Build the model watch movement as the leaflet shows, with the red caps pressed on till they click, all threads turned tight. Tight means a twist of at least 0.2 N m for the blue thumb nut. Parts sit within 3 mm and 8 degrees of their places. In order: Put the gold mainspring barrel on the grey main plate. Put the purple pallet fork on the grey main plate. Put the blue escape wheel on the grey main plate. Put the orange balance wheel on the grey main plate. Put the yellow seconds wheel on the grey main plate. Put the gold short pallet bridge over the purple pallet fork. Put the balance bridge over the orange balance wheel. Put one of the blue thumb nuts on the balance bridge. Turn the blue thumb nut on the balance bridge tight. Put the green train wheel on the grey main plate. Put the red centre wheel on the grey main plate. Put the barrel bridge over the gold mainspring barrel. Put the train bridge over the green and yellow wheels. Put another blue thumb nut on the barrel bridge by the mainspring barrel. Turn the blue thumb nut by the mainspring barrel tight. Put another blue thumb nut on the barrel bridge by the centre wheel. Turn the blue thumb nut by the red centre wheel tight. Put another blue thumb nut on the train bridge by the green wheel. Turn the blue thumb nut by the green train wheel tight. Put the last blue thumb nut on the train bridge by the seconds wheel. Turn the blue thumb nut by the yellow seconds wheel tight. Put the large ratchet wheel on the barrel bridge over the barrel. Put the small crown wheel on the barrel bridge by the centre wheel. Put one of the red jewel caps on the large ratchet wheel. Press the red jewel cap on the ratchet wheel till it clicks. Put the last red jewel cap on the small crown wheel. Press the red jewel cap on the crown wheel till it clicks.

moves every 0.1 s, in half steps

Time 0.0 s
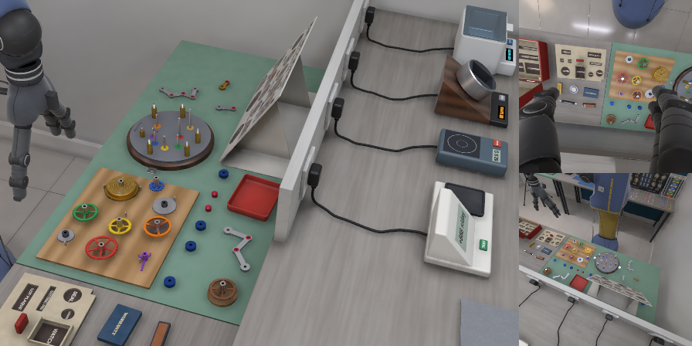C543 R412712482500600500520500598152t500408677i515590678m485590678e314609433

R498498502
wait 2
Re506498494
R498498504e508492492
Re508490492
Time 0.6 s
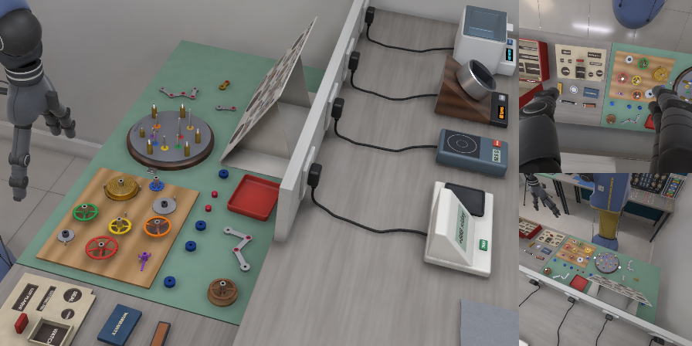C543 R412712482500600500520500598152t500408677i515590678m485590678e314607433

Re508492490
Re508490488
Re510486488
Re510484488
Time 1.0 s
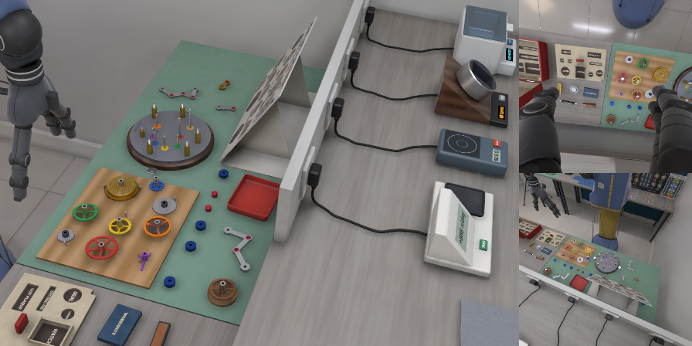C543 R412712482500600500520500598152t500408677i515590678m485590678e316604431

Re512484488
Re512484488
Re512484488
Re512484488
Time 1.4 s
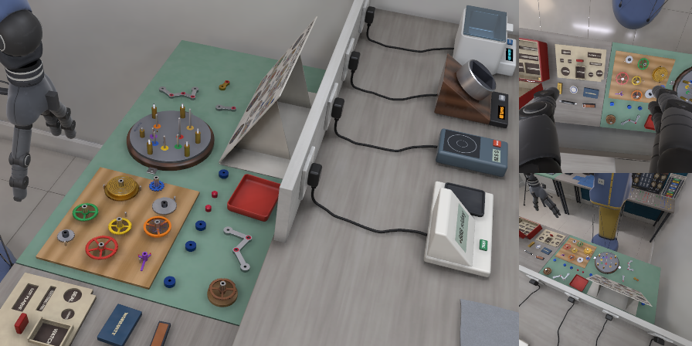C543 R412712482500600500520500598152t500408677i515590678m485590678e319599429

Re512482490
Re512482490
Re512484490
Re512484490
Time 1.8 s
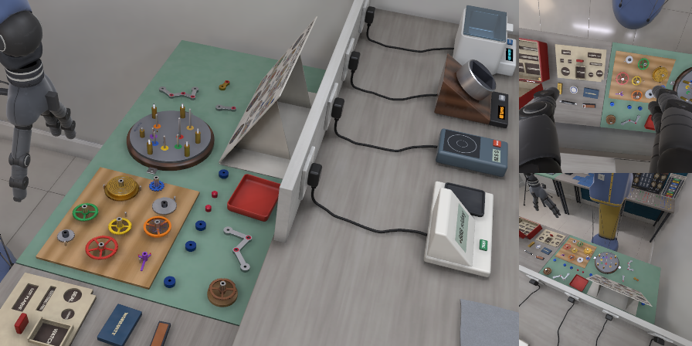C543 R412712482500600500520500598152t500408677i515590678m485590678e321594428

Re512484490
Re512486490
Re508490492
Re506492494
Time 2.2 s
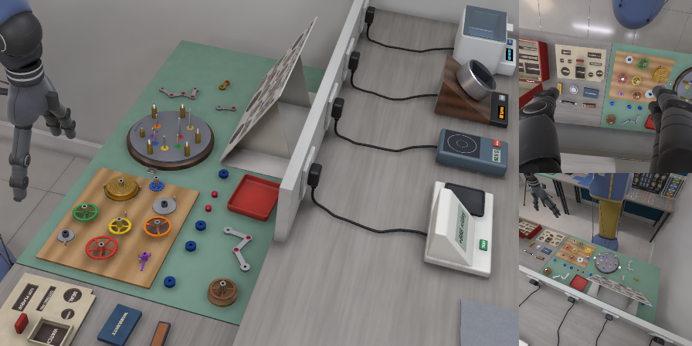C543 R412712482500600500520500598152t500408677i515590678m485590678e324590427

R498494502e504496494
Re504498494
hold
R498496504
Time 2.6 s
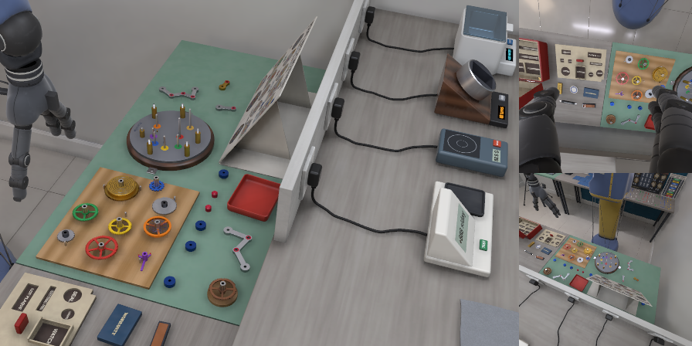C543 R412712482500600500520500598152t500408677i515590678m485590678e325588426

hold
hold
R496496502
R492496496 B500501502
R486496488500502500500 B501502505
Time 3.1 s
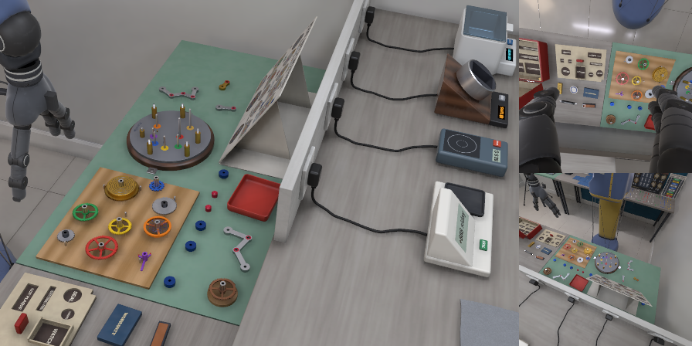C543 R411712482500600500520500598152t500408677i515590678m485590678e324588426

R480496480500504500500 B502503508
R477498472498504500500 B502504511
R471498465498506500500 B503505513
R465496461500508500500 B503506515
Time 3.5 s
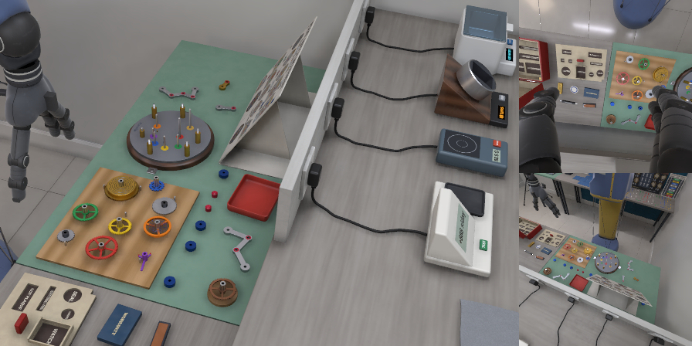C543 R411712481501600500520500598152t500408677i515590678m485590678e324589425

R460496454500508500500 B503508518
R455496449500508500500e446526459 B504508520
R454496448498508500500e443528458 B504508520
R451498441498508502500e441528459 B504509521
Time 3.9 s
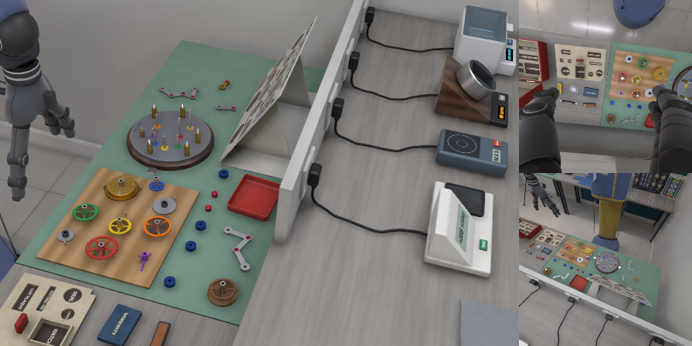C543 R411712482501600500520500598152t500408677i515590678m485590678e324594423

R450498440500508502500 B504509522
R451496442500508502500 B504509523
R451496443498508500500 B505509523
R454496446498508500500 B505509521
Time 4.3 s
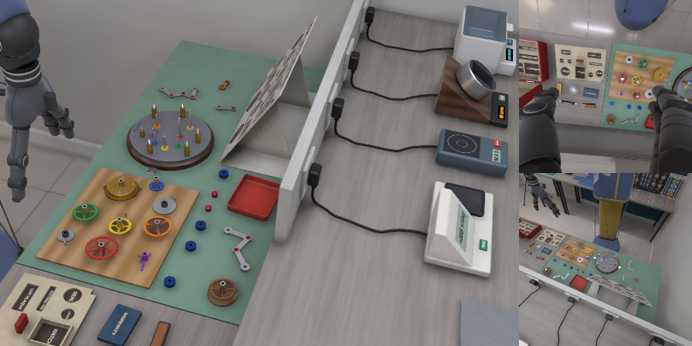C543 R411712482501600501520499598152t500408677i515590678m485590678e323600422

R456498450498508502500 B504508520
R458498453498508502500e452542466 B503507519
R462496457498508502500 B503507516
R467496464500506502500 B503506514
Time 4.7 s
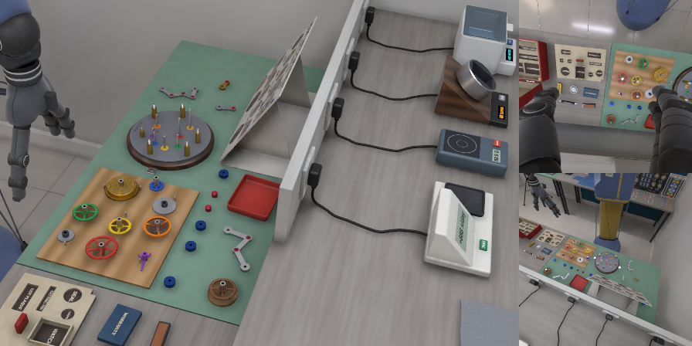C543 R411712482501600500520500598152t500408677i515590678m485590678e323609421

R476496472500504502500 B502505512
R481498479 B502504509
R485498488498502500500 B501502506
R491498494
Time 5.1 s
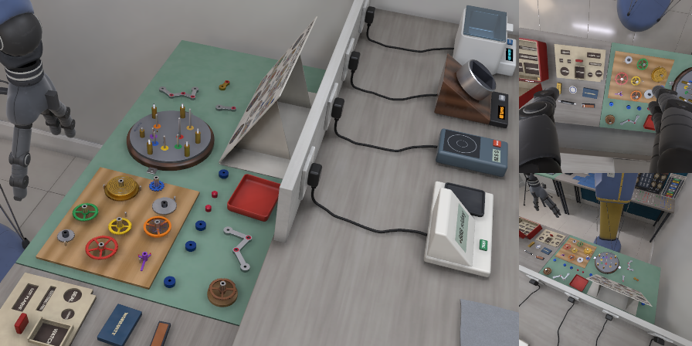C543 R412712482500600500520500598152t500408677i515590678m485590678e324613420

R496496499
hold
hold
hold
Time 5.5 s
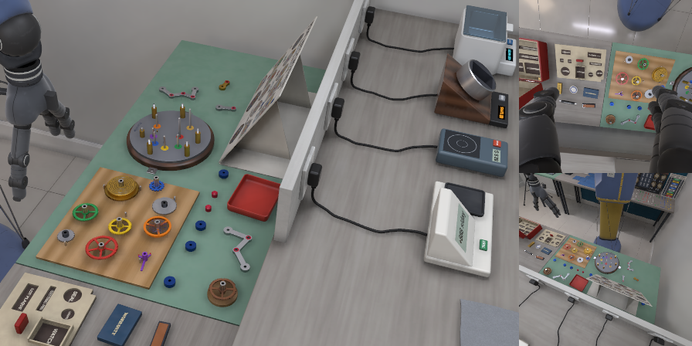C543 R411712482500600500520500598152t500408677i515590678m485590678e324613421

R497498503
Re497502495
Re500496494
Re502490494
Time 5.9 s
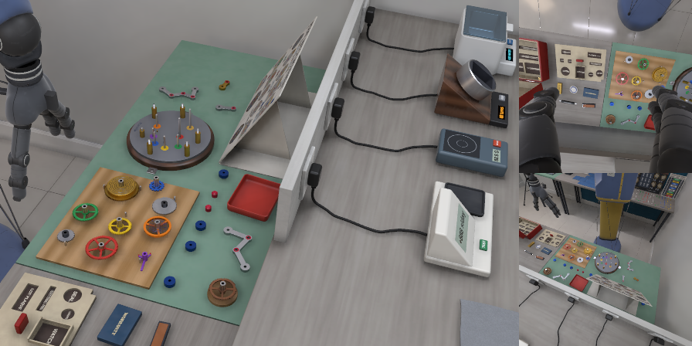C543 R411712482501600500520500598152t500408677i515590678m485590678e324612420

Re502488494
Re502486494
R498498501e502486494
Re502486494
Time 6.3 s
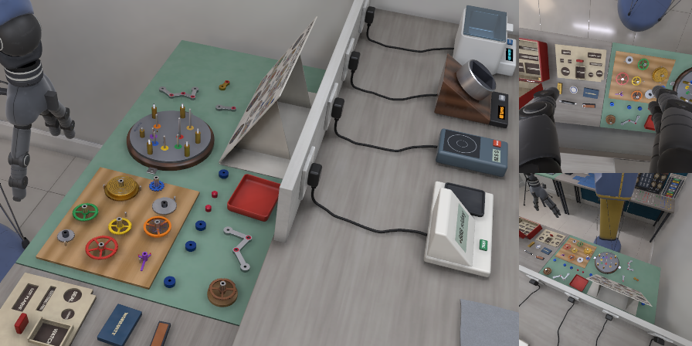C543 R411712482500600500520500598152t500408677i515590678m485590678e325607420

Re502486494
Re502484494
Re503482495
Re503480495
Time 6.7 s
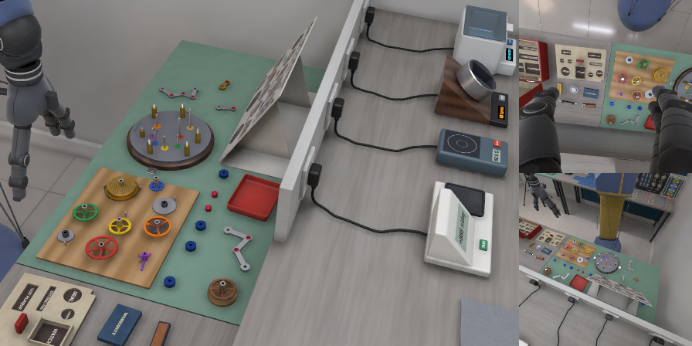C543 R411712482500600500520500598152t500408677i515590678m485590678e327602420

Re503482495
Re502486494
R498496501e499492496
R497494503e497498495
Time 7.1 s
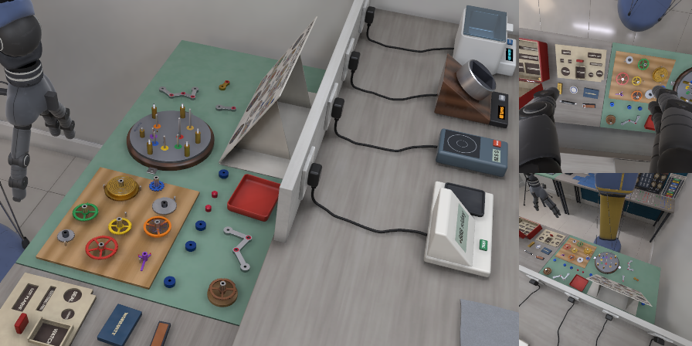C543 R411712482500600500520500598152t500408677i515590678m485590678e328597420

R497494503e497502497
hold
hold
hold
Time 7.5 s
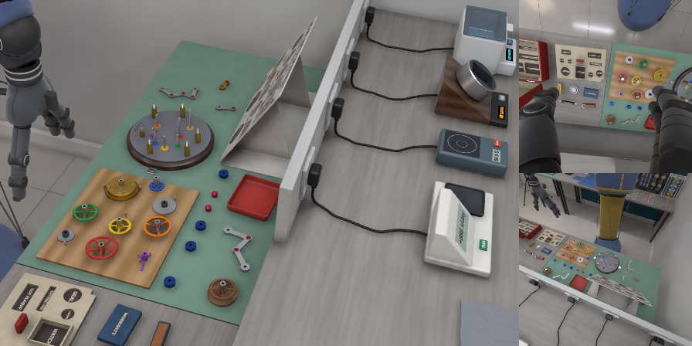C543 R411712482500600500520500598152t500408677i515590678m485590678e328596420

hold
B501501500
B503507500
B506516500
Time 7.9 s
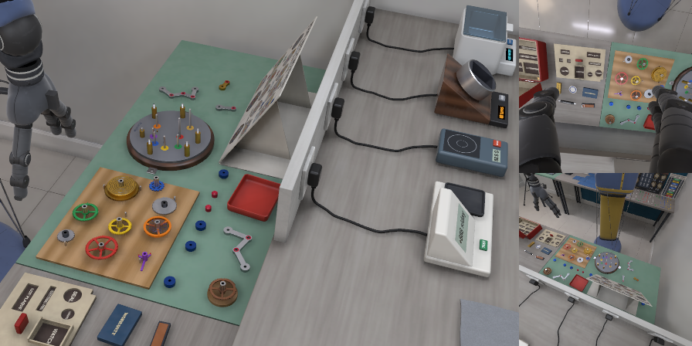C543 R412712483501600500520500598152t500408677i515590678m485590678e329596421

B509524500
B513532500
B517540500
B519547500
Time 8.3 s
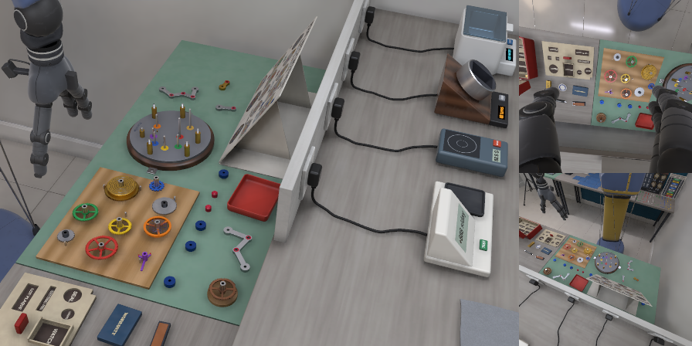C543 R418712500501600500520500598152t500408677i515590678m485590678e335595435

B521553500
B523557501
B524560501
B524561500
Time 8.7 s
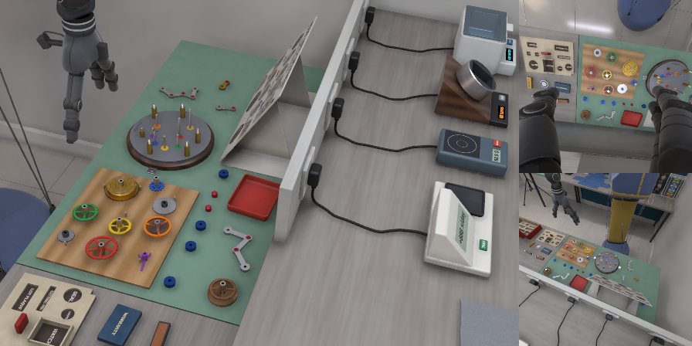C543 R427712526500600500519500598152t500408677i515590678m485590678e343596460

B525562500
B525562500
B524560500
B523556501
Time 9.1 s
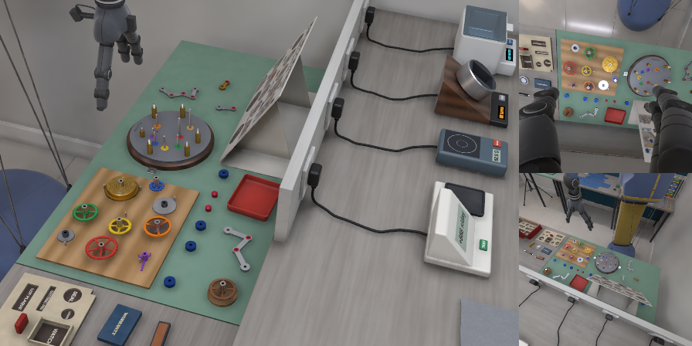C543 R437712554500600500519500598152t500408677i515590678m485590678e352596488

B521551501
B518545500
B515537500
B512529500
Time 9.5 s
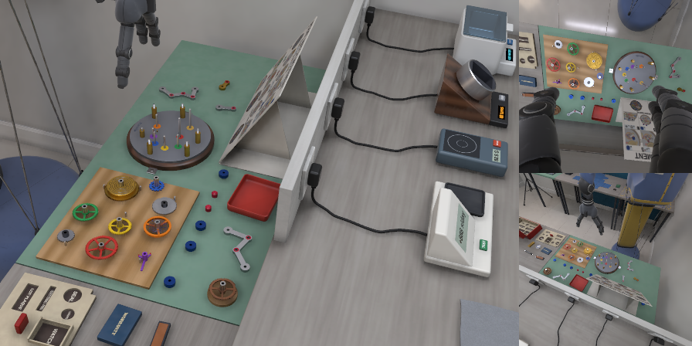C543 R444712572500600500519500598152t500408677i515590678m485590678e359597508

B508522500
B505512500
hold
hold
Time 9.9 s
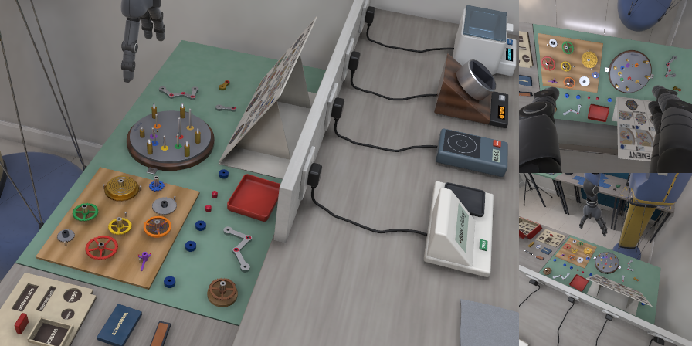C543 R445712577500600500519500598152t500408677i515590678m485590678e362597514

hold
hold
hold
hold
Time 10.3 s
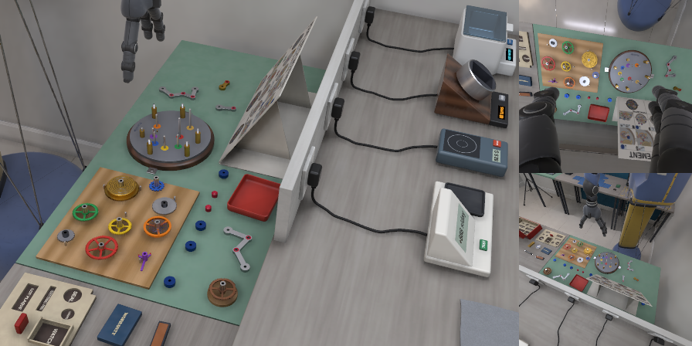C543 R445712577501600500519500598152t500408677i515590678m485590678e362596514

hold
hold
hold
E487502
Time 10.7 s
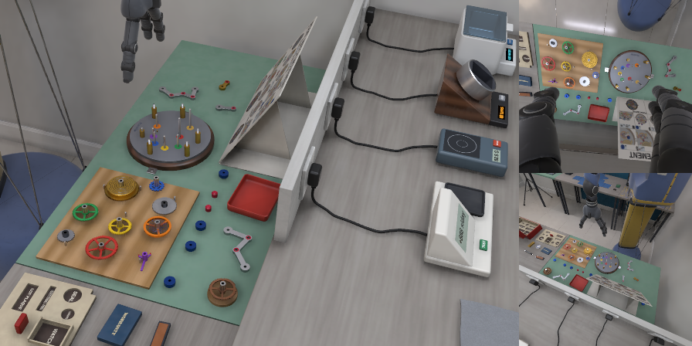C543 R445712577500600500519500598152t500408677i515590678m485590678e362596514

E460505
E426509
E396513
E377515
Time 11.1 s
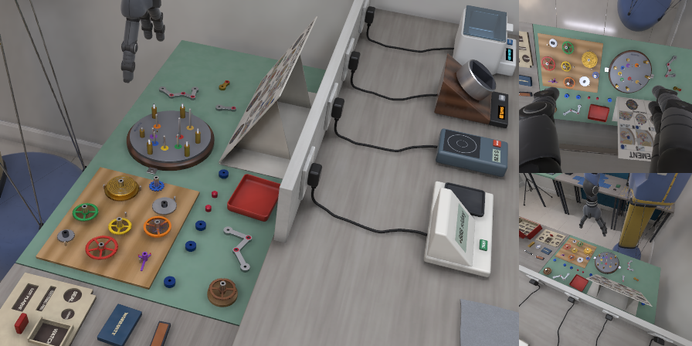C543 R445712577500600500519500598152t500408677i515590678m485590678e362596514

E374515
E388513
E416510
hold
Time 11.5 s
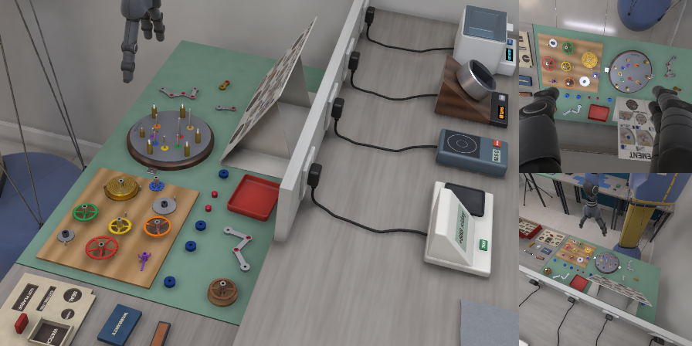C543 R445712577500600500519500598152t500408677i515590678m485590678e362596514

hold
hold
hold
hold
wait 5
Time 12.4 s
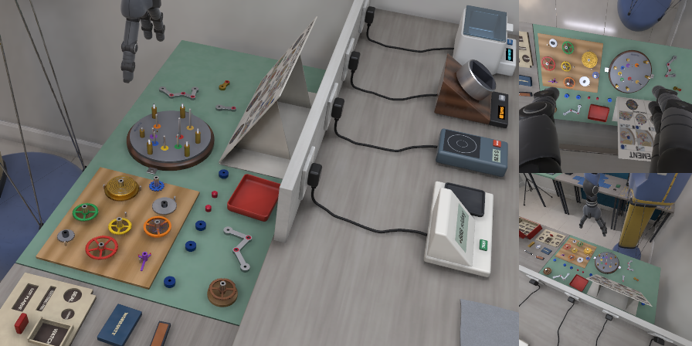C543 R445712577500600500519500598152t500408677i515590678m485590678e362596514

R497496499
hold
R496498498
R495498496
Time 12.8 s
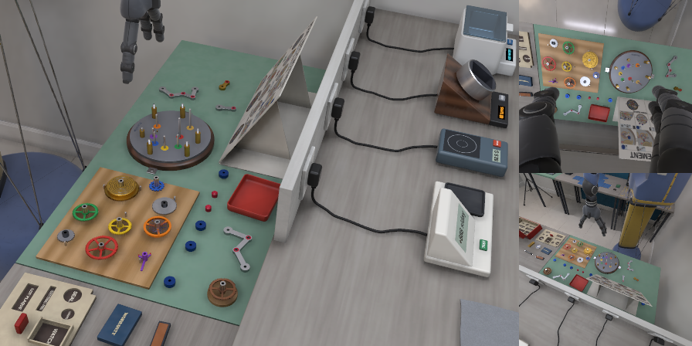C543 R445712576500600500519500598152t500408677i515590678m485590678e361597514

R495496496e491500497
R495496496499502498500e493496500
R496498493
R495498492
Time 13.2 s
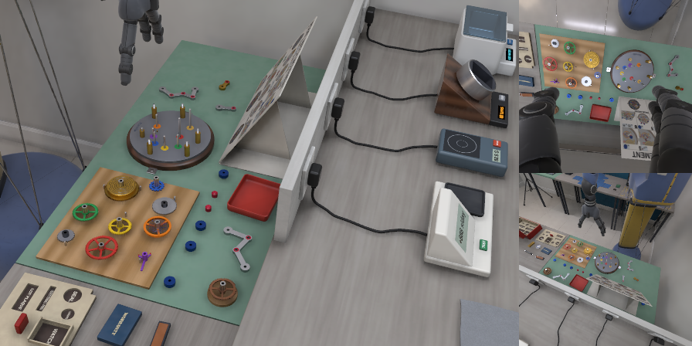C543 R444712574501600500520500598152t500408677i515590678m485590678e360596513

R493498490e491504497
R493498490497502499500e491498497
R493498490e491502497
R492500488e487506494
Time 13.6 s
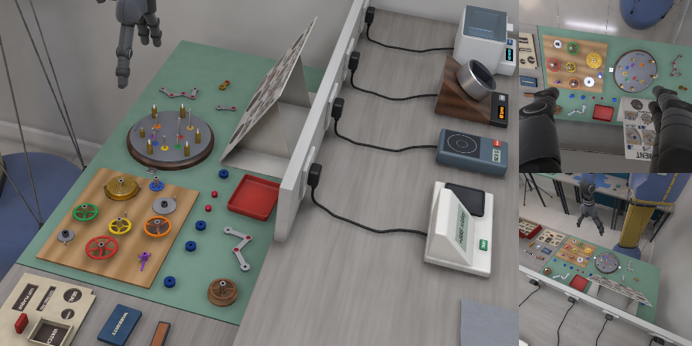C543 R443713571501600499521501598152t500408677i515590678m485590678e358596513

R492498488e484506494
R491498487e484506494
R491500487499502498500e484506494
R490500485e485504495
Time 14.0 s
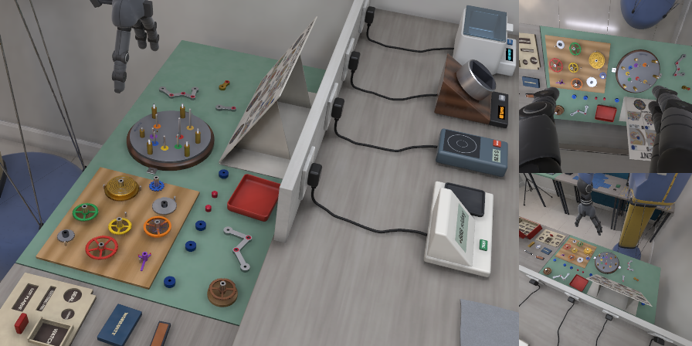C543 R442713567502600499522501598152t500408677i515590678m485590678e355596512

R490500485e485506495
R490502485500502500500e485508495
R490502485e484510494
R490500485497502499500e484508494
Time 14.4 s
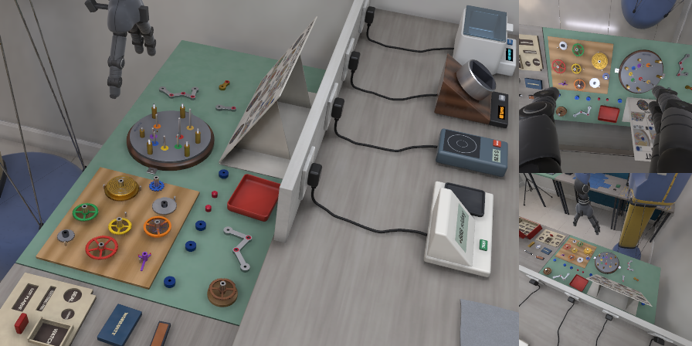C543 R440714563502600499523501597152t500408677i515590678m485590678e351597511

R489502483e484508494
R487502484499502498500e482510495
R487504484e480508494
R487504484e482508495
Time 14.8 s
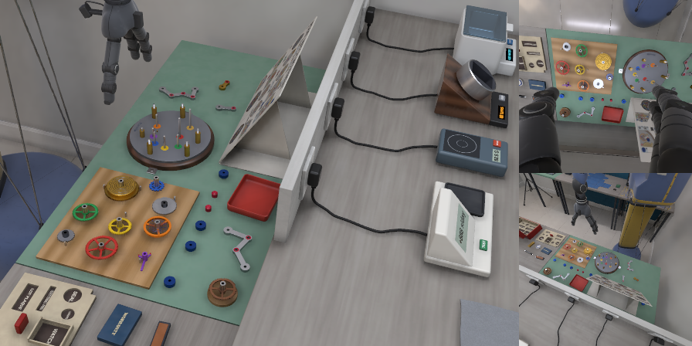C543 R438715559503600498524501597152t500408677i515590678m485590678e347597510

R489504483500502500500e481512493
R489506483e481512493
R486508483e481512493
R485506484499502498500e480512494
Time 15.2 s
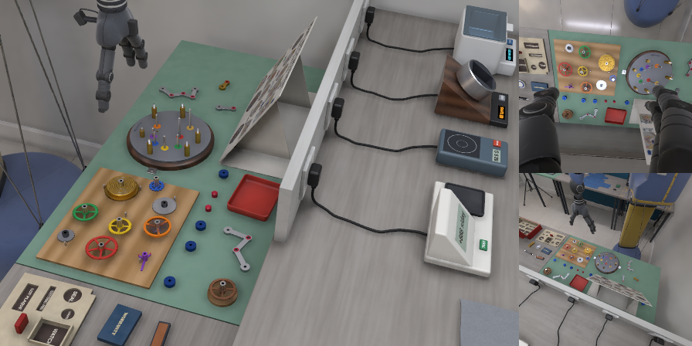C543 R436717555503600498525501597152t500408677i515590678m485590678e343599509

R486508485e482514495
R486508485e481518493
R487510487500502500500e484518494
R487512487
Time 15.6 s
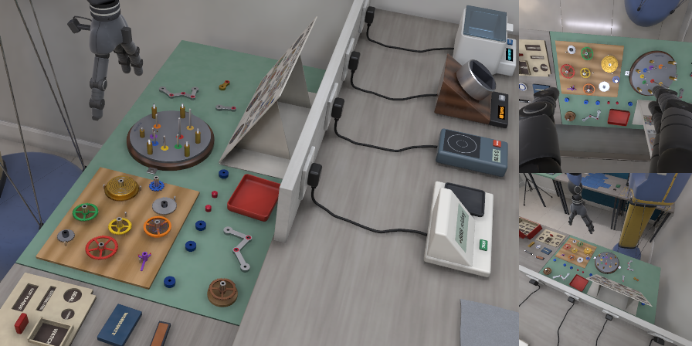C543 R434720551503600498526501596152t500408677i515590678m485590678e339601507

R487512487
R485512488500500500500e481518493
R485512491e481520493
R485514491502500499500e480520494
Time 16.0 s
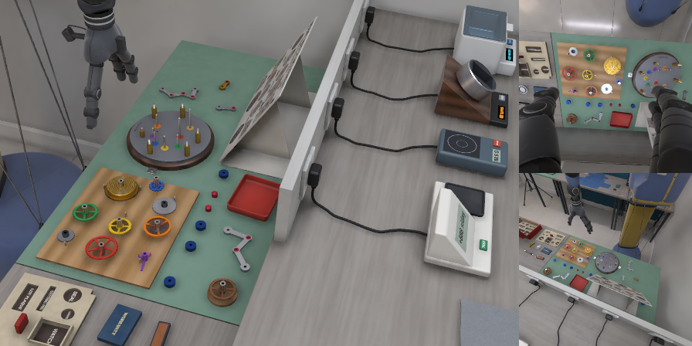C543 R431723548503600499527500596152t500408677i515590678m485590678e335604506

R487516492e485520495
R488514493e484520494
R487516494501500502500e490522495
R488516496e490518495
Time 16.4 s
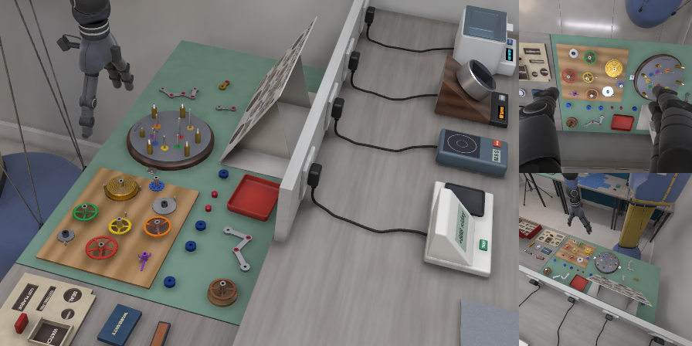C543 R428728546503600500527499596152t500408677i515590678m485590678e332608505

R488518496502500499500e485522495
R489518498502500499500e485522495
R488518500502498499500e492518498
R488518500e494518499
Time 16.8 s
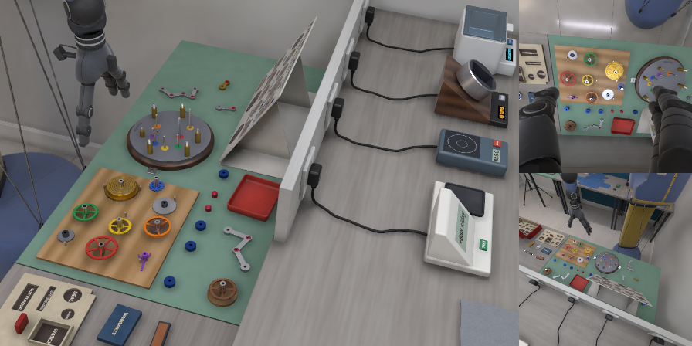C543 R426733545504600502526497597152t500408677i515590678m485590678e329613504

R491518501502498499500e491524497
R492520503503498501500e492526495
R491520504e496518498
R491520504500498500500e493518497
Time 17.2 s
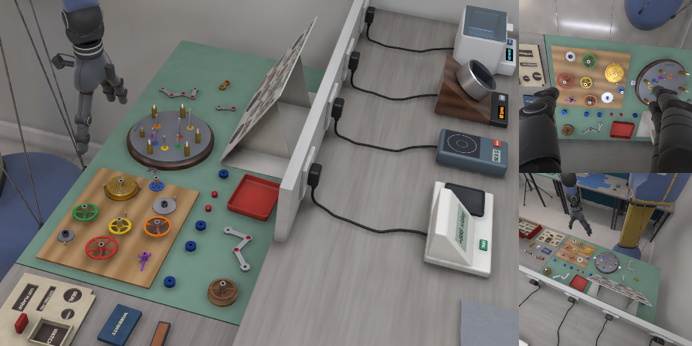C543 R424738545503600503525496597152t500408677i515590678m485590678e327617504

R492520505502496499500e497520499
R494518506e500520500
R494522509501498502500e503522498
R495520508503496501500e502520499
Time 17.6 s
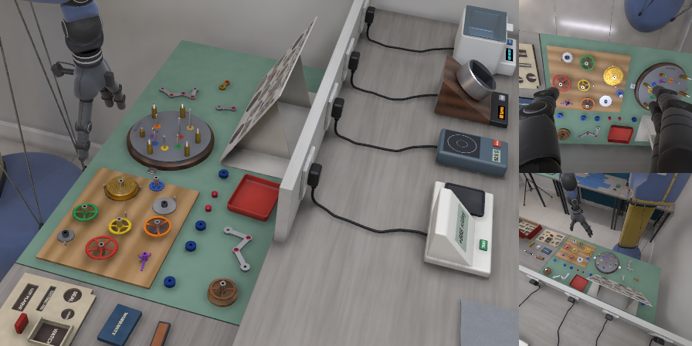C543 R424743546503600505522494597152t500408677i515590678m485590678e327622503

R495520508502496499500e496518498
R495520510500496500500e504520500
R496518512500496500500e503520498
R497518514502496499500
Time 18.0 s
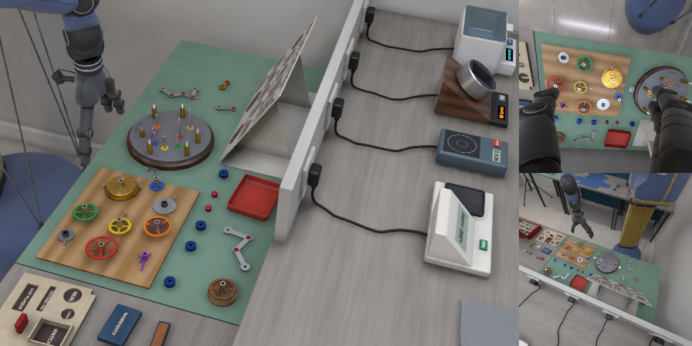C543 R423748547502600506520494598152t500408677i515590678m485590678e327627503

R500516512502496499500
R498518511501494502500
R498518511500494500500e506518498
R499516513500496500500
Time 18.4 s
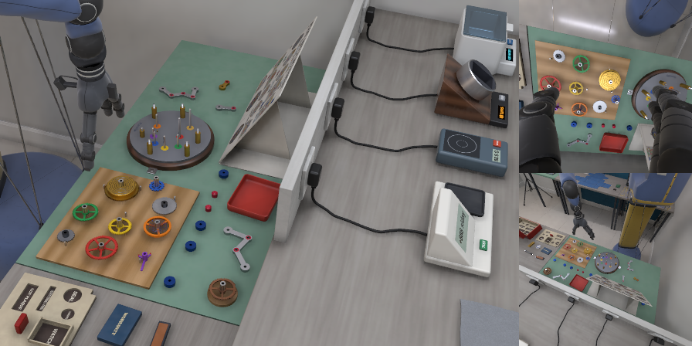C543 R423753550502600507515493599152t500408677i515590678m485590678e329630503

R501514513502496499500
R500514512500494500500
R500514512500494500500
R500514512500494500500
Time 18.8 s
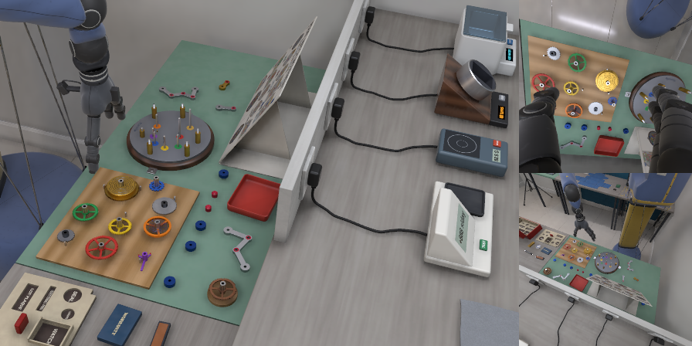C543 R424756552502600508512492599152t500408677i515590678m485590678e331633503

R500514512500494500500
R500512512500496500500
R502510511500496500500
R502510511500494500500
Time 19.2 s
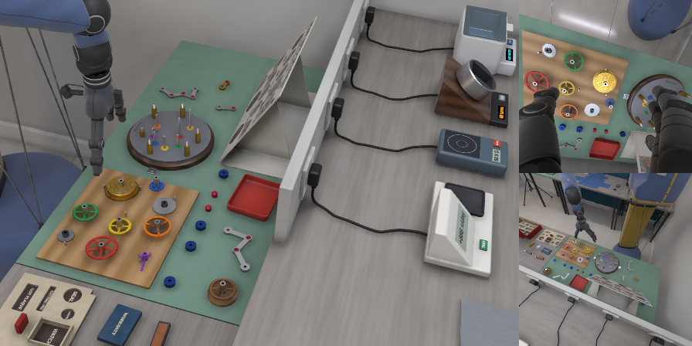C543 R425760554501600508507492599152t500408677i515590678m485590678e333635503

R501510509499494498500
R501510509499494498500
R504508509498494501500e513508501
R504506509498494501500e513508501
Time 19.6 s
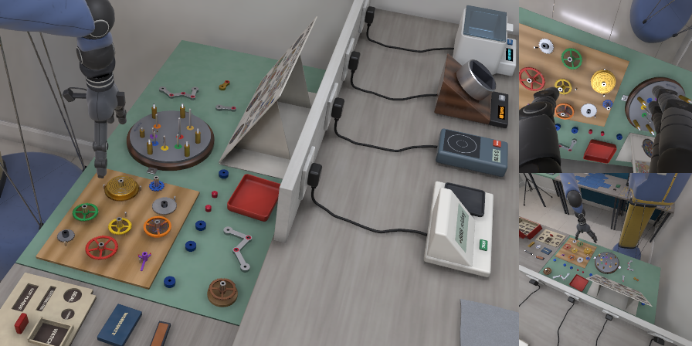C543 R426763555501600507502493600152t500408677i515590678m485590678e336637503

R504506509e508508502
R503506508499496498500e509508499
R502504506497494499500
R502504506497494499500e512506500
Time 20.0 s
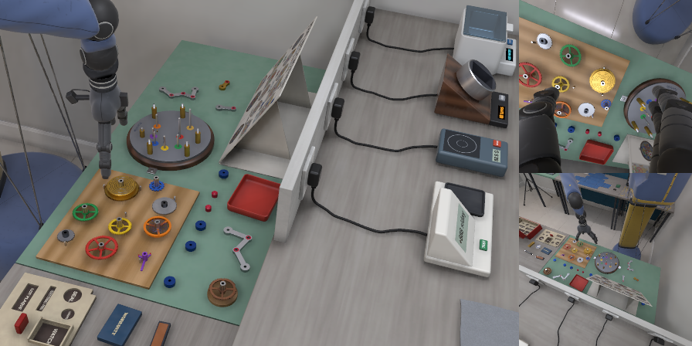C543 R427765557501600506499494600152t500408677i515590678m485590678e338639504

R502506506498494501500
R505502504
R502504503497496499500
R502502503497494499500
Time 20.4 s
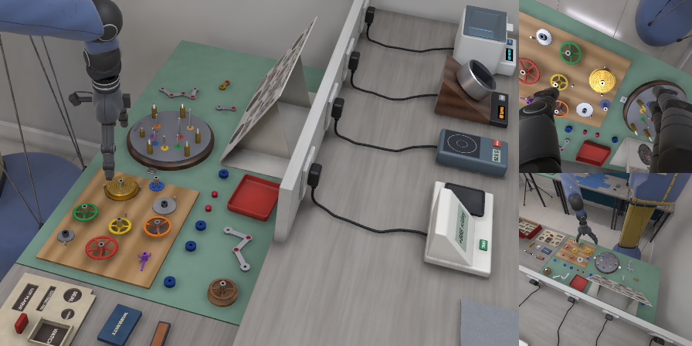C543 R428766557500600505495495600152t500408677i515590678m485590678e340640504

R500502504e509500499
R502502503499496498500
R502500503497496499500
R499500503498496501500e512496500
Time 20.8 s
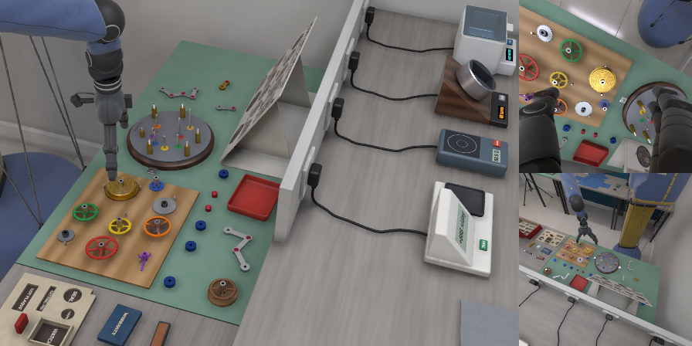C543 R428767557500600504492496600152t500408677i515590678m485590678e342641505

R501500502497496499500
R503500501497496499500e512492500
R501502502498496501500
Re507490500
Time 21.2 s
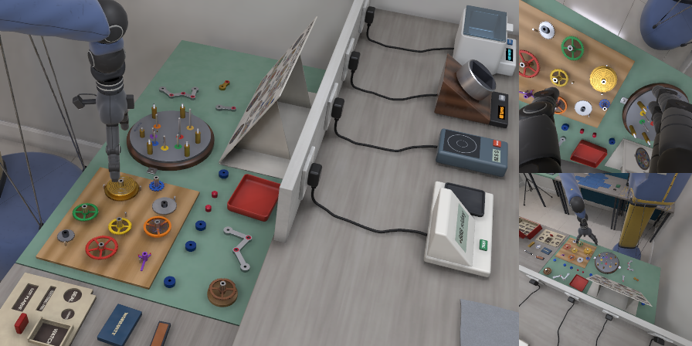C543 R429768557500600503489497599152t500408677i515590678m485590678e344640505

R498500501497498499500
R500498500497496499500
R500498500
hold
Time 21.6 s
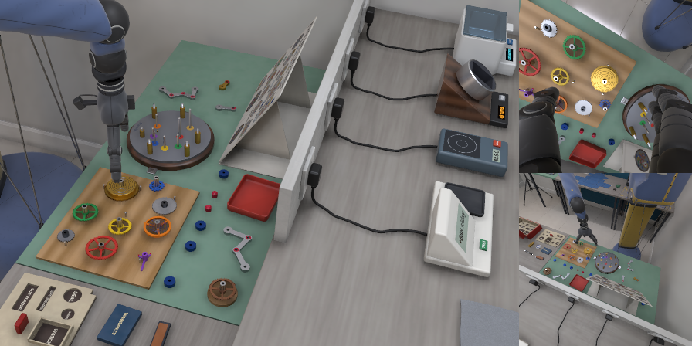C543 R430769557500600501487498599152t500408677i515590678m485590678e345639505

R498498501499498498500
R498498501e506492501
R500498500498498501500
Re508490502
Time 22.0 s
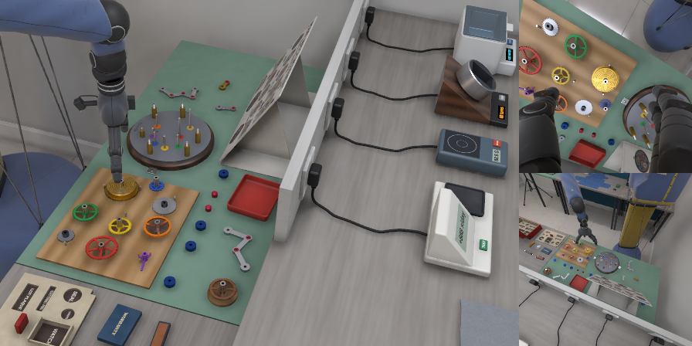C543 R430769556500600501486499599152t500408677i515590678m485590678e346639505

hold
R499496503499498498500
hold
R498496501
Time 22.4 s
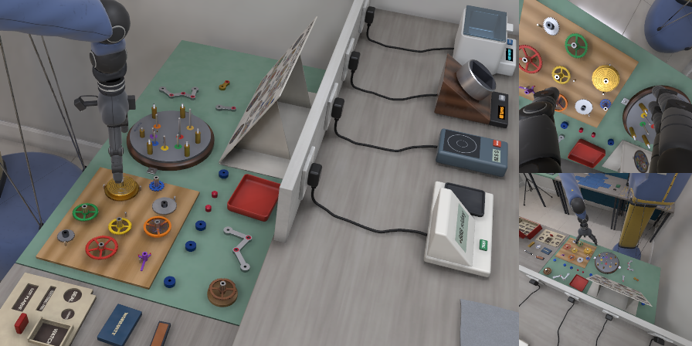C543 R430769556500600500485500599152t500408677i515590678m485590678e346639505

Re508488502
Re510486501
Re508488502
Re507490500
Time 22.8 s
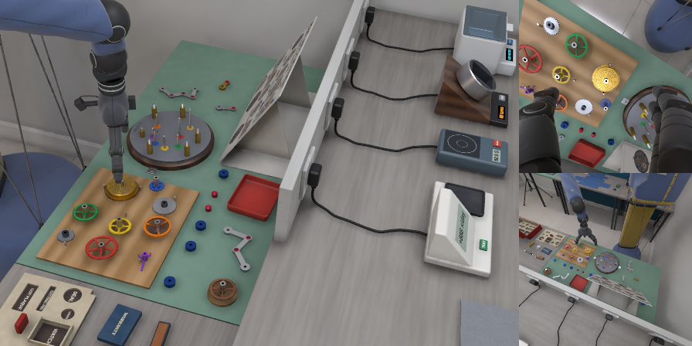C543 R430769556500600500485500599152t500408677i515590678m485590678e347638505

Re513478501
hold
R498498501t500505500i500495500m500495500
R498504501500494500500t500512500i500488500m500488500
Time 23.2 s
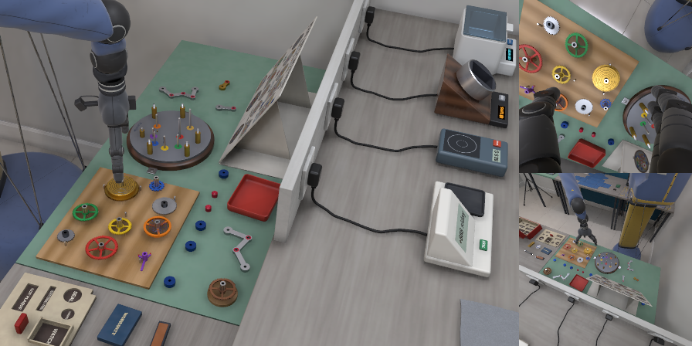C543 R430769556500600500484500599152t500412677i515586679m485586679e348635505

R497510502500490500500t500511500i500489500m500489500
R497512502500488500500t500509499i500490499m500490499
R498512501500488500500t500507499i500490499m500490499
R498512501500488500500t500506500i500489500m500489500
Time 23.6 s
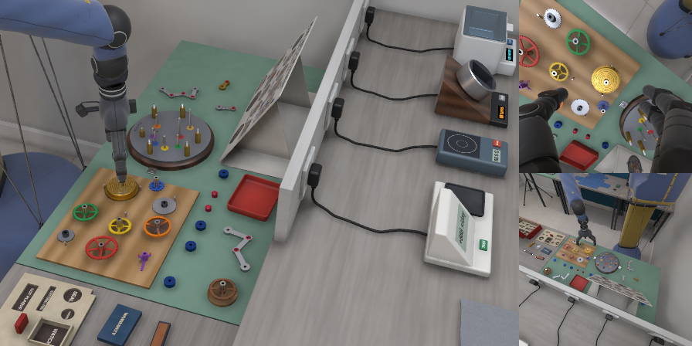C543 R430773556500600500475499597124t500425676i515571678m485571678e349636506

R497512502499488498500t500506500i500488500m500488500
R497512502499488498500t500507500i500488500m500488500
R498512501500488500500t500508500i500488500m500488500
R498512501500488500500t500508500i500490500m500490500
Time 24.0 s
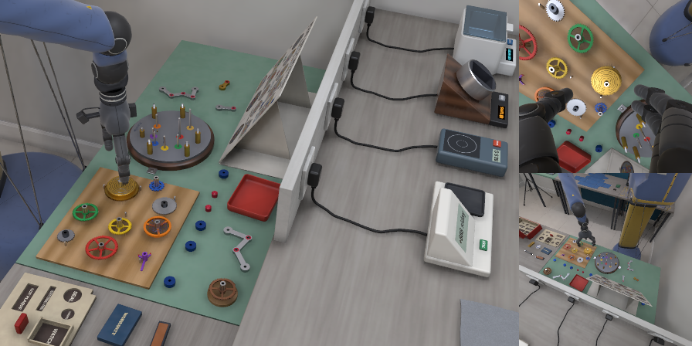C543 R430776556500600500466500594100t500433677i515556678m485556678e351637506

R497512502500488500500t500509500i500495500m500495500
R498512504499488498500t500509500i500497500m500497500
R499512503499488498500t500509500i500498500m500498500
R498514501500488500500t500501500i500495500m500495500
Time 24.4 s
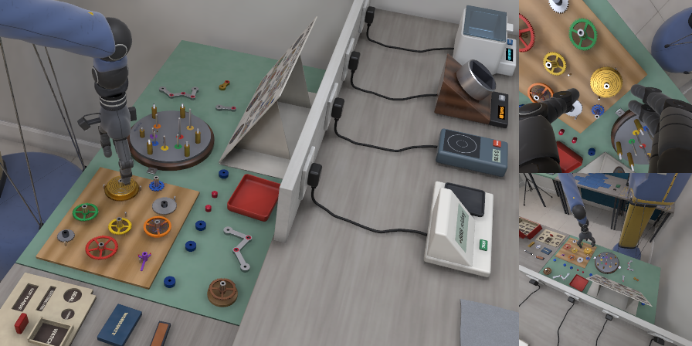C543 R430780556500600500457500590085t500444677i515552678m485552678e352637506

R498516501500490500500t500510499i500488499m500488499
R498518501500492500500t500501500i500499500m500499500
R497520502500494500500t500502500i500504500m500504500
R497520502
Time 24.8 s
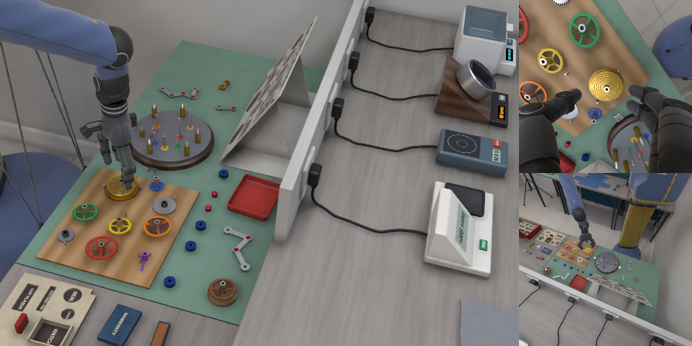C543 R430785556499600500452500588080t500447677i515550678m485550678e355638507

R499518503
R497518502
R497520502
R498520501
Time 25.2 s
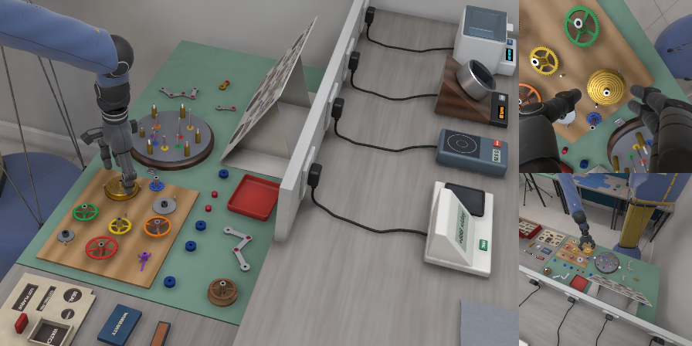C543 R430790556500600500452500588081t500447677i515551678m485551678e357640508

R498516501
hold
hold
hold
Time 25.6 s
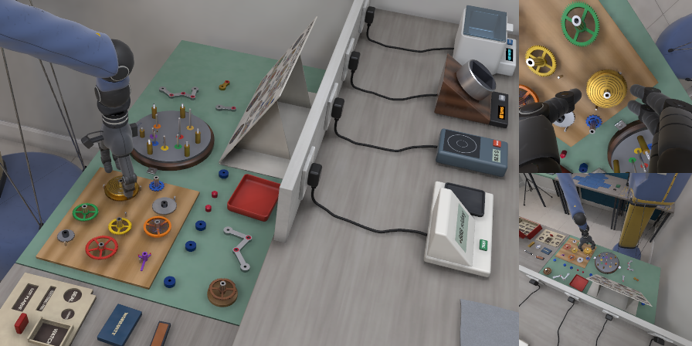C543 R430792556500600500452500588081t500447677i515551678m485551678e358640508

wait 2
R498494504
hold
R498496504
hold
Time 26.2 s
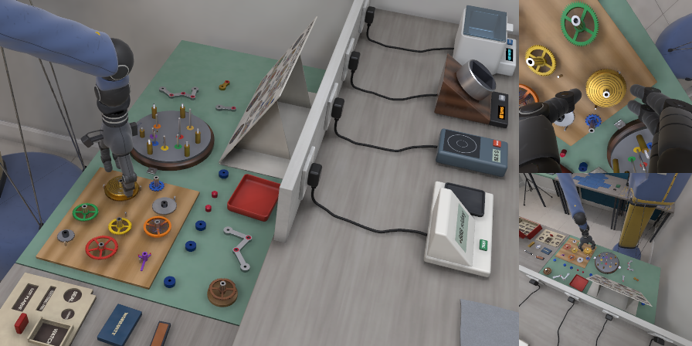C543 R430791557500600500452500588081t500447677i515551678m485551678e358640508

hold
R497512502499498498500
R497526502
R498524501
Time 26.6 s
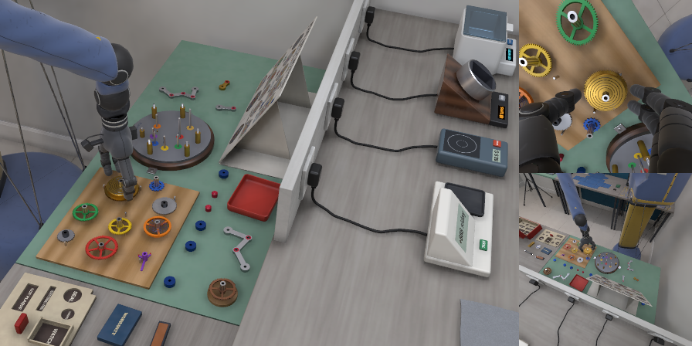C543 R430795557500600500451501587081t500447677i515551678m485551678e360641509

R498516501
R498508501
hold
hold
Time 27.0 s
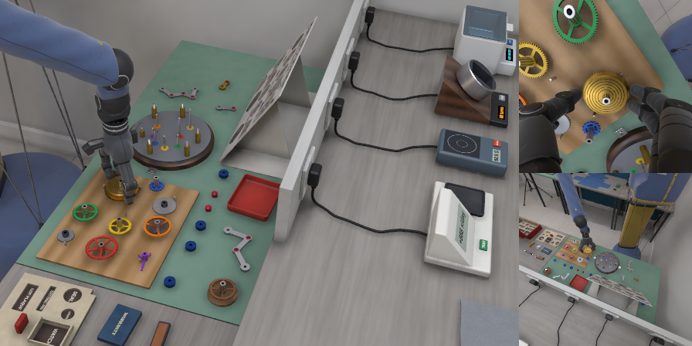C543 R430797557500600499451501587081t500447677i515551678m485551678e361642509

Rt500504500i500496500m500496500
Rt500505500i500495500m500495500
Rt500505500i500495500m500495500
Rt500505500i500495500m500495500
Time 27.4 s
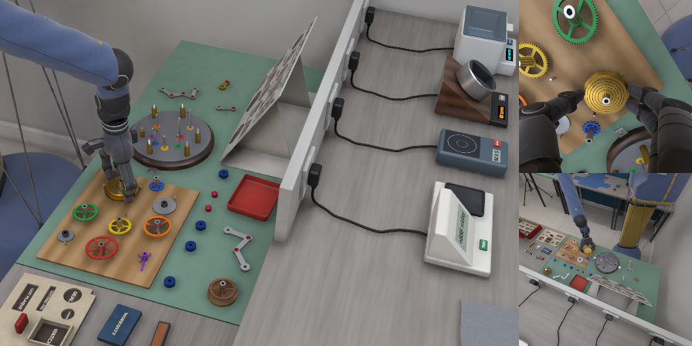C543 R430797557500600499451501587070t500453677i515546678m485546678e361642509

Rt500505500i500495500m500495500
Rt500505500i500495500m500495500
Rt500501500i500500501m500500501
Rt500505499i500496500m500497500
Rt500511498i500492499m500492499
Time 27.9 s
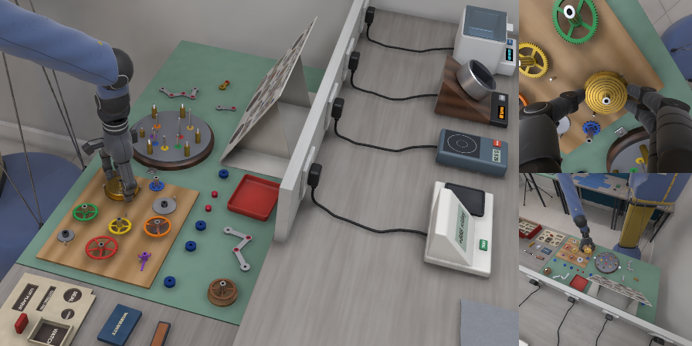C543 R430797557500600500451501587066t500455676i515544678m485544678e361642509

Rt500515497i500488498m500488498
Rm500489498
R497486502t500515498i500488498m500488498
R497476502
R498462501
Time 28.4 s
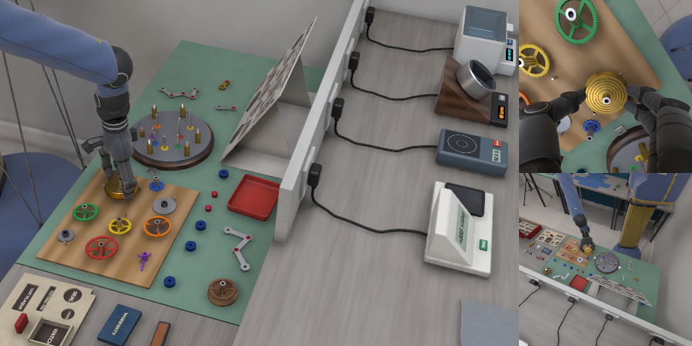C543 R430795557501600500452501587065t500456676i515544678m485543678e359642508

R499456503
R498468504
hold
hold
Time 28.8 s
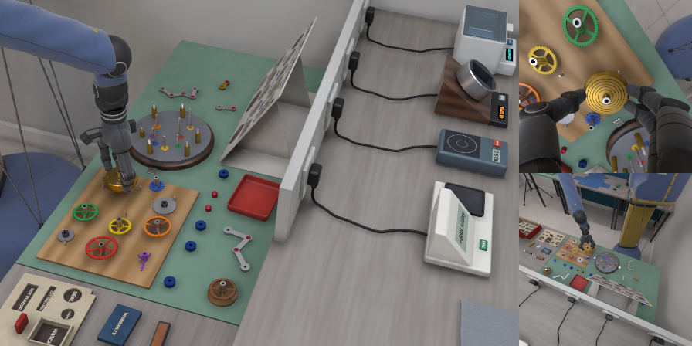C543 R430790557501600500452501587065t500456677i515544678m485543678e357640508

hold
hold
hold
R504468509500498500500
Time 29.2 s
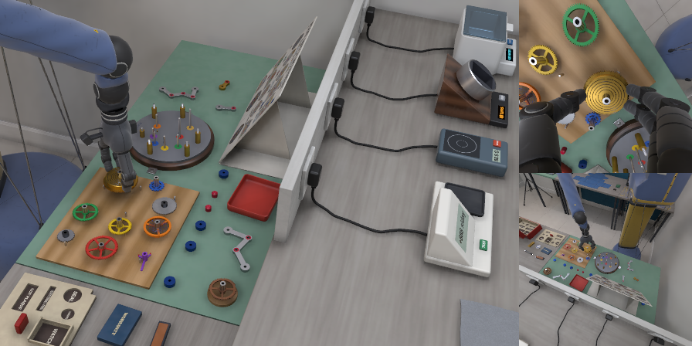C543 R430790557500600500451501587065t500456677i515544678m485543678e357640508

R511446521500494500500
R527446549500484500500
R543460577500474500500e568494520
R553468589499472503500e594494532
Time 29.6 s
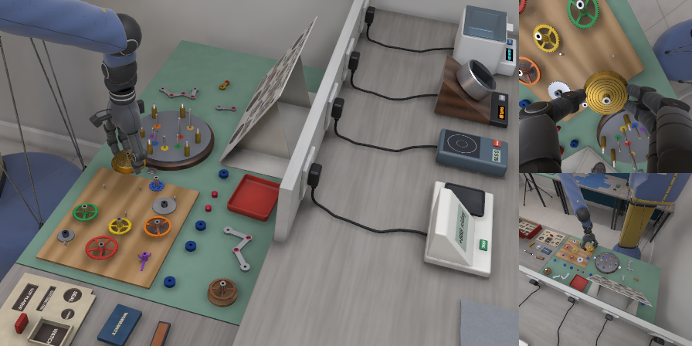C543 R436780566501600500441501581065t500456677i515544678m485543678e363638509

R557472592499470503500e594498535
R554474591500470500500e589496538
R552474591500470500500e588492540
R552474590500470500500e590494547
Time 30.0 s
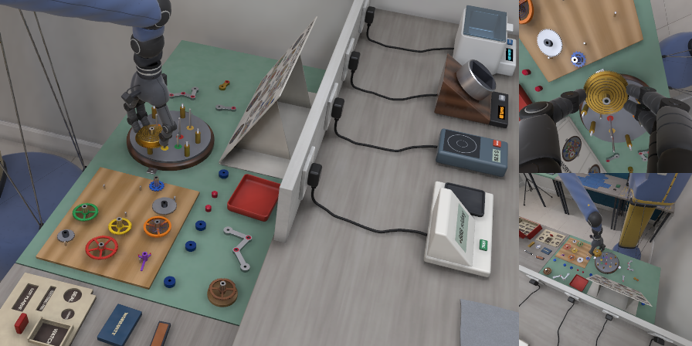C543 R449775586500600500425500566065t500456677i515544678m485543678e384637518

R552476591500470500500e588496550
R553474592500470500500e589490557
R554474591500470500500
R551478586500472500500
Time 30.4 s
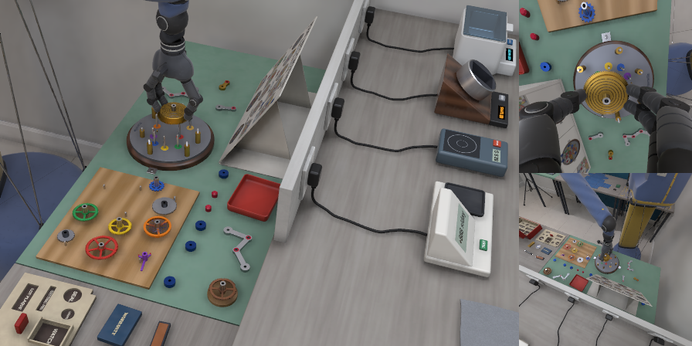C543 R461771606500600499411500546065t500456677i515544678m485543678e404635531

R547484579500474500500
R531508556500482500500
R515526531500490500500
R503520512
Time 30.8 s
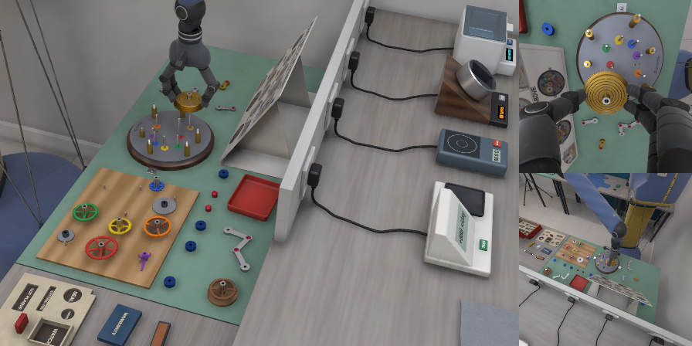C543 R469773619499600499406500533065t500456677i515544678m485543678e416636541

R497504502
hold
hold
R499500503501500497500e497500499
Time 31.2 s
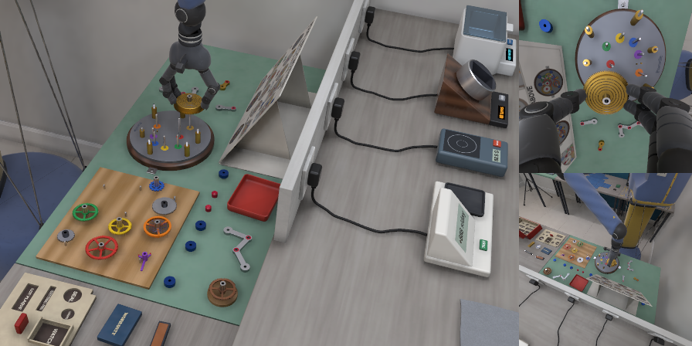C543 R469774619499600499405500533065t500456677i515544678m485543678e416637541

R500506500500500496500e495504496
R499508498e500502500
R496508500e500506500
R499502503
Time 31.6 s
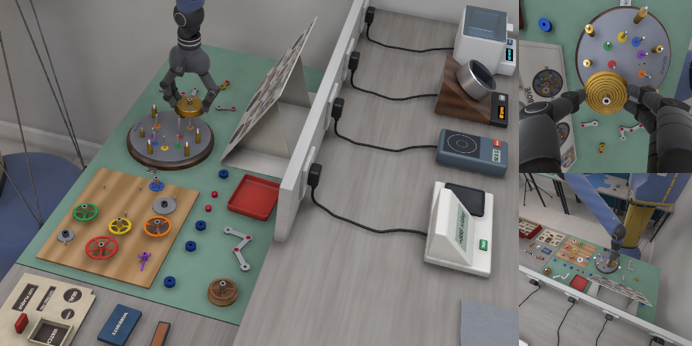C543 R469776619501600499405501533065t500456677i515544678m485543678e417637541

R498506501
R497508502
hold
hold
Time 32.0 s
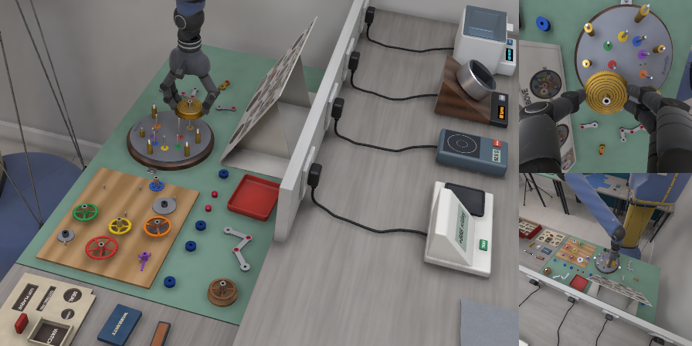C543 R469778619501600499405501533065t500456677i515544678m485543678e417638541

hold
R497508502
R497522502
R498528501
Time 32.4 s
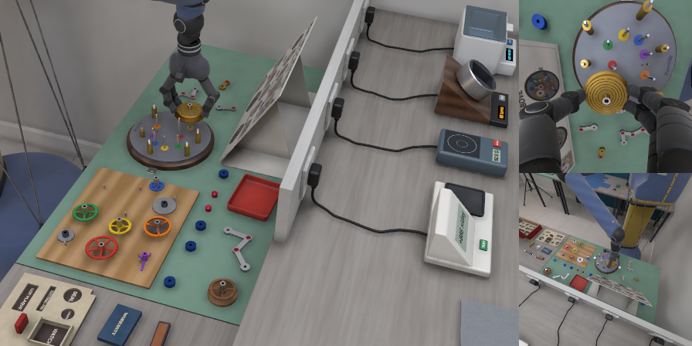C543 R469782619501600499405502533065t500456677i515544678m485543678e417640542

R498528501
R498526501
R497526502
R497528502
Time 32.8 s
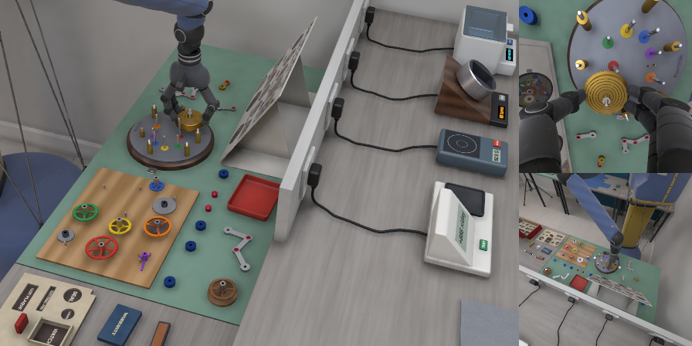C543 R469789619501600499405501533065t500456677i515544678m485543678e418644543

R498526501
R498516501
R497508502
hold
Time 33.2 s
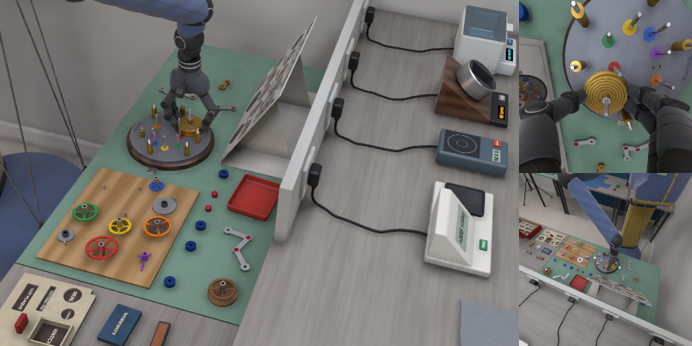C543 R469793618501600499405501533065t500456677i515544678m485543678e419647544

hold
R499498503t500511498i500491499m500491499
Rt500504500i500497500m500497500
Rt500499500i500501500m500501500
Rt500498500i500502500m500502500
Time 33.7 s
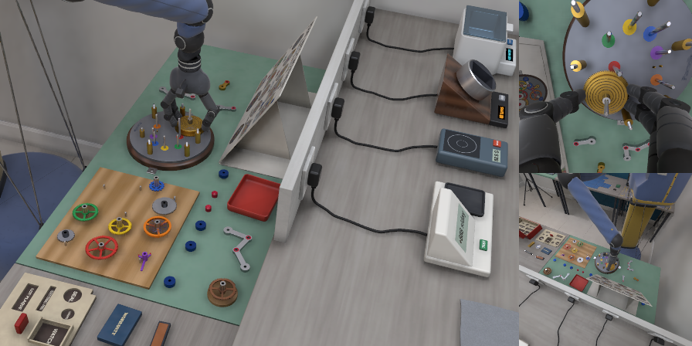C543 R469793619501600499405502533068t500455677i515545678m485545678e419647544

Rt500497500i500503500m500503500
Rt500496500i500504500m500504500
hold
Ri500501500m500502500
hold
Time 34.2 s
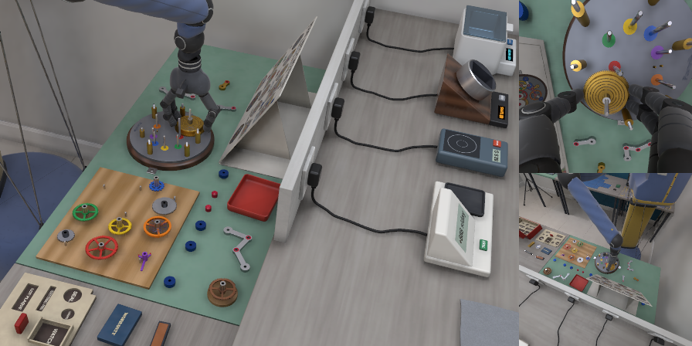C543 R469793619501600499405502533075t500451677i515549678m485548678e419647544

hold
R498478501e497488495
R498458501e495478492
R497442502e492468488
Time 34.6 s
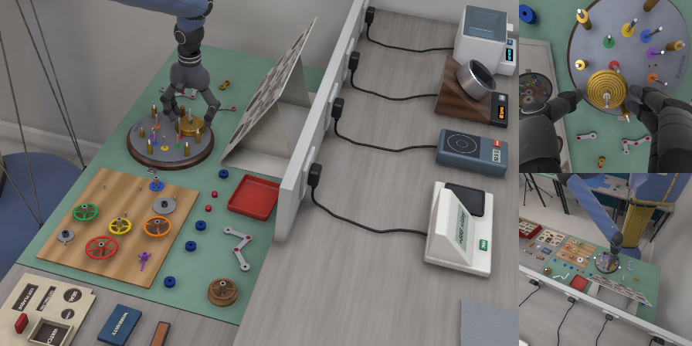C543 R469787619502600499406502533075t500450677i515548678m485548678e418644543

R497436502
R498442501
R498458501
R497478502
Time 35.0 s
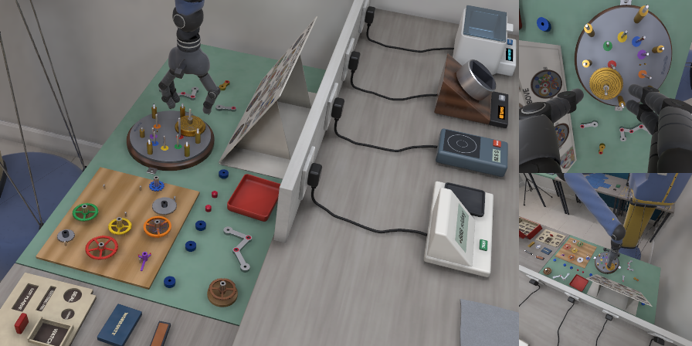C543 R469777619502600499406502533075t500450677i515548678m485548678e416638541

R499492503
hold
hold
Rt500499500
Rt500493502i500506502m500506502
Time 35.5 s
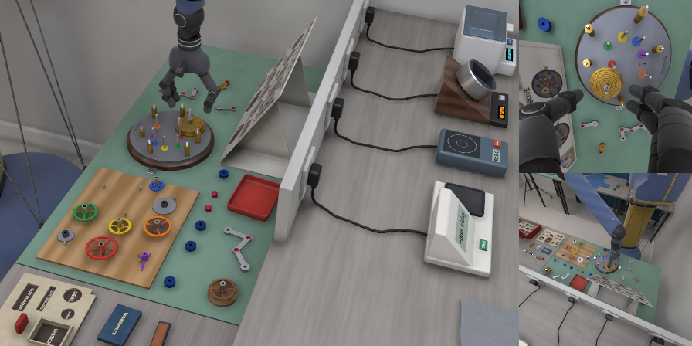C543 R469777619501600499405502533075t500450677i515548678m485548678e416638541

Rt500482503i500520503m500520503
Rt500471502i500527502m500527502
Rt500470499i500533498m500533498
Rt500478497m500523497
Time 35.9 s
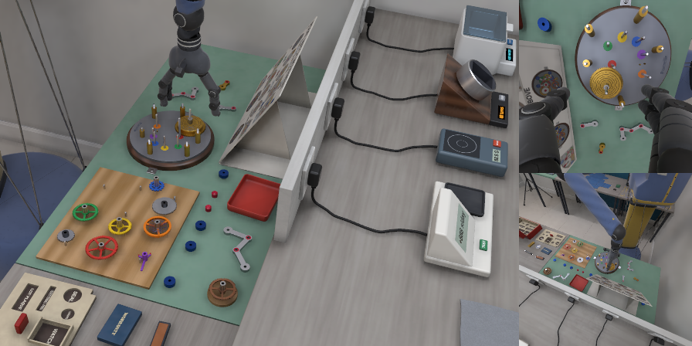C543 R469777619501600499405502533135t500420680i515578681m485578681e416638541

Rt500488497i500513497m500513497
Rt500494498
hold
R498492501t500504500i500496500m500496500
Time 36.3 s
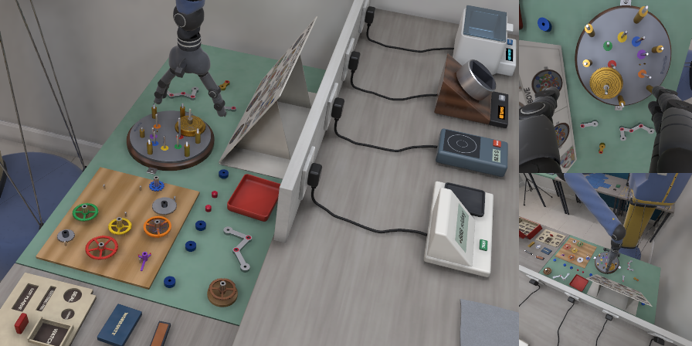C543 R469777619501600499405502533152t500408676i515590678m485590678e416638541

R497474492500506500500t500513500i500488500m500488500
R495458482500516500500t500512500i500488500m500488500
R492466462500532500500t500509499i500489499m500489499
R490486447500544500500t500506500i500489500m500489500
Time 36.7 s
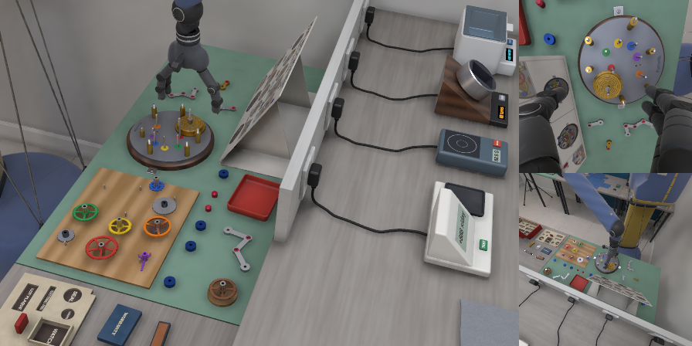C543 R468771614501600499411502545132t500422677i515576678m485576678e412636537

R490498440500550500500t500506500i500489500m500489500e459504467
R490504440500552500500t500506500i500488500m500488500e462504470
R490506440500550500500t500507500i500489500m500488500e459508470
R490506440500550500500t500508500i500488500m500488500e460506471
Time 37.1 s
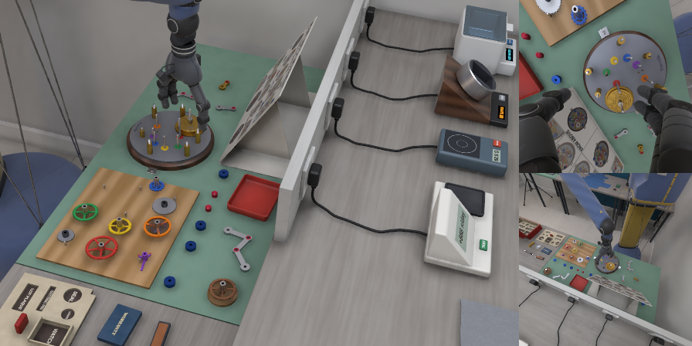C543 R467771602501600499431501572112t500429677i515563678m485563678e402636529

R490506437500552500500t500508500i500488500m500488500e457508471
R489506438499550498500t500509500i500488500m500488499e459512474
R489506438497550499500t500509500i500488494m500488493
R490506440500550500500t500510500i500488488m500488488
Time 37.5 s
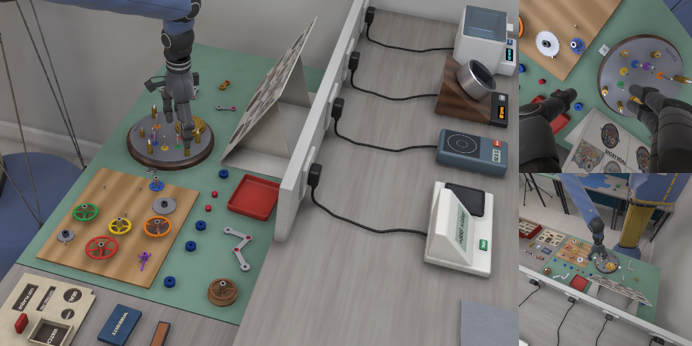C543 R464774586500600499469501595082t500441677i515546677m485545676e393638523

R491504439500552500500t500509499i500488483m500488484
R489506438500552500500t500509498i500489488m500489489
R490506440500550500500t500512490i500490494m500490494
R489506438499550498500t500512486i500490498m500491498e467500483
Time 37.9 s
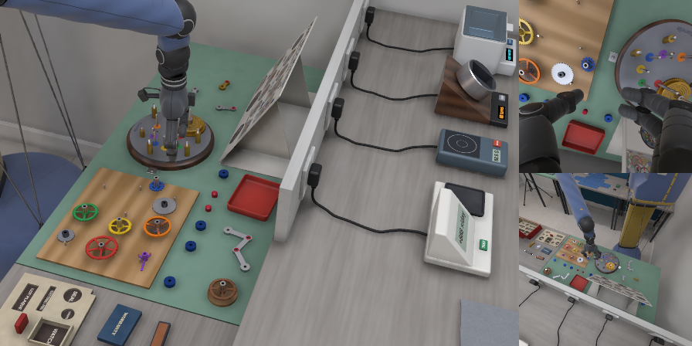C543 R463776573500600499504501600058t500451675i515532661m485532661e384639518

R490506440499550498500t500513486i500495500m500495500
R490504440500552500500t500510491i500495500m500496500
R489506438500552500500t500508496
R490504437499550498500t500506499i500498500m500498500
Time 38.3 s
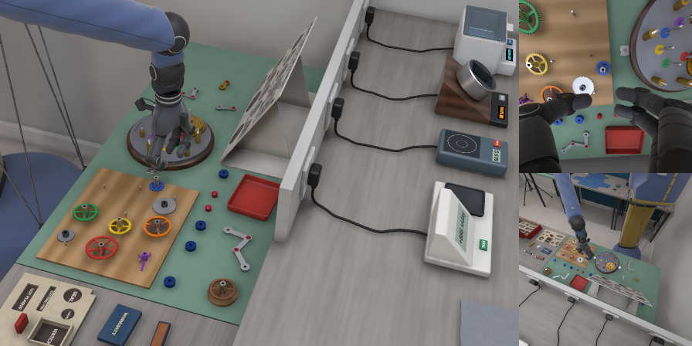C543 R461778559500600500542500591034t500468659i515524660m485525660e376640515

R489506438499550498500t500505500
R489506438500552500500m500501500
R490504440500550500500t500504499i500498499m500499499
R489506438497550499500t500502500i500499500m500499500e481500493
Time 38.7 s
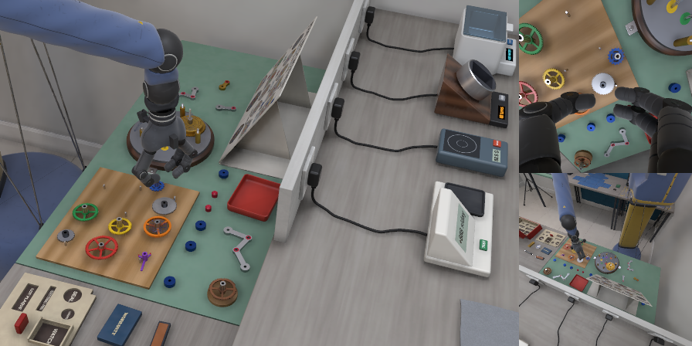C543 R459780543500600500577500564027t500474658i515523660m485524660e370641512

R489506438499552498500t500502499i500498499m500498499e484500494
R492504441499552498500t500501500i500501500m500500501
R489506438500550500500
R489504438500550500500
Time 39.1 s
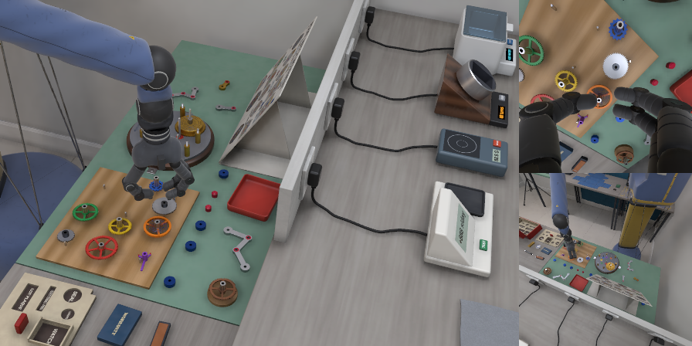C543 R457782531500600500594500533024t500476658i515522659m485523660e365641510

R489504438499552498500
R491504439499552498500
R489506438499552498500
R490508440497550499500
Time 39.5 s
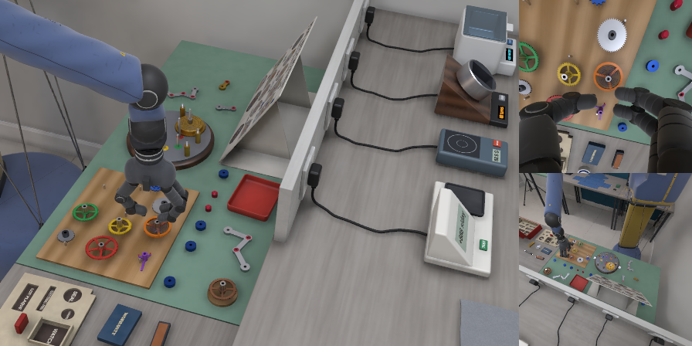C543 R455784515500600500599500489025t500476658i515523660m485523660e361642509

R492512443499546498500
R492520451500542500500e515506505
R492526462500532500500
R498530478499520498500
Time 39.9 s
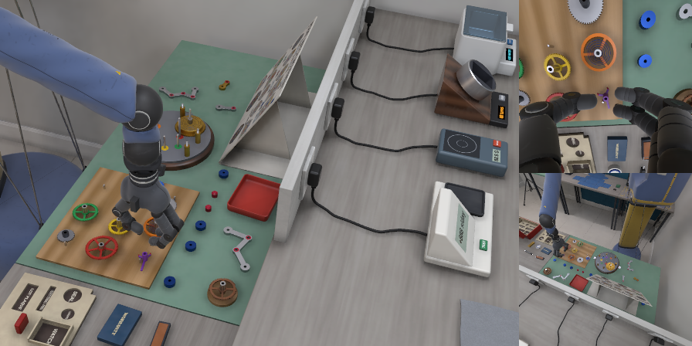C543 R454789504500600501591500459025t500476658i515523660m485523660e362643509

R494534487497512499500
R497530495
R496516500499502498500
hold
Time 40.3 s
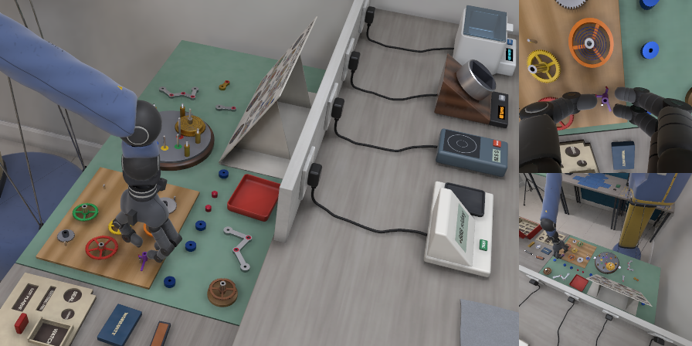C543 R453796501500600500588500453025t500476658i515523660m485523660e364645510

hold
hold
R498512501500498500500
R500526500
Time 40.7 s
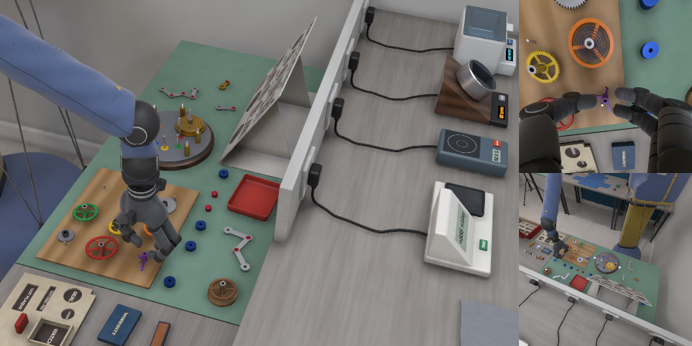C543 R453796501501600500588499453025t500476658i515523660m485523660e364646510

R498524501500498500500
R498516501
hold
R497498502
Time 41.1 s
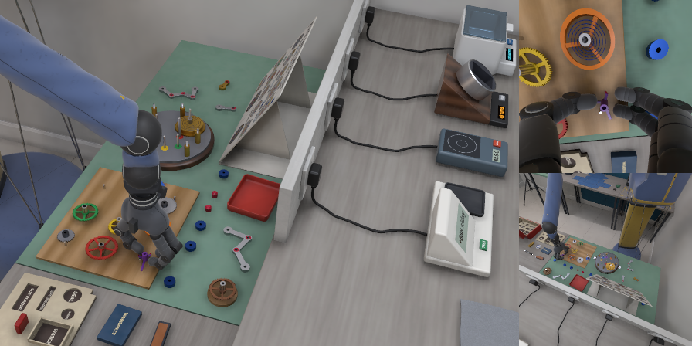C543 R453802501500600500589500454025t500476658i515523660m485523660e366648511

Rt500504501i500496501m500495500
hold
Rt500504500i500495500m500494499
Rt500504500i500494500m500494500
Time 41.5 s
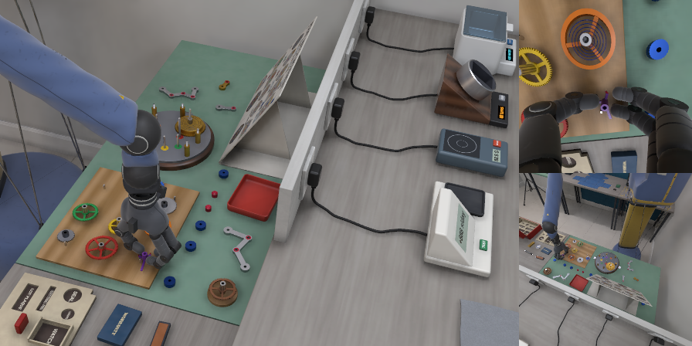C543 R453801501500600500589500454016t500480659i515519660m485518660e366648511

Ri500495500m500495500
Rt500503500i500495500m500495500
Rt500504500i500495500m500495500
Rt500504500i500495500m500495500
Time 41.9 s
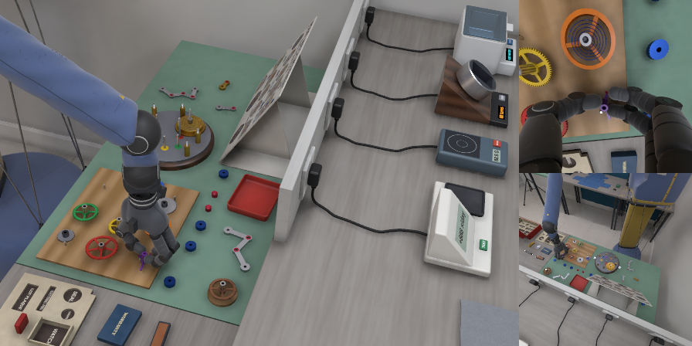C543 R453802501500600500589500454008t500483659i515514660m485513660e366648511

Rt500499500i500495500m500500499
Rt500501499i500499499m500498499
Rt500503497i500499498m500496498
Rt500506497i500498498m500495498
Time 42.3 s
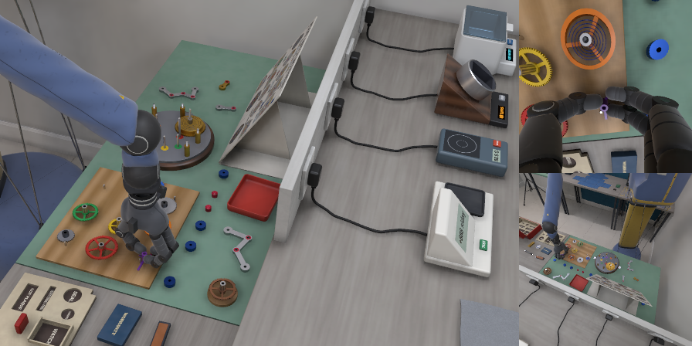C543 R453802501500600500589500454003t500484659i515509659m485512660e366648511

Rt500506497i500497498m500494497
R498486501t500506497i500497499
R498476501t500506497m500493497
R497464502
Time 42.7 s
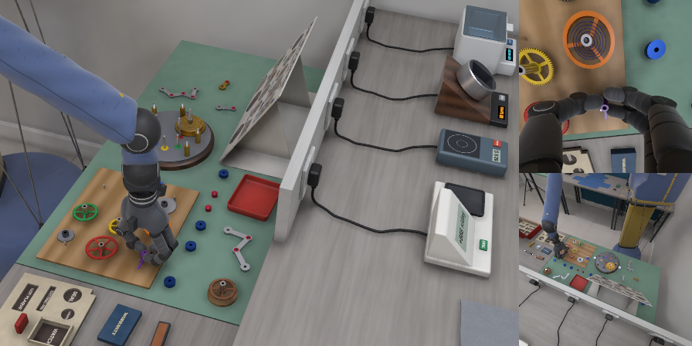C543 R453799501500600500589500454001t500485659i515506658m485512661e365647511

R497458502i500499500
R499470503
R499488503
hold
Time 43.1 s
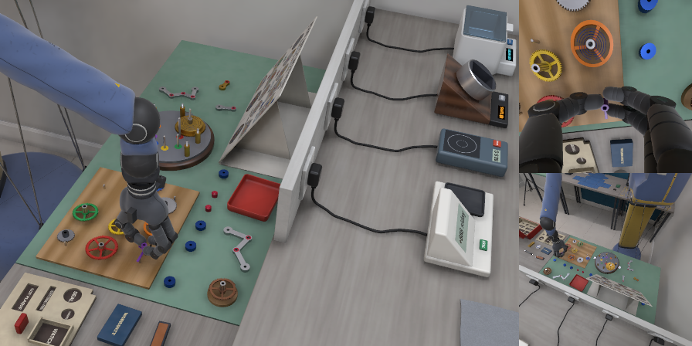C543 R453794501501600500589499454001t500485659i515505658m485512661e363645510

hold
R488492522498474501500
R477490546498446501500
R470488560498430501500e491488497
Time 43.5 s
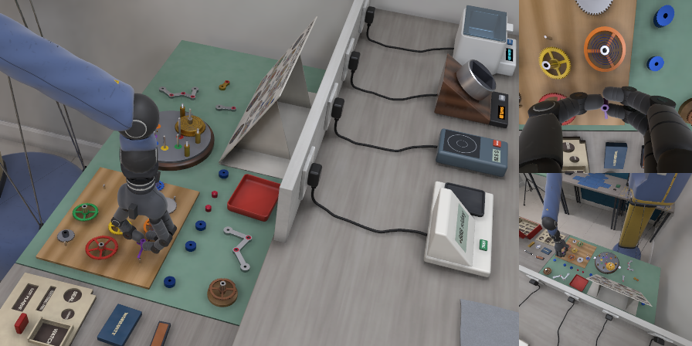C543 R452794504500600499594500467001t500485659i515505658m485512661e361644509

R468488564498422501500
R469488566500420500500
R469490566500420500500
R469488563500420500500
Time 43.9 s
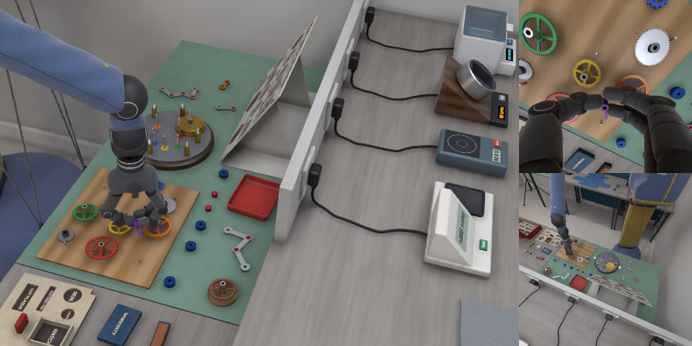C543 R445792518501600498597500526001t500485659i515505658m485512661e356642508

R468488564500422500500m500492496
R469488566500422500500
R468488564500420500500
R468490564500420500500e496492498
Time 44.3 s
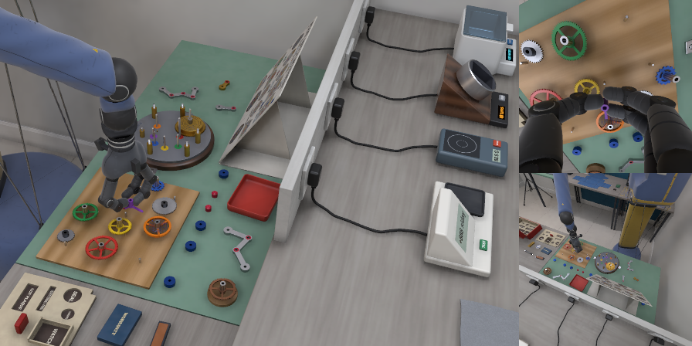C543 R438790534503600498558500582001t500485659i515505658m485512661e351641506

R468494564500422500500
R473506561500426500500
R472526552500438500500
R481538534500460500500
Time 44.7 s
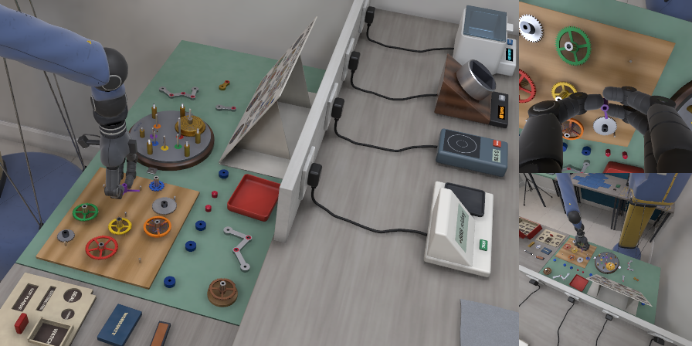C543 R431792547504600499506501600001t500485659i515505658m485512661e352641506

R491538515502482499500
R496522505502494499500
hold
hold
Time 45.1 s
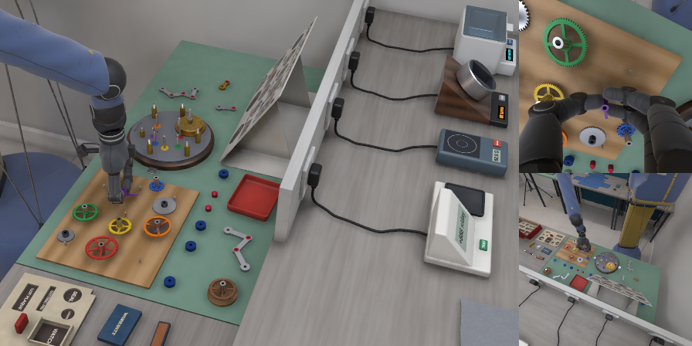C543 R431798548504600499498501600001t500485659i515505658m485512661e354643507

hold
R499504503502502499500
R499512503504504500500
R499512503504504500500
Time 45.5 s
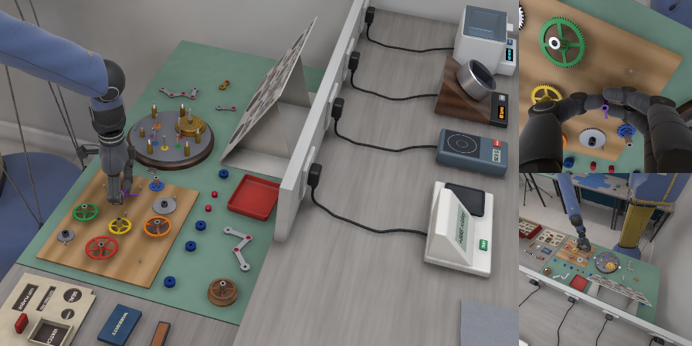C543 R431800549504600501499499600001t500485659i515505658m485512661e355643507

R499508503
R498504501
Rt500504498m500493496
Rt500501499m500498499
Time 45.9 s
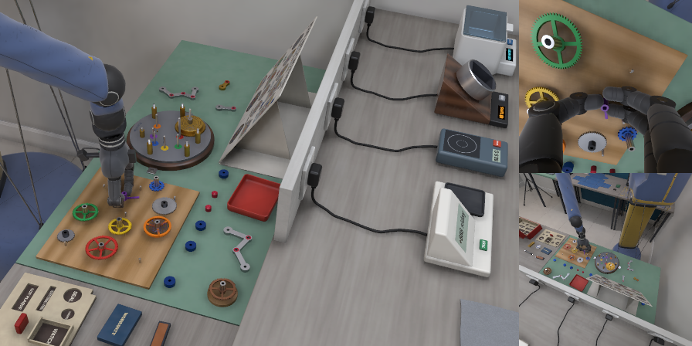C543 R431801549504600502500498600001t500485659i515505658m485512661e355644507

Rt500499500i500501500m500501500
Rt500498500i500502500m500502500
Rt500496500i500504500m500504500
Rt500495500i500505500m500505500
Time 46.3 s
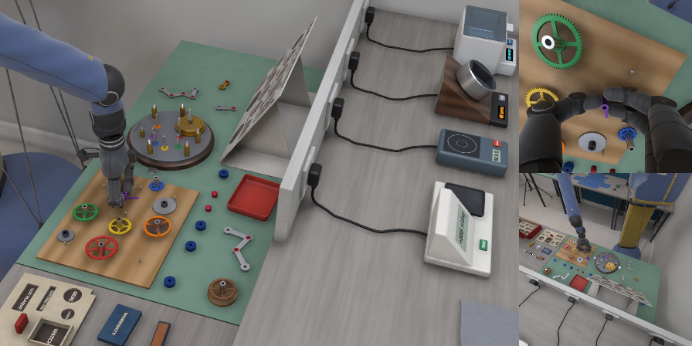C543 R431801549504600502500498600005t500483659i515507658m485514661e355644507

Ri500510502m500505500
Ri500509502m500503499
hold
Ri500503501
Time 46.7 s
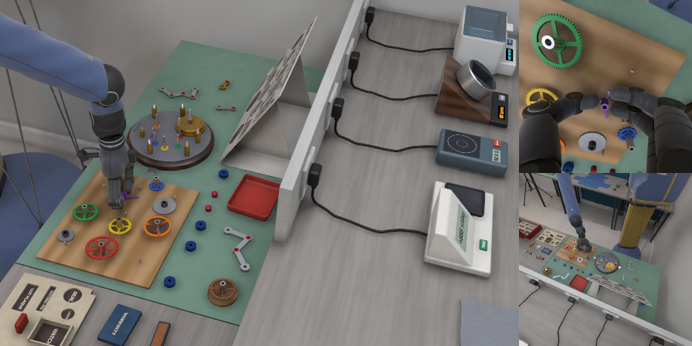C543 R431801549504600502500498600016t500479659i515517659m485519660e355644507

Rt500501500
Rt500501500
Ri500501500
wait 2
R499472503500502500500
R499450503500510500500t500496500i500504500m500504500
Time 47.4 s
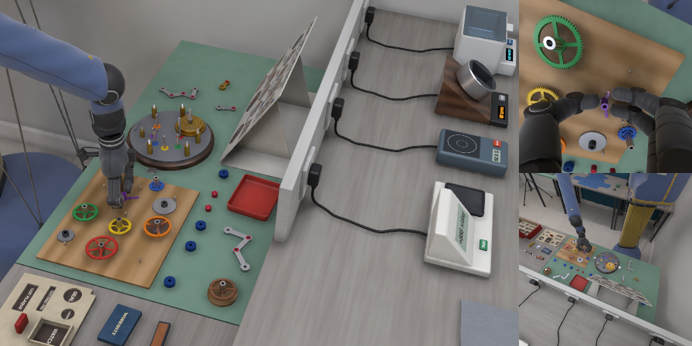C543 R431799549504600502501498600016t500480659i515518660m485519660e354643507

R498456501498538501500t500495500i500505500
R498474501499570503500i500504500
R502486499499584503500
R502490499499584503500e511500502
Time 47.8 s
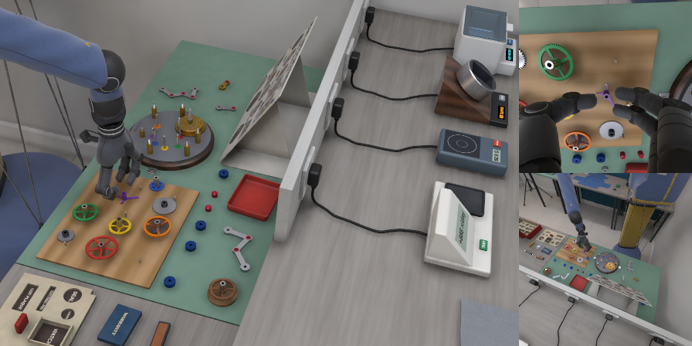C543 R431793548504600500544499590025t500475659i515523660m485523660e352642506

R502490499501584502500e511494502
R502488499500586500500e509500503
R499490498499586503500
R499490498501584502500
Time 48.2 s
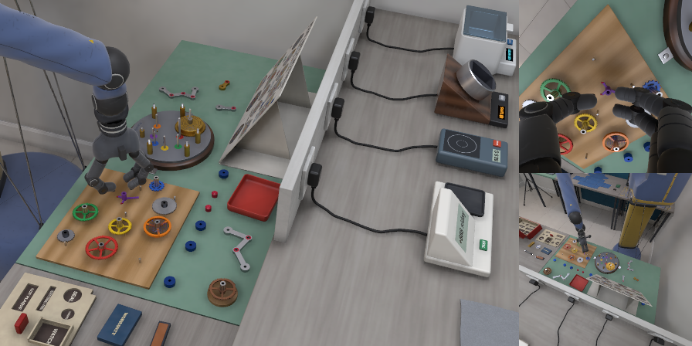C543 R432792548502600499590499544025t500475659i515523660m485523660e353642507

R499490498501584502500
R499492498501582502500
R502494499500578500500
R500500500500568500500
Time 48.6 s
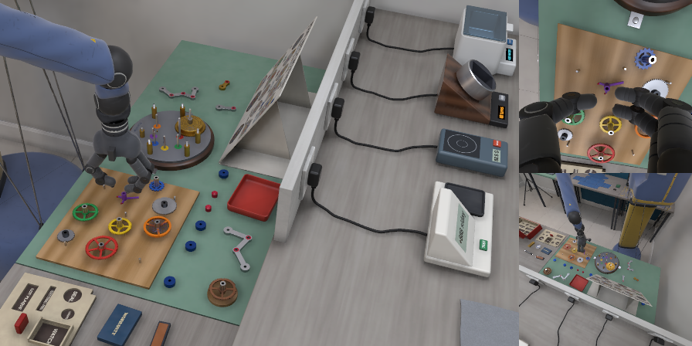C543 R432790547500600499598500482025t500475659i515523660m485523660e353642507

R498518501500542500500e514502503
R498532501500516500500
R498524501500504500500
hold
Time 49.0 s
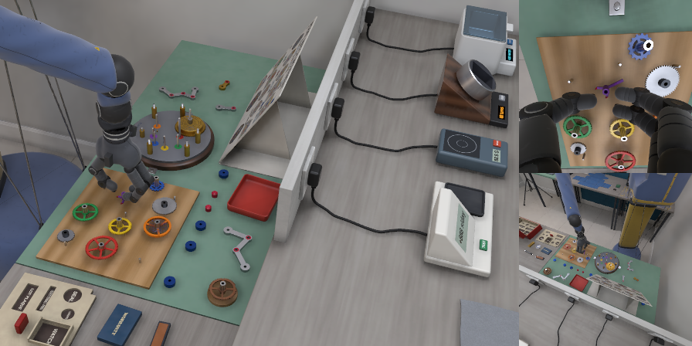C543 R432796547499600500593500463025t500475659i515523660m485523660e356643508

hold
hold
R498510501
R500522500502498499500
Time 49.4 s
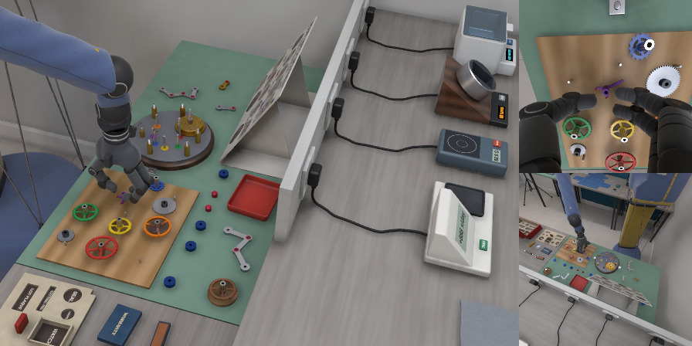C543 R432797546500600500593500463025t500475659i515523660m485523660e356644508

R499522503
R498516501
hold
hold
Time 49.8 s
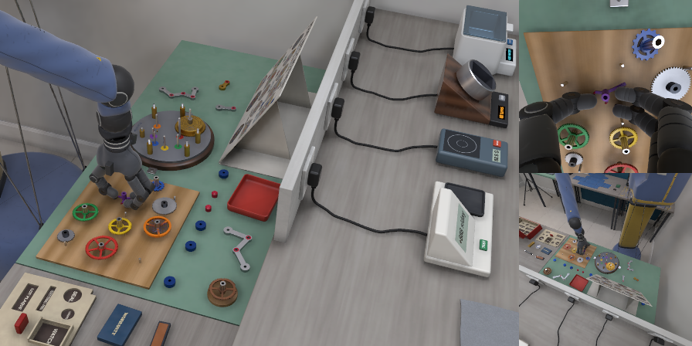C543 R432801546500600500593500464025t500475659i515523660m485523660e358645508

R498496504
Rt500506500i500496500m500496500
Rt500507500i500495500m500495500
Ri500495500m500495500
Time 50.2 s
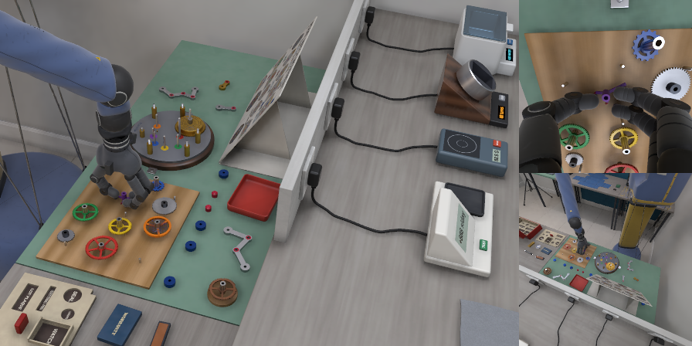C543 R432801547500600500593500464018t500480659i515520660m485520660e358645508

R498496501t500504500i500495500m500495500
Ri500495500m500495500
Rt500503500i500495500m500495500
Rt500503500i500495500m500495500
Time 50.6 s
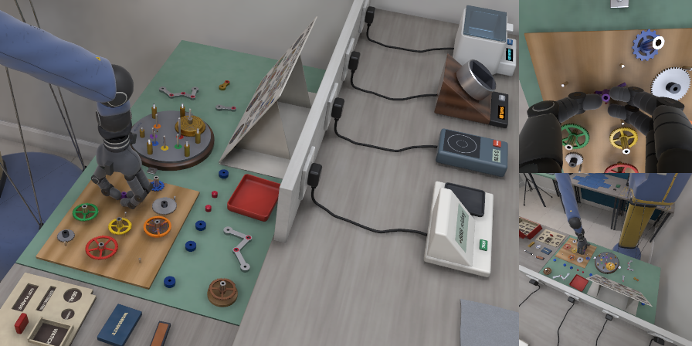C543 R432801546500600500593500464009t500483659i515515660m485515660e357645508

Rt500504500i500495500m500495500
Rt500499500i500501500m500495500
Rt500501499i500499499m500499500
Rt500503497i500496498m500499498
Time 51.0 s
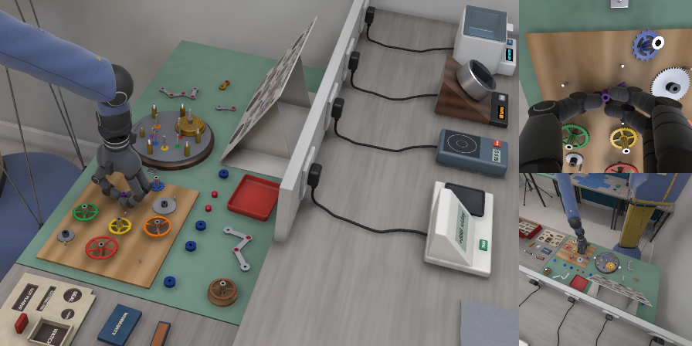C543 R432801546500600500593500464004t500485659i515514661m485509660e357645508

Rt500506496i500494497m500498497
hold
R498486501t500505497i500494497m500498499
R498476501
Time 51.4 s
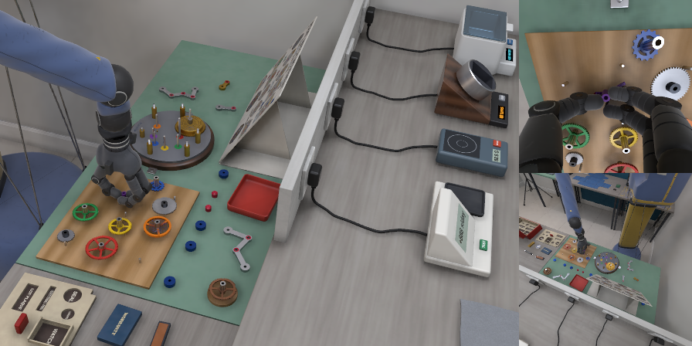C543 R432801546500600500593500464001t500486658i515513660m485507658e357645508

R498464501
R497460502t500505498i500493497m500499500
R498472504
hold
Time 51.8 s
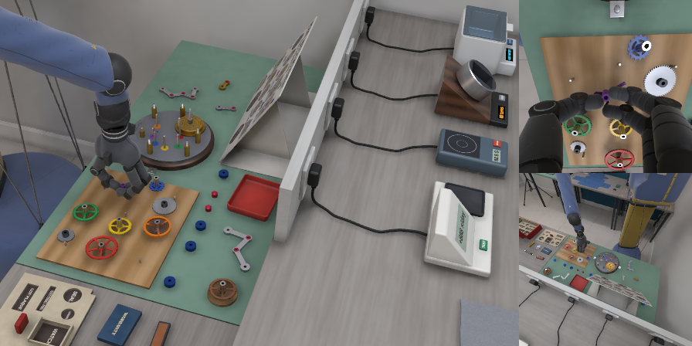C543 R432794547500600500593500464001t500486658i515513660m485506658e354643507

hold
hold
R498474508500496500500
R500452519499490498500
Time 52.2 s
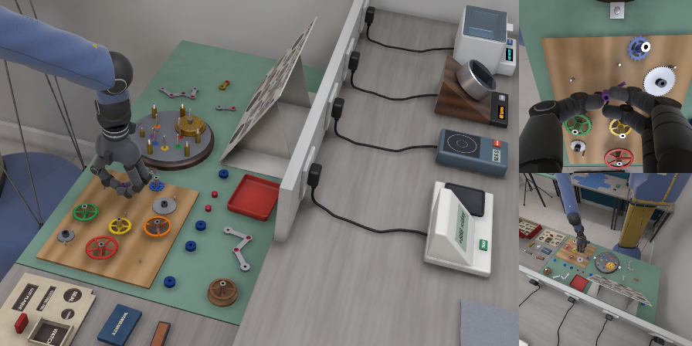C543 R432792547500600501594500465001t500486658i515513661m485506657e353643507

R508452545499474498500
R514464572500458500500
R520474590501448502500e555502515
R520482594501444502500e564498518
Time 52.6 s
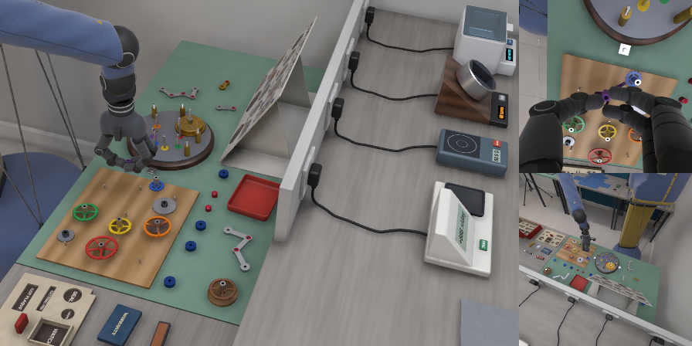C543 R435784561501600501600499493000t500486658i515513661m485506657e358642508

R520482594501444502500
R518482593501444502500
R517482592503446501500
R519482595503444501500
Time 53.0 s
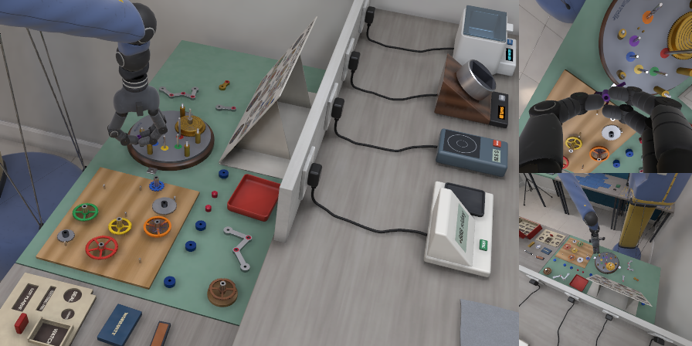C543 R440781581500600502593500536000t500486658i515513661m485506657e373643513

R520484594500444500500e573502531
R518488591500446500500e577500538
R515504578501454502500
R513522563503464501500t500505498i500492496m500499500
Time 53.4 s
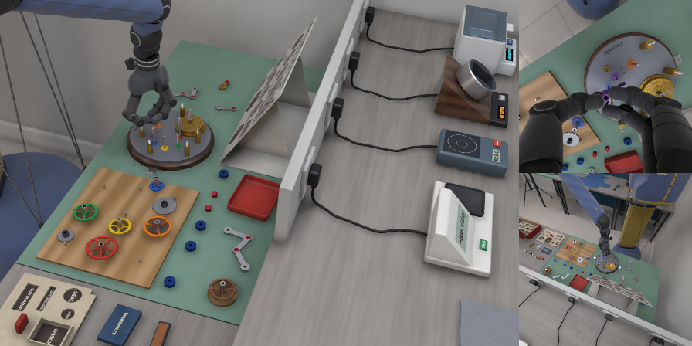C543 R444780600499600502572500570000t500486658i515513661m485506657e390644522

R506534539503478501500
R499538517500490500500
R497522507
R497504502
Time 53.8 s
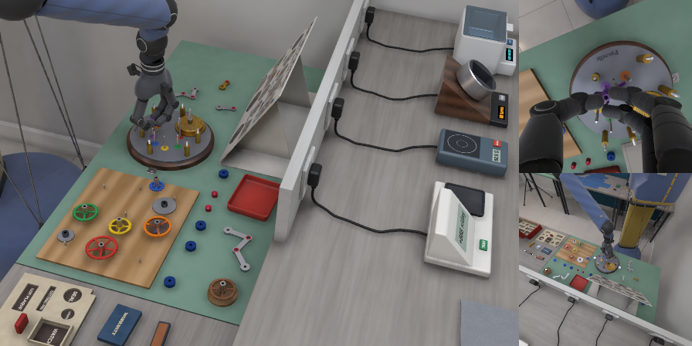C543 R445787606498600502563500577000t500487659i515513661m485505657e396648526

hold
hold
R501502502502502499500
R501508502
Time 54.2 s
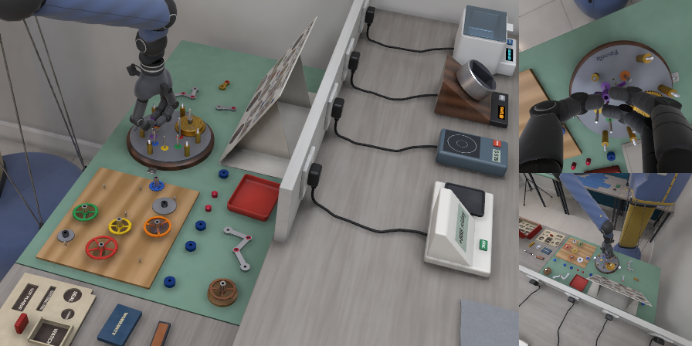C543 R446787606499600503564499577000t500487659i515513661m485505657e395648525

R498508501
R498506501
R498508501
R498510504
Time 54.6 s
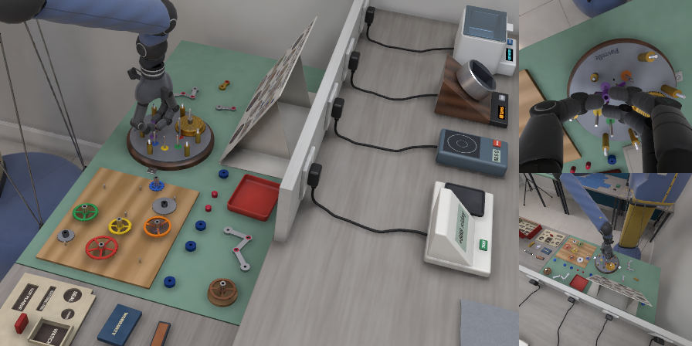C543 R446790606499600503564499577000t500487659i515513661m485505657e396649526

R498506504
R498500501
hold
hold
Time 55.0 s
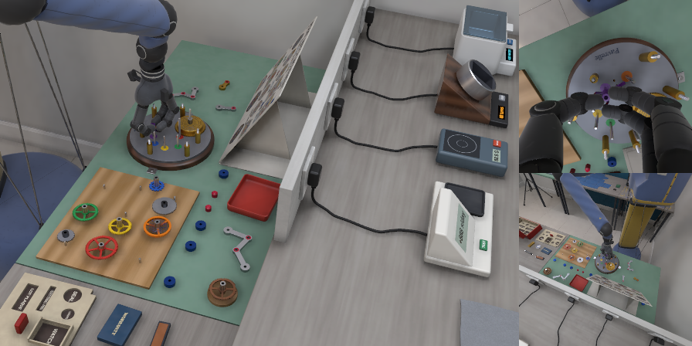C543 R446791606499600503564499577000t500487659i515513661m485505657e396650526

R498506501
R498516501
R498520501e507508507
R499520503e506508506
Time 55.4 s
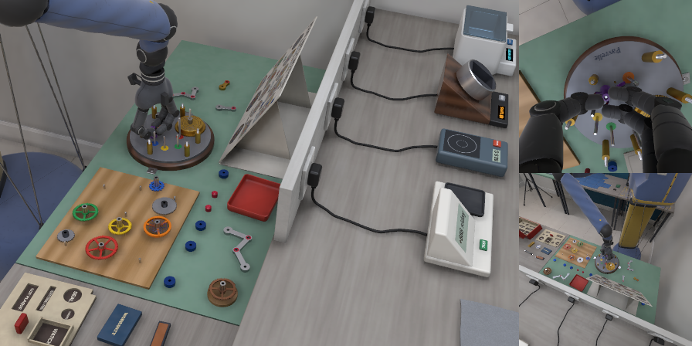C543 R446795606498600503564499577000t500487659i515513661m485505657e397651527

R499514503e505504504
R497506502e501504502
R498500504e497506499
Re497506499
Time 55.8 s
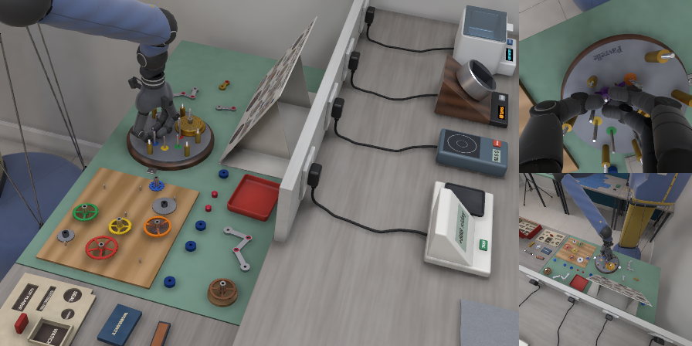C543 R446797606499600503564499577000t500486659i515513660m485505657e397652527

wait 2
Rt500504498i500493497
Rt500501499i500498499
Rt500499500i500501500m500501500
Rt500498500i500502500m500502500
R498498501t500496500i500504500m500504500
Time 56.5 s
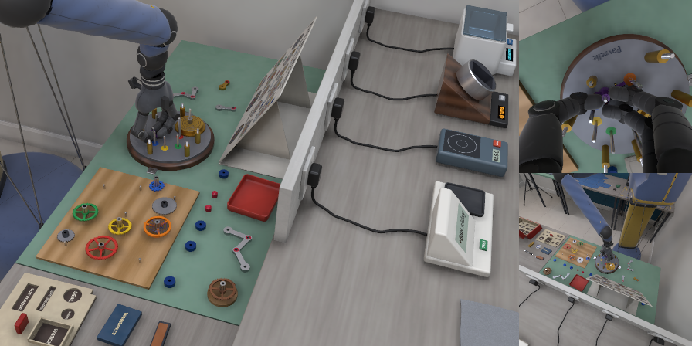C543 R446797606499600503564499577002t500485659i515514661m485506657e397652527

Rt500496500i500504500m500505500
Rt500495500i500506500m500509502
Rt500498500i500505500m500509502
Ri500504500
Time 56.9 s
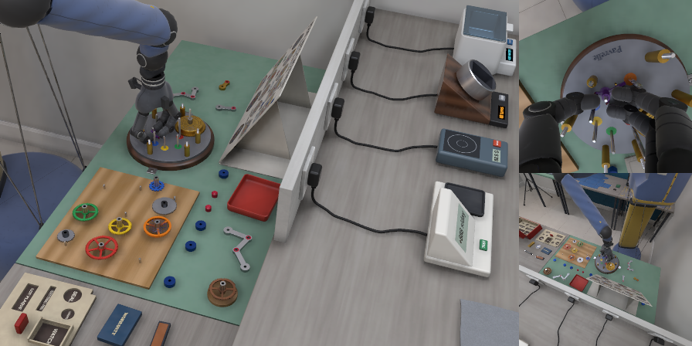C543 R446797606499600503564499577014t500480659i515519660m485514659e397652527

Ri500503500m500504501
hold
hold
hold
R498472501i500500501
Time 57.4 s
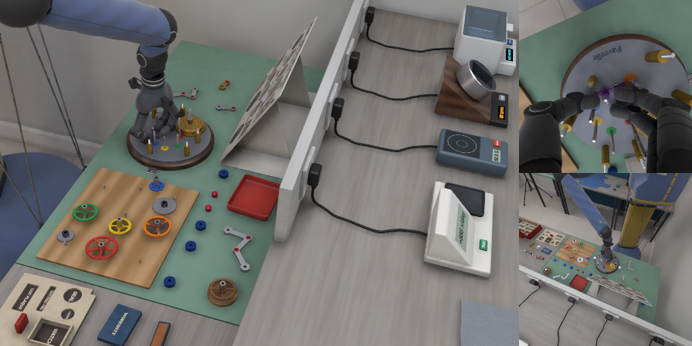C543 R446797606499600503564499577017t500480659i515521660m485518660e397652527

R498446501i500499501
R500428496500496500500i500497500
R501424483498486501500t500495500i500502500m500505501e478464481
R506444458498466501500e471466478
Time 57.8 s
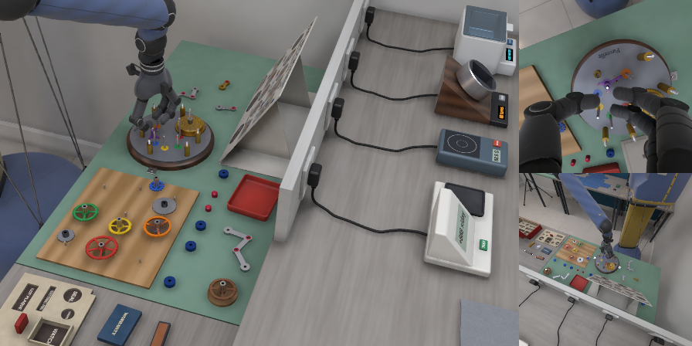C543 R446783604499600503560498580018t500479659i515520660m485519660e393646524

R512470430498446501500m500504500e467474479
R514498415498436501500e464484478
R515512409499432498500e463490479
R515516409498432497500
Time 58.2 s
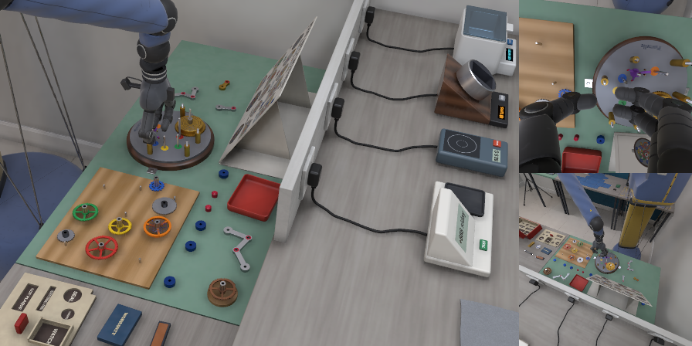C543 R449782586498600502518499598025t500475659i515523661m485523660e385641519

R514516412498432497500
R513520413498432497500
R513526420498438497500
R510534441499454498500
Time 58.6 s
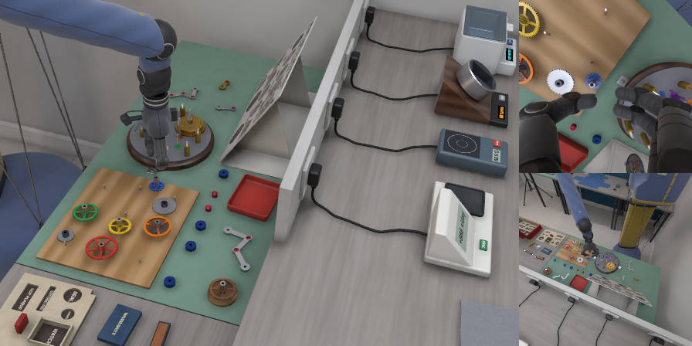C543 R453787566500600500468500595025t500475659i515523661m485523660e378641515

R505538471499476498500
R499526491e510506505
R498506501499498498500
hold
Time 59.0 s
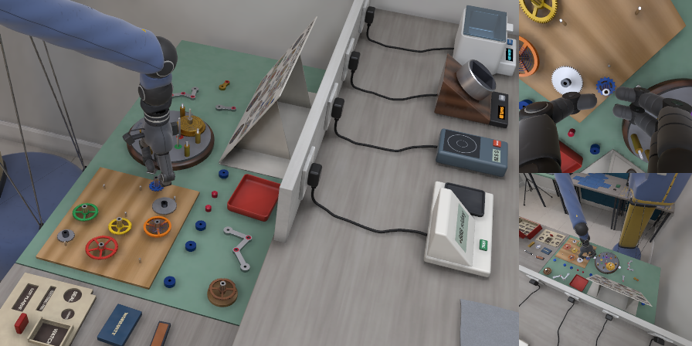C543 R454793562500600500457500591025t500475659i515523661m485523660e379642516

R497496502
hold
R498508501
R498522501499502498500
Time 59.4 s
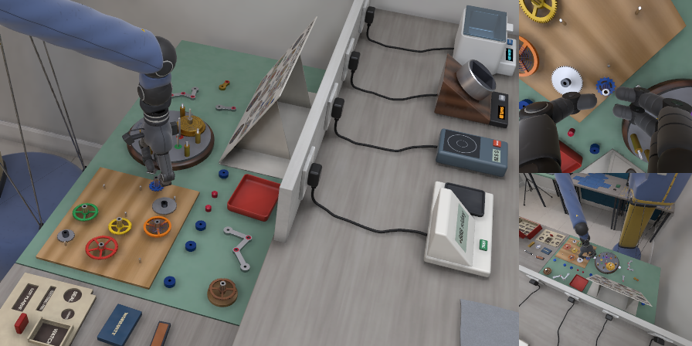C543 R453794562500600500458500591025t500475659i515523661m485523660e380643516

R497524502
R497516502
R497508502
hold
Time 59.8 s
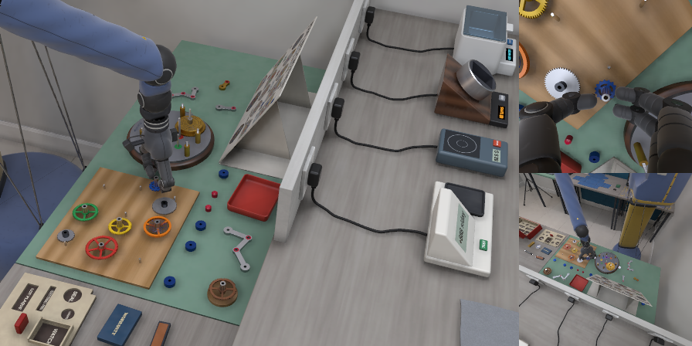C543 R453799562501600500458501591025t500475659i515523661m485523660e381645517

hold
Rt500505499i500497499m500498500
Rt500507499i500494499m500495500
Rt500506500i500495500
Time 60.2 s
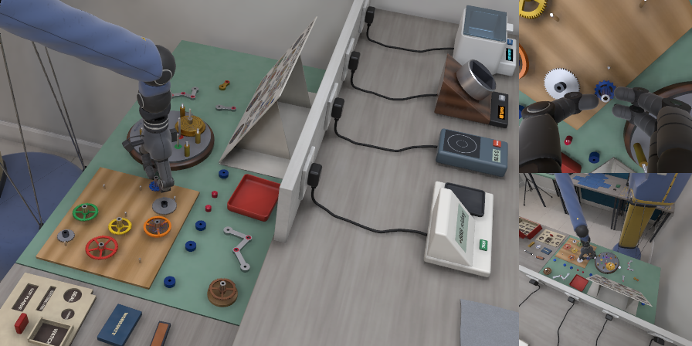C543 R453799562501600500458501591019t500479658i515521660m485521660e381645517

Ri500495500m500495500
Rt500502500i500495500m500495500
Rt500502500i500495500m500495500
Rt500503500i500495500m500495500
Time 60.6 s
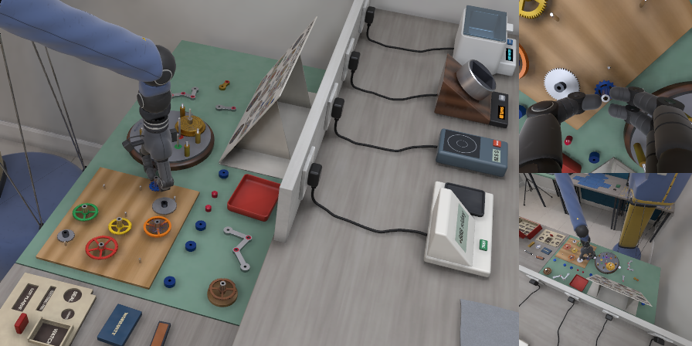C543 R453799562501600500458501591009t500483658i515515660m485515660e381645517

Rt500504500i500495500m500495500
Rt500504500i500495500m500495500
Rt500499500i500500499m500495500
Rt500501498i500498498m500500499
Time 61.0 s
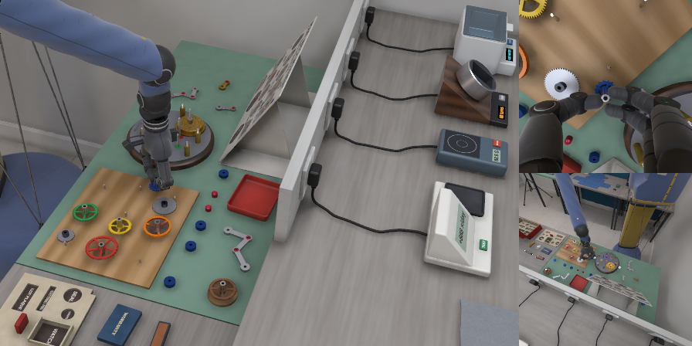C543 R453799562501600500458501591003t500485659i515512661m485510660e381645517

Rt500504497i500496497m500499498
R498496501t500506497i500494498m500498498
R498488501
R498478501t500504498m500499500
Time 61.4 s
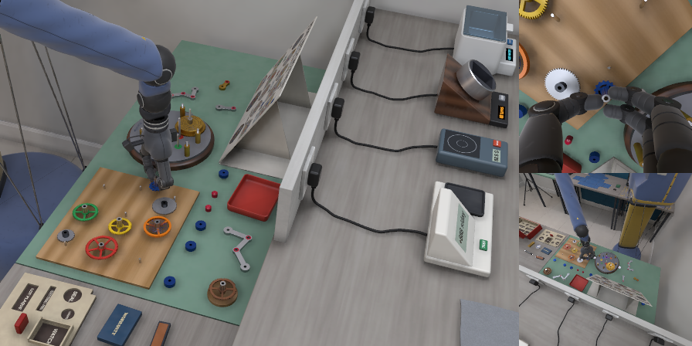C543 R453798562501600500458501591001t500486658i515513661m485507658e380644517

R499466503t500502499i500495498m500501501
R498458504
R497468502
R498486501
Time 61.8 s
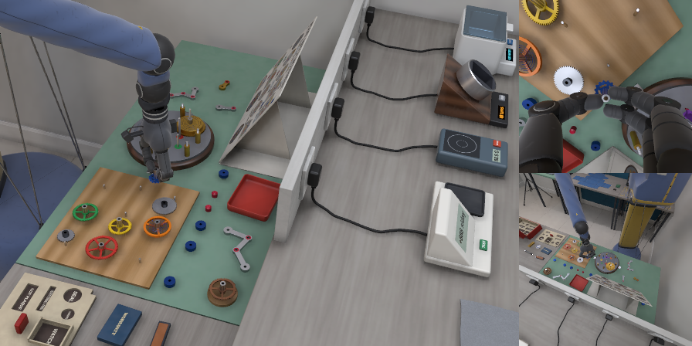C543 R453791562501600500458501591002t500486659i515513661m485508659e377642515

hold
hold
hold
Rt500503498
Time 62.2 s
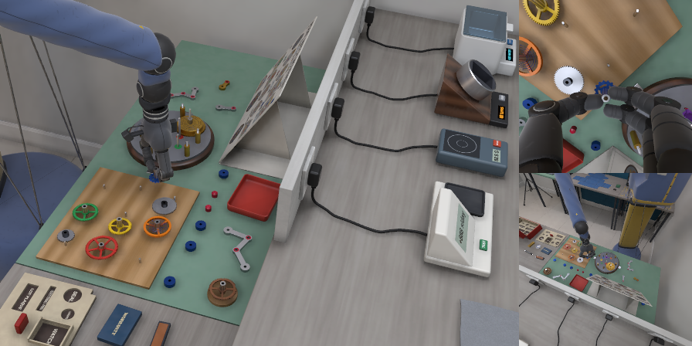C543 R453791562501600500458501591002t500486659i515513661m485508659e378642515

hold
R496496500i500495497
Rt500504498i500494497m500499500
hold
hold
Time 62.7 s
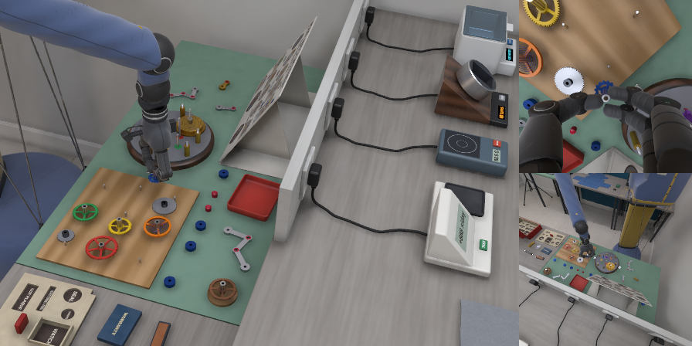C543 R453791562501600500458501591002t500486659i515513661m485507659e377642515

R495478515500484500500
R492462529500464500500
R489462545500444500500e513484506
R488472558500428500500t500505497i500493496m500499499e524486511
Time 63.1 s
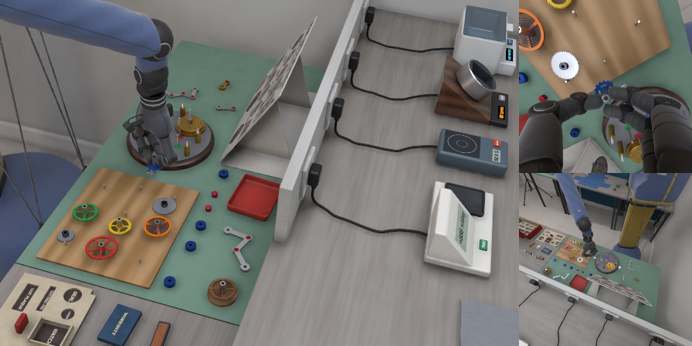C543 R451785569501600500431501572001t500486659i515513661m485507659e378640515

R488476563500420500500t500506497e524490511
R484478560501418502500i500492496m500498499e521496510
R484478563501418502500e523490509
R484478563501420502500
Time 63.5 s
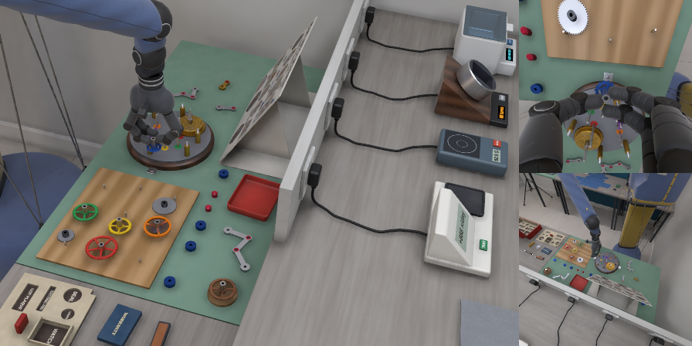C543 R449781583501600501402500517001t500486659i515513661m485505658e383637517

R485476562501420502500
R485478562501420502500
R485482562501420502500e537490521
R486490559501424502500e540488522
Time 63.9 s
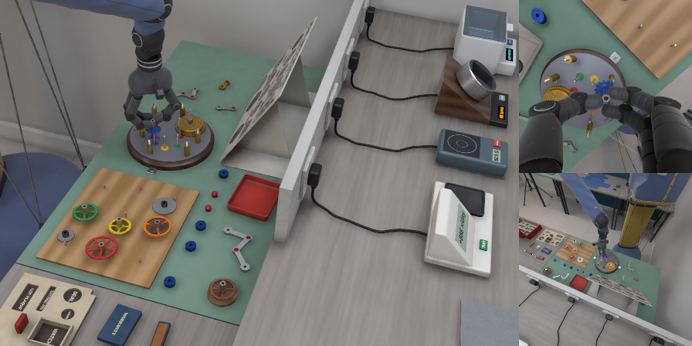C543 R445777596499600501410499457000t500486659i515513661m485505658e390635521

R491508544501446502500
R493524526500468500500
R495520510502486499500
hold
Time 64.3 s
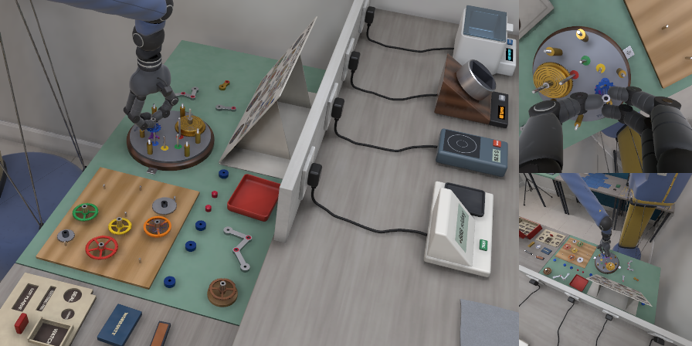C543 R445781601499600501421500438000t500486659i515513661m485505658e396636525

R497496502500500500500
hold
hold
hold
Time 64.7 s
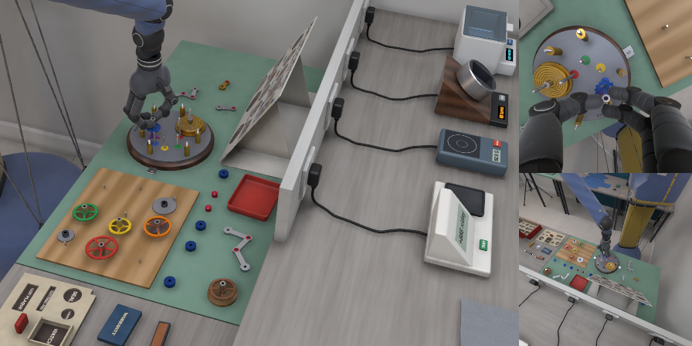C543 R445781601499600501421499438000t500486659i515513661m485505658e396636525

hold
R500502500
R501506502498500501500
R499506503
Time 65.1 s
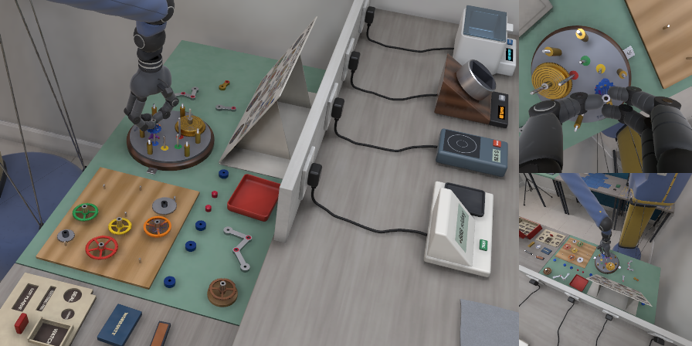C543 R445782601498600500421499438000t500486659i515513661m485505658e397637526

R499506503
R498508501
R498510501e497516499
Re492516495
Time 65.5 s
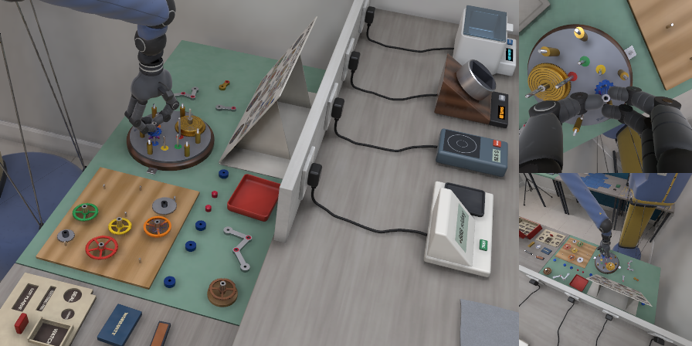C543 R445785601498600500421498438000t500486659i515513661m485505658e398638526

R497500502
hold
hold
R499512503
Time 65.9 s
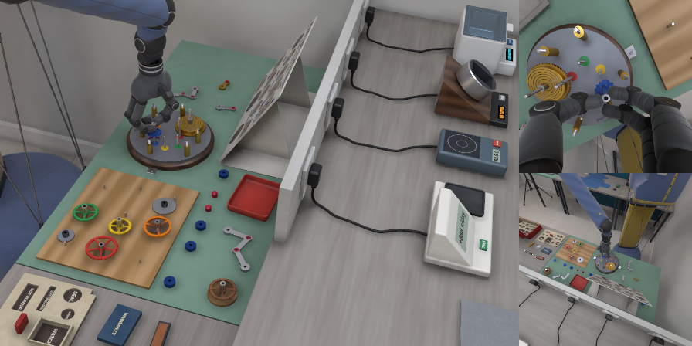C543 R445785601498600500421498438000t500486659i515513661m485505658e397639526

R498528501
R498534501
R498532501
R498522501
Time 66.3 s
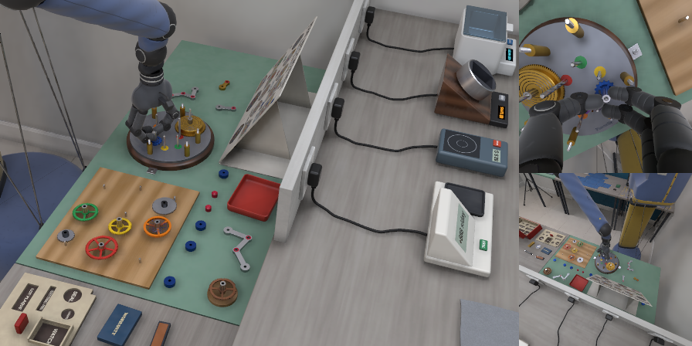C543 R445793601498600500421498438000t500486659i515513661m485505658e399643527

R498510501
hold
hold
Rt500504498i500493496
R499498503t500501499i500498499
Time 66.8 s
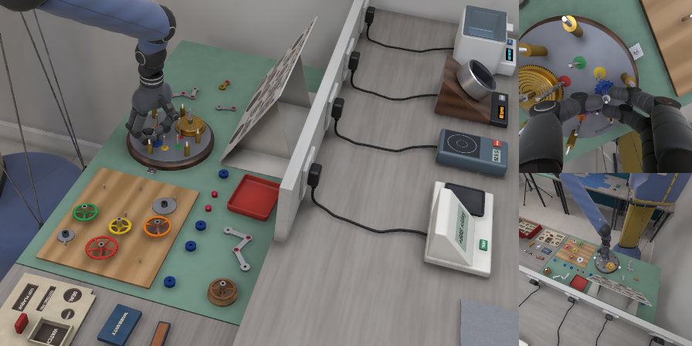C543 R445794601498600500421499438000t500486659i515513661m485505658e399644528

Rt500499500i500501500m500501500
Rt500498500i500502500m500502500
Rt500496500i500504500m500504500
Rt500495500i500504500m500505500
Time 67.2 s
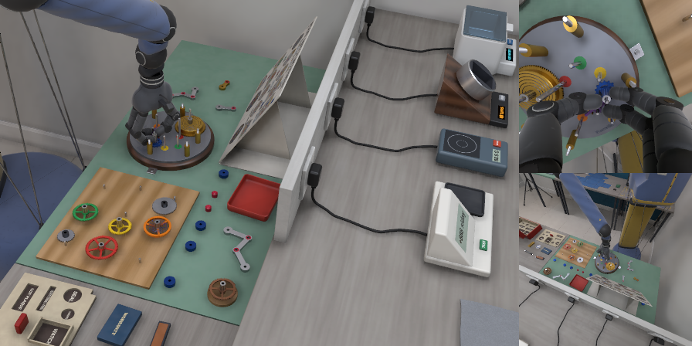C543 R445794601498600500421499439006t500483659i515516661m485508658e399644528

Ri500504500m500510502
Ri500502499
Rm500506502
Rm500503501
hold
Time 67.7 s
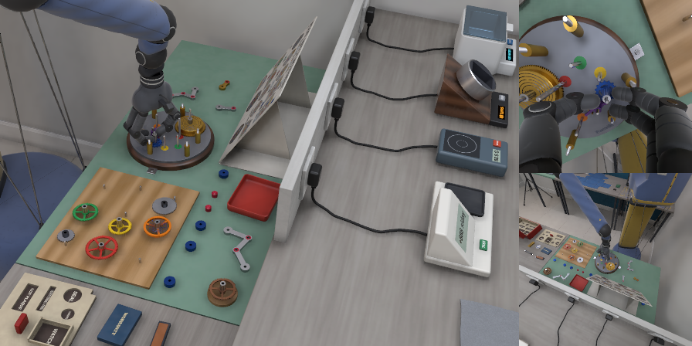C543 R445794601498600500421499438015t500480659i515518660m485517660e399644528

hold
Rm500501500
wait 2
R498470497500502500500
R500444488500504500500t500496500i500504500m500504500
R504436469500510500500i500505500m500505500e464466473
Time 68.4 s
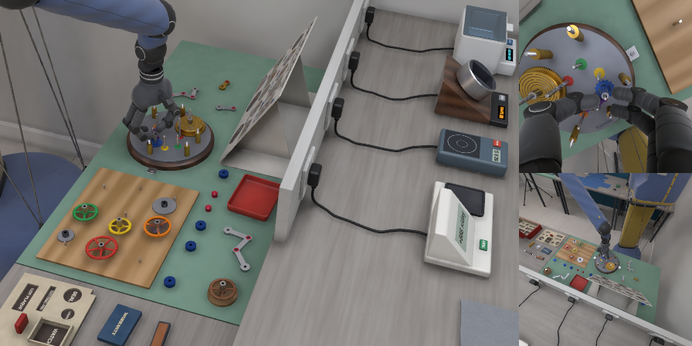C543 R446788600498600500420499440017t500479659i515519660m485519660e396641525

R505444445500516500500i500504500
R509466422500524500500
R511488407498528501500t500499500
R514502400498530501500
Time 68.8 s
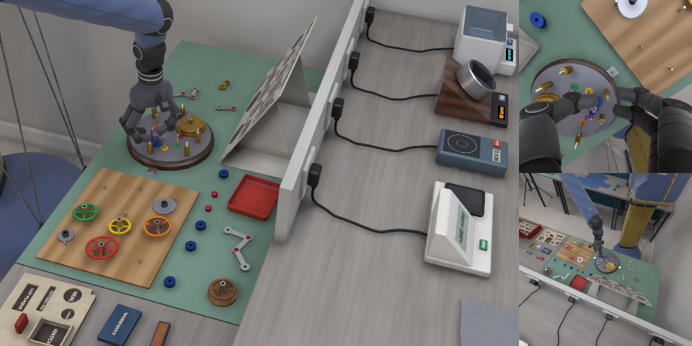C543 R447781583498600501411499454024t500476659i515523660m485523660e384637518

R517506401499530498500e454498477
R515506402499530498500
R512504401499530498500
R512506401499530498500
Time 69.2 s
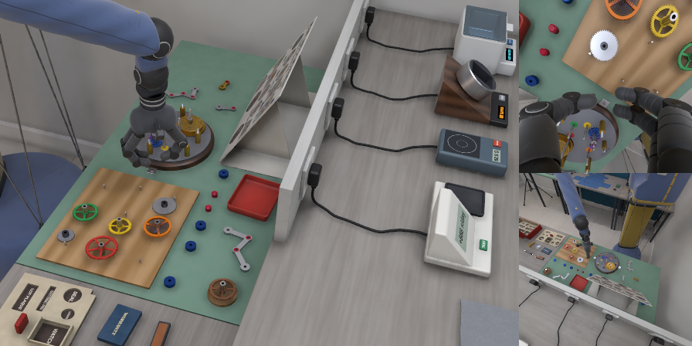C543 R451783561499600501403499476025t500476659i515523660m485523660e374637513

R512506401496528498500
R514506400497530499500e484500494
R515506402499530498500e488498496
R514510408498528497500
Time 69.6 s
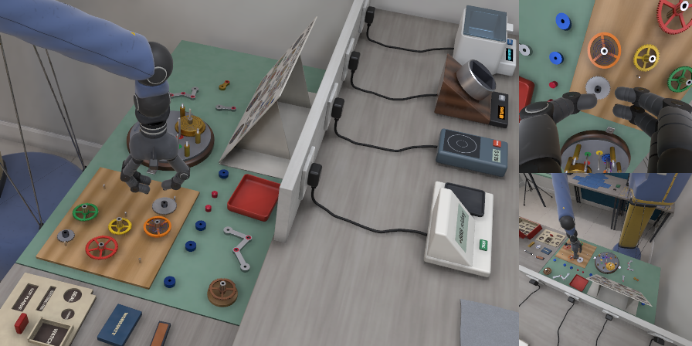C543 R455785538499600501400499498025t500476659i515523660m485523660e369637511

R509518415497526499500
R506528443497518499500
R504532473
R499522491499502498500
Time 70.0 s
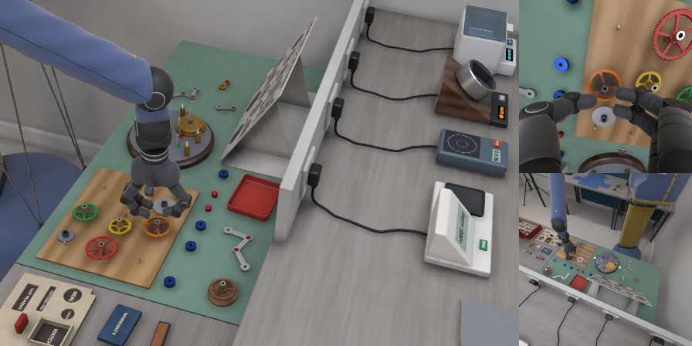C543 R456792525499600500401499512025t500476659i515523660m485523660e370640512

R497504499499502498500
R497496502
hold
hold
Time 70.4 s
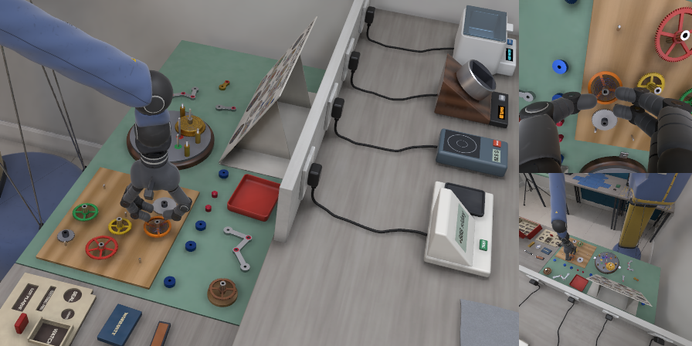C543 R456792524500600500401500513025t500476659i515523660m485523660e370640512

hold
hold
R499496503
hold
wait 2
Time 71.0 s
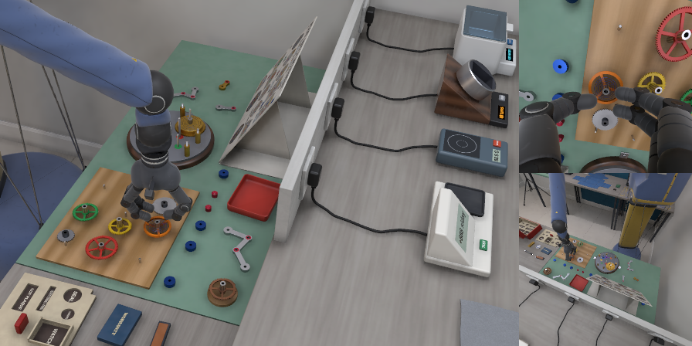C543 R457793524500600500401500513025t500476659i515523660m485523660e370640512

R497510502
R497524502
R498524501
R499514503
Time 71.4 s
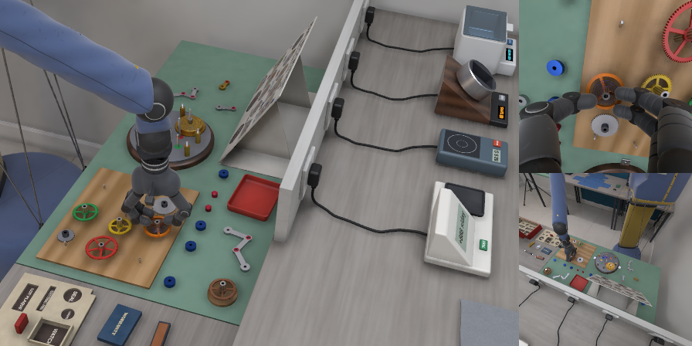C543 R457797524500600500401500513025t500476659i515523660m485523660e372642513

R497506502
hold
hold
Rt500505500i500496500m500496500
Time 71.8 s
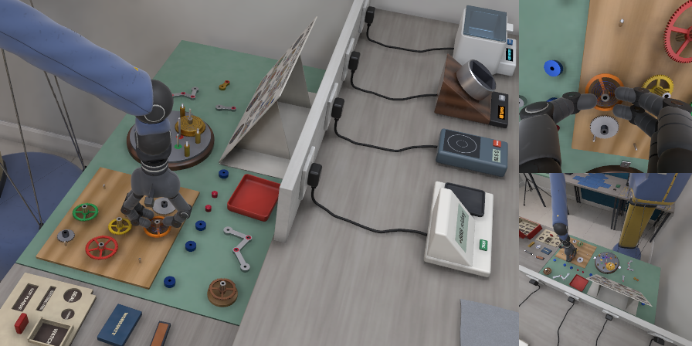C543 R456798524500600500401500513025t500476659i515523660m485523660e372642513

Rt500506500i500495500m500495500
Ri500495500m500495500
Rt500503500i500495500m500495500
Rt500503500i500495500m500495500
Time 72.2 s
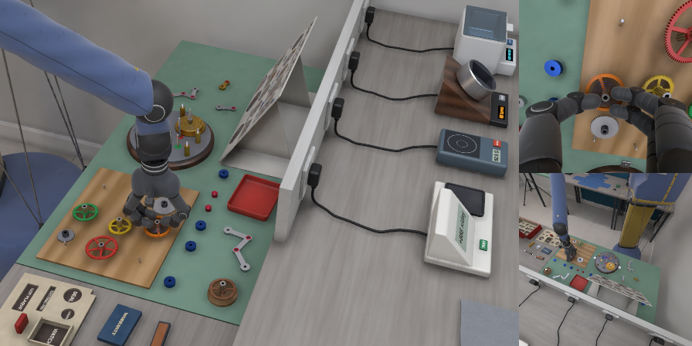C543 R457798524500600500401500513012t500482659i515517660m485516660e372643513

Rt500503500i500495500m500495500
Rt500504500i500495500m500495500
Rt500504500i500495500m500495500
Rt500499500i500499500m500495500
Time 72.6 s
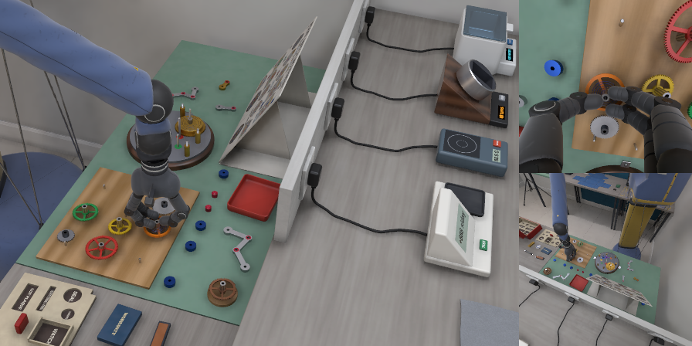C543 R457798524500600500401500513004t500485660i515513661m485510660e372642513

Rt500500499i500498499m500500499
Rt500503498i500497498m500499499
Rt500506496i500495497m500498498
Rt500506496i500495497m500497498
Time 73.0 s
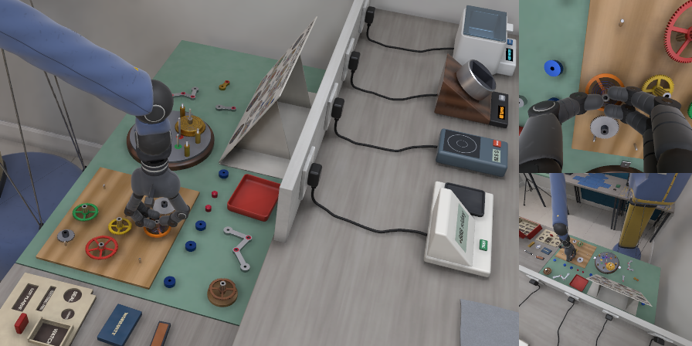C543 R457798524500600500401500513002t500485658i515512660m485508659e372643513

R499486503t500506497i500494497m500497499
R499476503
R497464502i500493497
R497458502
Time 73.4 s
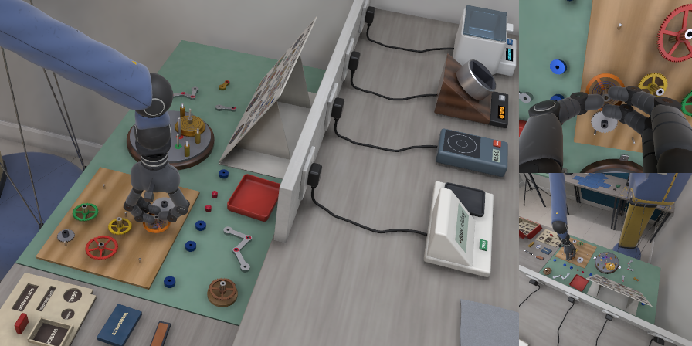C543 R457793524500600500401500513001t500486658i515513661m485506658e370641512

R498468501
hold
hold
hold
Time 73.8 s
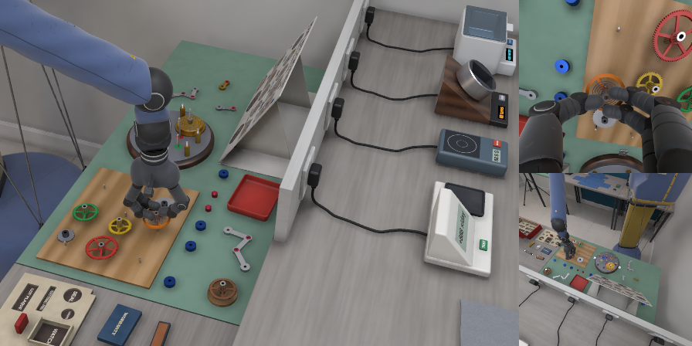C543 R457791524500600500401500513001t500486659i515513661m485506658e369640512

R494492528500496500500t500506497i500492496m500499500e514498503
R491486556500490500500e512492504
R490480580498486501500
R485480595498486501500
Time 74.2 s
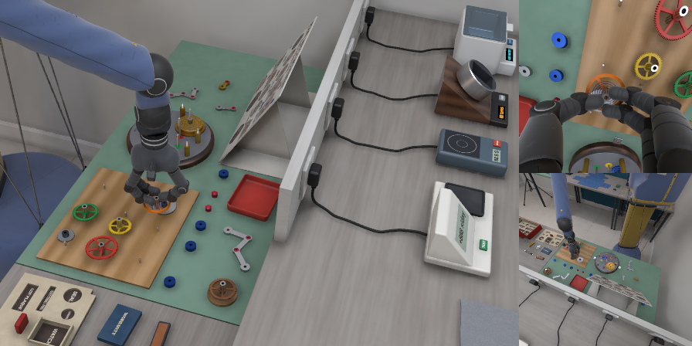C543 R456789535500600500400500506000t500486659i515513661m485505658e370639512

R484482601498486501500
R486480600501484502500
R486480600501484502500e536496515
R484480601499484503500
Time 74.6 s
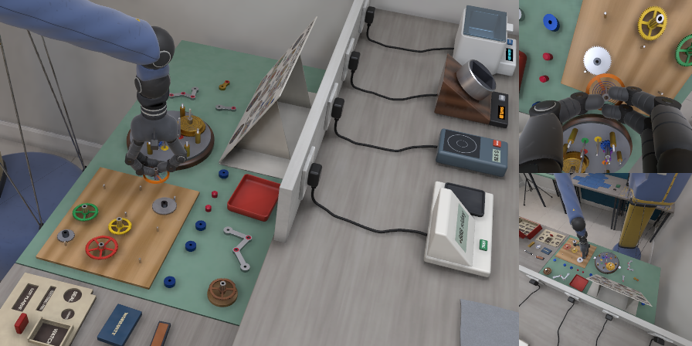C543 R452785560499600499400499493000t500486659i515513661m485505658e375638514

R486480600501484502500
R485480602501484502500
R484480601499486503500e547496522
R487480601499486503500e557496530
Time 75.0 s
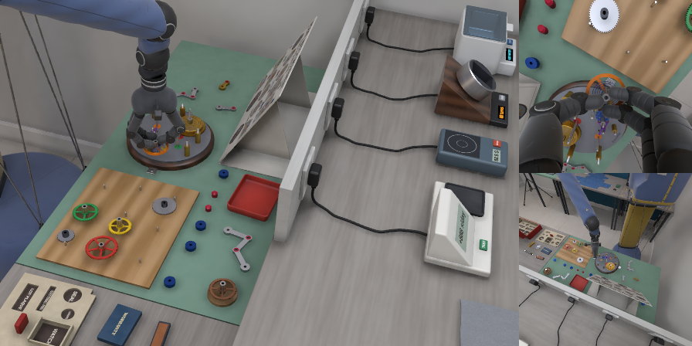C543 R449781582499600498402498482000t500486659i515513661m485505658e384638518

R487480601501484502500e552500528
R484480601501484502500e555500533
R484482601499484503500
R486482600499484503500
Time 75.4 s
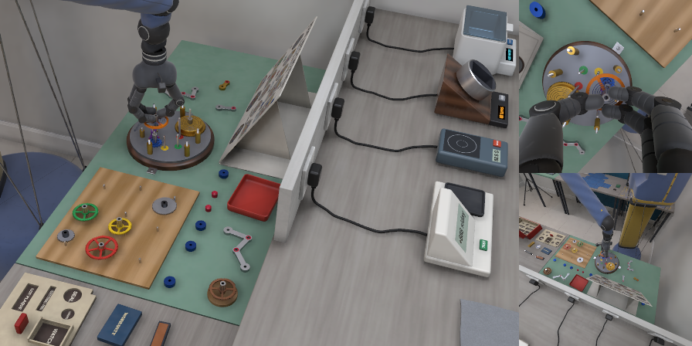C543 R447777604498600498405497469000t500486659i515513661m485505658e398637526

R485486595500486500500
R487494587500488500500e558504546
R490512561501490502500
R495526532501494502500
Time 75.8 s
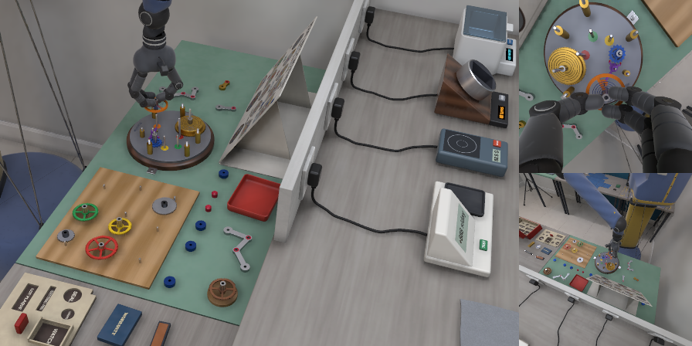C543 R445779620497600497408496461000t500486659i515513661m485505658e411638536

R496520512
R497506502t500505497i500491495
hold
hold
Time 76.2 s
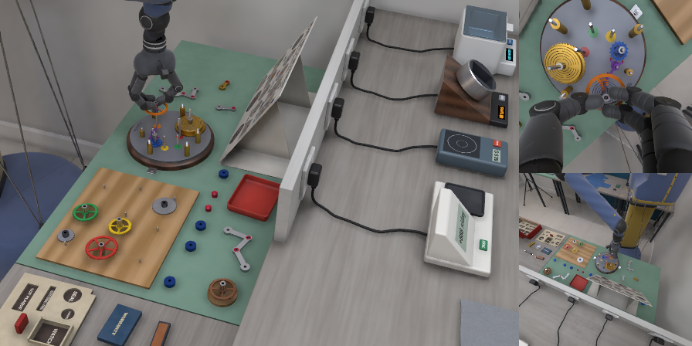C543 R444781620497600497408496461000t500486659i515513661m485505658e412640537

R499500503508500497500
R499502503511500495500
R498504501509500496500
R498506501
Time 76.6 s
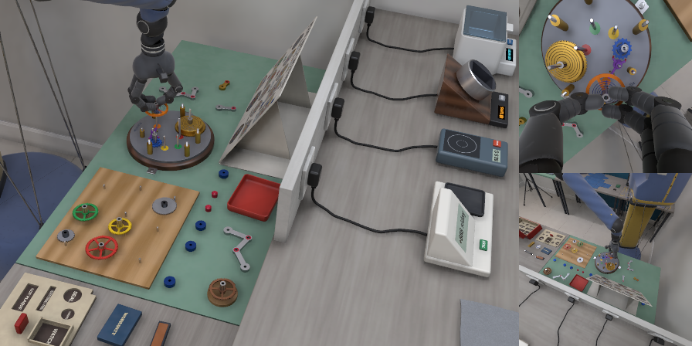C543 R445782621499600503408501461000t500486659i515513661m485505658e407641533

R498508501
R499510503
R498506504
hold
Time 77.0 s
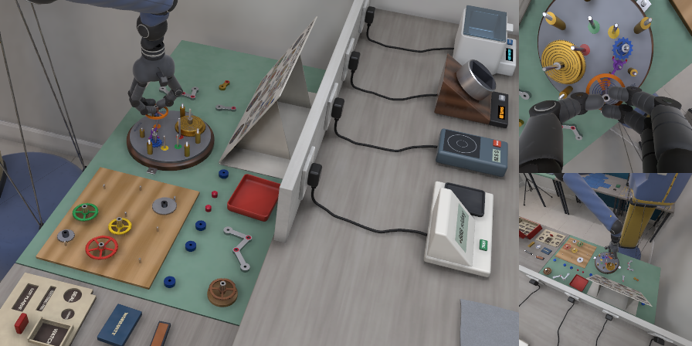C543 R445784620499600503408500461000t500486659i515513661m485505658e407643533

hold
hold
R499512503
R499528503
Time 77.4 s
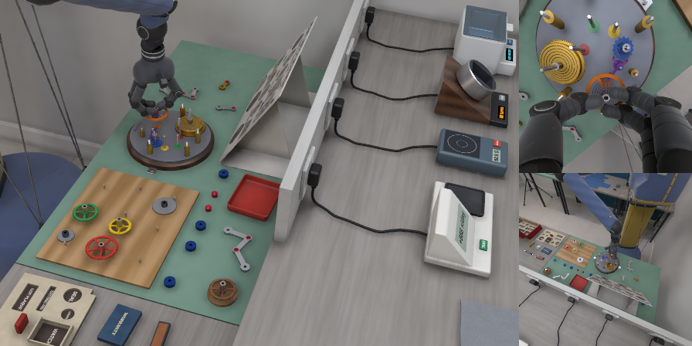C543 R445787620499600504408501461000t500486659i515513661m485505658e408644534

R499534503
R498532501
R499522503e503512505
R498510504e505500504
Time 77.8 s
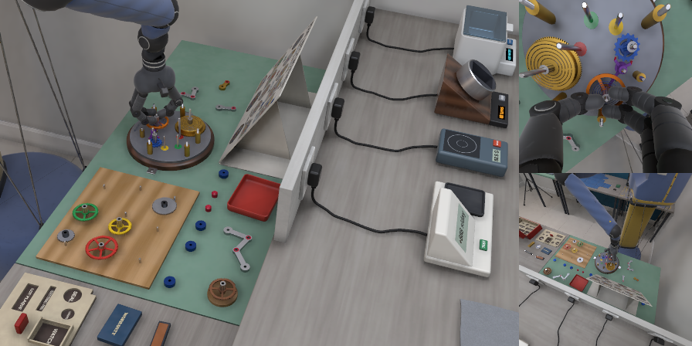C543 R445793620499600503408500461000t500487659i515513661m485505658e409647535

Re501500502
hold
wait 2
Rt500502499i500495498
Rt500500499i500499500
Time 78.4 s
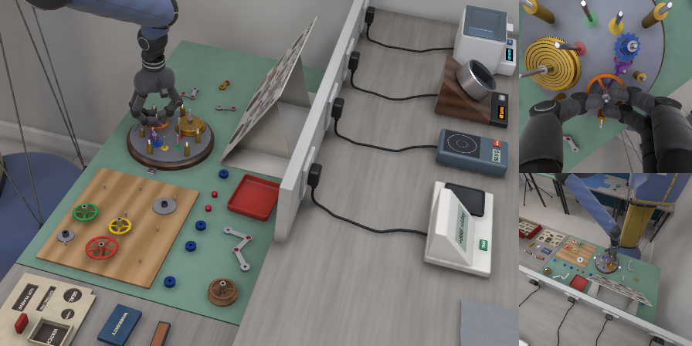C543 R445794620499600503408501461000t500486659i515513661m485505658e409647536

Rt500498500i500502500m500502500
Rt500497500i500503500m500503500
R498498501t500496500i500504500m500505500
Rt500495500i500506500m500509501
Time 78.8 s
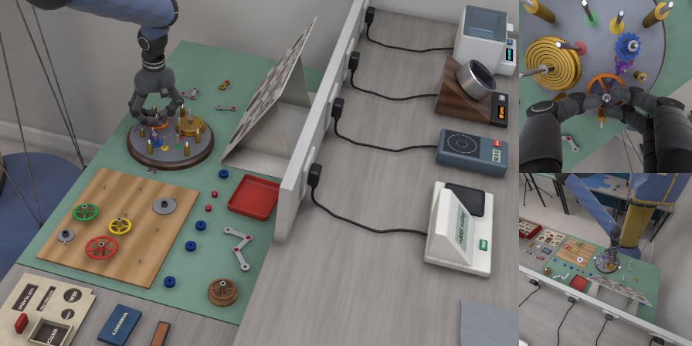C543 R445794621499600504408501461008t500483659i515517661m485509658e409647536

Rt500497500i500503499m500509501
Ri500500499m500507502
hold
Rm500502501
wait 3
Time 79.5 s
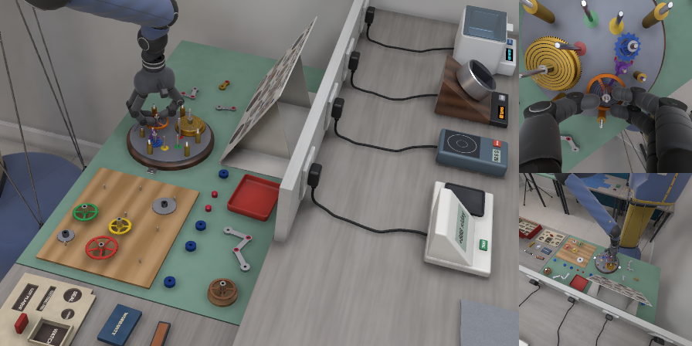C543 R445794620499600504408501461015t500480659i515518660m485518660e409647536

R498472497
R497448488t500496500i500504500m500504500
R494446461497502499500t500495500i500505500m500505500
R490460433497504499500
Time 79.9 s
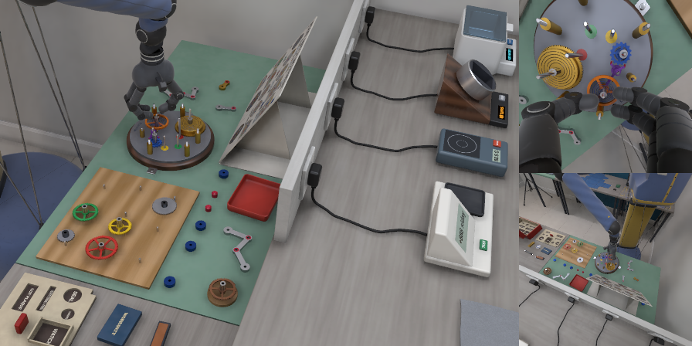C543 R444786616500600503408501462021t500477659i515521660m485521660e404643531

R488478415500506500500
R486494404500506500500m500501500e422488450
R487500403498504501500e430490458
R489502402498504501500e430494462
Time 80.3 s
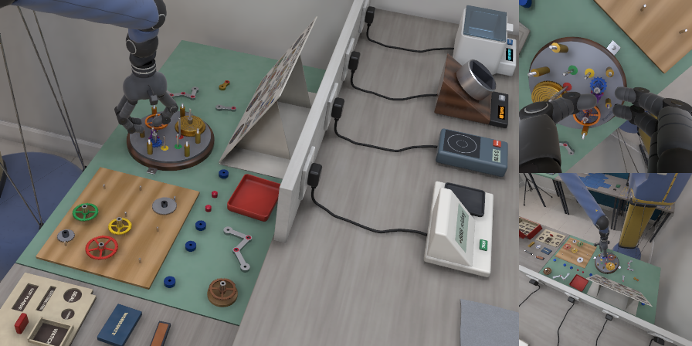C543 R442783596500600503406501465025t500475659i515523660m485523660e388639520

R489502402497506499500e429496465
R487500403497506499500e432494468
R487502403497504499500
R487502403497504499500
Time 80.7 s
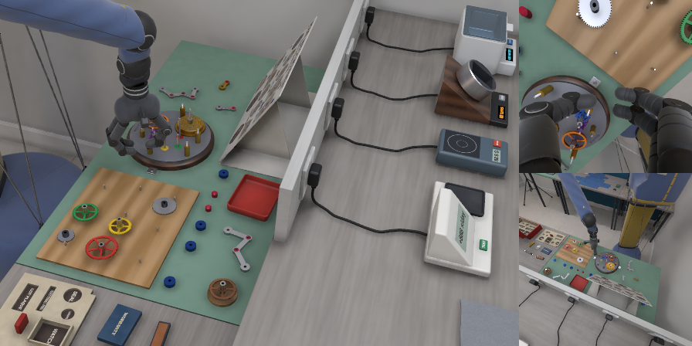C543 R440784576500600502405500468025t500475659i515523660m485523660e372638513

R487502403497506499500
R487500403497506499500
R487500403499506498500
R490500404499506498500
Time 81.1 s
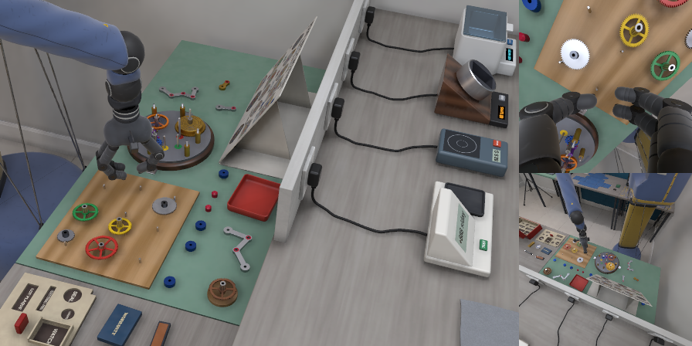C543 R437785551500600501404501473025t500475659i515523660m485523660e358638508

R489502402497504499500
R487502403497504499500
R488506408497506499500
R490512418
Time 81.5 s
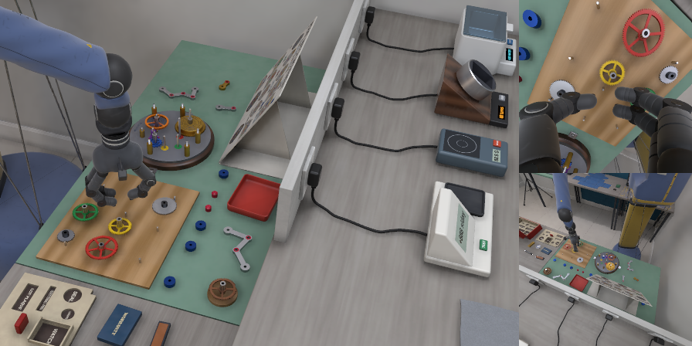C543 R435787529500600501403500476025t500475659i515523660m485523660e349638506

R491524446497502499500
R495532474
R498522494
hold
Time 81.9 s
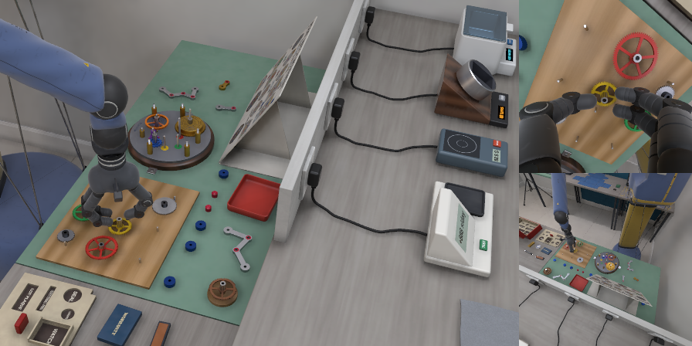C543 R434793521500600500403500477025t500475659i515523660m485523660e349640506

hold
hold
hold
hold
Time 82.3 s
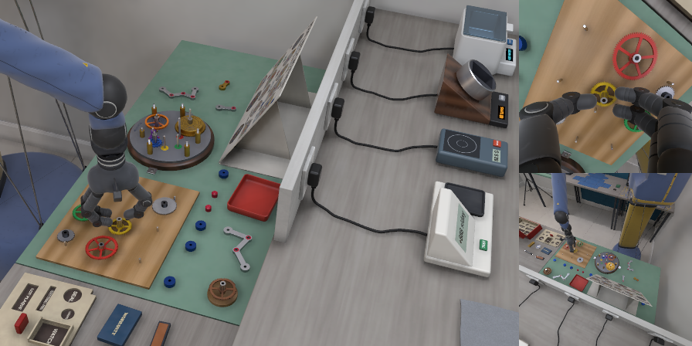C543 R434793521500600499403500477025t500475659i515523660m485523660e349640506

R501512502501502502500
R501524502
R501522502
R499516503
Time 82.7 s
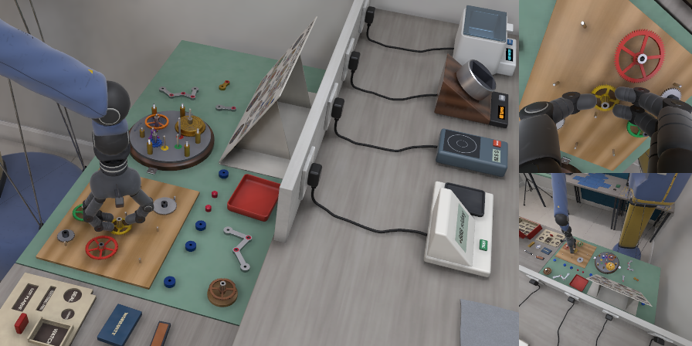C543 R434797521499600500402499478025t500475659i515523660m485523660e353641507

hold
R497498502
Rt500505500i500496500m500496500
Rt500506500i500495500m500495500
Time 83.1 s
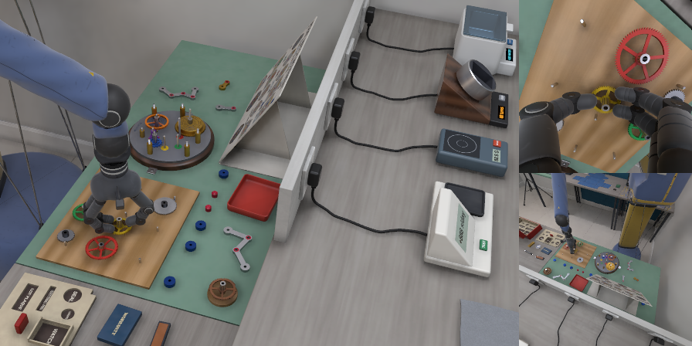C543 R434799521500600500402500478023t500476659i515522660m485522660e353641507

Ri500495500m500495500
Rt500503500i500495500m500495500
Rt500503500i500495500m500495500
Rt500503500i500495500m500495500
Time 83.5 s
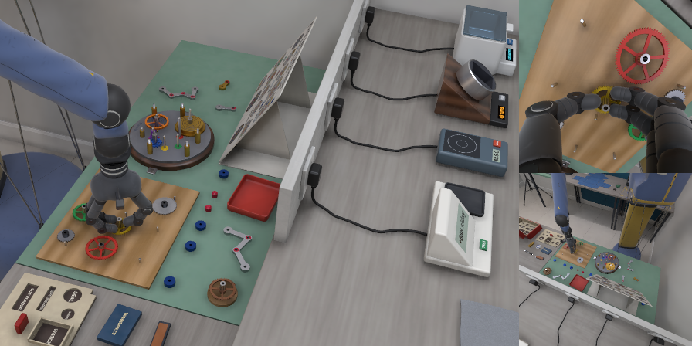C543 R435799521500600500402500478011t500482659i515516660m485516660e353641507

Rt500504500i500495500m500495500
Rt500504500i500495500m500495500
Rt500499500i500495500m500500499
Rt500500499i500500499m500499499
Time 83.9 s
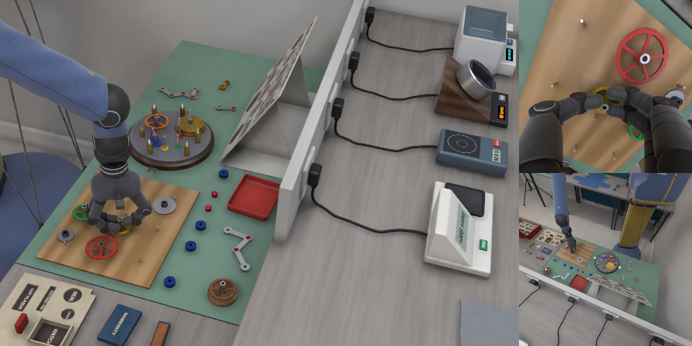C543 R434799521500600500402500478004t500485659i515510660m485512661e353641507

Rt500502498i500499499m500497498
Rt500506497i500498498m500495498
Rt500506497i500497498m500494498
R497486502
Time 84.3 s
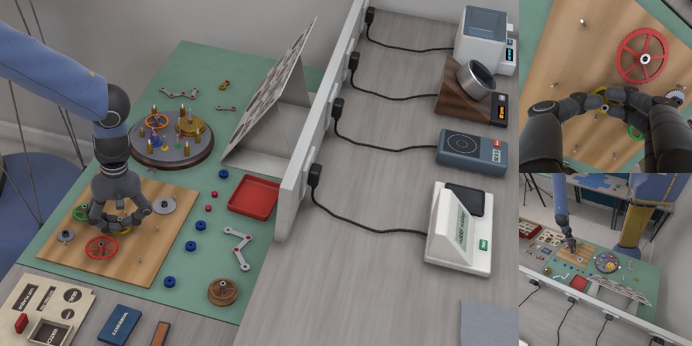C543 R434799521500600500402500478002t500485658i515508658m485512660e353641507

R497476502t500506497i500498499m500493497
R498464501i500498500
R501458502
R499470503
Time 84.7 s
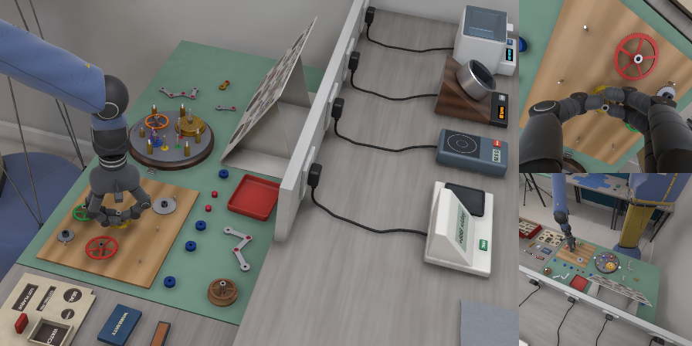C543 R434793521500600500402500478001t500486658i515506658m485513661e349640506

R497488502500500500500
Rt500506497i500499500m500492496
hold
R499496506500498500500
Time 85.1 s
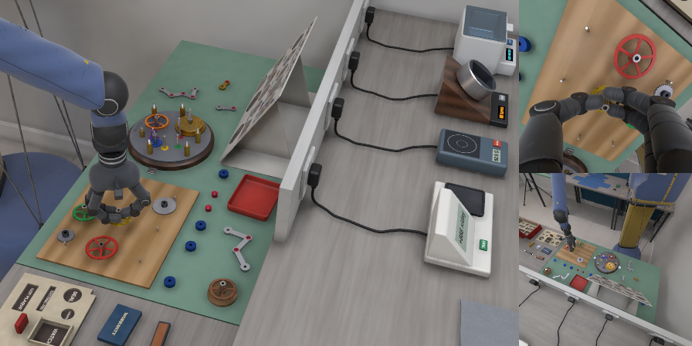C543 R434791521500600500402500478000t500487659i515505658m485513661e349639506

R505490526500488500500
R513486549501476502500
R516482566501470502500
R519480573501466502500
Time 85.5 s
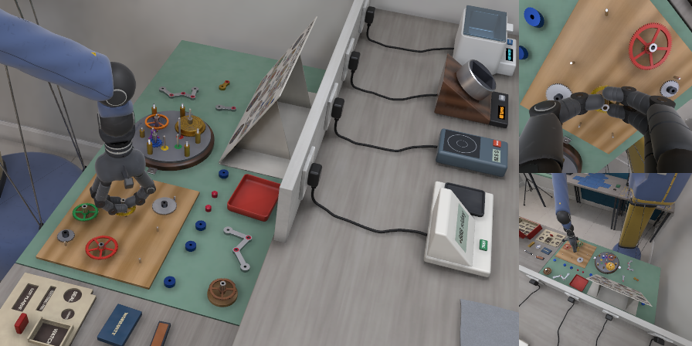C543 R437789530499600501407500463000t500487659i515505658m485513661e352640506

R518480576501464502500e545498511
R518480576501462502500e549496513
R520480575501462502500
R517482575502464503500
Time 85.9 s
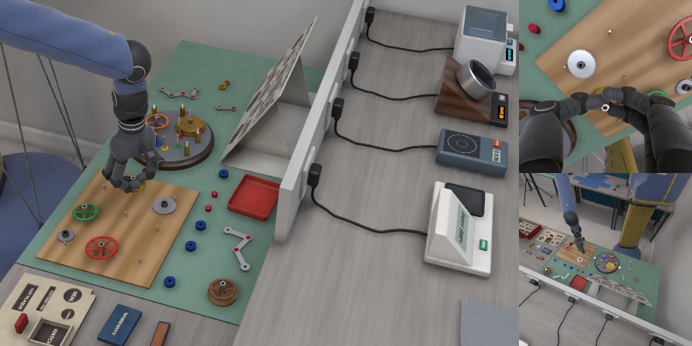C543 R442785547498600500421499438000t500486659i515505658m485513661e361639509

R518480576502464503500
R518480576499464503500
R518480576499464503500
R521480577501462502500e562496526
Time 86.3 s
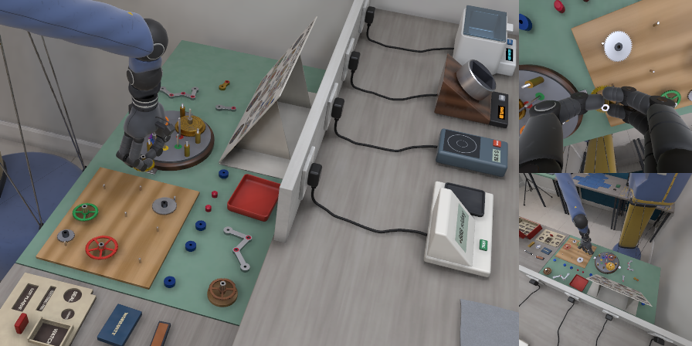C543 R446782563496600500441497419000t500486659i515505658m485513661e373639513

R520480575501464502500e560490526
R517482575499464503500
R517480575499464503500t500505497m500490495
R517480575499464503500
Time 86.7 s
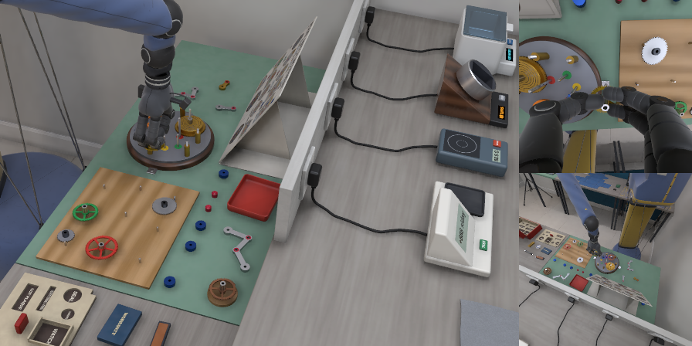C543 R450779578495600498464497407000t500486659i515505658m485513661e387637519

R520486575501464502500
R518492572501466502500
R511512550499476503500e550504532
R504528528498488501500e534510523
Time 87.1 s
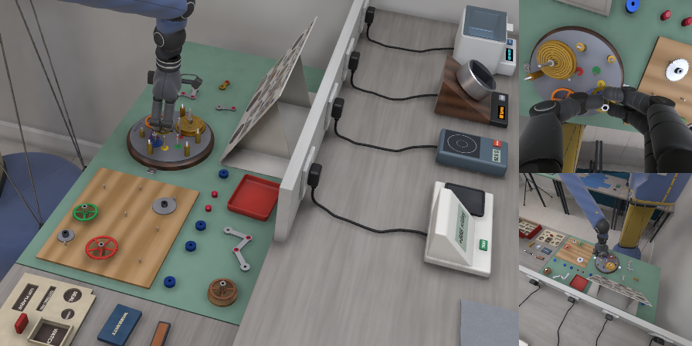C543 R455778594493600497490496401000t500486659i515505658m485513661e399637527

R500522512500496500500e514512510
Re500506500
hold
hold
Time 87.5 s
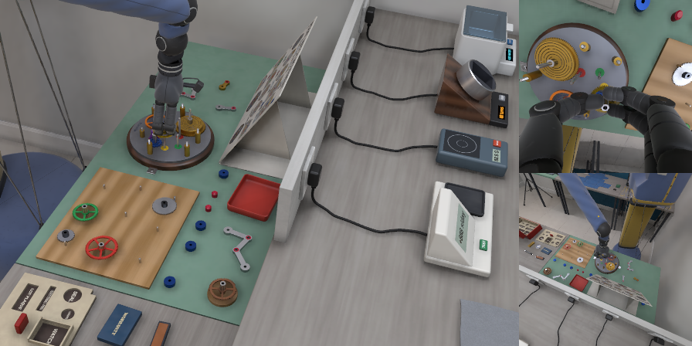C543 R455781595493600496492496400000t500486659i515505658m485513661e401638529

hold
hold
R499500503503498498500
R499504503508498497500
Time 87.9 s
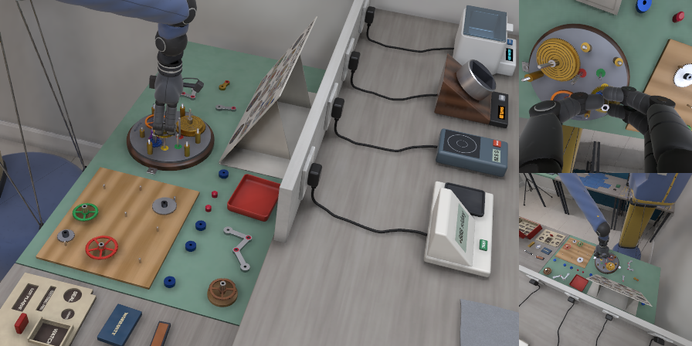C543 R455782595494600498493498400000t500486659i515505658m485513661e401639528

R497506502
R497506502
R499508503
R499510503
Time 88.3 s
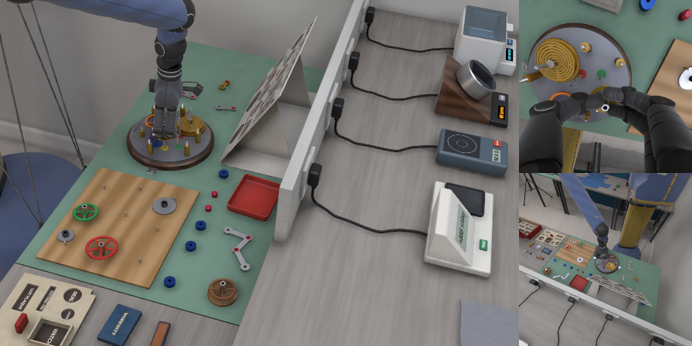C543 R456784595494600500493499400000t500486659i515505658m485513661e400640528

R497506502
hold
hold
hold
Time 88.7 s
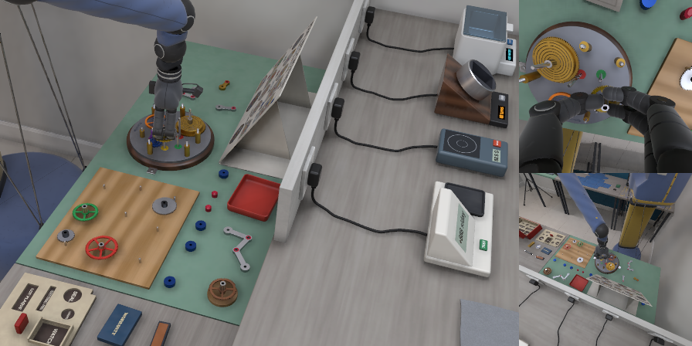C543 R455785595495600500493499400000t500486659i515505658m485513661e400640528

R499512503
R499528503
R499534503
R499532503
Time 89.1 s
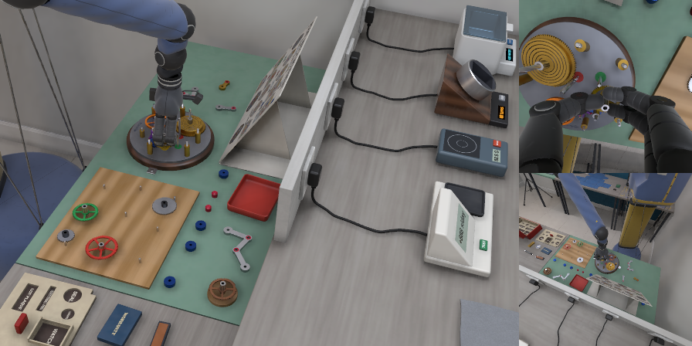C543 R455791595494600500493499400000t500486659i515505658m485513661e401643529

R499522503
R499510503
hold
hold
hold
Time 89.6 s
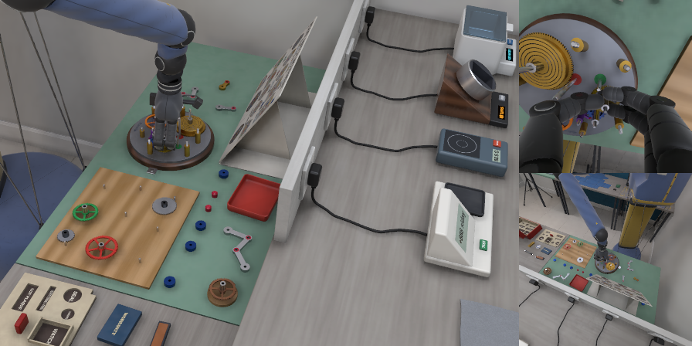C543 R455794595495600500493499400000t500486659i515505658m485513661e402645530

R499498503t500502499m500495497
Rt500499500m500499500
Rt500498500i500502500m500501500
Rt500497500i500503500m500503500
Rt500496500i500505500m500504500
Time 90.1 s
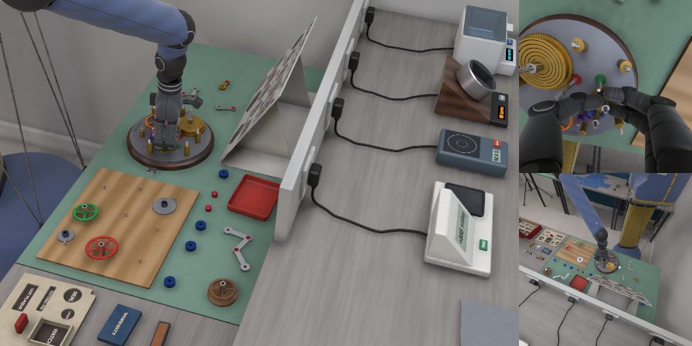C543 R455794595495600500493500400003t500484659i515506658m485515662e402645530

Rt500495500i500510501m500506499
Rt500497500i500509502m500504499
Ri500507502m500501499
hold
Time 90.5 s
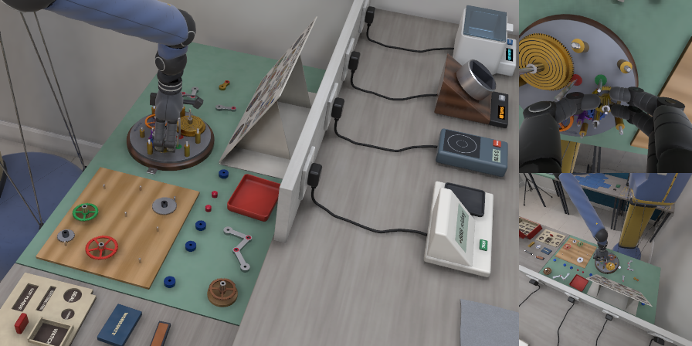C543 R456794595495600500493500400015t500480659i515516659m485520661e402645530

hold
Rm500499500
Ri500501500
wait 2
R498468504
R500440507500498500500t500496500i500504500m500504500e492470491
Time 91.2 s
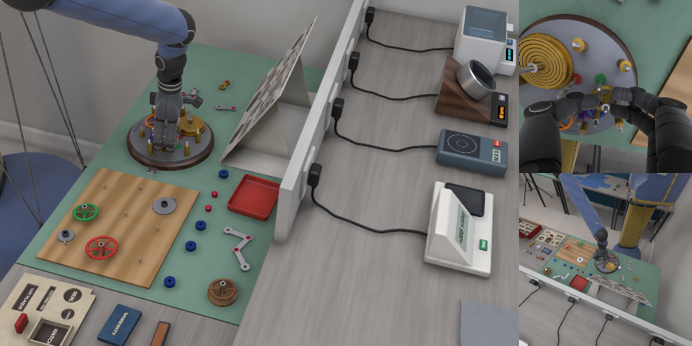C543 R455792595495600500493500400015t500480659i515518660m485518660e401644529

R506426520500494500500t500493500i500508500m500507500
R511426538500488500500
R524444566499478498500
R533468588499472498500
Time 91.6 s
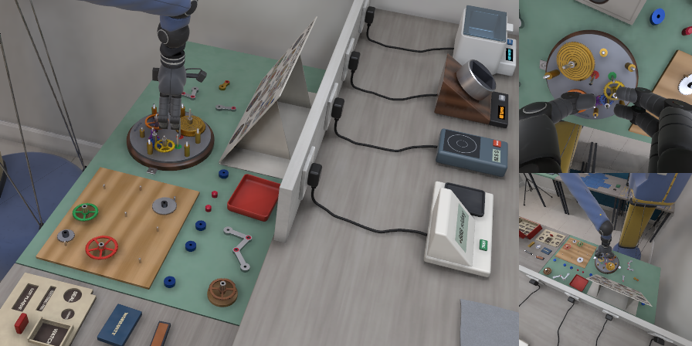C543 R459777603496600500503500400029t500474659i515525660m485525660e405637531

R536490600500468500500e583496570
R537504602500466500500
R536508600499468498500
R535508599501468497500
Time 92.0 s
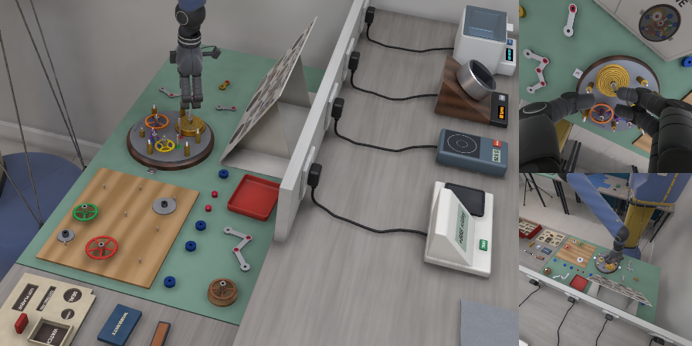C543 R468778625497600498528499404030t500473659i515526660m485525660e423637547

R534510600502466499500
R535510599502466499500
R538508602502466496500e559508583
R539508601502468496500e556504586
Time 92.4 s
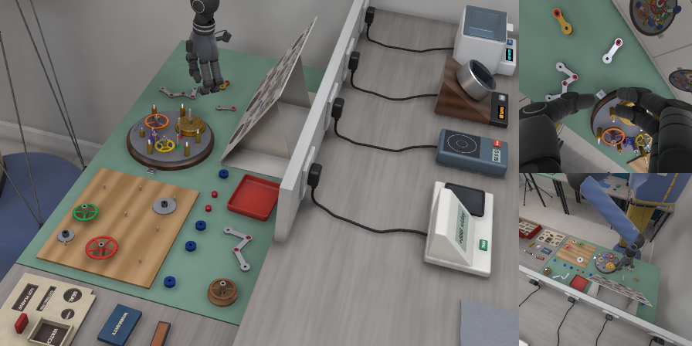C543 R476781647498600498552500414030t500473659i515526660m485525660e437640566

R537508598501468497500
R535512599501468497500
R533518595503470498500
R529530586503472498500
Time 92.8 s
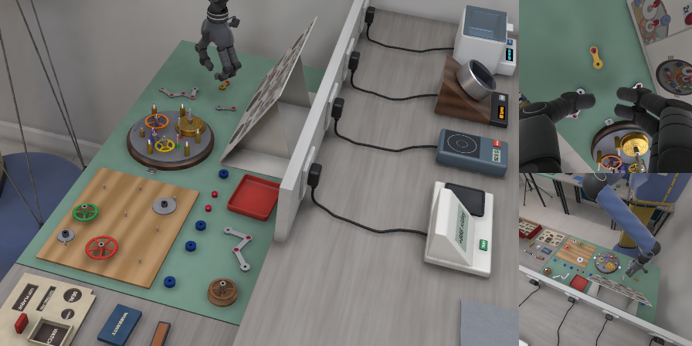C543 R484783666499600499569500427030t500473659i515526660m485525660e448642586

R524544566501478497500
R514552543501486497500
R505554523502492499500
R501548509
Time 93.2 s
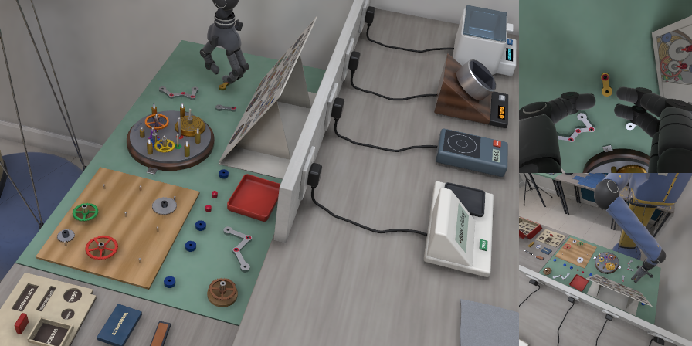C543 R489796679499600499579500439030t500473659i515526660m485525660e452649598

R499528503
R498508501501500497500
hold
hold
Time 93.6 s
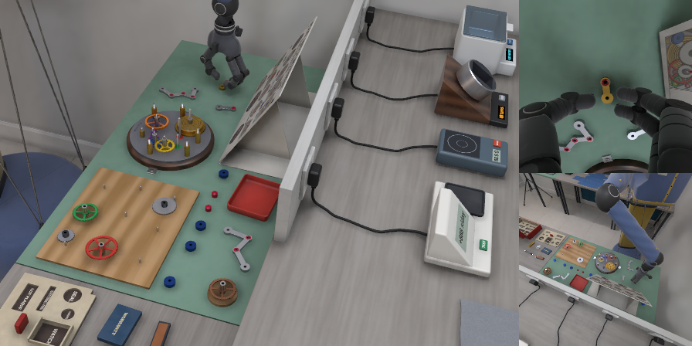C543 R489800680500600500579500439030t500473659i515526660m485525660e452652599

R500510500
R502524499
R500524500
R498516501
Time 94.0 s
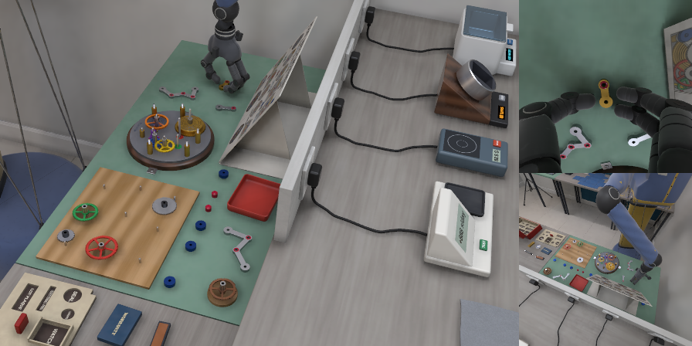C543 R490804679500600500579500439030t500473659i515526660m485525660e452655600

R498506501
hold
Rt500506500i500496500m500496500
Rt500507500i500495500m500495500
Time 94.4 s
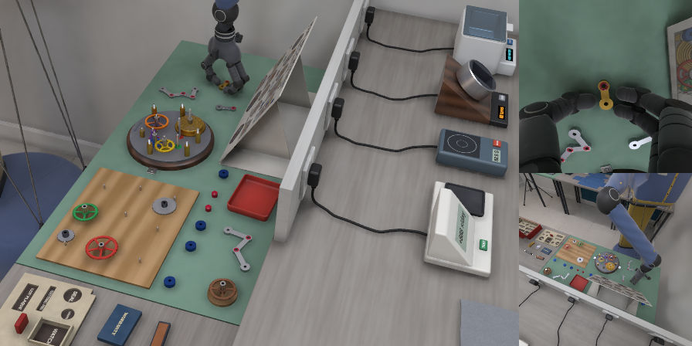C543 R490805679500600500579500439024t500476659i515524660m485523660e452655600

Ri500495500m500495500
Ri500495500m500495500
Rt500502500i500495500m500495500
Rt500502500i500495500m500495500
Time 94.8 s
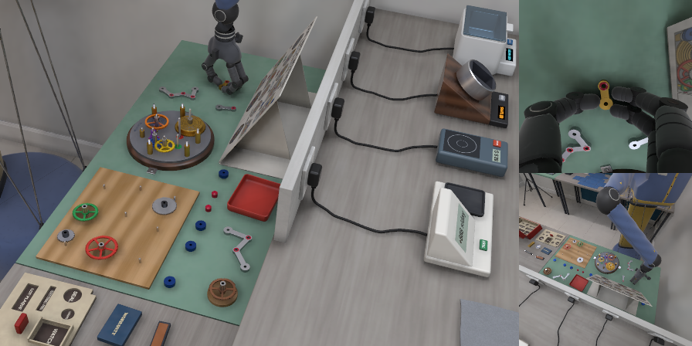C543 R490805679500600500579500439015t500480659i515518660m485518660e452655600

Rt500498500i500495500m500501500
Ri500495500m500501500
R497500502i500495500
Ri500495500
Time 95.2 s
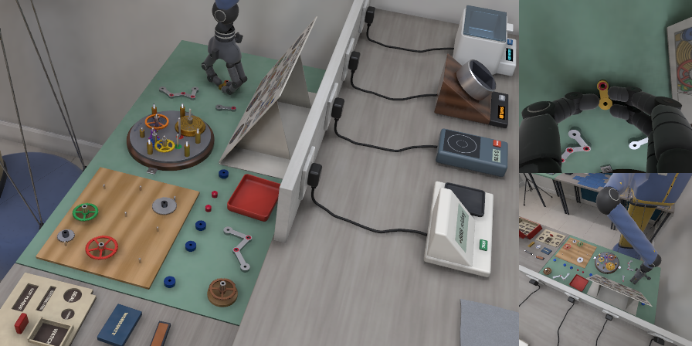C543 R490805679500600500579500439014t500479658i515512660m485518660e452655600

Ri500495500
Rt500501500i500499500
Rt500506498i500498498m500496498
Rt500511495i500494496m500492496
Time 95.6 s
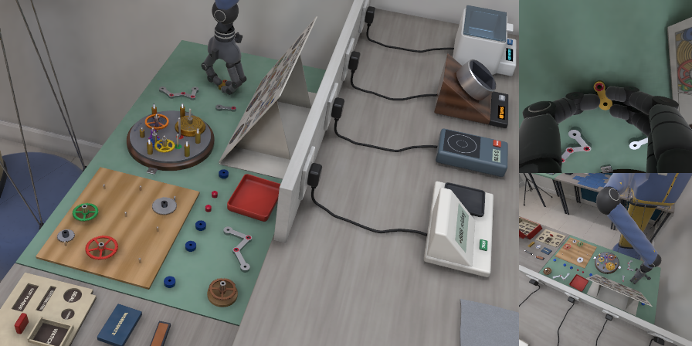C543 R489805679500600500579500439010t500481658i515509659m485517659e452655600

R498496501t500513493i500491495m500489495
R498492501
R498486501t500513493i500490494m500489495
R498478501
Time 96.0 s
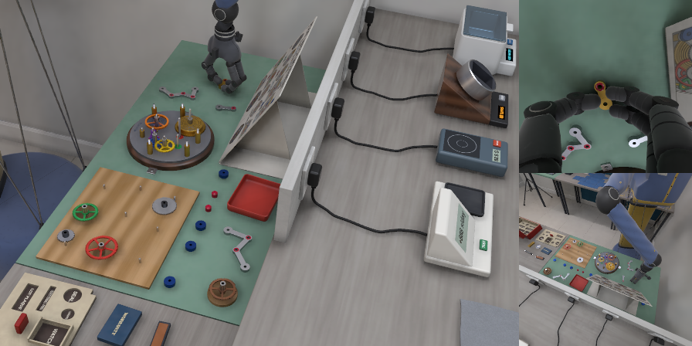C543 R489803679500600500579500439009t500481658i515509659m485517660e452655600

R498472501
R497468502
R498468504
R499478503
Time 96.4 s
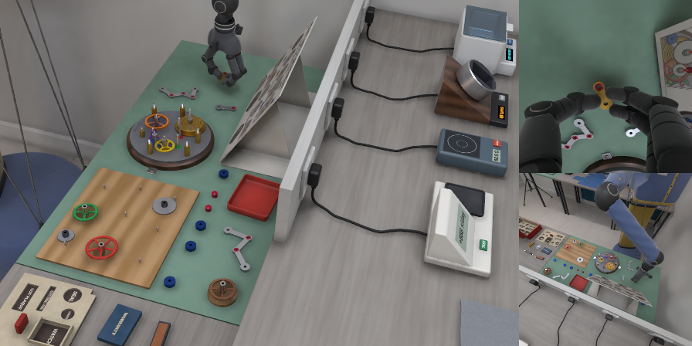C543 R490797679501600500579500439009t500482658i515509659m485517660e452651598

R498492501
hold
hold
R492474495500504500500
R485452484500508500500
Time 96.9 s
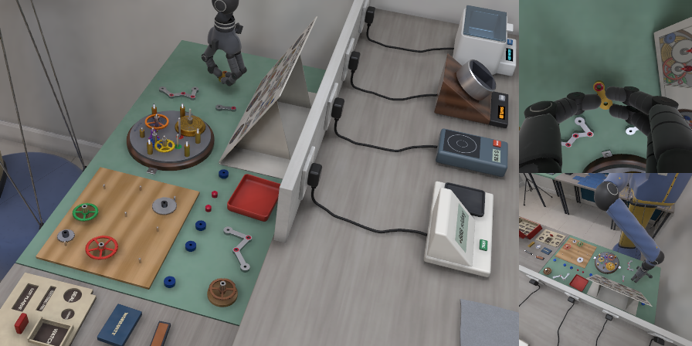C543 R489795679500600500579500438009t500482658i515509659m485517660e452649597

R471452462500518500500
R455468441500530500500
R450478430500536500500
R449484428498536501500e465494427
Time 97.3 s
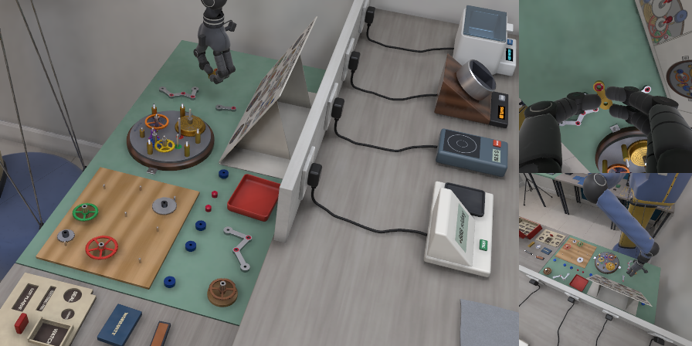C543 R481788667501600500565499424009t500482658i515509659m485517660e445646581

R450486430498536501500e464496433
R448486431498536501500e460498431
R447488429498534501500i500491495e455498427
R446488428498536501500
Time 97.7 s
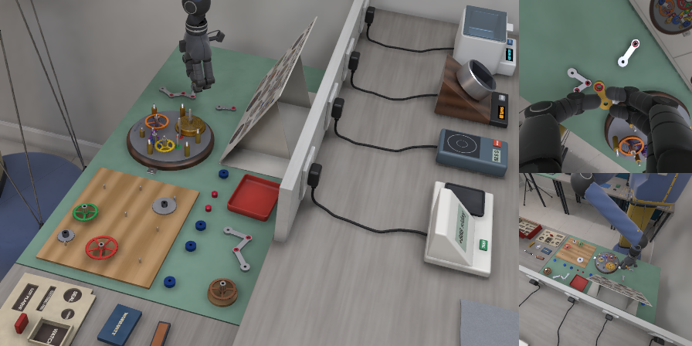C543 R471786653501600499544499410009t500482658i515509659m485517660e436644565

R447486429498536501500
R447486429498536501500
R447486429498536501500
R448488431498536501500
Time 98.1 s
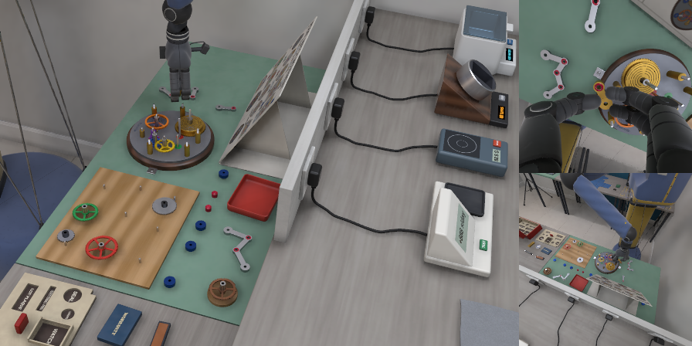C543 R458783635500600499514499401009t500482658i515509659m485517660e424643549

R447488429498536501500
R446486428498536501500e433492436
R447486429498534501500e431490438
R450490430498534501500e428494440
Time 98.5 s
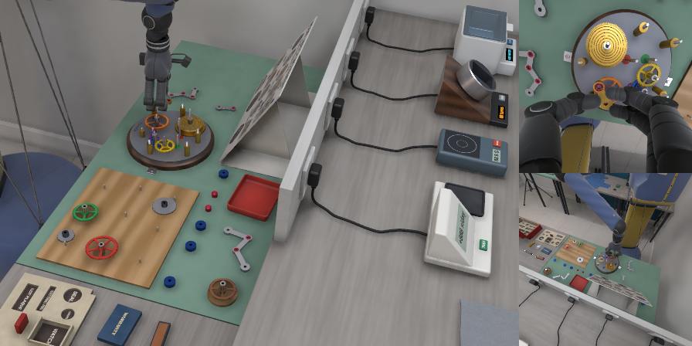C543 R446780618500600498487498401009t500482658i515509659m485517660e409642534

R454506440498532501500e437502450
R462522448498526501500
R474536467498516501500
R489538486500508500500
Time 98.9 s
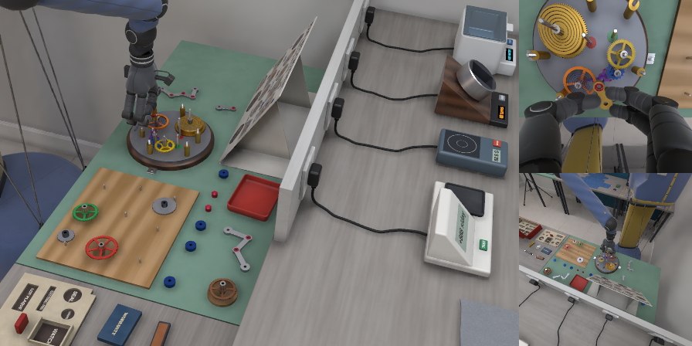C543 R438785607499600498468497405009t500482658i515509659m485517660e398644527

R496524498
R497506502
hold
hold
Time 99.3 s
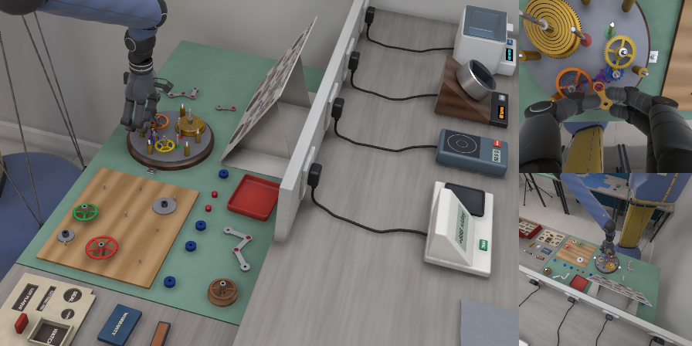C543 R438789606498600498467498406009t500482658i515509659m485517660e398645527

R498500501497500502500
R499504503495500503500
R500506504
R498506501
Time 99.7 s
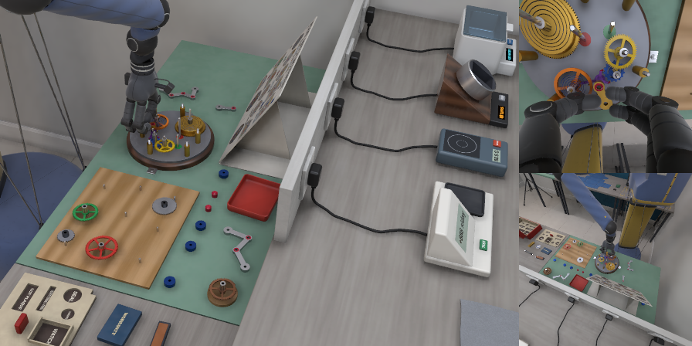C543 R438790606497600496467495406009t500482658i515509659m485517660e400646529

R497506499t500513492i500491496
R497508502
R497510502
R498508501
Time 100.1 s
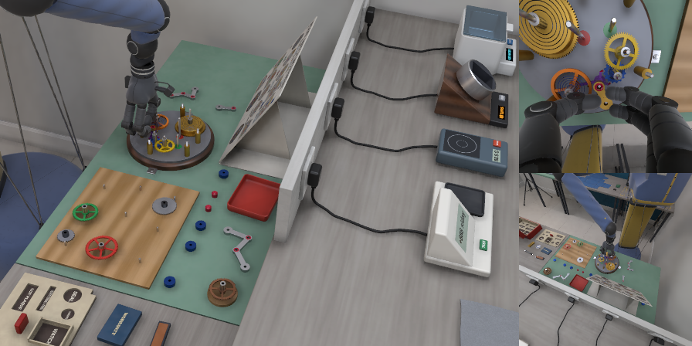C543 R438792606497600496467495406008t500482658i515509660m485517660e401647529

R499504503
hold
hold
Rt500510494i500493497m500491496
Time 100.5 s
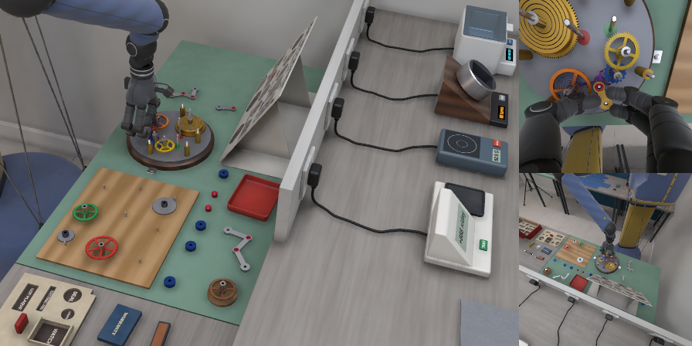C543 R438793606497600497467496406008t500482658i515509660m485517660e400648529

Rt500503498i500498499m500497499
Rt500499500i500501500m500501500
Rt500497500i500502500m500502500
Rt500496500i500504500m500504500
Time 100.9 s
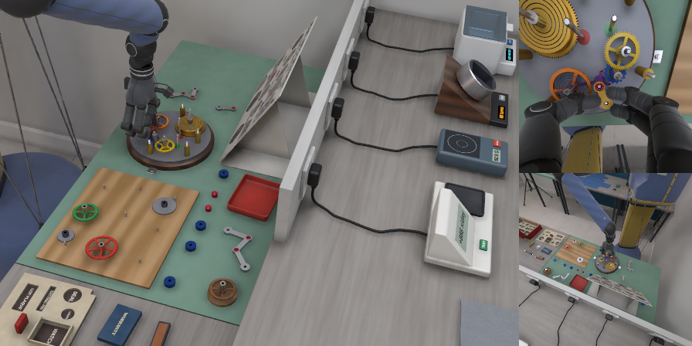C543 R438793606498600497467496406009t500482658i515510660m485518661e400648529

Rt500494500i500505500m500505500
Rt500493501i500510500
Rt500493501m500500499
Rt500494502
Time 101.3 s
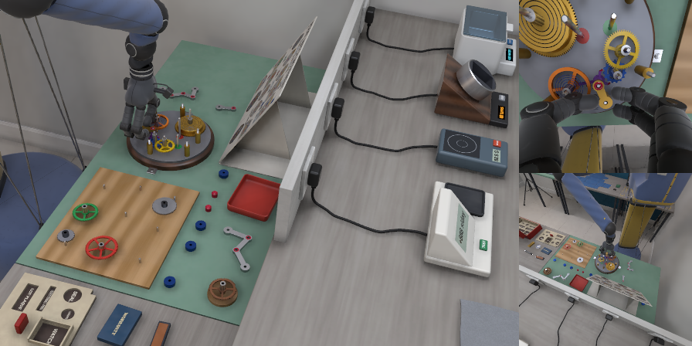C543 R437793606497600496467496406020t500478657i515519660m485523660e400648529

Rt500494502i500503500m500499500
hold
Rt500494502
Rt500494503
hold
Rt500494503
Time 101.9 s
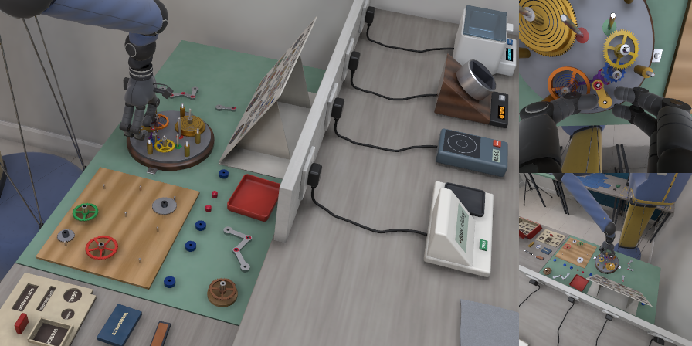C543 R437793606497600497467496406023t500477658i515522660m485522660e400648529

R505494504t500494503
R507472507
R513448513t500491502i500503500m500503500
R524438530498498501500e522470512
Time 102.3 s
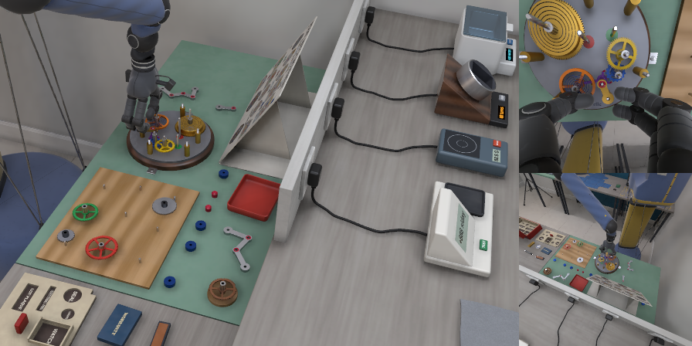C543 R439786608497600496467496406031t500469661i515523660m485523660e400645528

R534444549500496500500t500501499e542470528
R550464566500494500500t500505498e558490546
R559490576500492500500e570508560
R563504583500490500500e575512568
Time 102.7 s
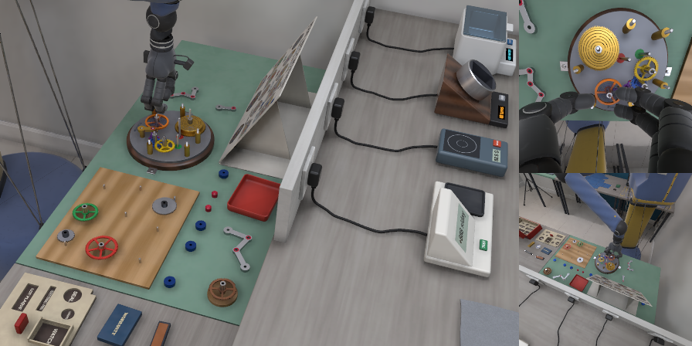C543 R451781622498600497473496404029t500473659i515525660m485525660e413642538

R562508581502490499500e571508569
R562506581501490497500e565508567
R563506578501490497500
R568510572502488499500
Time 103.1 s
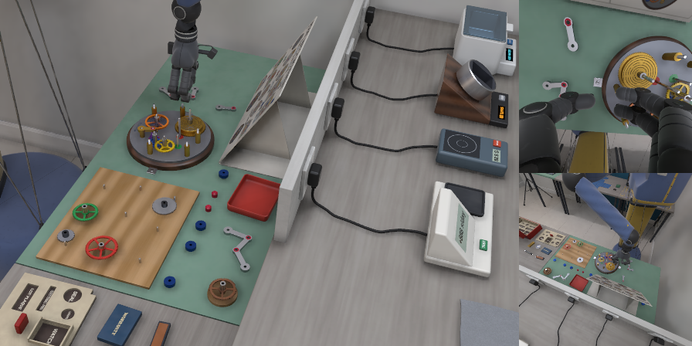C543 R466783640498600497480497402029t500473659i515525660m485525660e428644554

R578514561503486498500
R585518547503484498500
R588524533503484498500e535510554
R575534523502486496500e526520547
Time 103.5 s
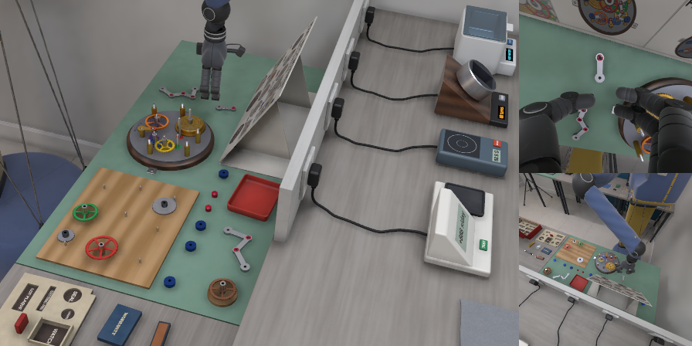C543 R483788648498600499491499400029t500473659i515525660m485525660e438647569

R556544516502488496500e518532538
R530550509502492496500e510534527
R511546502e505530516
R502524499e500518504
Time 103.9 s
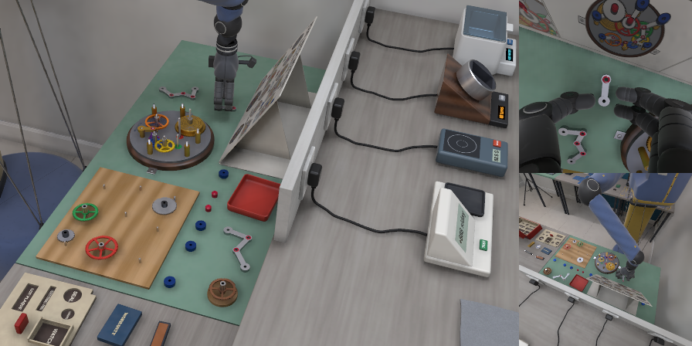C543 R492798651499600500497500400029t500473659i515525660m485525660e442653576

R498504501e497512499
Re497506499
hold
R497498502500500500500
hold
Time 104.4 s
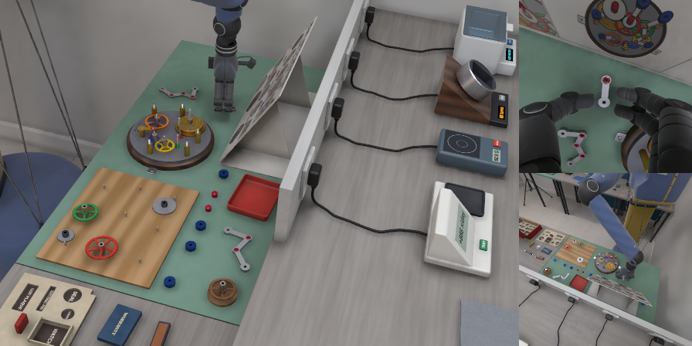C543 R492799651500600500497500400029t500473659i515525660m485525660e441654575

R498506501500502500500
R497520499500504500500
R497526499500504500500
R498520501
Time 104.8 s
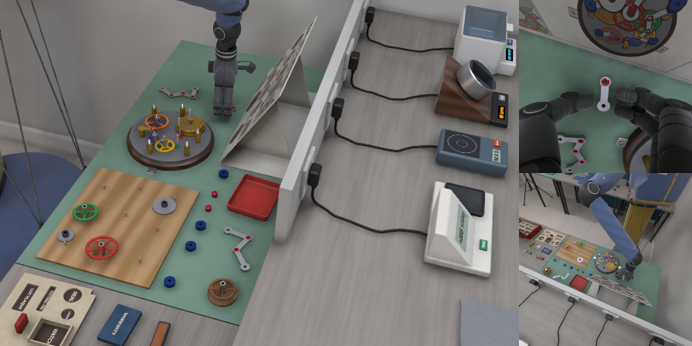C543 R492803650500600500495500400029t500473659i515525660m485525660e441657576

R499512503
hold
hold
Rt500504500i500496500m500496500
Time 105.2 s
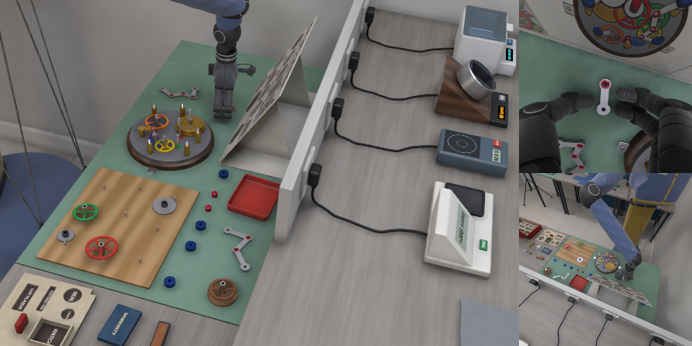C543 R492805650500600500495500400029t500473658i515524660m485524660e441658577

Rm500495500
Rt500504500i500496500
Rt500503500i500496500m500496500
Rt500503501i500496501m500496501
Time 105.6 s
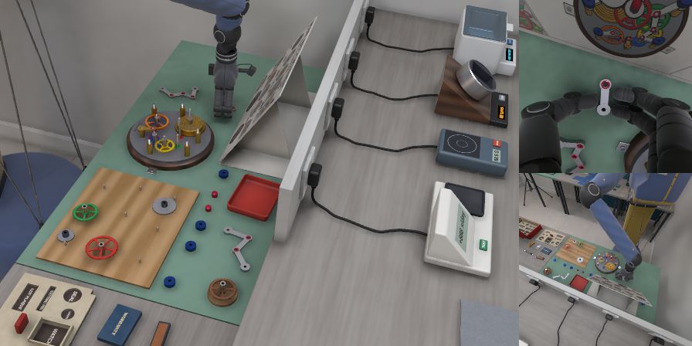C543 R492805650500600500495500400020t500477658i515520659m485520660e441658577

Rt500503501i500496501m500496501
Rt500503500i500496500m500495500
Rt500504500i500495500m500495500
Rt500499500i500495500m500500499
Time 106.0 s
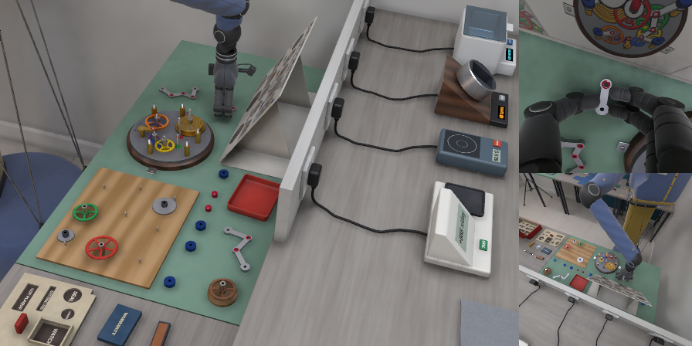C543 R492805650500600500495500400012t500481659i515515660m485515660e441658577

Ri500495500m500501500
Rt500502499i500499499m500498499
R497500502t500508496i500497497m500493497
Rt500513494i500494496m500489495
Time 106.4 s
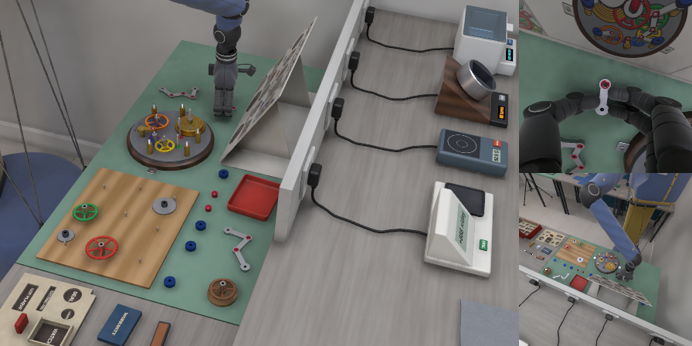C543 R492805650500600500495500400010t500481658i515512659m485515659e441658577

Rt500512494i500492496
Rt500512494m500489495
R497494502i500491496
R497488502i500492496
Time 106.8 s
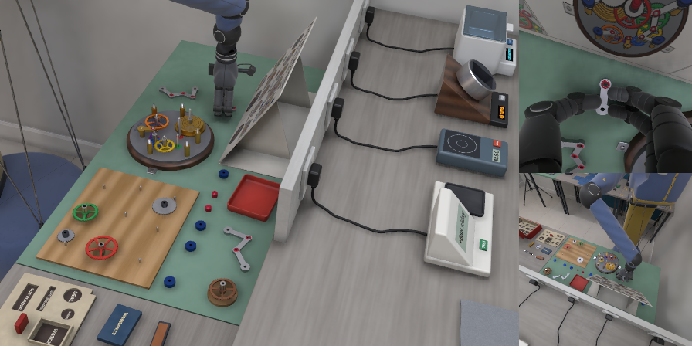C543 R492805650500600500495500400008t500482658i515512659m485514659e441657577

R498478501t500512493m500488495
R498472501
R498466501
R498468501
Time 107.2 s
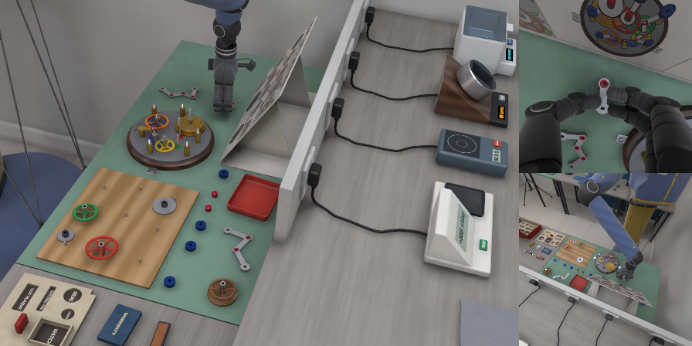C543 R492801650500600500495500400007t500482658i515511659m485514660e441654575

R498478501
hold
hold
hold
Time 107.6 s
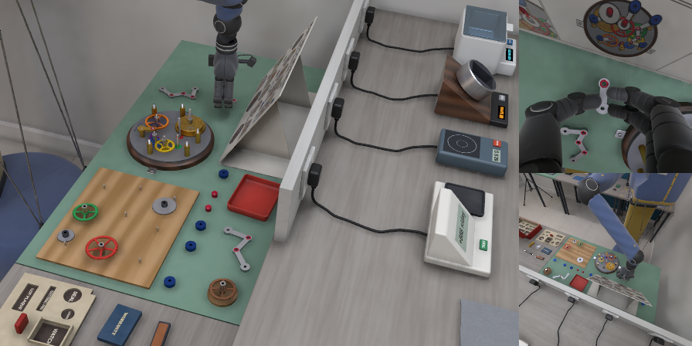C543 R492797650500600500495500400007t500482658i515511659m485514660e441653574

R492474498500506500500
R480452491500514500500
R455448479500530500500i500494497m500488493
R432458468501548502500e462490439
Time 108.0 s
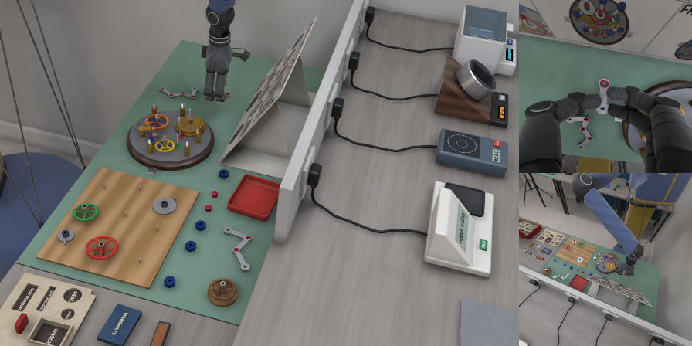C543 R487790648500600500482500402007t500482658i515511659m485514660e437650568

R418468458501558502500e451496429
R415474457501560502500e447502429
R412476457501562502500e443502430
R413478458501562502500
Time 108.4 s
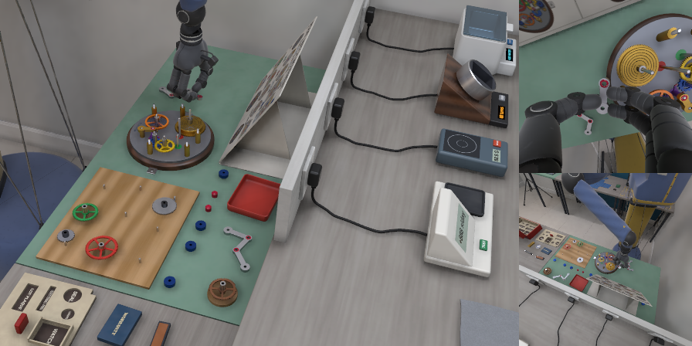C543 R468784638500600502440502420007t500482659i515510659m485514660e425649551

R413478458501562502500
R412478457501562502500
R416482459500560500500
R427492464498552501500
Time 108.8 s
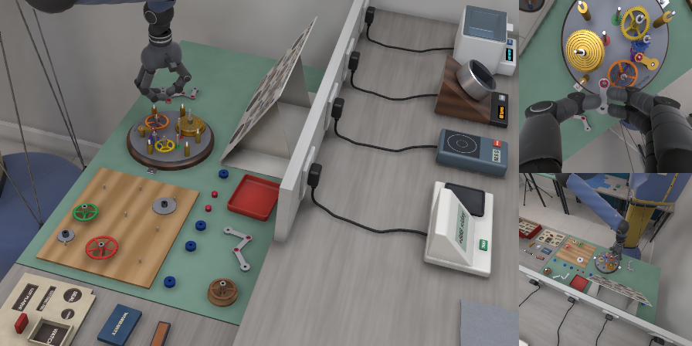C543 R450780629502600502410503456007t500482659i515510659m485514660e410649537

R449512476499536503500i500495498e465506472
R475528490501518502500e483512489
R492522498
hold
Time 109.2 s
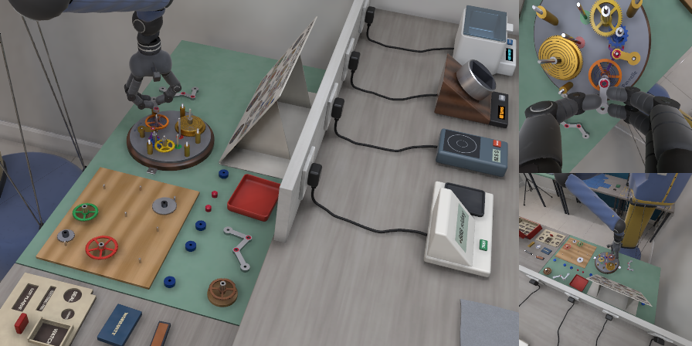C543 R443784625501600502404502473007t500482659i515510659m485514660e406651533

hold
hold
hold
R497502502499500498500
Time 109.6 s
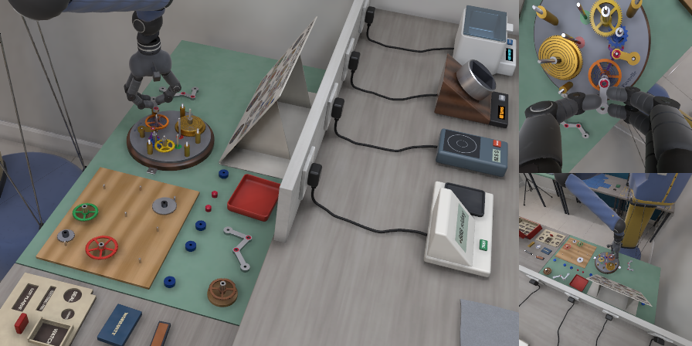C543 R443784625501600502404502472007t500482659i515510659m485514660e406651533

R498506501498500497500
R498506501
R497506502
R497510502
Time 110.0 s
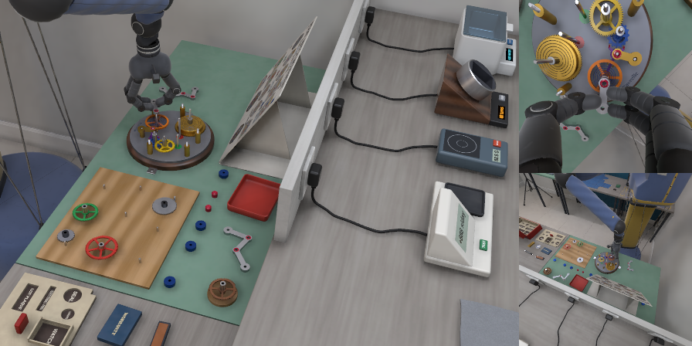C543 R442786625502600501404503472007t500482659i515510659m485514660e406652534

R498510501
R498506501
hold
hold
hold
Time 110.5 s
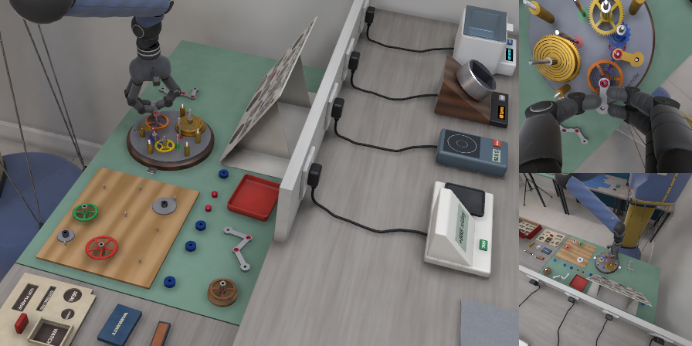C543 R443788625503600501404503472007t500482659i515510659m485514660e406653534

R498500504
R498506504
R498508504
R498506504
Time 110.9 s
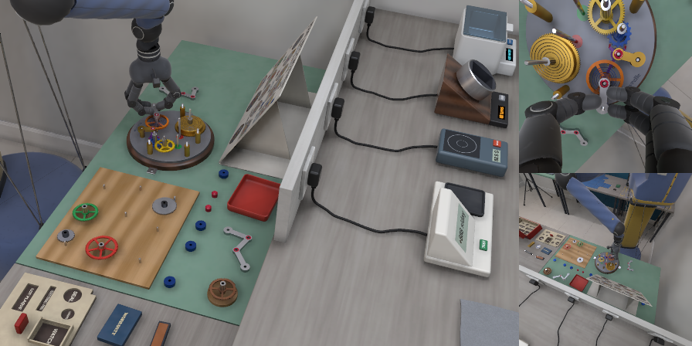C543 R443789625503600501404503472007t500483658i515511659m485514660e406654534

R497502502
R497502502502500499500
hold
hold
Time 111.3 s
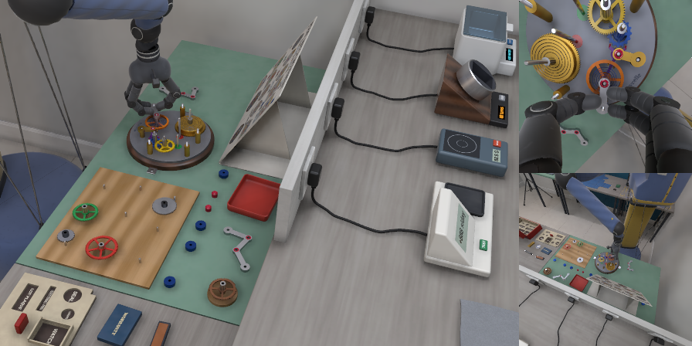C543 R443790625503600502404504472007t500483658i515511659m485515660e406654534

Rt500510494i500497499m500490495
Rt500503498i500499499m500496498
Rt500499500i500501500m500501500
Rt500497500i500502500m500502500
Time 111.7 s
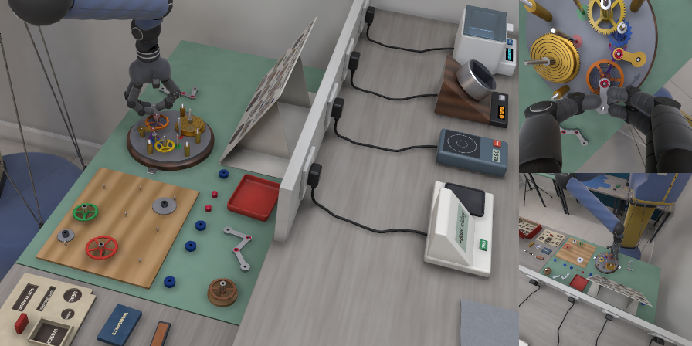C543 R443790625503600502404504472009t500482658i515511659m485515660e406654534

Rt500496500i500504500m500503500
Rt500495500i500505500m500504500
Rt500496501i500508501m500505500
Rt500499501
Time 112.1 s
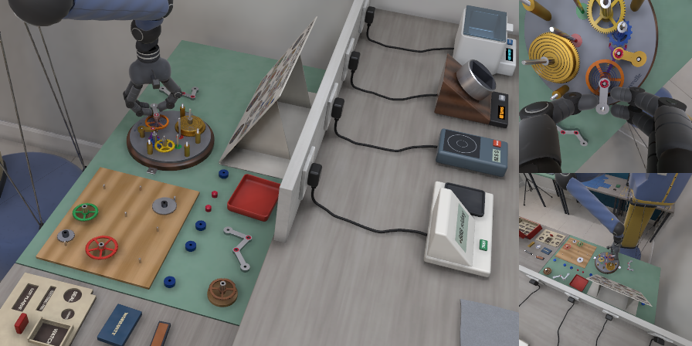C543 R443790625503600502404504472020t500477659i515518659m485520660e406655534

Rm500502500
Rt500501500
hold
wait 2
R499476503
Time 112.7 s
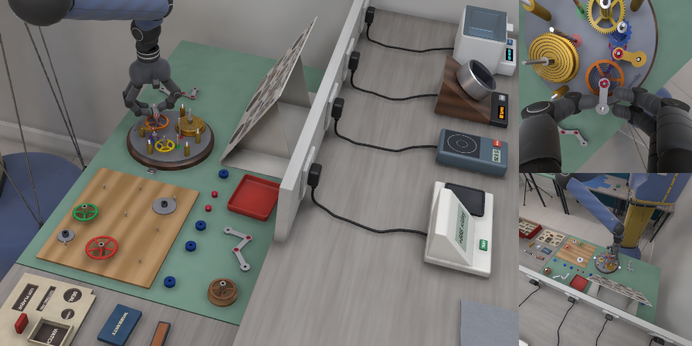C543 R442790625503600502404503472021t500477659i515521660m485521660e406655534

R499456503
R497450502
R497458502e497476495
R499474503
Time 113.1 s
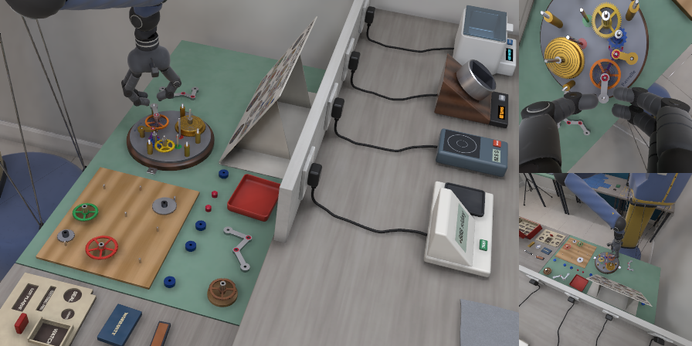C543 R442780625503600502404504472021t500477659i515521660m485521660e405650532

R499490503
hold
hold
hold
Rt500492508i500509508m500508507
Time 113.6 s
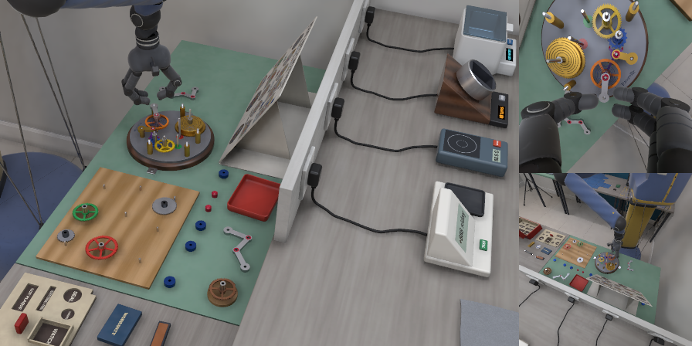C543 R443780625503600502404504472021t500477659i515521660m485521660e405649532

Rt500472518i500530518m500529518
Rt500453519i500547519m500547519
Rt500444508i500552509m500552509
Rt500462500i500535501m500535501
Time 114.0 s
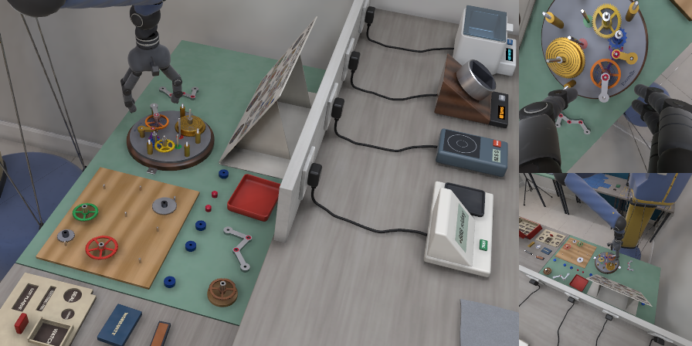C543 R443780625503600502404504472097t500440679i515559680m485559681e405649532

Rt500479497i500518498m500519498
Rt500492498i500511498m500511498
hold
R498494501t500504500i500497499m500497499
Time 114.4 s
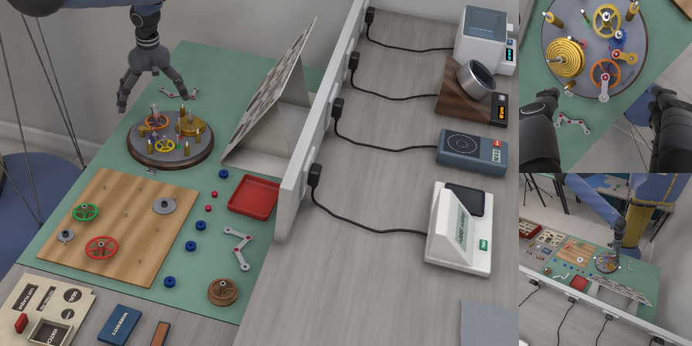C543 R443780625503600502404504472152t500409677i515590678m485590678e405649532

R503474493t500512500i500489500m500488500
R505458482500498500500t500512500i500489500
R513466465498496501500t500510499i500490499m500490499
R521484451498494501500t500507499i500490499m500490499
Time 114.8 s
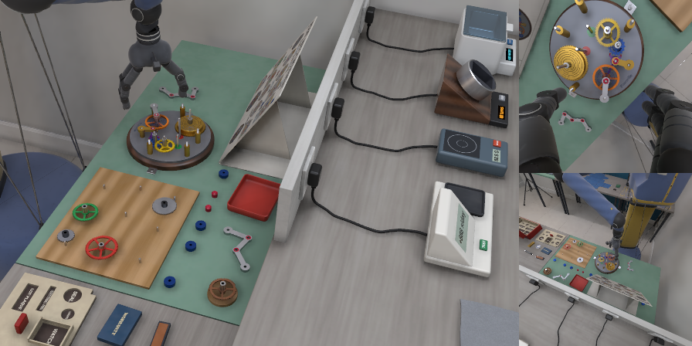C543 R444774620503600502404503471132t500422677i515576678m485577678e401646529

R522496443498492501500t500506500i500489500m500489500
R522504443500492500500t500506500i500488500m500488500
R522506443500492500500t500507500i500488500m500488500
R522504443500492500500t500507500i500488500m500488500e472492482
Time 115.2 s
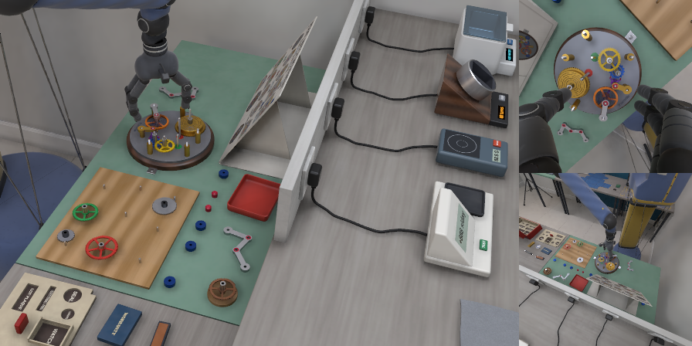C543 R450775607502600502406503465108t500431677i515562678m485562678e394645524

R523502444499494498500t500508500i500488500m500488500e476490485
R523504444497494499500t500508500i500488500m500488500
R522504443498492501500t500509500i500488500m500488500
R522502443500492500500t500509500i500488500m500488500
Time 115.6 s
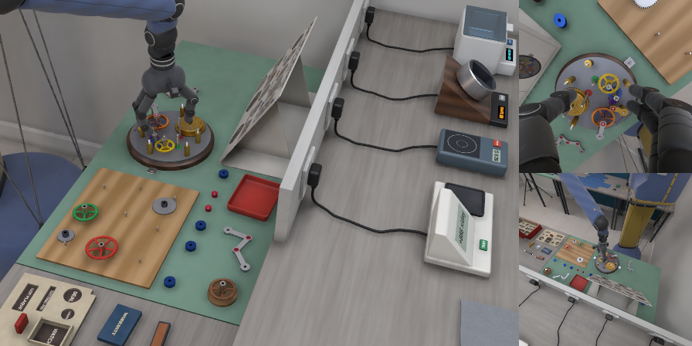C543 R455776596502600502408502460087t500439677i515549678m485549678e389643521

R522504443499492498500t500510500i500488500m500488500
R523504444499492498500t500510500i500488500m500488500
R522504443500494500500t500512500i500488500m500488500
R522504443498494501500t500512500i500495500m500495500e492496495
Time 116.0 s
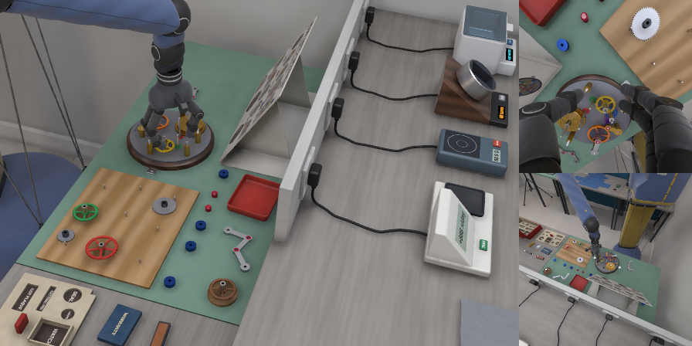C543 R461778581501600502411502454056t500453677i515532678m485532678e385643519

R522504445497492499500t500512500i500495500m500495500e496496498
R523502444499492498500t500512500e496496498
R522504443499492498500t500502499e496498498
R522504443497492499500t500508498i500492498m500492498e497506499
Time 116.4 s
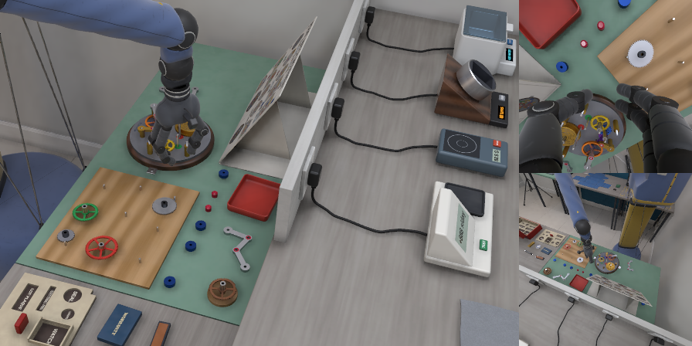C543 R466779569501600502414501450039t500467677i515528678m485528678e384641518

R522504443498492501500t500502500i500499500m500499500e497506499
R521504444500494500500t500510498i500495498m500495498e500502500
R523502444499494498500t500501501i500504501m500503501e507502503
R523502444497492499500t500500501
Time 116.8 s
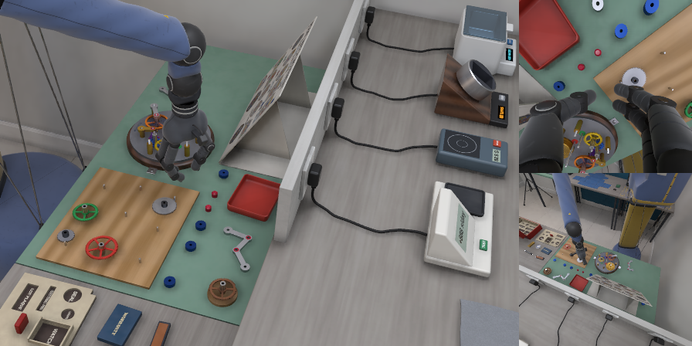C543 R471781556500600501417501445028t500473675i515523677m485524677e384642518

R522504445497492499500i500504501
R521504444499492498500
R522504443499492498500m500501500
R522504443498492501500
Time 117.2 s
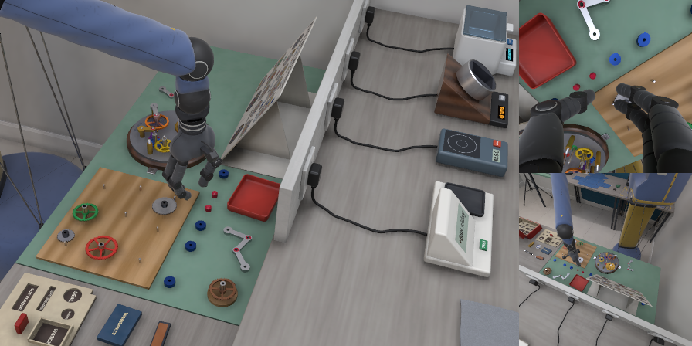C543 R477783541500600501421501439034t500471677i515528678m485527678e385642519

R521510448498494501500
R520518454499494498500
R513526465
R506530477497498499500
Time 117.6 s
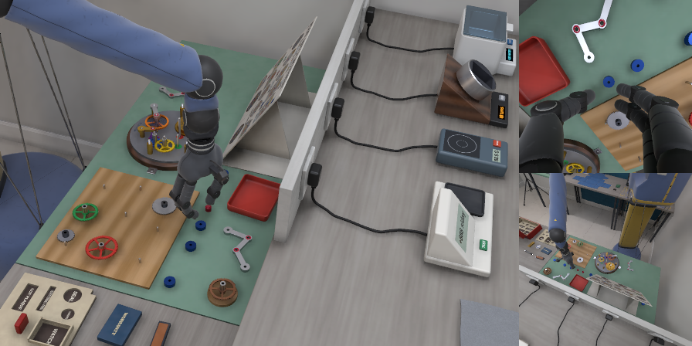C543 R482788531500600501424500436034t500471677i515528678m485527678e389644521

R502532489497498499500
R502530496e521516515
R497518499
hold
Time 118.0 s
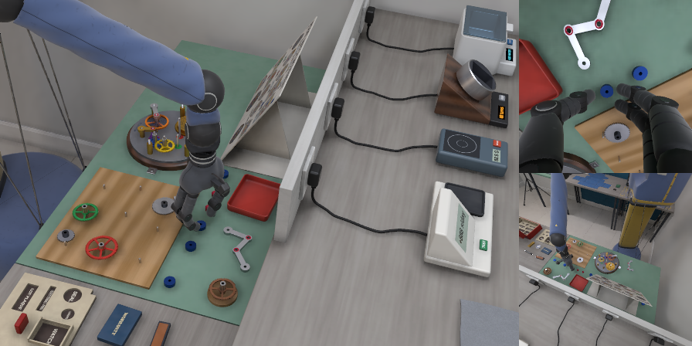C543 R483795529500600500424500435034t500471677i515528678m485527678e392647523

hold
hold
hold
hold
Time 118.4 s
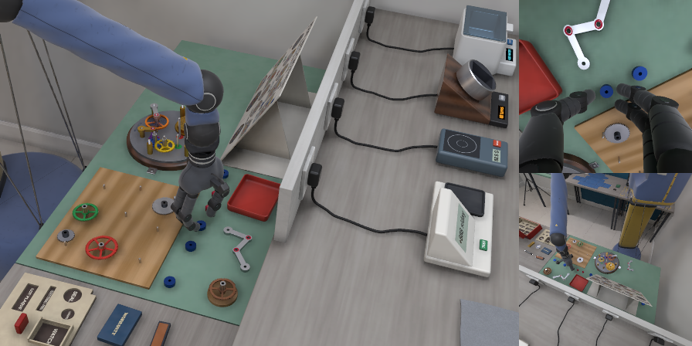C543 R482795529500600500424500435034t500471677i515528678m485527678e391647523

R499512503
R499526503500498500500
R498526501
R498516501
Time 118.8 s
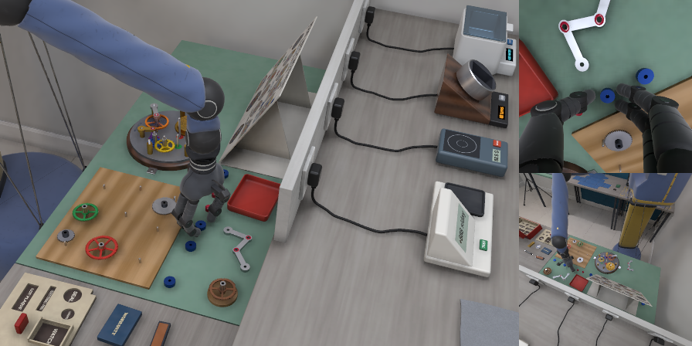C543 R483800529500600500425500434034t500471676i515528678m485527678e393649524

R497506502
hold
Rt500504500i500496500m500495500
hold
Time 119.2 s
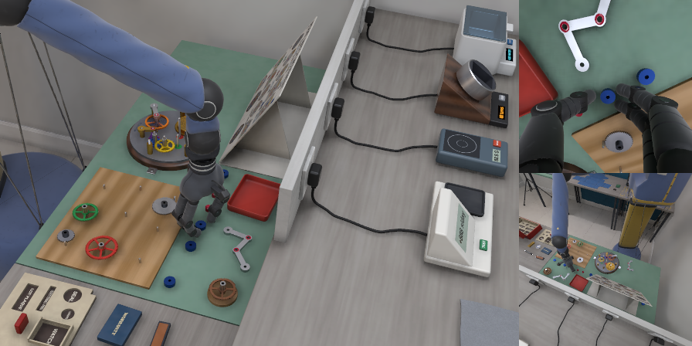C543 R483800529500600500425500434031t500472676i515526678m485526678e393650524

R496502500500500500500i500496500
Rt500505500i500496500m500495500
Ri500496500
Rt500505500i500496500m500496500
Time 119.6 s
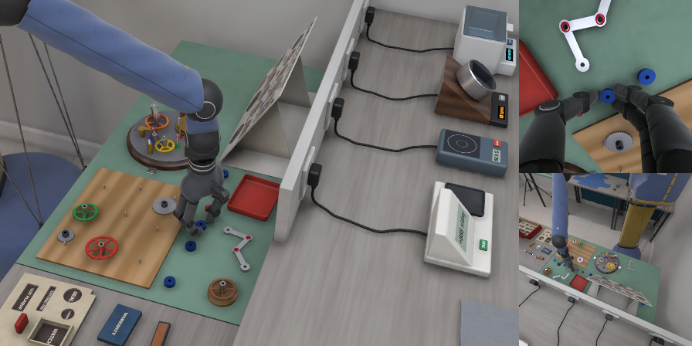C543 R483800529501600500425501434023t500476677i515521678m485521678e393650524

Rt500505500i500496500m500495500
Rt500505500i500496500m500495500
Rt500505500i500496500m500495500
Rt500501500i500499500m500499500
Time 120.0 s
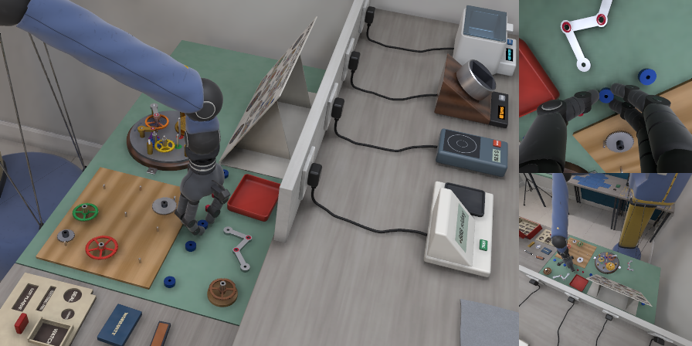C543 R483800529501600501425501434017t500478677i515518678m485517678e393650524

Rt500509497i500495498m500495498
Rt500517493i500490496m500490496
Rt500523490i500485494m500485494
Rt500520491
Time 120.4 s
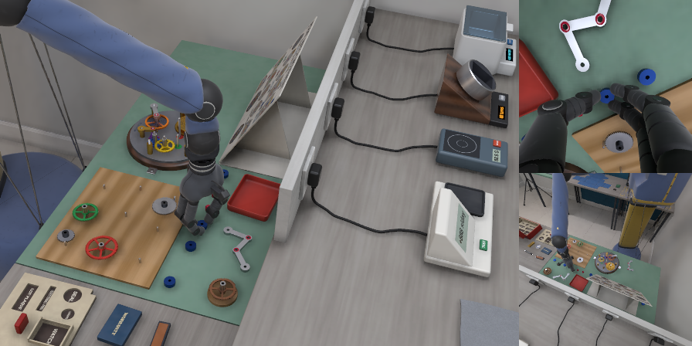C543 R483800529501600500425501434012t500481676i515517677m485515677e393650524

R496498500i500485494m500486494
R496492500
R496484500
R497474502
R497468502
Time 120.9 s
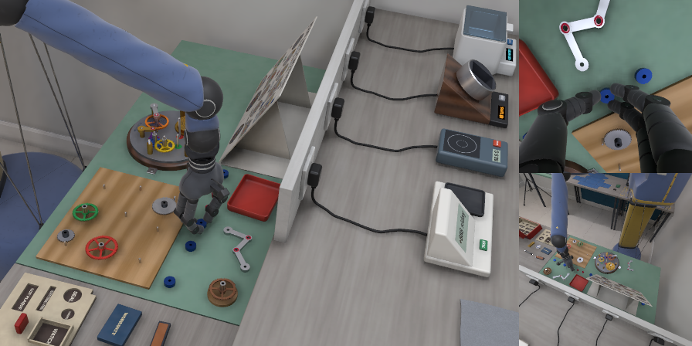C543 R482798528500600500425500434012t500481676i515517677m485514677e392648523

R498464504
R499470503
R499484503
hold
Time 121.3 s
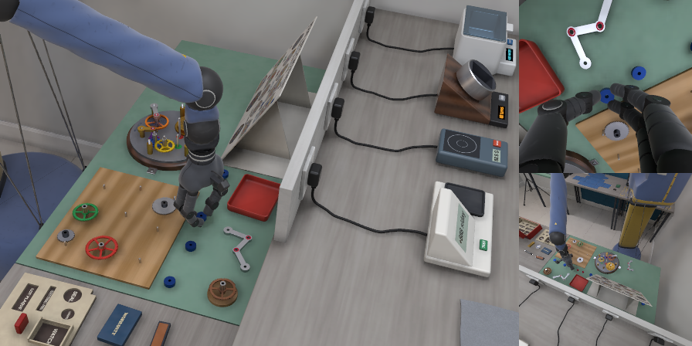C543 R482793529500600500425500434012t500481676i515517677m485514677e390646522

hold
hold
R487490528500488500500
R475486554500476500500
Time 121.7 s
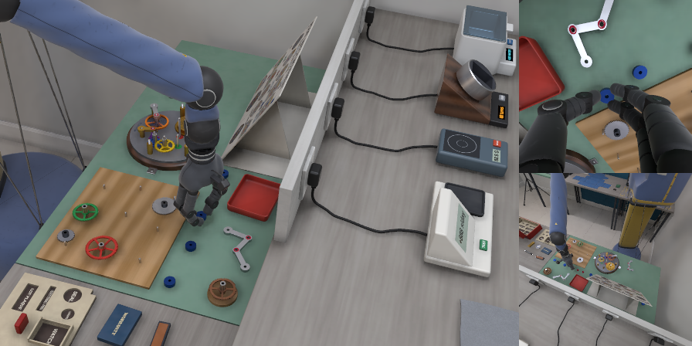C543 R482792531500600500427500431012t500481676i515517677m485514677e390646522

R469482570500470500500
R466480579500464500500e502486499
R465480585500462500500
R465482585501462502500
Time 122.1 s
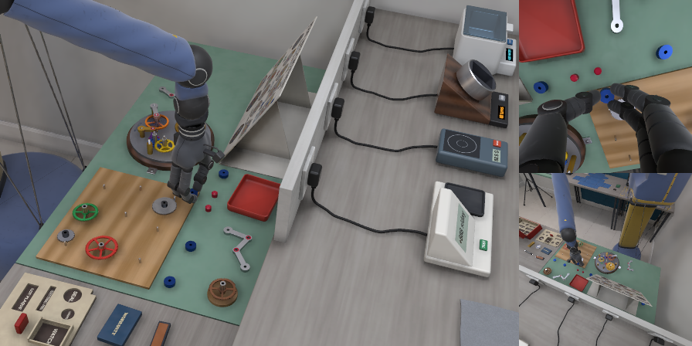C543 R476789545501600500445500417012t500481676i515517677m485514677e388642520

R463482583501462502500
R463482583501462502500
R465480585501462502500
R466480584500462500500
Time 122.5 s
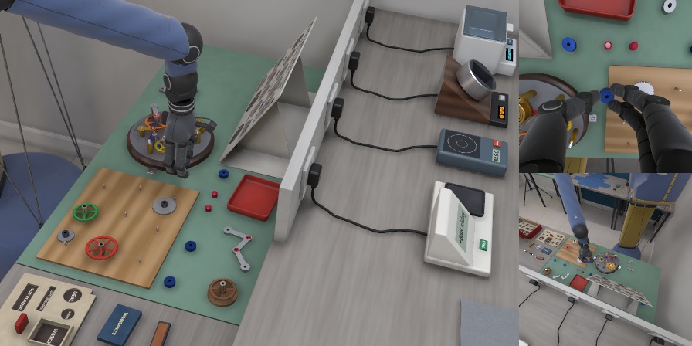C543 R467785566500600500474500403012t500481676i515517677m485514677e388641520

R465480585500462500500e514494507
R463482583501464502500t500519492i500484493e522492512
R463482583501464502500
R466480584501462502500
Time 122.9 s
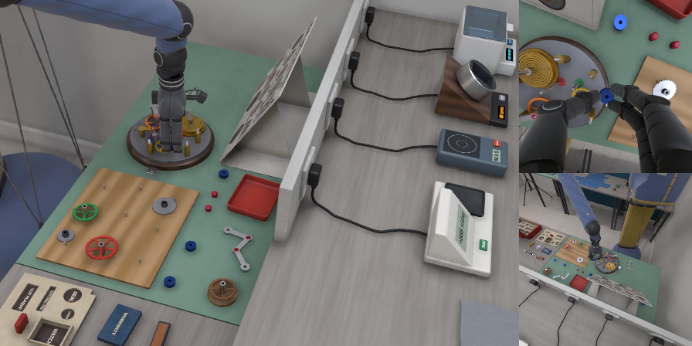C543 R460782584501600499503499400012t500481676i515517677m485514677e392639522

R465482585501462502500
R463482583501462502500
R463482583501462502500e533496521
R465480585501462502500e538494525
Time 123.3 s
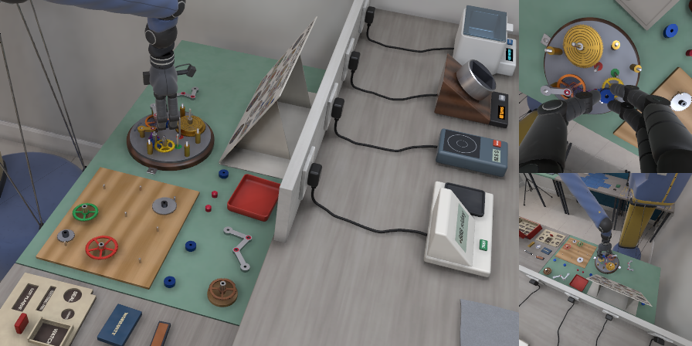C543 R453779600500600499529499404012t500481676i515517677m485514677e399639527

R465480585501464502500e539496527
R465482585500464500500e542500532
R467486581500462500500e542502532
R466492577501464502500e542506535
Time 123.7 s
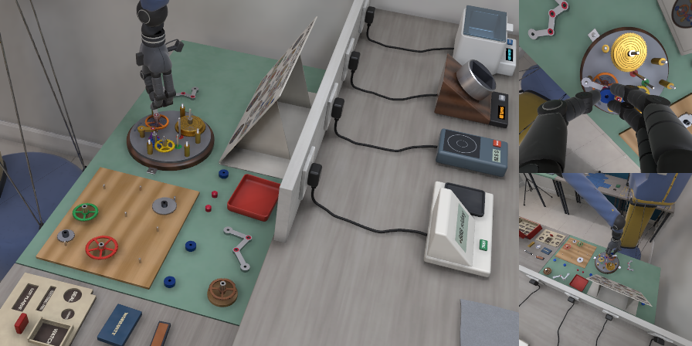C543 R445775621501600500558499419012t500481676i515517677m485514677e409638534

R475512554501476502500e534510530
R486528530500488500500e521520522
R494522513e506518506
R496506505
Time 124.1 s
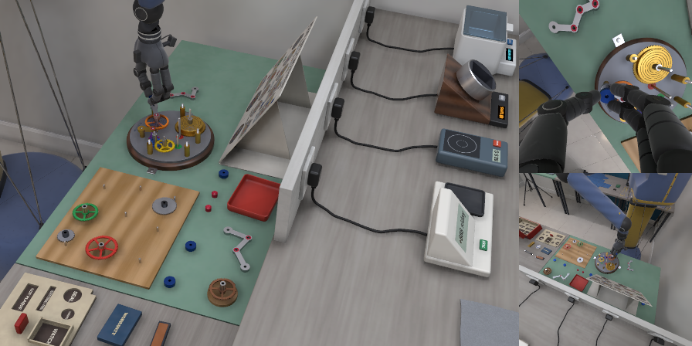C543 R442779629500600499568499426012t500481676i515517677m485514677e415641540

hold
hold
R499498503500490500500
R499500503500482500500
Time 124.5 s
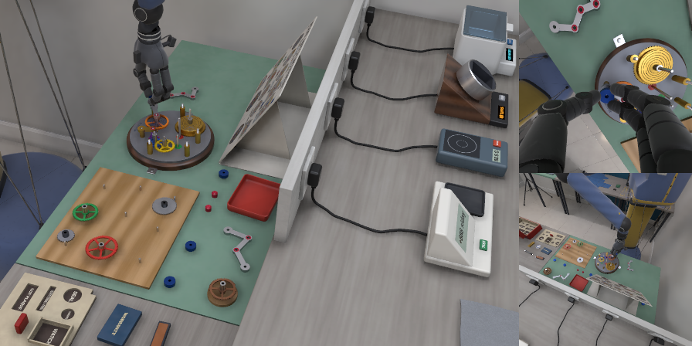C543 R442780629500600500570500428012t500481676i515517677m485514677e415641540

R498502501502482499500
R498502501502482499500
R497500499500480500500
R498500501500482500500
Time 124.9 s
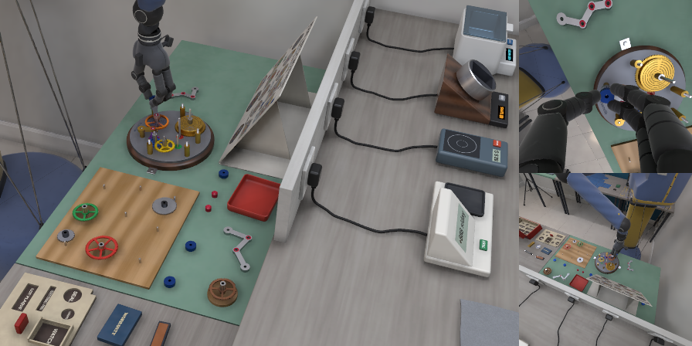C543 R442780629500600500578500438012t500481676i515517677m485514677e415641540

R498502501500490500500
R497506502
R497508502
R498508501
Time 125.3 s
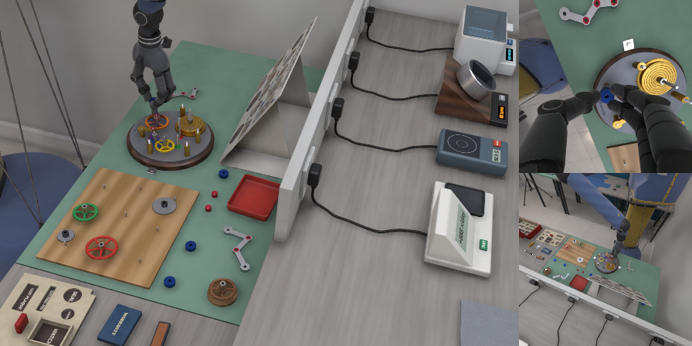C543 R442782629500600500582500443012t500481676i515517677m485514677e415642540

hold
hold
R499502503500540500500e497506499
R499502503500580500500
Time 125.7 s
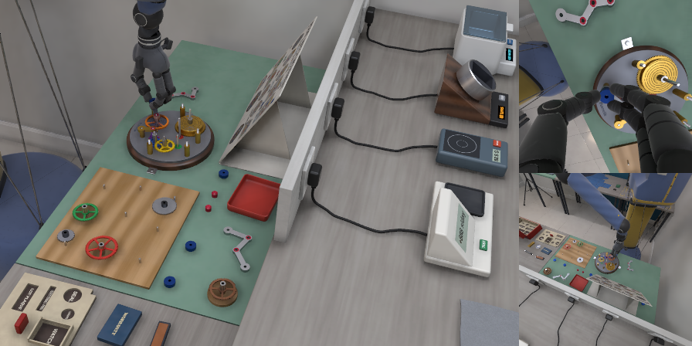C543 R442783629500600500575500434012t500481676i515516677m485514677e415642540

R499502503500594500500
R500500504500596500500e493516497
R500500504500594500500
R500502504500594500500
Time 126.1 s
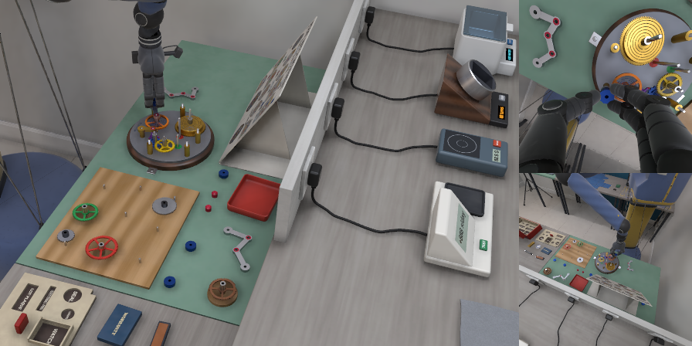C543 R442783629500600500513500401012t500481676i515516677m485514677e414645539

R501502502500594500500e494512499
R501500502500596500500
R501500502500596500500
R501502502500596500500
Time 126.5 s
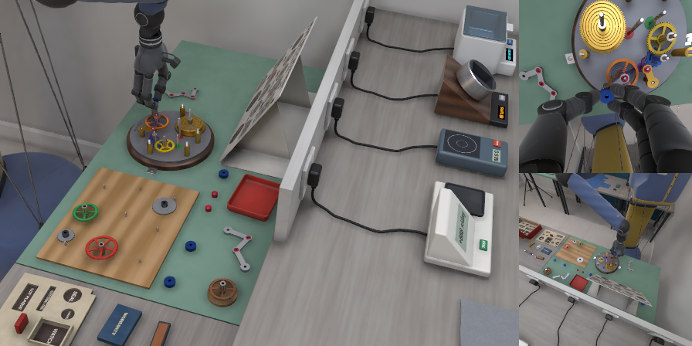C543 R442783629500600500453500412012t500481676i515517677m485514677e412648538

R501502502500596500500e496512500
R501500502497594499500
R501502502497594499500
R500502500500596500500
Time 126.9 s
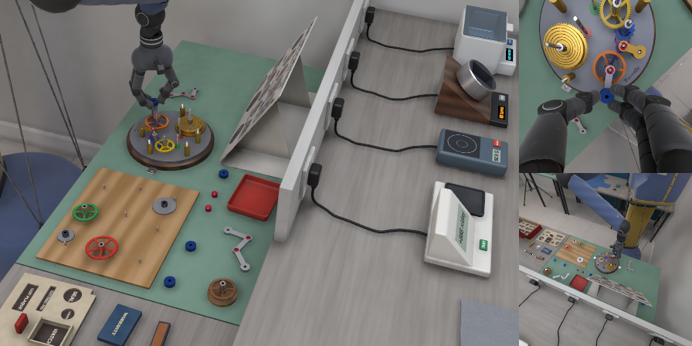C543 R443783629500600500403500474012t500481676i515517677m485514677e412650538

R500500500502594499500e487510492
R500502500499594498500
R500502500500596500500
R499500498500596500500
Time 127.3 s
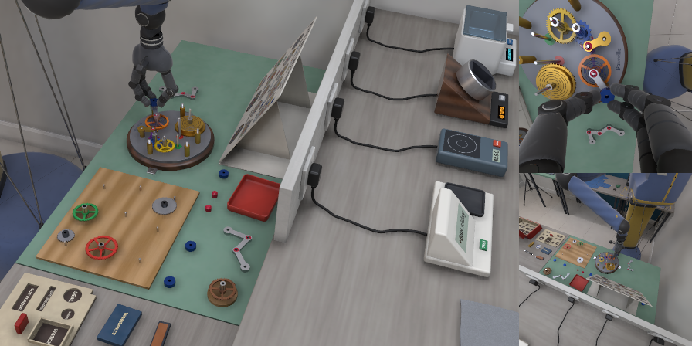C543 R443783629500600500410500544012t500481676i515517677m485514677e410653537

R497500499500594500500e491510497
R497502499499594498500
R497502499499594498500
R498500501500596500500e491514497
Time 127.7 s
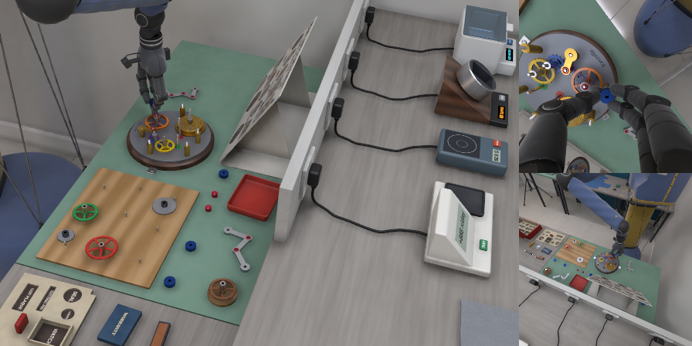C543 R443783628501600500461500592012t500481676i515517677m485514677e408655536

R497502502500596500500
R497502502500594500500e493510497
R497500502500594500500
R497502502500596500500
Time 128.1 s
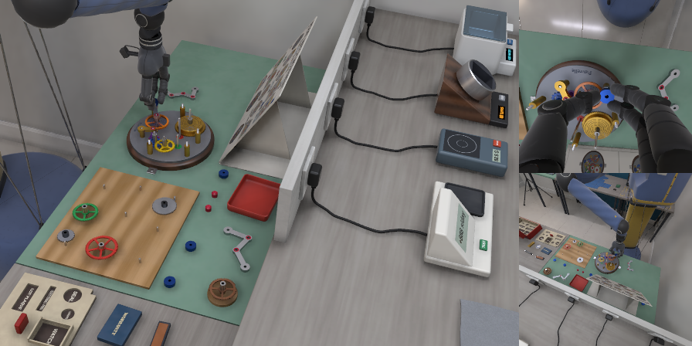C543 R443783628500600500531500595012t500481676i515517677m485514677e407657535

R497502502500594500500e492512498
R497500502500596500500
R495502503500596500500
R496502505500594500500e494510499
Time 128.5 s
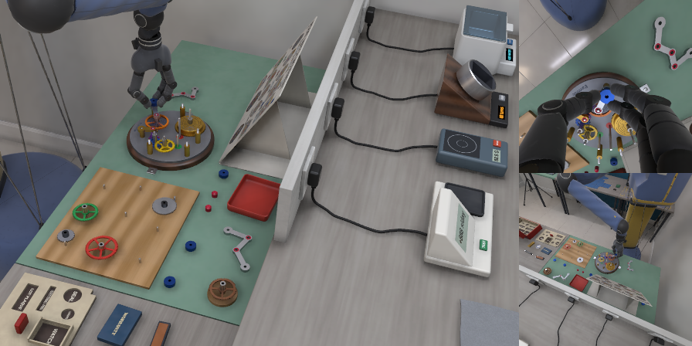C543 R442783628500600501581500558012t500481676i515517677m485514677e405660535

R498502504498594501500
R498502504498596501500
R498502504499574498500
R498500504499536498500e496504498
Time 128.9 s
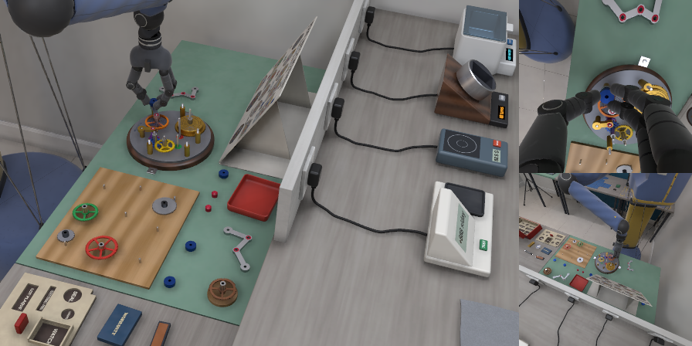C543 R442783628500600500599500488012t500481676i515517677m485514677e405662535

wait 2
Rt500514495i500487496m500491497
Rt500505498i500496499m500497499
Rt500499500i500501500m500501500
Rt500498500i500502500m500502500
Rt500497500i500503500m500503500
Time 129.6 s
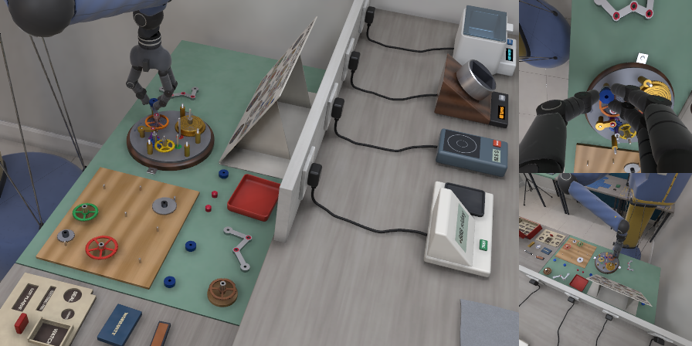C543 R442783628500600500599500484016t500478676i515519677m485516677e405661535

Ri500503500m500503500
Rt500498500
Rt500500499i500501500
R498494501
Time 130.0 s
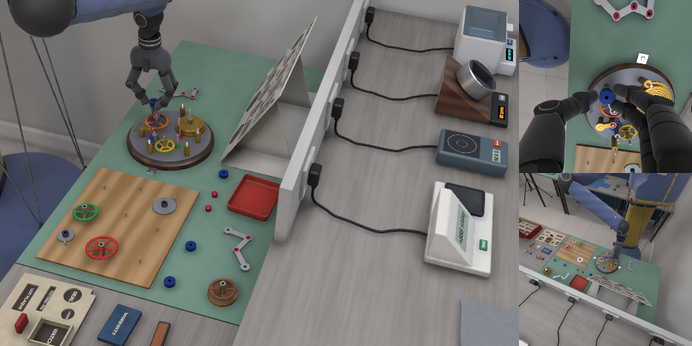C543 R442783629500600500599500484021t500476676i515521677m485519677e405661535

R498478501t500501500
R498462501500494500500t500502501i500498501m500498501
R498472501500460500500t500509501i500492501m500497501e498480494
R498490501500424500500i500497501m500497501e501486497
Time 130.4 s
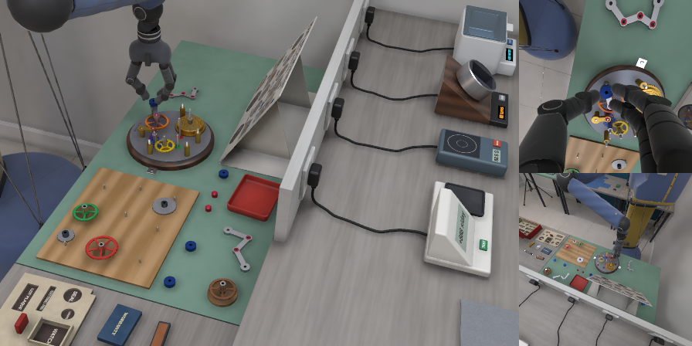C543 R442778628500600500600500505012t500482676i515517678m485517678e405658534

R501496502500410500500t500504500i500495500m500495500e499494498
R501498502500406500500t500501499m500497499
R498498501500406500500t500507497i500492498m500493498e500492500
R498498501500406500500t500502500i500499500m500499500
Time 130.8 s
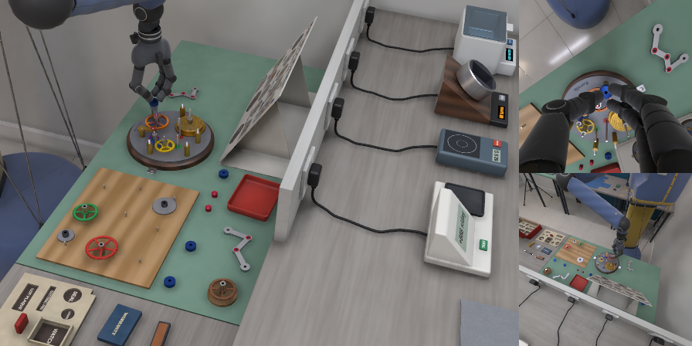C543 R442778628500600500572500570001t500488675i515512677m485511677e406657534

R499496503500408500500t500506498i500496498m500495498
R499496503500408500500t500496502i500501501m500502501e504490502
R499496503500406500500t500497502
R499498503500406500500i500502501
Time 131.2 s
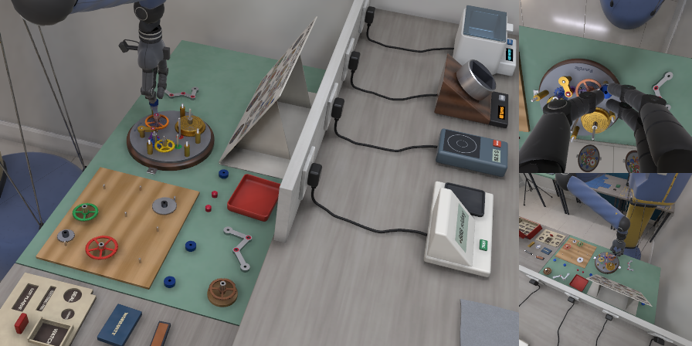C543 R443778628500600500508500600004t500486676i515512678m485512678e407655535

R499498503500408500500
R498498504500406500500e504492502
R498496504500406500500
R497496502500408500500
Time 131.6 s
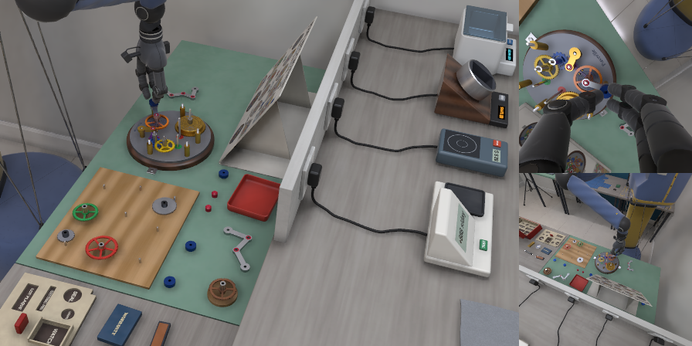C543 R443778629500600500448500586005t500485677i515513678m485513678e408653535

R497498502500406500500e503490501
R497498502499406498500
R498496504500408500500
R497496502500406500500e500492500
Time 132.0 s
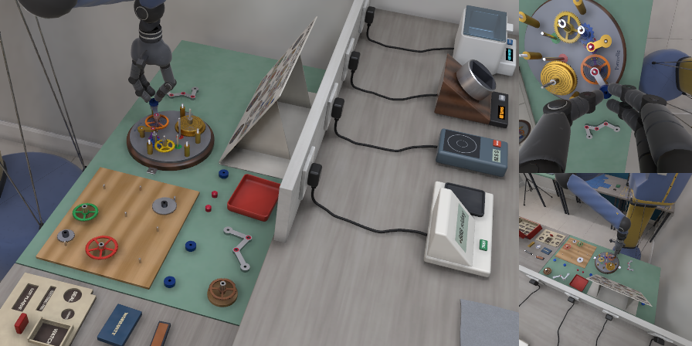C543 R442778629500600500405500531005t500485677i515513678m485513678e409652536

R497498502500406500500
R497498502500406500500e501490497
R497498499500408500500
R497496499500408500500
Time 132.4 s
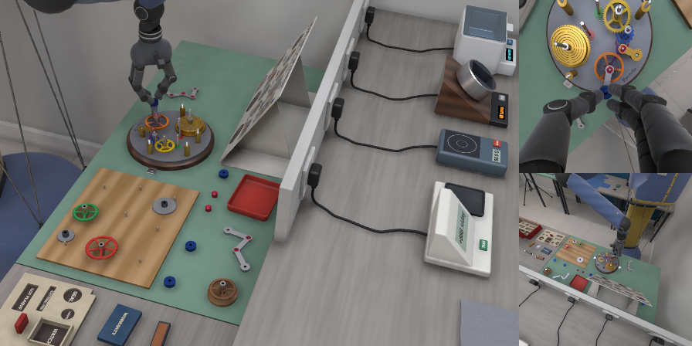C543 R442778629500600500412500452005t500485677i515513678m485513678e410649536

R496496500500406500500e500490500
R498496501500406500500
R501496502500408500500e500488496
R500498500500408500500
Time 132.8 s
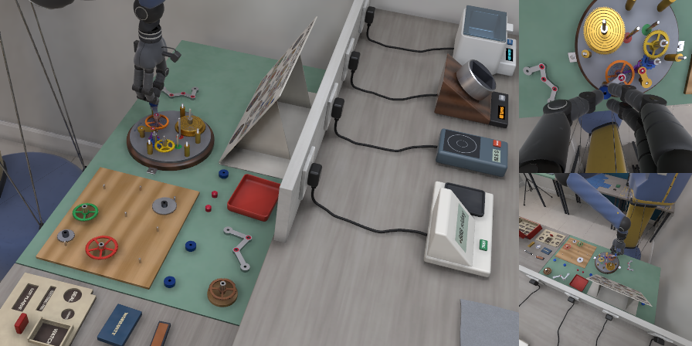C543 R442778628500600500466500406005t500485677i515513678m485513678e411647537

R498498501500408500500e500492500
R498498501500406500500
R500496500500406500500e501490502
R500496500500408500500
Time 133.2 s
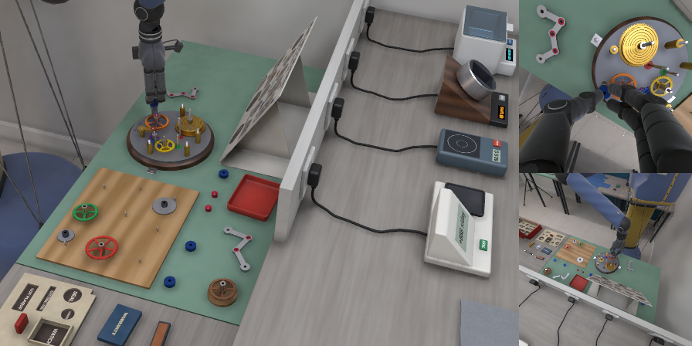C543 R443778628500600500536500407005t500485677i515513678m485513678e412645538

R501496502501408502500e501488497
R499498503501408502500
R500502504500428500500
R498514504500466500500
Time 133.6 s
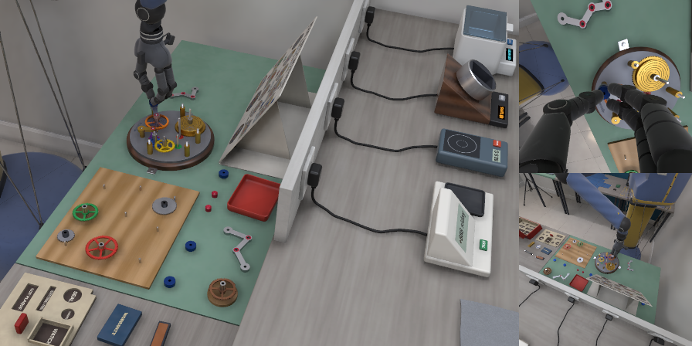C543 R443779628500600500582500442005t500485677i515513678m485513678e413643538

R497516502500514500500e498512501
R499510498499560498500e495508496
R499508498499588498500
R498508497499598498500t500498501
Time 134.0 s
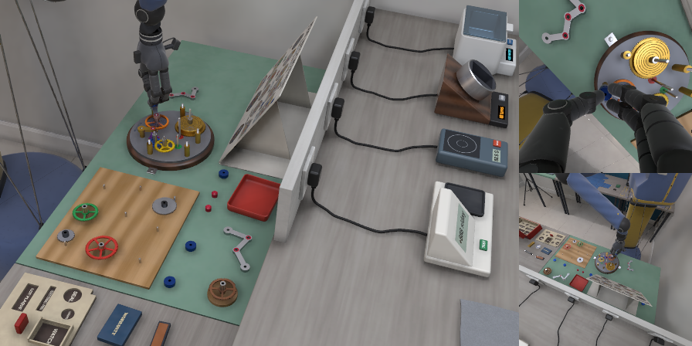C543 R443780629500600500555501417003t500487676i515513678m485513678e412644538

R498508497499600498500
R496508498497598499500t500497501e493518497
R497508499497596499500t500497502e498512501
R496508500497596499500e496512498
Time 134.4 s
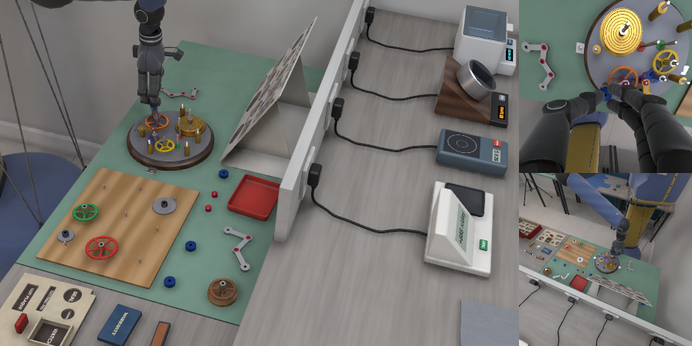C543 R443780628500600501476501403003t500487675i515513678m485513678e411647537

R494508499497594499500e493518497
R494508499498594501500t500496503e493516497
R496508500498594501500t500495503
R494508502498594501500
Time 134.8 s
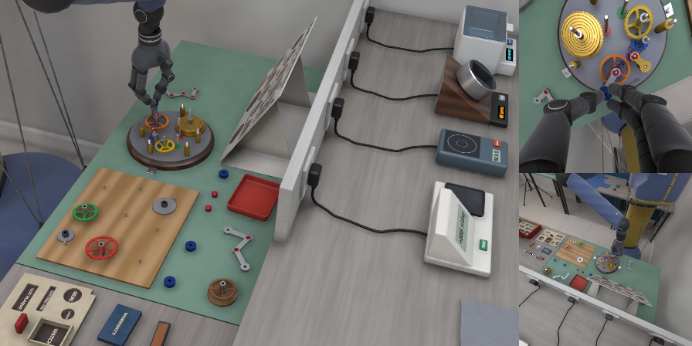C543 R442780629500600501419501441003t500487676i515513678m485513678e409649536

R494508502498594501500
R495510503498594501500t500494503e499514503
R495510503498594501500
R495510503498594501500
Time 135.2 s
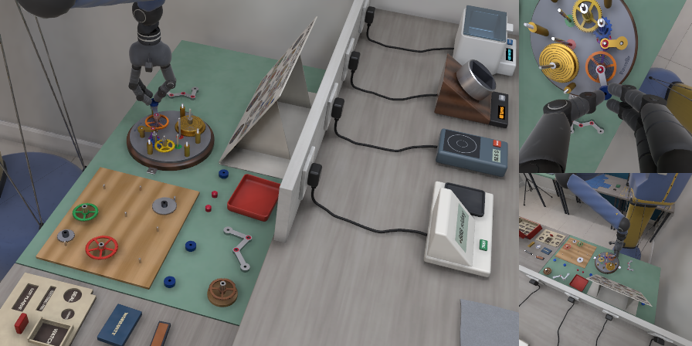C543 R442780629501600501400501508003t500487676i515513678m485513678e409652536

R497510502499594503500t500493503
R497510502499592503500t500493504e499514503
R497510502499594503500e501508502
R497510502499594503500t500492504
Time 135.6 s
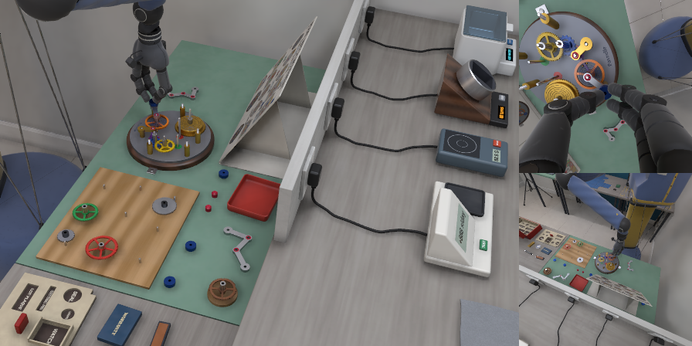C543 R442780629501600500429501571003t500487676i515513678m485513678e409653536

R497510502501594502500
R497510502501594502500
R497510502501596502500t500492503e493512497
R497512502501598502500
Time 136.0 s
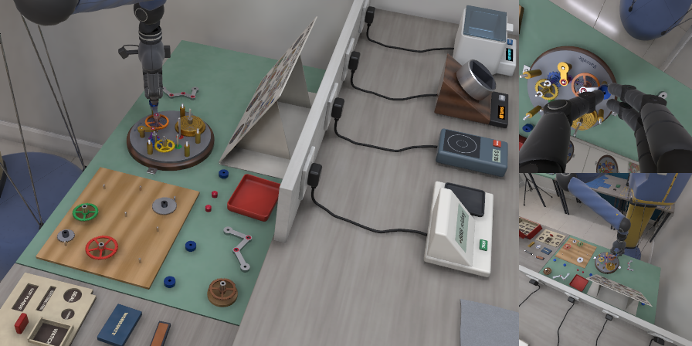C543 R443780629501600500493500600005t500486677i515513678m485513678e408656536

R498512501501596502500
R498512501501598502500t500493503
R498512501500600500500e493512497
R497512502500598500500
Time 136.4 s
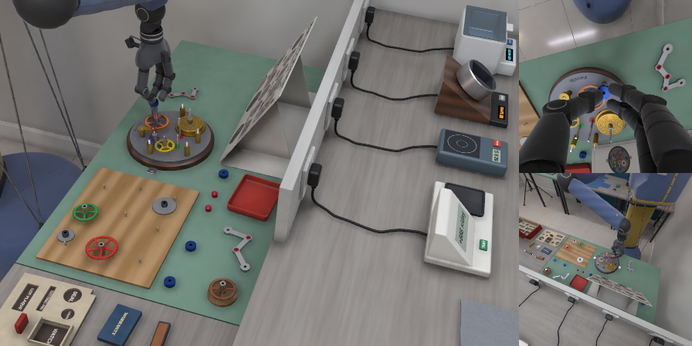C543 R443780629500600499554500584005t500485677i515513678m485513678e408658536

R497512502502598499500
R497512499502598499500
R496512501502598499500e486514493
R496512500502598499500e488508493
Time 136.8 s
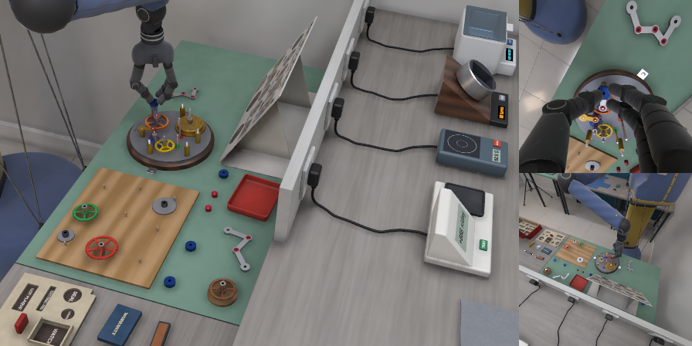C543 R443780629500600499599500517006t500485677i515513678m485513678e406660536

R496512500502598499500t500495502
R497512502502572499500
R497512502499532498500
R497510502499510498500
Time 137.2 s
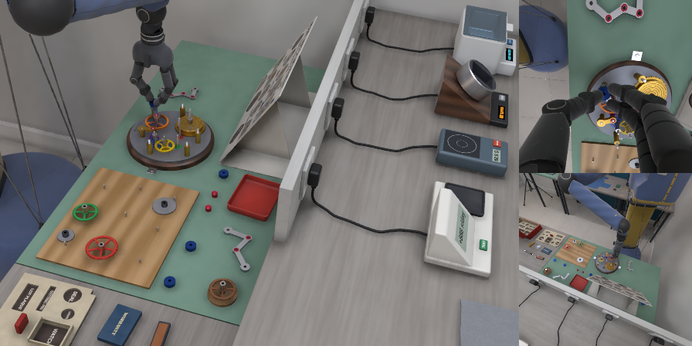C543 R443780628499600500597501476005t500485676i515513678m485513678e405661535

hold
hold
R497504502t500495503
R497492502
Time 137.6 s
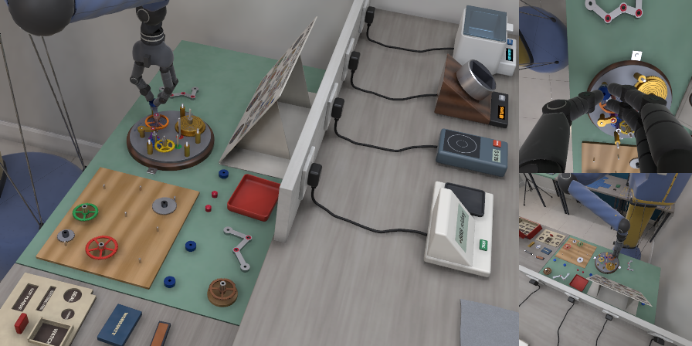C543 R443780628499600500597501475006t500485677i515513678m485513678e405661535

R498488504501476497500
R498492504501436497500t500498501
R497496502500412500500t500503498e502488499
R497496502500404500500t500504498
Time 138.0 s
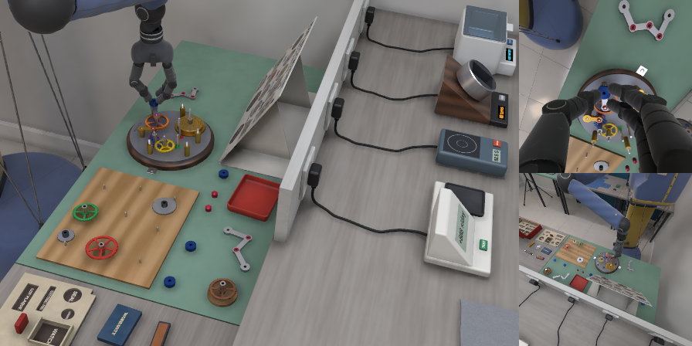C543 R443779629500600500597500525008t500483678i515513678m485513678e406659535

R499496506500404500500t500504498
R496498505500404500500e503492501
R498498504500406500500
R498498504500404500500
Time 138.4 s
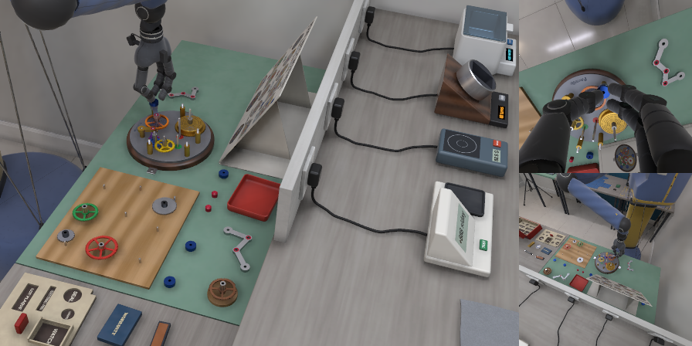C543 R443779629500600500555500584005t500485677i515513678m485513678e407657535

R495498503500404500500e502490499
R495498503500404500500
R497496502500406500500
R494498502500406500500
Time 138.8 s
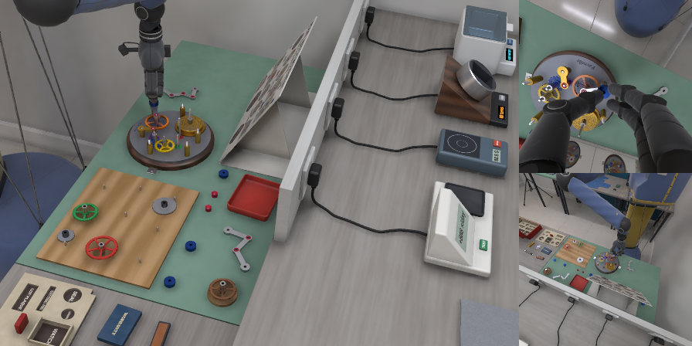C543 R443779629500600500484500599005t500485677i515513678m485513678e408656536

R496498500500406500500e499492498
R496498500500408500500
R497496502500410500500
R496498500500408500500e501488497
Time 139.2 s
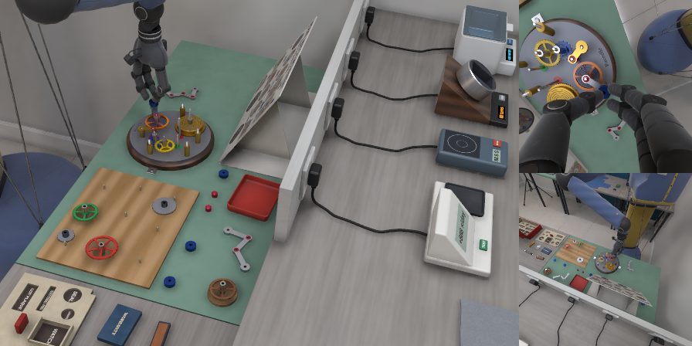C543 R442779629500600500423500564005t500485677i515513678m485513678e408654536

R497498499500408500500
R498496501500410500500
R497496499500410500500
R497496499500408500500e498492497
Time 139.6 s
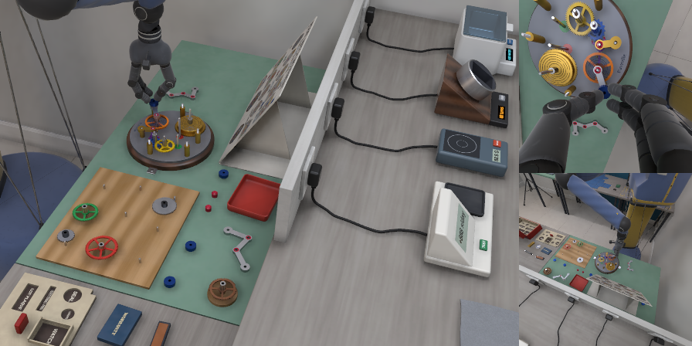C543 R442779629500600500400500500005t500485677i515513678m485513678e409652536

R497498499500408500500
R500498500502408499500e499488498
R500498500500408500500
R500496500500408500500
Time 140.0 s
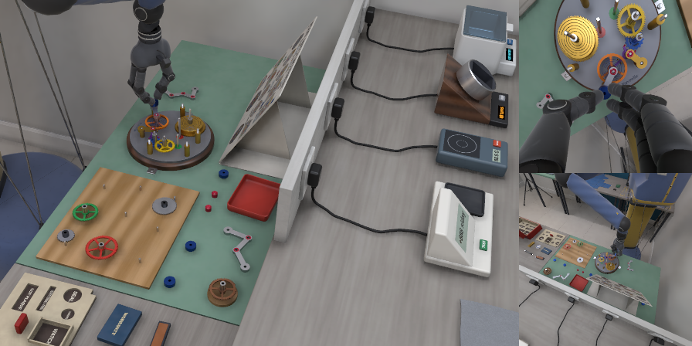C543 R442779628500600500424500434005t500485677i515513678m485513678e410650536

R498496501500410500500
R497498499500408500500e499490498
R498498501500408500500
R501498502500408500500
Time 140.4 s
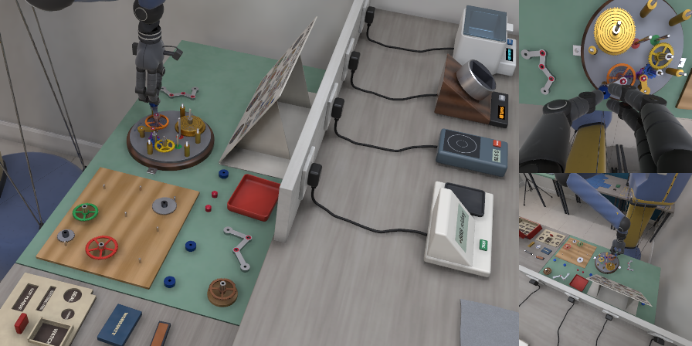C543 R442779628500600500477500403005t500485677i515513678m485513678e410648536

R501498502500410500500e503488501
R501496502500410500500
R499496503500408500500
R499498503501406502500
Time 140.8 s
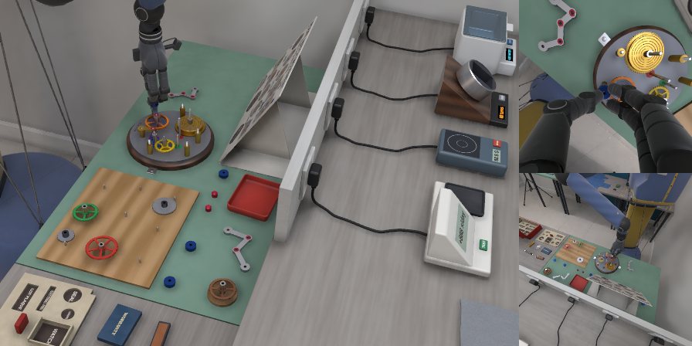C543 R443779628500600500553500415005t500485677i515513678m485513678e411646537

R499496503501406502500e503488501
R499502503500430500500
R499514503500468500500
R498516501500520500500
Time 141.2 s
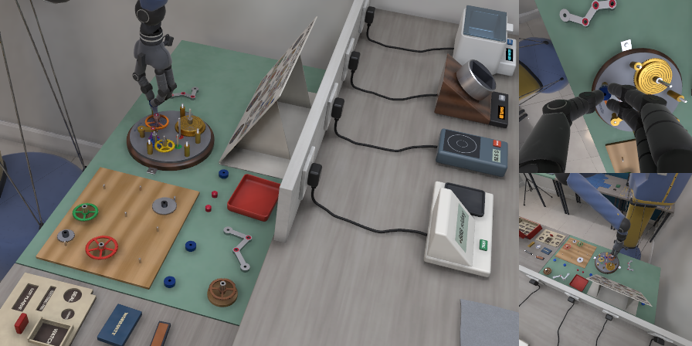C543 R443780629499600500581501441004t500486676i515513678m485513678e413645538

R499510498499566498500
R499510498499590498500t500499501e491514494
R499510498499598498500e493512497
R499508498499598498500t500498502
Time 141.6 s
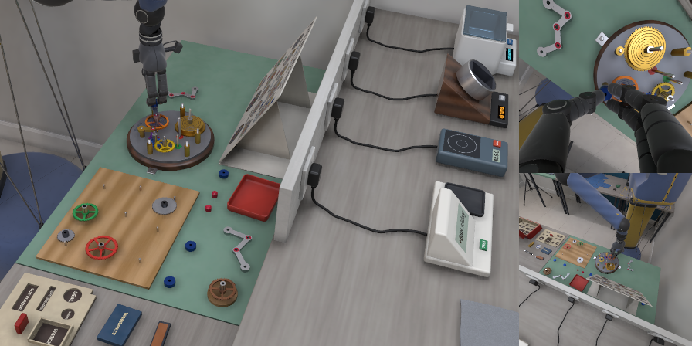C543 R443780629500600501529501404003t500487675i515513678m485513678e411646537

R496508498497598499500t500497502
R496508498497596499500
R497510499497594499500t500497502e496514498
R496510500497594499500t500496503
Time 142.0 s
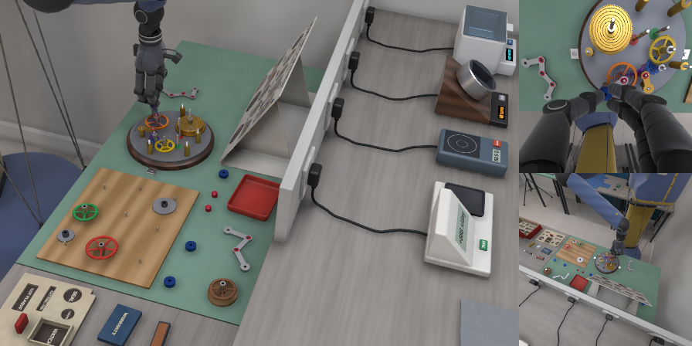C543 R442780628500600501458501409003t500487675i515513678m485513678e410649536

R496510500497596499500
R494510499498594501500
R493510500498594501500t500494503e496516500
R494510502498594501500t500494503e499512503
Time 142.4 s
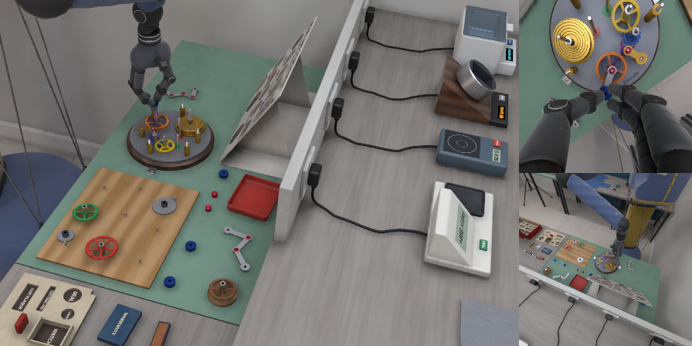C543 R442780629501600501413501450003t500487676i515513678m485513678e408652535

R494510502497594502500t500494503e501512502
R494510502499594503500e498518504
R495510503499594503500t500493503e496518500
R495510503498594501500e498516501
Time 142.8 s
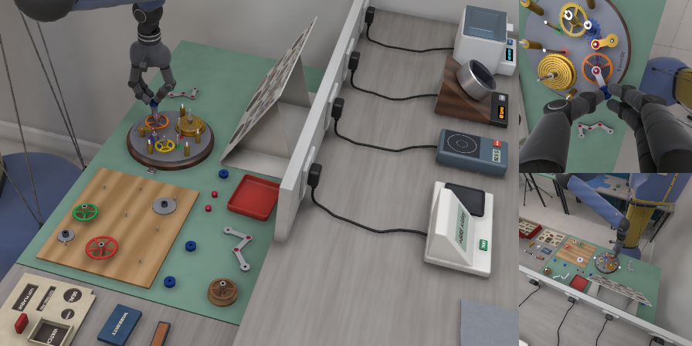C543 R442780629501600500404501527003t500487676i515513678m485513678e408653535

R497512502498594501500e498516501
R497510502499592503500e496518500
R497510502499594503500t500492503e494518499
R498512504501596502500e494514499
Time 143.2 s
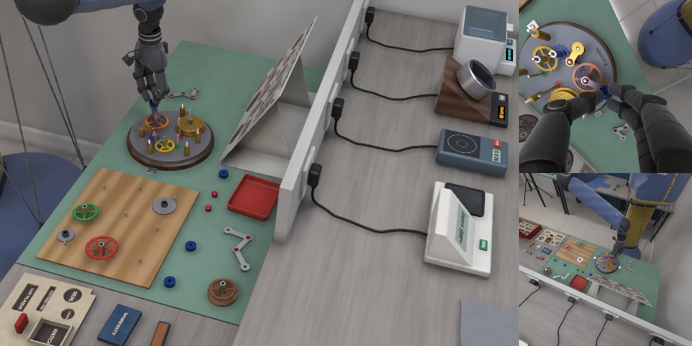C543 R442780629501600500444501583004t500486676i515513678m485513678e408656536

R497510502501594502500t500492504
R497510502501596502500
R497512502501598502500
R498512501501598502500e492512495
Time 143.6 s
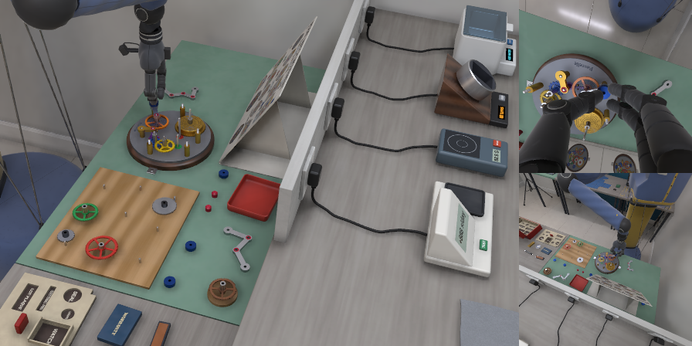C543 R443780629501600500513500599005t500485677i515513678m485513678e407658536

R498512501501598502500
R496512500500598500500t500494503
R496514500502598499500
R497512502502598499500e486516493
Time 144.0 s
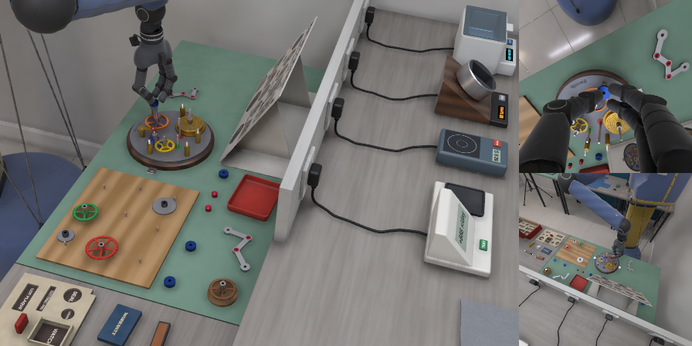C543 R443780629500600499577500564006t500485677i515513678m485513678e406660536

R496514500502598499500e490510495
R496514500502598499500t500495502e486514493
R496514500502598499500e485514491
R497514502502596499500
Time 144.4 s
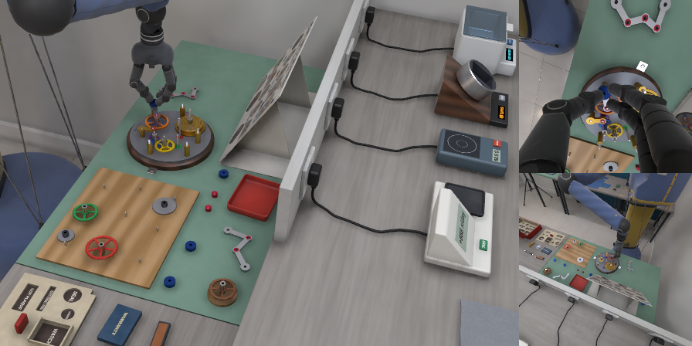C543 R443780628500600500600500497005t500485677i515513678m485513678e406661535

R497512502502568499500
R497512502499530498500
hold
R497512502501502497500
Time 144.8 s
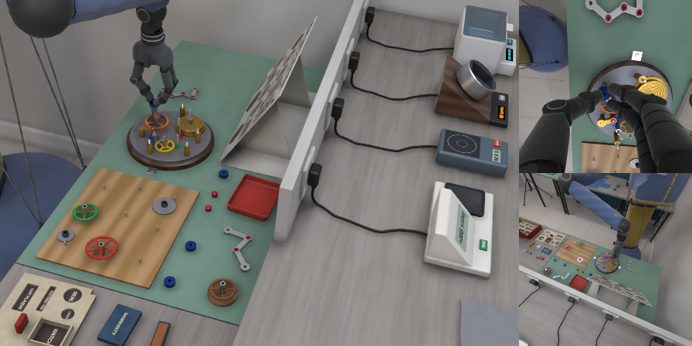C543 R443780629499600500597501476005t500485677i515513678m485513678e405662535

Rt500495502
hold
R497504502
R498492501t500495503
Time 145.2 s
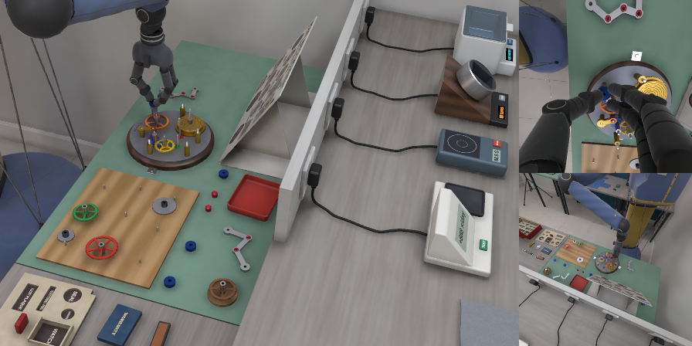C543 R443780629500600500597500476006t500484677i515513678m485513678e405662535

R497490502499472498500
R496492505500432500500t500498501
R496494505500412500500t500503498e502490499
R498496504500406500500t500504498
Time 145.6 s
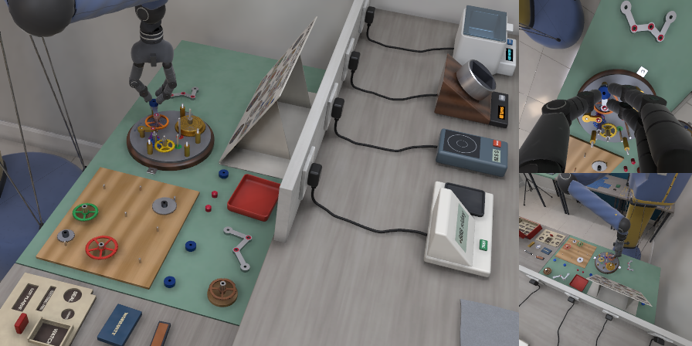C543 R443779629500600500596500527008t500483678i515513678m485513678e405661535

R498498504500404500500t500504498e502490499
R498498504500404500500
R498498504500404500500
R495498503500404500500e501490497
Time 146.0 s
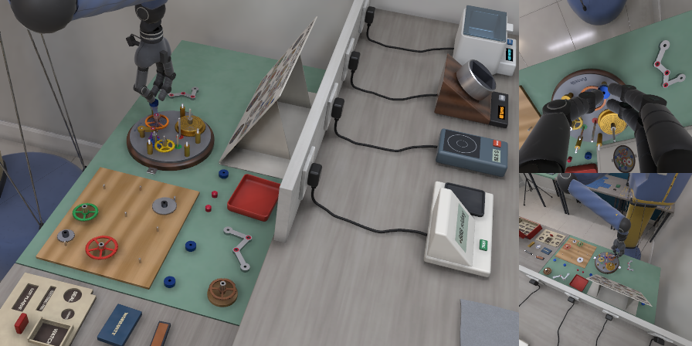C543 R443779629500600500552500585005t500485676i515513678m485513678e406659535

R495498503500406500500
R497496502500406500500
R495498503500404500500e500490496
R495498503500406500500
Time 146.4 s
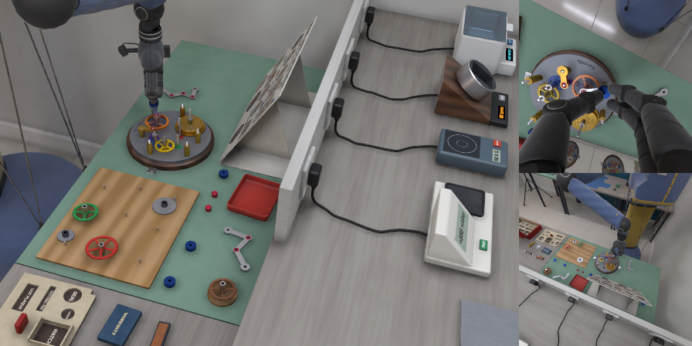C543 R442779630500600500482500598005t500485676i515513678m485513678e407657536

R496498500500406500500
R496498500500406500500
R496498500500408500500e499492498
R496496500500410500500
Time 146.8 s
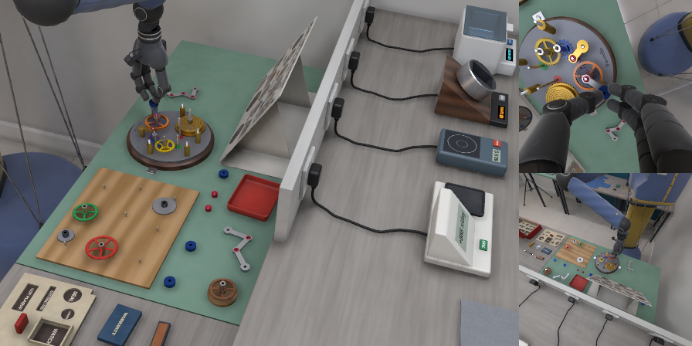C543 R442779629500600500422500563005t500485676i515513678m485513678e408655536

R498496501500410500500
R497498499500410500500e499492498
R497498499500408500500
R497496499500408500500e500486496
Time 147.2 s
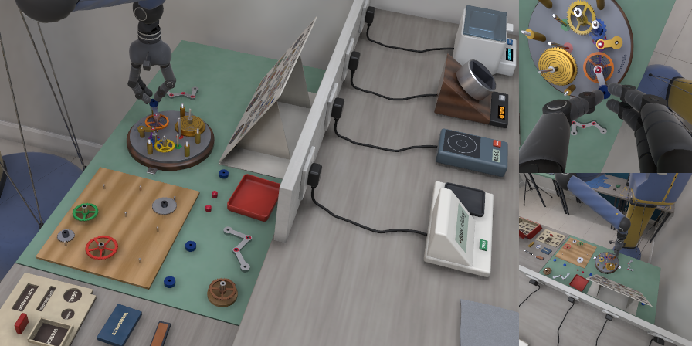C543 R442779629500600500400500497005t500485676i515513678m485513678e408654536

R497498499500410500500
R500498500500408500500
R500496500500408500500
R500496500500408500500e501486497
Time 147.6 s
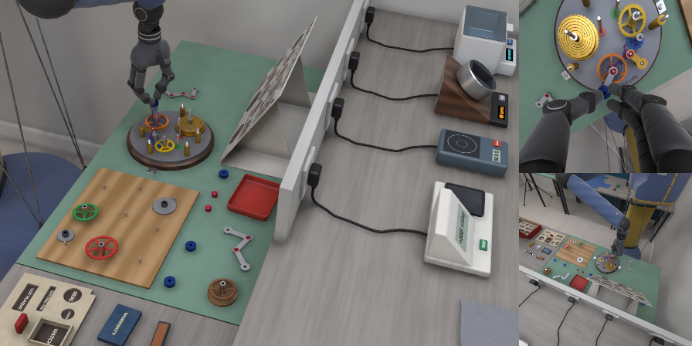C543 R442779628500600500426500433005t500485676i515513678m485513678e409652536

R500498500500408500500
R500498500500408500500
R499498503500408500500
R499496503500410500500e501488497
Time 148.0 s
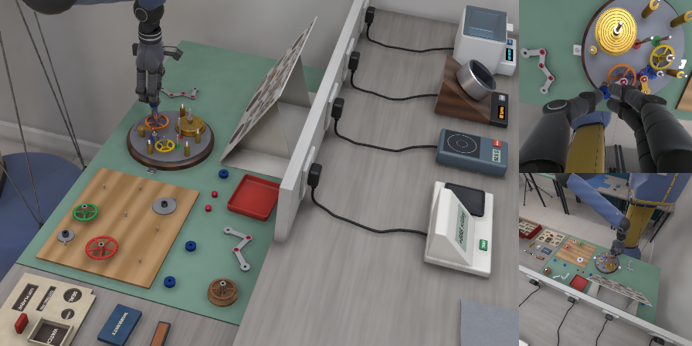C543 R442779628500600500487500401005t500485676i515513678m485513678e410650536

R501496502500410500500
R501498502500408500500
R498498501501408502500e501488497
R499496503501408502500
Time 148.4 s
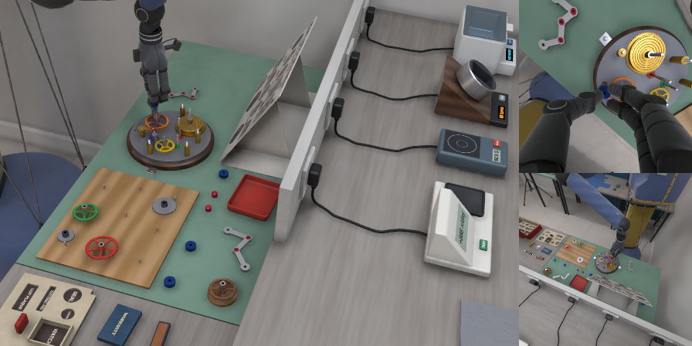C543 R443779628500600500554500416005t500485676i515513678m485513678e411647537

R500496504500406500500
R499506503500434500500
R498516501
R498514501500524500500
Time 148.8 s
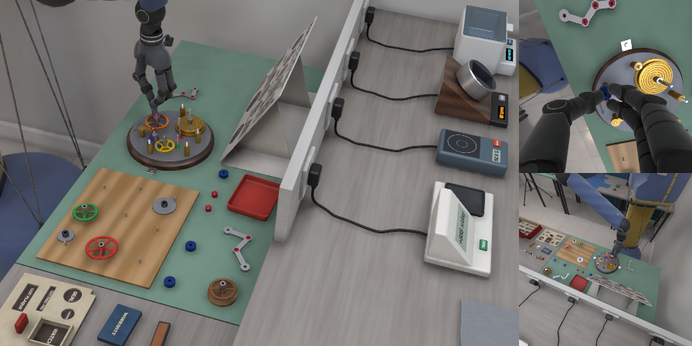C543 R443780629499600500582501443004t500486676i515513678m485513678e412647538

R499510498499566498500t500499501e493512497
R499510498499588498500e491512494
R499510498499596498500t500498502e490518495
R496510498497596499500e491518494
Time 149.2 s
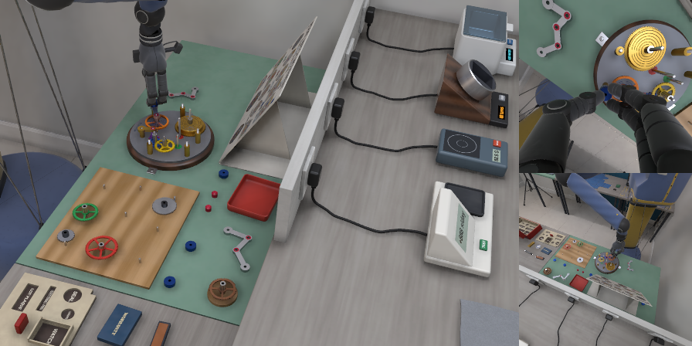C543 R443780629500600501528501404003t500487675i515513678m485513678e411648537

R496510498497596499500t500497503e492516495
R496510498497596499500e492516495
R496510498497596499500t500496503e494516499
R494510499497596499500
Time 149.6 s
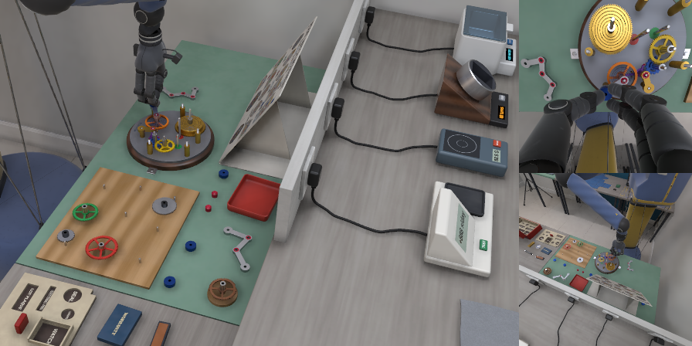C543 R442780629500600501458501409003t500488676i515513678m485513678e409650536

R496510500497594499500t500495503
R496510500498596501500
R494512502498596501500t500494503e498514501
R494512502497596502500t500493503
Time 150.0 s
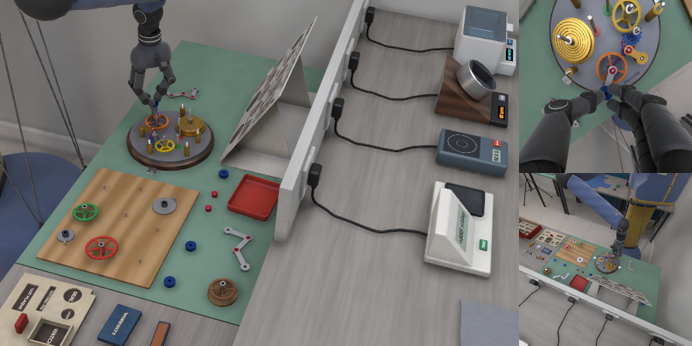C543 R442780629501600501409501459002t500488676i515513678m485513678e408653535

R494510502497596502500
R494512502498596501500t500492503
R495512503499596503500e497512499
R495510503499596503500t500492503
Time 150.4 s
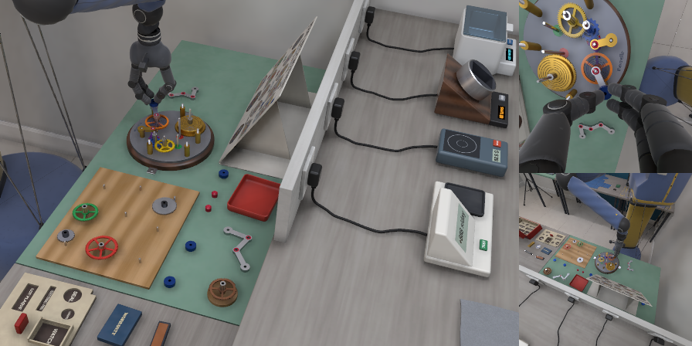C543 R442780629501600500404501529004t500487676i515513678m485513678e407655535

R498512504499596503500
R497512502499594503500t500492503
R497510502499594503500t500492504e494516499
R497512502500594500500e494512499
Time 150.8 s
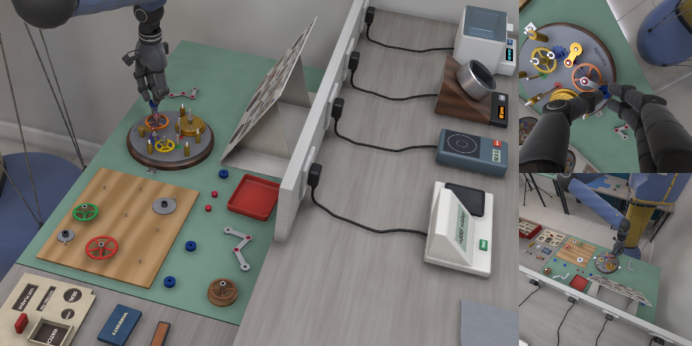C543 R443780629501600500447501585004t500486676i515513678m485513678e407657536

R497512502500594500500e493512497
R497512502501596502500e493514497
R498512501501596502500
R498512501501594502500t500493503
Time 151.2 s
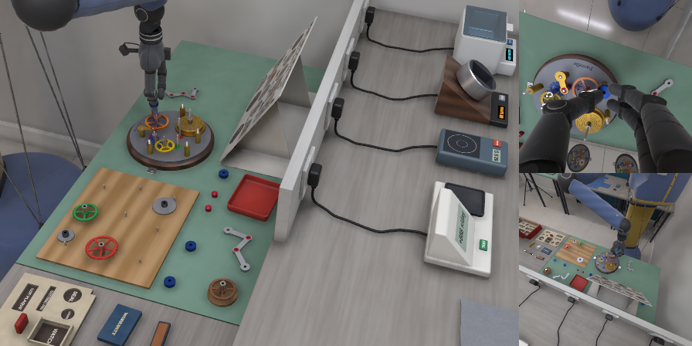C543 R443780629501600499515501599005t500485677i515513678m485513678e407659536

R496512500501596502500
R497512502503596501500e487514494
R496512500502596499500e488508493
R496514500502594499500
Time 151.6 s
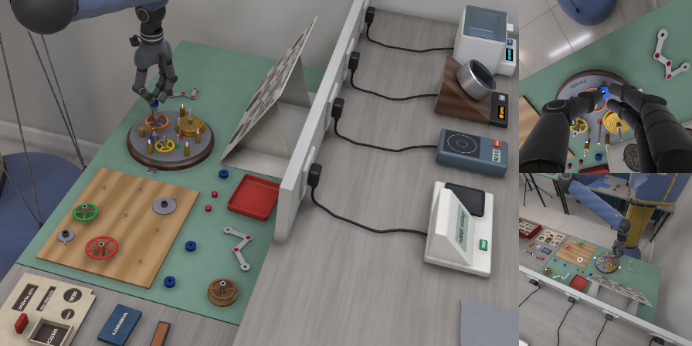C543 R443780629500600499576500565006t500484677i515513678m485513678e406660536

R496514500502594499500t500495503
R496514500502596499500
R496514500502596499500e487514494
R497514502502588499500e488510493
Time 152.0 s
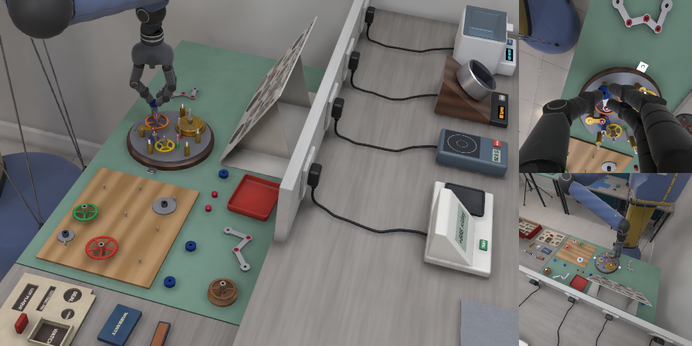C543 R443780628500600500600500500005t500485677i515513678m485513678e405663535

R498512504502562499500
R498512504501538497500
R497514502501520497500t500495502
hold
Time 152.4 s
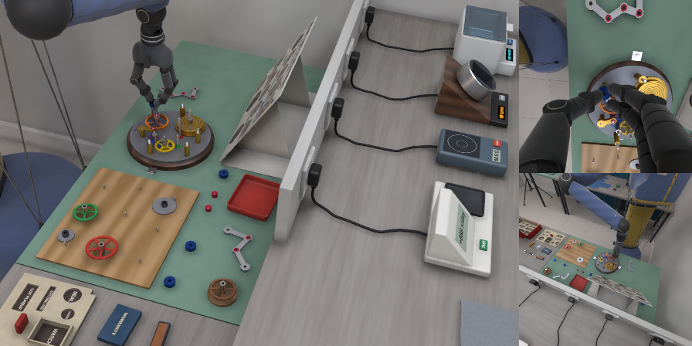C543 R443780628499600500597501476005t500485677i515513678m485513678e404663535

hold
hold
R497500502
R498492504499494498500
R498492504499460498500t500496502
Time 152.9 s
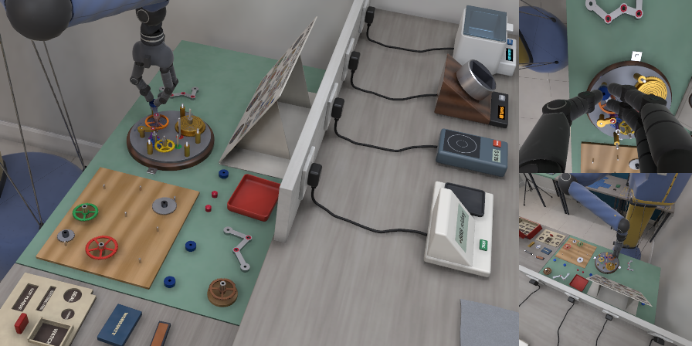C543 R443780628500600500597500476006t500484677i515513678m485513678e404663535

R496494505499424498500t500498501
R495496503500408500500t500503499e501488497
R497496502500406500500t500504498
R498496504500404500500t500504498
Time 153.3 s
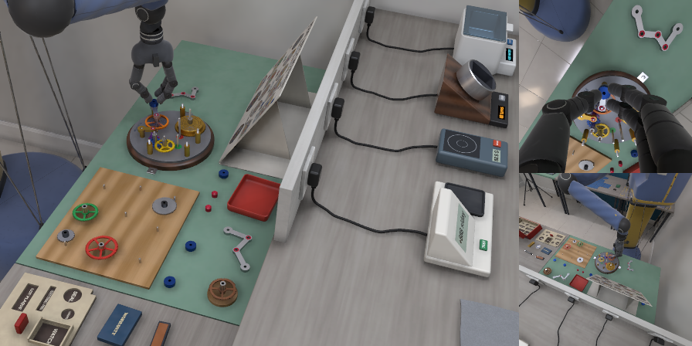C543 R443779629500600500591500541007t500483678i515513678m485513678e405661535

R498498504500404500500
R498498504500406500500e502492499
R495498503500404500500
R495498503500406500500e501490497
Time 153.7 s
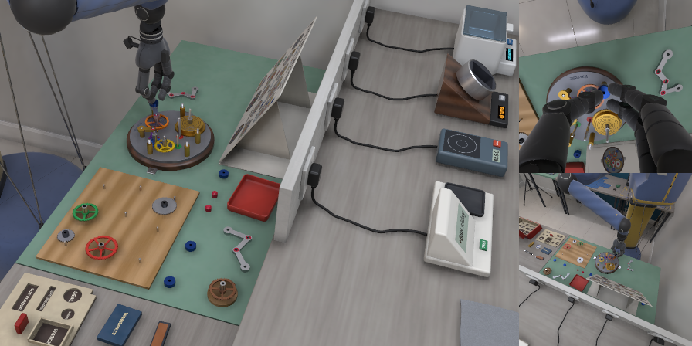C543 R443779629500600500548500588005t500485677i515513678m485513678e406660535

R495498503500404500500
R497496502500404500500
R497496502500406500500e499492498
R496498500500408500500
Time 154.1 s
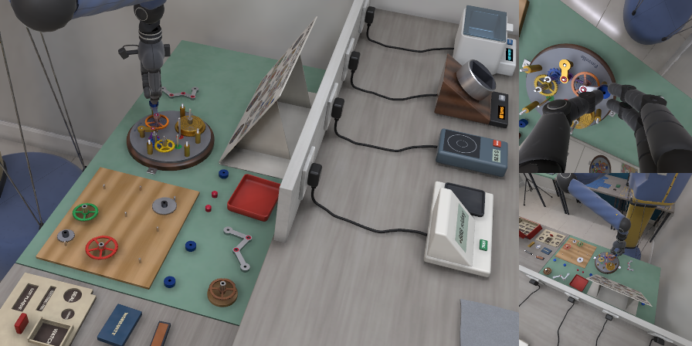C543 R442779629500600500468500595005t500485677i515513678m485513678e407658535

R496498500500408500500
R496498500500410500500e501488497
R496498500500408500500
R498498501500408500500
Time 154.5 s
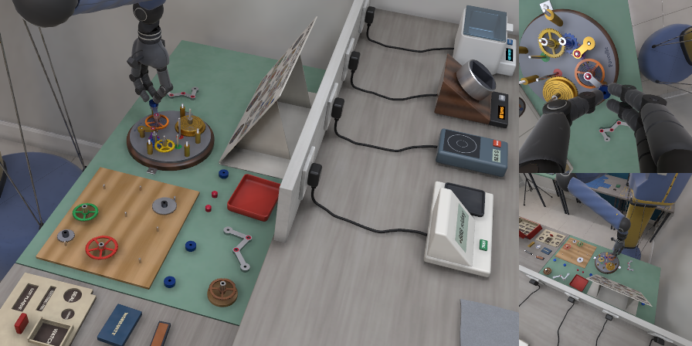C543 R442779629500600500414500551005t500485677i515513678m485513678e407656535

R497498499500410500500
R497496499500410500500e498490497
R497496499500408500500
R498498501500408500500
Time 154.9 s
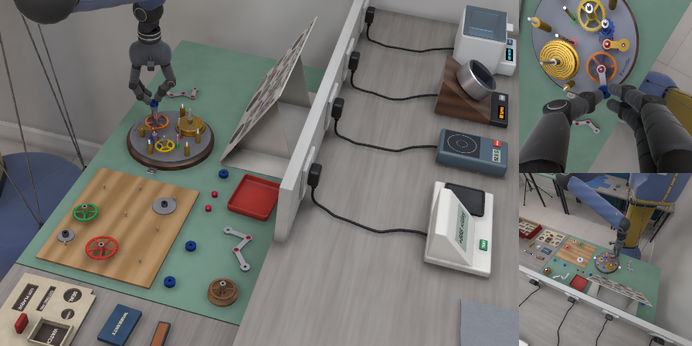C543 R442779629500600500401500483005t500485677i515513678m485513678e408654535

R498498501500410500500e501490497
R500496500500410500500
R500496500500408500500
R500498500500408500500
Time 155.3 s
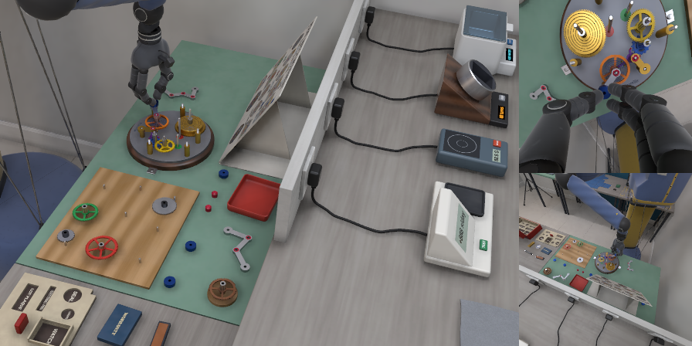C543 R442779628500600500436500423005t500485677i515513678m485513678e408652536

R500498500500410500500e501486497
R501496502500408500500
R499496503500408500500
R499498503500410500500
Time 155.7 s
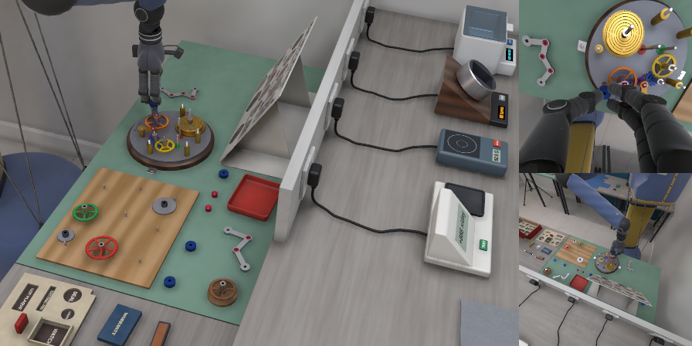C543 R442779628500600500492500400005t500485677i515513678m485513678e410650536

R500498500500410500500e501488497
R501498502500408500500
R500496504500406500500
R499498503501410502500
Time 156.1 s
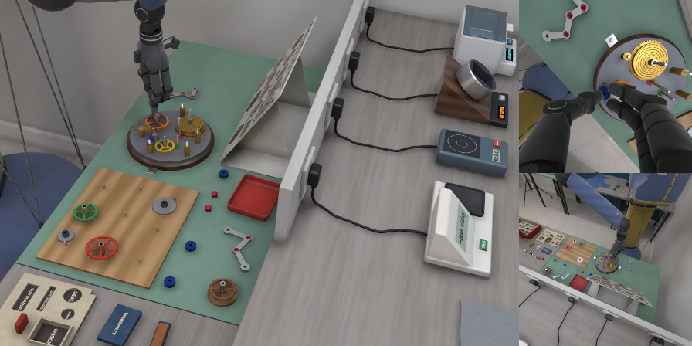C543 R443779628500600500559500419005t500485677i515513678m485513678e411648537

R498508501501444502500
R498516501500482500500
R498520501e502506503
R500526500499508498500
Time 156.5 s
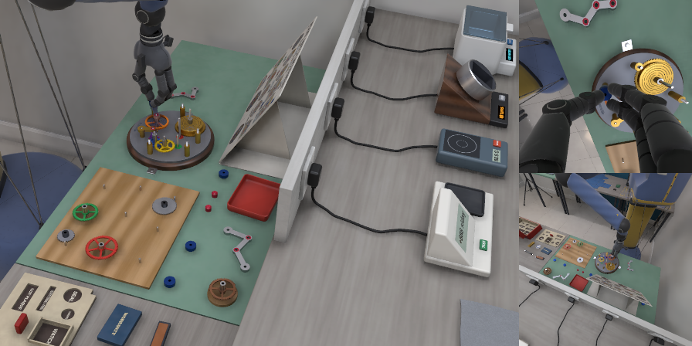C543 R443781629500600500583501444004t500487675i515513678m485513678e411648537

R501526497499542498500t500498502
R500526496499576498500t500498501i500498499m500498499
R499526496497592499500t500502500i500495498m500494498
R500524496496596498500t500507499i500491497m500491497e494524499
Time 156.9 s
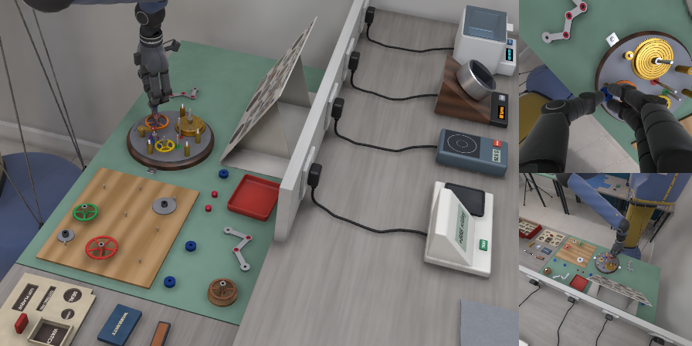C543 R443781629499600501548502413002t500488673i515512677m485513678e410650537

R498524497496596498500t500513496i500487495m500487495e494522499
R496524498496596498500t500515494i500486494m500484493e494522499
R495524496497596499500m500485494e493524500
R493524497497596499500t500514495e494520499
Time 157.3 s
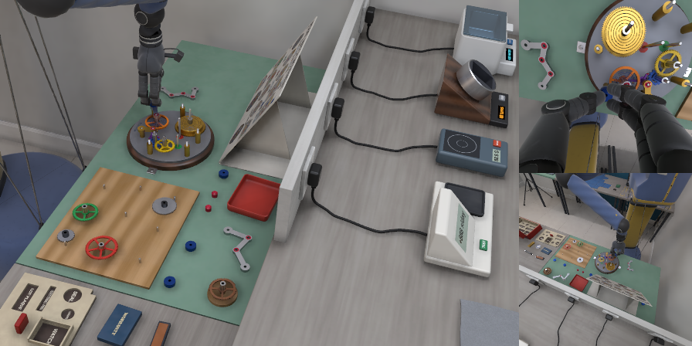C543 R443781629500600501487501401001t500489673i515512677m485513678e408652536

R493524497497596499500i500487494
R493524500496596500500
R493524500497596502500
R491524501498596501500
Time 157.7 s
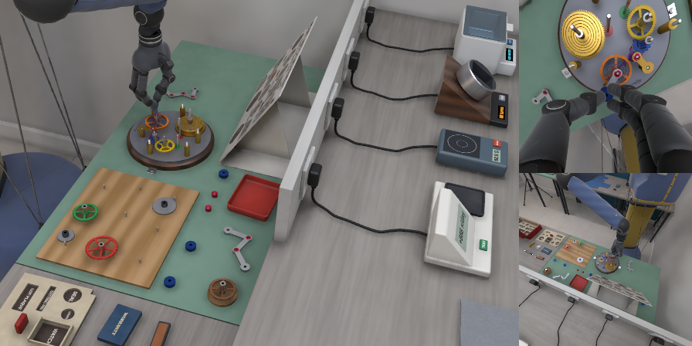C543 R443781629501600501420501441001t500489673i515512677m485513678e407655535

R491524501498594501500e497520502
R492524503499594503500t500512495m500486494e499520506
R492524505499596503500e500518504
R492524505499596503500
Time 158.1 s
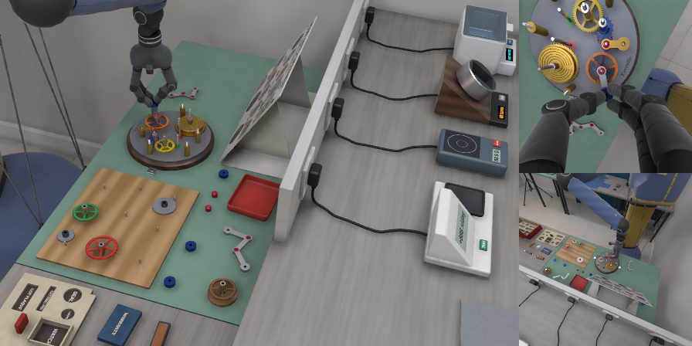C543 R443781628501600500400501508001t500489673i515512677m485513678e407656535

R493524507499594503500
R493524507499596503500t500515495i500486494m500484494
R495524508501598502500
R495524508501598502500e494518499
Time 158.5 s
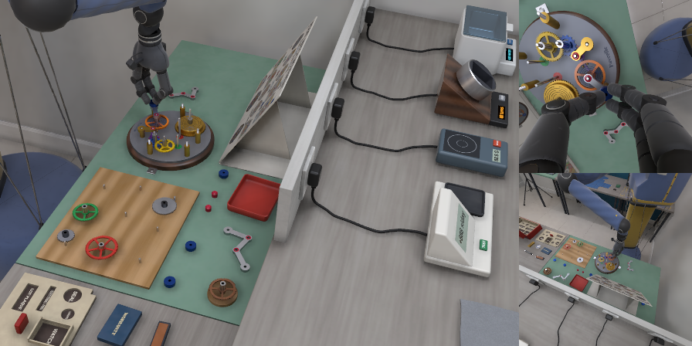C543 R443781629501600499429501570001t500488673i515512677m485511677e406659535

R495524508501598502500
R497524507504600502500t500514494m500487494
R500524507504600502500t500513495i500488495m500487494
R502524506503600501500t500512496i500490495m500487495e489522498
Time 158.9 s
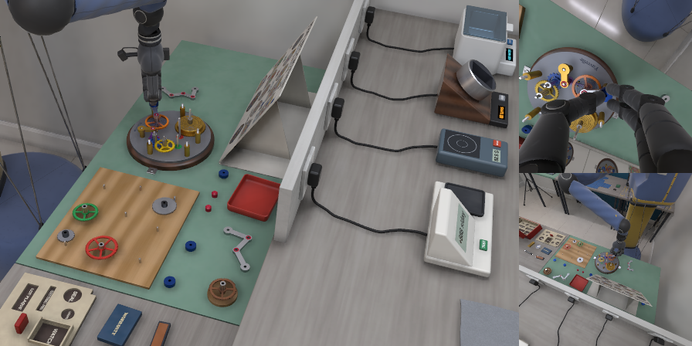C543 R442781629500600499492501600000t500488673i515509677m485514678e406662536

R505524508502600499500e491518497
R507524507503600498500i500492496m500485494e488518496
R509524506503600498500e486518493
R509524503503602498500e484520494
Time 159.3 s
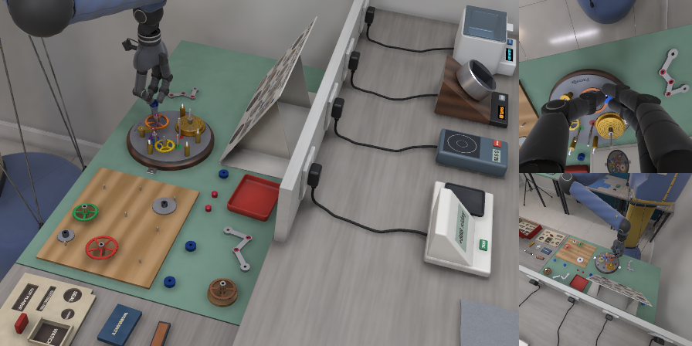C543 R441781629500600498559502581000t500489672i515502675m485515678e406663536

R509524503503600498500e483520492
R510522501503598498500t500510498i500500499m500484495e483516492
R512522500503600498500
R507524500502598496500t500508498i500505501m500488496
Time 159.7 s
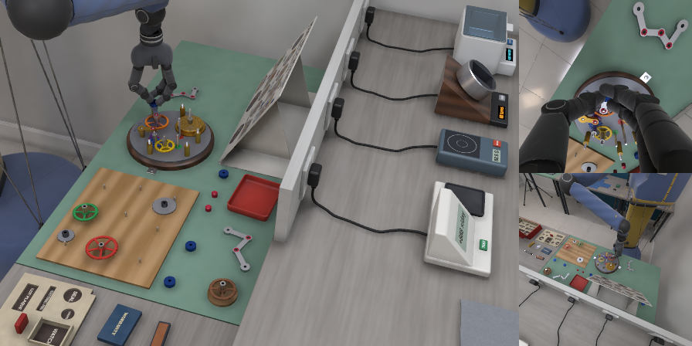C543 R442781629499600499598501522000t500488673i515499673m485512677e405665536

R504526502501578497500t500510497i500503501
R504526507501540497500
R505524508t500508498i500503502
R505524508501504494500m500498499
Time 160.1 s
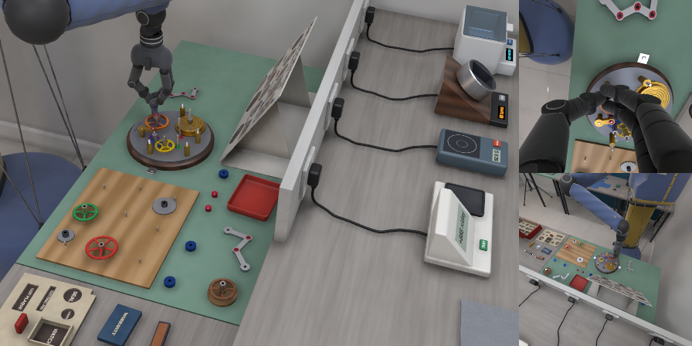C543 R442781628498600499599502488000t500490672i515500672m485504674e403666535

hold
hold
R508524509499516496500
R508524509500528496500
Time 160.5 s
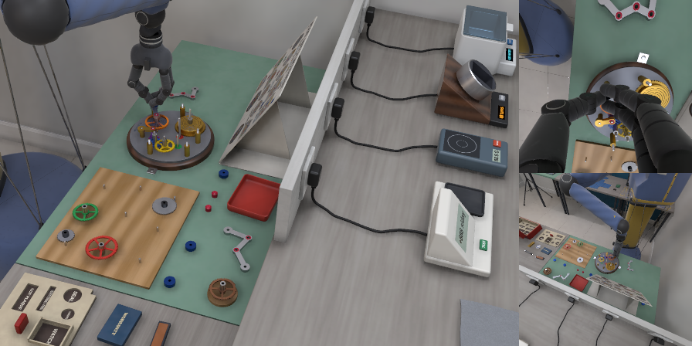C543 R442781628498600500599502484000t500490672i515500672m485504674e403666535

R508524509501522494500
hold
hold
R509508511t500507499e500498500
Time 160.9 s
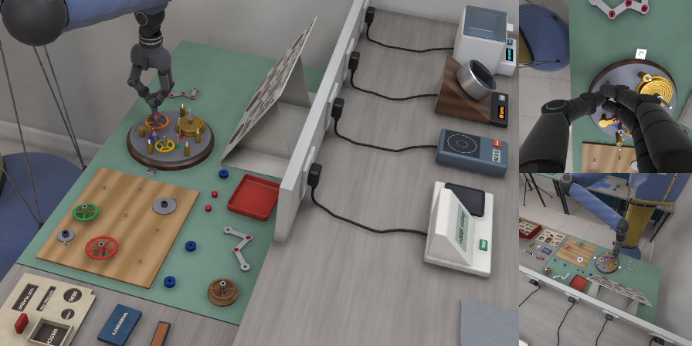C543 R442781628498600500597502477000t500490672i515500672m485504674e403666535

R509492511t500504501i500507504m500502501e506478498
R508480509t500497502i500512504m500509502e507464496
R505472508t500493502i500515504m500513504e501470494
R499476506t500495501m500511503
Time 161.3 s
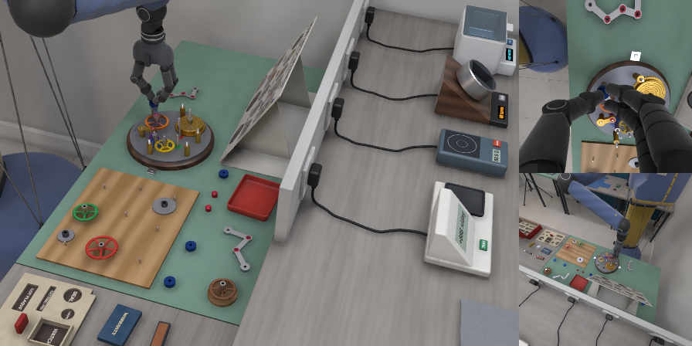C543 R444778629500600500597500476003t500486675i515511676m485511676e405661535

hold
hold
hold
hold
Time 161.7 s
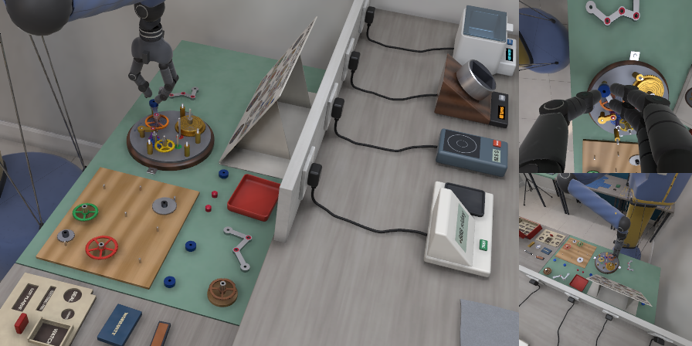C543 R443777628500600500597500475013t500481677i515517678m485517678e404660534

hold
hold
hold
hold
Rt500496502i500504502m500504502
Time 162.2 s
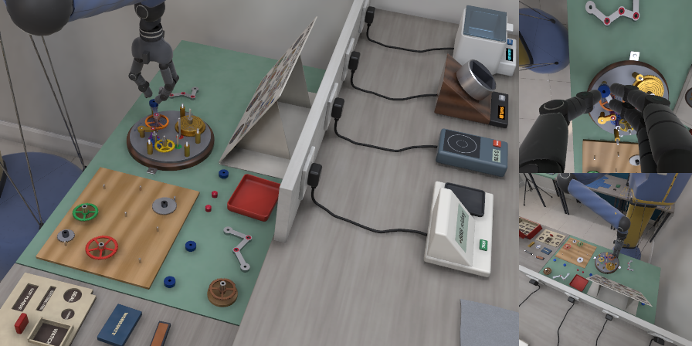C543 R443777629500600500597500475013t500481677i515517678m485517678e404660534

Rt500479506i500522506m500521506
Rt500453507i500541506m500547506
Rt500443501i500559500m500554501
Rt500450493i500547495m500550493
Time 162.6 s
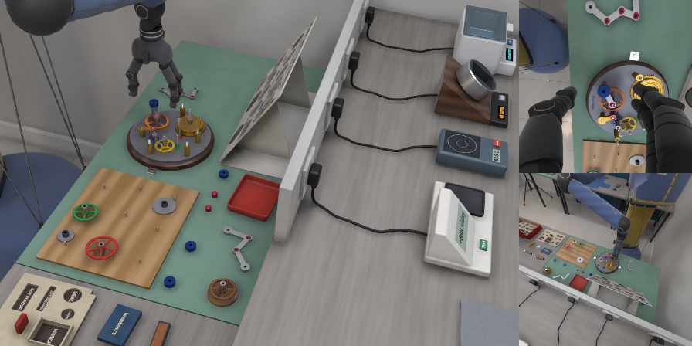C543 R443777629500600500597500475118t500428683i515568684m485568684e404660534

Ri500532493m500531493
Rt500487495
Ri500507498
hold
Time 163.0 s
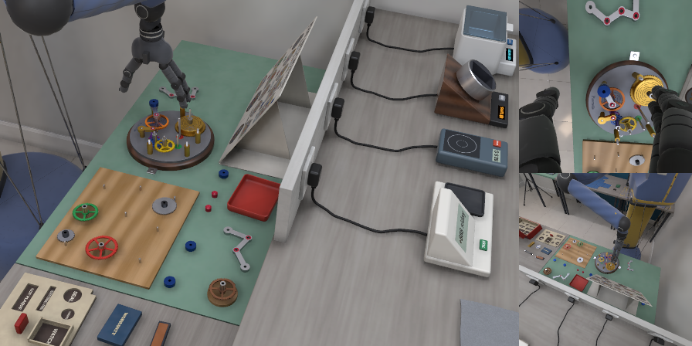C543 R443777629500600500597500475152t500409677i515589678m485590678e404660534

R495492496500498500500t500508500i500491500m500492500
R491480482500494500500t500512500i500488500m500488500e482482483
R488478467500492500500t500512500i500489500m500490500e476462475
R482490454500488500500t500509499i500490499m500490499e465464468
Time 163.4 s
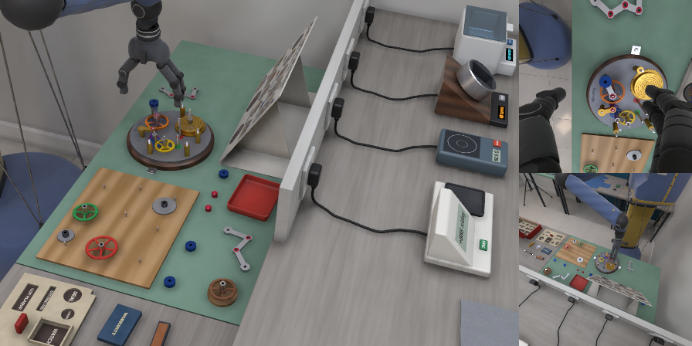C543 R442774623501600500598500480133t500421677i515577678m485578679e402656531

R481500448500486500500t500507500i500489500m500490500e453480464
R481504445500486500500t500505500i500489500m500490500e448488464
R481504445498486501500t500506500i500488500m500489500
R480502446500486500500t500507500i500489500m500490500
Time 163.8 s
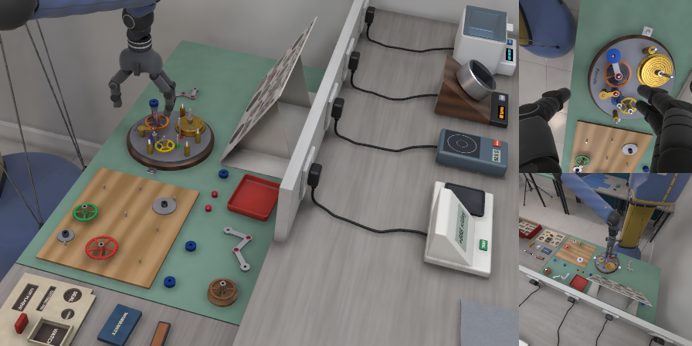C543 R438776611500600500600500491111t500430677i515562678m485564679e392652524

R480502446500486500500t500508500i500489500m500490500
R481504448500486500500t500508500i500488500m500489500
R482504447500486500500t500508499i500488498m500489499
R481502445500486500500t500509500i500488493m500489498
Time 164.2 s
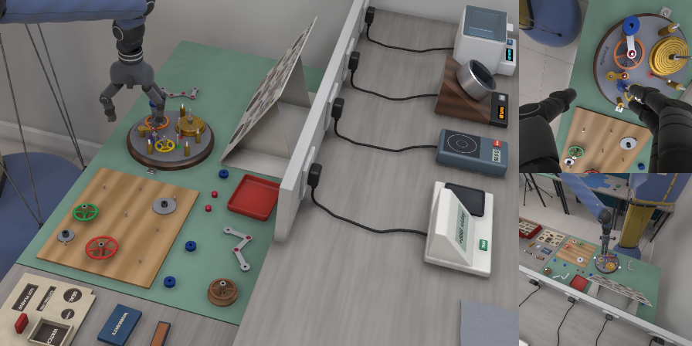C543 R434777600500600500600500501090t500438677i515549678m485553678e380650517

R480502446500486500500t500509500i500488486m500488491
R480504446500486500500t500509500i500488485m500488486
R481504448500486500500t500509498i500489490m500488485
R482502447499486498500t500512490i500490495m500489490
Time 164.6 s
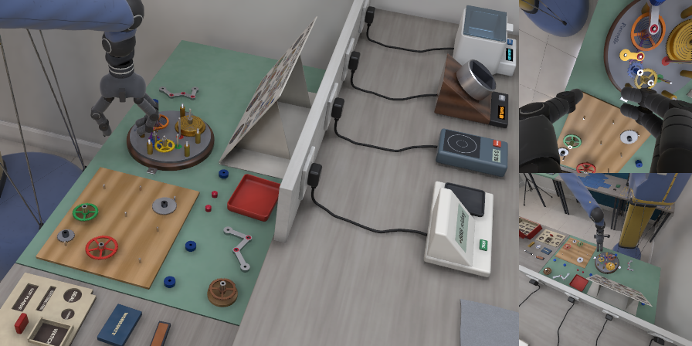C543 R430778586500600501599500513058t500452675i515531661m485534662e368648512

R481502445499486498500t500512486i500491499m500490496
R480504446500486500500t500513485m500494499
R480504446500486500500t500510491i500496500m500495500
R480502446500486500500t500508496m500496500
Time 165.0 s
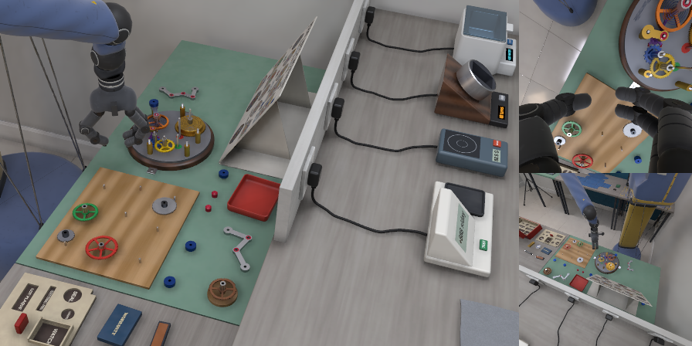C543 R426779574500600500597500524034t500468659i515524660m485526660e357645508

R480502446500486500500t500506499
R481504448500486500500t500505500
R480504446497486499500m500501500
R481502445497486499500t500504499i500498499m500499499
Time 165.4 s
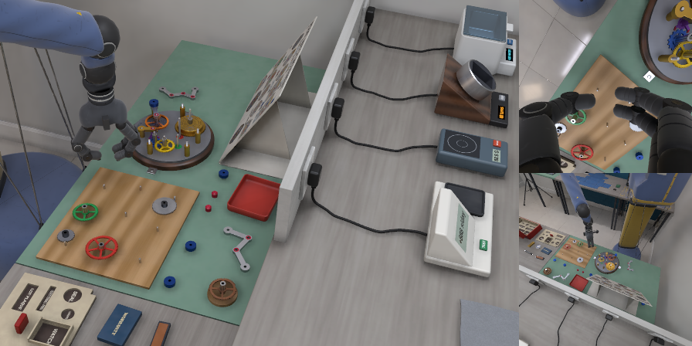C543 R421781561500600500594500535027t500474658i515523660m485524660e347642506

R482502447500486500500t500502500i500499500m500499500
R482502447500486500500t500502499i500498499m500498499
R480502446500486500500t500500501i500501501m500500501
R480502446500486500500i500501501
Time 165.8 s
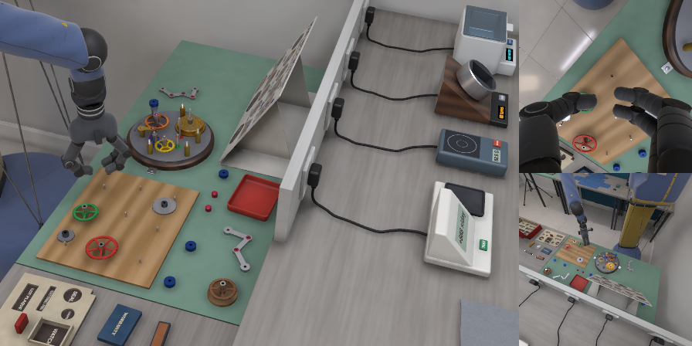C543 R418782550500600500590500544024t500476658i515522660m485523660e339639504

R481504445499486498500i500501501
R481504445499486498500i500501500
R482508450500486500500
R483516456500488500500
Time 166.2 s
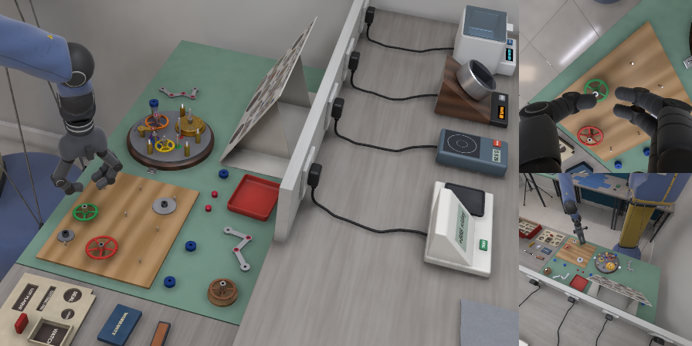C543 R414784537500600500584500554026t500475659i515523661m485523660e332637503

R486524464500492500500
R491528475499494498500
R492530488499496498500
R494530494
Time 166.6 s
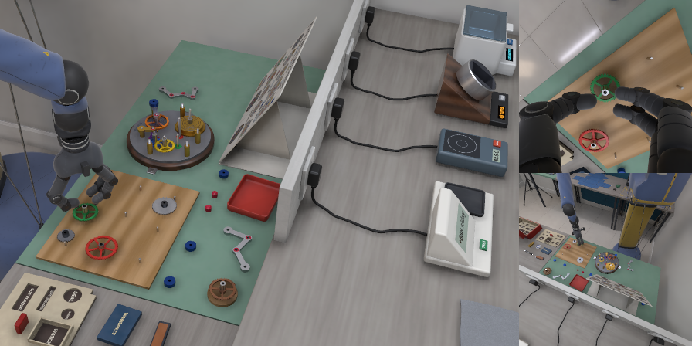C543 R412792532500600500582500558026t500475659i515523661m485523660e332637503

R497522499
hold
hold
hold
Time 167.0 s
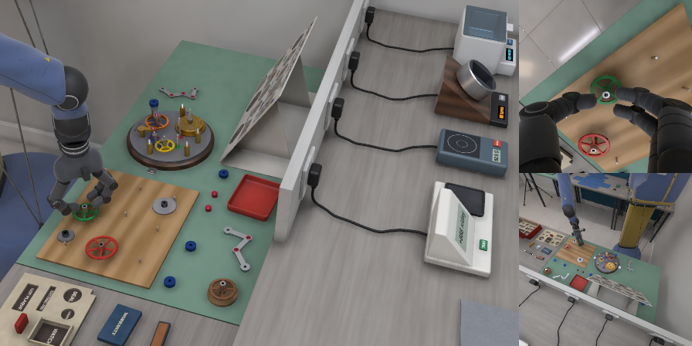C543 R412794531500600500582500558026t500475659i515523661m485523660e333638503

hold
hold
R498496501
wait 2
R502508499500498500500
R503518498
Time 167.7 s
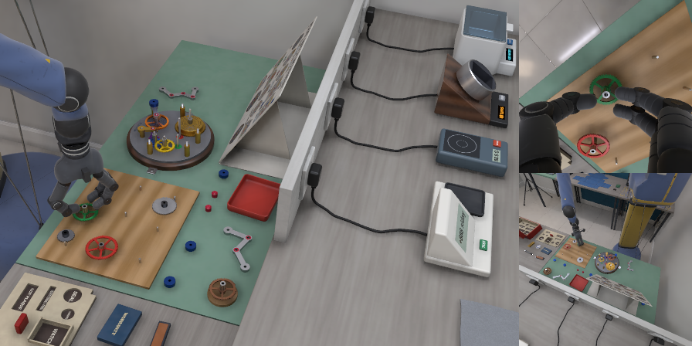C543 R413795531500600500581500558026t500475659i515523661m485523660e333639503

R503520501
R499514503498500501500
hold
R498498501
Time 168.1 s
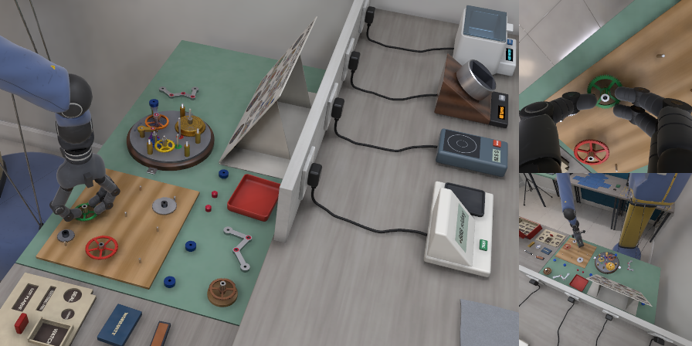C543 R413798531500600500581501558026t500475659i515523661m485523660e336640504

hold
Rt500505500i500494500m500495500
hold
Rt500505500i500494500m500494500
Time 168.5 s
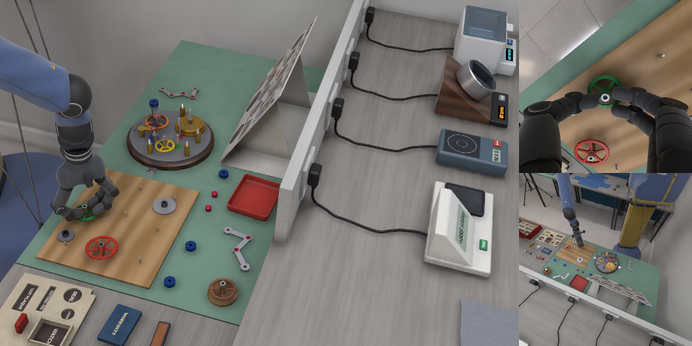C543 R413798531500600500581500558018t500479659i515519661m485520660e336640504

Rt500503500i500494500m500494500
Rt500503500i500494500m500494500
Rt500503500i500494500m500494500
Rt500504500i500494500m500494500
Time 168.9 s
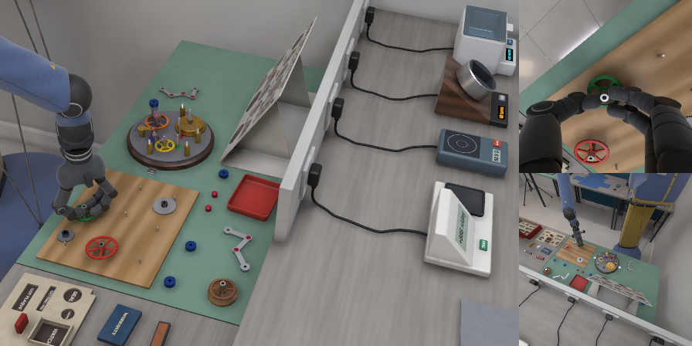C543 R413798531500600500581500558006t500483659i515512661m485512661e336640504

Rt500504499i500494499m500494499
Rt500500499i500498499m500499499
Rt500502497i500497497m500499498
Rt500504497i500495496m500498498
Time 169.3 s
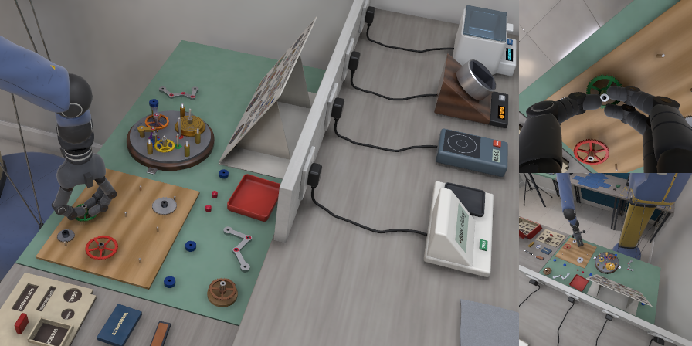C543 R413798531500600500581500558003t500484658i515511661m485509659e336640504

Rt500505497
R497492502t500505498i500493497m500497499
R497482502t500505498
R498470501t500505498i500492496
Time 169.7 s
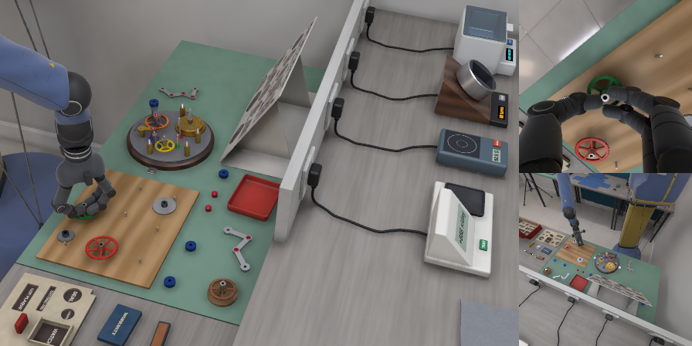C543 R413796531500600500581500558001t500485658i515512661m485506658e335640504

R498458501t500505498i500491496m500498500
R498462501
hold
hold
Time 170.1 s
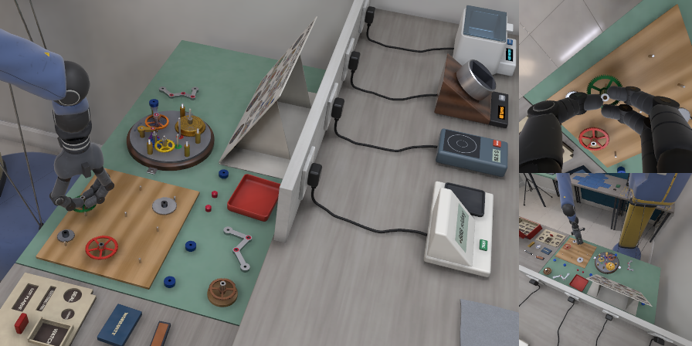C543 R413791531500600500581500558000t500485659i515512662m485504658e332638503

R499498503
hold
R506492513500490500500
R519488533500474500500
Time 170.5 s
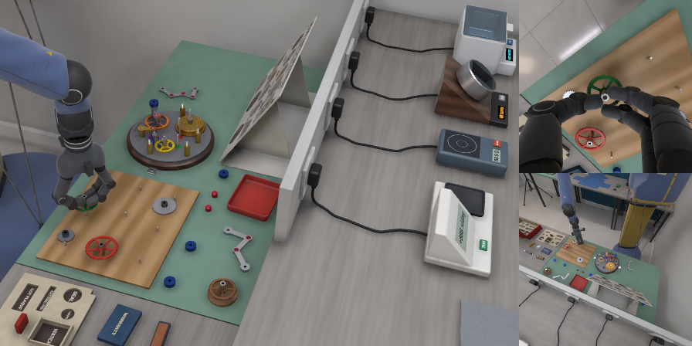C543 R414790533500600500578500563000t500485659i515512662m485504658e333638503

R536484555500456500500
R550480573499442498500
R555478581499434498500e560518509
R556478583501432497500e565514512
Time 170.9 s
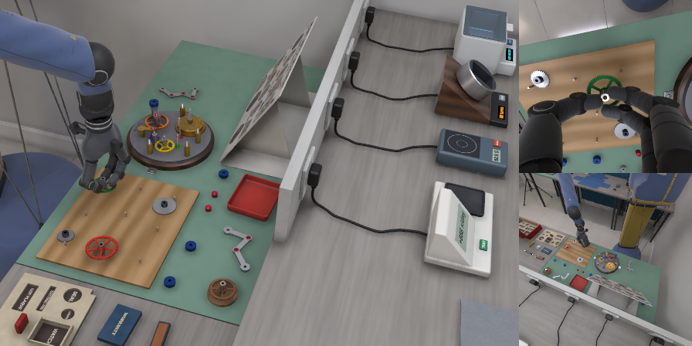C543 R425787548501600500544500590000t500485659i515512662m485504658e343642505

R561476587502428499500
R556478583500430500500
R556478583500432500500i500491495
R555478581502434499500
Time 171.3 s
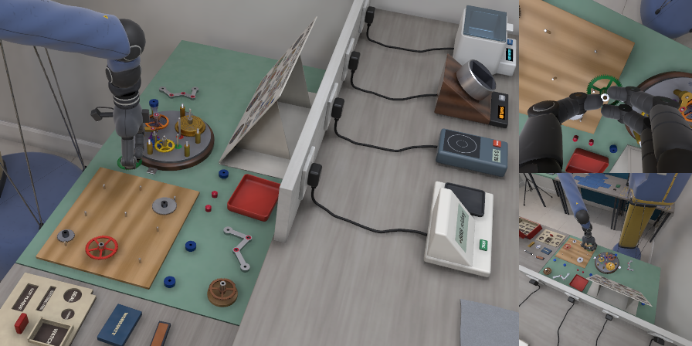C543 R438783566501600501491499600000t500485659i515512662m485504658e359645509

R555478581502432499500
R556476583501432497500e575506528
R556476583501434497500
R557478580502432499500
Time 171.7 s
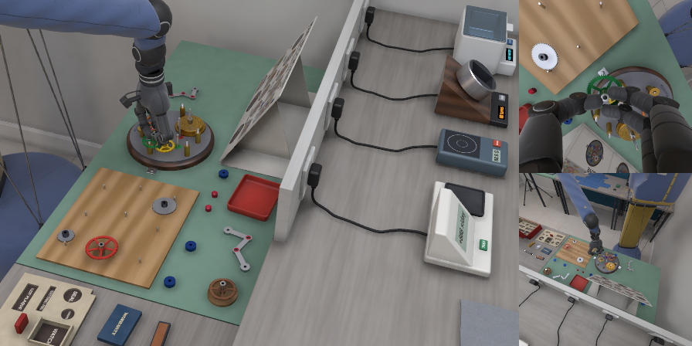C543 R450779582502600502447499585000t500485659i515512662m485504658e376647515

R553482578503434501500
R552486576502438499500
R542500561502450499500
R522522538500470500500i500490494
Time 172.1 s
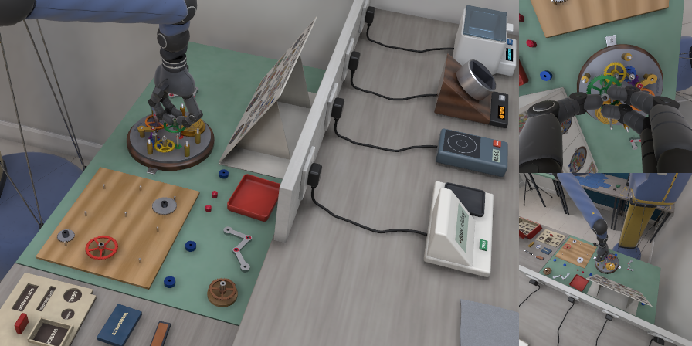C543 R462778598500600504414498550000t500485659i515511662m485504658e391649523

R508526516500488500500e520508513
hold
R498498501501500497500
hold
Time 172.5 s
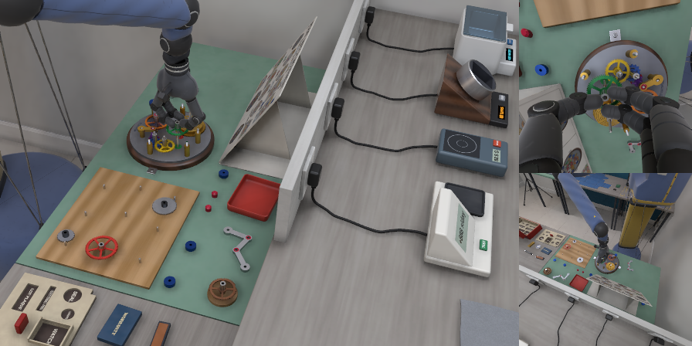C543 R463781599501600504412498547000t500485659i515511662m485504658e394650525

hold
R498500501
R498502501497500499500
R497504502
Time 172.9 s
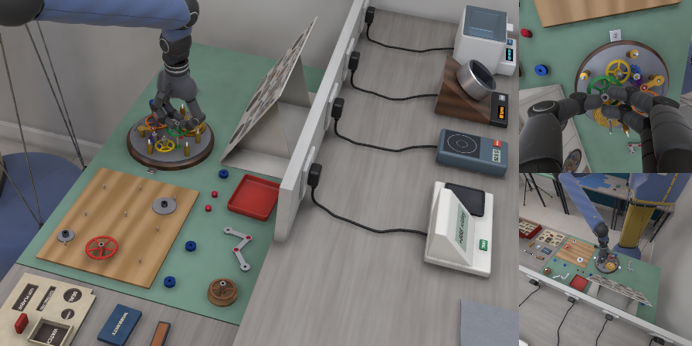C543 R463782599501600504412499547000t500485659i515511662m485504658e395651525

R497506502
R498508501
R499510503
hold
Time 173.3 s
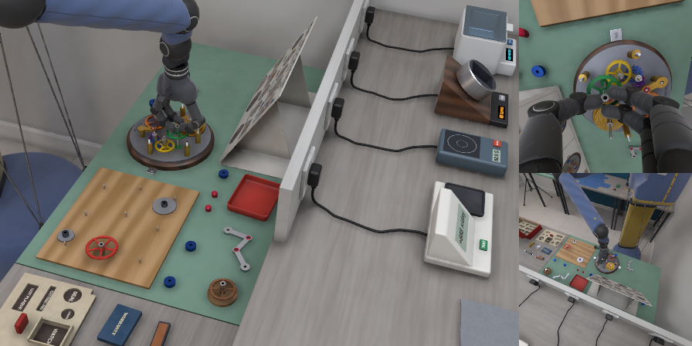C543 R463785599501600503412499547000t500485659i515511661m485504658e395652526

hold
hold
R498512501
R498528501
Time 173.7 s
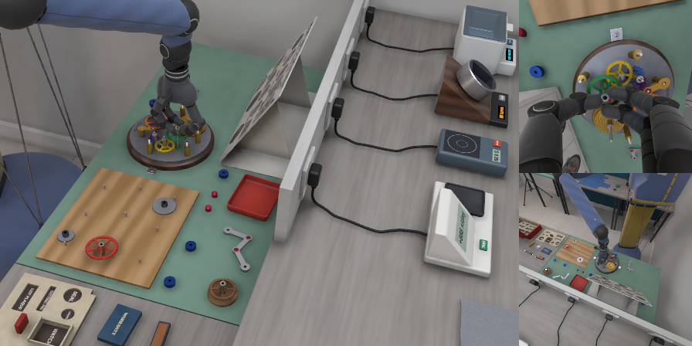C543 R463787599501600503412499547000t500485659i515511661m485504658e395652526

R497534502
R498532501
R498522501
R497510502
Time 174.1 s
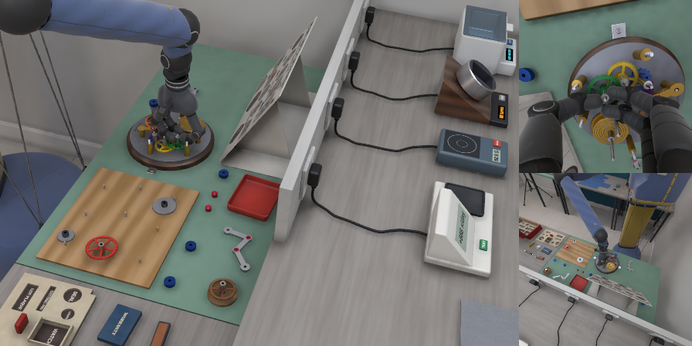C543 R463793599501600503412499547000t500485659i515511661m485504658e397656528

hold
hold
hold
Rt500502499i500495497
Rt500500499i500499500
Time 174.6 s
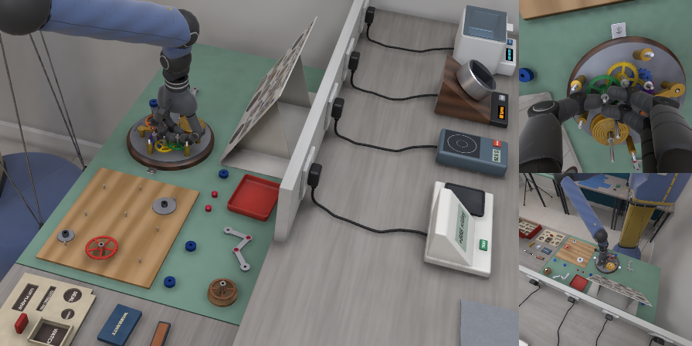C543 R463794599501600503412499547001t500485659i515511661m485504658e396656528

Rt500498500i500502500m500502500
Rt500497500i500503500m500503500
Rt500496500i500504500m500505500
Rt500495500i500506500m500510501
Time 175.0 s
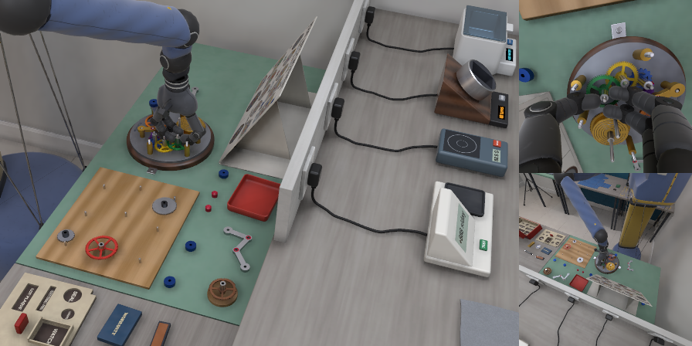C543 R463794599501600503412499547008t500481659i515515662m485508658e396656527

Rt500497500i500505499m500510502
R499498503t500501500i500503499
Rt500502500m500504501
hold
hold
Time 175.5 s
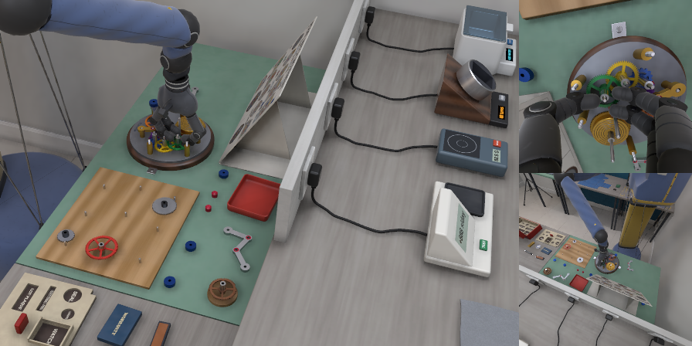C543 R463794599501600503412499547015t500480659i515519661m485517660e397656528

Ri500499500
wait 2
R497476502
R497454502
R498438501
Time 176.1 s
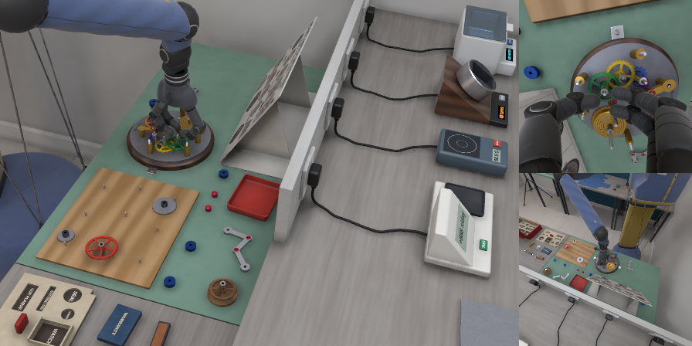C543 R463787599501600503412500547014t500481659i515518661m485517660e395654527

R498434501500500500500e490470488
R499440503e495470492
R498456501
R499474503
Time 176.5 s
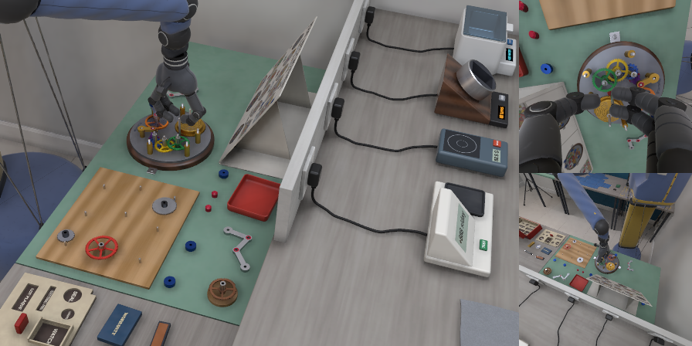C543 R463776599502600504412500547014t500481659i515518661m485517660e394649524

hold
hold
hold
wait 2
Rt500497503i500503502m500503503
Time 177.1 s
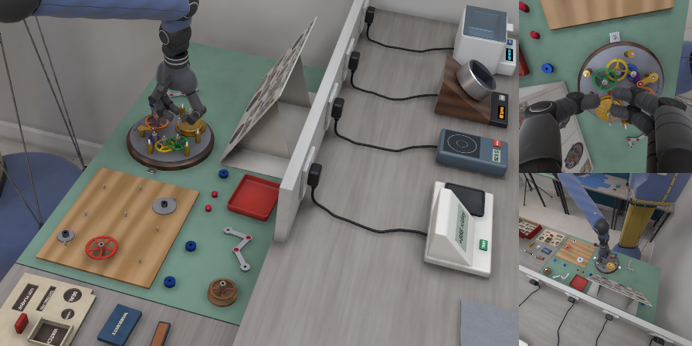C543 R463776599501600504412500547015t500481659i515518661m485518660e394648524

Rt500482514i500518513m500518514
Rt500459521i500544520m500545521
Rt500442515i500558515m500559515
Rt500451503i500551503m500551503
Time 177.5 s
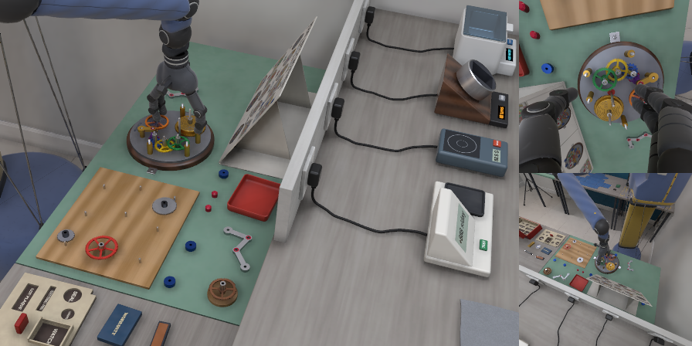C543 R463776599501600504412499547098t500440681i515560681m485561682e394648525

R497496502t500472497
Rt500486496i500513497m500512497
hold
Rt500496499
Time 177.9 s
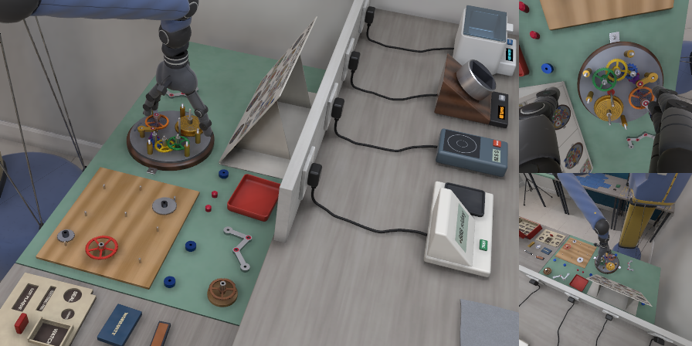C543 R463776599501600504412500547152t500409677i515591678m485590678e394648524

Rt500499500
R492498488t500509500i500491500m500492500
R482500461500504500500t500512500i500488500m500489500
R474502434500508500500t500511499i500489499m500490499
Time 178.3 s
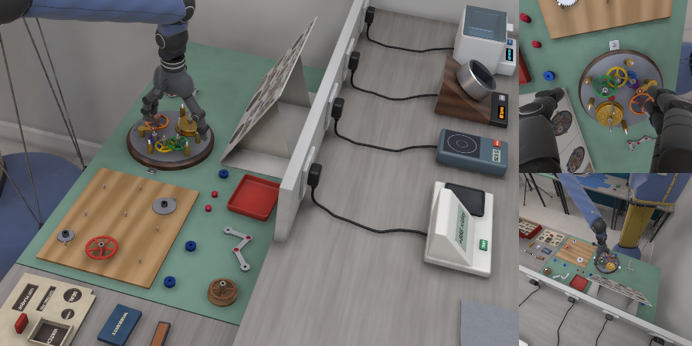C543 R460777593501600503413499549139t500418677i515580679m485580679e390648522

R466504415500510500500t500508499i500490499m500490499
R462506405498510501500t500507500i500489500m500489500
R463506402498510501500t500506500i500488500m500488500
R464504404498510501500t500506500i500488500m500488500e433486470
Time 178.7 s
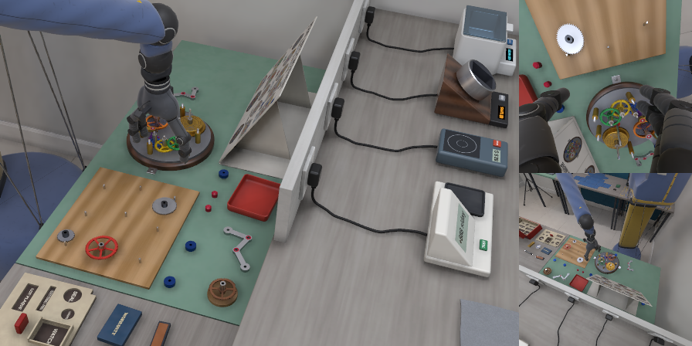C543 R453779572501600503417499556116t500427677i515566678m485566678e375646514

R463504402498510501500t500507500i500488500m500489500e435484473
R463504402498510501500t500508500i500488500m500488500e433484474
R461506404500510500500t500508500i500488500m500488500
R463504402498510501500t500509500i500495500m500495500
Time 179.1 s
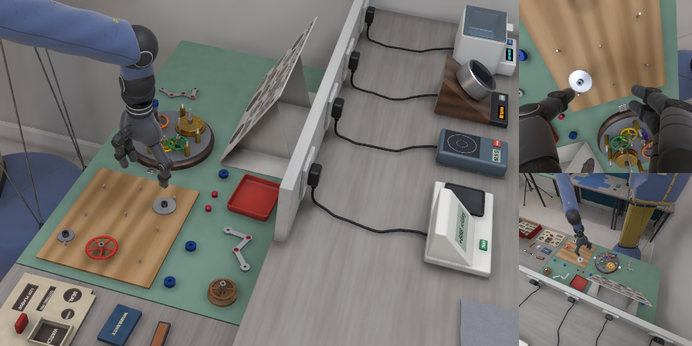C543 R444780550500600503422498562092t500437677i515552678m485552678e360643509

R462504401498510501500t500509500i500496500m500496500
R464504404497510499500t500510500
R462506405497510499500t500498500m500499500
R463504402498512501500t500502500i500495500m500495500
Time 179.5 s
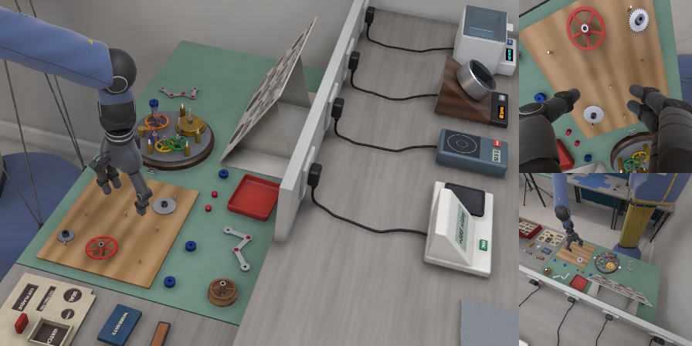C543 R437782530500600502426499567082t500445677i515550678m485550678e347641505

R463504402498512501500t500500499i500499500m500499500
R461508404498510501500t500506500i500498500m500498500
R465510409500510500500t500503500i500502500m500501500
R472518428499508498500i500499500m500499500
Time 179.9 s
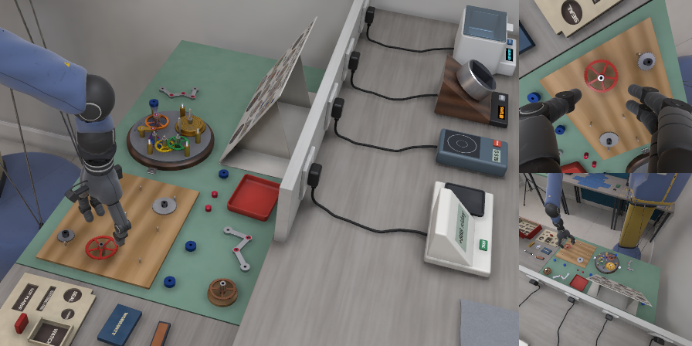C543 R430784508499600502432498573078t500447677i515548678m485548678e339639504

R482534457497504499500t500502500i500501500m500501500
R492532484i500501500
hold
R497498502
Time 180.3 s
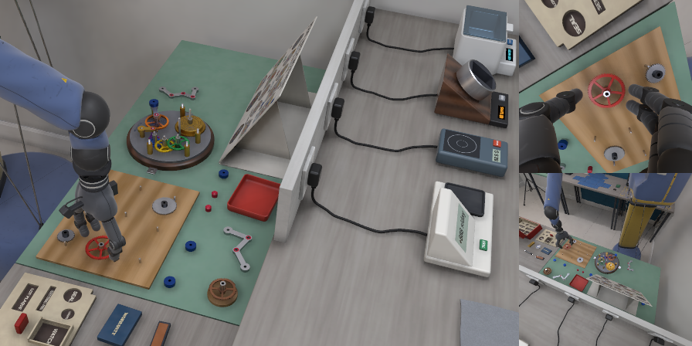C543 R428791502499600501433498574077t500449677i515548678m485549678e340640504

hold
hold
hold
R499510503
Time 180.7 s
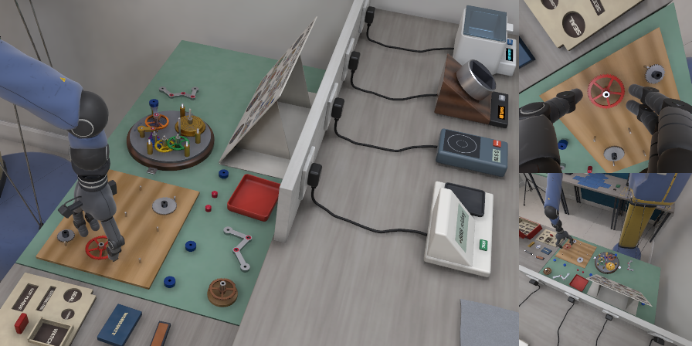C543 R427791502499600501433499574077t500449677i515548678m485549678e340640504

R499522503
R499522503
R497514502
R497506502
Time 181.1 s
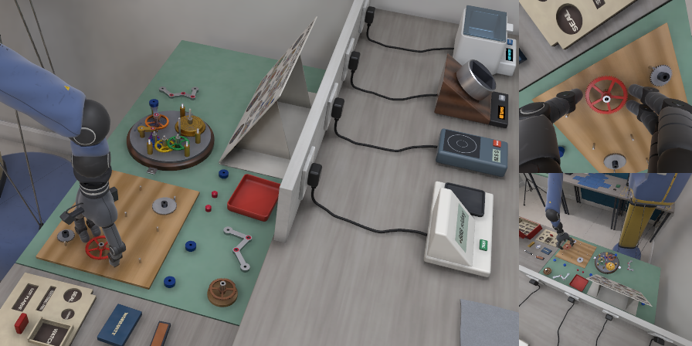C543 R427796502499600501433498574077t500449677i515548678m485549678e342642505

hold
hold
Rt500504500i500496500m500496500
Rt500505500i500495500m500495500
Rt500505500i500495500m500495500
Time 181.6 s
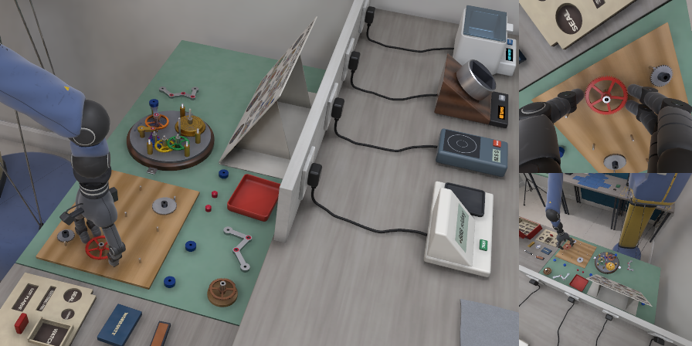C543 R427796502499600501433499574071t500452677i515546678m485546678e342642505

Rt500505500i500495500m500495500
Rt500505500i500495500m500495500
Rt500505500i500495500m500495500
Rt500501500i500499500m500499500
Rt500504499i500497499m500497499
Rt500508498i500495499m500495499
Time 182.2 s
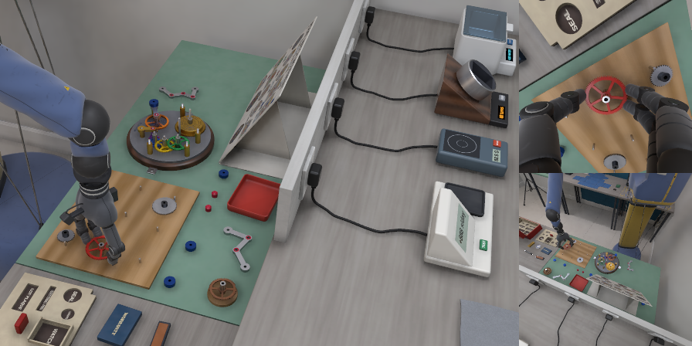C543 R427796502499600501433499574063t500456677i515542678m485542678e342642505

Rt500510498i500493499m500493499
R499494503
R499486503i500492499m500492499
R497476502
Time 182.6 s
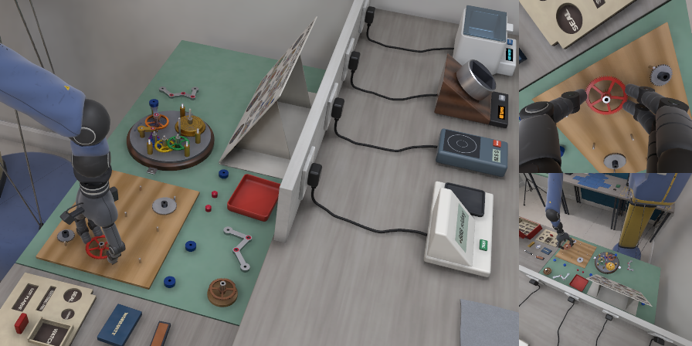C543 R427795502499600501433499574061t500458676i515541678m485541678e342641504

R497464502
R498458501
R498470501
hold
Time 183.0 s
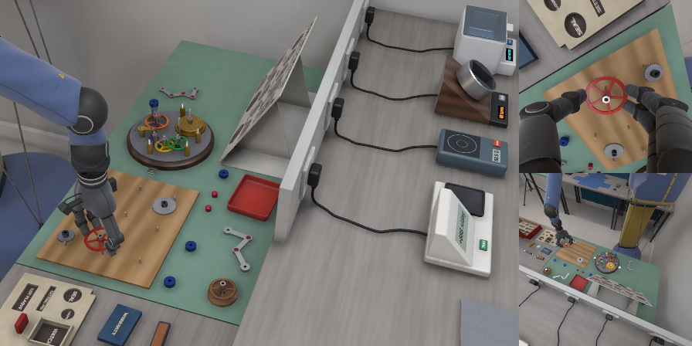C543 R427788502499600501433499574061t500457676i515541678m485541678e338639504

hold
hold
R507490529500494500500
R515484557500486500500
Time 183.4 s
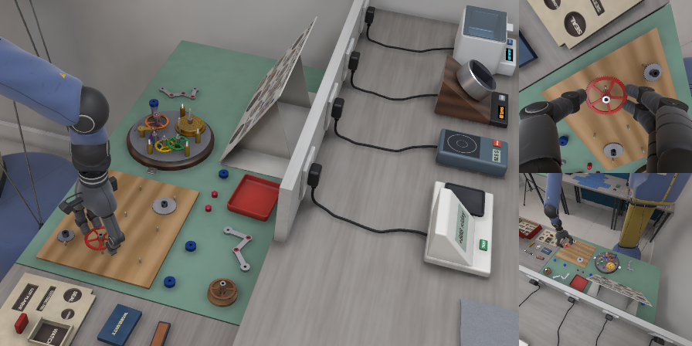C543 R428788505499600501432498573061t500457676i515541678m485541678e339639504

R523480580500480500500
R528478594500476500500
R531476599500474500500e542504506
R531476599500474500500
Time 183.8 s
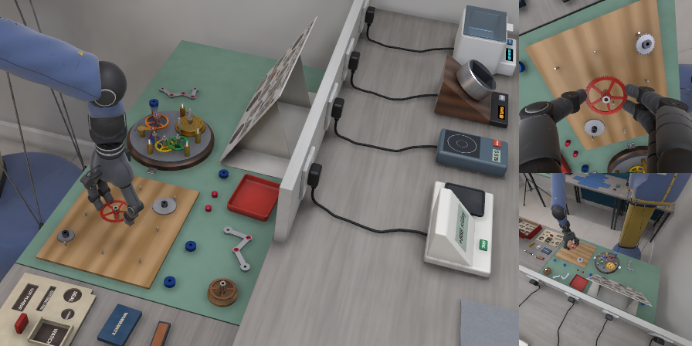C543 R434784523499600501420499560061t500457676i515541678m485541678e344640505

R533474602500472500500
R531476604501474502500
R531476599501476502500
R529478600501474502500e560504516
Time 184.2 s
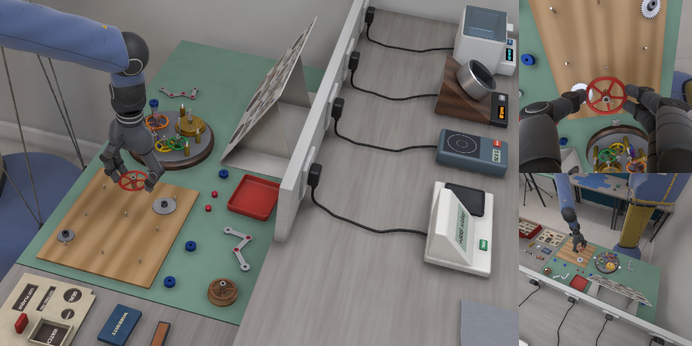C543 R442779546499600500410499543061t500457676i515541678m485541678e355642507

R530478597500474500500
R531474599500474500500
R529476603503474501500
R529478600501474502500
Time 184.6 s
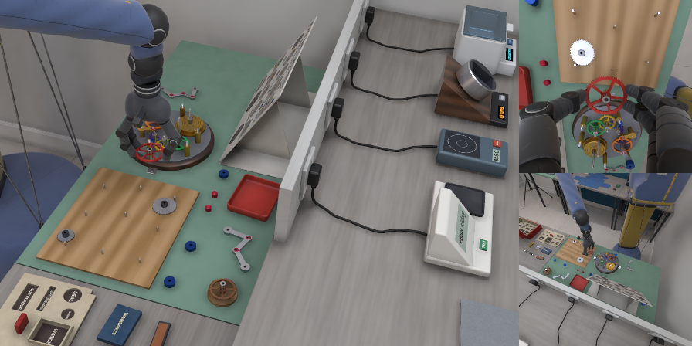C543 R449775567499600500403499524061t500457676i515541678m485541678e369643512

R531476599500474500500
R531476599500474500500e571504533
R529478600500474500500e573500536
R528478599500474500500e574504540
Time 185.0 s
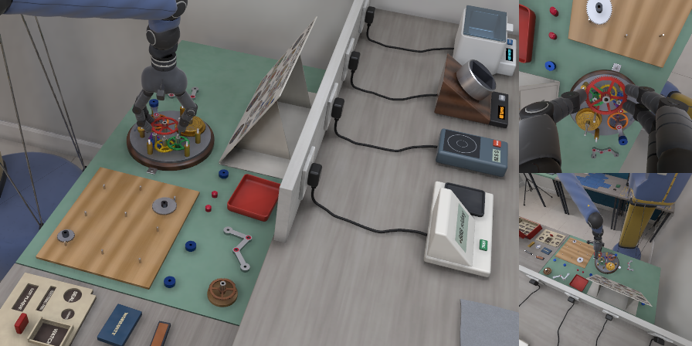C543 R455771586499600500400499506061t500457676i515541678m485541678e386644520

R529480596501476502500e573504543
R526488588501478502500e569504544
R518510560500484500500
R507528533502492499500
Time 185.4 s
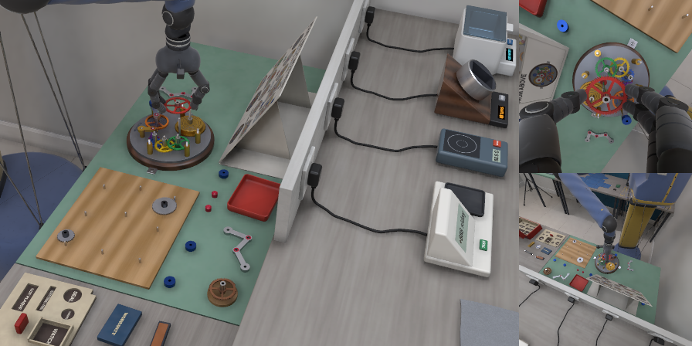C543 R462770607498600500401498488061t500457676i515541678m485541678e401646529

R500520512
hold
R497496502
hold
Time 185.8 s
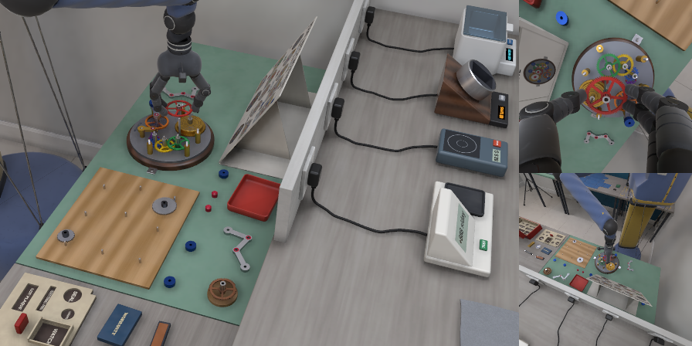C543 R462773608498600501401498487061t500457676i515541678m485541678e402647530

R499498503
R499502503498498501500
R499506503
R499508503
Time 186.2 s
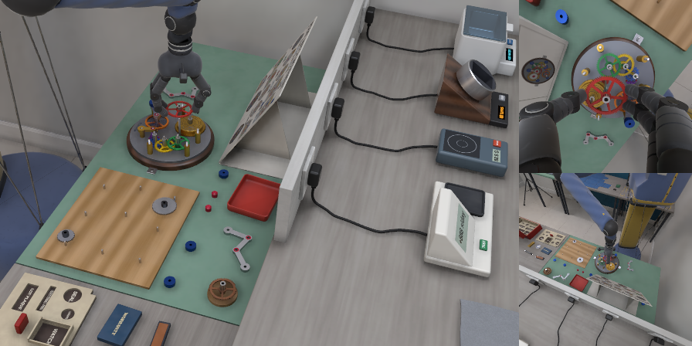C543 R463774608498600500401498486061t500457676i515541678m485541678e403648531

R498506501
R498508501
R497510502
hold
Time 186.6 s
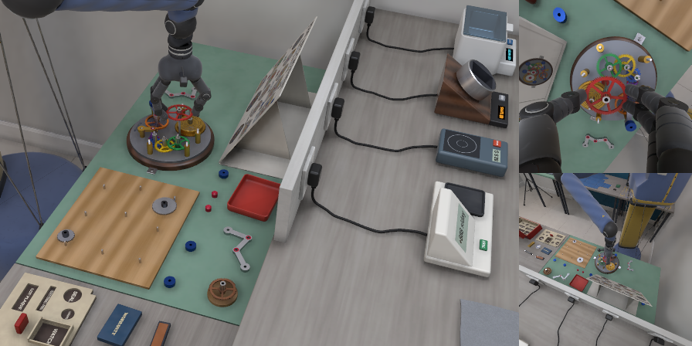C543 R463776608498600500401498486061t500457676i515541678m485541678e403649531

hold
hold
R498512501
R498528501
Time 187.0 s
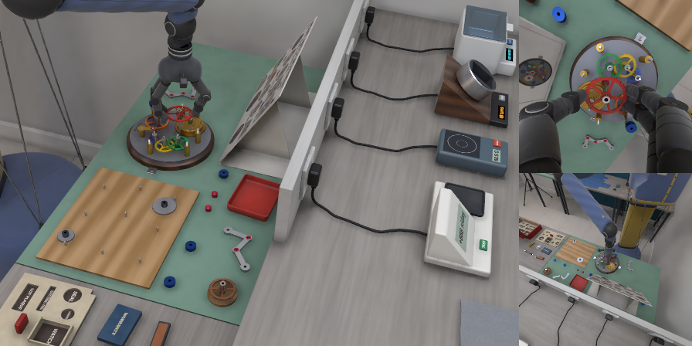C543 R463777608498600500401498486061t500457676i515541678m485541678e403650531

R499536503
R499534503
R497532502
R497532502
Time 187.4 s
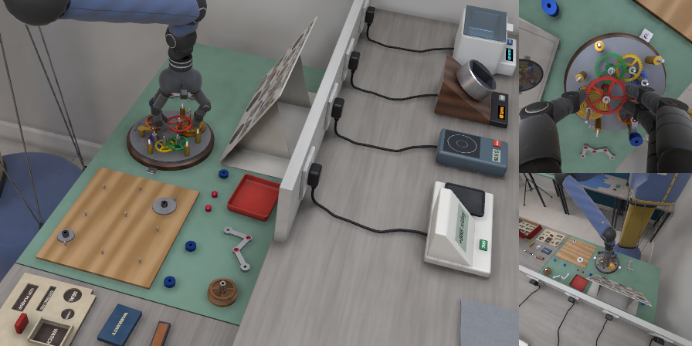C543 R463786608498600500401498486061t500458676i515541678m485541678e404654533

R499522503
R499510503
R497502502
hold
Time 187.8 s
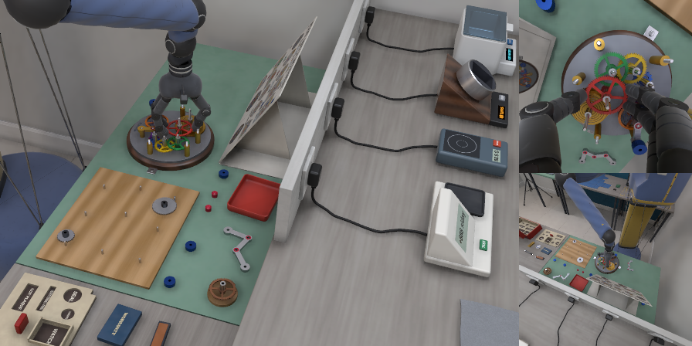C543 R463789608498600500401498486061t500458676i515542678m485541678e404656533

hold
Rt500506499i500494499m500494499
Rt500502500i500498500m500498500
Rt500499500i500501500m500501500
Rt500498500i500502500m500502500
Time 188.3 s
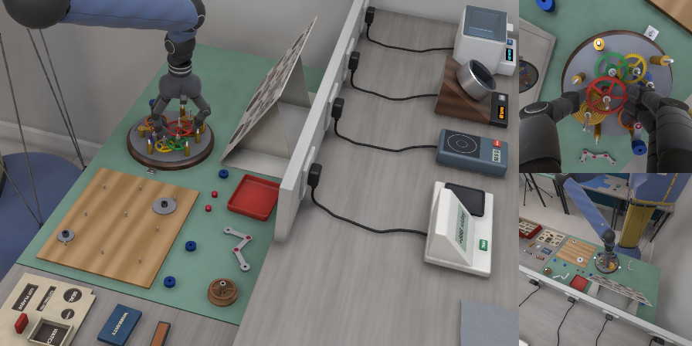C543 R463789608499600500401499486062t500458676i515543678m485542678e404656533

Rt500496500i500503500m500503500
hold
Rm500502500
Rt500496501m500503500
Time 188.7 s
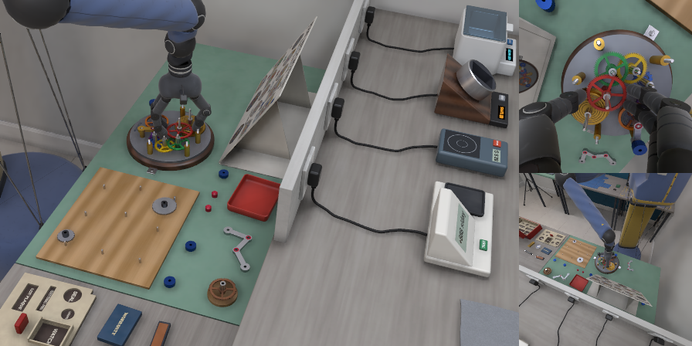C543 R463789608499600500401499486066t500456675i515545678m485543678e404656533

hold
Rt500496501m500503500
Rt500496501m500503500
Rt500495501
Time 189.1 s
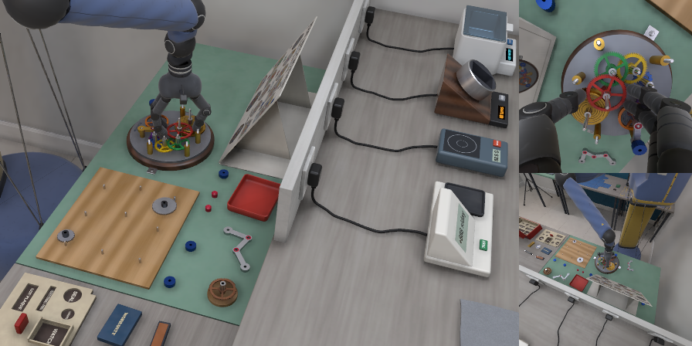C543 R463789608499600500401499486067t500455676i515545678m485544678e404656533

Rm500504500
hold
Rt500498500
Rt500501499
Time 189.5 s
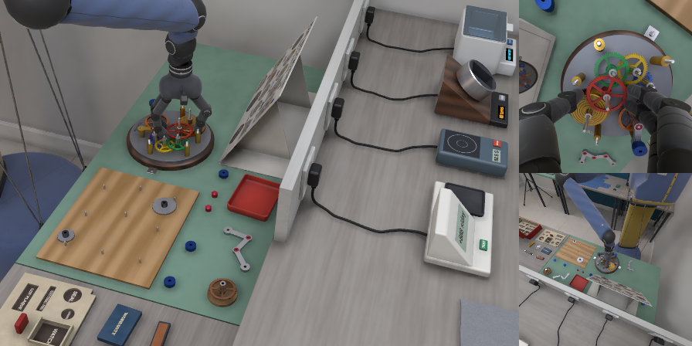C543 R463790608498600500401498486071t500451677i515545678m485545678e404656533

Rt500502499
R498490504t500502500
R498466504e501482497
R497444502
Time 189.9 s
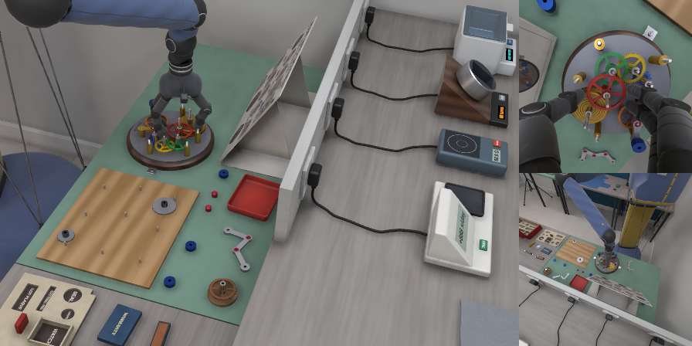C543 R463787608498600500401498486070t500453676i515545678m485547678e404654533

R497434502m500499500
R498442501
R498466501
Rm500499500
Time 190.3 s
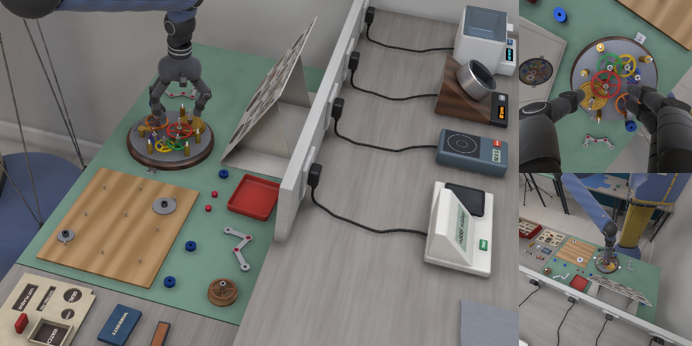C543 R462776608498600500401498486070t500454676i515545678m485547678e403649531

hold
Rm500499500
Rt500499500i500501500
Rt500492503i500508502m500507502
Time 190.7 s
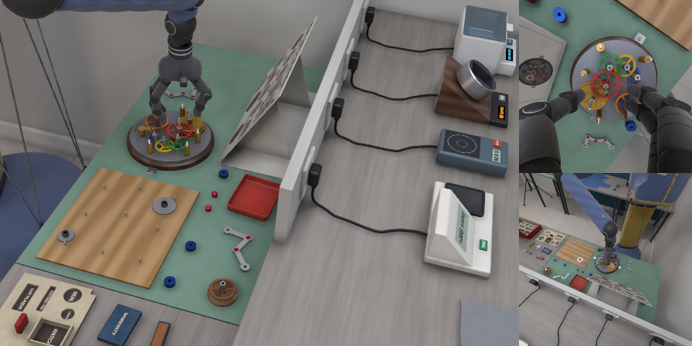C543 R463776608498600500401498486070t500453676i515545678m485546678e403649531

Rt500476505i500519503m500518503
Rt500466502i500534501m500533501
Rt500467498i500532499m500532499
Rt500481497
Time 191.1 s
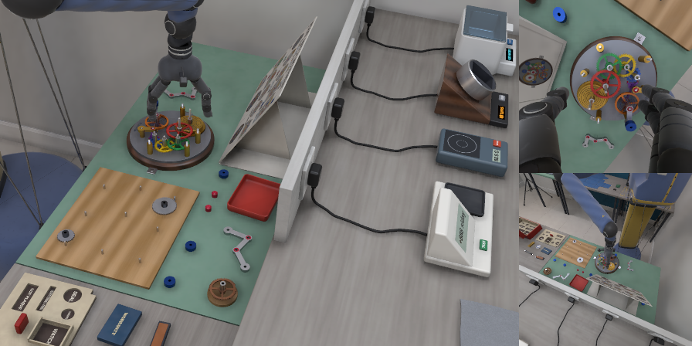C543 R463776608498600500401498486137t500419680i515578681m485578681e403649531

Rt500488496i500512497m500513497
Rm500507498
Rt500497499i500504499
R498498497500506500500t500505500i500496500m500495500
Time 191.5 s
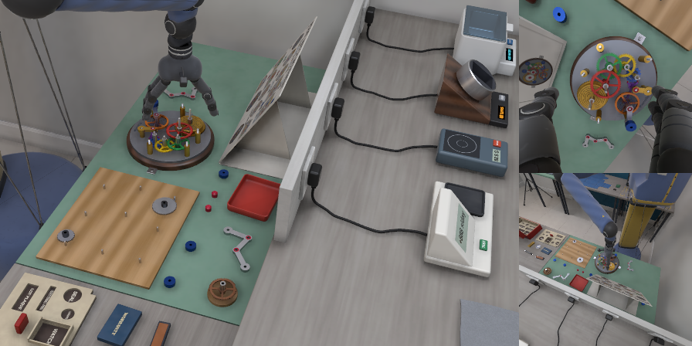C543 R463776608498600500401498486152t500407676i515590678m485590678e403649531

R494500483500532500500t500513500i500488500m500488500
R490502466499558498500t500512500i500489500m500489500
R487502454499574498500t500510499i500490499m500490499e462502475
R486502449500582500500t500507500i500489500m500489500e458498472
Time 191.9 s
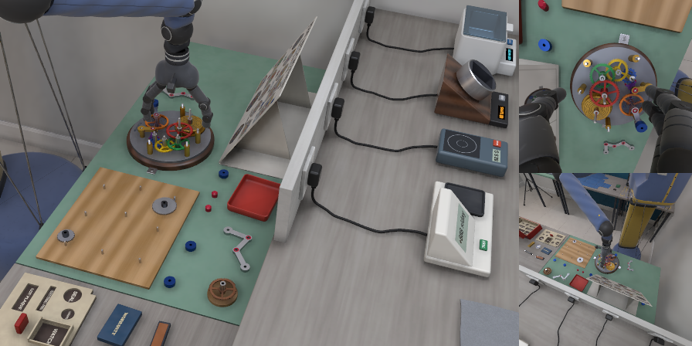C543 R461777601498600500403498525132t500422677i515576678m485576678e397650527

R486502449500584500500t500506500i500489500m500489500
R486504452499584498500t500506500i500488500m500488500
R485504450499584498500t500507500i500489500m500489500
R486504449499584498500t500508500i500488500m500488500
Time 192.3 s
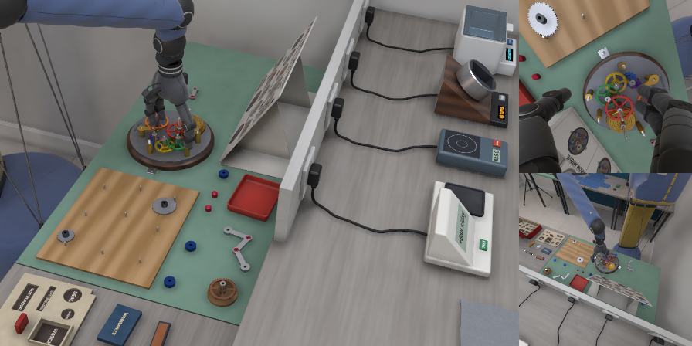C543 R458779590499600501439499579109t500430677i515562678m485562678e387650521

R486504449500584500500t500508500i500488500m500488500e464496481
R486504449498586501500t500509500i500488500m500488500
R487502451497584499500t500509500i500488494m500488494
R486502449499584498500t500509500i500488488m500488488
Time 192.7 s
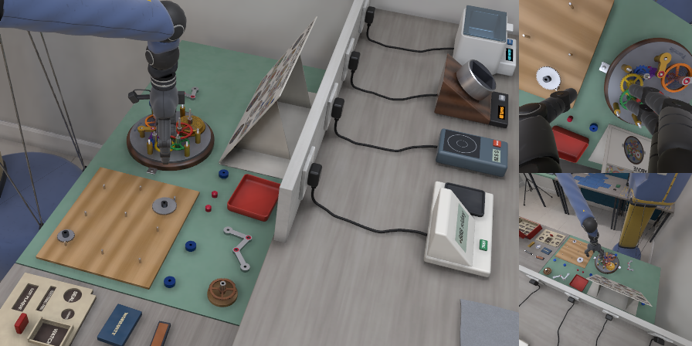C543 R456780578500600501499499600083t500441677i515546677m485546677e379650517

R486502449500586500500t500509500i500487484m500487484
R485502448500586500500t500509498i500489488m500489488
R486504449499584498500t500511491i500490494m500490494e467494486
R486504449497584499500t500512486i500492498m500492498e474492489
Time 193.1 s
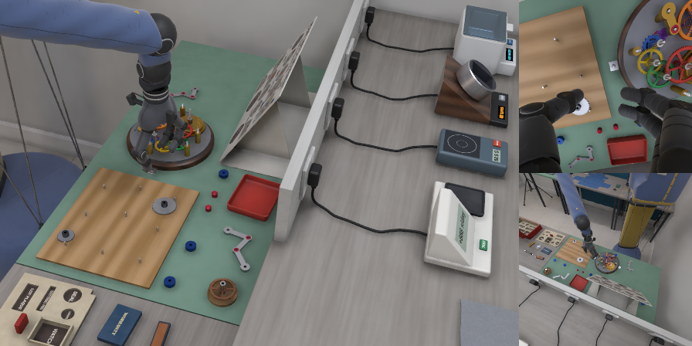C543 R453781566501600501561499579054t500454674i515531661m485530661e370649513

R487504451498584501500t500513485
R487502451500584500500t500511491
R488502448500586500500t500508496
R491504446500586500500t500506499
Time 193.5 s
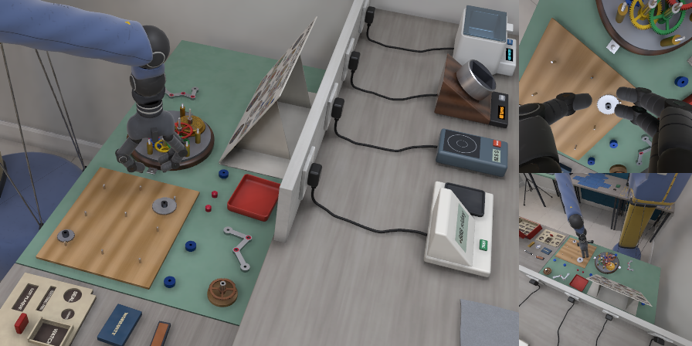C543 R451783556501600500594499533035t500468659i515526660m485525660e364648511

R498504446500582500500t500505500
R508502447498576501500t500498500i500498499m500498499
R515500457498558501500t500502500i500499500m500499500e506498501
R524500463499540498500
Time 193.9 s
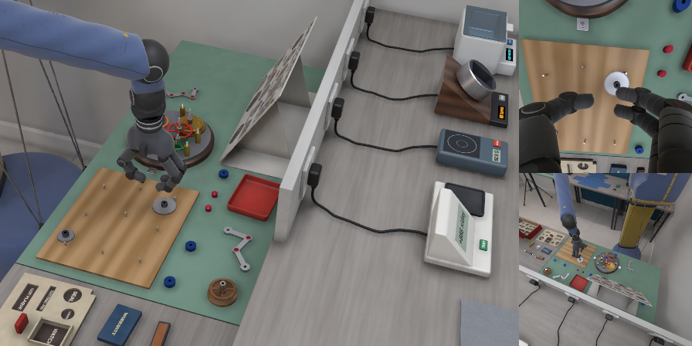C543 R452784543500600500595500470031t500471659i515524660m485524660e362648510

R543498463499530498500i500501500m500501500
R560498461500524500500
R578496459
R588496460
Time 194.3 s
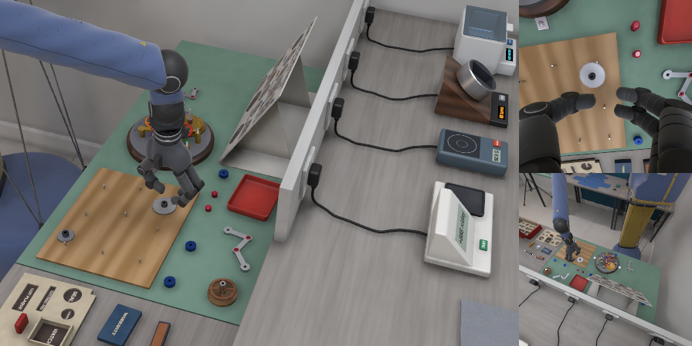C543 R465784533500600501589501454029t500474659i515525660m485525660e370651513

R594496461497500499500
R595494460e580518543
R594494461e584514548
R592496462e588518555
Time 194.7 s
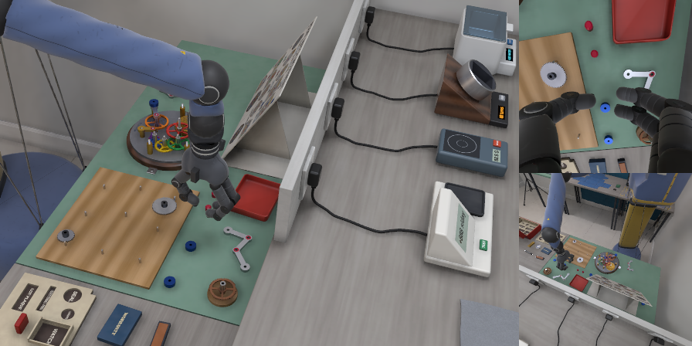C543 R484784525499600501588501453029t500474659i515525660m485525660e387654522

R590508463e597526566
R585520466
R563536476
R536546486
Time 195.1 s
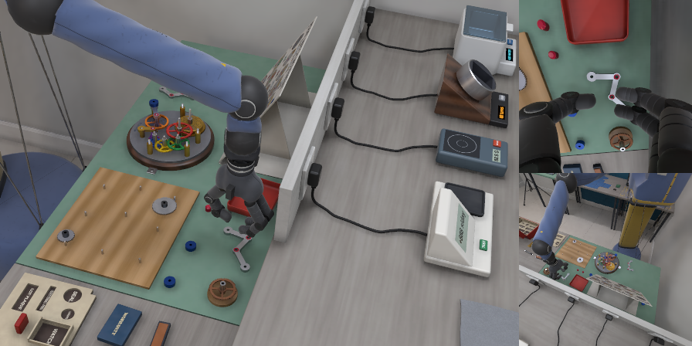C543 R503788517499600501588501453029t500474659i515525660m485525660e406660536

R516550492
R505544497
R498524501
hold
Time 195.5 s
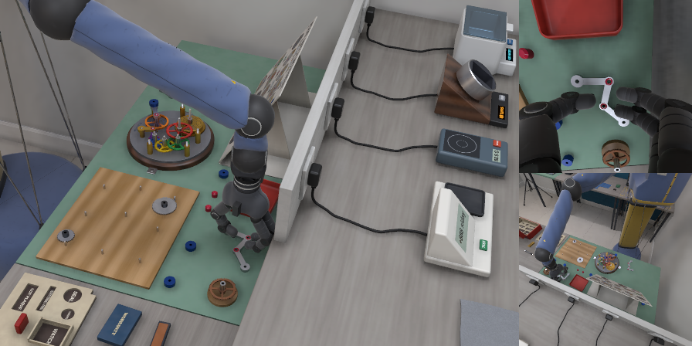C543 R507799515499600500589501454029t500474659i515525660m485525660e412666542

hold
R497496502499500498500
hold
R497500502
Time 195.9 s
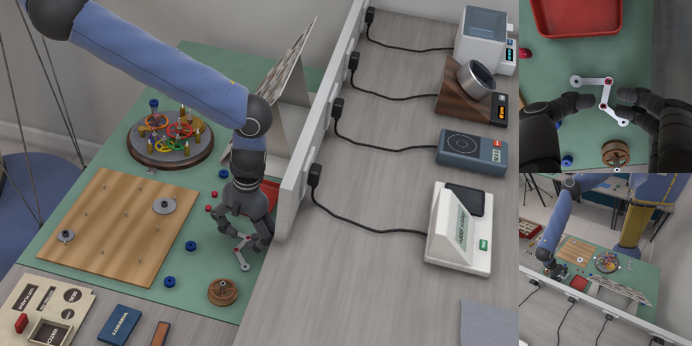C543 R508799515500600500589500454029t500474659i515525660m485525660e411666542

R497512502
R496522500
R496522500
R496516500
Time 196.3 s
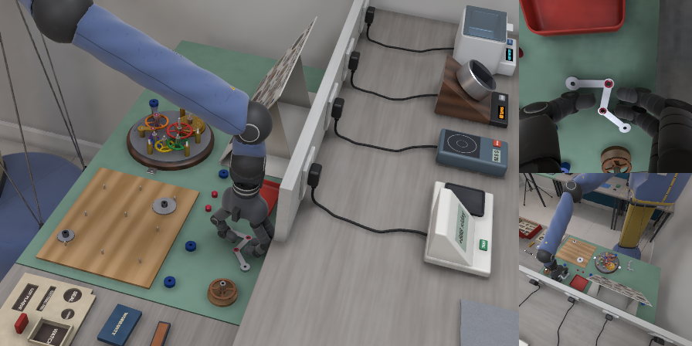C543 R508804514500600500589500454029t500474659i515525660m485525660e413669544

R496506500
hold
Rt500504501i500496501m500496501
hold
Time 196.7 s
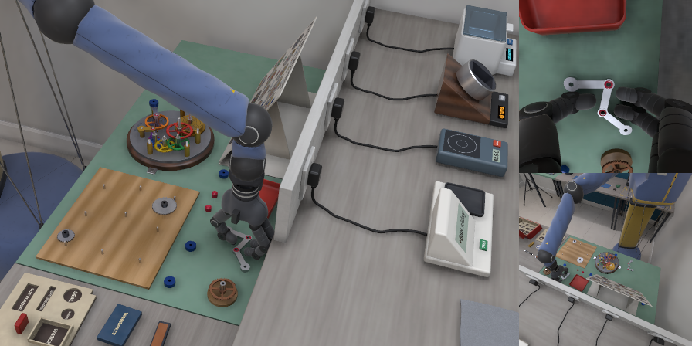C543 R507805514500600500589500454028t500474658i515525659m485525659e413670544

Rt500504500i500496500m500496500
Rt500503500i500495500m500495500
Rt500503500i500495500m500495500
Rt500503500m500495500
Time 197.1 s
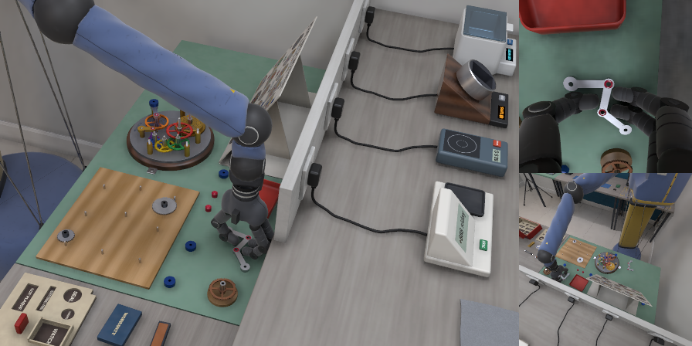C543 R507805514500600500589500453017t500479658i515518660m485518660e413670544

Rt500503500i500496500m500495500
Rt500503500i500496500m500496500
Rt500503500i500500501m500496500
Rt500499501m500496501
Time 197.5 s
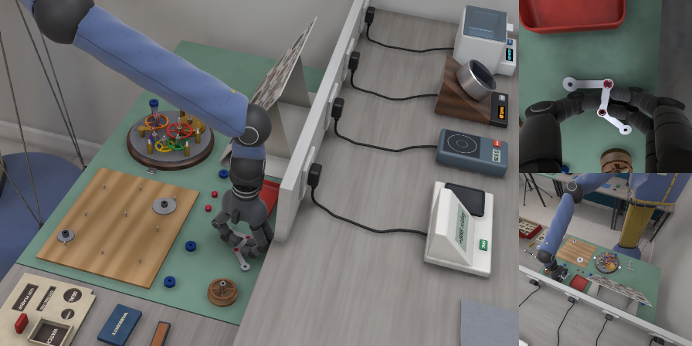C543 R507805514500600500589500453010t500482658i515516660m485513660e413670544

Rt500498500m500496500
Rt500502499i500498499m500499499
Rt500508496i500494497m500496497
Rt500513493i500490495m500493495
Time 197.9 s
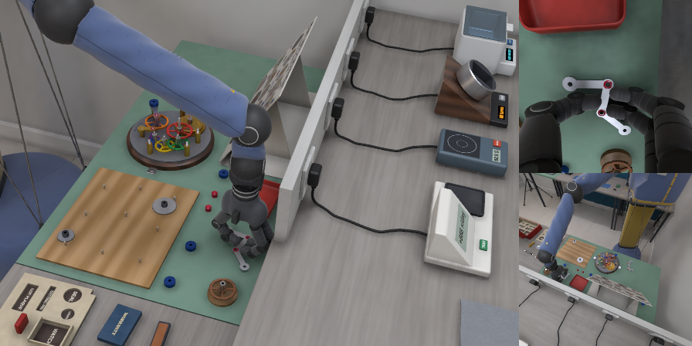C543 R507805514500600500589500454008t500483658i515515659m485512659e413670544

Rm500492496
R495492503t500512494i500490496m500491496
R497486502
R497476502t500512493m500490494
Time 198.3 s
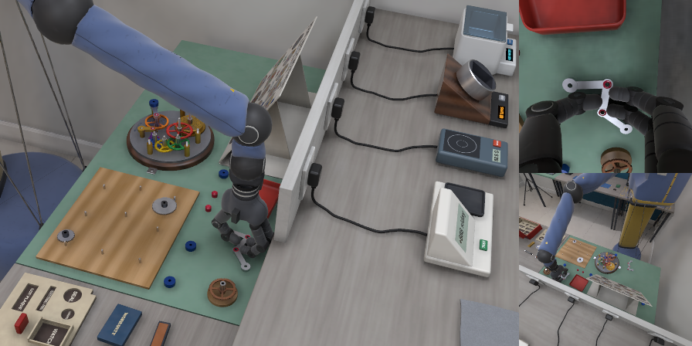C543 R507804514500600500589500454007t500484658i515514660m485513660e412669544

R497466502
R495464503
R496466505
R498478504
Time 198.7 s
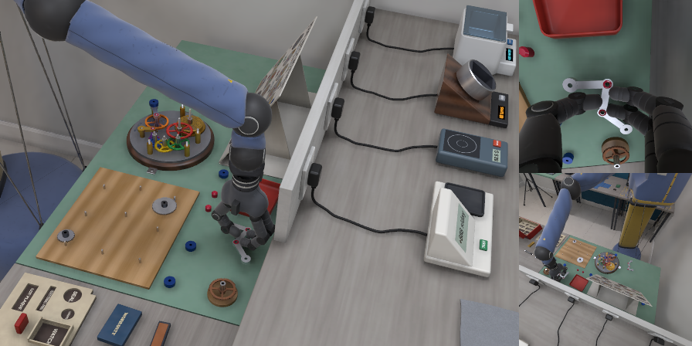C543 R507797514500600499589499454007t500484658i515514660m485513660e410666540

hold
hold
hold
hold
hold
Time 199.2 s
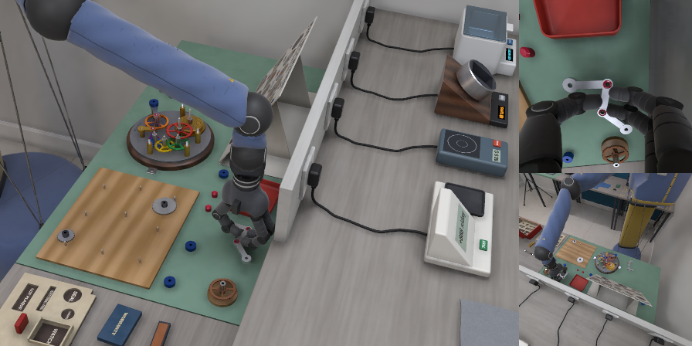C543 R507797514500600500589500454007t500484658i515514660m485513660e410665540

R494492502
hold
hold
R494494506500496500500
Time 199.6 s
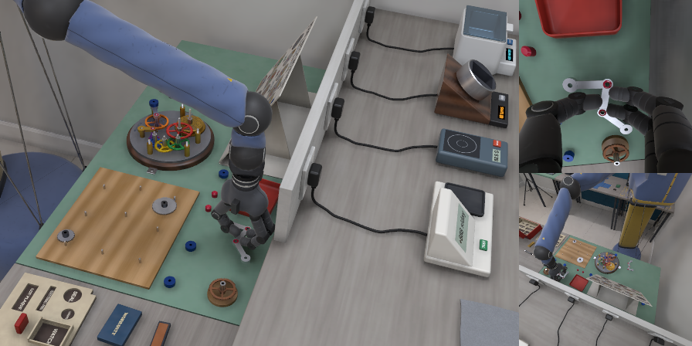C543 R507797514500600500589500454007t500484658i515514660m485513660e410665540

R481488522500474500500e493488493
R467482541500448500500e474474474
R456476553502430499500e465472465
R451474560502422499500e468472466
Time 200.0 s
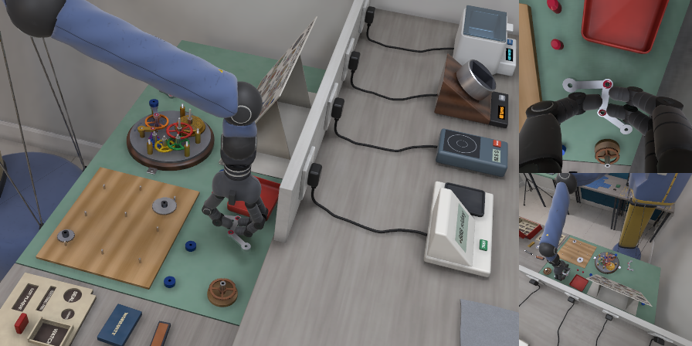C543 R501794522501600500599499486007t500484658i515514660m485513660e403659533

R449472561501416502500
R450474563501416502500
R451474565501416502500
R453474567503418501500
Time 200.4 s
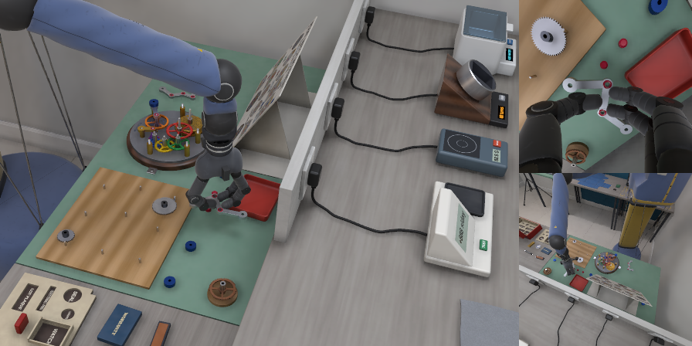C543 R491789535501600500587499548007t500484658i515514660m485513660e394652525

R453474571501416502500e488476489
R456474576501416502500e493476493
R460474585502418503500e499482498
R461476590502420503500e507490503
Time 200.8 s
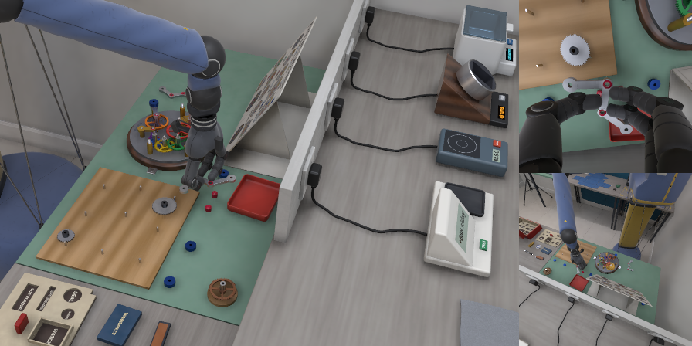C543 R481785552500600500541500591007t500484658i515514660m485513660e390646522

R468474594501424502500e514490507
R469478596501428502500e522492512
R472478599501430502500e526490514
R474478600501432502500
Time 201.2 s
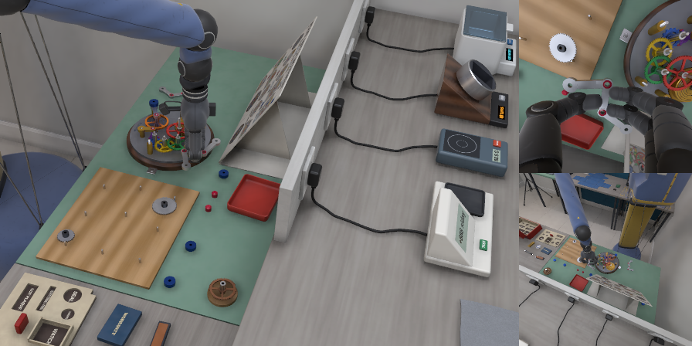C543 R475781570500600500492500600007t500484658i515514660m485513660e393643524

R474478600501434502500
R476478599501434502500
R475478602501432502500e543492529
R474480600501434502500e544492531
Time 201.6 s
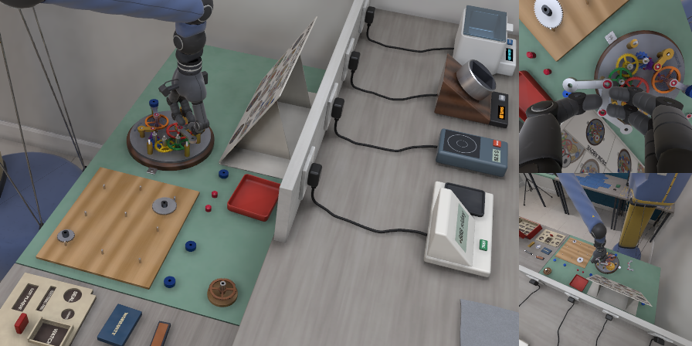C543 R470777592499600500443500582007t500484658i515514660m485513660e401642529

R476484595500438500500e546492534
R476492585500444500500e544498535
R484510560501460502500e532512527
R492528532501480502500e518522517
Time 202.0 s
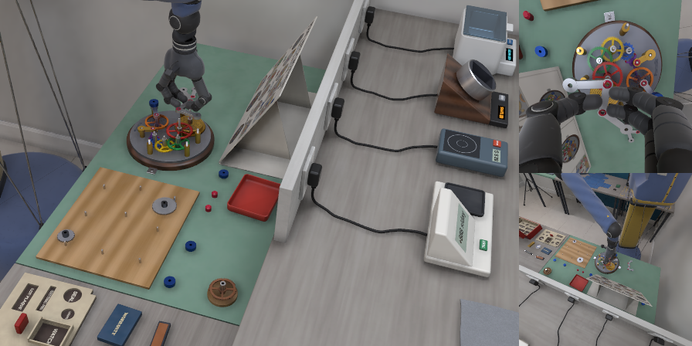C543 R465776613499600499411499546007t500484658i515514660m485513660e410641536

R496520512500492500500e507516507
R497504502t500511494m500489493e501506502
Re495502496
hold
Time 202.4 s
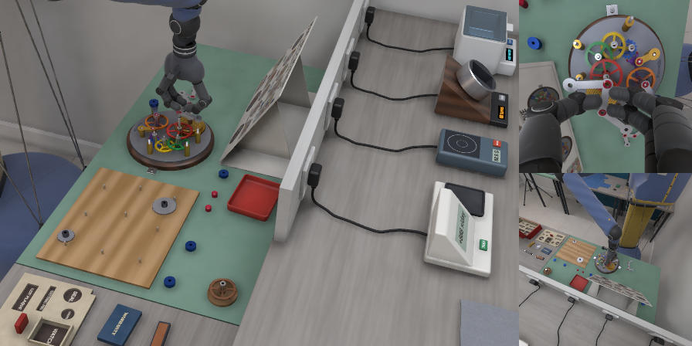C543 R465779614499600499410499543007t500484658i515514660m485513660e412643537

hold
hold
hold
R498498501
R499498503
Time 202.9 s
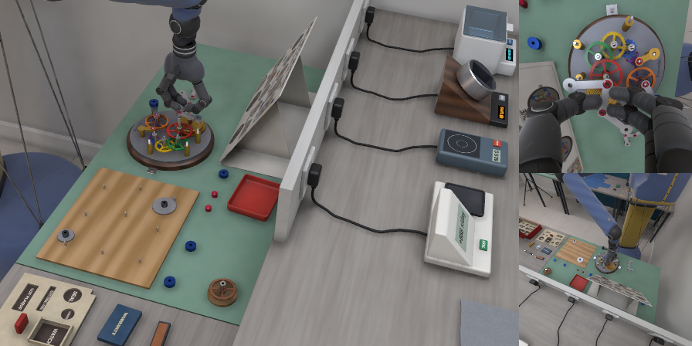C543 R465779614499600499410499543007t500484658i515514660m485513660e412643537

R499498503
hold
hold
hold
R497500499502500496500
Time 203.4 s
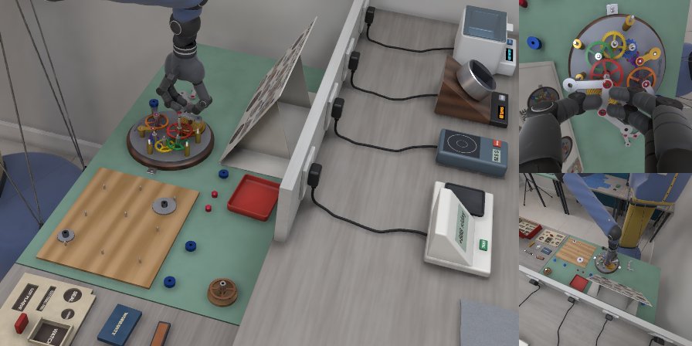C543 R465779614499600499410499543007t500484658i515514660m485513660e412643537

R497504499503500493500
R496506501
R498506504
R499508503502500499500
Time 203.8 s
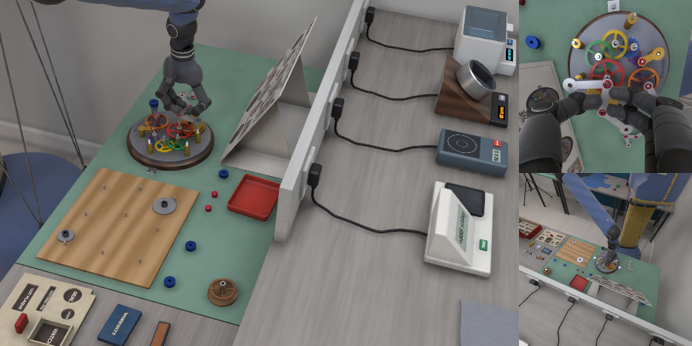C543 R465781614501600500410501543007t500484658i515514660m485513660e410644536

R499510503
hold
R497498502
R497496502
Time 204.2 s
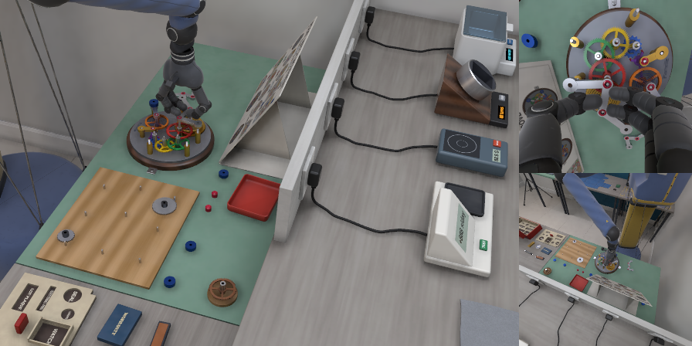C543 R465783614502600501410501543007t500484658i515514660m485513660e410645536

hold
R498498501
R498508501
R498518501
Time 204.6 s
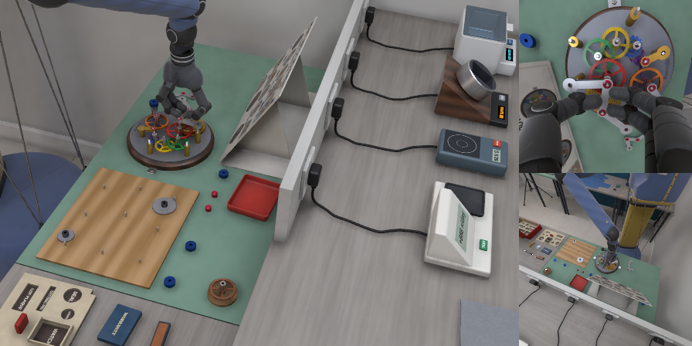C543 R465785614502600501410501543007t500484658i515514660m485513660e410646536

R497522502e507510507
R497522502
R499514503
R498506501
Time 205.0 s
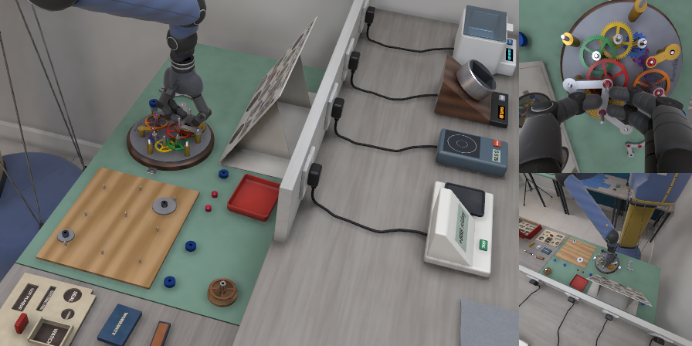C543 R465790614502600501410501543007t500484658i515514660m485513660e411648537

R498500501
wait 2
Rt500506497i500495497m500494496
Rt500500501i500499500m500499500
Rt500498500i500502500m500502500
Rt500497500i500503500m500503500
Rt500496500i500504500m500505500
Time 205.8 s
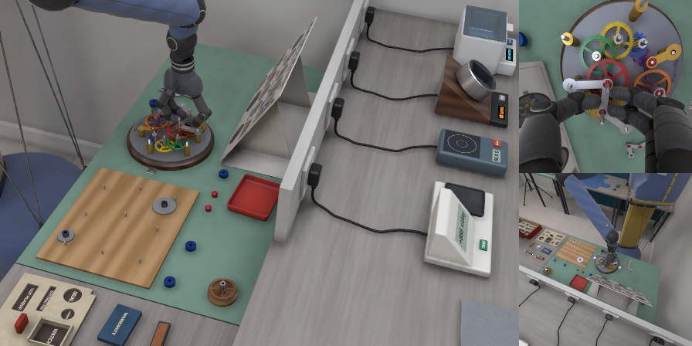C543 R465790614502600501410501543011t500482658i515516660m485514660e411648537

Rt500495500i500505500m500507500
Rt500497500
hold
hold
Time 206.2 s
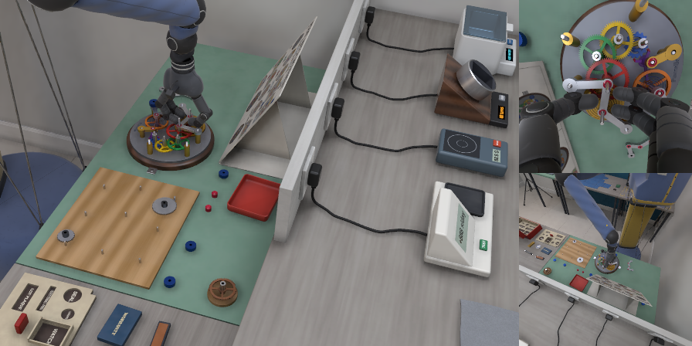C543 R465790614502600501410501543021t500477658i515521660m485521660e411648537

hold
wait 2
R498474504500502500500
R497450509500504500500t500497500i500504500m500504500
R494442530500512500500
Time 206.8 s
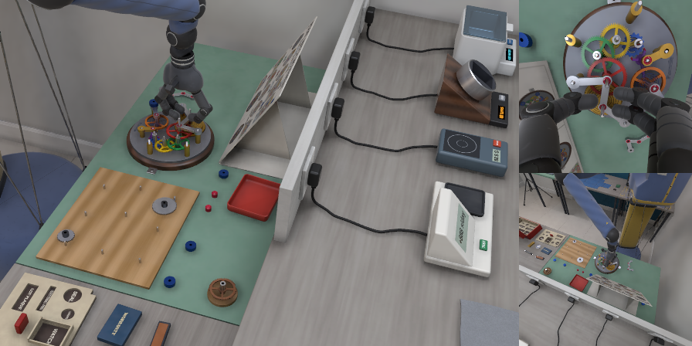C543 R465785614502600501411501545022t500477658i515522660m485522660e410646536

R489452553498522501500
R489478571498530501500m500501500e539500534
R487506580498534501500
R486522581498534501500
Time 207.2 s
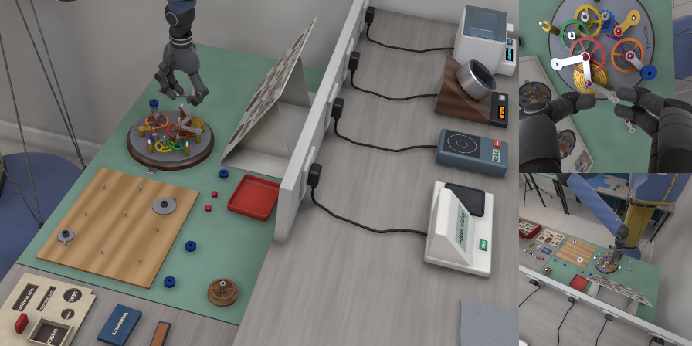C543 R463780626502600501420501560028t500474658i515525660m485525660e418646543

R486524581501534502500
R485526579501534502500e542534554
R486524581500534500500e542530554
R486524581500534500500
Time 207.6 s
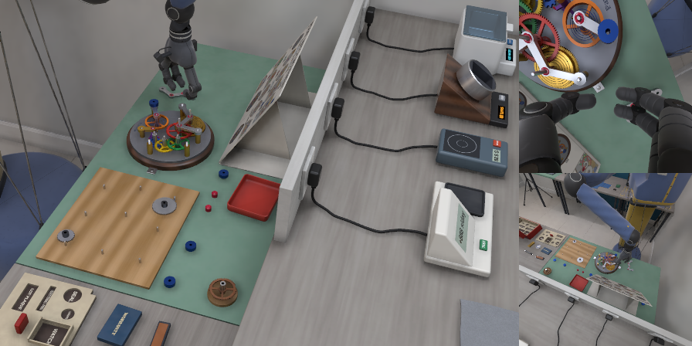C543 R460787646501600500441501581028t500474658i515525660m485525660e428653555

R484526582500534500500
R486530578500532500500
R486534566500528500500
R491538544500520500500e514536536
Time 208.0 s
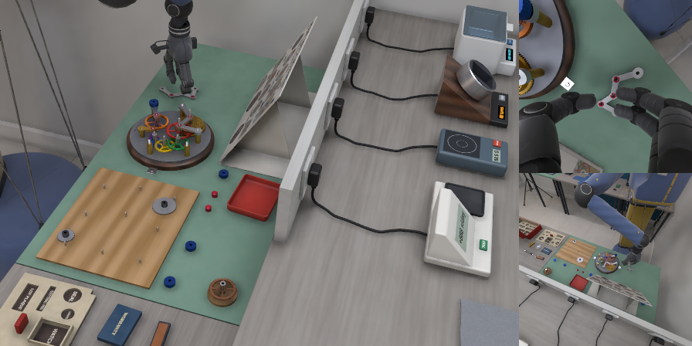C543 R458793661500600500461501592028t500474658i515525660m485525660e435663568

R494538523502510499500e504528521
R497522509
hold
R498496501500500500500
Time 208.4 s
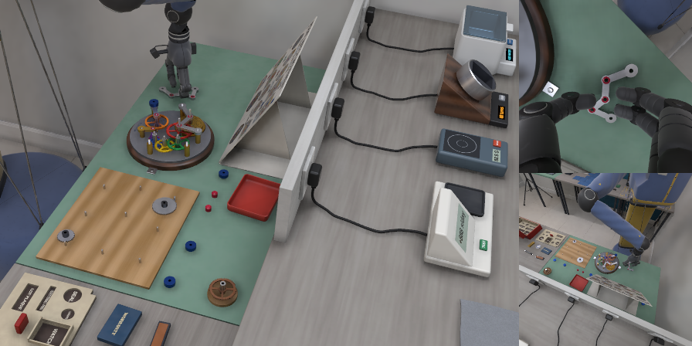C543 R457799665500600500467500595028t500474658i515525660m485525660e436666571

hold
R498500501
R498512501
R497524502
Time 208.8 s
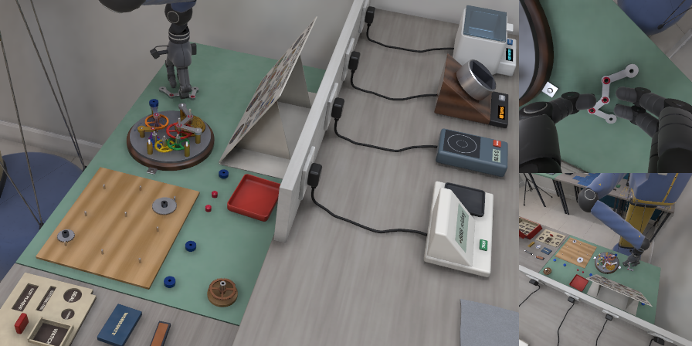C543 R457801665500600500467500595028t500474658i515525660m485525660e436667572

R497524502
R497518502
R497508502
hold
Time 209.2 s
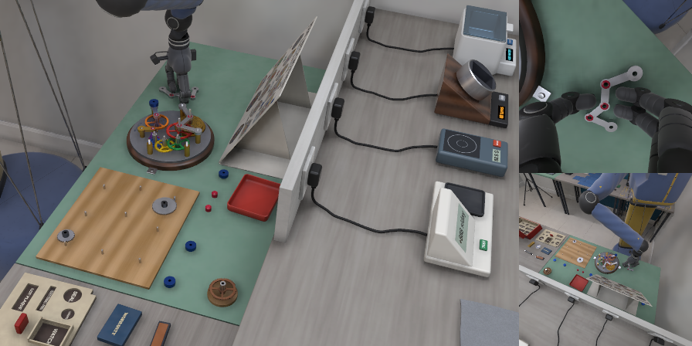C543 R457805666500600500467500595027t500474658i515524660m485524660e436670572

Rt500505500i500495500m500496500
hold
Rm500496500
Rt500503501i500496501m500496501
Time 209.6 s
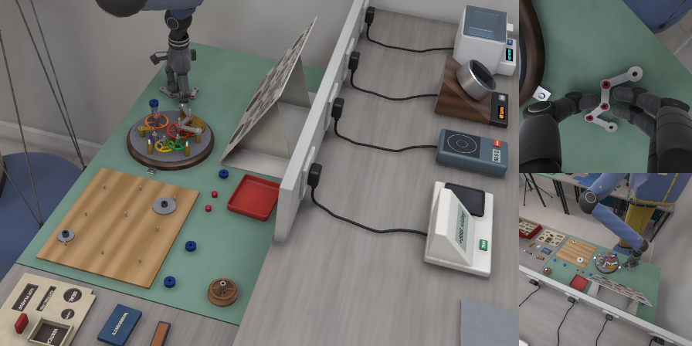C543 R457805666500600500467500595018t500479658i515520660m485520659e436670572

Ri500496501m500496501
R498500501t500503500i500495500m500496500
Rt500504500i500495500m500495500
Ri500495500m500495500
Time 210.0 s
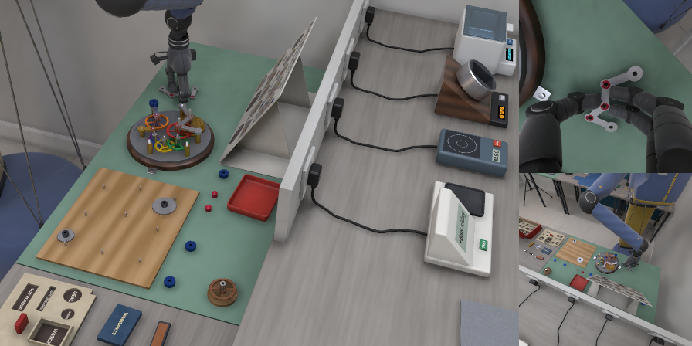C543 R457805666500600500467500595010t500483659i515514660m485516660e436670572

Rt500500501i500495500m500499500
Rt500503497i500497498m500497498
Rt500508495i500494496m500494496
Rt500512493i500492495m500491495
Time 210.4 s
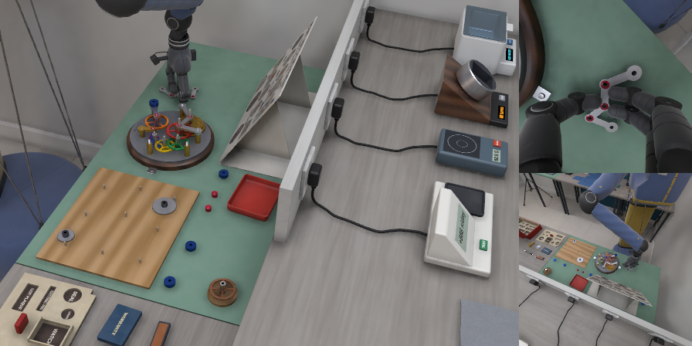C543 R457805665500600500467500595008t500483658i515513659m485514659e436670572

R498496501
R498490501t500512494i500491496m500490496
R498482501t500512493m500489495
R499474503t500513493i500491496
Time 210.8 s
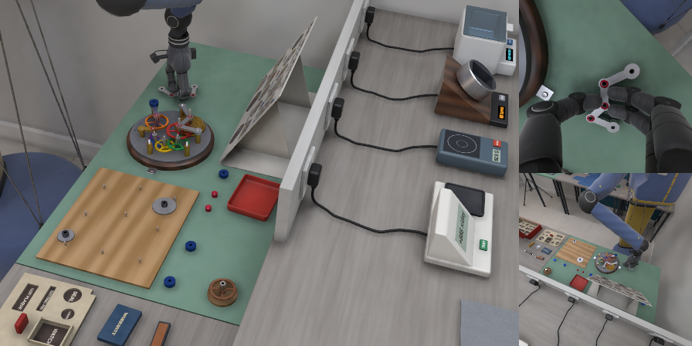C543 R457803665500600500467500595007t500484658i515512659m485515660e436669572

R499468503
R497466502
R497474502
R498486501e503490501
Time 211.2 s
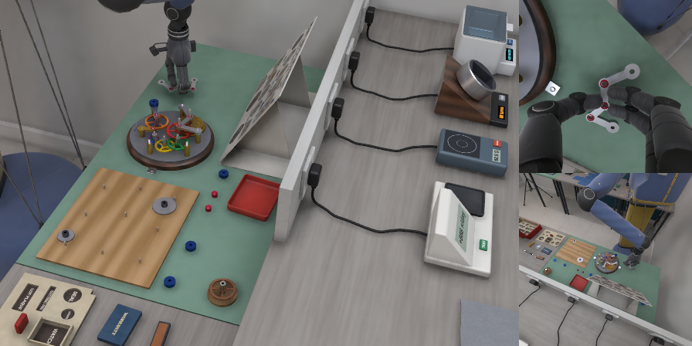C543 R457797666500600500467500595006t500484659i515511660m485514660e436666571

hold
hold
hold
R499470498500496500500
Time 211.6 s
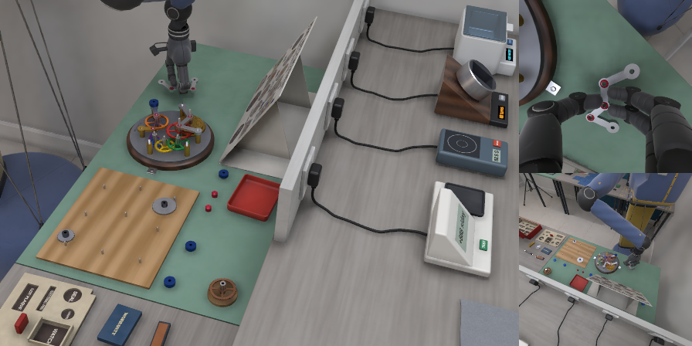C543 R457797665500600500467500594006t500484659i515511660m485514660e436665571

R499442491500486500500
R497430473498464501500
R495434456496442500500e489444464
R495450441496428500500e481446455
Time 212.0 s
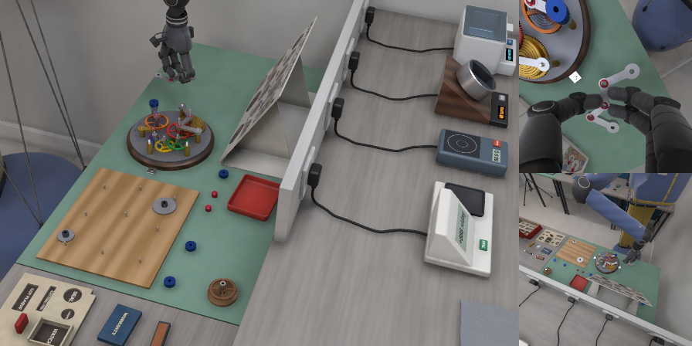C543 R457783658501600499438502579006t500484659i515511660m485514660e435655565

R498468435497418502500e474456453
R499482432496416500500e470468453
R496486436497418499500e467470452
R495488437497418499500e462474448
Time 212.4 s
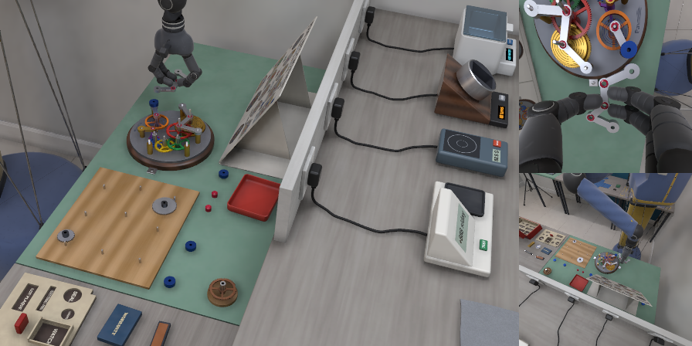C543 R456780644502600497406503534006t500484659i515511660m485514660e428647555

R497488437497420499500t500513491m500488495e460476450
R496488438499422498500e455476448
R496488438498422497500
R496488438498422497500
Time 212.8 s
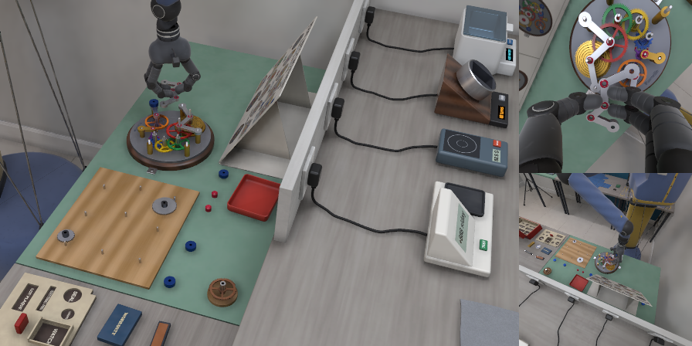C543 R456778629506600498406505466006t500484659i515511660m485514660e419641543

R497490437499424498500
R497488440501424497500e439482447
R497488440501424497500e440482451
R497488440501424497500e439484454
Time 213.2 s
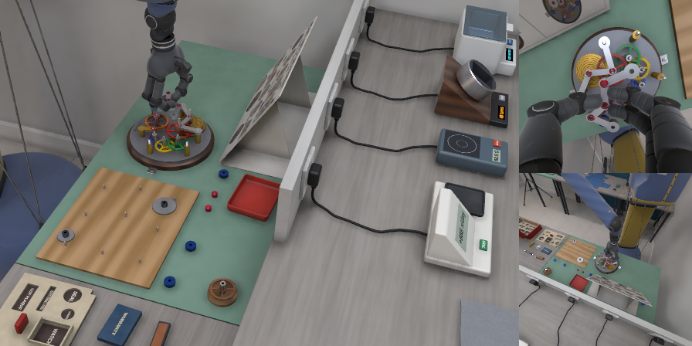C543 R456776616508600501435506425006t500484659i515511660m485514660e406637532

R497490440501426497500
R496490443501428497500
R496498443502428499500
R496512443502428499500e455496472
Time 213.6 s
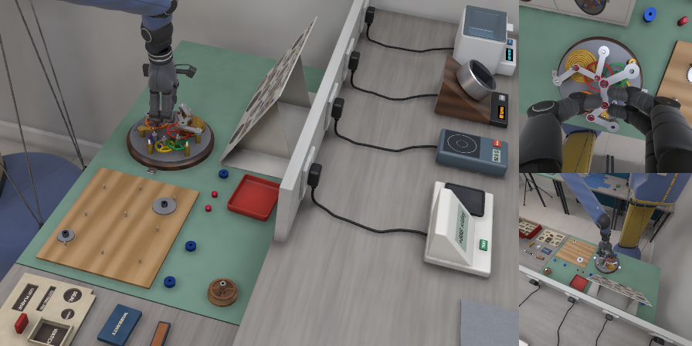C543 R455776601507600507492507401006t500484659i515511660m485514660e394635523

R497526452502440499500
R500538471502464499500
R497536488501484497500
R499516498499494498500
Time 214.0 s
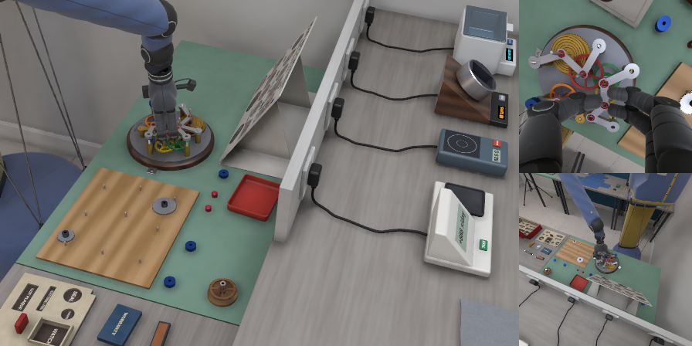C543 R455783595506599509517508402006t500484659i515511660m485514660e390637521

hold
hold
hold
R498498501498500501500
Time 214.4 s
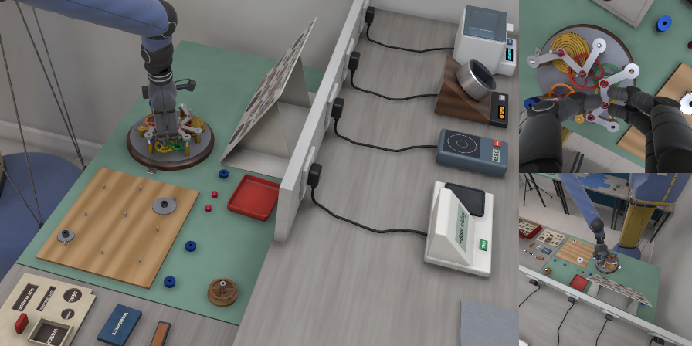C543 R455784595505599509517508402006t500484659i515511660m485514660e390637522

R498502501497502502500e509510506
R499506503e505516504
R499508503e497520499
R497508502t500514490i500492496m500488493
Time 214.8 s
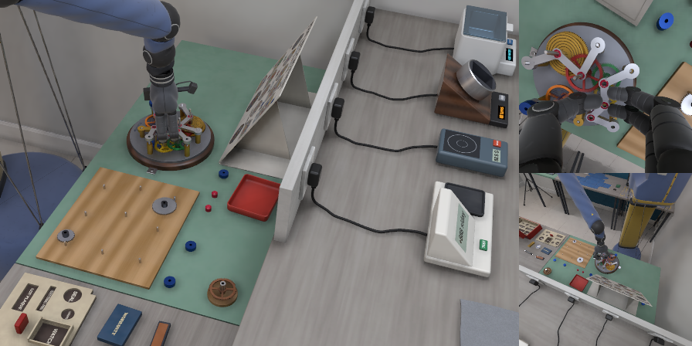C543 R456786595504600508516507402006t500484659i515511660m485514660e391640522

R496508500
R497504502
hold
hold
hold
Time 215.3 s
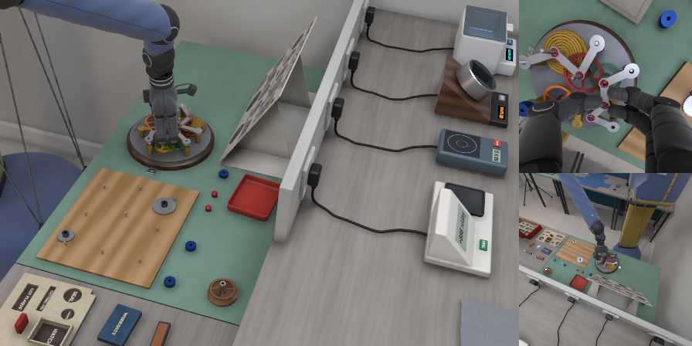C543 R455787595505600508516507402006t500484659i515511660m485514660e392640522

R498502501
R498506501
R499506503
R499504503
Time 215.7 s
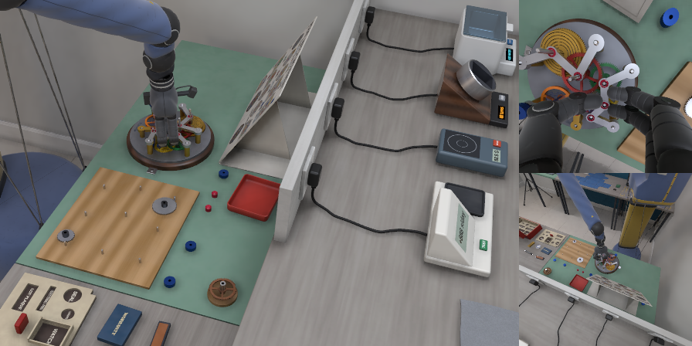C543 R456789595504600508516507402006t500484659i515511660m485514660e392641523

hold
R497498502
hold
hold
Rt500511493i500494498m500491496
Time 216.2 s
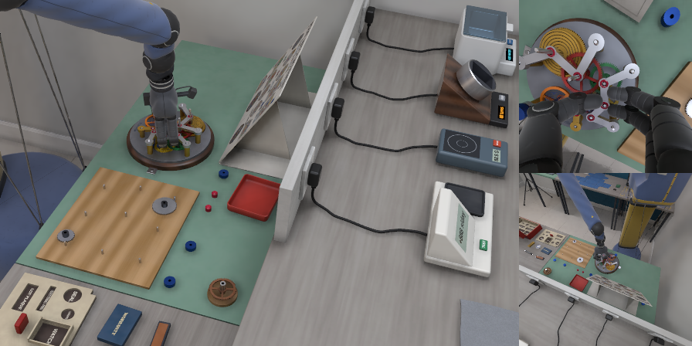C543 R456790595505600508516507402006t500484659i515511660m485514660e392642523

Rt500504498i500498500m500497499
Rt500499500i500501500m500501500
Rt500498500i500502500m500502500
Rt500496500i500504500m500504500
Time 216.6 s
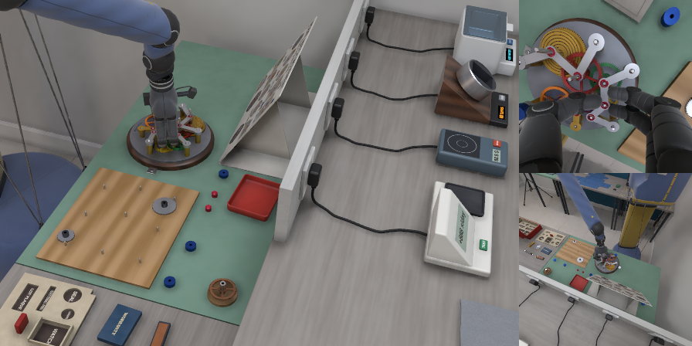C543 R455789595505600508516507402009t500483659i515513660m485516661e392641523

Rt500495500i500505500m500504500
Rt500495500i500507500m500505500
Rm500503500
Rt500499499
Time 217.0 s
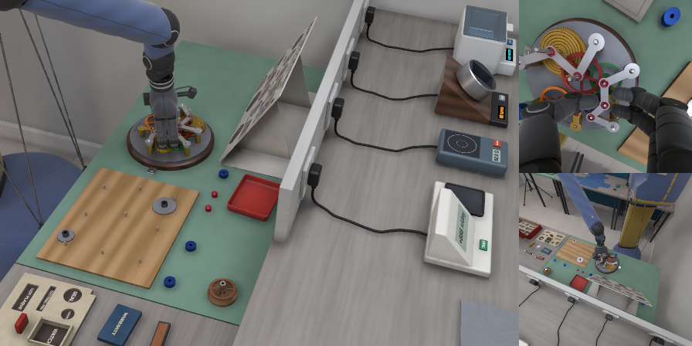C543 R455790595505600508516507402020t500477659i515520660m485521661e392642523

hold
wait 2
R498478501
R498460501
R497456502
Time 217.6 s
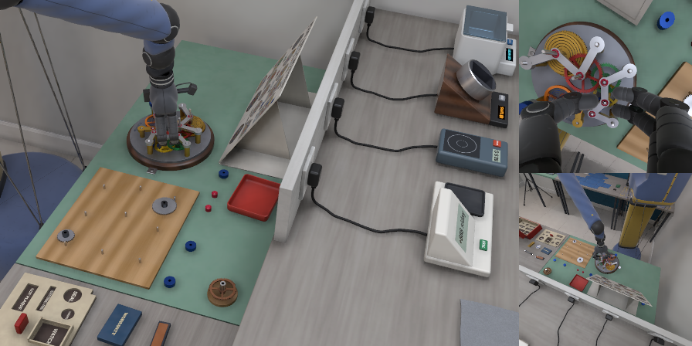C543 R456785595505600508516507402020t500478658i515520660m485521661e391640522

R497462502
R498478501
hold
R499498503
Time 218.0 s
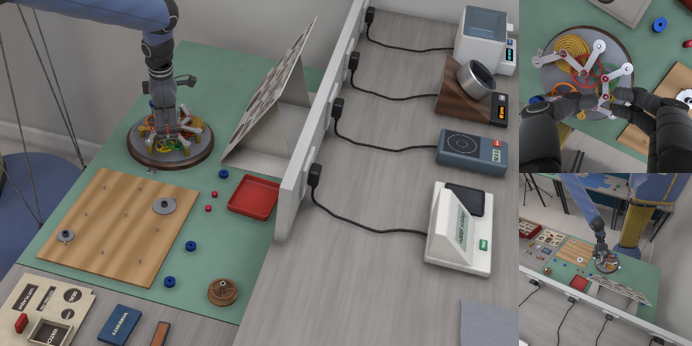C543 R455781595505600508516507402020t500478658i515520660m485521661e389638521

hold
Rt500500501
Rt500492508i500509507m500508507
Rt500473518i500530518m500529518
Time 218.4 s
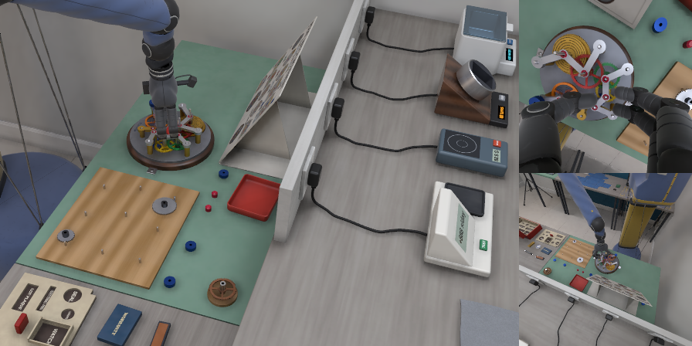C543 R455781595505600508516507402031t500472664i515526665m485526666e389638521

Rt500448519i500547519m500547518
Rt500443509i500553510m500553509
Rt500464500
Rt500481496i500520497m500519498
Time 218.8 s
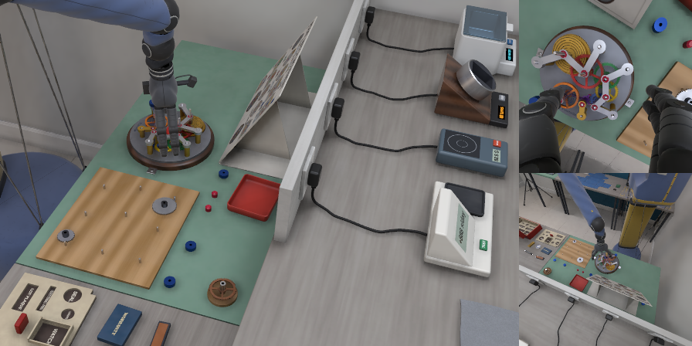C543 R456781595505600508516507402147t500413678i515583680m485583680e389638521

Ri500510498m500510498
Ri500506498
R499492503t500504500i500497499m500498499
R504472509500510500500t500512500i500489500m500489500
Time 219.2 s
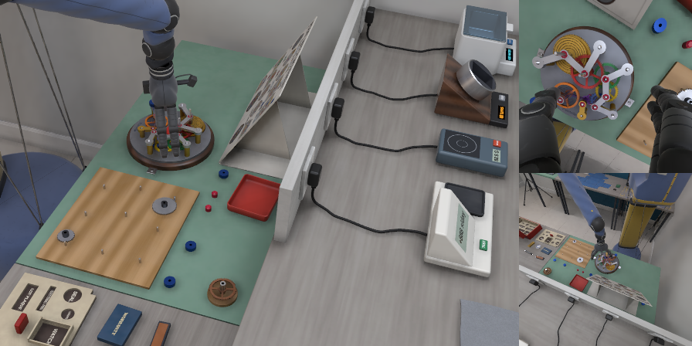C543 R456780596505600508515507401151t500412677i515586679m485586679e389638521

R510454522498526501500t500511500i500489500m500489500
R522462541498548501500t500510499i500490499m500490499e534488519
R531482556498568501500t500507499i500490499m500490499
R533494562498578504500t500506500i500489500m500489500
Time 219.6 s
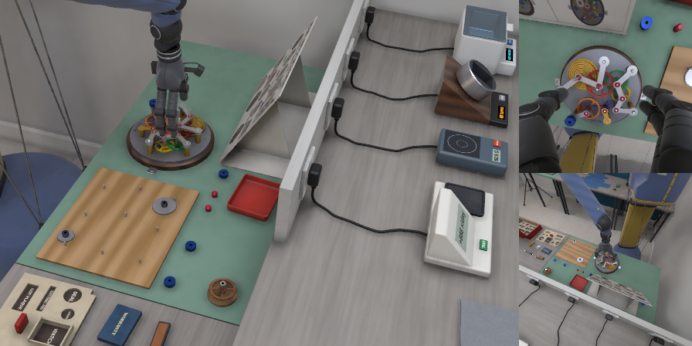C543 R461774605506600505474506404123t500425677i515571678m485571678e396636525

R534498564498578504500t500506500i500488500m500488500
R534500564499580503500t500507500i500488500m500488500
R535500561501580502500t500508500i500488500m500488500e561512551
R533500562499580503500t500508500i500488500m500488500e561516553
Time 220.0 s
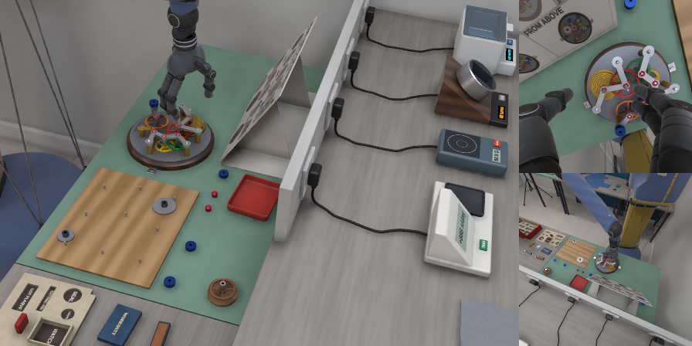C543 R470775618505600501423505436100t500434677i515556678m485556678e410639536

R537498564498582501500t500508500i500488500m500488500e558518553
R536500567500584500500t500509500i500488500m500488500
R537500569501586502500t500509500i500488500m500488500
R538498566501586502500t500510500i500488500m500488500
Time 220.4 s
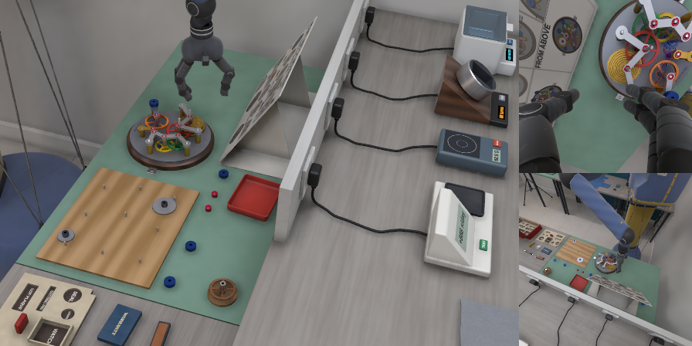C543 R477775631504600499401504488077t500443677i515543678m485543678e423644548

R536500567503586501500t500510500i500488500m500488500e543526555
R537500569502586499500t500511500i500489500m500489500e540524555
R537500569502586499500t500512500i500495500m500495500e539528556
R537502569503588498500t500512500i500496500m500496500e536530555
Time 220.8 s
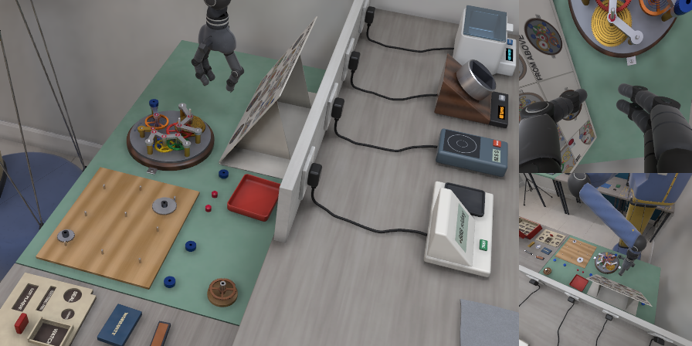C543 R487776648502600499420502560049t500459677i515531678m485531678e433650561

R539500568503588498500t500512500
R538498566502586499500t500503499i500496499m500496499
R536500567502586499500t500502500i500499500m500499500
R537500569502588496500t500504499i500497499m500497499
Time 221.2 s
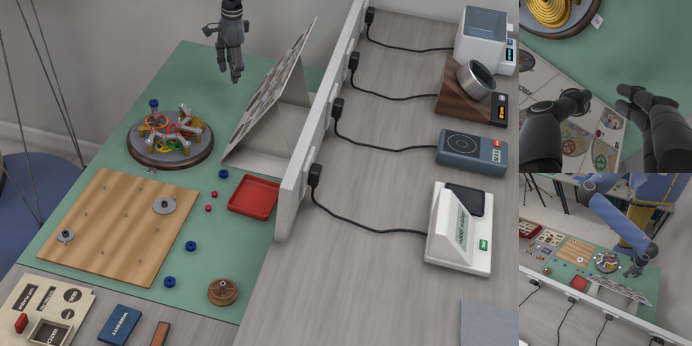C543 R495776660502600500466501594040t500465676i515528678m485528678e440656574

R537500569502588496500t500513497i500493498m500492498e527530564
R537500569501586497500t500503500i500501500m500501500e529526570
R537500569500586496500e527526571
R535502568500586496500e528512572
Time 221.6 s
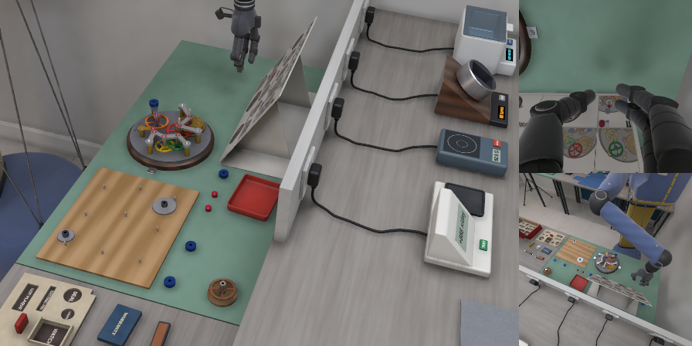C543 R505777677504600498541500591034t500471676i515527677m485527677e446662589

R536498567500586496500i500502501e530498579
R537498564498584494500e532480582
R535500565498584494500e534472593
R537498569500586496500e532470601
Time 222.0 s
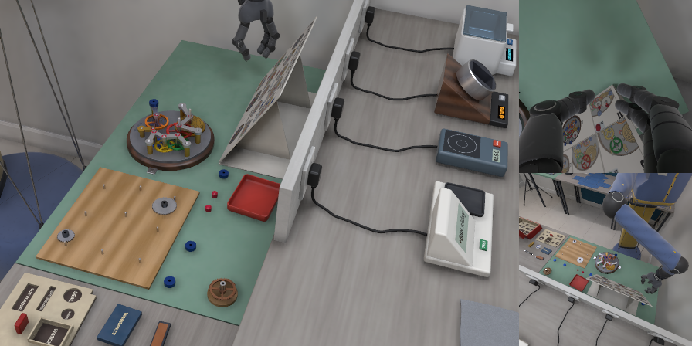C543 R514778691504600495588499547036t500470676i515529678m485528678e454658608

R540498569500586496500e526480607
R541498564497586495500e516508606
R543500555498582497500e510526603
R545502540498572497500e504526590
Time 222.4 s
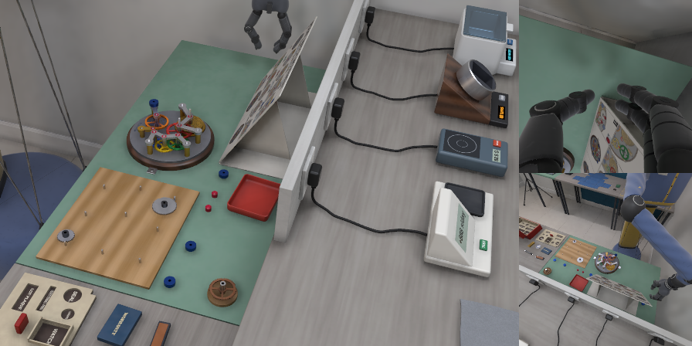C543 R524779704501600492599498485036t500470676i515529678m485528678e458658631

R549498513498554497500
R552500488498534497500
R557506459499516498500
R556520447
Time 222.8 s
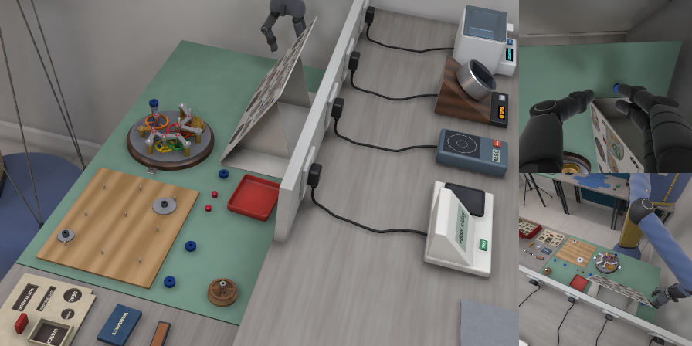C543 R535780701499600491593497463036t500470676i515529678m485528678e458660642

R541540457
R522554476
R509554492
R500544500
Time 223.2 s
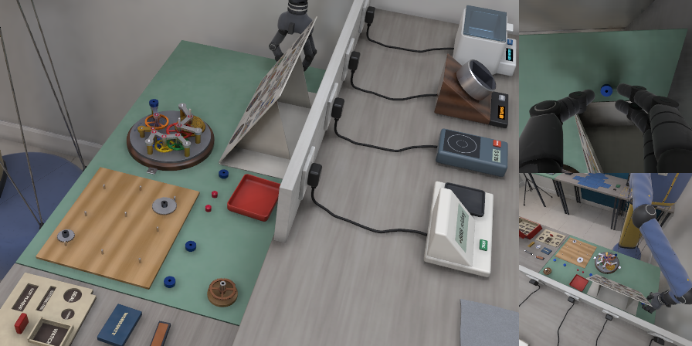C543 R542790694499600491593498463036t500470676i515529678m485528678e456667648

R496522500
hold
hold
R497498502
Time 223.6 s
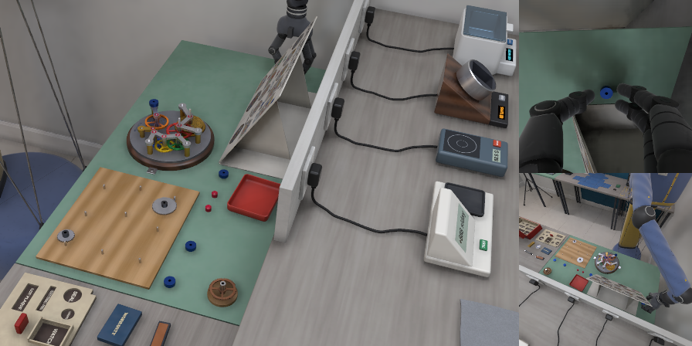C543 R542793694500600491593497463036t500470676i515529678m485528678e456669649

hold
hold
hold
hold
R496496500
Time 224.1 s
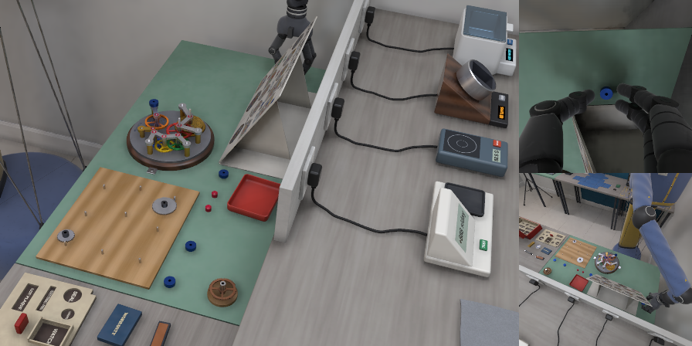C543 R542794694500600491593497464036t500470676i515529678m485528678e456669649

R494496502
hold
hold
R499512498
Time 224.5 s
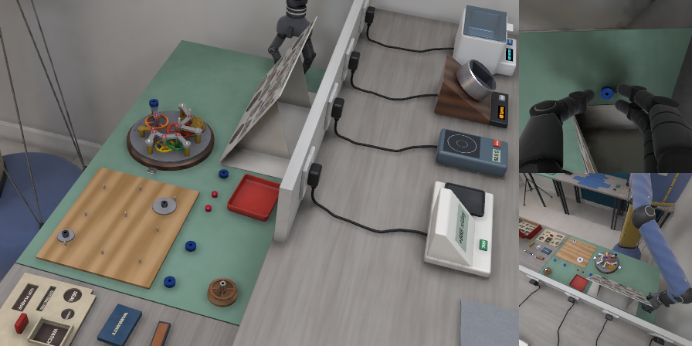C543 R542794694500600491593497464036t500470676i515529678m485528678e456669648

R501528497499502498500
R499530498
R499520498
R496508498
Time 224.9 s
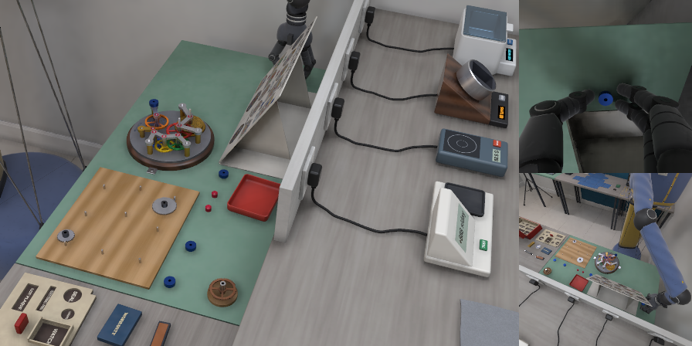C543 R543799693500600490593496463036t500470676i515529678m485528678e455673652

Rt500504501i500495500m500497501
Rm500496501
R497502499500500500500t500504500i500495500m500495500
Rt500506500i500495500m500494500
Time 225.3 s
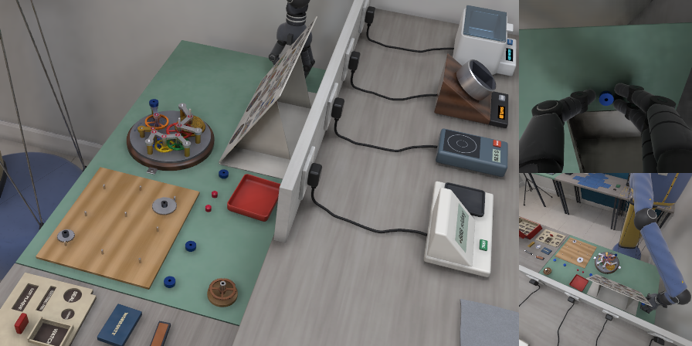C543 R542799694500600491593497463030t500472677i515524678m485525678e454673653

Ri500495500m500494500
Rt500506500i500495500m500494500
Rt500506500i500495500m500494500
R496504498t500506500i500495500m500494500
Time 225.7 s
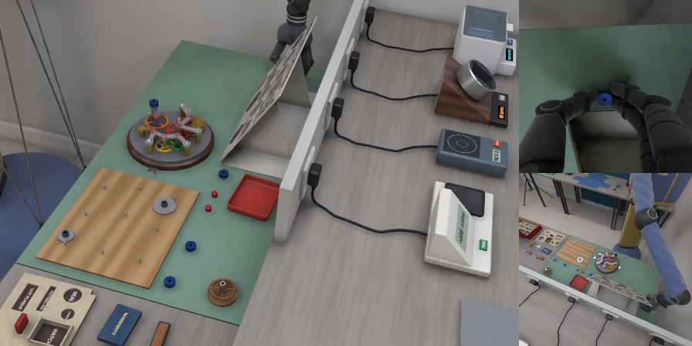C543 R542799694499600491593497463020t500476677i515519678m485519679e454673653

Rt500501499i500494499m500499499
Ri500494500
Ri500495500
Ri500495500
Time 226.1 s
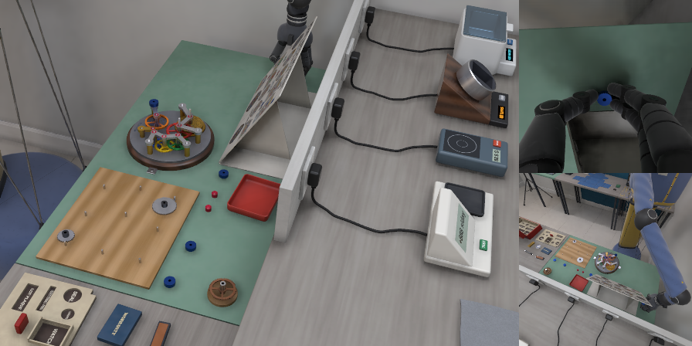C543 R543800693500600491593497463017t500476677i515512678m485519678e454673653

Rt500501500i500495500
Rt500502499i500499499m500498499
Rt500507498i500498499m500494498
Rt500511496i500496497m500491497
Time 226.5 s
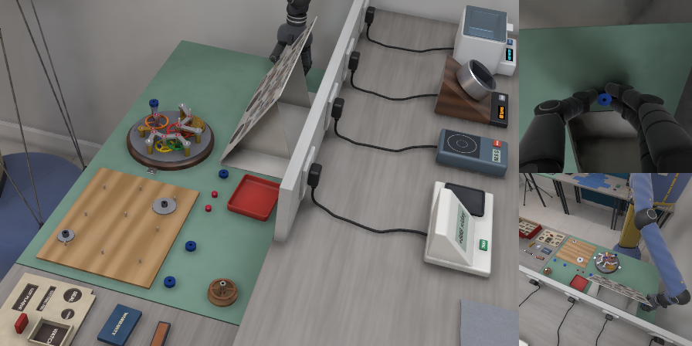C543 R543800693500600491593497463014t500476676i515509677m485518678e454673653

R496502500t500511496i500494497m500491497
R493496507t500510497m500490497
R485492514
R479492526m500489496
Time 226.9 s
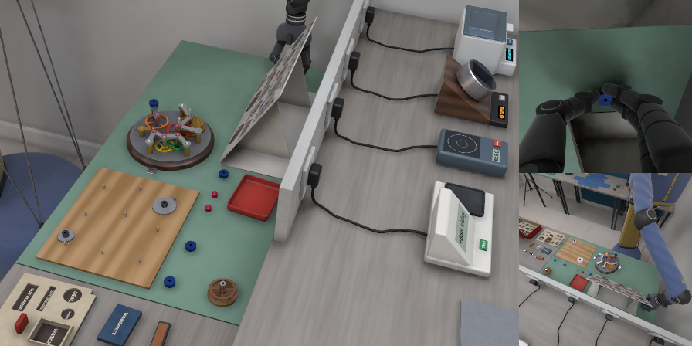C543 R542800695500600491593497463009t500480675i515504675m485519678e455673652

R474494534t500504499i500501501m500490497
R473494539
R475496538
R479502530t500505498i500499500
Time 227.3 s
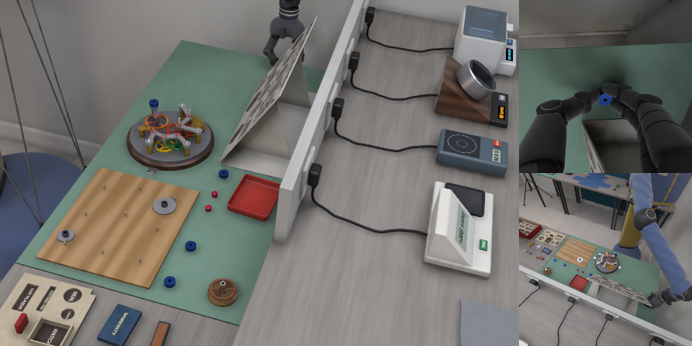C543 R537799703500600490593496463010t500479676i515505676m485519679e454673652

R484504520
R490502511
Rt500506498m500489496
hold
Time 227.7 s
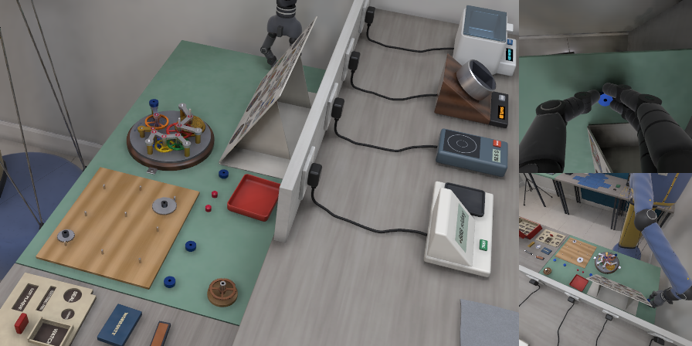C543 R535800705500600490593496463010t500479676i515504676m485519679e454674653

Rt500507498i500499500m500488496
Rt500506498m500491497
Rt500502500m500497499
Rt500499500i500501500m500501500
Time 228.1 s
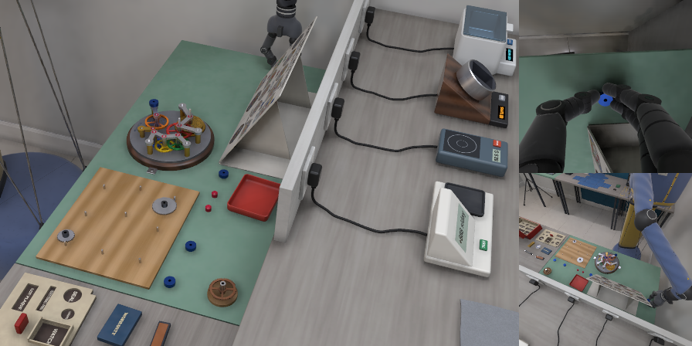C543 R535800705500600490593496463010t500479676i515504676m485520679e454674653

Rt500497500i500503500m500502500
Rt500496500i500504500m500503500
Rt500495500i500505500m500503500
Rt500489501i500518501m500507499
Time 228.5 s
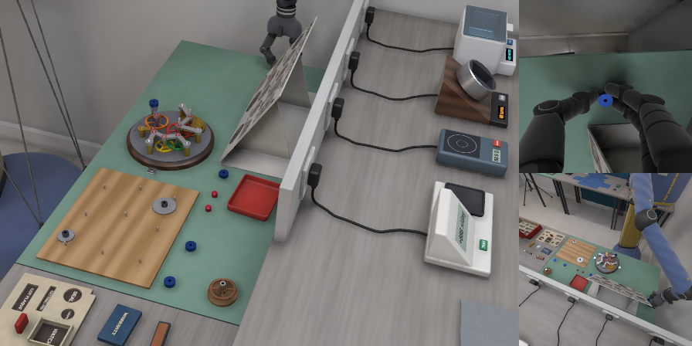C543 R535800705500600491593496463018t500476675i515509676m485524679e454674653

Rt500487502i500518502m500505500
Rt500487502i500514502m500503500
Rt500490502i500507501
R496500500t500492502
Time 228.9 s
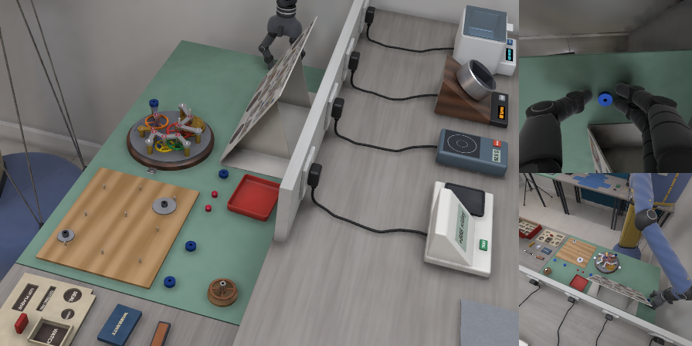C543 R535800705500600491593497463038t500466676i515526678m485527678e454674653

R493498497504496500500
R491496494509494499500i500501500
R491496489512494500500
R492498491513494501500t500499500
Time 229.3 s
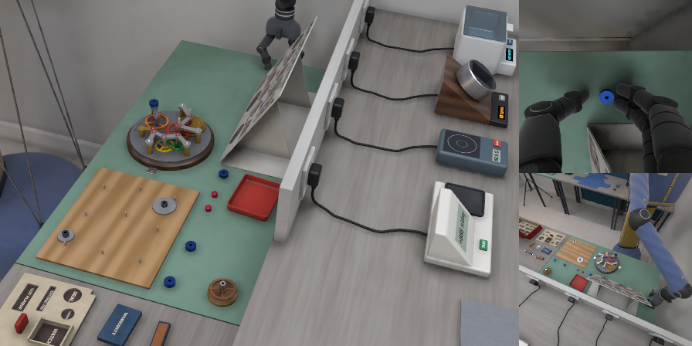C543 R534799704500600496594498466044t500461678i515527678m485527678e455674645

R495500496507496500500t500506499
R496502500t500510499
R498502504t500504499i500498500m500498499
Rt500510497i500491498m500489497
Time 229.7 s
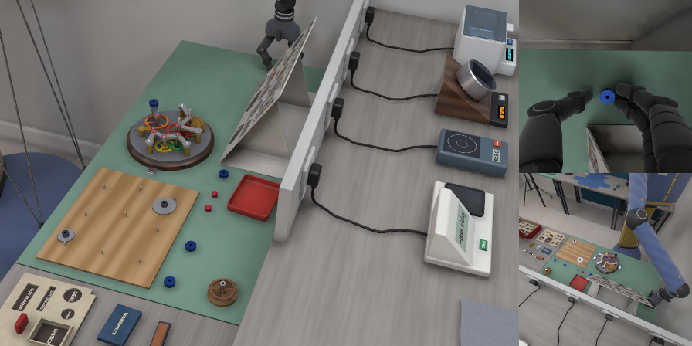C543 R534800704500600499595500468037t500467677i515527678m485527678e454674642

Rt500517494i500484495m500483495
R497498499t500520494i500483495m500483495
R497490499t500515495i500487496m500487496
R498484501t500512496i500488497m500489497
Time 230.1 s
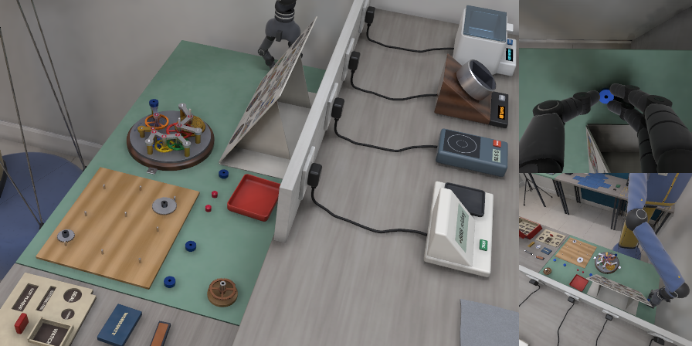C543 R534800703500600499595500467013t500479673i515516676m485513675e454674641

R497478502t500512496i500487496
R497472502t500513496i500487496
R497468502e504482502
R498468501t500514495
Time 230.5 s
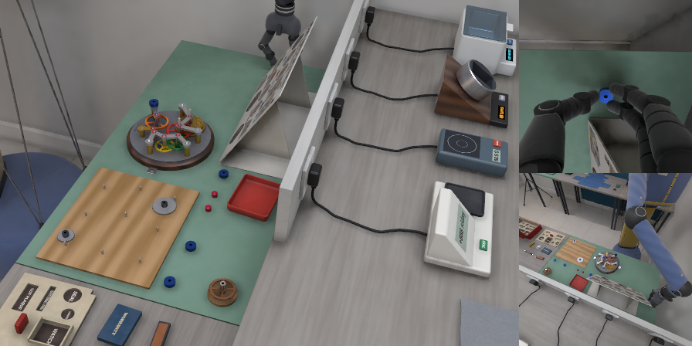C543 R534794704501600499595499467013t500479674i515516676m485513675e455671639

R498478501
hold
hold
hold
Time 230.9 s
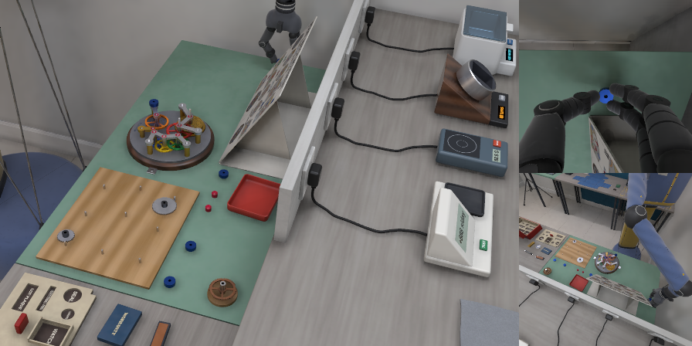C543 R534792704500600499595500467013t500479674i515516676m485513675e456670638

R489492498500470500500
R482488495500438500500
R480488494500424500500
R478488495501418502500e505472490
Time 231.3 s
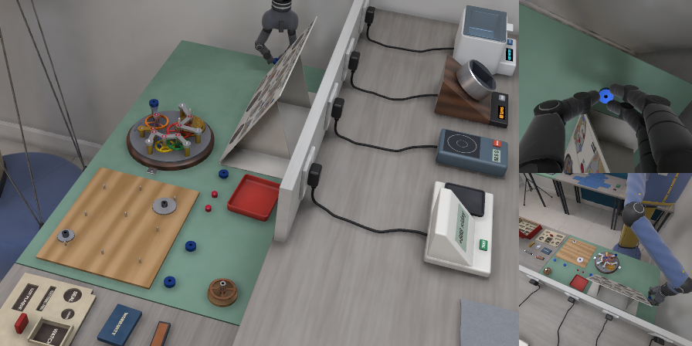C543 R530791702501600500599499513013t500479674i515516676m485513675e456666634

R477486491501414502500e508462487
R476486492501414502500i500486495m500491497e506464487
R476486492500414500500e507468488
R476486489500414500500e505466490
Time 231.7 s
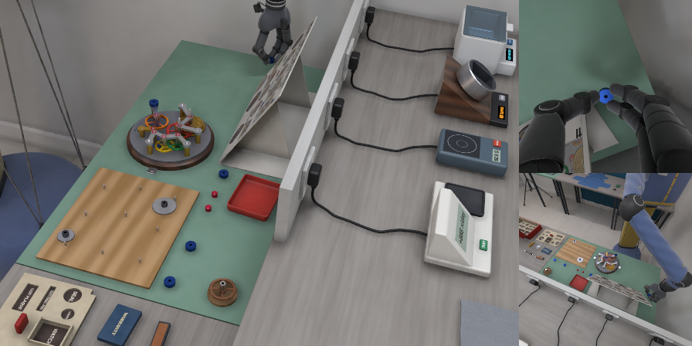C543 R526789700501600500569499572013t500479674i515516677m485513676e458657629

R474486489501414502500e505464490
R475486490500414500500
R474488489498414501500
R475486487498414501500
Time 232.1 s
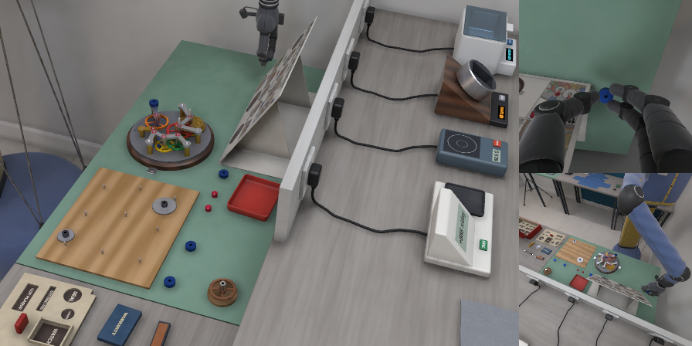C543 R520786697501600500510500600013t500479674i515516677m485513676e459648625

R471486485501414502500e505460492
R472486482501414502500e503454493
R471486481500414500500e505456497
R469486482500414500500e502454496
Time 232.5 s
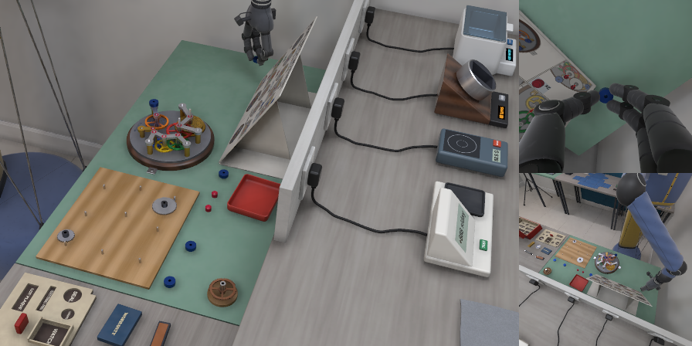C543 R514784693501600500446500584013t500479674i515516677m485513676e459637622

R469486477498414501500
R469484475498414501500
R463486469501414502500
R460488464501414502500e495452484
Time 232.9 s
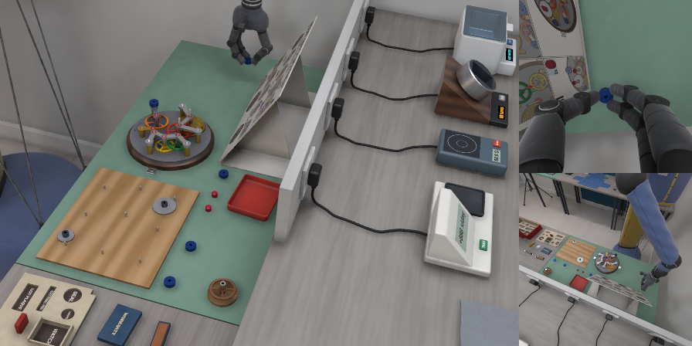C543 R507782687500600500406500533013t500479674i515516677m485513676e458626619

R455488453500414500500e494448487
R451486446498414501500
R448486438499414503500
R445486433499414503500
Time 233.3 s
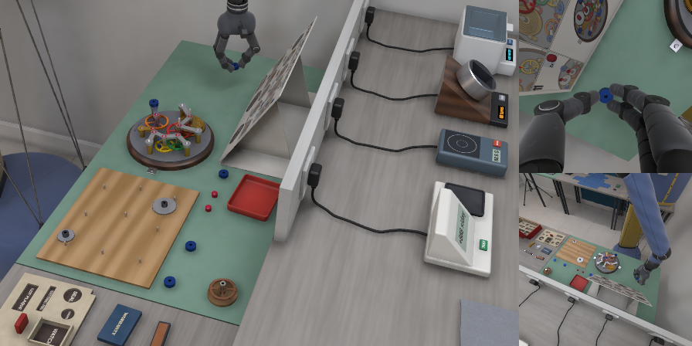C543 R498780676500600500403500475013t500479674i515516677m485513676e456613614

R443486430500414500500
R444486432500414500500e481474445
R442486433499414503500e478490429
R444488432499414503500e474496419
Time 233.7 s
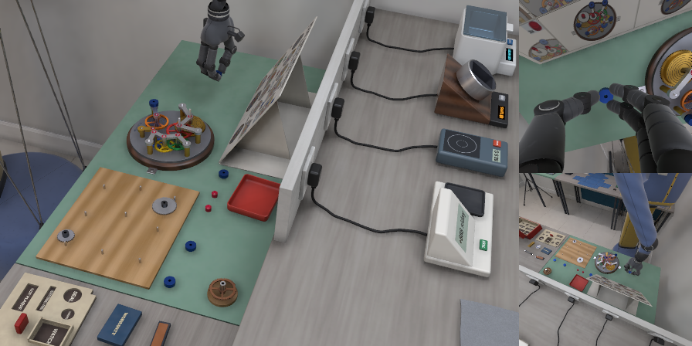C543 R484777658500600500446500416013t500479674i515516677m485513676e451605602

R446488435500416500500e471502419
R446488435498416501500e469504420
R444488436498418501500i500485494m500491497e466508417
R445488438499418503500e462508415
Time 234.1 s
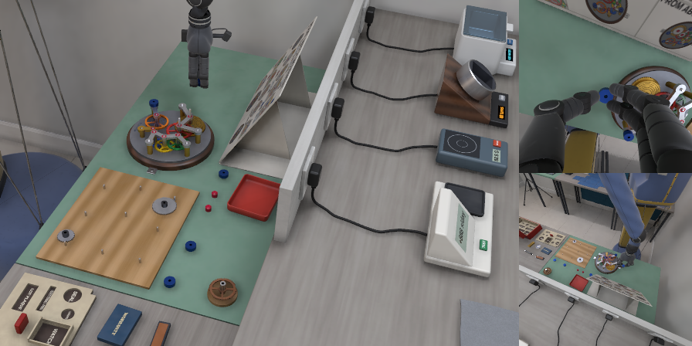C543 R472775644501600500507500400013t500479674i515515677m485513676e444604583

R444492436499416503500e458512417
R448496438500420500500e457514423
R460512452500438500500e465534432
R475528473498464501500e480554451
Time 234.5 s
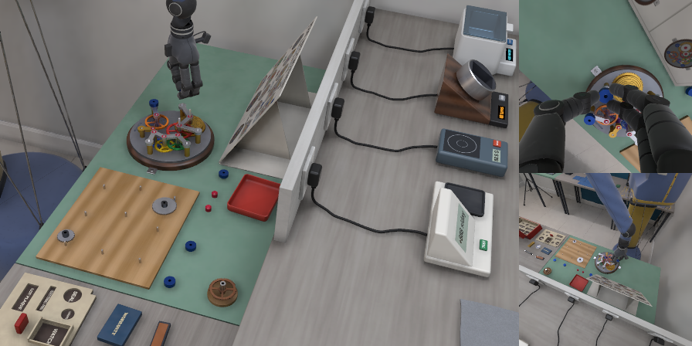C543 R462777632501600500556500417013t500479674i515515677m485513676e435608566

R489526490498484501500e493544478
R497510499
hold
hold
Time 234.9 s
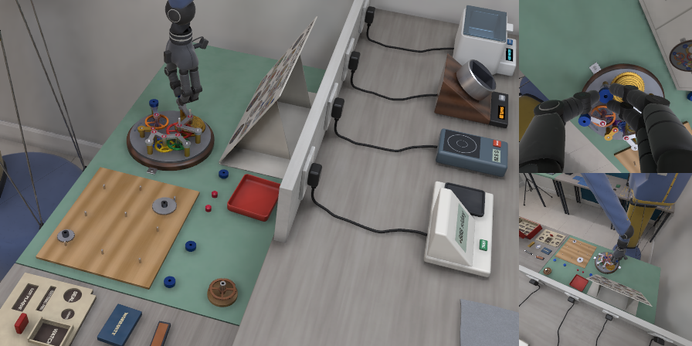C543 R462780631500600500560500420013t500479674i515515677m485513676e434613563

R497498502500492500500e494518487
R497500502500482500500e488532474
R498500501500478500500e486536475
R498500501500478500500e485536474
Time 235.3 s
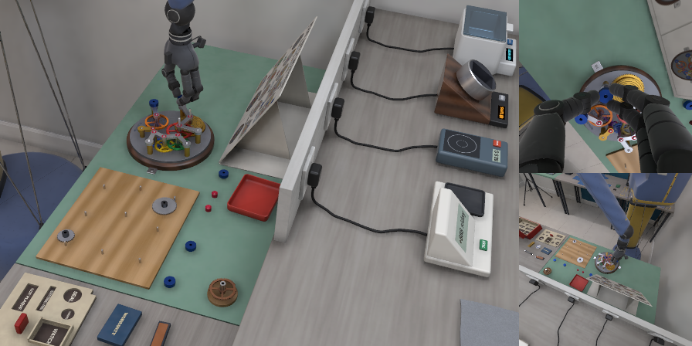C543 R462780631500600500570500428013t500479674i515515677m485513676e432617560

R498500504500478500500e485536474
R498498504500478500500e487538480
R497502502500478500500e486540478
R497500502499480498500e485536481
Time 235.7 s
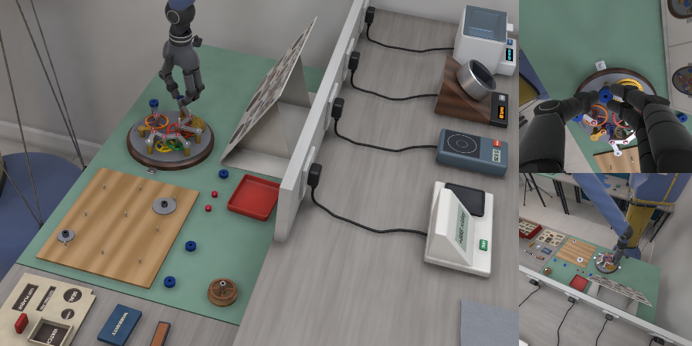C543 R462780631500600500581500441013t500479674i515515677m485513676e429625554

R499502503499488498500
R497508502
R502502503
R497508502
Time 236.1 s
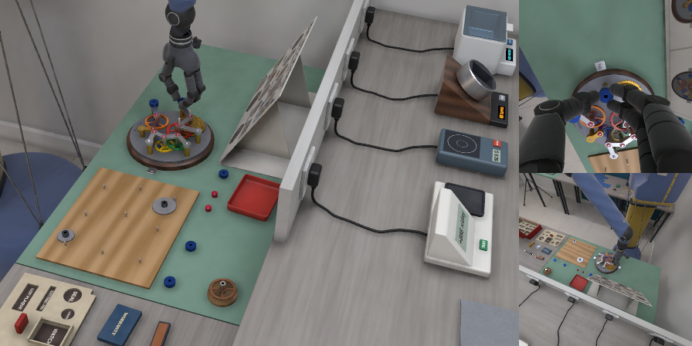C543 R462782631500600500583500444012t500479674i515515677m485513676e429628554

R495504503
hold
hold
R497504502500542500500
R497504502500584500500
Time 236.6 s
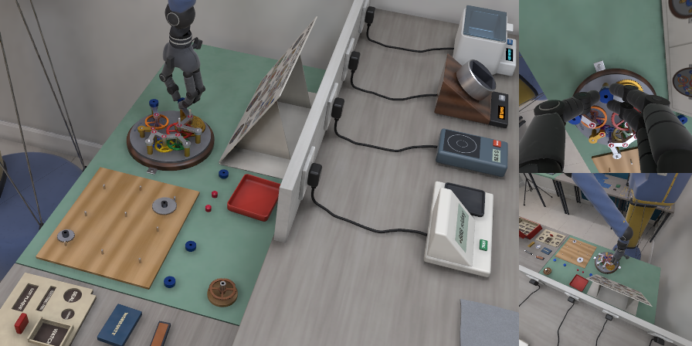C543 R462782631500600500575500434012t500479674i515515677m485513676e428629553

R497502502500596500500
R497504502500596500500
R497504502500594500500e491524489
R497502502499594498500
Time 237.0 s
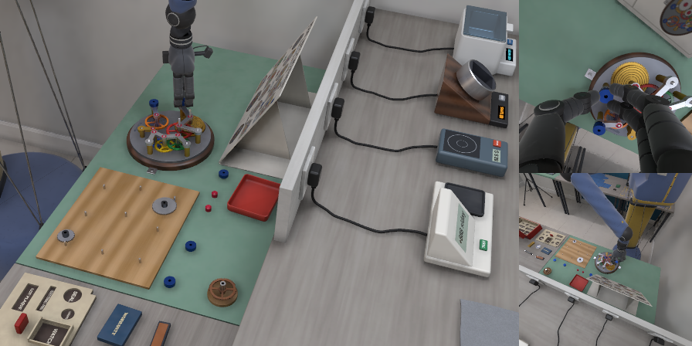C543 R462782631500600500513500401012t500479674i515515677m485513676e426634550

R498504504499596498500
R497504502500596500500
R497504502500594500500t500512496i500484493m500490496e492520491
R497502502500596500500
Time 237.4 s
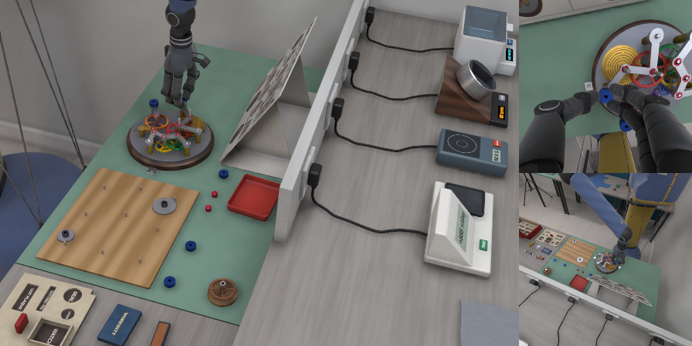C543 R462783631500600500444500417012t500479674i515515677m485513676e424639548

R498502504500596500500
R497504502498594501500
R497504502498594501500e496520498
R498502504499596498500
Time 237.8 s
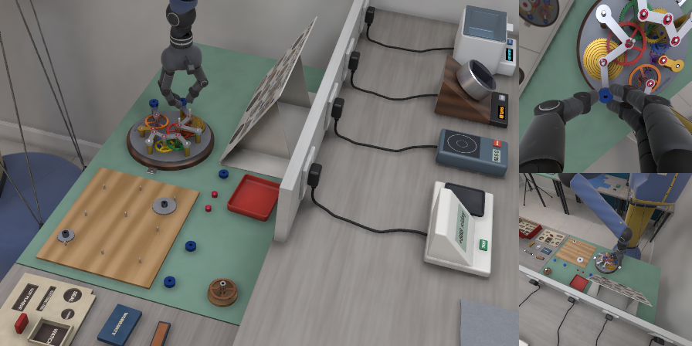C543 R462783631500600500403500474012t500479674i515515676m485513676e422643547

R498502501499596498500
R498502501500596500500e491520494
R498502501500594500500
R498502501500594500500
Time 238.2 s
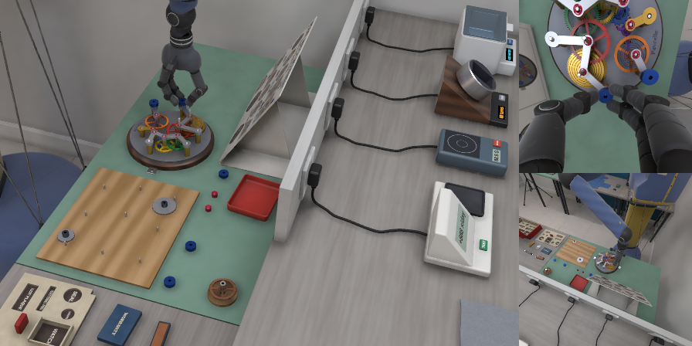C543 R462783631500600500407500536012t500478675i515515676m485512676e420647546

R498502501500596500500e491520494
R498502501500594500500
R497502502500594500500
R496502500500596500500e493516497
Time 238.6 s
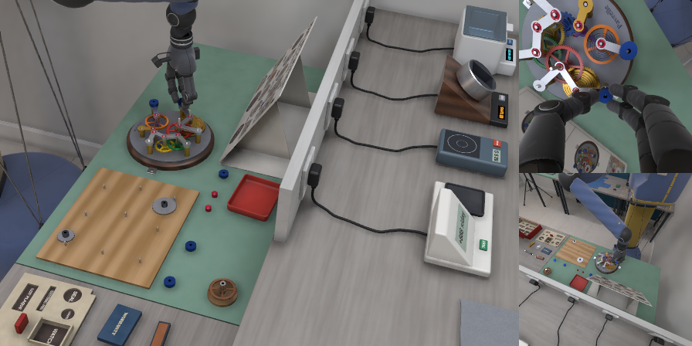C543 R462783631500600500462500592013t500478675i515514676m485512676e418651544

R496502500500596500500t500514494i500486494m500492497
R496502500500596500500
R496502500498596501500
R496502500498594501500e493518497
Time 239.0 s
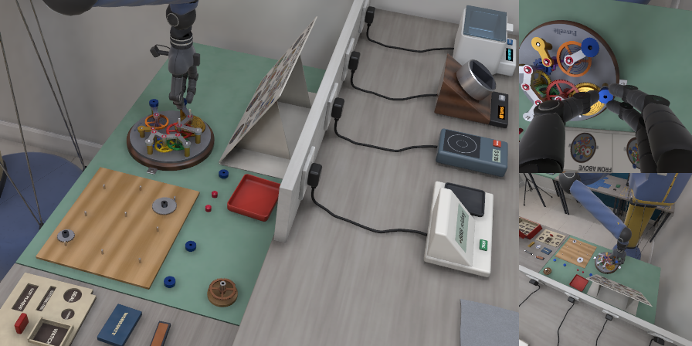C543 R463783631500600500532500595013t500478674i515514676m485512676e417654544

R494502502500594500500
R494502502500596500500e490518495
R494502502500596500500
R494502502500594500500e492518498
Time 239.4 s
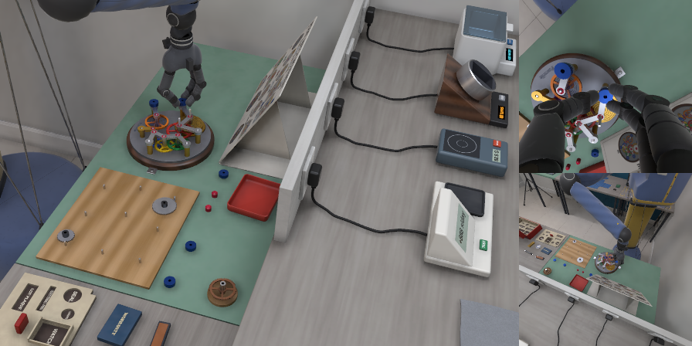C543 R462783631500600500587500550012t500478674i515514676m485512676e415657543

R494502502500594500500
R493502504500594500500e494514499
R493502504498570501500
R495502503500532500500
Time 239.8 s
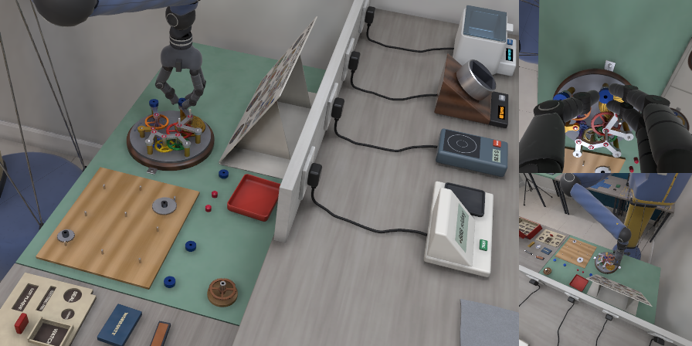C543 R462783630500600500599500488012t500479674i515515676m485513676e415659543

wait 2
Rt500510497i500490496m500494498
Rt500503499i500497499m500498499
Rt500499500i500501500m500501500
Rt500498500i500502500m500502500
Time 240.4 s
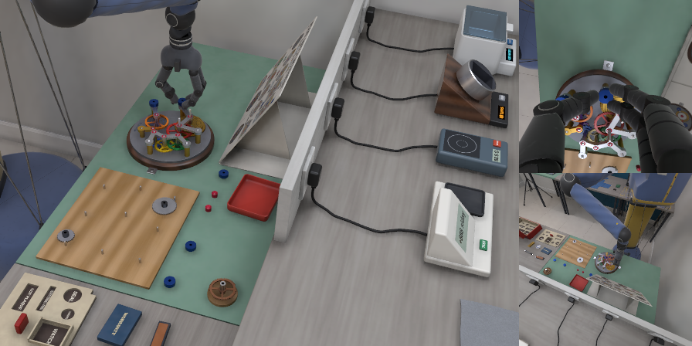C543 R462783630501600500599499485015t500477674i515516676m485514676e414660542

R495498503i500501500m500501500
R495478503
R497462502500490500500t500501502i500503502m500504502
R498472504498456501500t500507502
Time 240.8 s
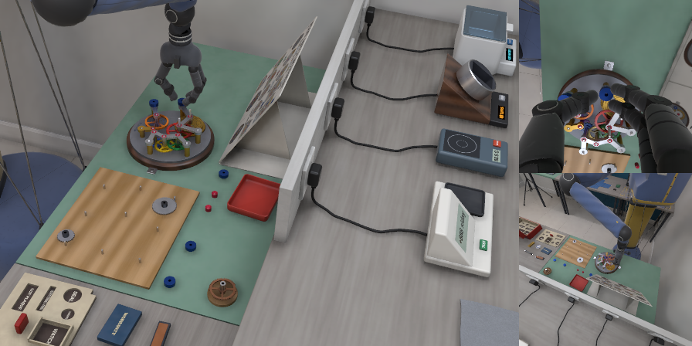C543 R462780631501600500599500486018t500476675i515518677m485516676e414658541

R499490503498422501500t500508501i500503501e507488503
R501498502500408500500t500502499i500496499m500496499e507484503
R501498502500406500500t500508496i500487497m500487497
R498496501500408500500t500503501i500496500m500495500
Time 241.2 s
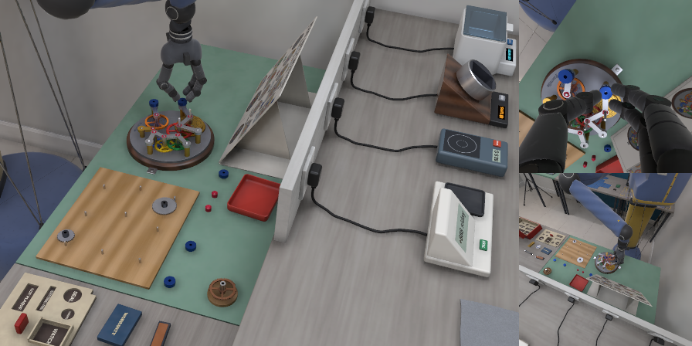C543 R462778631500600500586500550009t500483675i515516677m485514677e415655542

R498496501500408500500t500501502i500497501
R499498503500408500500t500496502i500502501m500502501e507484503
R498498504500406500500t500507497i500493498m500494498
R498496504500406500500t500501500i500499500m500501500
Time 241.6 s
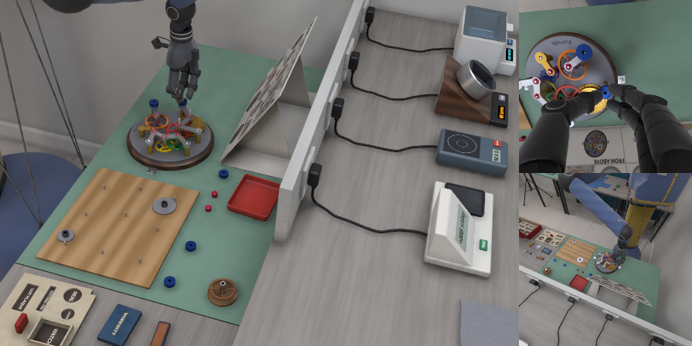C543 R462778631500600500532500595004t500485676i515512677m485511677e417652543

R497496502500408500500t500506498i500497499m500497499
R499496503500408500500t500497502i500503502m500503502e504488502
R498496501500406500500i500502501
R497498502500406500500e508482505
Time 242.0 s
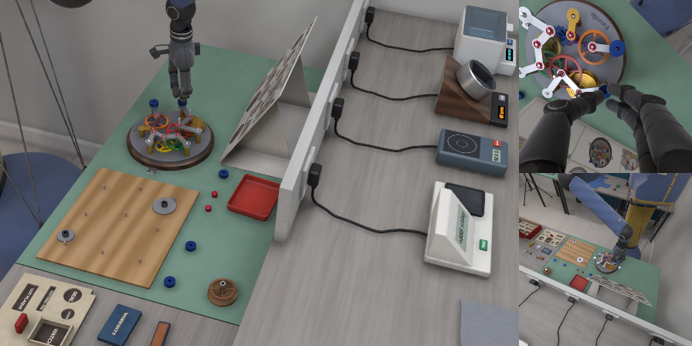C543 R462778631500600500461500592003t500487676i515512678m485512678e418649543

R497498502500408500500m500501500
R497496502500408500500
R496496500500406500500
R497496502500406500500e504486502
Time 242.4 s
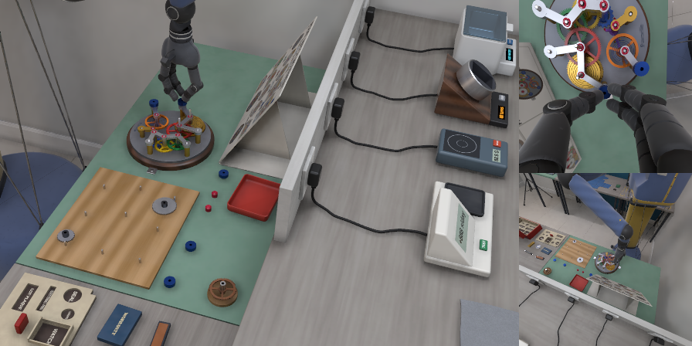C543 R462778631500600500410500544004t500485677i515513678m485513678e419646544

R497496502500408500500
R497498502500408500500
R498498501500408500500e504488502
R497496499500406500500
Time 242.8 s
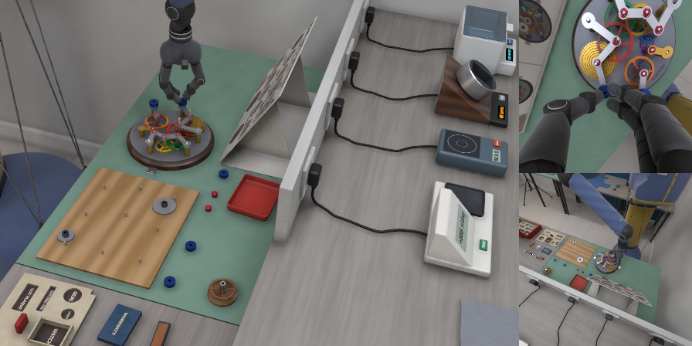C543 R462778631500600500403500475004t500485677i515513678m485513678e420643545

R497496499500406500500e505484504
R497498499500406500500
R500496500500406500500e506484506
R500496500500408500500
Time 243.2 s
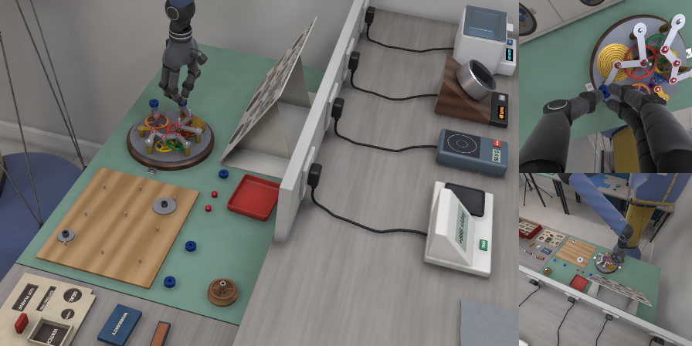C543 R462778630500600500445500417004t500485677i515513678m485513678e422639546

R500496500502408499500e502486503
R498498501500408500500
R498496501500408500500
R499498503500406500500e509480506
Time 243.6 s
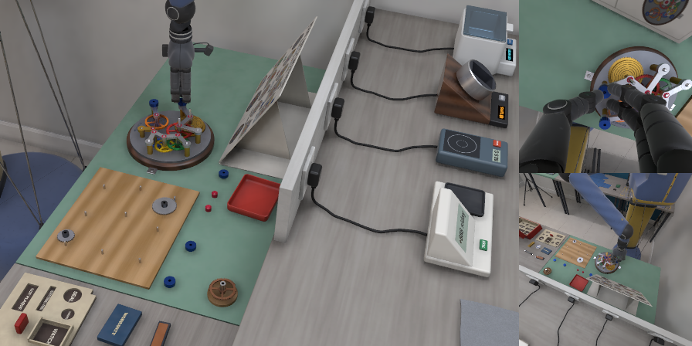C543 R462778630500600500513500401005t500485677i515513678m485513678e423636548

R501496502500406500500
R501496502500408500500
R501496502500408500500e509482511
R498504501500432500500e511482514
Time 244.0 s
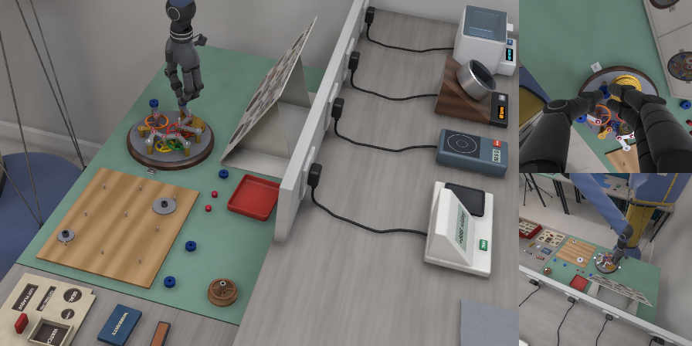C543 R463778630500600500575500433005t500485677i515513678m485513678e425631550

R499514503500470500500e514490515
R497516502500518500500
R498510501500566500500e498520497
R496508498500590500500e491528487
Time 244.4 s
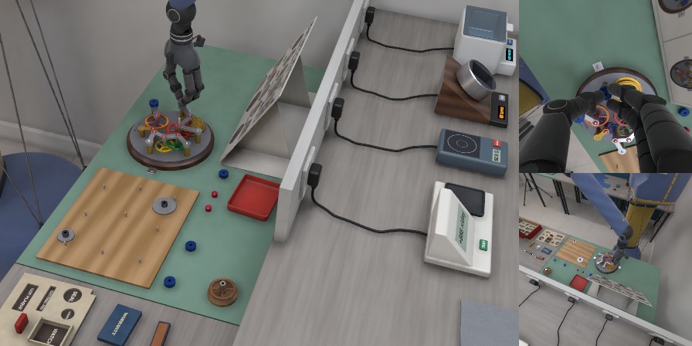C543 R462780631500600500568500427003t500487675i515513678m485513678e427630551

R498508497499598498500e489528486
R496508498499600498500t500497502
R496508500497600499500
R496508500497598499500t500497502e492530491
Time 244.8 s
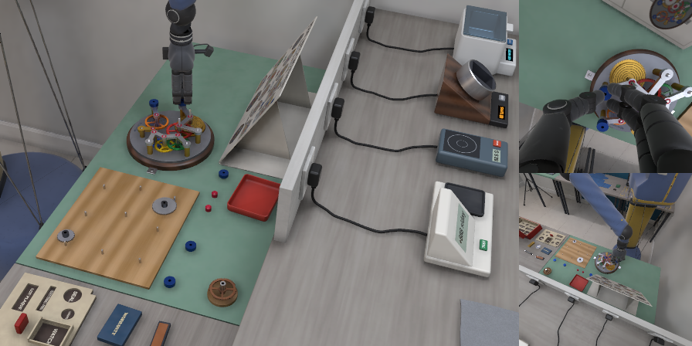C543 R462780631500600501511501401003t500487676i515513678m485513678e424635549

R494508499497598499500t500496502e493524493
R494508499497598499500e493524493
R496510500498598501500t500496503e493526493
R494510502498598501500e493526493
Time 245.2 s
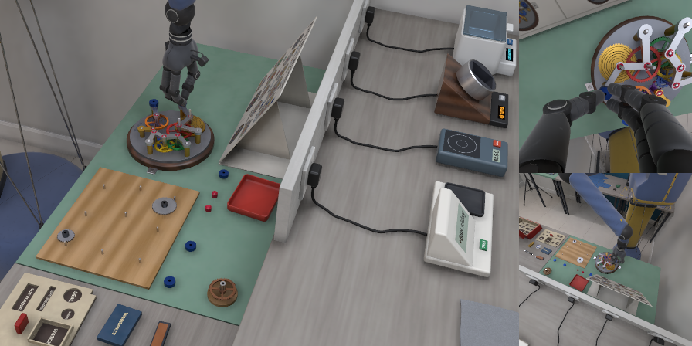C543 R462780631500600501434501425003t500487675i515513678m485513678e422639547

R493508500497598499500t500495503e495524496
R493510500498598501500t500494503
R494510502498598501500
R494510502498598501500t500494503
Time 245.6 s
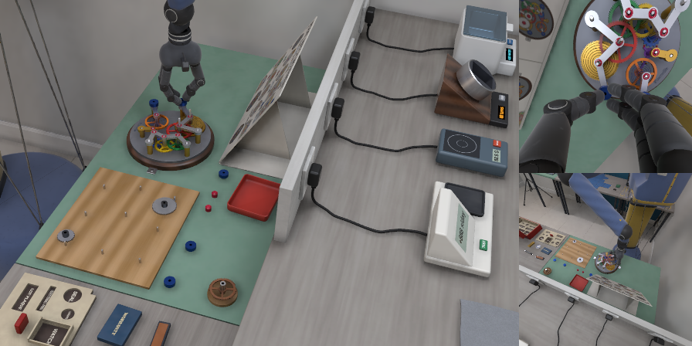C543 R462780631501600501401501488003t500487676i515513678m485513678e420643545

R495510503499598503500e498522501
R495510503499600503500t500494503e498518501
R497510502499600503500t500494503e496526500
R497512502499598503500e493528497
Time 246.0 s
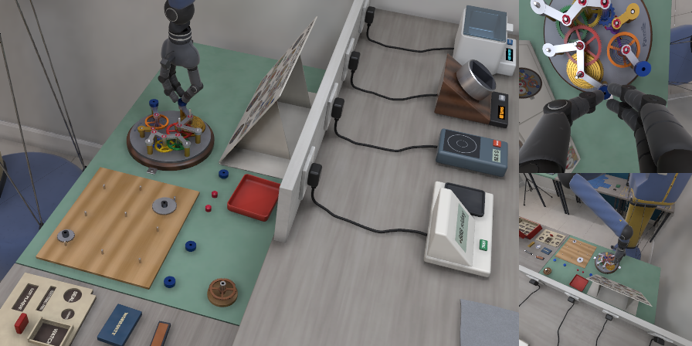C543 R462780631501600500419501559004t500486677i515513678m485513678e419646545

R497512502501596502500e493524497
R497512502501598502500t500493503e493524497
R496512500501600502500e492528498
R496512500501598502500e491526497
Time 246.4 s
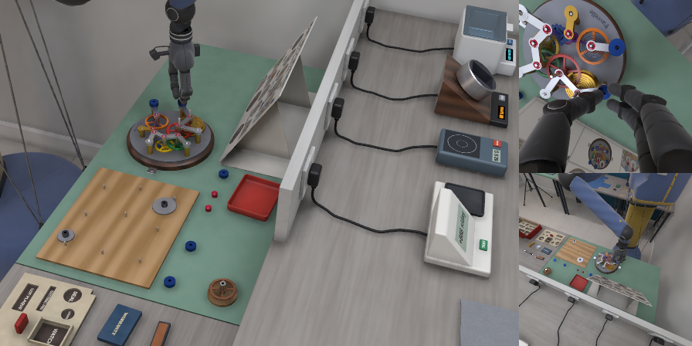C543 R462780632501600500479500598004t500486677i515513678m485513678e418650544

R497512502501598502500t500494502e493522497
R496512500501598502500
R496512500500598500500
R496512500500600500500
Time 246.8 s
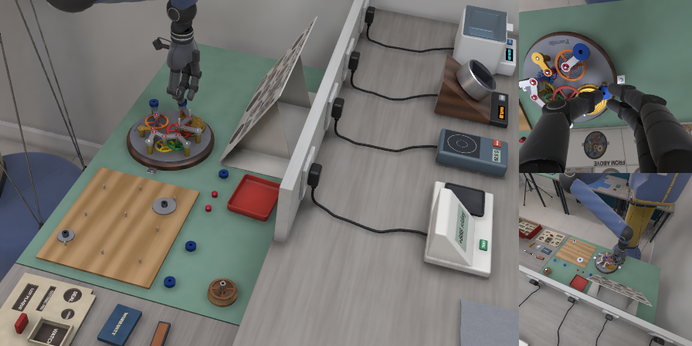C543 R463780631500600499550501586005t500485676i515513678m485513678e418653544

R496510500502598499500e488518493
R496510500502598499500t500495503
R496510500502598499500
R496510500502596499500
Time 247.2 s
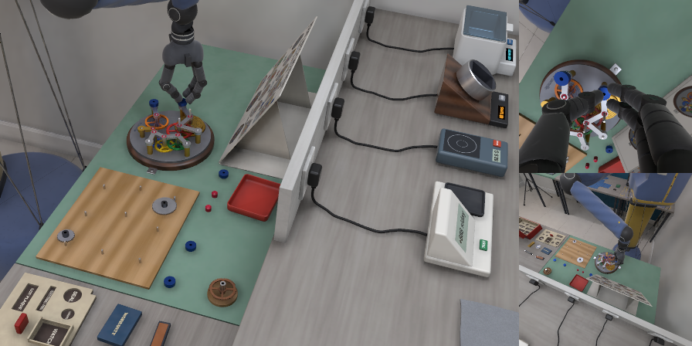C543 R463780631500600499595500531005t500485676i515513678m485513678e416656544

R497510499502598499500e486522493
R496512500502580499500t500495503e488514493
R496510500501542497500
hold
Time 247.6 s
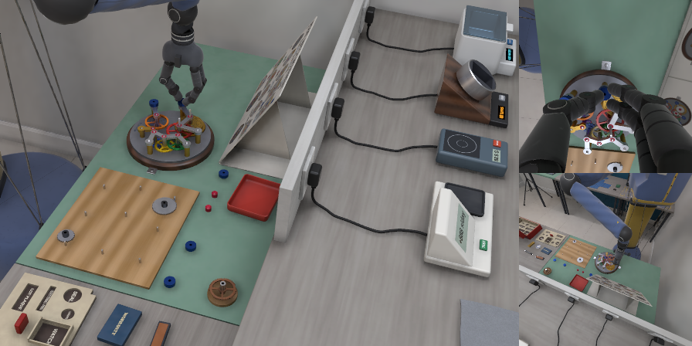C543 R463780631500600500597500477004t500486676i515513678m485513678e415658542

hold
R497500502t500494503
R497490502499494498500
R496490505500460500500t500494502
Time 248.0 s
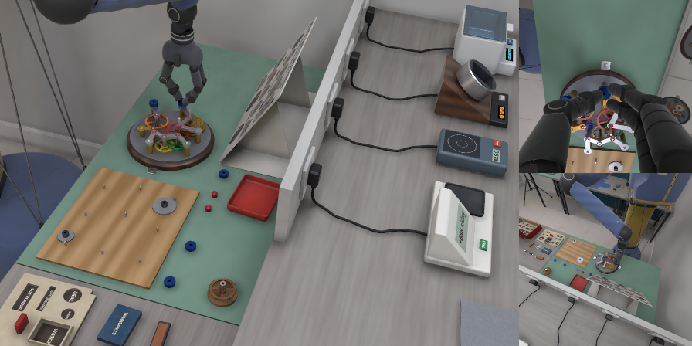C543 R463779631500600500598500479007t500483678i515513678m485513678e415658542

R496492505500424500500t500498500
R498496504500410500500t500503498e506486501
R498496504500404500500t500505498
R498496504500404500500
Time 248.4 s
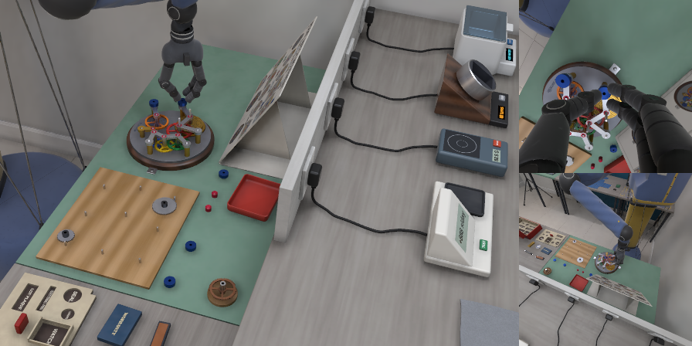C543 R463779631500600500591500542007t500483678i515513678m485513678e416655543

R497498502500406500500t500502499e503488501
R497498502500406500500
R495498503500404500500
R495498503500404500500e504484500
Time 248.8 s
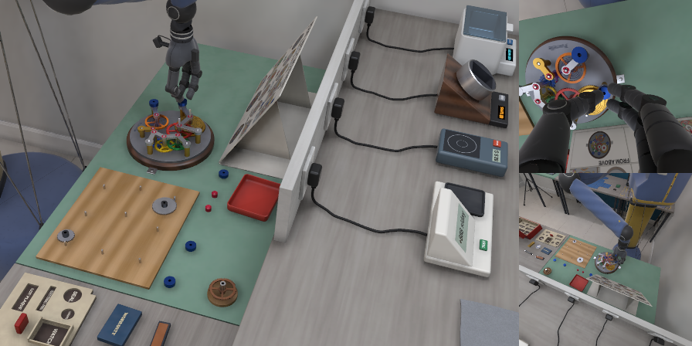C543 R462779632500600500539500592005t500485677i515513678m485513678e417653543

R497496502500406500500
R497496502500404500500
R496498500500404500500e504486502
R496498500500406500500
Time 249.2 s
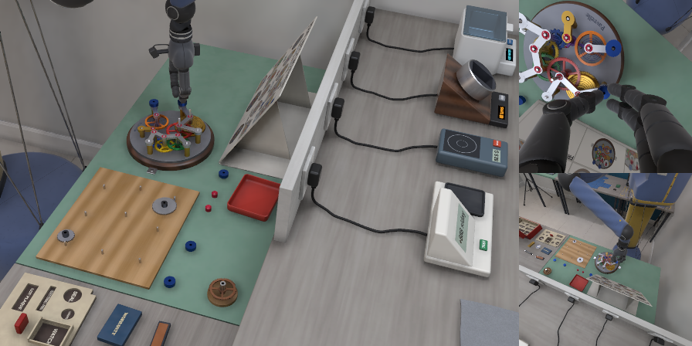C543 R462779632500600500466500594005t500485677i515513678m485513678e418649544

R496496500500406500500
R496496500500404500500
R496498500500404500500e504486502
R496498500500406500500
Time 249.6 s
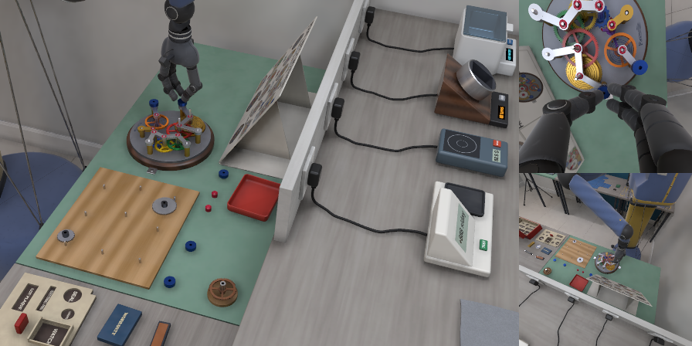C543 R461779631500600500412500548005t500485677i515513678m485513678e419646544

R498496501500404500500
R497498499500404500500e504484502
R499498498500404500500
R500496500500404500500
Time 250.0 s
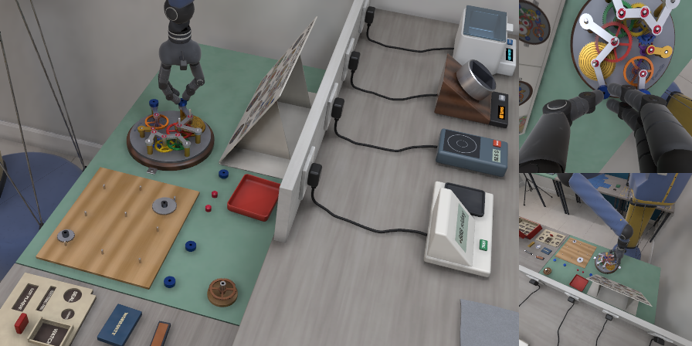C543 R461779631500600500401500485005t500485677i515513678m485513678e420642545

R498496501500406500500e505484504
R497496499500406500500
R500496500500404500500
R500498500500404500500e506484506
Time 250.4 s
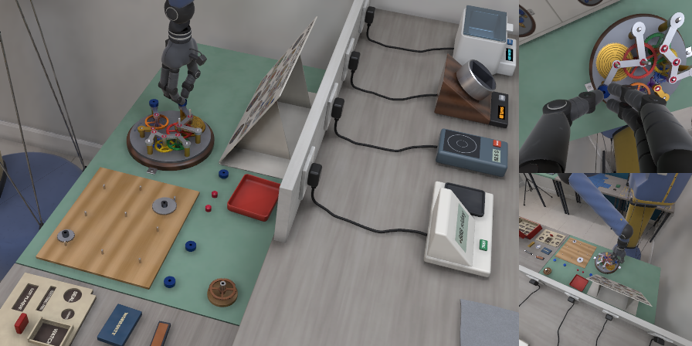C543 R462779630500600500444500417005t500485677i515513678m485513678e422639546

R500498500500404500500
R501496502500406500500
R501498502500404500500e506484506
R501496502500404500500
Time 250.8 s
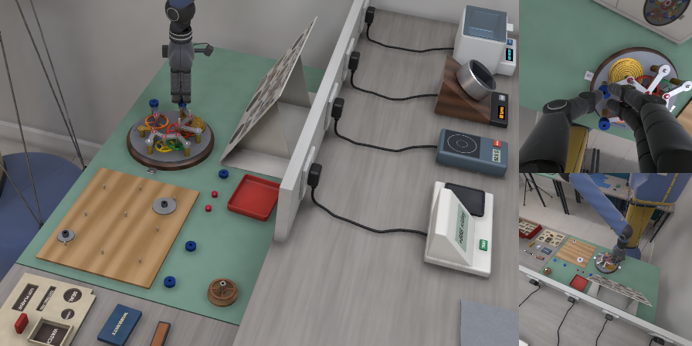C543 R462779630500600500514500401005t500485677i515513678m485513678e423635548

R499496503500404500500
R499498503500404500500e508484509
R499498503500408500500
R499504503500440500500e510484512
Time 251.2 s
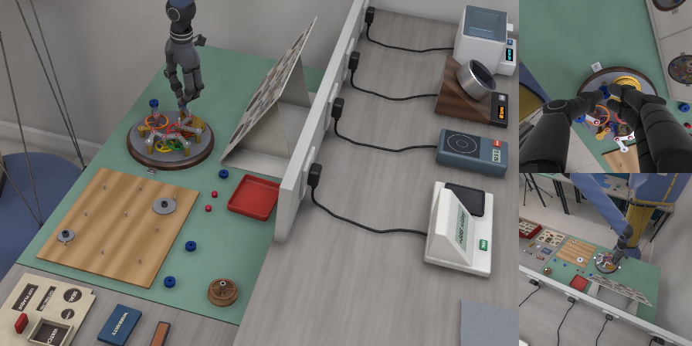C543 R463779630500600500577500436005t500485677i515513678m485513678e425631550

R498514501e511490514
R498514501500528500500e507508507
R497510499500572500500e496524493
R496510498500594500500e491528487
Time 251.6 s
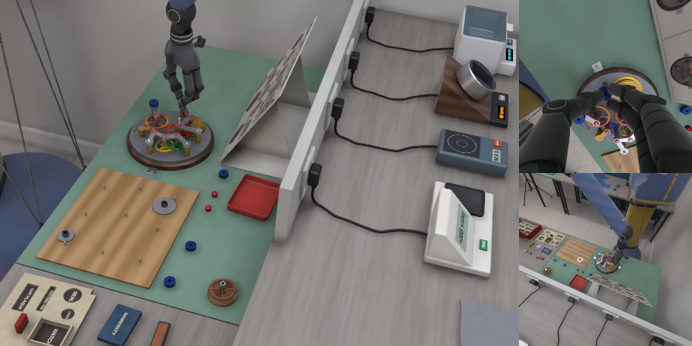C543 R462780631500600500566500425003t500487675i515513678m485513678e427630552

R498508497499600498500t500498502
R496508498497598499500
R494510499497598499500t500498502
R497510499497598499500e491530489
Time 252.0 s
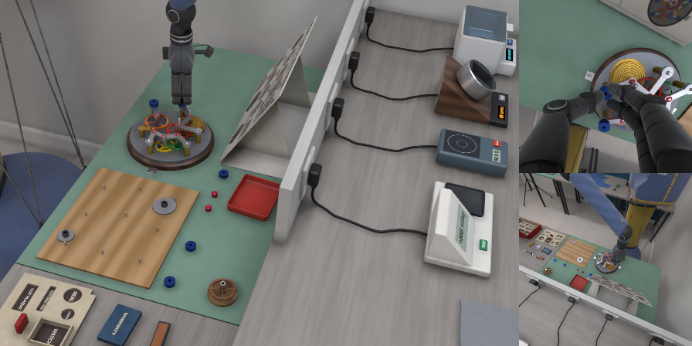C543 R462780631500600501507501400003t500487676i515513678m485513678e424635548

R494510499497598499500e493526493
R494510499497600499500t500496503e494524494
R494510499497598499500e494524494
R493510500498598501500e492530495
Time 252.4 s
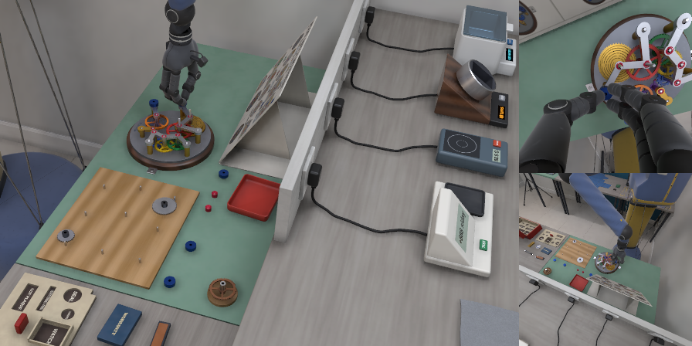C543 R462780631501600501438501421003t500487676i515513678m485513678e422639547

R493510500498598501500t500495503e492530495
R493510500498598501500e495524496
R494512502498598501500t500495503e496526498
R494510502499600503500t500494503e494530499
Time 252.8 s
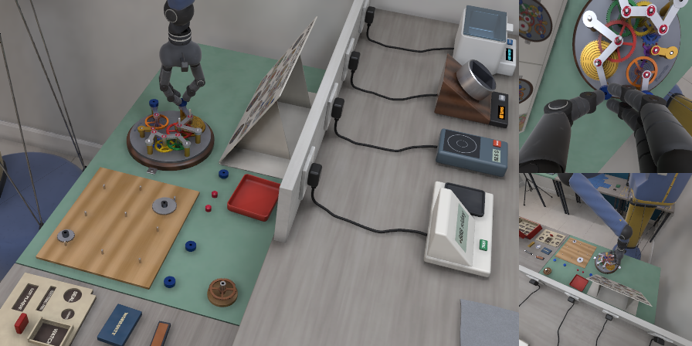C543 R462780631502600501400502492003t500487676i515513678m485513678e420643545

R494512502499600503500e496528500
R494512502499598503500t500494502e496528500
R494512502499598503500t500494502e496528500
R494512502499598503500e496528500
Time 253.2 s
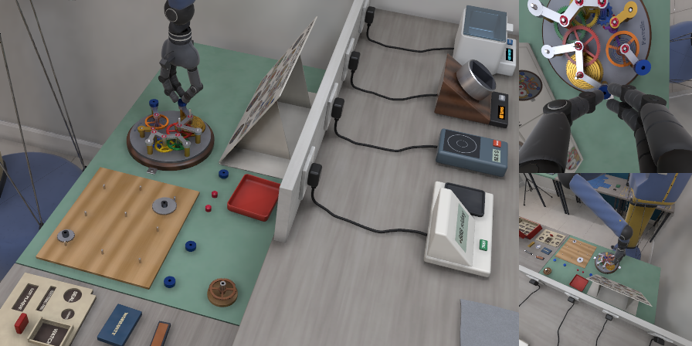C543 R462780631501600500421501561004t500486677i515513678m485513678e419647545

R497512502499598503500e496522498
R497512502501598502500e493524497
R496512500501598502500e491528497
R496512500501596502500e492522495
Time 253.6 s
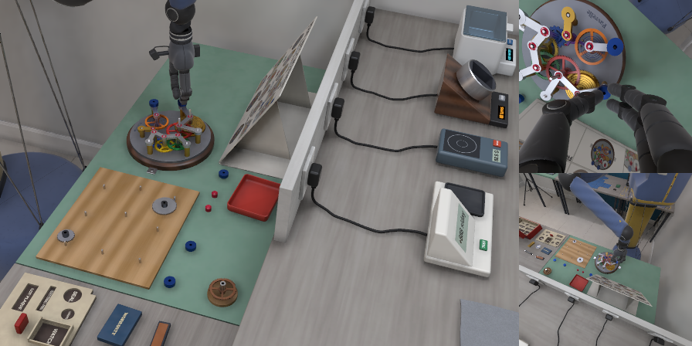C543 R463780632501600500482501598005t500485677i515513678m485513678e418650544

R496512500501598502500
R497512502501598502500
R497512502503600501500
R496512500502600499500e490520495
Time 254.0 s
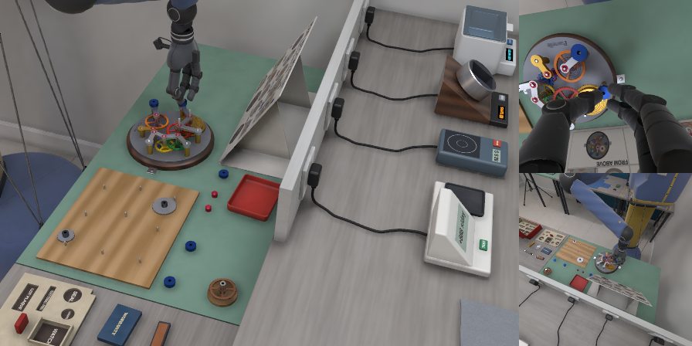C543 R463780631500600499554500584006t500484677i515513678m485513678e417654544

R494512499500598500500t500497502
R497512502502596499500
R497512502502596499500
R496512500502598499500e485522491
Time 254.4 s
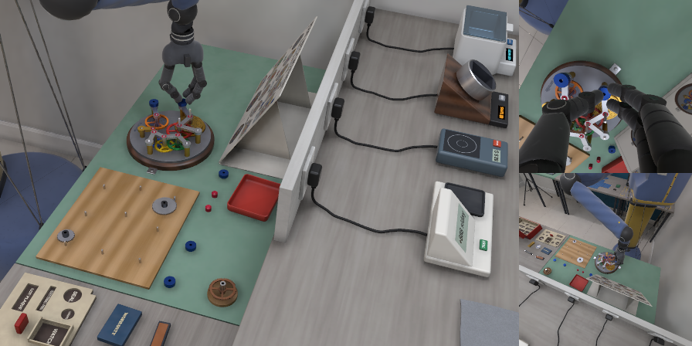C543 R463780631500600499596501527005t500485677i515513678m485513678e416657544

R496512498502598499500e483518489
R496512500501574497500e487514492
R497512502501534497500t500496503
hold
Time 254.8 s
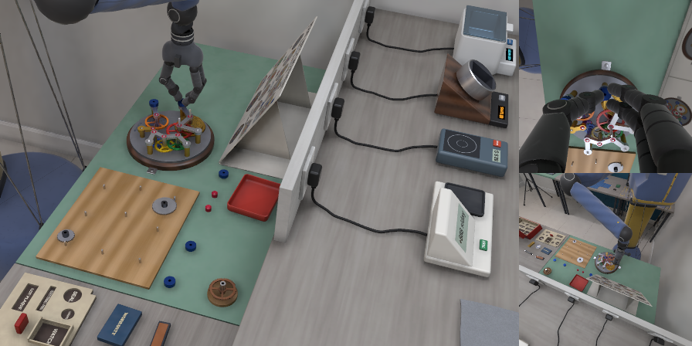C543 R463780631500600500597500478004t500486676i515513678m485513678e415658543

hold
R498510501
R498500501
R497492502499494498500t500495502
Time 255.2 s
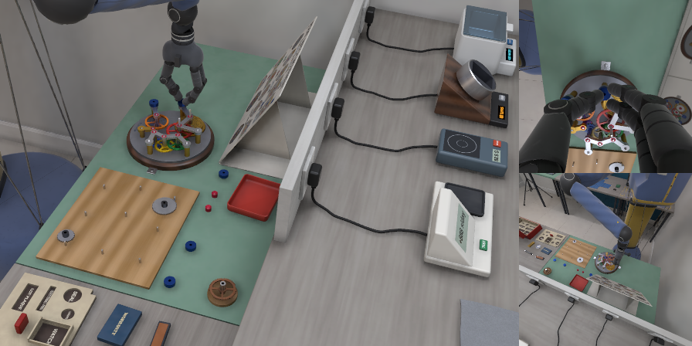C543 R463780631500600500597500477005t500485678i515513678m485513678e415658542

R497492502499460498500
R495494503499424498500t500498500
R495494503500408500500t500502498e502488499
R496496505500404500500t500504498
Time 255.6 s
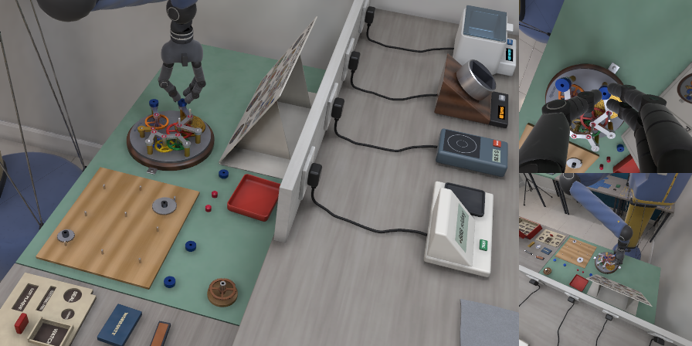C543 R463779631500600500594500533007t500483677i515513678m485513678e415657543

R498496504500404500500e506484501
R498498504500404500500
R499496503500406500500
R497498502500404500500e505490504
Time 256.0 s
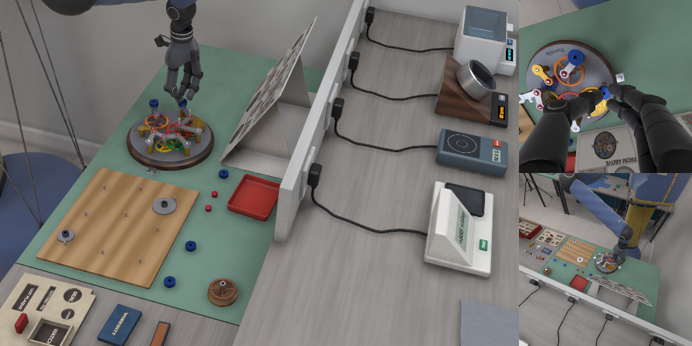C543 R462779632500600500547500588005t500485677i515513678m485513678e417654543

R497498502500404500500
R494498502500406500500e503488501
R494498502500404500500
R497496502500404500500e504486502
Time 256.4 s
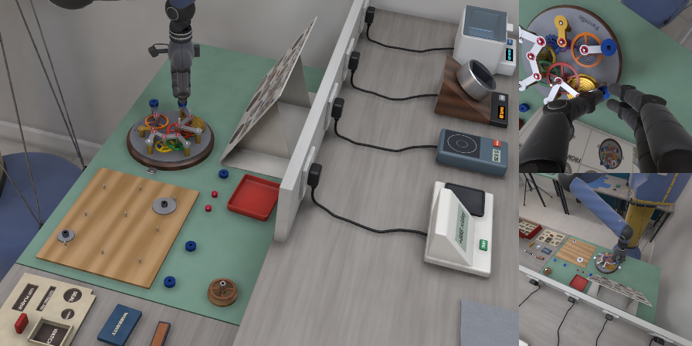C543 R462779632500600500485500599005t500485677i515513678m485513678e418651544

R496496500500404500500
R496498500500406500500
R496498500500406500500e504488502
R498496501500404500500
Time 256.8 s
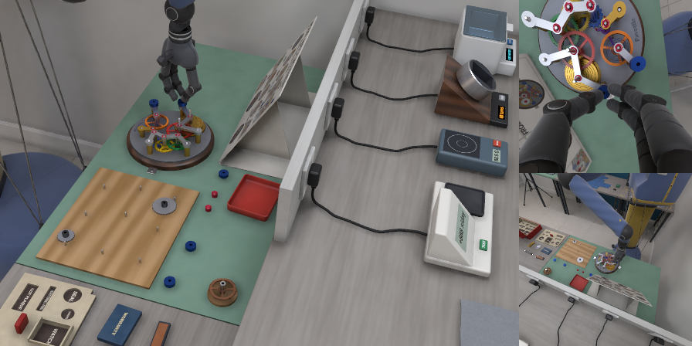C543 R462779631500600500417500556005t500485677i515513678m485513678e419647544

R497496499500404500500e504484502
R497498499500404500500
R497496499500404500500
R497498499500404500500e505486504
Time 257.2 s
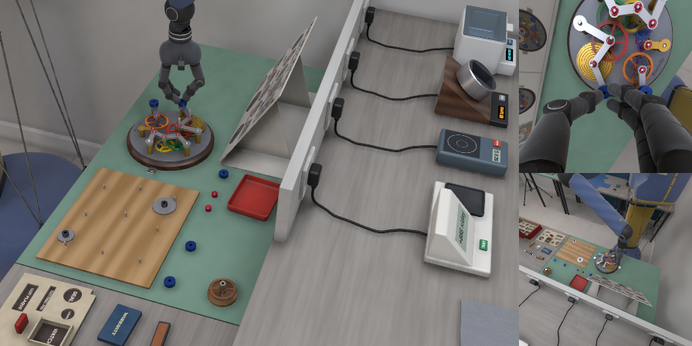C543 R461779631500600500401500485005t500485677i515513678m485513678e420644545

R497498499500406500500
R498496501500406500500e505484504
R497496499500404500500
R500496500500404500500e505484504
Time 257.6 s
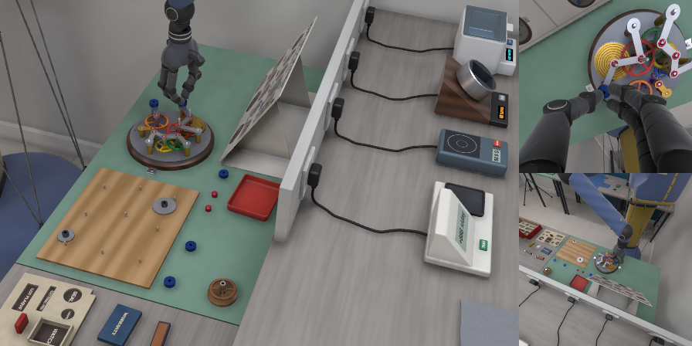C543 R461779630500600500437500423005t500485677i515513678m485513678e421640546

R500498500500404500500
R501496502500404500500e507484507
R500496500500406500500
R501496502500404500500e507484507
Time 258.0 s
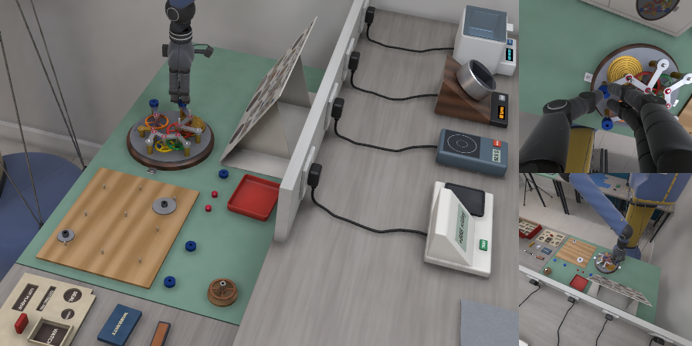C543 R462779630500600500505500400005t500485677i515513678m485513678e423636548

R499498503500404500500
R501496502500406500500e509482506
R501496502500404500500
R499498503500408500500e509482511
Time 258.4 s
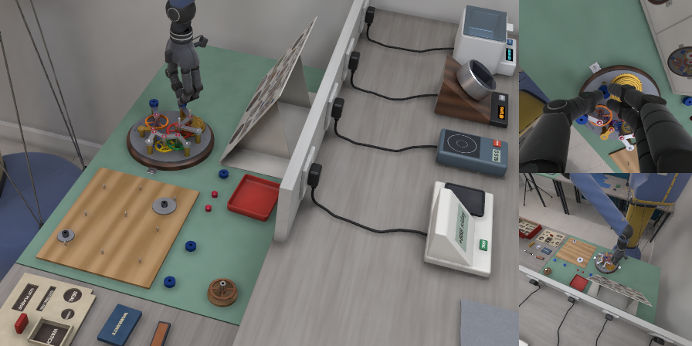C543 R463779630501600500571499429005t500485677i515513678m485513678e425631550

R498506504500438500500e511484514
R499516503500478500500e513492516
R498514501500530500500e505508504
R499510498500574500500e495524492
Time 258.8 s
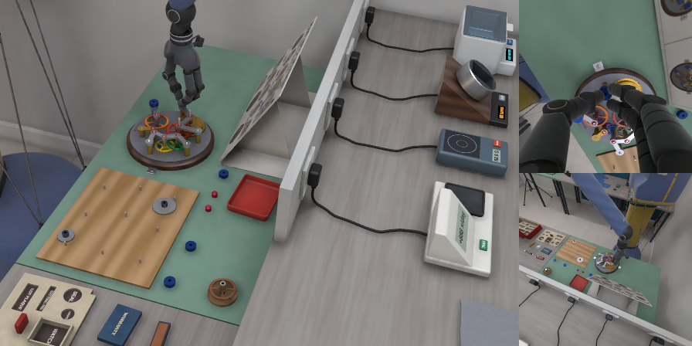C543 R462780631500600500577500436003t500487676i515513678m485513678e427629552

R498510497500594500500t500499501e490530485
R498510497499600498500e487532484
R496510498497598499500t500498502
R496510498497598499500
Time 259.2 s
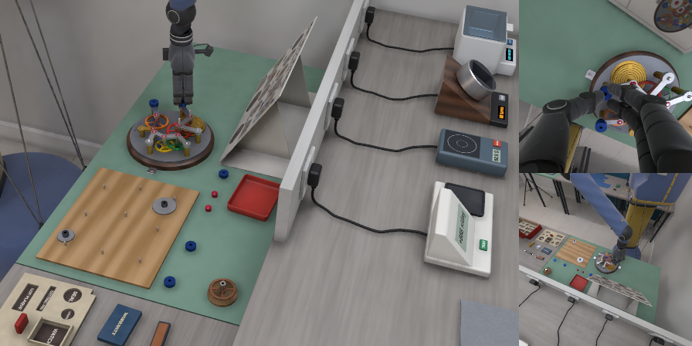C543 R462780631500600501507501400003t500487676i515513678m485513678e425633549

R496510498497598499500t500497502
R494510499497596499500e493526493
R494510499497594499500t500497502e494524494
R493510500497594499500t500496503e495524496
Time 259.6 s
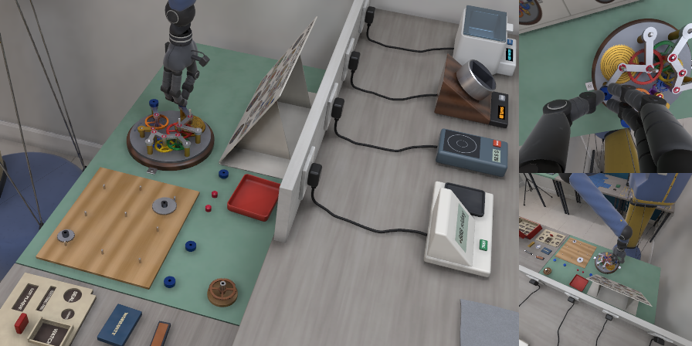C543 R462780631501600501439501420003t500487676i515513678m485513678e422638547

R493510500498596501500e494524494
R494510499498596501500
R493510500497596502500
R494512502497596502500t500495503
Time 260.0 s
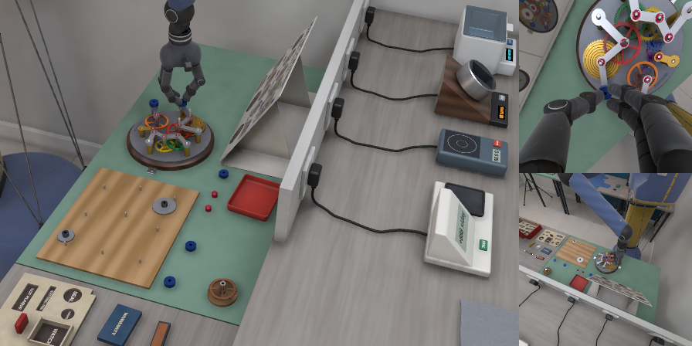C543 R462780631501600501404501471003t500487676i515513678m485513678e421642546

R494512502498596501500e497522499
R494512502499594503500
R494512502499596503500t500494502
R494512502499596503500
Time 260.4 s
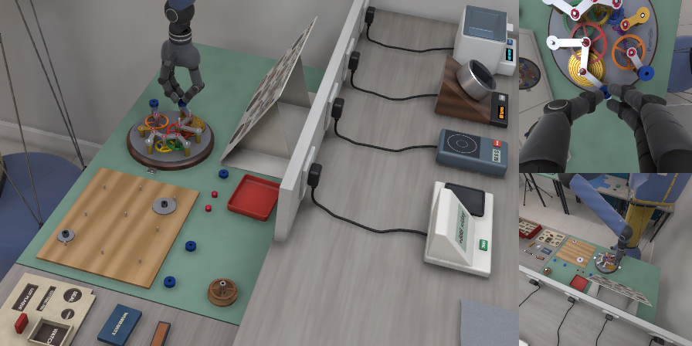C543 R462780631501600500413501549004t500486677i515513678m485513678e420646545

R494512502499596503500e494526499
R497512502501596502500e494520499
R497512502501596502500e492520495
R494512502501594502500e493522497
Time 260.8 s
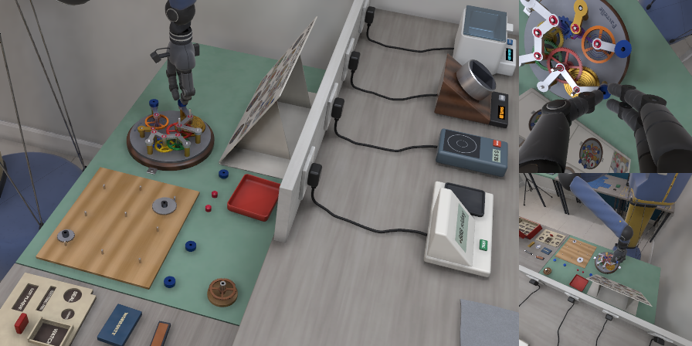C543 R462780632501600500458501591005t500485676i515513678m485513678e419649545

R496512500501594502500
R497512502501594502500
R496512500501596502500
R496512500501598502500e488524493
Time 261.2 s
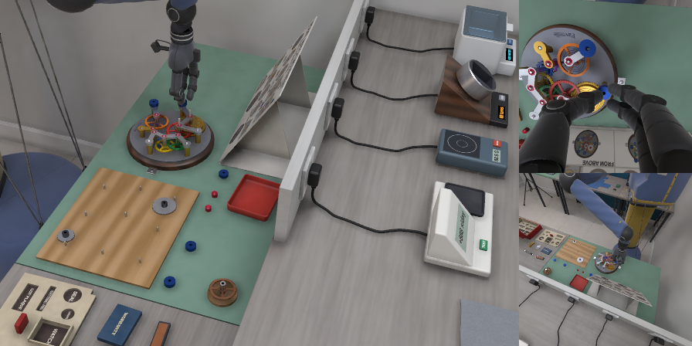C543 R463780631500600499537501593005t500485676i515513678m485513678e418653544

R496512500503598501500t500497503e490520495
R497512502502598499500e488520493
R496512500502596499500e486526493
R497514502502596499500t500497502e485526491
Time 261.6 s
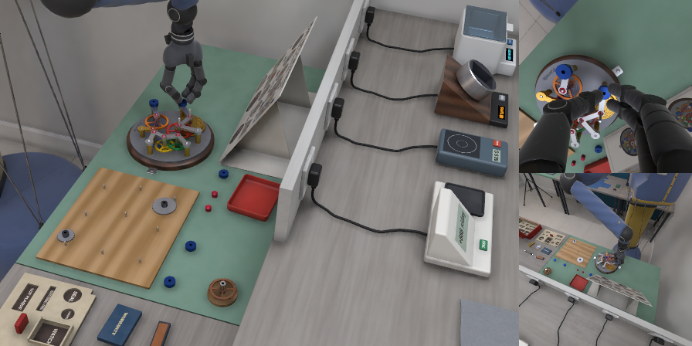C543 R463780631500600499589501545005t500485677i515513678m485513678e417655544

R496514501502596499500e485524491
R497514499502596499500t500497502e486522493
R497514499501578497500e487518492
R498512501501554497500t500497502
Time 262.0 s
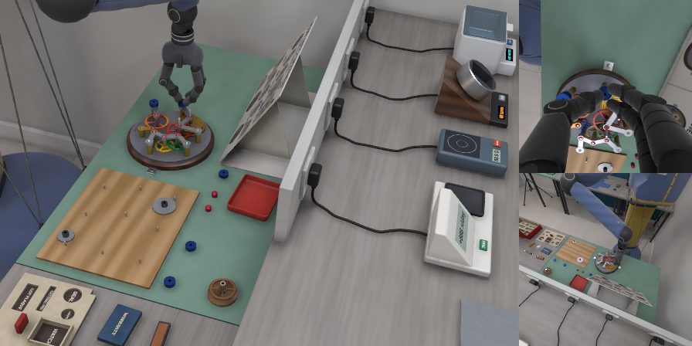C543 R463780631500600500599500485004t500486677i515513678m485513678e415658543

R498512501501530497500
hold
hold
Rt500496501
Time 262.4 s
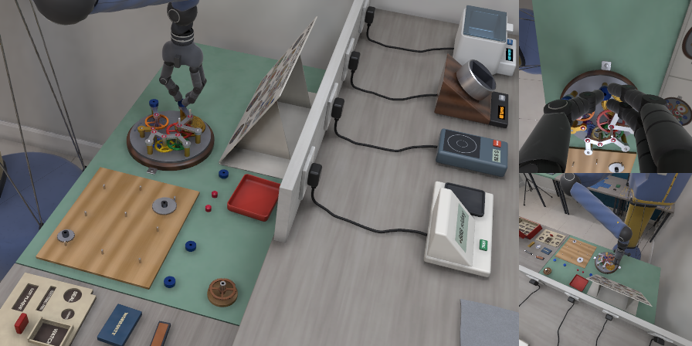C543 R463780631500600500597500477004t500486677i515513678m485513678e415659543

R498502501499502498500
R498492501499496498500
R497490502499460498500
R495492503502424499500t500499501e499490498
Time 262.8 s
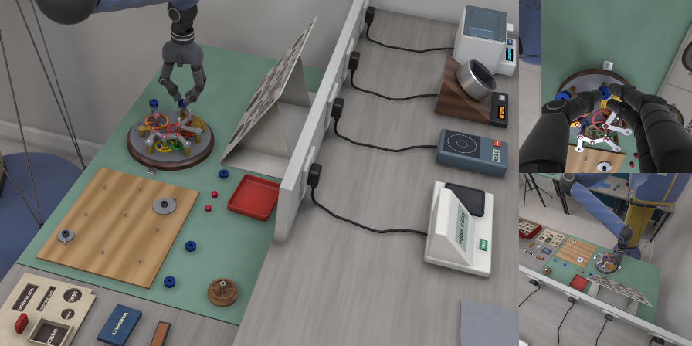C543 R463779631500600500600500498007t500483678i515513678m485513678e415658543

R496494505502408499500t500502499e503486501
R498496504500404500500t500503499
R498498504500404500500
R498498504500404500500e506484501
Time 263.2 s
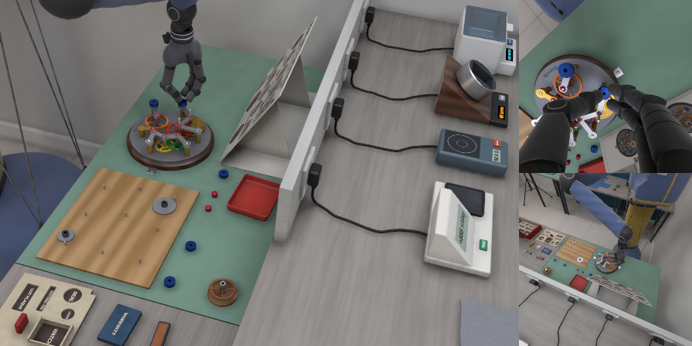C543 R463779631500600500576500566005t500485677i515513678m485513678e416655543

R497498502500404500500
R497496502500406500500
R495496503500406500500
R494498502500406500500e504486502
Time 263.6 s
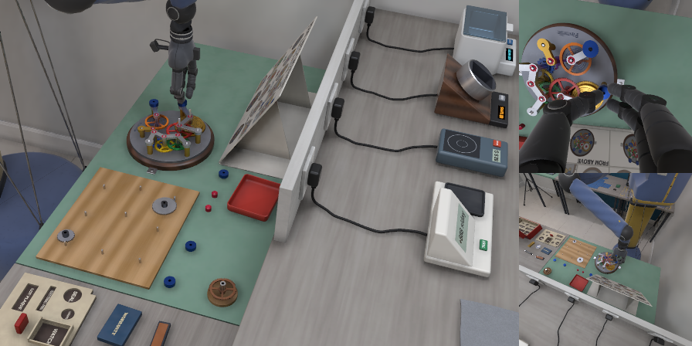C543 R462779632500600500512500599005t500485677i515513678m485513678e417652543

R494498502500404500500
R497496502500404500500
R496498500500404500500e504488502
R497498499500404500500
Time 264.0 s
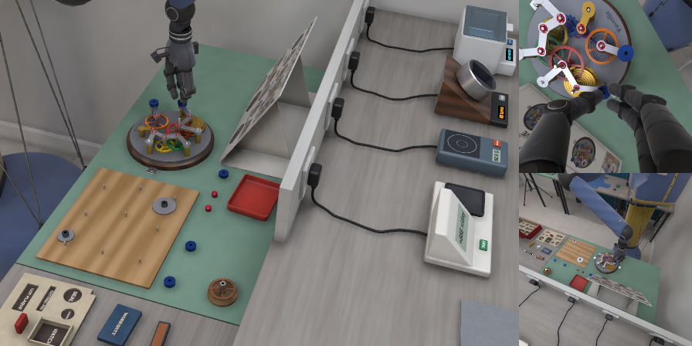C543 R462779631500600500442500582005t500485677i515513678m485513678e418649544

R496498500500406500500
R496496500500406500500e504486502
R497498499500404500500
R498496501500404500500e504486502
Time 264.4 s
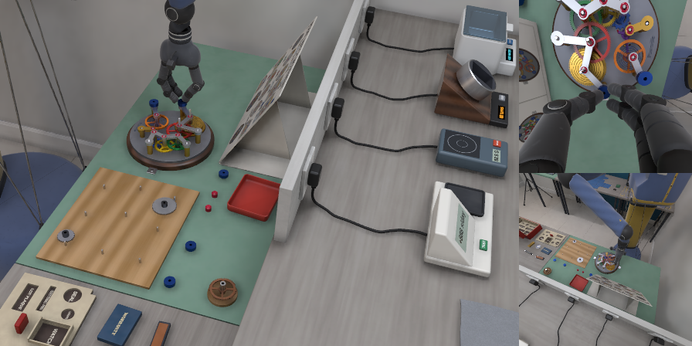C543 R461779631500600500402500522005t500485677i515513678m485513678e419646545

R497496499500406500500
R497496499500404500500e504484502
R497498499500404500500
R501496502500404500500e507480503
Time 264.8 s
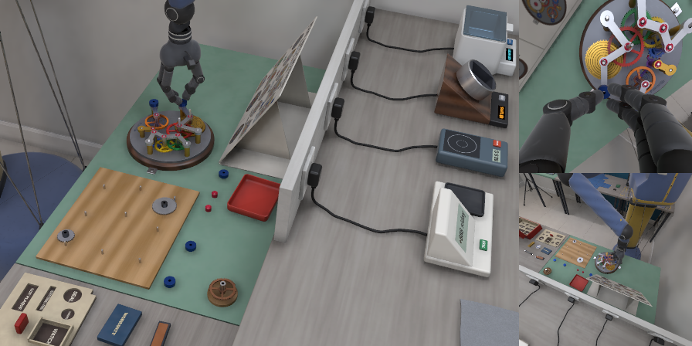C543 R461779631500600500413500451005t500485677i515513678m485513678e421642546

R498498501500404500500
R500496500500404500500
R502496499500404500500e505480504
R500498500500406500500
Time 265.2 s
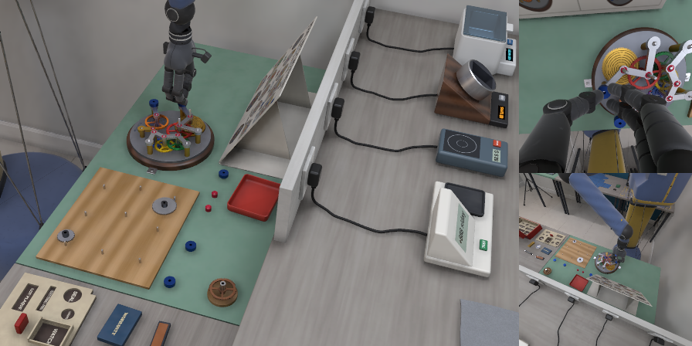C543 R462779630500600500469500405005t500485677i515513678m485513678e422638547

R501498502500406500500
R498498501500404500500
R501496502500406500500e509480506
R499496503500404500500
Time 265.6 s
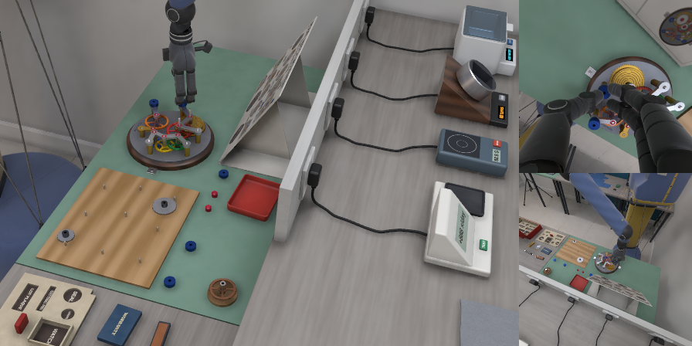C543 R462779630501600500540500409005t500485677i515513678m485513678e424634549

R499496503500404500500
R501496502500408500500e509478511
R499506503500438500500
R499514503500476500500e510496512
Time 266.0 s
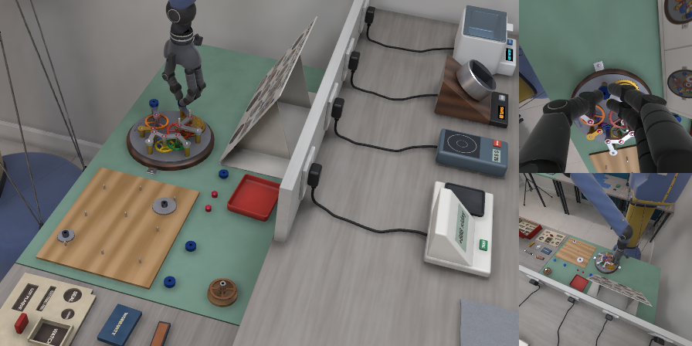C543 R463780630501600500582499442005t500485677i515513678m485513678e426629551

R497522502e510500512
R500526500500504500500e510506512
R499526498498536501500
R500526496497574499500t500496503
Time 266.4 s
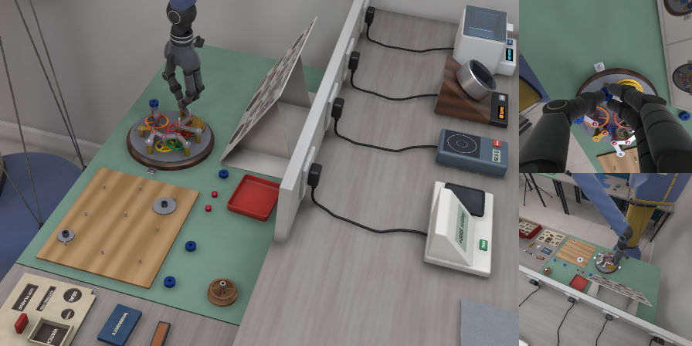C543 R462781631499600501577501436002t500488674i515513678m485513678e428628553

R499526496498594497500e492536488
R498524494498600497500t500495504e491534489
R497524495497600499500t500494504e490540488
R495526496497600499500t500494505e491540489
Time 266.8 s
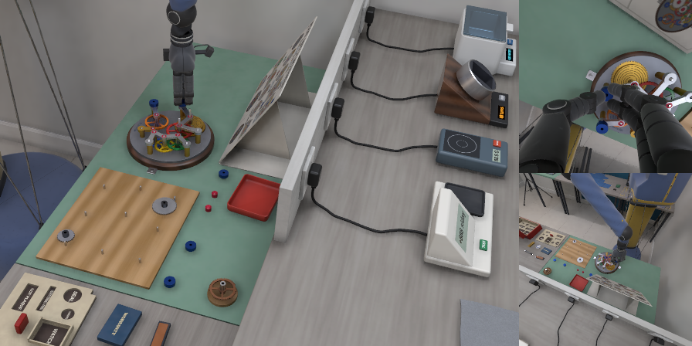C543 R462781631500600502506502400002t500489674i515513678m485514678e425633550

R494524494496598498500t500493505e493534493
R492524495496598500500t500492506e494536494
R492526495496598500500t500491506e494538494
R491526497496596500500t500490506e498534501
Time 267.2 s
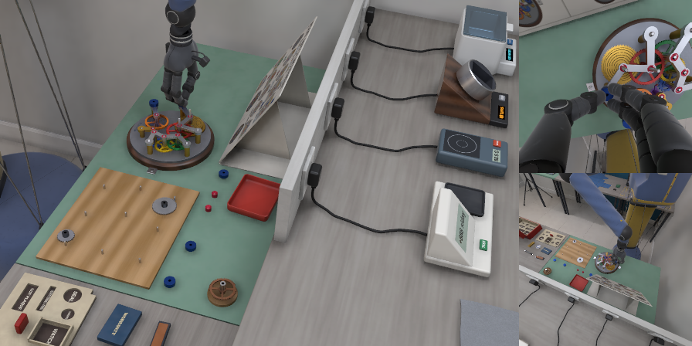C543 R463781631501600501438502422002t500489675i515513678m485514678e423638547

R489526498497596502500t500489505m500498499e497534499
R489528498498596504500t500488505e496534498
R488528500498594504500t500487506
R489528502498594504500m500498500
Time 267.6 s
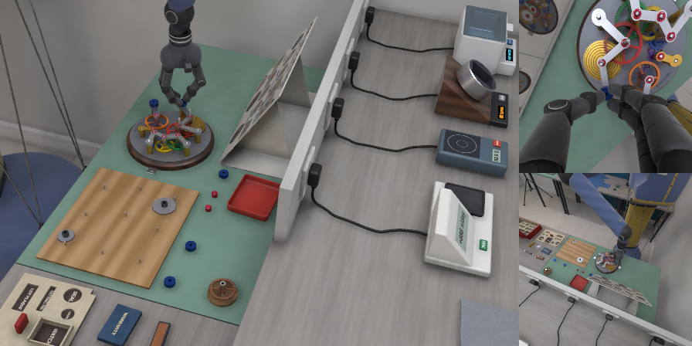C543 R462781631502600501402502481002t500489675i515513678m485513678e421642546

R489528502498596504500t500487506m500499500
R491528504498596504500t500486506m500500501e502534506
R491528504501596504500t500486506e502526506
R492528505500596504500t500485506m500501500
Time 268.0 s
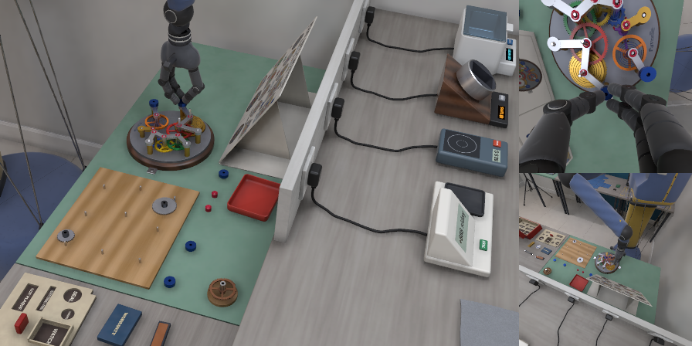C543 R462781631503600500413502550002t500488675i515513678m485513678e420645545

R492528505501598504500
R493528504503596505500t500485507
R493528500503596505500e490532495
R491530497502596503500t500487506e490530495
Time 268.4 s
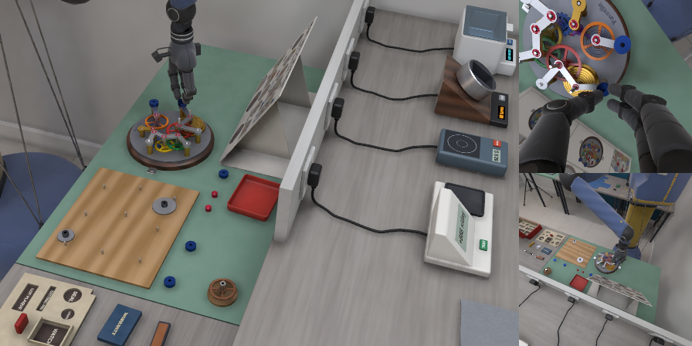C543 R464780633502600499467502594006t500485677i515513678m485513678e420649545

R488530496502598503500t500488505e490530495
R483530496503600505500e486536493
R479530497503600505500t500489505e486536493
R478528500504600502500t500491504e483530489
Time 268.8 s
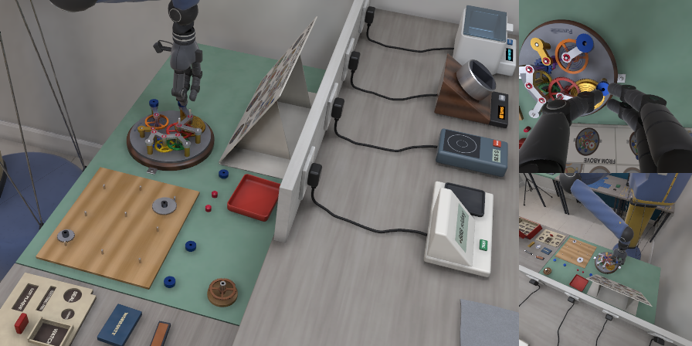C543 R465780631502600498539501592006t500485677i515513678m485513678e419653545

R481530503504602502500e486532493
R480530506505602504500t500491504e483538492
R484530508506600501500e483536492
R485530510506600501500e483534492
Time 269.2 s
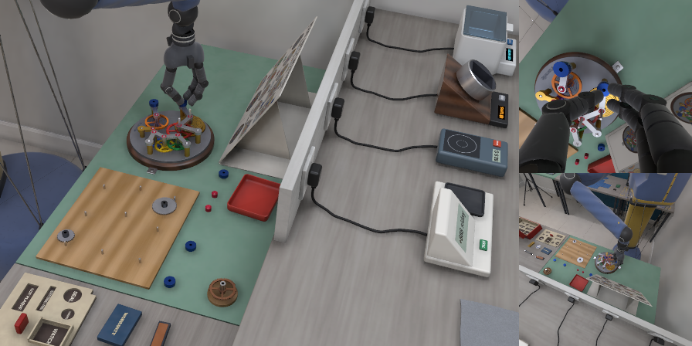C543 R464781629501600498587500549005t500485676i515513678m485513678e417656544

R488530510504600499500t500491505e483534492
R490530511504594499500t500491505e483532492
R493530514505562497500t500492505i500501501
Rt500491505
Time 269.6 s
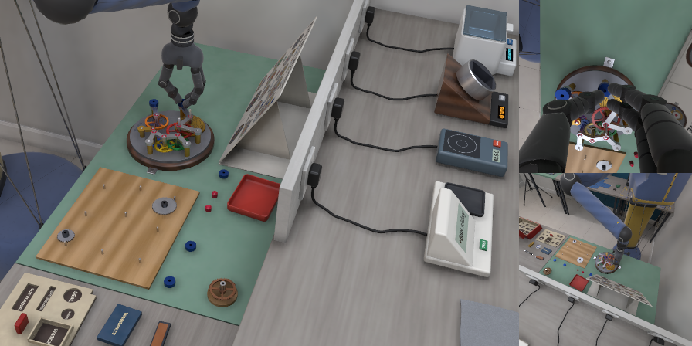C543 R463781629499600498599501490004t500487676i515513678m485513678e415658543

hold
R498530516503504498500
hold
R498530516502506496500
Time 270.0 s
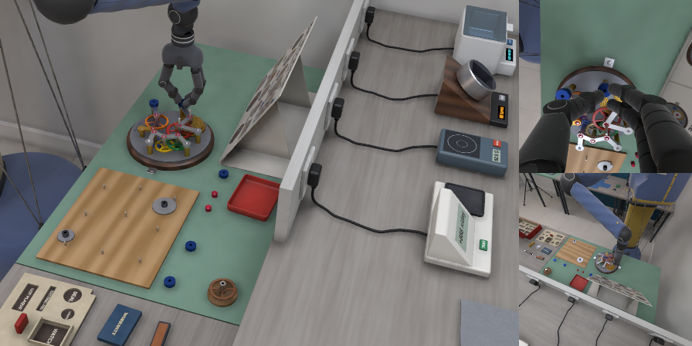C543 R463781629499600499599501489004t500487676i515513678m485513678e415659543

R498530516502516496500
R498530516502528496500
R498530516502522496500
hold
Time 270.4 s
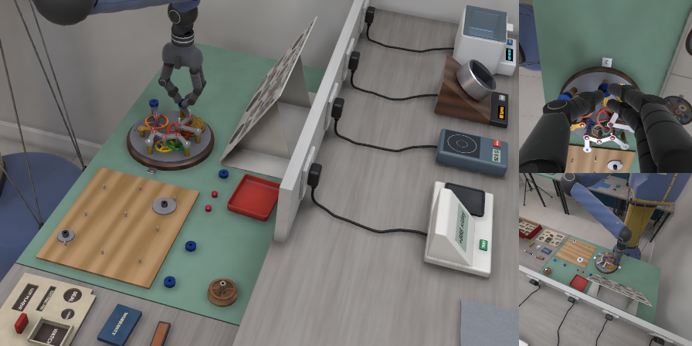C543 R462780629498600499598501479004t500487676i515513678m485513678e415659543

R500530514502506496500
hold
R500528514t500488504i500504501m500503500
R500508514t500486504i500506501m500504500
R500482512m500503500
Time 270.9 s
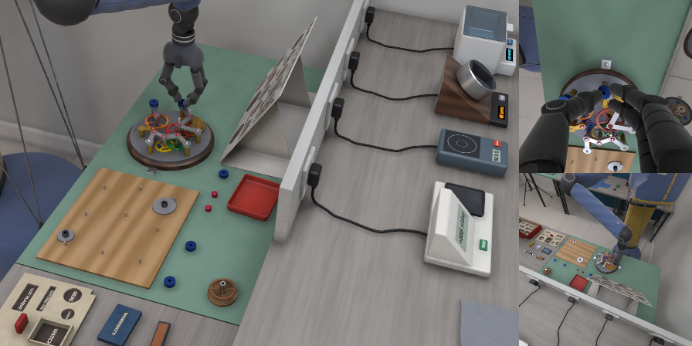C543 R463780630499600499598501478009t500484677i515515678m485515678e415659543

R501460487502506496500t500479503i500511500m500509500
R505444456501506497500t500490499i500510499m500511500e464466459
R509460430501506497500t500498497e457468456
R516488411500506500500t500504497e453482457
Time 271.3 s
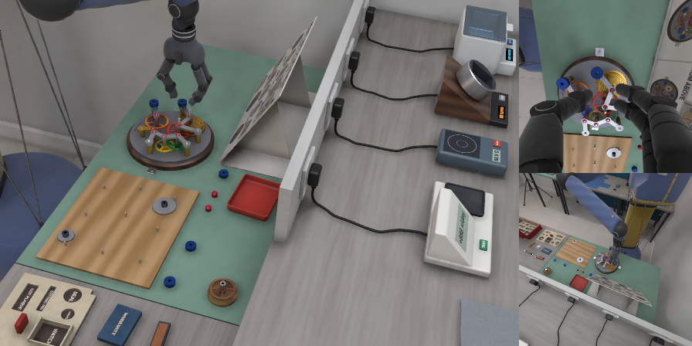C543 R465772619500600500597500474036t500468678i515527678m485526678e409654537

R521502403500506500500e452486459
R525502405500506500500
R526502407500506500500t500501500
R528502408499506498500
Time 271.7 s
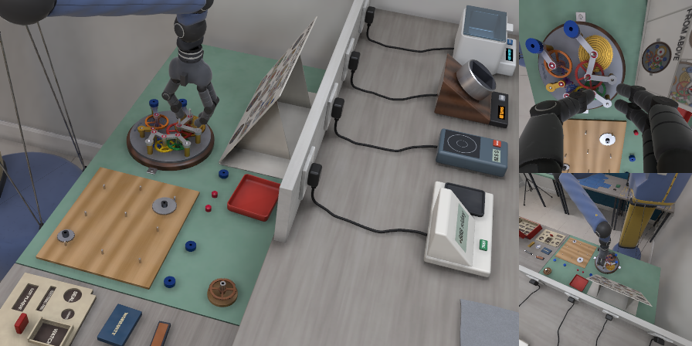C543 R471773597500600500595500470034t500470677i515527678m485527678e399651528

R540502415499508498500
R555504424499510498500
R570510438499510498500e520498513
R577516453497510499500e535502525
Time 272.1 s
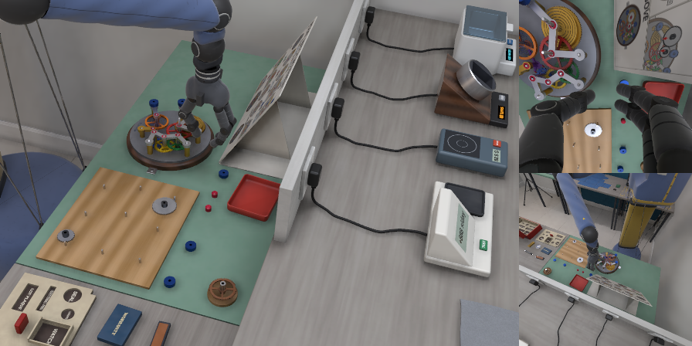C543 R485775581500600501593500463034t500471677i515527678m485527678e398650528

R565528468497508499500
R542546480499506498500
R521556491
R506560498
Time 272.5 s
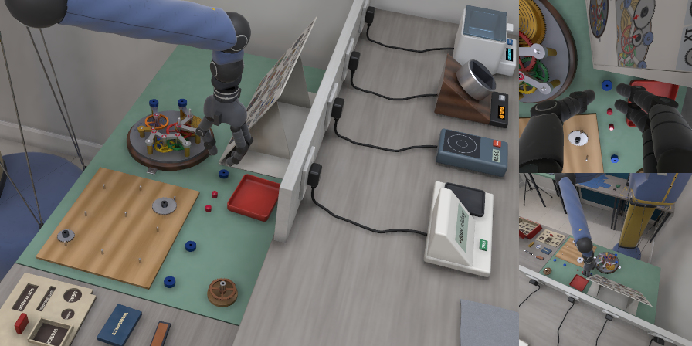C543 R493786576499600500591501459034t500471677i515527678m485527678e404655533

R497558502
R498548504
R498528504
hold
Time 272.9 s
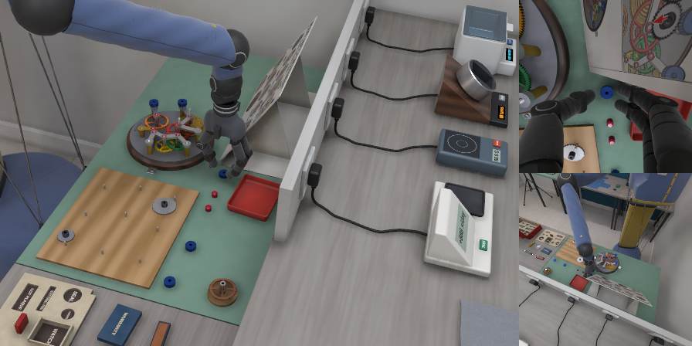C543 R494795576500600500591500460034t500471677i515527678m485527678e406660535

R497498502
hold
R497498502
R497510499
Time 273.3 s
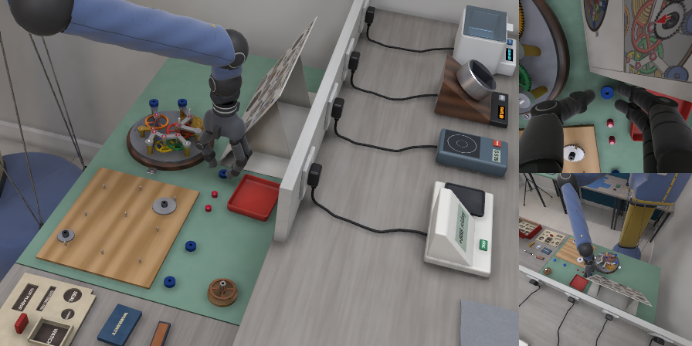C543 R493795577500600500591500460034t500471677i515527678m485527678e406660535

R497522499e512508511
R498522501e513512513
R499514503
R497508502
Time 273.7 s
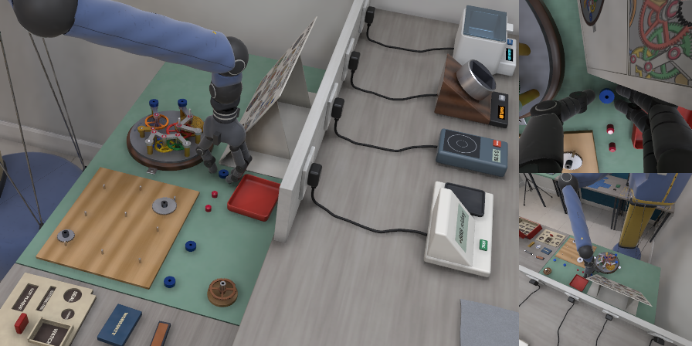C543 R493800576500600500591500460034t500471677i515527678m485527678e407662536

Rt500503500i500497500m500497500
Rt500505500i500496500m500495500
Ri500496500
Rt500505500i500496500m500495500
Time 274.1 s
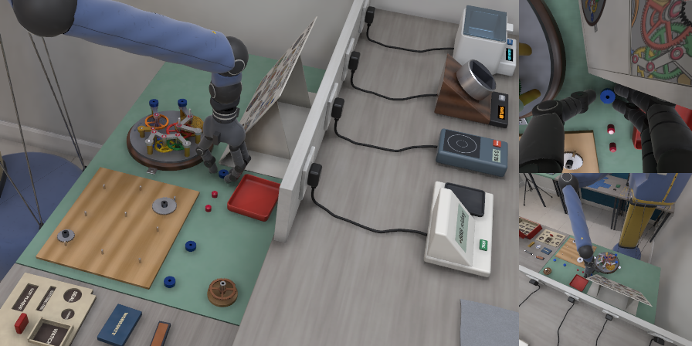C543 R493800576500600500592500460028t500473677i515523678m485523678e407662537

Rt500505500i500496500m500496500
Rt500506499i500496500m500496500
Ri500496500m500495500
Rt500506499i500496500
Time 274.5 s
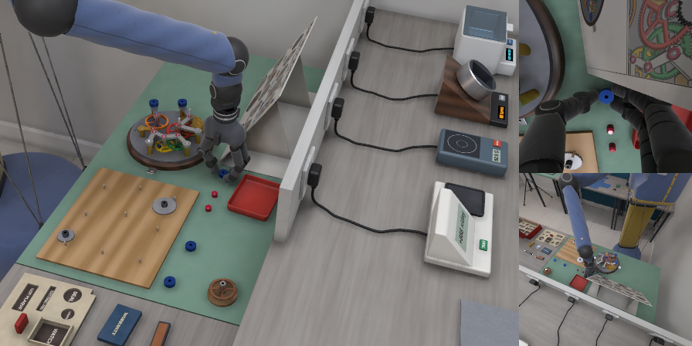C543 R494800576500600500591500460019t500477676i515519678m485519678e407662537

Rt500504500i500496500m500496500
Rt500499500i500496500m500496500
Rt500502499i500498499m500498499
Rt500511496i500493497m500493497
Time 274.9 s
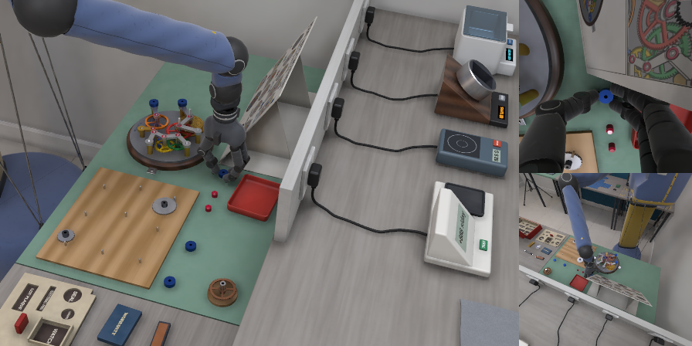C543 R494800576500600500591500460017t500478676i515517678m485517678e407662536

Rt500519493i500488495m500487495
Rt500520492i500486495m500486495
Rt500519492i500485494
R496496500m500487495
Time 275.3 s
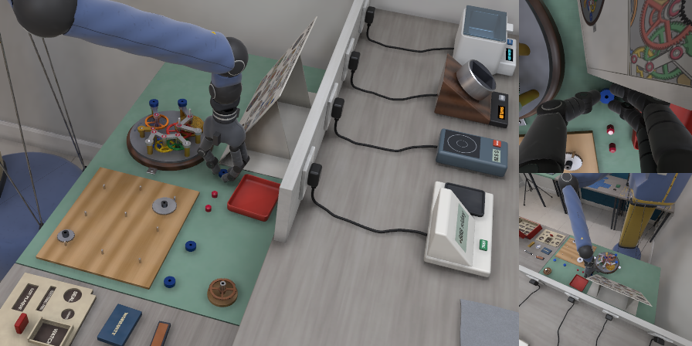C543 R493800576500600500591500460013t500481675i515516677m485515677e407662536

R496490500
R498480501
R499470503
R498466504
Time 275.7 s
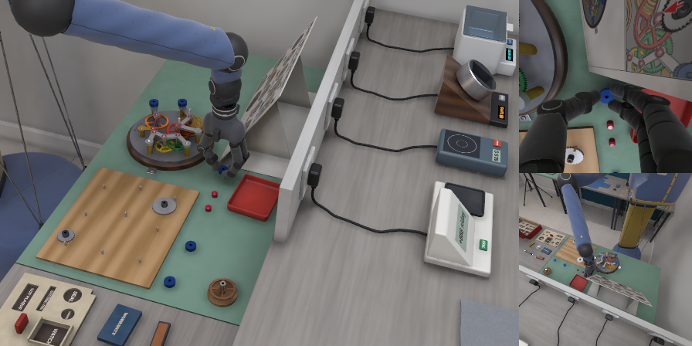C543 R493796576501600500592500460013t500481675i515517677m485515677e406661535

R498466504
R498478501
R498490501
R498496501
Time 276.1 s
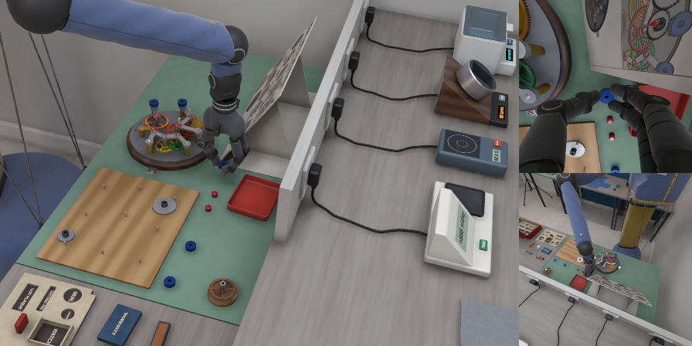C543 R493793576500600500592500460013t500481675i515517677m485515677e405659534

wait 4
R499496503
hold
hold
hold
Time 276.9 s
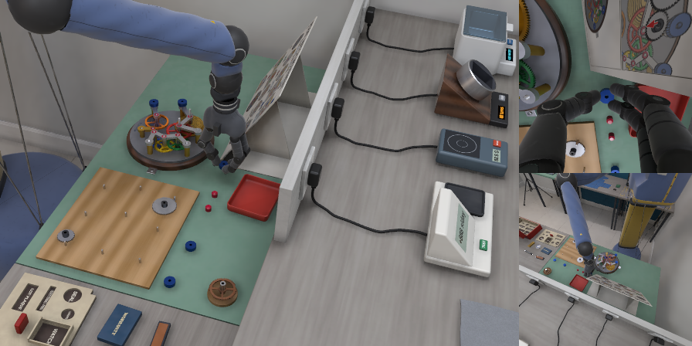C543 R493793576500600500591500460013t500481675i515517677m485515677e405659534

R498470501
R498440501e497476492
R497420502e499466491
R497414502e496468491
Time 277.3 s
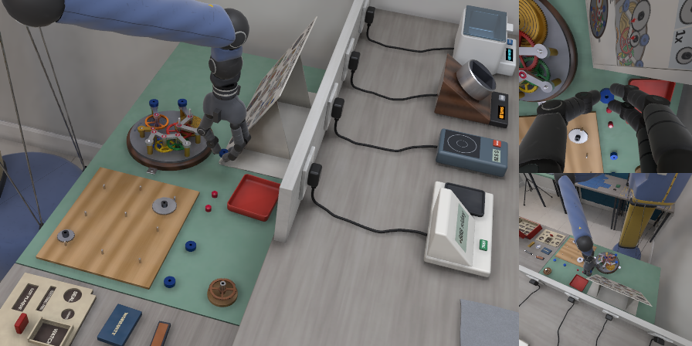C543 R493780576501600500592499460013t500481675i515517677m485515677e404654532

R498412504498492501500e497466492
R497416507499478503500
R493440512499452503500
R490466514501428502500
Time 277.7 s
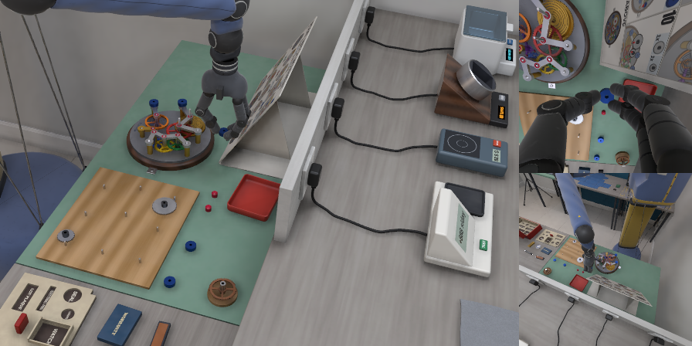C543 R493765578501600500599499486013t500481675i515517677m485515677e402646530

R488482515501418502500e503484501
R486490516498416501500e504486502
R488492518500414500500e510490505
R488498518501416502500
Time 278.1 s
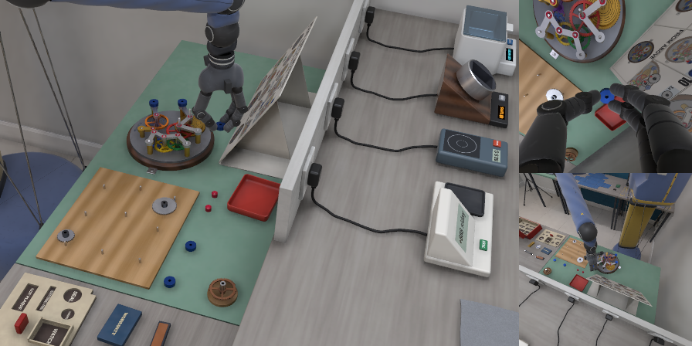C543 R490764581500600500587500549013t500481675i515517677m485515677e402643530

R489500517501416502500
R489500517500414500500
R488502518500414500500e505494504
R486502516500416500500e508490505
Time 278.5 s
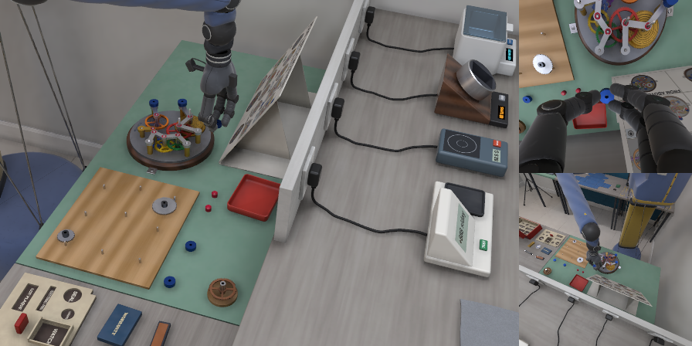C543 R488765584500600500539500592013t500481675i515516677m485515677e403641530

R488502518500416500500e509494506
R488504518500416500500e505498504
R488502518500414500500e509494506
R486504516500414500500e508494505
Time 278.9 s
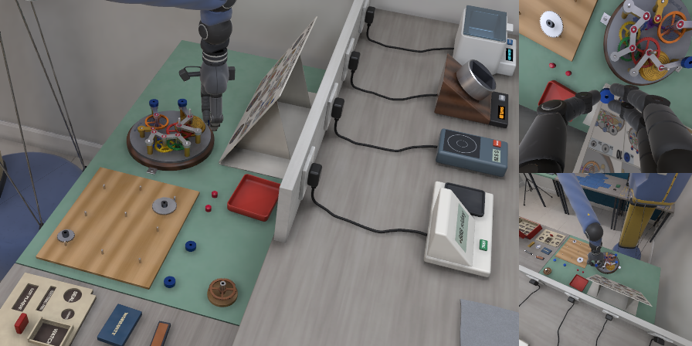C543 R486766588500600500475500597013t500481675i515517677m485515677e404639531

R489502517500414500500e505492504
R488502515500416500500e505496504
R488502518500416500500e509490506
R486504516500414500500
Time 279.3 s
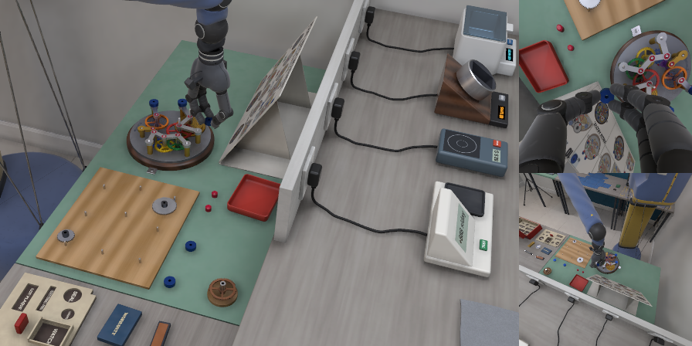C543 R484768591500600499421501561013t500481675i515517677m485515677e405637532

R489500517500416500500
R486502516501416502500
R486504516501416502500
R488504515500416500500e510488508
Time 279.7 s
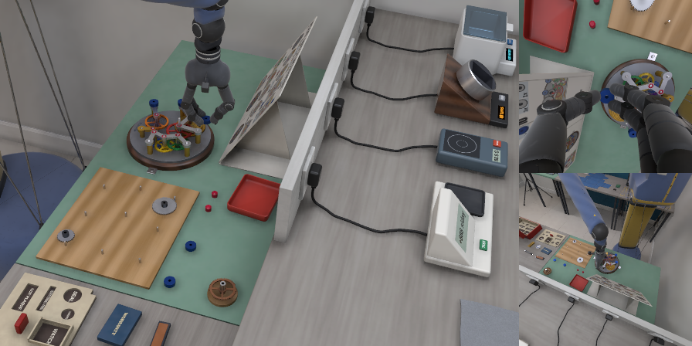C543 R481769594500600500400500501013t500481675i515517677m485515677e407636532

R489504517500416500500
R489502519500414500500
R486502516500416500500
R488500515502416499500e507490503
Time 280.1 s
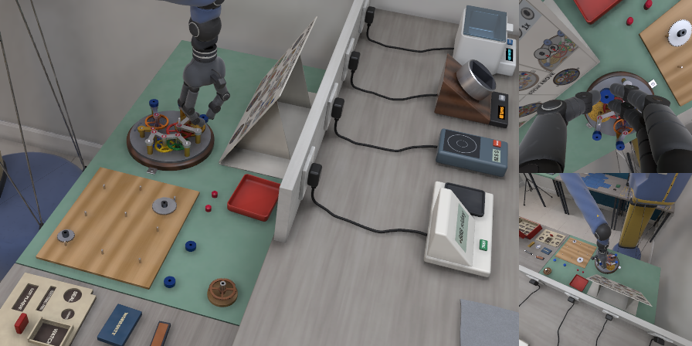C543 R479771597500600500420500440013t500481675i515517677m485515677e409633534

R486504516502414499500e508486509
R486504516500414500500e511492510
R489504517500416500500e512494511
R489506517501416502500e510500508
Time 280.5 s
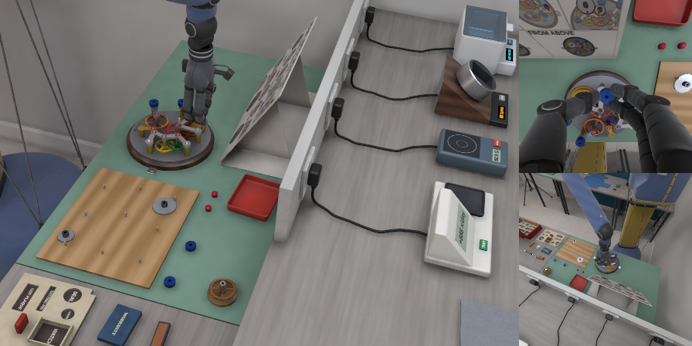C543 R477773601500600500474500403013t500481675i515517677m485515677e411630536

R486512516501416502500e503522501
R486516516500418500500e504524502
R489526512500432500500
R493530512500448500500t500518493i500484494
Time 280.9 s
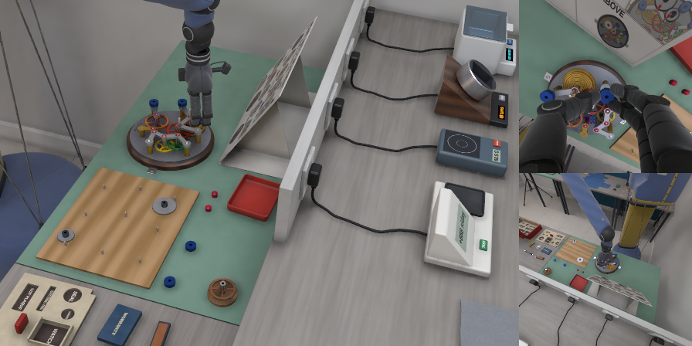C543 R475777603500600500526500403013t500481675i515517677m485515677e412633537

R495520508500472500500
hold
hold
hold
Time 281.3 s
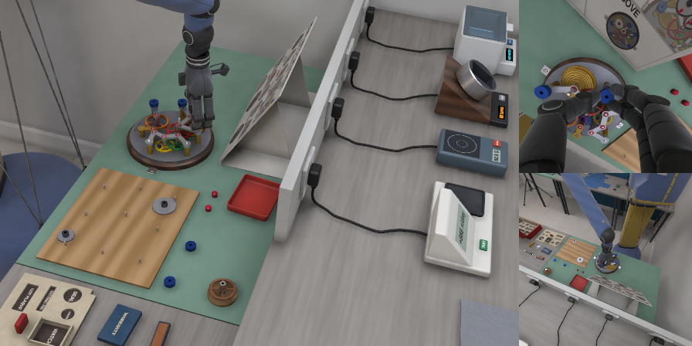C543 R475780604500600500538500407012t500481676i515517677m485515677e413634538

R498498501501490497500
R498498501501480497500
R498498501500478500500
R498500501500478500500
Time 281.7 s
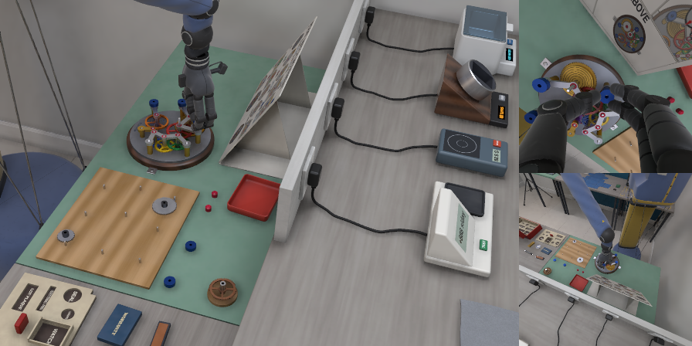C543 R475780604501600500548500413012t500481676i515517677m485515677e413634538

R497500499500478500500
R496500500500478500500
R497502502
R497504502500496500500
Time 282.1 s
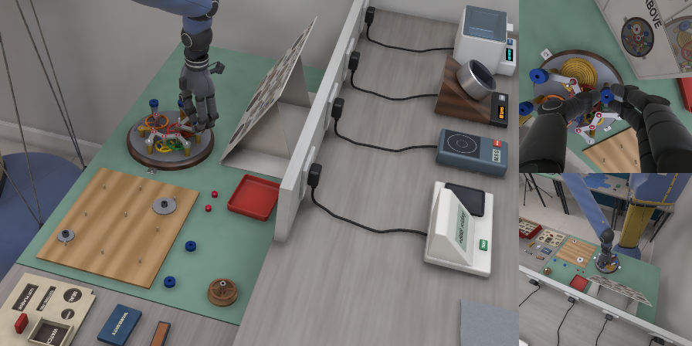C543 R474781604500600500560500420012t500481676i515517677m485515677e413634538

R498506501
R499508503
hold
hold
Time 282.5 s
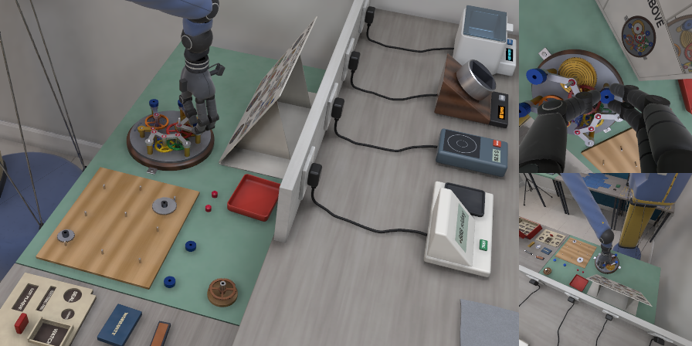C543 R475783603500600500561500421012t500481676i515516677m485515677e414635538

hold
R499502503500542500500e500506500
R499502503500584500500
R499502503500596500500
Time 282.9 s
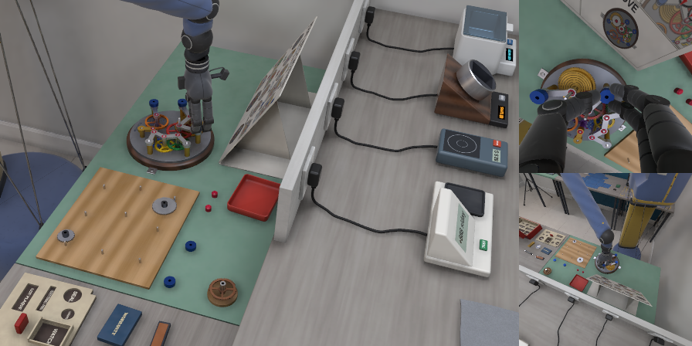C543 R475783604501600500525500403012t500481676i515516677m485515677e413636538

R499502503500598500500
R501502502500600500500
R501502502500600500500e496518498
R501502502500600500500
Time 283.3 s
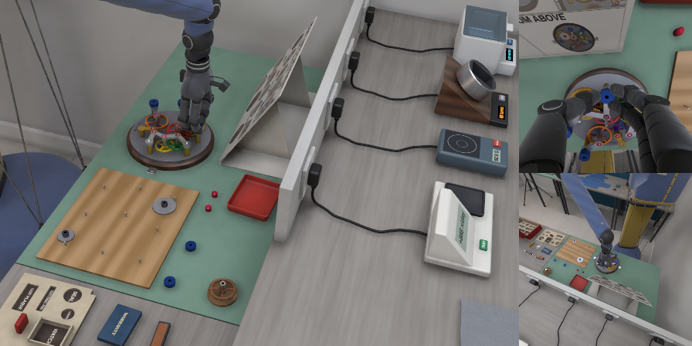C543 R475783604500600500452500412012t500481676i515516677m485515677e412640537

R501502502500598500500
R500502500500600500500
R500502500500598500500
R500502500499598498500e493520497
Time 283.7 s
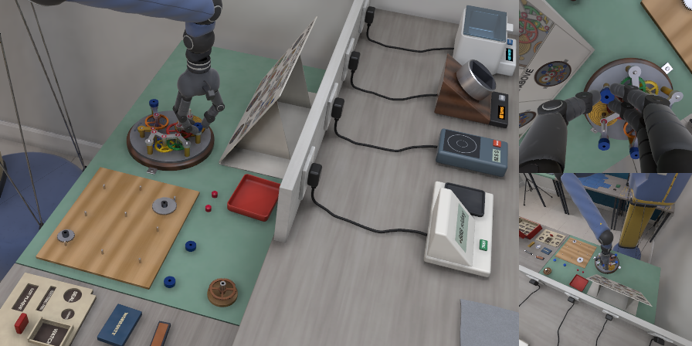C543 R476783603500600500405500468012t500481676i515516677m485515677e410645536

R500502500499598498500
R500502500500598500500
R497502499500596500500e492518495
R497502499500596500500
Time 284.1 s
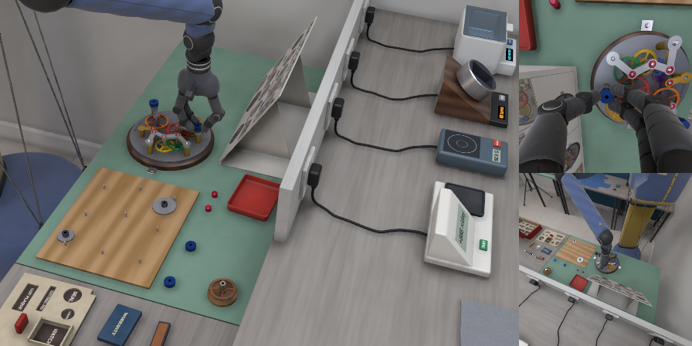C543 R476783603500600500408500539012t500481676i515516677m485515677e408648535

R497502499500596500500
R497502499499596498500e493516497
R496502500499594498500
R496502500500594500500
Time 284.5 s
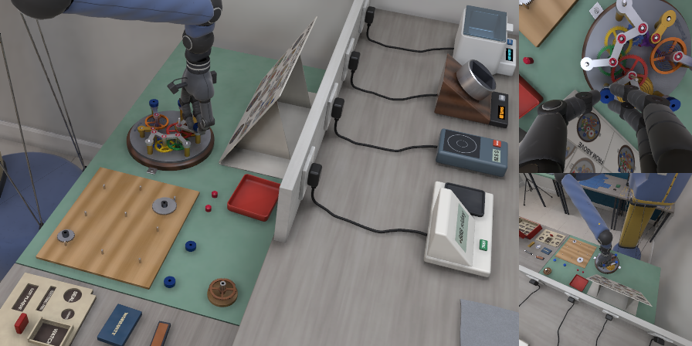C543 R476783603501600500449500586012t500481676i515516677m485515677e406651534

R496502500500594500500
R496502500500594500500e494516499
R496502500500594500500
R495502503500594500500
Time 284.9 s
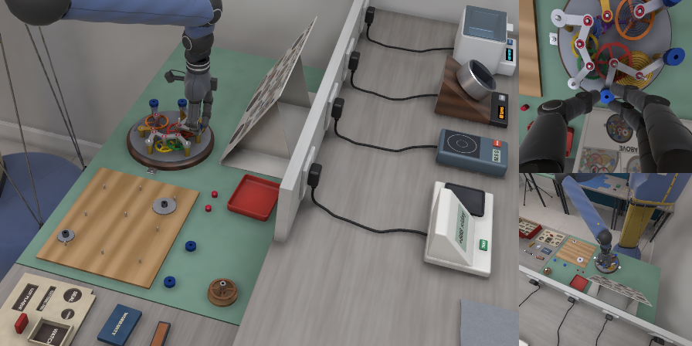C543 R475783602500600500527500596012t500481676i515516677m485515677e405654533

R495502503500596500500e496516500
R495502503498596501500
R495502503497594499500
R495502503499594498500
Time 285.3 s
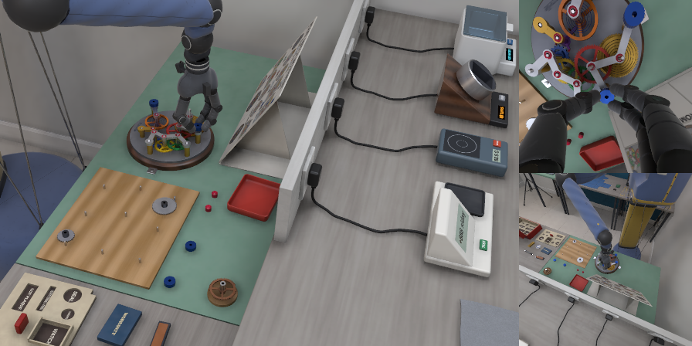C543 R475783603500600500584500555012t500481676i515516677m485515677e404657533

R495502503500596500500i500483493m500489496e494514499
R496502505500594500500
R496502505500594500500
R496502505500594500500e496516500
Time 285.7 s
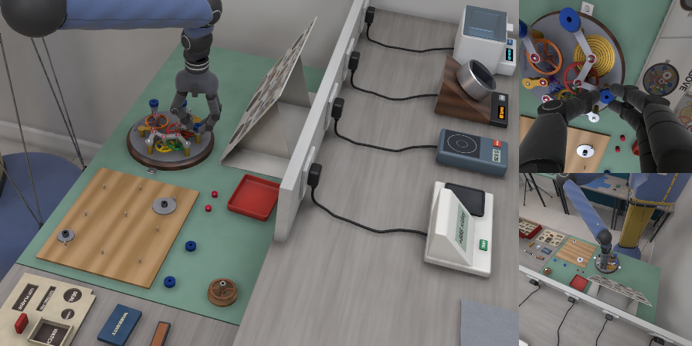C543 R475783603500600500599500486012t500481676i515516677m485515677e402660532

R496502505500588500500
R498502504500554500500
R498502504500520500500
hold
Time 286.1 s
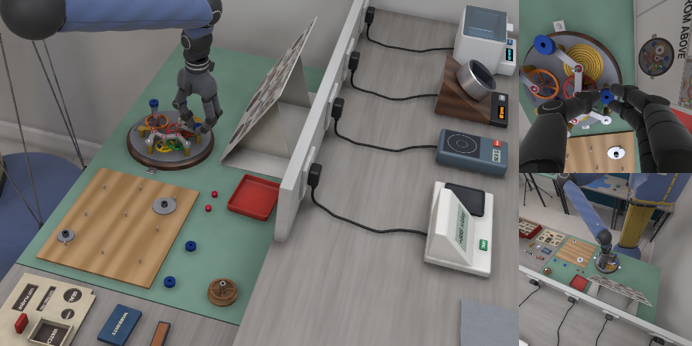C543 R475783603500600500589500454012t500481676i515516677m485515677e402662532

hold
Rt500514494i500488495m500491497
Rt500505498i500496498m500497499
Rt500499500i500501500m500501500
Rt500498500i500502500m500502500
Rt500497500i500503500m500503500
Rt500497500i500503500m500503500
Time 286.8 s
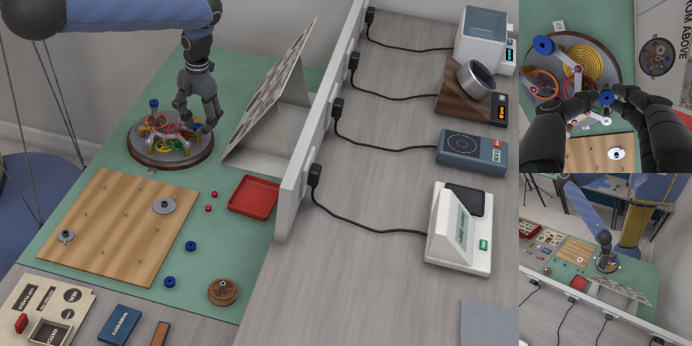C543 R475783603500600500589500454018t500478676i515520677m485519677e402662533

Rt500497500
Rt500497500
R497494502
R497478502
R498464501500494500500t500501501i500498501m500502501
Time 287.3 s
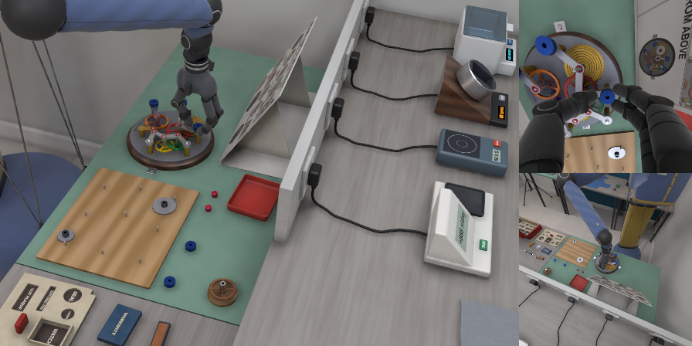C543 R474782603500600500589500454023t500475676i515521677m485520677e402661532

R498470501500460500500t500509501i500492501
R499488498498424501500t500510501i500496501e504486500
R499498498498410501500t500504500i500495500e509486503
R501496502500408500500i500499500m500499500
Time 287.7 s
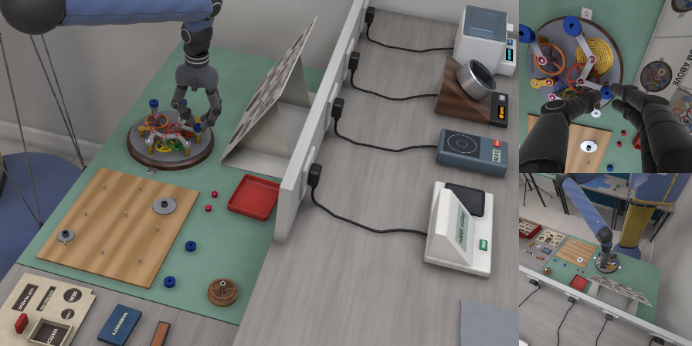C543 R475778603500600500600500501013t500483677i515516678m485522678e402658532

R498496501500408500500t500505498i500494498m500494498
R498498501500408500500t500503500i500498500m500496500e506486501
R500498500500408500500m500496500
R501496502500406500500m500497501
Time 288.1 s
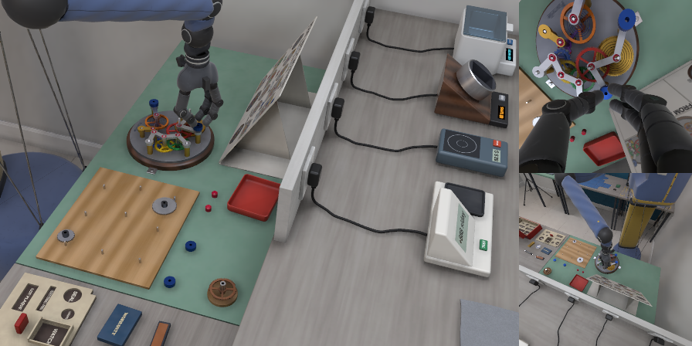C543 R475779603500600500575500566007t500485676i515513678m485518678e403655532

R499496503500406500500m500495500
R499496503500406500500t500505498i500495498m500496498e507488503
R498496501500406500500t500512495i500490496m500492496
R499496503500408500500t500499500i500501500m500499500
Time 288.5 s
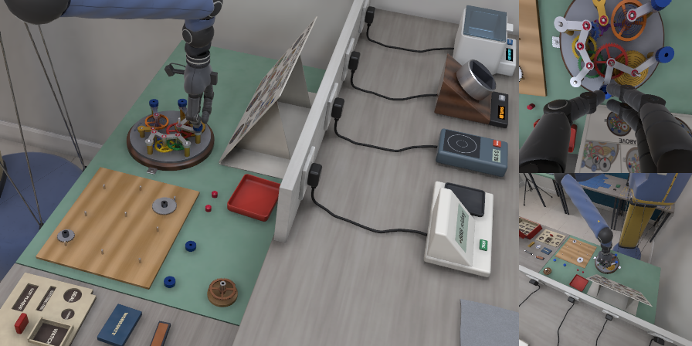C543 R475778603500600500513500599000t500491674i515509676m485512676e404652533

R497498502500408500500t500495502m500501502
R498496504500408500500e507486503
R498496504500408500500m500501501
R499496503500406500500
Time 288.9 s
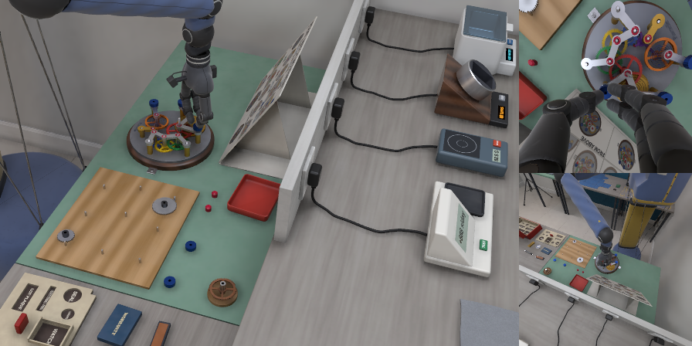C543 R475778603500600500444500583004t500486676i515513678m485513678e406650533

R496498500500406500500
R497496502500406500500e507486503
R497496502500408500500
R499496503500408500500
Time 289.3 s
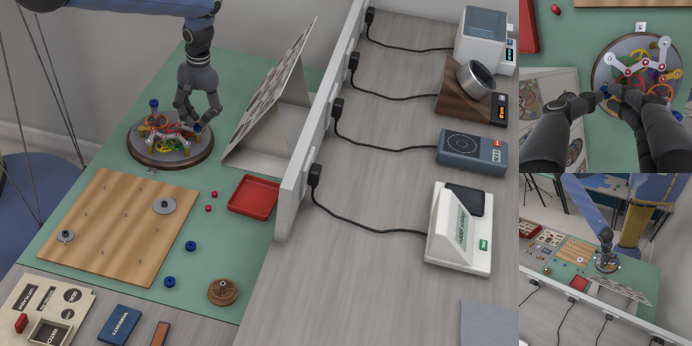C543 R475778603500600500406500534004t500486676i515513678m485513678e407647534

R497498502500408500500e503488501
R497496502500408500500
R496496500500406500500
R498496501500406500500e503488501
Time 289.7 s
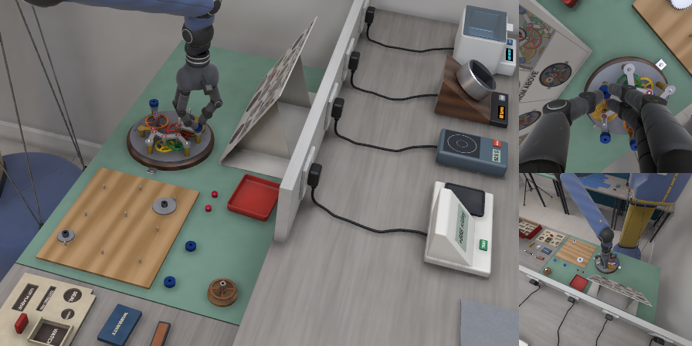C543 R475779603500600500407500464004t500486676i515513678m485513678e408644534

R499496498500408500500
R500496500500406500500e508482505
R497498499500406500500
R498496501500408500500
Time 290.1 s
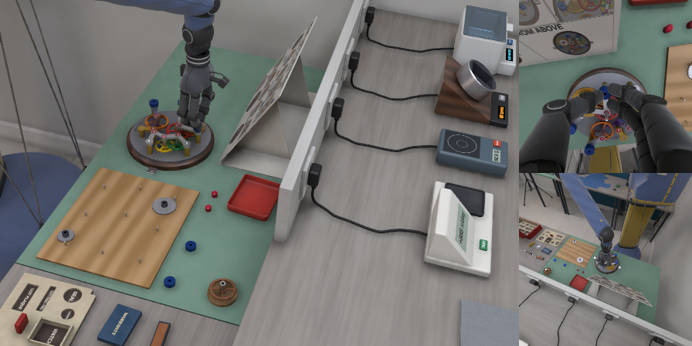C543 R475779603500600500462500408004t500486676i515513678m485513678e409640535

R498496501500406500500
R500496500500408500500e509482506
R501496502500408500500
R500496504500406500500
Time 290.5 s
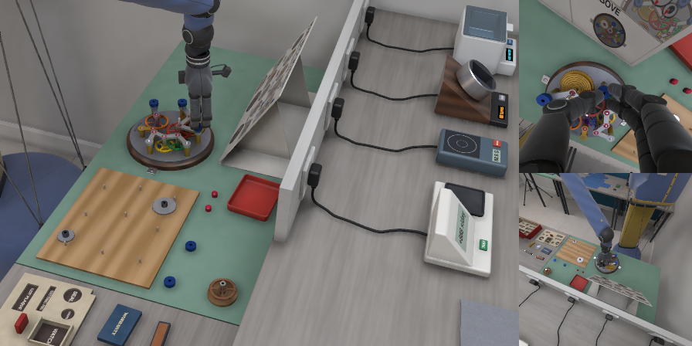C543 R475778602501600500531499405004t500486676i515513678m485513678e411636536

R499504503500428500500
R498512501500466500500
R497514499500514500500
R496510498500562500500t500499501e496520498
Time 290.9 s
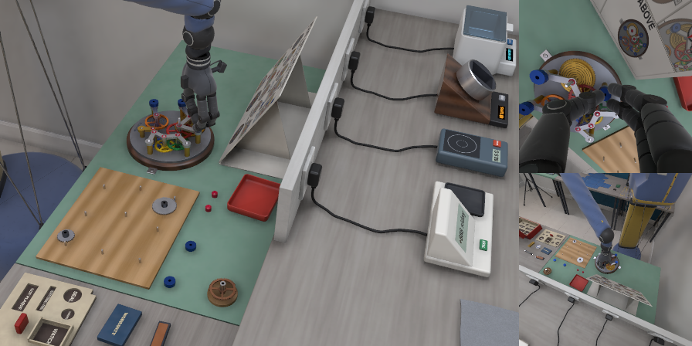C543 R476780603500600500556500417003t500487675i515513678m485513678e412637537

R496510498500590500500e496520498
R496510498500598500500t500498502
R496510498497598499500
R494510499497598499500t500497503
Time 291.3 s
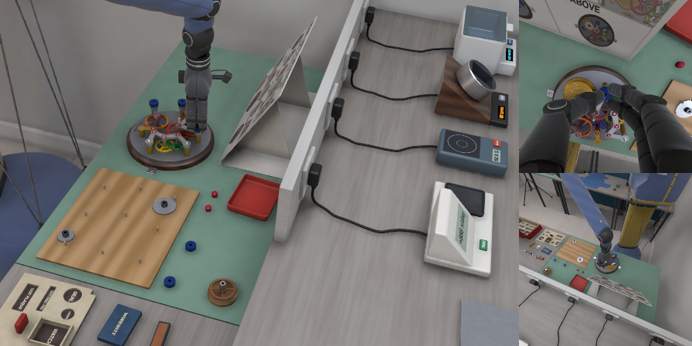C543 R475780603500600501490501401002t500488675i515513678m485513678e410640535

R494510499497598499500t500496503
R493510500498598501500t500495503e497520499
R493510500498600501500t500494503e497518499
R493510500498598501500t500493503e498522501
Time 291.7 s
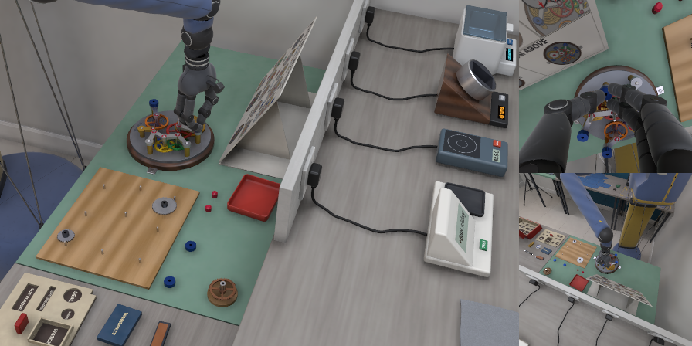C543 R475780603501600501425501434002t500488676i515513678m485513678e408643534

R493510500498598501500e499524503
R494510502498598501500t500493503
R495510503498598501500t500493503
R495510503499598503500t500492504
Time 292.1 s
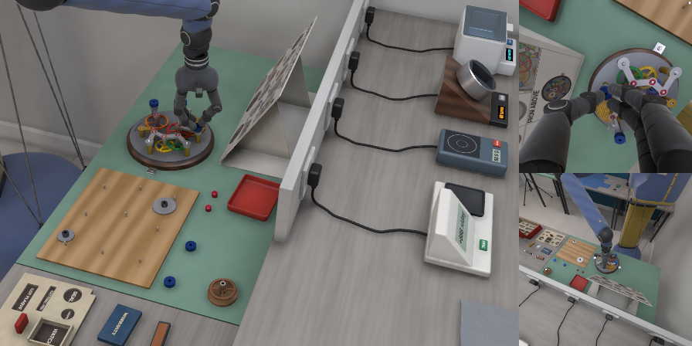C543 R475780603501600500400501501003t500487676i515513678m485513678e406647533

R495510503499598503500e499522503
R495512503499598503500t500492504e503516505
R497512502499598503500
R497512502501598502500t500492503
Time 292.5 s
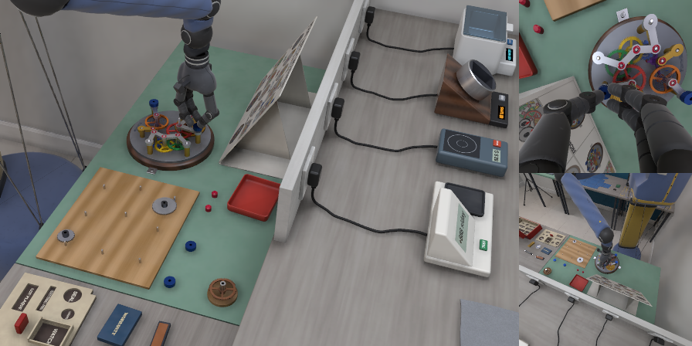C543 R475780604501600500420501561004t500486676i515513678m485513678e406650533

R497512502501598502500t500492503
R497512502501598502500e499520503
R497512502501600502500e499518503
R497512502501600502500e497522502
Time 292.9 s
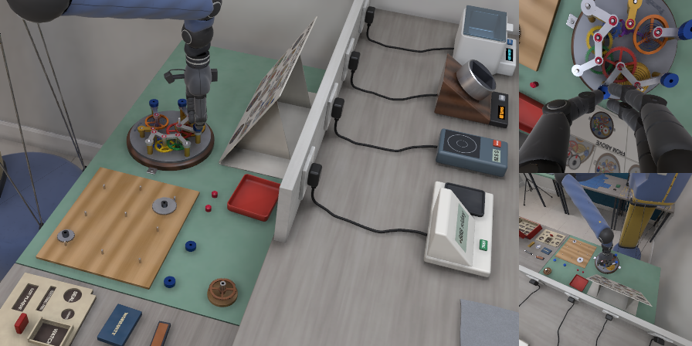C543 R475780604501600500482501598005t500485677i515513678m485513678e405653533

R498512501501598502500t500493503e497522502
R497514499501598502500e496522500
R496514500500598500500e492524498
R496512500502598499500t500494503e492520498
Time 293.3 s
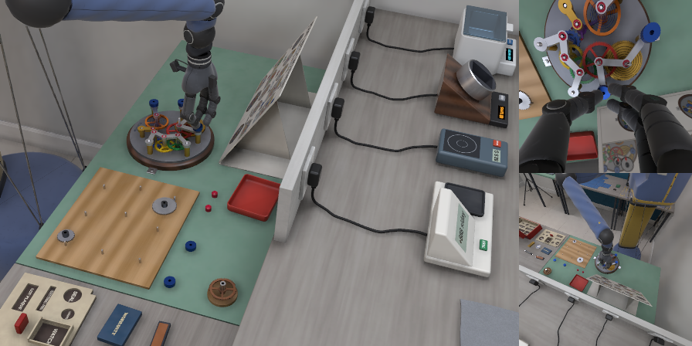C543 R476780604500600499561501580006t500485677i515513678m485513678e405656534

R496512500502598499500
R496514500502598499500
R496514500502596499500
R496514500502598499500t500495503e492518498
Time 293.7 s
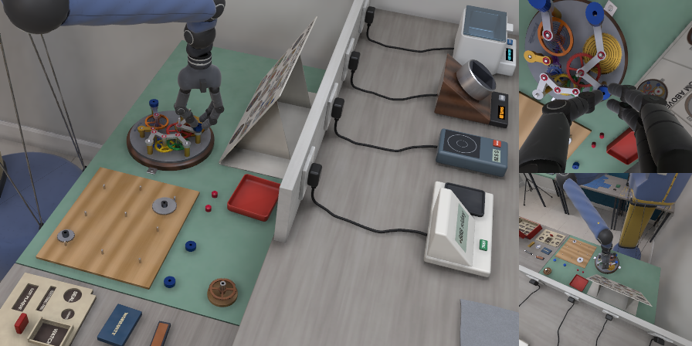C543 R476780603500600499598500519006t500485677i515513678m485513678e403659533

R496514500502598499500e491516497
R496514500501600497500e488520496
R497514502499584498500e488520496
R497514502499544498500e496514500
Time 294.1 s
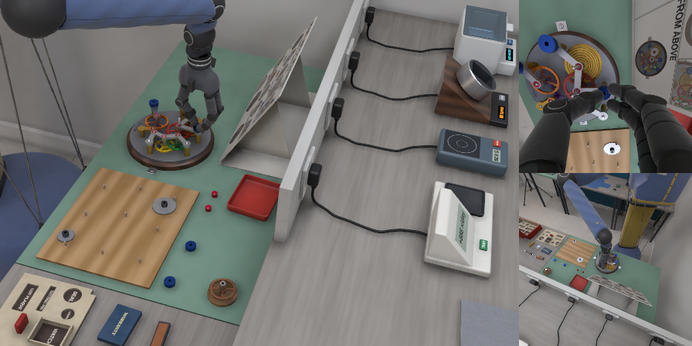C543 R476780603500600500588500452005t500486677i515513678m485513678e402661533

hold
R498514504501504497500
hold
hold
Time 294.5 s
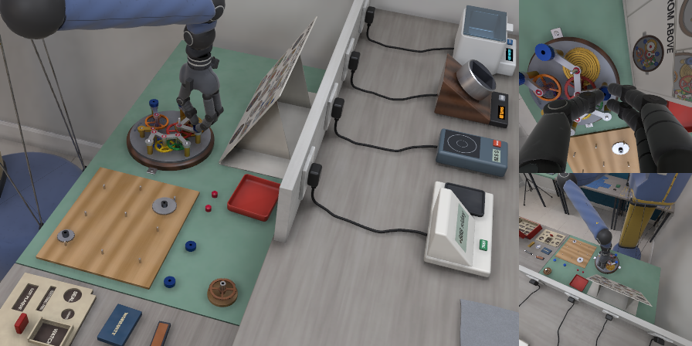C543 R476780603500600500585500447004t500486677i515513678m485513678e402662533

hold
R497502502t500493502
R497492502499494498500
R497490502499460498500
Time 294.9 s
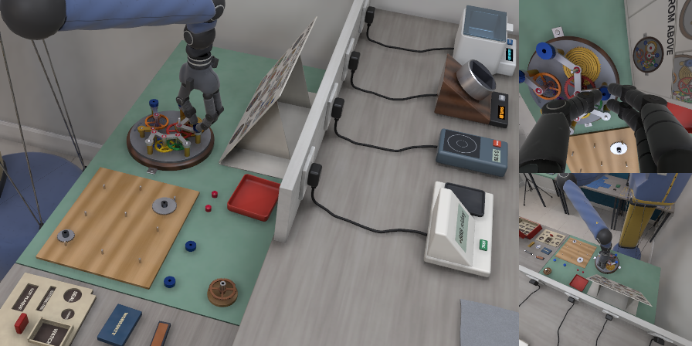C543 R476779603500600500588500452009t500481678i515513678m485513678e402661532

R498492504499424498500t500497501
R498494504500408500500t500504499e507488503
R498496504500406500500t500505498
R498496504500404500500t500505498
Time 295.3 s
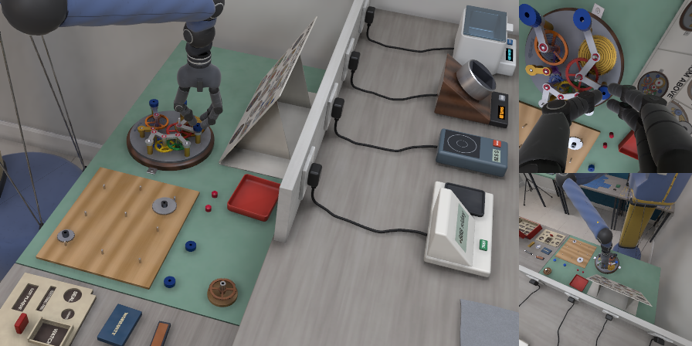C543 R476779603500600500599500511007t500483678i515513678m485513678e403659533

R496498505500404500500e506490501
R498498504500406500500
R498496504500404500500
R495496503500404500500e507488503
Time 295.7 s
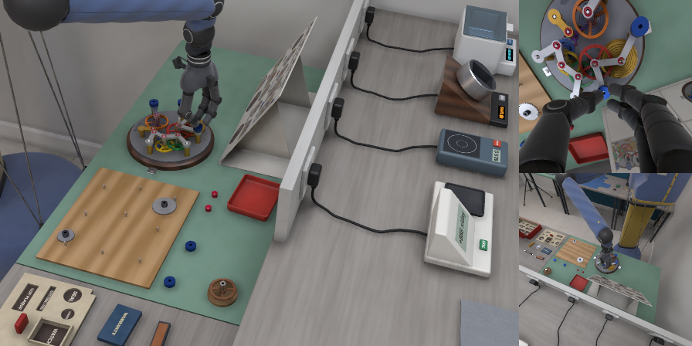C543 R476779604500600500559500581005t500485676i515513678m485513678e404657533

R495498503500406500500
R497498502500406500500
R497496502500404500500
R496496500500404500500e507486503
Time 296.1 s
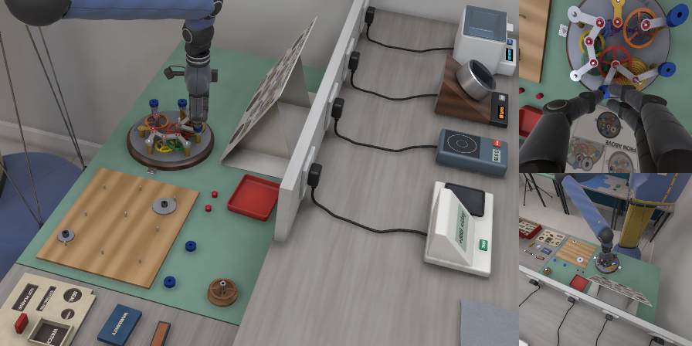C543 R475779604500600500489500599005t500485676i515513678m485513678e404654533

R496498500500404500500
R497498502500404500500
R494498502500406500500e502488499
R496496500500406500500
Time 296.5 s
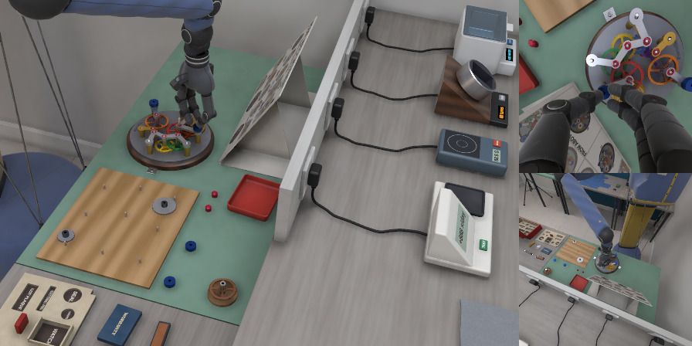C543 R474779604500600500432500573005t500485676i515513678m485513678e405651533

R497494499500406500500
R497498499500404500500
R497498499500404500500e507484503
R497496499500404500500
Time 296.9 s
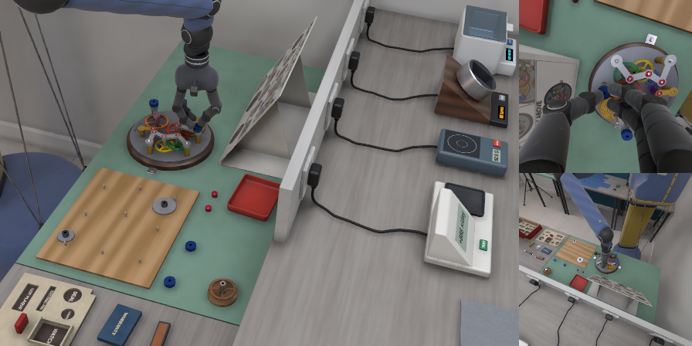C543 R474779603500600500400500499005t500485676i515513678m485513678e406648533

R498496501500404500500
R498496501500404500500
R500496500500404500500e503488501
R499498498500404500500
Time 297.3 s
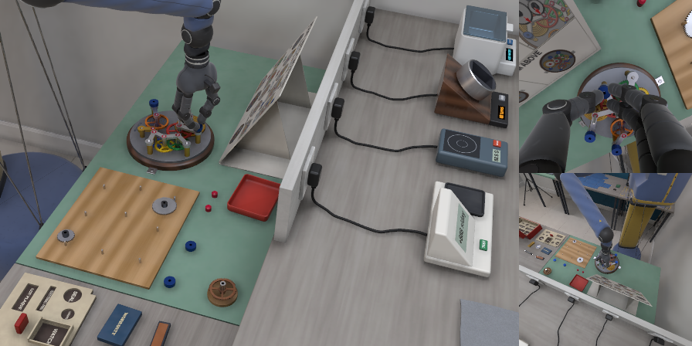C543 R475779603500600500427500432005t500485676i515513678m485513678e407645534

R500496500500406500500e508484505
R500496500500406500500
R500496500500404500500
R501498502500404500500e509486506
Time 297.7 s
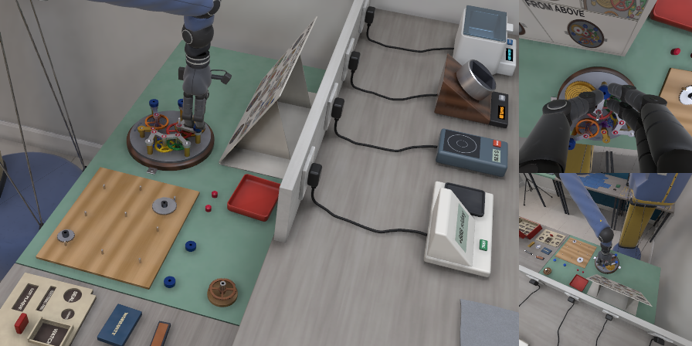C543 R475779602500600500482500402005t500485676i515513678m485513678e409641535

R499498503500404500500
R499496503500406500500
R499496503500408500500
R499506503500438500500e510492508
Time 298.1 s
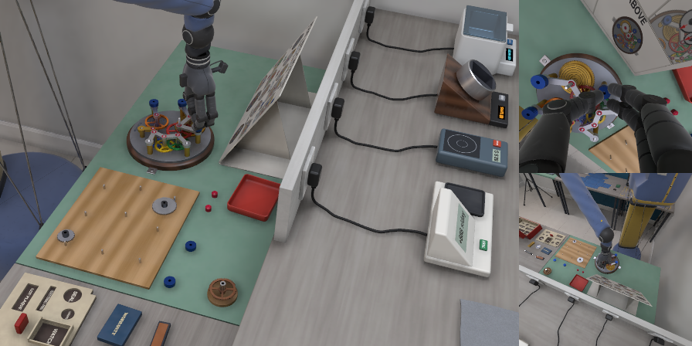C543 R475779603501600500557499418005t500485676i515513678m485513678e410638536

R499514503
R498512501500528500500
R496510498500572500500t500499501
R496510498500594500500
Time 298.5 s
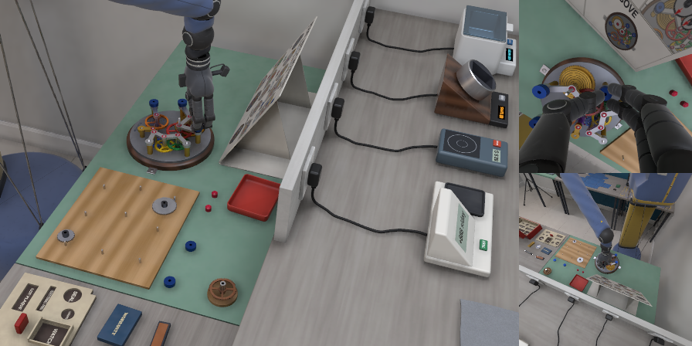C543 R475780603500600500539500408003t500487675i515513678m485513678e411639536

R496510498499598498500t500498502
R496510498497598499500t500497502e493524497
R496510498497600499500t500496503e497516499
R494510499497600499500
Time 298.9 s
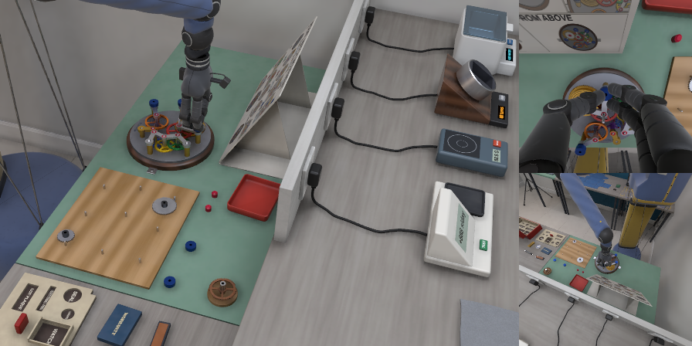C543 R475780603501600501458501409002t500488675i515513678m485513678e409642535

R494510499498598501500t500495503
R494510499498598501500t500494503
R493510500498598501500
R493510500498598501500t500493503e498520501
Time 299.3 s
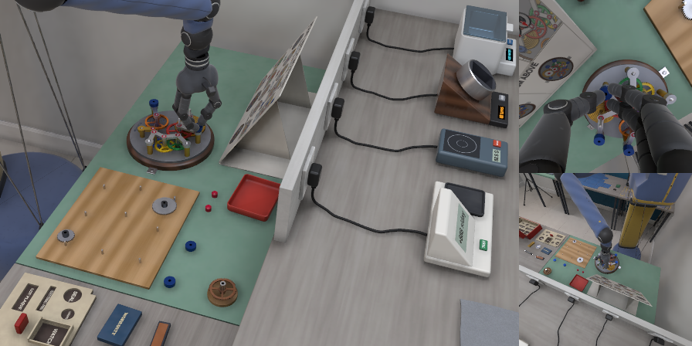C543 R475780603501600501408501461003t500488676i515513678m485513678e407647533

R494510502498598501500t500493504e503516505
R495510503498598501500
R495512503499598503500t500493504
R494512502499598503500
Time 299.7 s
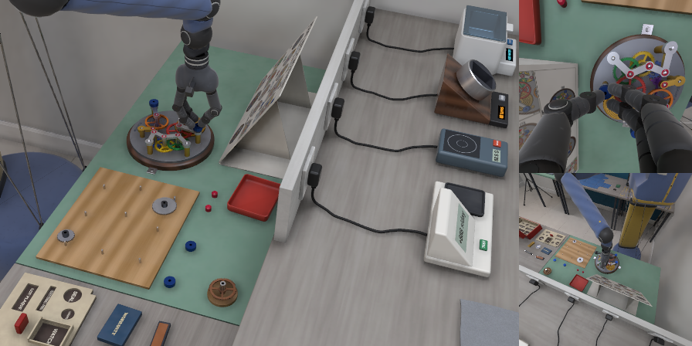C543 R475780604501600500403501524003t500487676i515513678m485513678e406650533

R494512502499598503500t500492503e499520503
R497512502501598502500e499518503
R497512502501598502500e496522500
R496512500501598502500e497524502
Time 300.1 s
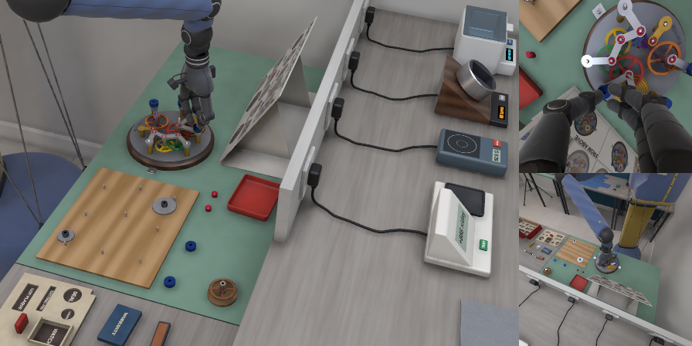C543 R475780604501600500445501583005t500486677i515513678m485513678e405652533

R496512500501598502500t500493503e497522502
R497512502501598502500e497524502
R496514500501598502500e497522502
R496514500501598502500e496520500
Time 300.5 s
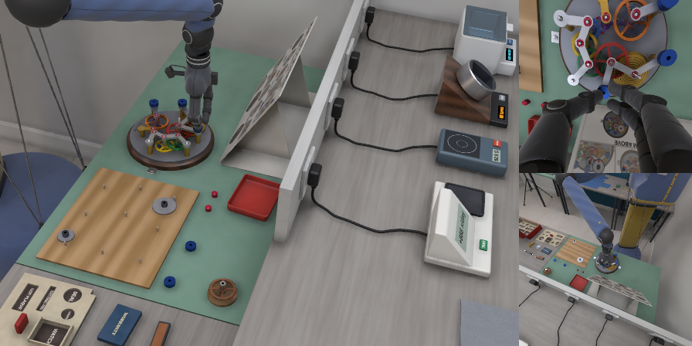C543 R476780604501600499524501597005t500485677i515513678m485513678e405655533

R496514500501598502500e492522498
R496514500503600501500e493524500
R496514500503598501500e492520498
R496514500502598499500t500495503
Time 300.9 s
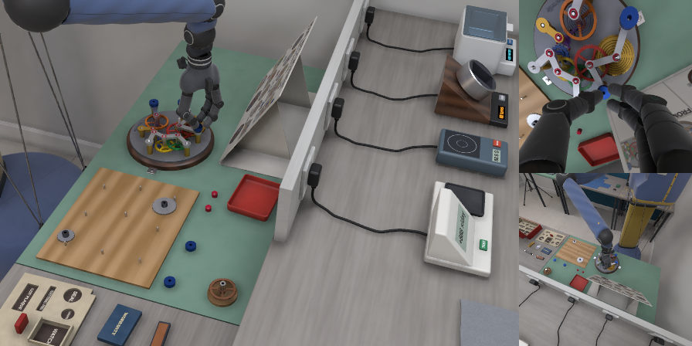C543 R476780603500600499583500556006t500485677i515513678m485513678e404658533

R494514502502598499500
R494514502502600499500
R496514500502598499500e492518498
R497514502499598498500e492516498
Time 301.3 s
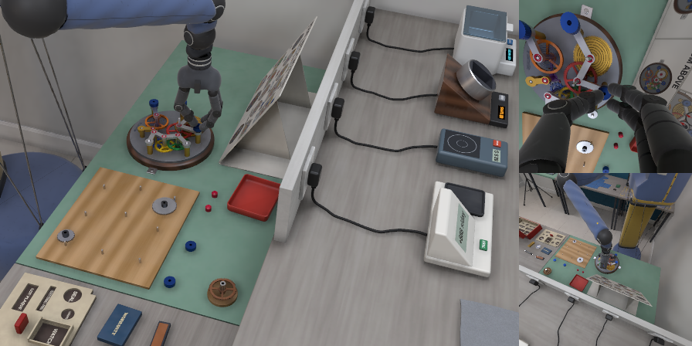C543 R476780603500600500599500486005t500486677i515513678m485513678e403661533

R497514502499598498500e492518498
R497514502501572497500t500494502
R497514499501534497500
hold
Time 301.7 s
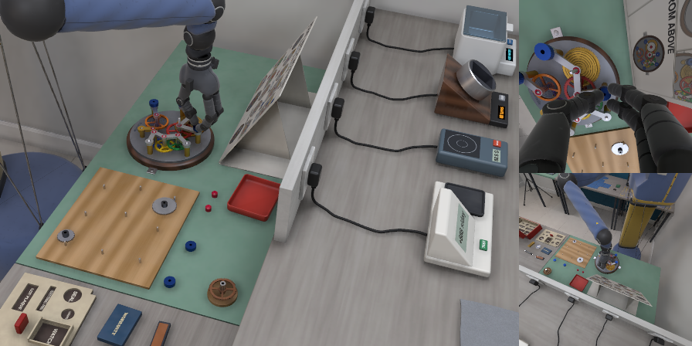C543 R476780603500600500585500448005t500486676i515513678m485513678e402663533

hold
R497510502499502498500t500494503
R497502502
R497492502499496498500
R497490502499462498500t500494503
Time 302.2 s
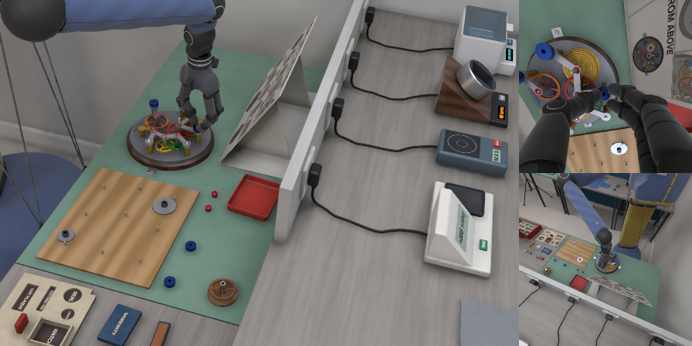C543 R476780603500600500586500448007t500483678i515513678m485513678e401662533

R498494504500424500500
R496496505500408500500t500503499e506488501
R498496504500404500500t500505498
R499494503500404500500t500505498
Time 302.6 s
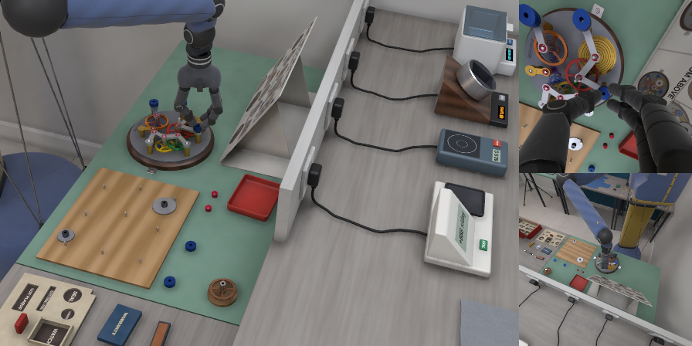C543 R476779603500600500598500520007t500484678i515513678m485513678e402660533

R498498504500404500500
R496498505500406500500e506486501
R495496503500406500500
R498496504500404500500
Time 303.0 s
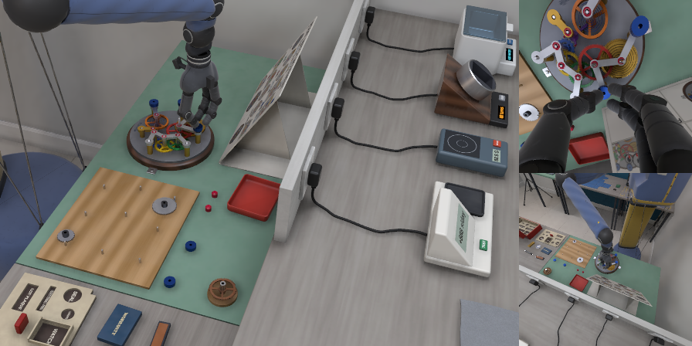C543 R475779604500600500559500581005t500485677i515513678m485513678e403657533

R495498503500404500500
R497496502500404500500e502490499
R497496502500404500500
R497498502500404500500e507488503
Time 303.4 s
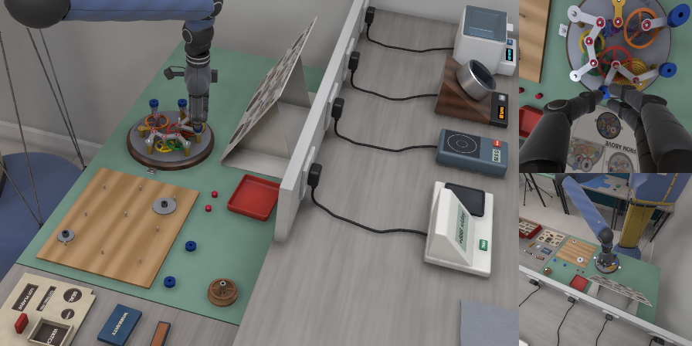C543 R475779604500600500489500599005t500485677i515513678m485513678e404655533

R497498502500406500500
R496496500500406500500
R494496499500404500500e502488499
R494496499500404500500
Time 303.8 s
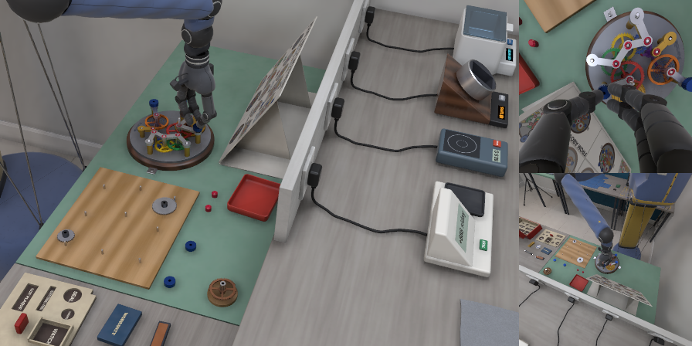C543 R475779603500600500425500567005t500485677i515513678m485513678e405652533

R496496500500406500500
R498498501500404500500e503490501
R500498500500404500500
R497498499500404500500e507484503
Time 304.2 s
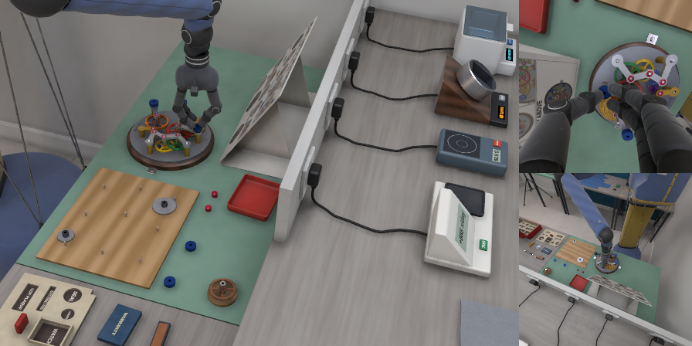C543 R475779603500600500400500508005t500485677i515513678m485513678e406649533

R497496499500404500500
R500494500500406500500
R497498499500404500500
R500496500500404500500e503488501
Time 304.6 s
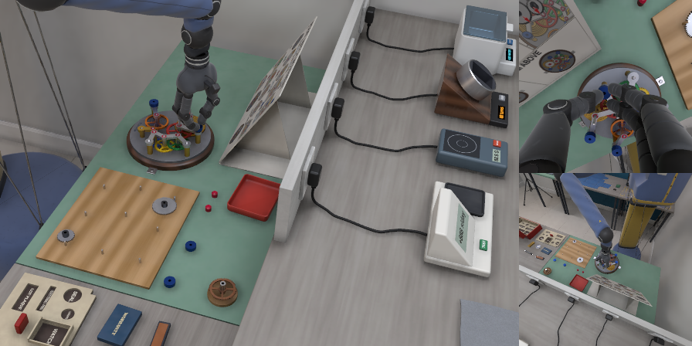C543 R475779603500600500421500439005t500485677i515513678m485513678e407646533

R500496500500404500500
R499498503500404500500e508486505
R498498501500404500500
R500496500500406500500
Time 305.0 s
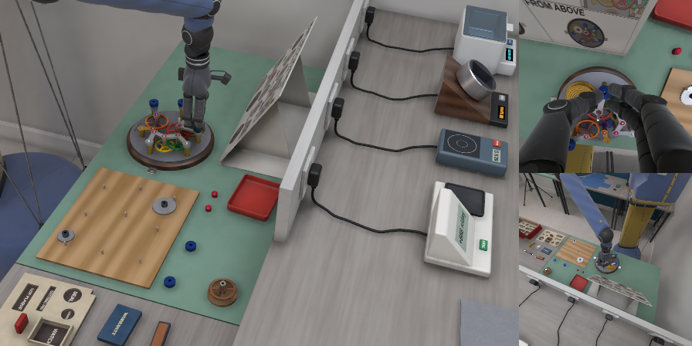C543 R475779603500600500482500402005t500485677i515513678m485513678e408643534

R500496500500404500500e509486506
R501496502500406500500
R499498503500408500500
R499506503500438500500
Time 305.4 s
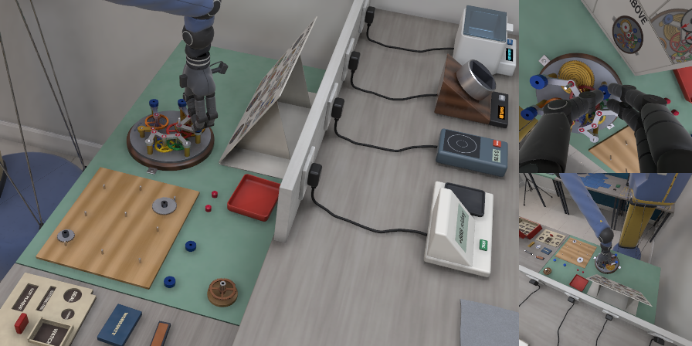C543 R475779602500600500552500414005t500485677i515513678m485513678e410640535

R499514503
R497514502500530500500e501512502
R497512499500574500500e496516498
R498512497500594500500
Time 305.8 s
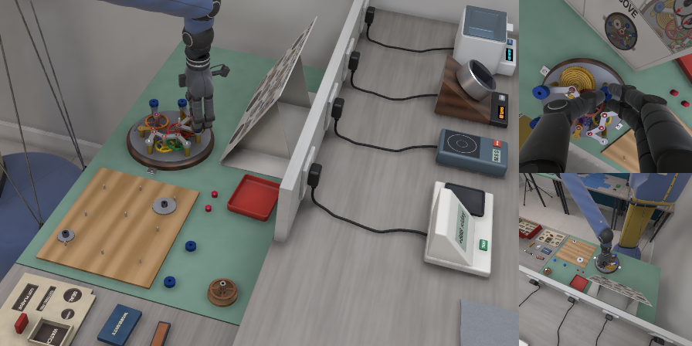C543 R475780603500600501529501404003t500488675i515513678m485513678e410641535

R496512498497596499500t500497501
R494510499497596499500t500497502
R494510499497596499500t500496502e493524497
R494510499497596499500t500495503e497516499
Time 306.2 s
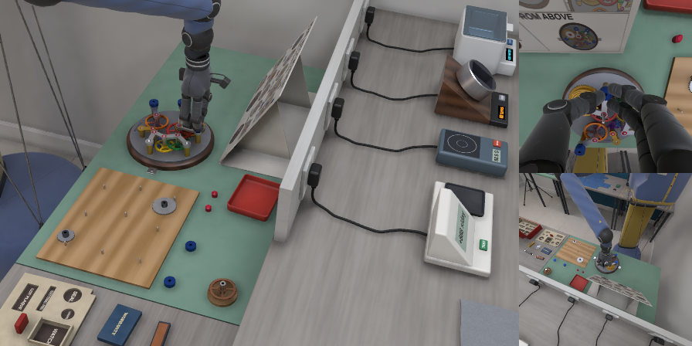C543 R475780603501600501459501409002t500488675i515513678m485513678e408645534

R494510499498594501500
R494510499498596501500t500494503
R493510500498596501500t500494503
R494510502498596501500t500493504
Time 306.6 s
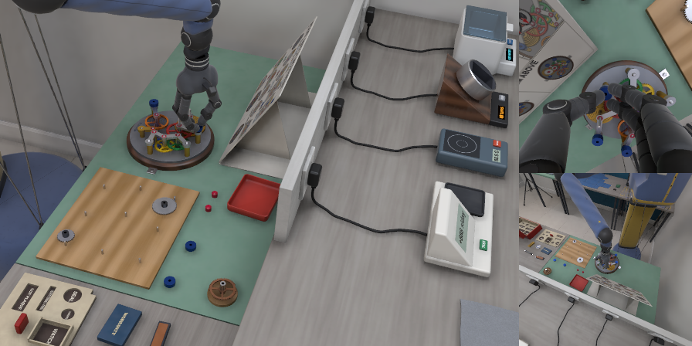C543 R475780603501600501409501458003t500487675i515513678m485513678e406648533

R494510502498596501500e499520503
R494512502498594501500t500493504e503514505
R495512503499596503500t500493504
R495512503499596503500t500492504
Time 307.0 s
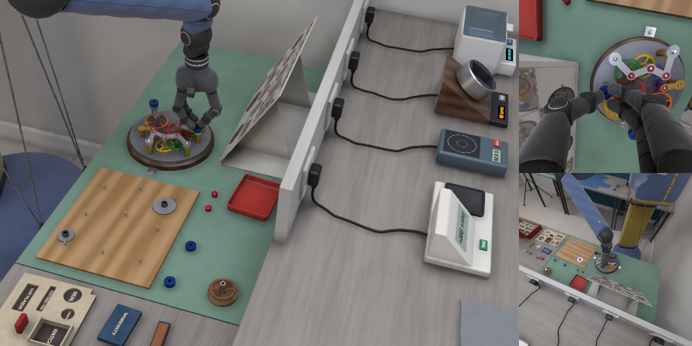C543 R475780603501600500404501528003t500487676i515513678m485513678e405650533

R495512503499594503500
R495514503501594502500t500492503
R497514502501596502500t500492503e500520504
R496514500501596502500e499516503
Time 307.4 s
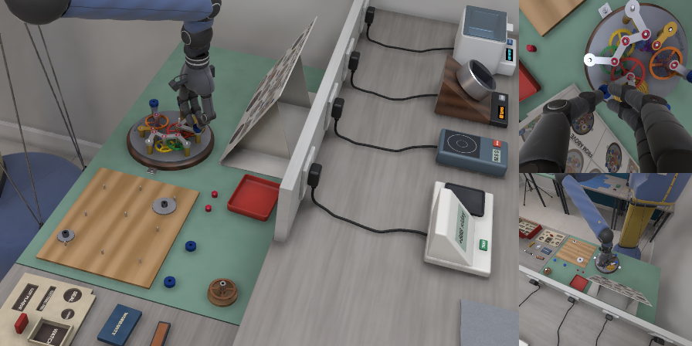C543 R475780604501600500445501584004t500486676i515513678m485513678e405654533

R497514502501596502500
R496514500501596502500t500492503
R496514500501596502500
R496514500501594502500e496518500
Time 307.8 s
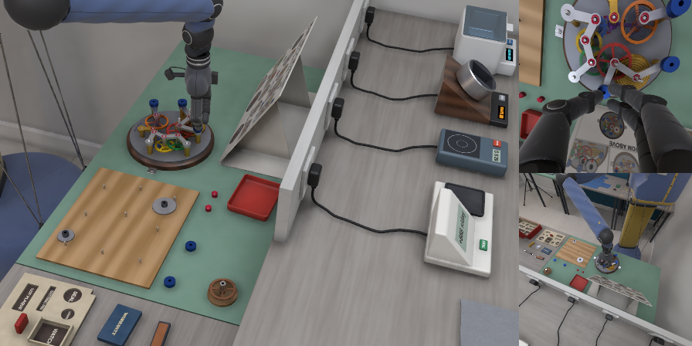C543 R476780604501600499514501599005t500485676i515513678m485513678e404657533

R496514500503596501500e496516500
R497514502503596501500
R494514502503596501500
R494514502503598501500t500494503
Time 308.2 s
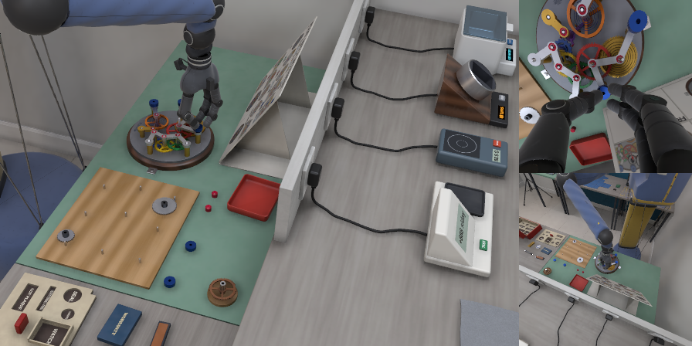C543 R476780603500600499576500565006t500484677i515513678m485513678e403659533

R496514500502598499500t500495503e493520500
R496514500500596500500e496516500
R494514502502596499500e492518498
R497514502502596499500e488520496
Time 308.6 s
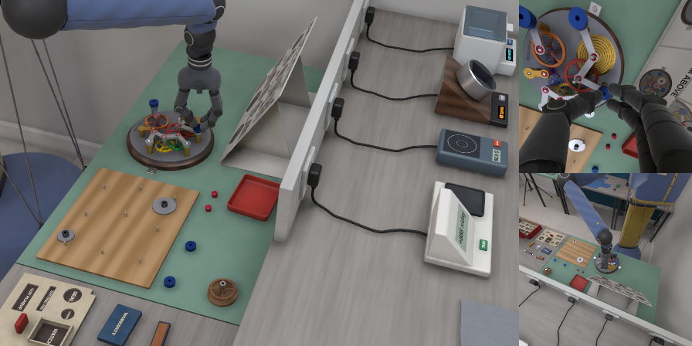C543 R476780603500600500600500498005t500485676i515513678m485513678e403662533

R496514501501596497500e489520498
R497514502499580498500t500495503
R496514500499554498500
R497514502499532498500
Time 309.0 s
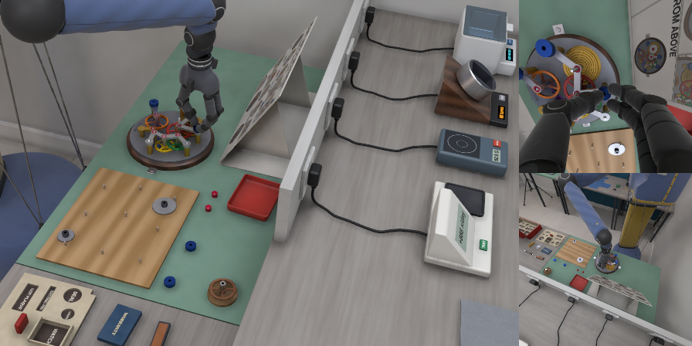C543 R476780603499600500588501452005t500485677i515513678m485513678e402664533

R497514502499514498500
hold
hold
R497502502
R497494502499496498500
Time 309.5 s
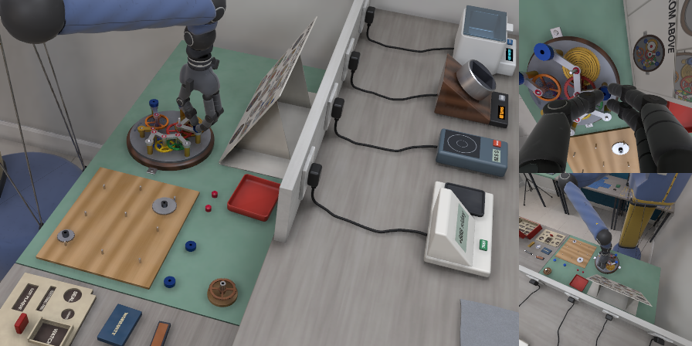C543 R476780603499600500585500447005t500485677i515513678m485513678e401664533

R498492504501460497500
R496494505501424497500
R495496503499408498500e506486501
R495496503500404500500t500500499
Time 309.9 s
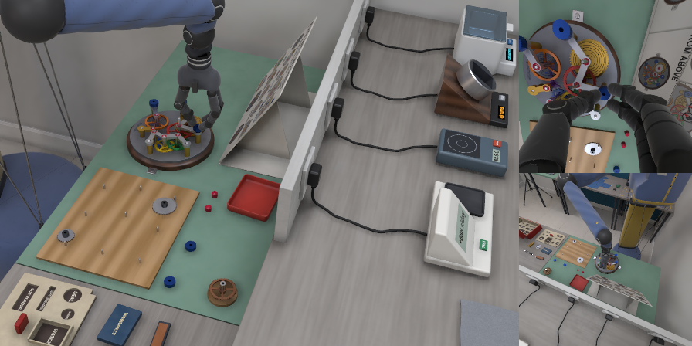C543 R476780603500600500599500483009t500481679i515513678m485513678e402662532

R499496506500404500500t500502499
R498498504500404500500t500504498
R498496504500406500500t500504498e506488501
R497496502500406500500
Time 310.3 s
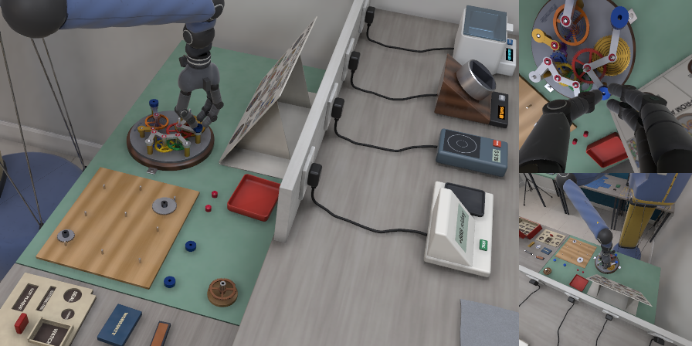C543 R476779604500600500579500561006t500484677i515513678m485513678e402660533

R497498502500404500500
R495498503500404500500e506488501
R496496505500406500500
R497496502500404500500
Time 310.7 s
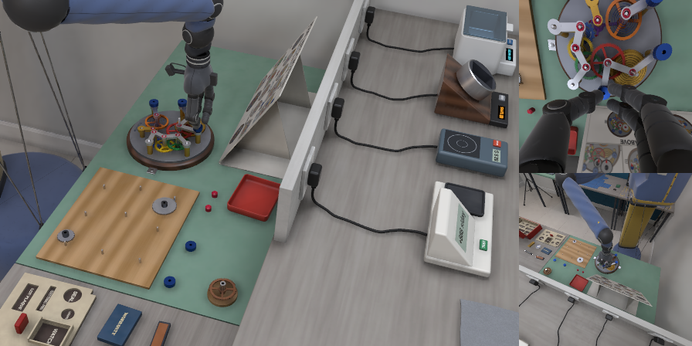C543 R475779604500600500526500597005t500485677i515513678m485513678e404657533

R496498500500404500500
R496498500500406500500e507488503
R496498500500404500500
R497496502500404500500
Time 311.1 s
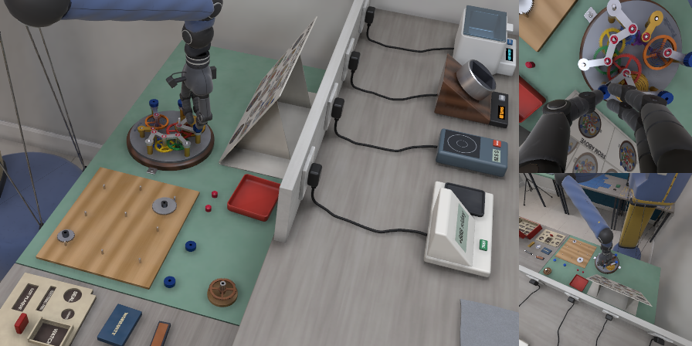C543 R475779604500600500454500589005t500485677i515513678m485513678e404654533

R496496500500406500500
R497496499500404500500e502488499
R497498499500404500500
R498496501500406500500
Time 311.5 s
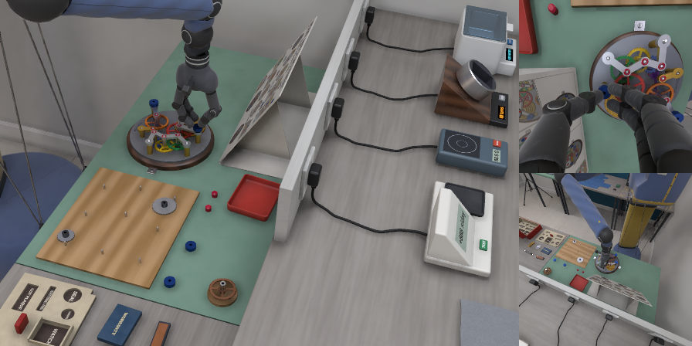C543 R475779603500600500404500527005t500485677i515513678m485513678e405652533

R497498499500404500500e502488499
R497496499502406499500
R497496499500406500500e507484503
R500496500500404500500
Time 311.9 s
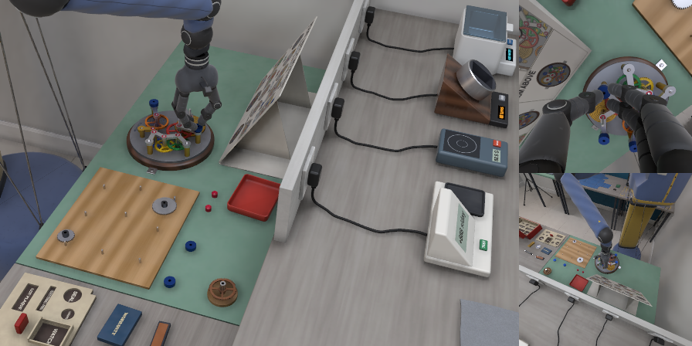C543 R474780603500600500411500455005t500485677i515513678m485513678e406648533

R501496502500404500500
R497498499500404500500
R500496500500404500500e508486505
R500496500500406500500
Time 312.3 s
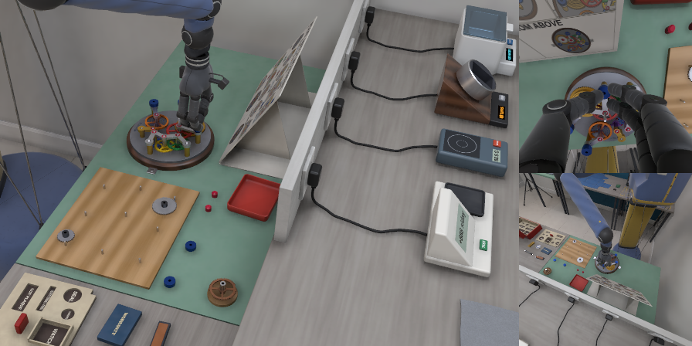C543 R475779602500600500465500406005t500485677i515513678m485513678e407645534

R501496502500406500500
R501498502500404500500e508486505
R501496502500406500500
R499496503500408500500
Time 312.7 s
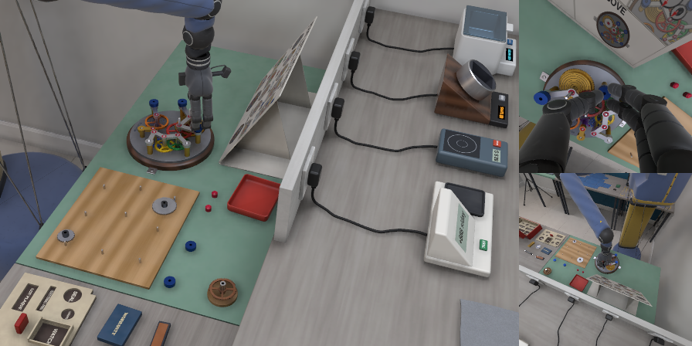C543 R475779602500600500536499407005t500485677i515513678m485513678e409642535

R498504501500438500500
R497516502500476500500
R497520502
R500526500500504500500
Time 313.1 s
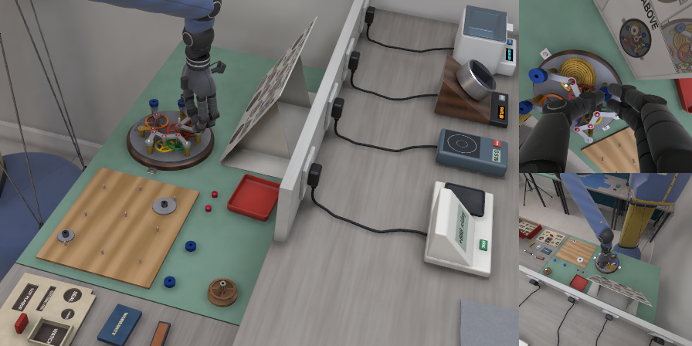C543 R475780603500600500561500421003t500487675i515513678m485513678e410642536

R499528498500534500500t500498502e502518503
R500526496499574498500t500495503e498522501
R497526495497592499500t500499501i500497499m500496499
R497526495497596499500t500504499i500494498m500492497
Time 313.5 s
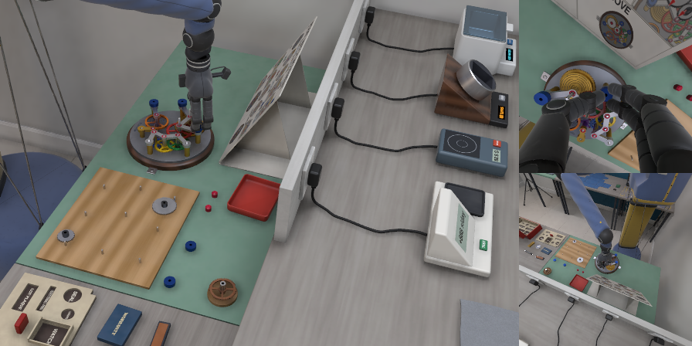C543 R475781603500600501529501404002t500488674i515513678m485513678e409644535

R495526496497596499500t500509497i500490496m500489496
R493524497496596500500t500512496i500489495m500487494
R493524500496596500500t500513495i500488495m500486494e498522501
R493524500497596499500t500514495i500487495m500485494
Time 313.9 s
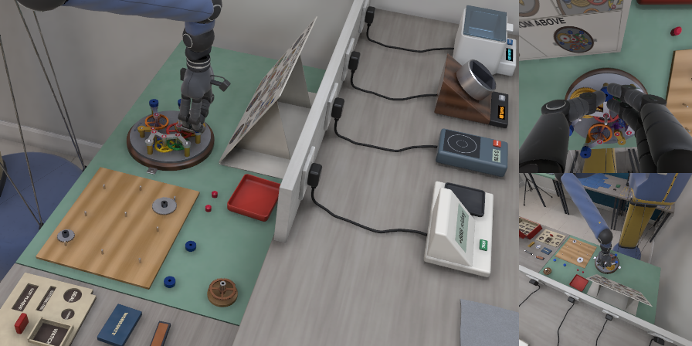C543 R475781603500600501451501413001t500489673i515512677m485513678e407647534

R493524500497596499500i500486494
R491524501498596501500m500484493
R491524501498596501500
R491524504498594501500e500522504
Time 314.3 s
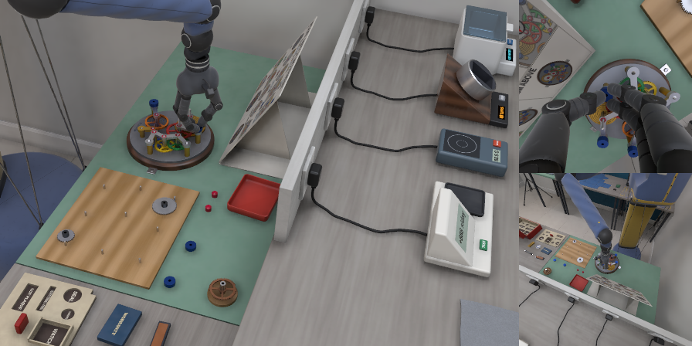C543 R475781603501600500406501466001t500489673i515512677m485513678e405651533

R491524504499596503500e500522504
R492524505499594503500t500513495i500487494m500485494e502526506
R493524507499596503500e502526506
R493524507501594502500
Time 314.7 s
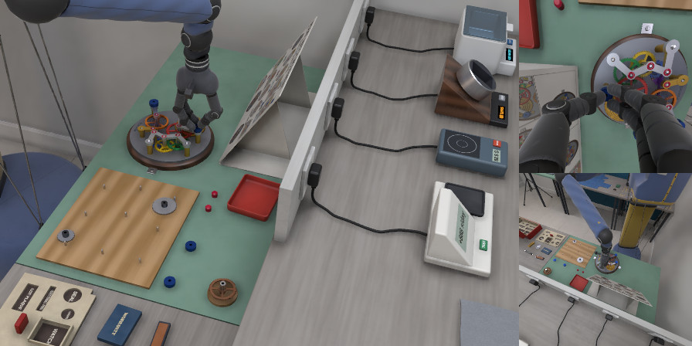C543 R475781603501600500404501528001t500489673i515512677m485513678e405654533

R494524509501594502500
R494526509501596502500
R497526509501596502500e503526508
R497526509502596503500e502522506
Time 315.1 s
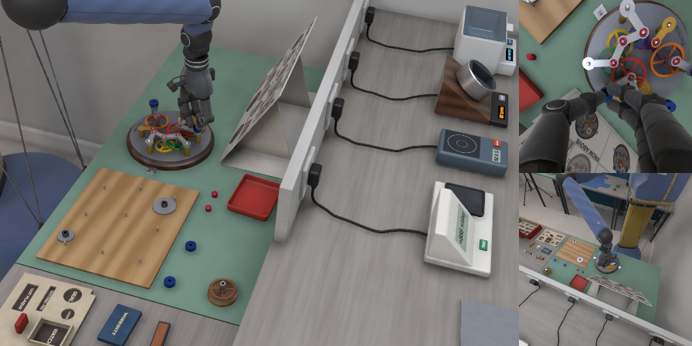C543 R475781603501600499452502588001t500489673i515512677m485513678e404657533

R499526510503598501500e498524504
R499526510503598501500
R501526509503600501500
R504524507504604499500t500514494i500488494m500483493
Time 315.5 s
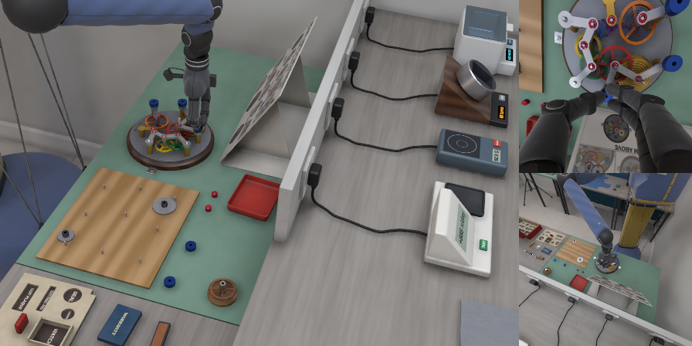C543 R474781603500600498512502599000t500489673i515509677m485514678e404660534

R507524507503604498500
R509524506503604498500e493520500
R509524503503604498500
R508524502503604498500
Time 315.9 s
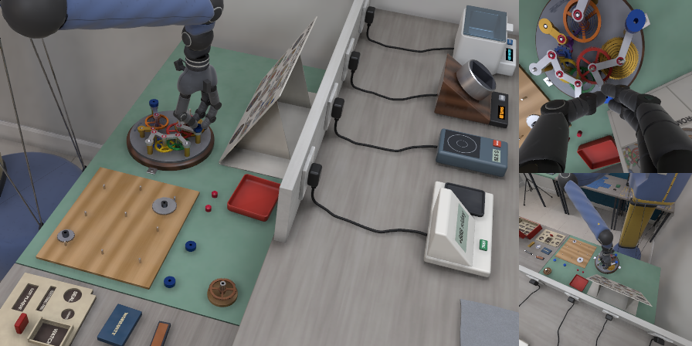C543 R474781603499600499576501565000t500489672i515502674m485516678e403663534

R510522501502602496500
R509522499502600496500
R508524497502600496500t500513497i500501500m500482494e489518498
R503526501501598497500t500515495i500499500e492516498
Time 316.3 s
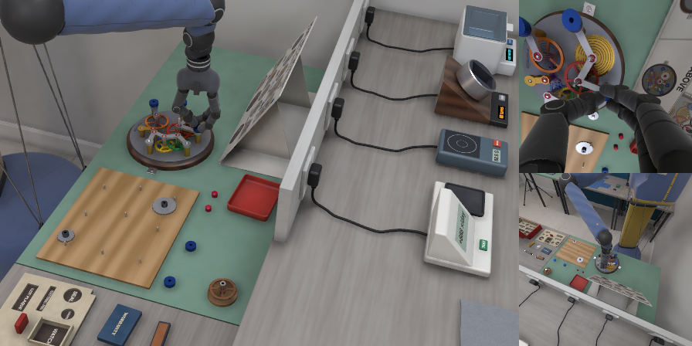C543 R475781603499600499600501497000t500488672i515499672m485512677e402665533

R503524505501572497500
R507524507501534497500
Rt500511497i500501501m500497499
R510524508t500509498i500503502m500499500
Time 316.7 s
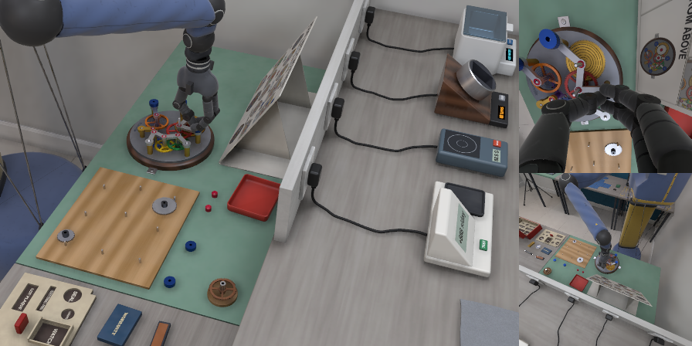C543 R474781602498600500591502459000t500490672i515499672m485502674e401666533

Rt500507499i500504502m500501500
R510524508498514494500t500506499i500505503
R510524508498526494500t500505500m500501500
R510524508501524494500i500505503
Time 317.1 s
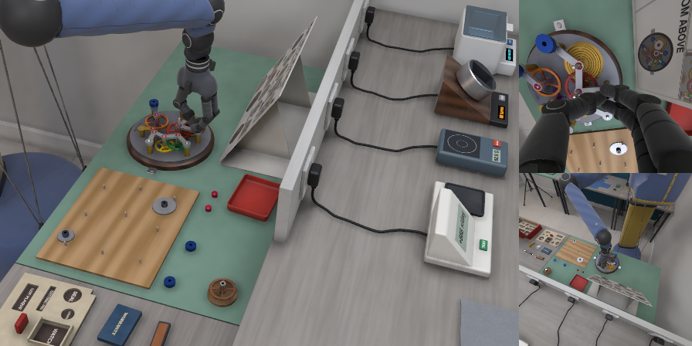C543 R474781602498600500588501452000t500490672i515500672m485504674e401667533

R510524508499514496500
R510524508499508496500
hold
hold
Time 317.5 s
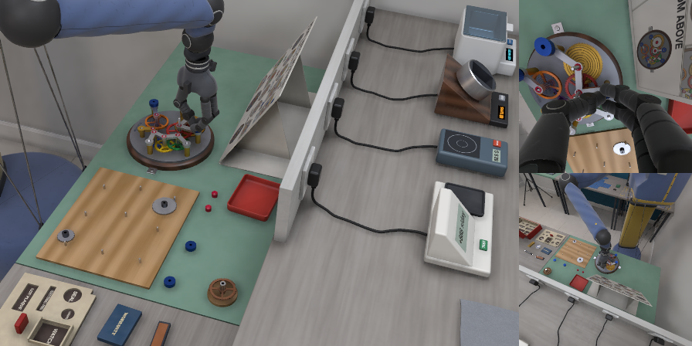C543 R474781602498600500585501448000t500490673i515500672m485504674e400667533

R511510510t500503500i500507503m500502501
R511486510t500499502i500510505m500506502e500486496
R510474493500494496500t500488503i500520505m500517503e495472489
R505470471500480496500t500483502i500523503m500519502
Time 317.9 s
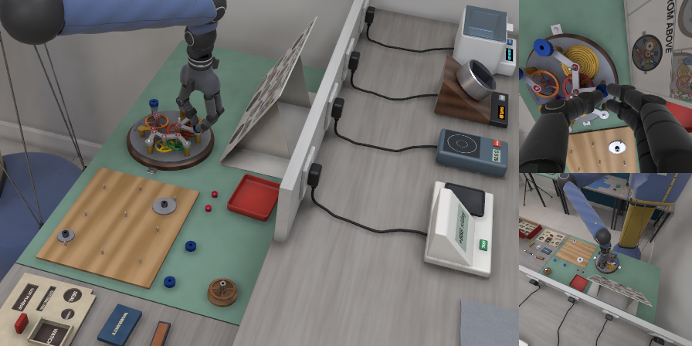C543 R476779601499600500586501450003t500485675i515511676m485511676e401664532

R496480443499464498500m500517501
R494496421500448500500i500509501m500509501
R497508407502440499500t500498500
R499512403502436499500
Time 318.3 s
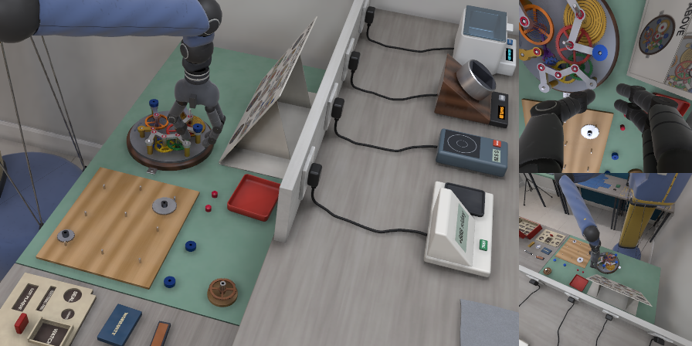C543 R476779582500600500599500490033t500471677i515527678m485527678e392660526

R502512403499436498500m500501500e469482477
R500512405499436498500e470482479
R501510406500436500500e475486483
R497512404500438500500
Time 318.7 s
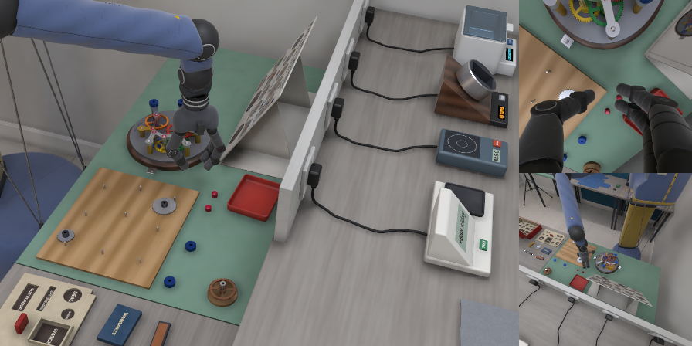C543 R476781563500600500594500533034t500471677i515528678m485527678e385655521

R498510406499438498500
R500510405499436498500
R500510405499436498500
R500512405499436498500
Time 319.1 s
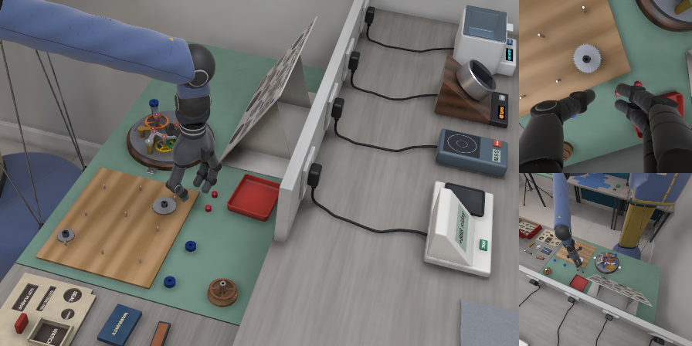C543 R476785539500600501563500577034t500471677i515528678m485528678e380654518

R500510405499436498500e499492498
R500510405499436498500
R499512410499440498500
R498520416497442499500
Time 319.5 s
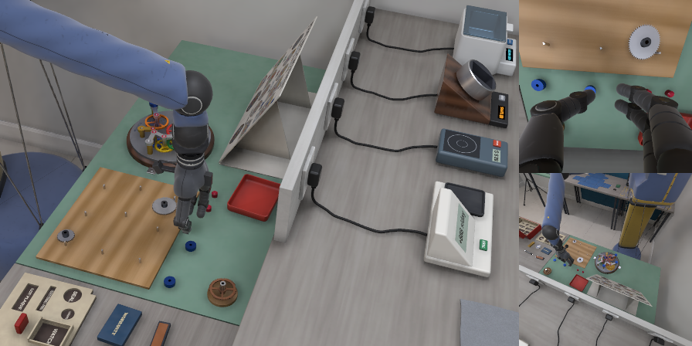C543 R477789517500600501521499598034t500471676i515528678m485528678e379652517

R499526436497456499500
R498534468499478498500
R498528489499490498500
hold
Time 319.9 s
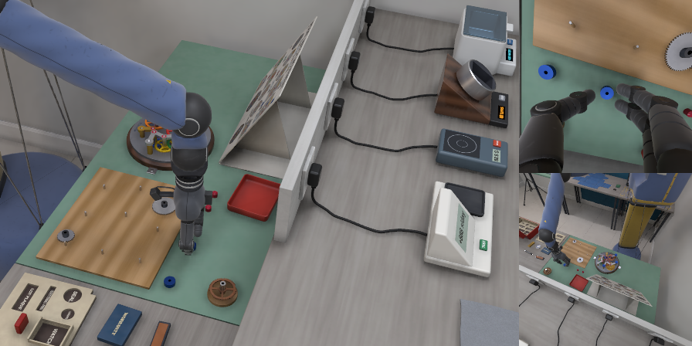C543 R477795510500600501504499600034t500471676i515528678m485528678e382655519

R498498504
hold
hold
R499504503
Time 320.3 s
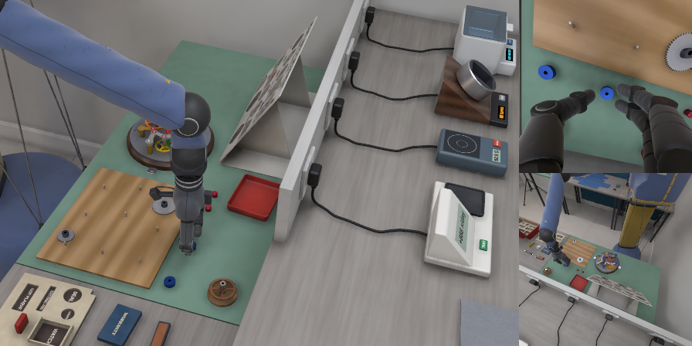C543 R477795510500600500504500600034t500471676i515528678m485528678e382655519

R502516503497500499500
R501522502
R498518501
R496508500
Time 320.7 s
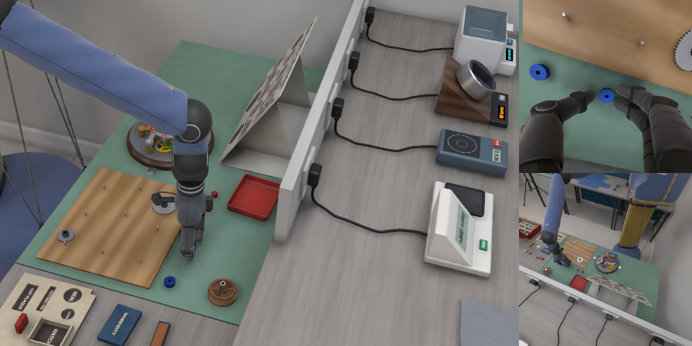C543 R477800510500600499504501600033t500471676i515527678m485527678e383657520

R497502502i500499500
Rt500505500i500495500m500496500
hold
Rt500505500m500496500
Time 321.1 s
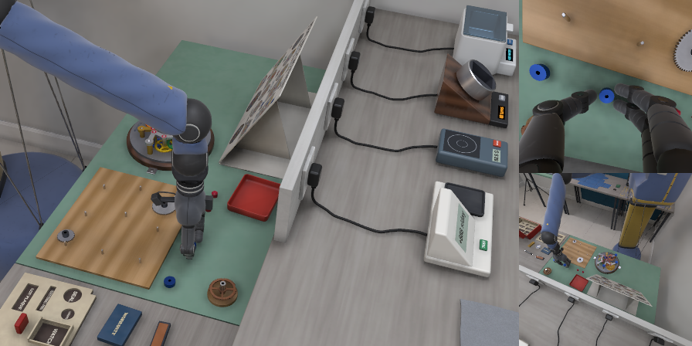C543 R477800510500600499504501600027t500474677i515524678m485524678e383657520

Rt500505500i500496500m500496500
R497502502t500505500i500496500m500496500
Rt500505500i500496500m500496500
Rt500505500i500496500m500496500
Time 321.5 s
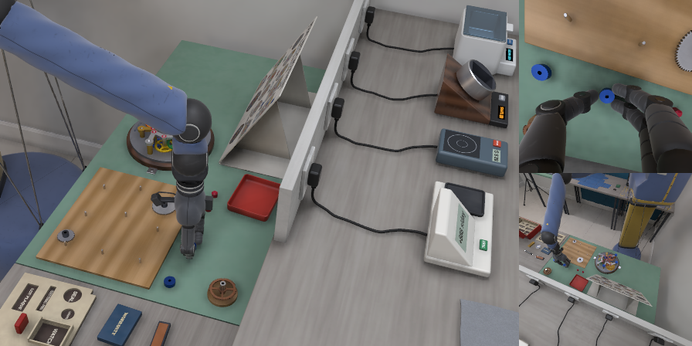C543 R477800510501600498504501600020t500477677i515520678m485520678e383657520

Rt500506499i500496500m500496500
Ri500496500m500496500
Rt500501499i500501500m500499500
Rt500509497i500495498m500495498
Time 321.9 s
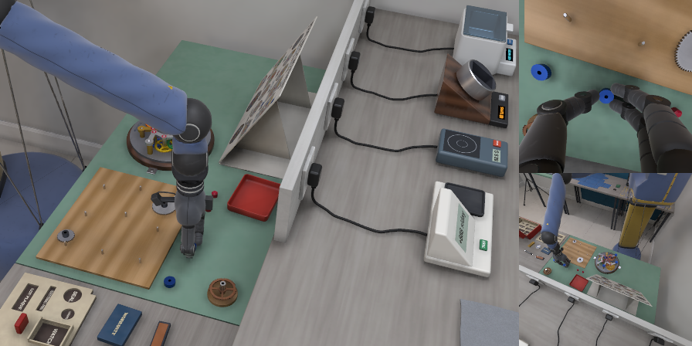C543 R477800510501600499504501600017t500478677i515518678m485517678e383657520

Rt500517494i500489496m500489496
Rt500522491i500485494m500485494
hold
R498498504i500485495m500484494
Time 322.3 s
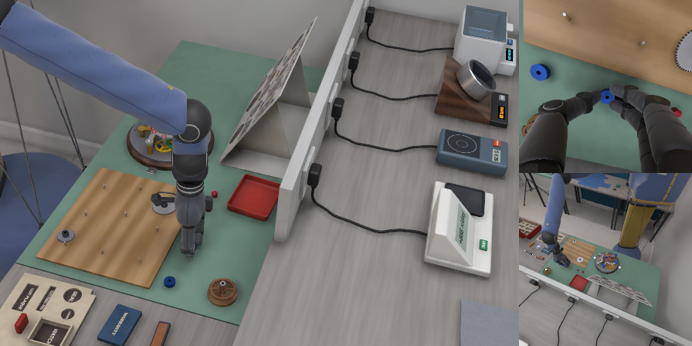C543 R477800510501600499504501600013t500481676i515516677m485517677e383657520

R498492504
R498482504
R497472502
R496466500
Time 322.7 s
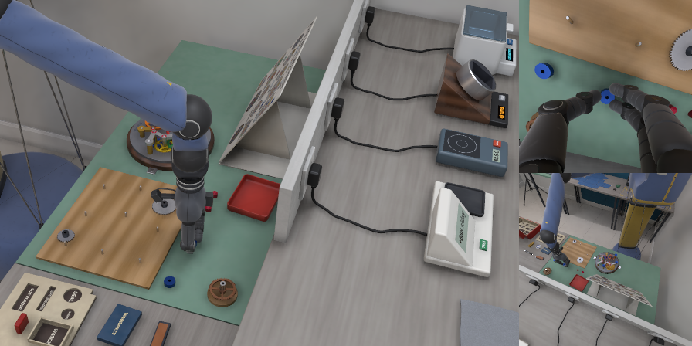C543 R477796510501600499504501600012t500481676i515516678m485517677e382656519

R497464502e504488500
R498474504
R499486503
hold
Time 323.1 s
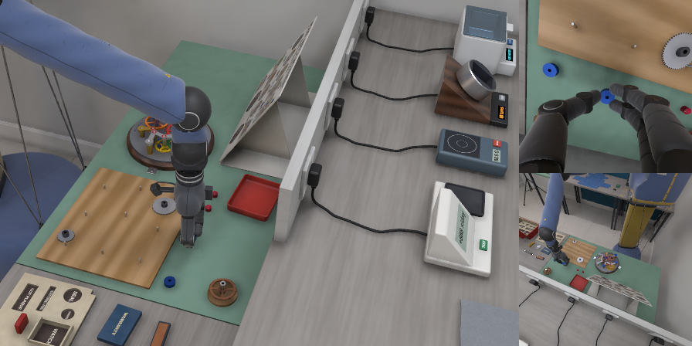C543 R477792510501600499504501600012t500481676i515516678m485517677e381653518

hold
R496496505500496500500
R494490523500474500500
R493484545500448500500
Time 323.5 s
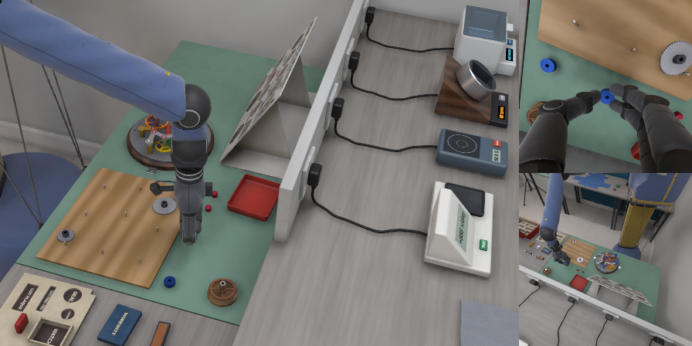C543 R477792514501600499490501599012t500481676i515516678m485517677e381653518

R493482559500430500500
R491482563500420500500
R490482566501418502500e512486504
R490482566501418502500
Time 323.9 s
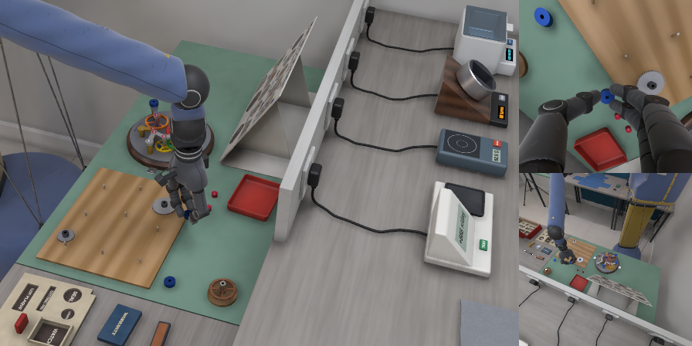C543 R475788527501600499435501576012t500481676i515516678m485517677e380649517

R493480566500418500500
R490482566501420502500
R490480566501420502500
R492482565500420500500e516488506
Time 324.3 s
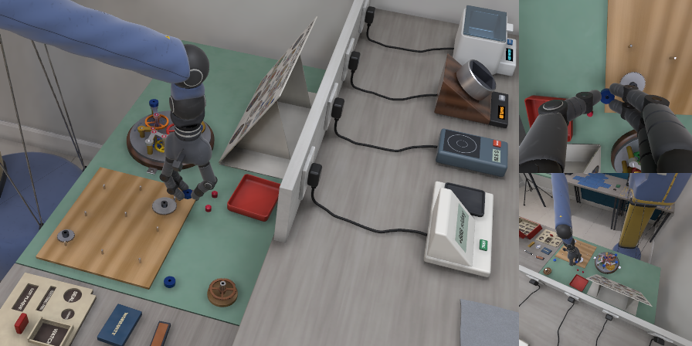C543 R474785542501600499403501523012t500481676i515516678m485517677e381647517

R492480565500418500500
R491480568501418502500
R490482566501420502500
R492482565501418502500
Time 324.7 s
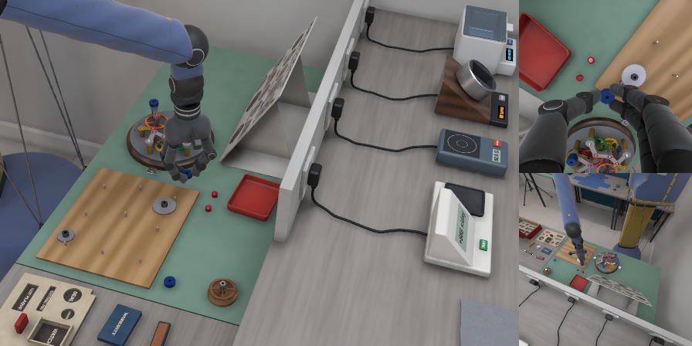C543 R472782556501600499408500461012t500481676i515516678m485517677e384644518

R492482565501418502500e525488513
R490482566501420502500
R491480568500418500500
R489482567501418502500
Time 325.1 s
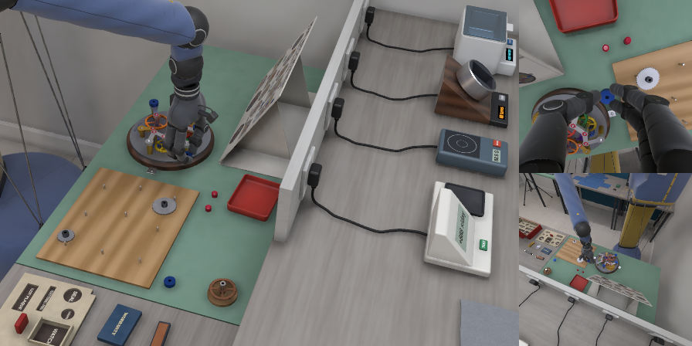C543 R471778571500600499449500414012t500481676i515516678m485517677e389641521

R490482566501418502500
R492482565500420500500e531490518
R492486565500420500500e531486518
R493494562501424502500e532494520
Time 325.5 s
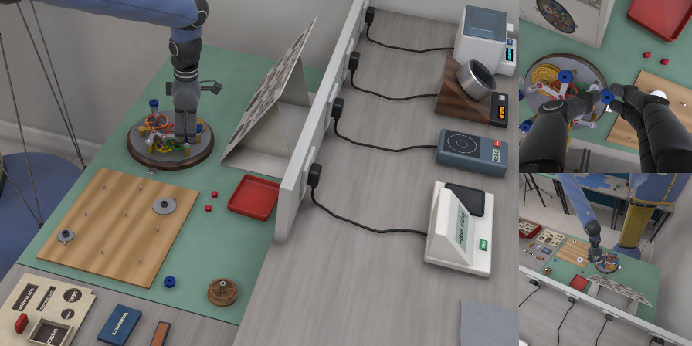C543 R469776585500600499509499400012t500481676i515516678m485517677e395638524

R493512545501446502500e525508517
R494526528501468502500e518514512
R495520510503486501500e510512508
Re500504500
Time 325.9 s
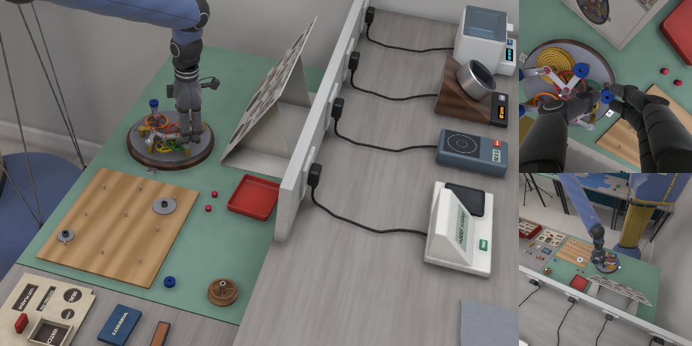C543 R469780589499600500530500405012t500481676i515516678m485517677e399640527

hold
R498494504499500498500
hold
hold
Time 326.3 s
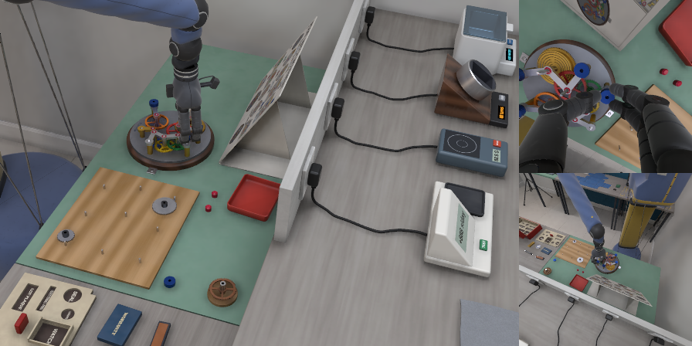C543 R469780590500600500530500405012t500481676i515516678m485517677e399640527

R498498501
Rt500518492i500485493m500483493
hold
R498498501
hold
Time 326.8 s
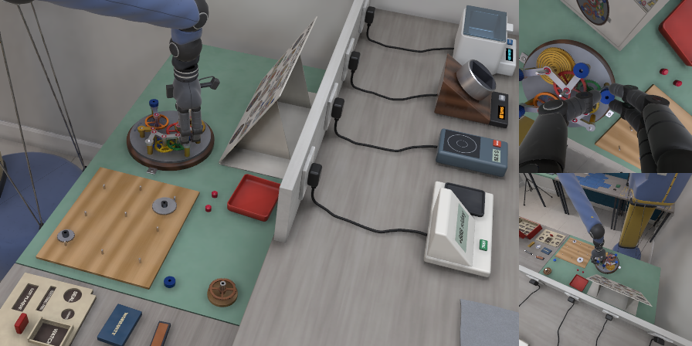C543 R469780589500600500530500405012t500481676i515515677m485517677e399640527

R498496501
hold
hold
R498498501500492500500i500487494
R497498502500482500500
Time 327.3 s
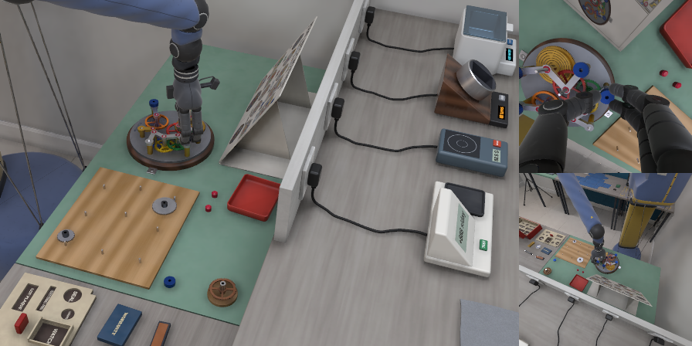C543 R469780589500600500533500405012t500481676i515515677m485517677e399640527

R497498502500480500500
R497498502500480500500
R497498502500480500500
R497500502500482500500
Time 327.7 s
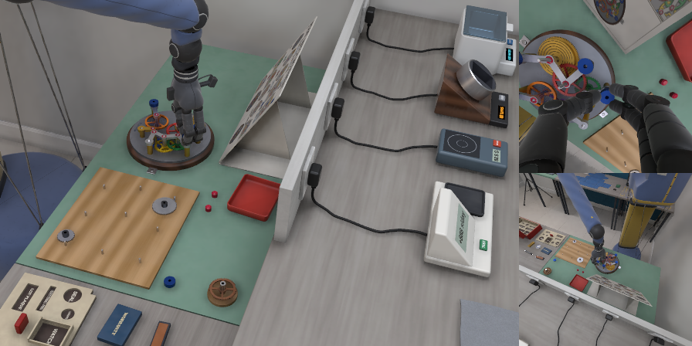C543 R469781589500600500549500413012t500481676i515515677m485517677e399640527

R498502501500488500500
R498504501
R497506502
R497508502
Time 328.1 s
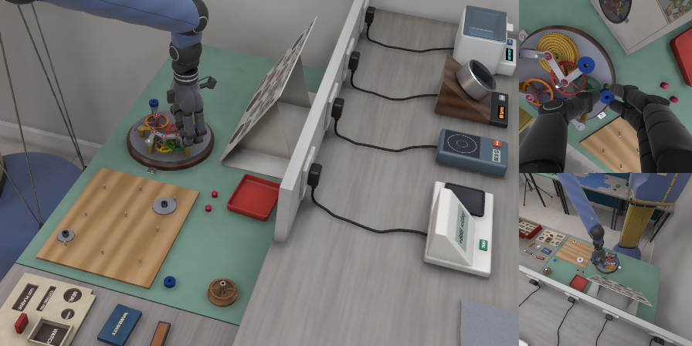C543 R469783589500600500552500414012t500481676i515515677m485517677e400640528

hold
hold
hold
R499502503500540500500
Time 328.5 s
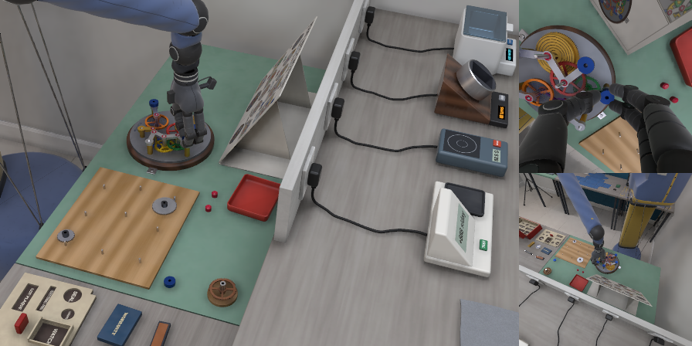C543 R469783589500600500552500414012t500481676i515515676m485517677e400640528

R501502502499580498500e501510502
R501502502499594498500
R501502502500596500500
R500502500500596500500
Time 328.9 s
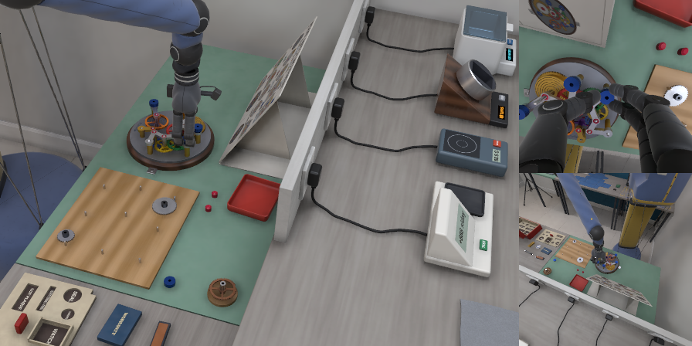C543 R469783589500600500480500402012t500481676i515515676m485517677e399643527

R502502499499594498500
R502502499499594498500e497512499
R500502500500596500500
R500502500500596500500
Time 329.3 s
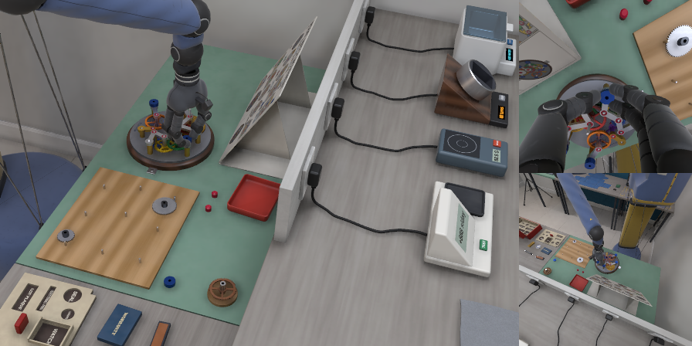C543 R469783589500600500420500439012t500481676i515515676m485517677e398645527

R502502499499594498500
R499502498499594498500
R499502498499596498500e493512497
R499502498499596498500
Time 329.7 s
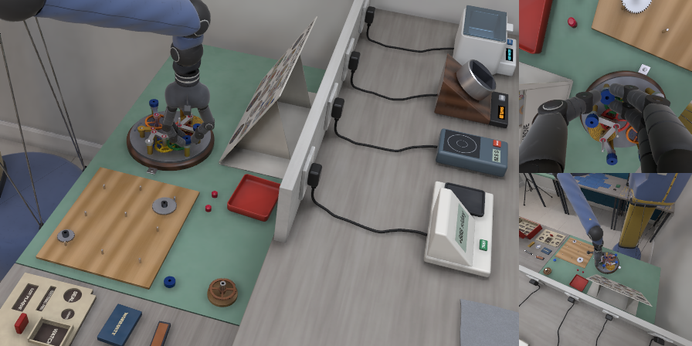C543 R470783588500600500400500507012t500481676i515515676m485517677e396648526

R499502498500594500500
R499502498500594500500
R497502499497596499500e497510499
R497502499497594499500
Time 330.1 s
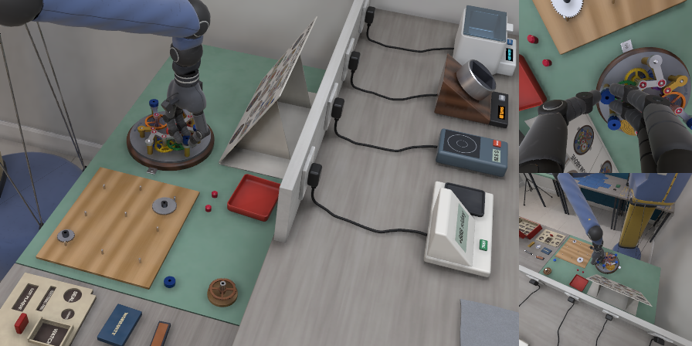C543 R469783588500600500430500571012t500481676i515516676m485517677e395651526

R497502499500594500500
R497502499500596500500
R496502500499594498500e498510501
R497502502499596498500t500518493i500487496m500482493
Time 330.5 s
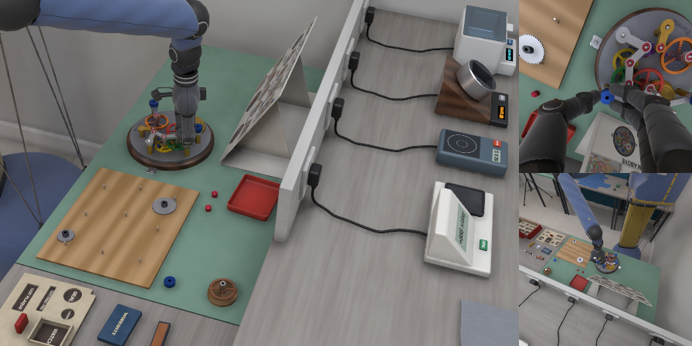C543 R469783588500600500484500599012t500481676i515515676m485517677e393653525

R497502502500596500500
R497502502500596500500
R497502502498594501500
R497502502498596501500e502510503
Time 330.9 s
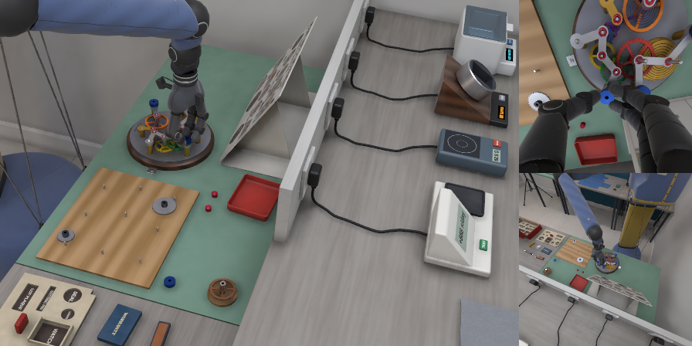C543 R468783588500600500561500580012t500481676i515515677m485516677e392656525

R497502502500594500500
R497502502499594498500
R497502502500596500500
R498502504500596500500e499512503
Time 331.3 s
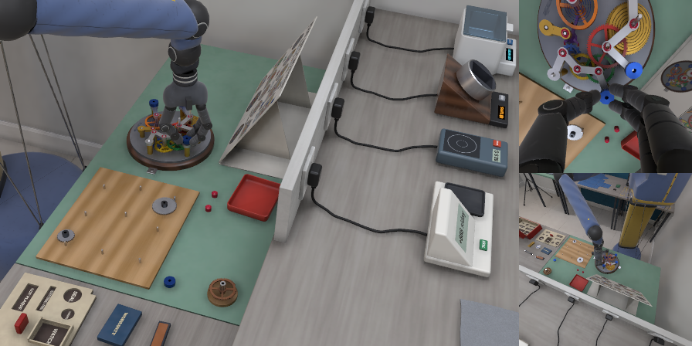C543 R468783589500600500596500528012t500481676i515515677m485516677e391658525

R498502504500594500500
R498502504500594500500
R498502504500594500500e499514503
R498502504500574500500
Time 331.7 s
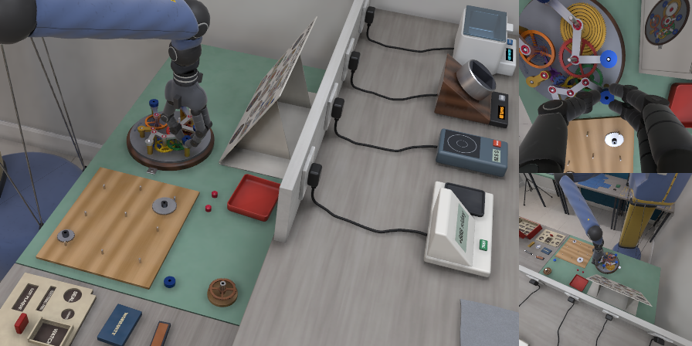C543 R468783589500600500588500452012t500481676i515515677m485516677e391660525

R498502504500536500500
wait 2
Rt500515495i500491497m500487495
Rt500505498i500497499m500495498
Rt500499500i500501500m500501500
Rt500498500i500502500m500502500
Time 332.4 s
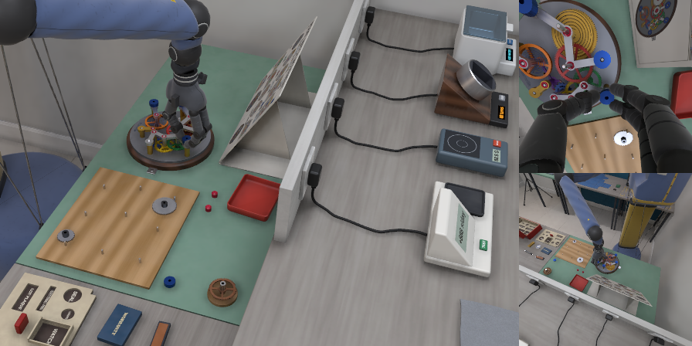C543 R469783589500600500583500445015t500479676i515516677m485518677e391660525

Rt500497500i500503500m500503500
Rt500496500i500503500m500503500
Ri500503500
hold
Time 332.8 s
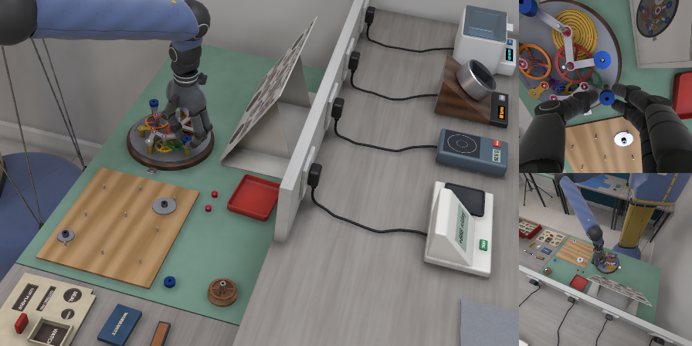C543 R468783589500600500583500445022t500476676i515520677m485522677e391660525

R498496501t500497500i500501500
R498480501
R498466501499494498500t500503501i500498501m500498501
R497472499497460499500t500511501i500497501m500491501
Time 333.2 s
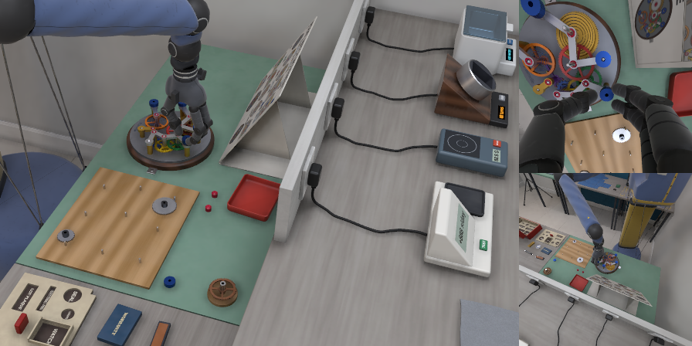C543 R468780589501600500584500446023t500475676i515520677m485522678e390659524

R497488499498426501500i500497501m500496501e506490501
R498496501501410502500t500506500i500495500m500495500e506490501
R500496500501408502500i500499500
R500496500500406500500t500505498i500496499m500495499
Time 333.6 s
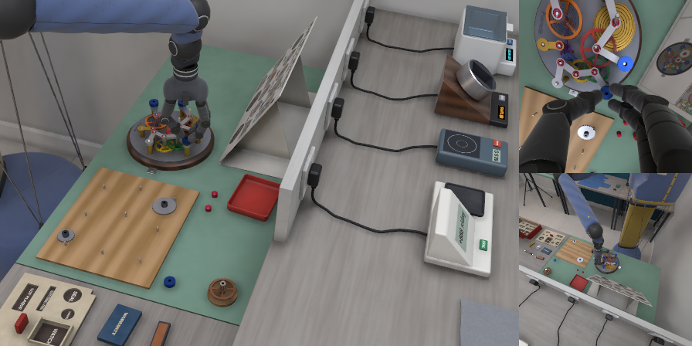C543 R468779589500600500600500507008t500484677i515516678m485515678e391657524

R498496501500406500500t500501500i500497500m500498500e502490499
R498498501500406500500
R498498501500408500500
R498496501500408500500t500499500e506490501
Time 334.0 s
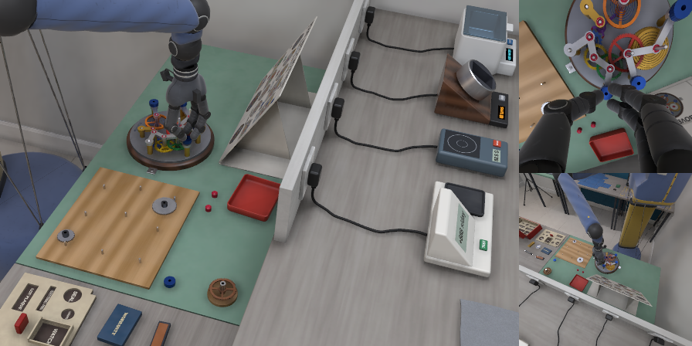C543 R469779588500600500564500577005t500486677i515513678m485513678e391655524

R498496501500406500500
R501496502500406500500
R498496501500408500500
R498496501500408500500e507490503
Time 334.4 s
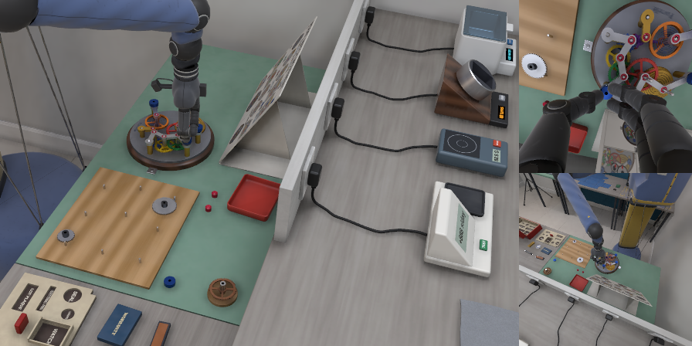C543 R469779588500600500506500600005t500485677i515513678m485513678e392653524

R499498503500408500500
R499496503500406500500
R497496502500406500500
R497498502500406500500e507490503
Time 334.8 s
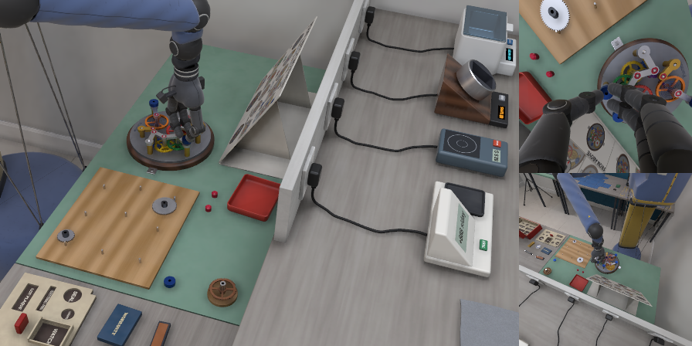C543 R469779588500600500432500573005t500485677i515513678m485513678e393651525

R497498502500408500500
R499496503500408500500
R497496502500408500500
R497496502500406500500e507490503
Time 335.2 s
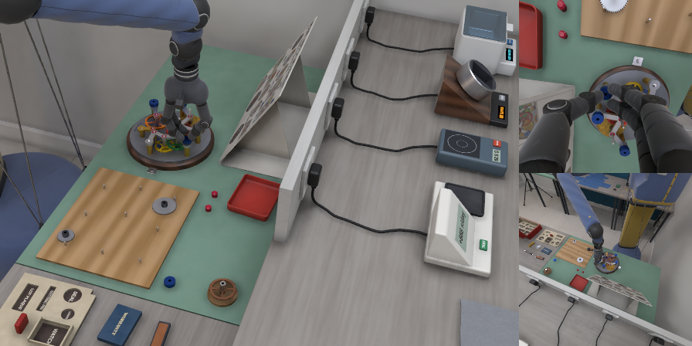C543 R469779588500600500401500511005t500485677i515513678m485513678e394649525

R497496502500406500500
R498496501500406500500
R497496499500406500500
R500496500500408500500e507488503
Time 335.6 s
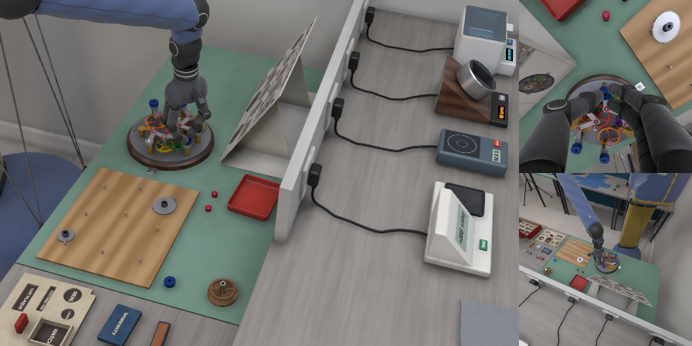C543 R469779588500600500418500442005t500485677i515513678m485513678e395647525

R498496501500408500500
R498496501500406500500
R498498501500406500500
R498498501500406500500e507488503
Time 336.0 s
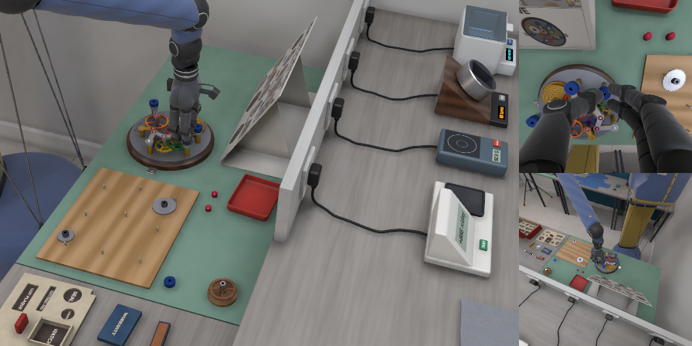C543 R469779588500600499477500403005t500485677i515513678m485513678e396644525

R498496501501408502500
R501494502501408502500
R501496502500408500500
R501502502500428500500
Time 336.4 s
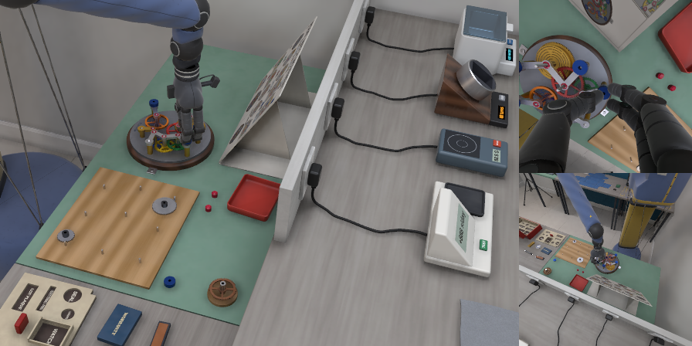C543 R469779588500600500544500410005t500485677i515513678m485513678e397641526

R498514501500466500500e509502506
R496516500500514500500e505506504
R496514498499562498500e497514499
R496512498499590498500
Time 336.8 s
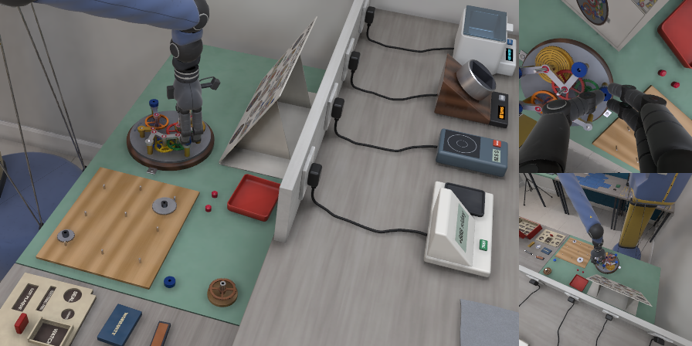C543 R469780588500600500524500403003t500487675i515513678m485513678e398642527

R495512496497596499500
R496512498497598499500t500498502
R494512499497600499500e497516499
R494512499498600501500t500497503
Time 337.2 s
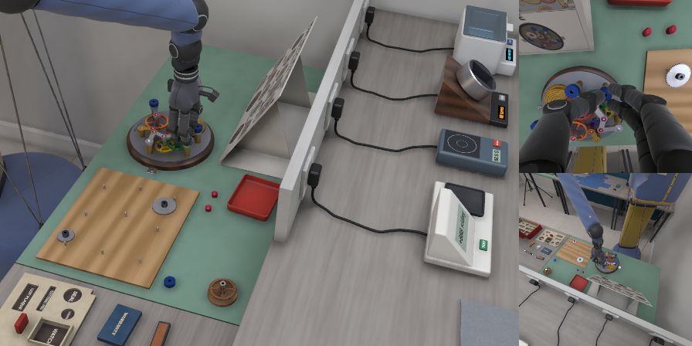C543 R469780588500600501453501412002t500488675i515513678m485513678e396645526

R494512499498598501500t500496503
R493512500497598499500
R493512500497598502500t500494504e502516503
R493512500497598502500t500493504e502516503
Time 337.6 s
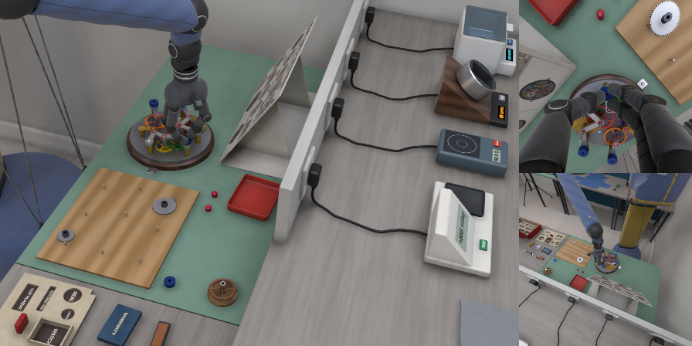C543 R469780589501600501409501458002t500489675i515513678m485513678e395647525

R494512502498598501500t500493504e499520503
R492512503498598501500t500492504e498518501
R492512503499598503500t500491504e503518505
R495514503499598503500t500491504e502516503
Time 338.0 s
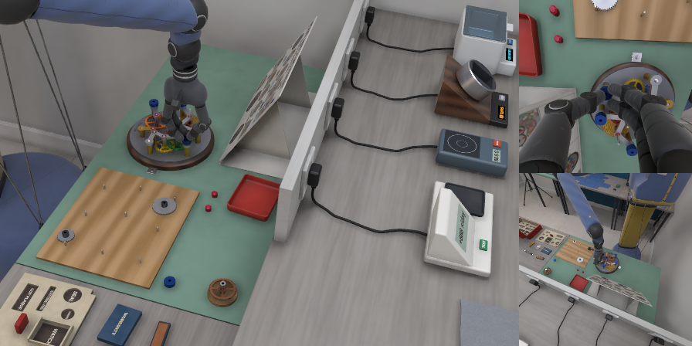C543 R469780589501600500408501539002t500488676i515513678m485513678e394650525

R495514503499598503500t500490504
R495514503501598502500
R496514505501598502500t500489504
R497514502501598502500e498514501
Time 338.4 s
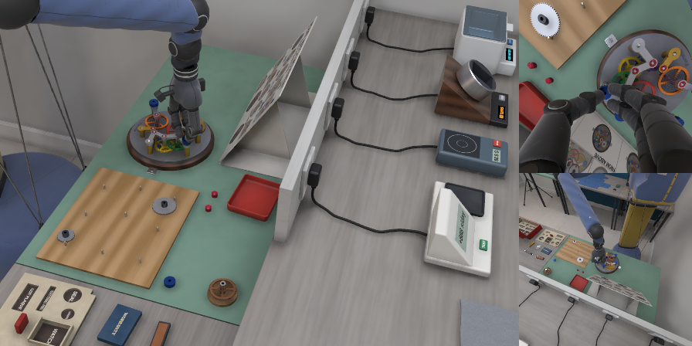C543 R469780589501600499457501590004t500487676i515513678m485513678e393652525

R497514502501598502500t500489504
R498514501501598502500
R498514501501598502500
R497514499500598500500
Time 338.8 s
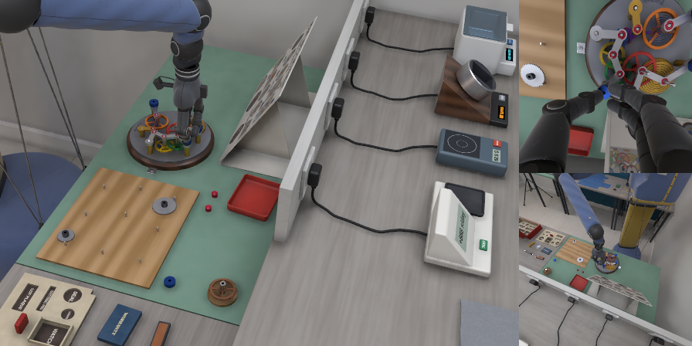C543 R470780589500600499520501598005t500485676i515513678m485513678e394655525

R497514499502600499500e494512499
R496514500502598499500
R496514500502598499500
R496514500502598499500
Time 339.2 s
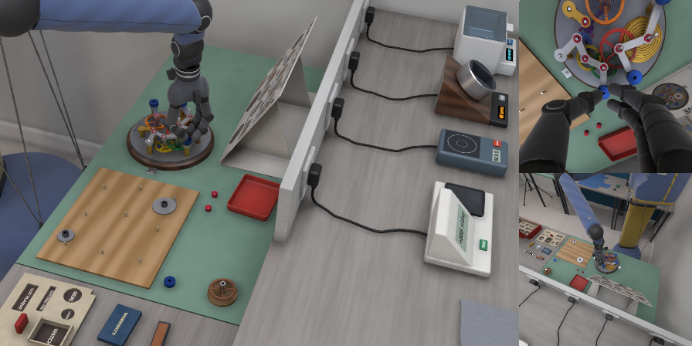C543 R470780589500600499586500551006t500484677i515513678m485513678e393657525

R496516500502598499500
R496516500502598499500t500493504e492514498
R496516500502598499500e494510499
R494516502501598497500
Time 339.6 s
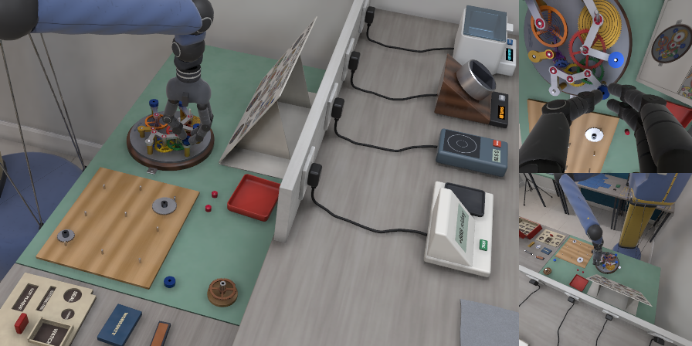C543 R470780588499600500598501480006t500484677i515513678m485513678e392658525

R494516502499598498500t500494503
R494516502499584498500
R497516502501546497500t500494503
hold
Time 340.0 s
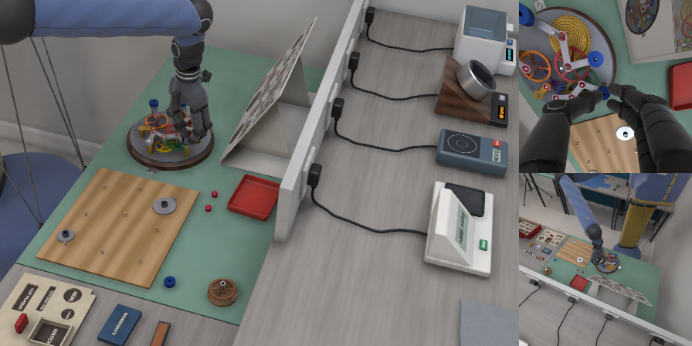C543 R470780588499600500578501438006t500485677i515513678m485513678e391660525

hold
R497504502t500495502
R497494502499494498500
R496494505499460498500t500496502e502490499
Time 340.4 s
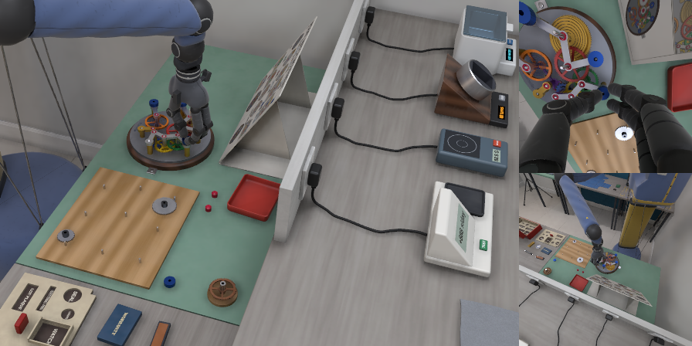C543 R470779588500600500580501439007t500483678i515513678m485513678e390660525

R496494505499424498500
R496494505499408498500t500499500
R495496503500406500500t500501499
R497498502500404500500t500504498e507492503
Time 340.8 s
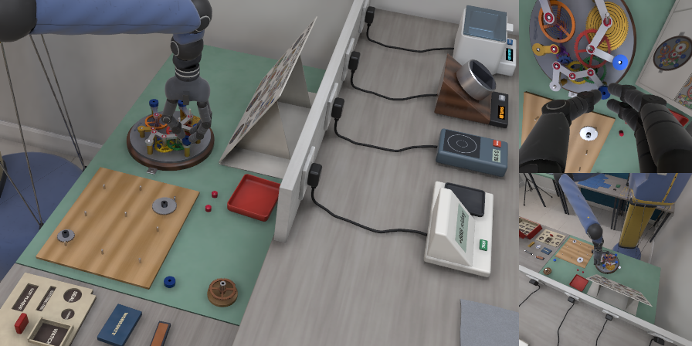C543 R470779589500600500600500509008t500482678i515513678m485513678e391658524

R498498504500404500500
R499496506500406500500
R498498504500404500500
R498498504500404500500e506490501
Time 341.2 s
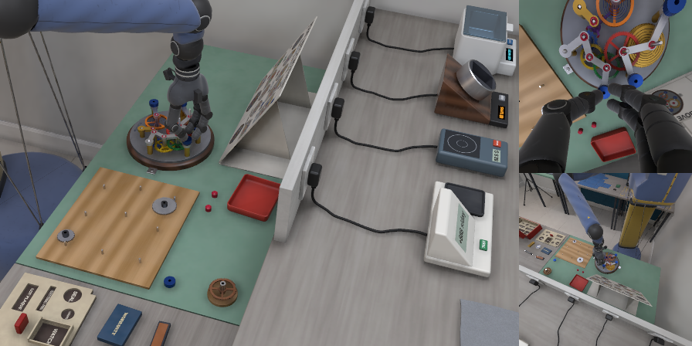C543 R470779589500600500568500574006t500485677i515513678m485513678e392657525

R495496503500406500500
R495496503500404500500
R494498502500406500500
R497498502500406500500e506488501
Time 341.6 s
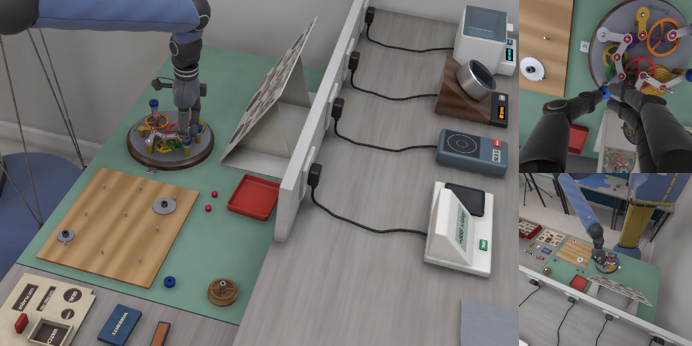C543 R469779589500600500510500600006t500485677i515513678m485513678e392655525

R497496502500404500500
R497496502500404500500
R496498500500406500500
R496496500500406500500e503492501
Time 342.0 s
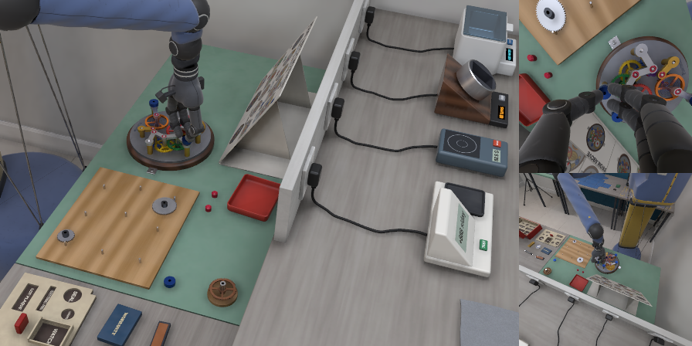C543 R469779589500600500434500575006t500485677i515513678m485513678e393652525

R496496500500404500500
R497496499500404500500
R497498499500406500500e502488499
R497496499500408500500
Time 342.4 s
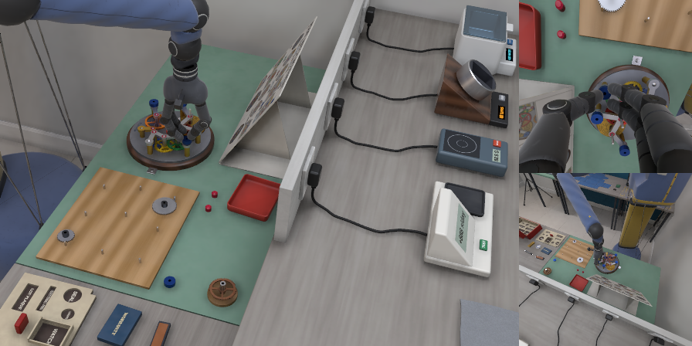C543 R468779589500600500401500511006t500485677i515513678m485513678e394650525

R497496499500408500500
R498498501500410500500
R500498500500408500500e507490503
R500496500500408500500
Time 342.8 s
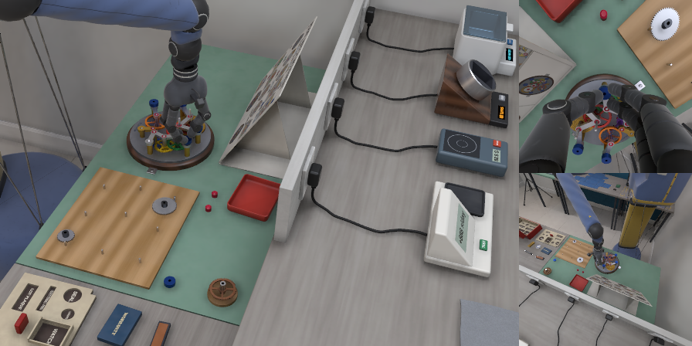C543 R469779588500600500417500445006t500485677i515513678m485513678e395647525

R500496500500408500500
R500496500500406500500
R498498501500404500500e507488503
R498498501500406500500
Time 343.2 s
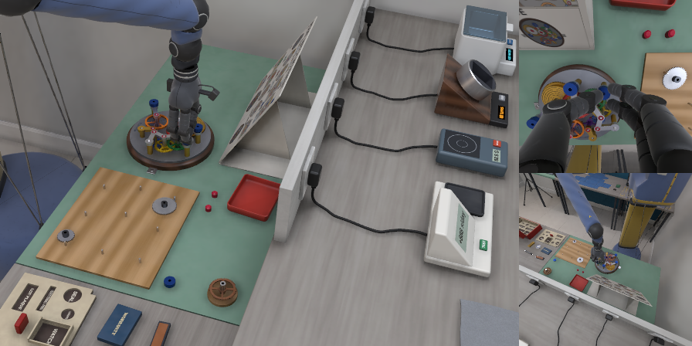C543 R469779588500600500475500403006t500485677i515513678m485513678e396645525

R501496502500404500500
R501496502500404500500
R499496503500406500500e507486503
R499502503500428500500
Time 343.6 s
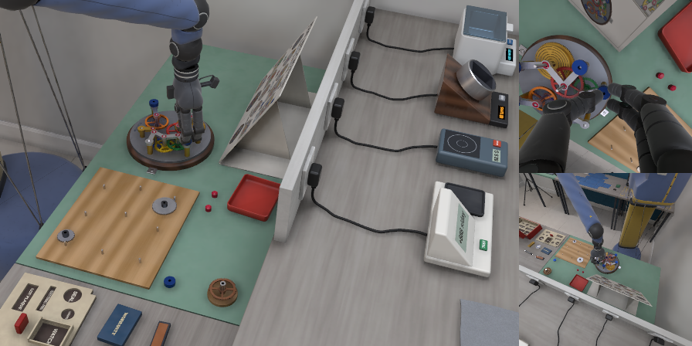C543 R469779588500600500544499410006t500485677i515513678m485513678e397642526

R499512503500466500500
R497514499500514500500
R496514498500562500500
R496512498500590500500t500499501
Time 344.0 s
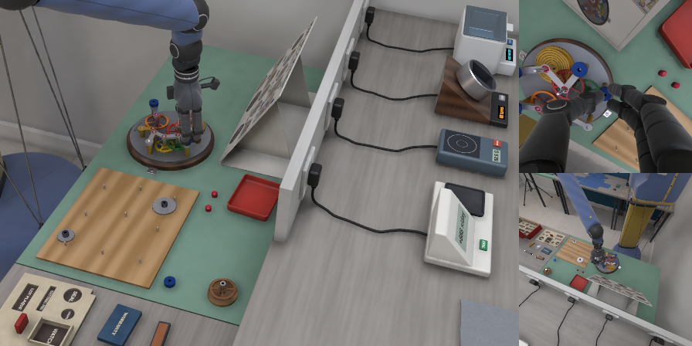C543 R469780588500600500533500406004t500487676i515513678m485513678e397643526

R496512498497598499500
R496512498497598499500e498518501
R494512499497600499500t500498502e497512499
R493512497497598499500t500497503
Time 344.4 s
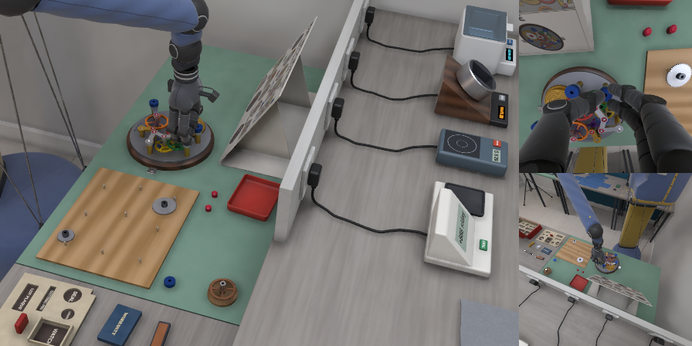C543 R469780589501600501453501412002t500488675i515513678m485513678e396646525

R492512498498598501500t500496503
R493512500498598501500
R493512500497598502500t500495503
R493512500497600502500t500494503e502516503
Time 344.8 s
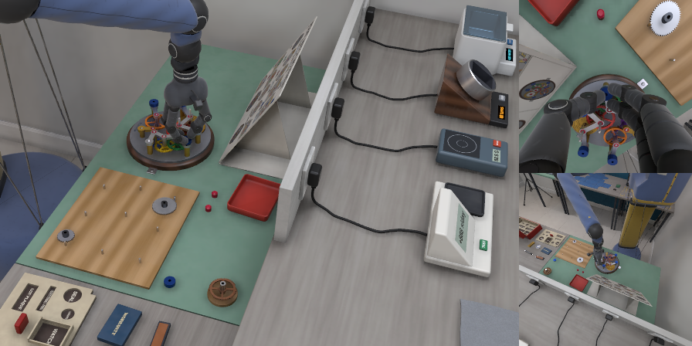C543 R469780589501600500406501467002t500488675i515513678m485513678e394649525

R493512500498598501500e502512503
R492512503499598503500t500493504e502514503
R492512503499598503500t500492504
R492512503499598503500t500492504
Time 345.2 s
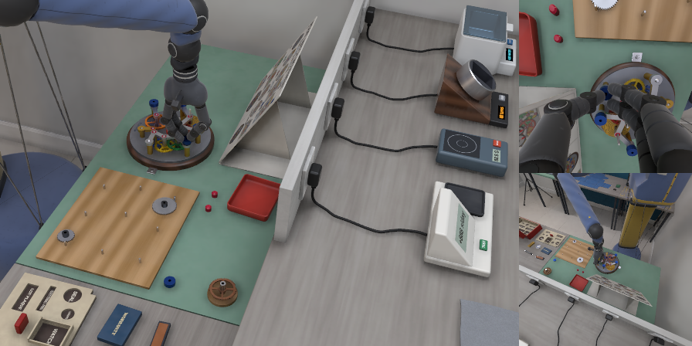C543 R469780589501600500405501530003t500488676i515513678m485513678e393651525

R495514503499598503500t500492504
R495514503499598503500t500492504
R495514503501598502500t500491504e503514505
R497514502501598502500
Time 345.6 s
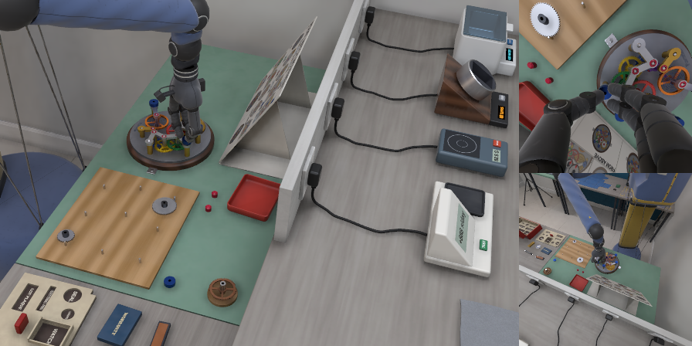C543 R469780589501600499450501586004t500487676i515513678m485513678e393653525

R497514502501598502500
R497514502501598502500t500491503
R497514502501598502500
R496516500502598499500e496516500
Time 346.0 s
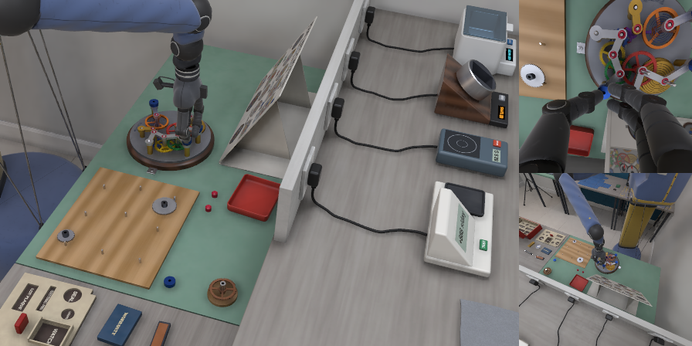C543 R470780589500600499529501596006t500485676i515513678m485513678e393656525

R496514500502598499500e494512499
R496514500503598501500e496516500
R497514499503598501500e493518500
R496514500502600499500e493518500
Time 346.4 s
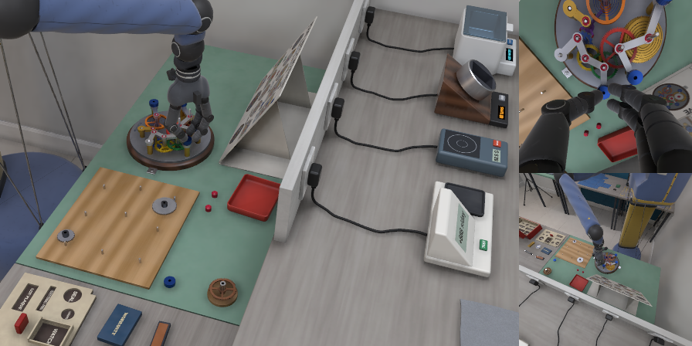C543 R470780589500600499586501551006t500484676i515513678m485513678e393658525

R496514500502598499500t500494504e492516498
R496514500502598499500e492516498
R496516500501600497500
R495516503501598497500t500495503
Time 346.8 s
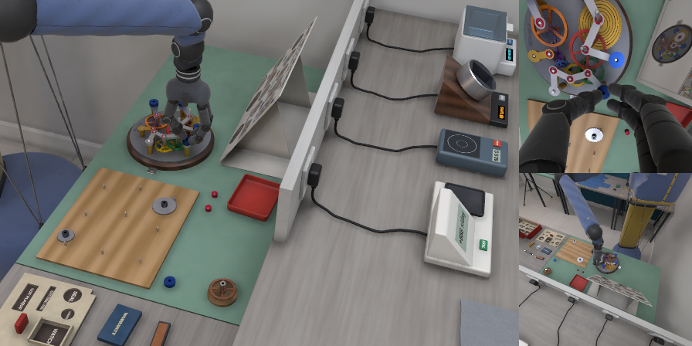C543 R470780588500600500598500480006t500484677i515513678m485513678e391659525

R494516502499598498500
R496516500499584498500
R498516501501546497500
hold
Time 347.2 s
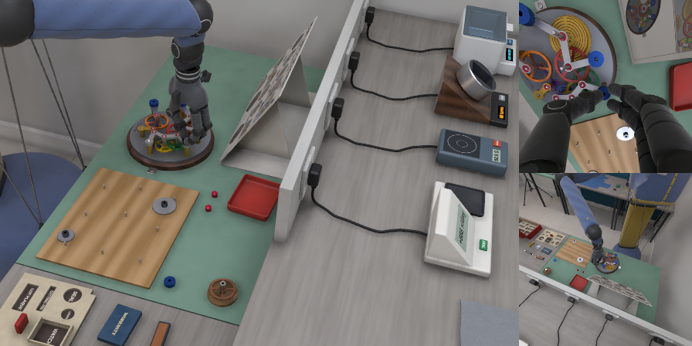C543 R470780588499600500579501438006t500485677i515513678m485513678e390662525

R497516502t500495502
hold
R497512502
R498500501e499494498
R498494501499486498500
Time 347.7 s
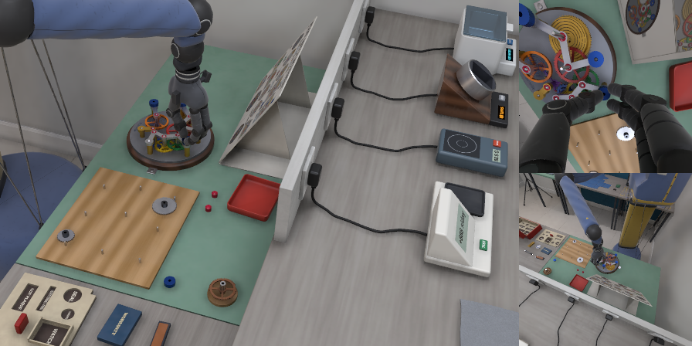C543 R470780588500600501578501438006t500484677i515513678m485513678e390661525

R498494504499448498500t500496502
R496494505499418498500t500498501
R495496503499408498500
R495498503500404500500t500502499e506490501
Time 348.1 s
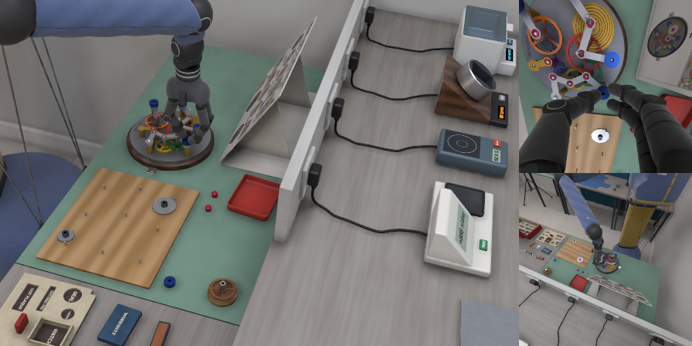C543 R470779588500600500599500487009t500481679i515513678m485513678e390660525

R498498504500406500500t500503498
R500496504500406500500t500503498
R496498505500404500500t500502499
R496496505500402500500e506490501
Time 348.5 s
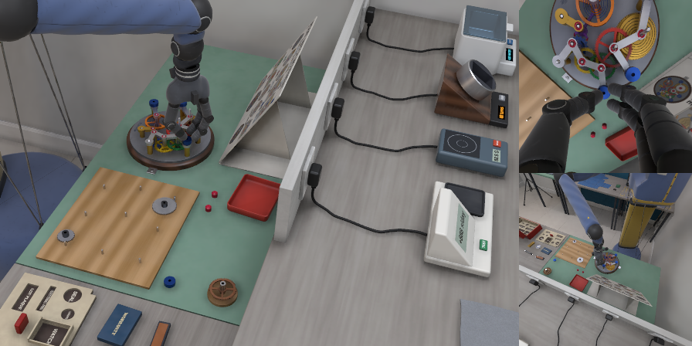C543 R470779589500600500582500557006t500485677i515513678m485513678e391658525

R497496502500404500500t500501500
R497496502500404500500
R494498502500406500500
R495498503500404500500e506490501
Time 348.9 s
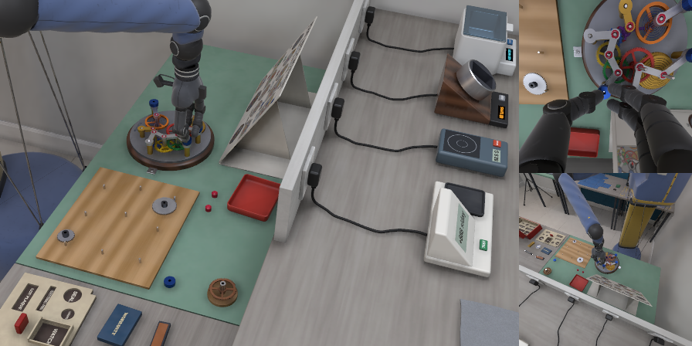C543 R469779589500600500522500597005t500485677i515513678m485513678e392656525

R497498502500406500500
R497496502500406500500
R496496500500404500500
R496496500500404500500e502488499
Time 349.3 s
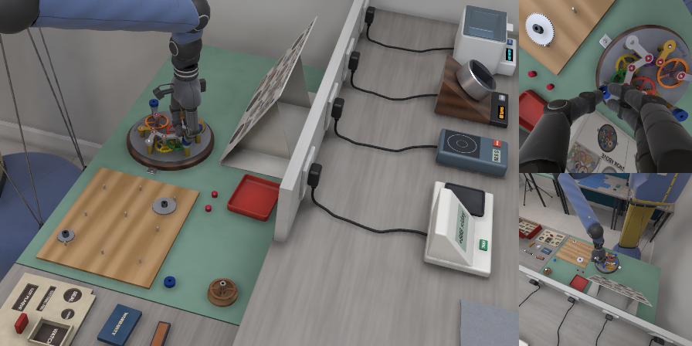C543 R469779589500600500451500587005t500486677i515513678m485513678e393654525

R496496500500404500500
R496496500500406500500
R498498501500406500500
R498498501500408500500e507490503
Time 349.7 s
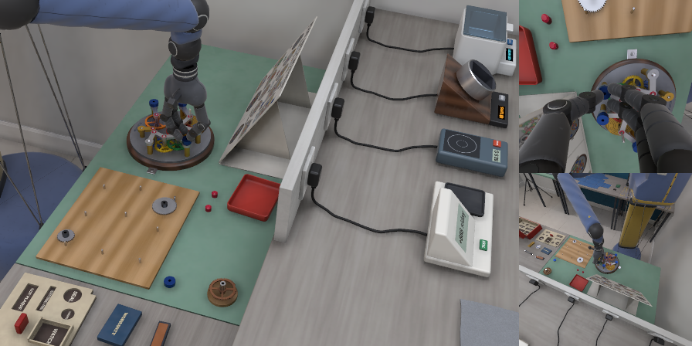C543 R468779589500600500405500532005t500486677i515513678m485513678e393652525

R497498499500410500500
R497496499500408500500
R497496499500408500500
R499496498500408500500e503492501
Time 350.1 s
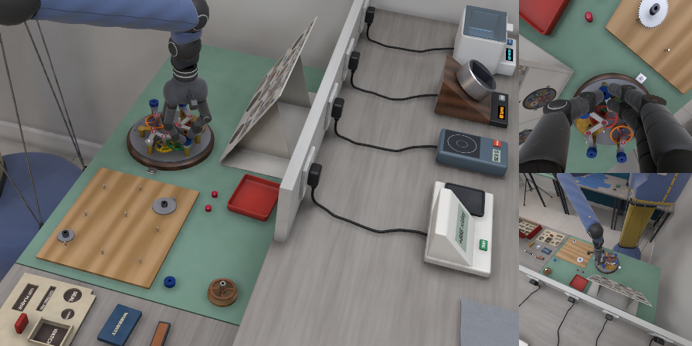C543 R468779588500600500407500463005t500486677i515513678m485513678e394649525

R499496498500408500500
R500496500500408500500e507488503
R501498502500408500500
R501498502500404500500
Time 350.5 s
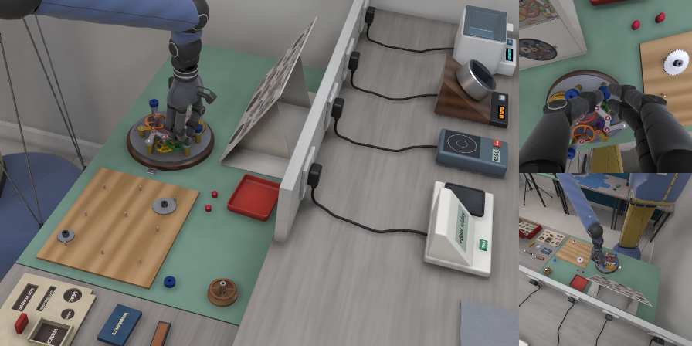C543 R469779588500600500454500411005t500486677i515513678m485513678e395647525

R498496501500404500500
R498496501500404500500e507488503
R499496503500404500500
R502496503500408500500
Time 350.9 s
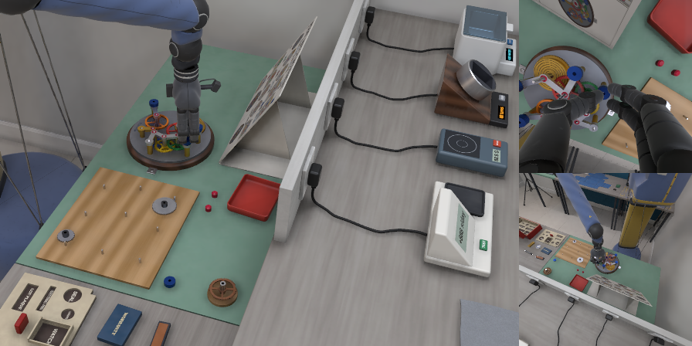C543 R469779588501600500526499403005t500485677i515513678m485513678e396644526

R499506503501438502500
R498516501
R497514499500528500500
R496514498499570498500e497512499
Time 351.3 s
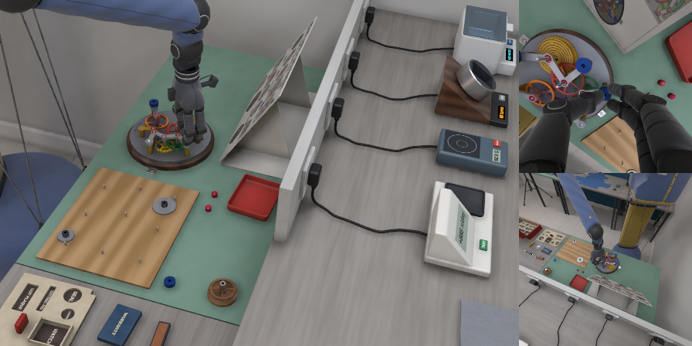C543 R469780588500600500549501413004t500487676i515513678m485513678e397645526

R496512498497590499500t500498501
R496512498497596499500
R496512498497596499500t500497502
R494512499497596499500
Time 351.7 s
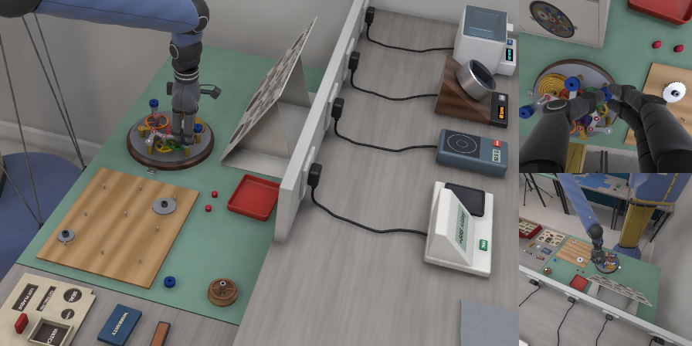C543 R469780588500600501476501403003t500488675i515513678m485513678e395647525

R494512499497596499500t500496503e498516501
R494512499498596501500e502514503
R493512500498596501500t500494504e498516501
R493512500497596502500e498518501
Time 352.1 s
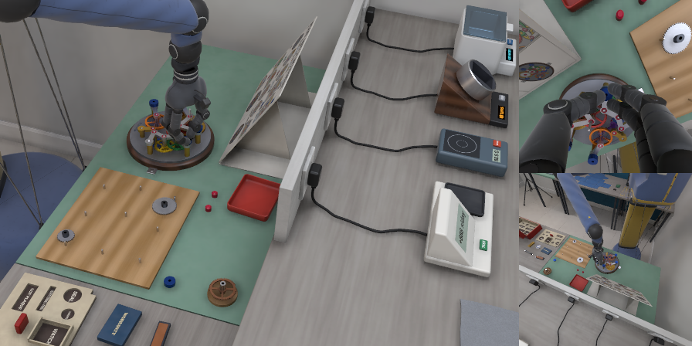C543 R469780589501600501423501436002t500489675i515513678m485513678e394649525

R493512500497596502500t500493504e503520505
R494512502498596501500t500492504e503518505
R494512502498594501500
R495512503499594503500t500491504
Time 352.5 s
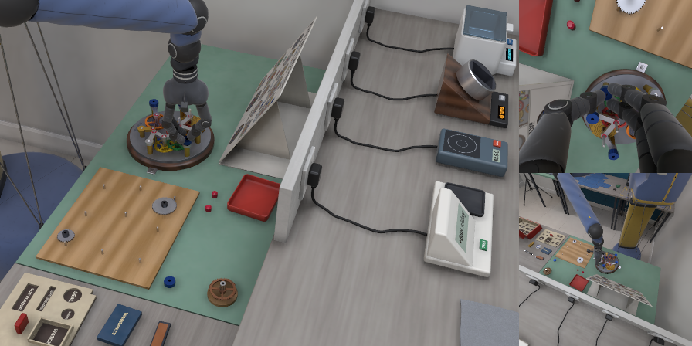C543 R469780589501600500400501502002t500488675i515513678m485513678e393651525

R495514503499596503500t500490505
R495514503499596503500
R495514503501596502500t500489505e503514505
R497514502501596502500
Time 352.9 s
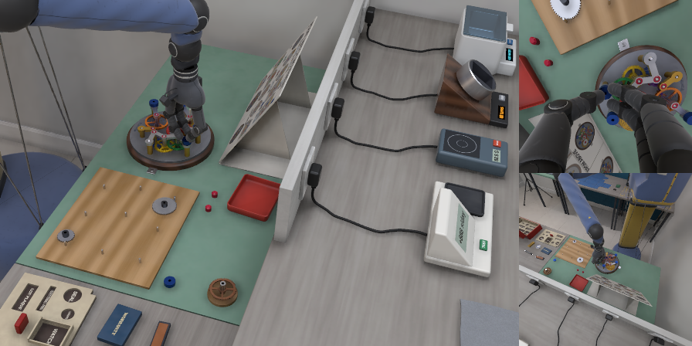C543 R469780589501600500432501573003t500487676i515513678m485513678e393654525

R497514502501596502500
R497516502501594502500t500489504
R497516499501594502500
R497516499501596502500e499514503
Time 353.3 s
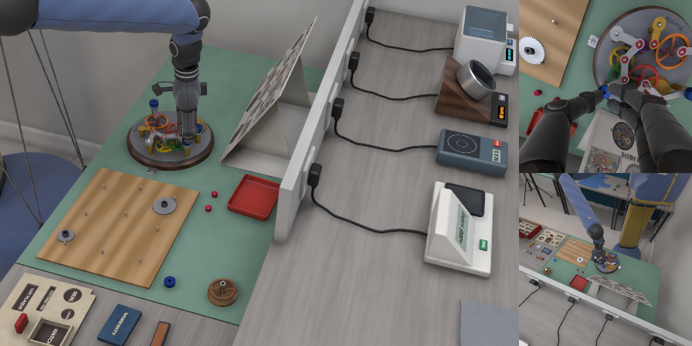C543 R469780589501600499496501600004t500486677i515513678m485513678e392656525

R498516501501596502500e498512501
R497516502500596500500e496516500
R496516500502594499500e493520500
R494516499502594499500t500491503e492516498
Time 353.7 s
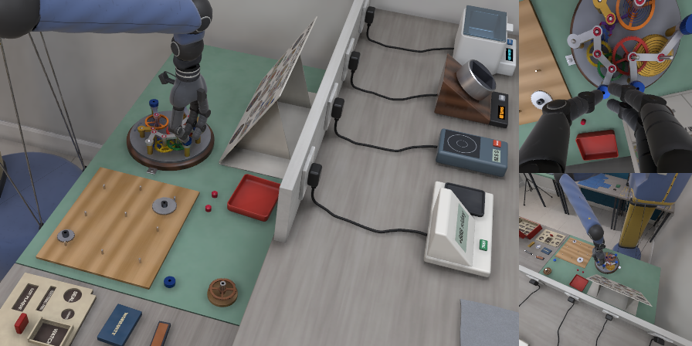C543 R470780589500600499563501578006t500485677i515513678m485513678e393658525

R494516499502596499500
R496516500502594499500
R496516500502594499500t500492503
R496516500502596499500
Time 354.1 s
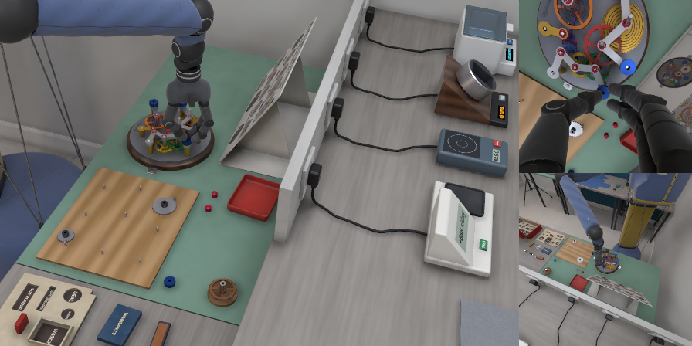C543 R470780588500600499598501518006t500484676i515513678m485513678e392660525

R494516502501596497500e492512498
R494514502501596497500t500493504
R497514502501586497500t500493504
R497514502499562498500t500494504
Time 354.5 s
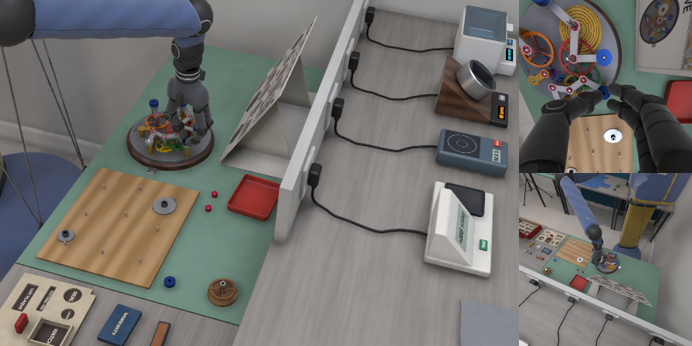C543 R470780588499600500587500451006t500484677i515513678m485513678e390662525

R497516502499536498500
Rt500494503
R497516502499506498500t500494503
hold
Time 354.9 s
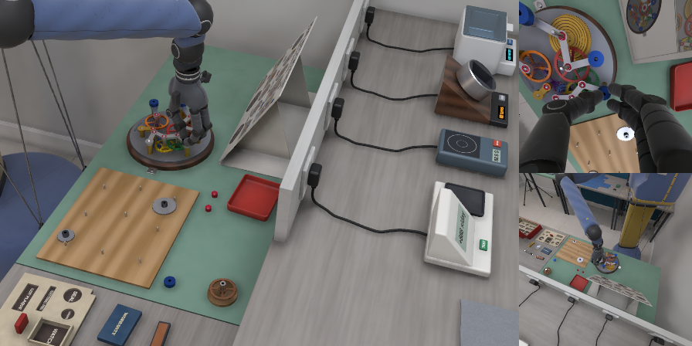C543 R469780588499600500578501438005t500485676i515513678m485513678e390663525

Rt500494503
R498510501
R498500501
R499494503498486497500t500495503
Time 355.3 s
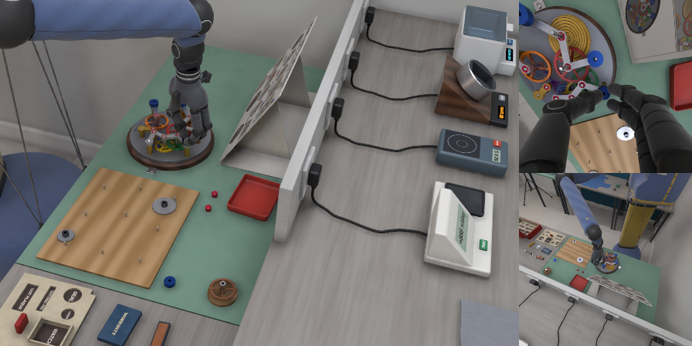C543 R470780588499600500579501439006t500484677i515513678m485513678e390663525

R498494504499448498500
R496496505499418498500e501488497
R496498505502406499500t500499501
R496498505500404500500t500499500
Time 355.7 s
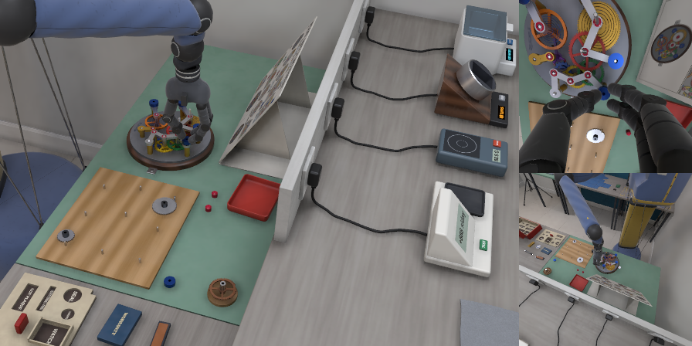C543 R470780589500600500599500487009t500482679i515513678m485513678e390661525

R497498502500404500500t500501499
R498498504500404500500t500502499e506490501
R498498504500406500500t500503499
R498496504500404500500t500503499
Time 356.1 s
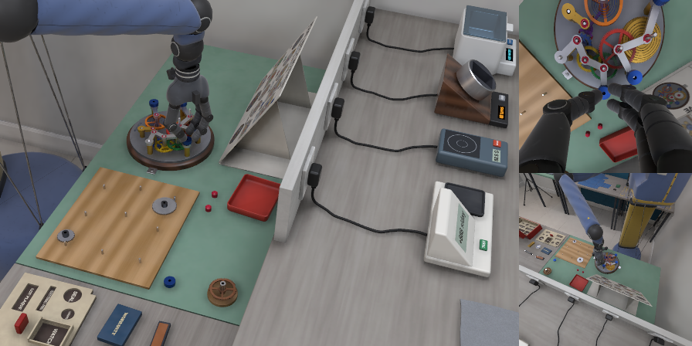C543 R470780589500600500577500564006t500484678i515513678m485513678e391659525

R497498502500404500500t500502499
R497496502500406500500t500501499e506490501
R495496503500404500500
R496496505500404500500
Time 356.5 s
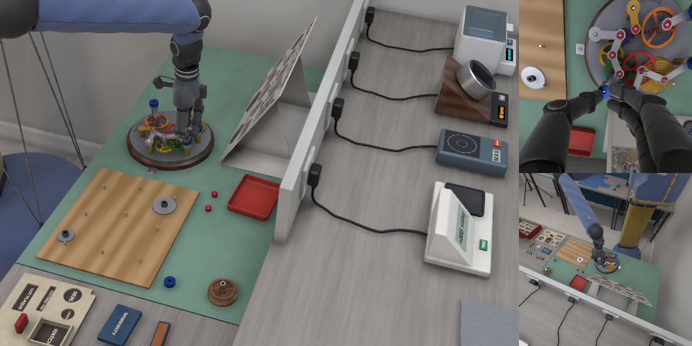C543 R469779589500600500523500597005t500486677i515513678m485513678e392657525

R494498502500404500500
R496498500500404500500e502488499
R496496500500404500500
R497496502500406500500
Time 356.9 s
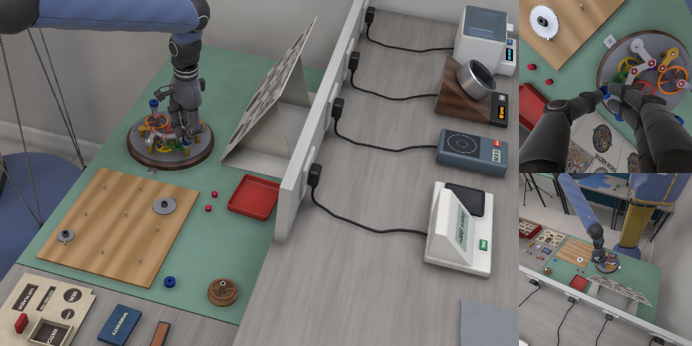C543 R469780589500600500451500587005t500486677i515513678m485513678e392654525

R496498500500406500500
R497498499500404500500e502490499
R497496499500406500500
R498496501500408500500
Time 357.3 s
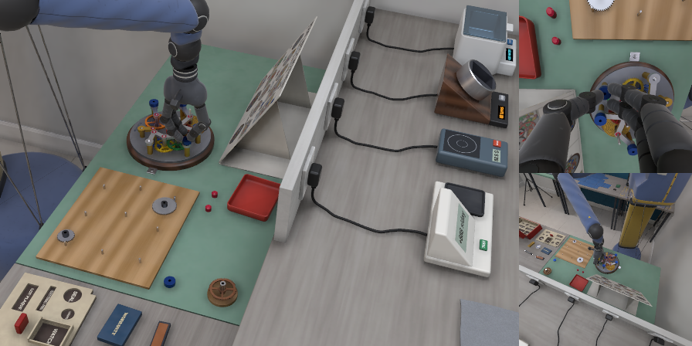C543 R468780589500600500403500524005t500486677i515513678m485513678e393652525

R497496499500408500500
R499496498500408500500e507490503
R497498499500410500500
R498498501500408500500
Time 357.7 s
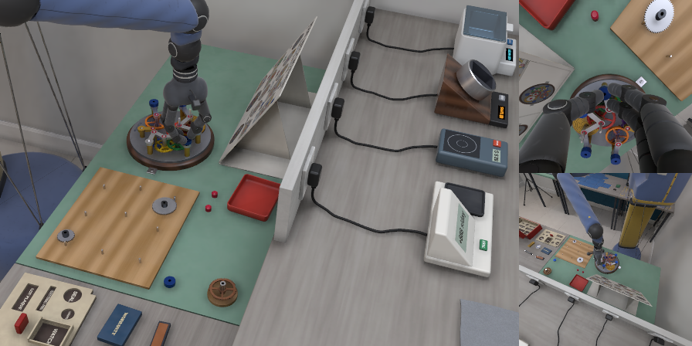C543 R468780588500600500411500455005t500486677i515513678m485513678e393650525

R498496501500408500500
R500496500500408500500e507490503
R500496500500406500500
R500496500500404500500
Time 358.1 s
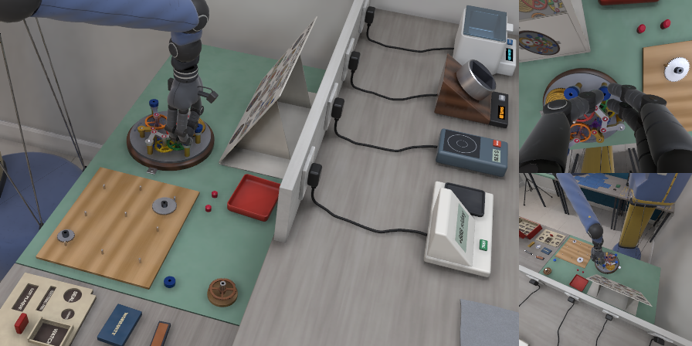C543 R469780588500600500462500407005t500486677i515513678m485513678e394648525

R498498501500404500500e507488503
R501498502500406500500
R502496503500404500500
R499498503501406502500
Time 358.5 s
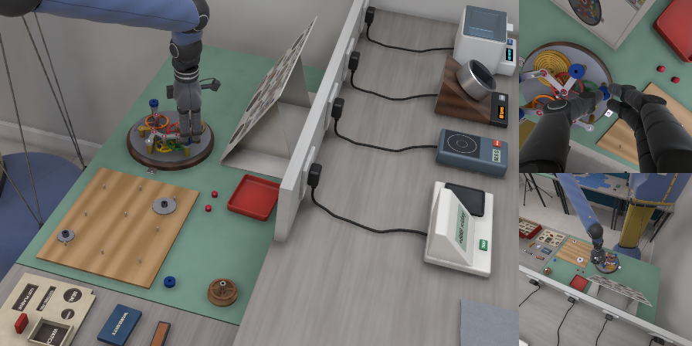C543 R469780588500600500535500406005t500485677i515513678m485513678e396646525

R498504501500438500500
R498512501500478500500
R498520501
R497530499
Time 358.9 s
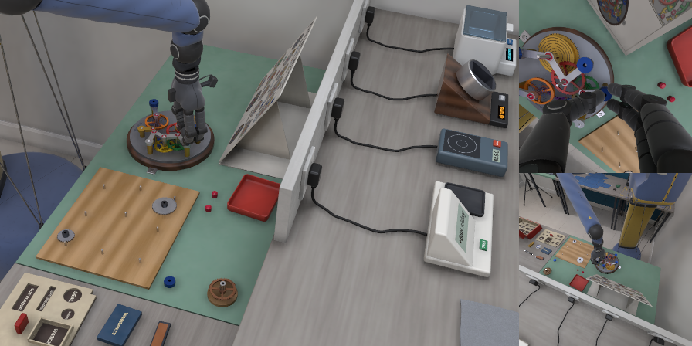C543 R469781589500600501552501414003t500487675i515513678m485513678e397645526

R498530497497534499500
R498528494497572499500t500495503e502516503
R496528493497592499500t500498502i500497499m500496499
R496528493497596499500t500502500i500494498m500493498
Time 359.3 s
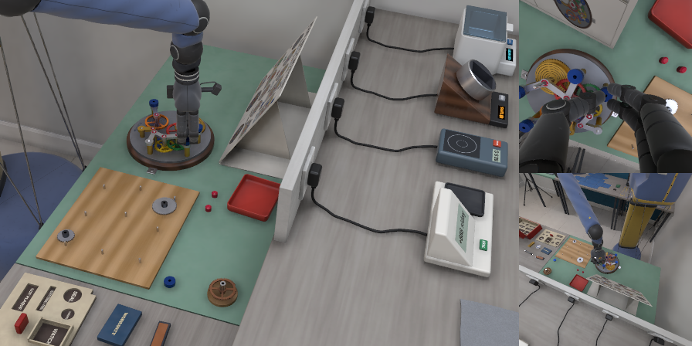C543 R469781589500600502502502400002t500488674i515512678m485514678e396647526

R494528494496596500500t500506499i500492497m500490497
R493528497496594500500t500508498i500492497m500489496
R493528497496596500500i500492497
R492528498496596500500e503520505
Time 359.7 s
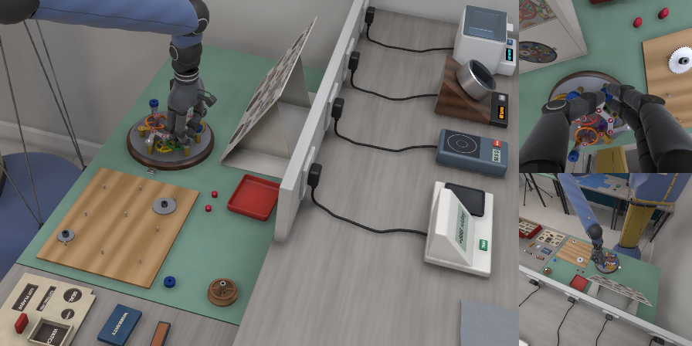C543 R469781588501600501436501423001t500489673i515510677m485513678e394650525

R493528500496596500500e503520505
R491528501497594502500t500508498e499522503
R491528501498596501500e500522504
R492528503498596501500
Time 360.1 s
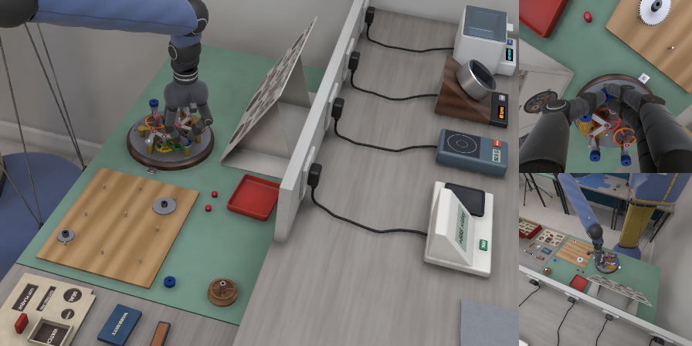C543 R469781588501600500403501475001t500489673i515511677m485514678e393652525

R491528504499596503500
R492528505499596503500
R494528506499596503500
R495528508501594502500e504520507
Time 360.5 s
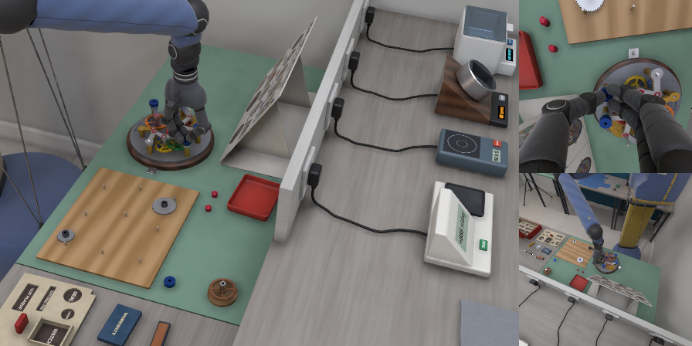C543 R469781588501600499415501552001t500489673i515511677m485514678e393655525

R495528508501596502500e503518505
R497528509501596502500e501522504
R498528508501598502500e502524506
R500528507503598501500e502522506
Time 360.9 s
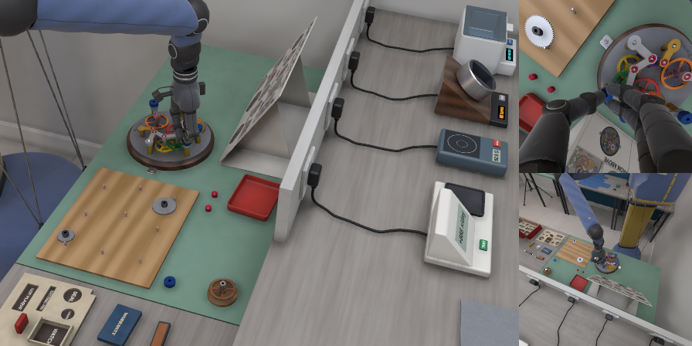C543 R469781588500600499470501595001t500489673i515510677m485514678e393656525

R501528509503596501500
R503528508503598501500
R504528507502598499500
R506528506502598499500
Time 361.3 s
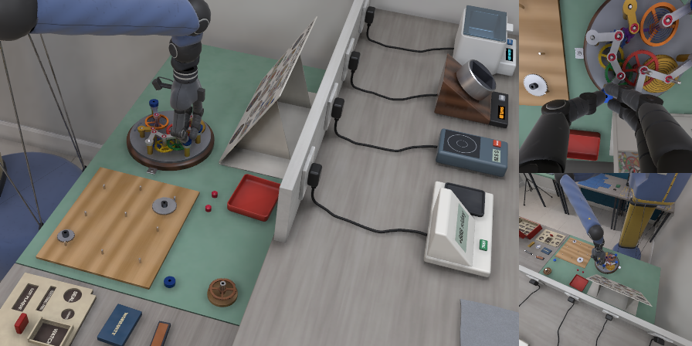C543 R468781589499600498538502592000t500489673i515506677m485515678e392659526

R508528505503600498500e493520500
R509528503502600496500e493518500
R510528501502600496500e493518500
R512526500502600496500
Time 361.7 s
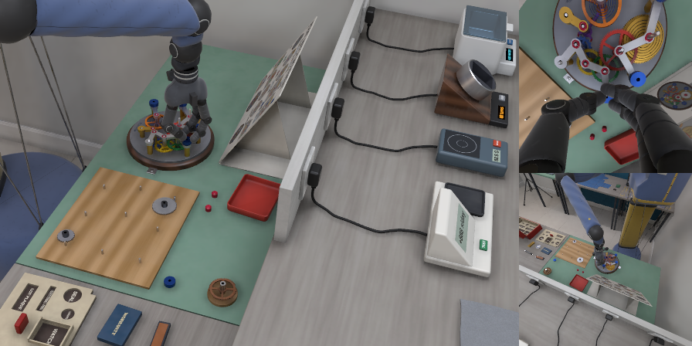C543 R468781589499600499585501552000t500490672i515501675m485516678e392661526

R511526498502600496500t500505500i500503500m500488496
R511526495502600496500
R508526495501600497500t500503501i500507502m500489497
R503528498501600497500t500503500i500508503m500494498e490518499
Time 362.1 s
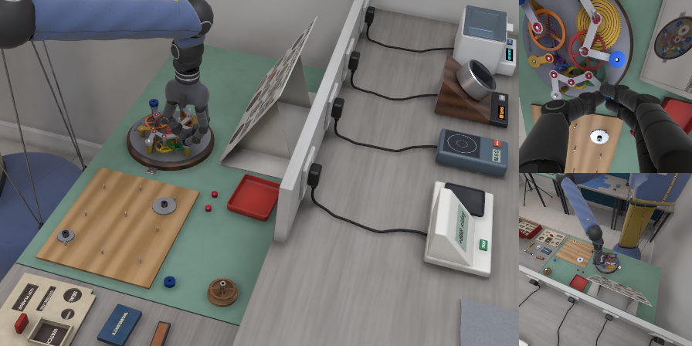C543 R469781588498600500596502474000t500488673i515500673m485510677e391664526

R504528502500582496500i500507503e493514500
R505528504499546496500t500504500i500506503m500498499
Rt500505500m500498499
Ri500505503m500498499
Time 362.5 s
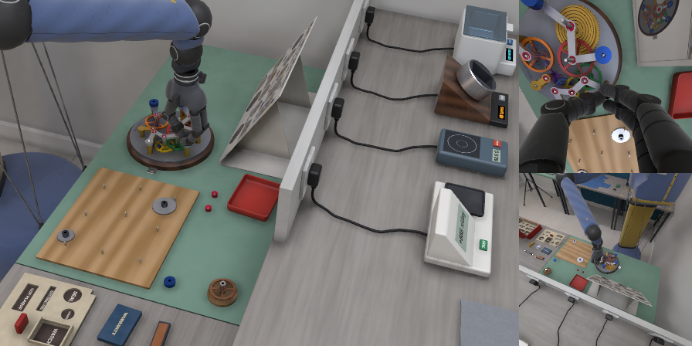C543 R468781587498600501586502448000t500489672i515500672m485506675e390664525

Rt500506500m500498500
R509528506498510497500t500507499i500504502m500498499
R509528506497522495500i500503502m500498499
R509528506498526494500
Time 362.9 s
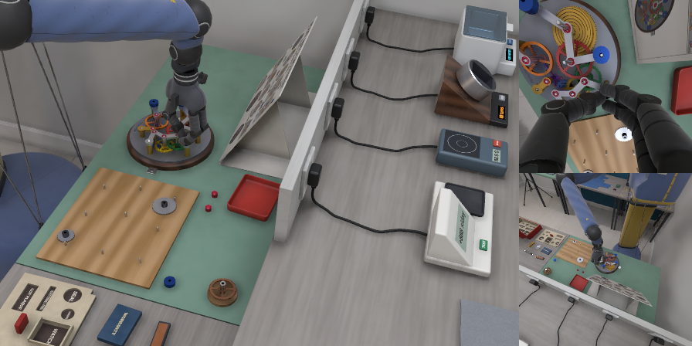C543 R468781588498600500581501442000t500489672i515500672m485504674e390664525

R510528505499518496500t500508498i500502502m500497499
hold
Rt500510498i500501502m500497499
hold
R513518506t500509498i500502502m500498499
R513496506t500503500i500507503m500504501
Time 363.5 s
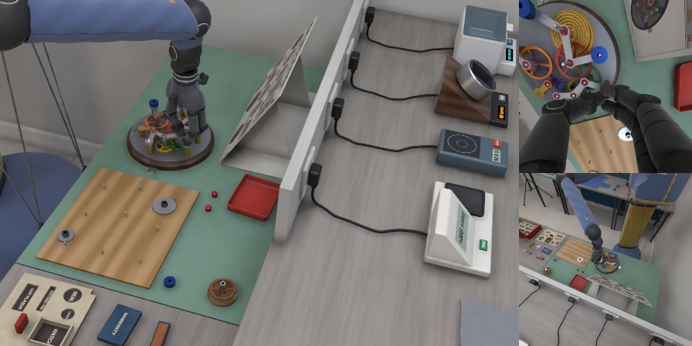C543 R468781587498600501579502439000t500490673i515500672m485503674e389664525

R512478497497500495500t500493503i500517505m500514503
R508472476498488497500t500483503i500524505m500524504
R500474448501474497500t500484501i500520503
R491490423501460497500t500489500
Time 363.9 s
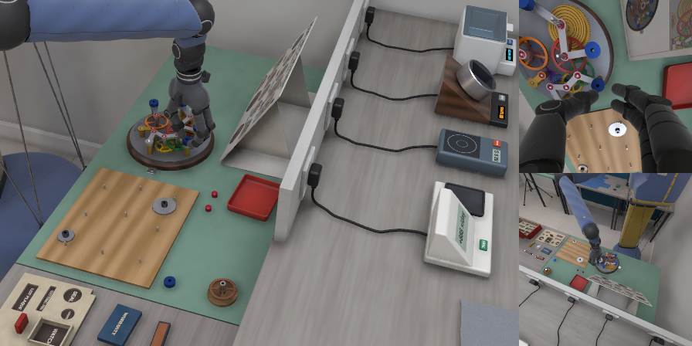C543 R470778584499600500584501445020t500477677i515519678m485520678e386661522

R491504408501450497500t500497500e462474475
R494510402500446500500e467476478
R498510401500446500500
R499512403499446498500
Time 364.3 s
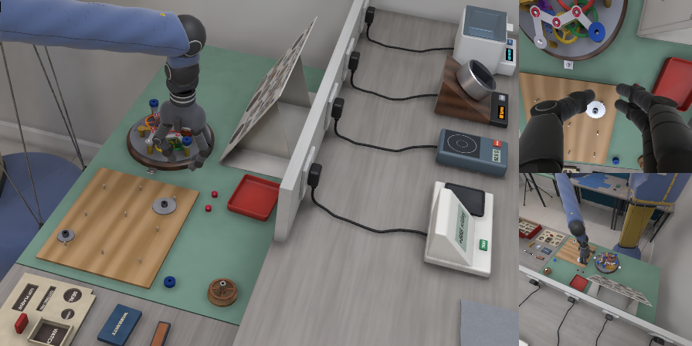C543 R469779560499600500599501485034t500471677i515527678m485528678e378656517

R497510404499446498500
R496508405499446498500
R495508403499446498500
R496510402500444500500
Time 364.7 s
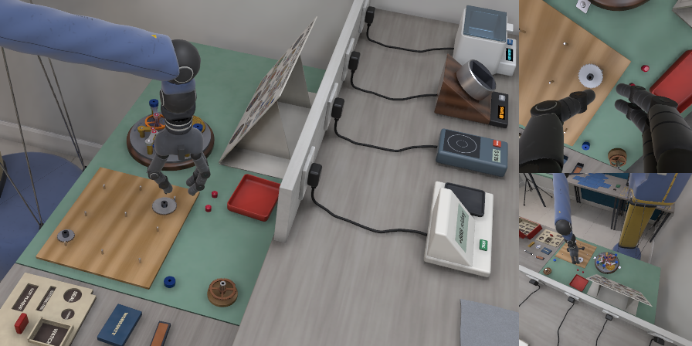C543 R468782538500600500596500527034t500471677i515527678m485528678e372654514

R496510402500446500500
R496510402499446498500e493492497
R495508403499446498500
R497506407499446498500
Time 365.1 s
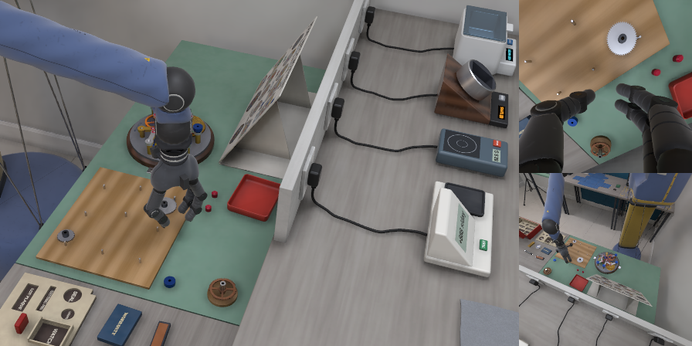C543 R468785516500600501577500564034t500471677i515527678m485528678e370652513

R496510405497446499500
R496510402497446499500
R497510407499446498500
R496514412499450498500
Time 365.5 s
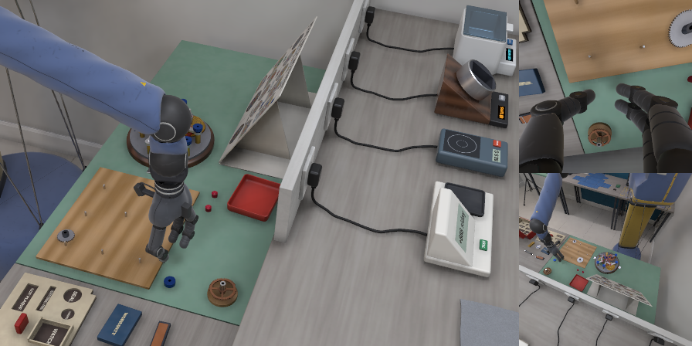C543 R467788494500600501544499590034t500471677i515527678m485528678e371653514

R495522427497460499500
R498532456497474499500e535520520
R499532484497488499500
R498514497
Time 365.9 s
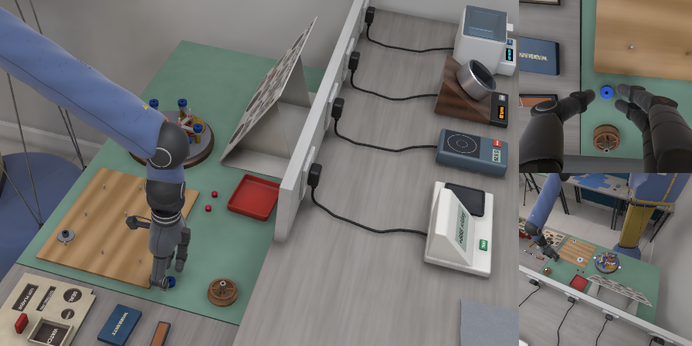C543 R467795483500600501524500597034t500471677i515527678m485528678e377656517

hold
R496496505499500498500
hold
R499496503
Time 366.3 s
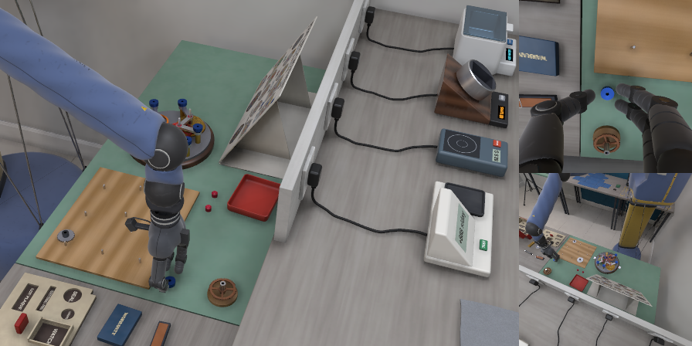C543 R467795483500600500524500597034t500471677i515527678m485528678e376656516

R501500502
R502512503
R500522504
R500520504
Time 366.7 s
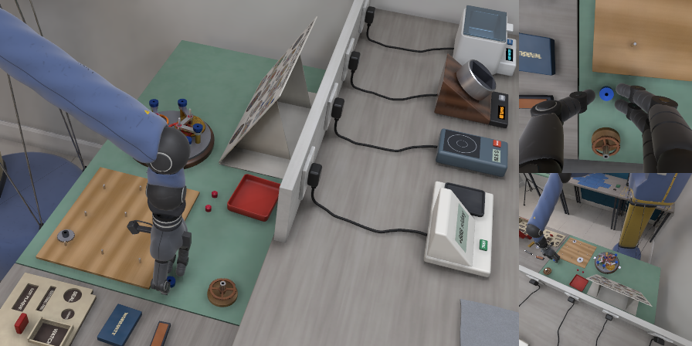C543 R468799483500600500524500597034t500471677i515527678m485528678e378658518

R497512502
hold
Rt500502500i500498500m500498500
Rt500505500i500495500m500495500
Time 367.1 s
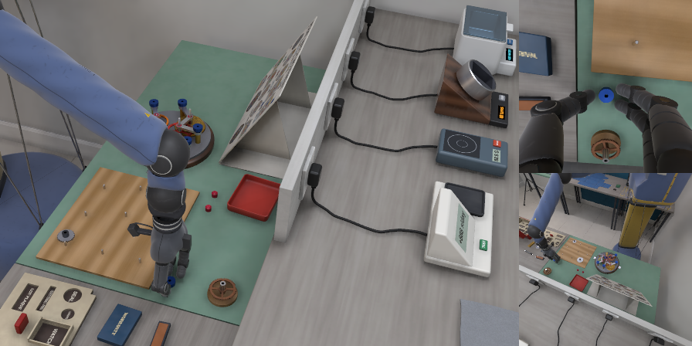C543 R468800483500600500524500597033t500471677i515527678m485527678e378659518

hold
Rt500505500i500495500m500495500
Rt500505500i500495500m500495500
Rt500506500i500495500m500495500
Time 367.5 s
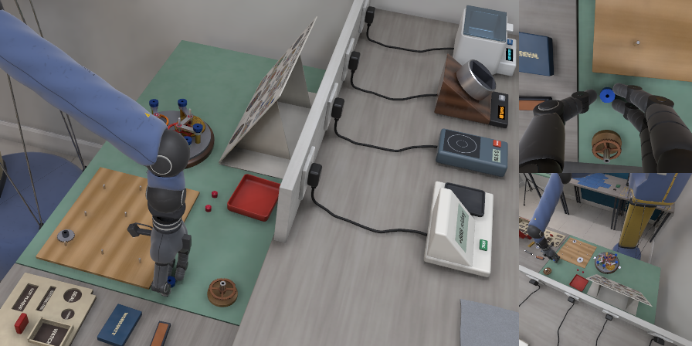C543 R468800483500600499524501597025t500474677i515521678m485522678e378659518

Ri500495500m500495500
Rt500506500i500495500m500495500
Rt500506499i500495500m500495500
Rt500502499i500499500m500495500
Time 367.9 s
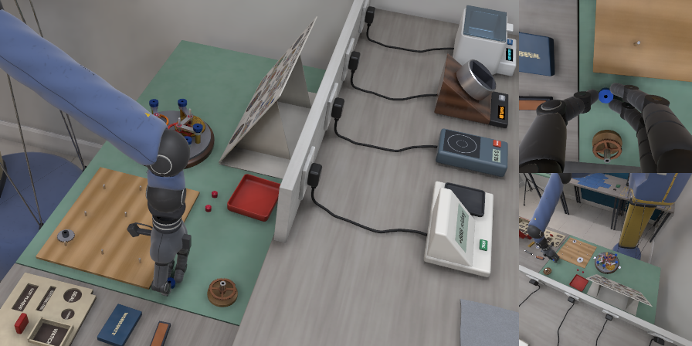C543 R468800482500600499524501597017t500477677i515517678m485516678e378659518

Rt500505498i500498499m500498499
Rt500513495i500492497m500493497
Rt500521492i500487495m500488495
R498502504t500523491i500484494m500485494
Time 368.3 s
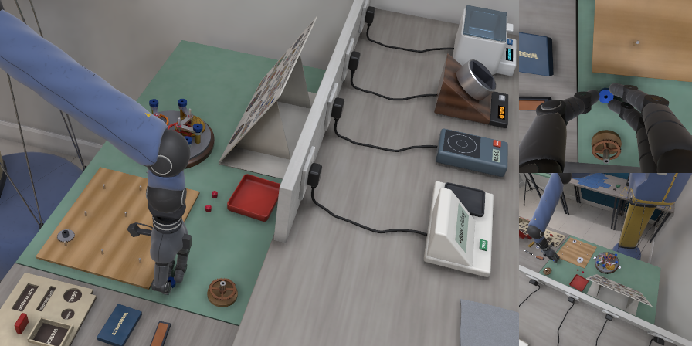C543 R468800483500600499524501597014t500478676i515516678m485515678e378659518

hold
R498498504t500520492m500485494
R498492504
R498482504
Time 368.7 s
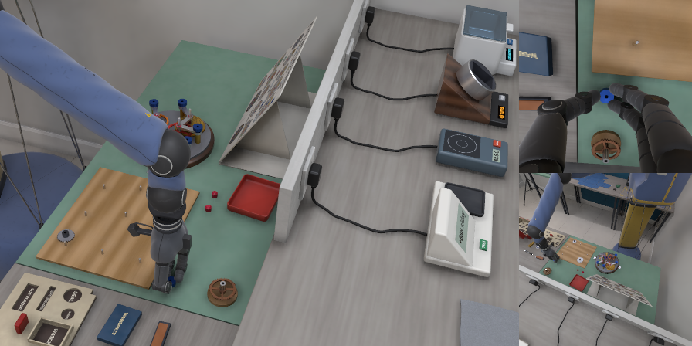C543 R468800483500600500524500597013t500480676i515516678m485515678e378659518

R497470502i500483493
R497464502
R497464502
R498474504
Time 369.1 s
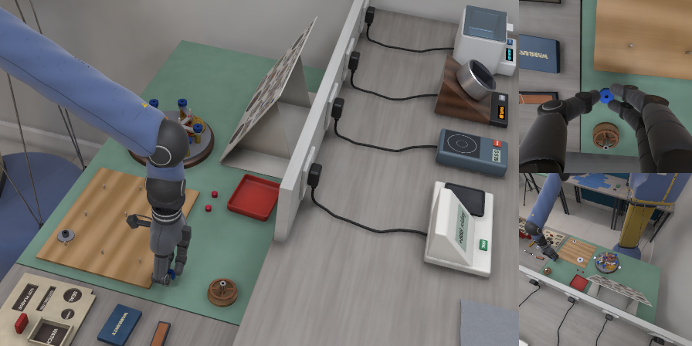C543 R468793483500600500524500597013t500480676i515516678m485515678e375656516

hold
hold
hold
hold
hold
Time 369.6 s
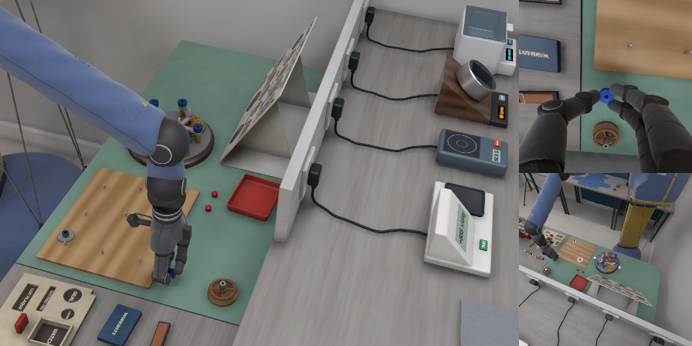C543 R468793483500600500524500597013t500480676i515516678m485515678e375655516

R497494502
R497494502
R498494504
hold
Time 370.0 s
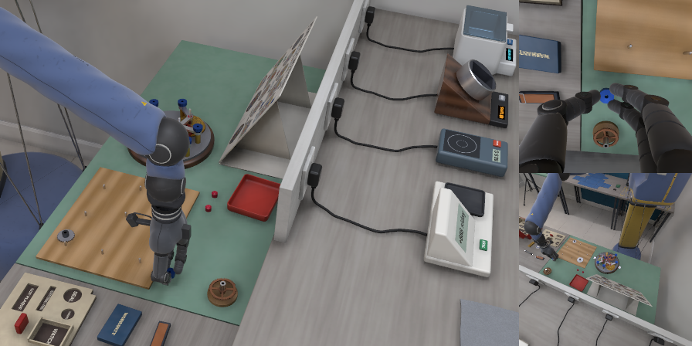C543 R468792483500600500524500597013t500480676i515516678m485515678e375655516

hold
R490492525500474500500
R484486553500448500500
R481482570500432500500
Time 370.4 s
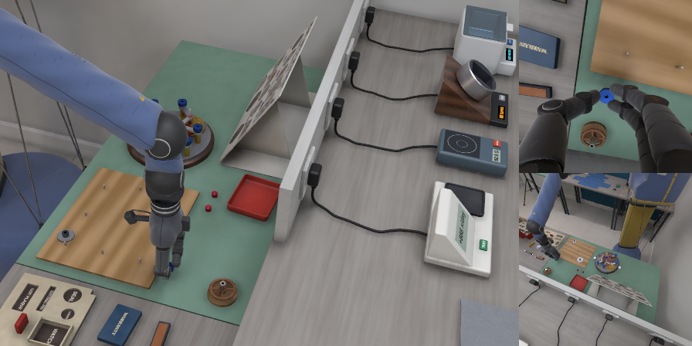C543 R466791489500600500505500600013t500480676i515516678m485515678e372653514

R482482579500424500500
R481482581500420500500e488482493
R480484582503418501500e490484495
R480482582503418501500e492488495
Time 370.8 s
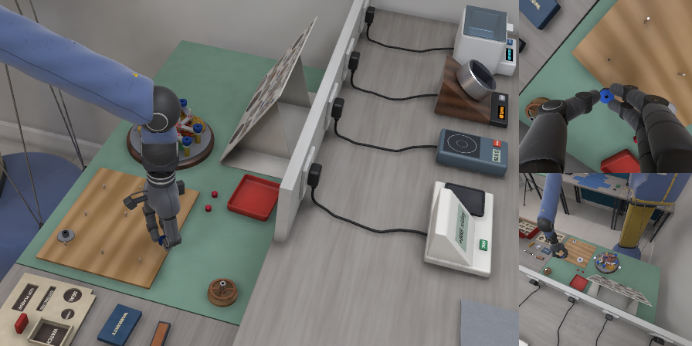C543 R462788506501600499446501584013t500480676i515516678m485515678e367648511

R480482582501420502500
R480482582501420502500
R478484581501418502500
R480482582503418501500
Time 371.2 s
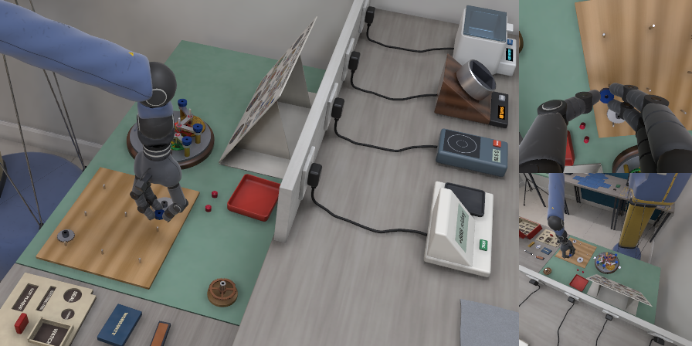C543 R458785524500600499407501536012t500480676i515516678m485515678e364646510

R482480583503418501500t500519492i500482492m500485493
R480482582500418500500
R480484582501420502500e508494502
R480484582501420502500e515496505
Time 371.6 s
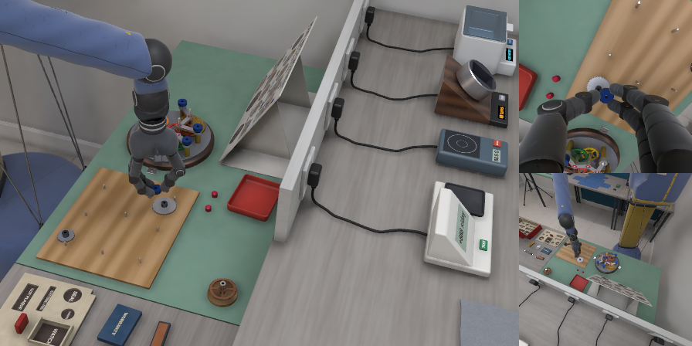C543 R454782542501600499403500474012t500480676i515516678m485514677e364644510

R482480583501418502500e515496505
R480482582501418502500e515496505
R480482582501418502500e519502507
R478484581501420502500e522498507
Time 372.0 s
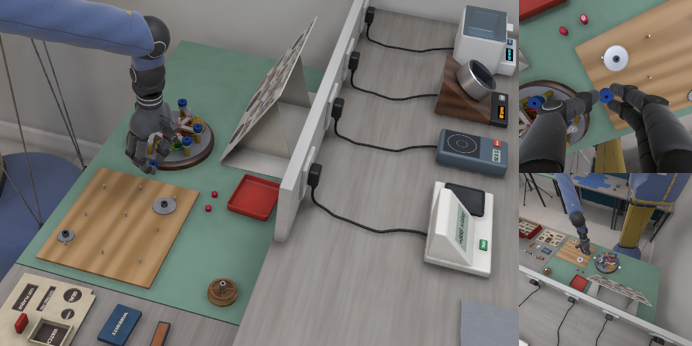C543 R450778560500600499438500422012t500480676i515516678m485514677e367644511

R480484580501420502500
R481482581501420502500
R480484582500418500500
R480488580500420500500
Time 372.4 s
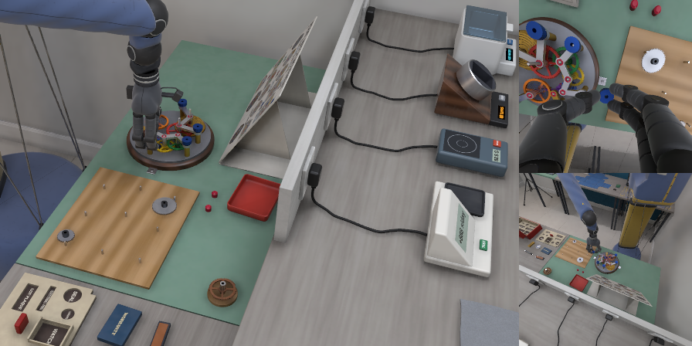C543 R446775578501600499496499400012t500480676i515516678m485514677e373644514

R481494574501426502500
R486512552501448502500
R491528530501472502500
R496522512
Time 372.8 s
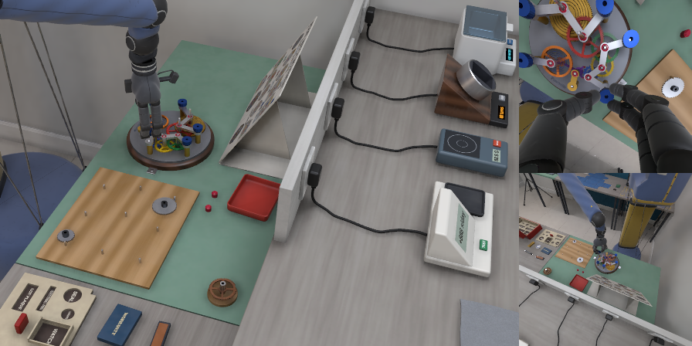C543 R443778589500600499536499407012t500480676i515516678m485514677e380646517

R498506504502498499500
hold
hold
hold
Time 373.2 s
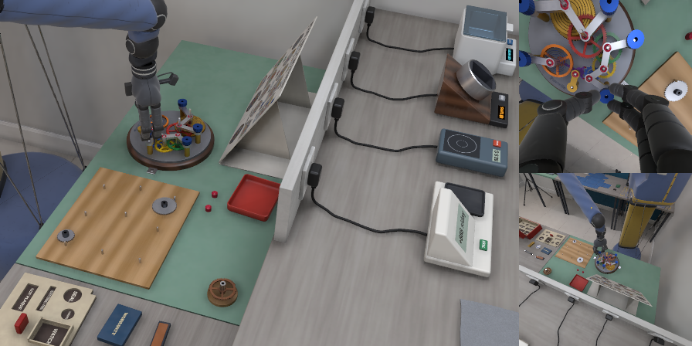C543 R443780590500600500537500407012t500480676i515516678m485514677e380647517

hold
R499498503
R501498502e503496501
hold
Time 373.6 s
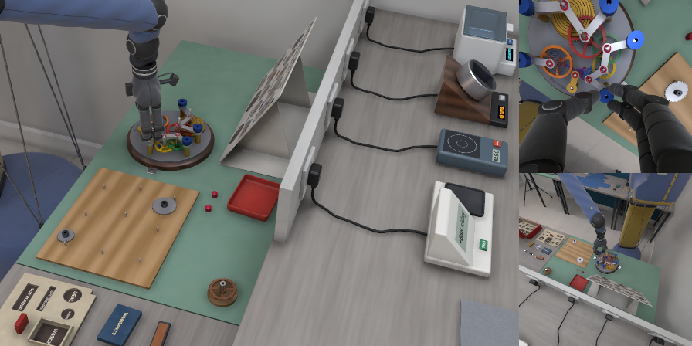C543 R444780590500600500536500407012t500480676i515516678m485514677e380646517

hold
hold
R497498502500492500500
R497500502500484500500
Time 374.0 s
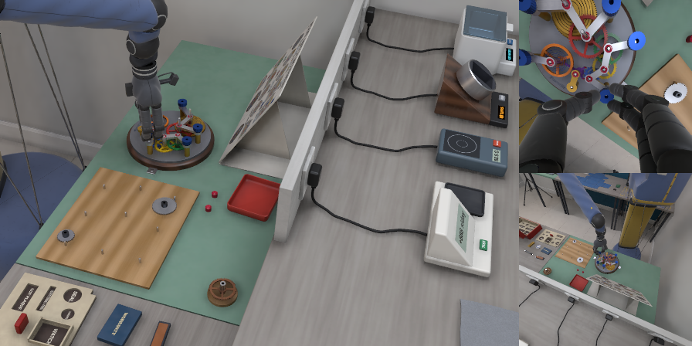C543 R444780590500600500540500409012t500480676i515516678m485514677e380646517

R498500501500482500500
R498500501500482500500
R497500499498484501500
R496500500498484501500
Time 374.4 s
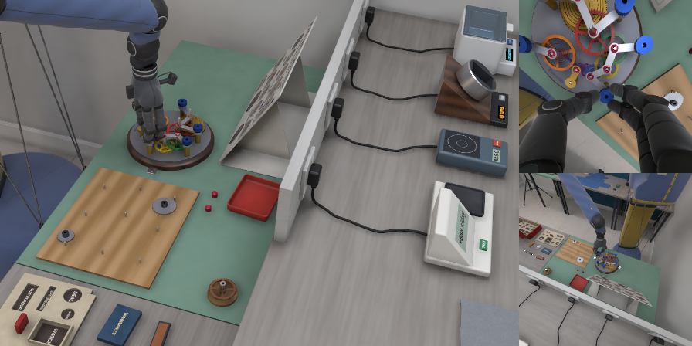C543 R444781589500600500552500415012t500480676i515516678m485514677e381647517

R498502501500490500500
R498504501
R498506501
R497508502t500518493i500481491m500486494
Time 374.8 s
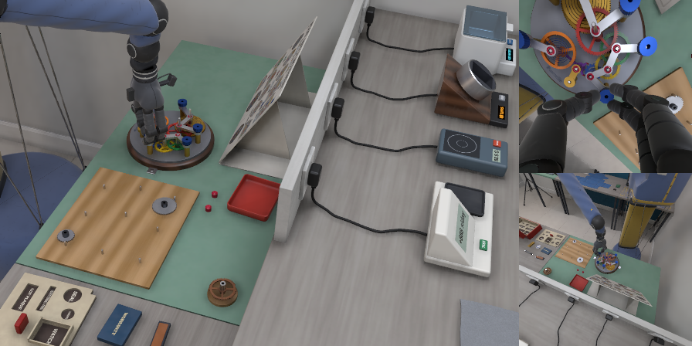C543 R444783589500600500555500416012t500480676i515515678m485514677e381647517

R497504502
hold
hold
R498502504500540500500
R499502503499580498500e501504502
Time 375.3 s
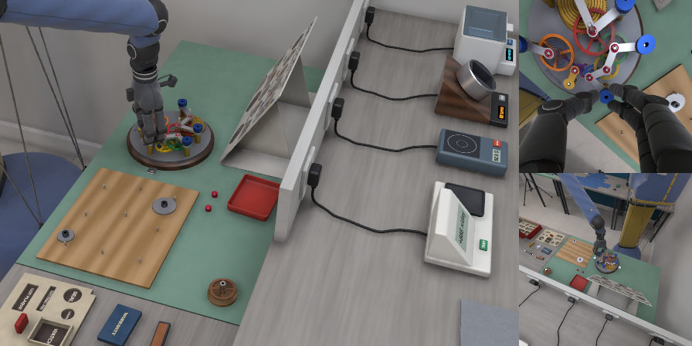C543 R444783589500600500544500410012t500480676i515515677m485514677e381648517

R499502503499592498500
R500502504500594500500
R499502503500596500500
R499502503500594500500
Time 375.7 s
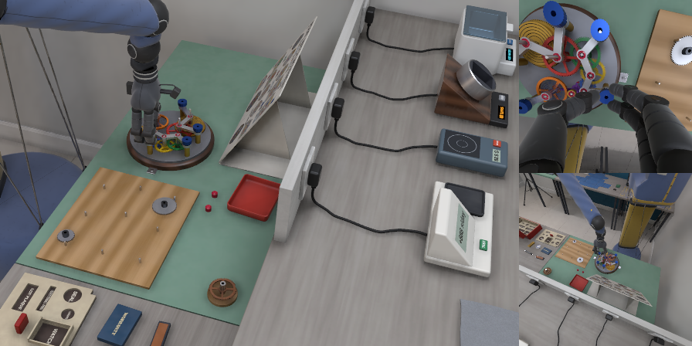C543 R444783589500600500483500401012t500480676i515515677m485514677e381649517

R499502503499594498500e497506499
R499502503499596498500
R499502503500596500500
R501502502500594500500e497508499
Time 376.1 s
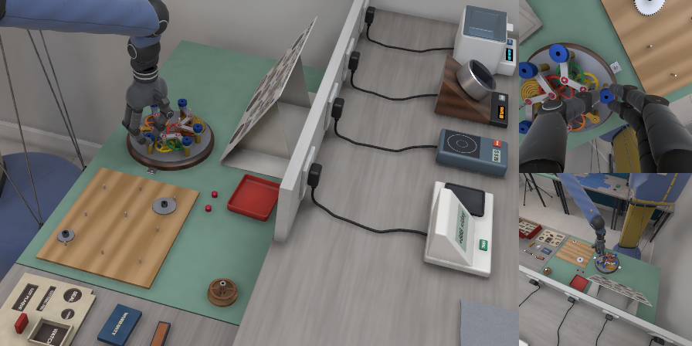C543 R444783589500600499423500436012t500480676i515515677m485514677e380650517

R501502502500594500500
R499502503499594498500
R499502503499596498500e497504499
R499502503500596500500
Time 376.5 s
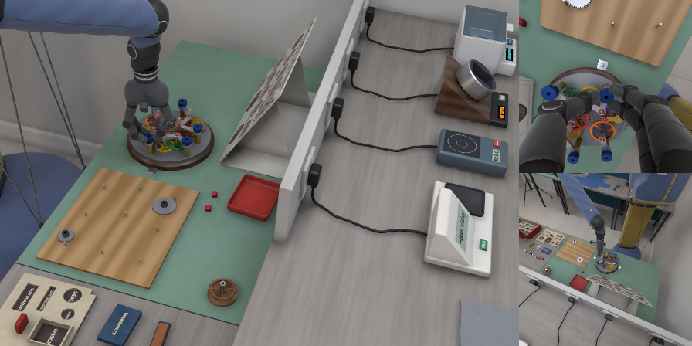C543 R444783589500600500401500512012t500480676i515515677m485514677e380651517

R501502502500594500500
R498502501500594500500
R498502501500594500500e497504499
R498502501499594498500
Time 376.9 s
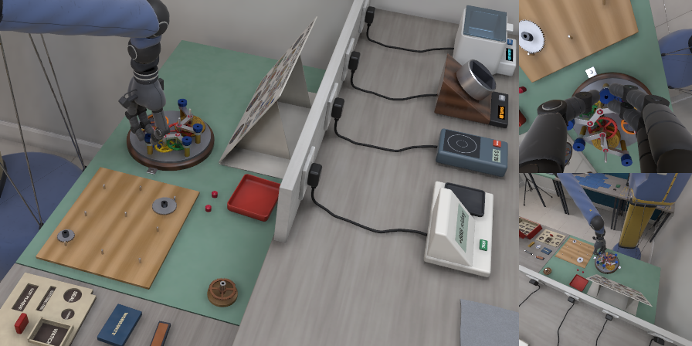C543 R444783589500600500434500575012t500480676i515515677m485514677e379652517

R498502501499594498500
R498502501500596500500
R498502501500594500500
R498502501500594500500e497504499
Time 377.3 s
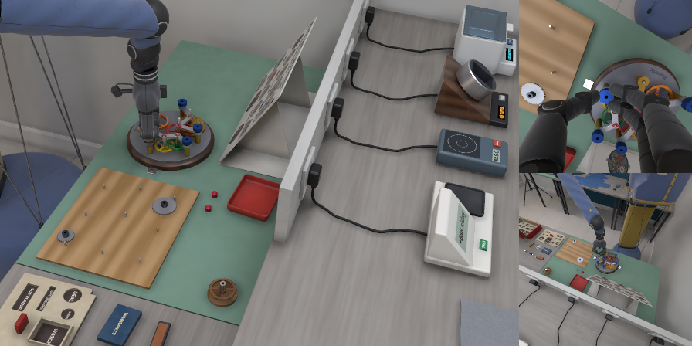C543 R444783589500600500490500599012t500480676i515515677m485514677e378654517

R497502502500596500500
R497502502500594500500
R497502502499594498500
R497502502499594498500e497502499
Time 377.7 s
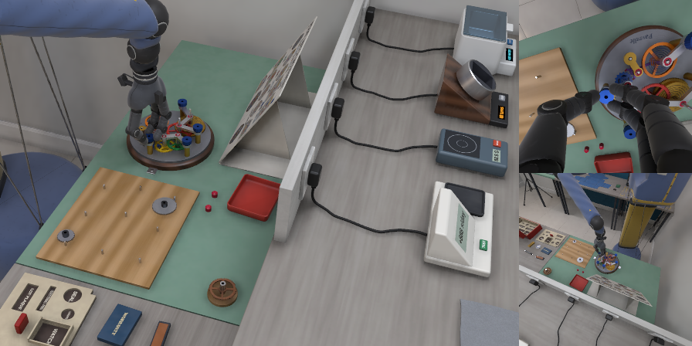C543 R444783589500600500557500582012t500480676i515515677m485514677e377655517

R498502504500596500500t500519492i500483493
R498502504500594500500
R498502504500596500500
R498502504500596500500
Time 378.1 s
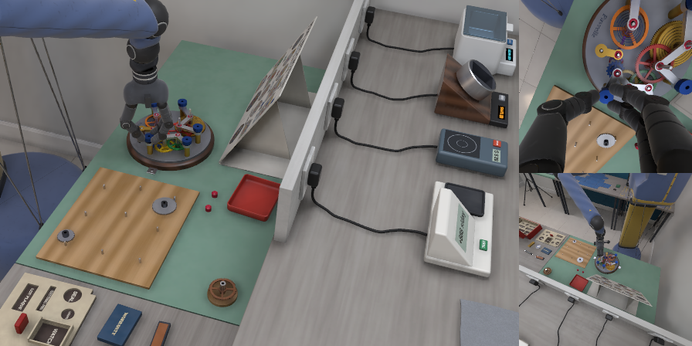C543 R444783589500600500599500515012t500479676i515515677m485514677e377656517

R498502504500596500500e497504499
R498502504499594498500
R498502504499572498500
R498502504500534500500
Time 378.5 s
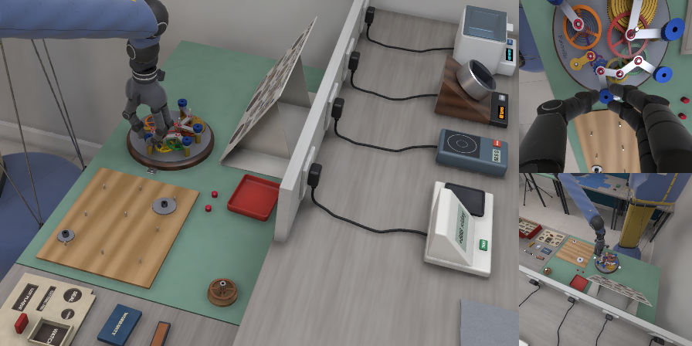C543 R444783589500600499587500451012t500479676i515515677m485514677e376657517

hold
R498502504500502500500
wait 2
Rt500510497i500491497m500493498
Rt500499500i500499500m500499500
Rt500499500i500501500m500501500
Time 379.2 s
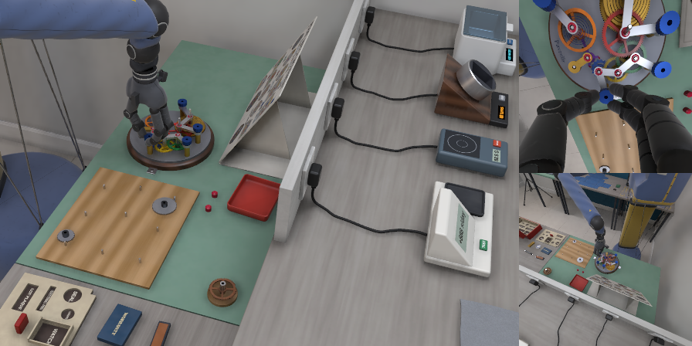C543 R444783589500600500585500448014t500478677i515515677m485515677e376657517

Rt500498500i500503500m500503500
Rt500497500i500504500m500504500
hold
Ri500502500m500502500
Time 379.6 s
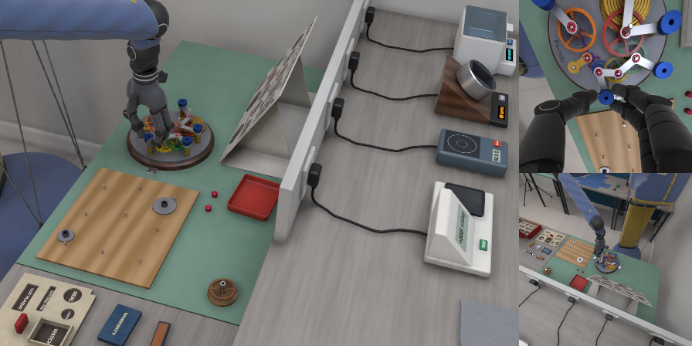C543 R444784589500600500585500448021t500475677i515519677m485518677e376657517

Rt500501500
R498486501
R498468501
R498464501500478500500t500505500i500497501m500497501
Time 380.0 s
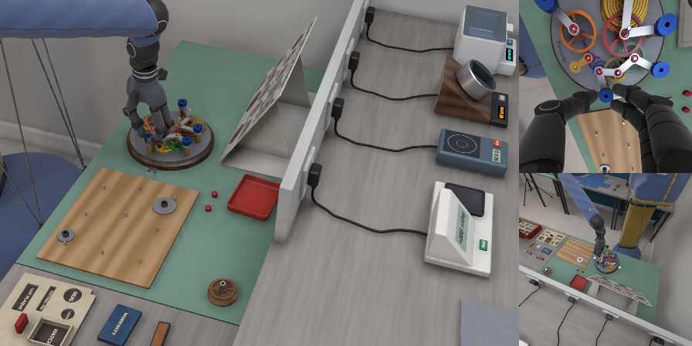C543 R444780589500600500585500448021t500476677i515520677m485519677e376656516

R498480501500440500500t500505500e498488497
R498494501500416500500t500505500i500496501m500496501e502490499
R500498500500408500500t500505500i500495500m500495500
R498498501500406500500t500502500i500499500m500499500
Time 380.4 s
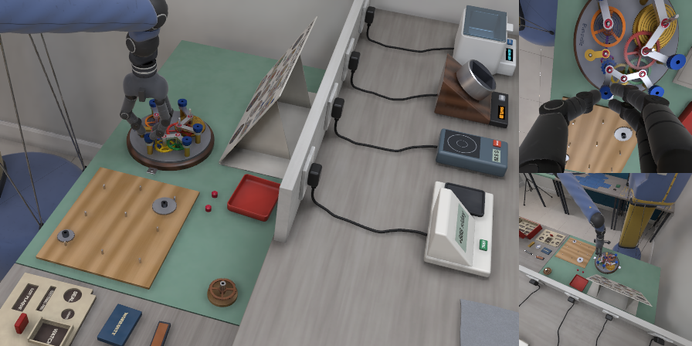C543 R444778589500600500600500502011t500482677i515516678m485515678e376654516

R498496501500406500500t500506498i500495498m500495498
R498496501500406500500t500503500i500498500m500499500e503492501
R499498503500406500500t500505498i500495498m500495498
R499496503500408500500t500509496i500492497m500492497
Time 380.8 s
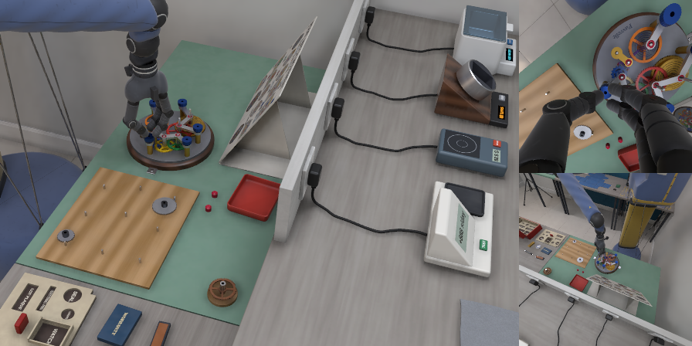C543 R444778589500600500574500568003t500487676i515512677m485512677e376653516

R499498503500408500500t500499501i500501501m500501501
R499498503500408500500m500504502
R497498502500406500500e503494501
R497496502500406500500
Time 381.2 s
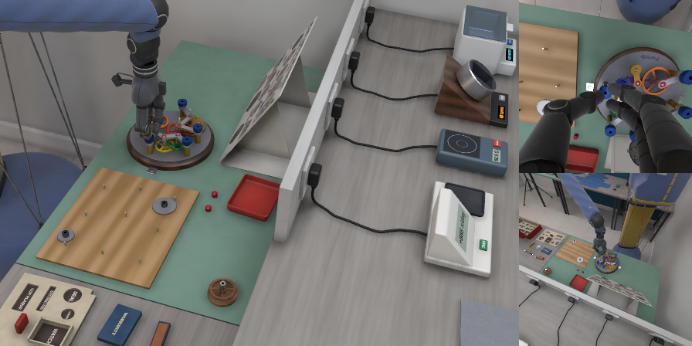C543 R444779589500600500511500599003t500486676i515513678m485512678e377652516

R499494503500408500500
R498496504500408500500
R498498504499406498500e503494501
R497498502499406498500
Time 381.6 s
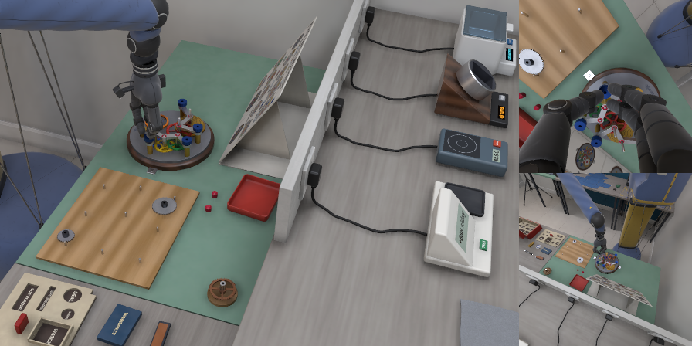C543 R444778589500600500443500582004t500486677i515513678m485513678e378651516

R498496501500408500500
R497496502500408500500
R497496502500406500500
R497498502500406500500e503492501
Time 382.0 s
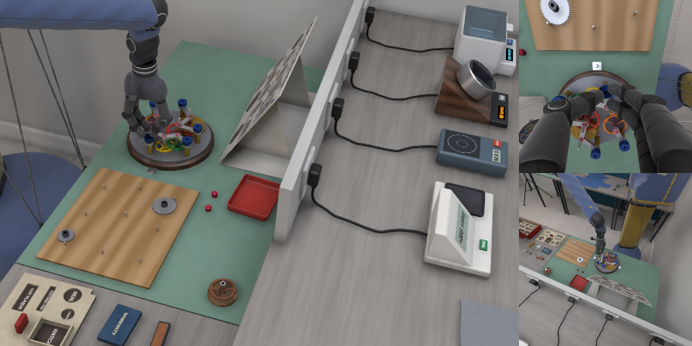C543 R444778589500600500403500524004t500486677i515513678m485513678e377651516

R498498501500408500500
R498496501500406500500
R497496499500408500500
R497496499500408500500
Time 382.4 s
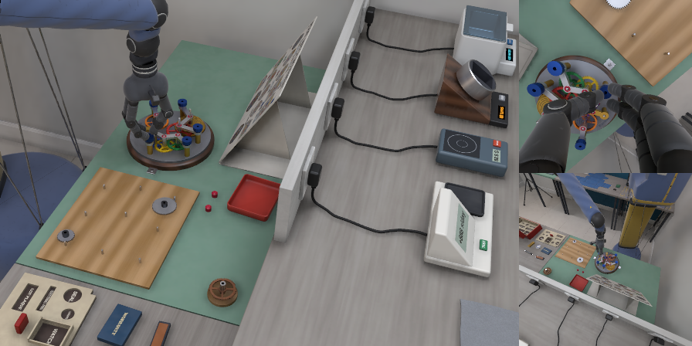C543 R444778589500600500411500455004t500486677i515513678m485513678e378649516

R497498499500406500500e503490501
R498498501500406500500
R501496502500406500500
R498498501500408500500
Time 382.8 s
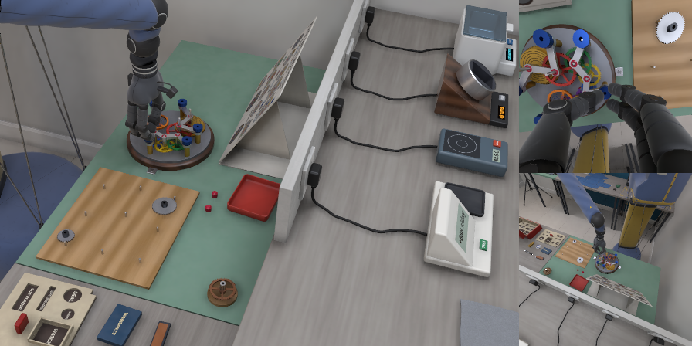C543 R444778589500600500463500407004t500486677i515513678m485513678e379648516

R500496500500408500500
R500496500500408500500
R499496503500406500500e503494501
R499498503500412500500
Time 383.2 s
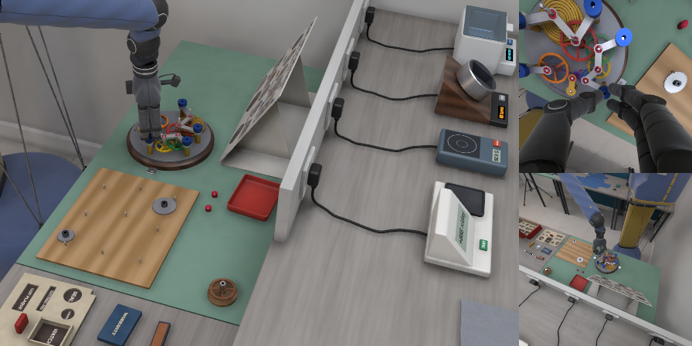C543 R444778588500600500524500403004t500486677i515513678m485513678e379647516

R501508502500446500500
R497518502500490500500
R497512502500536500500
R497510499500574500500t500498501e497506499
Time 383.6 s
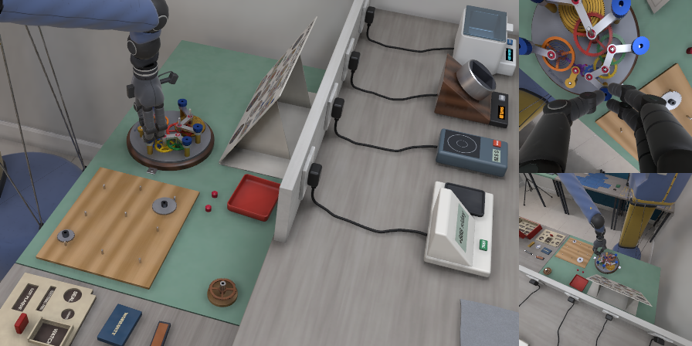C543 R444780589500600500544500410003t500488675i515513678m485513678e380648517

R498508497499592498500e497502499
R496508498497594499500t500496502
R496508500497594499500
R496508500497594499500t500496503
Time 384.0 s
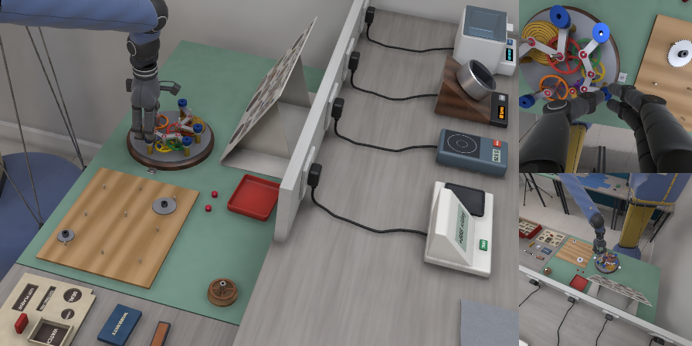C543 R444780589500600500478500403003t500488675i515513678m485513678e379648517

R496508500497596499500
R496508500498596501500t500495503
R494510502498594501500t500494503e500508500
R494510502498594501500e500506500
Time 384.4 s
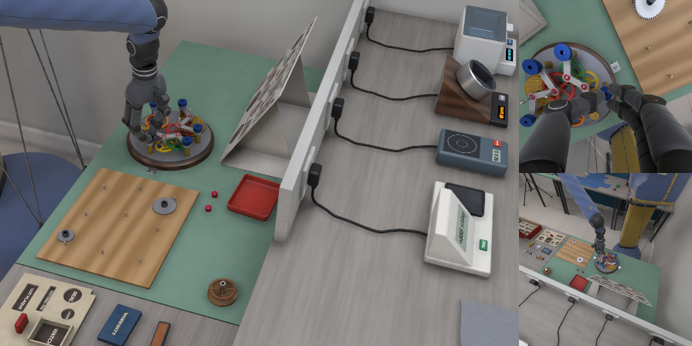C543 R444780589500600500425501434002t500488675i515513678m485513678e378650516

R494510502498596501500t500493504e500506500
R494508502498594501500t500492504
R494510502498594501500t500492504
R495510503499594503500t500492504
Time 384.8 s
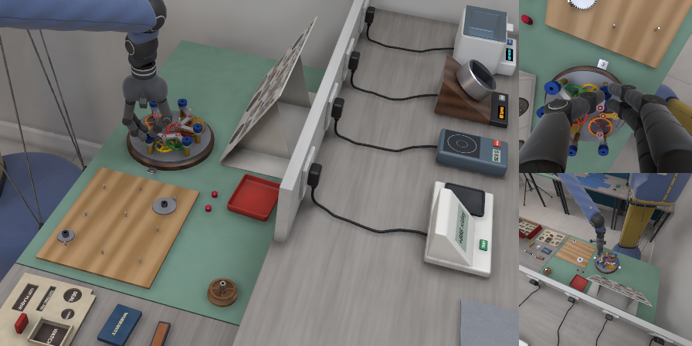C543 R444780589501600500400501499003t500488676i515513678m485513678e377651516

R495510503499592503500t500491504
R498510504499594503500e504508502
R498512504501594502500e504504502
R497512502500594500500t500491503
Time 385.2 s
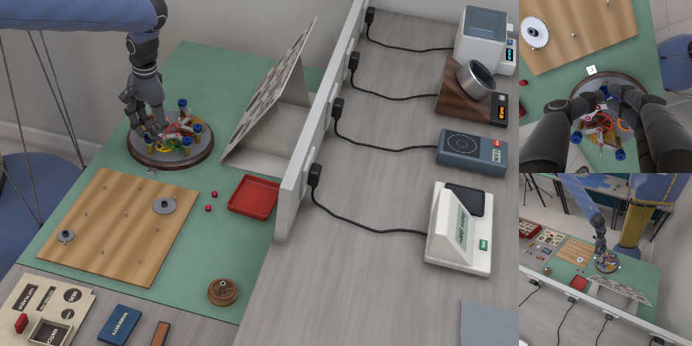C543 R444780590501600500423501564003t500487676i515513678m485513678e378652516

R497512502501594502500
R497512502501594502500
R497510502501594502500
R498510501501594502500e501506502
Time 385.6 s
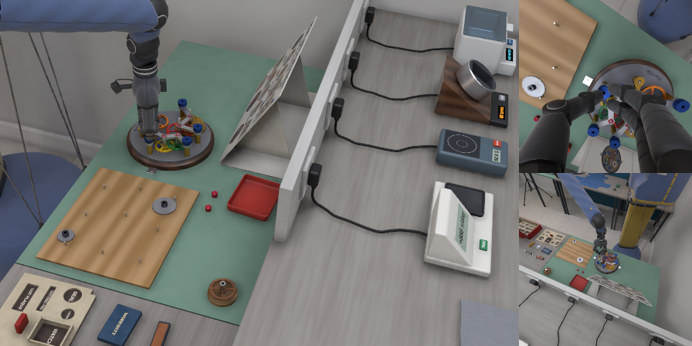C543 R444780590501600499492501600005t500485676i515513678m485513678e378654517

R498512501501596502500e500504500
R498512501503598501500e496508500
R497512502502598499500e496510500
R496512500500598500500
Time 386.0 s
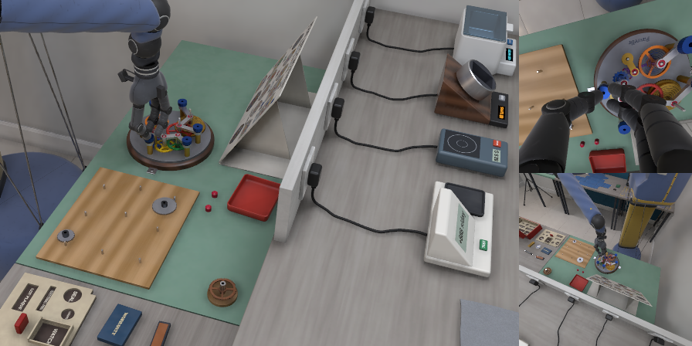C543 R445780590500600499553500585006t500485676i515513678m485513678e378654517

R496512500502598499500
R496512500502598499500
R497512502502598499500t500494504
R497512502502598499500e493502497
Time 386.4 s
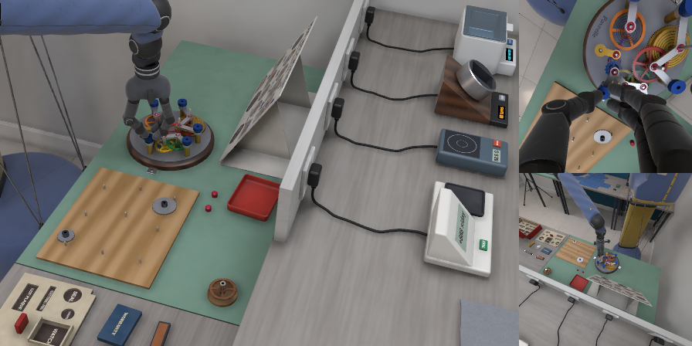C543 R445780589500600499598501518006t500485676i515513678m485513678e377656517

R497512502501596497500
R497512502501598497500
R495514503501594497500
R497512502501560497500t500494503
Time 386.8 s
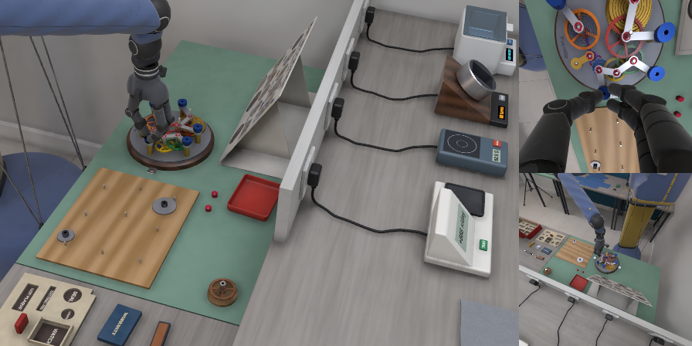C543 R445780589500600500586500449005t500485677i515513678m485513678e376656516

R498512504501524497500
hold
Rt500494502
hold
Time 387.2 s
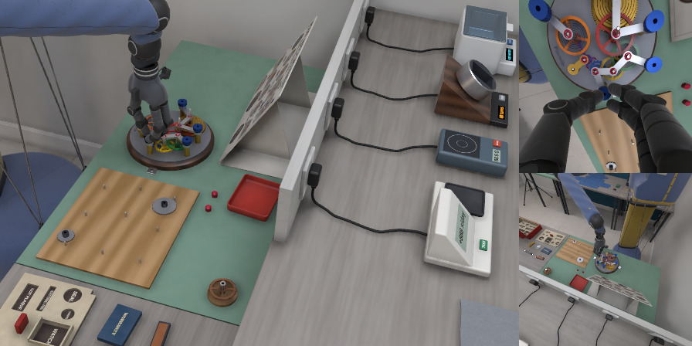C543 R445780589500600500581500441005t500486677i515513678m485513678e376656516

R498502504
R498492504499496498500
R498490504499464498500
R498492504500428500500t500497501e502490499
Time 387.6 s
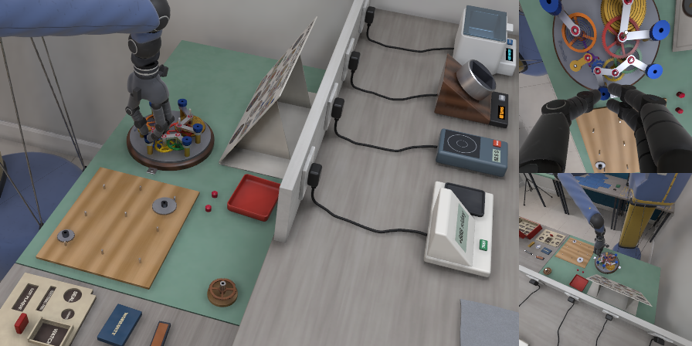C543 R445779589500600500591500458010t500480679i515513678m485513678e376656516

R498494504500410500500t500503499
R499496506500406500500t500505498
R498498504500404500500
R498498504500404500500
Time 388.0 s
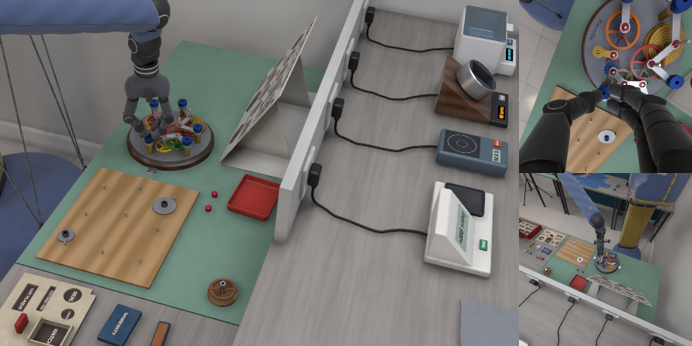C543 R445779589500600500596500529006t500485677i515513678m485513678e376655516

R498496504500404500500e503494501
R498496504500404500500
R498496504500404500500
R496498505500404500500e502492499
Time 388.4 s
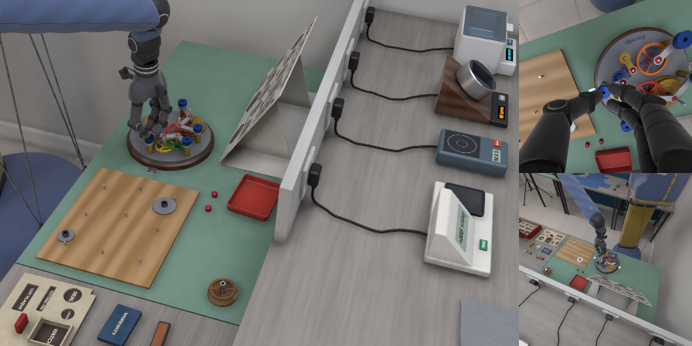C543 R445779590500600500551500586005t500485677i515513678m485513678e377654516

R495498503500406500500
R495498503500406500500
R497498502500406500500
R497496502500408500500
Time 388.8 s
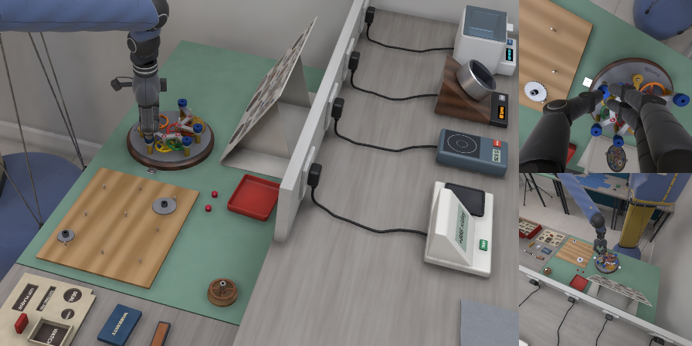C543 R444779590500600500490500600005t500485677i515513678m485513678e377653516

R496496500500408500500e499492498
R496496500500408500500
R496496500500408500500
R496498500500410500500
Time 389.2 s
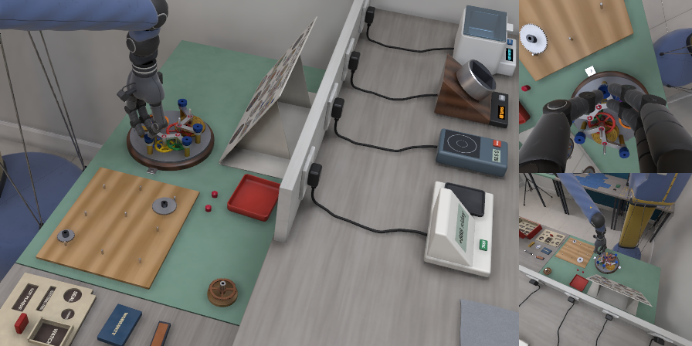C543 R444778590500600500422500562005t500485677i515513678m485513678e377652516

R497498499500408500500
R497498499500410500500e499494498
R497498499500410500500
R498496501500408500500
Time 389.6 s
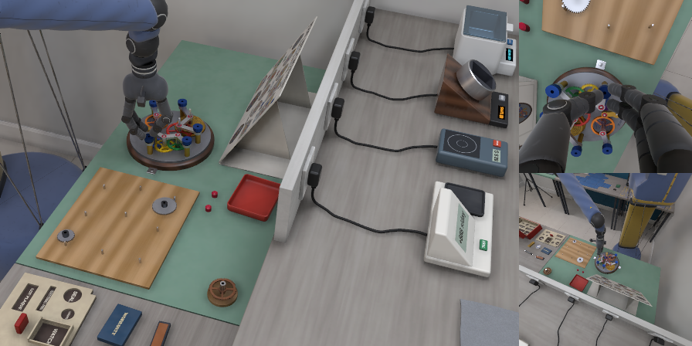C543 R443779589500600500400500497005t500485677i515513678m485513678e378651516

R498496501500408500500e499494498
R498496501500408500500
R499498498500408500500
R499498498500408500500
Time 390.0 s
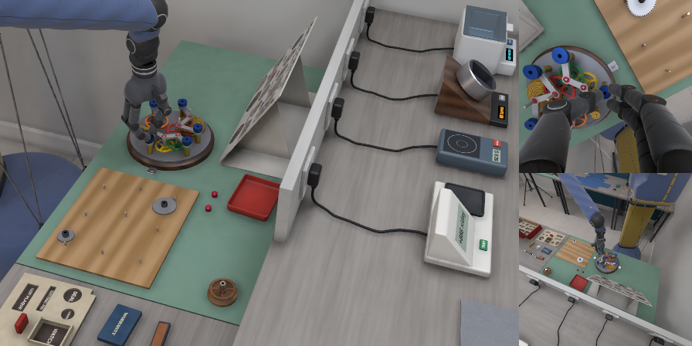C543 R444779589500600500420500440005t500485677i515513678m485513678e378650516

R500496500500410500500e502490499
R500496500500410500500
R501496502500408500500
R499498503500408500500
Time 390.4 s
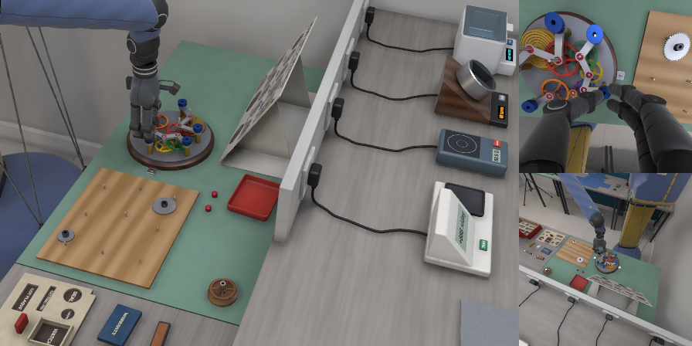C543 R444779589500600500487500401005t500485677i515513678m485513678e379649516

R499498503500408500500
R501496502500408500500e503494501
R501496502500410500500
R499506503500440500500
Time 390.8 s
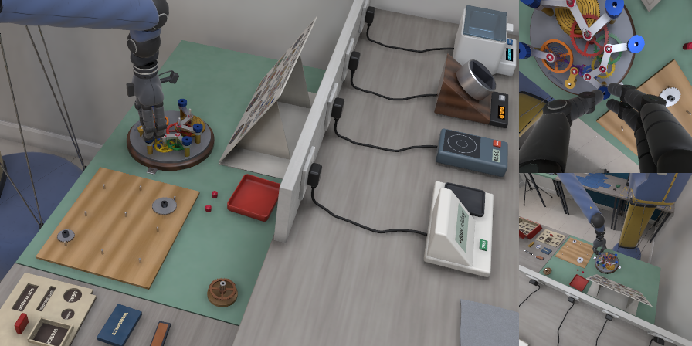C543 R445779589500600499551499414005t500485677i515513678m485513678e379648517

R499516503
R497514502500528500500
R497510499500570500500
R496510498499590498500e493506497
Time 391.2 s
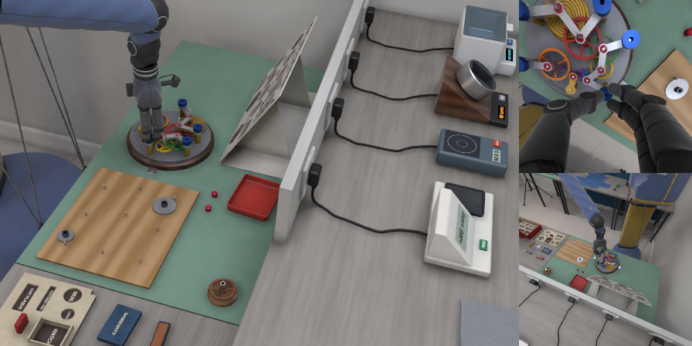C543 R444780589500600500524500403003t500487675i515513678m485513678e379649517

R496510498499594498500e497502499
R496510498497594499500
R494510499498594501500t500497502
R494510499498594501500
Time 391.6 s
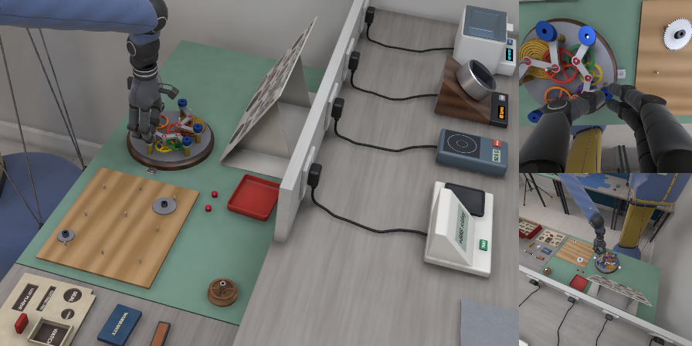C543 R444780589500600501456501410003t500488675i515513678m485513678e378649516

R494508499497594499500t500496503
R493508500497596499500t500495503
R493510500498596501500e501506502
R494510502499594503500t500494503e504504502
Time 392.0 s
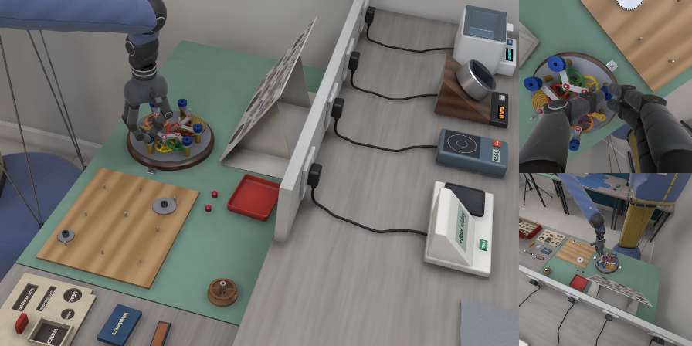C543 R444780589501600501408501461003t500488675i515513678m485513678e377651516

R492510503499594503500e505508504
R492510503498594501500t500493504
R492510503498594501500t500493504
R495510503499594503500t500492504
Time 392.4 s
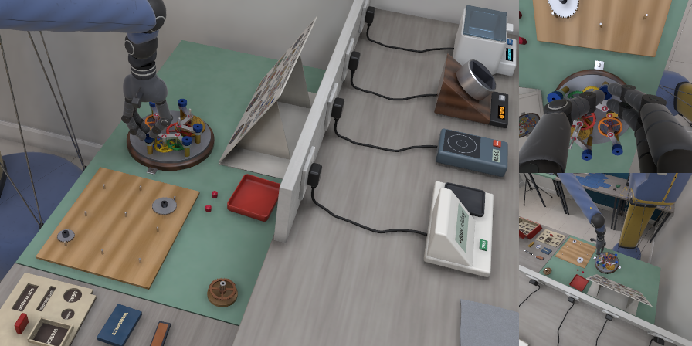C543 R444780590502600500405502530004t500487676i515513678m485513678e377652516

R495512503499594503500
R495512503499596503500e504508502
R495512503501594502500e501506502
R497512502501594502500t500493503e497508499
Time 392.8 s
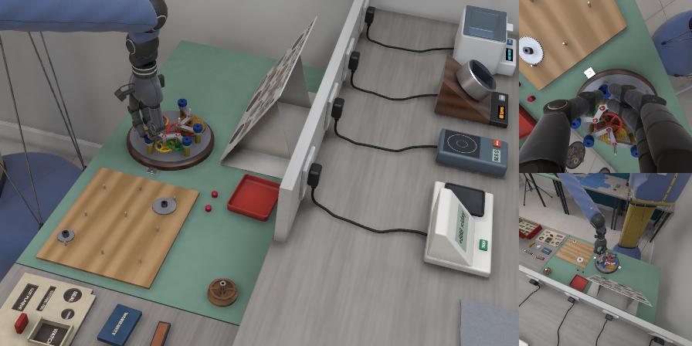C543 R444780590501600499447501585005t500486677i515513678m485513678e378653516

R497512502501594502500e497510499
R497512502501594502500e497510499
R497512502501594502500e497510499
R497512502501596502500e497510499
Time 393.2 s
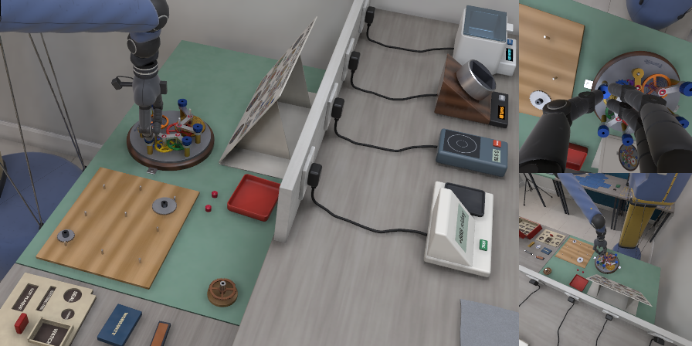C543 R445780590501600499515501599006t500485677i515513678m485513678e378654517

R497512502503598501500e496510500
R497512502503598501500e496510500
R496512500503598501500t500495502e496510500
R497514502502598499500e491510497
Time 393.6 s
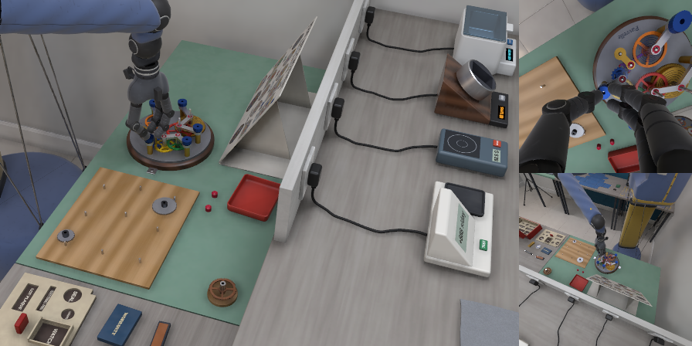C543 R445780589500600499578501563006t500484677i515513678m485513678e378655517

R497512502502598499500t500496502e492510498
R495512503502598499500e492510498
R495512503502598499500e488510496
R497512502502596499500t500497502e492508498
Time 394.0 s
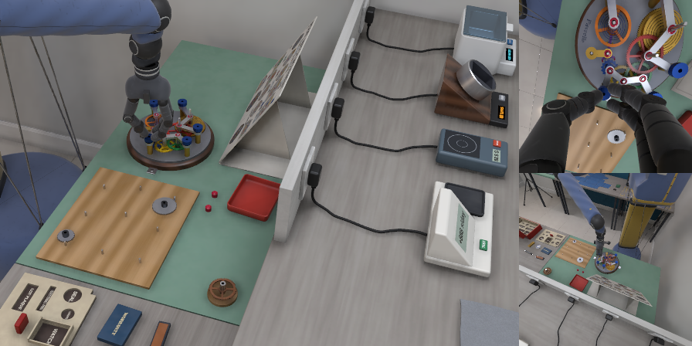C543 R445780589499600499600501495006t500484677i515513678m485513678e377656517

R496512500501598497500
R497512502501598497500
R497512502501568497500t500497502
R497512502499530498500
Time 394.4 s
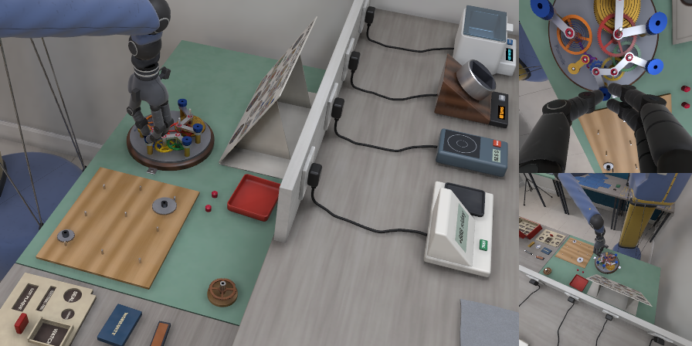C543 R445780589500600500581500442005t500485677i515513678m485513678e376657516

hold
hold
R498500501
R498492501499494498500
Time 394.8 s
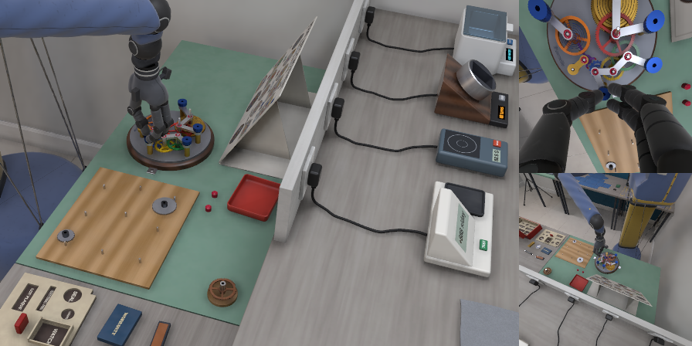C543 R445780589500600500581500441006t500484677i515513678m485513678e376657516

R498492504499460498500
R496492505499424498500e499492498
R496494505500408500500t500501500e502490499
R498496504500406500500t500503499
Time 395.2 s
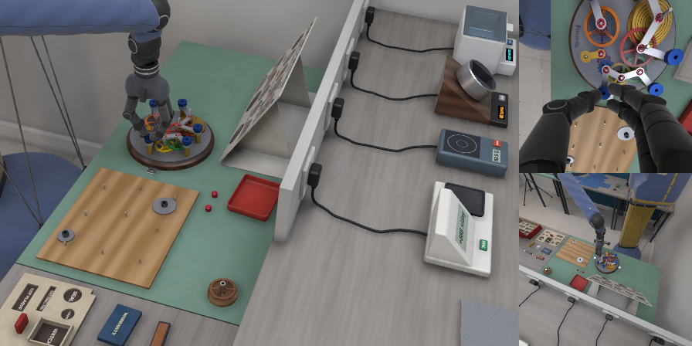C543 R445779589500600500600500495008t500483678i515513678m485513678e376656516

R498498504500406500500t500503498
R498498504500404500500
R498498504500404500500e503494501
R498498504500404500500
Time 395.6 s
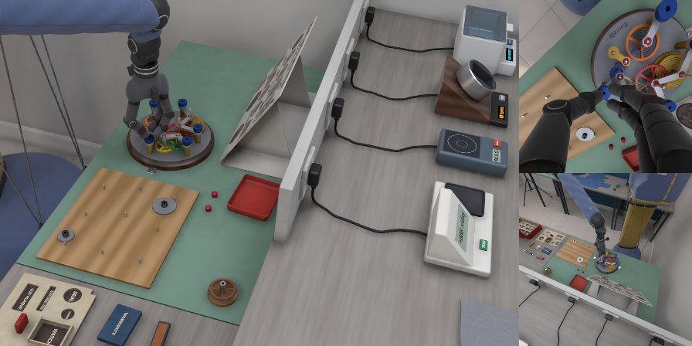C543 R445779590500600500577500563005t500485677i515513678m485513678e377655516

R498496504500404500500
R495498503500406500500
R495498503500404500500e503494501
R495498503500406500500
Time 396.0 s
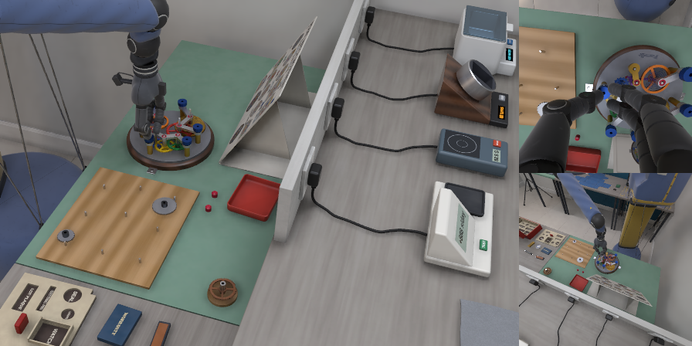C543 R444779590500600500524500597005t500485677i515513678m485513678e377654516

R497496502500408500500
R494496502500408500500
R494498502500408500500
R496498500500408500500e504492502
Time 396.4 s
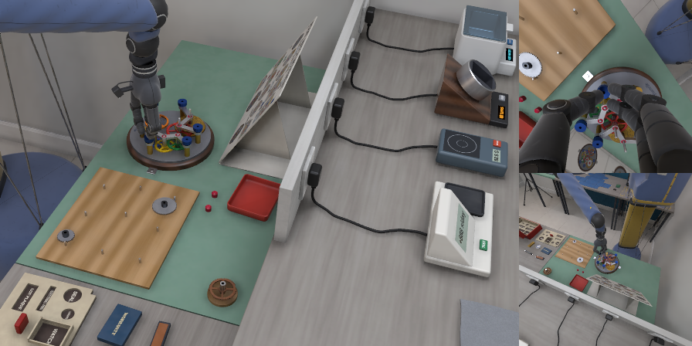C543 R444779590500600500454500589005t500485677i515513678m485513678e377653516

R497498499498410501500
R498496501500410500500
R497498502500408500500
R497496499500408500500
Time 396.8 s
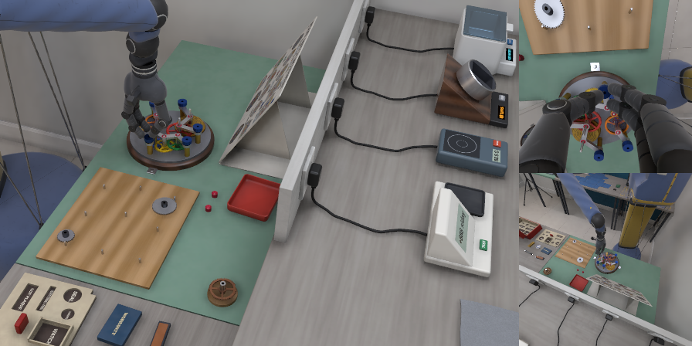C543 R444779590500600500405500530005t500485677i515513678m485513678e377652516

R497496499500408500500e499492498
R497496499500410500500
R498496501500410500500
R498498501500408500500
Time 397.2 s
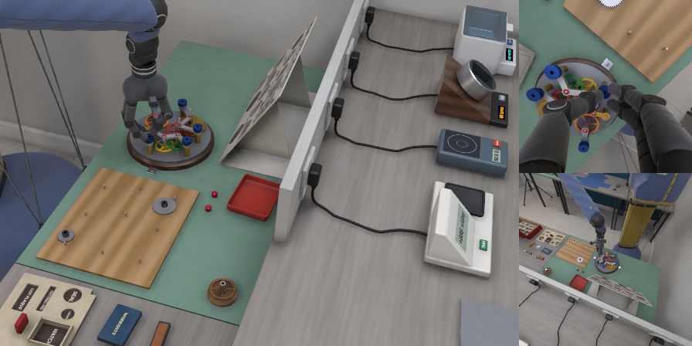C543 R443779589500600500405500469005t500485677i515513678m485513678e377651516

R500498500500410500500
R499496498500408500500e499492498
R500496500500408500500
R500496500500408500500
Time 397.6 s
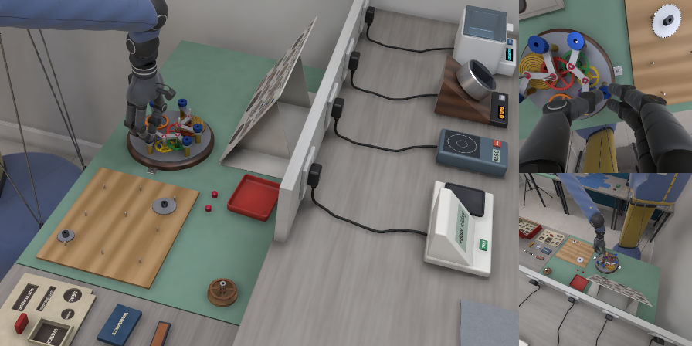C543 R444779589500600500447500415005t500485677i515513678m485513678e378650516

R500498500500408500500
R501498502500408500500e502492499
R499496503500410500500
R499496503500410500500
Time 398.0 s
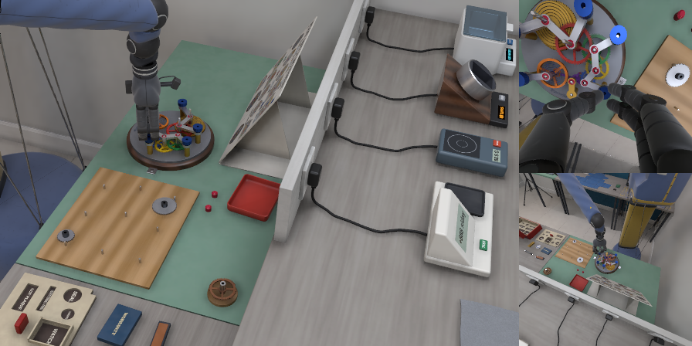C543 R444779589500600500523499403005t500485677i515513678m485513678e378649516

R501498502500412500500
R501506502500442500500
R499516503500484500500
R497514502500534500500e504504502
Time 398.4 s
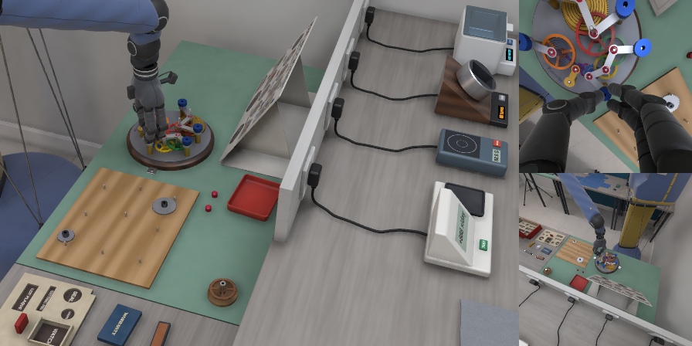C543 R444780589500600500551500414003t500487675i515513678m485513678e379649517

R497510499500574500500e500502500
R499510498499590498500t500498502
R497510499497594499500
R494510499498596501500t500497503
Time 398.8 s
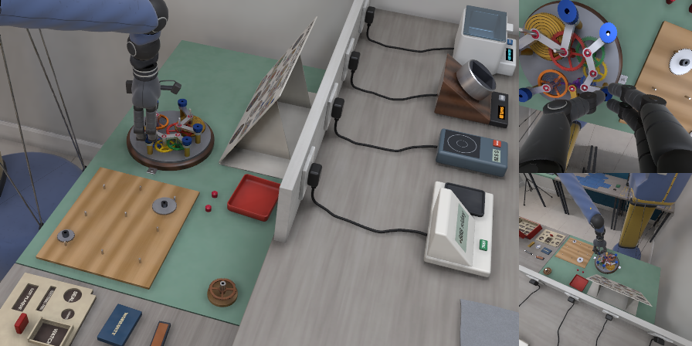C543 R444780589500600501487501401002t500488675i515513678m485513678e379650517

R494510499497598499500t500496503
R494510499497596499500t500495504
R493510500498596501500t500494503e501506502
R493510500498596501500e500504500
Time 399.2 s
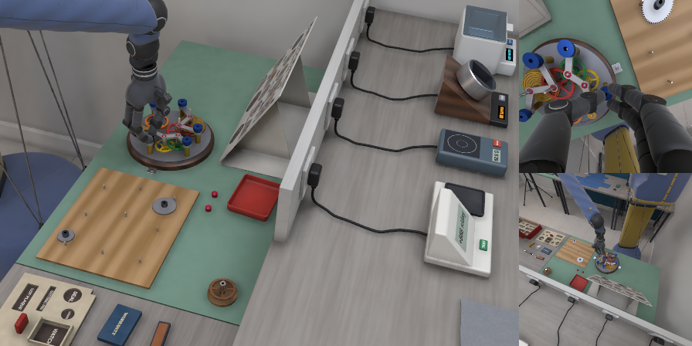C543 R444780589501600501425501434002t500489676i515513678m485513678e378651516

R494512502498594501500t500493503e501508502
R494510502498596501500t500492504
R494510502498596501500t500491504
R495510503498596501500
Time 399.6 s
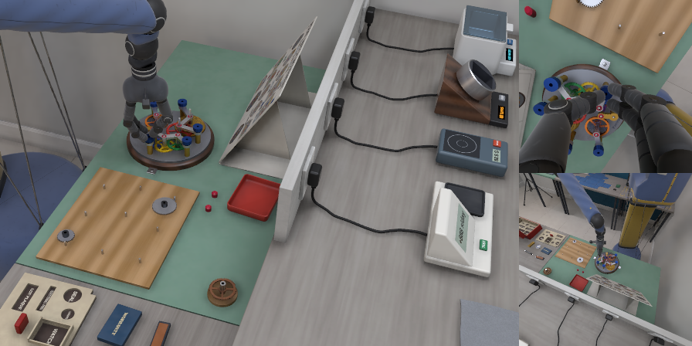C543 R444780589501600500400501500003t500488676i515513678m485513678e377652516

R495512503499594503500t500491504
R495512503499594503500t500491504e504508502
R495512503499596503500t500490504e504508502
R497512502499596503500e504508502
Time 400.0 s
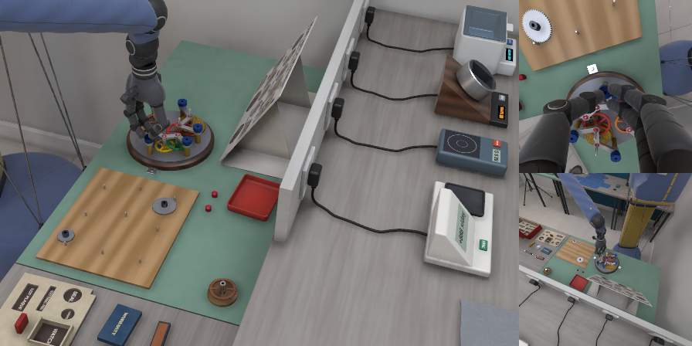C543 R444780590501600500424501565004t500487676i515513678m485513678e377653516

R497512502501594502500
R497512502501594502500t500491504
R497512502501596502500t500491504
R497512502501596502500t500491504
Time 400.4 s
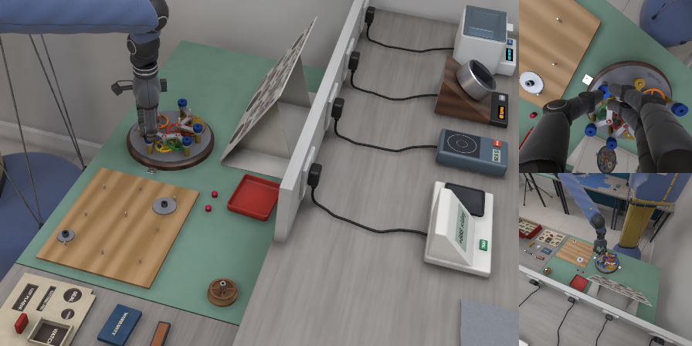C543 R445780590501600499486501599005t500485677i515513678m485513678e377654517

R497512502501594502500e501506502
R496514500501594502500
R496514500501594502500
R496514500502596499500
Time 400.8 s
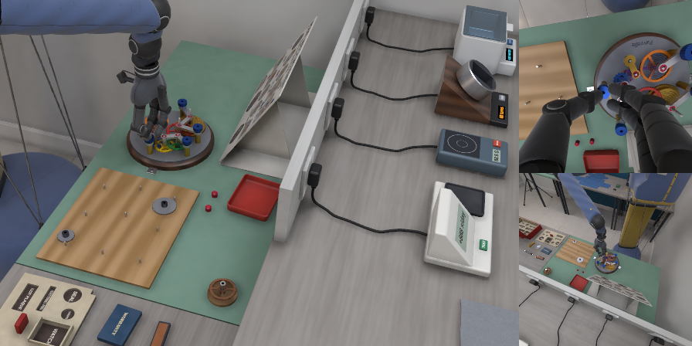C543 R445780590500600499554501584006t500484677i515513678m485513678e378655517

R496514500502596499500t500493503
R496514500502594499500e494506499
R495514503502594499500e493504497
R495514503502596499500t500494503e492510498
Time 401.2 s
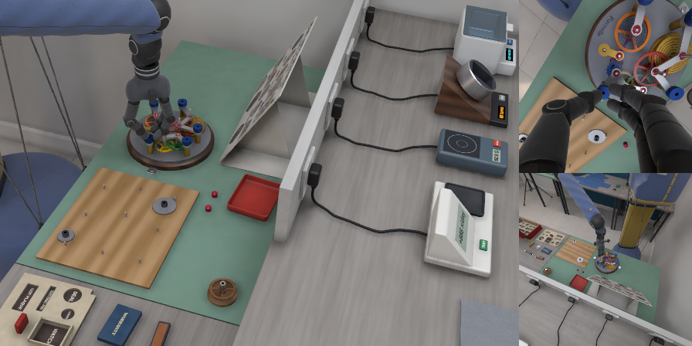C543 R445780589500600499596500528007t500484677i515513678m485513678e377656517

R495514503502596499500e492510498
R494514502502596499500e492508498
R496514500501594497500e488508496
R497514502501584497500t500494503e492508498
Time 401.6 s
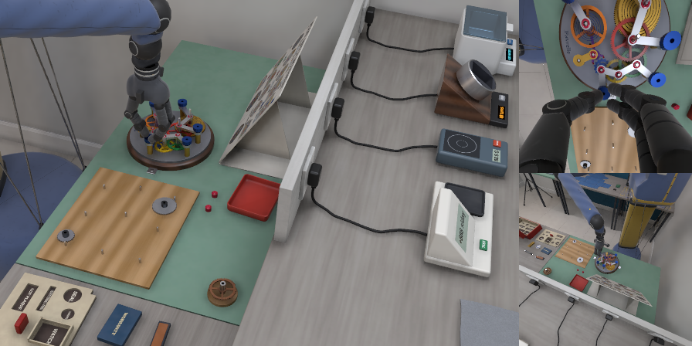C543 R445780589500600500591500459006t500485677i515513678m485513678e376657517

R495514503501558497500t500495502
R497514502499534498500
Rt500495502
hold
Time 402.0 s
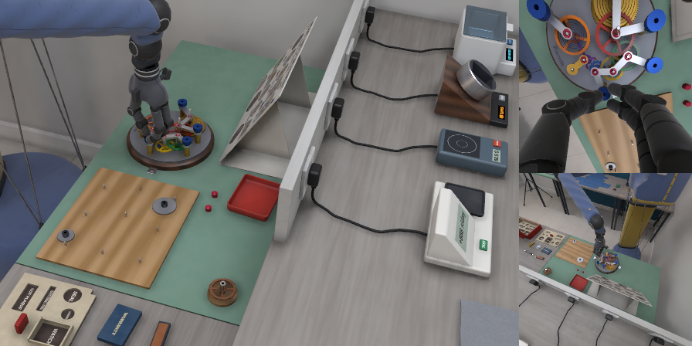C543 R445780589499600500581500441006t500485676i515513678m485513678e376657517

hold
R497502502t500496503
R497492502499496498500
R496492505499462498500
R497494507499424498500t500498501
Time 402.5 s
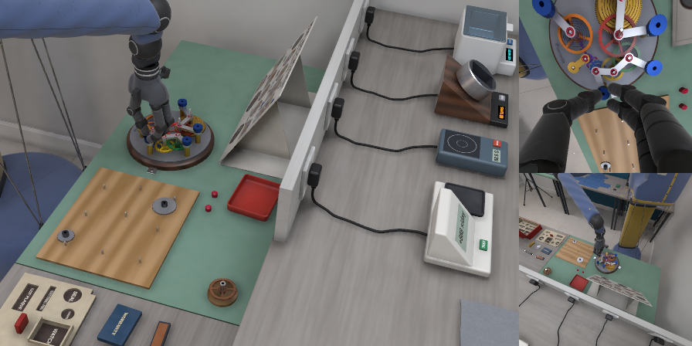C543 R445780589500600500587500452008t500482679i515513678m485513678e376657516

R496496505500406500500
R498496504500404500500t500502499e502490499
R498496504500404500500t500503498
R498498504500404500500t500503498
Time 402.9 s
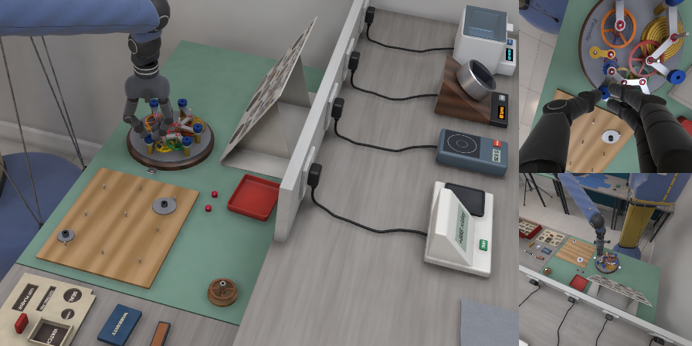C543 R445779589500600500598500522007t500483678i515513678m485513678e376656516

R498500504500404500500
R498498504500406500500
R496496505500406500500e503494501
R495496503500404500500
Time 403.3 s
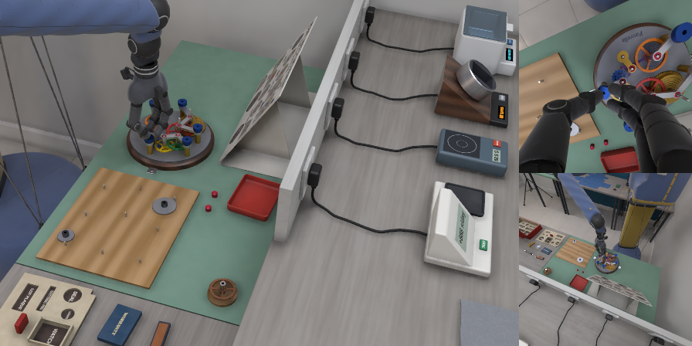C543 R444779590500600500557500582005t500485677i515513678m485513678e377655516

R497496502500406500500
R495498503500404500500
R495498503500408500500e499494498
R496498500500410500500
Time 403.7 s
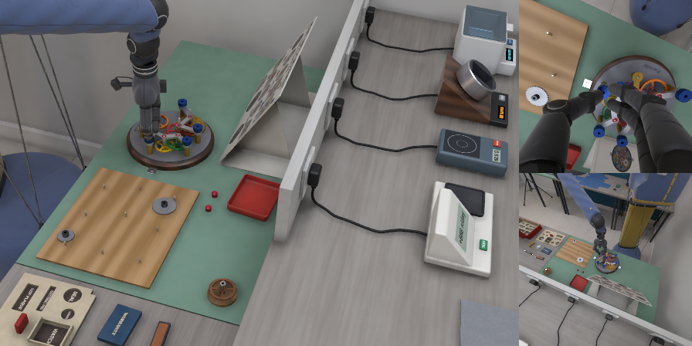C543 R444779590500600500497500600005t500485677i515513678m485513678e377654516

R496498500500408500500
R496496500500408500500
R496496500500408500500e503490501
R498498501500408500500
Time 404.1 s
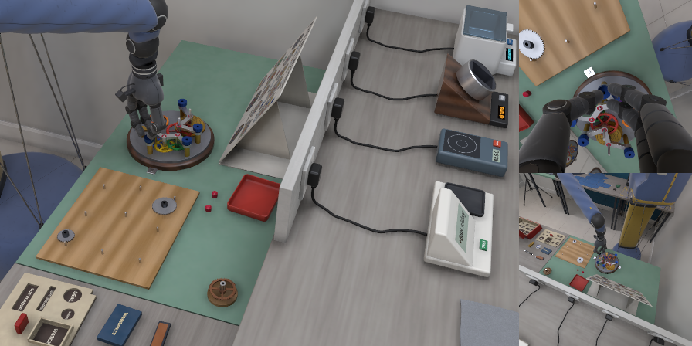C543 R444779590500600500433500574005t500485677i515513678m485513678e377653516

R498498501500408500500
R496498500500410500500
R497496499500410500500
R497496499500408500500
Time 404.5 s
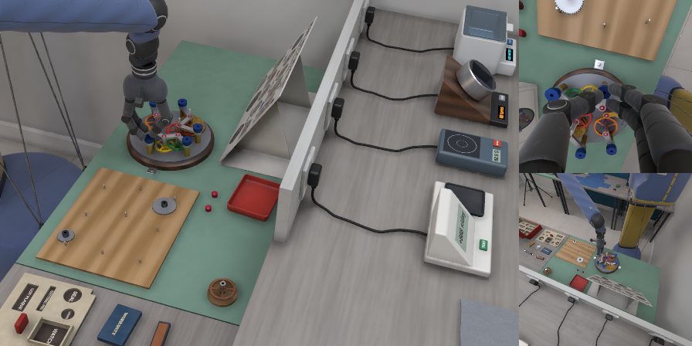C543 R443779589500600500401500513005t500485677i515513678m485513678e377652516

R497496499500408500500e499494498
R498498501500408500500
R500498500500410500500
R500498500500410500500e498492497
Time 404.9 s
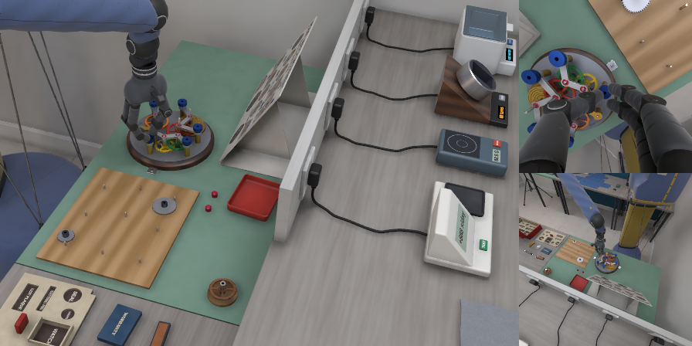C543 R444779589500600500421500439005t500485677i515513678m485513678e377652516

R500496500500408500500
R500496500500408500500
R498498501500408500500
R498496501500408500500
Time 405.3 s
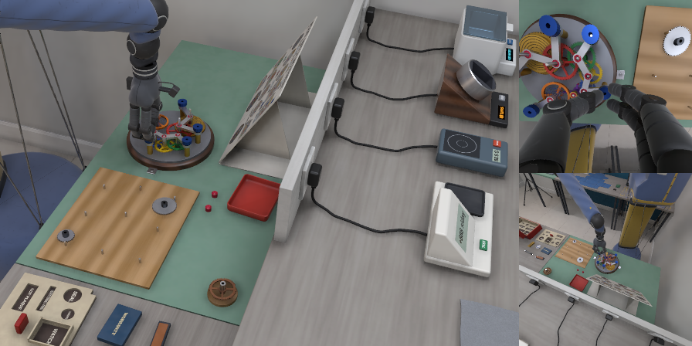C543 R444779589500600500480500402005t500485677i515513678m485513678e378651516

R501496502500408500500e502492499
R501498502500410500500
R502498503500414500500
R499506503500444500500
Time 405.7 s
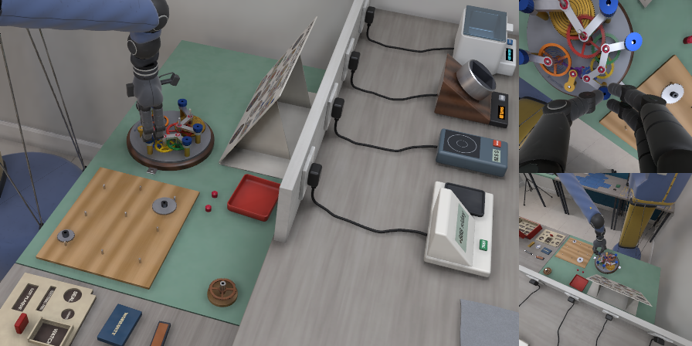C543 R445779589500600500547500412005t500485677i515513678m485513678e379649517

R498514501500480500500
R497520502
R497528499500506500500
R498528497499538498500
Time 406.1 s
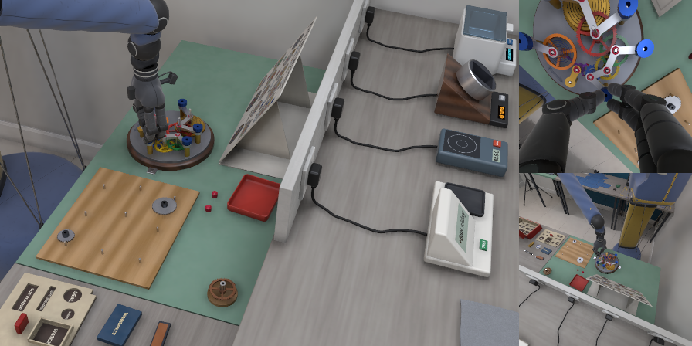C543 R444781589500600501554501416003t500488674i515513678m485514678e379650517

R497526495497574499500t500495503i500499500e501510502
R497526495497590499500t500499501i500496498m500496498e501510502
R495526496497596499500e498514501
R493524497497596499500t500500501i500496498m500495498e498512501
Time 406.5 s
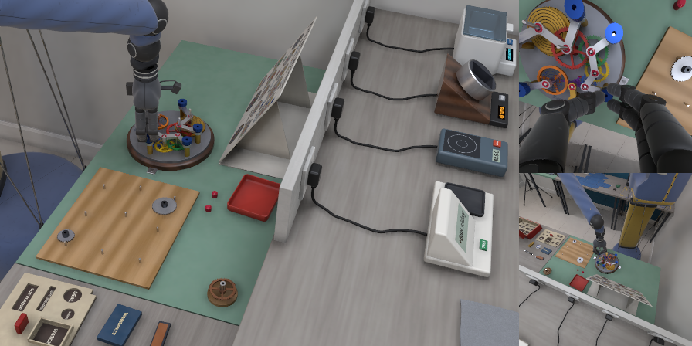C543 R444781589500600501495501400002t500488673i515511677m485514678e378651517

R493524497496594500500t500501502i500496499
R492524498496596500500t500502501m500494498
R493524500496594500500i500495498m500493498
R491524501498594501500t500503501i500494498m500492498
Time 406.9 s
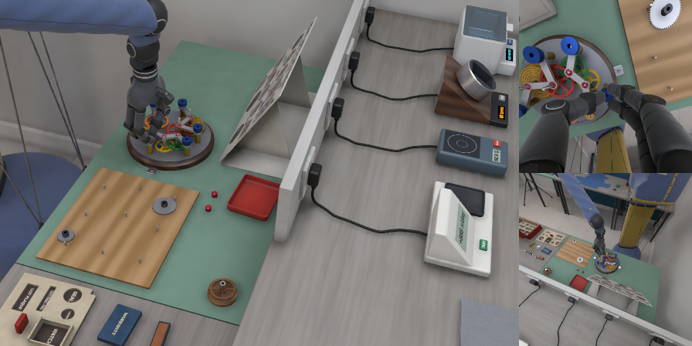C543 R445781589501600500431501428002t500489673i515512678m485515678e378652516

R489524502498596501500m500491498
R489524502499596503500t500504500i500493497m500491497e506512506
R491524504499596503500
R490524507499594503500t500505499i500492497m500490496
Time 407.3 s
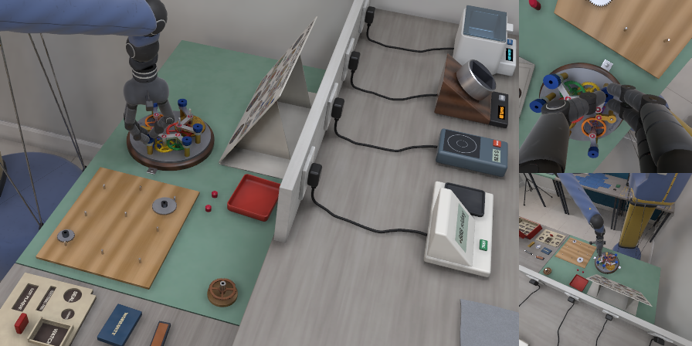C543 R444781589501600501402501482001t500489673i515512677m485514678e377653516

R491524508499594503500
R492524510499594503500t500507498i500490496m500489496
R494524509499596503500e509514506
R495524510502596503500t500509498i500490496m500488496e509510506
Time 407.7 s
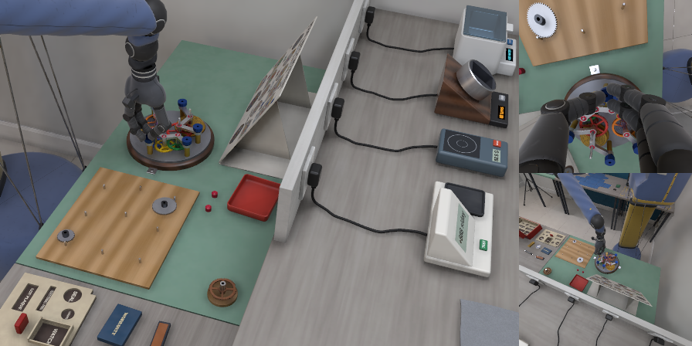C543 R444781589502600499414502551001t500489673i515511677m485514678e377654516

R497524509502596503500
R498524511503596501500t500510497i500489495m500487495
R499524510503596501500
R499524510503598501500t500512496i500488495m500487495
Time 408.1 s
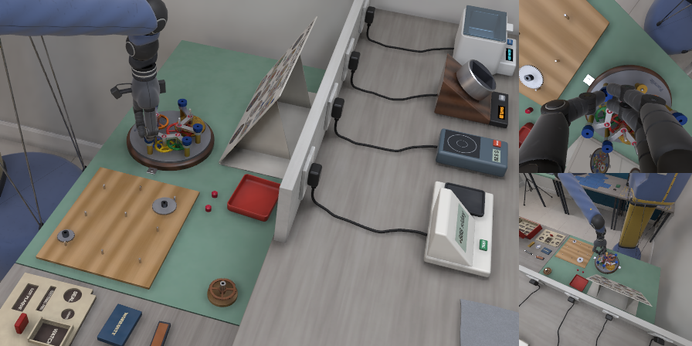C543 R444781589501600498476502597001t500488673i515511677m485512677e377656517

R501524509503598501500
R503524508504598500500t500513495i500487494m500486494e499510503
R504524507503600498500
R506524506503600498500t500515495i500488494m500484494
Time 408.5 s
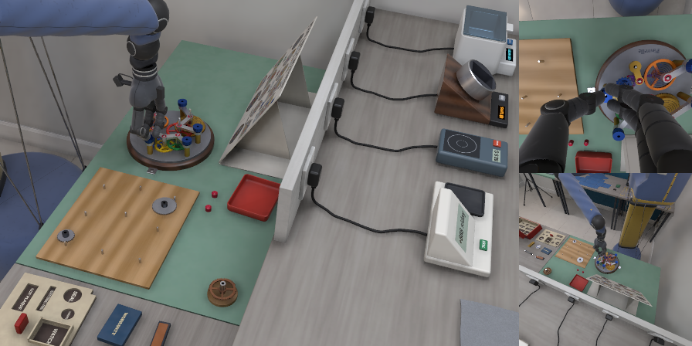C543 R443781589500600498544502590000t500488672i515507677m485514678e377657517

R508524505503600498500
R508524502503600498500
R510524501502600496500e492510498
R509524499502598496500e492508498
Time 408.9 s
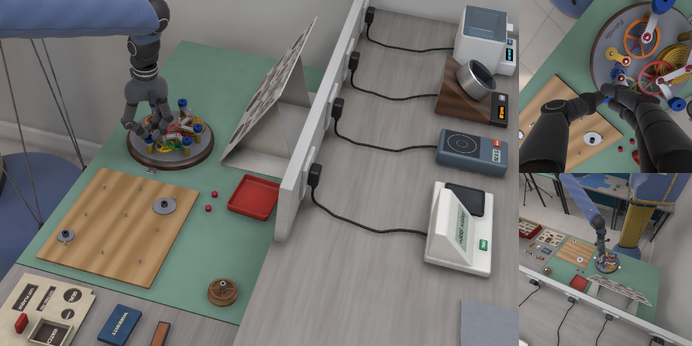C543 R443781590499600499592501538000t500489672i515500674m485515678e377658517

R509524499502600496500t500512496i500498498m500483494e492508498
R508524497501600497500i500500499m500484494e491510497
R506524498501598497500t500511497e489514498
R506524501501580497500i500502501m500487495e492510498
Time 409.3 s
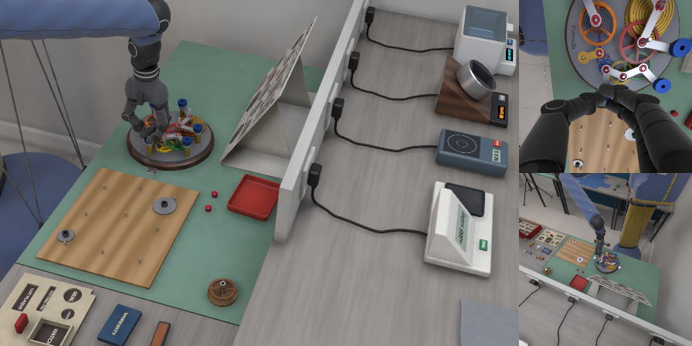C543 R444781589499600499595501467000t500489672i515499672m485510677e376659517

R507524503499542496500
R509524506
R510524505499506496500t500509498m500498499
R510524505i500502502
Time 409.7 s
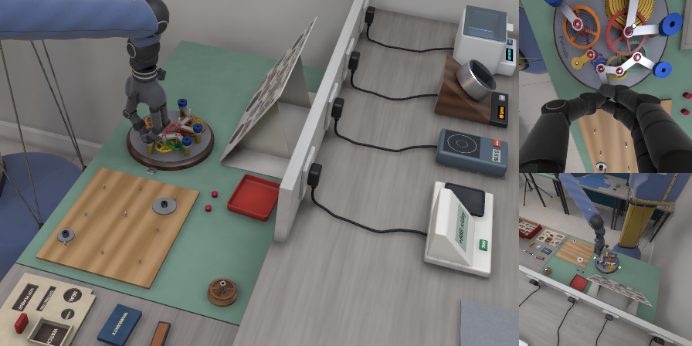C543 R443781588499600500588501452000t500490672i515499672m485503674e375659517

Rt500508499m500499500
R510524505499508496500t500507499i500503502
R510524505500522496500m500499500
R510524505498526497500t500506499m500500499
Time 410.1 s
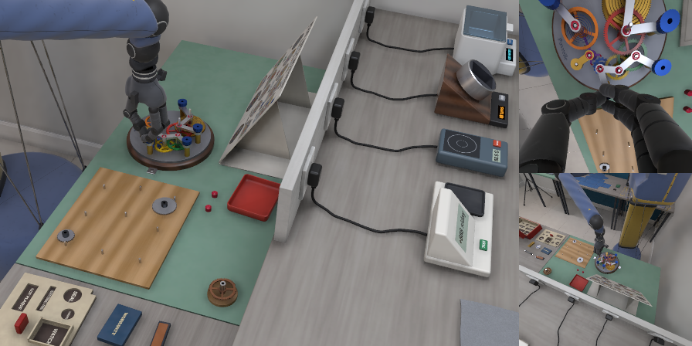C543 R443781588499600500584501446000t500490672i515499672m485504675e375659516

R512524507498516497500t500505500i500504503m500501500
hold
Rm500499500
Rt500506500
R512518507t500505500m500499500
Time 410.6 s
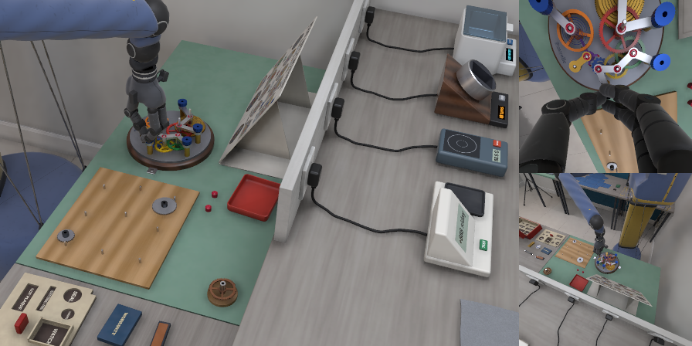C543 R443781588498600500581501442000t500490672i515499672m485504675e375659517

R513506506t500500501i500509504m500505501
R513494506t500493504i500515506m500511503
R509484506t500492503i500517505m500512503
R502482506t500493503i500516505m500511503
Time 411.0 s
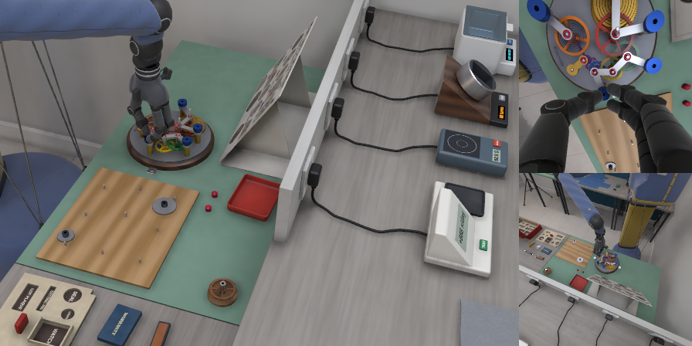C543 R445780589499600500581501441009t500483676i515514677m485515677e376659517

R495486503t500496501i500509502m500505501
Rt500499500i500502500
hold
hold
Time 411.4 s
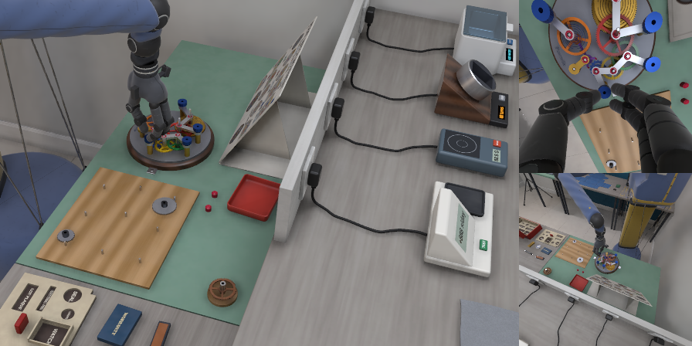C543 R444778589500600500580500440015t500481676i515518678m485518678e375658516

Ri500499500
hold
R499500503
hold
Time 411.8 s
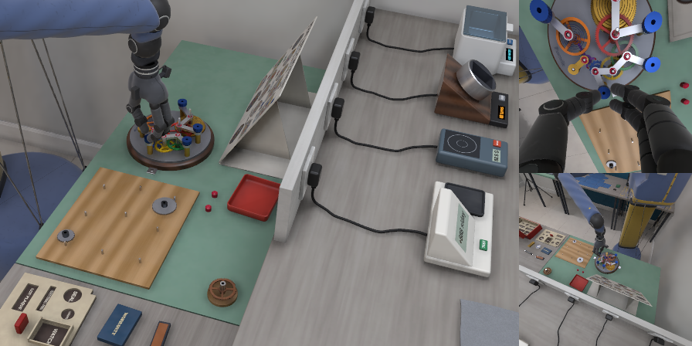C543 R445779589500600500580500440014t500481676i515518678m485518678e375658516

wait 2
Rt500497501i500503501m500502501
Rt500481506i500518505m500518505
Rt500456507i500538506m500538506
Rt500439501i500556502m500556502
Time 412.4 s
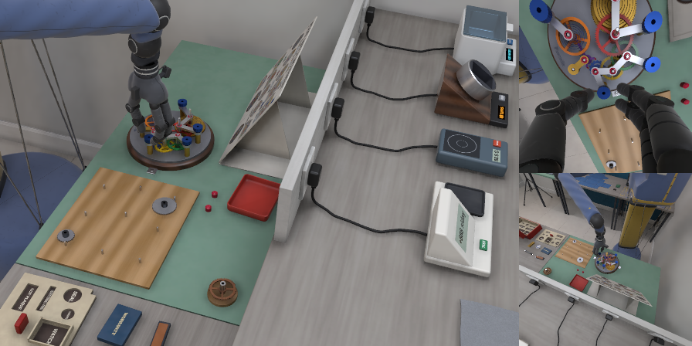C543 R445779589500600500580500440054t500460683i515536683m485536683e375658516

Rt500448494i500554495m500554495
Rt500472493i500535493
Rt500487495m500516495
hold
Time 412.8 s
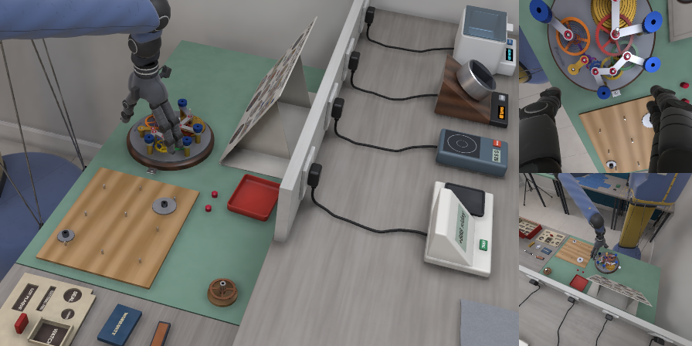C543 R445779589500600500580500440152t500410677i515588679m485589679e375658516

hold
R501500487500502500500t500508500i500493500m500493500
R506506472500506500500t500513500i500488500m500489500
R509508466500506500500t500511499i500489499m500490499
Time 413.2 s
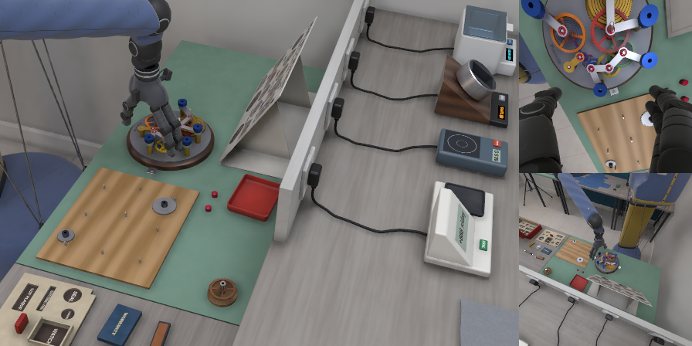C543 R446780586500600500579500439144t500415677i515582679m485582679e374658516

R510506465500506500500t500509499i500490499m500490499
R509506466499506498500t500507500i500489500m500490500
R509506466499506498500t500507500i500488500m500488500
R509506466500506500500t500506500i500488500m500488500
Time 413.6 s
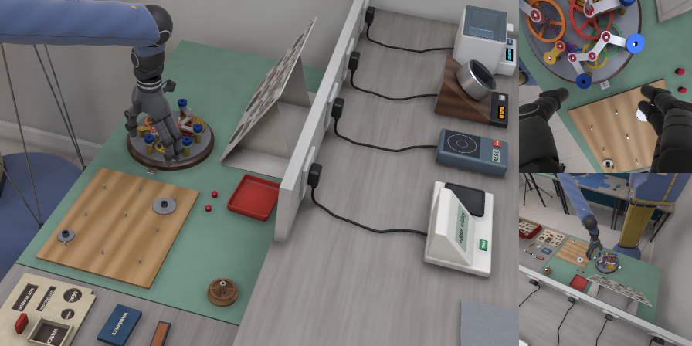C543 R448782577500600500576500435120t500426677i515568678m485569678e371657514

R509506466500506500500t500507500i500488500m500489500
R509506466499506498500t500508500i500488500m500488500
R509506466499506498500t500508500i500488500m500488500
R509506466499506498500t500509500i500488497m500488500
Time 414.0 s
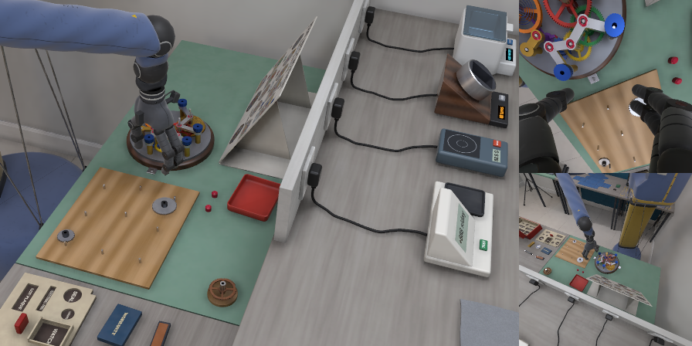C543 R450784570500600500573500432099t500434677i515555678m485556678e369657514

R509506466500506500500t500509500i500488492m500488494e496496498
R509508466500506500500t500510500m500488489e499494498
R510506467499506498500t500510500i500495493m500495493
R509506466499506498500t500510497m500498495
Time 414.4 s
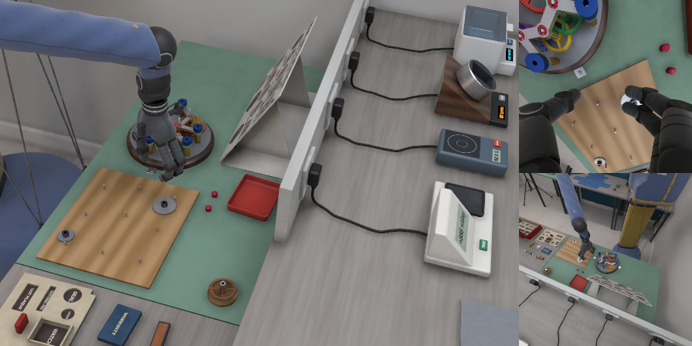C543 R453786562499600500570500429072t500446677i515541671m485540670e368656513

R509506466499506498500t500512489i500499497
R509506466500506500500t500505497i500498498m500497497
R509506466500506500500t500507503i500494498m500494498
R509508466499506498500t500501498i500501500m500501500
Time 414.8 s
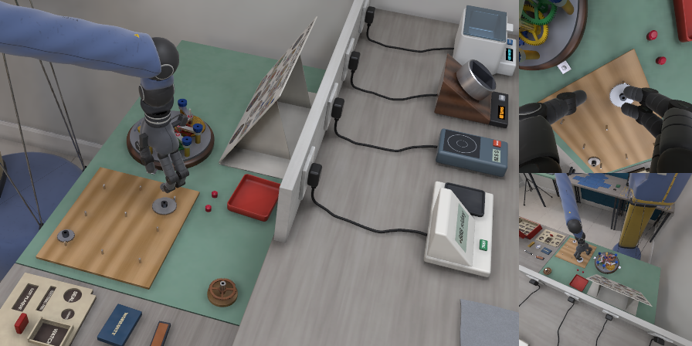C543 R455788553500600500566500425056t500458673i515537666m485537666e367656513

R509508466499506498500t500504496i500499500m500499500
R506510470500506500500t500508494i500496499m500496499
R506514472500506500500t500499496i500502500m500502500
R505518482499504498500
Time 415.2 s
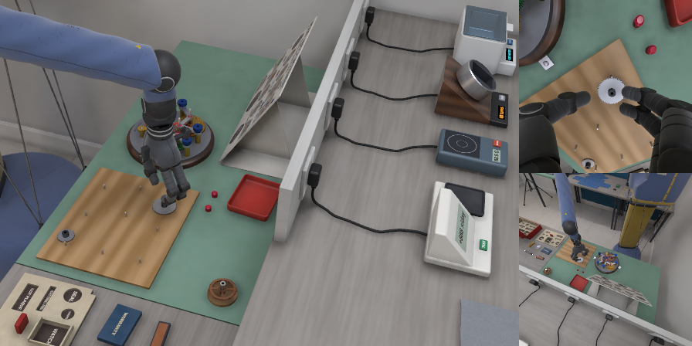C543 R457792546500600500563500422048t500464667i515535666m485535666e367657513

R502520489i500504501
R501520494
R499518498
R498510501
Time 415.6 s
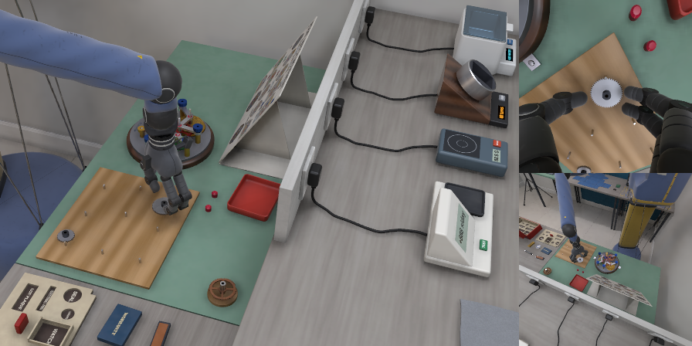C543 R458797544500600500562500422057t500459666i515538667m485539666e368659514

hold
hold
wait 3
R498494501
hold
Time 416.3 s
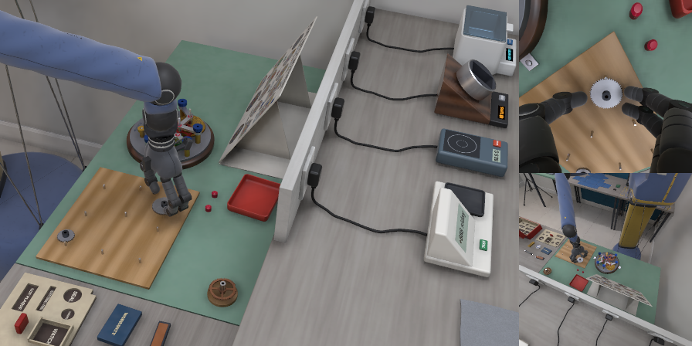C543 R458797544500600500562500422057t500459666i515538667m485539666e368659514

hold
R497496502
hold
R498498501
R498508501500502500500
R498518501
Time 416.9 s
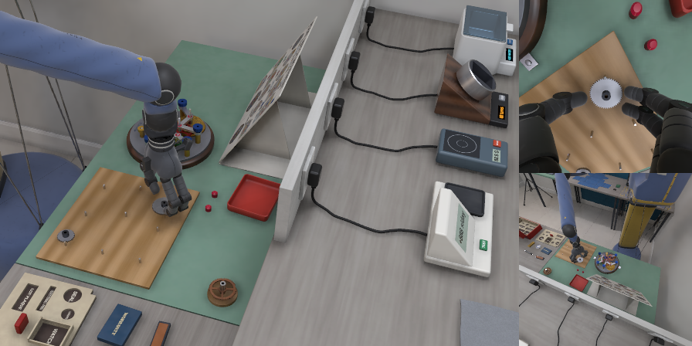C543 R458798544500600500562500421057t500459666i515538667m485539666e368659514

R498518501
R498514501t500503498i500496494m500496494
R497508502t500505495i500499499m500499499
R497510502t500505497i500499500m500499500
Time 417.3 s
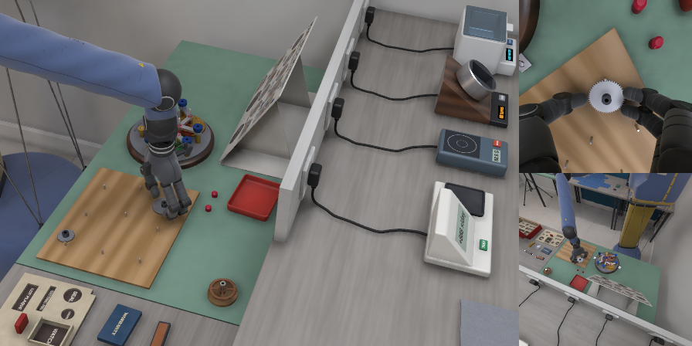C543 R458801544500600500562500421052t500461663i515536663m485536663e369661514

Rt500507497i500498501m500497501
Rt500508498i500495500m500494500
R497502502t500507498i500494499m500494499
R495496503t500505498
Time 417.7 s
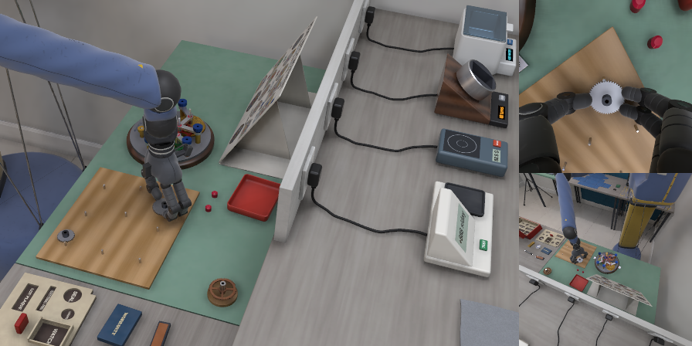C543 R458802543501600499562499421044t500468660i515534664m485534664e369661514

R495486503i500495498m500495498e504492500
R496476505
R499466503t500509495i500491494m500491494
R497464502i500492494
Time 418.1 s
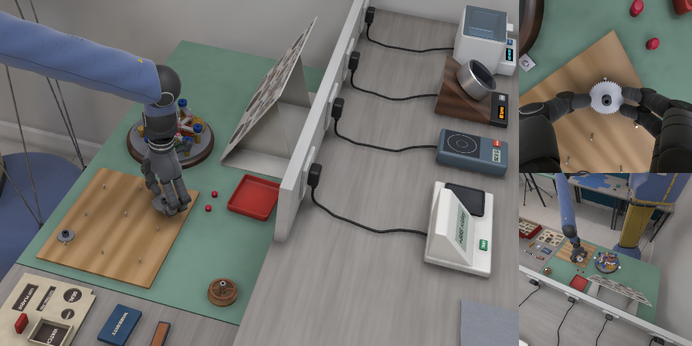C543 R458798543500600500562499421044t500467660i515534663m485534663e368658514

R498470501
Rm500492496
hold
R499496503
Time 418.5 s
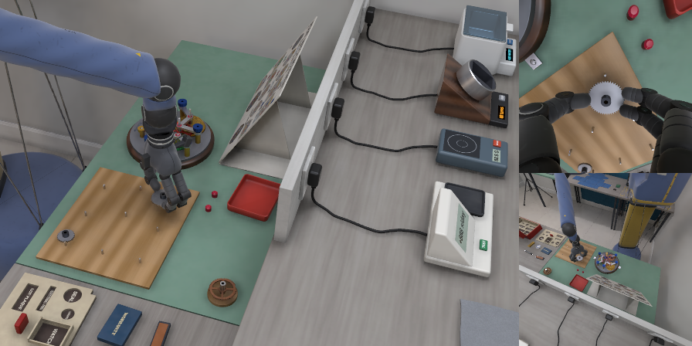C543 R458795543500600500562500421045t500466660i515534661m485534661e367657513

hold
R499486510500498500500
R500468522500494500500
R505460544500490500500
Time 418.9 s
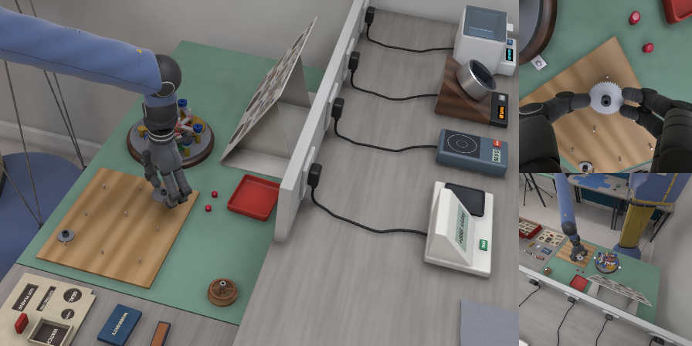C543 R458792545500600500563500423045t500466660i515534661m485534661e367656513

R507464574500484500500
R509468592498480501500t500511494i500493498m500492497
R511468598498478501500
R512470595501478502500e545508521
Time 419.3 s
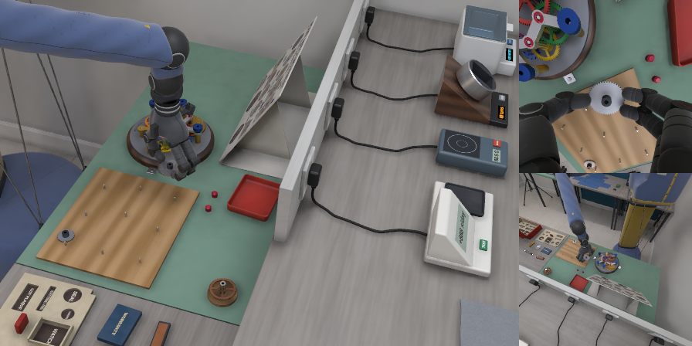C543 R461785563501600499574499432045t500466659i515534661m485534661e373658516

R510470596501476502500e549506523
R510468596498476501500e551512527
R511470598498478501500e556512531
R511470598500478500500
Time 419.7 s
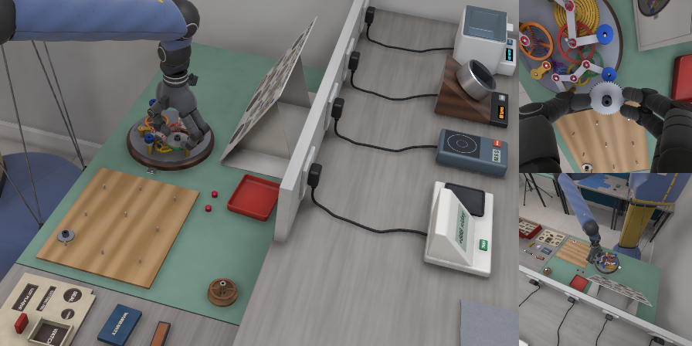C543 R463780582500600499583499445045t500467659i515534661m485535661e384660521

R511468598500478500500
R510468596499478503500
R511468598499478503500
R511482591500480500500e559498540
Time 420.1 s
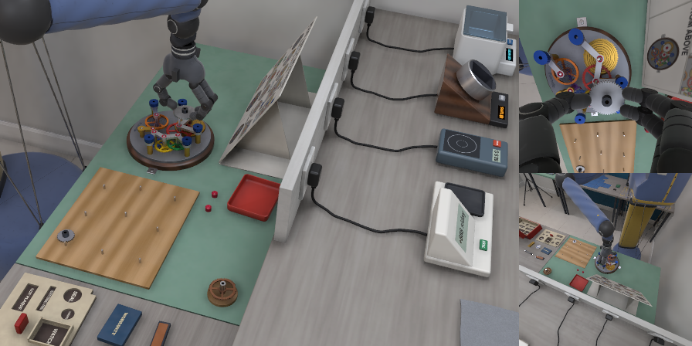C543 R466772606500600499592500462045t500467659i515534661m485535661e397662530

R510500582500480500500e561480539
R505518559500486500500e551478534
R502532532500494500500e529494522
R498530511500498500500e508508509
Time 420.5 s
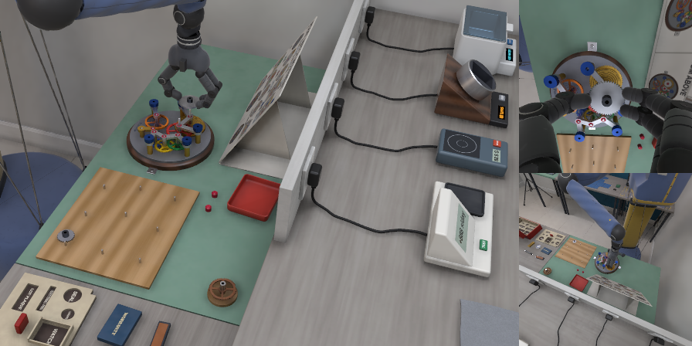C543 R468777619500600498596499472045t500467659i515534661m485535661e409659537

Re497508499
hold
hold
R498498504
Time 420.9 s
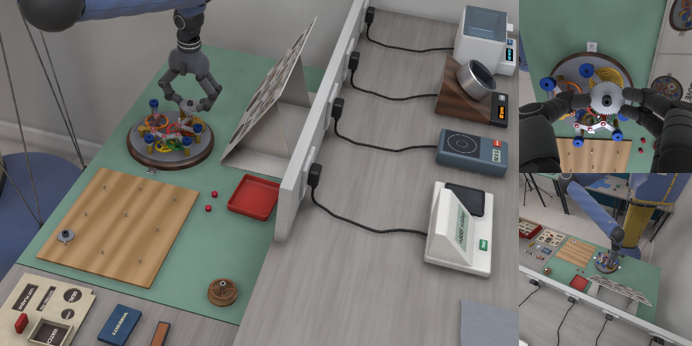C543 R468779619500600498596499472045t500467659i515534661m485535661e409660538

R499498503
hold
R498498501
hold
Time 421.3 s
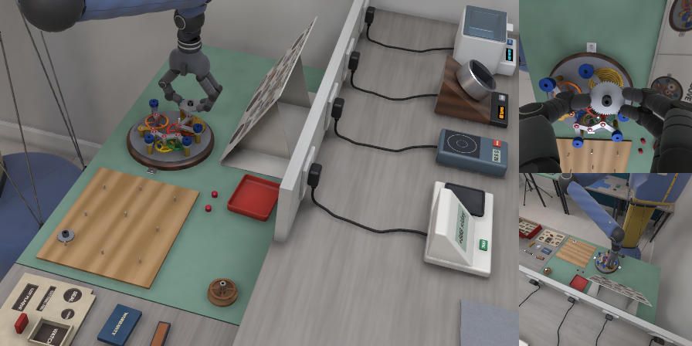C543 R468779619500600498596499472045t500467659i515534661m485535661e409660538

hold
hold
R497500502502500499500
R496502500503498498500
R496504500
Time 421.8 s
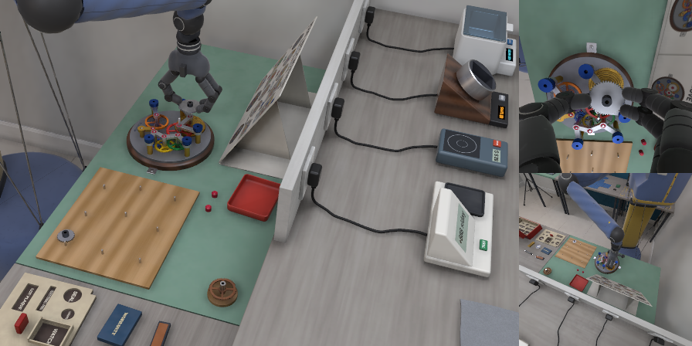C543 R468780619501600499596499472045t500467659i515534661m485535661e408660537

R497506502
R498508504
R499510503
hold
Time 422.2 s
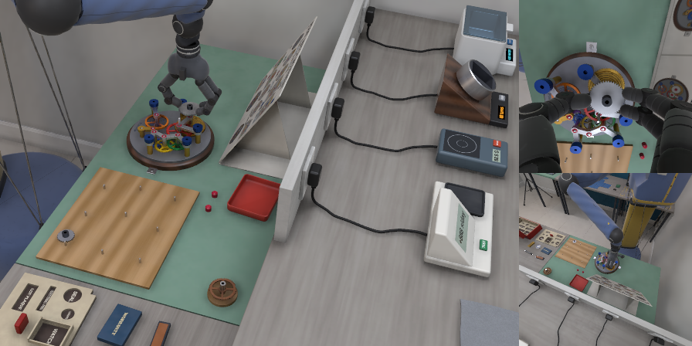C543 R468782619501600500596499473045t500467659i515534661m485535661e408662537

hold
R497496502
hold
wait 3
R497494502
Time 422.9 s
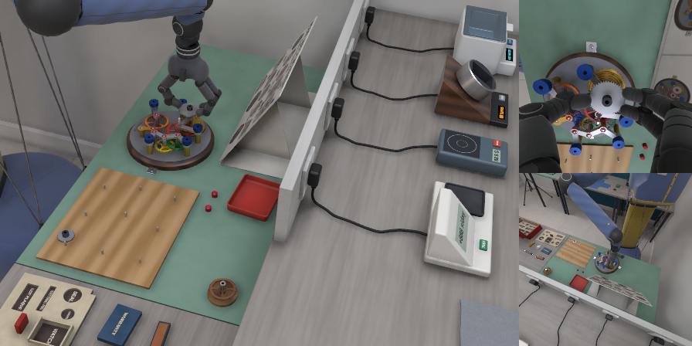C543 R468783619501600500596499473045t500467659i515534661m485535661e408662537

hold
hold
hold
R497512502
R497524502
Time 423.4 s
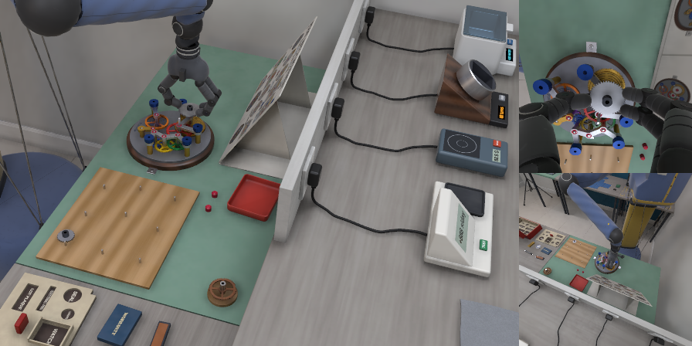C543 R468783619501600500596499473045t500467659i515535662m485535661e408662537

R497522502
R497512502
hold
hold
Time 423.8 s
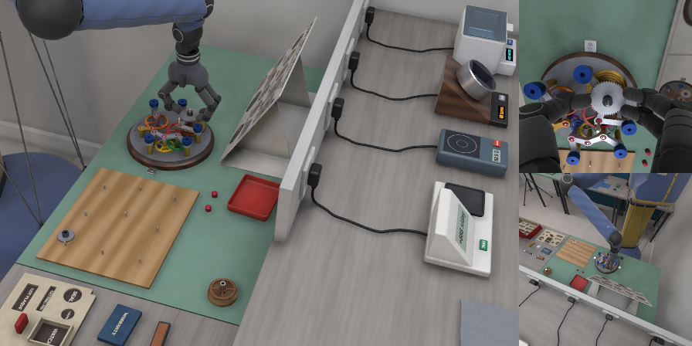C543 R468787619501600500596499473045t500467658i515535662m485535662e408664538

hold
Rt500505498i500496499m500495499
Rt500499500i500499500m500499500
Rt500498500i500501502m500501502
Rt500497500i500503505m500503505
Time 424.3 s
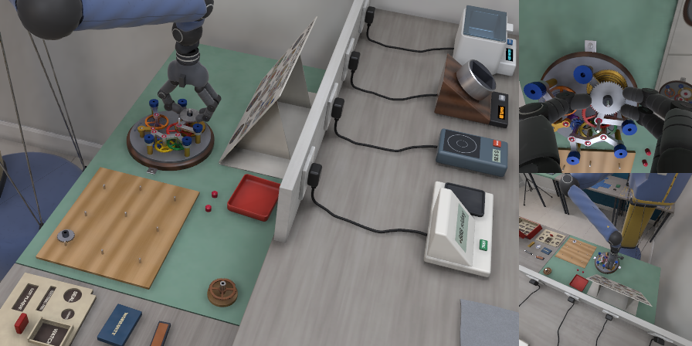C543 R468787619501600500596499473046t500467658i515535662m485536662e408664538

Rt500496501i500504506m500503505
Ri500501501m500503504
Ri500498498
Rt500498503m500499500
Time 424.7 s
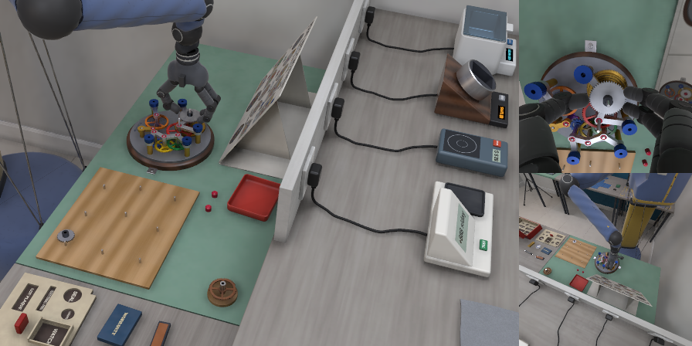C543 R468787619501600500596499473053t500463660i515537665m485540668e408664538

Rt500497504i500500499m500497497
Rt500498503
hold
Rm500500499
hold
R497484499e501488497
R494460494500498500500
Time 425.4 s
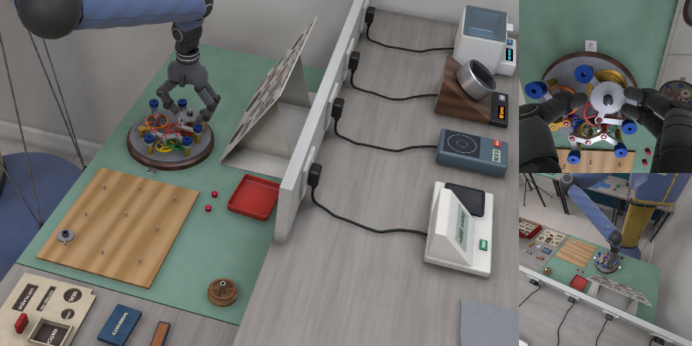C543 R468786619501600500596499473054t500461663i515537665m485537665e408663538

R483450478500492500500t500505495i500495495m500495495
R467456452500484500500
R456474433500478500500i500496497m500496497
R449494421501474502500t500501499i500496499m500496499
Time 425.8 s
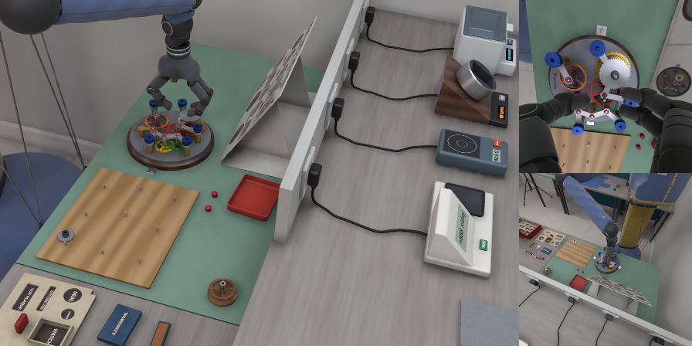C543 R462778609502600500599498484044t500465658i515533660m485533660e398657529

R445508419499472503500t500501500i500496500m500496500
R447510418498470501500t500502501e426478452
R447508418500470500500t500503500
R447508418500472500500
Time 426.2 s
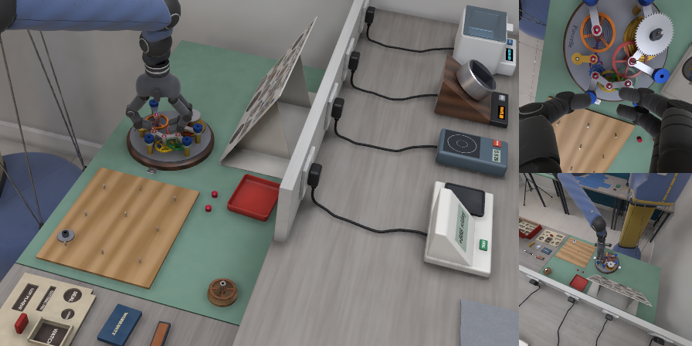C543 R450780590501600500600499507039t500467659i515529660m485529660e381653518

R446510416500474500500t500503499i500498499m500498499
R446510416500472500500t500502500i500499500m500499500
R445510414500472500500i500498500m500498500
R447508418500472500500i500501500m500501500
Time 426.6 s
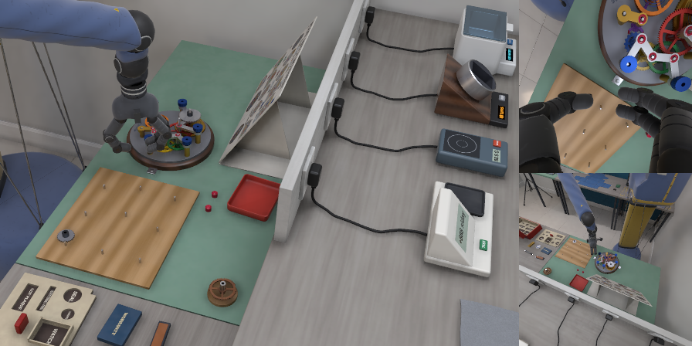C543 R438783571501600500596499528035t500470658i515528660m485528660e363648510

R444508417498472501500i500501500m500501500
R447508418500472500500
R447510418500472500500
R443510416500472500500
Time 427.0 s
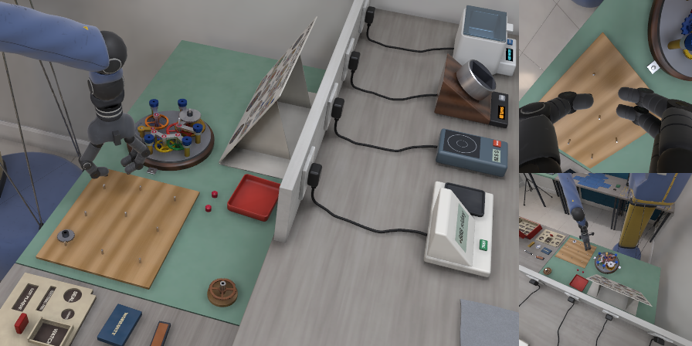C543 R426786552500600500588500548036t500470658i515528660m485528660e346643505

R446508416500472500500
R446508416500472500500
R447508418500472500500
R447508418499472498500
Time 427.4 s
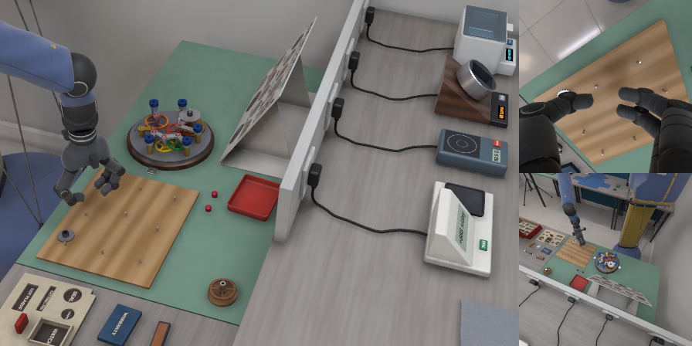C543 R416788535500600501577500564036t500470658i515528660m485528660e332637503

R448510419499472498500
R448516424500474500500
R459524441498480501500
R478534466497488499500
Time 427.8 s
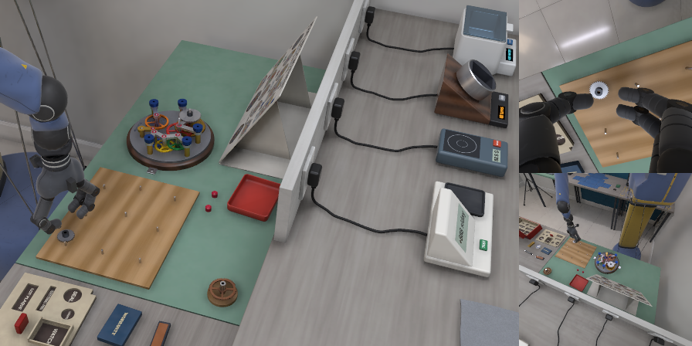C543 R404793517500600500561500580036t500470658i515528660m485528660e325634503

R490530488
R496512498
R497498502500500500500
hold
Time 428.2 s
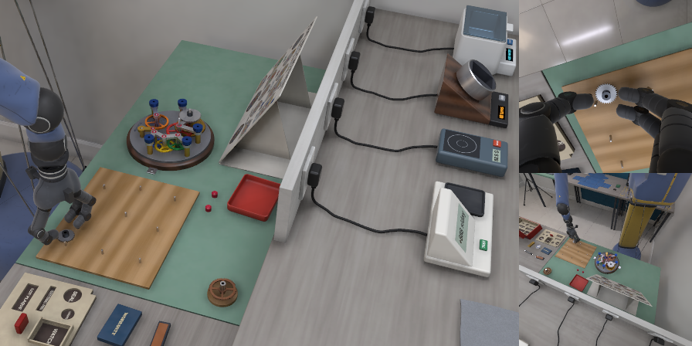C543 R403797514500600500559500581036t500470658i515528660m485528660e326634503

hold
R501512504
R501526504
R500526504
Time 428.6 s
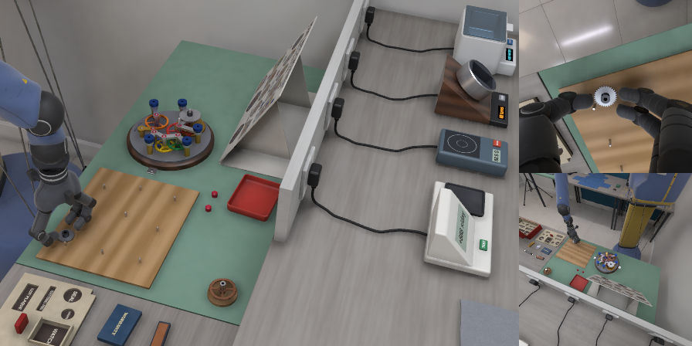C543 R403800515500600500559500581036t500470658i515528660m485528660e328636503

R498516501499500498500
R497506502
hold
hold
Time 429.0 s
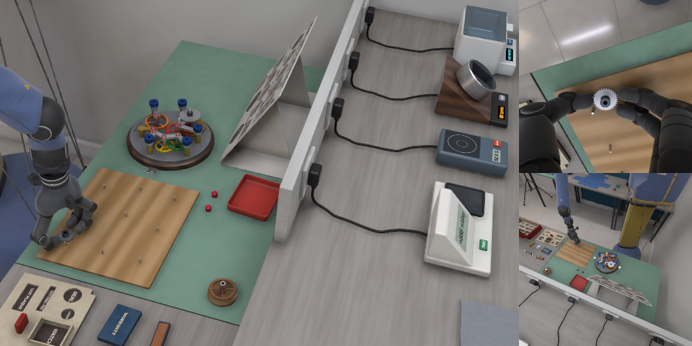C543 R403803515500600500559500581036t500470658i515528660m485528660e329637503

Rt500504500i500496500m500496500
Rt500505500
Ri500495500m500496500
Rt500498500i500496500m500496500
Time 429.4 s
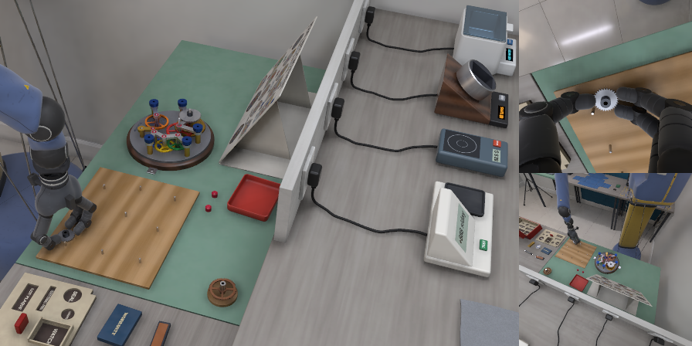C543 R403803515500600500559500581028t500474658i515525660m485525660e329637503

R499498503i500496500m500496500
Ri500496500m500496500
Ri500496501m500496501
Ri500496500m500496500
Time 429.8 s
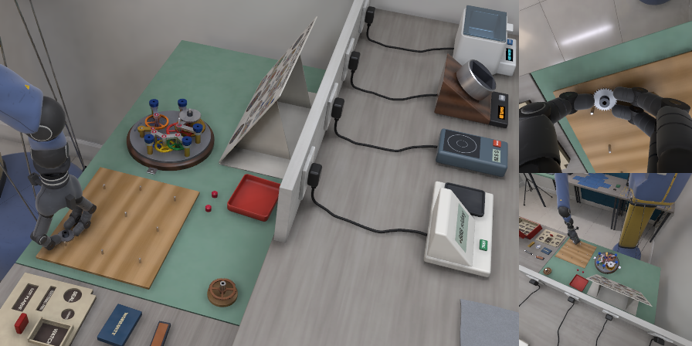C543 R403803515500600500559500581026t500472658i515520660m485521660e329637503

Ri500495500m500501500
Rt500503500i500499500m500499500
Rt500506499i500498499m500498499
Rt500508498i500496498m500495498
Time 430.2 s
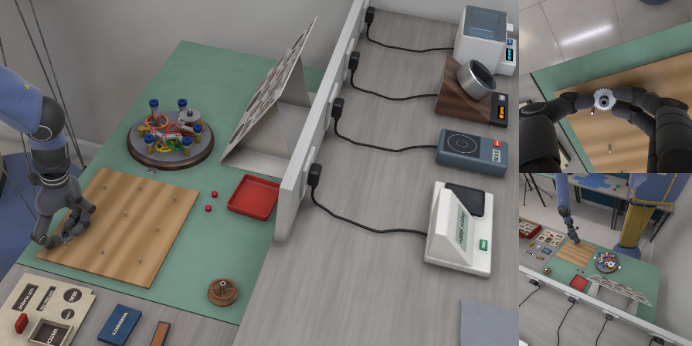C543 R403803515500600500559500581025t500472659i515520660m485520660e329637503

Rt500509497i500493497m500494497
R498494501m500493497
R498488501
R498478501
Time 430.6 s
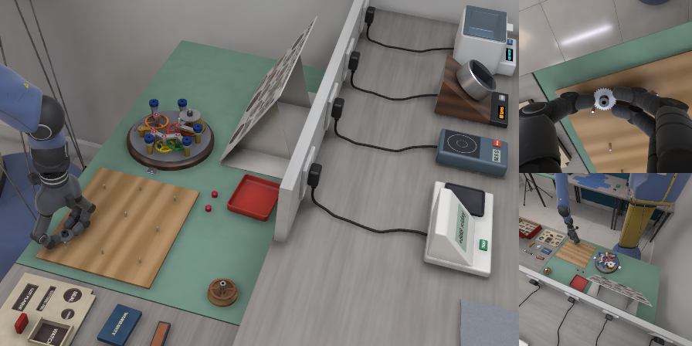C543 R403801515500600500559500581025t500473659i515520660m485520660e328636503

R497470502
R497466502
R499466503
R501478502
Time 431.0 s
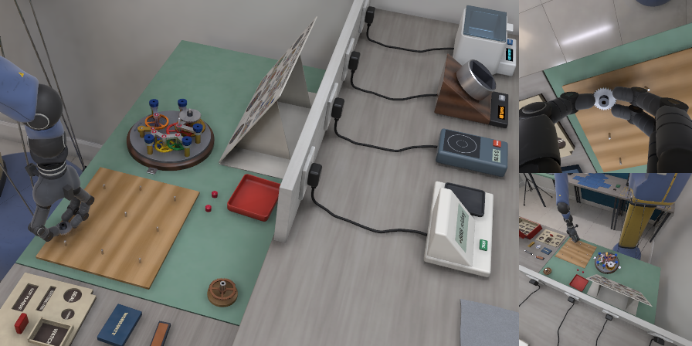C543 R403795515501600500559500581025t500473659i515520660m485520660e325634503

R498492501
hold
hold
R512490523500472500500
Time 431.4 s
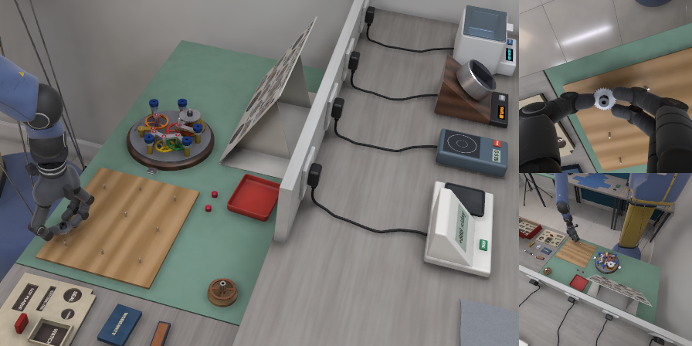C543 R403795515500600500556500583025t500473659i515520660m485520660e325634503

R527486545500444500500
R535484558500430500500
R538482566500420500500
R538480566500416500500
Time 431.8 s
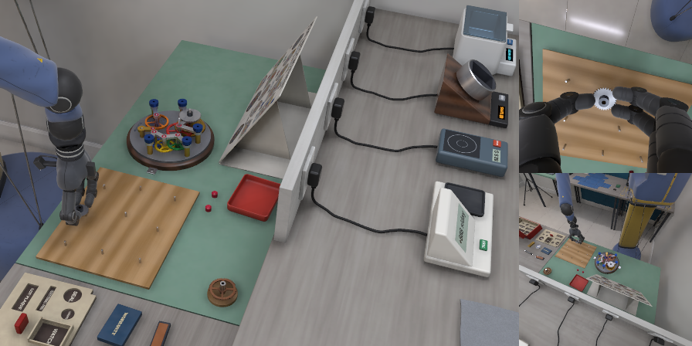C543 R412792528500600500503500600025t500473659i515520660m485520660e330636503

R538482566500418500500
R540482565500418500500
R539482568500418500500e547518506
R540482565500418500500e552516507
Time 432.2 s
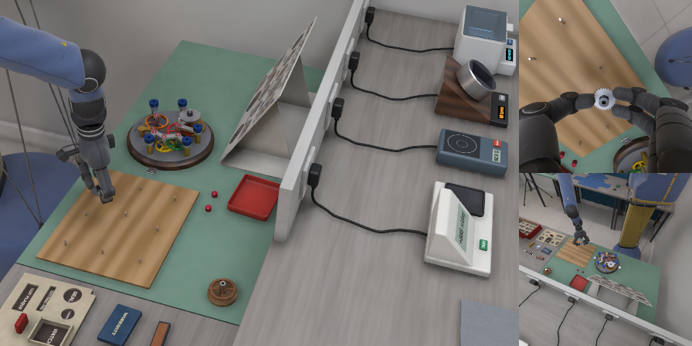C543 R421788542501600500444500583025t500473659i515520660m485520660e338640504

R540482565501418502500
R542478573501410502500
R541478571500414500500
R539482568500416500500
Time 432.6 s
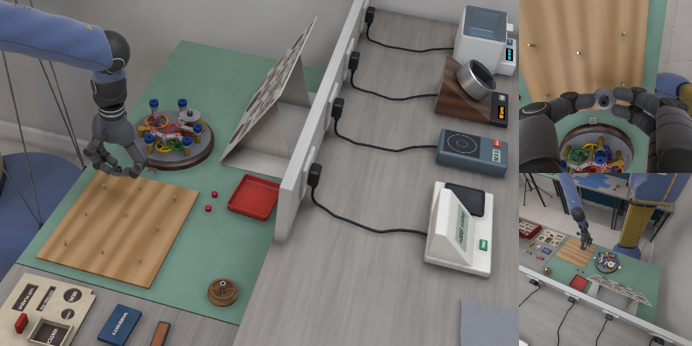C543 R430785557500600500405500532025t500473659i515520660m485520660e350644506

R538482566500418500500
R539482568500416500500e562514519
R538482566500418500500e564508521
R539480568500418500500
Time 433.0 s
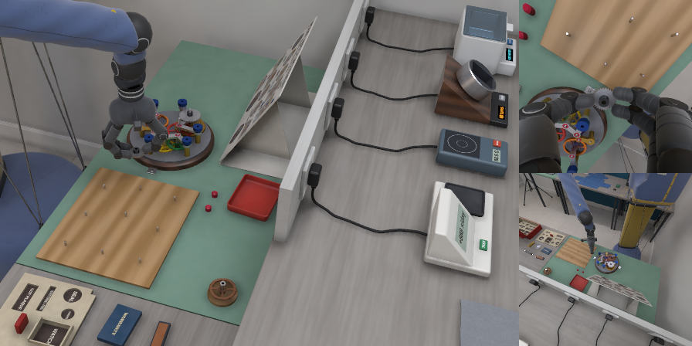C543 R439782571500600500405500468025t500473659i515520660m485520660e363647510

R538480566500418500500
R537482564500418500500
R538482566500416500500
R538482566500418500500e566506531
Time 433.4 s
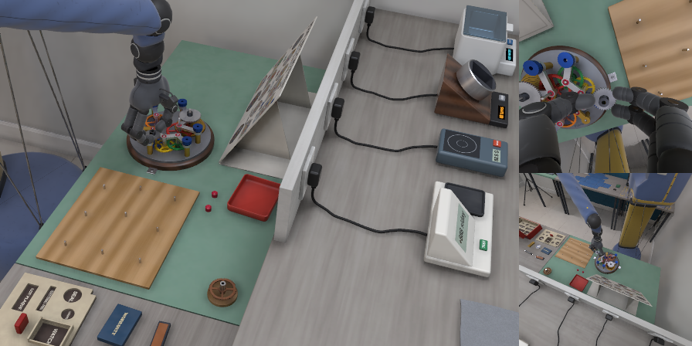C543 R447779584500600499437499422025t500473659i515520660m485520660e377649516

R538482566500418500500e567500533
R538482566500418500500e566500536
R539482568500418500500
R540484565500420500500
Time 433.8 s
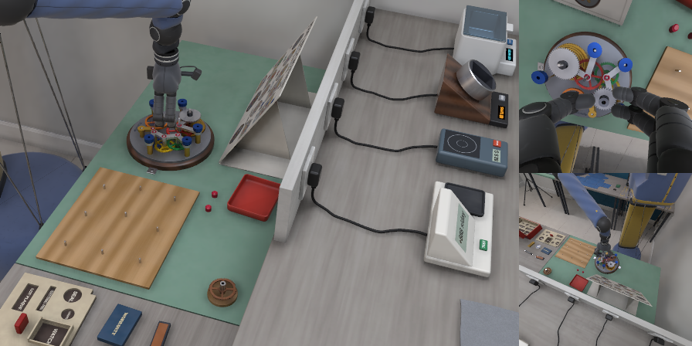C543 R457775600500600499503499400025t500473659i515520660m485520660e392649523

R535492561500424500500t500509495i500494497m500494498
R524512544500444500500
R514528525500470500500
R504520509500488500500
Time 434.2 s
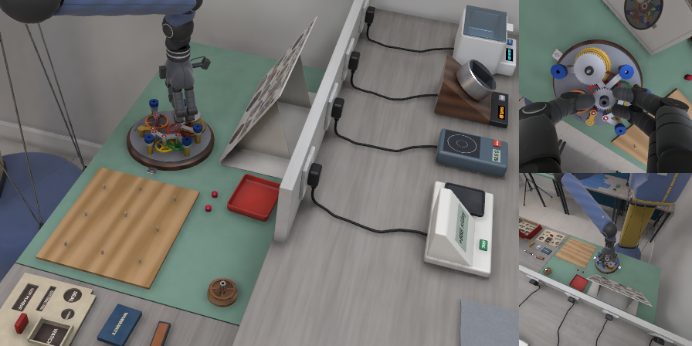C543 R462779608500600499538499408025t500473659i515520661m485521661e402652530

hold
hold
R497502502
R497506502
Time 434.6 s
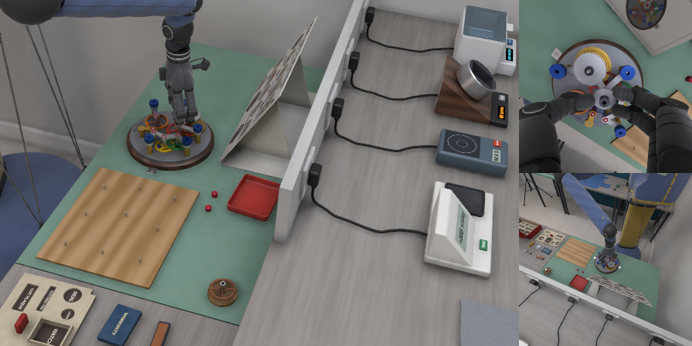C543 R462780608500600499539499408025t500473659i515520661m485521661e402652531

R497506502
R499506503
R499508503
R498510501500498500500
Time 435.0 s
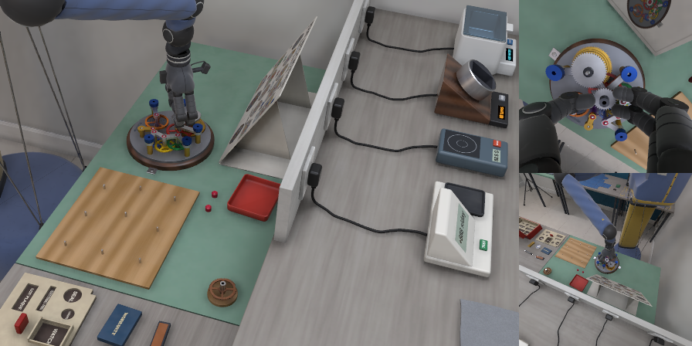C543 R462782608500600499539499408025t500473659i515520661m485521661e402653531

hold
R497500502
hold
hold
R497512502
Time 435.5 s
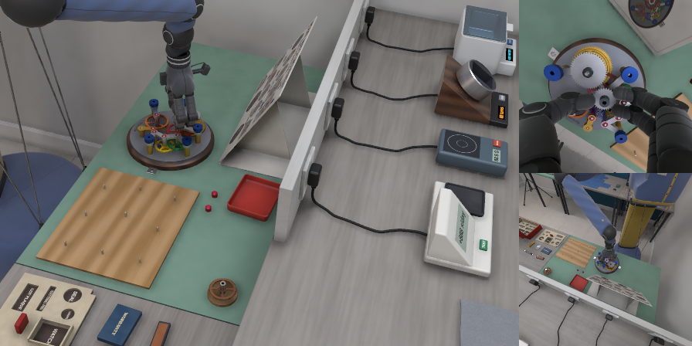C543 R462783608500600499539499408025t500473659i515520661m485521661e402654531

R497524502
R497520502
R497510502
R497504502
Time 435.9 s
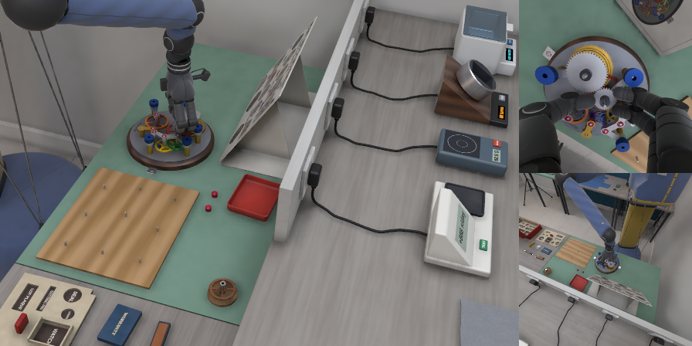C543 R462788608499600499539499408025t500473658i515520661m485521661e403656532

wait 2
Rt500506497i500494497m500494497
Rt500502499i500498499m500498499
Rt500499500i500501500m500501500
Rt500498500i500502500m500502500
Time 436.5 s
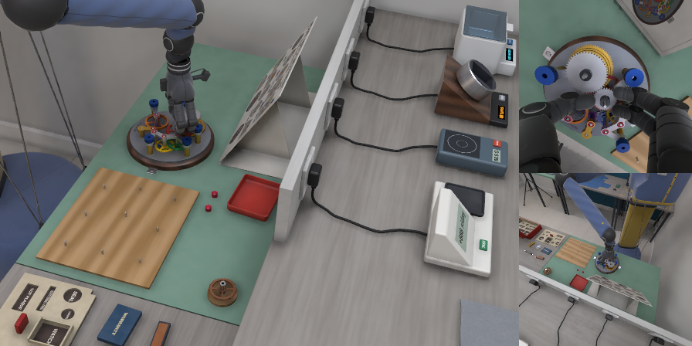C543 R462788608500600499539499408025t500473658i515521661m485521661e403656532

Rt500496500i500503500m500503500
Rt500499500
Ri500502500
Ri500502500m500501500
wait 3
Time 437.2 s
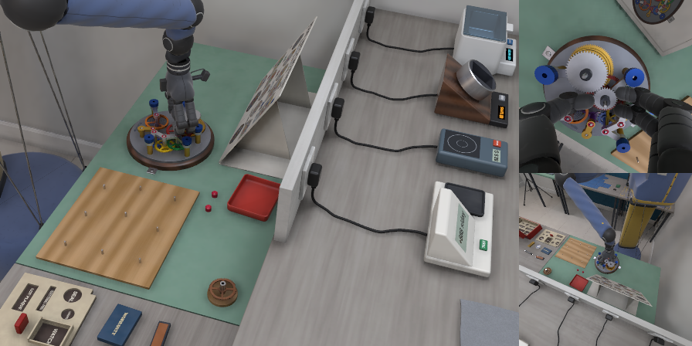C543 R462788608500600499539499408030t500472658i515524661m485525661e403656532

R501470497500502500500e496482493
R503446491500506500500t500501500i500500499m500499499
R512442471500514500500t500503500i500498499m500497499
R518454448500522500500i500499499m500499499
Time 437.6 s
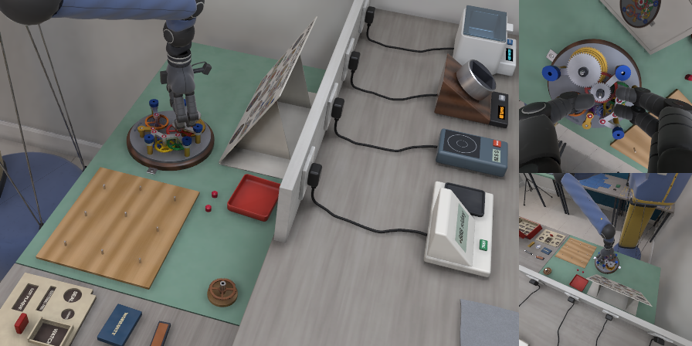C543 R464780604500600499534499406028t500473658i515524660m485524660e400651529

R526480430500530500500i500498500m500498499
R530506421500534500500i500500501m500501500
R532518417500536500500
R532522420500536500500i500501500
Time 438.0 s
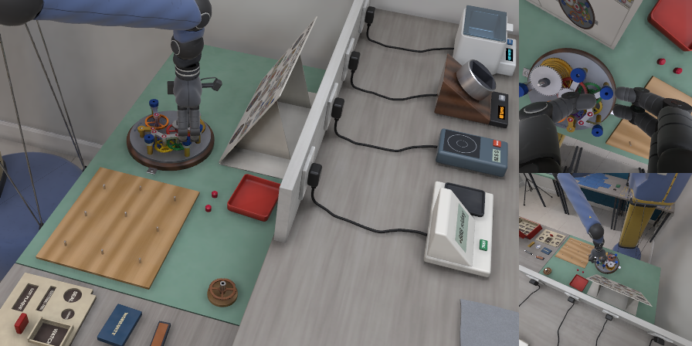C543 R470779587499600500510500400026t500474658i515523660m485523660e394650525

R533522419499536498500e488504493
R530522418499536498500e488502493
R530522418499536498500
R529522417499536498500
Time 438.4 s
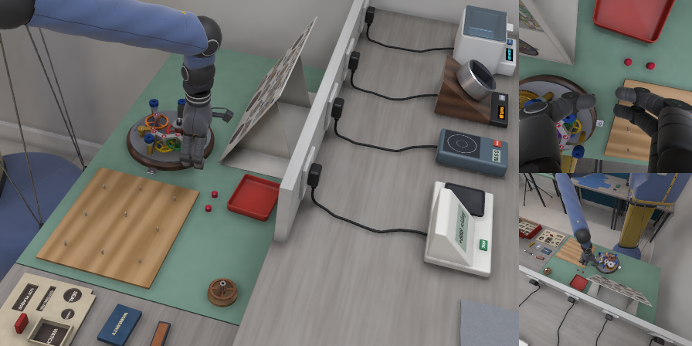C543 R478785568499600500482500402026t500475658i515524660m485524660e392651524

R532522417499536498500
R532524417498536497500
R529526424498534497500
R525530432499530498500
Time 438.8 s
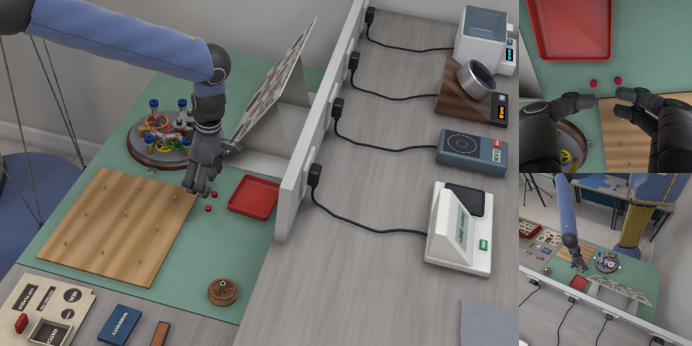C543 R485792550500600501456500410026t500475658i515524660m485524660e392655525

R517536456499520498500
R507538478497510499500
R502522496
R498504501
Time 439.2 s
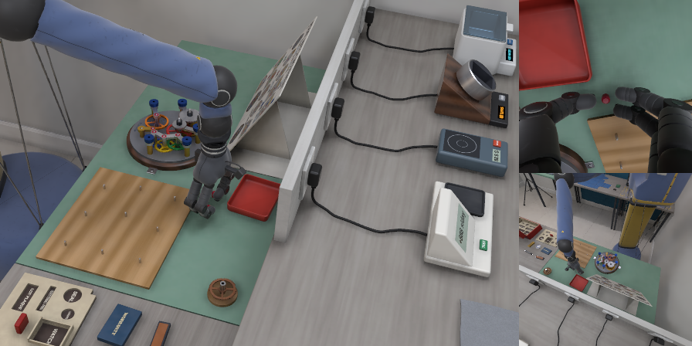C543 R488799543499600500447500415026t500475658i515524660m485524660e395659527

hold
R497496502499500498500
R497500502
R497512502
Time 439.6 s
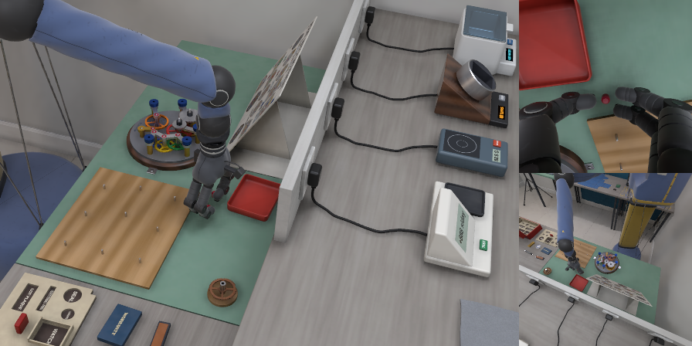C543 R488799543500600500447500415026t500475658i515524660m485524660e394659527

R495522503501500497500
R495522503
R497516502
hold
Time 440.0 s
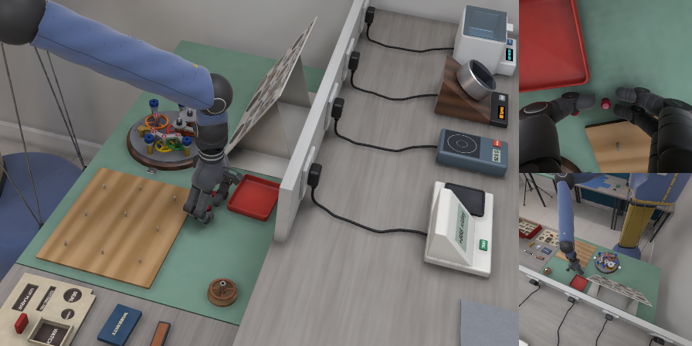C543 R487805543501600500447501415026t500475658i515524660m485524660e395661527

hold
Rt500505500i500495500m500495500
hold
Ri500495500
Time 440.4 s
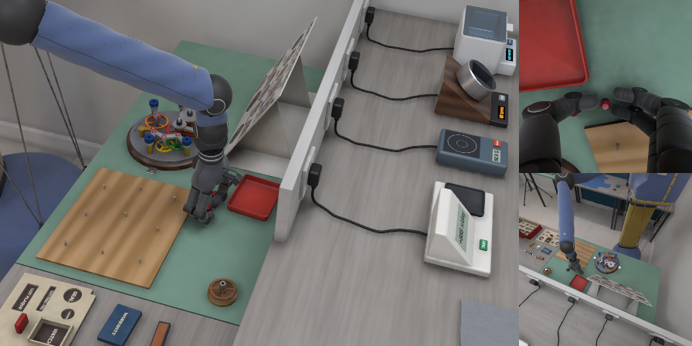C543 R487805543501600500447501415019t500478658i515520660m485520660e395661527

Rt500503500i500495500m500496500
Ri500496500m500496500
R498498501t500503500i500496500m500496500
Rt500503500i500496500m500496500
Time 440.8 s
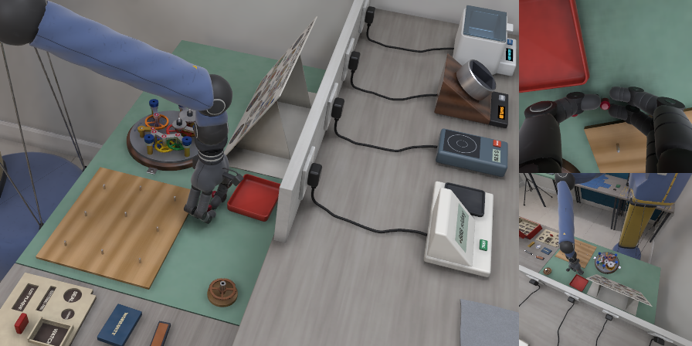C543 R487805543501600500447501415011t500482658i515515660m485515659e394661527

Rt500504501i500496501m500496501
Rt500499500i500496500m500501500
Ri500495500m500501500
Ri500495500
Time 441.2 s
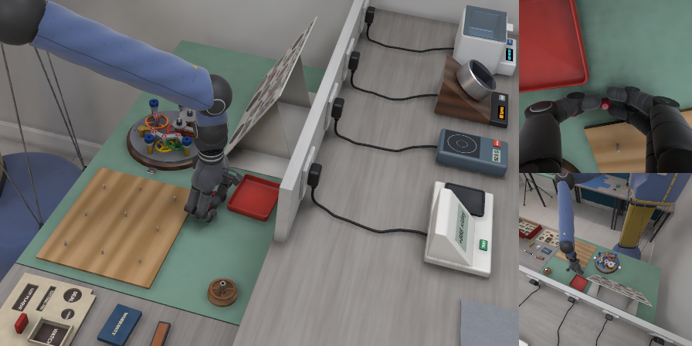C543 R487805543501600500447501415008t500482658i515509660m485515660e395661527

Rt500503499i500500499m500498500
Rt500506498i500500499m500496499
Rt500508497i500498498m500494498
R499494503
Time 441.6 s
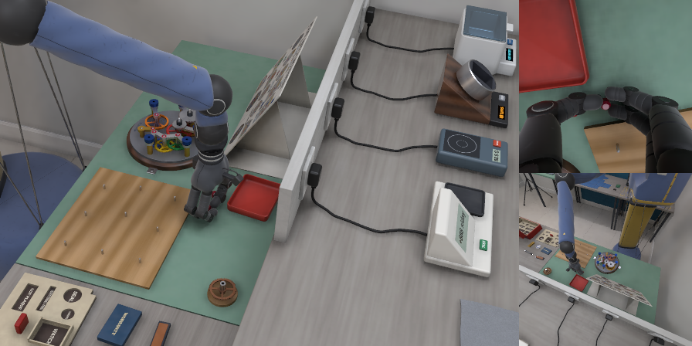C543 R487805543501600500447501415004t500484658i515508658m485515660e395661527

R499490503i500497498m500493497
R498482501t500506497i500498499m500492497
R497474502t500504499i500500501m500493498
R497468502t500502499i500502501m500495498e504486500
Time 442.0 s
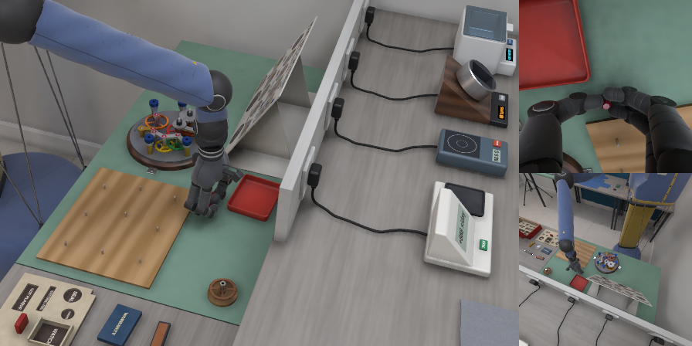C543 R487801543501600500447501415003t500485658i515506658m485515661e394660527

R498466501t500502499i500502501
R498472501
R499486503
hold
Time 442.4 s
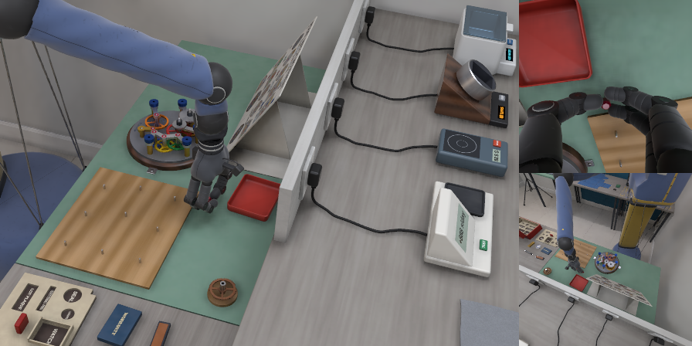C543 R487797543501600500447501415004t500485658i515507658m485515661e393657526

Rm500494498
Rm500494497
R497486509
R493468522500496500500i500499500
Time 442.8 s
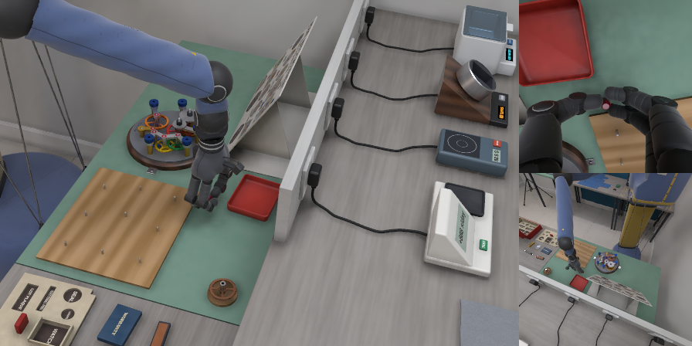C543 R487796544501600500447501415004t500484658i515508658m485515661e393657525

R487460542498490501500t500503498
R481464570498484501500
R478470591500480500500t500504498m500493497
R478472595500480500500
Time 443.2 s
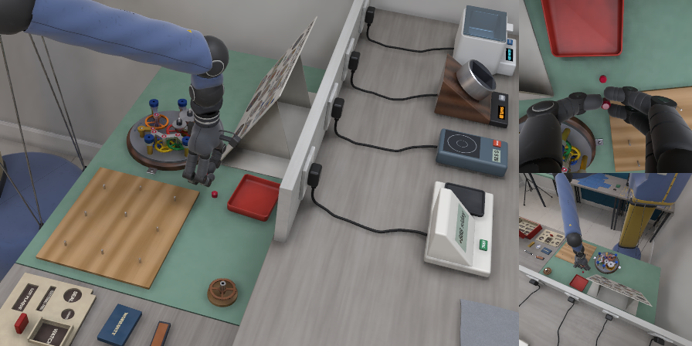C543 R484789558502600499457500410004t500484658i515507658m485515660e392654524

R477472593499480503500t500505498i500499499m500492496
R477472593499478503500i500498499
R478472595500478500500t500506497e523494514
R477472596501480502500t500507497i500498499m500491495
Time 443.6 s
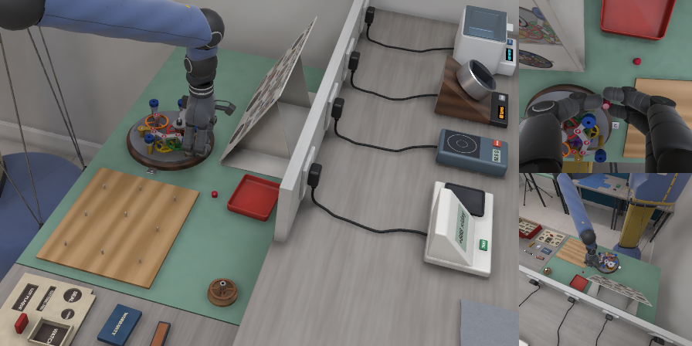C543 R479783581502600499474499404003t500485658i515505657m485515661e396653526

R477472596501480502500
R477472593500480500500
R477472593500478500500t500505498i500500501m500491496
R477472593499478503500t500503499i500502502m500492497
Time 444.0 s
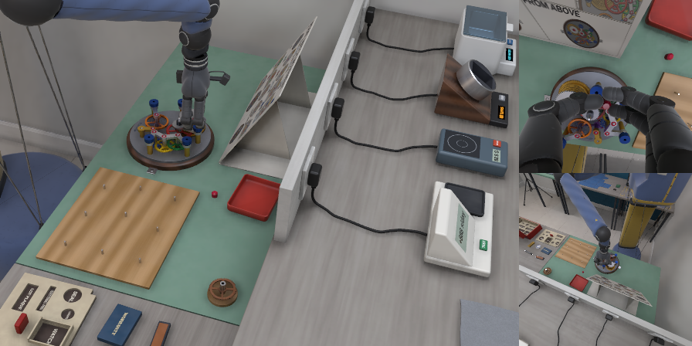C543 R474778601502600499490499401002t500485659i515505658m485515661e402653530

R477476593499480503500t500502499m500493497e541498530
R480482587500482500500e540498532
R484498567500486500500t500504498m500492496
R488520541501492502500
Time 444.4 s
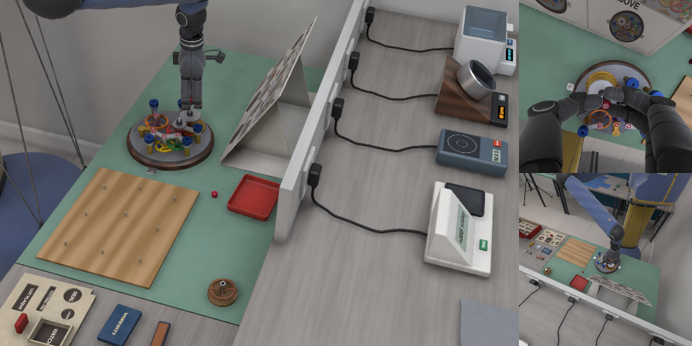C543 R471776618502600498502498400003t500485659i515506659m485515661e410653537

R493524519501496502500i500500499
R496512505
hold
hold
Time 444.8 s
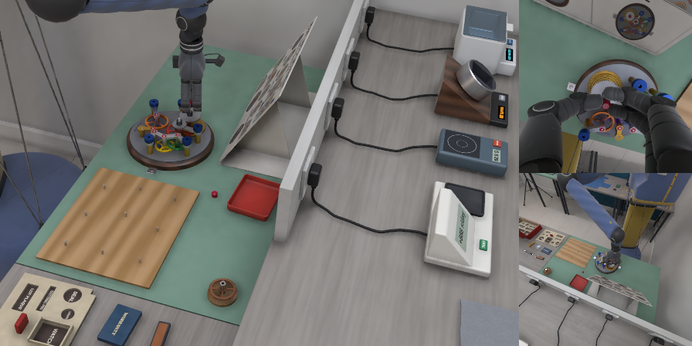C543 R470779619501600499503499400003t500485659i515506658m485515661e411655539

hold
hold
R499500503501500497500
R499504503
R498506501
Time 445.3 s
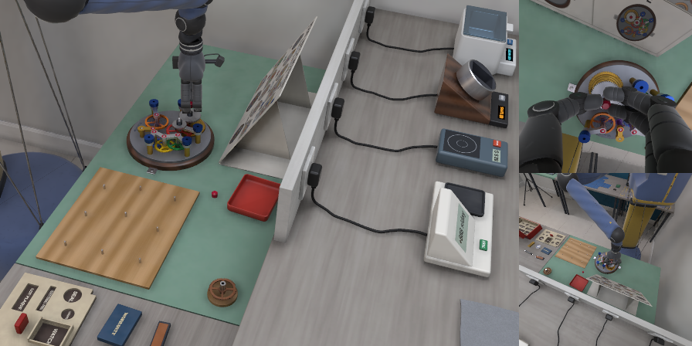C543 R471780619502600499503499400003t500485659i515506658m485515661e411655538

R498506501499500498500
R497508502
R497508502
R498508501
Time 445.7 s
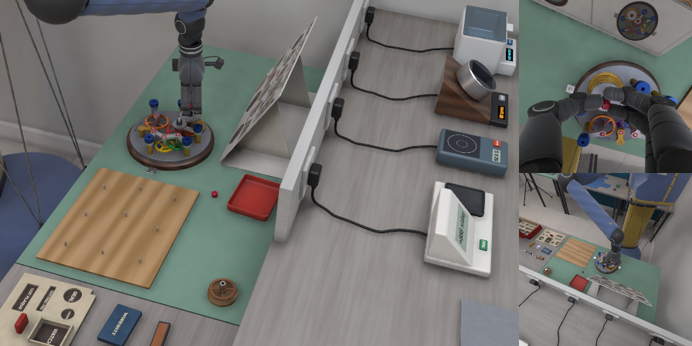C543 R471782619503600499503499400003t500485658i515506658m485514660e411656539

R498508501i500499500
Rt500505498m500492496
Rt500506498i500498500
R496504500t500507497
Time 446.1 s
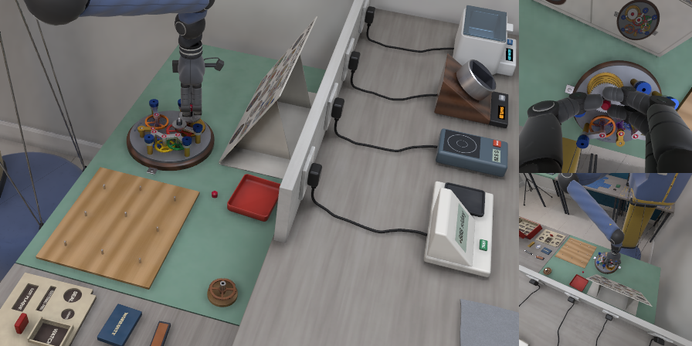C543 R471783619503600499503498400002t500484659i515505658m485514659e411657539

Rm500492497
Rt500508496i500498499m500490496
R499502503
R499508503t500505497i500501500m500492496
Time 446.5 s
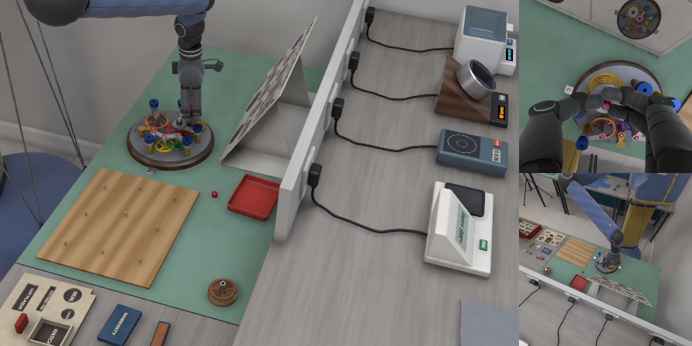C543 R470784619503600499503499400000t500486658i515503657m485514660e411657539

R499510503
R499510503t500505498i500501500m500490496
R498508501t500506498i500499499m500489495
Rt500507497i500498498m500488495
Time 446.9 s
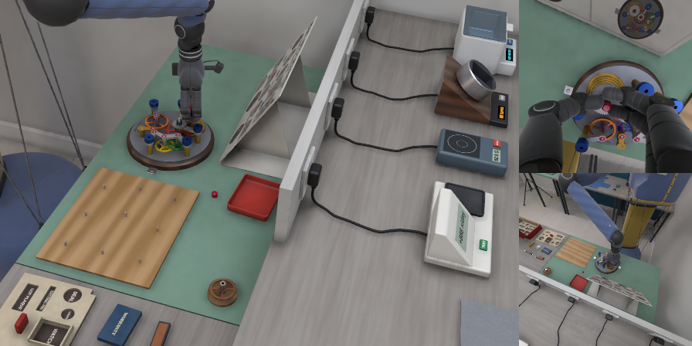C543 R470785619503600499503499400000t500486657i515504657m485514659e411658539

R498498501t500508496i500497498m500487495
R498490501t500509496i500497498m500487494
R499486503t500510496i500497499m500486494
R499484503t500511495i500497499m500485493
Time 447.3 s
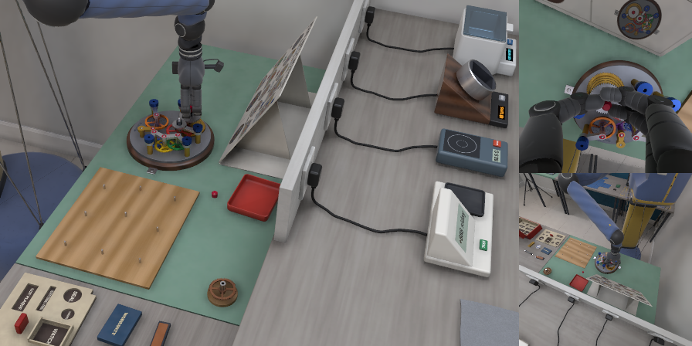C543 R470784619503600499503499400000t500487658i515501655m485515660e411657539

R499486503
R498488501
hold
hold
hold
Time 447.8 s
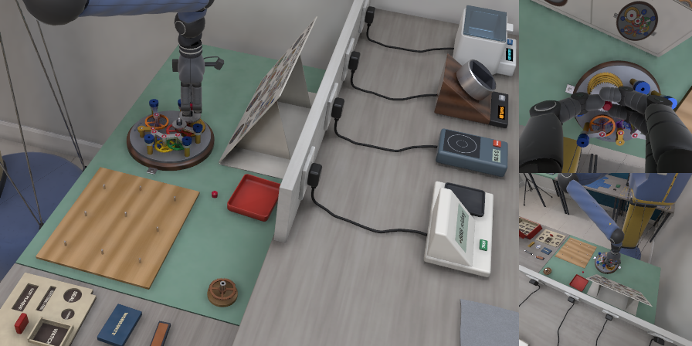C543 R471782619503600499503499400000t500487658i515501656m485515660e411657539

R497510502
R498520504
R499520503
R498512501
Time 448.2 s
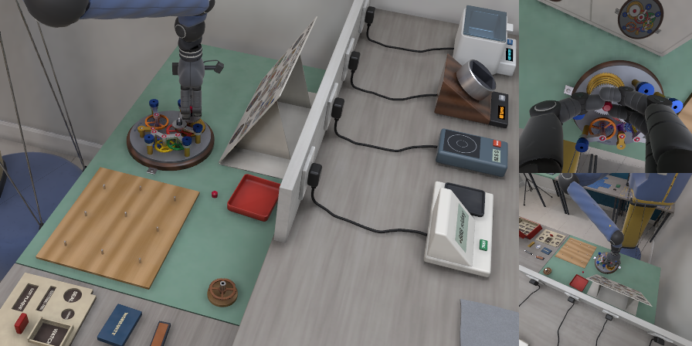C543 R470785619503600499503498400000t500487657i515500656m485515659e411658539

R498512501
R498510501
R498500501t500511494m500486496
R498488501
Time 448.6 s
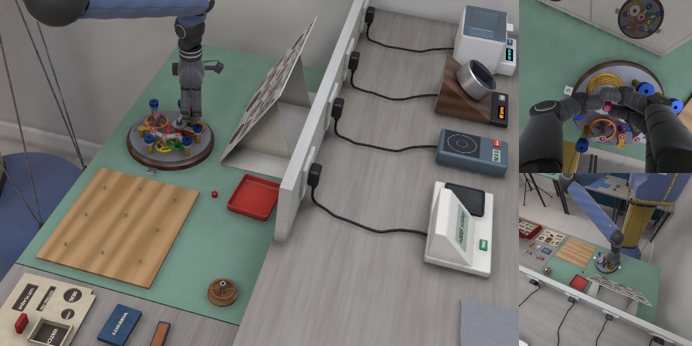C543 R470785619503600499503498400000t500488657i515500655m485515659e411658539

R498486501
R498486501
R498486501m500485492
R498486501
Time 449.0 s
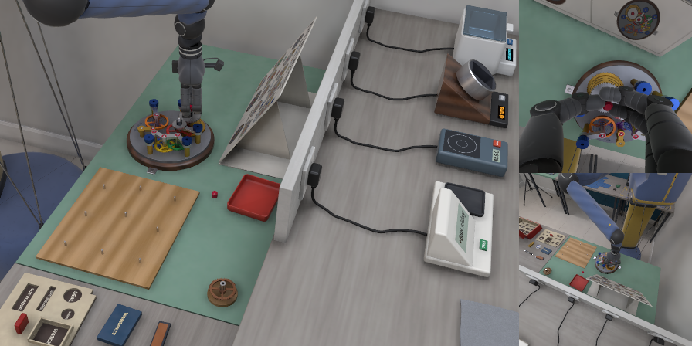C543 R470783619503600499503499400000t500488657i515501656m485516662e411657539

hold
hold
Rt500510494m500484490
hold
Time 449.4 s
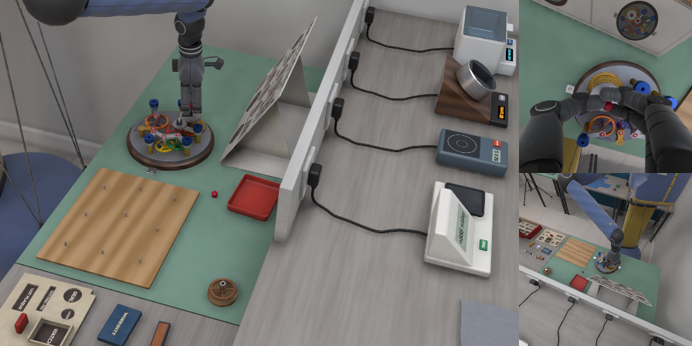C543 R471782619503600499503499400000t500488657i515501656m485516662e411657539

R499500503
R498510504
R497522502
R498522501e503508505
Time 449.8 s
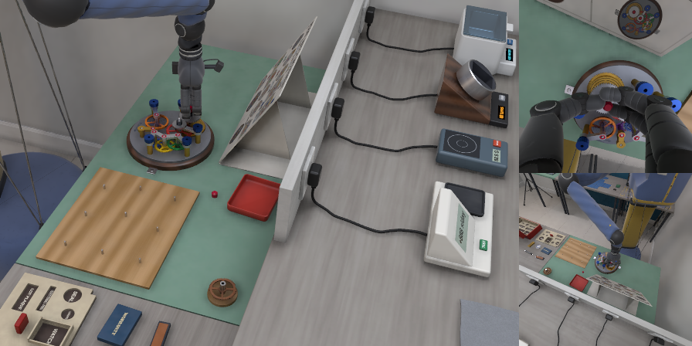C543 R470785619503600499503498400000t500488657i515500656m485515660e411658539

R498518501
R498516501t500510495m500485494
R498512501t500510495m500486496
R498500501
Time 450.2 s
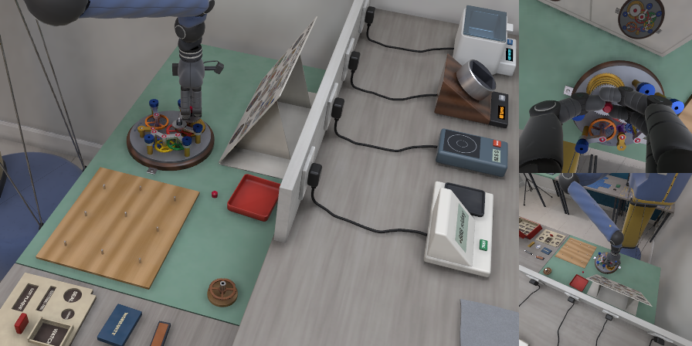C543 R470785619503600498503498400000t500488656i515500655m485515658e412658540

R498486501
R498484501
R498484501
R498486501m500484492
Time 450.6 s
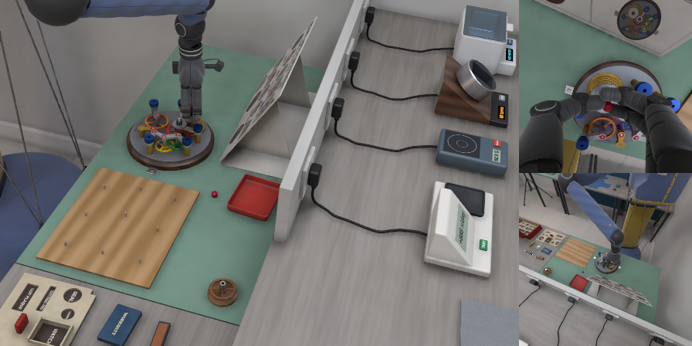C543 R471784619503600499503498400000t500488657i515500655m485516661e411657539

R497488502
R497492502
hold
hold
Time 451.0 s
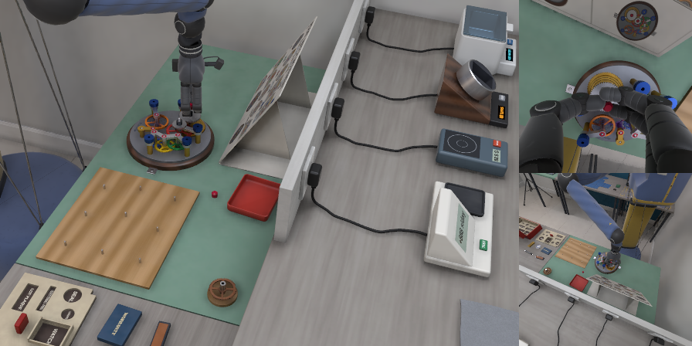C543 R471782619503600499503499400000t500488657i515500655m485516661e411656539

R497484502
R497472502
R498478501
hold
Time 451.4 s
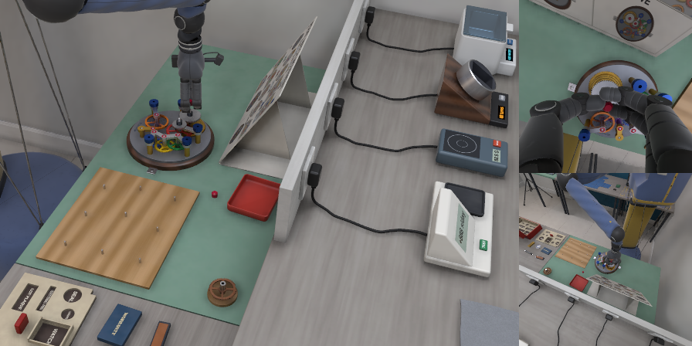C543 R470779619503600499503499400000t500488657i515500655m485516661e411655538

hold
hold
R499502503493498497500
R499506506486498493500
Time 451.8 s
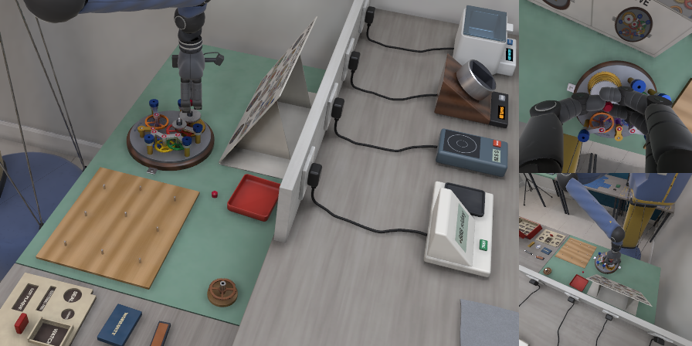C543 R471779619504600497504497400000t500488657i515500655m485516661e411655539

R500508507482500490500t500510495m500483491
R499508506483500492500e535492532
R498508504488500496500e530482524
R498506504e518484512
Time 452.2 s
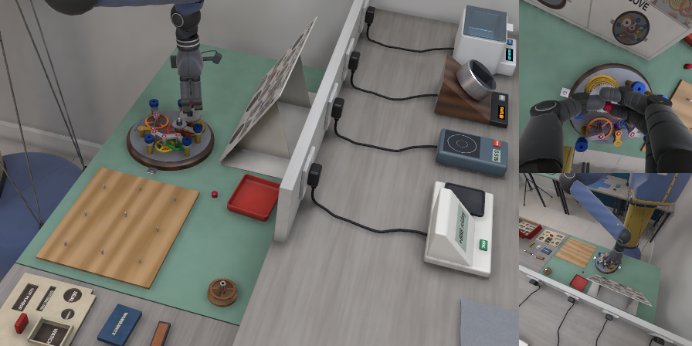C543 R471782619509599486503486401000t500488657i515500656m485516661e418653545

R498508501
R496510501
hold
hold
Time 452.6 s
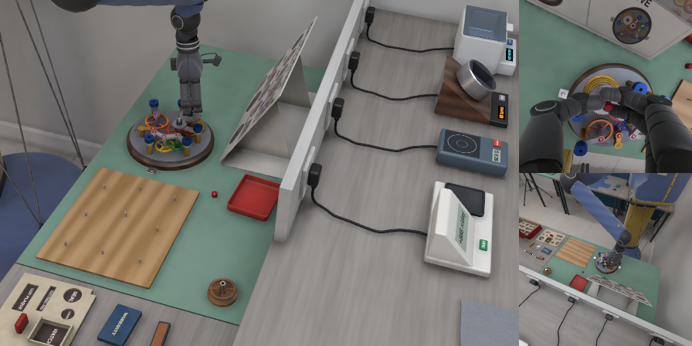C543 R471783619509599485503485401000t500488657i515500656m485515660e419653546

hold
hold
Rt500509496i500498499m500483491
R497502502
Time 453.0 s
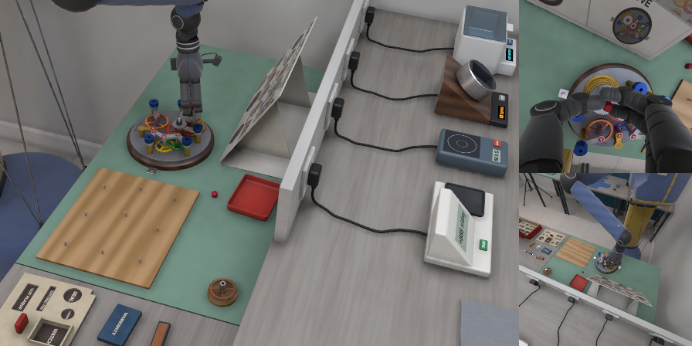C543 R471783619509599485503485401000t500488657i515500656m485515660e419653546

R497504502
hold
hold
R497494502
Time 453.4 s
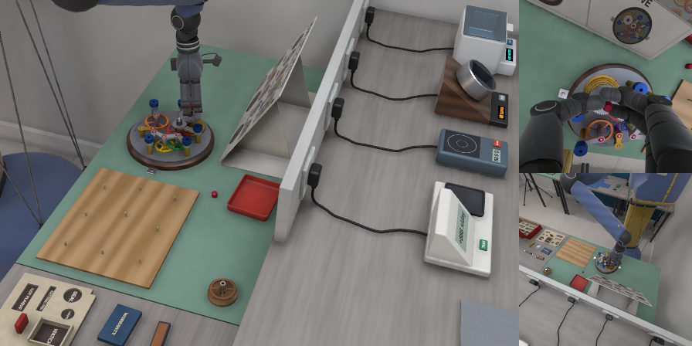C543 R471783619509599485503485401000t500488657i515500656m485515660e419653546

R498488504
R499488503
hold
hold
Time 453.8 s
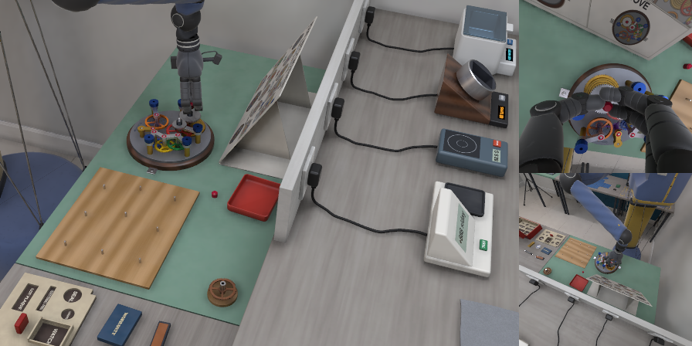C543 R471782619509599485503485401000t500488657i515500656m485515660e419652545

hold
R502480506t500508497i500499500m500484491
R509466513501500497500t500506498i500500501m500485492e510468505
R525482527t500505498i500501501m500486493e528468525
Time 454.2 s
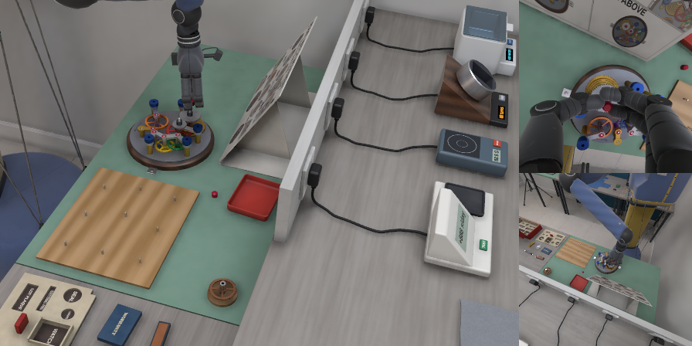C543 R472779621510598486503485401000t500487658i515501656m485515660e420649546

R539508542502500499500m500487493e537492538
R550530551503500498500i500501500
R554542553504500495500t500505498m500488494
R554546553503500493500i500501501
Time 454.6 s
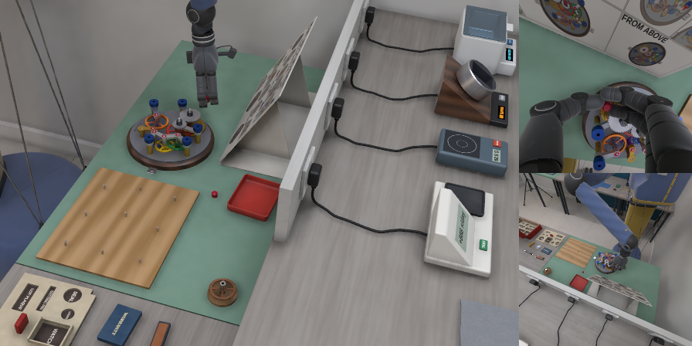C543 R483784631511599488503487401000t500487659i515502657m485515660e429651556

R549548549503500493500i500501501
R535552539t500505498m500489494e515550533
R522552526502500496500i500501500e506550524
R510548515
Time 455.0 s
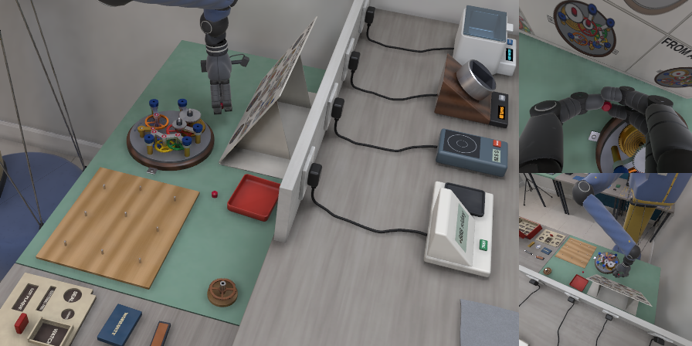C543 R492796639513599489502489401000t500486659i515503658m485515660e434660566

R502540506t500505497
R498528501
R498514501
R498506501
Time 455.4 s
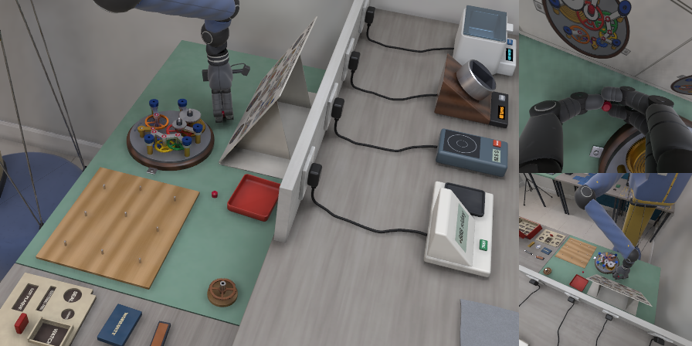C543 R493803640514598489502489401000t500486659i515503657m485514660e434664568

R498504501
hold
R498498501
hold
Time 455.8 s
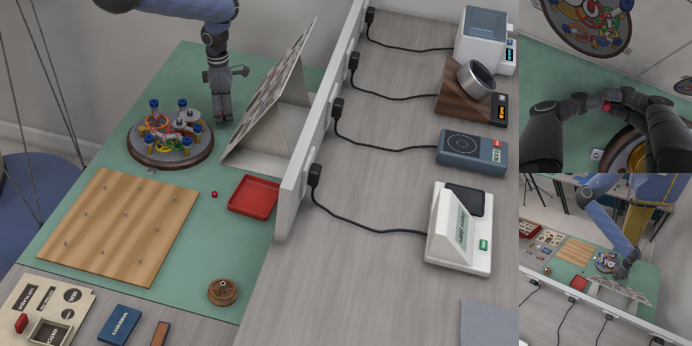C543 R493804640514598489502489401000t500486659i515503657m485514660e434665568

hold
R498498501
R498500501t500504498m500492496
Rt500501500m500497499
Rt500499500i500501500m500501500
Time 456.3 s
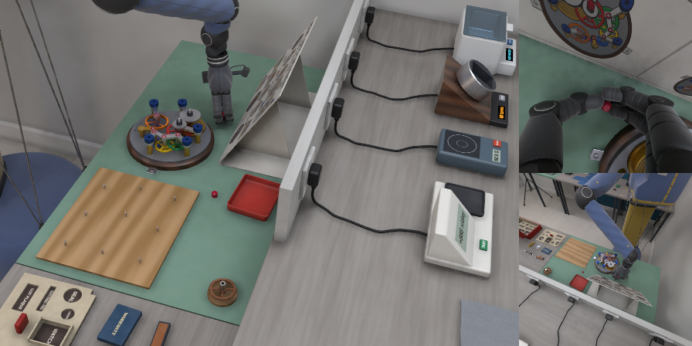C543 R493804640514598490502489401001t500486659i515503657m485515660e434665567

Rt500498500i500502500m500502500
Rt500496500i500504500m500503500
Rt500495500i500505500m500504500
Rt500488501i500517502m500511500
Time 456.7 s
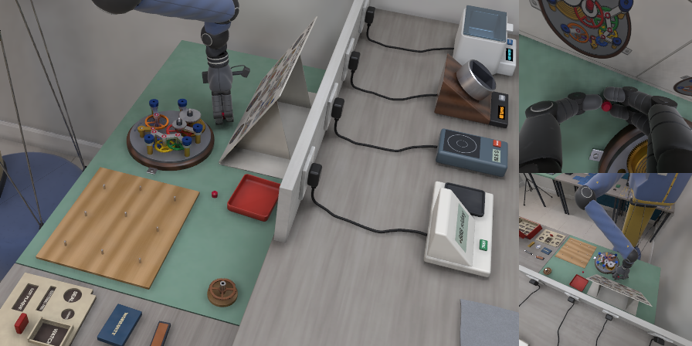C543 R493804639514598490502489401008t500482658i515508657m485519660e434665567

Rt500487501i500516502m500512500
Rt500488502i500512502m500508500
Rt500491502m500499500
Ri500502501m500496500
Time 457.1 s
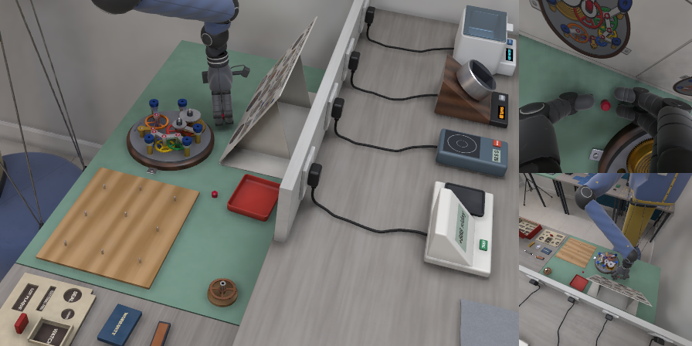C543 R493804639514598490502489401030t500472657i515522660m485528660e434665567

Rm500496500
Rt500497502i500501500
Rt500498503
Rt500499503
R497500502500500500500t500499503
R497496502504500507500t500499502
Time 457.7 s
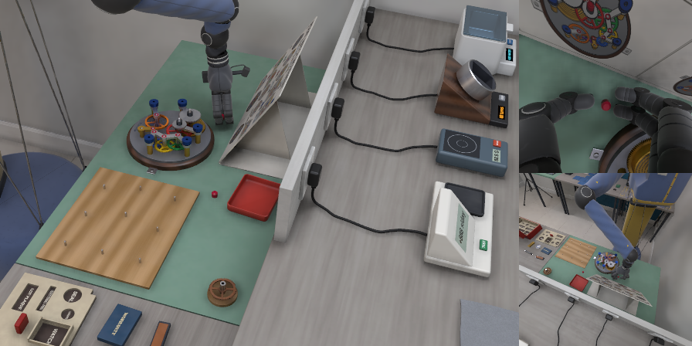C543 R493804640514599490502490401029t500472659i515523660m485524660e434665567

R497494499510500515500t500500502
R497496499512500518500
R498498501511502517500t500503499
R499500503507500510500t500503498
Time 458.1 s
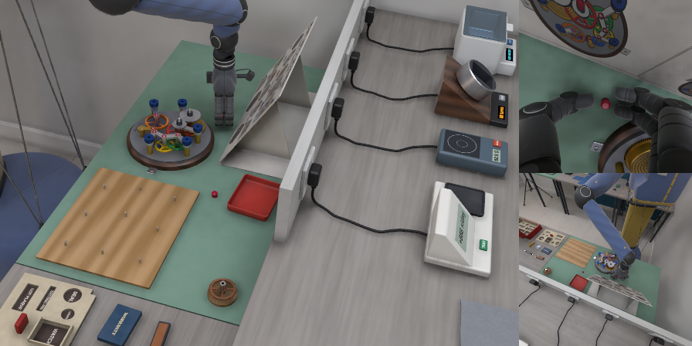C543 R492804639503600497503497400029t500472660i515523660m485524660e433665566

R498504501503500505500
Rt500502499
hold
hold
Rt500504500i500495500m500495500
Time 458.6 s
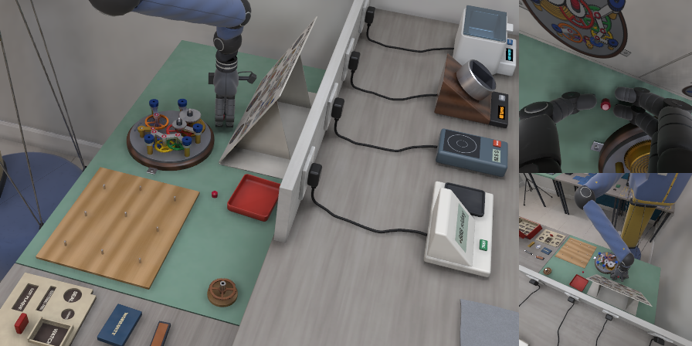C543 R492805639500600500503500400026t500475658i515523660m485524660e433666566

hold
Rt500504500m500495500
Rt500503500i500495500m500495500
Rt500503500m500495500
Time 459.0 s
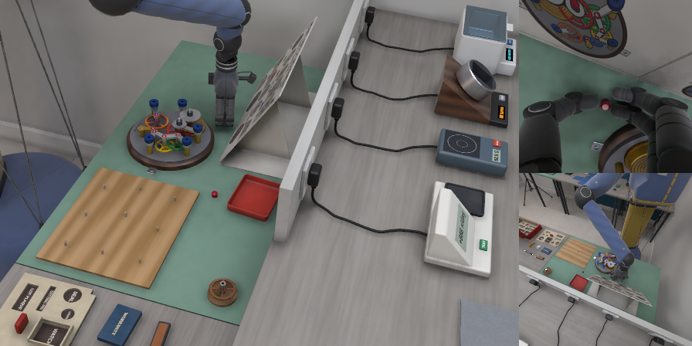C543 R492805639500600500503500400016t500479658i515518660m485518660e433666566

Rt500503500i500496500m500495500
Rt500504500i500496500m500495500
Rt500499500i500496500m500500501
Ri500496500m500501500
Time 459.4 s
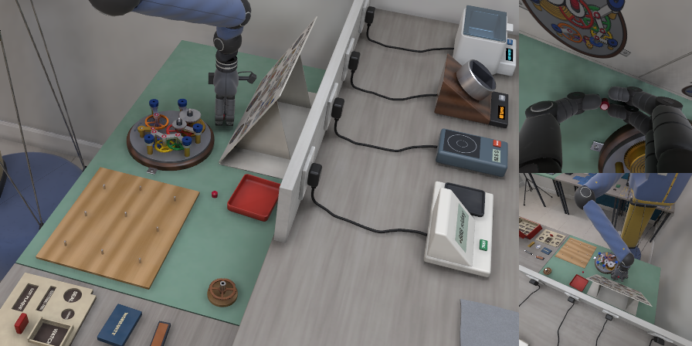C543 R492805639500600500503500400009t500482659i515513660m485514660e433666566

Ri500496500
Ri500496500
Rt500502500i500501500m500499500
Rt500505499i500499499m500497499
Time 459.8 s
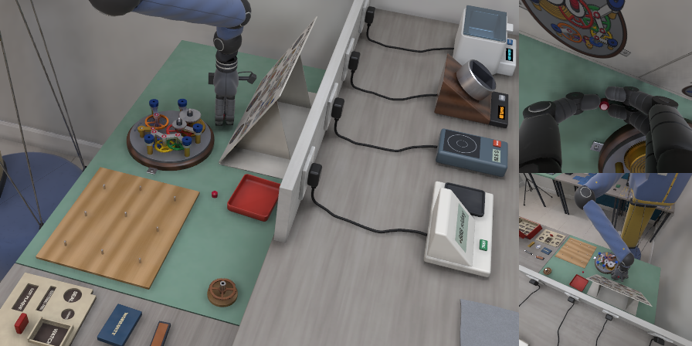C543 R492805639500600500503500400009t500480658i515509660m485514660e433666566

Rt500507497i500497498m500495498
R498496504t500506497i500496498m500494497
R498490504t500506497i500496498m500493497
R498482501m500492497
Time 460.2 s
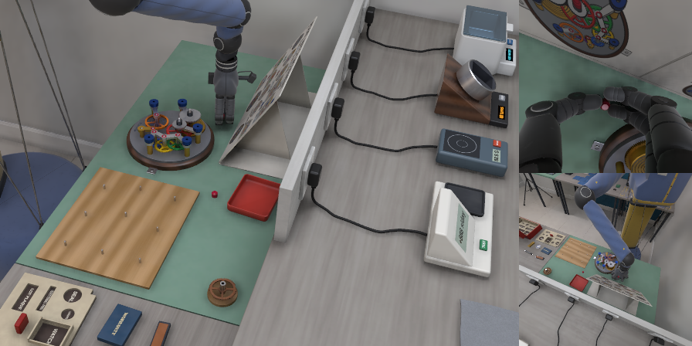C543 R492804640500600500503500400004t500483658i515506657m485514660e433665566

R498474501t500505498i500499500m500493497
R498468501t500503499i500502501m500494498
R498466501t500502499i500502502m500495498
R497474502
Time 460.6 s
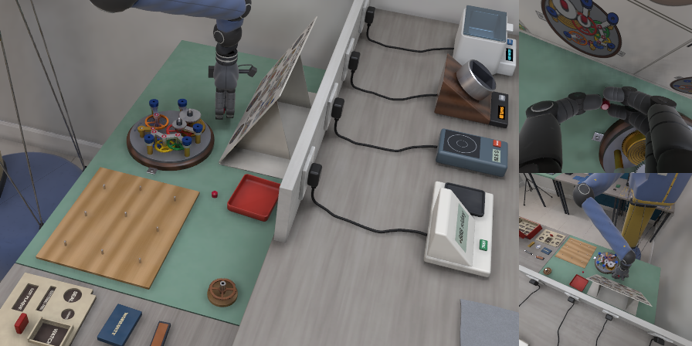C543 R492799639500600500503500400004t500484658i515506658m485514660e433662565

hold
hold
hold
R491474494t500503499
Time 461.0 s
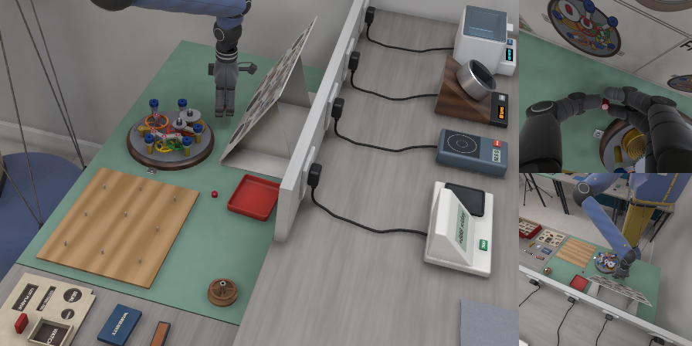C543 R492797640500600500503500400004t500483658i515507659m485514660e433662564

R480452484t500504499i500499500m500494498
R463442465m500493497
R447444451498498501500t500505498i500498499
R441442445t500505497m500492496
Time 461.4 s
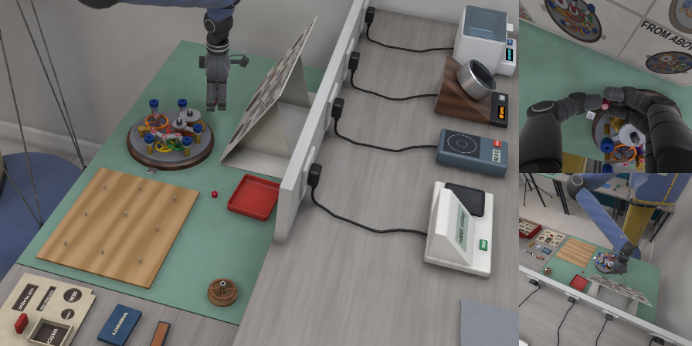C543 R485786632500600499503499400004t500484659i515506659m485514661e426655554

R441442445497500502500t500506497
R444450450i500498499m500491496
R453462457t500507496e460476457
R467494471i500498499m500490495e478488476
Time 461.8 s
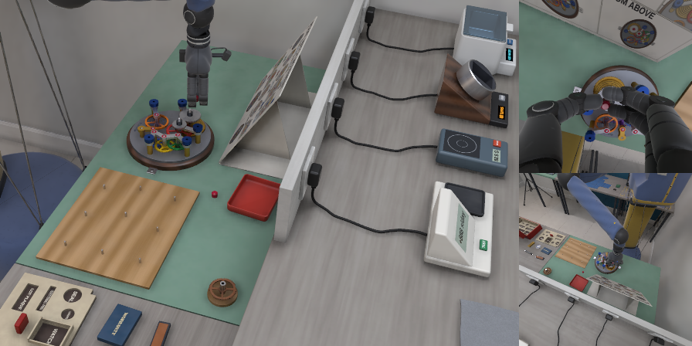C543 R473776621500600498503498400002t500484659i515504658m485514661e416649542

R480518484t500506497i500499500m500490496e491508494
R492518495i500500501m500491496
R497504499498500501500t500503499i500502502m500493497
Ri500502501
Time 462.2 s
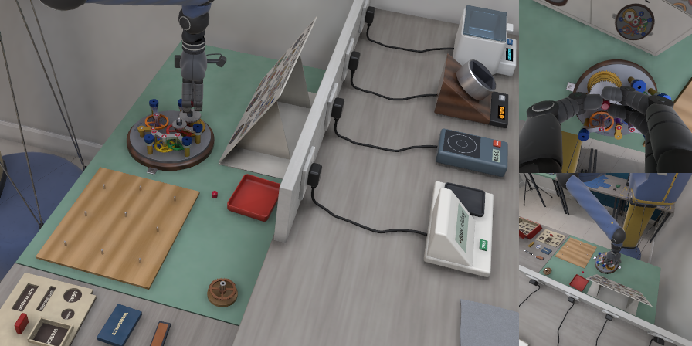C543 R471779619499600498503498400002t500484659i515504658m485514661e415649541

hold
Rt500504498
R497500502502500499500
R497504502
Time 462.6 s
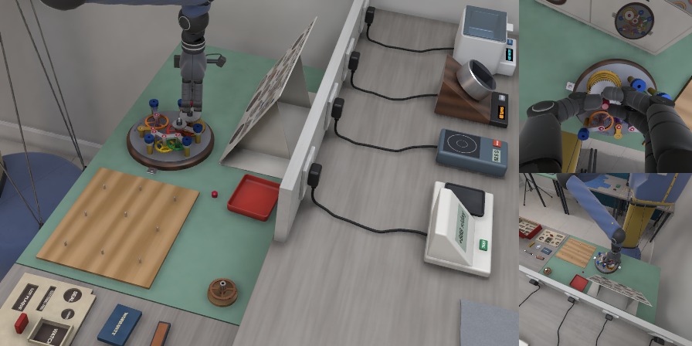C543 R470779618499600498503498400003t500484659i515505659m485514661e415650541

R498506501
R499506503m500492496
R498510501
R498512501
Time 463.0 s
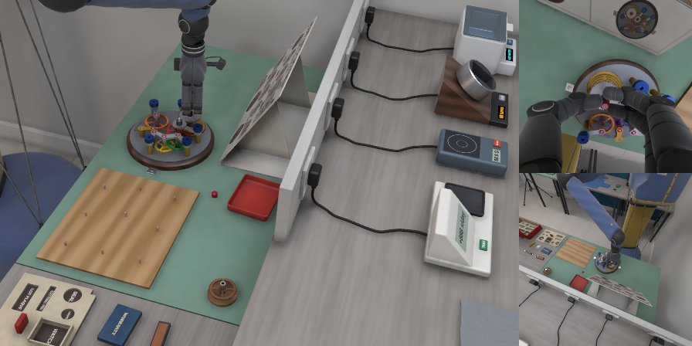C543 R471781619499600498503498400003t500484659i515505659m485514661e415651541

R497508502502500499500t500505497i500499499
hold
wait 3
R498498501t500504498m500494497
Rt500501499m500498499
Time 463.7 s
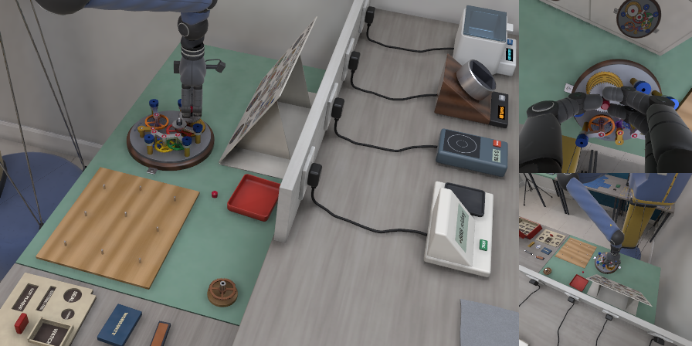C543 R470783618500600499503499400003t500484659i515504658m485514661e414652541

Rt500499500i500501500m500501500
Rt500498500i500503500m500502500
Rt500497500i500504500m500503500
Rt500496500i500505500m500504500
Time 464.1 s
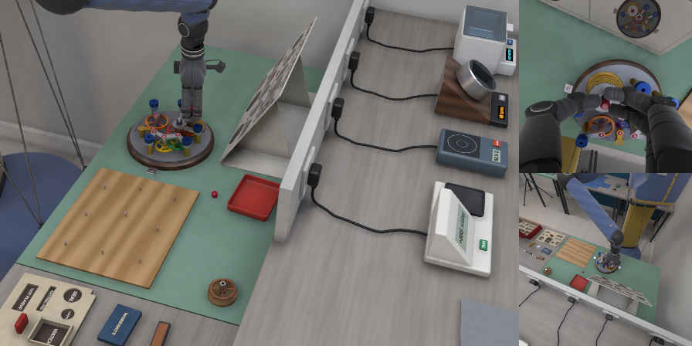C543 R470783618500600499503499400006t500482659i515506658m485516661e414652540

Rt500494499i500512501m500506499
Rt500497500i500512502m500503499
hold
Rt500501500
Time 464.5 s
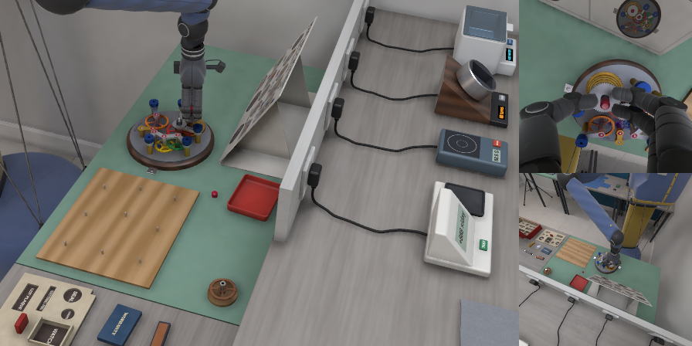C543 R470783618500600499503499400020t500477659i515519660m485521660e414652540

hold
hold
hold
R498488504
R498478504
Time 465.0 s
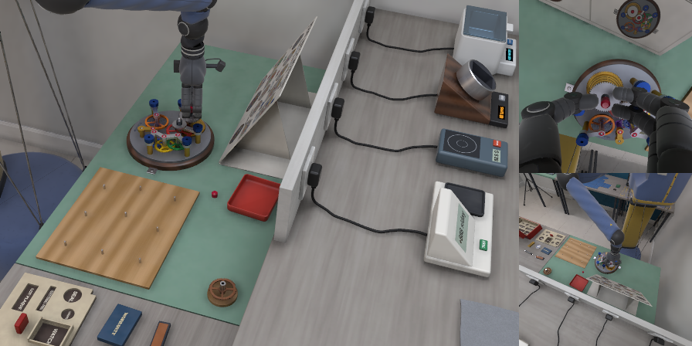C543 R470782619500600499503499400020t500478659i515520660m485521660e414651540

R497474499
R499476498
R499486498
R498494501
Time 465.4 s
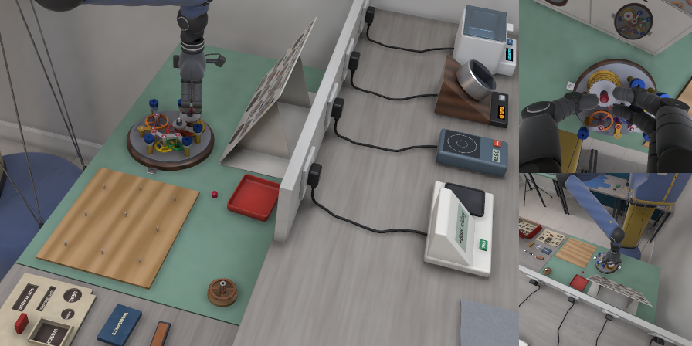C543 R470779618500600499503499400020t500478659i515520660m485521660e413650539

hold
R499496503t500505500i500496500m500495500
Rt500506500i500495500
Ri500495500m500495500
Rt500503500i500495500m500494500
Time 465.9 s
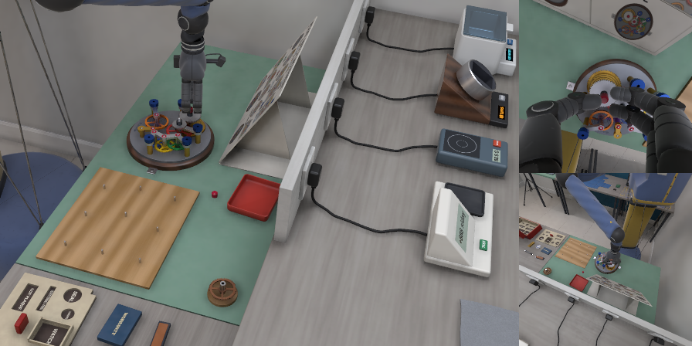C543 R470779618500600499503499400010t500483659i515516660m485516660e413650539

Rt500503500i500495500m500495500
Rt500503500i500495500m500494500
Rt500504500i500495500m500494500
Rt500504500i500495500
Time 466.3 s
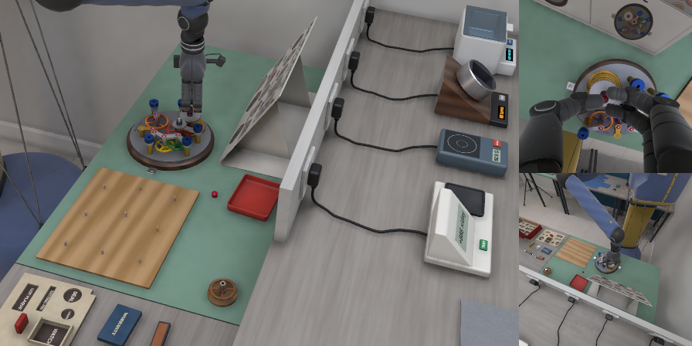C543 R470779618500600499503499400000t500487659i515510660m485509661e413650539

R498498501t500504500
R498506501t500501499i500499500m500498499
R497514502t500504497i500496498m500495497
R497514502t500508494i500493496m500492495
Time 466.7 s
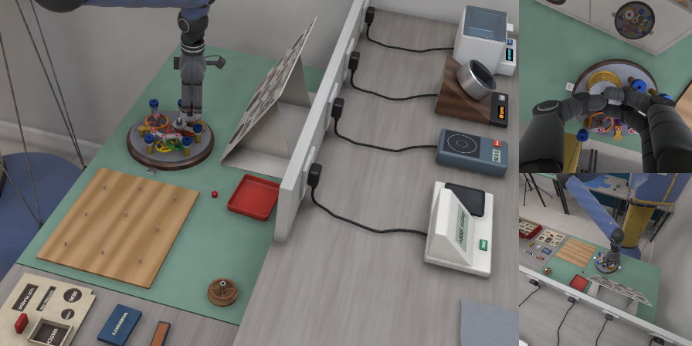C543 R470780618500600499503499400000t500490658i515507660m485506660e414651540

R498508501t500511493i500490494m500491494
R498510501
R498512501i500493496m500493497
hold
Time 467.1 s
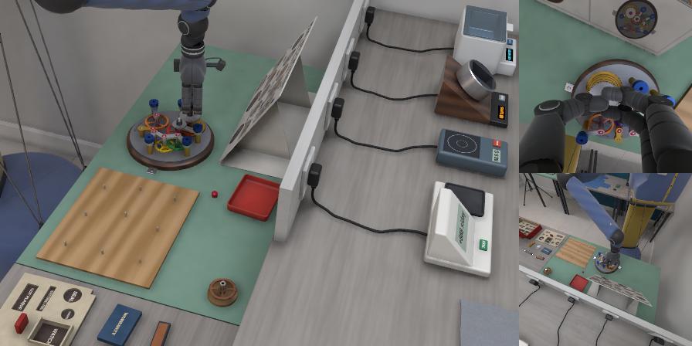C543 R471782618500600499503499400000t500494655i515503658m485503656e414651540

hold
R498512501
R498516501
R498520501
R498522501t500507497
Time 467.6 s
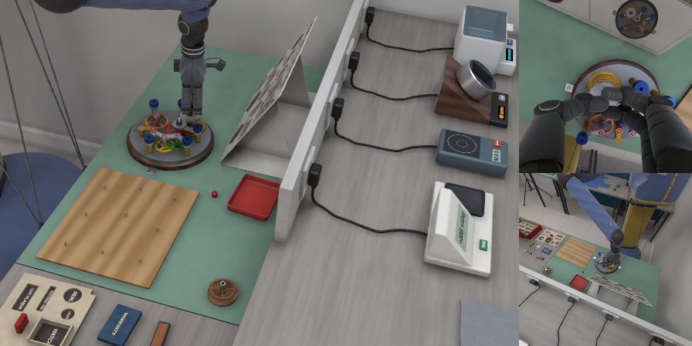C543 R471782618500600499503499400000t500494654i515503657m485503655e414652540

R498522501i500494497
hold
hold
R498512501
R498502501
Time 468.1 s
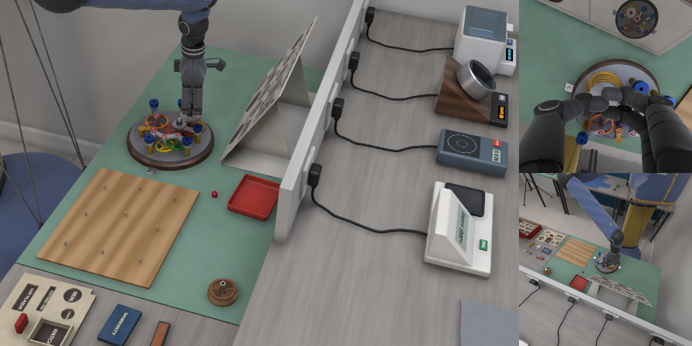C543 R471782618499600499503499400000t500494654i515503657m485503655e414652540

R498490501
R497480502m500494499
R497480502t500502499i500500499m500500499
R497486502t500491502i500510501m500511501
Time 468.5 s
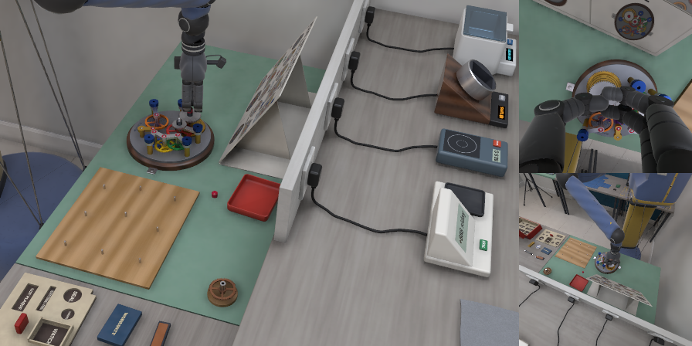C543 R471779618500600499503499400000t500493656i515504658m485504658e413650540

Rt500484504i500513501m500513501
Rt500485504i500514501m500514502
Rt500491501i500511502m500511502
hold
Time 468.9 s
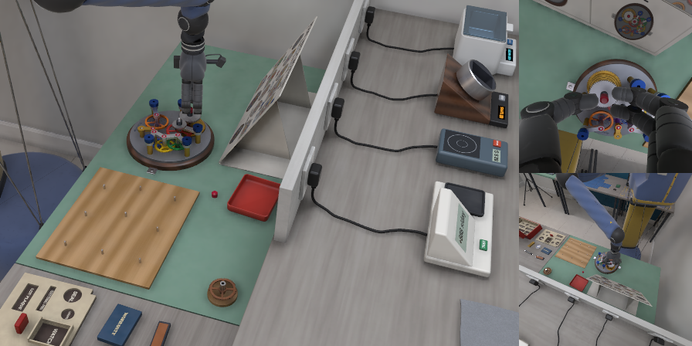C543 R471779618500600499503499400020t500477659i515520660m485520660e413650539

Ri500503501m500503501
hold
hold
R497500502
R498508504
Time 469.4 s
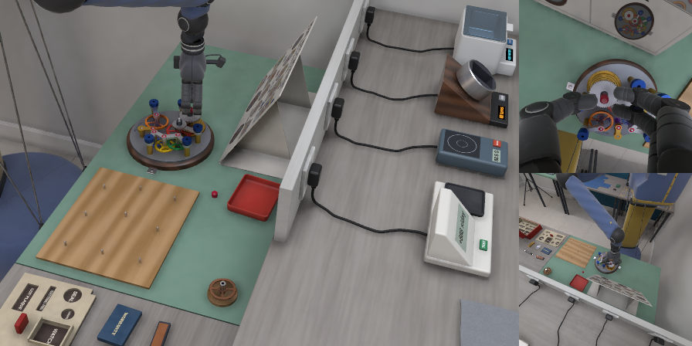C543 R470780618500600499503499400022t500476658i515521660m485521660e413650539

R499518506
R499520506
R498516504e507502507
Re505498504
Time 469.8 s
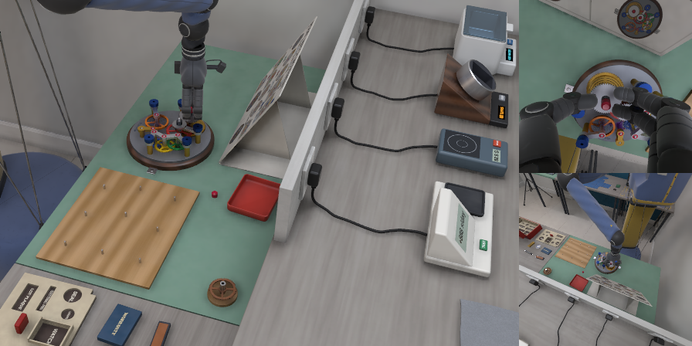C543 R471784619499600499503499400022t500476658i515521660m485521660e415652541

hold
hold
R498496501
R498498501t500506500i500496500m500496500
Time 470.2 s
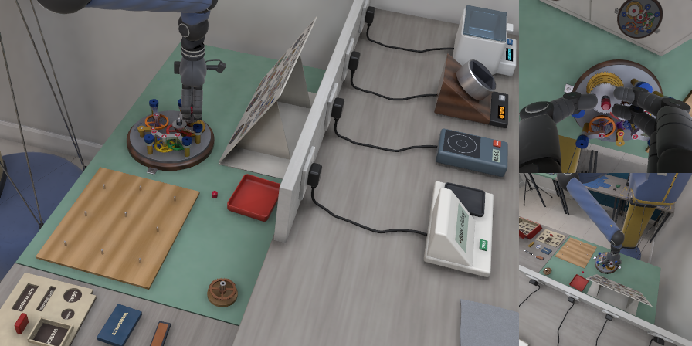C543 R471784619500600499503499400022t500476658i515521660m485521660e415652541

Ri500495500m500495500
R497498499498500501500t500505500i500495500m500495500
R497496499t500503500i500495500m500495500
R498492501t500503500i500495500m500495500
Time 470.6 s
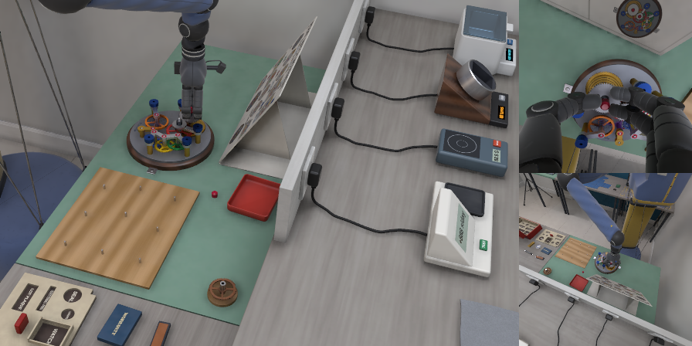C543 R471784618499600498503498400010t500483659i515515660m485516661e415652541

R499490503t500498500i500495500m500498500
Ri500495500m500500499
Ri500495500
Rt500502499i500499499m500497498
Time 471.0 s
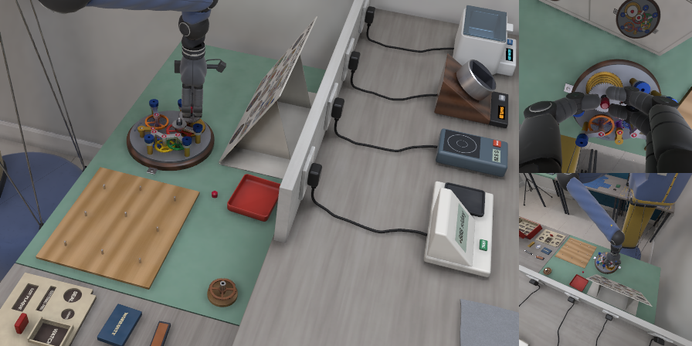C543 R471783618499600498503498400009t500481659i515509660m485516660e415651541

Rt500505498i500499498m500495498
Rt500508496i500497497m500493497
Rm500493497
Rt500504498i500498499m500495498
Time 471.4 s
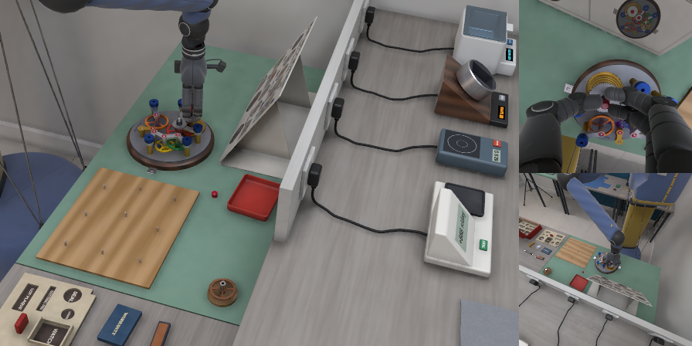C543 R471783618499600498503498400004t500484658i515506657m485515660e415651541

Rt500501499i500501500m500498499
Rt500499500i500503501m500501500
Rt500497500i500505501m500502500
R497496502t500496500i500505501m500504500
Rt500495500i500505501m500505500
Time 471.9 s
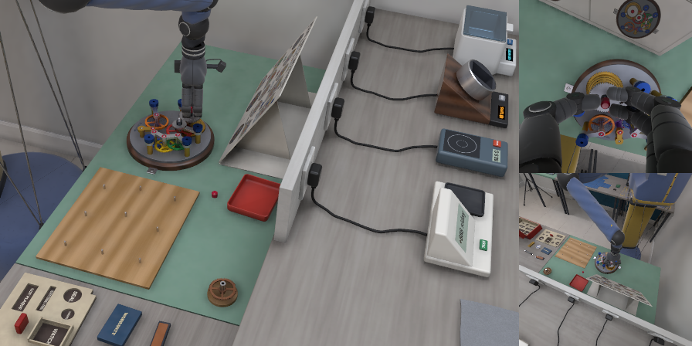C543 R471783619499600498503498400011t500481658i515512659m485518660e415651541

R498496501t500497500i500508501m500503500
Rt500499501i500507501
Ri500505501
hold
hold
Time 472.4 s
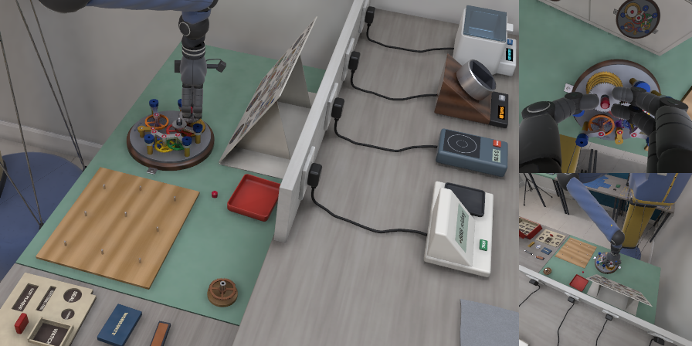C543 R471783618499600498503498400018t500479659i515519660m485520660e415651541

R497502502i500501500
R497508502t500505500i500496500m500495500
R499506503t500506500i500495500
Ri500495500m500495500
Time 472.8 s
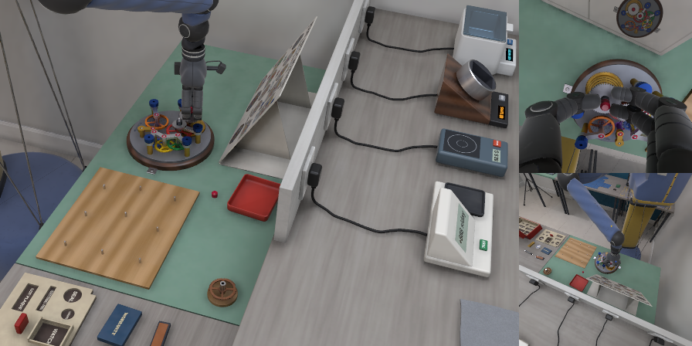C543 R471785618499600498503498400011t500483659i515516660m485517660e415652541

Rt500504500i500495500m500498500
Rt500498500i500495500m500500499
Ri500495500
Ri500495500
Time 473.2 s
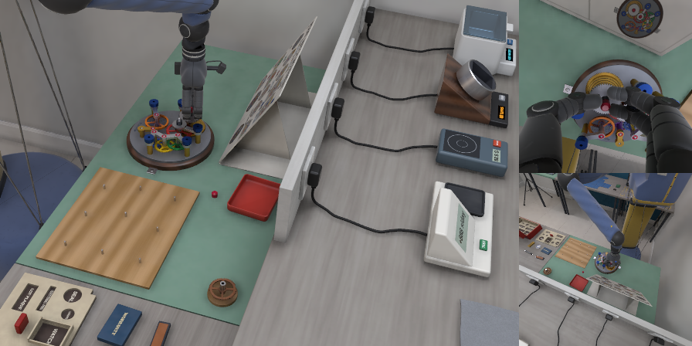C543 R471784619499600498503498400008t500482659i515511660m485517660e415652541

Rt500502499i500500499m500498499
Rt500505498i500500499m500496499
Rt500507497i500499498m500495498
Rt500504498i500499499m500496498
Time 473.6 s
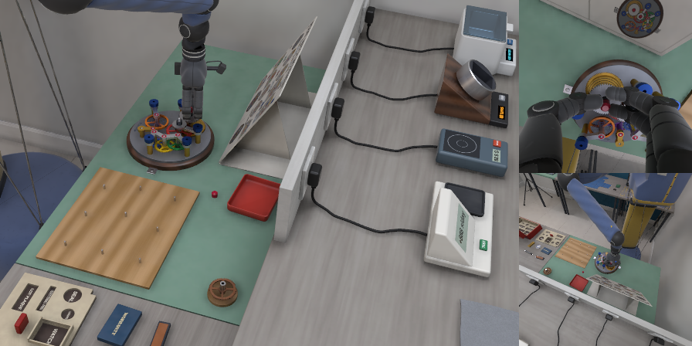C543 R471785619499600498503498400005t500485658i515509659m485516660e415652541

Rm500496498
Ri500499500m500495498
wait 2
R498494501
R498492501
R497490502
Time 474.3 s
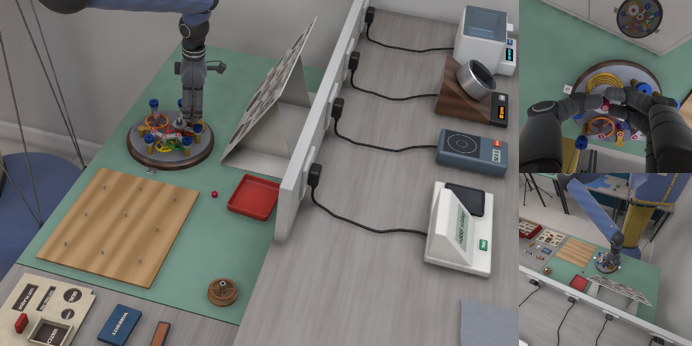C543 R471784619499600498503498400004t500485658i515508658m485515660e415652541

R497490502t500505498i500499500m500495498
Rm500494497
Rt500506496i500498499
R498492501t500507496i500498499m500493496
Ri500498499
Rt500505496m500494497
Rt500502499i500501500m500498499
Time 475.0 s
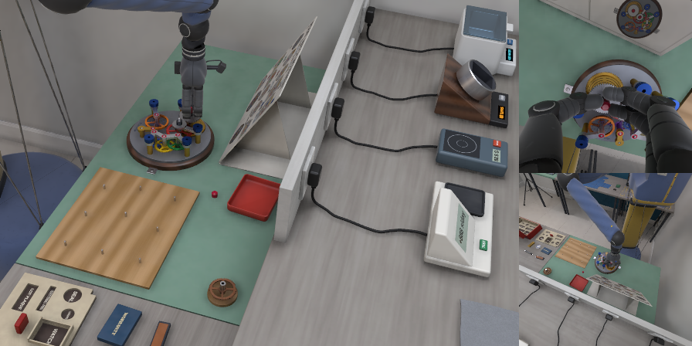C543 R471784619499600498503498400003t500485659i515505657m485515661e415652541

Rt500499500m500501500
Rt500498500i500504501m500502500
Rt500497499i500505500m500503499
Rt500496499i500505500m500504499
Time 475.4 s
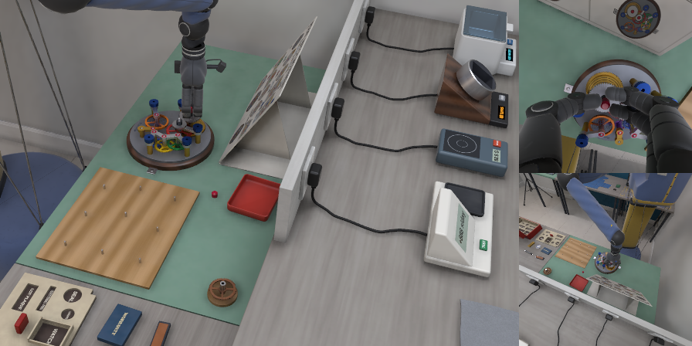C543 R471783618499600498503498400008t500483659i515508658m485517661e415651541

Rt500495499i500510501m500504499
Rt500497500i500509502m500502500
Ri500507502
hold
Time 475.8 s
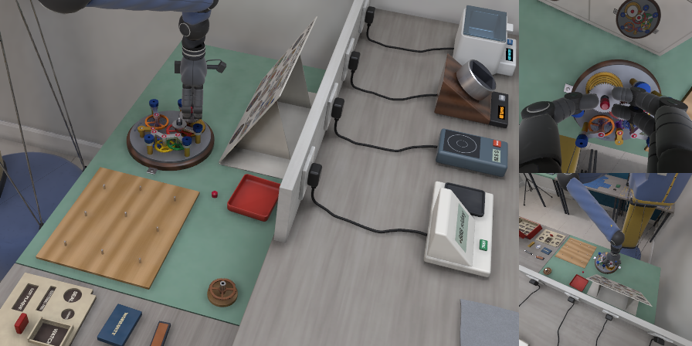C543 R471783618499600498503498400019t500478659i515519660m485521660e415651541

Rm500499500
Ri500501500
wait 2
R498474494t500497500i500504500m500504500
R500456478500502500500
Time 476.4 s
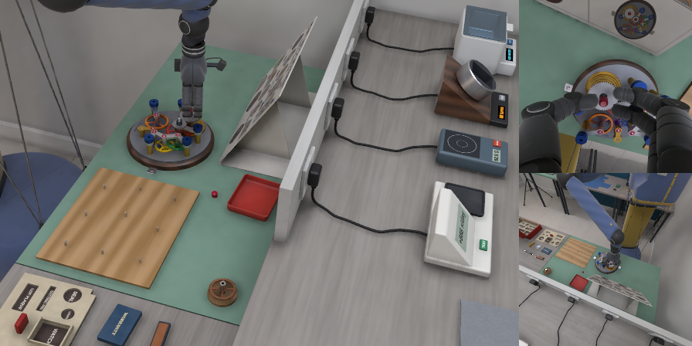C543 R471782618499600498503498400020t500478659i515521660m485521660e414650540

R505468449500508500500m500503500
R507494422500512500500
R508508406500512500500
R508512402500512500500
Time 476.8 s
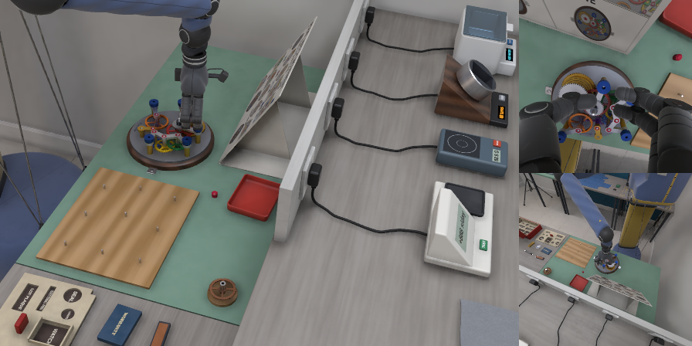C543 R473779599499600499495499400025t500475659i515523660m485523660e406648533

R508514399500514500500
R511514403501514497500e460494471
R516516404501514497500
R523518407499516498500
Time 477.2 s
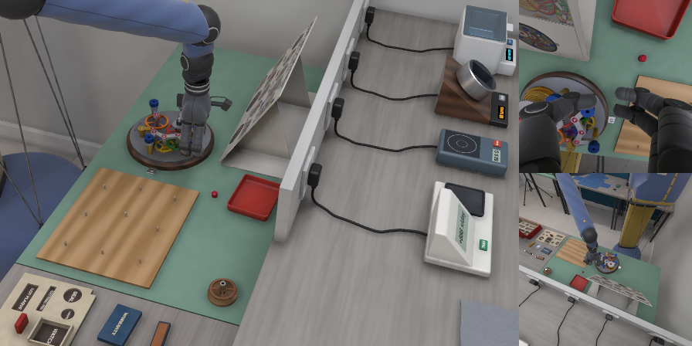C543 R476783580499600500485500401025t500475659i515523660m485523660e397647526

R534526413499520498500
R550530422499524498500
R556538435499526498500
R553540446499524498500
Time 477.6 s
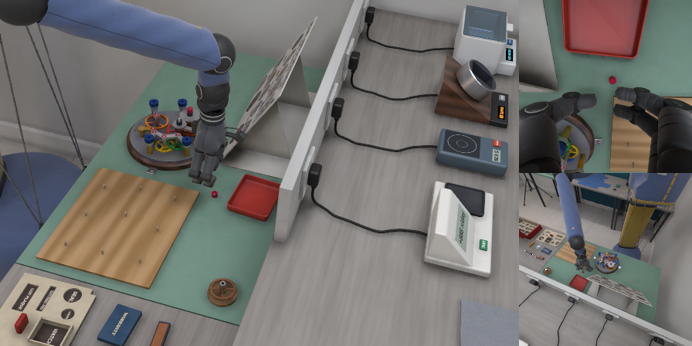C543 R487792560499600500466500406025t500475659i515523660m485523660e398651528

R536542467499516498500
R516540487500508496500
R503524498
hold
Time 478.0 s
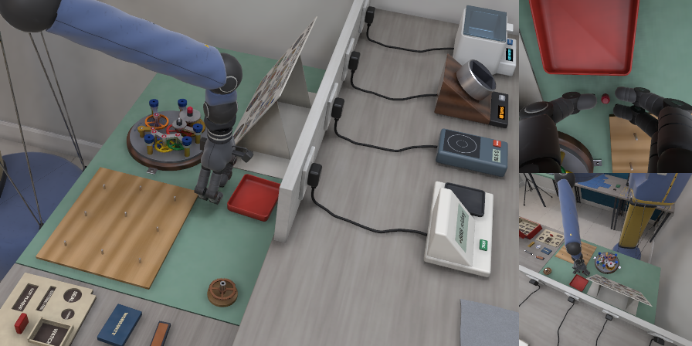C543 R491799556500600500461501408026t500475659i515523660m485523660e401656531

hold
hold
hold
hold
R497510502498500501500
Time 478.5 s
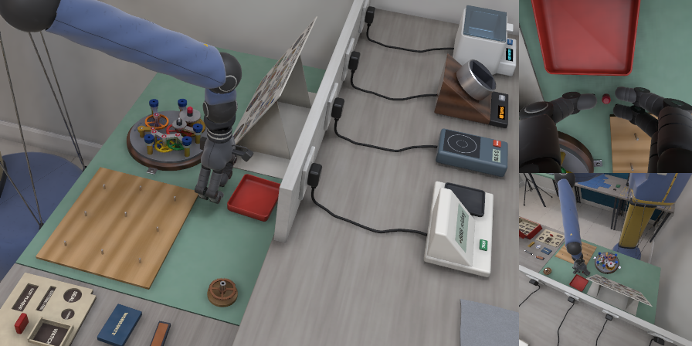C543 R491799557501600500461500408026t500475659i515523660m485523660e401656531

R496524500
R496524500
R496518500
hold
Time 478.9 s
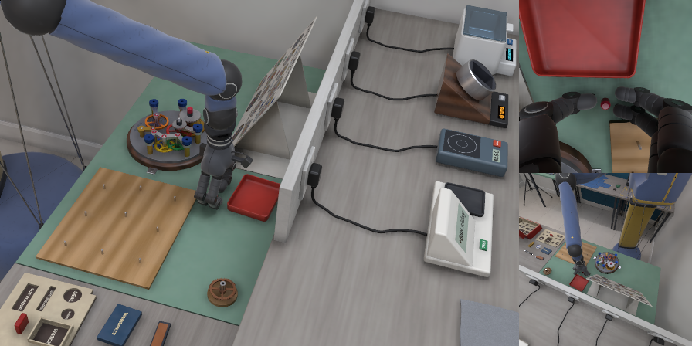C543 R491805556500600500461500408025t500475658i515523660m485523660e403659533

hold
Rt500506500i500495500m500495500
R498498501
Ri500495500m500495500
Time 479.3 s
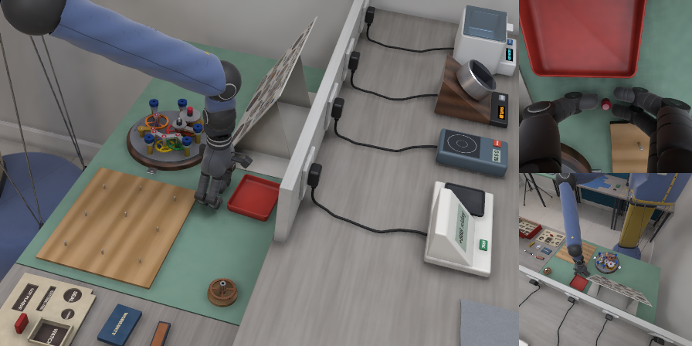C543 R491805556500600500461500408018t500480658i515520660m485520660e403659533

Rt500503500i500495500m500495500
Ri500496500m500495500
Rt500502500i500496500m500495500
Rt500500501i500496500m500499500
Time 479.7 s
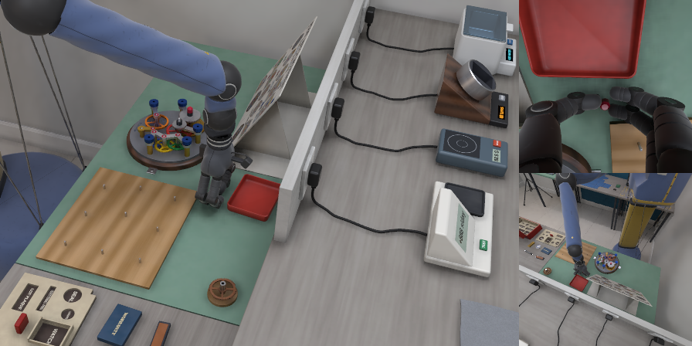C543 R491805556500600500461500408010t500482658i515515660m485515660e403659533

Rt500498500i500496500m500501500
Ri500496500
Ri500496500
Ri500496501
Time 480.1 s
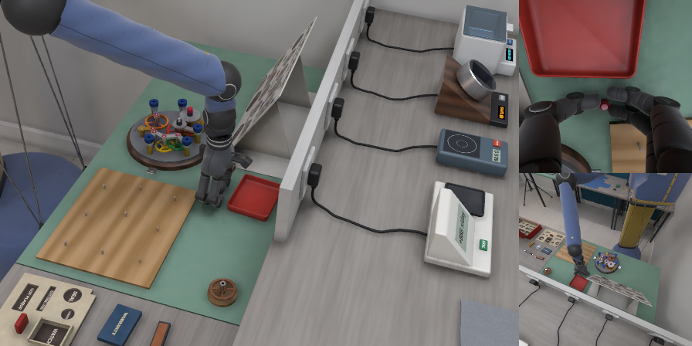C543 R491805556500600500461500408009t500481658i515511660m485515660e403659533

Rt500502500i500501500m500499500
Rt500505499i500499499m500497499
Rt500508497i500497498m500494498
R498494501i500496498
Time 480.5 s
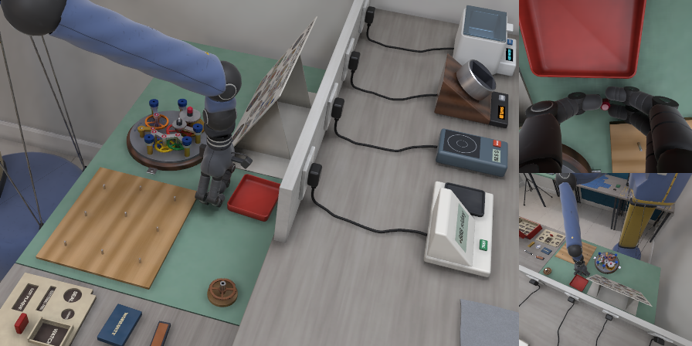C543 R491805556500600500461500408005t500484658i515508659m485515659e403659533

R499490503t500506497i500496498m500493497
R499482503m500492497
R497474502t500504499i500500501m500494498
R497468502t500502500i500502502m500495499
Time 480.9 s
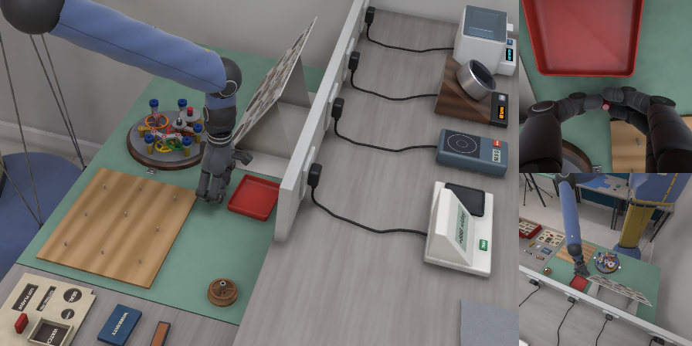C543 R491803556500600500461500408003t500484658i515505657m485515660e402657532

R498466501t500502499m500495498
R498474501
R498486501
hold
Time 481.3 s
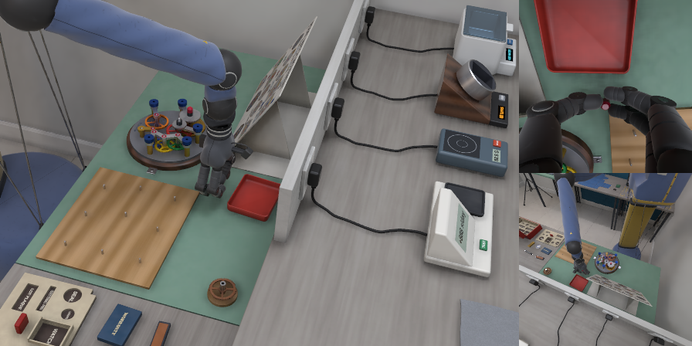C543 R491797556500600500461500408004t500484658i515507659m485515661e401655530

hold
Rt500504499i500499500m500494498
R495482508500498500500t500504498e507492503
R493458514500496500500m500494497
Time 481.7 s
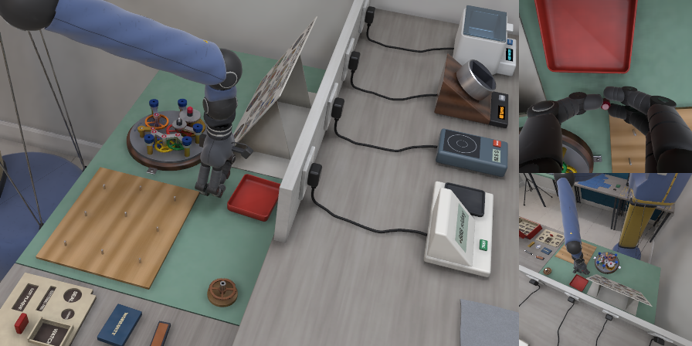C543 R491796557500600500461500408003t500484659i515506659m485515661e401654530

R483446533500490500500i500499499
R465448561499482503500
R457458580499474503500t500505497i500499499m500493496
R453464590498470501500i500498499m500492496
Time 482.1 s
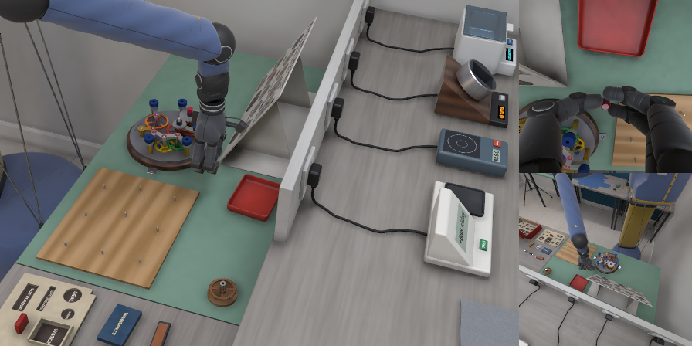C543 R485786569500600499474499404003t500484659i515505658m485515661e398649528

R453468593498470501500t500506497
R452468591501472502500t500507496i500498499m500491495
R453468593502470503500e515488509
R452468591499470503500
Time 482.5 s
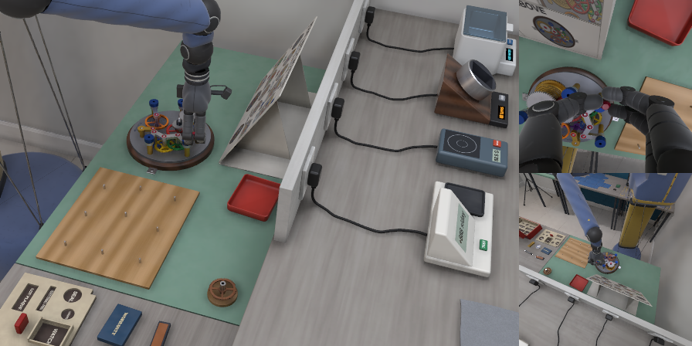C543 R474779589500600499497499400002t500485658i515503657m485515661e400647528

R453472590499472503500i500499500
R454476587499472503500
R464492569499478503500
R478518543501488502500
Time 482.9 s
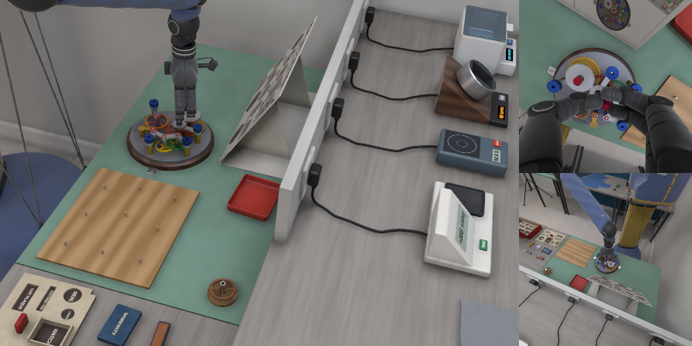C543 R465775606500600497516497401001t500485658i515503657m485515661e405646532

R489526519501494502500t500506497i500501500m500491496
R494514506t500504499i500502502m500493497
Rt500503499i500503502
Ri500502501
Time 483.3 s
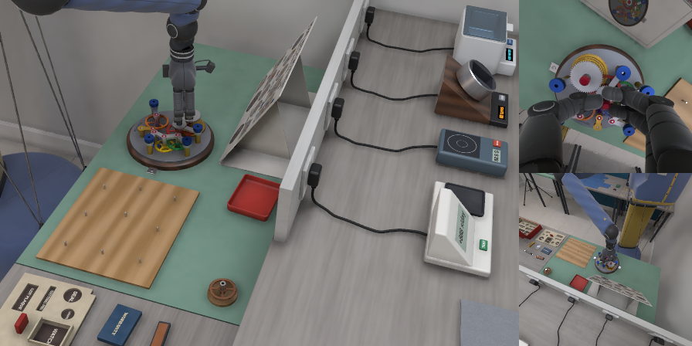C543 R464779608499600498519498402002t500485659i515504659m485515661e406648533

hold
R499498503
R498502501
R498504501
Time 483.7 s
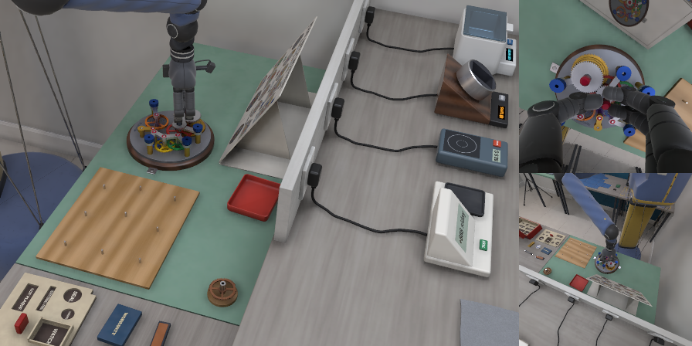C543 R464780609499600498519498402003t500485659i515505659m485515661e406649533

R498506501t500504498
R498506501
R498506501i500499500
R499506503501500497500m500492496
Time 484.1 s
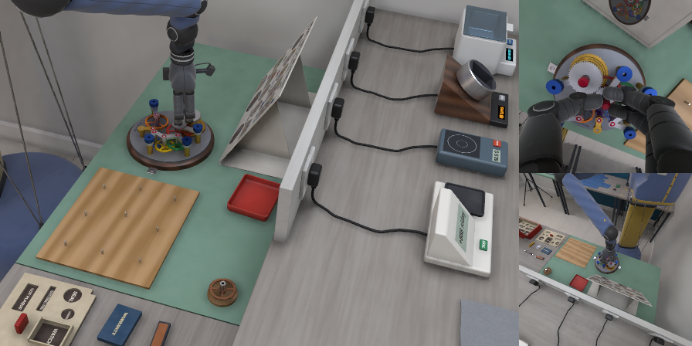C543 R464782608499600498519498402003t500485659i515505659m485515661e406650533

R499506503
R499504503
R499502503t500503499i500501500m500493497
Rt500503498e504494502
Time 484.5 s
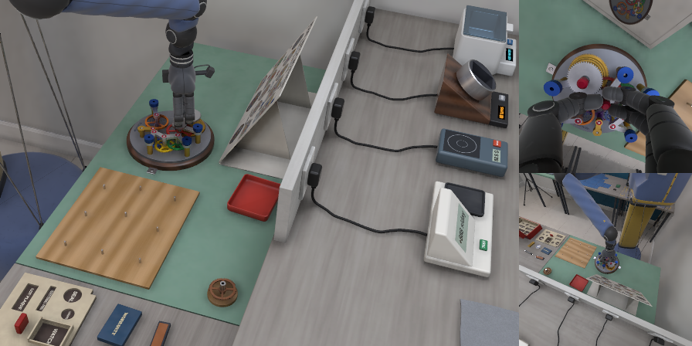C543 R464783608500600498519498402003t500485659i515504659m485515661e406650533

Rt500504498i500500499m500492496
Rt500505498
Rt500506497i500498499m500491495
Rt500509495i500496498m500488494
Rt500512493i500494497m500485492
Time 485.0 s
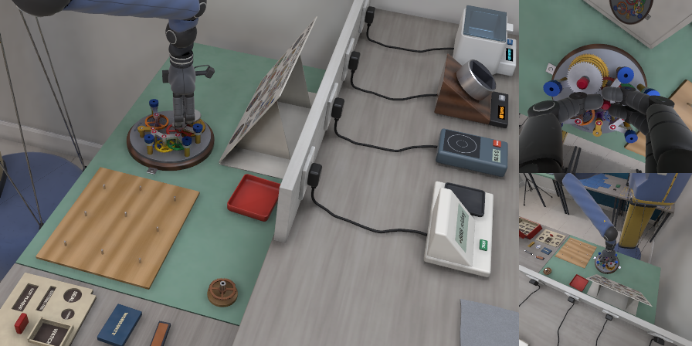C543 R464783608500600498519498402002t500485659i515503657m485515661e406649534

Rt500506497i500498499m500492496
Rt500499500i500503501m500499500
R498498501t500498500i500506502m500501500
Rt500496500i500506502m500503500
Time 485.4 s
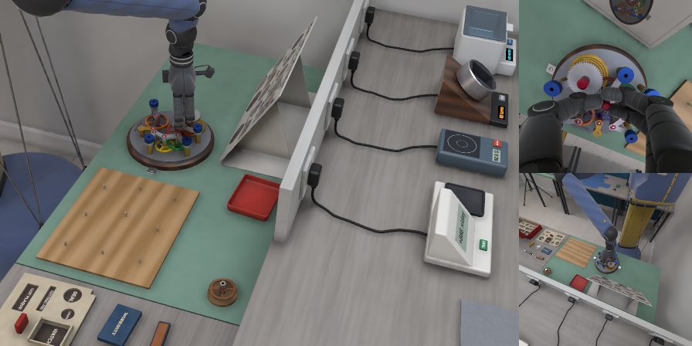C543 R464783608500600498519498402003t500484659i515503657m485516661e406649534

Rt500496500i500506501m500504500
Rt500493500i500513501m500507499
Rt500496499i500512501m500504499
Ri500509501m500501499
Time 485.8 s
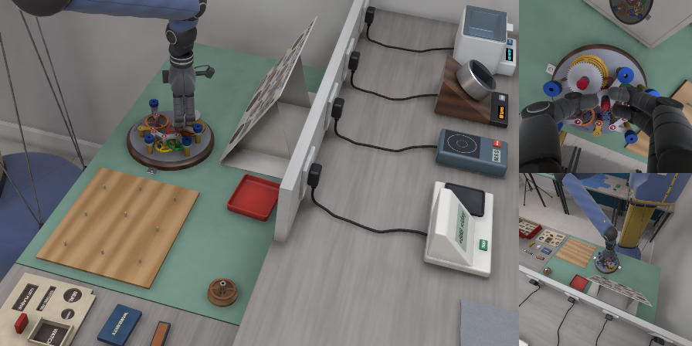C543 R464784608500600498519498402019t500478659i515515659m485522661e406649534

Ri500505502
Ri500502501
R499492503m500499500
R499482503i500501500
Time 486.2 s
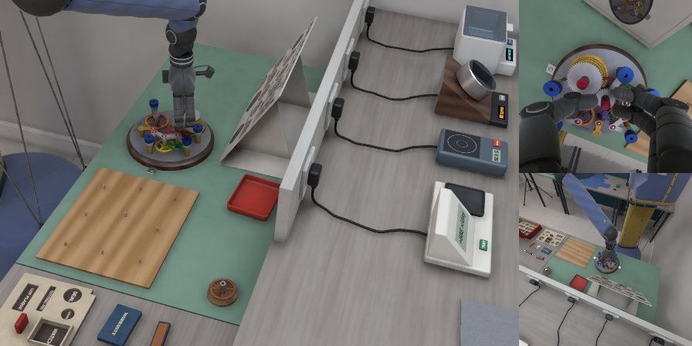C543 R464783609500600498519498402021t500477658i515520660m485521660e406649534

R498476501
R496476498
R496480498
hold
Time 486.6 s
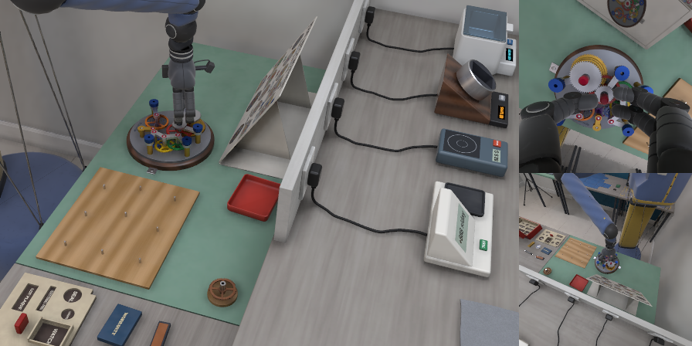C543 R464779608500600498519498402021t500477658i515520660m485521660e405647532

hold
Rt500504501i500496500m500496500
Rt500505501i500495500m500495500
Ri500495500m500495500
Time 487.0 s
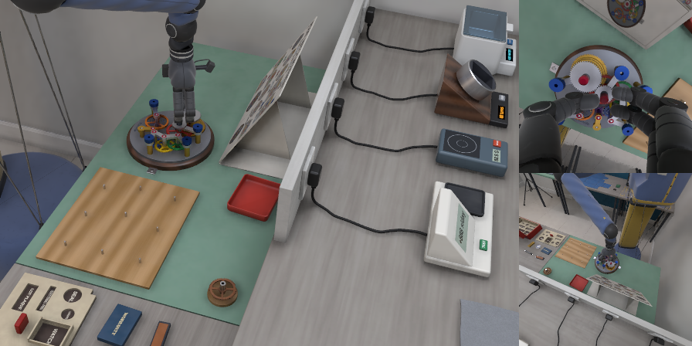C543 R464779608500600498519498402015t500480659i515518660m485518660e405647532

Rt500504500i500495500m500495500
Rt500504500i500495500m500495500
Ri500495500m500495500
Rt500504500i500495500m500495500
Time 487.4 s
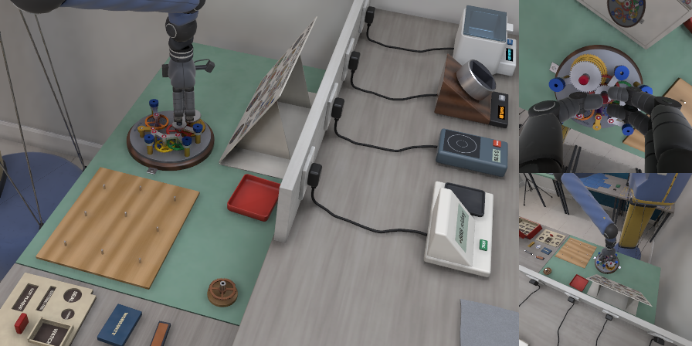C543 R464779608500600498519498402004t500485659i515512660m485512660e405647532

Rt500504500i500495500m500495500
R498498501t500505500m500496500
R498506501t500502500i500499500m500499500
R497514502t500503497i500497498m500497498
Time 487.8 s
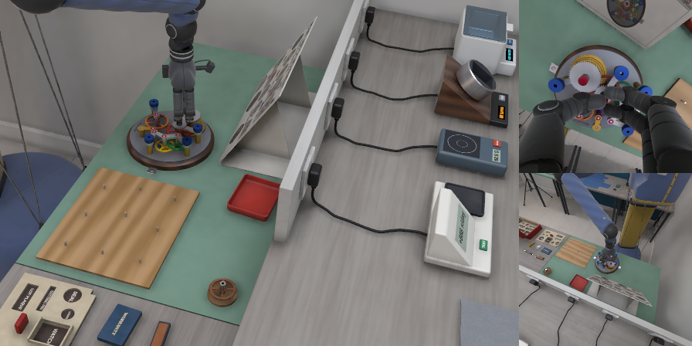C543 R464779608500600498519498402000t500490659i515507660m485508660e405648533

R497514502t500507495i500493496m500493496
R497514502t500511493i500490495m500490495
R497516502i500491495m500491496
R498518501
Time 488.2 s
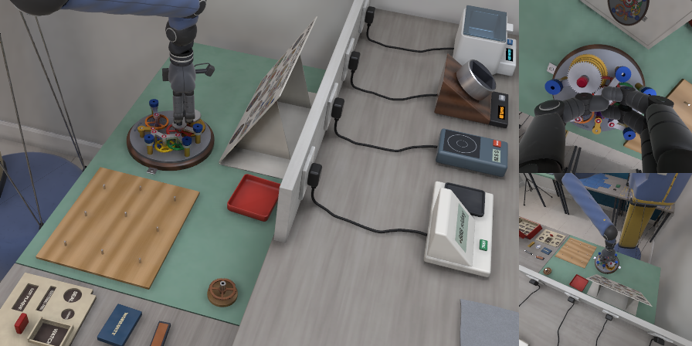C543 R464782608500600498519498402000t500494655i515503658m485504656e406649533

R498520501m500493498
R498522501
hold
R498522501
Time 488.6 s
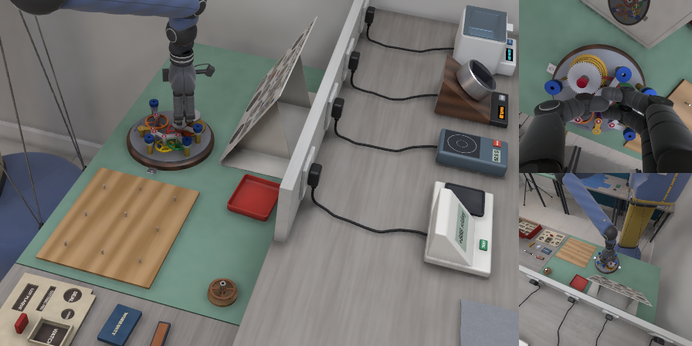C543 R464782608500600498519498402000t500494654i515503657m485504655e406649533

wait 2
R498512501t500506499i500495498m500494500
R497502499t500505500i500496499m500495501
R498490501t500504500m500496501
R497482502t500504499i500497498m500497500
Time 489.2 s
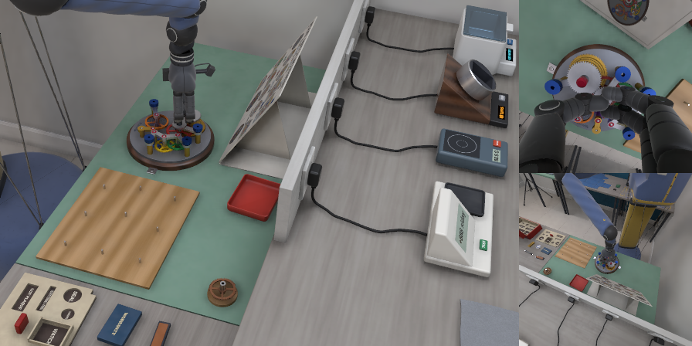C543 R464782608499600498519498402000t500493655i515503658m485503657e406649533

R497482502t500500499i500501499m500502500
Rt500491502i500510501m500510501
Rt500485503i500516502m500516502
Ri500515502m500514502
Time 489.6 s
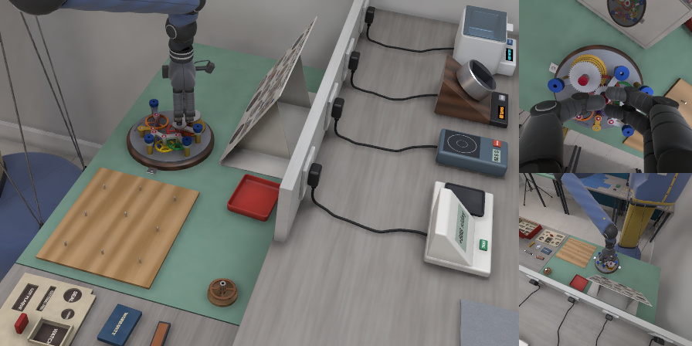C543 R464779608500600498519498402000t500488657i515509659m485509659e405648532

Rt500492501m500509501
hold
hold
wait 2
R498498504
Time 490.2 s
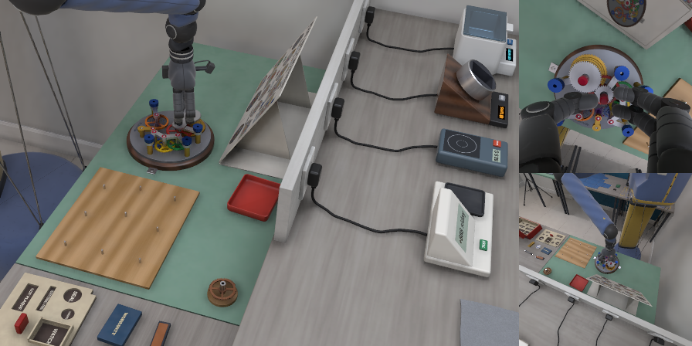C543 R464779608500600498519498402021t500477659i515521660m485521660e405648532

R498508504
R499518506
R499520506
R498516504
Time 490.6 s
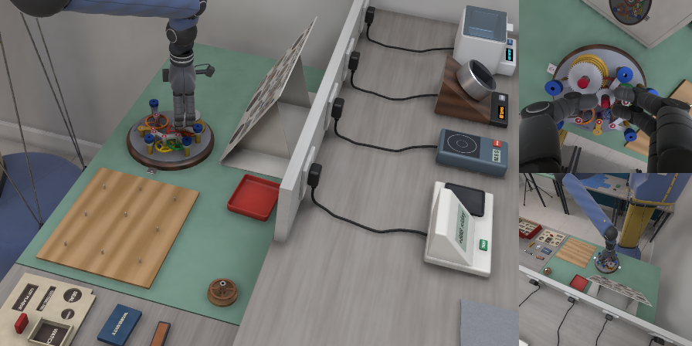C543 R464783609500600498519498402021t500477659i515521660m485521660e406650533

hold
R498500501
Rt500506500i500495500m500496500
Rt500507500m500495500
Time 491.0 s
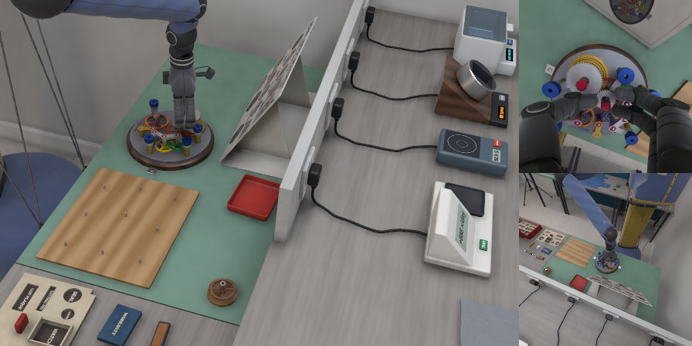C543 R464784608500600498519498402019t500479659i515520660m485520660e406650534

Ri500494500m500495500
Rt500504500i500494500m500495500
Ri500494500m500500499
Rt500498500i500494500
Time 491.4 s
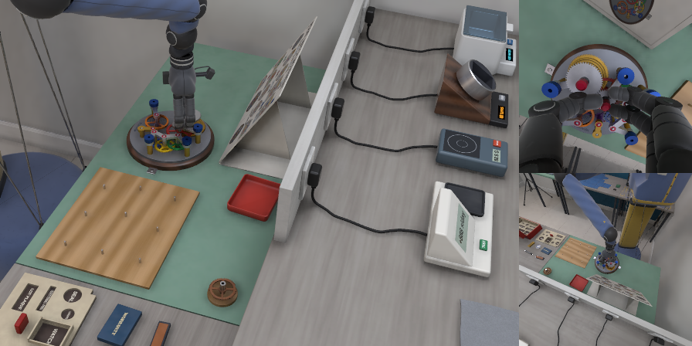C543 R464784608500600498519498402008t500484659i515513661m485517661e406650534

Rt500497499i500494499m500500499
Rt500501499i500499499m500498500
Rt500505498i500499498m500496499
Rt500507497i500498498m500494498
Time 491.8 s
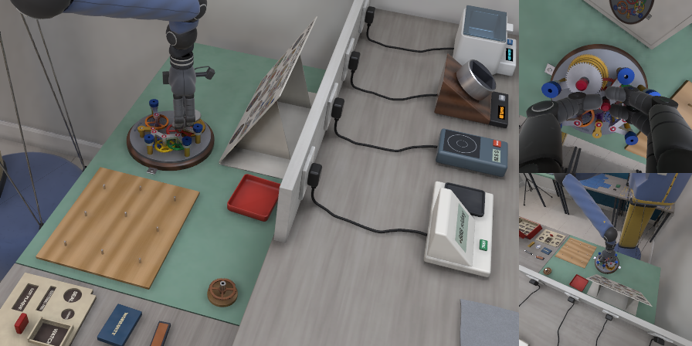C543 R464784608500600498519498402006t500484658i515509659m485517660e406651534

Rt500504498i500499499m500496498
R497494502t500503499
R498492501
R498490501m500495498
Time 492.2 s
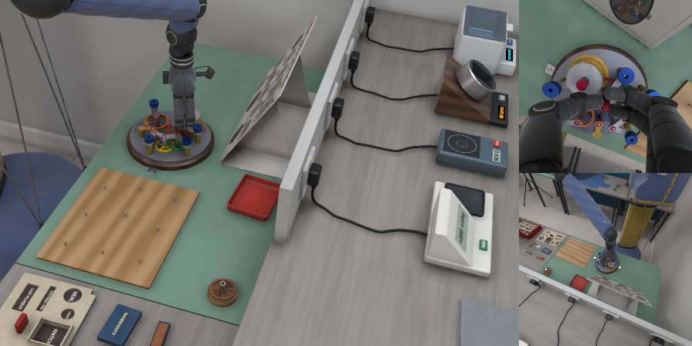C543 R464784608500600498519498402004t500485659i515508658m485516660e406650534

Rt500504498i500499500
R497492502t500505497m500494498
Rt500506496i500498499
R498494501t500506496i500498499m500493497
Rt500507496i500498499m500493496
Ri500498499m500492496
R498492501t500508496
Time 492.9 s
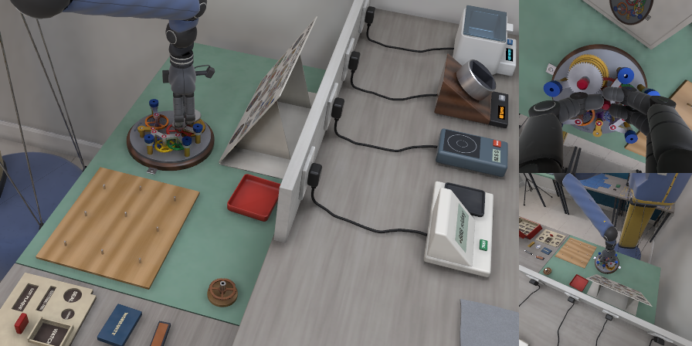C543 R464783609500600498519498402002t500486659i515505657m485516661e406650533

R498490501i500498500
R498490501m500491496
Rt500508495
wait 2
Rt500504497m500495498
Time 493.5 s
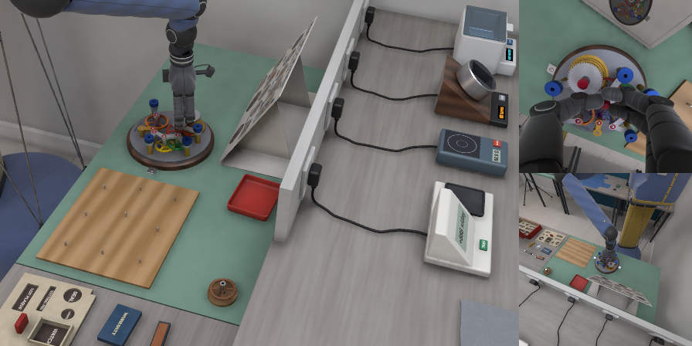C543 R464783609500600498519498402001t500486660i515503657m485516661e406650533

Rt500500499m500500499
Rt500498500i500502500m500502500
Rt500497500i500503500m500503500
Rt500496500i500505500m500505500
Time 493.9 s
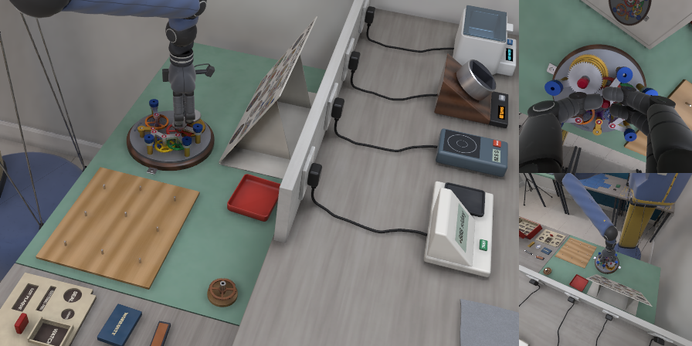C543 R464782608500600498519498402005t500484660i515505657m485518661e406650533

Rt500493500i500513501m500507500
Rt500494499i500513502m500504499
Rt500497499i500510502m500500499
hold
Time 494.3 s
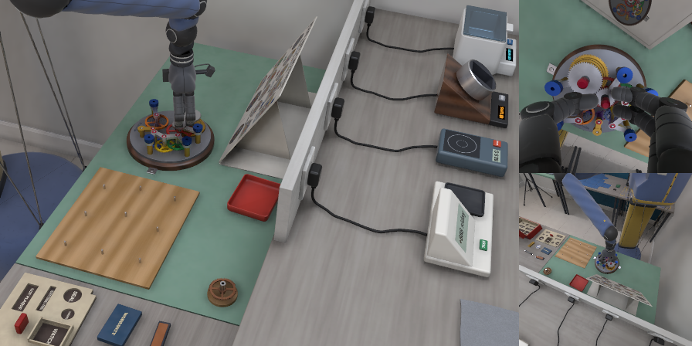C543 R464783608500600498519498402020t500478659i515518659m485522660e406650533

Ri500503501
Rm500499500
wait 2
R497468502
R497438502t500496500i500505500m500504500
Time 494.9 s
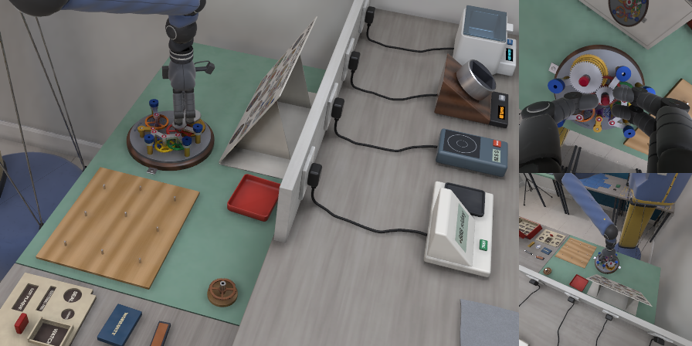C543 R464778608500600498519498402020t500478659i515520660m485521660e405649533

R491420504t500488500i500513500m500512500e491464489
R478414507t500486502i500514502m500514502e487462487
R459414514m500510501e483462485
R441420519
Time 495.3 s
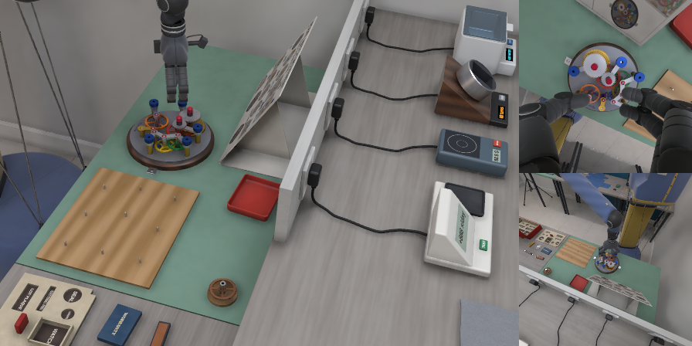C543 R460762610501600498519498402047t500464660i515534661m485534662e402640529

R440436518t500499500
R452454514499500503500e496452493
R472478509
hold
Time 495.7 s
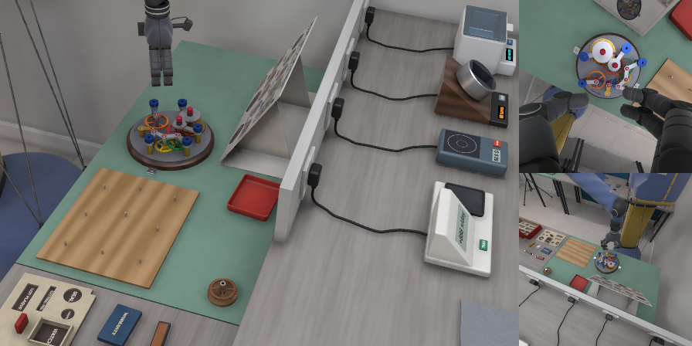C543 R450752613500600498519498402049t500463660i515535662m485535661e399632527

hold
hold
hold
hold
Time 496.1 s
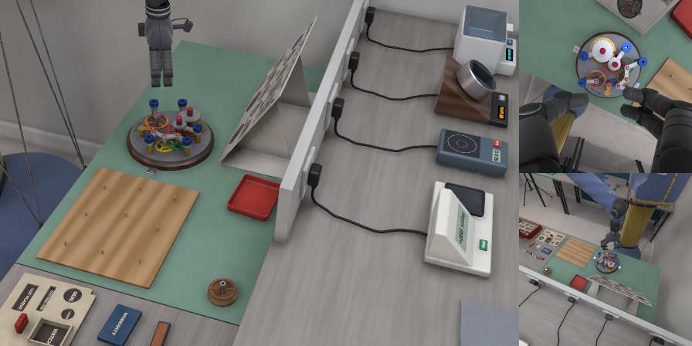C543 R450753612500600498519498402049t500463660i515535662m485535661e400632527

hold
hold
hold
hold
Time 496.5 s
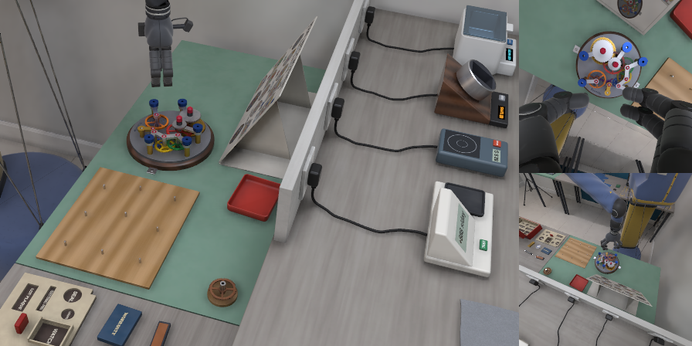C543 R450753613500600498519498402049t500463660i515535662m485535661e400632527

hold
hold
hold
hold
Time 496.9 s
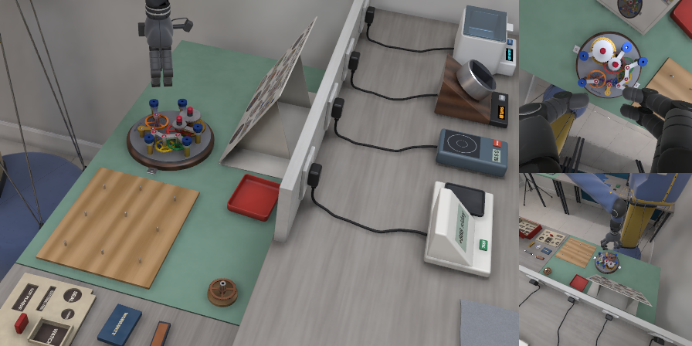C543 R450753613500600498519498402049t500463660i515535662m485535661e400632527

done
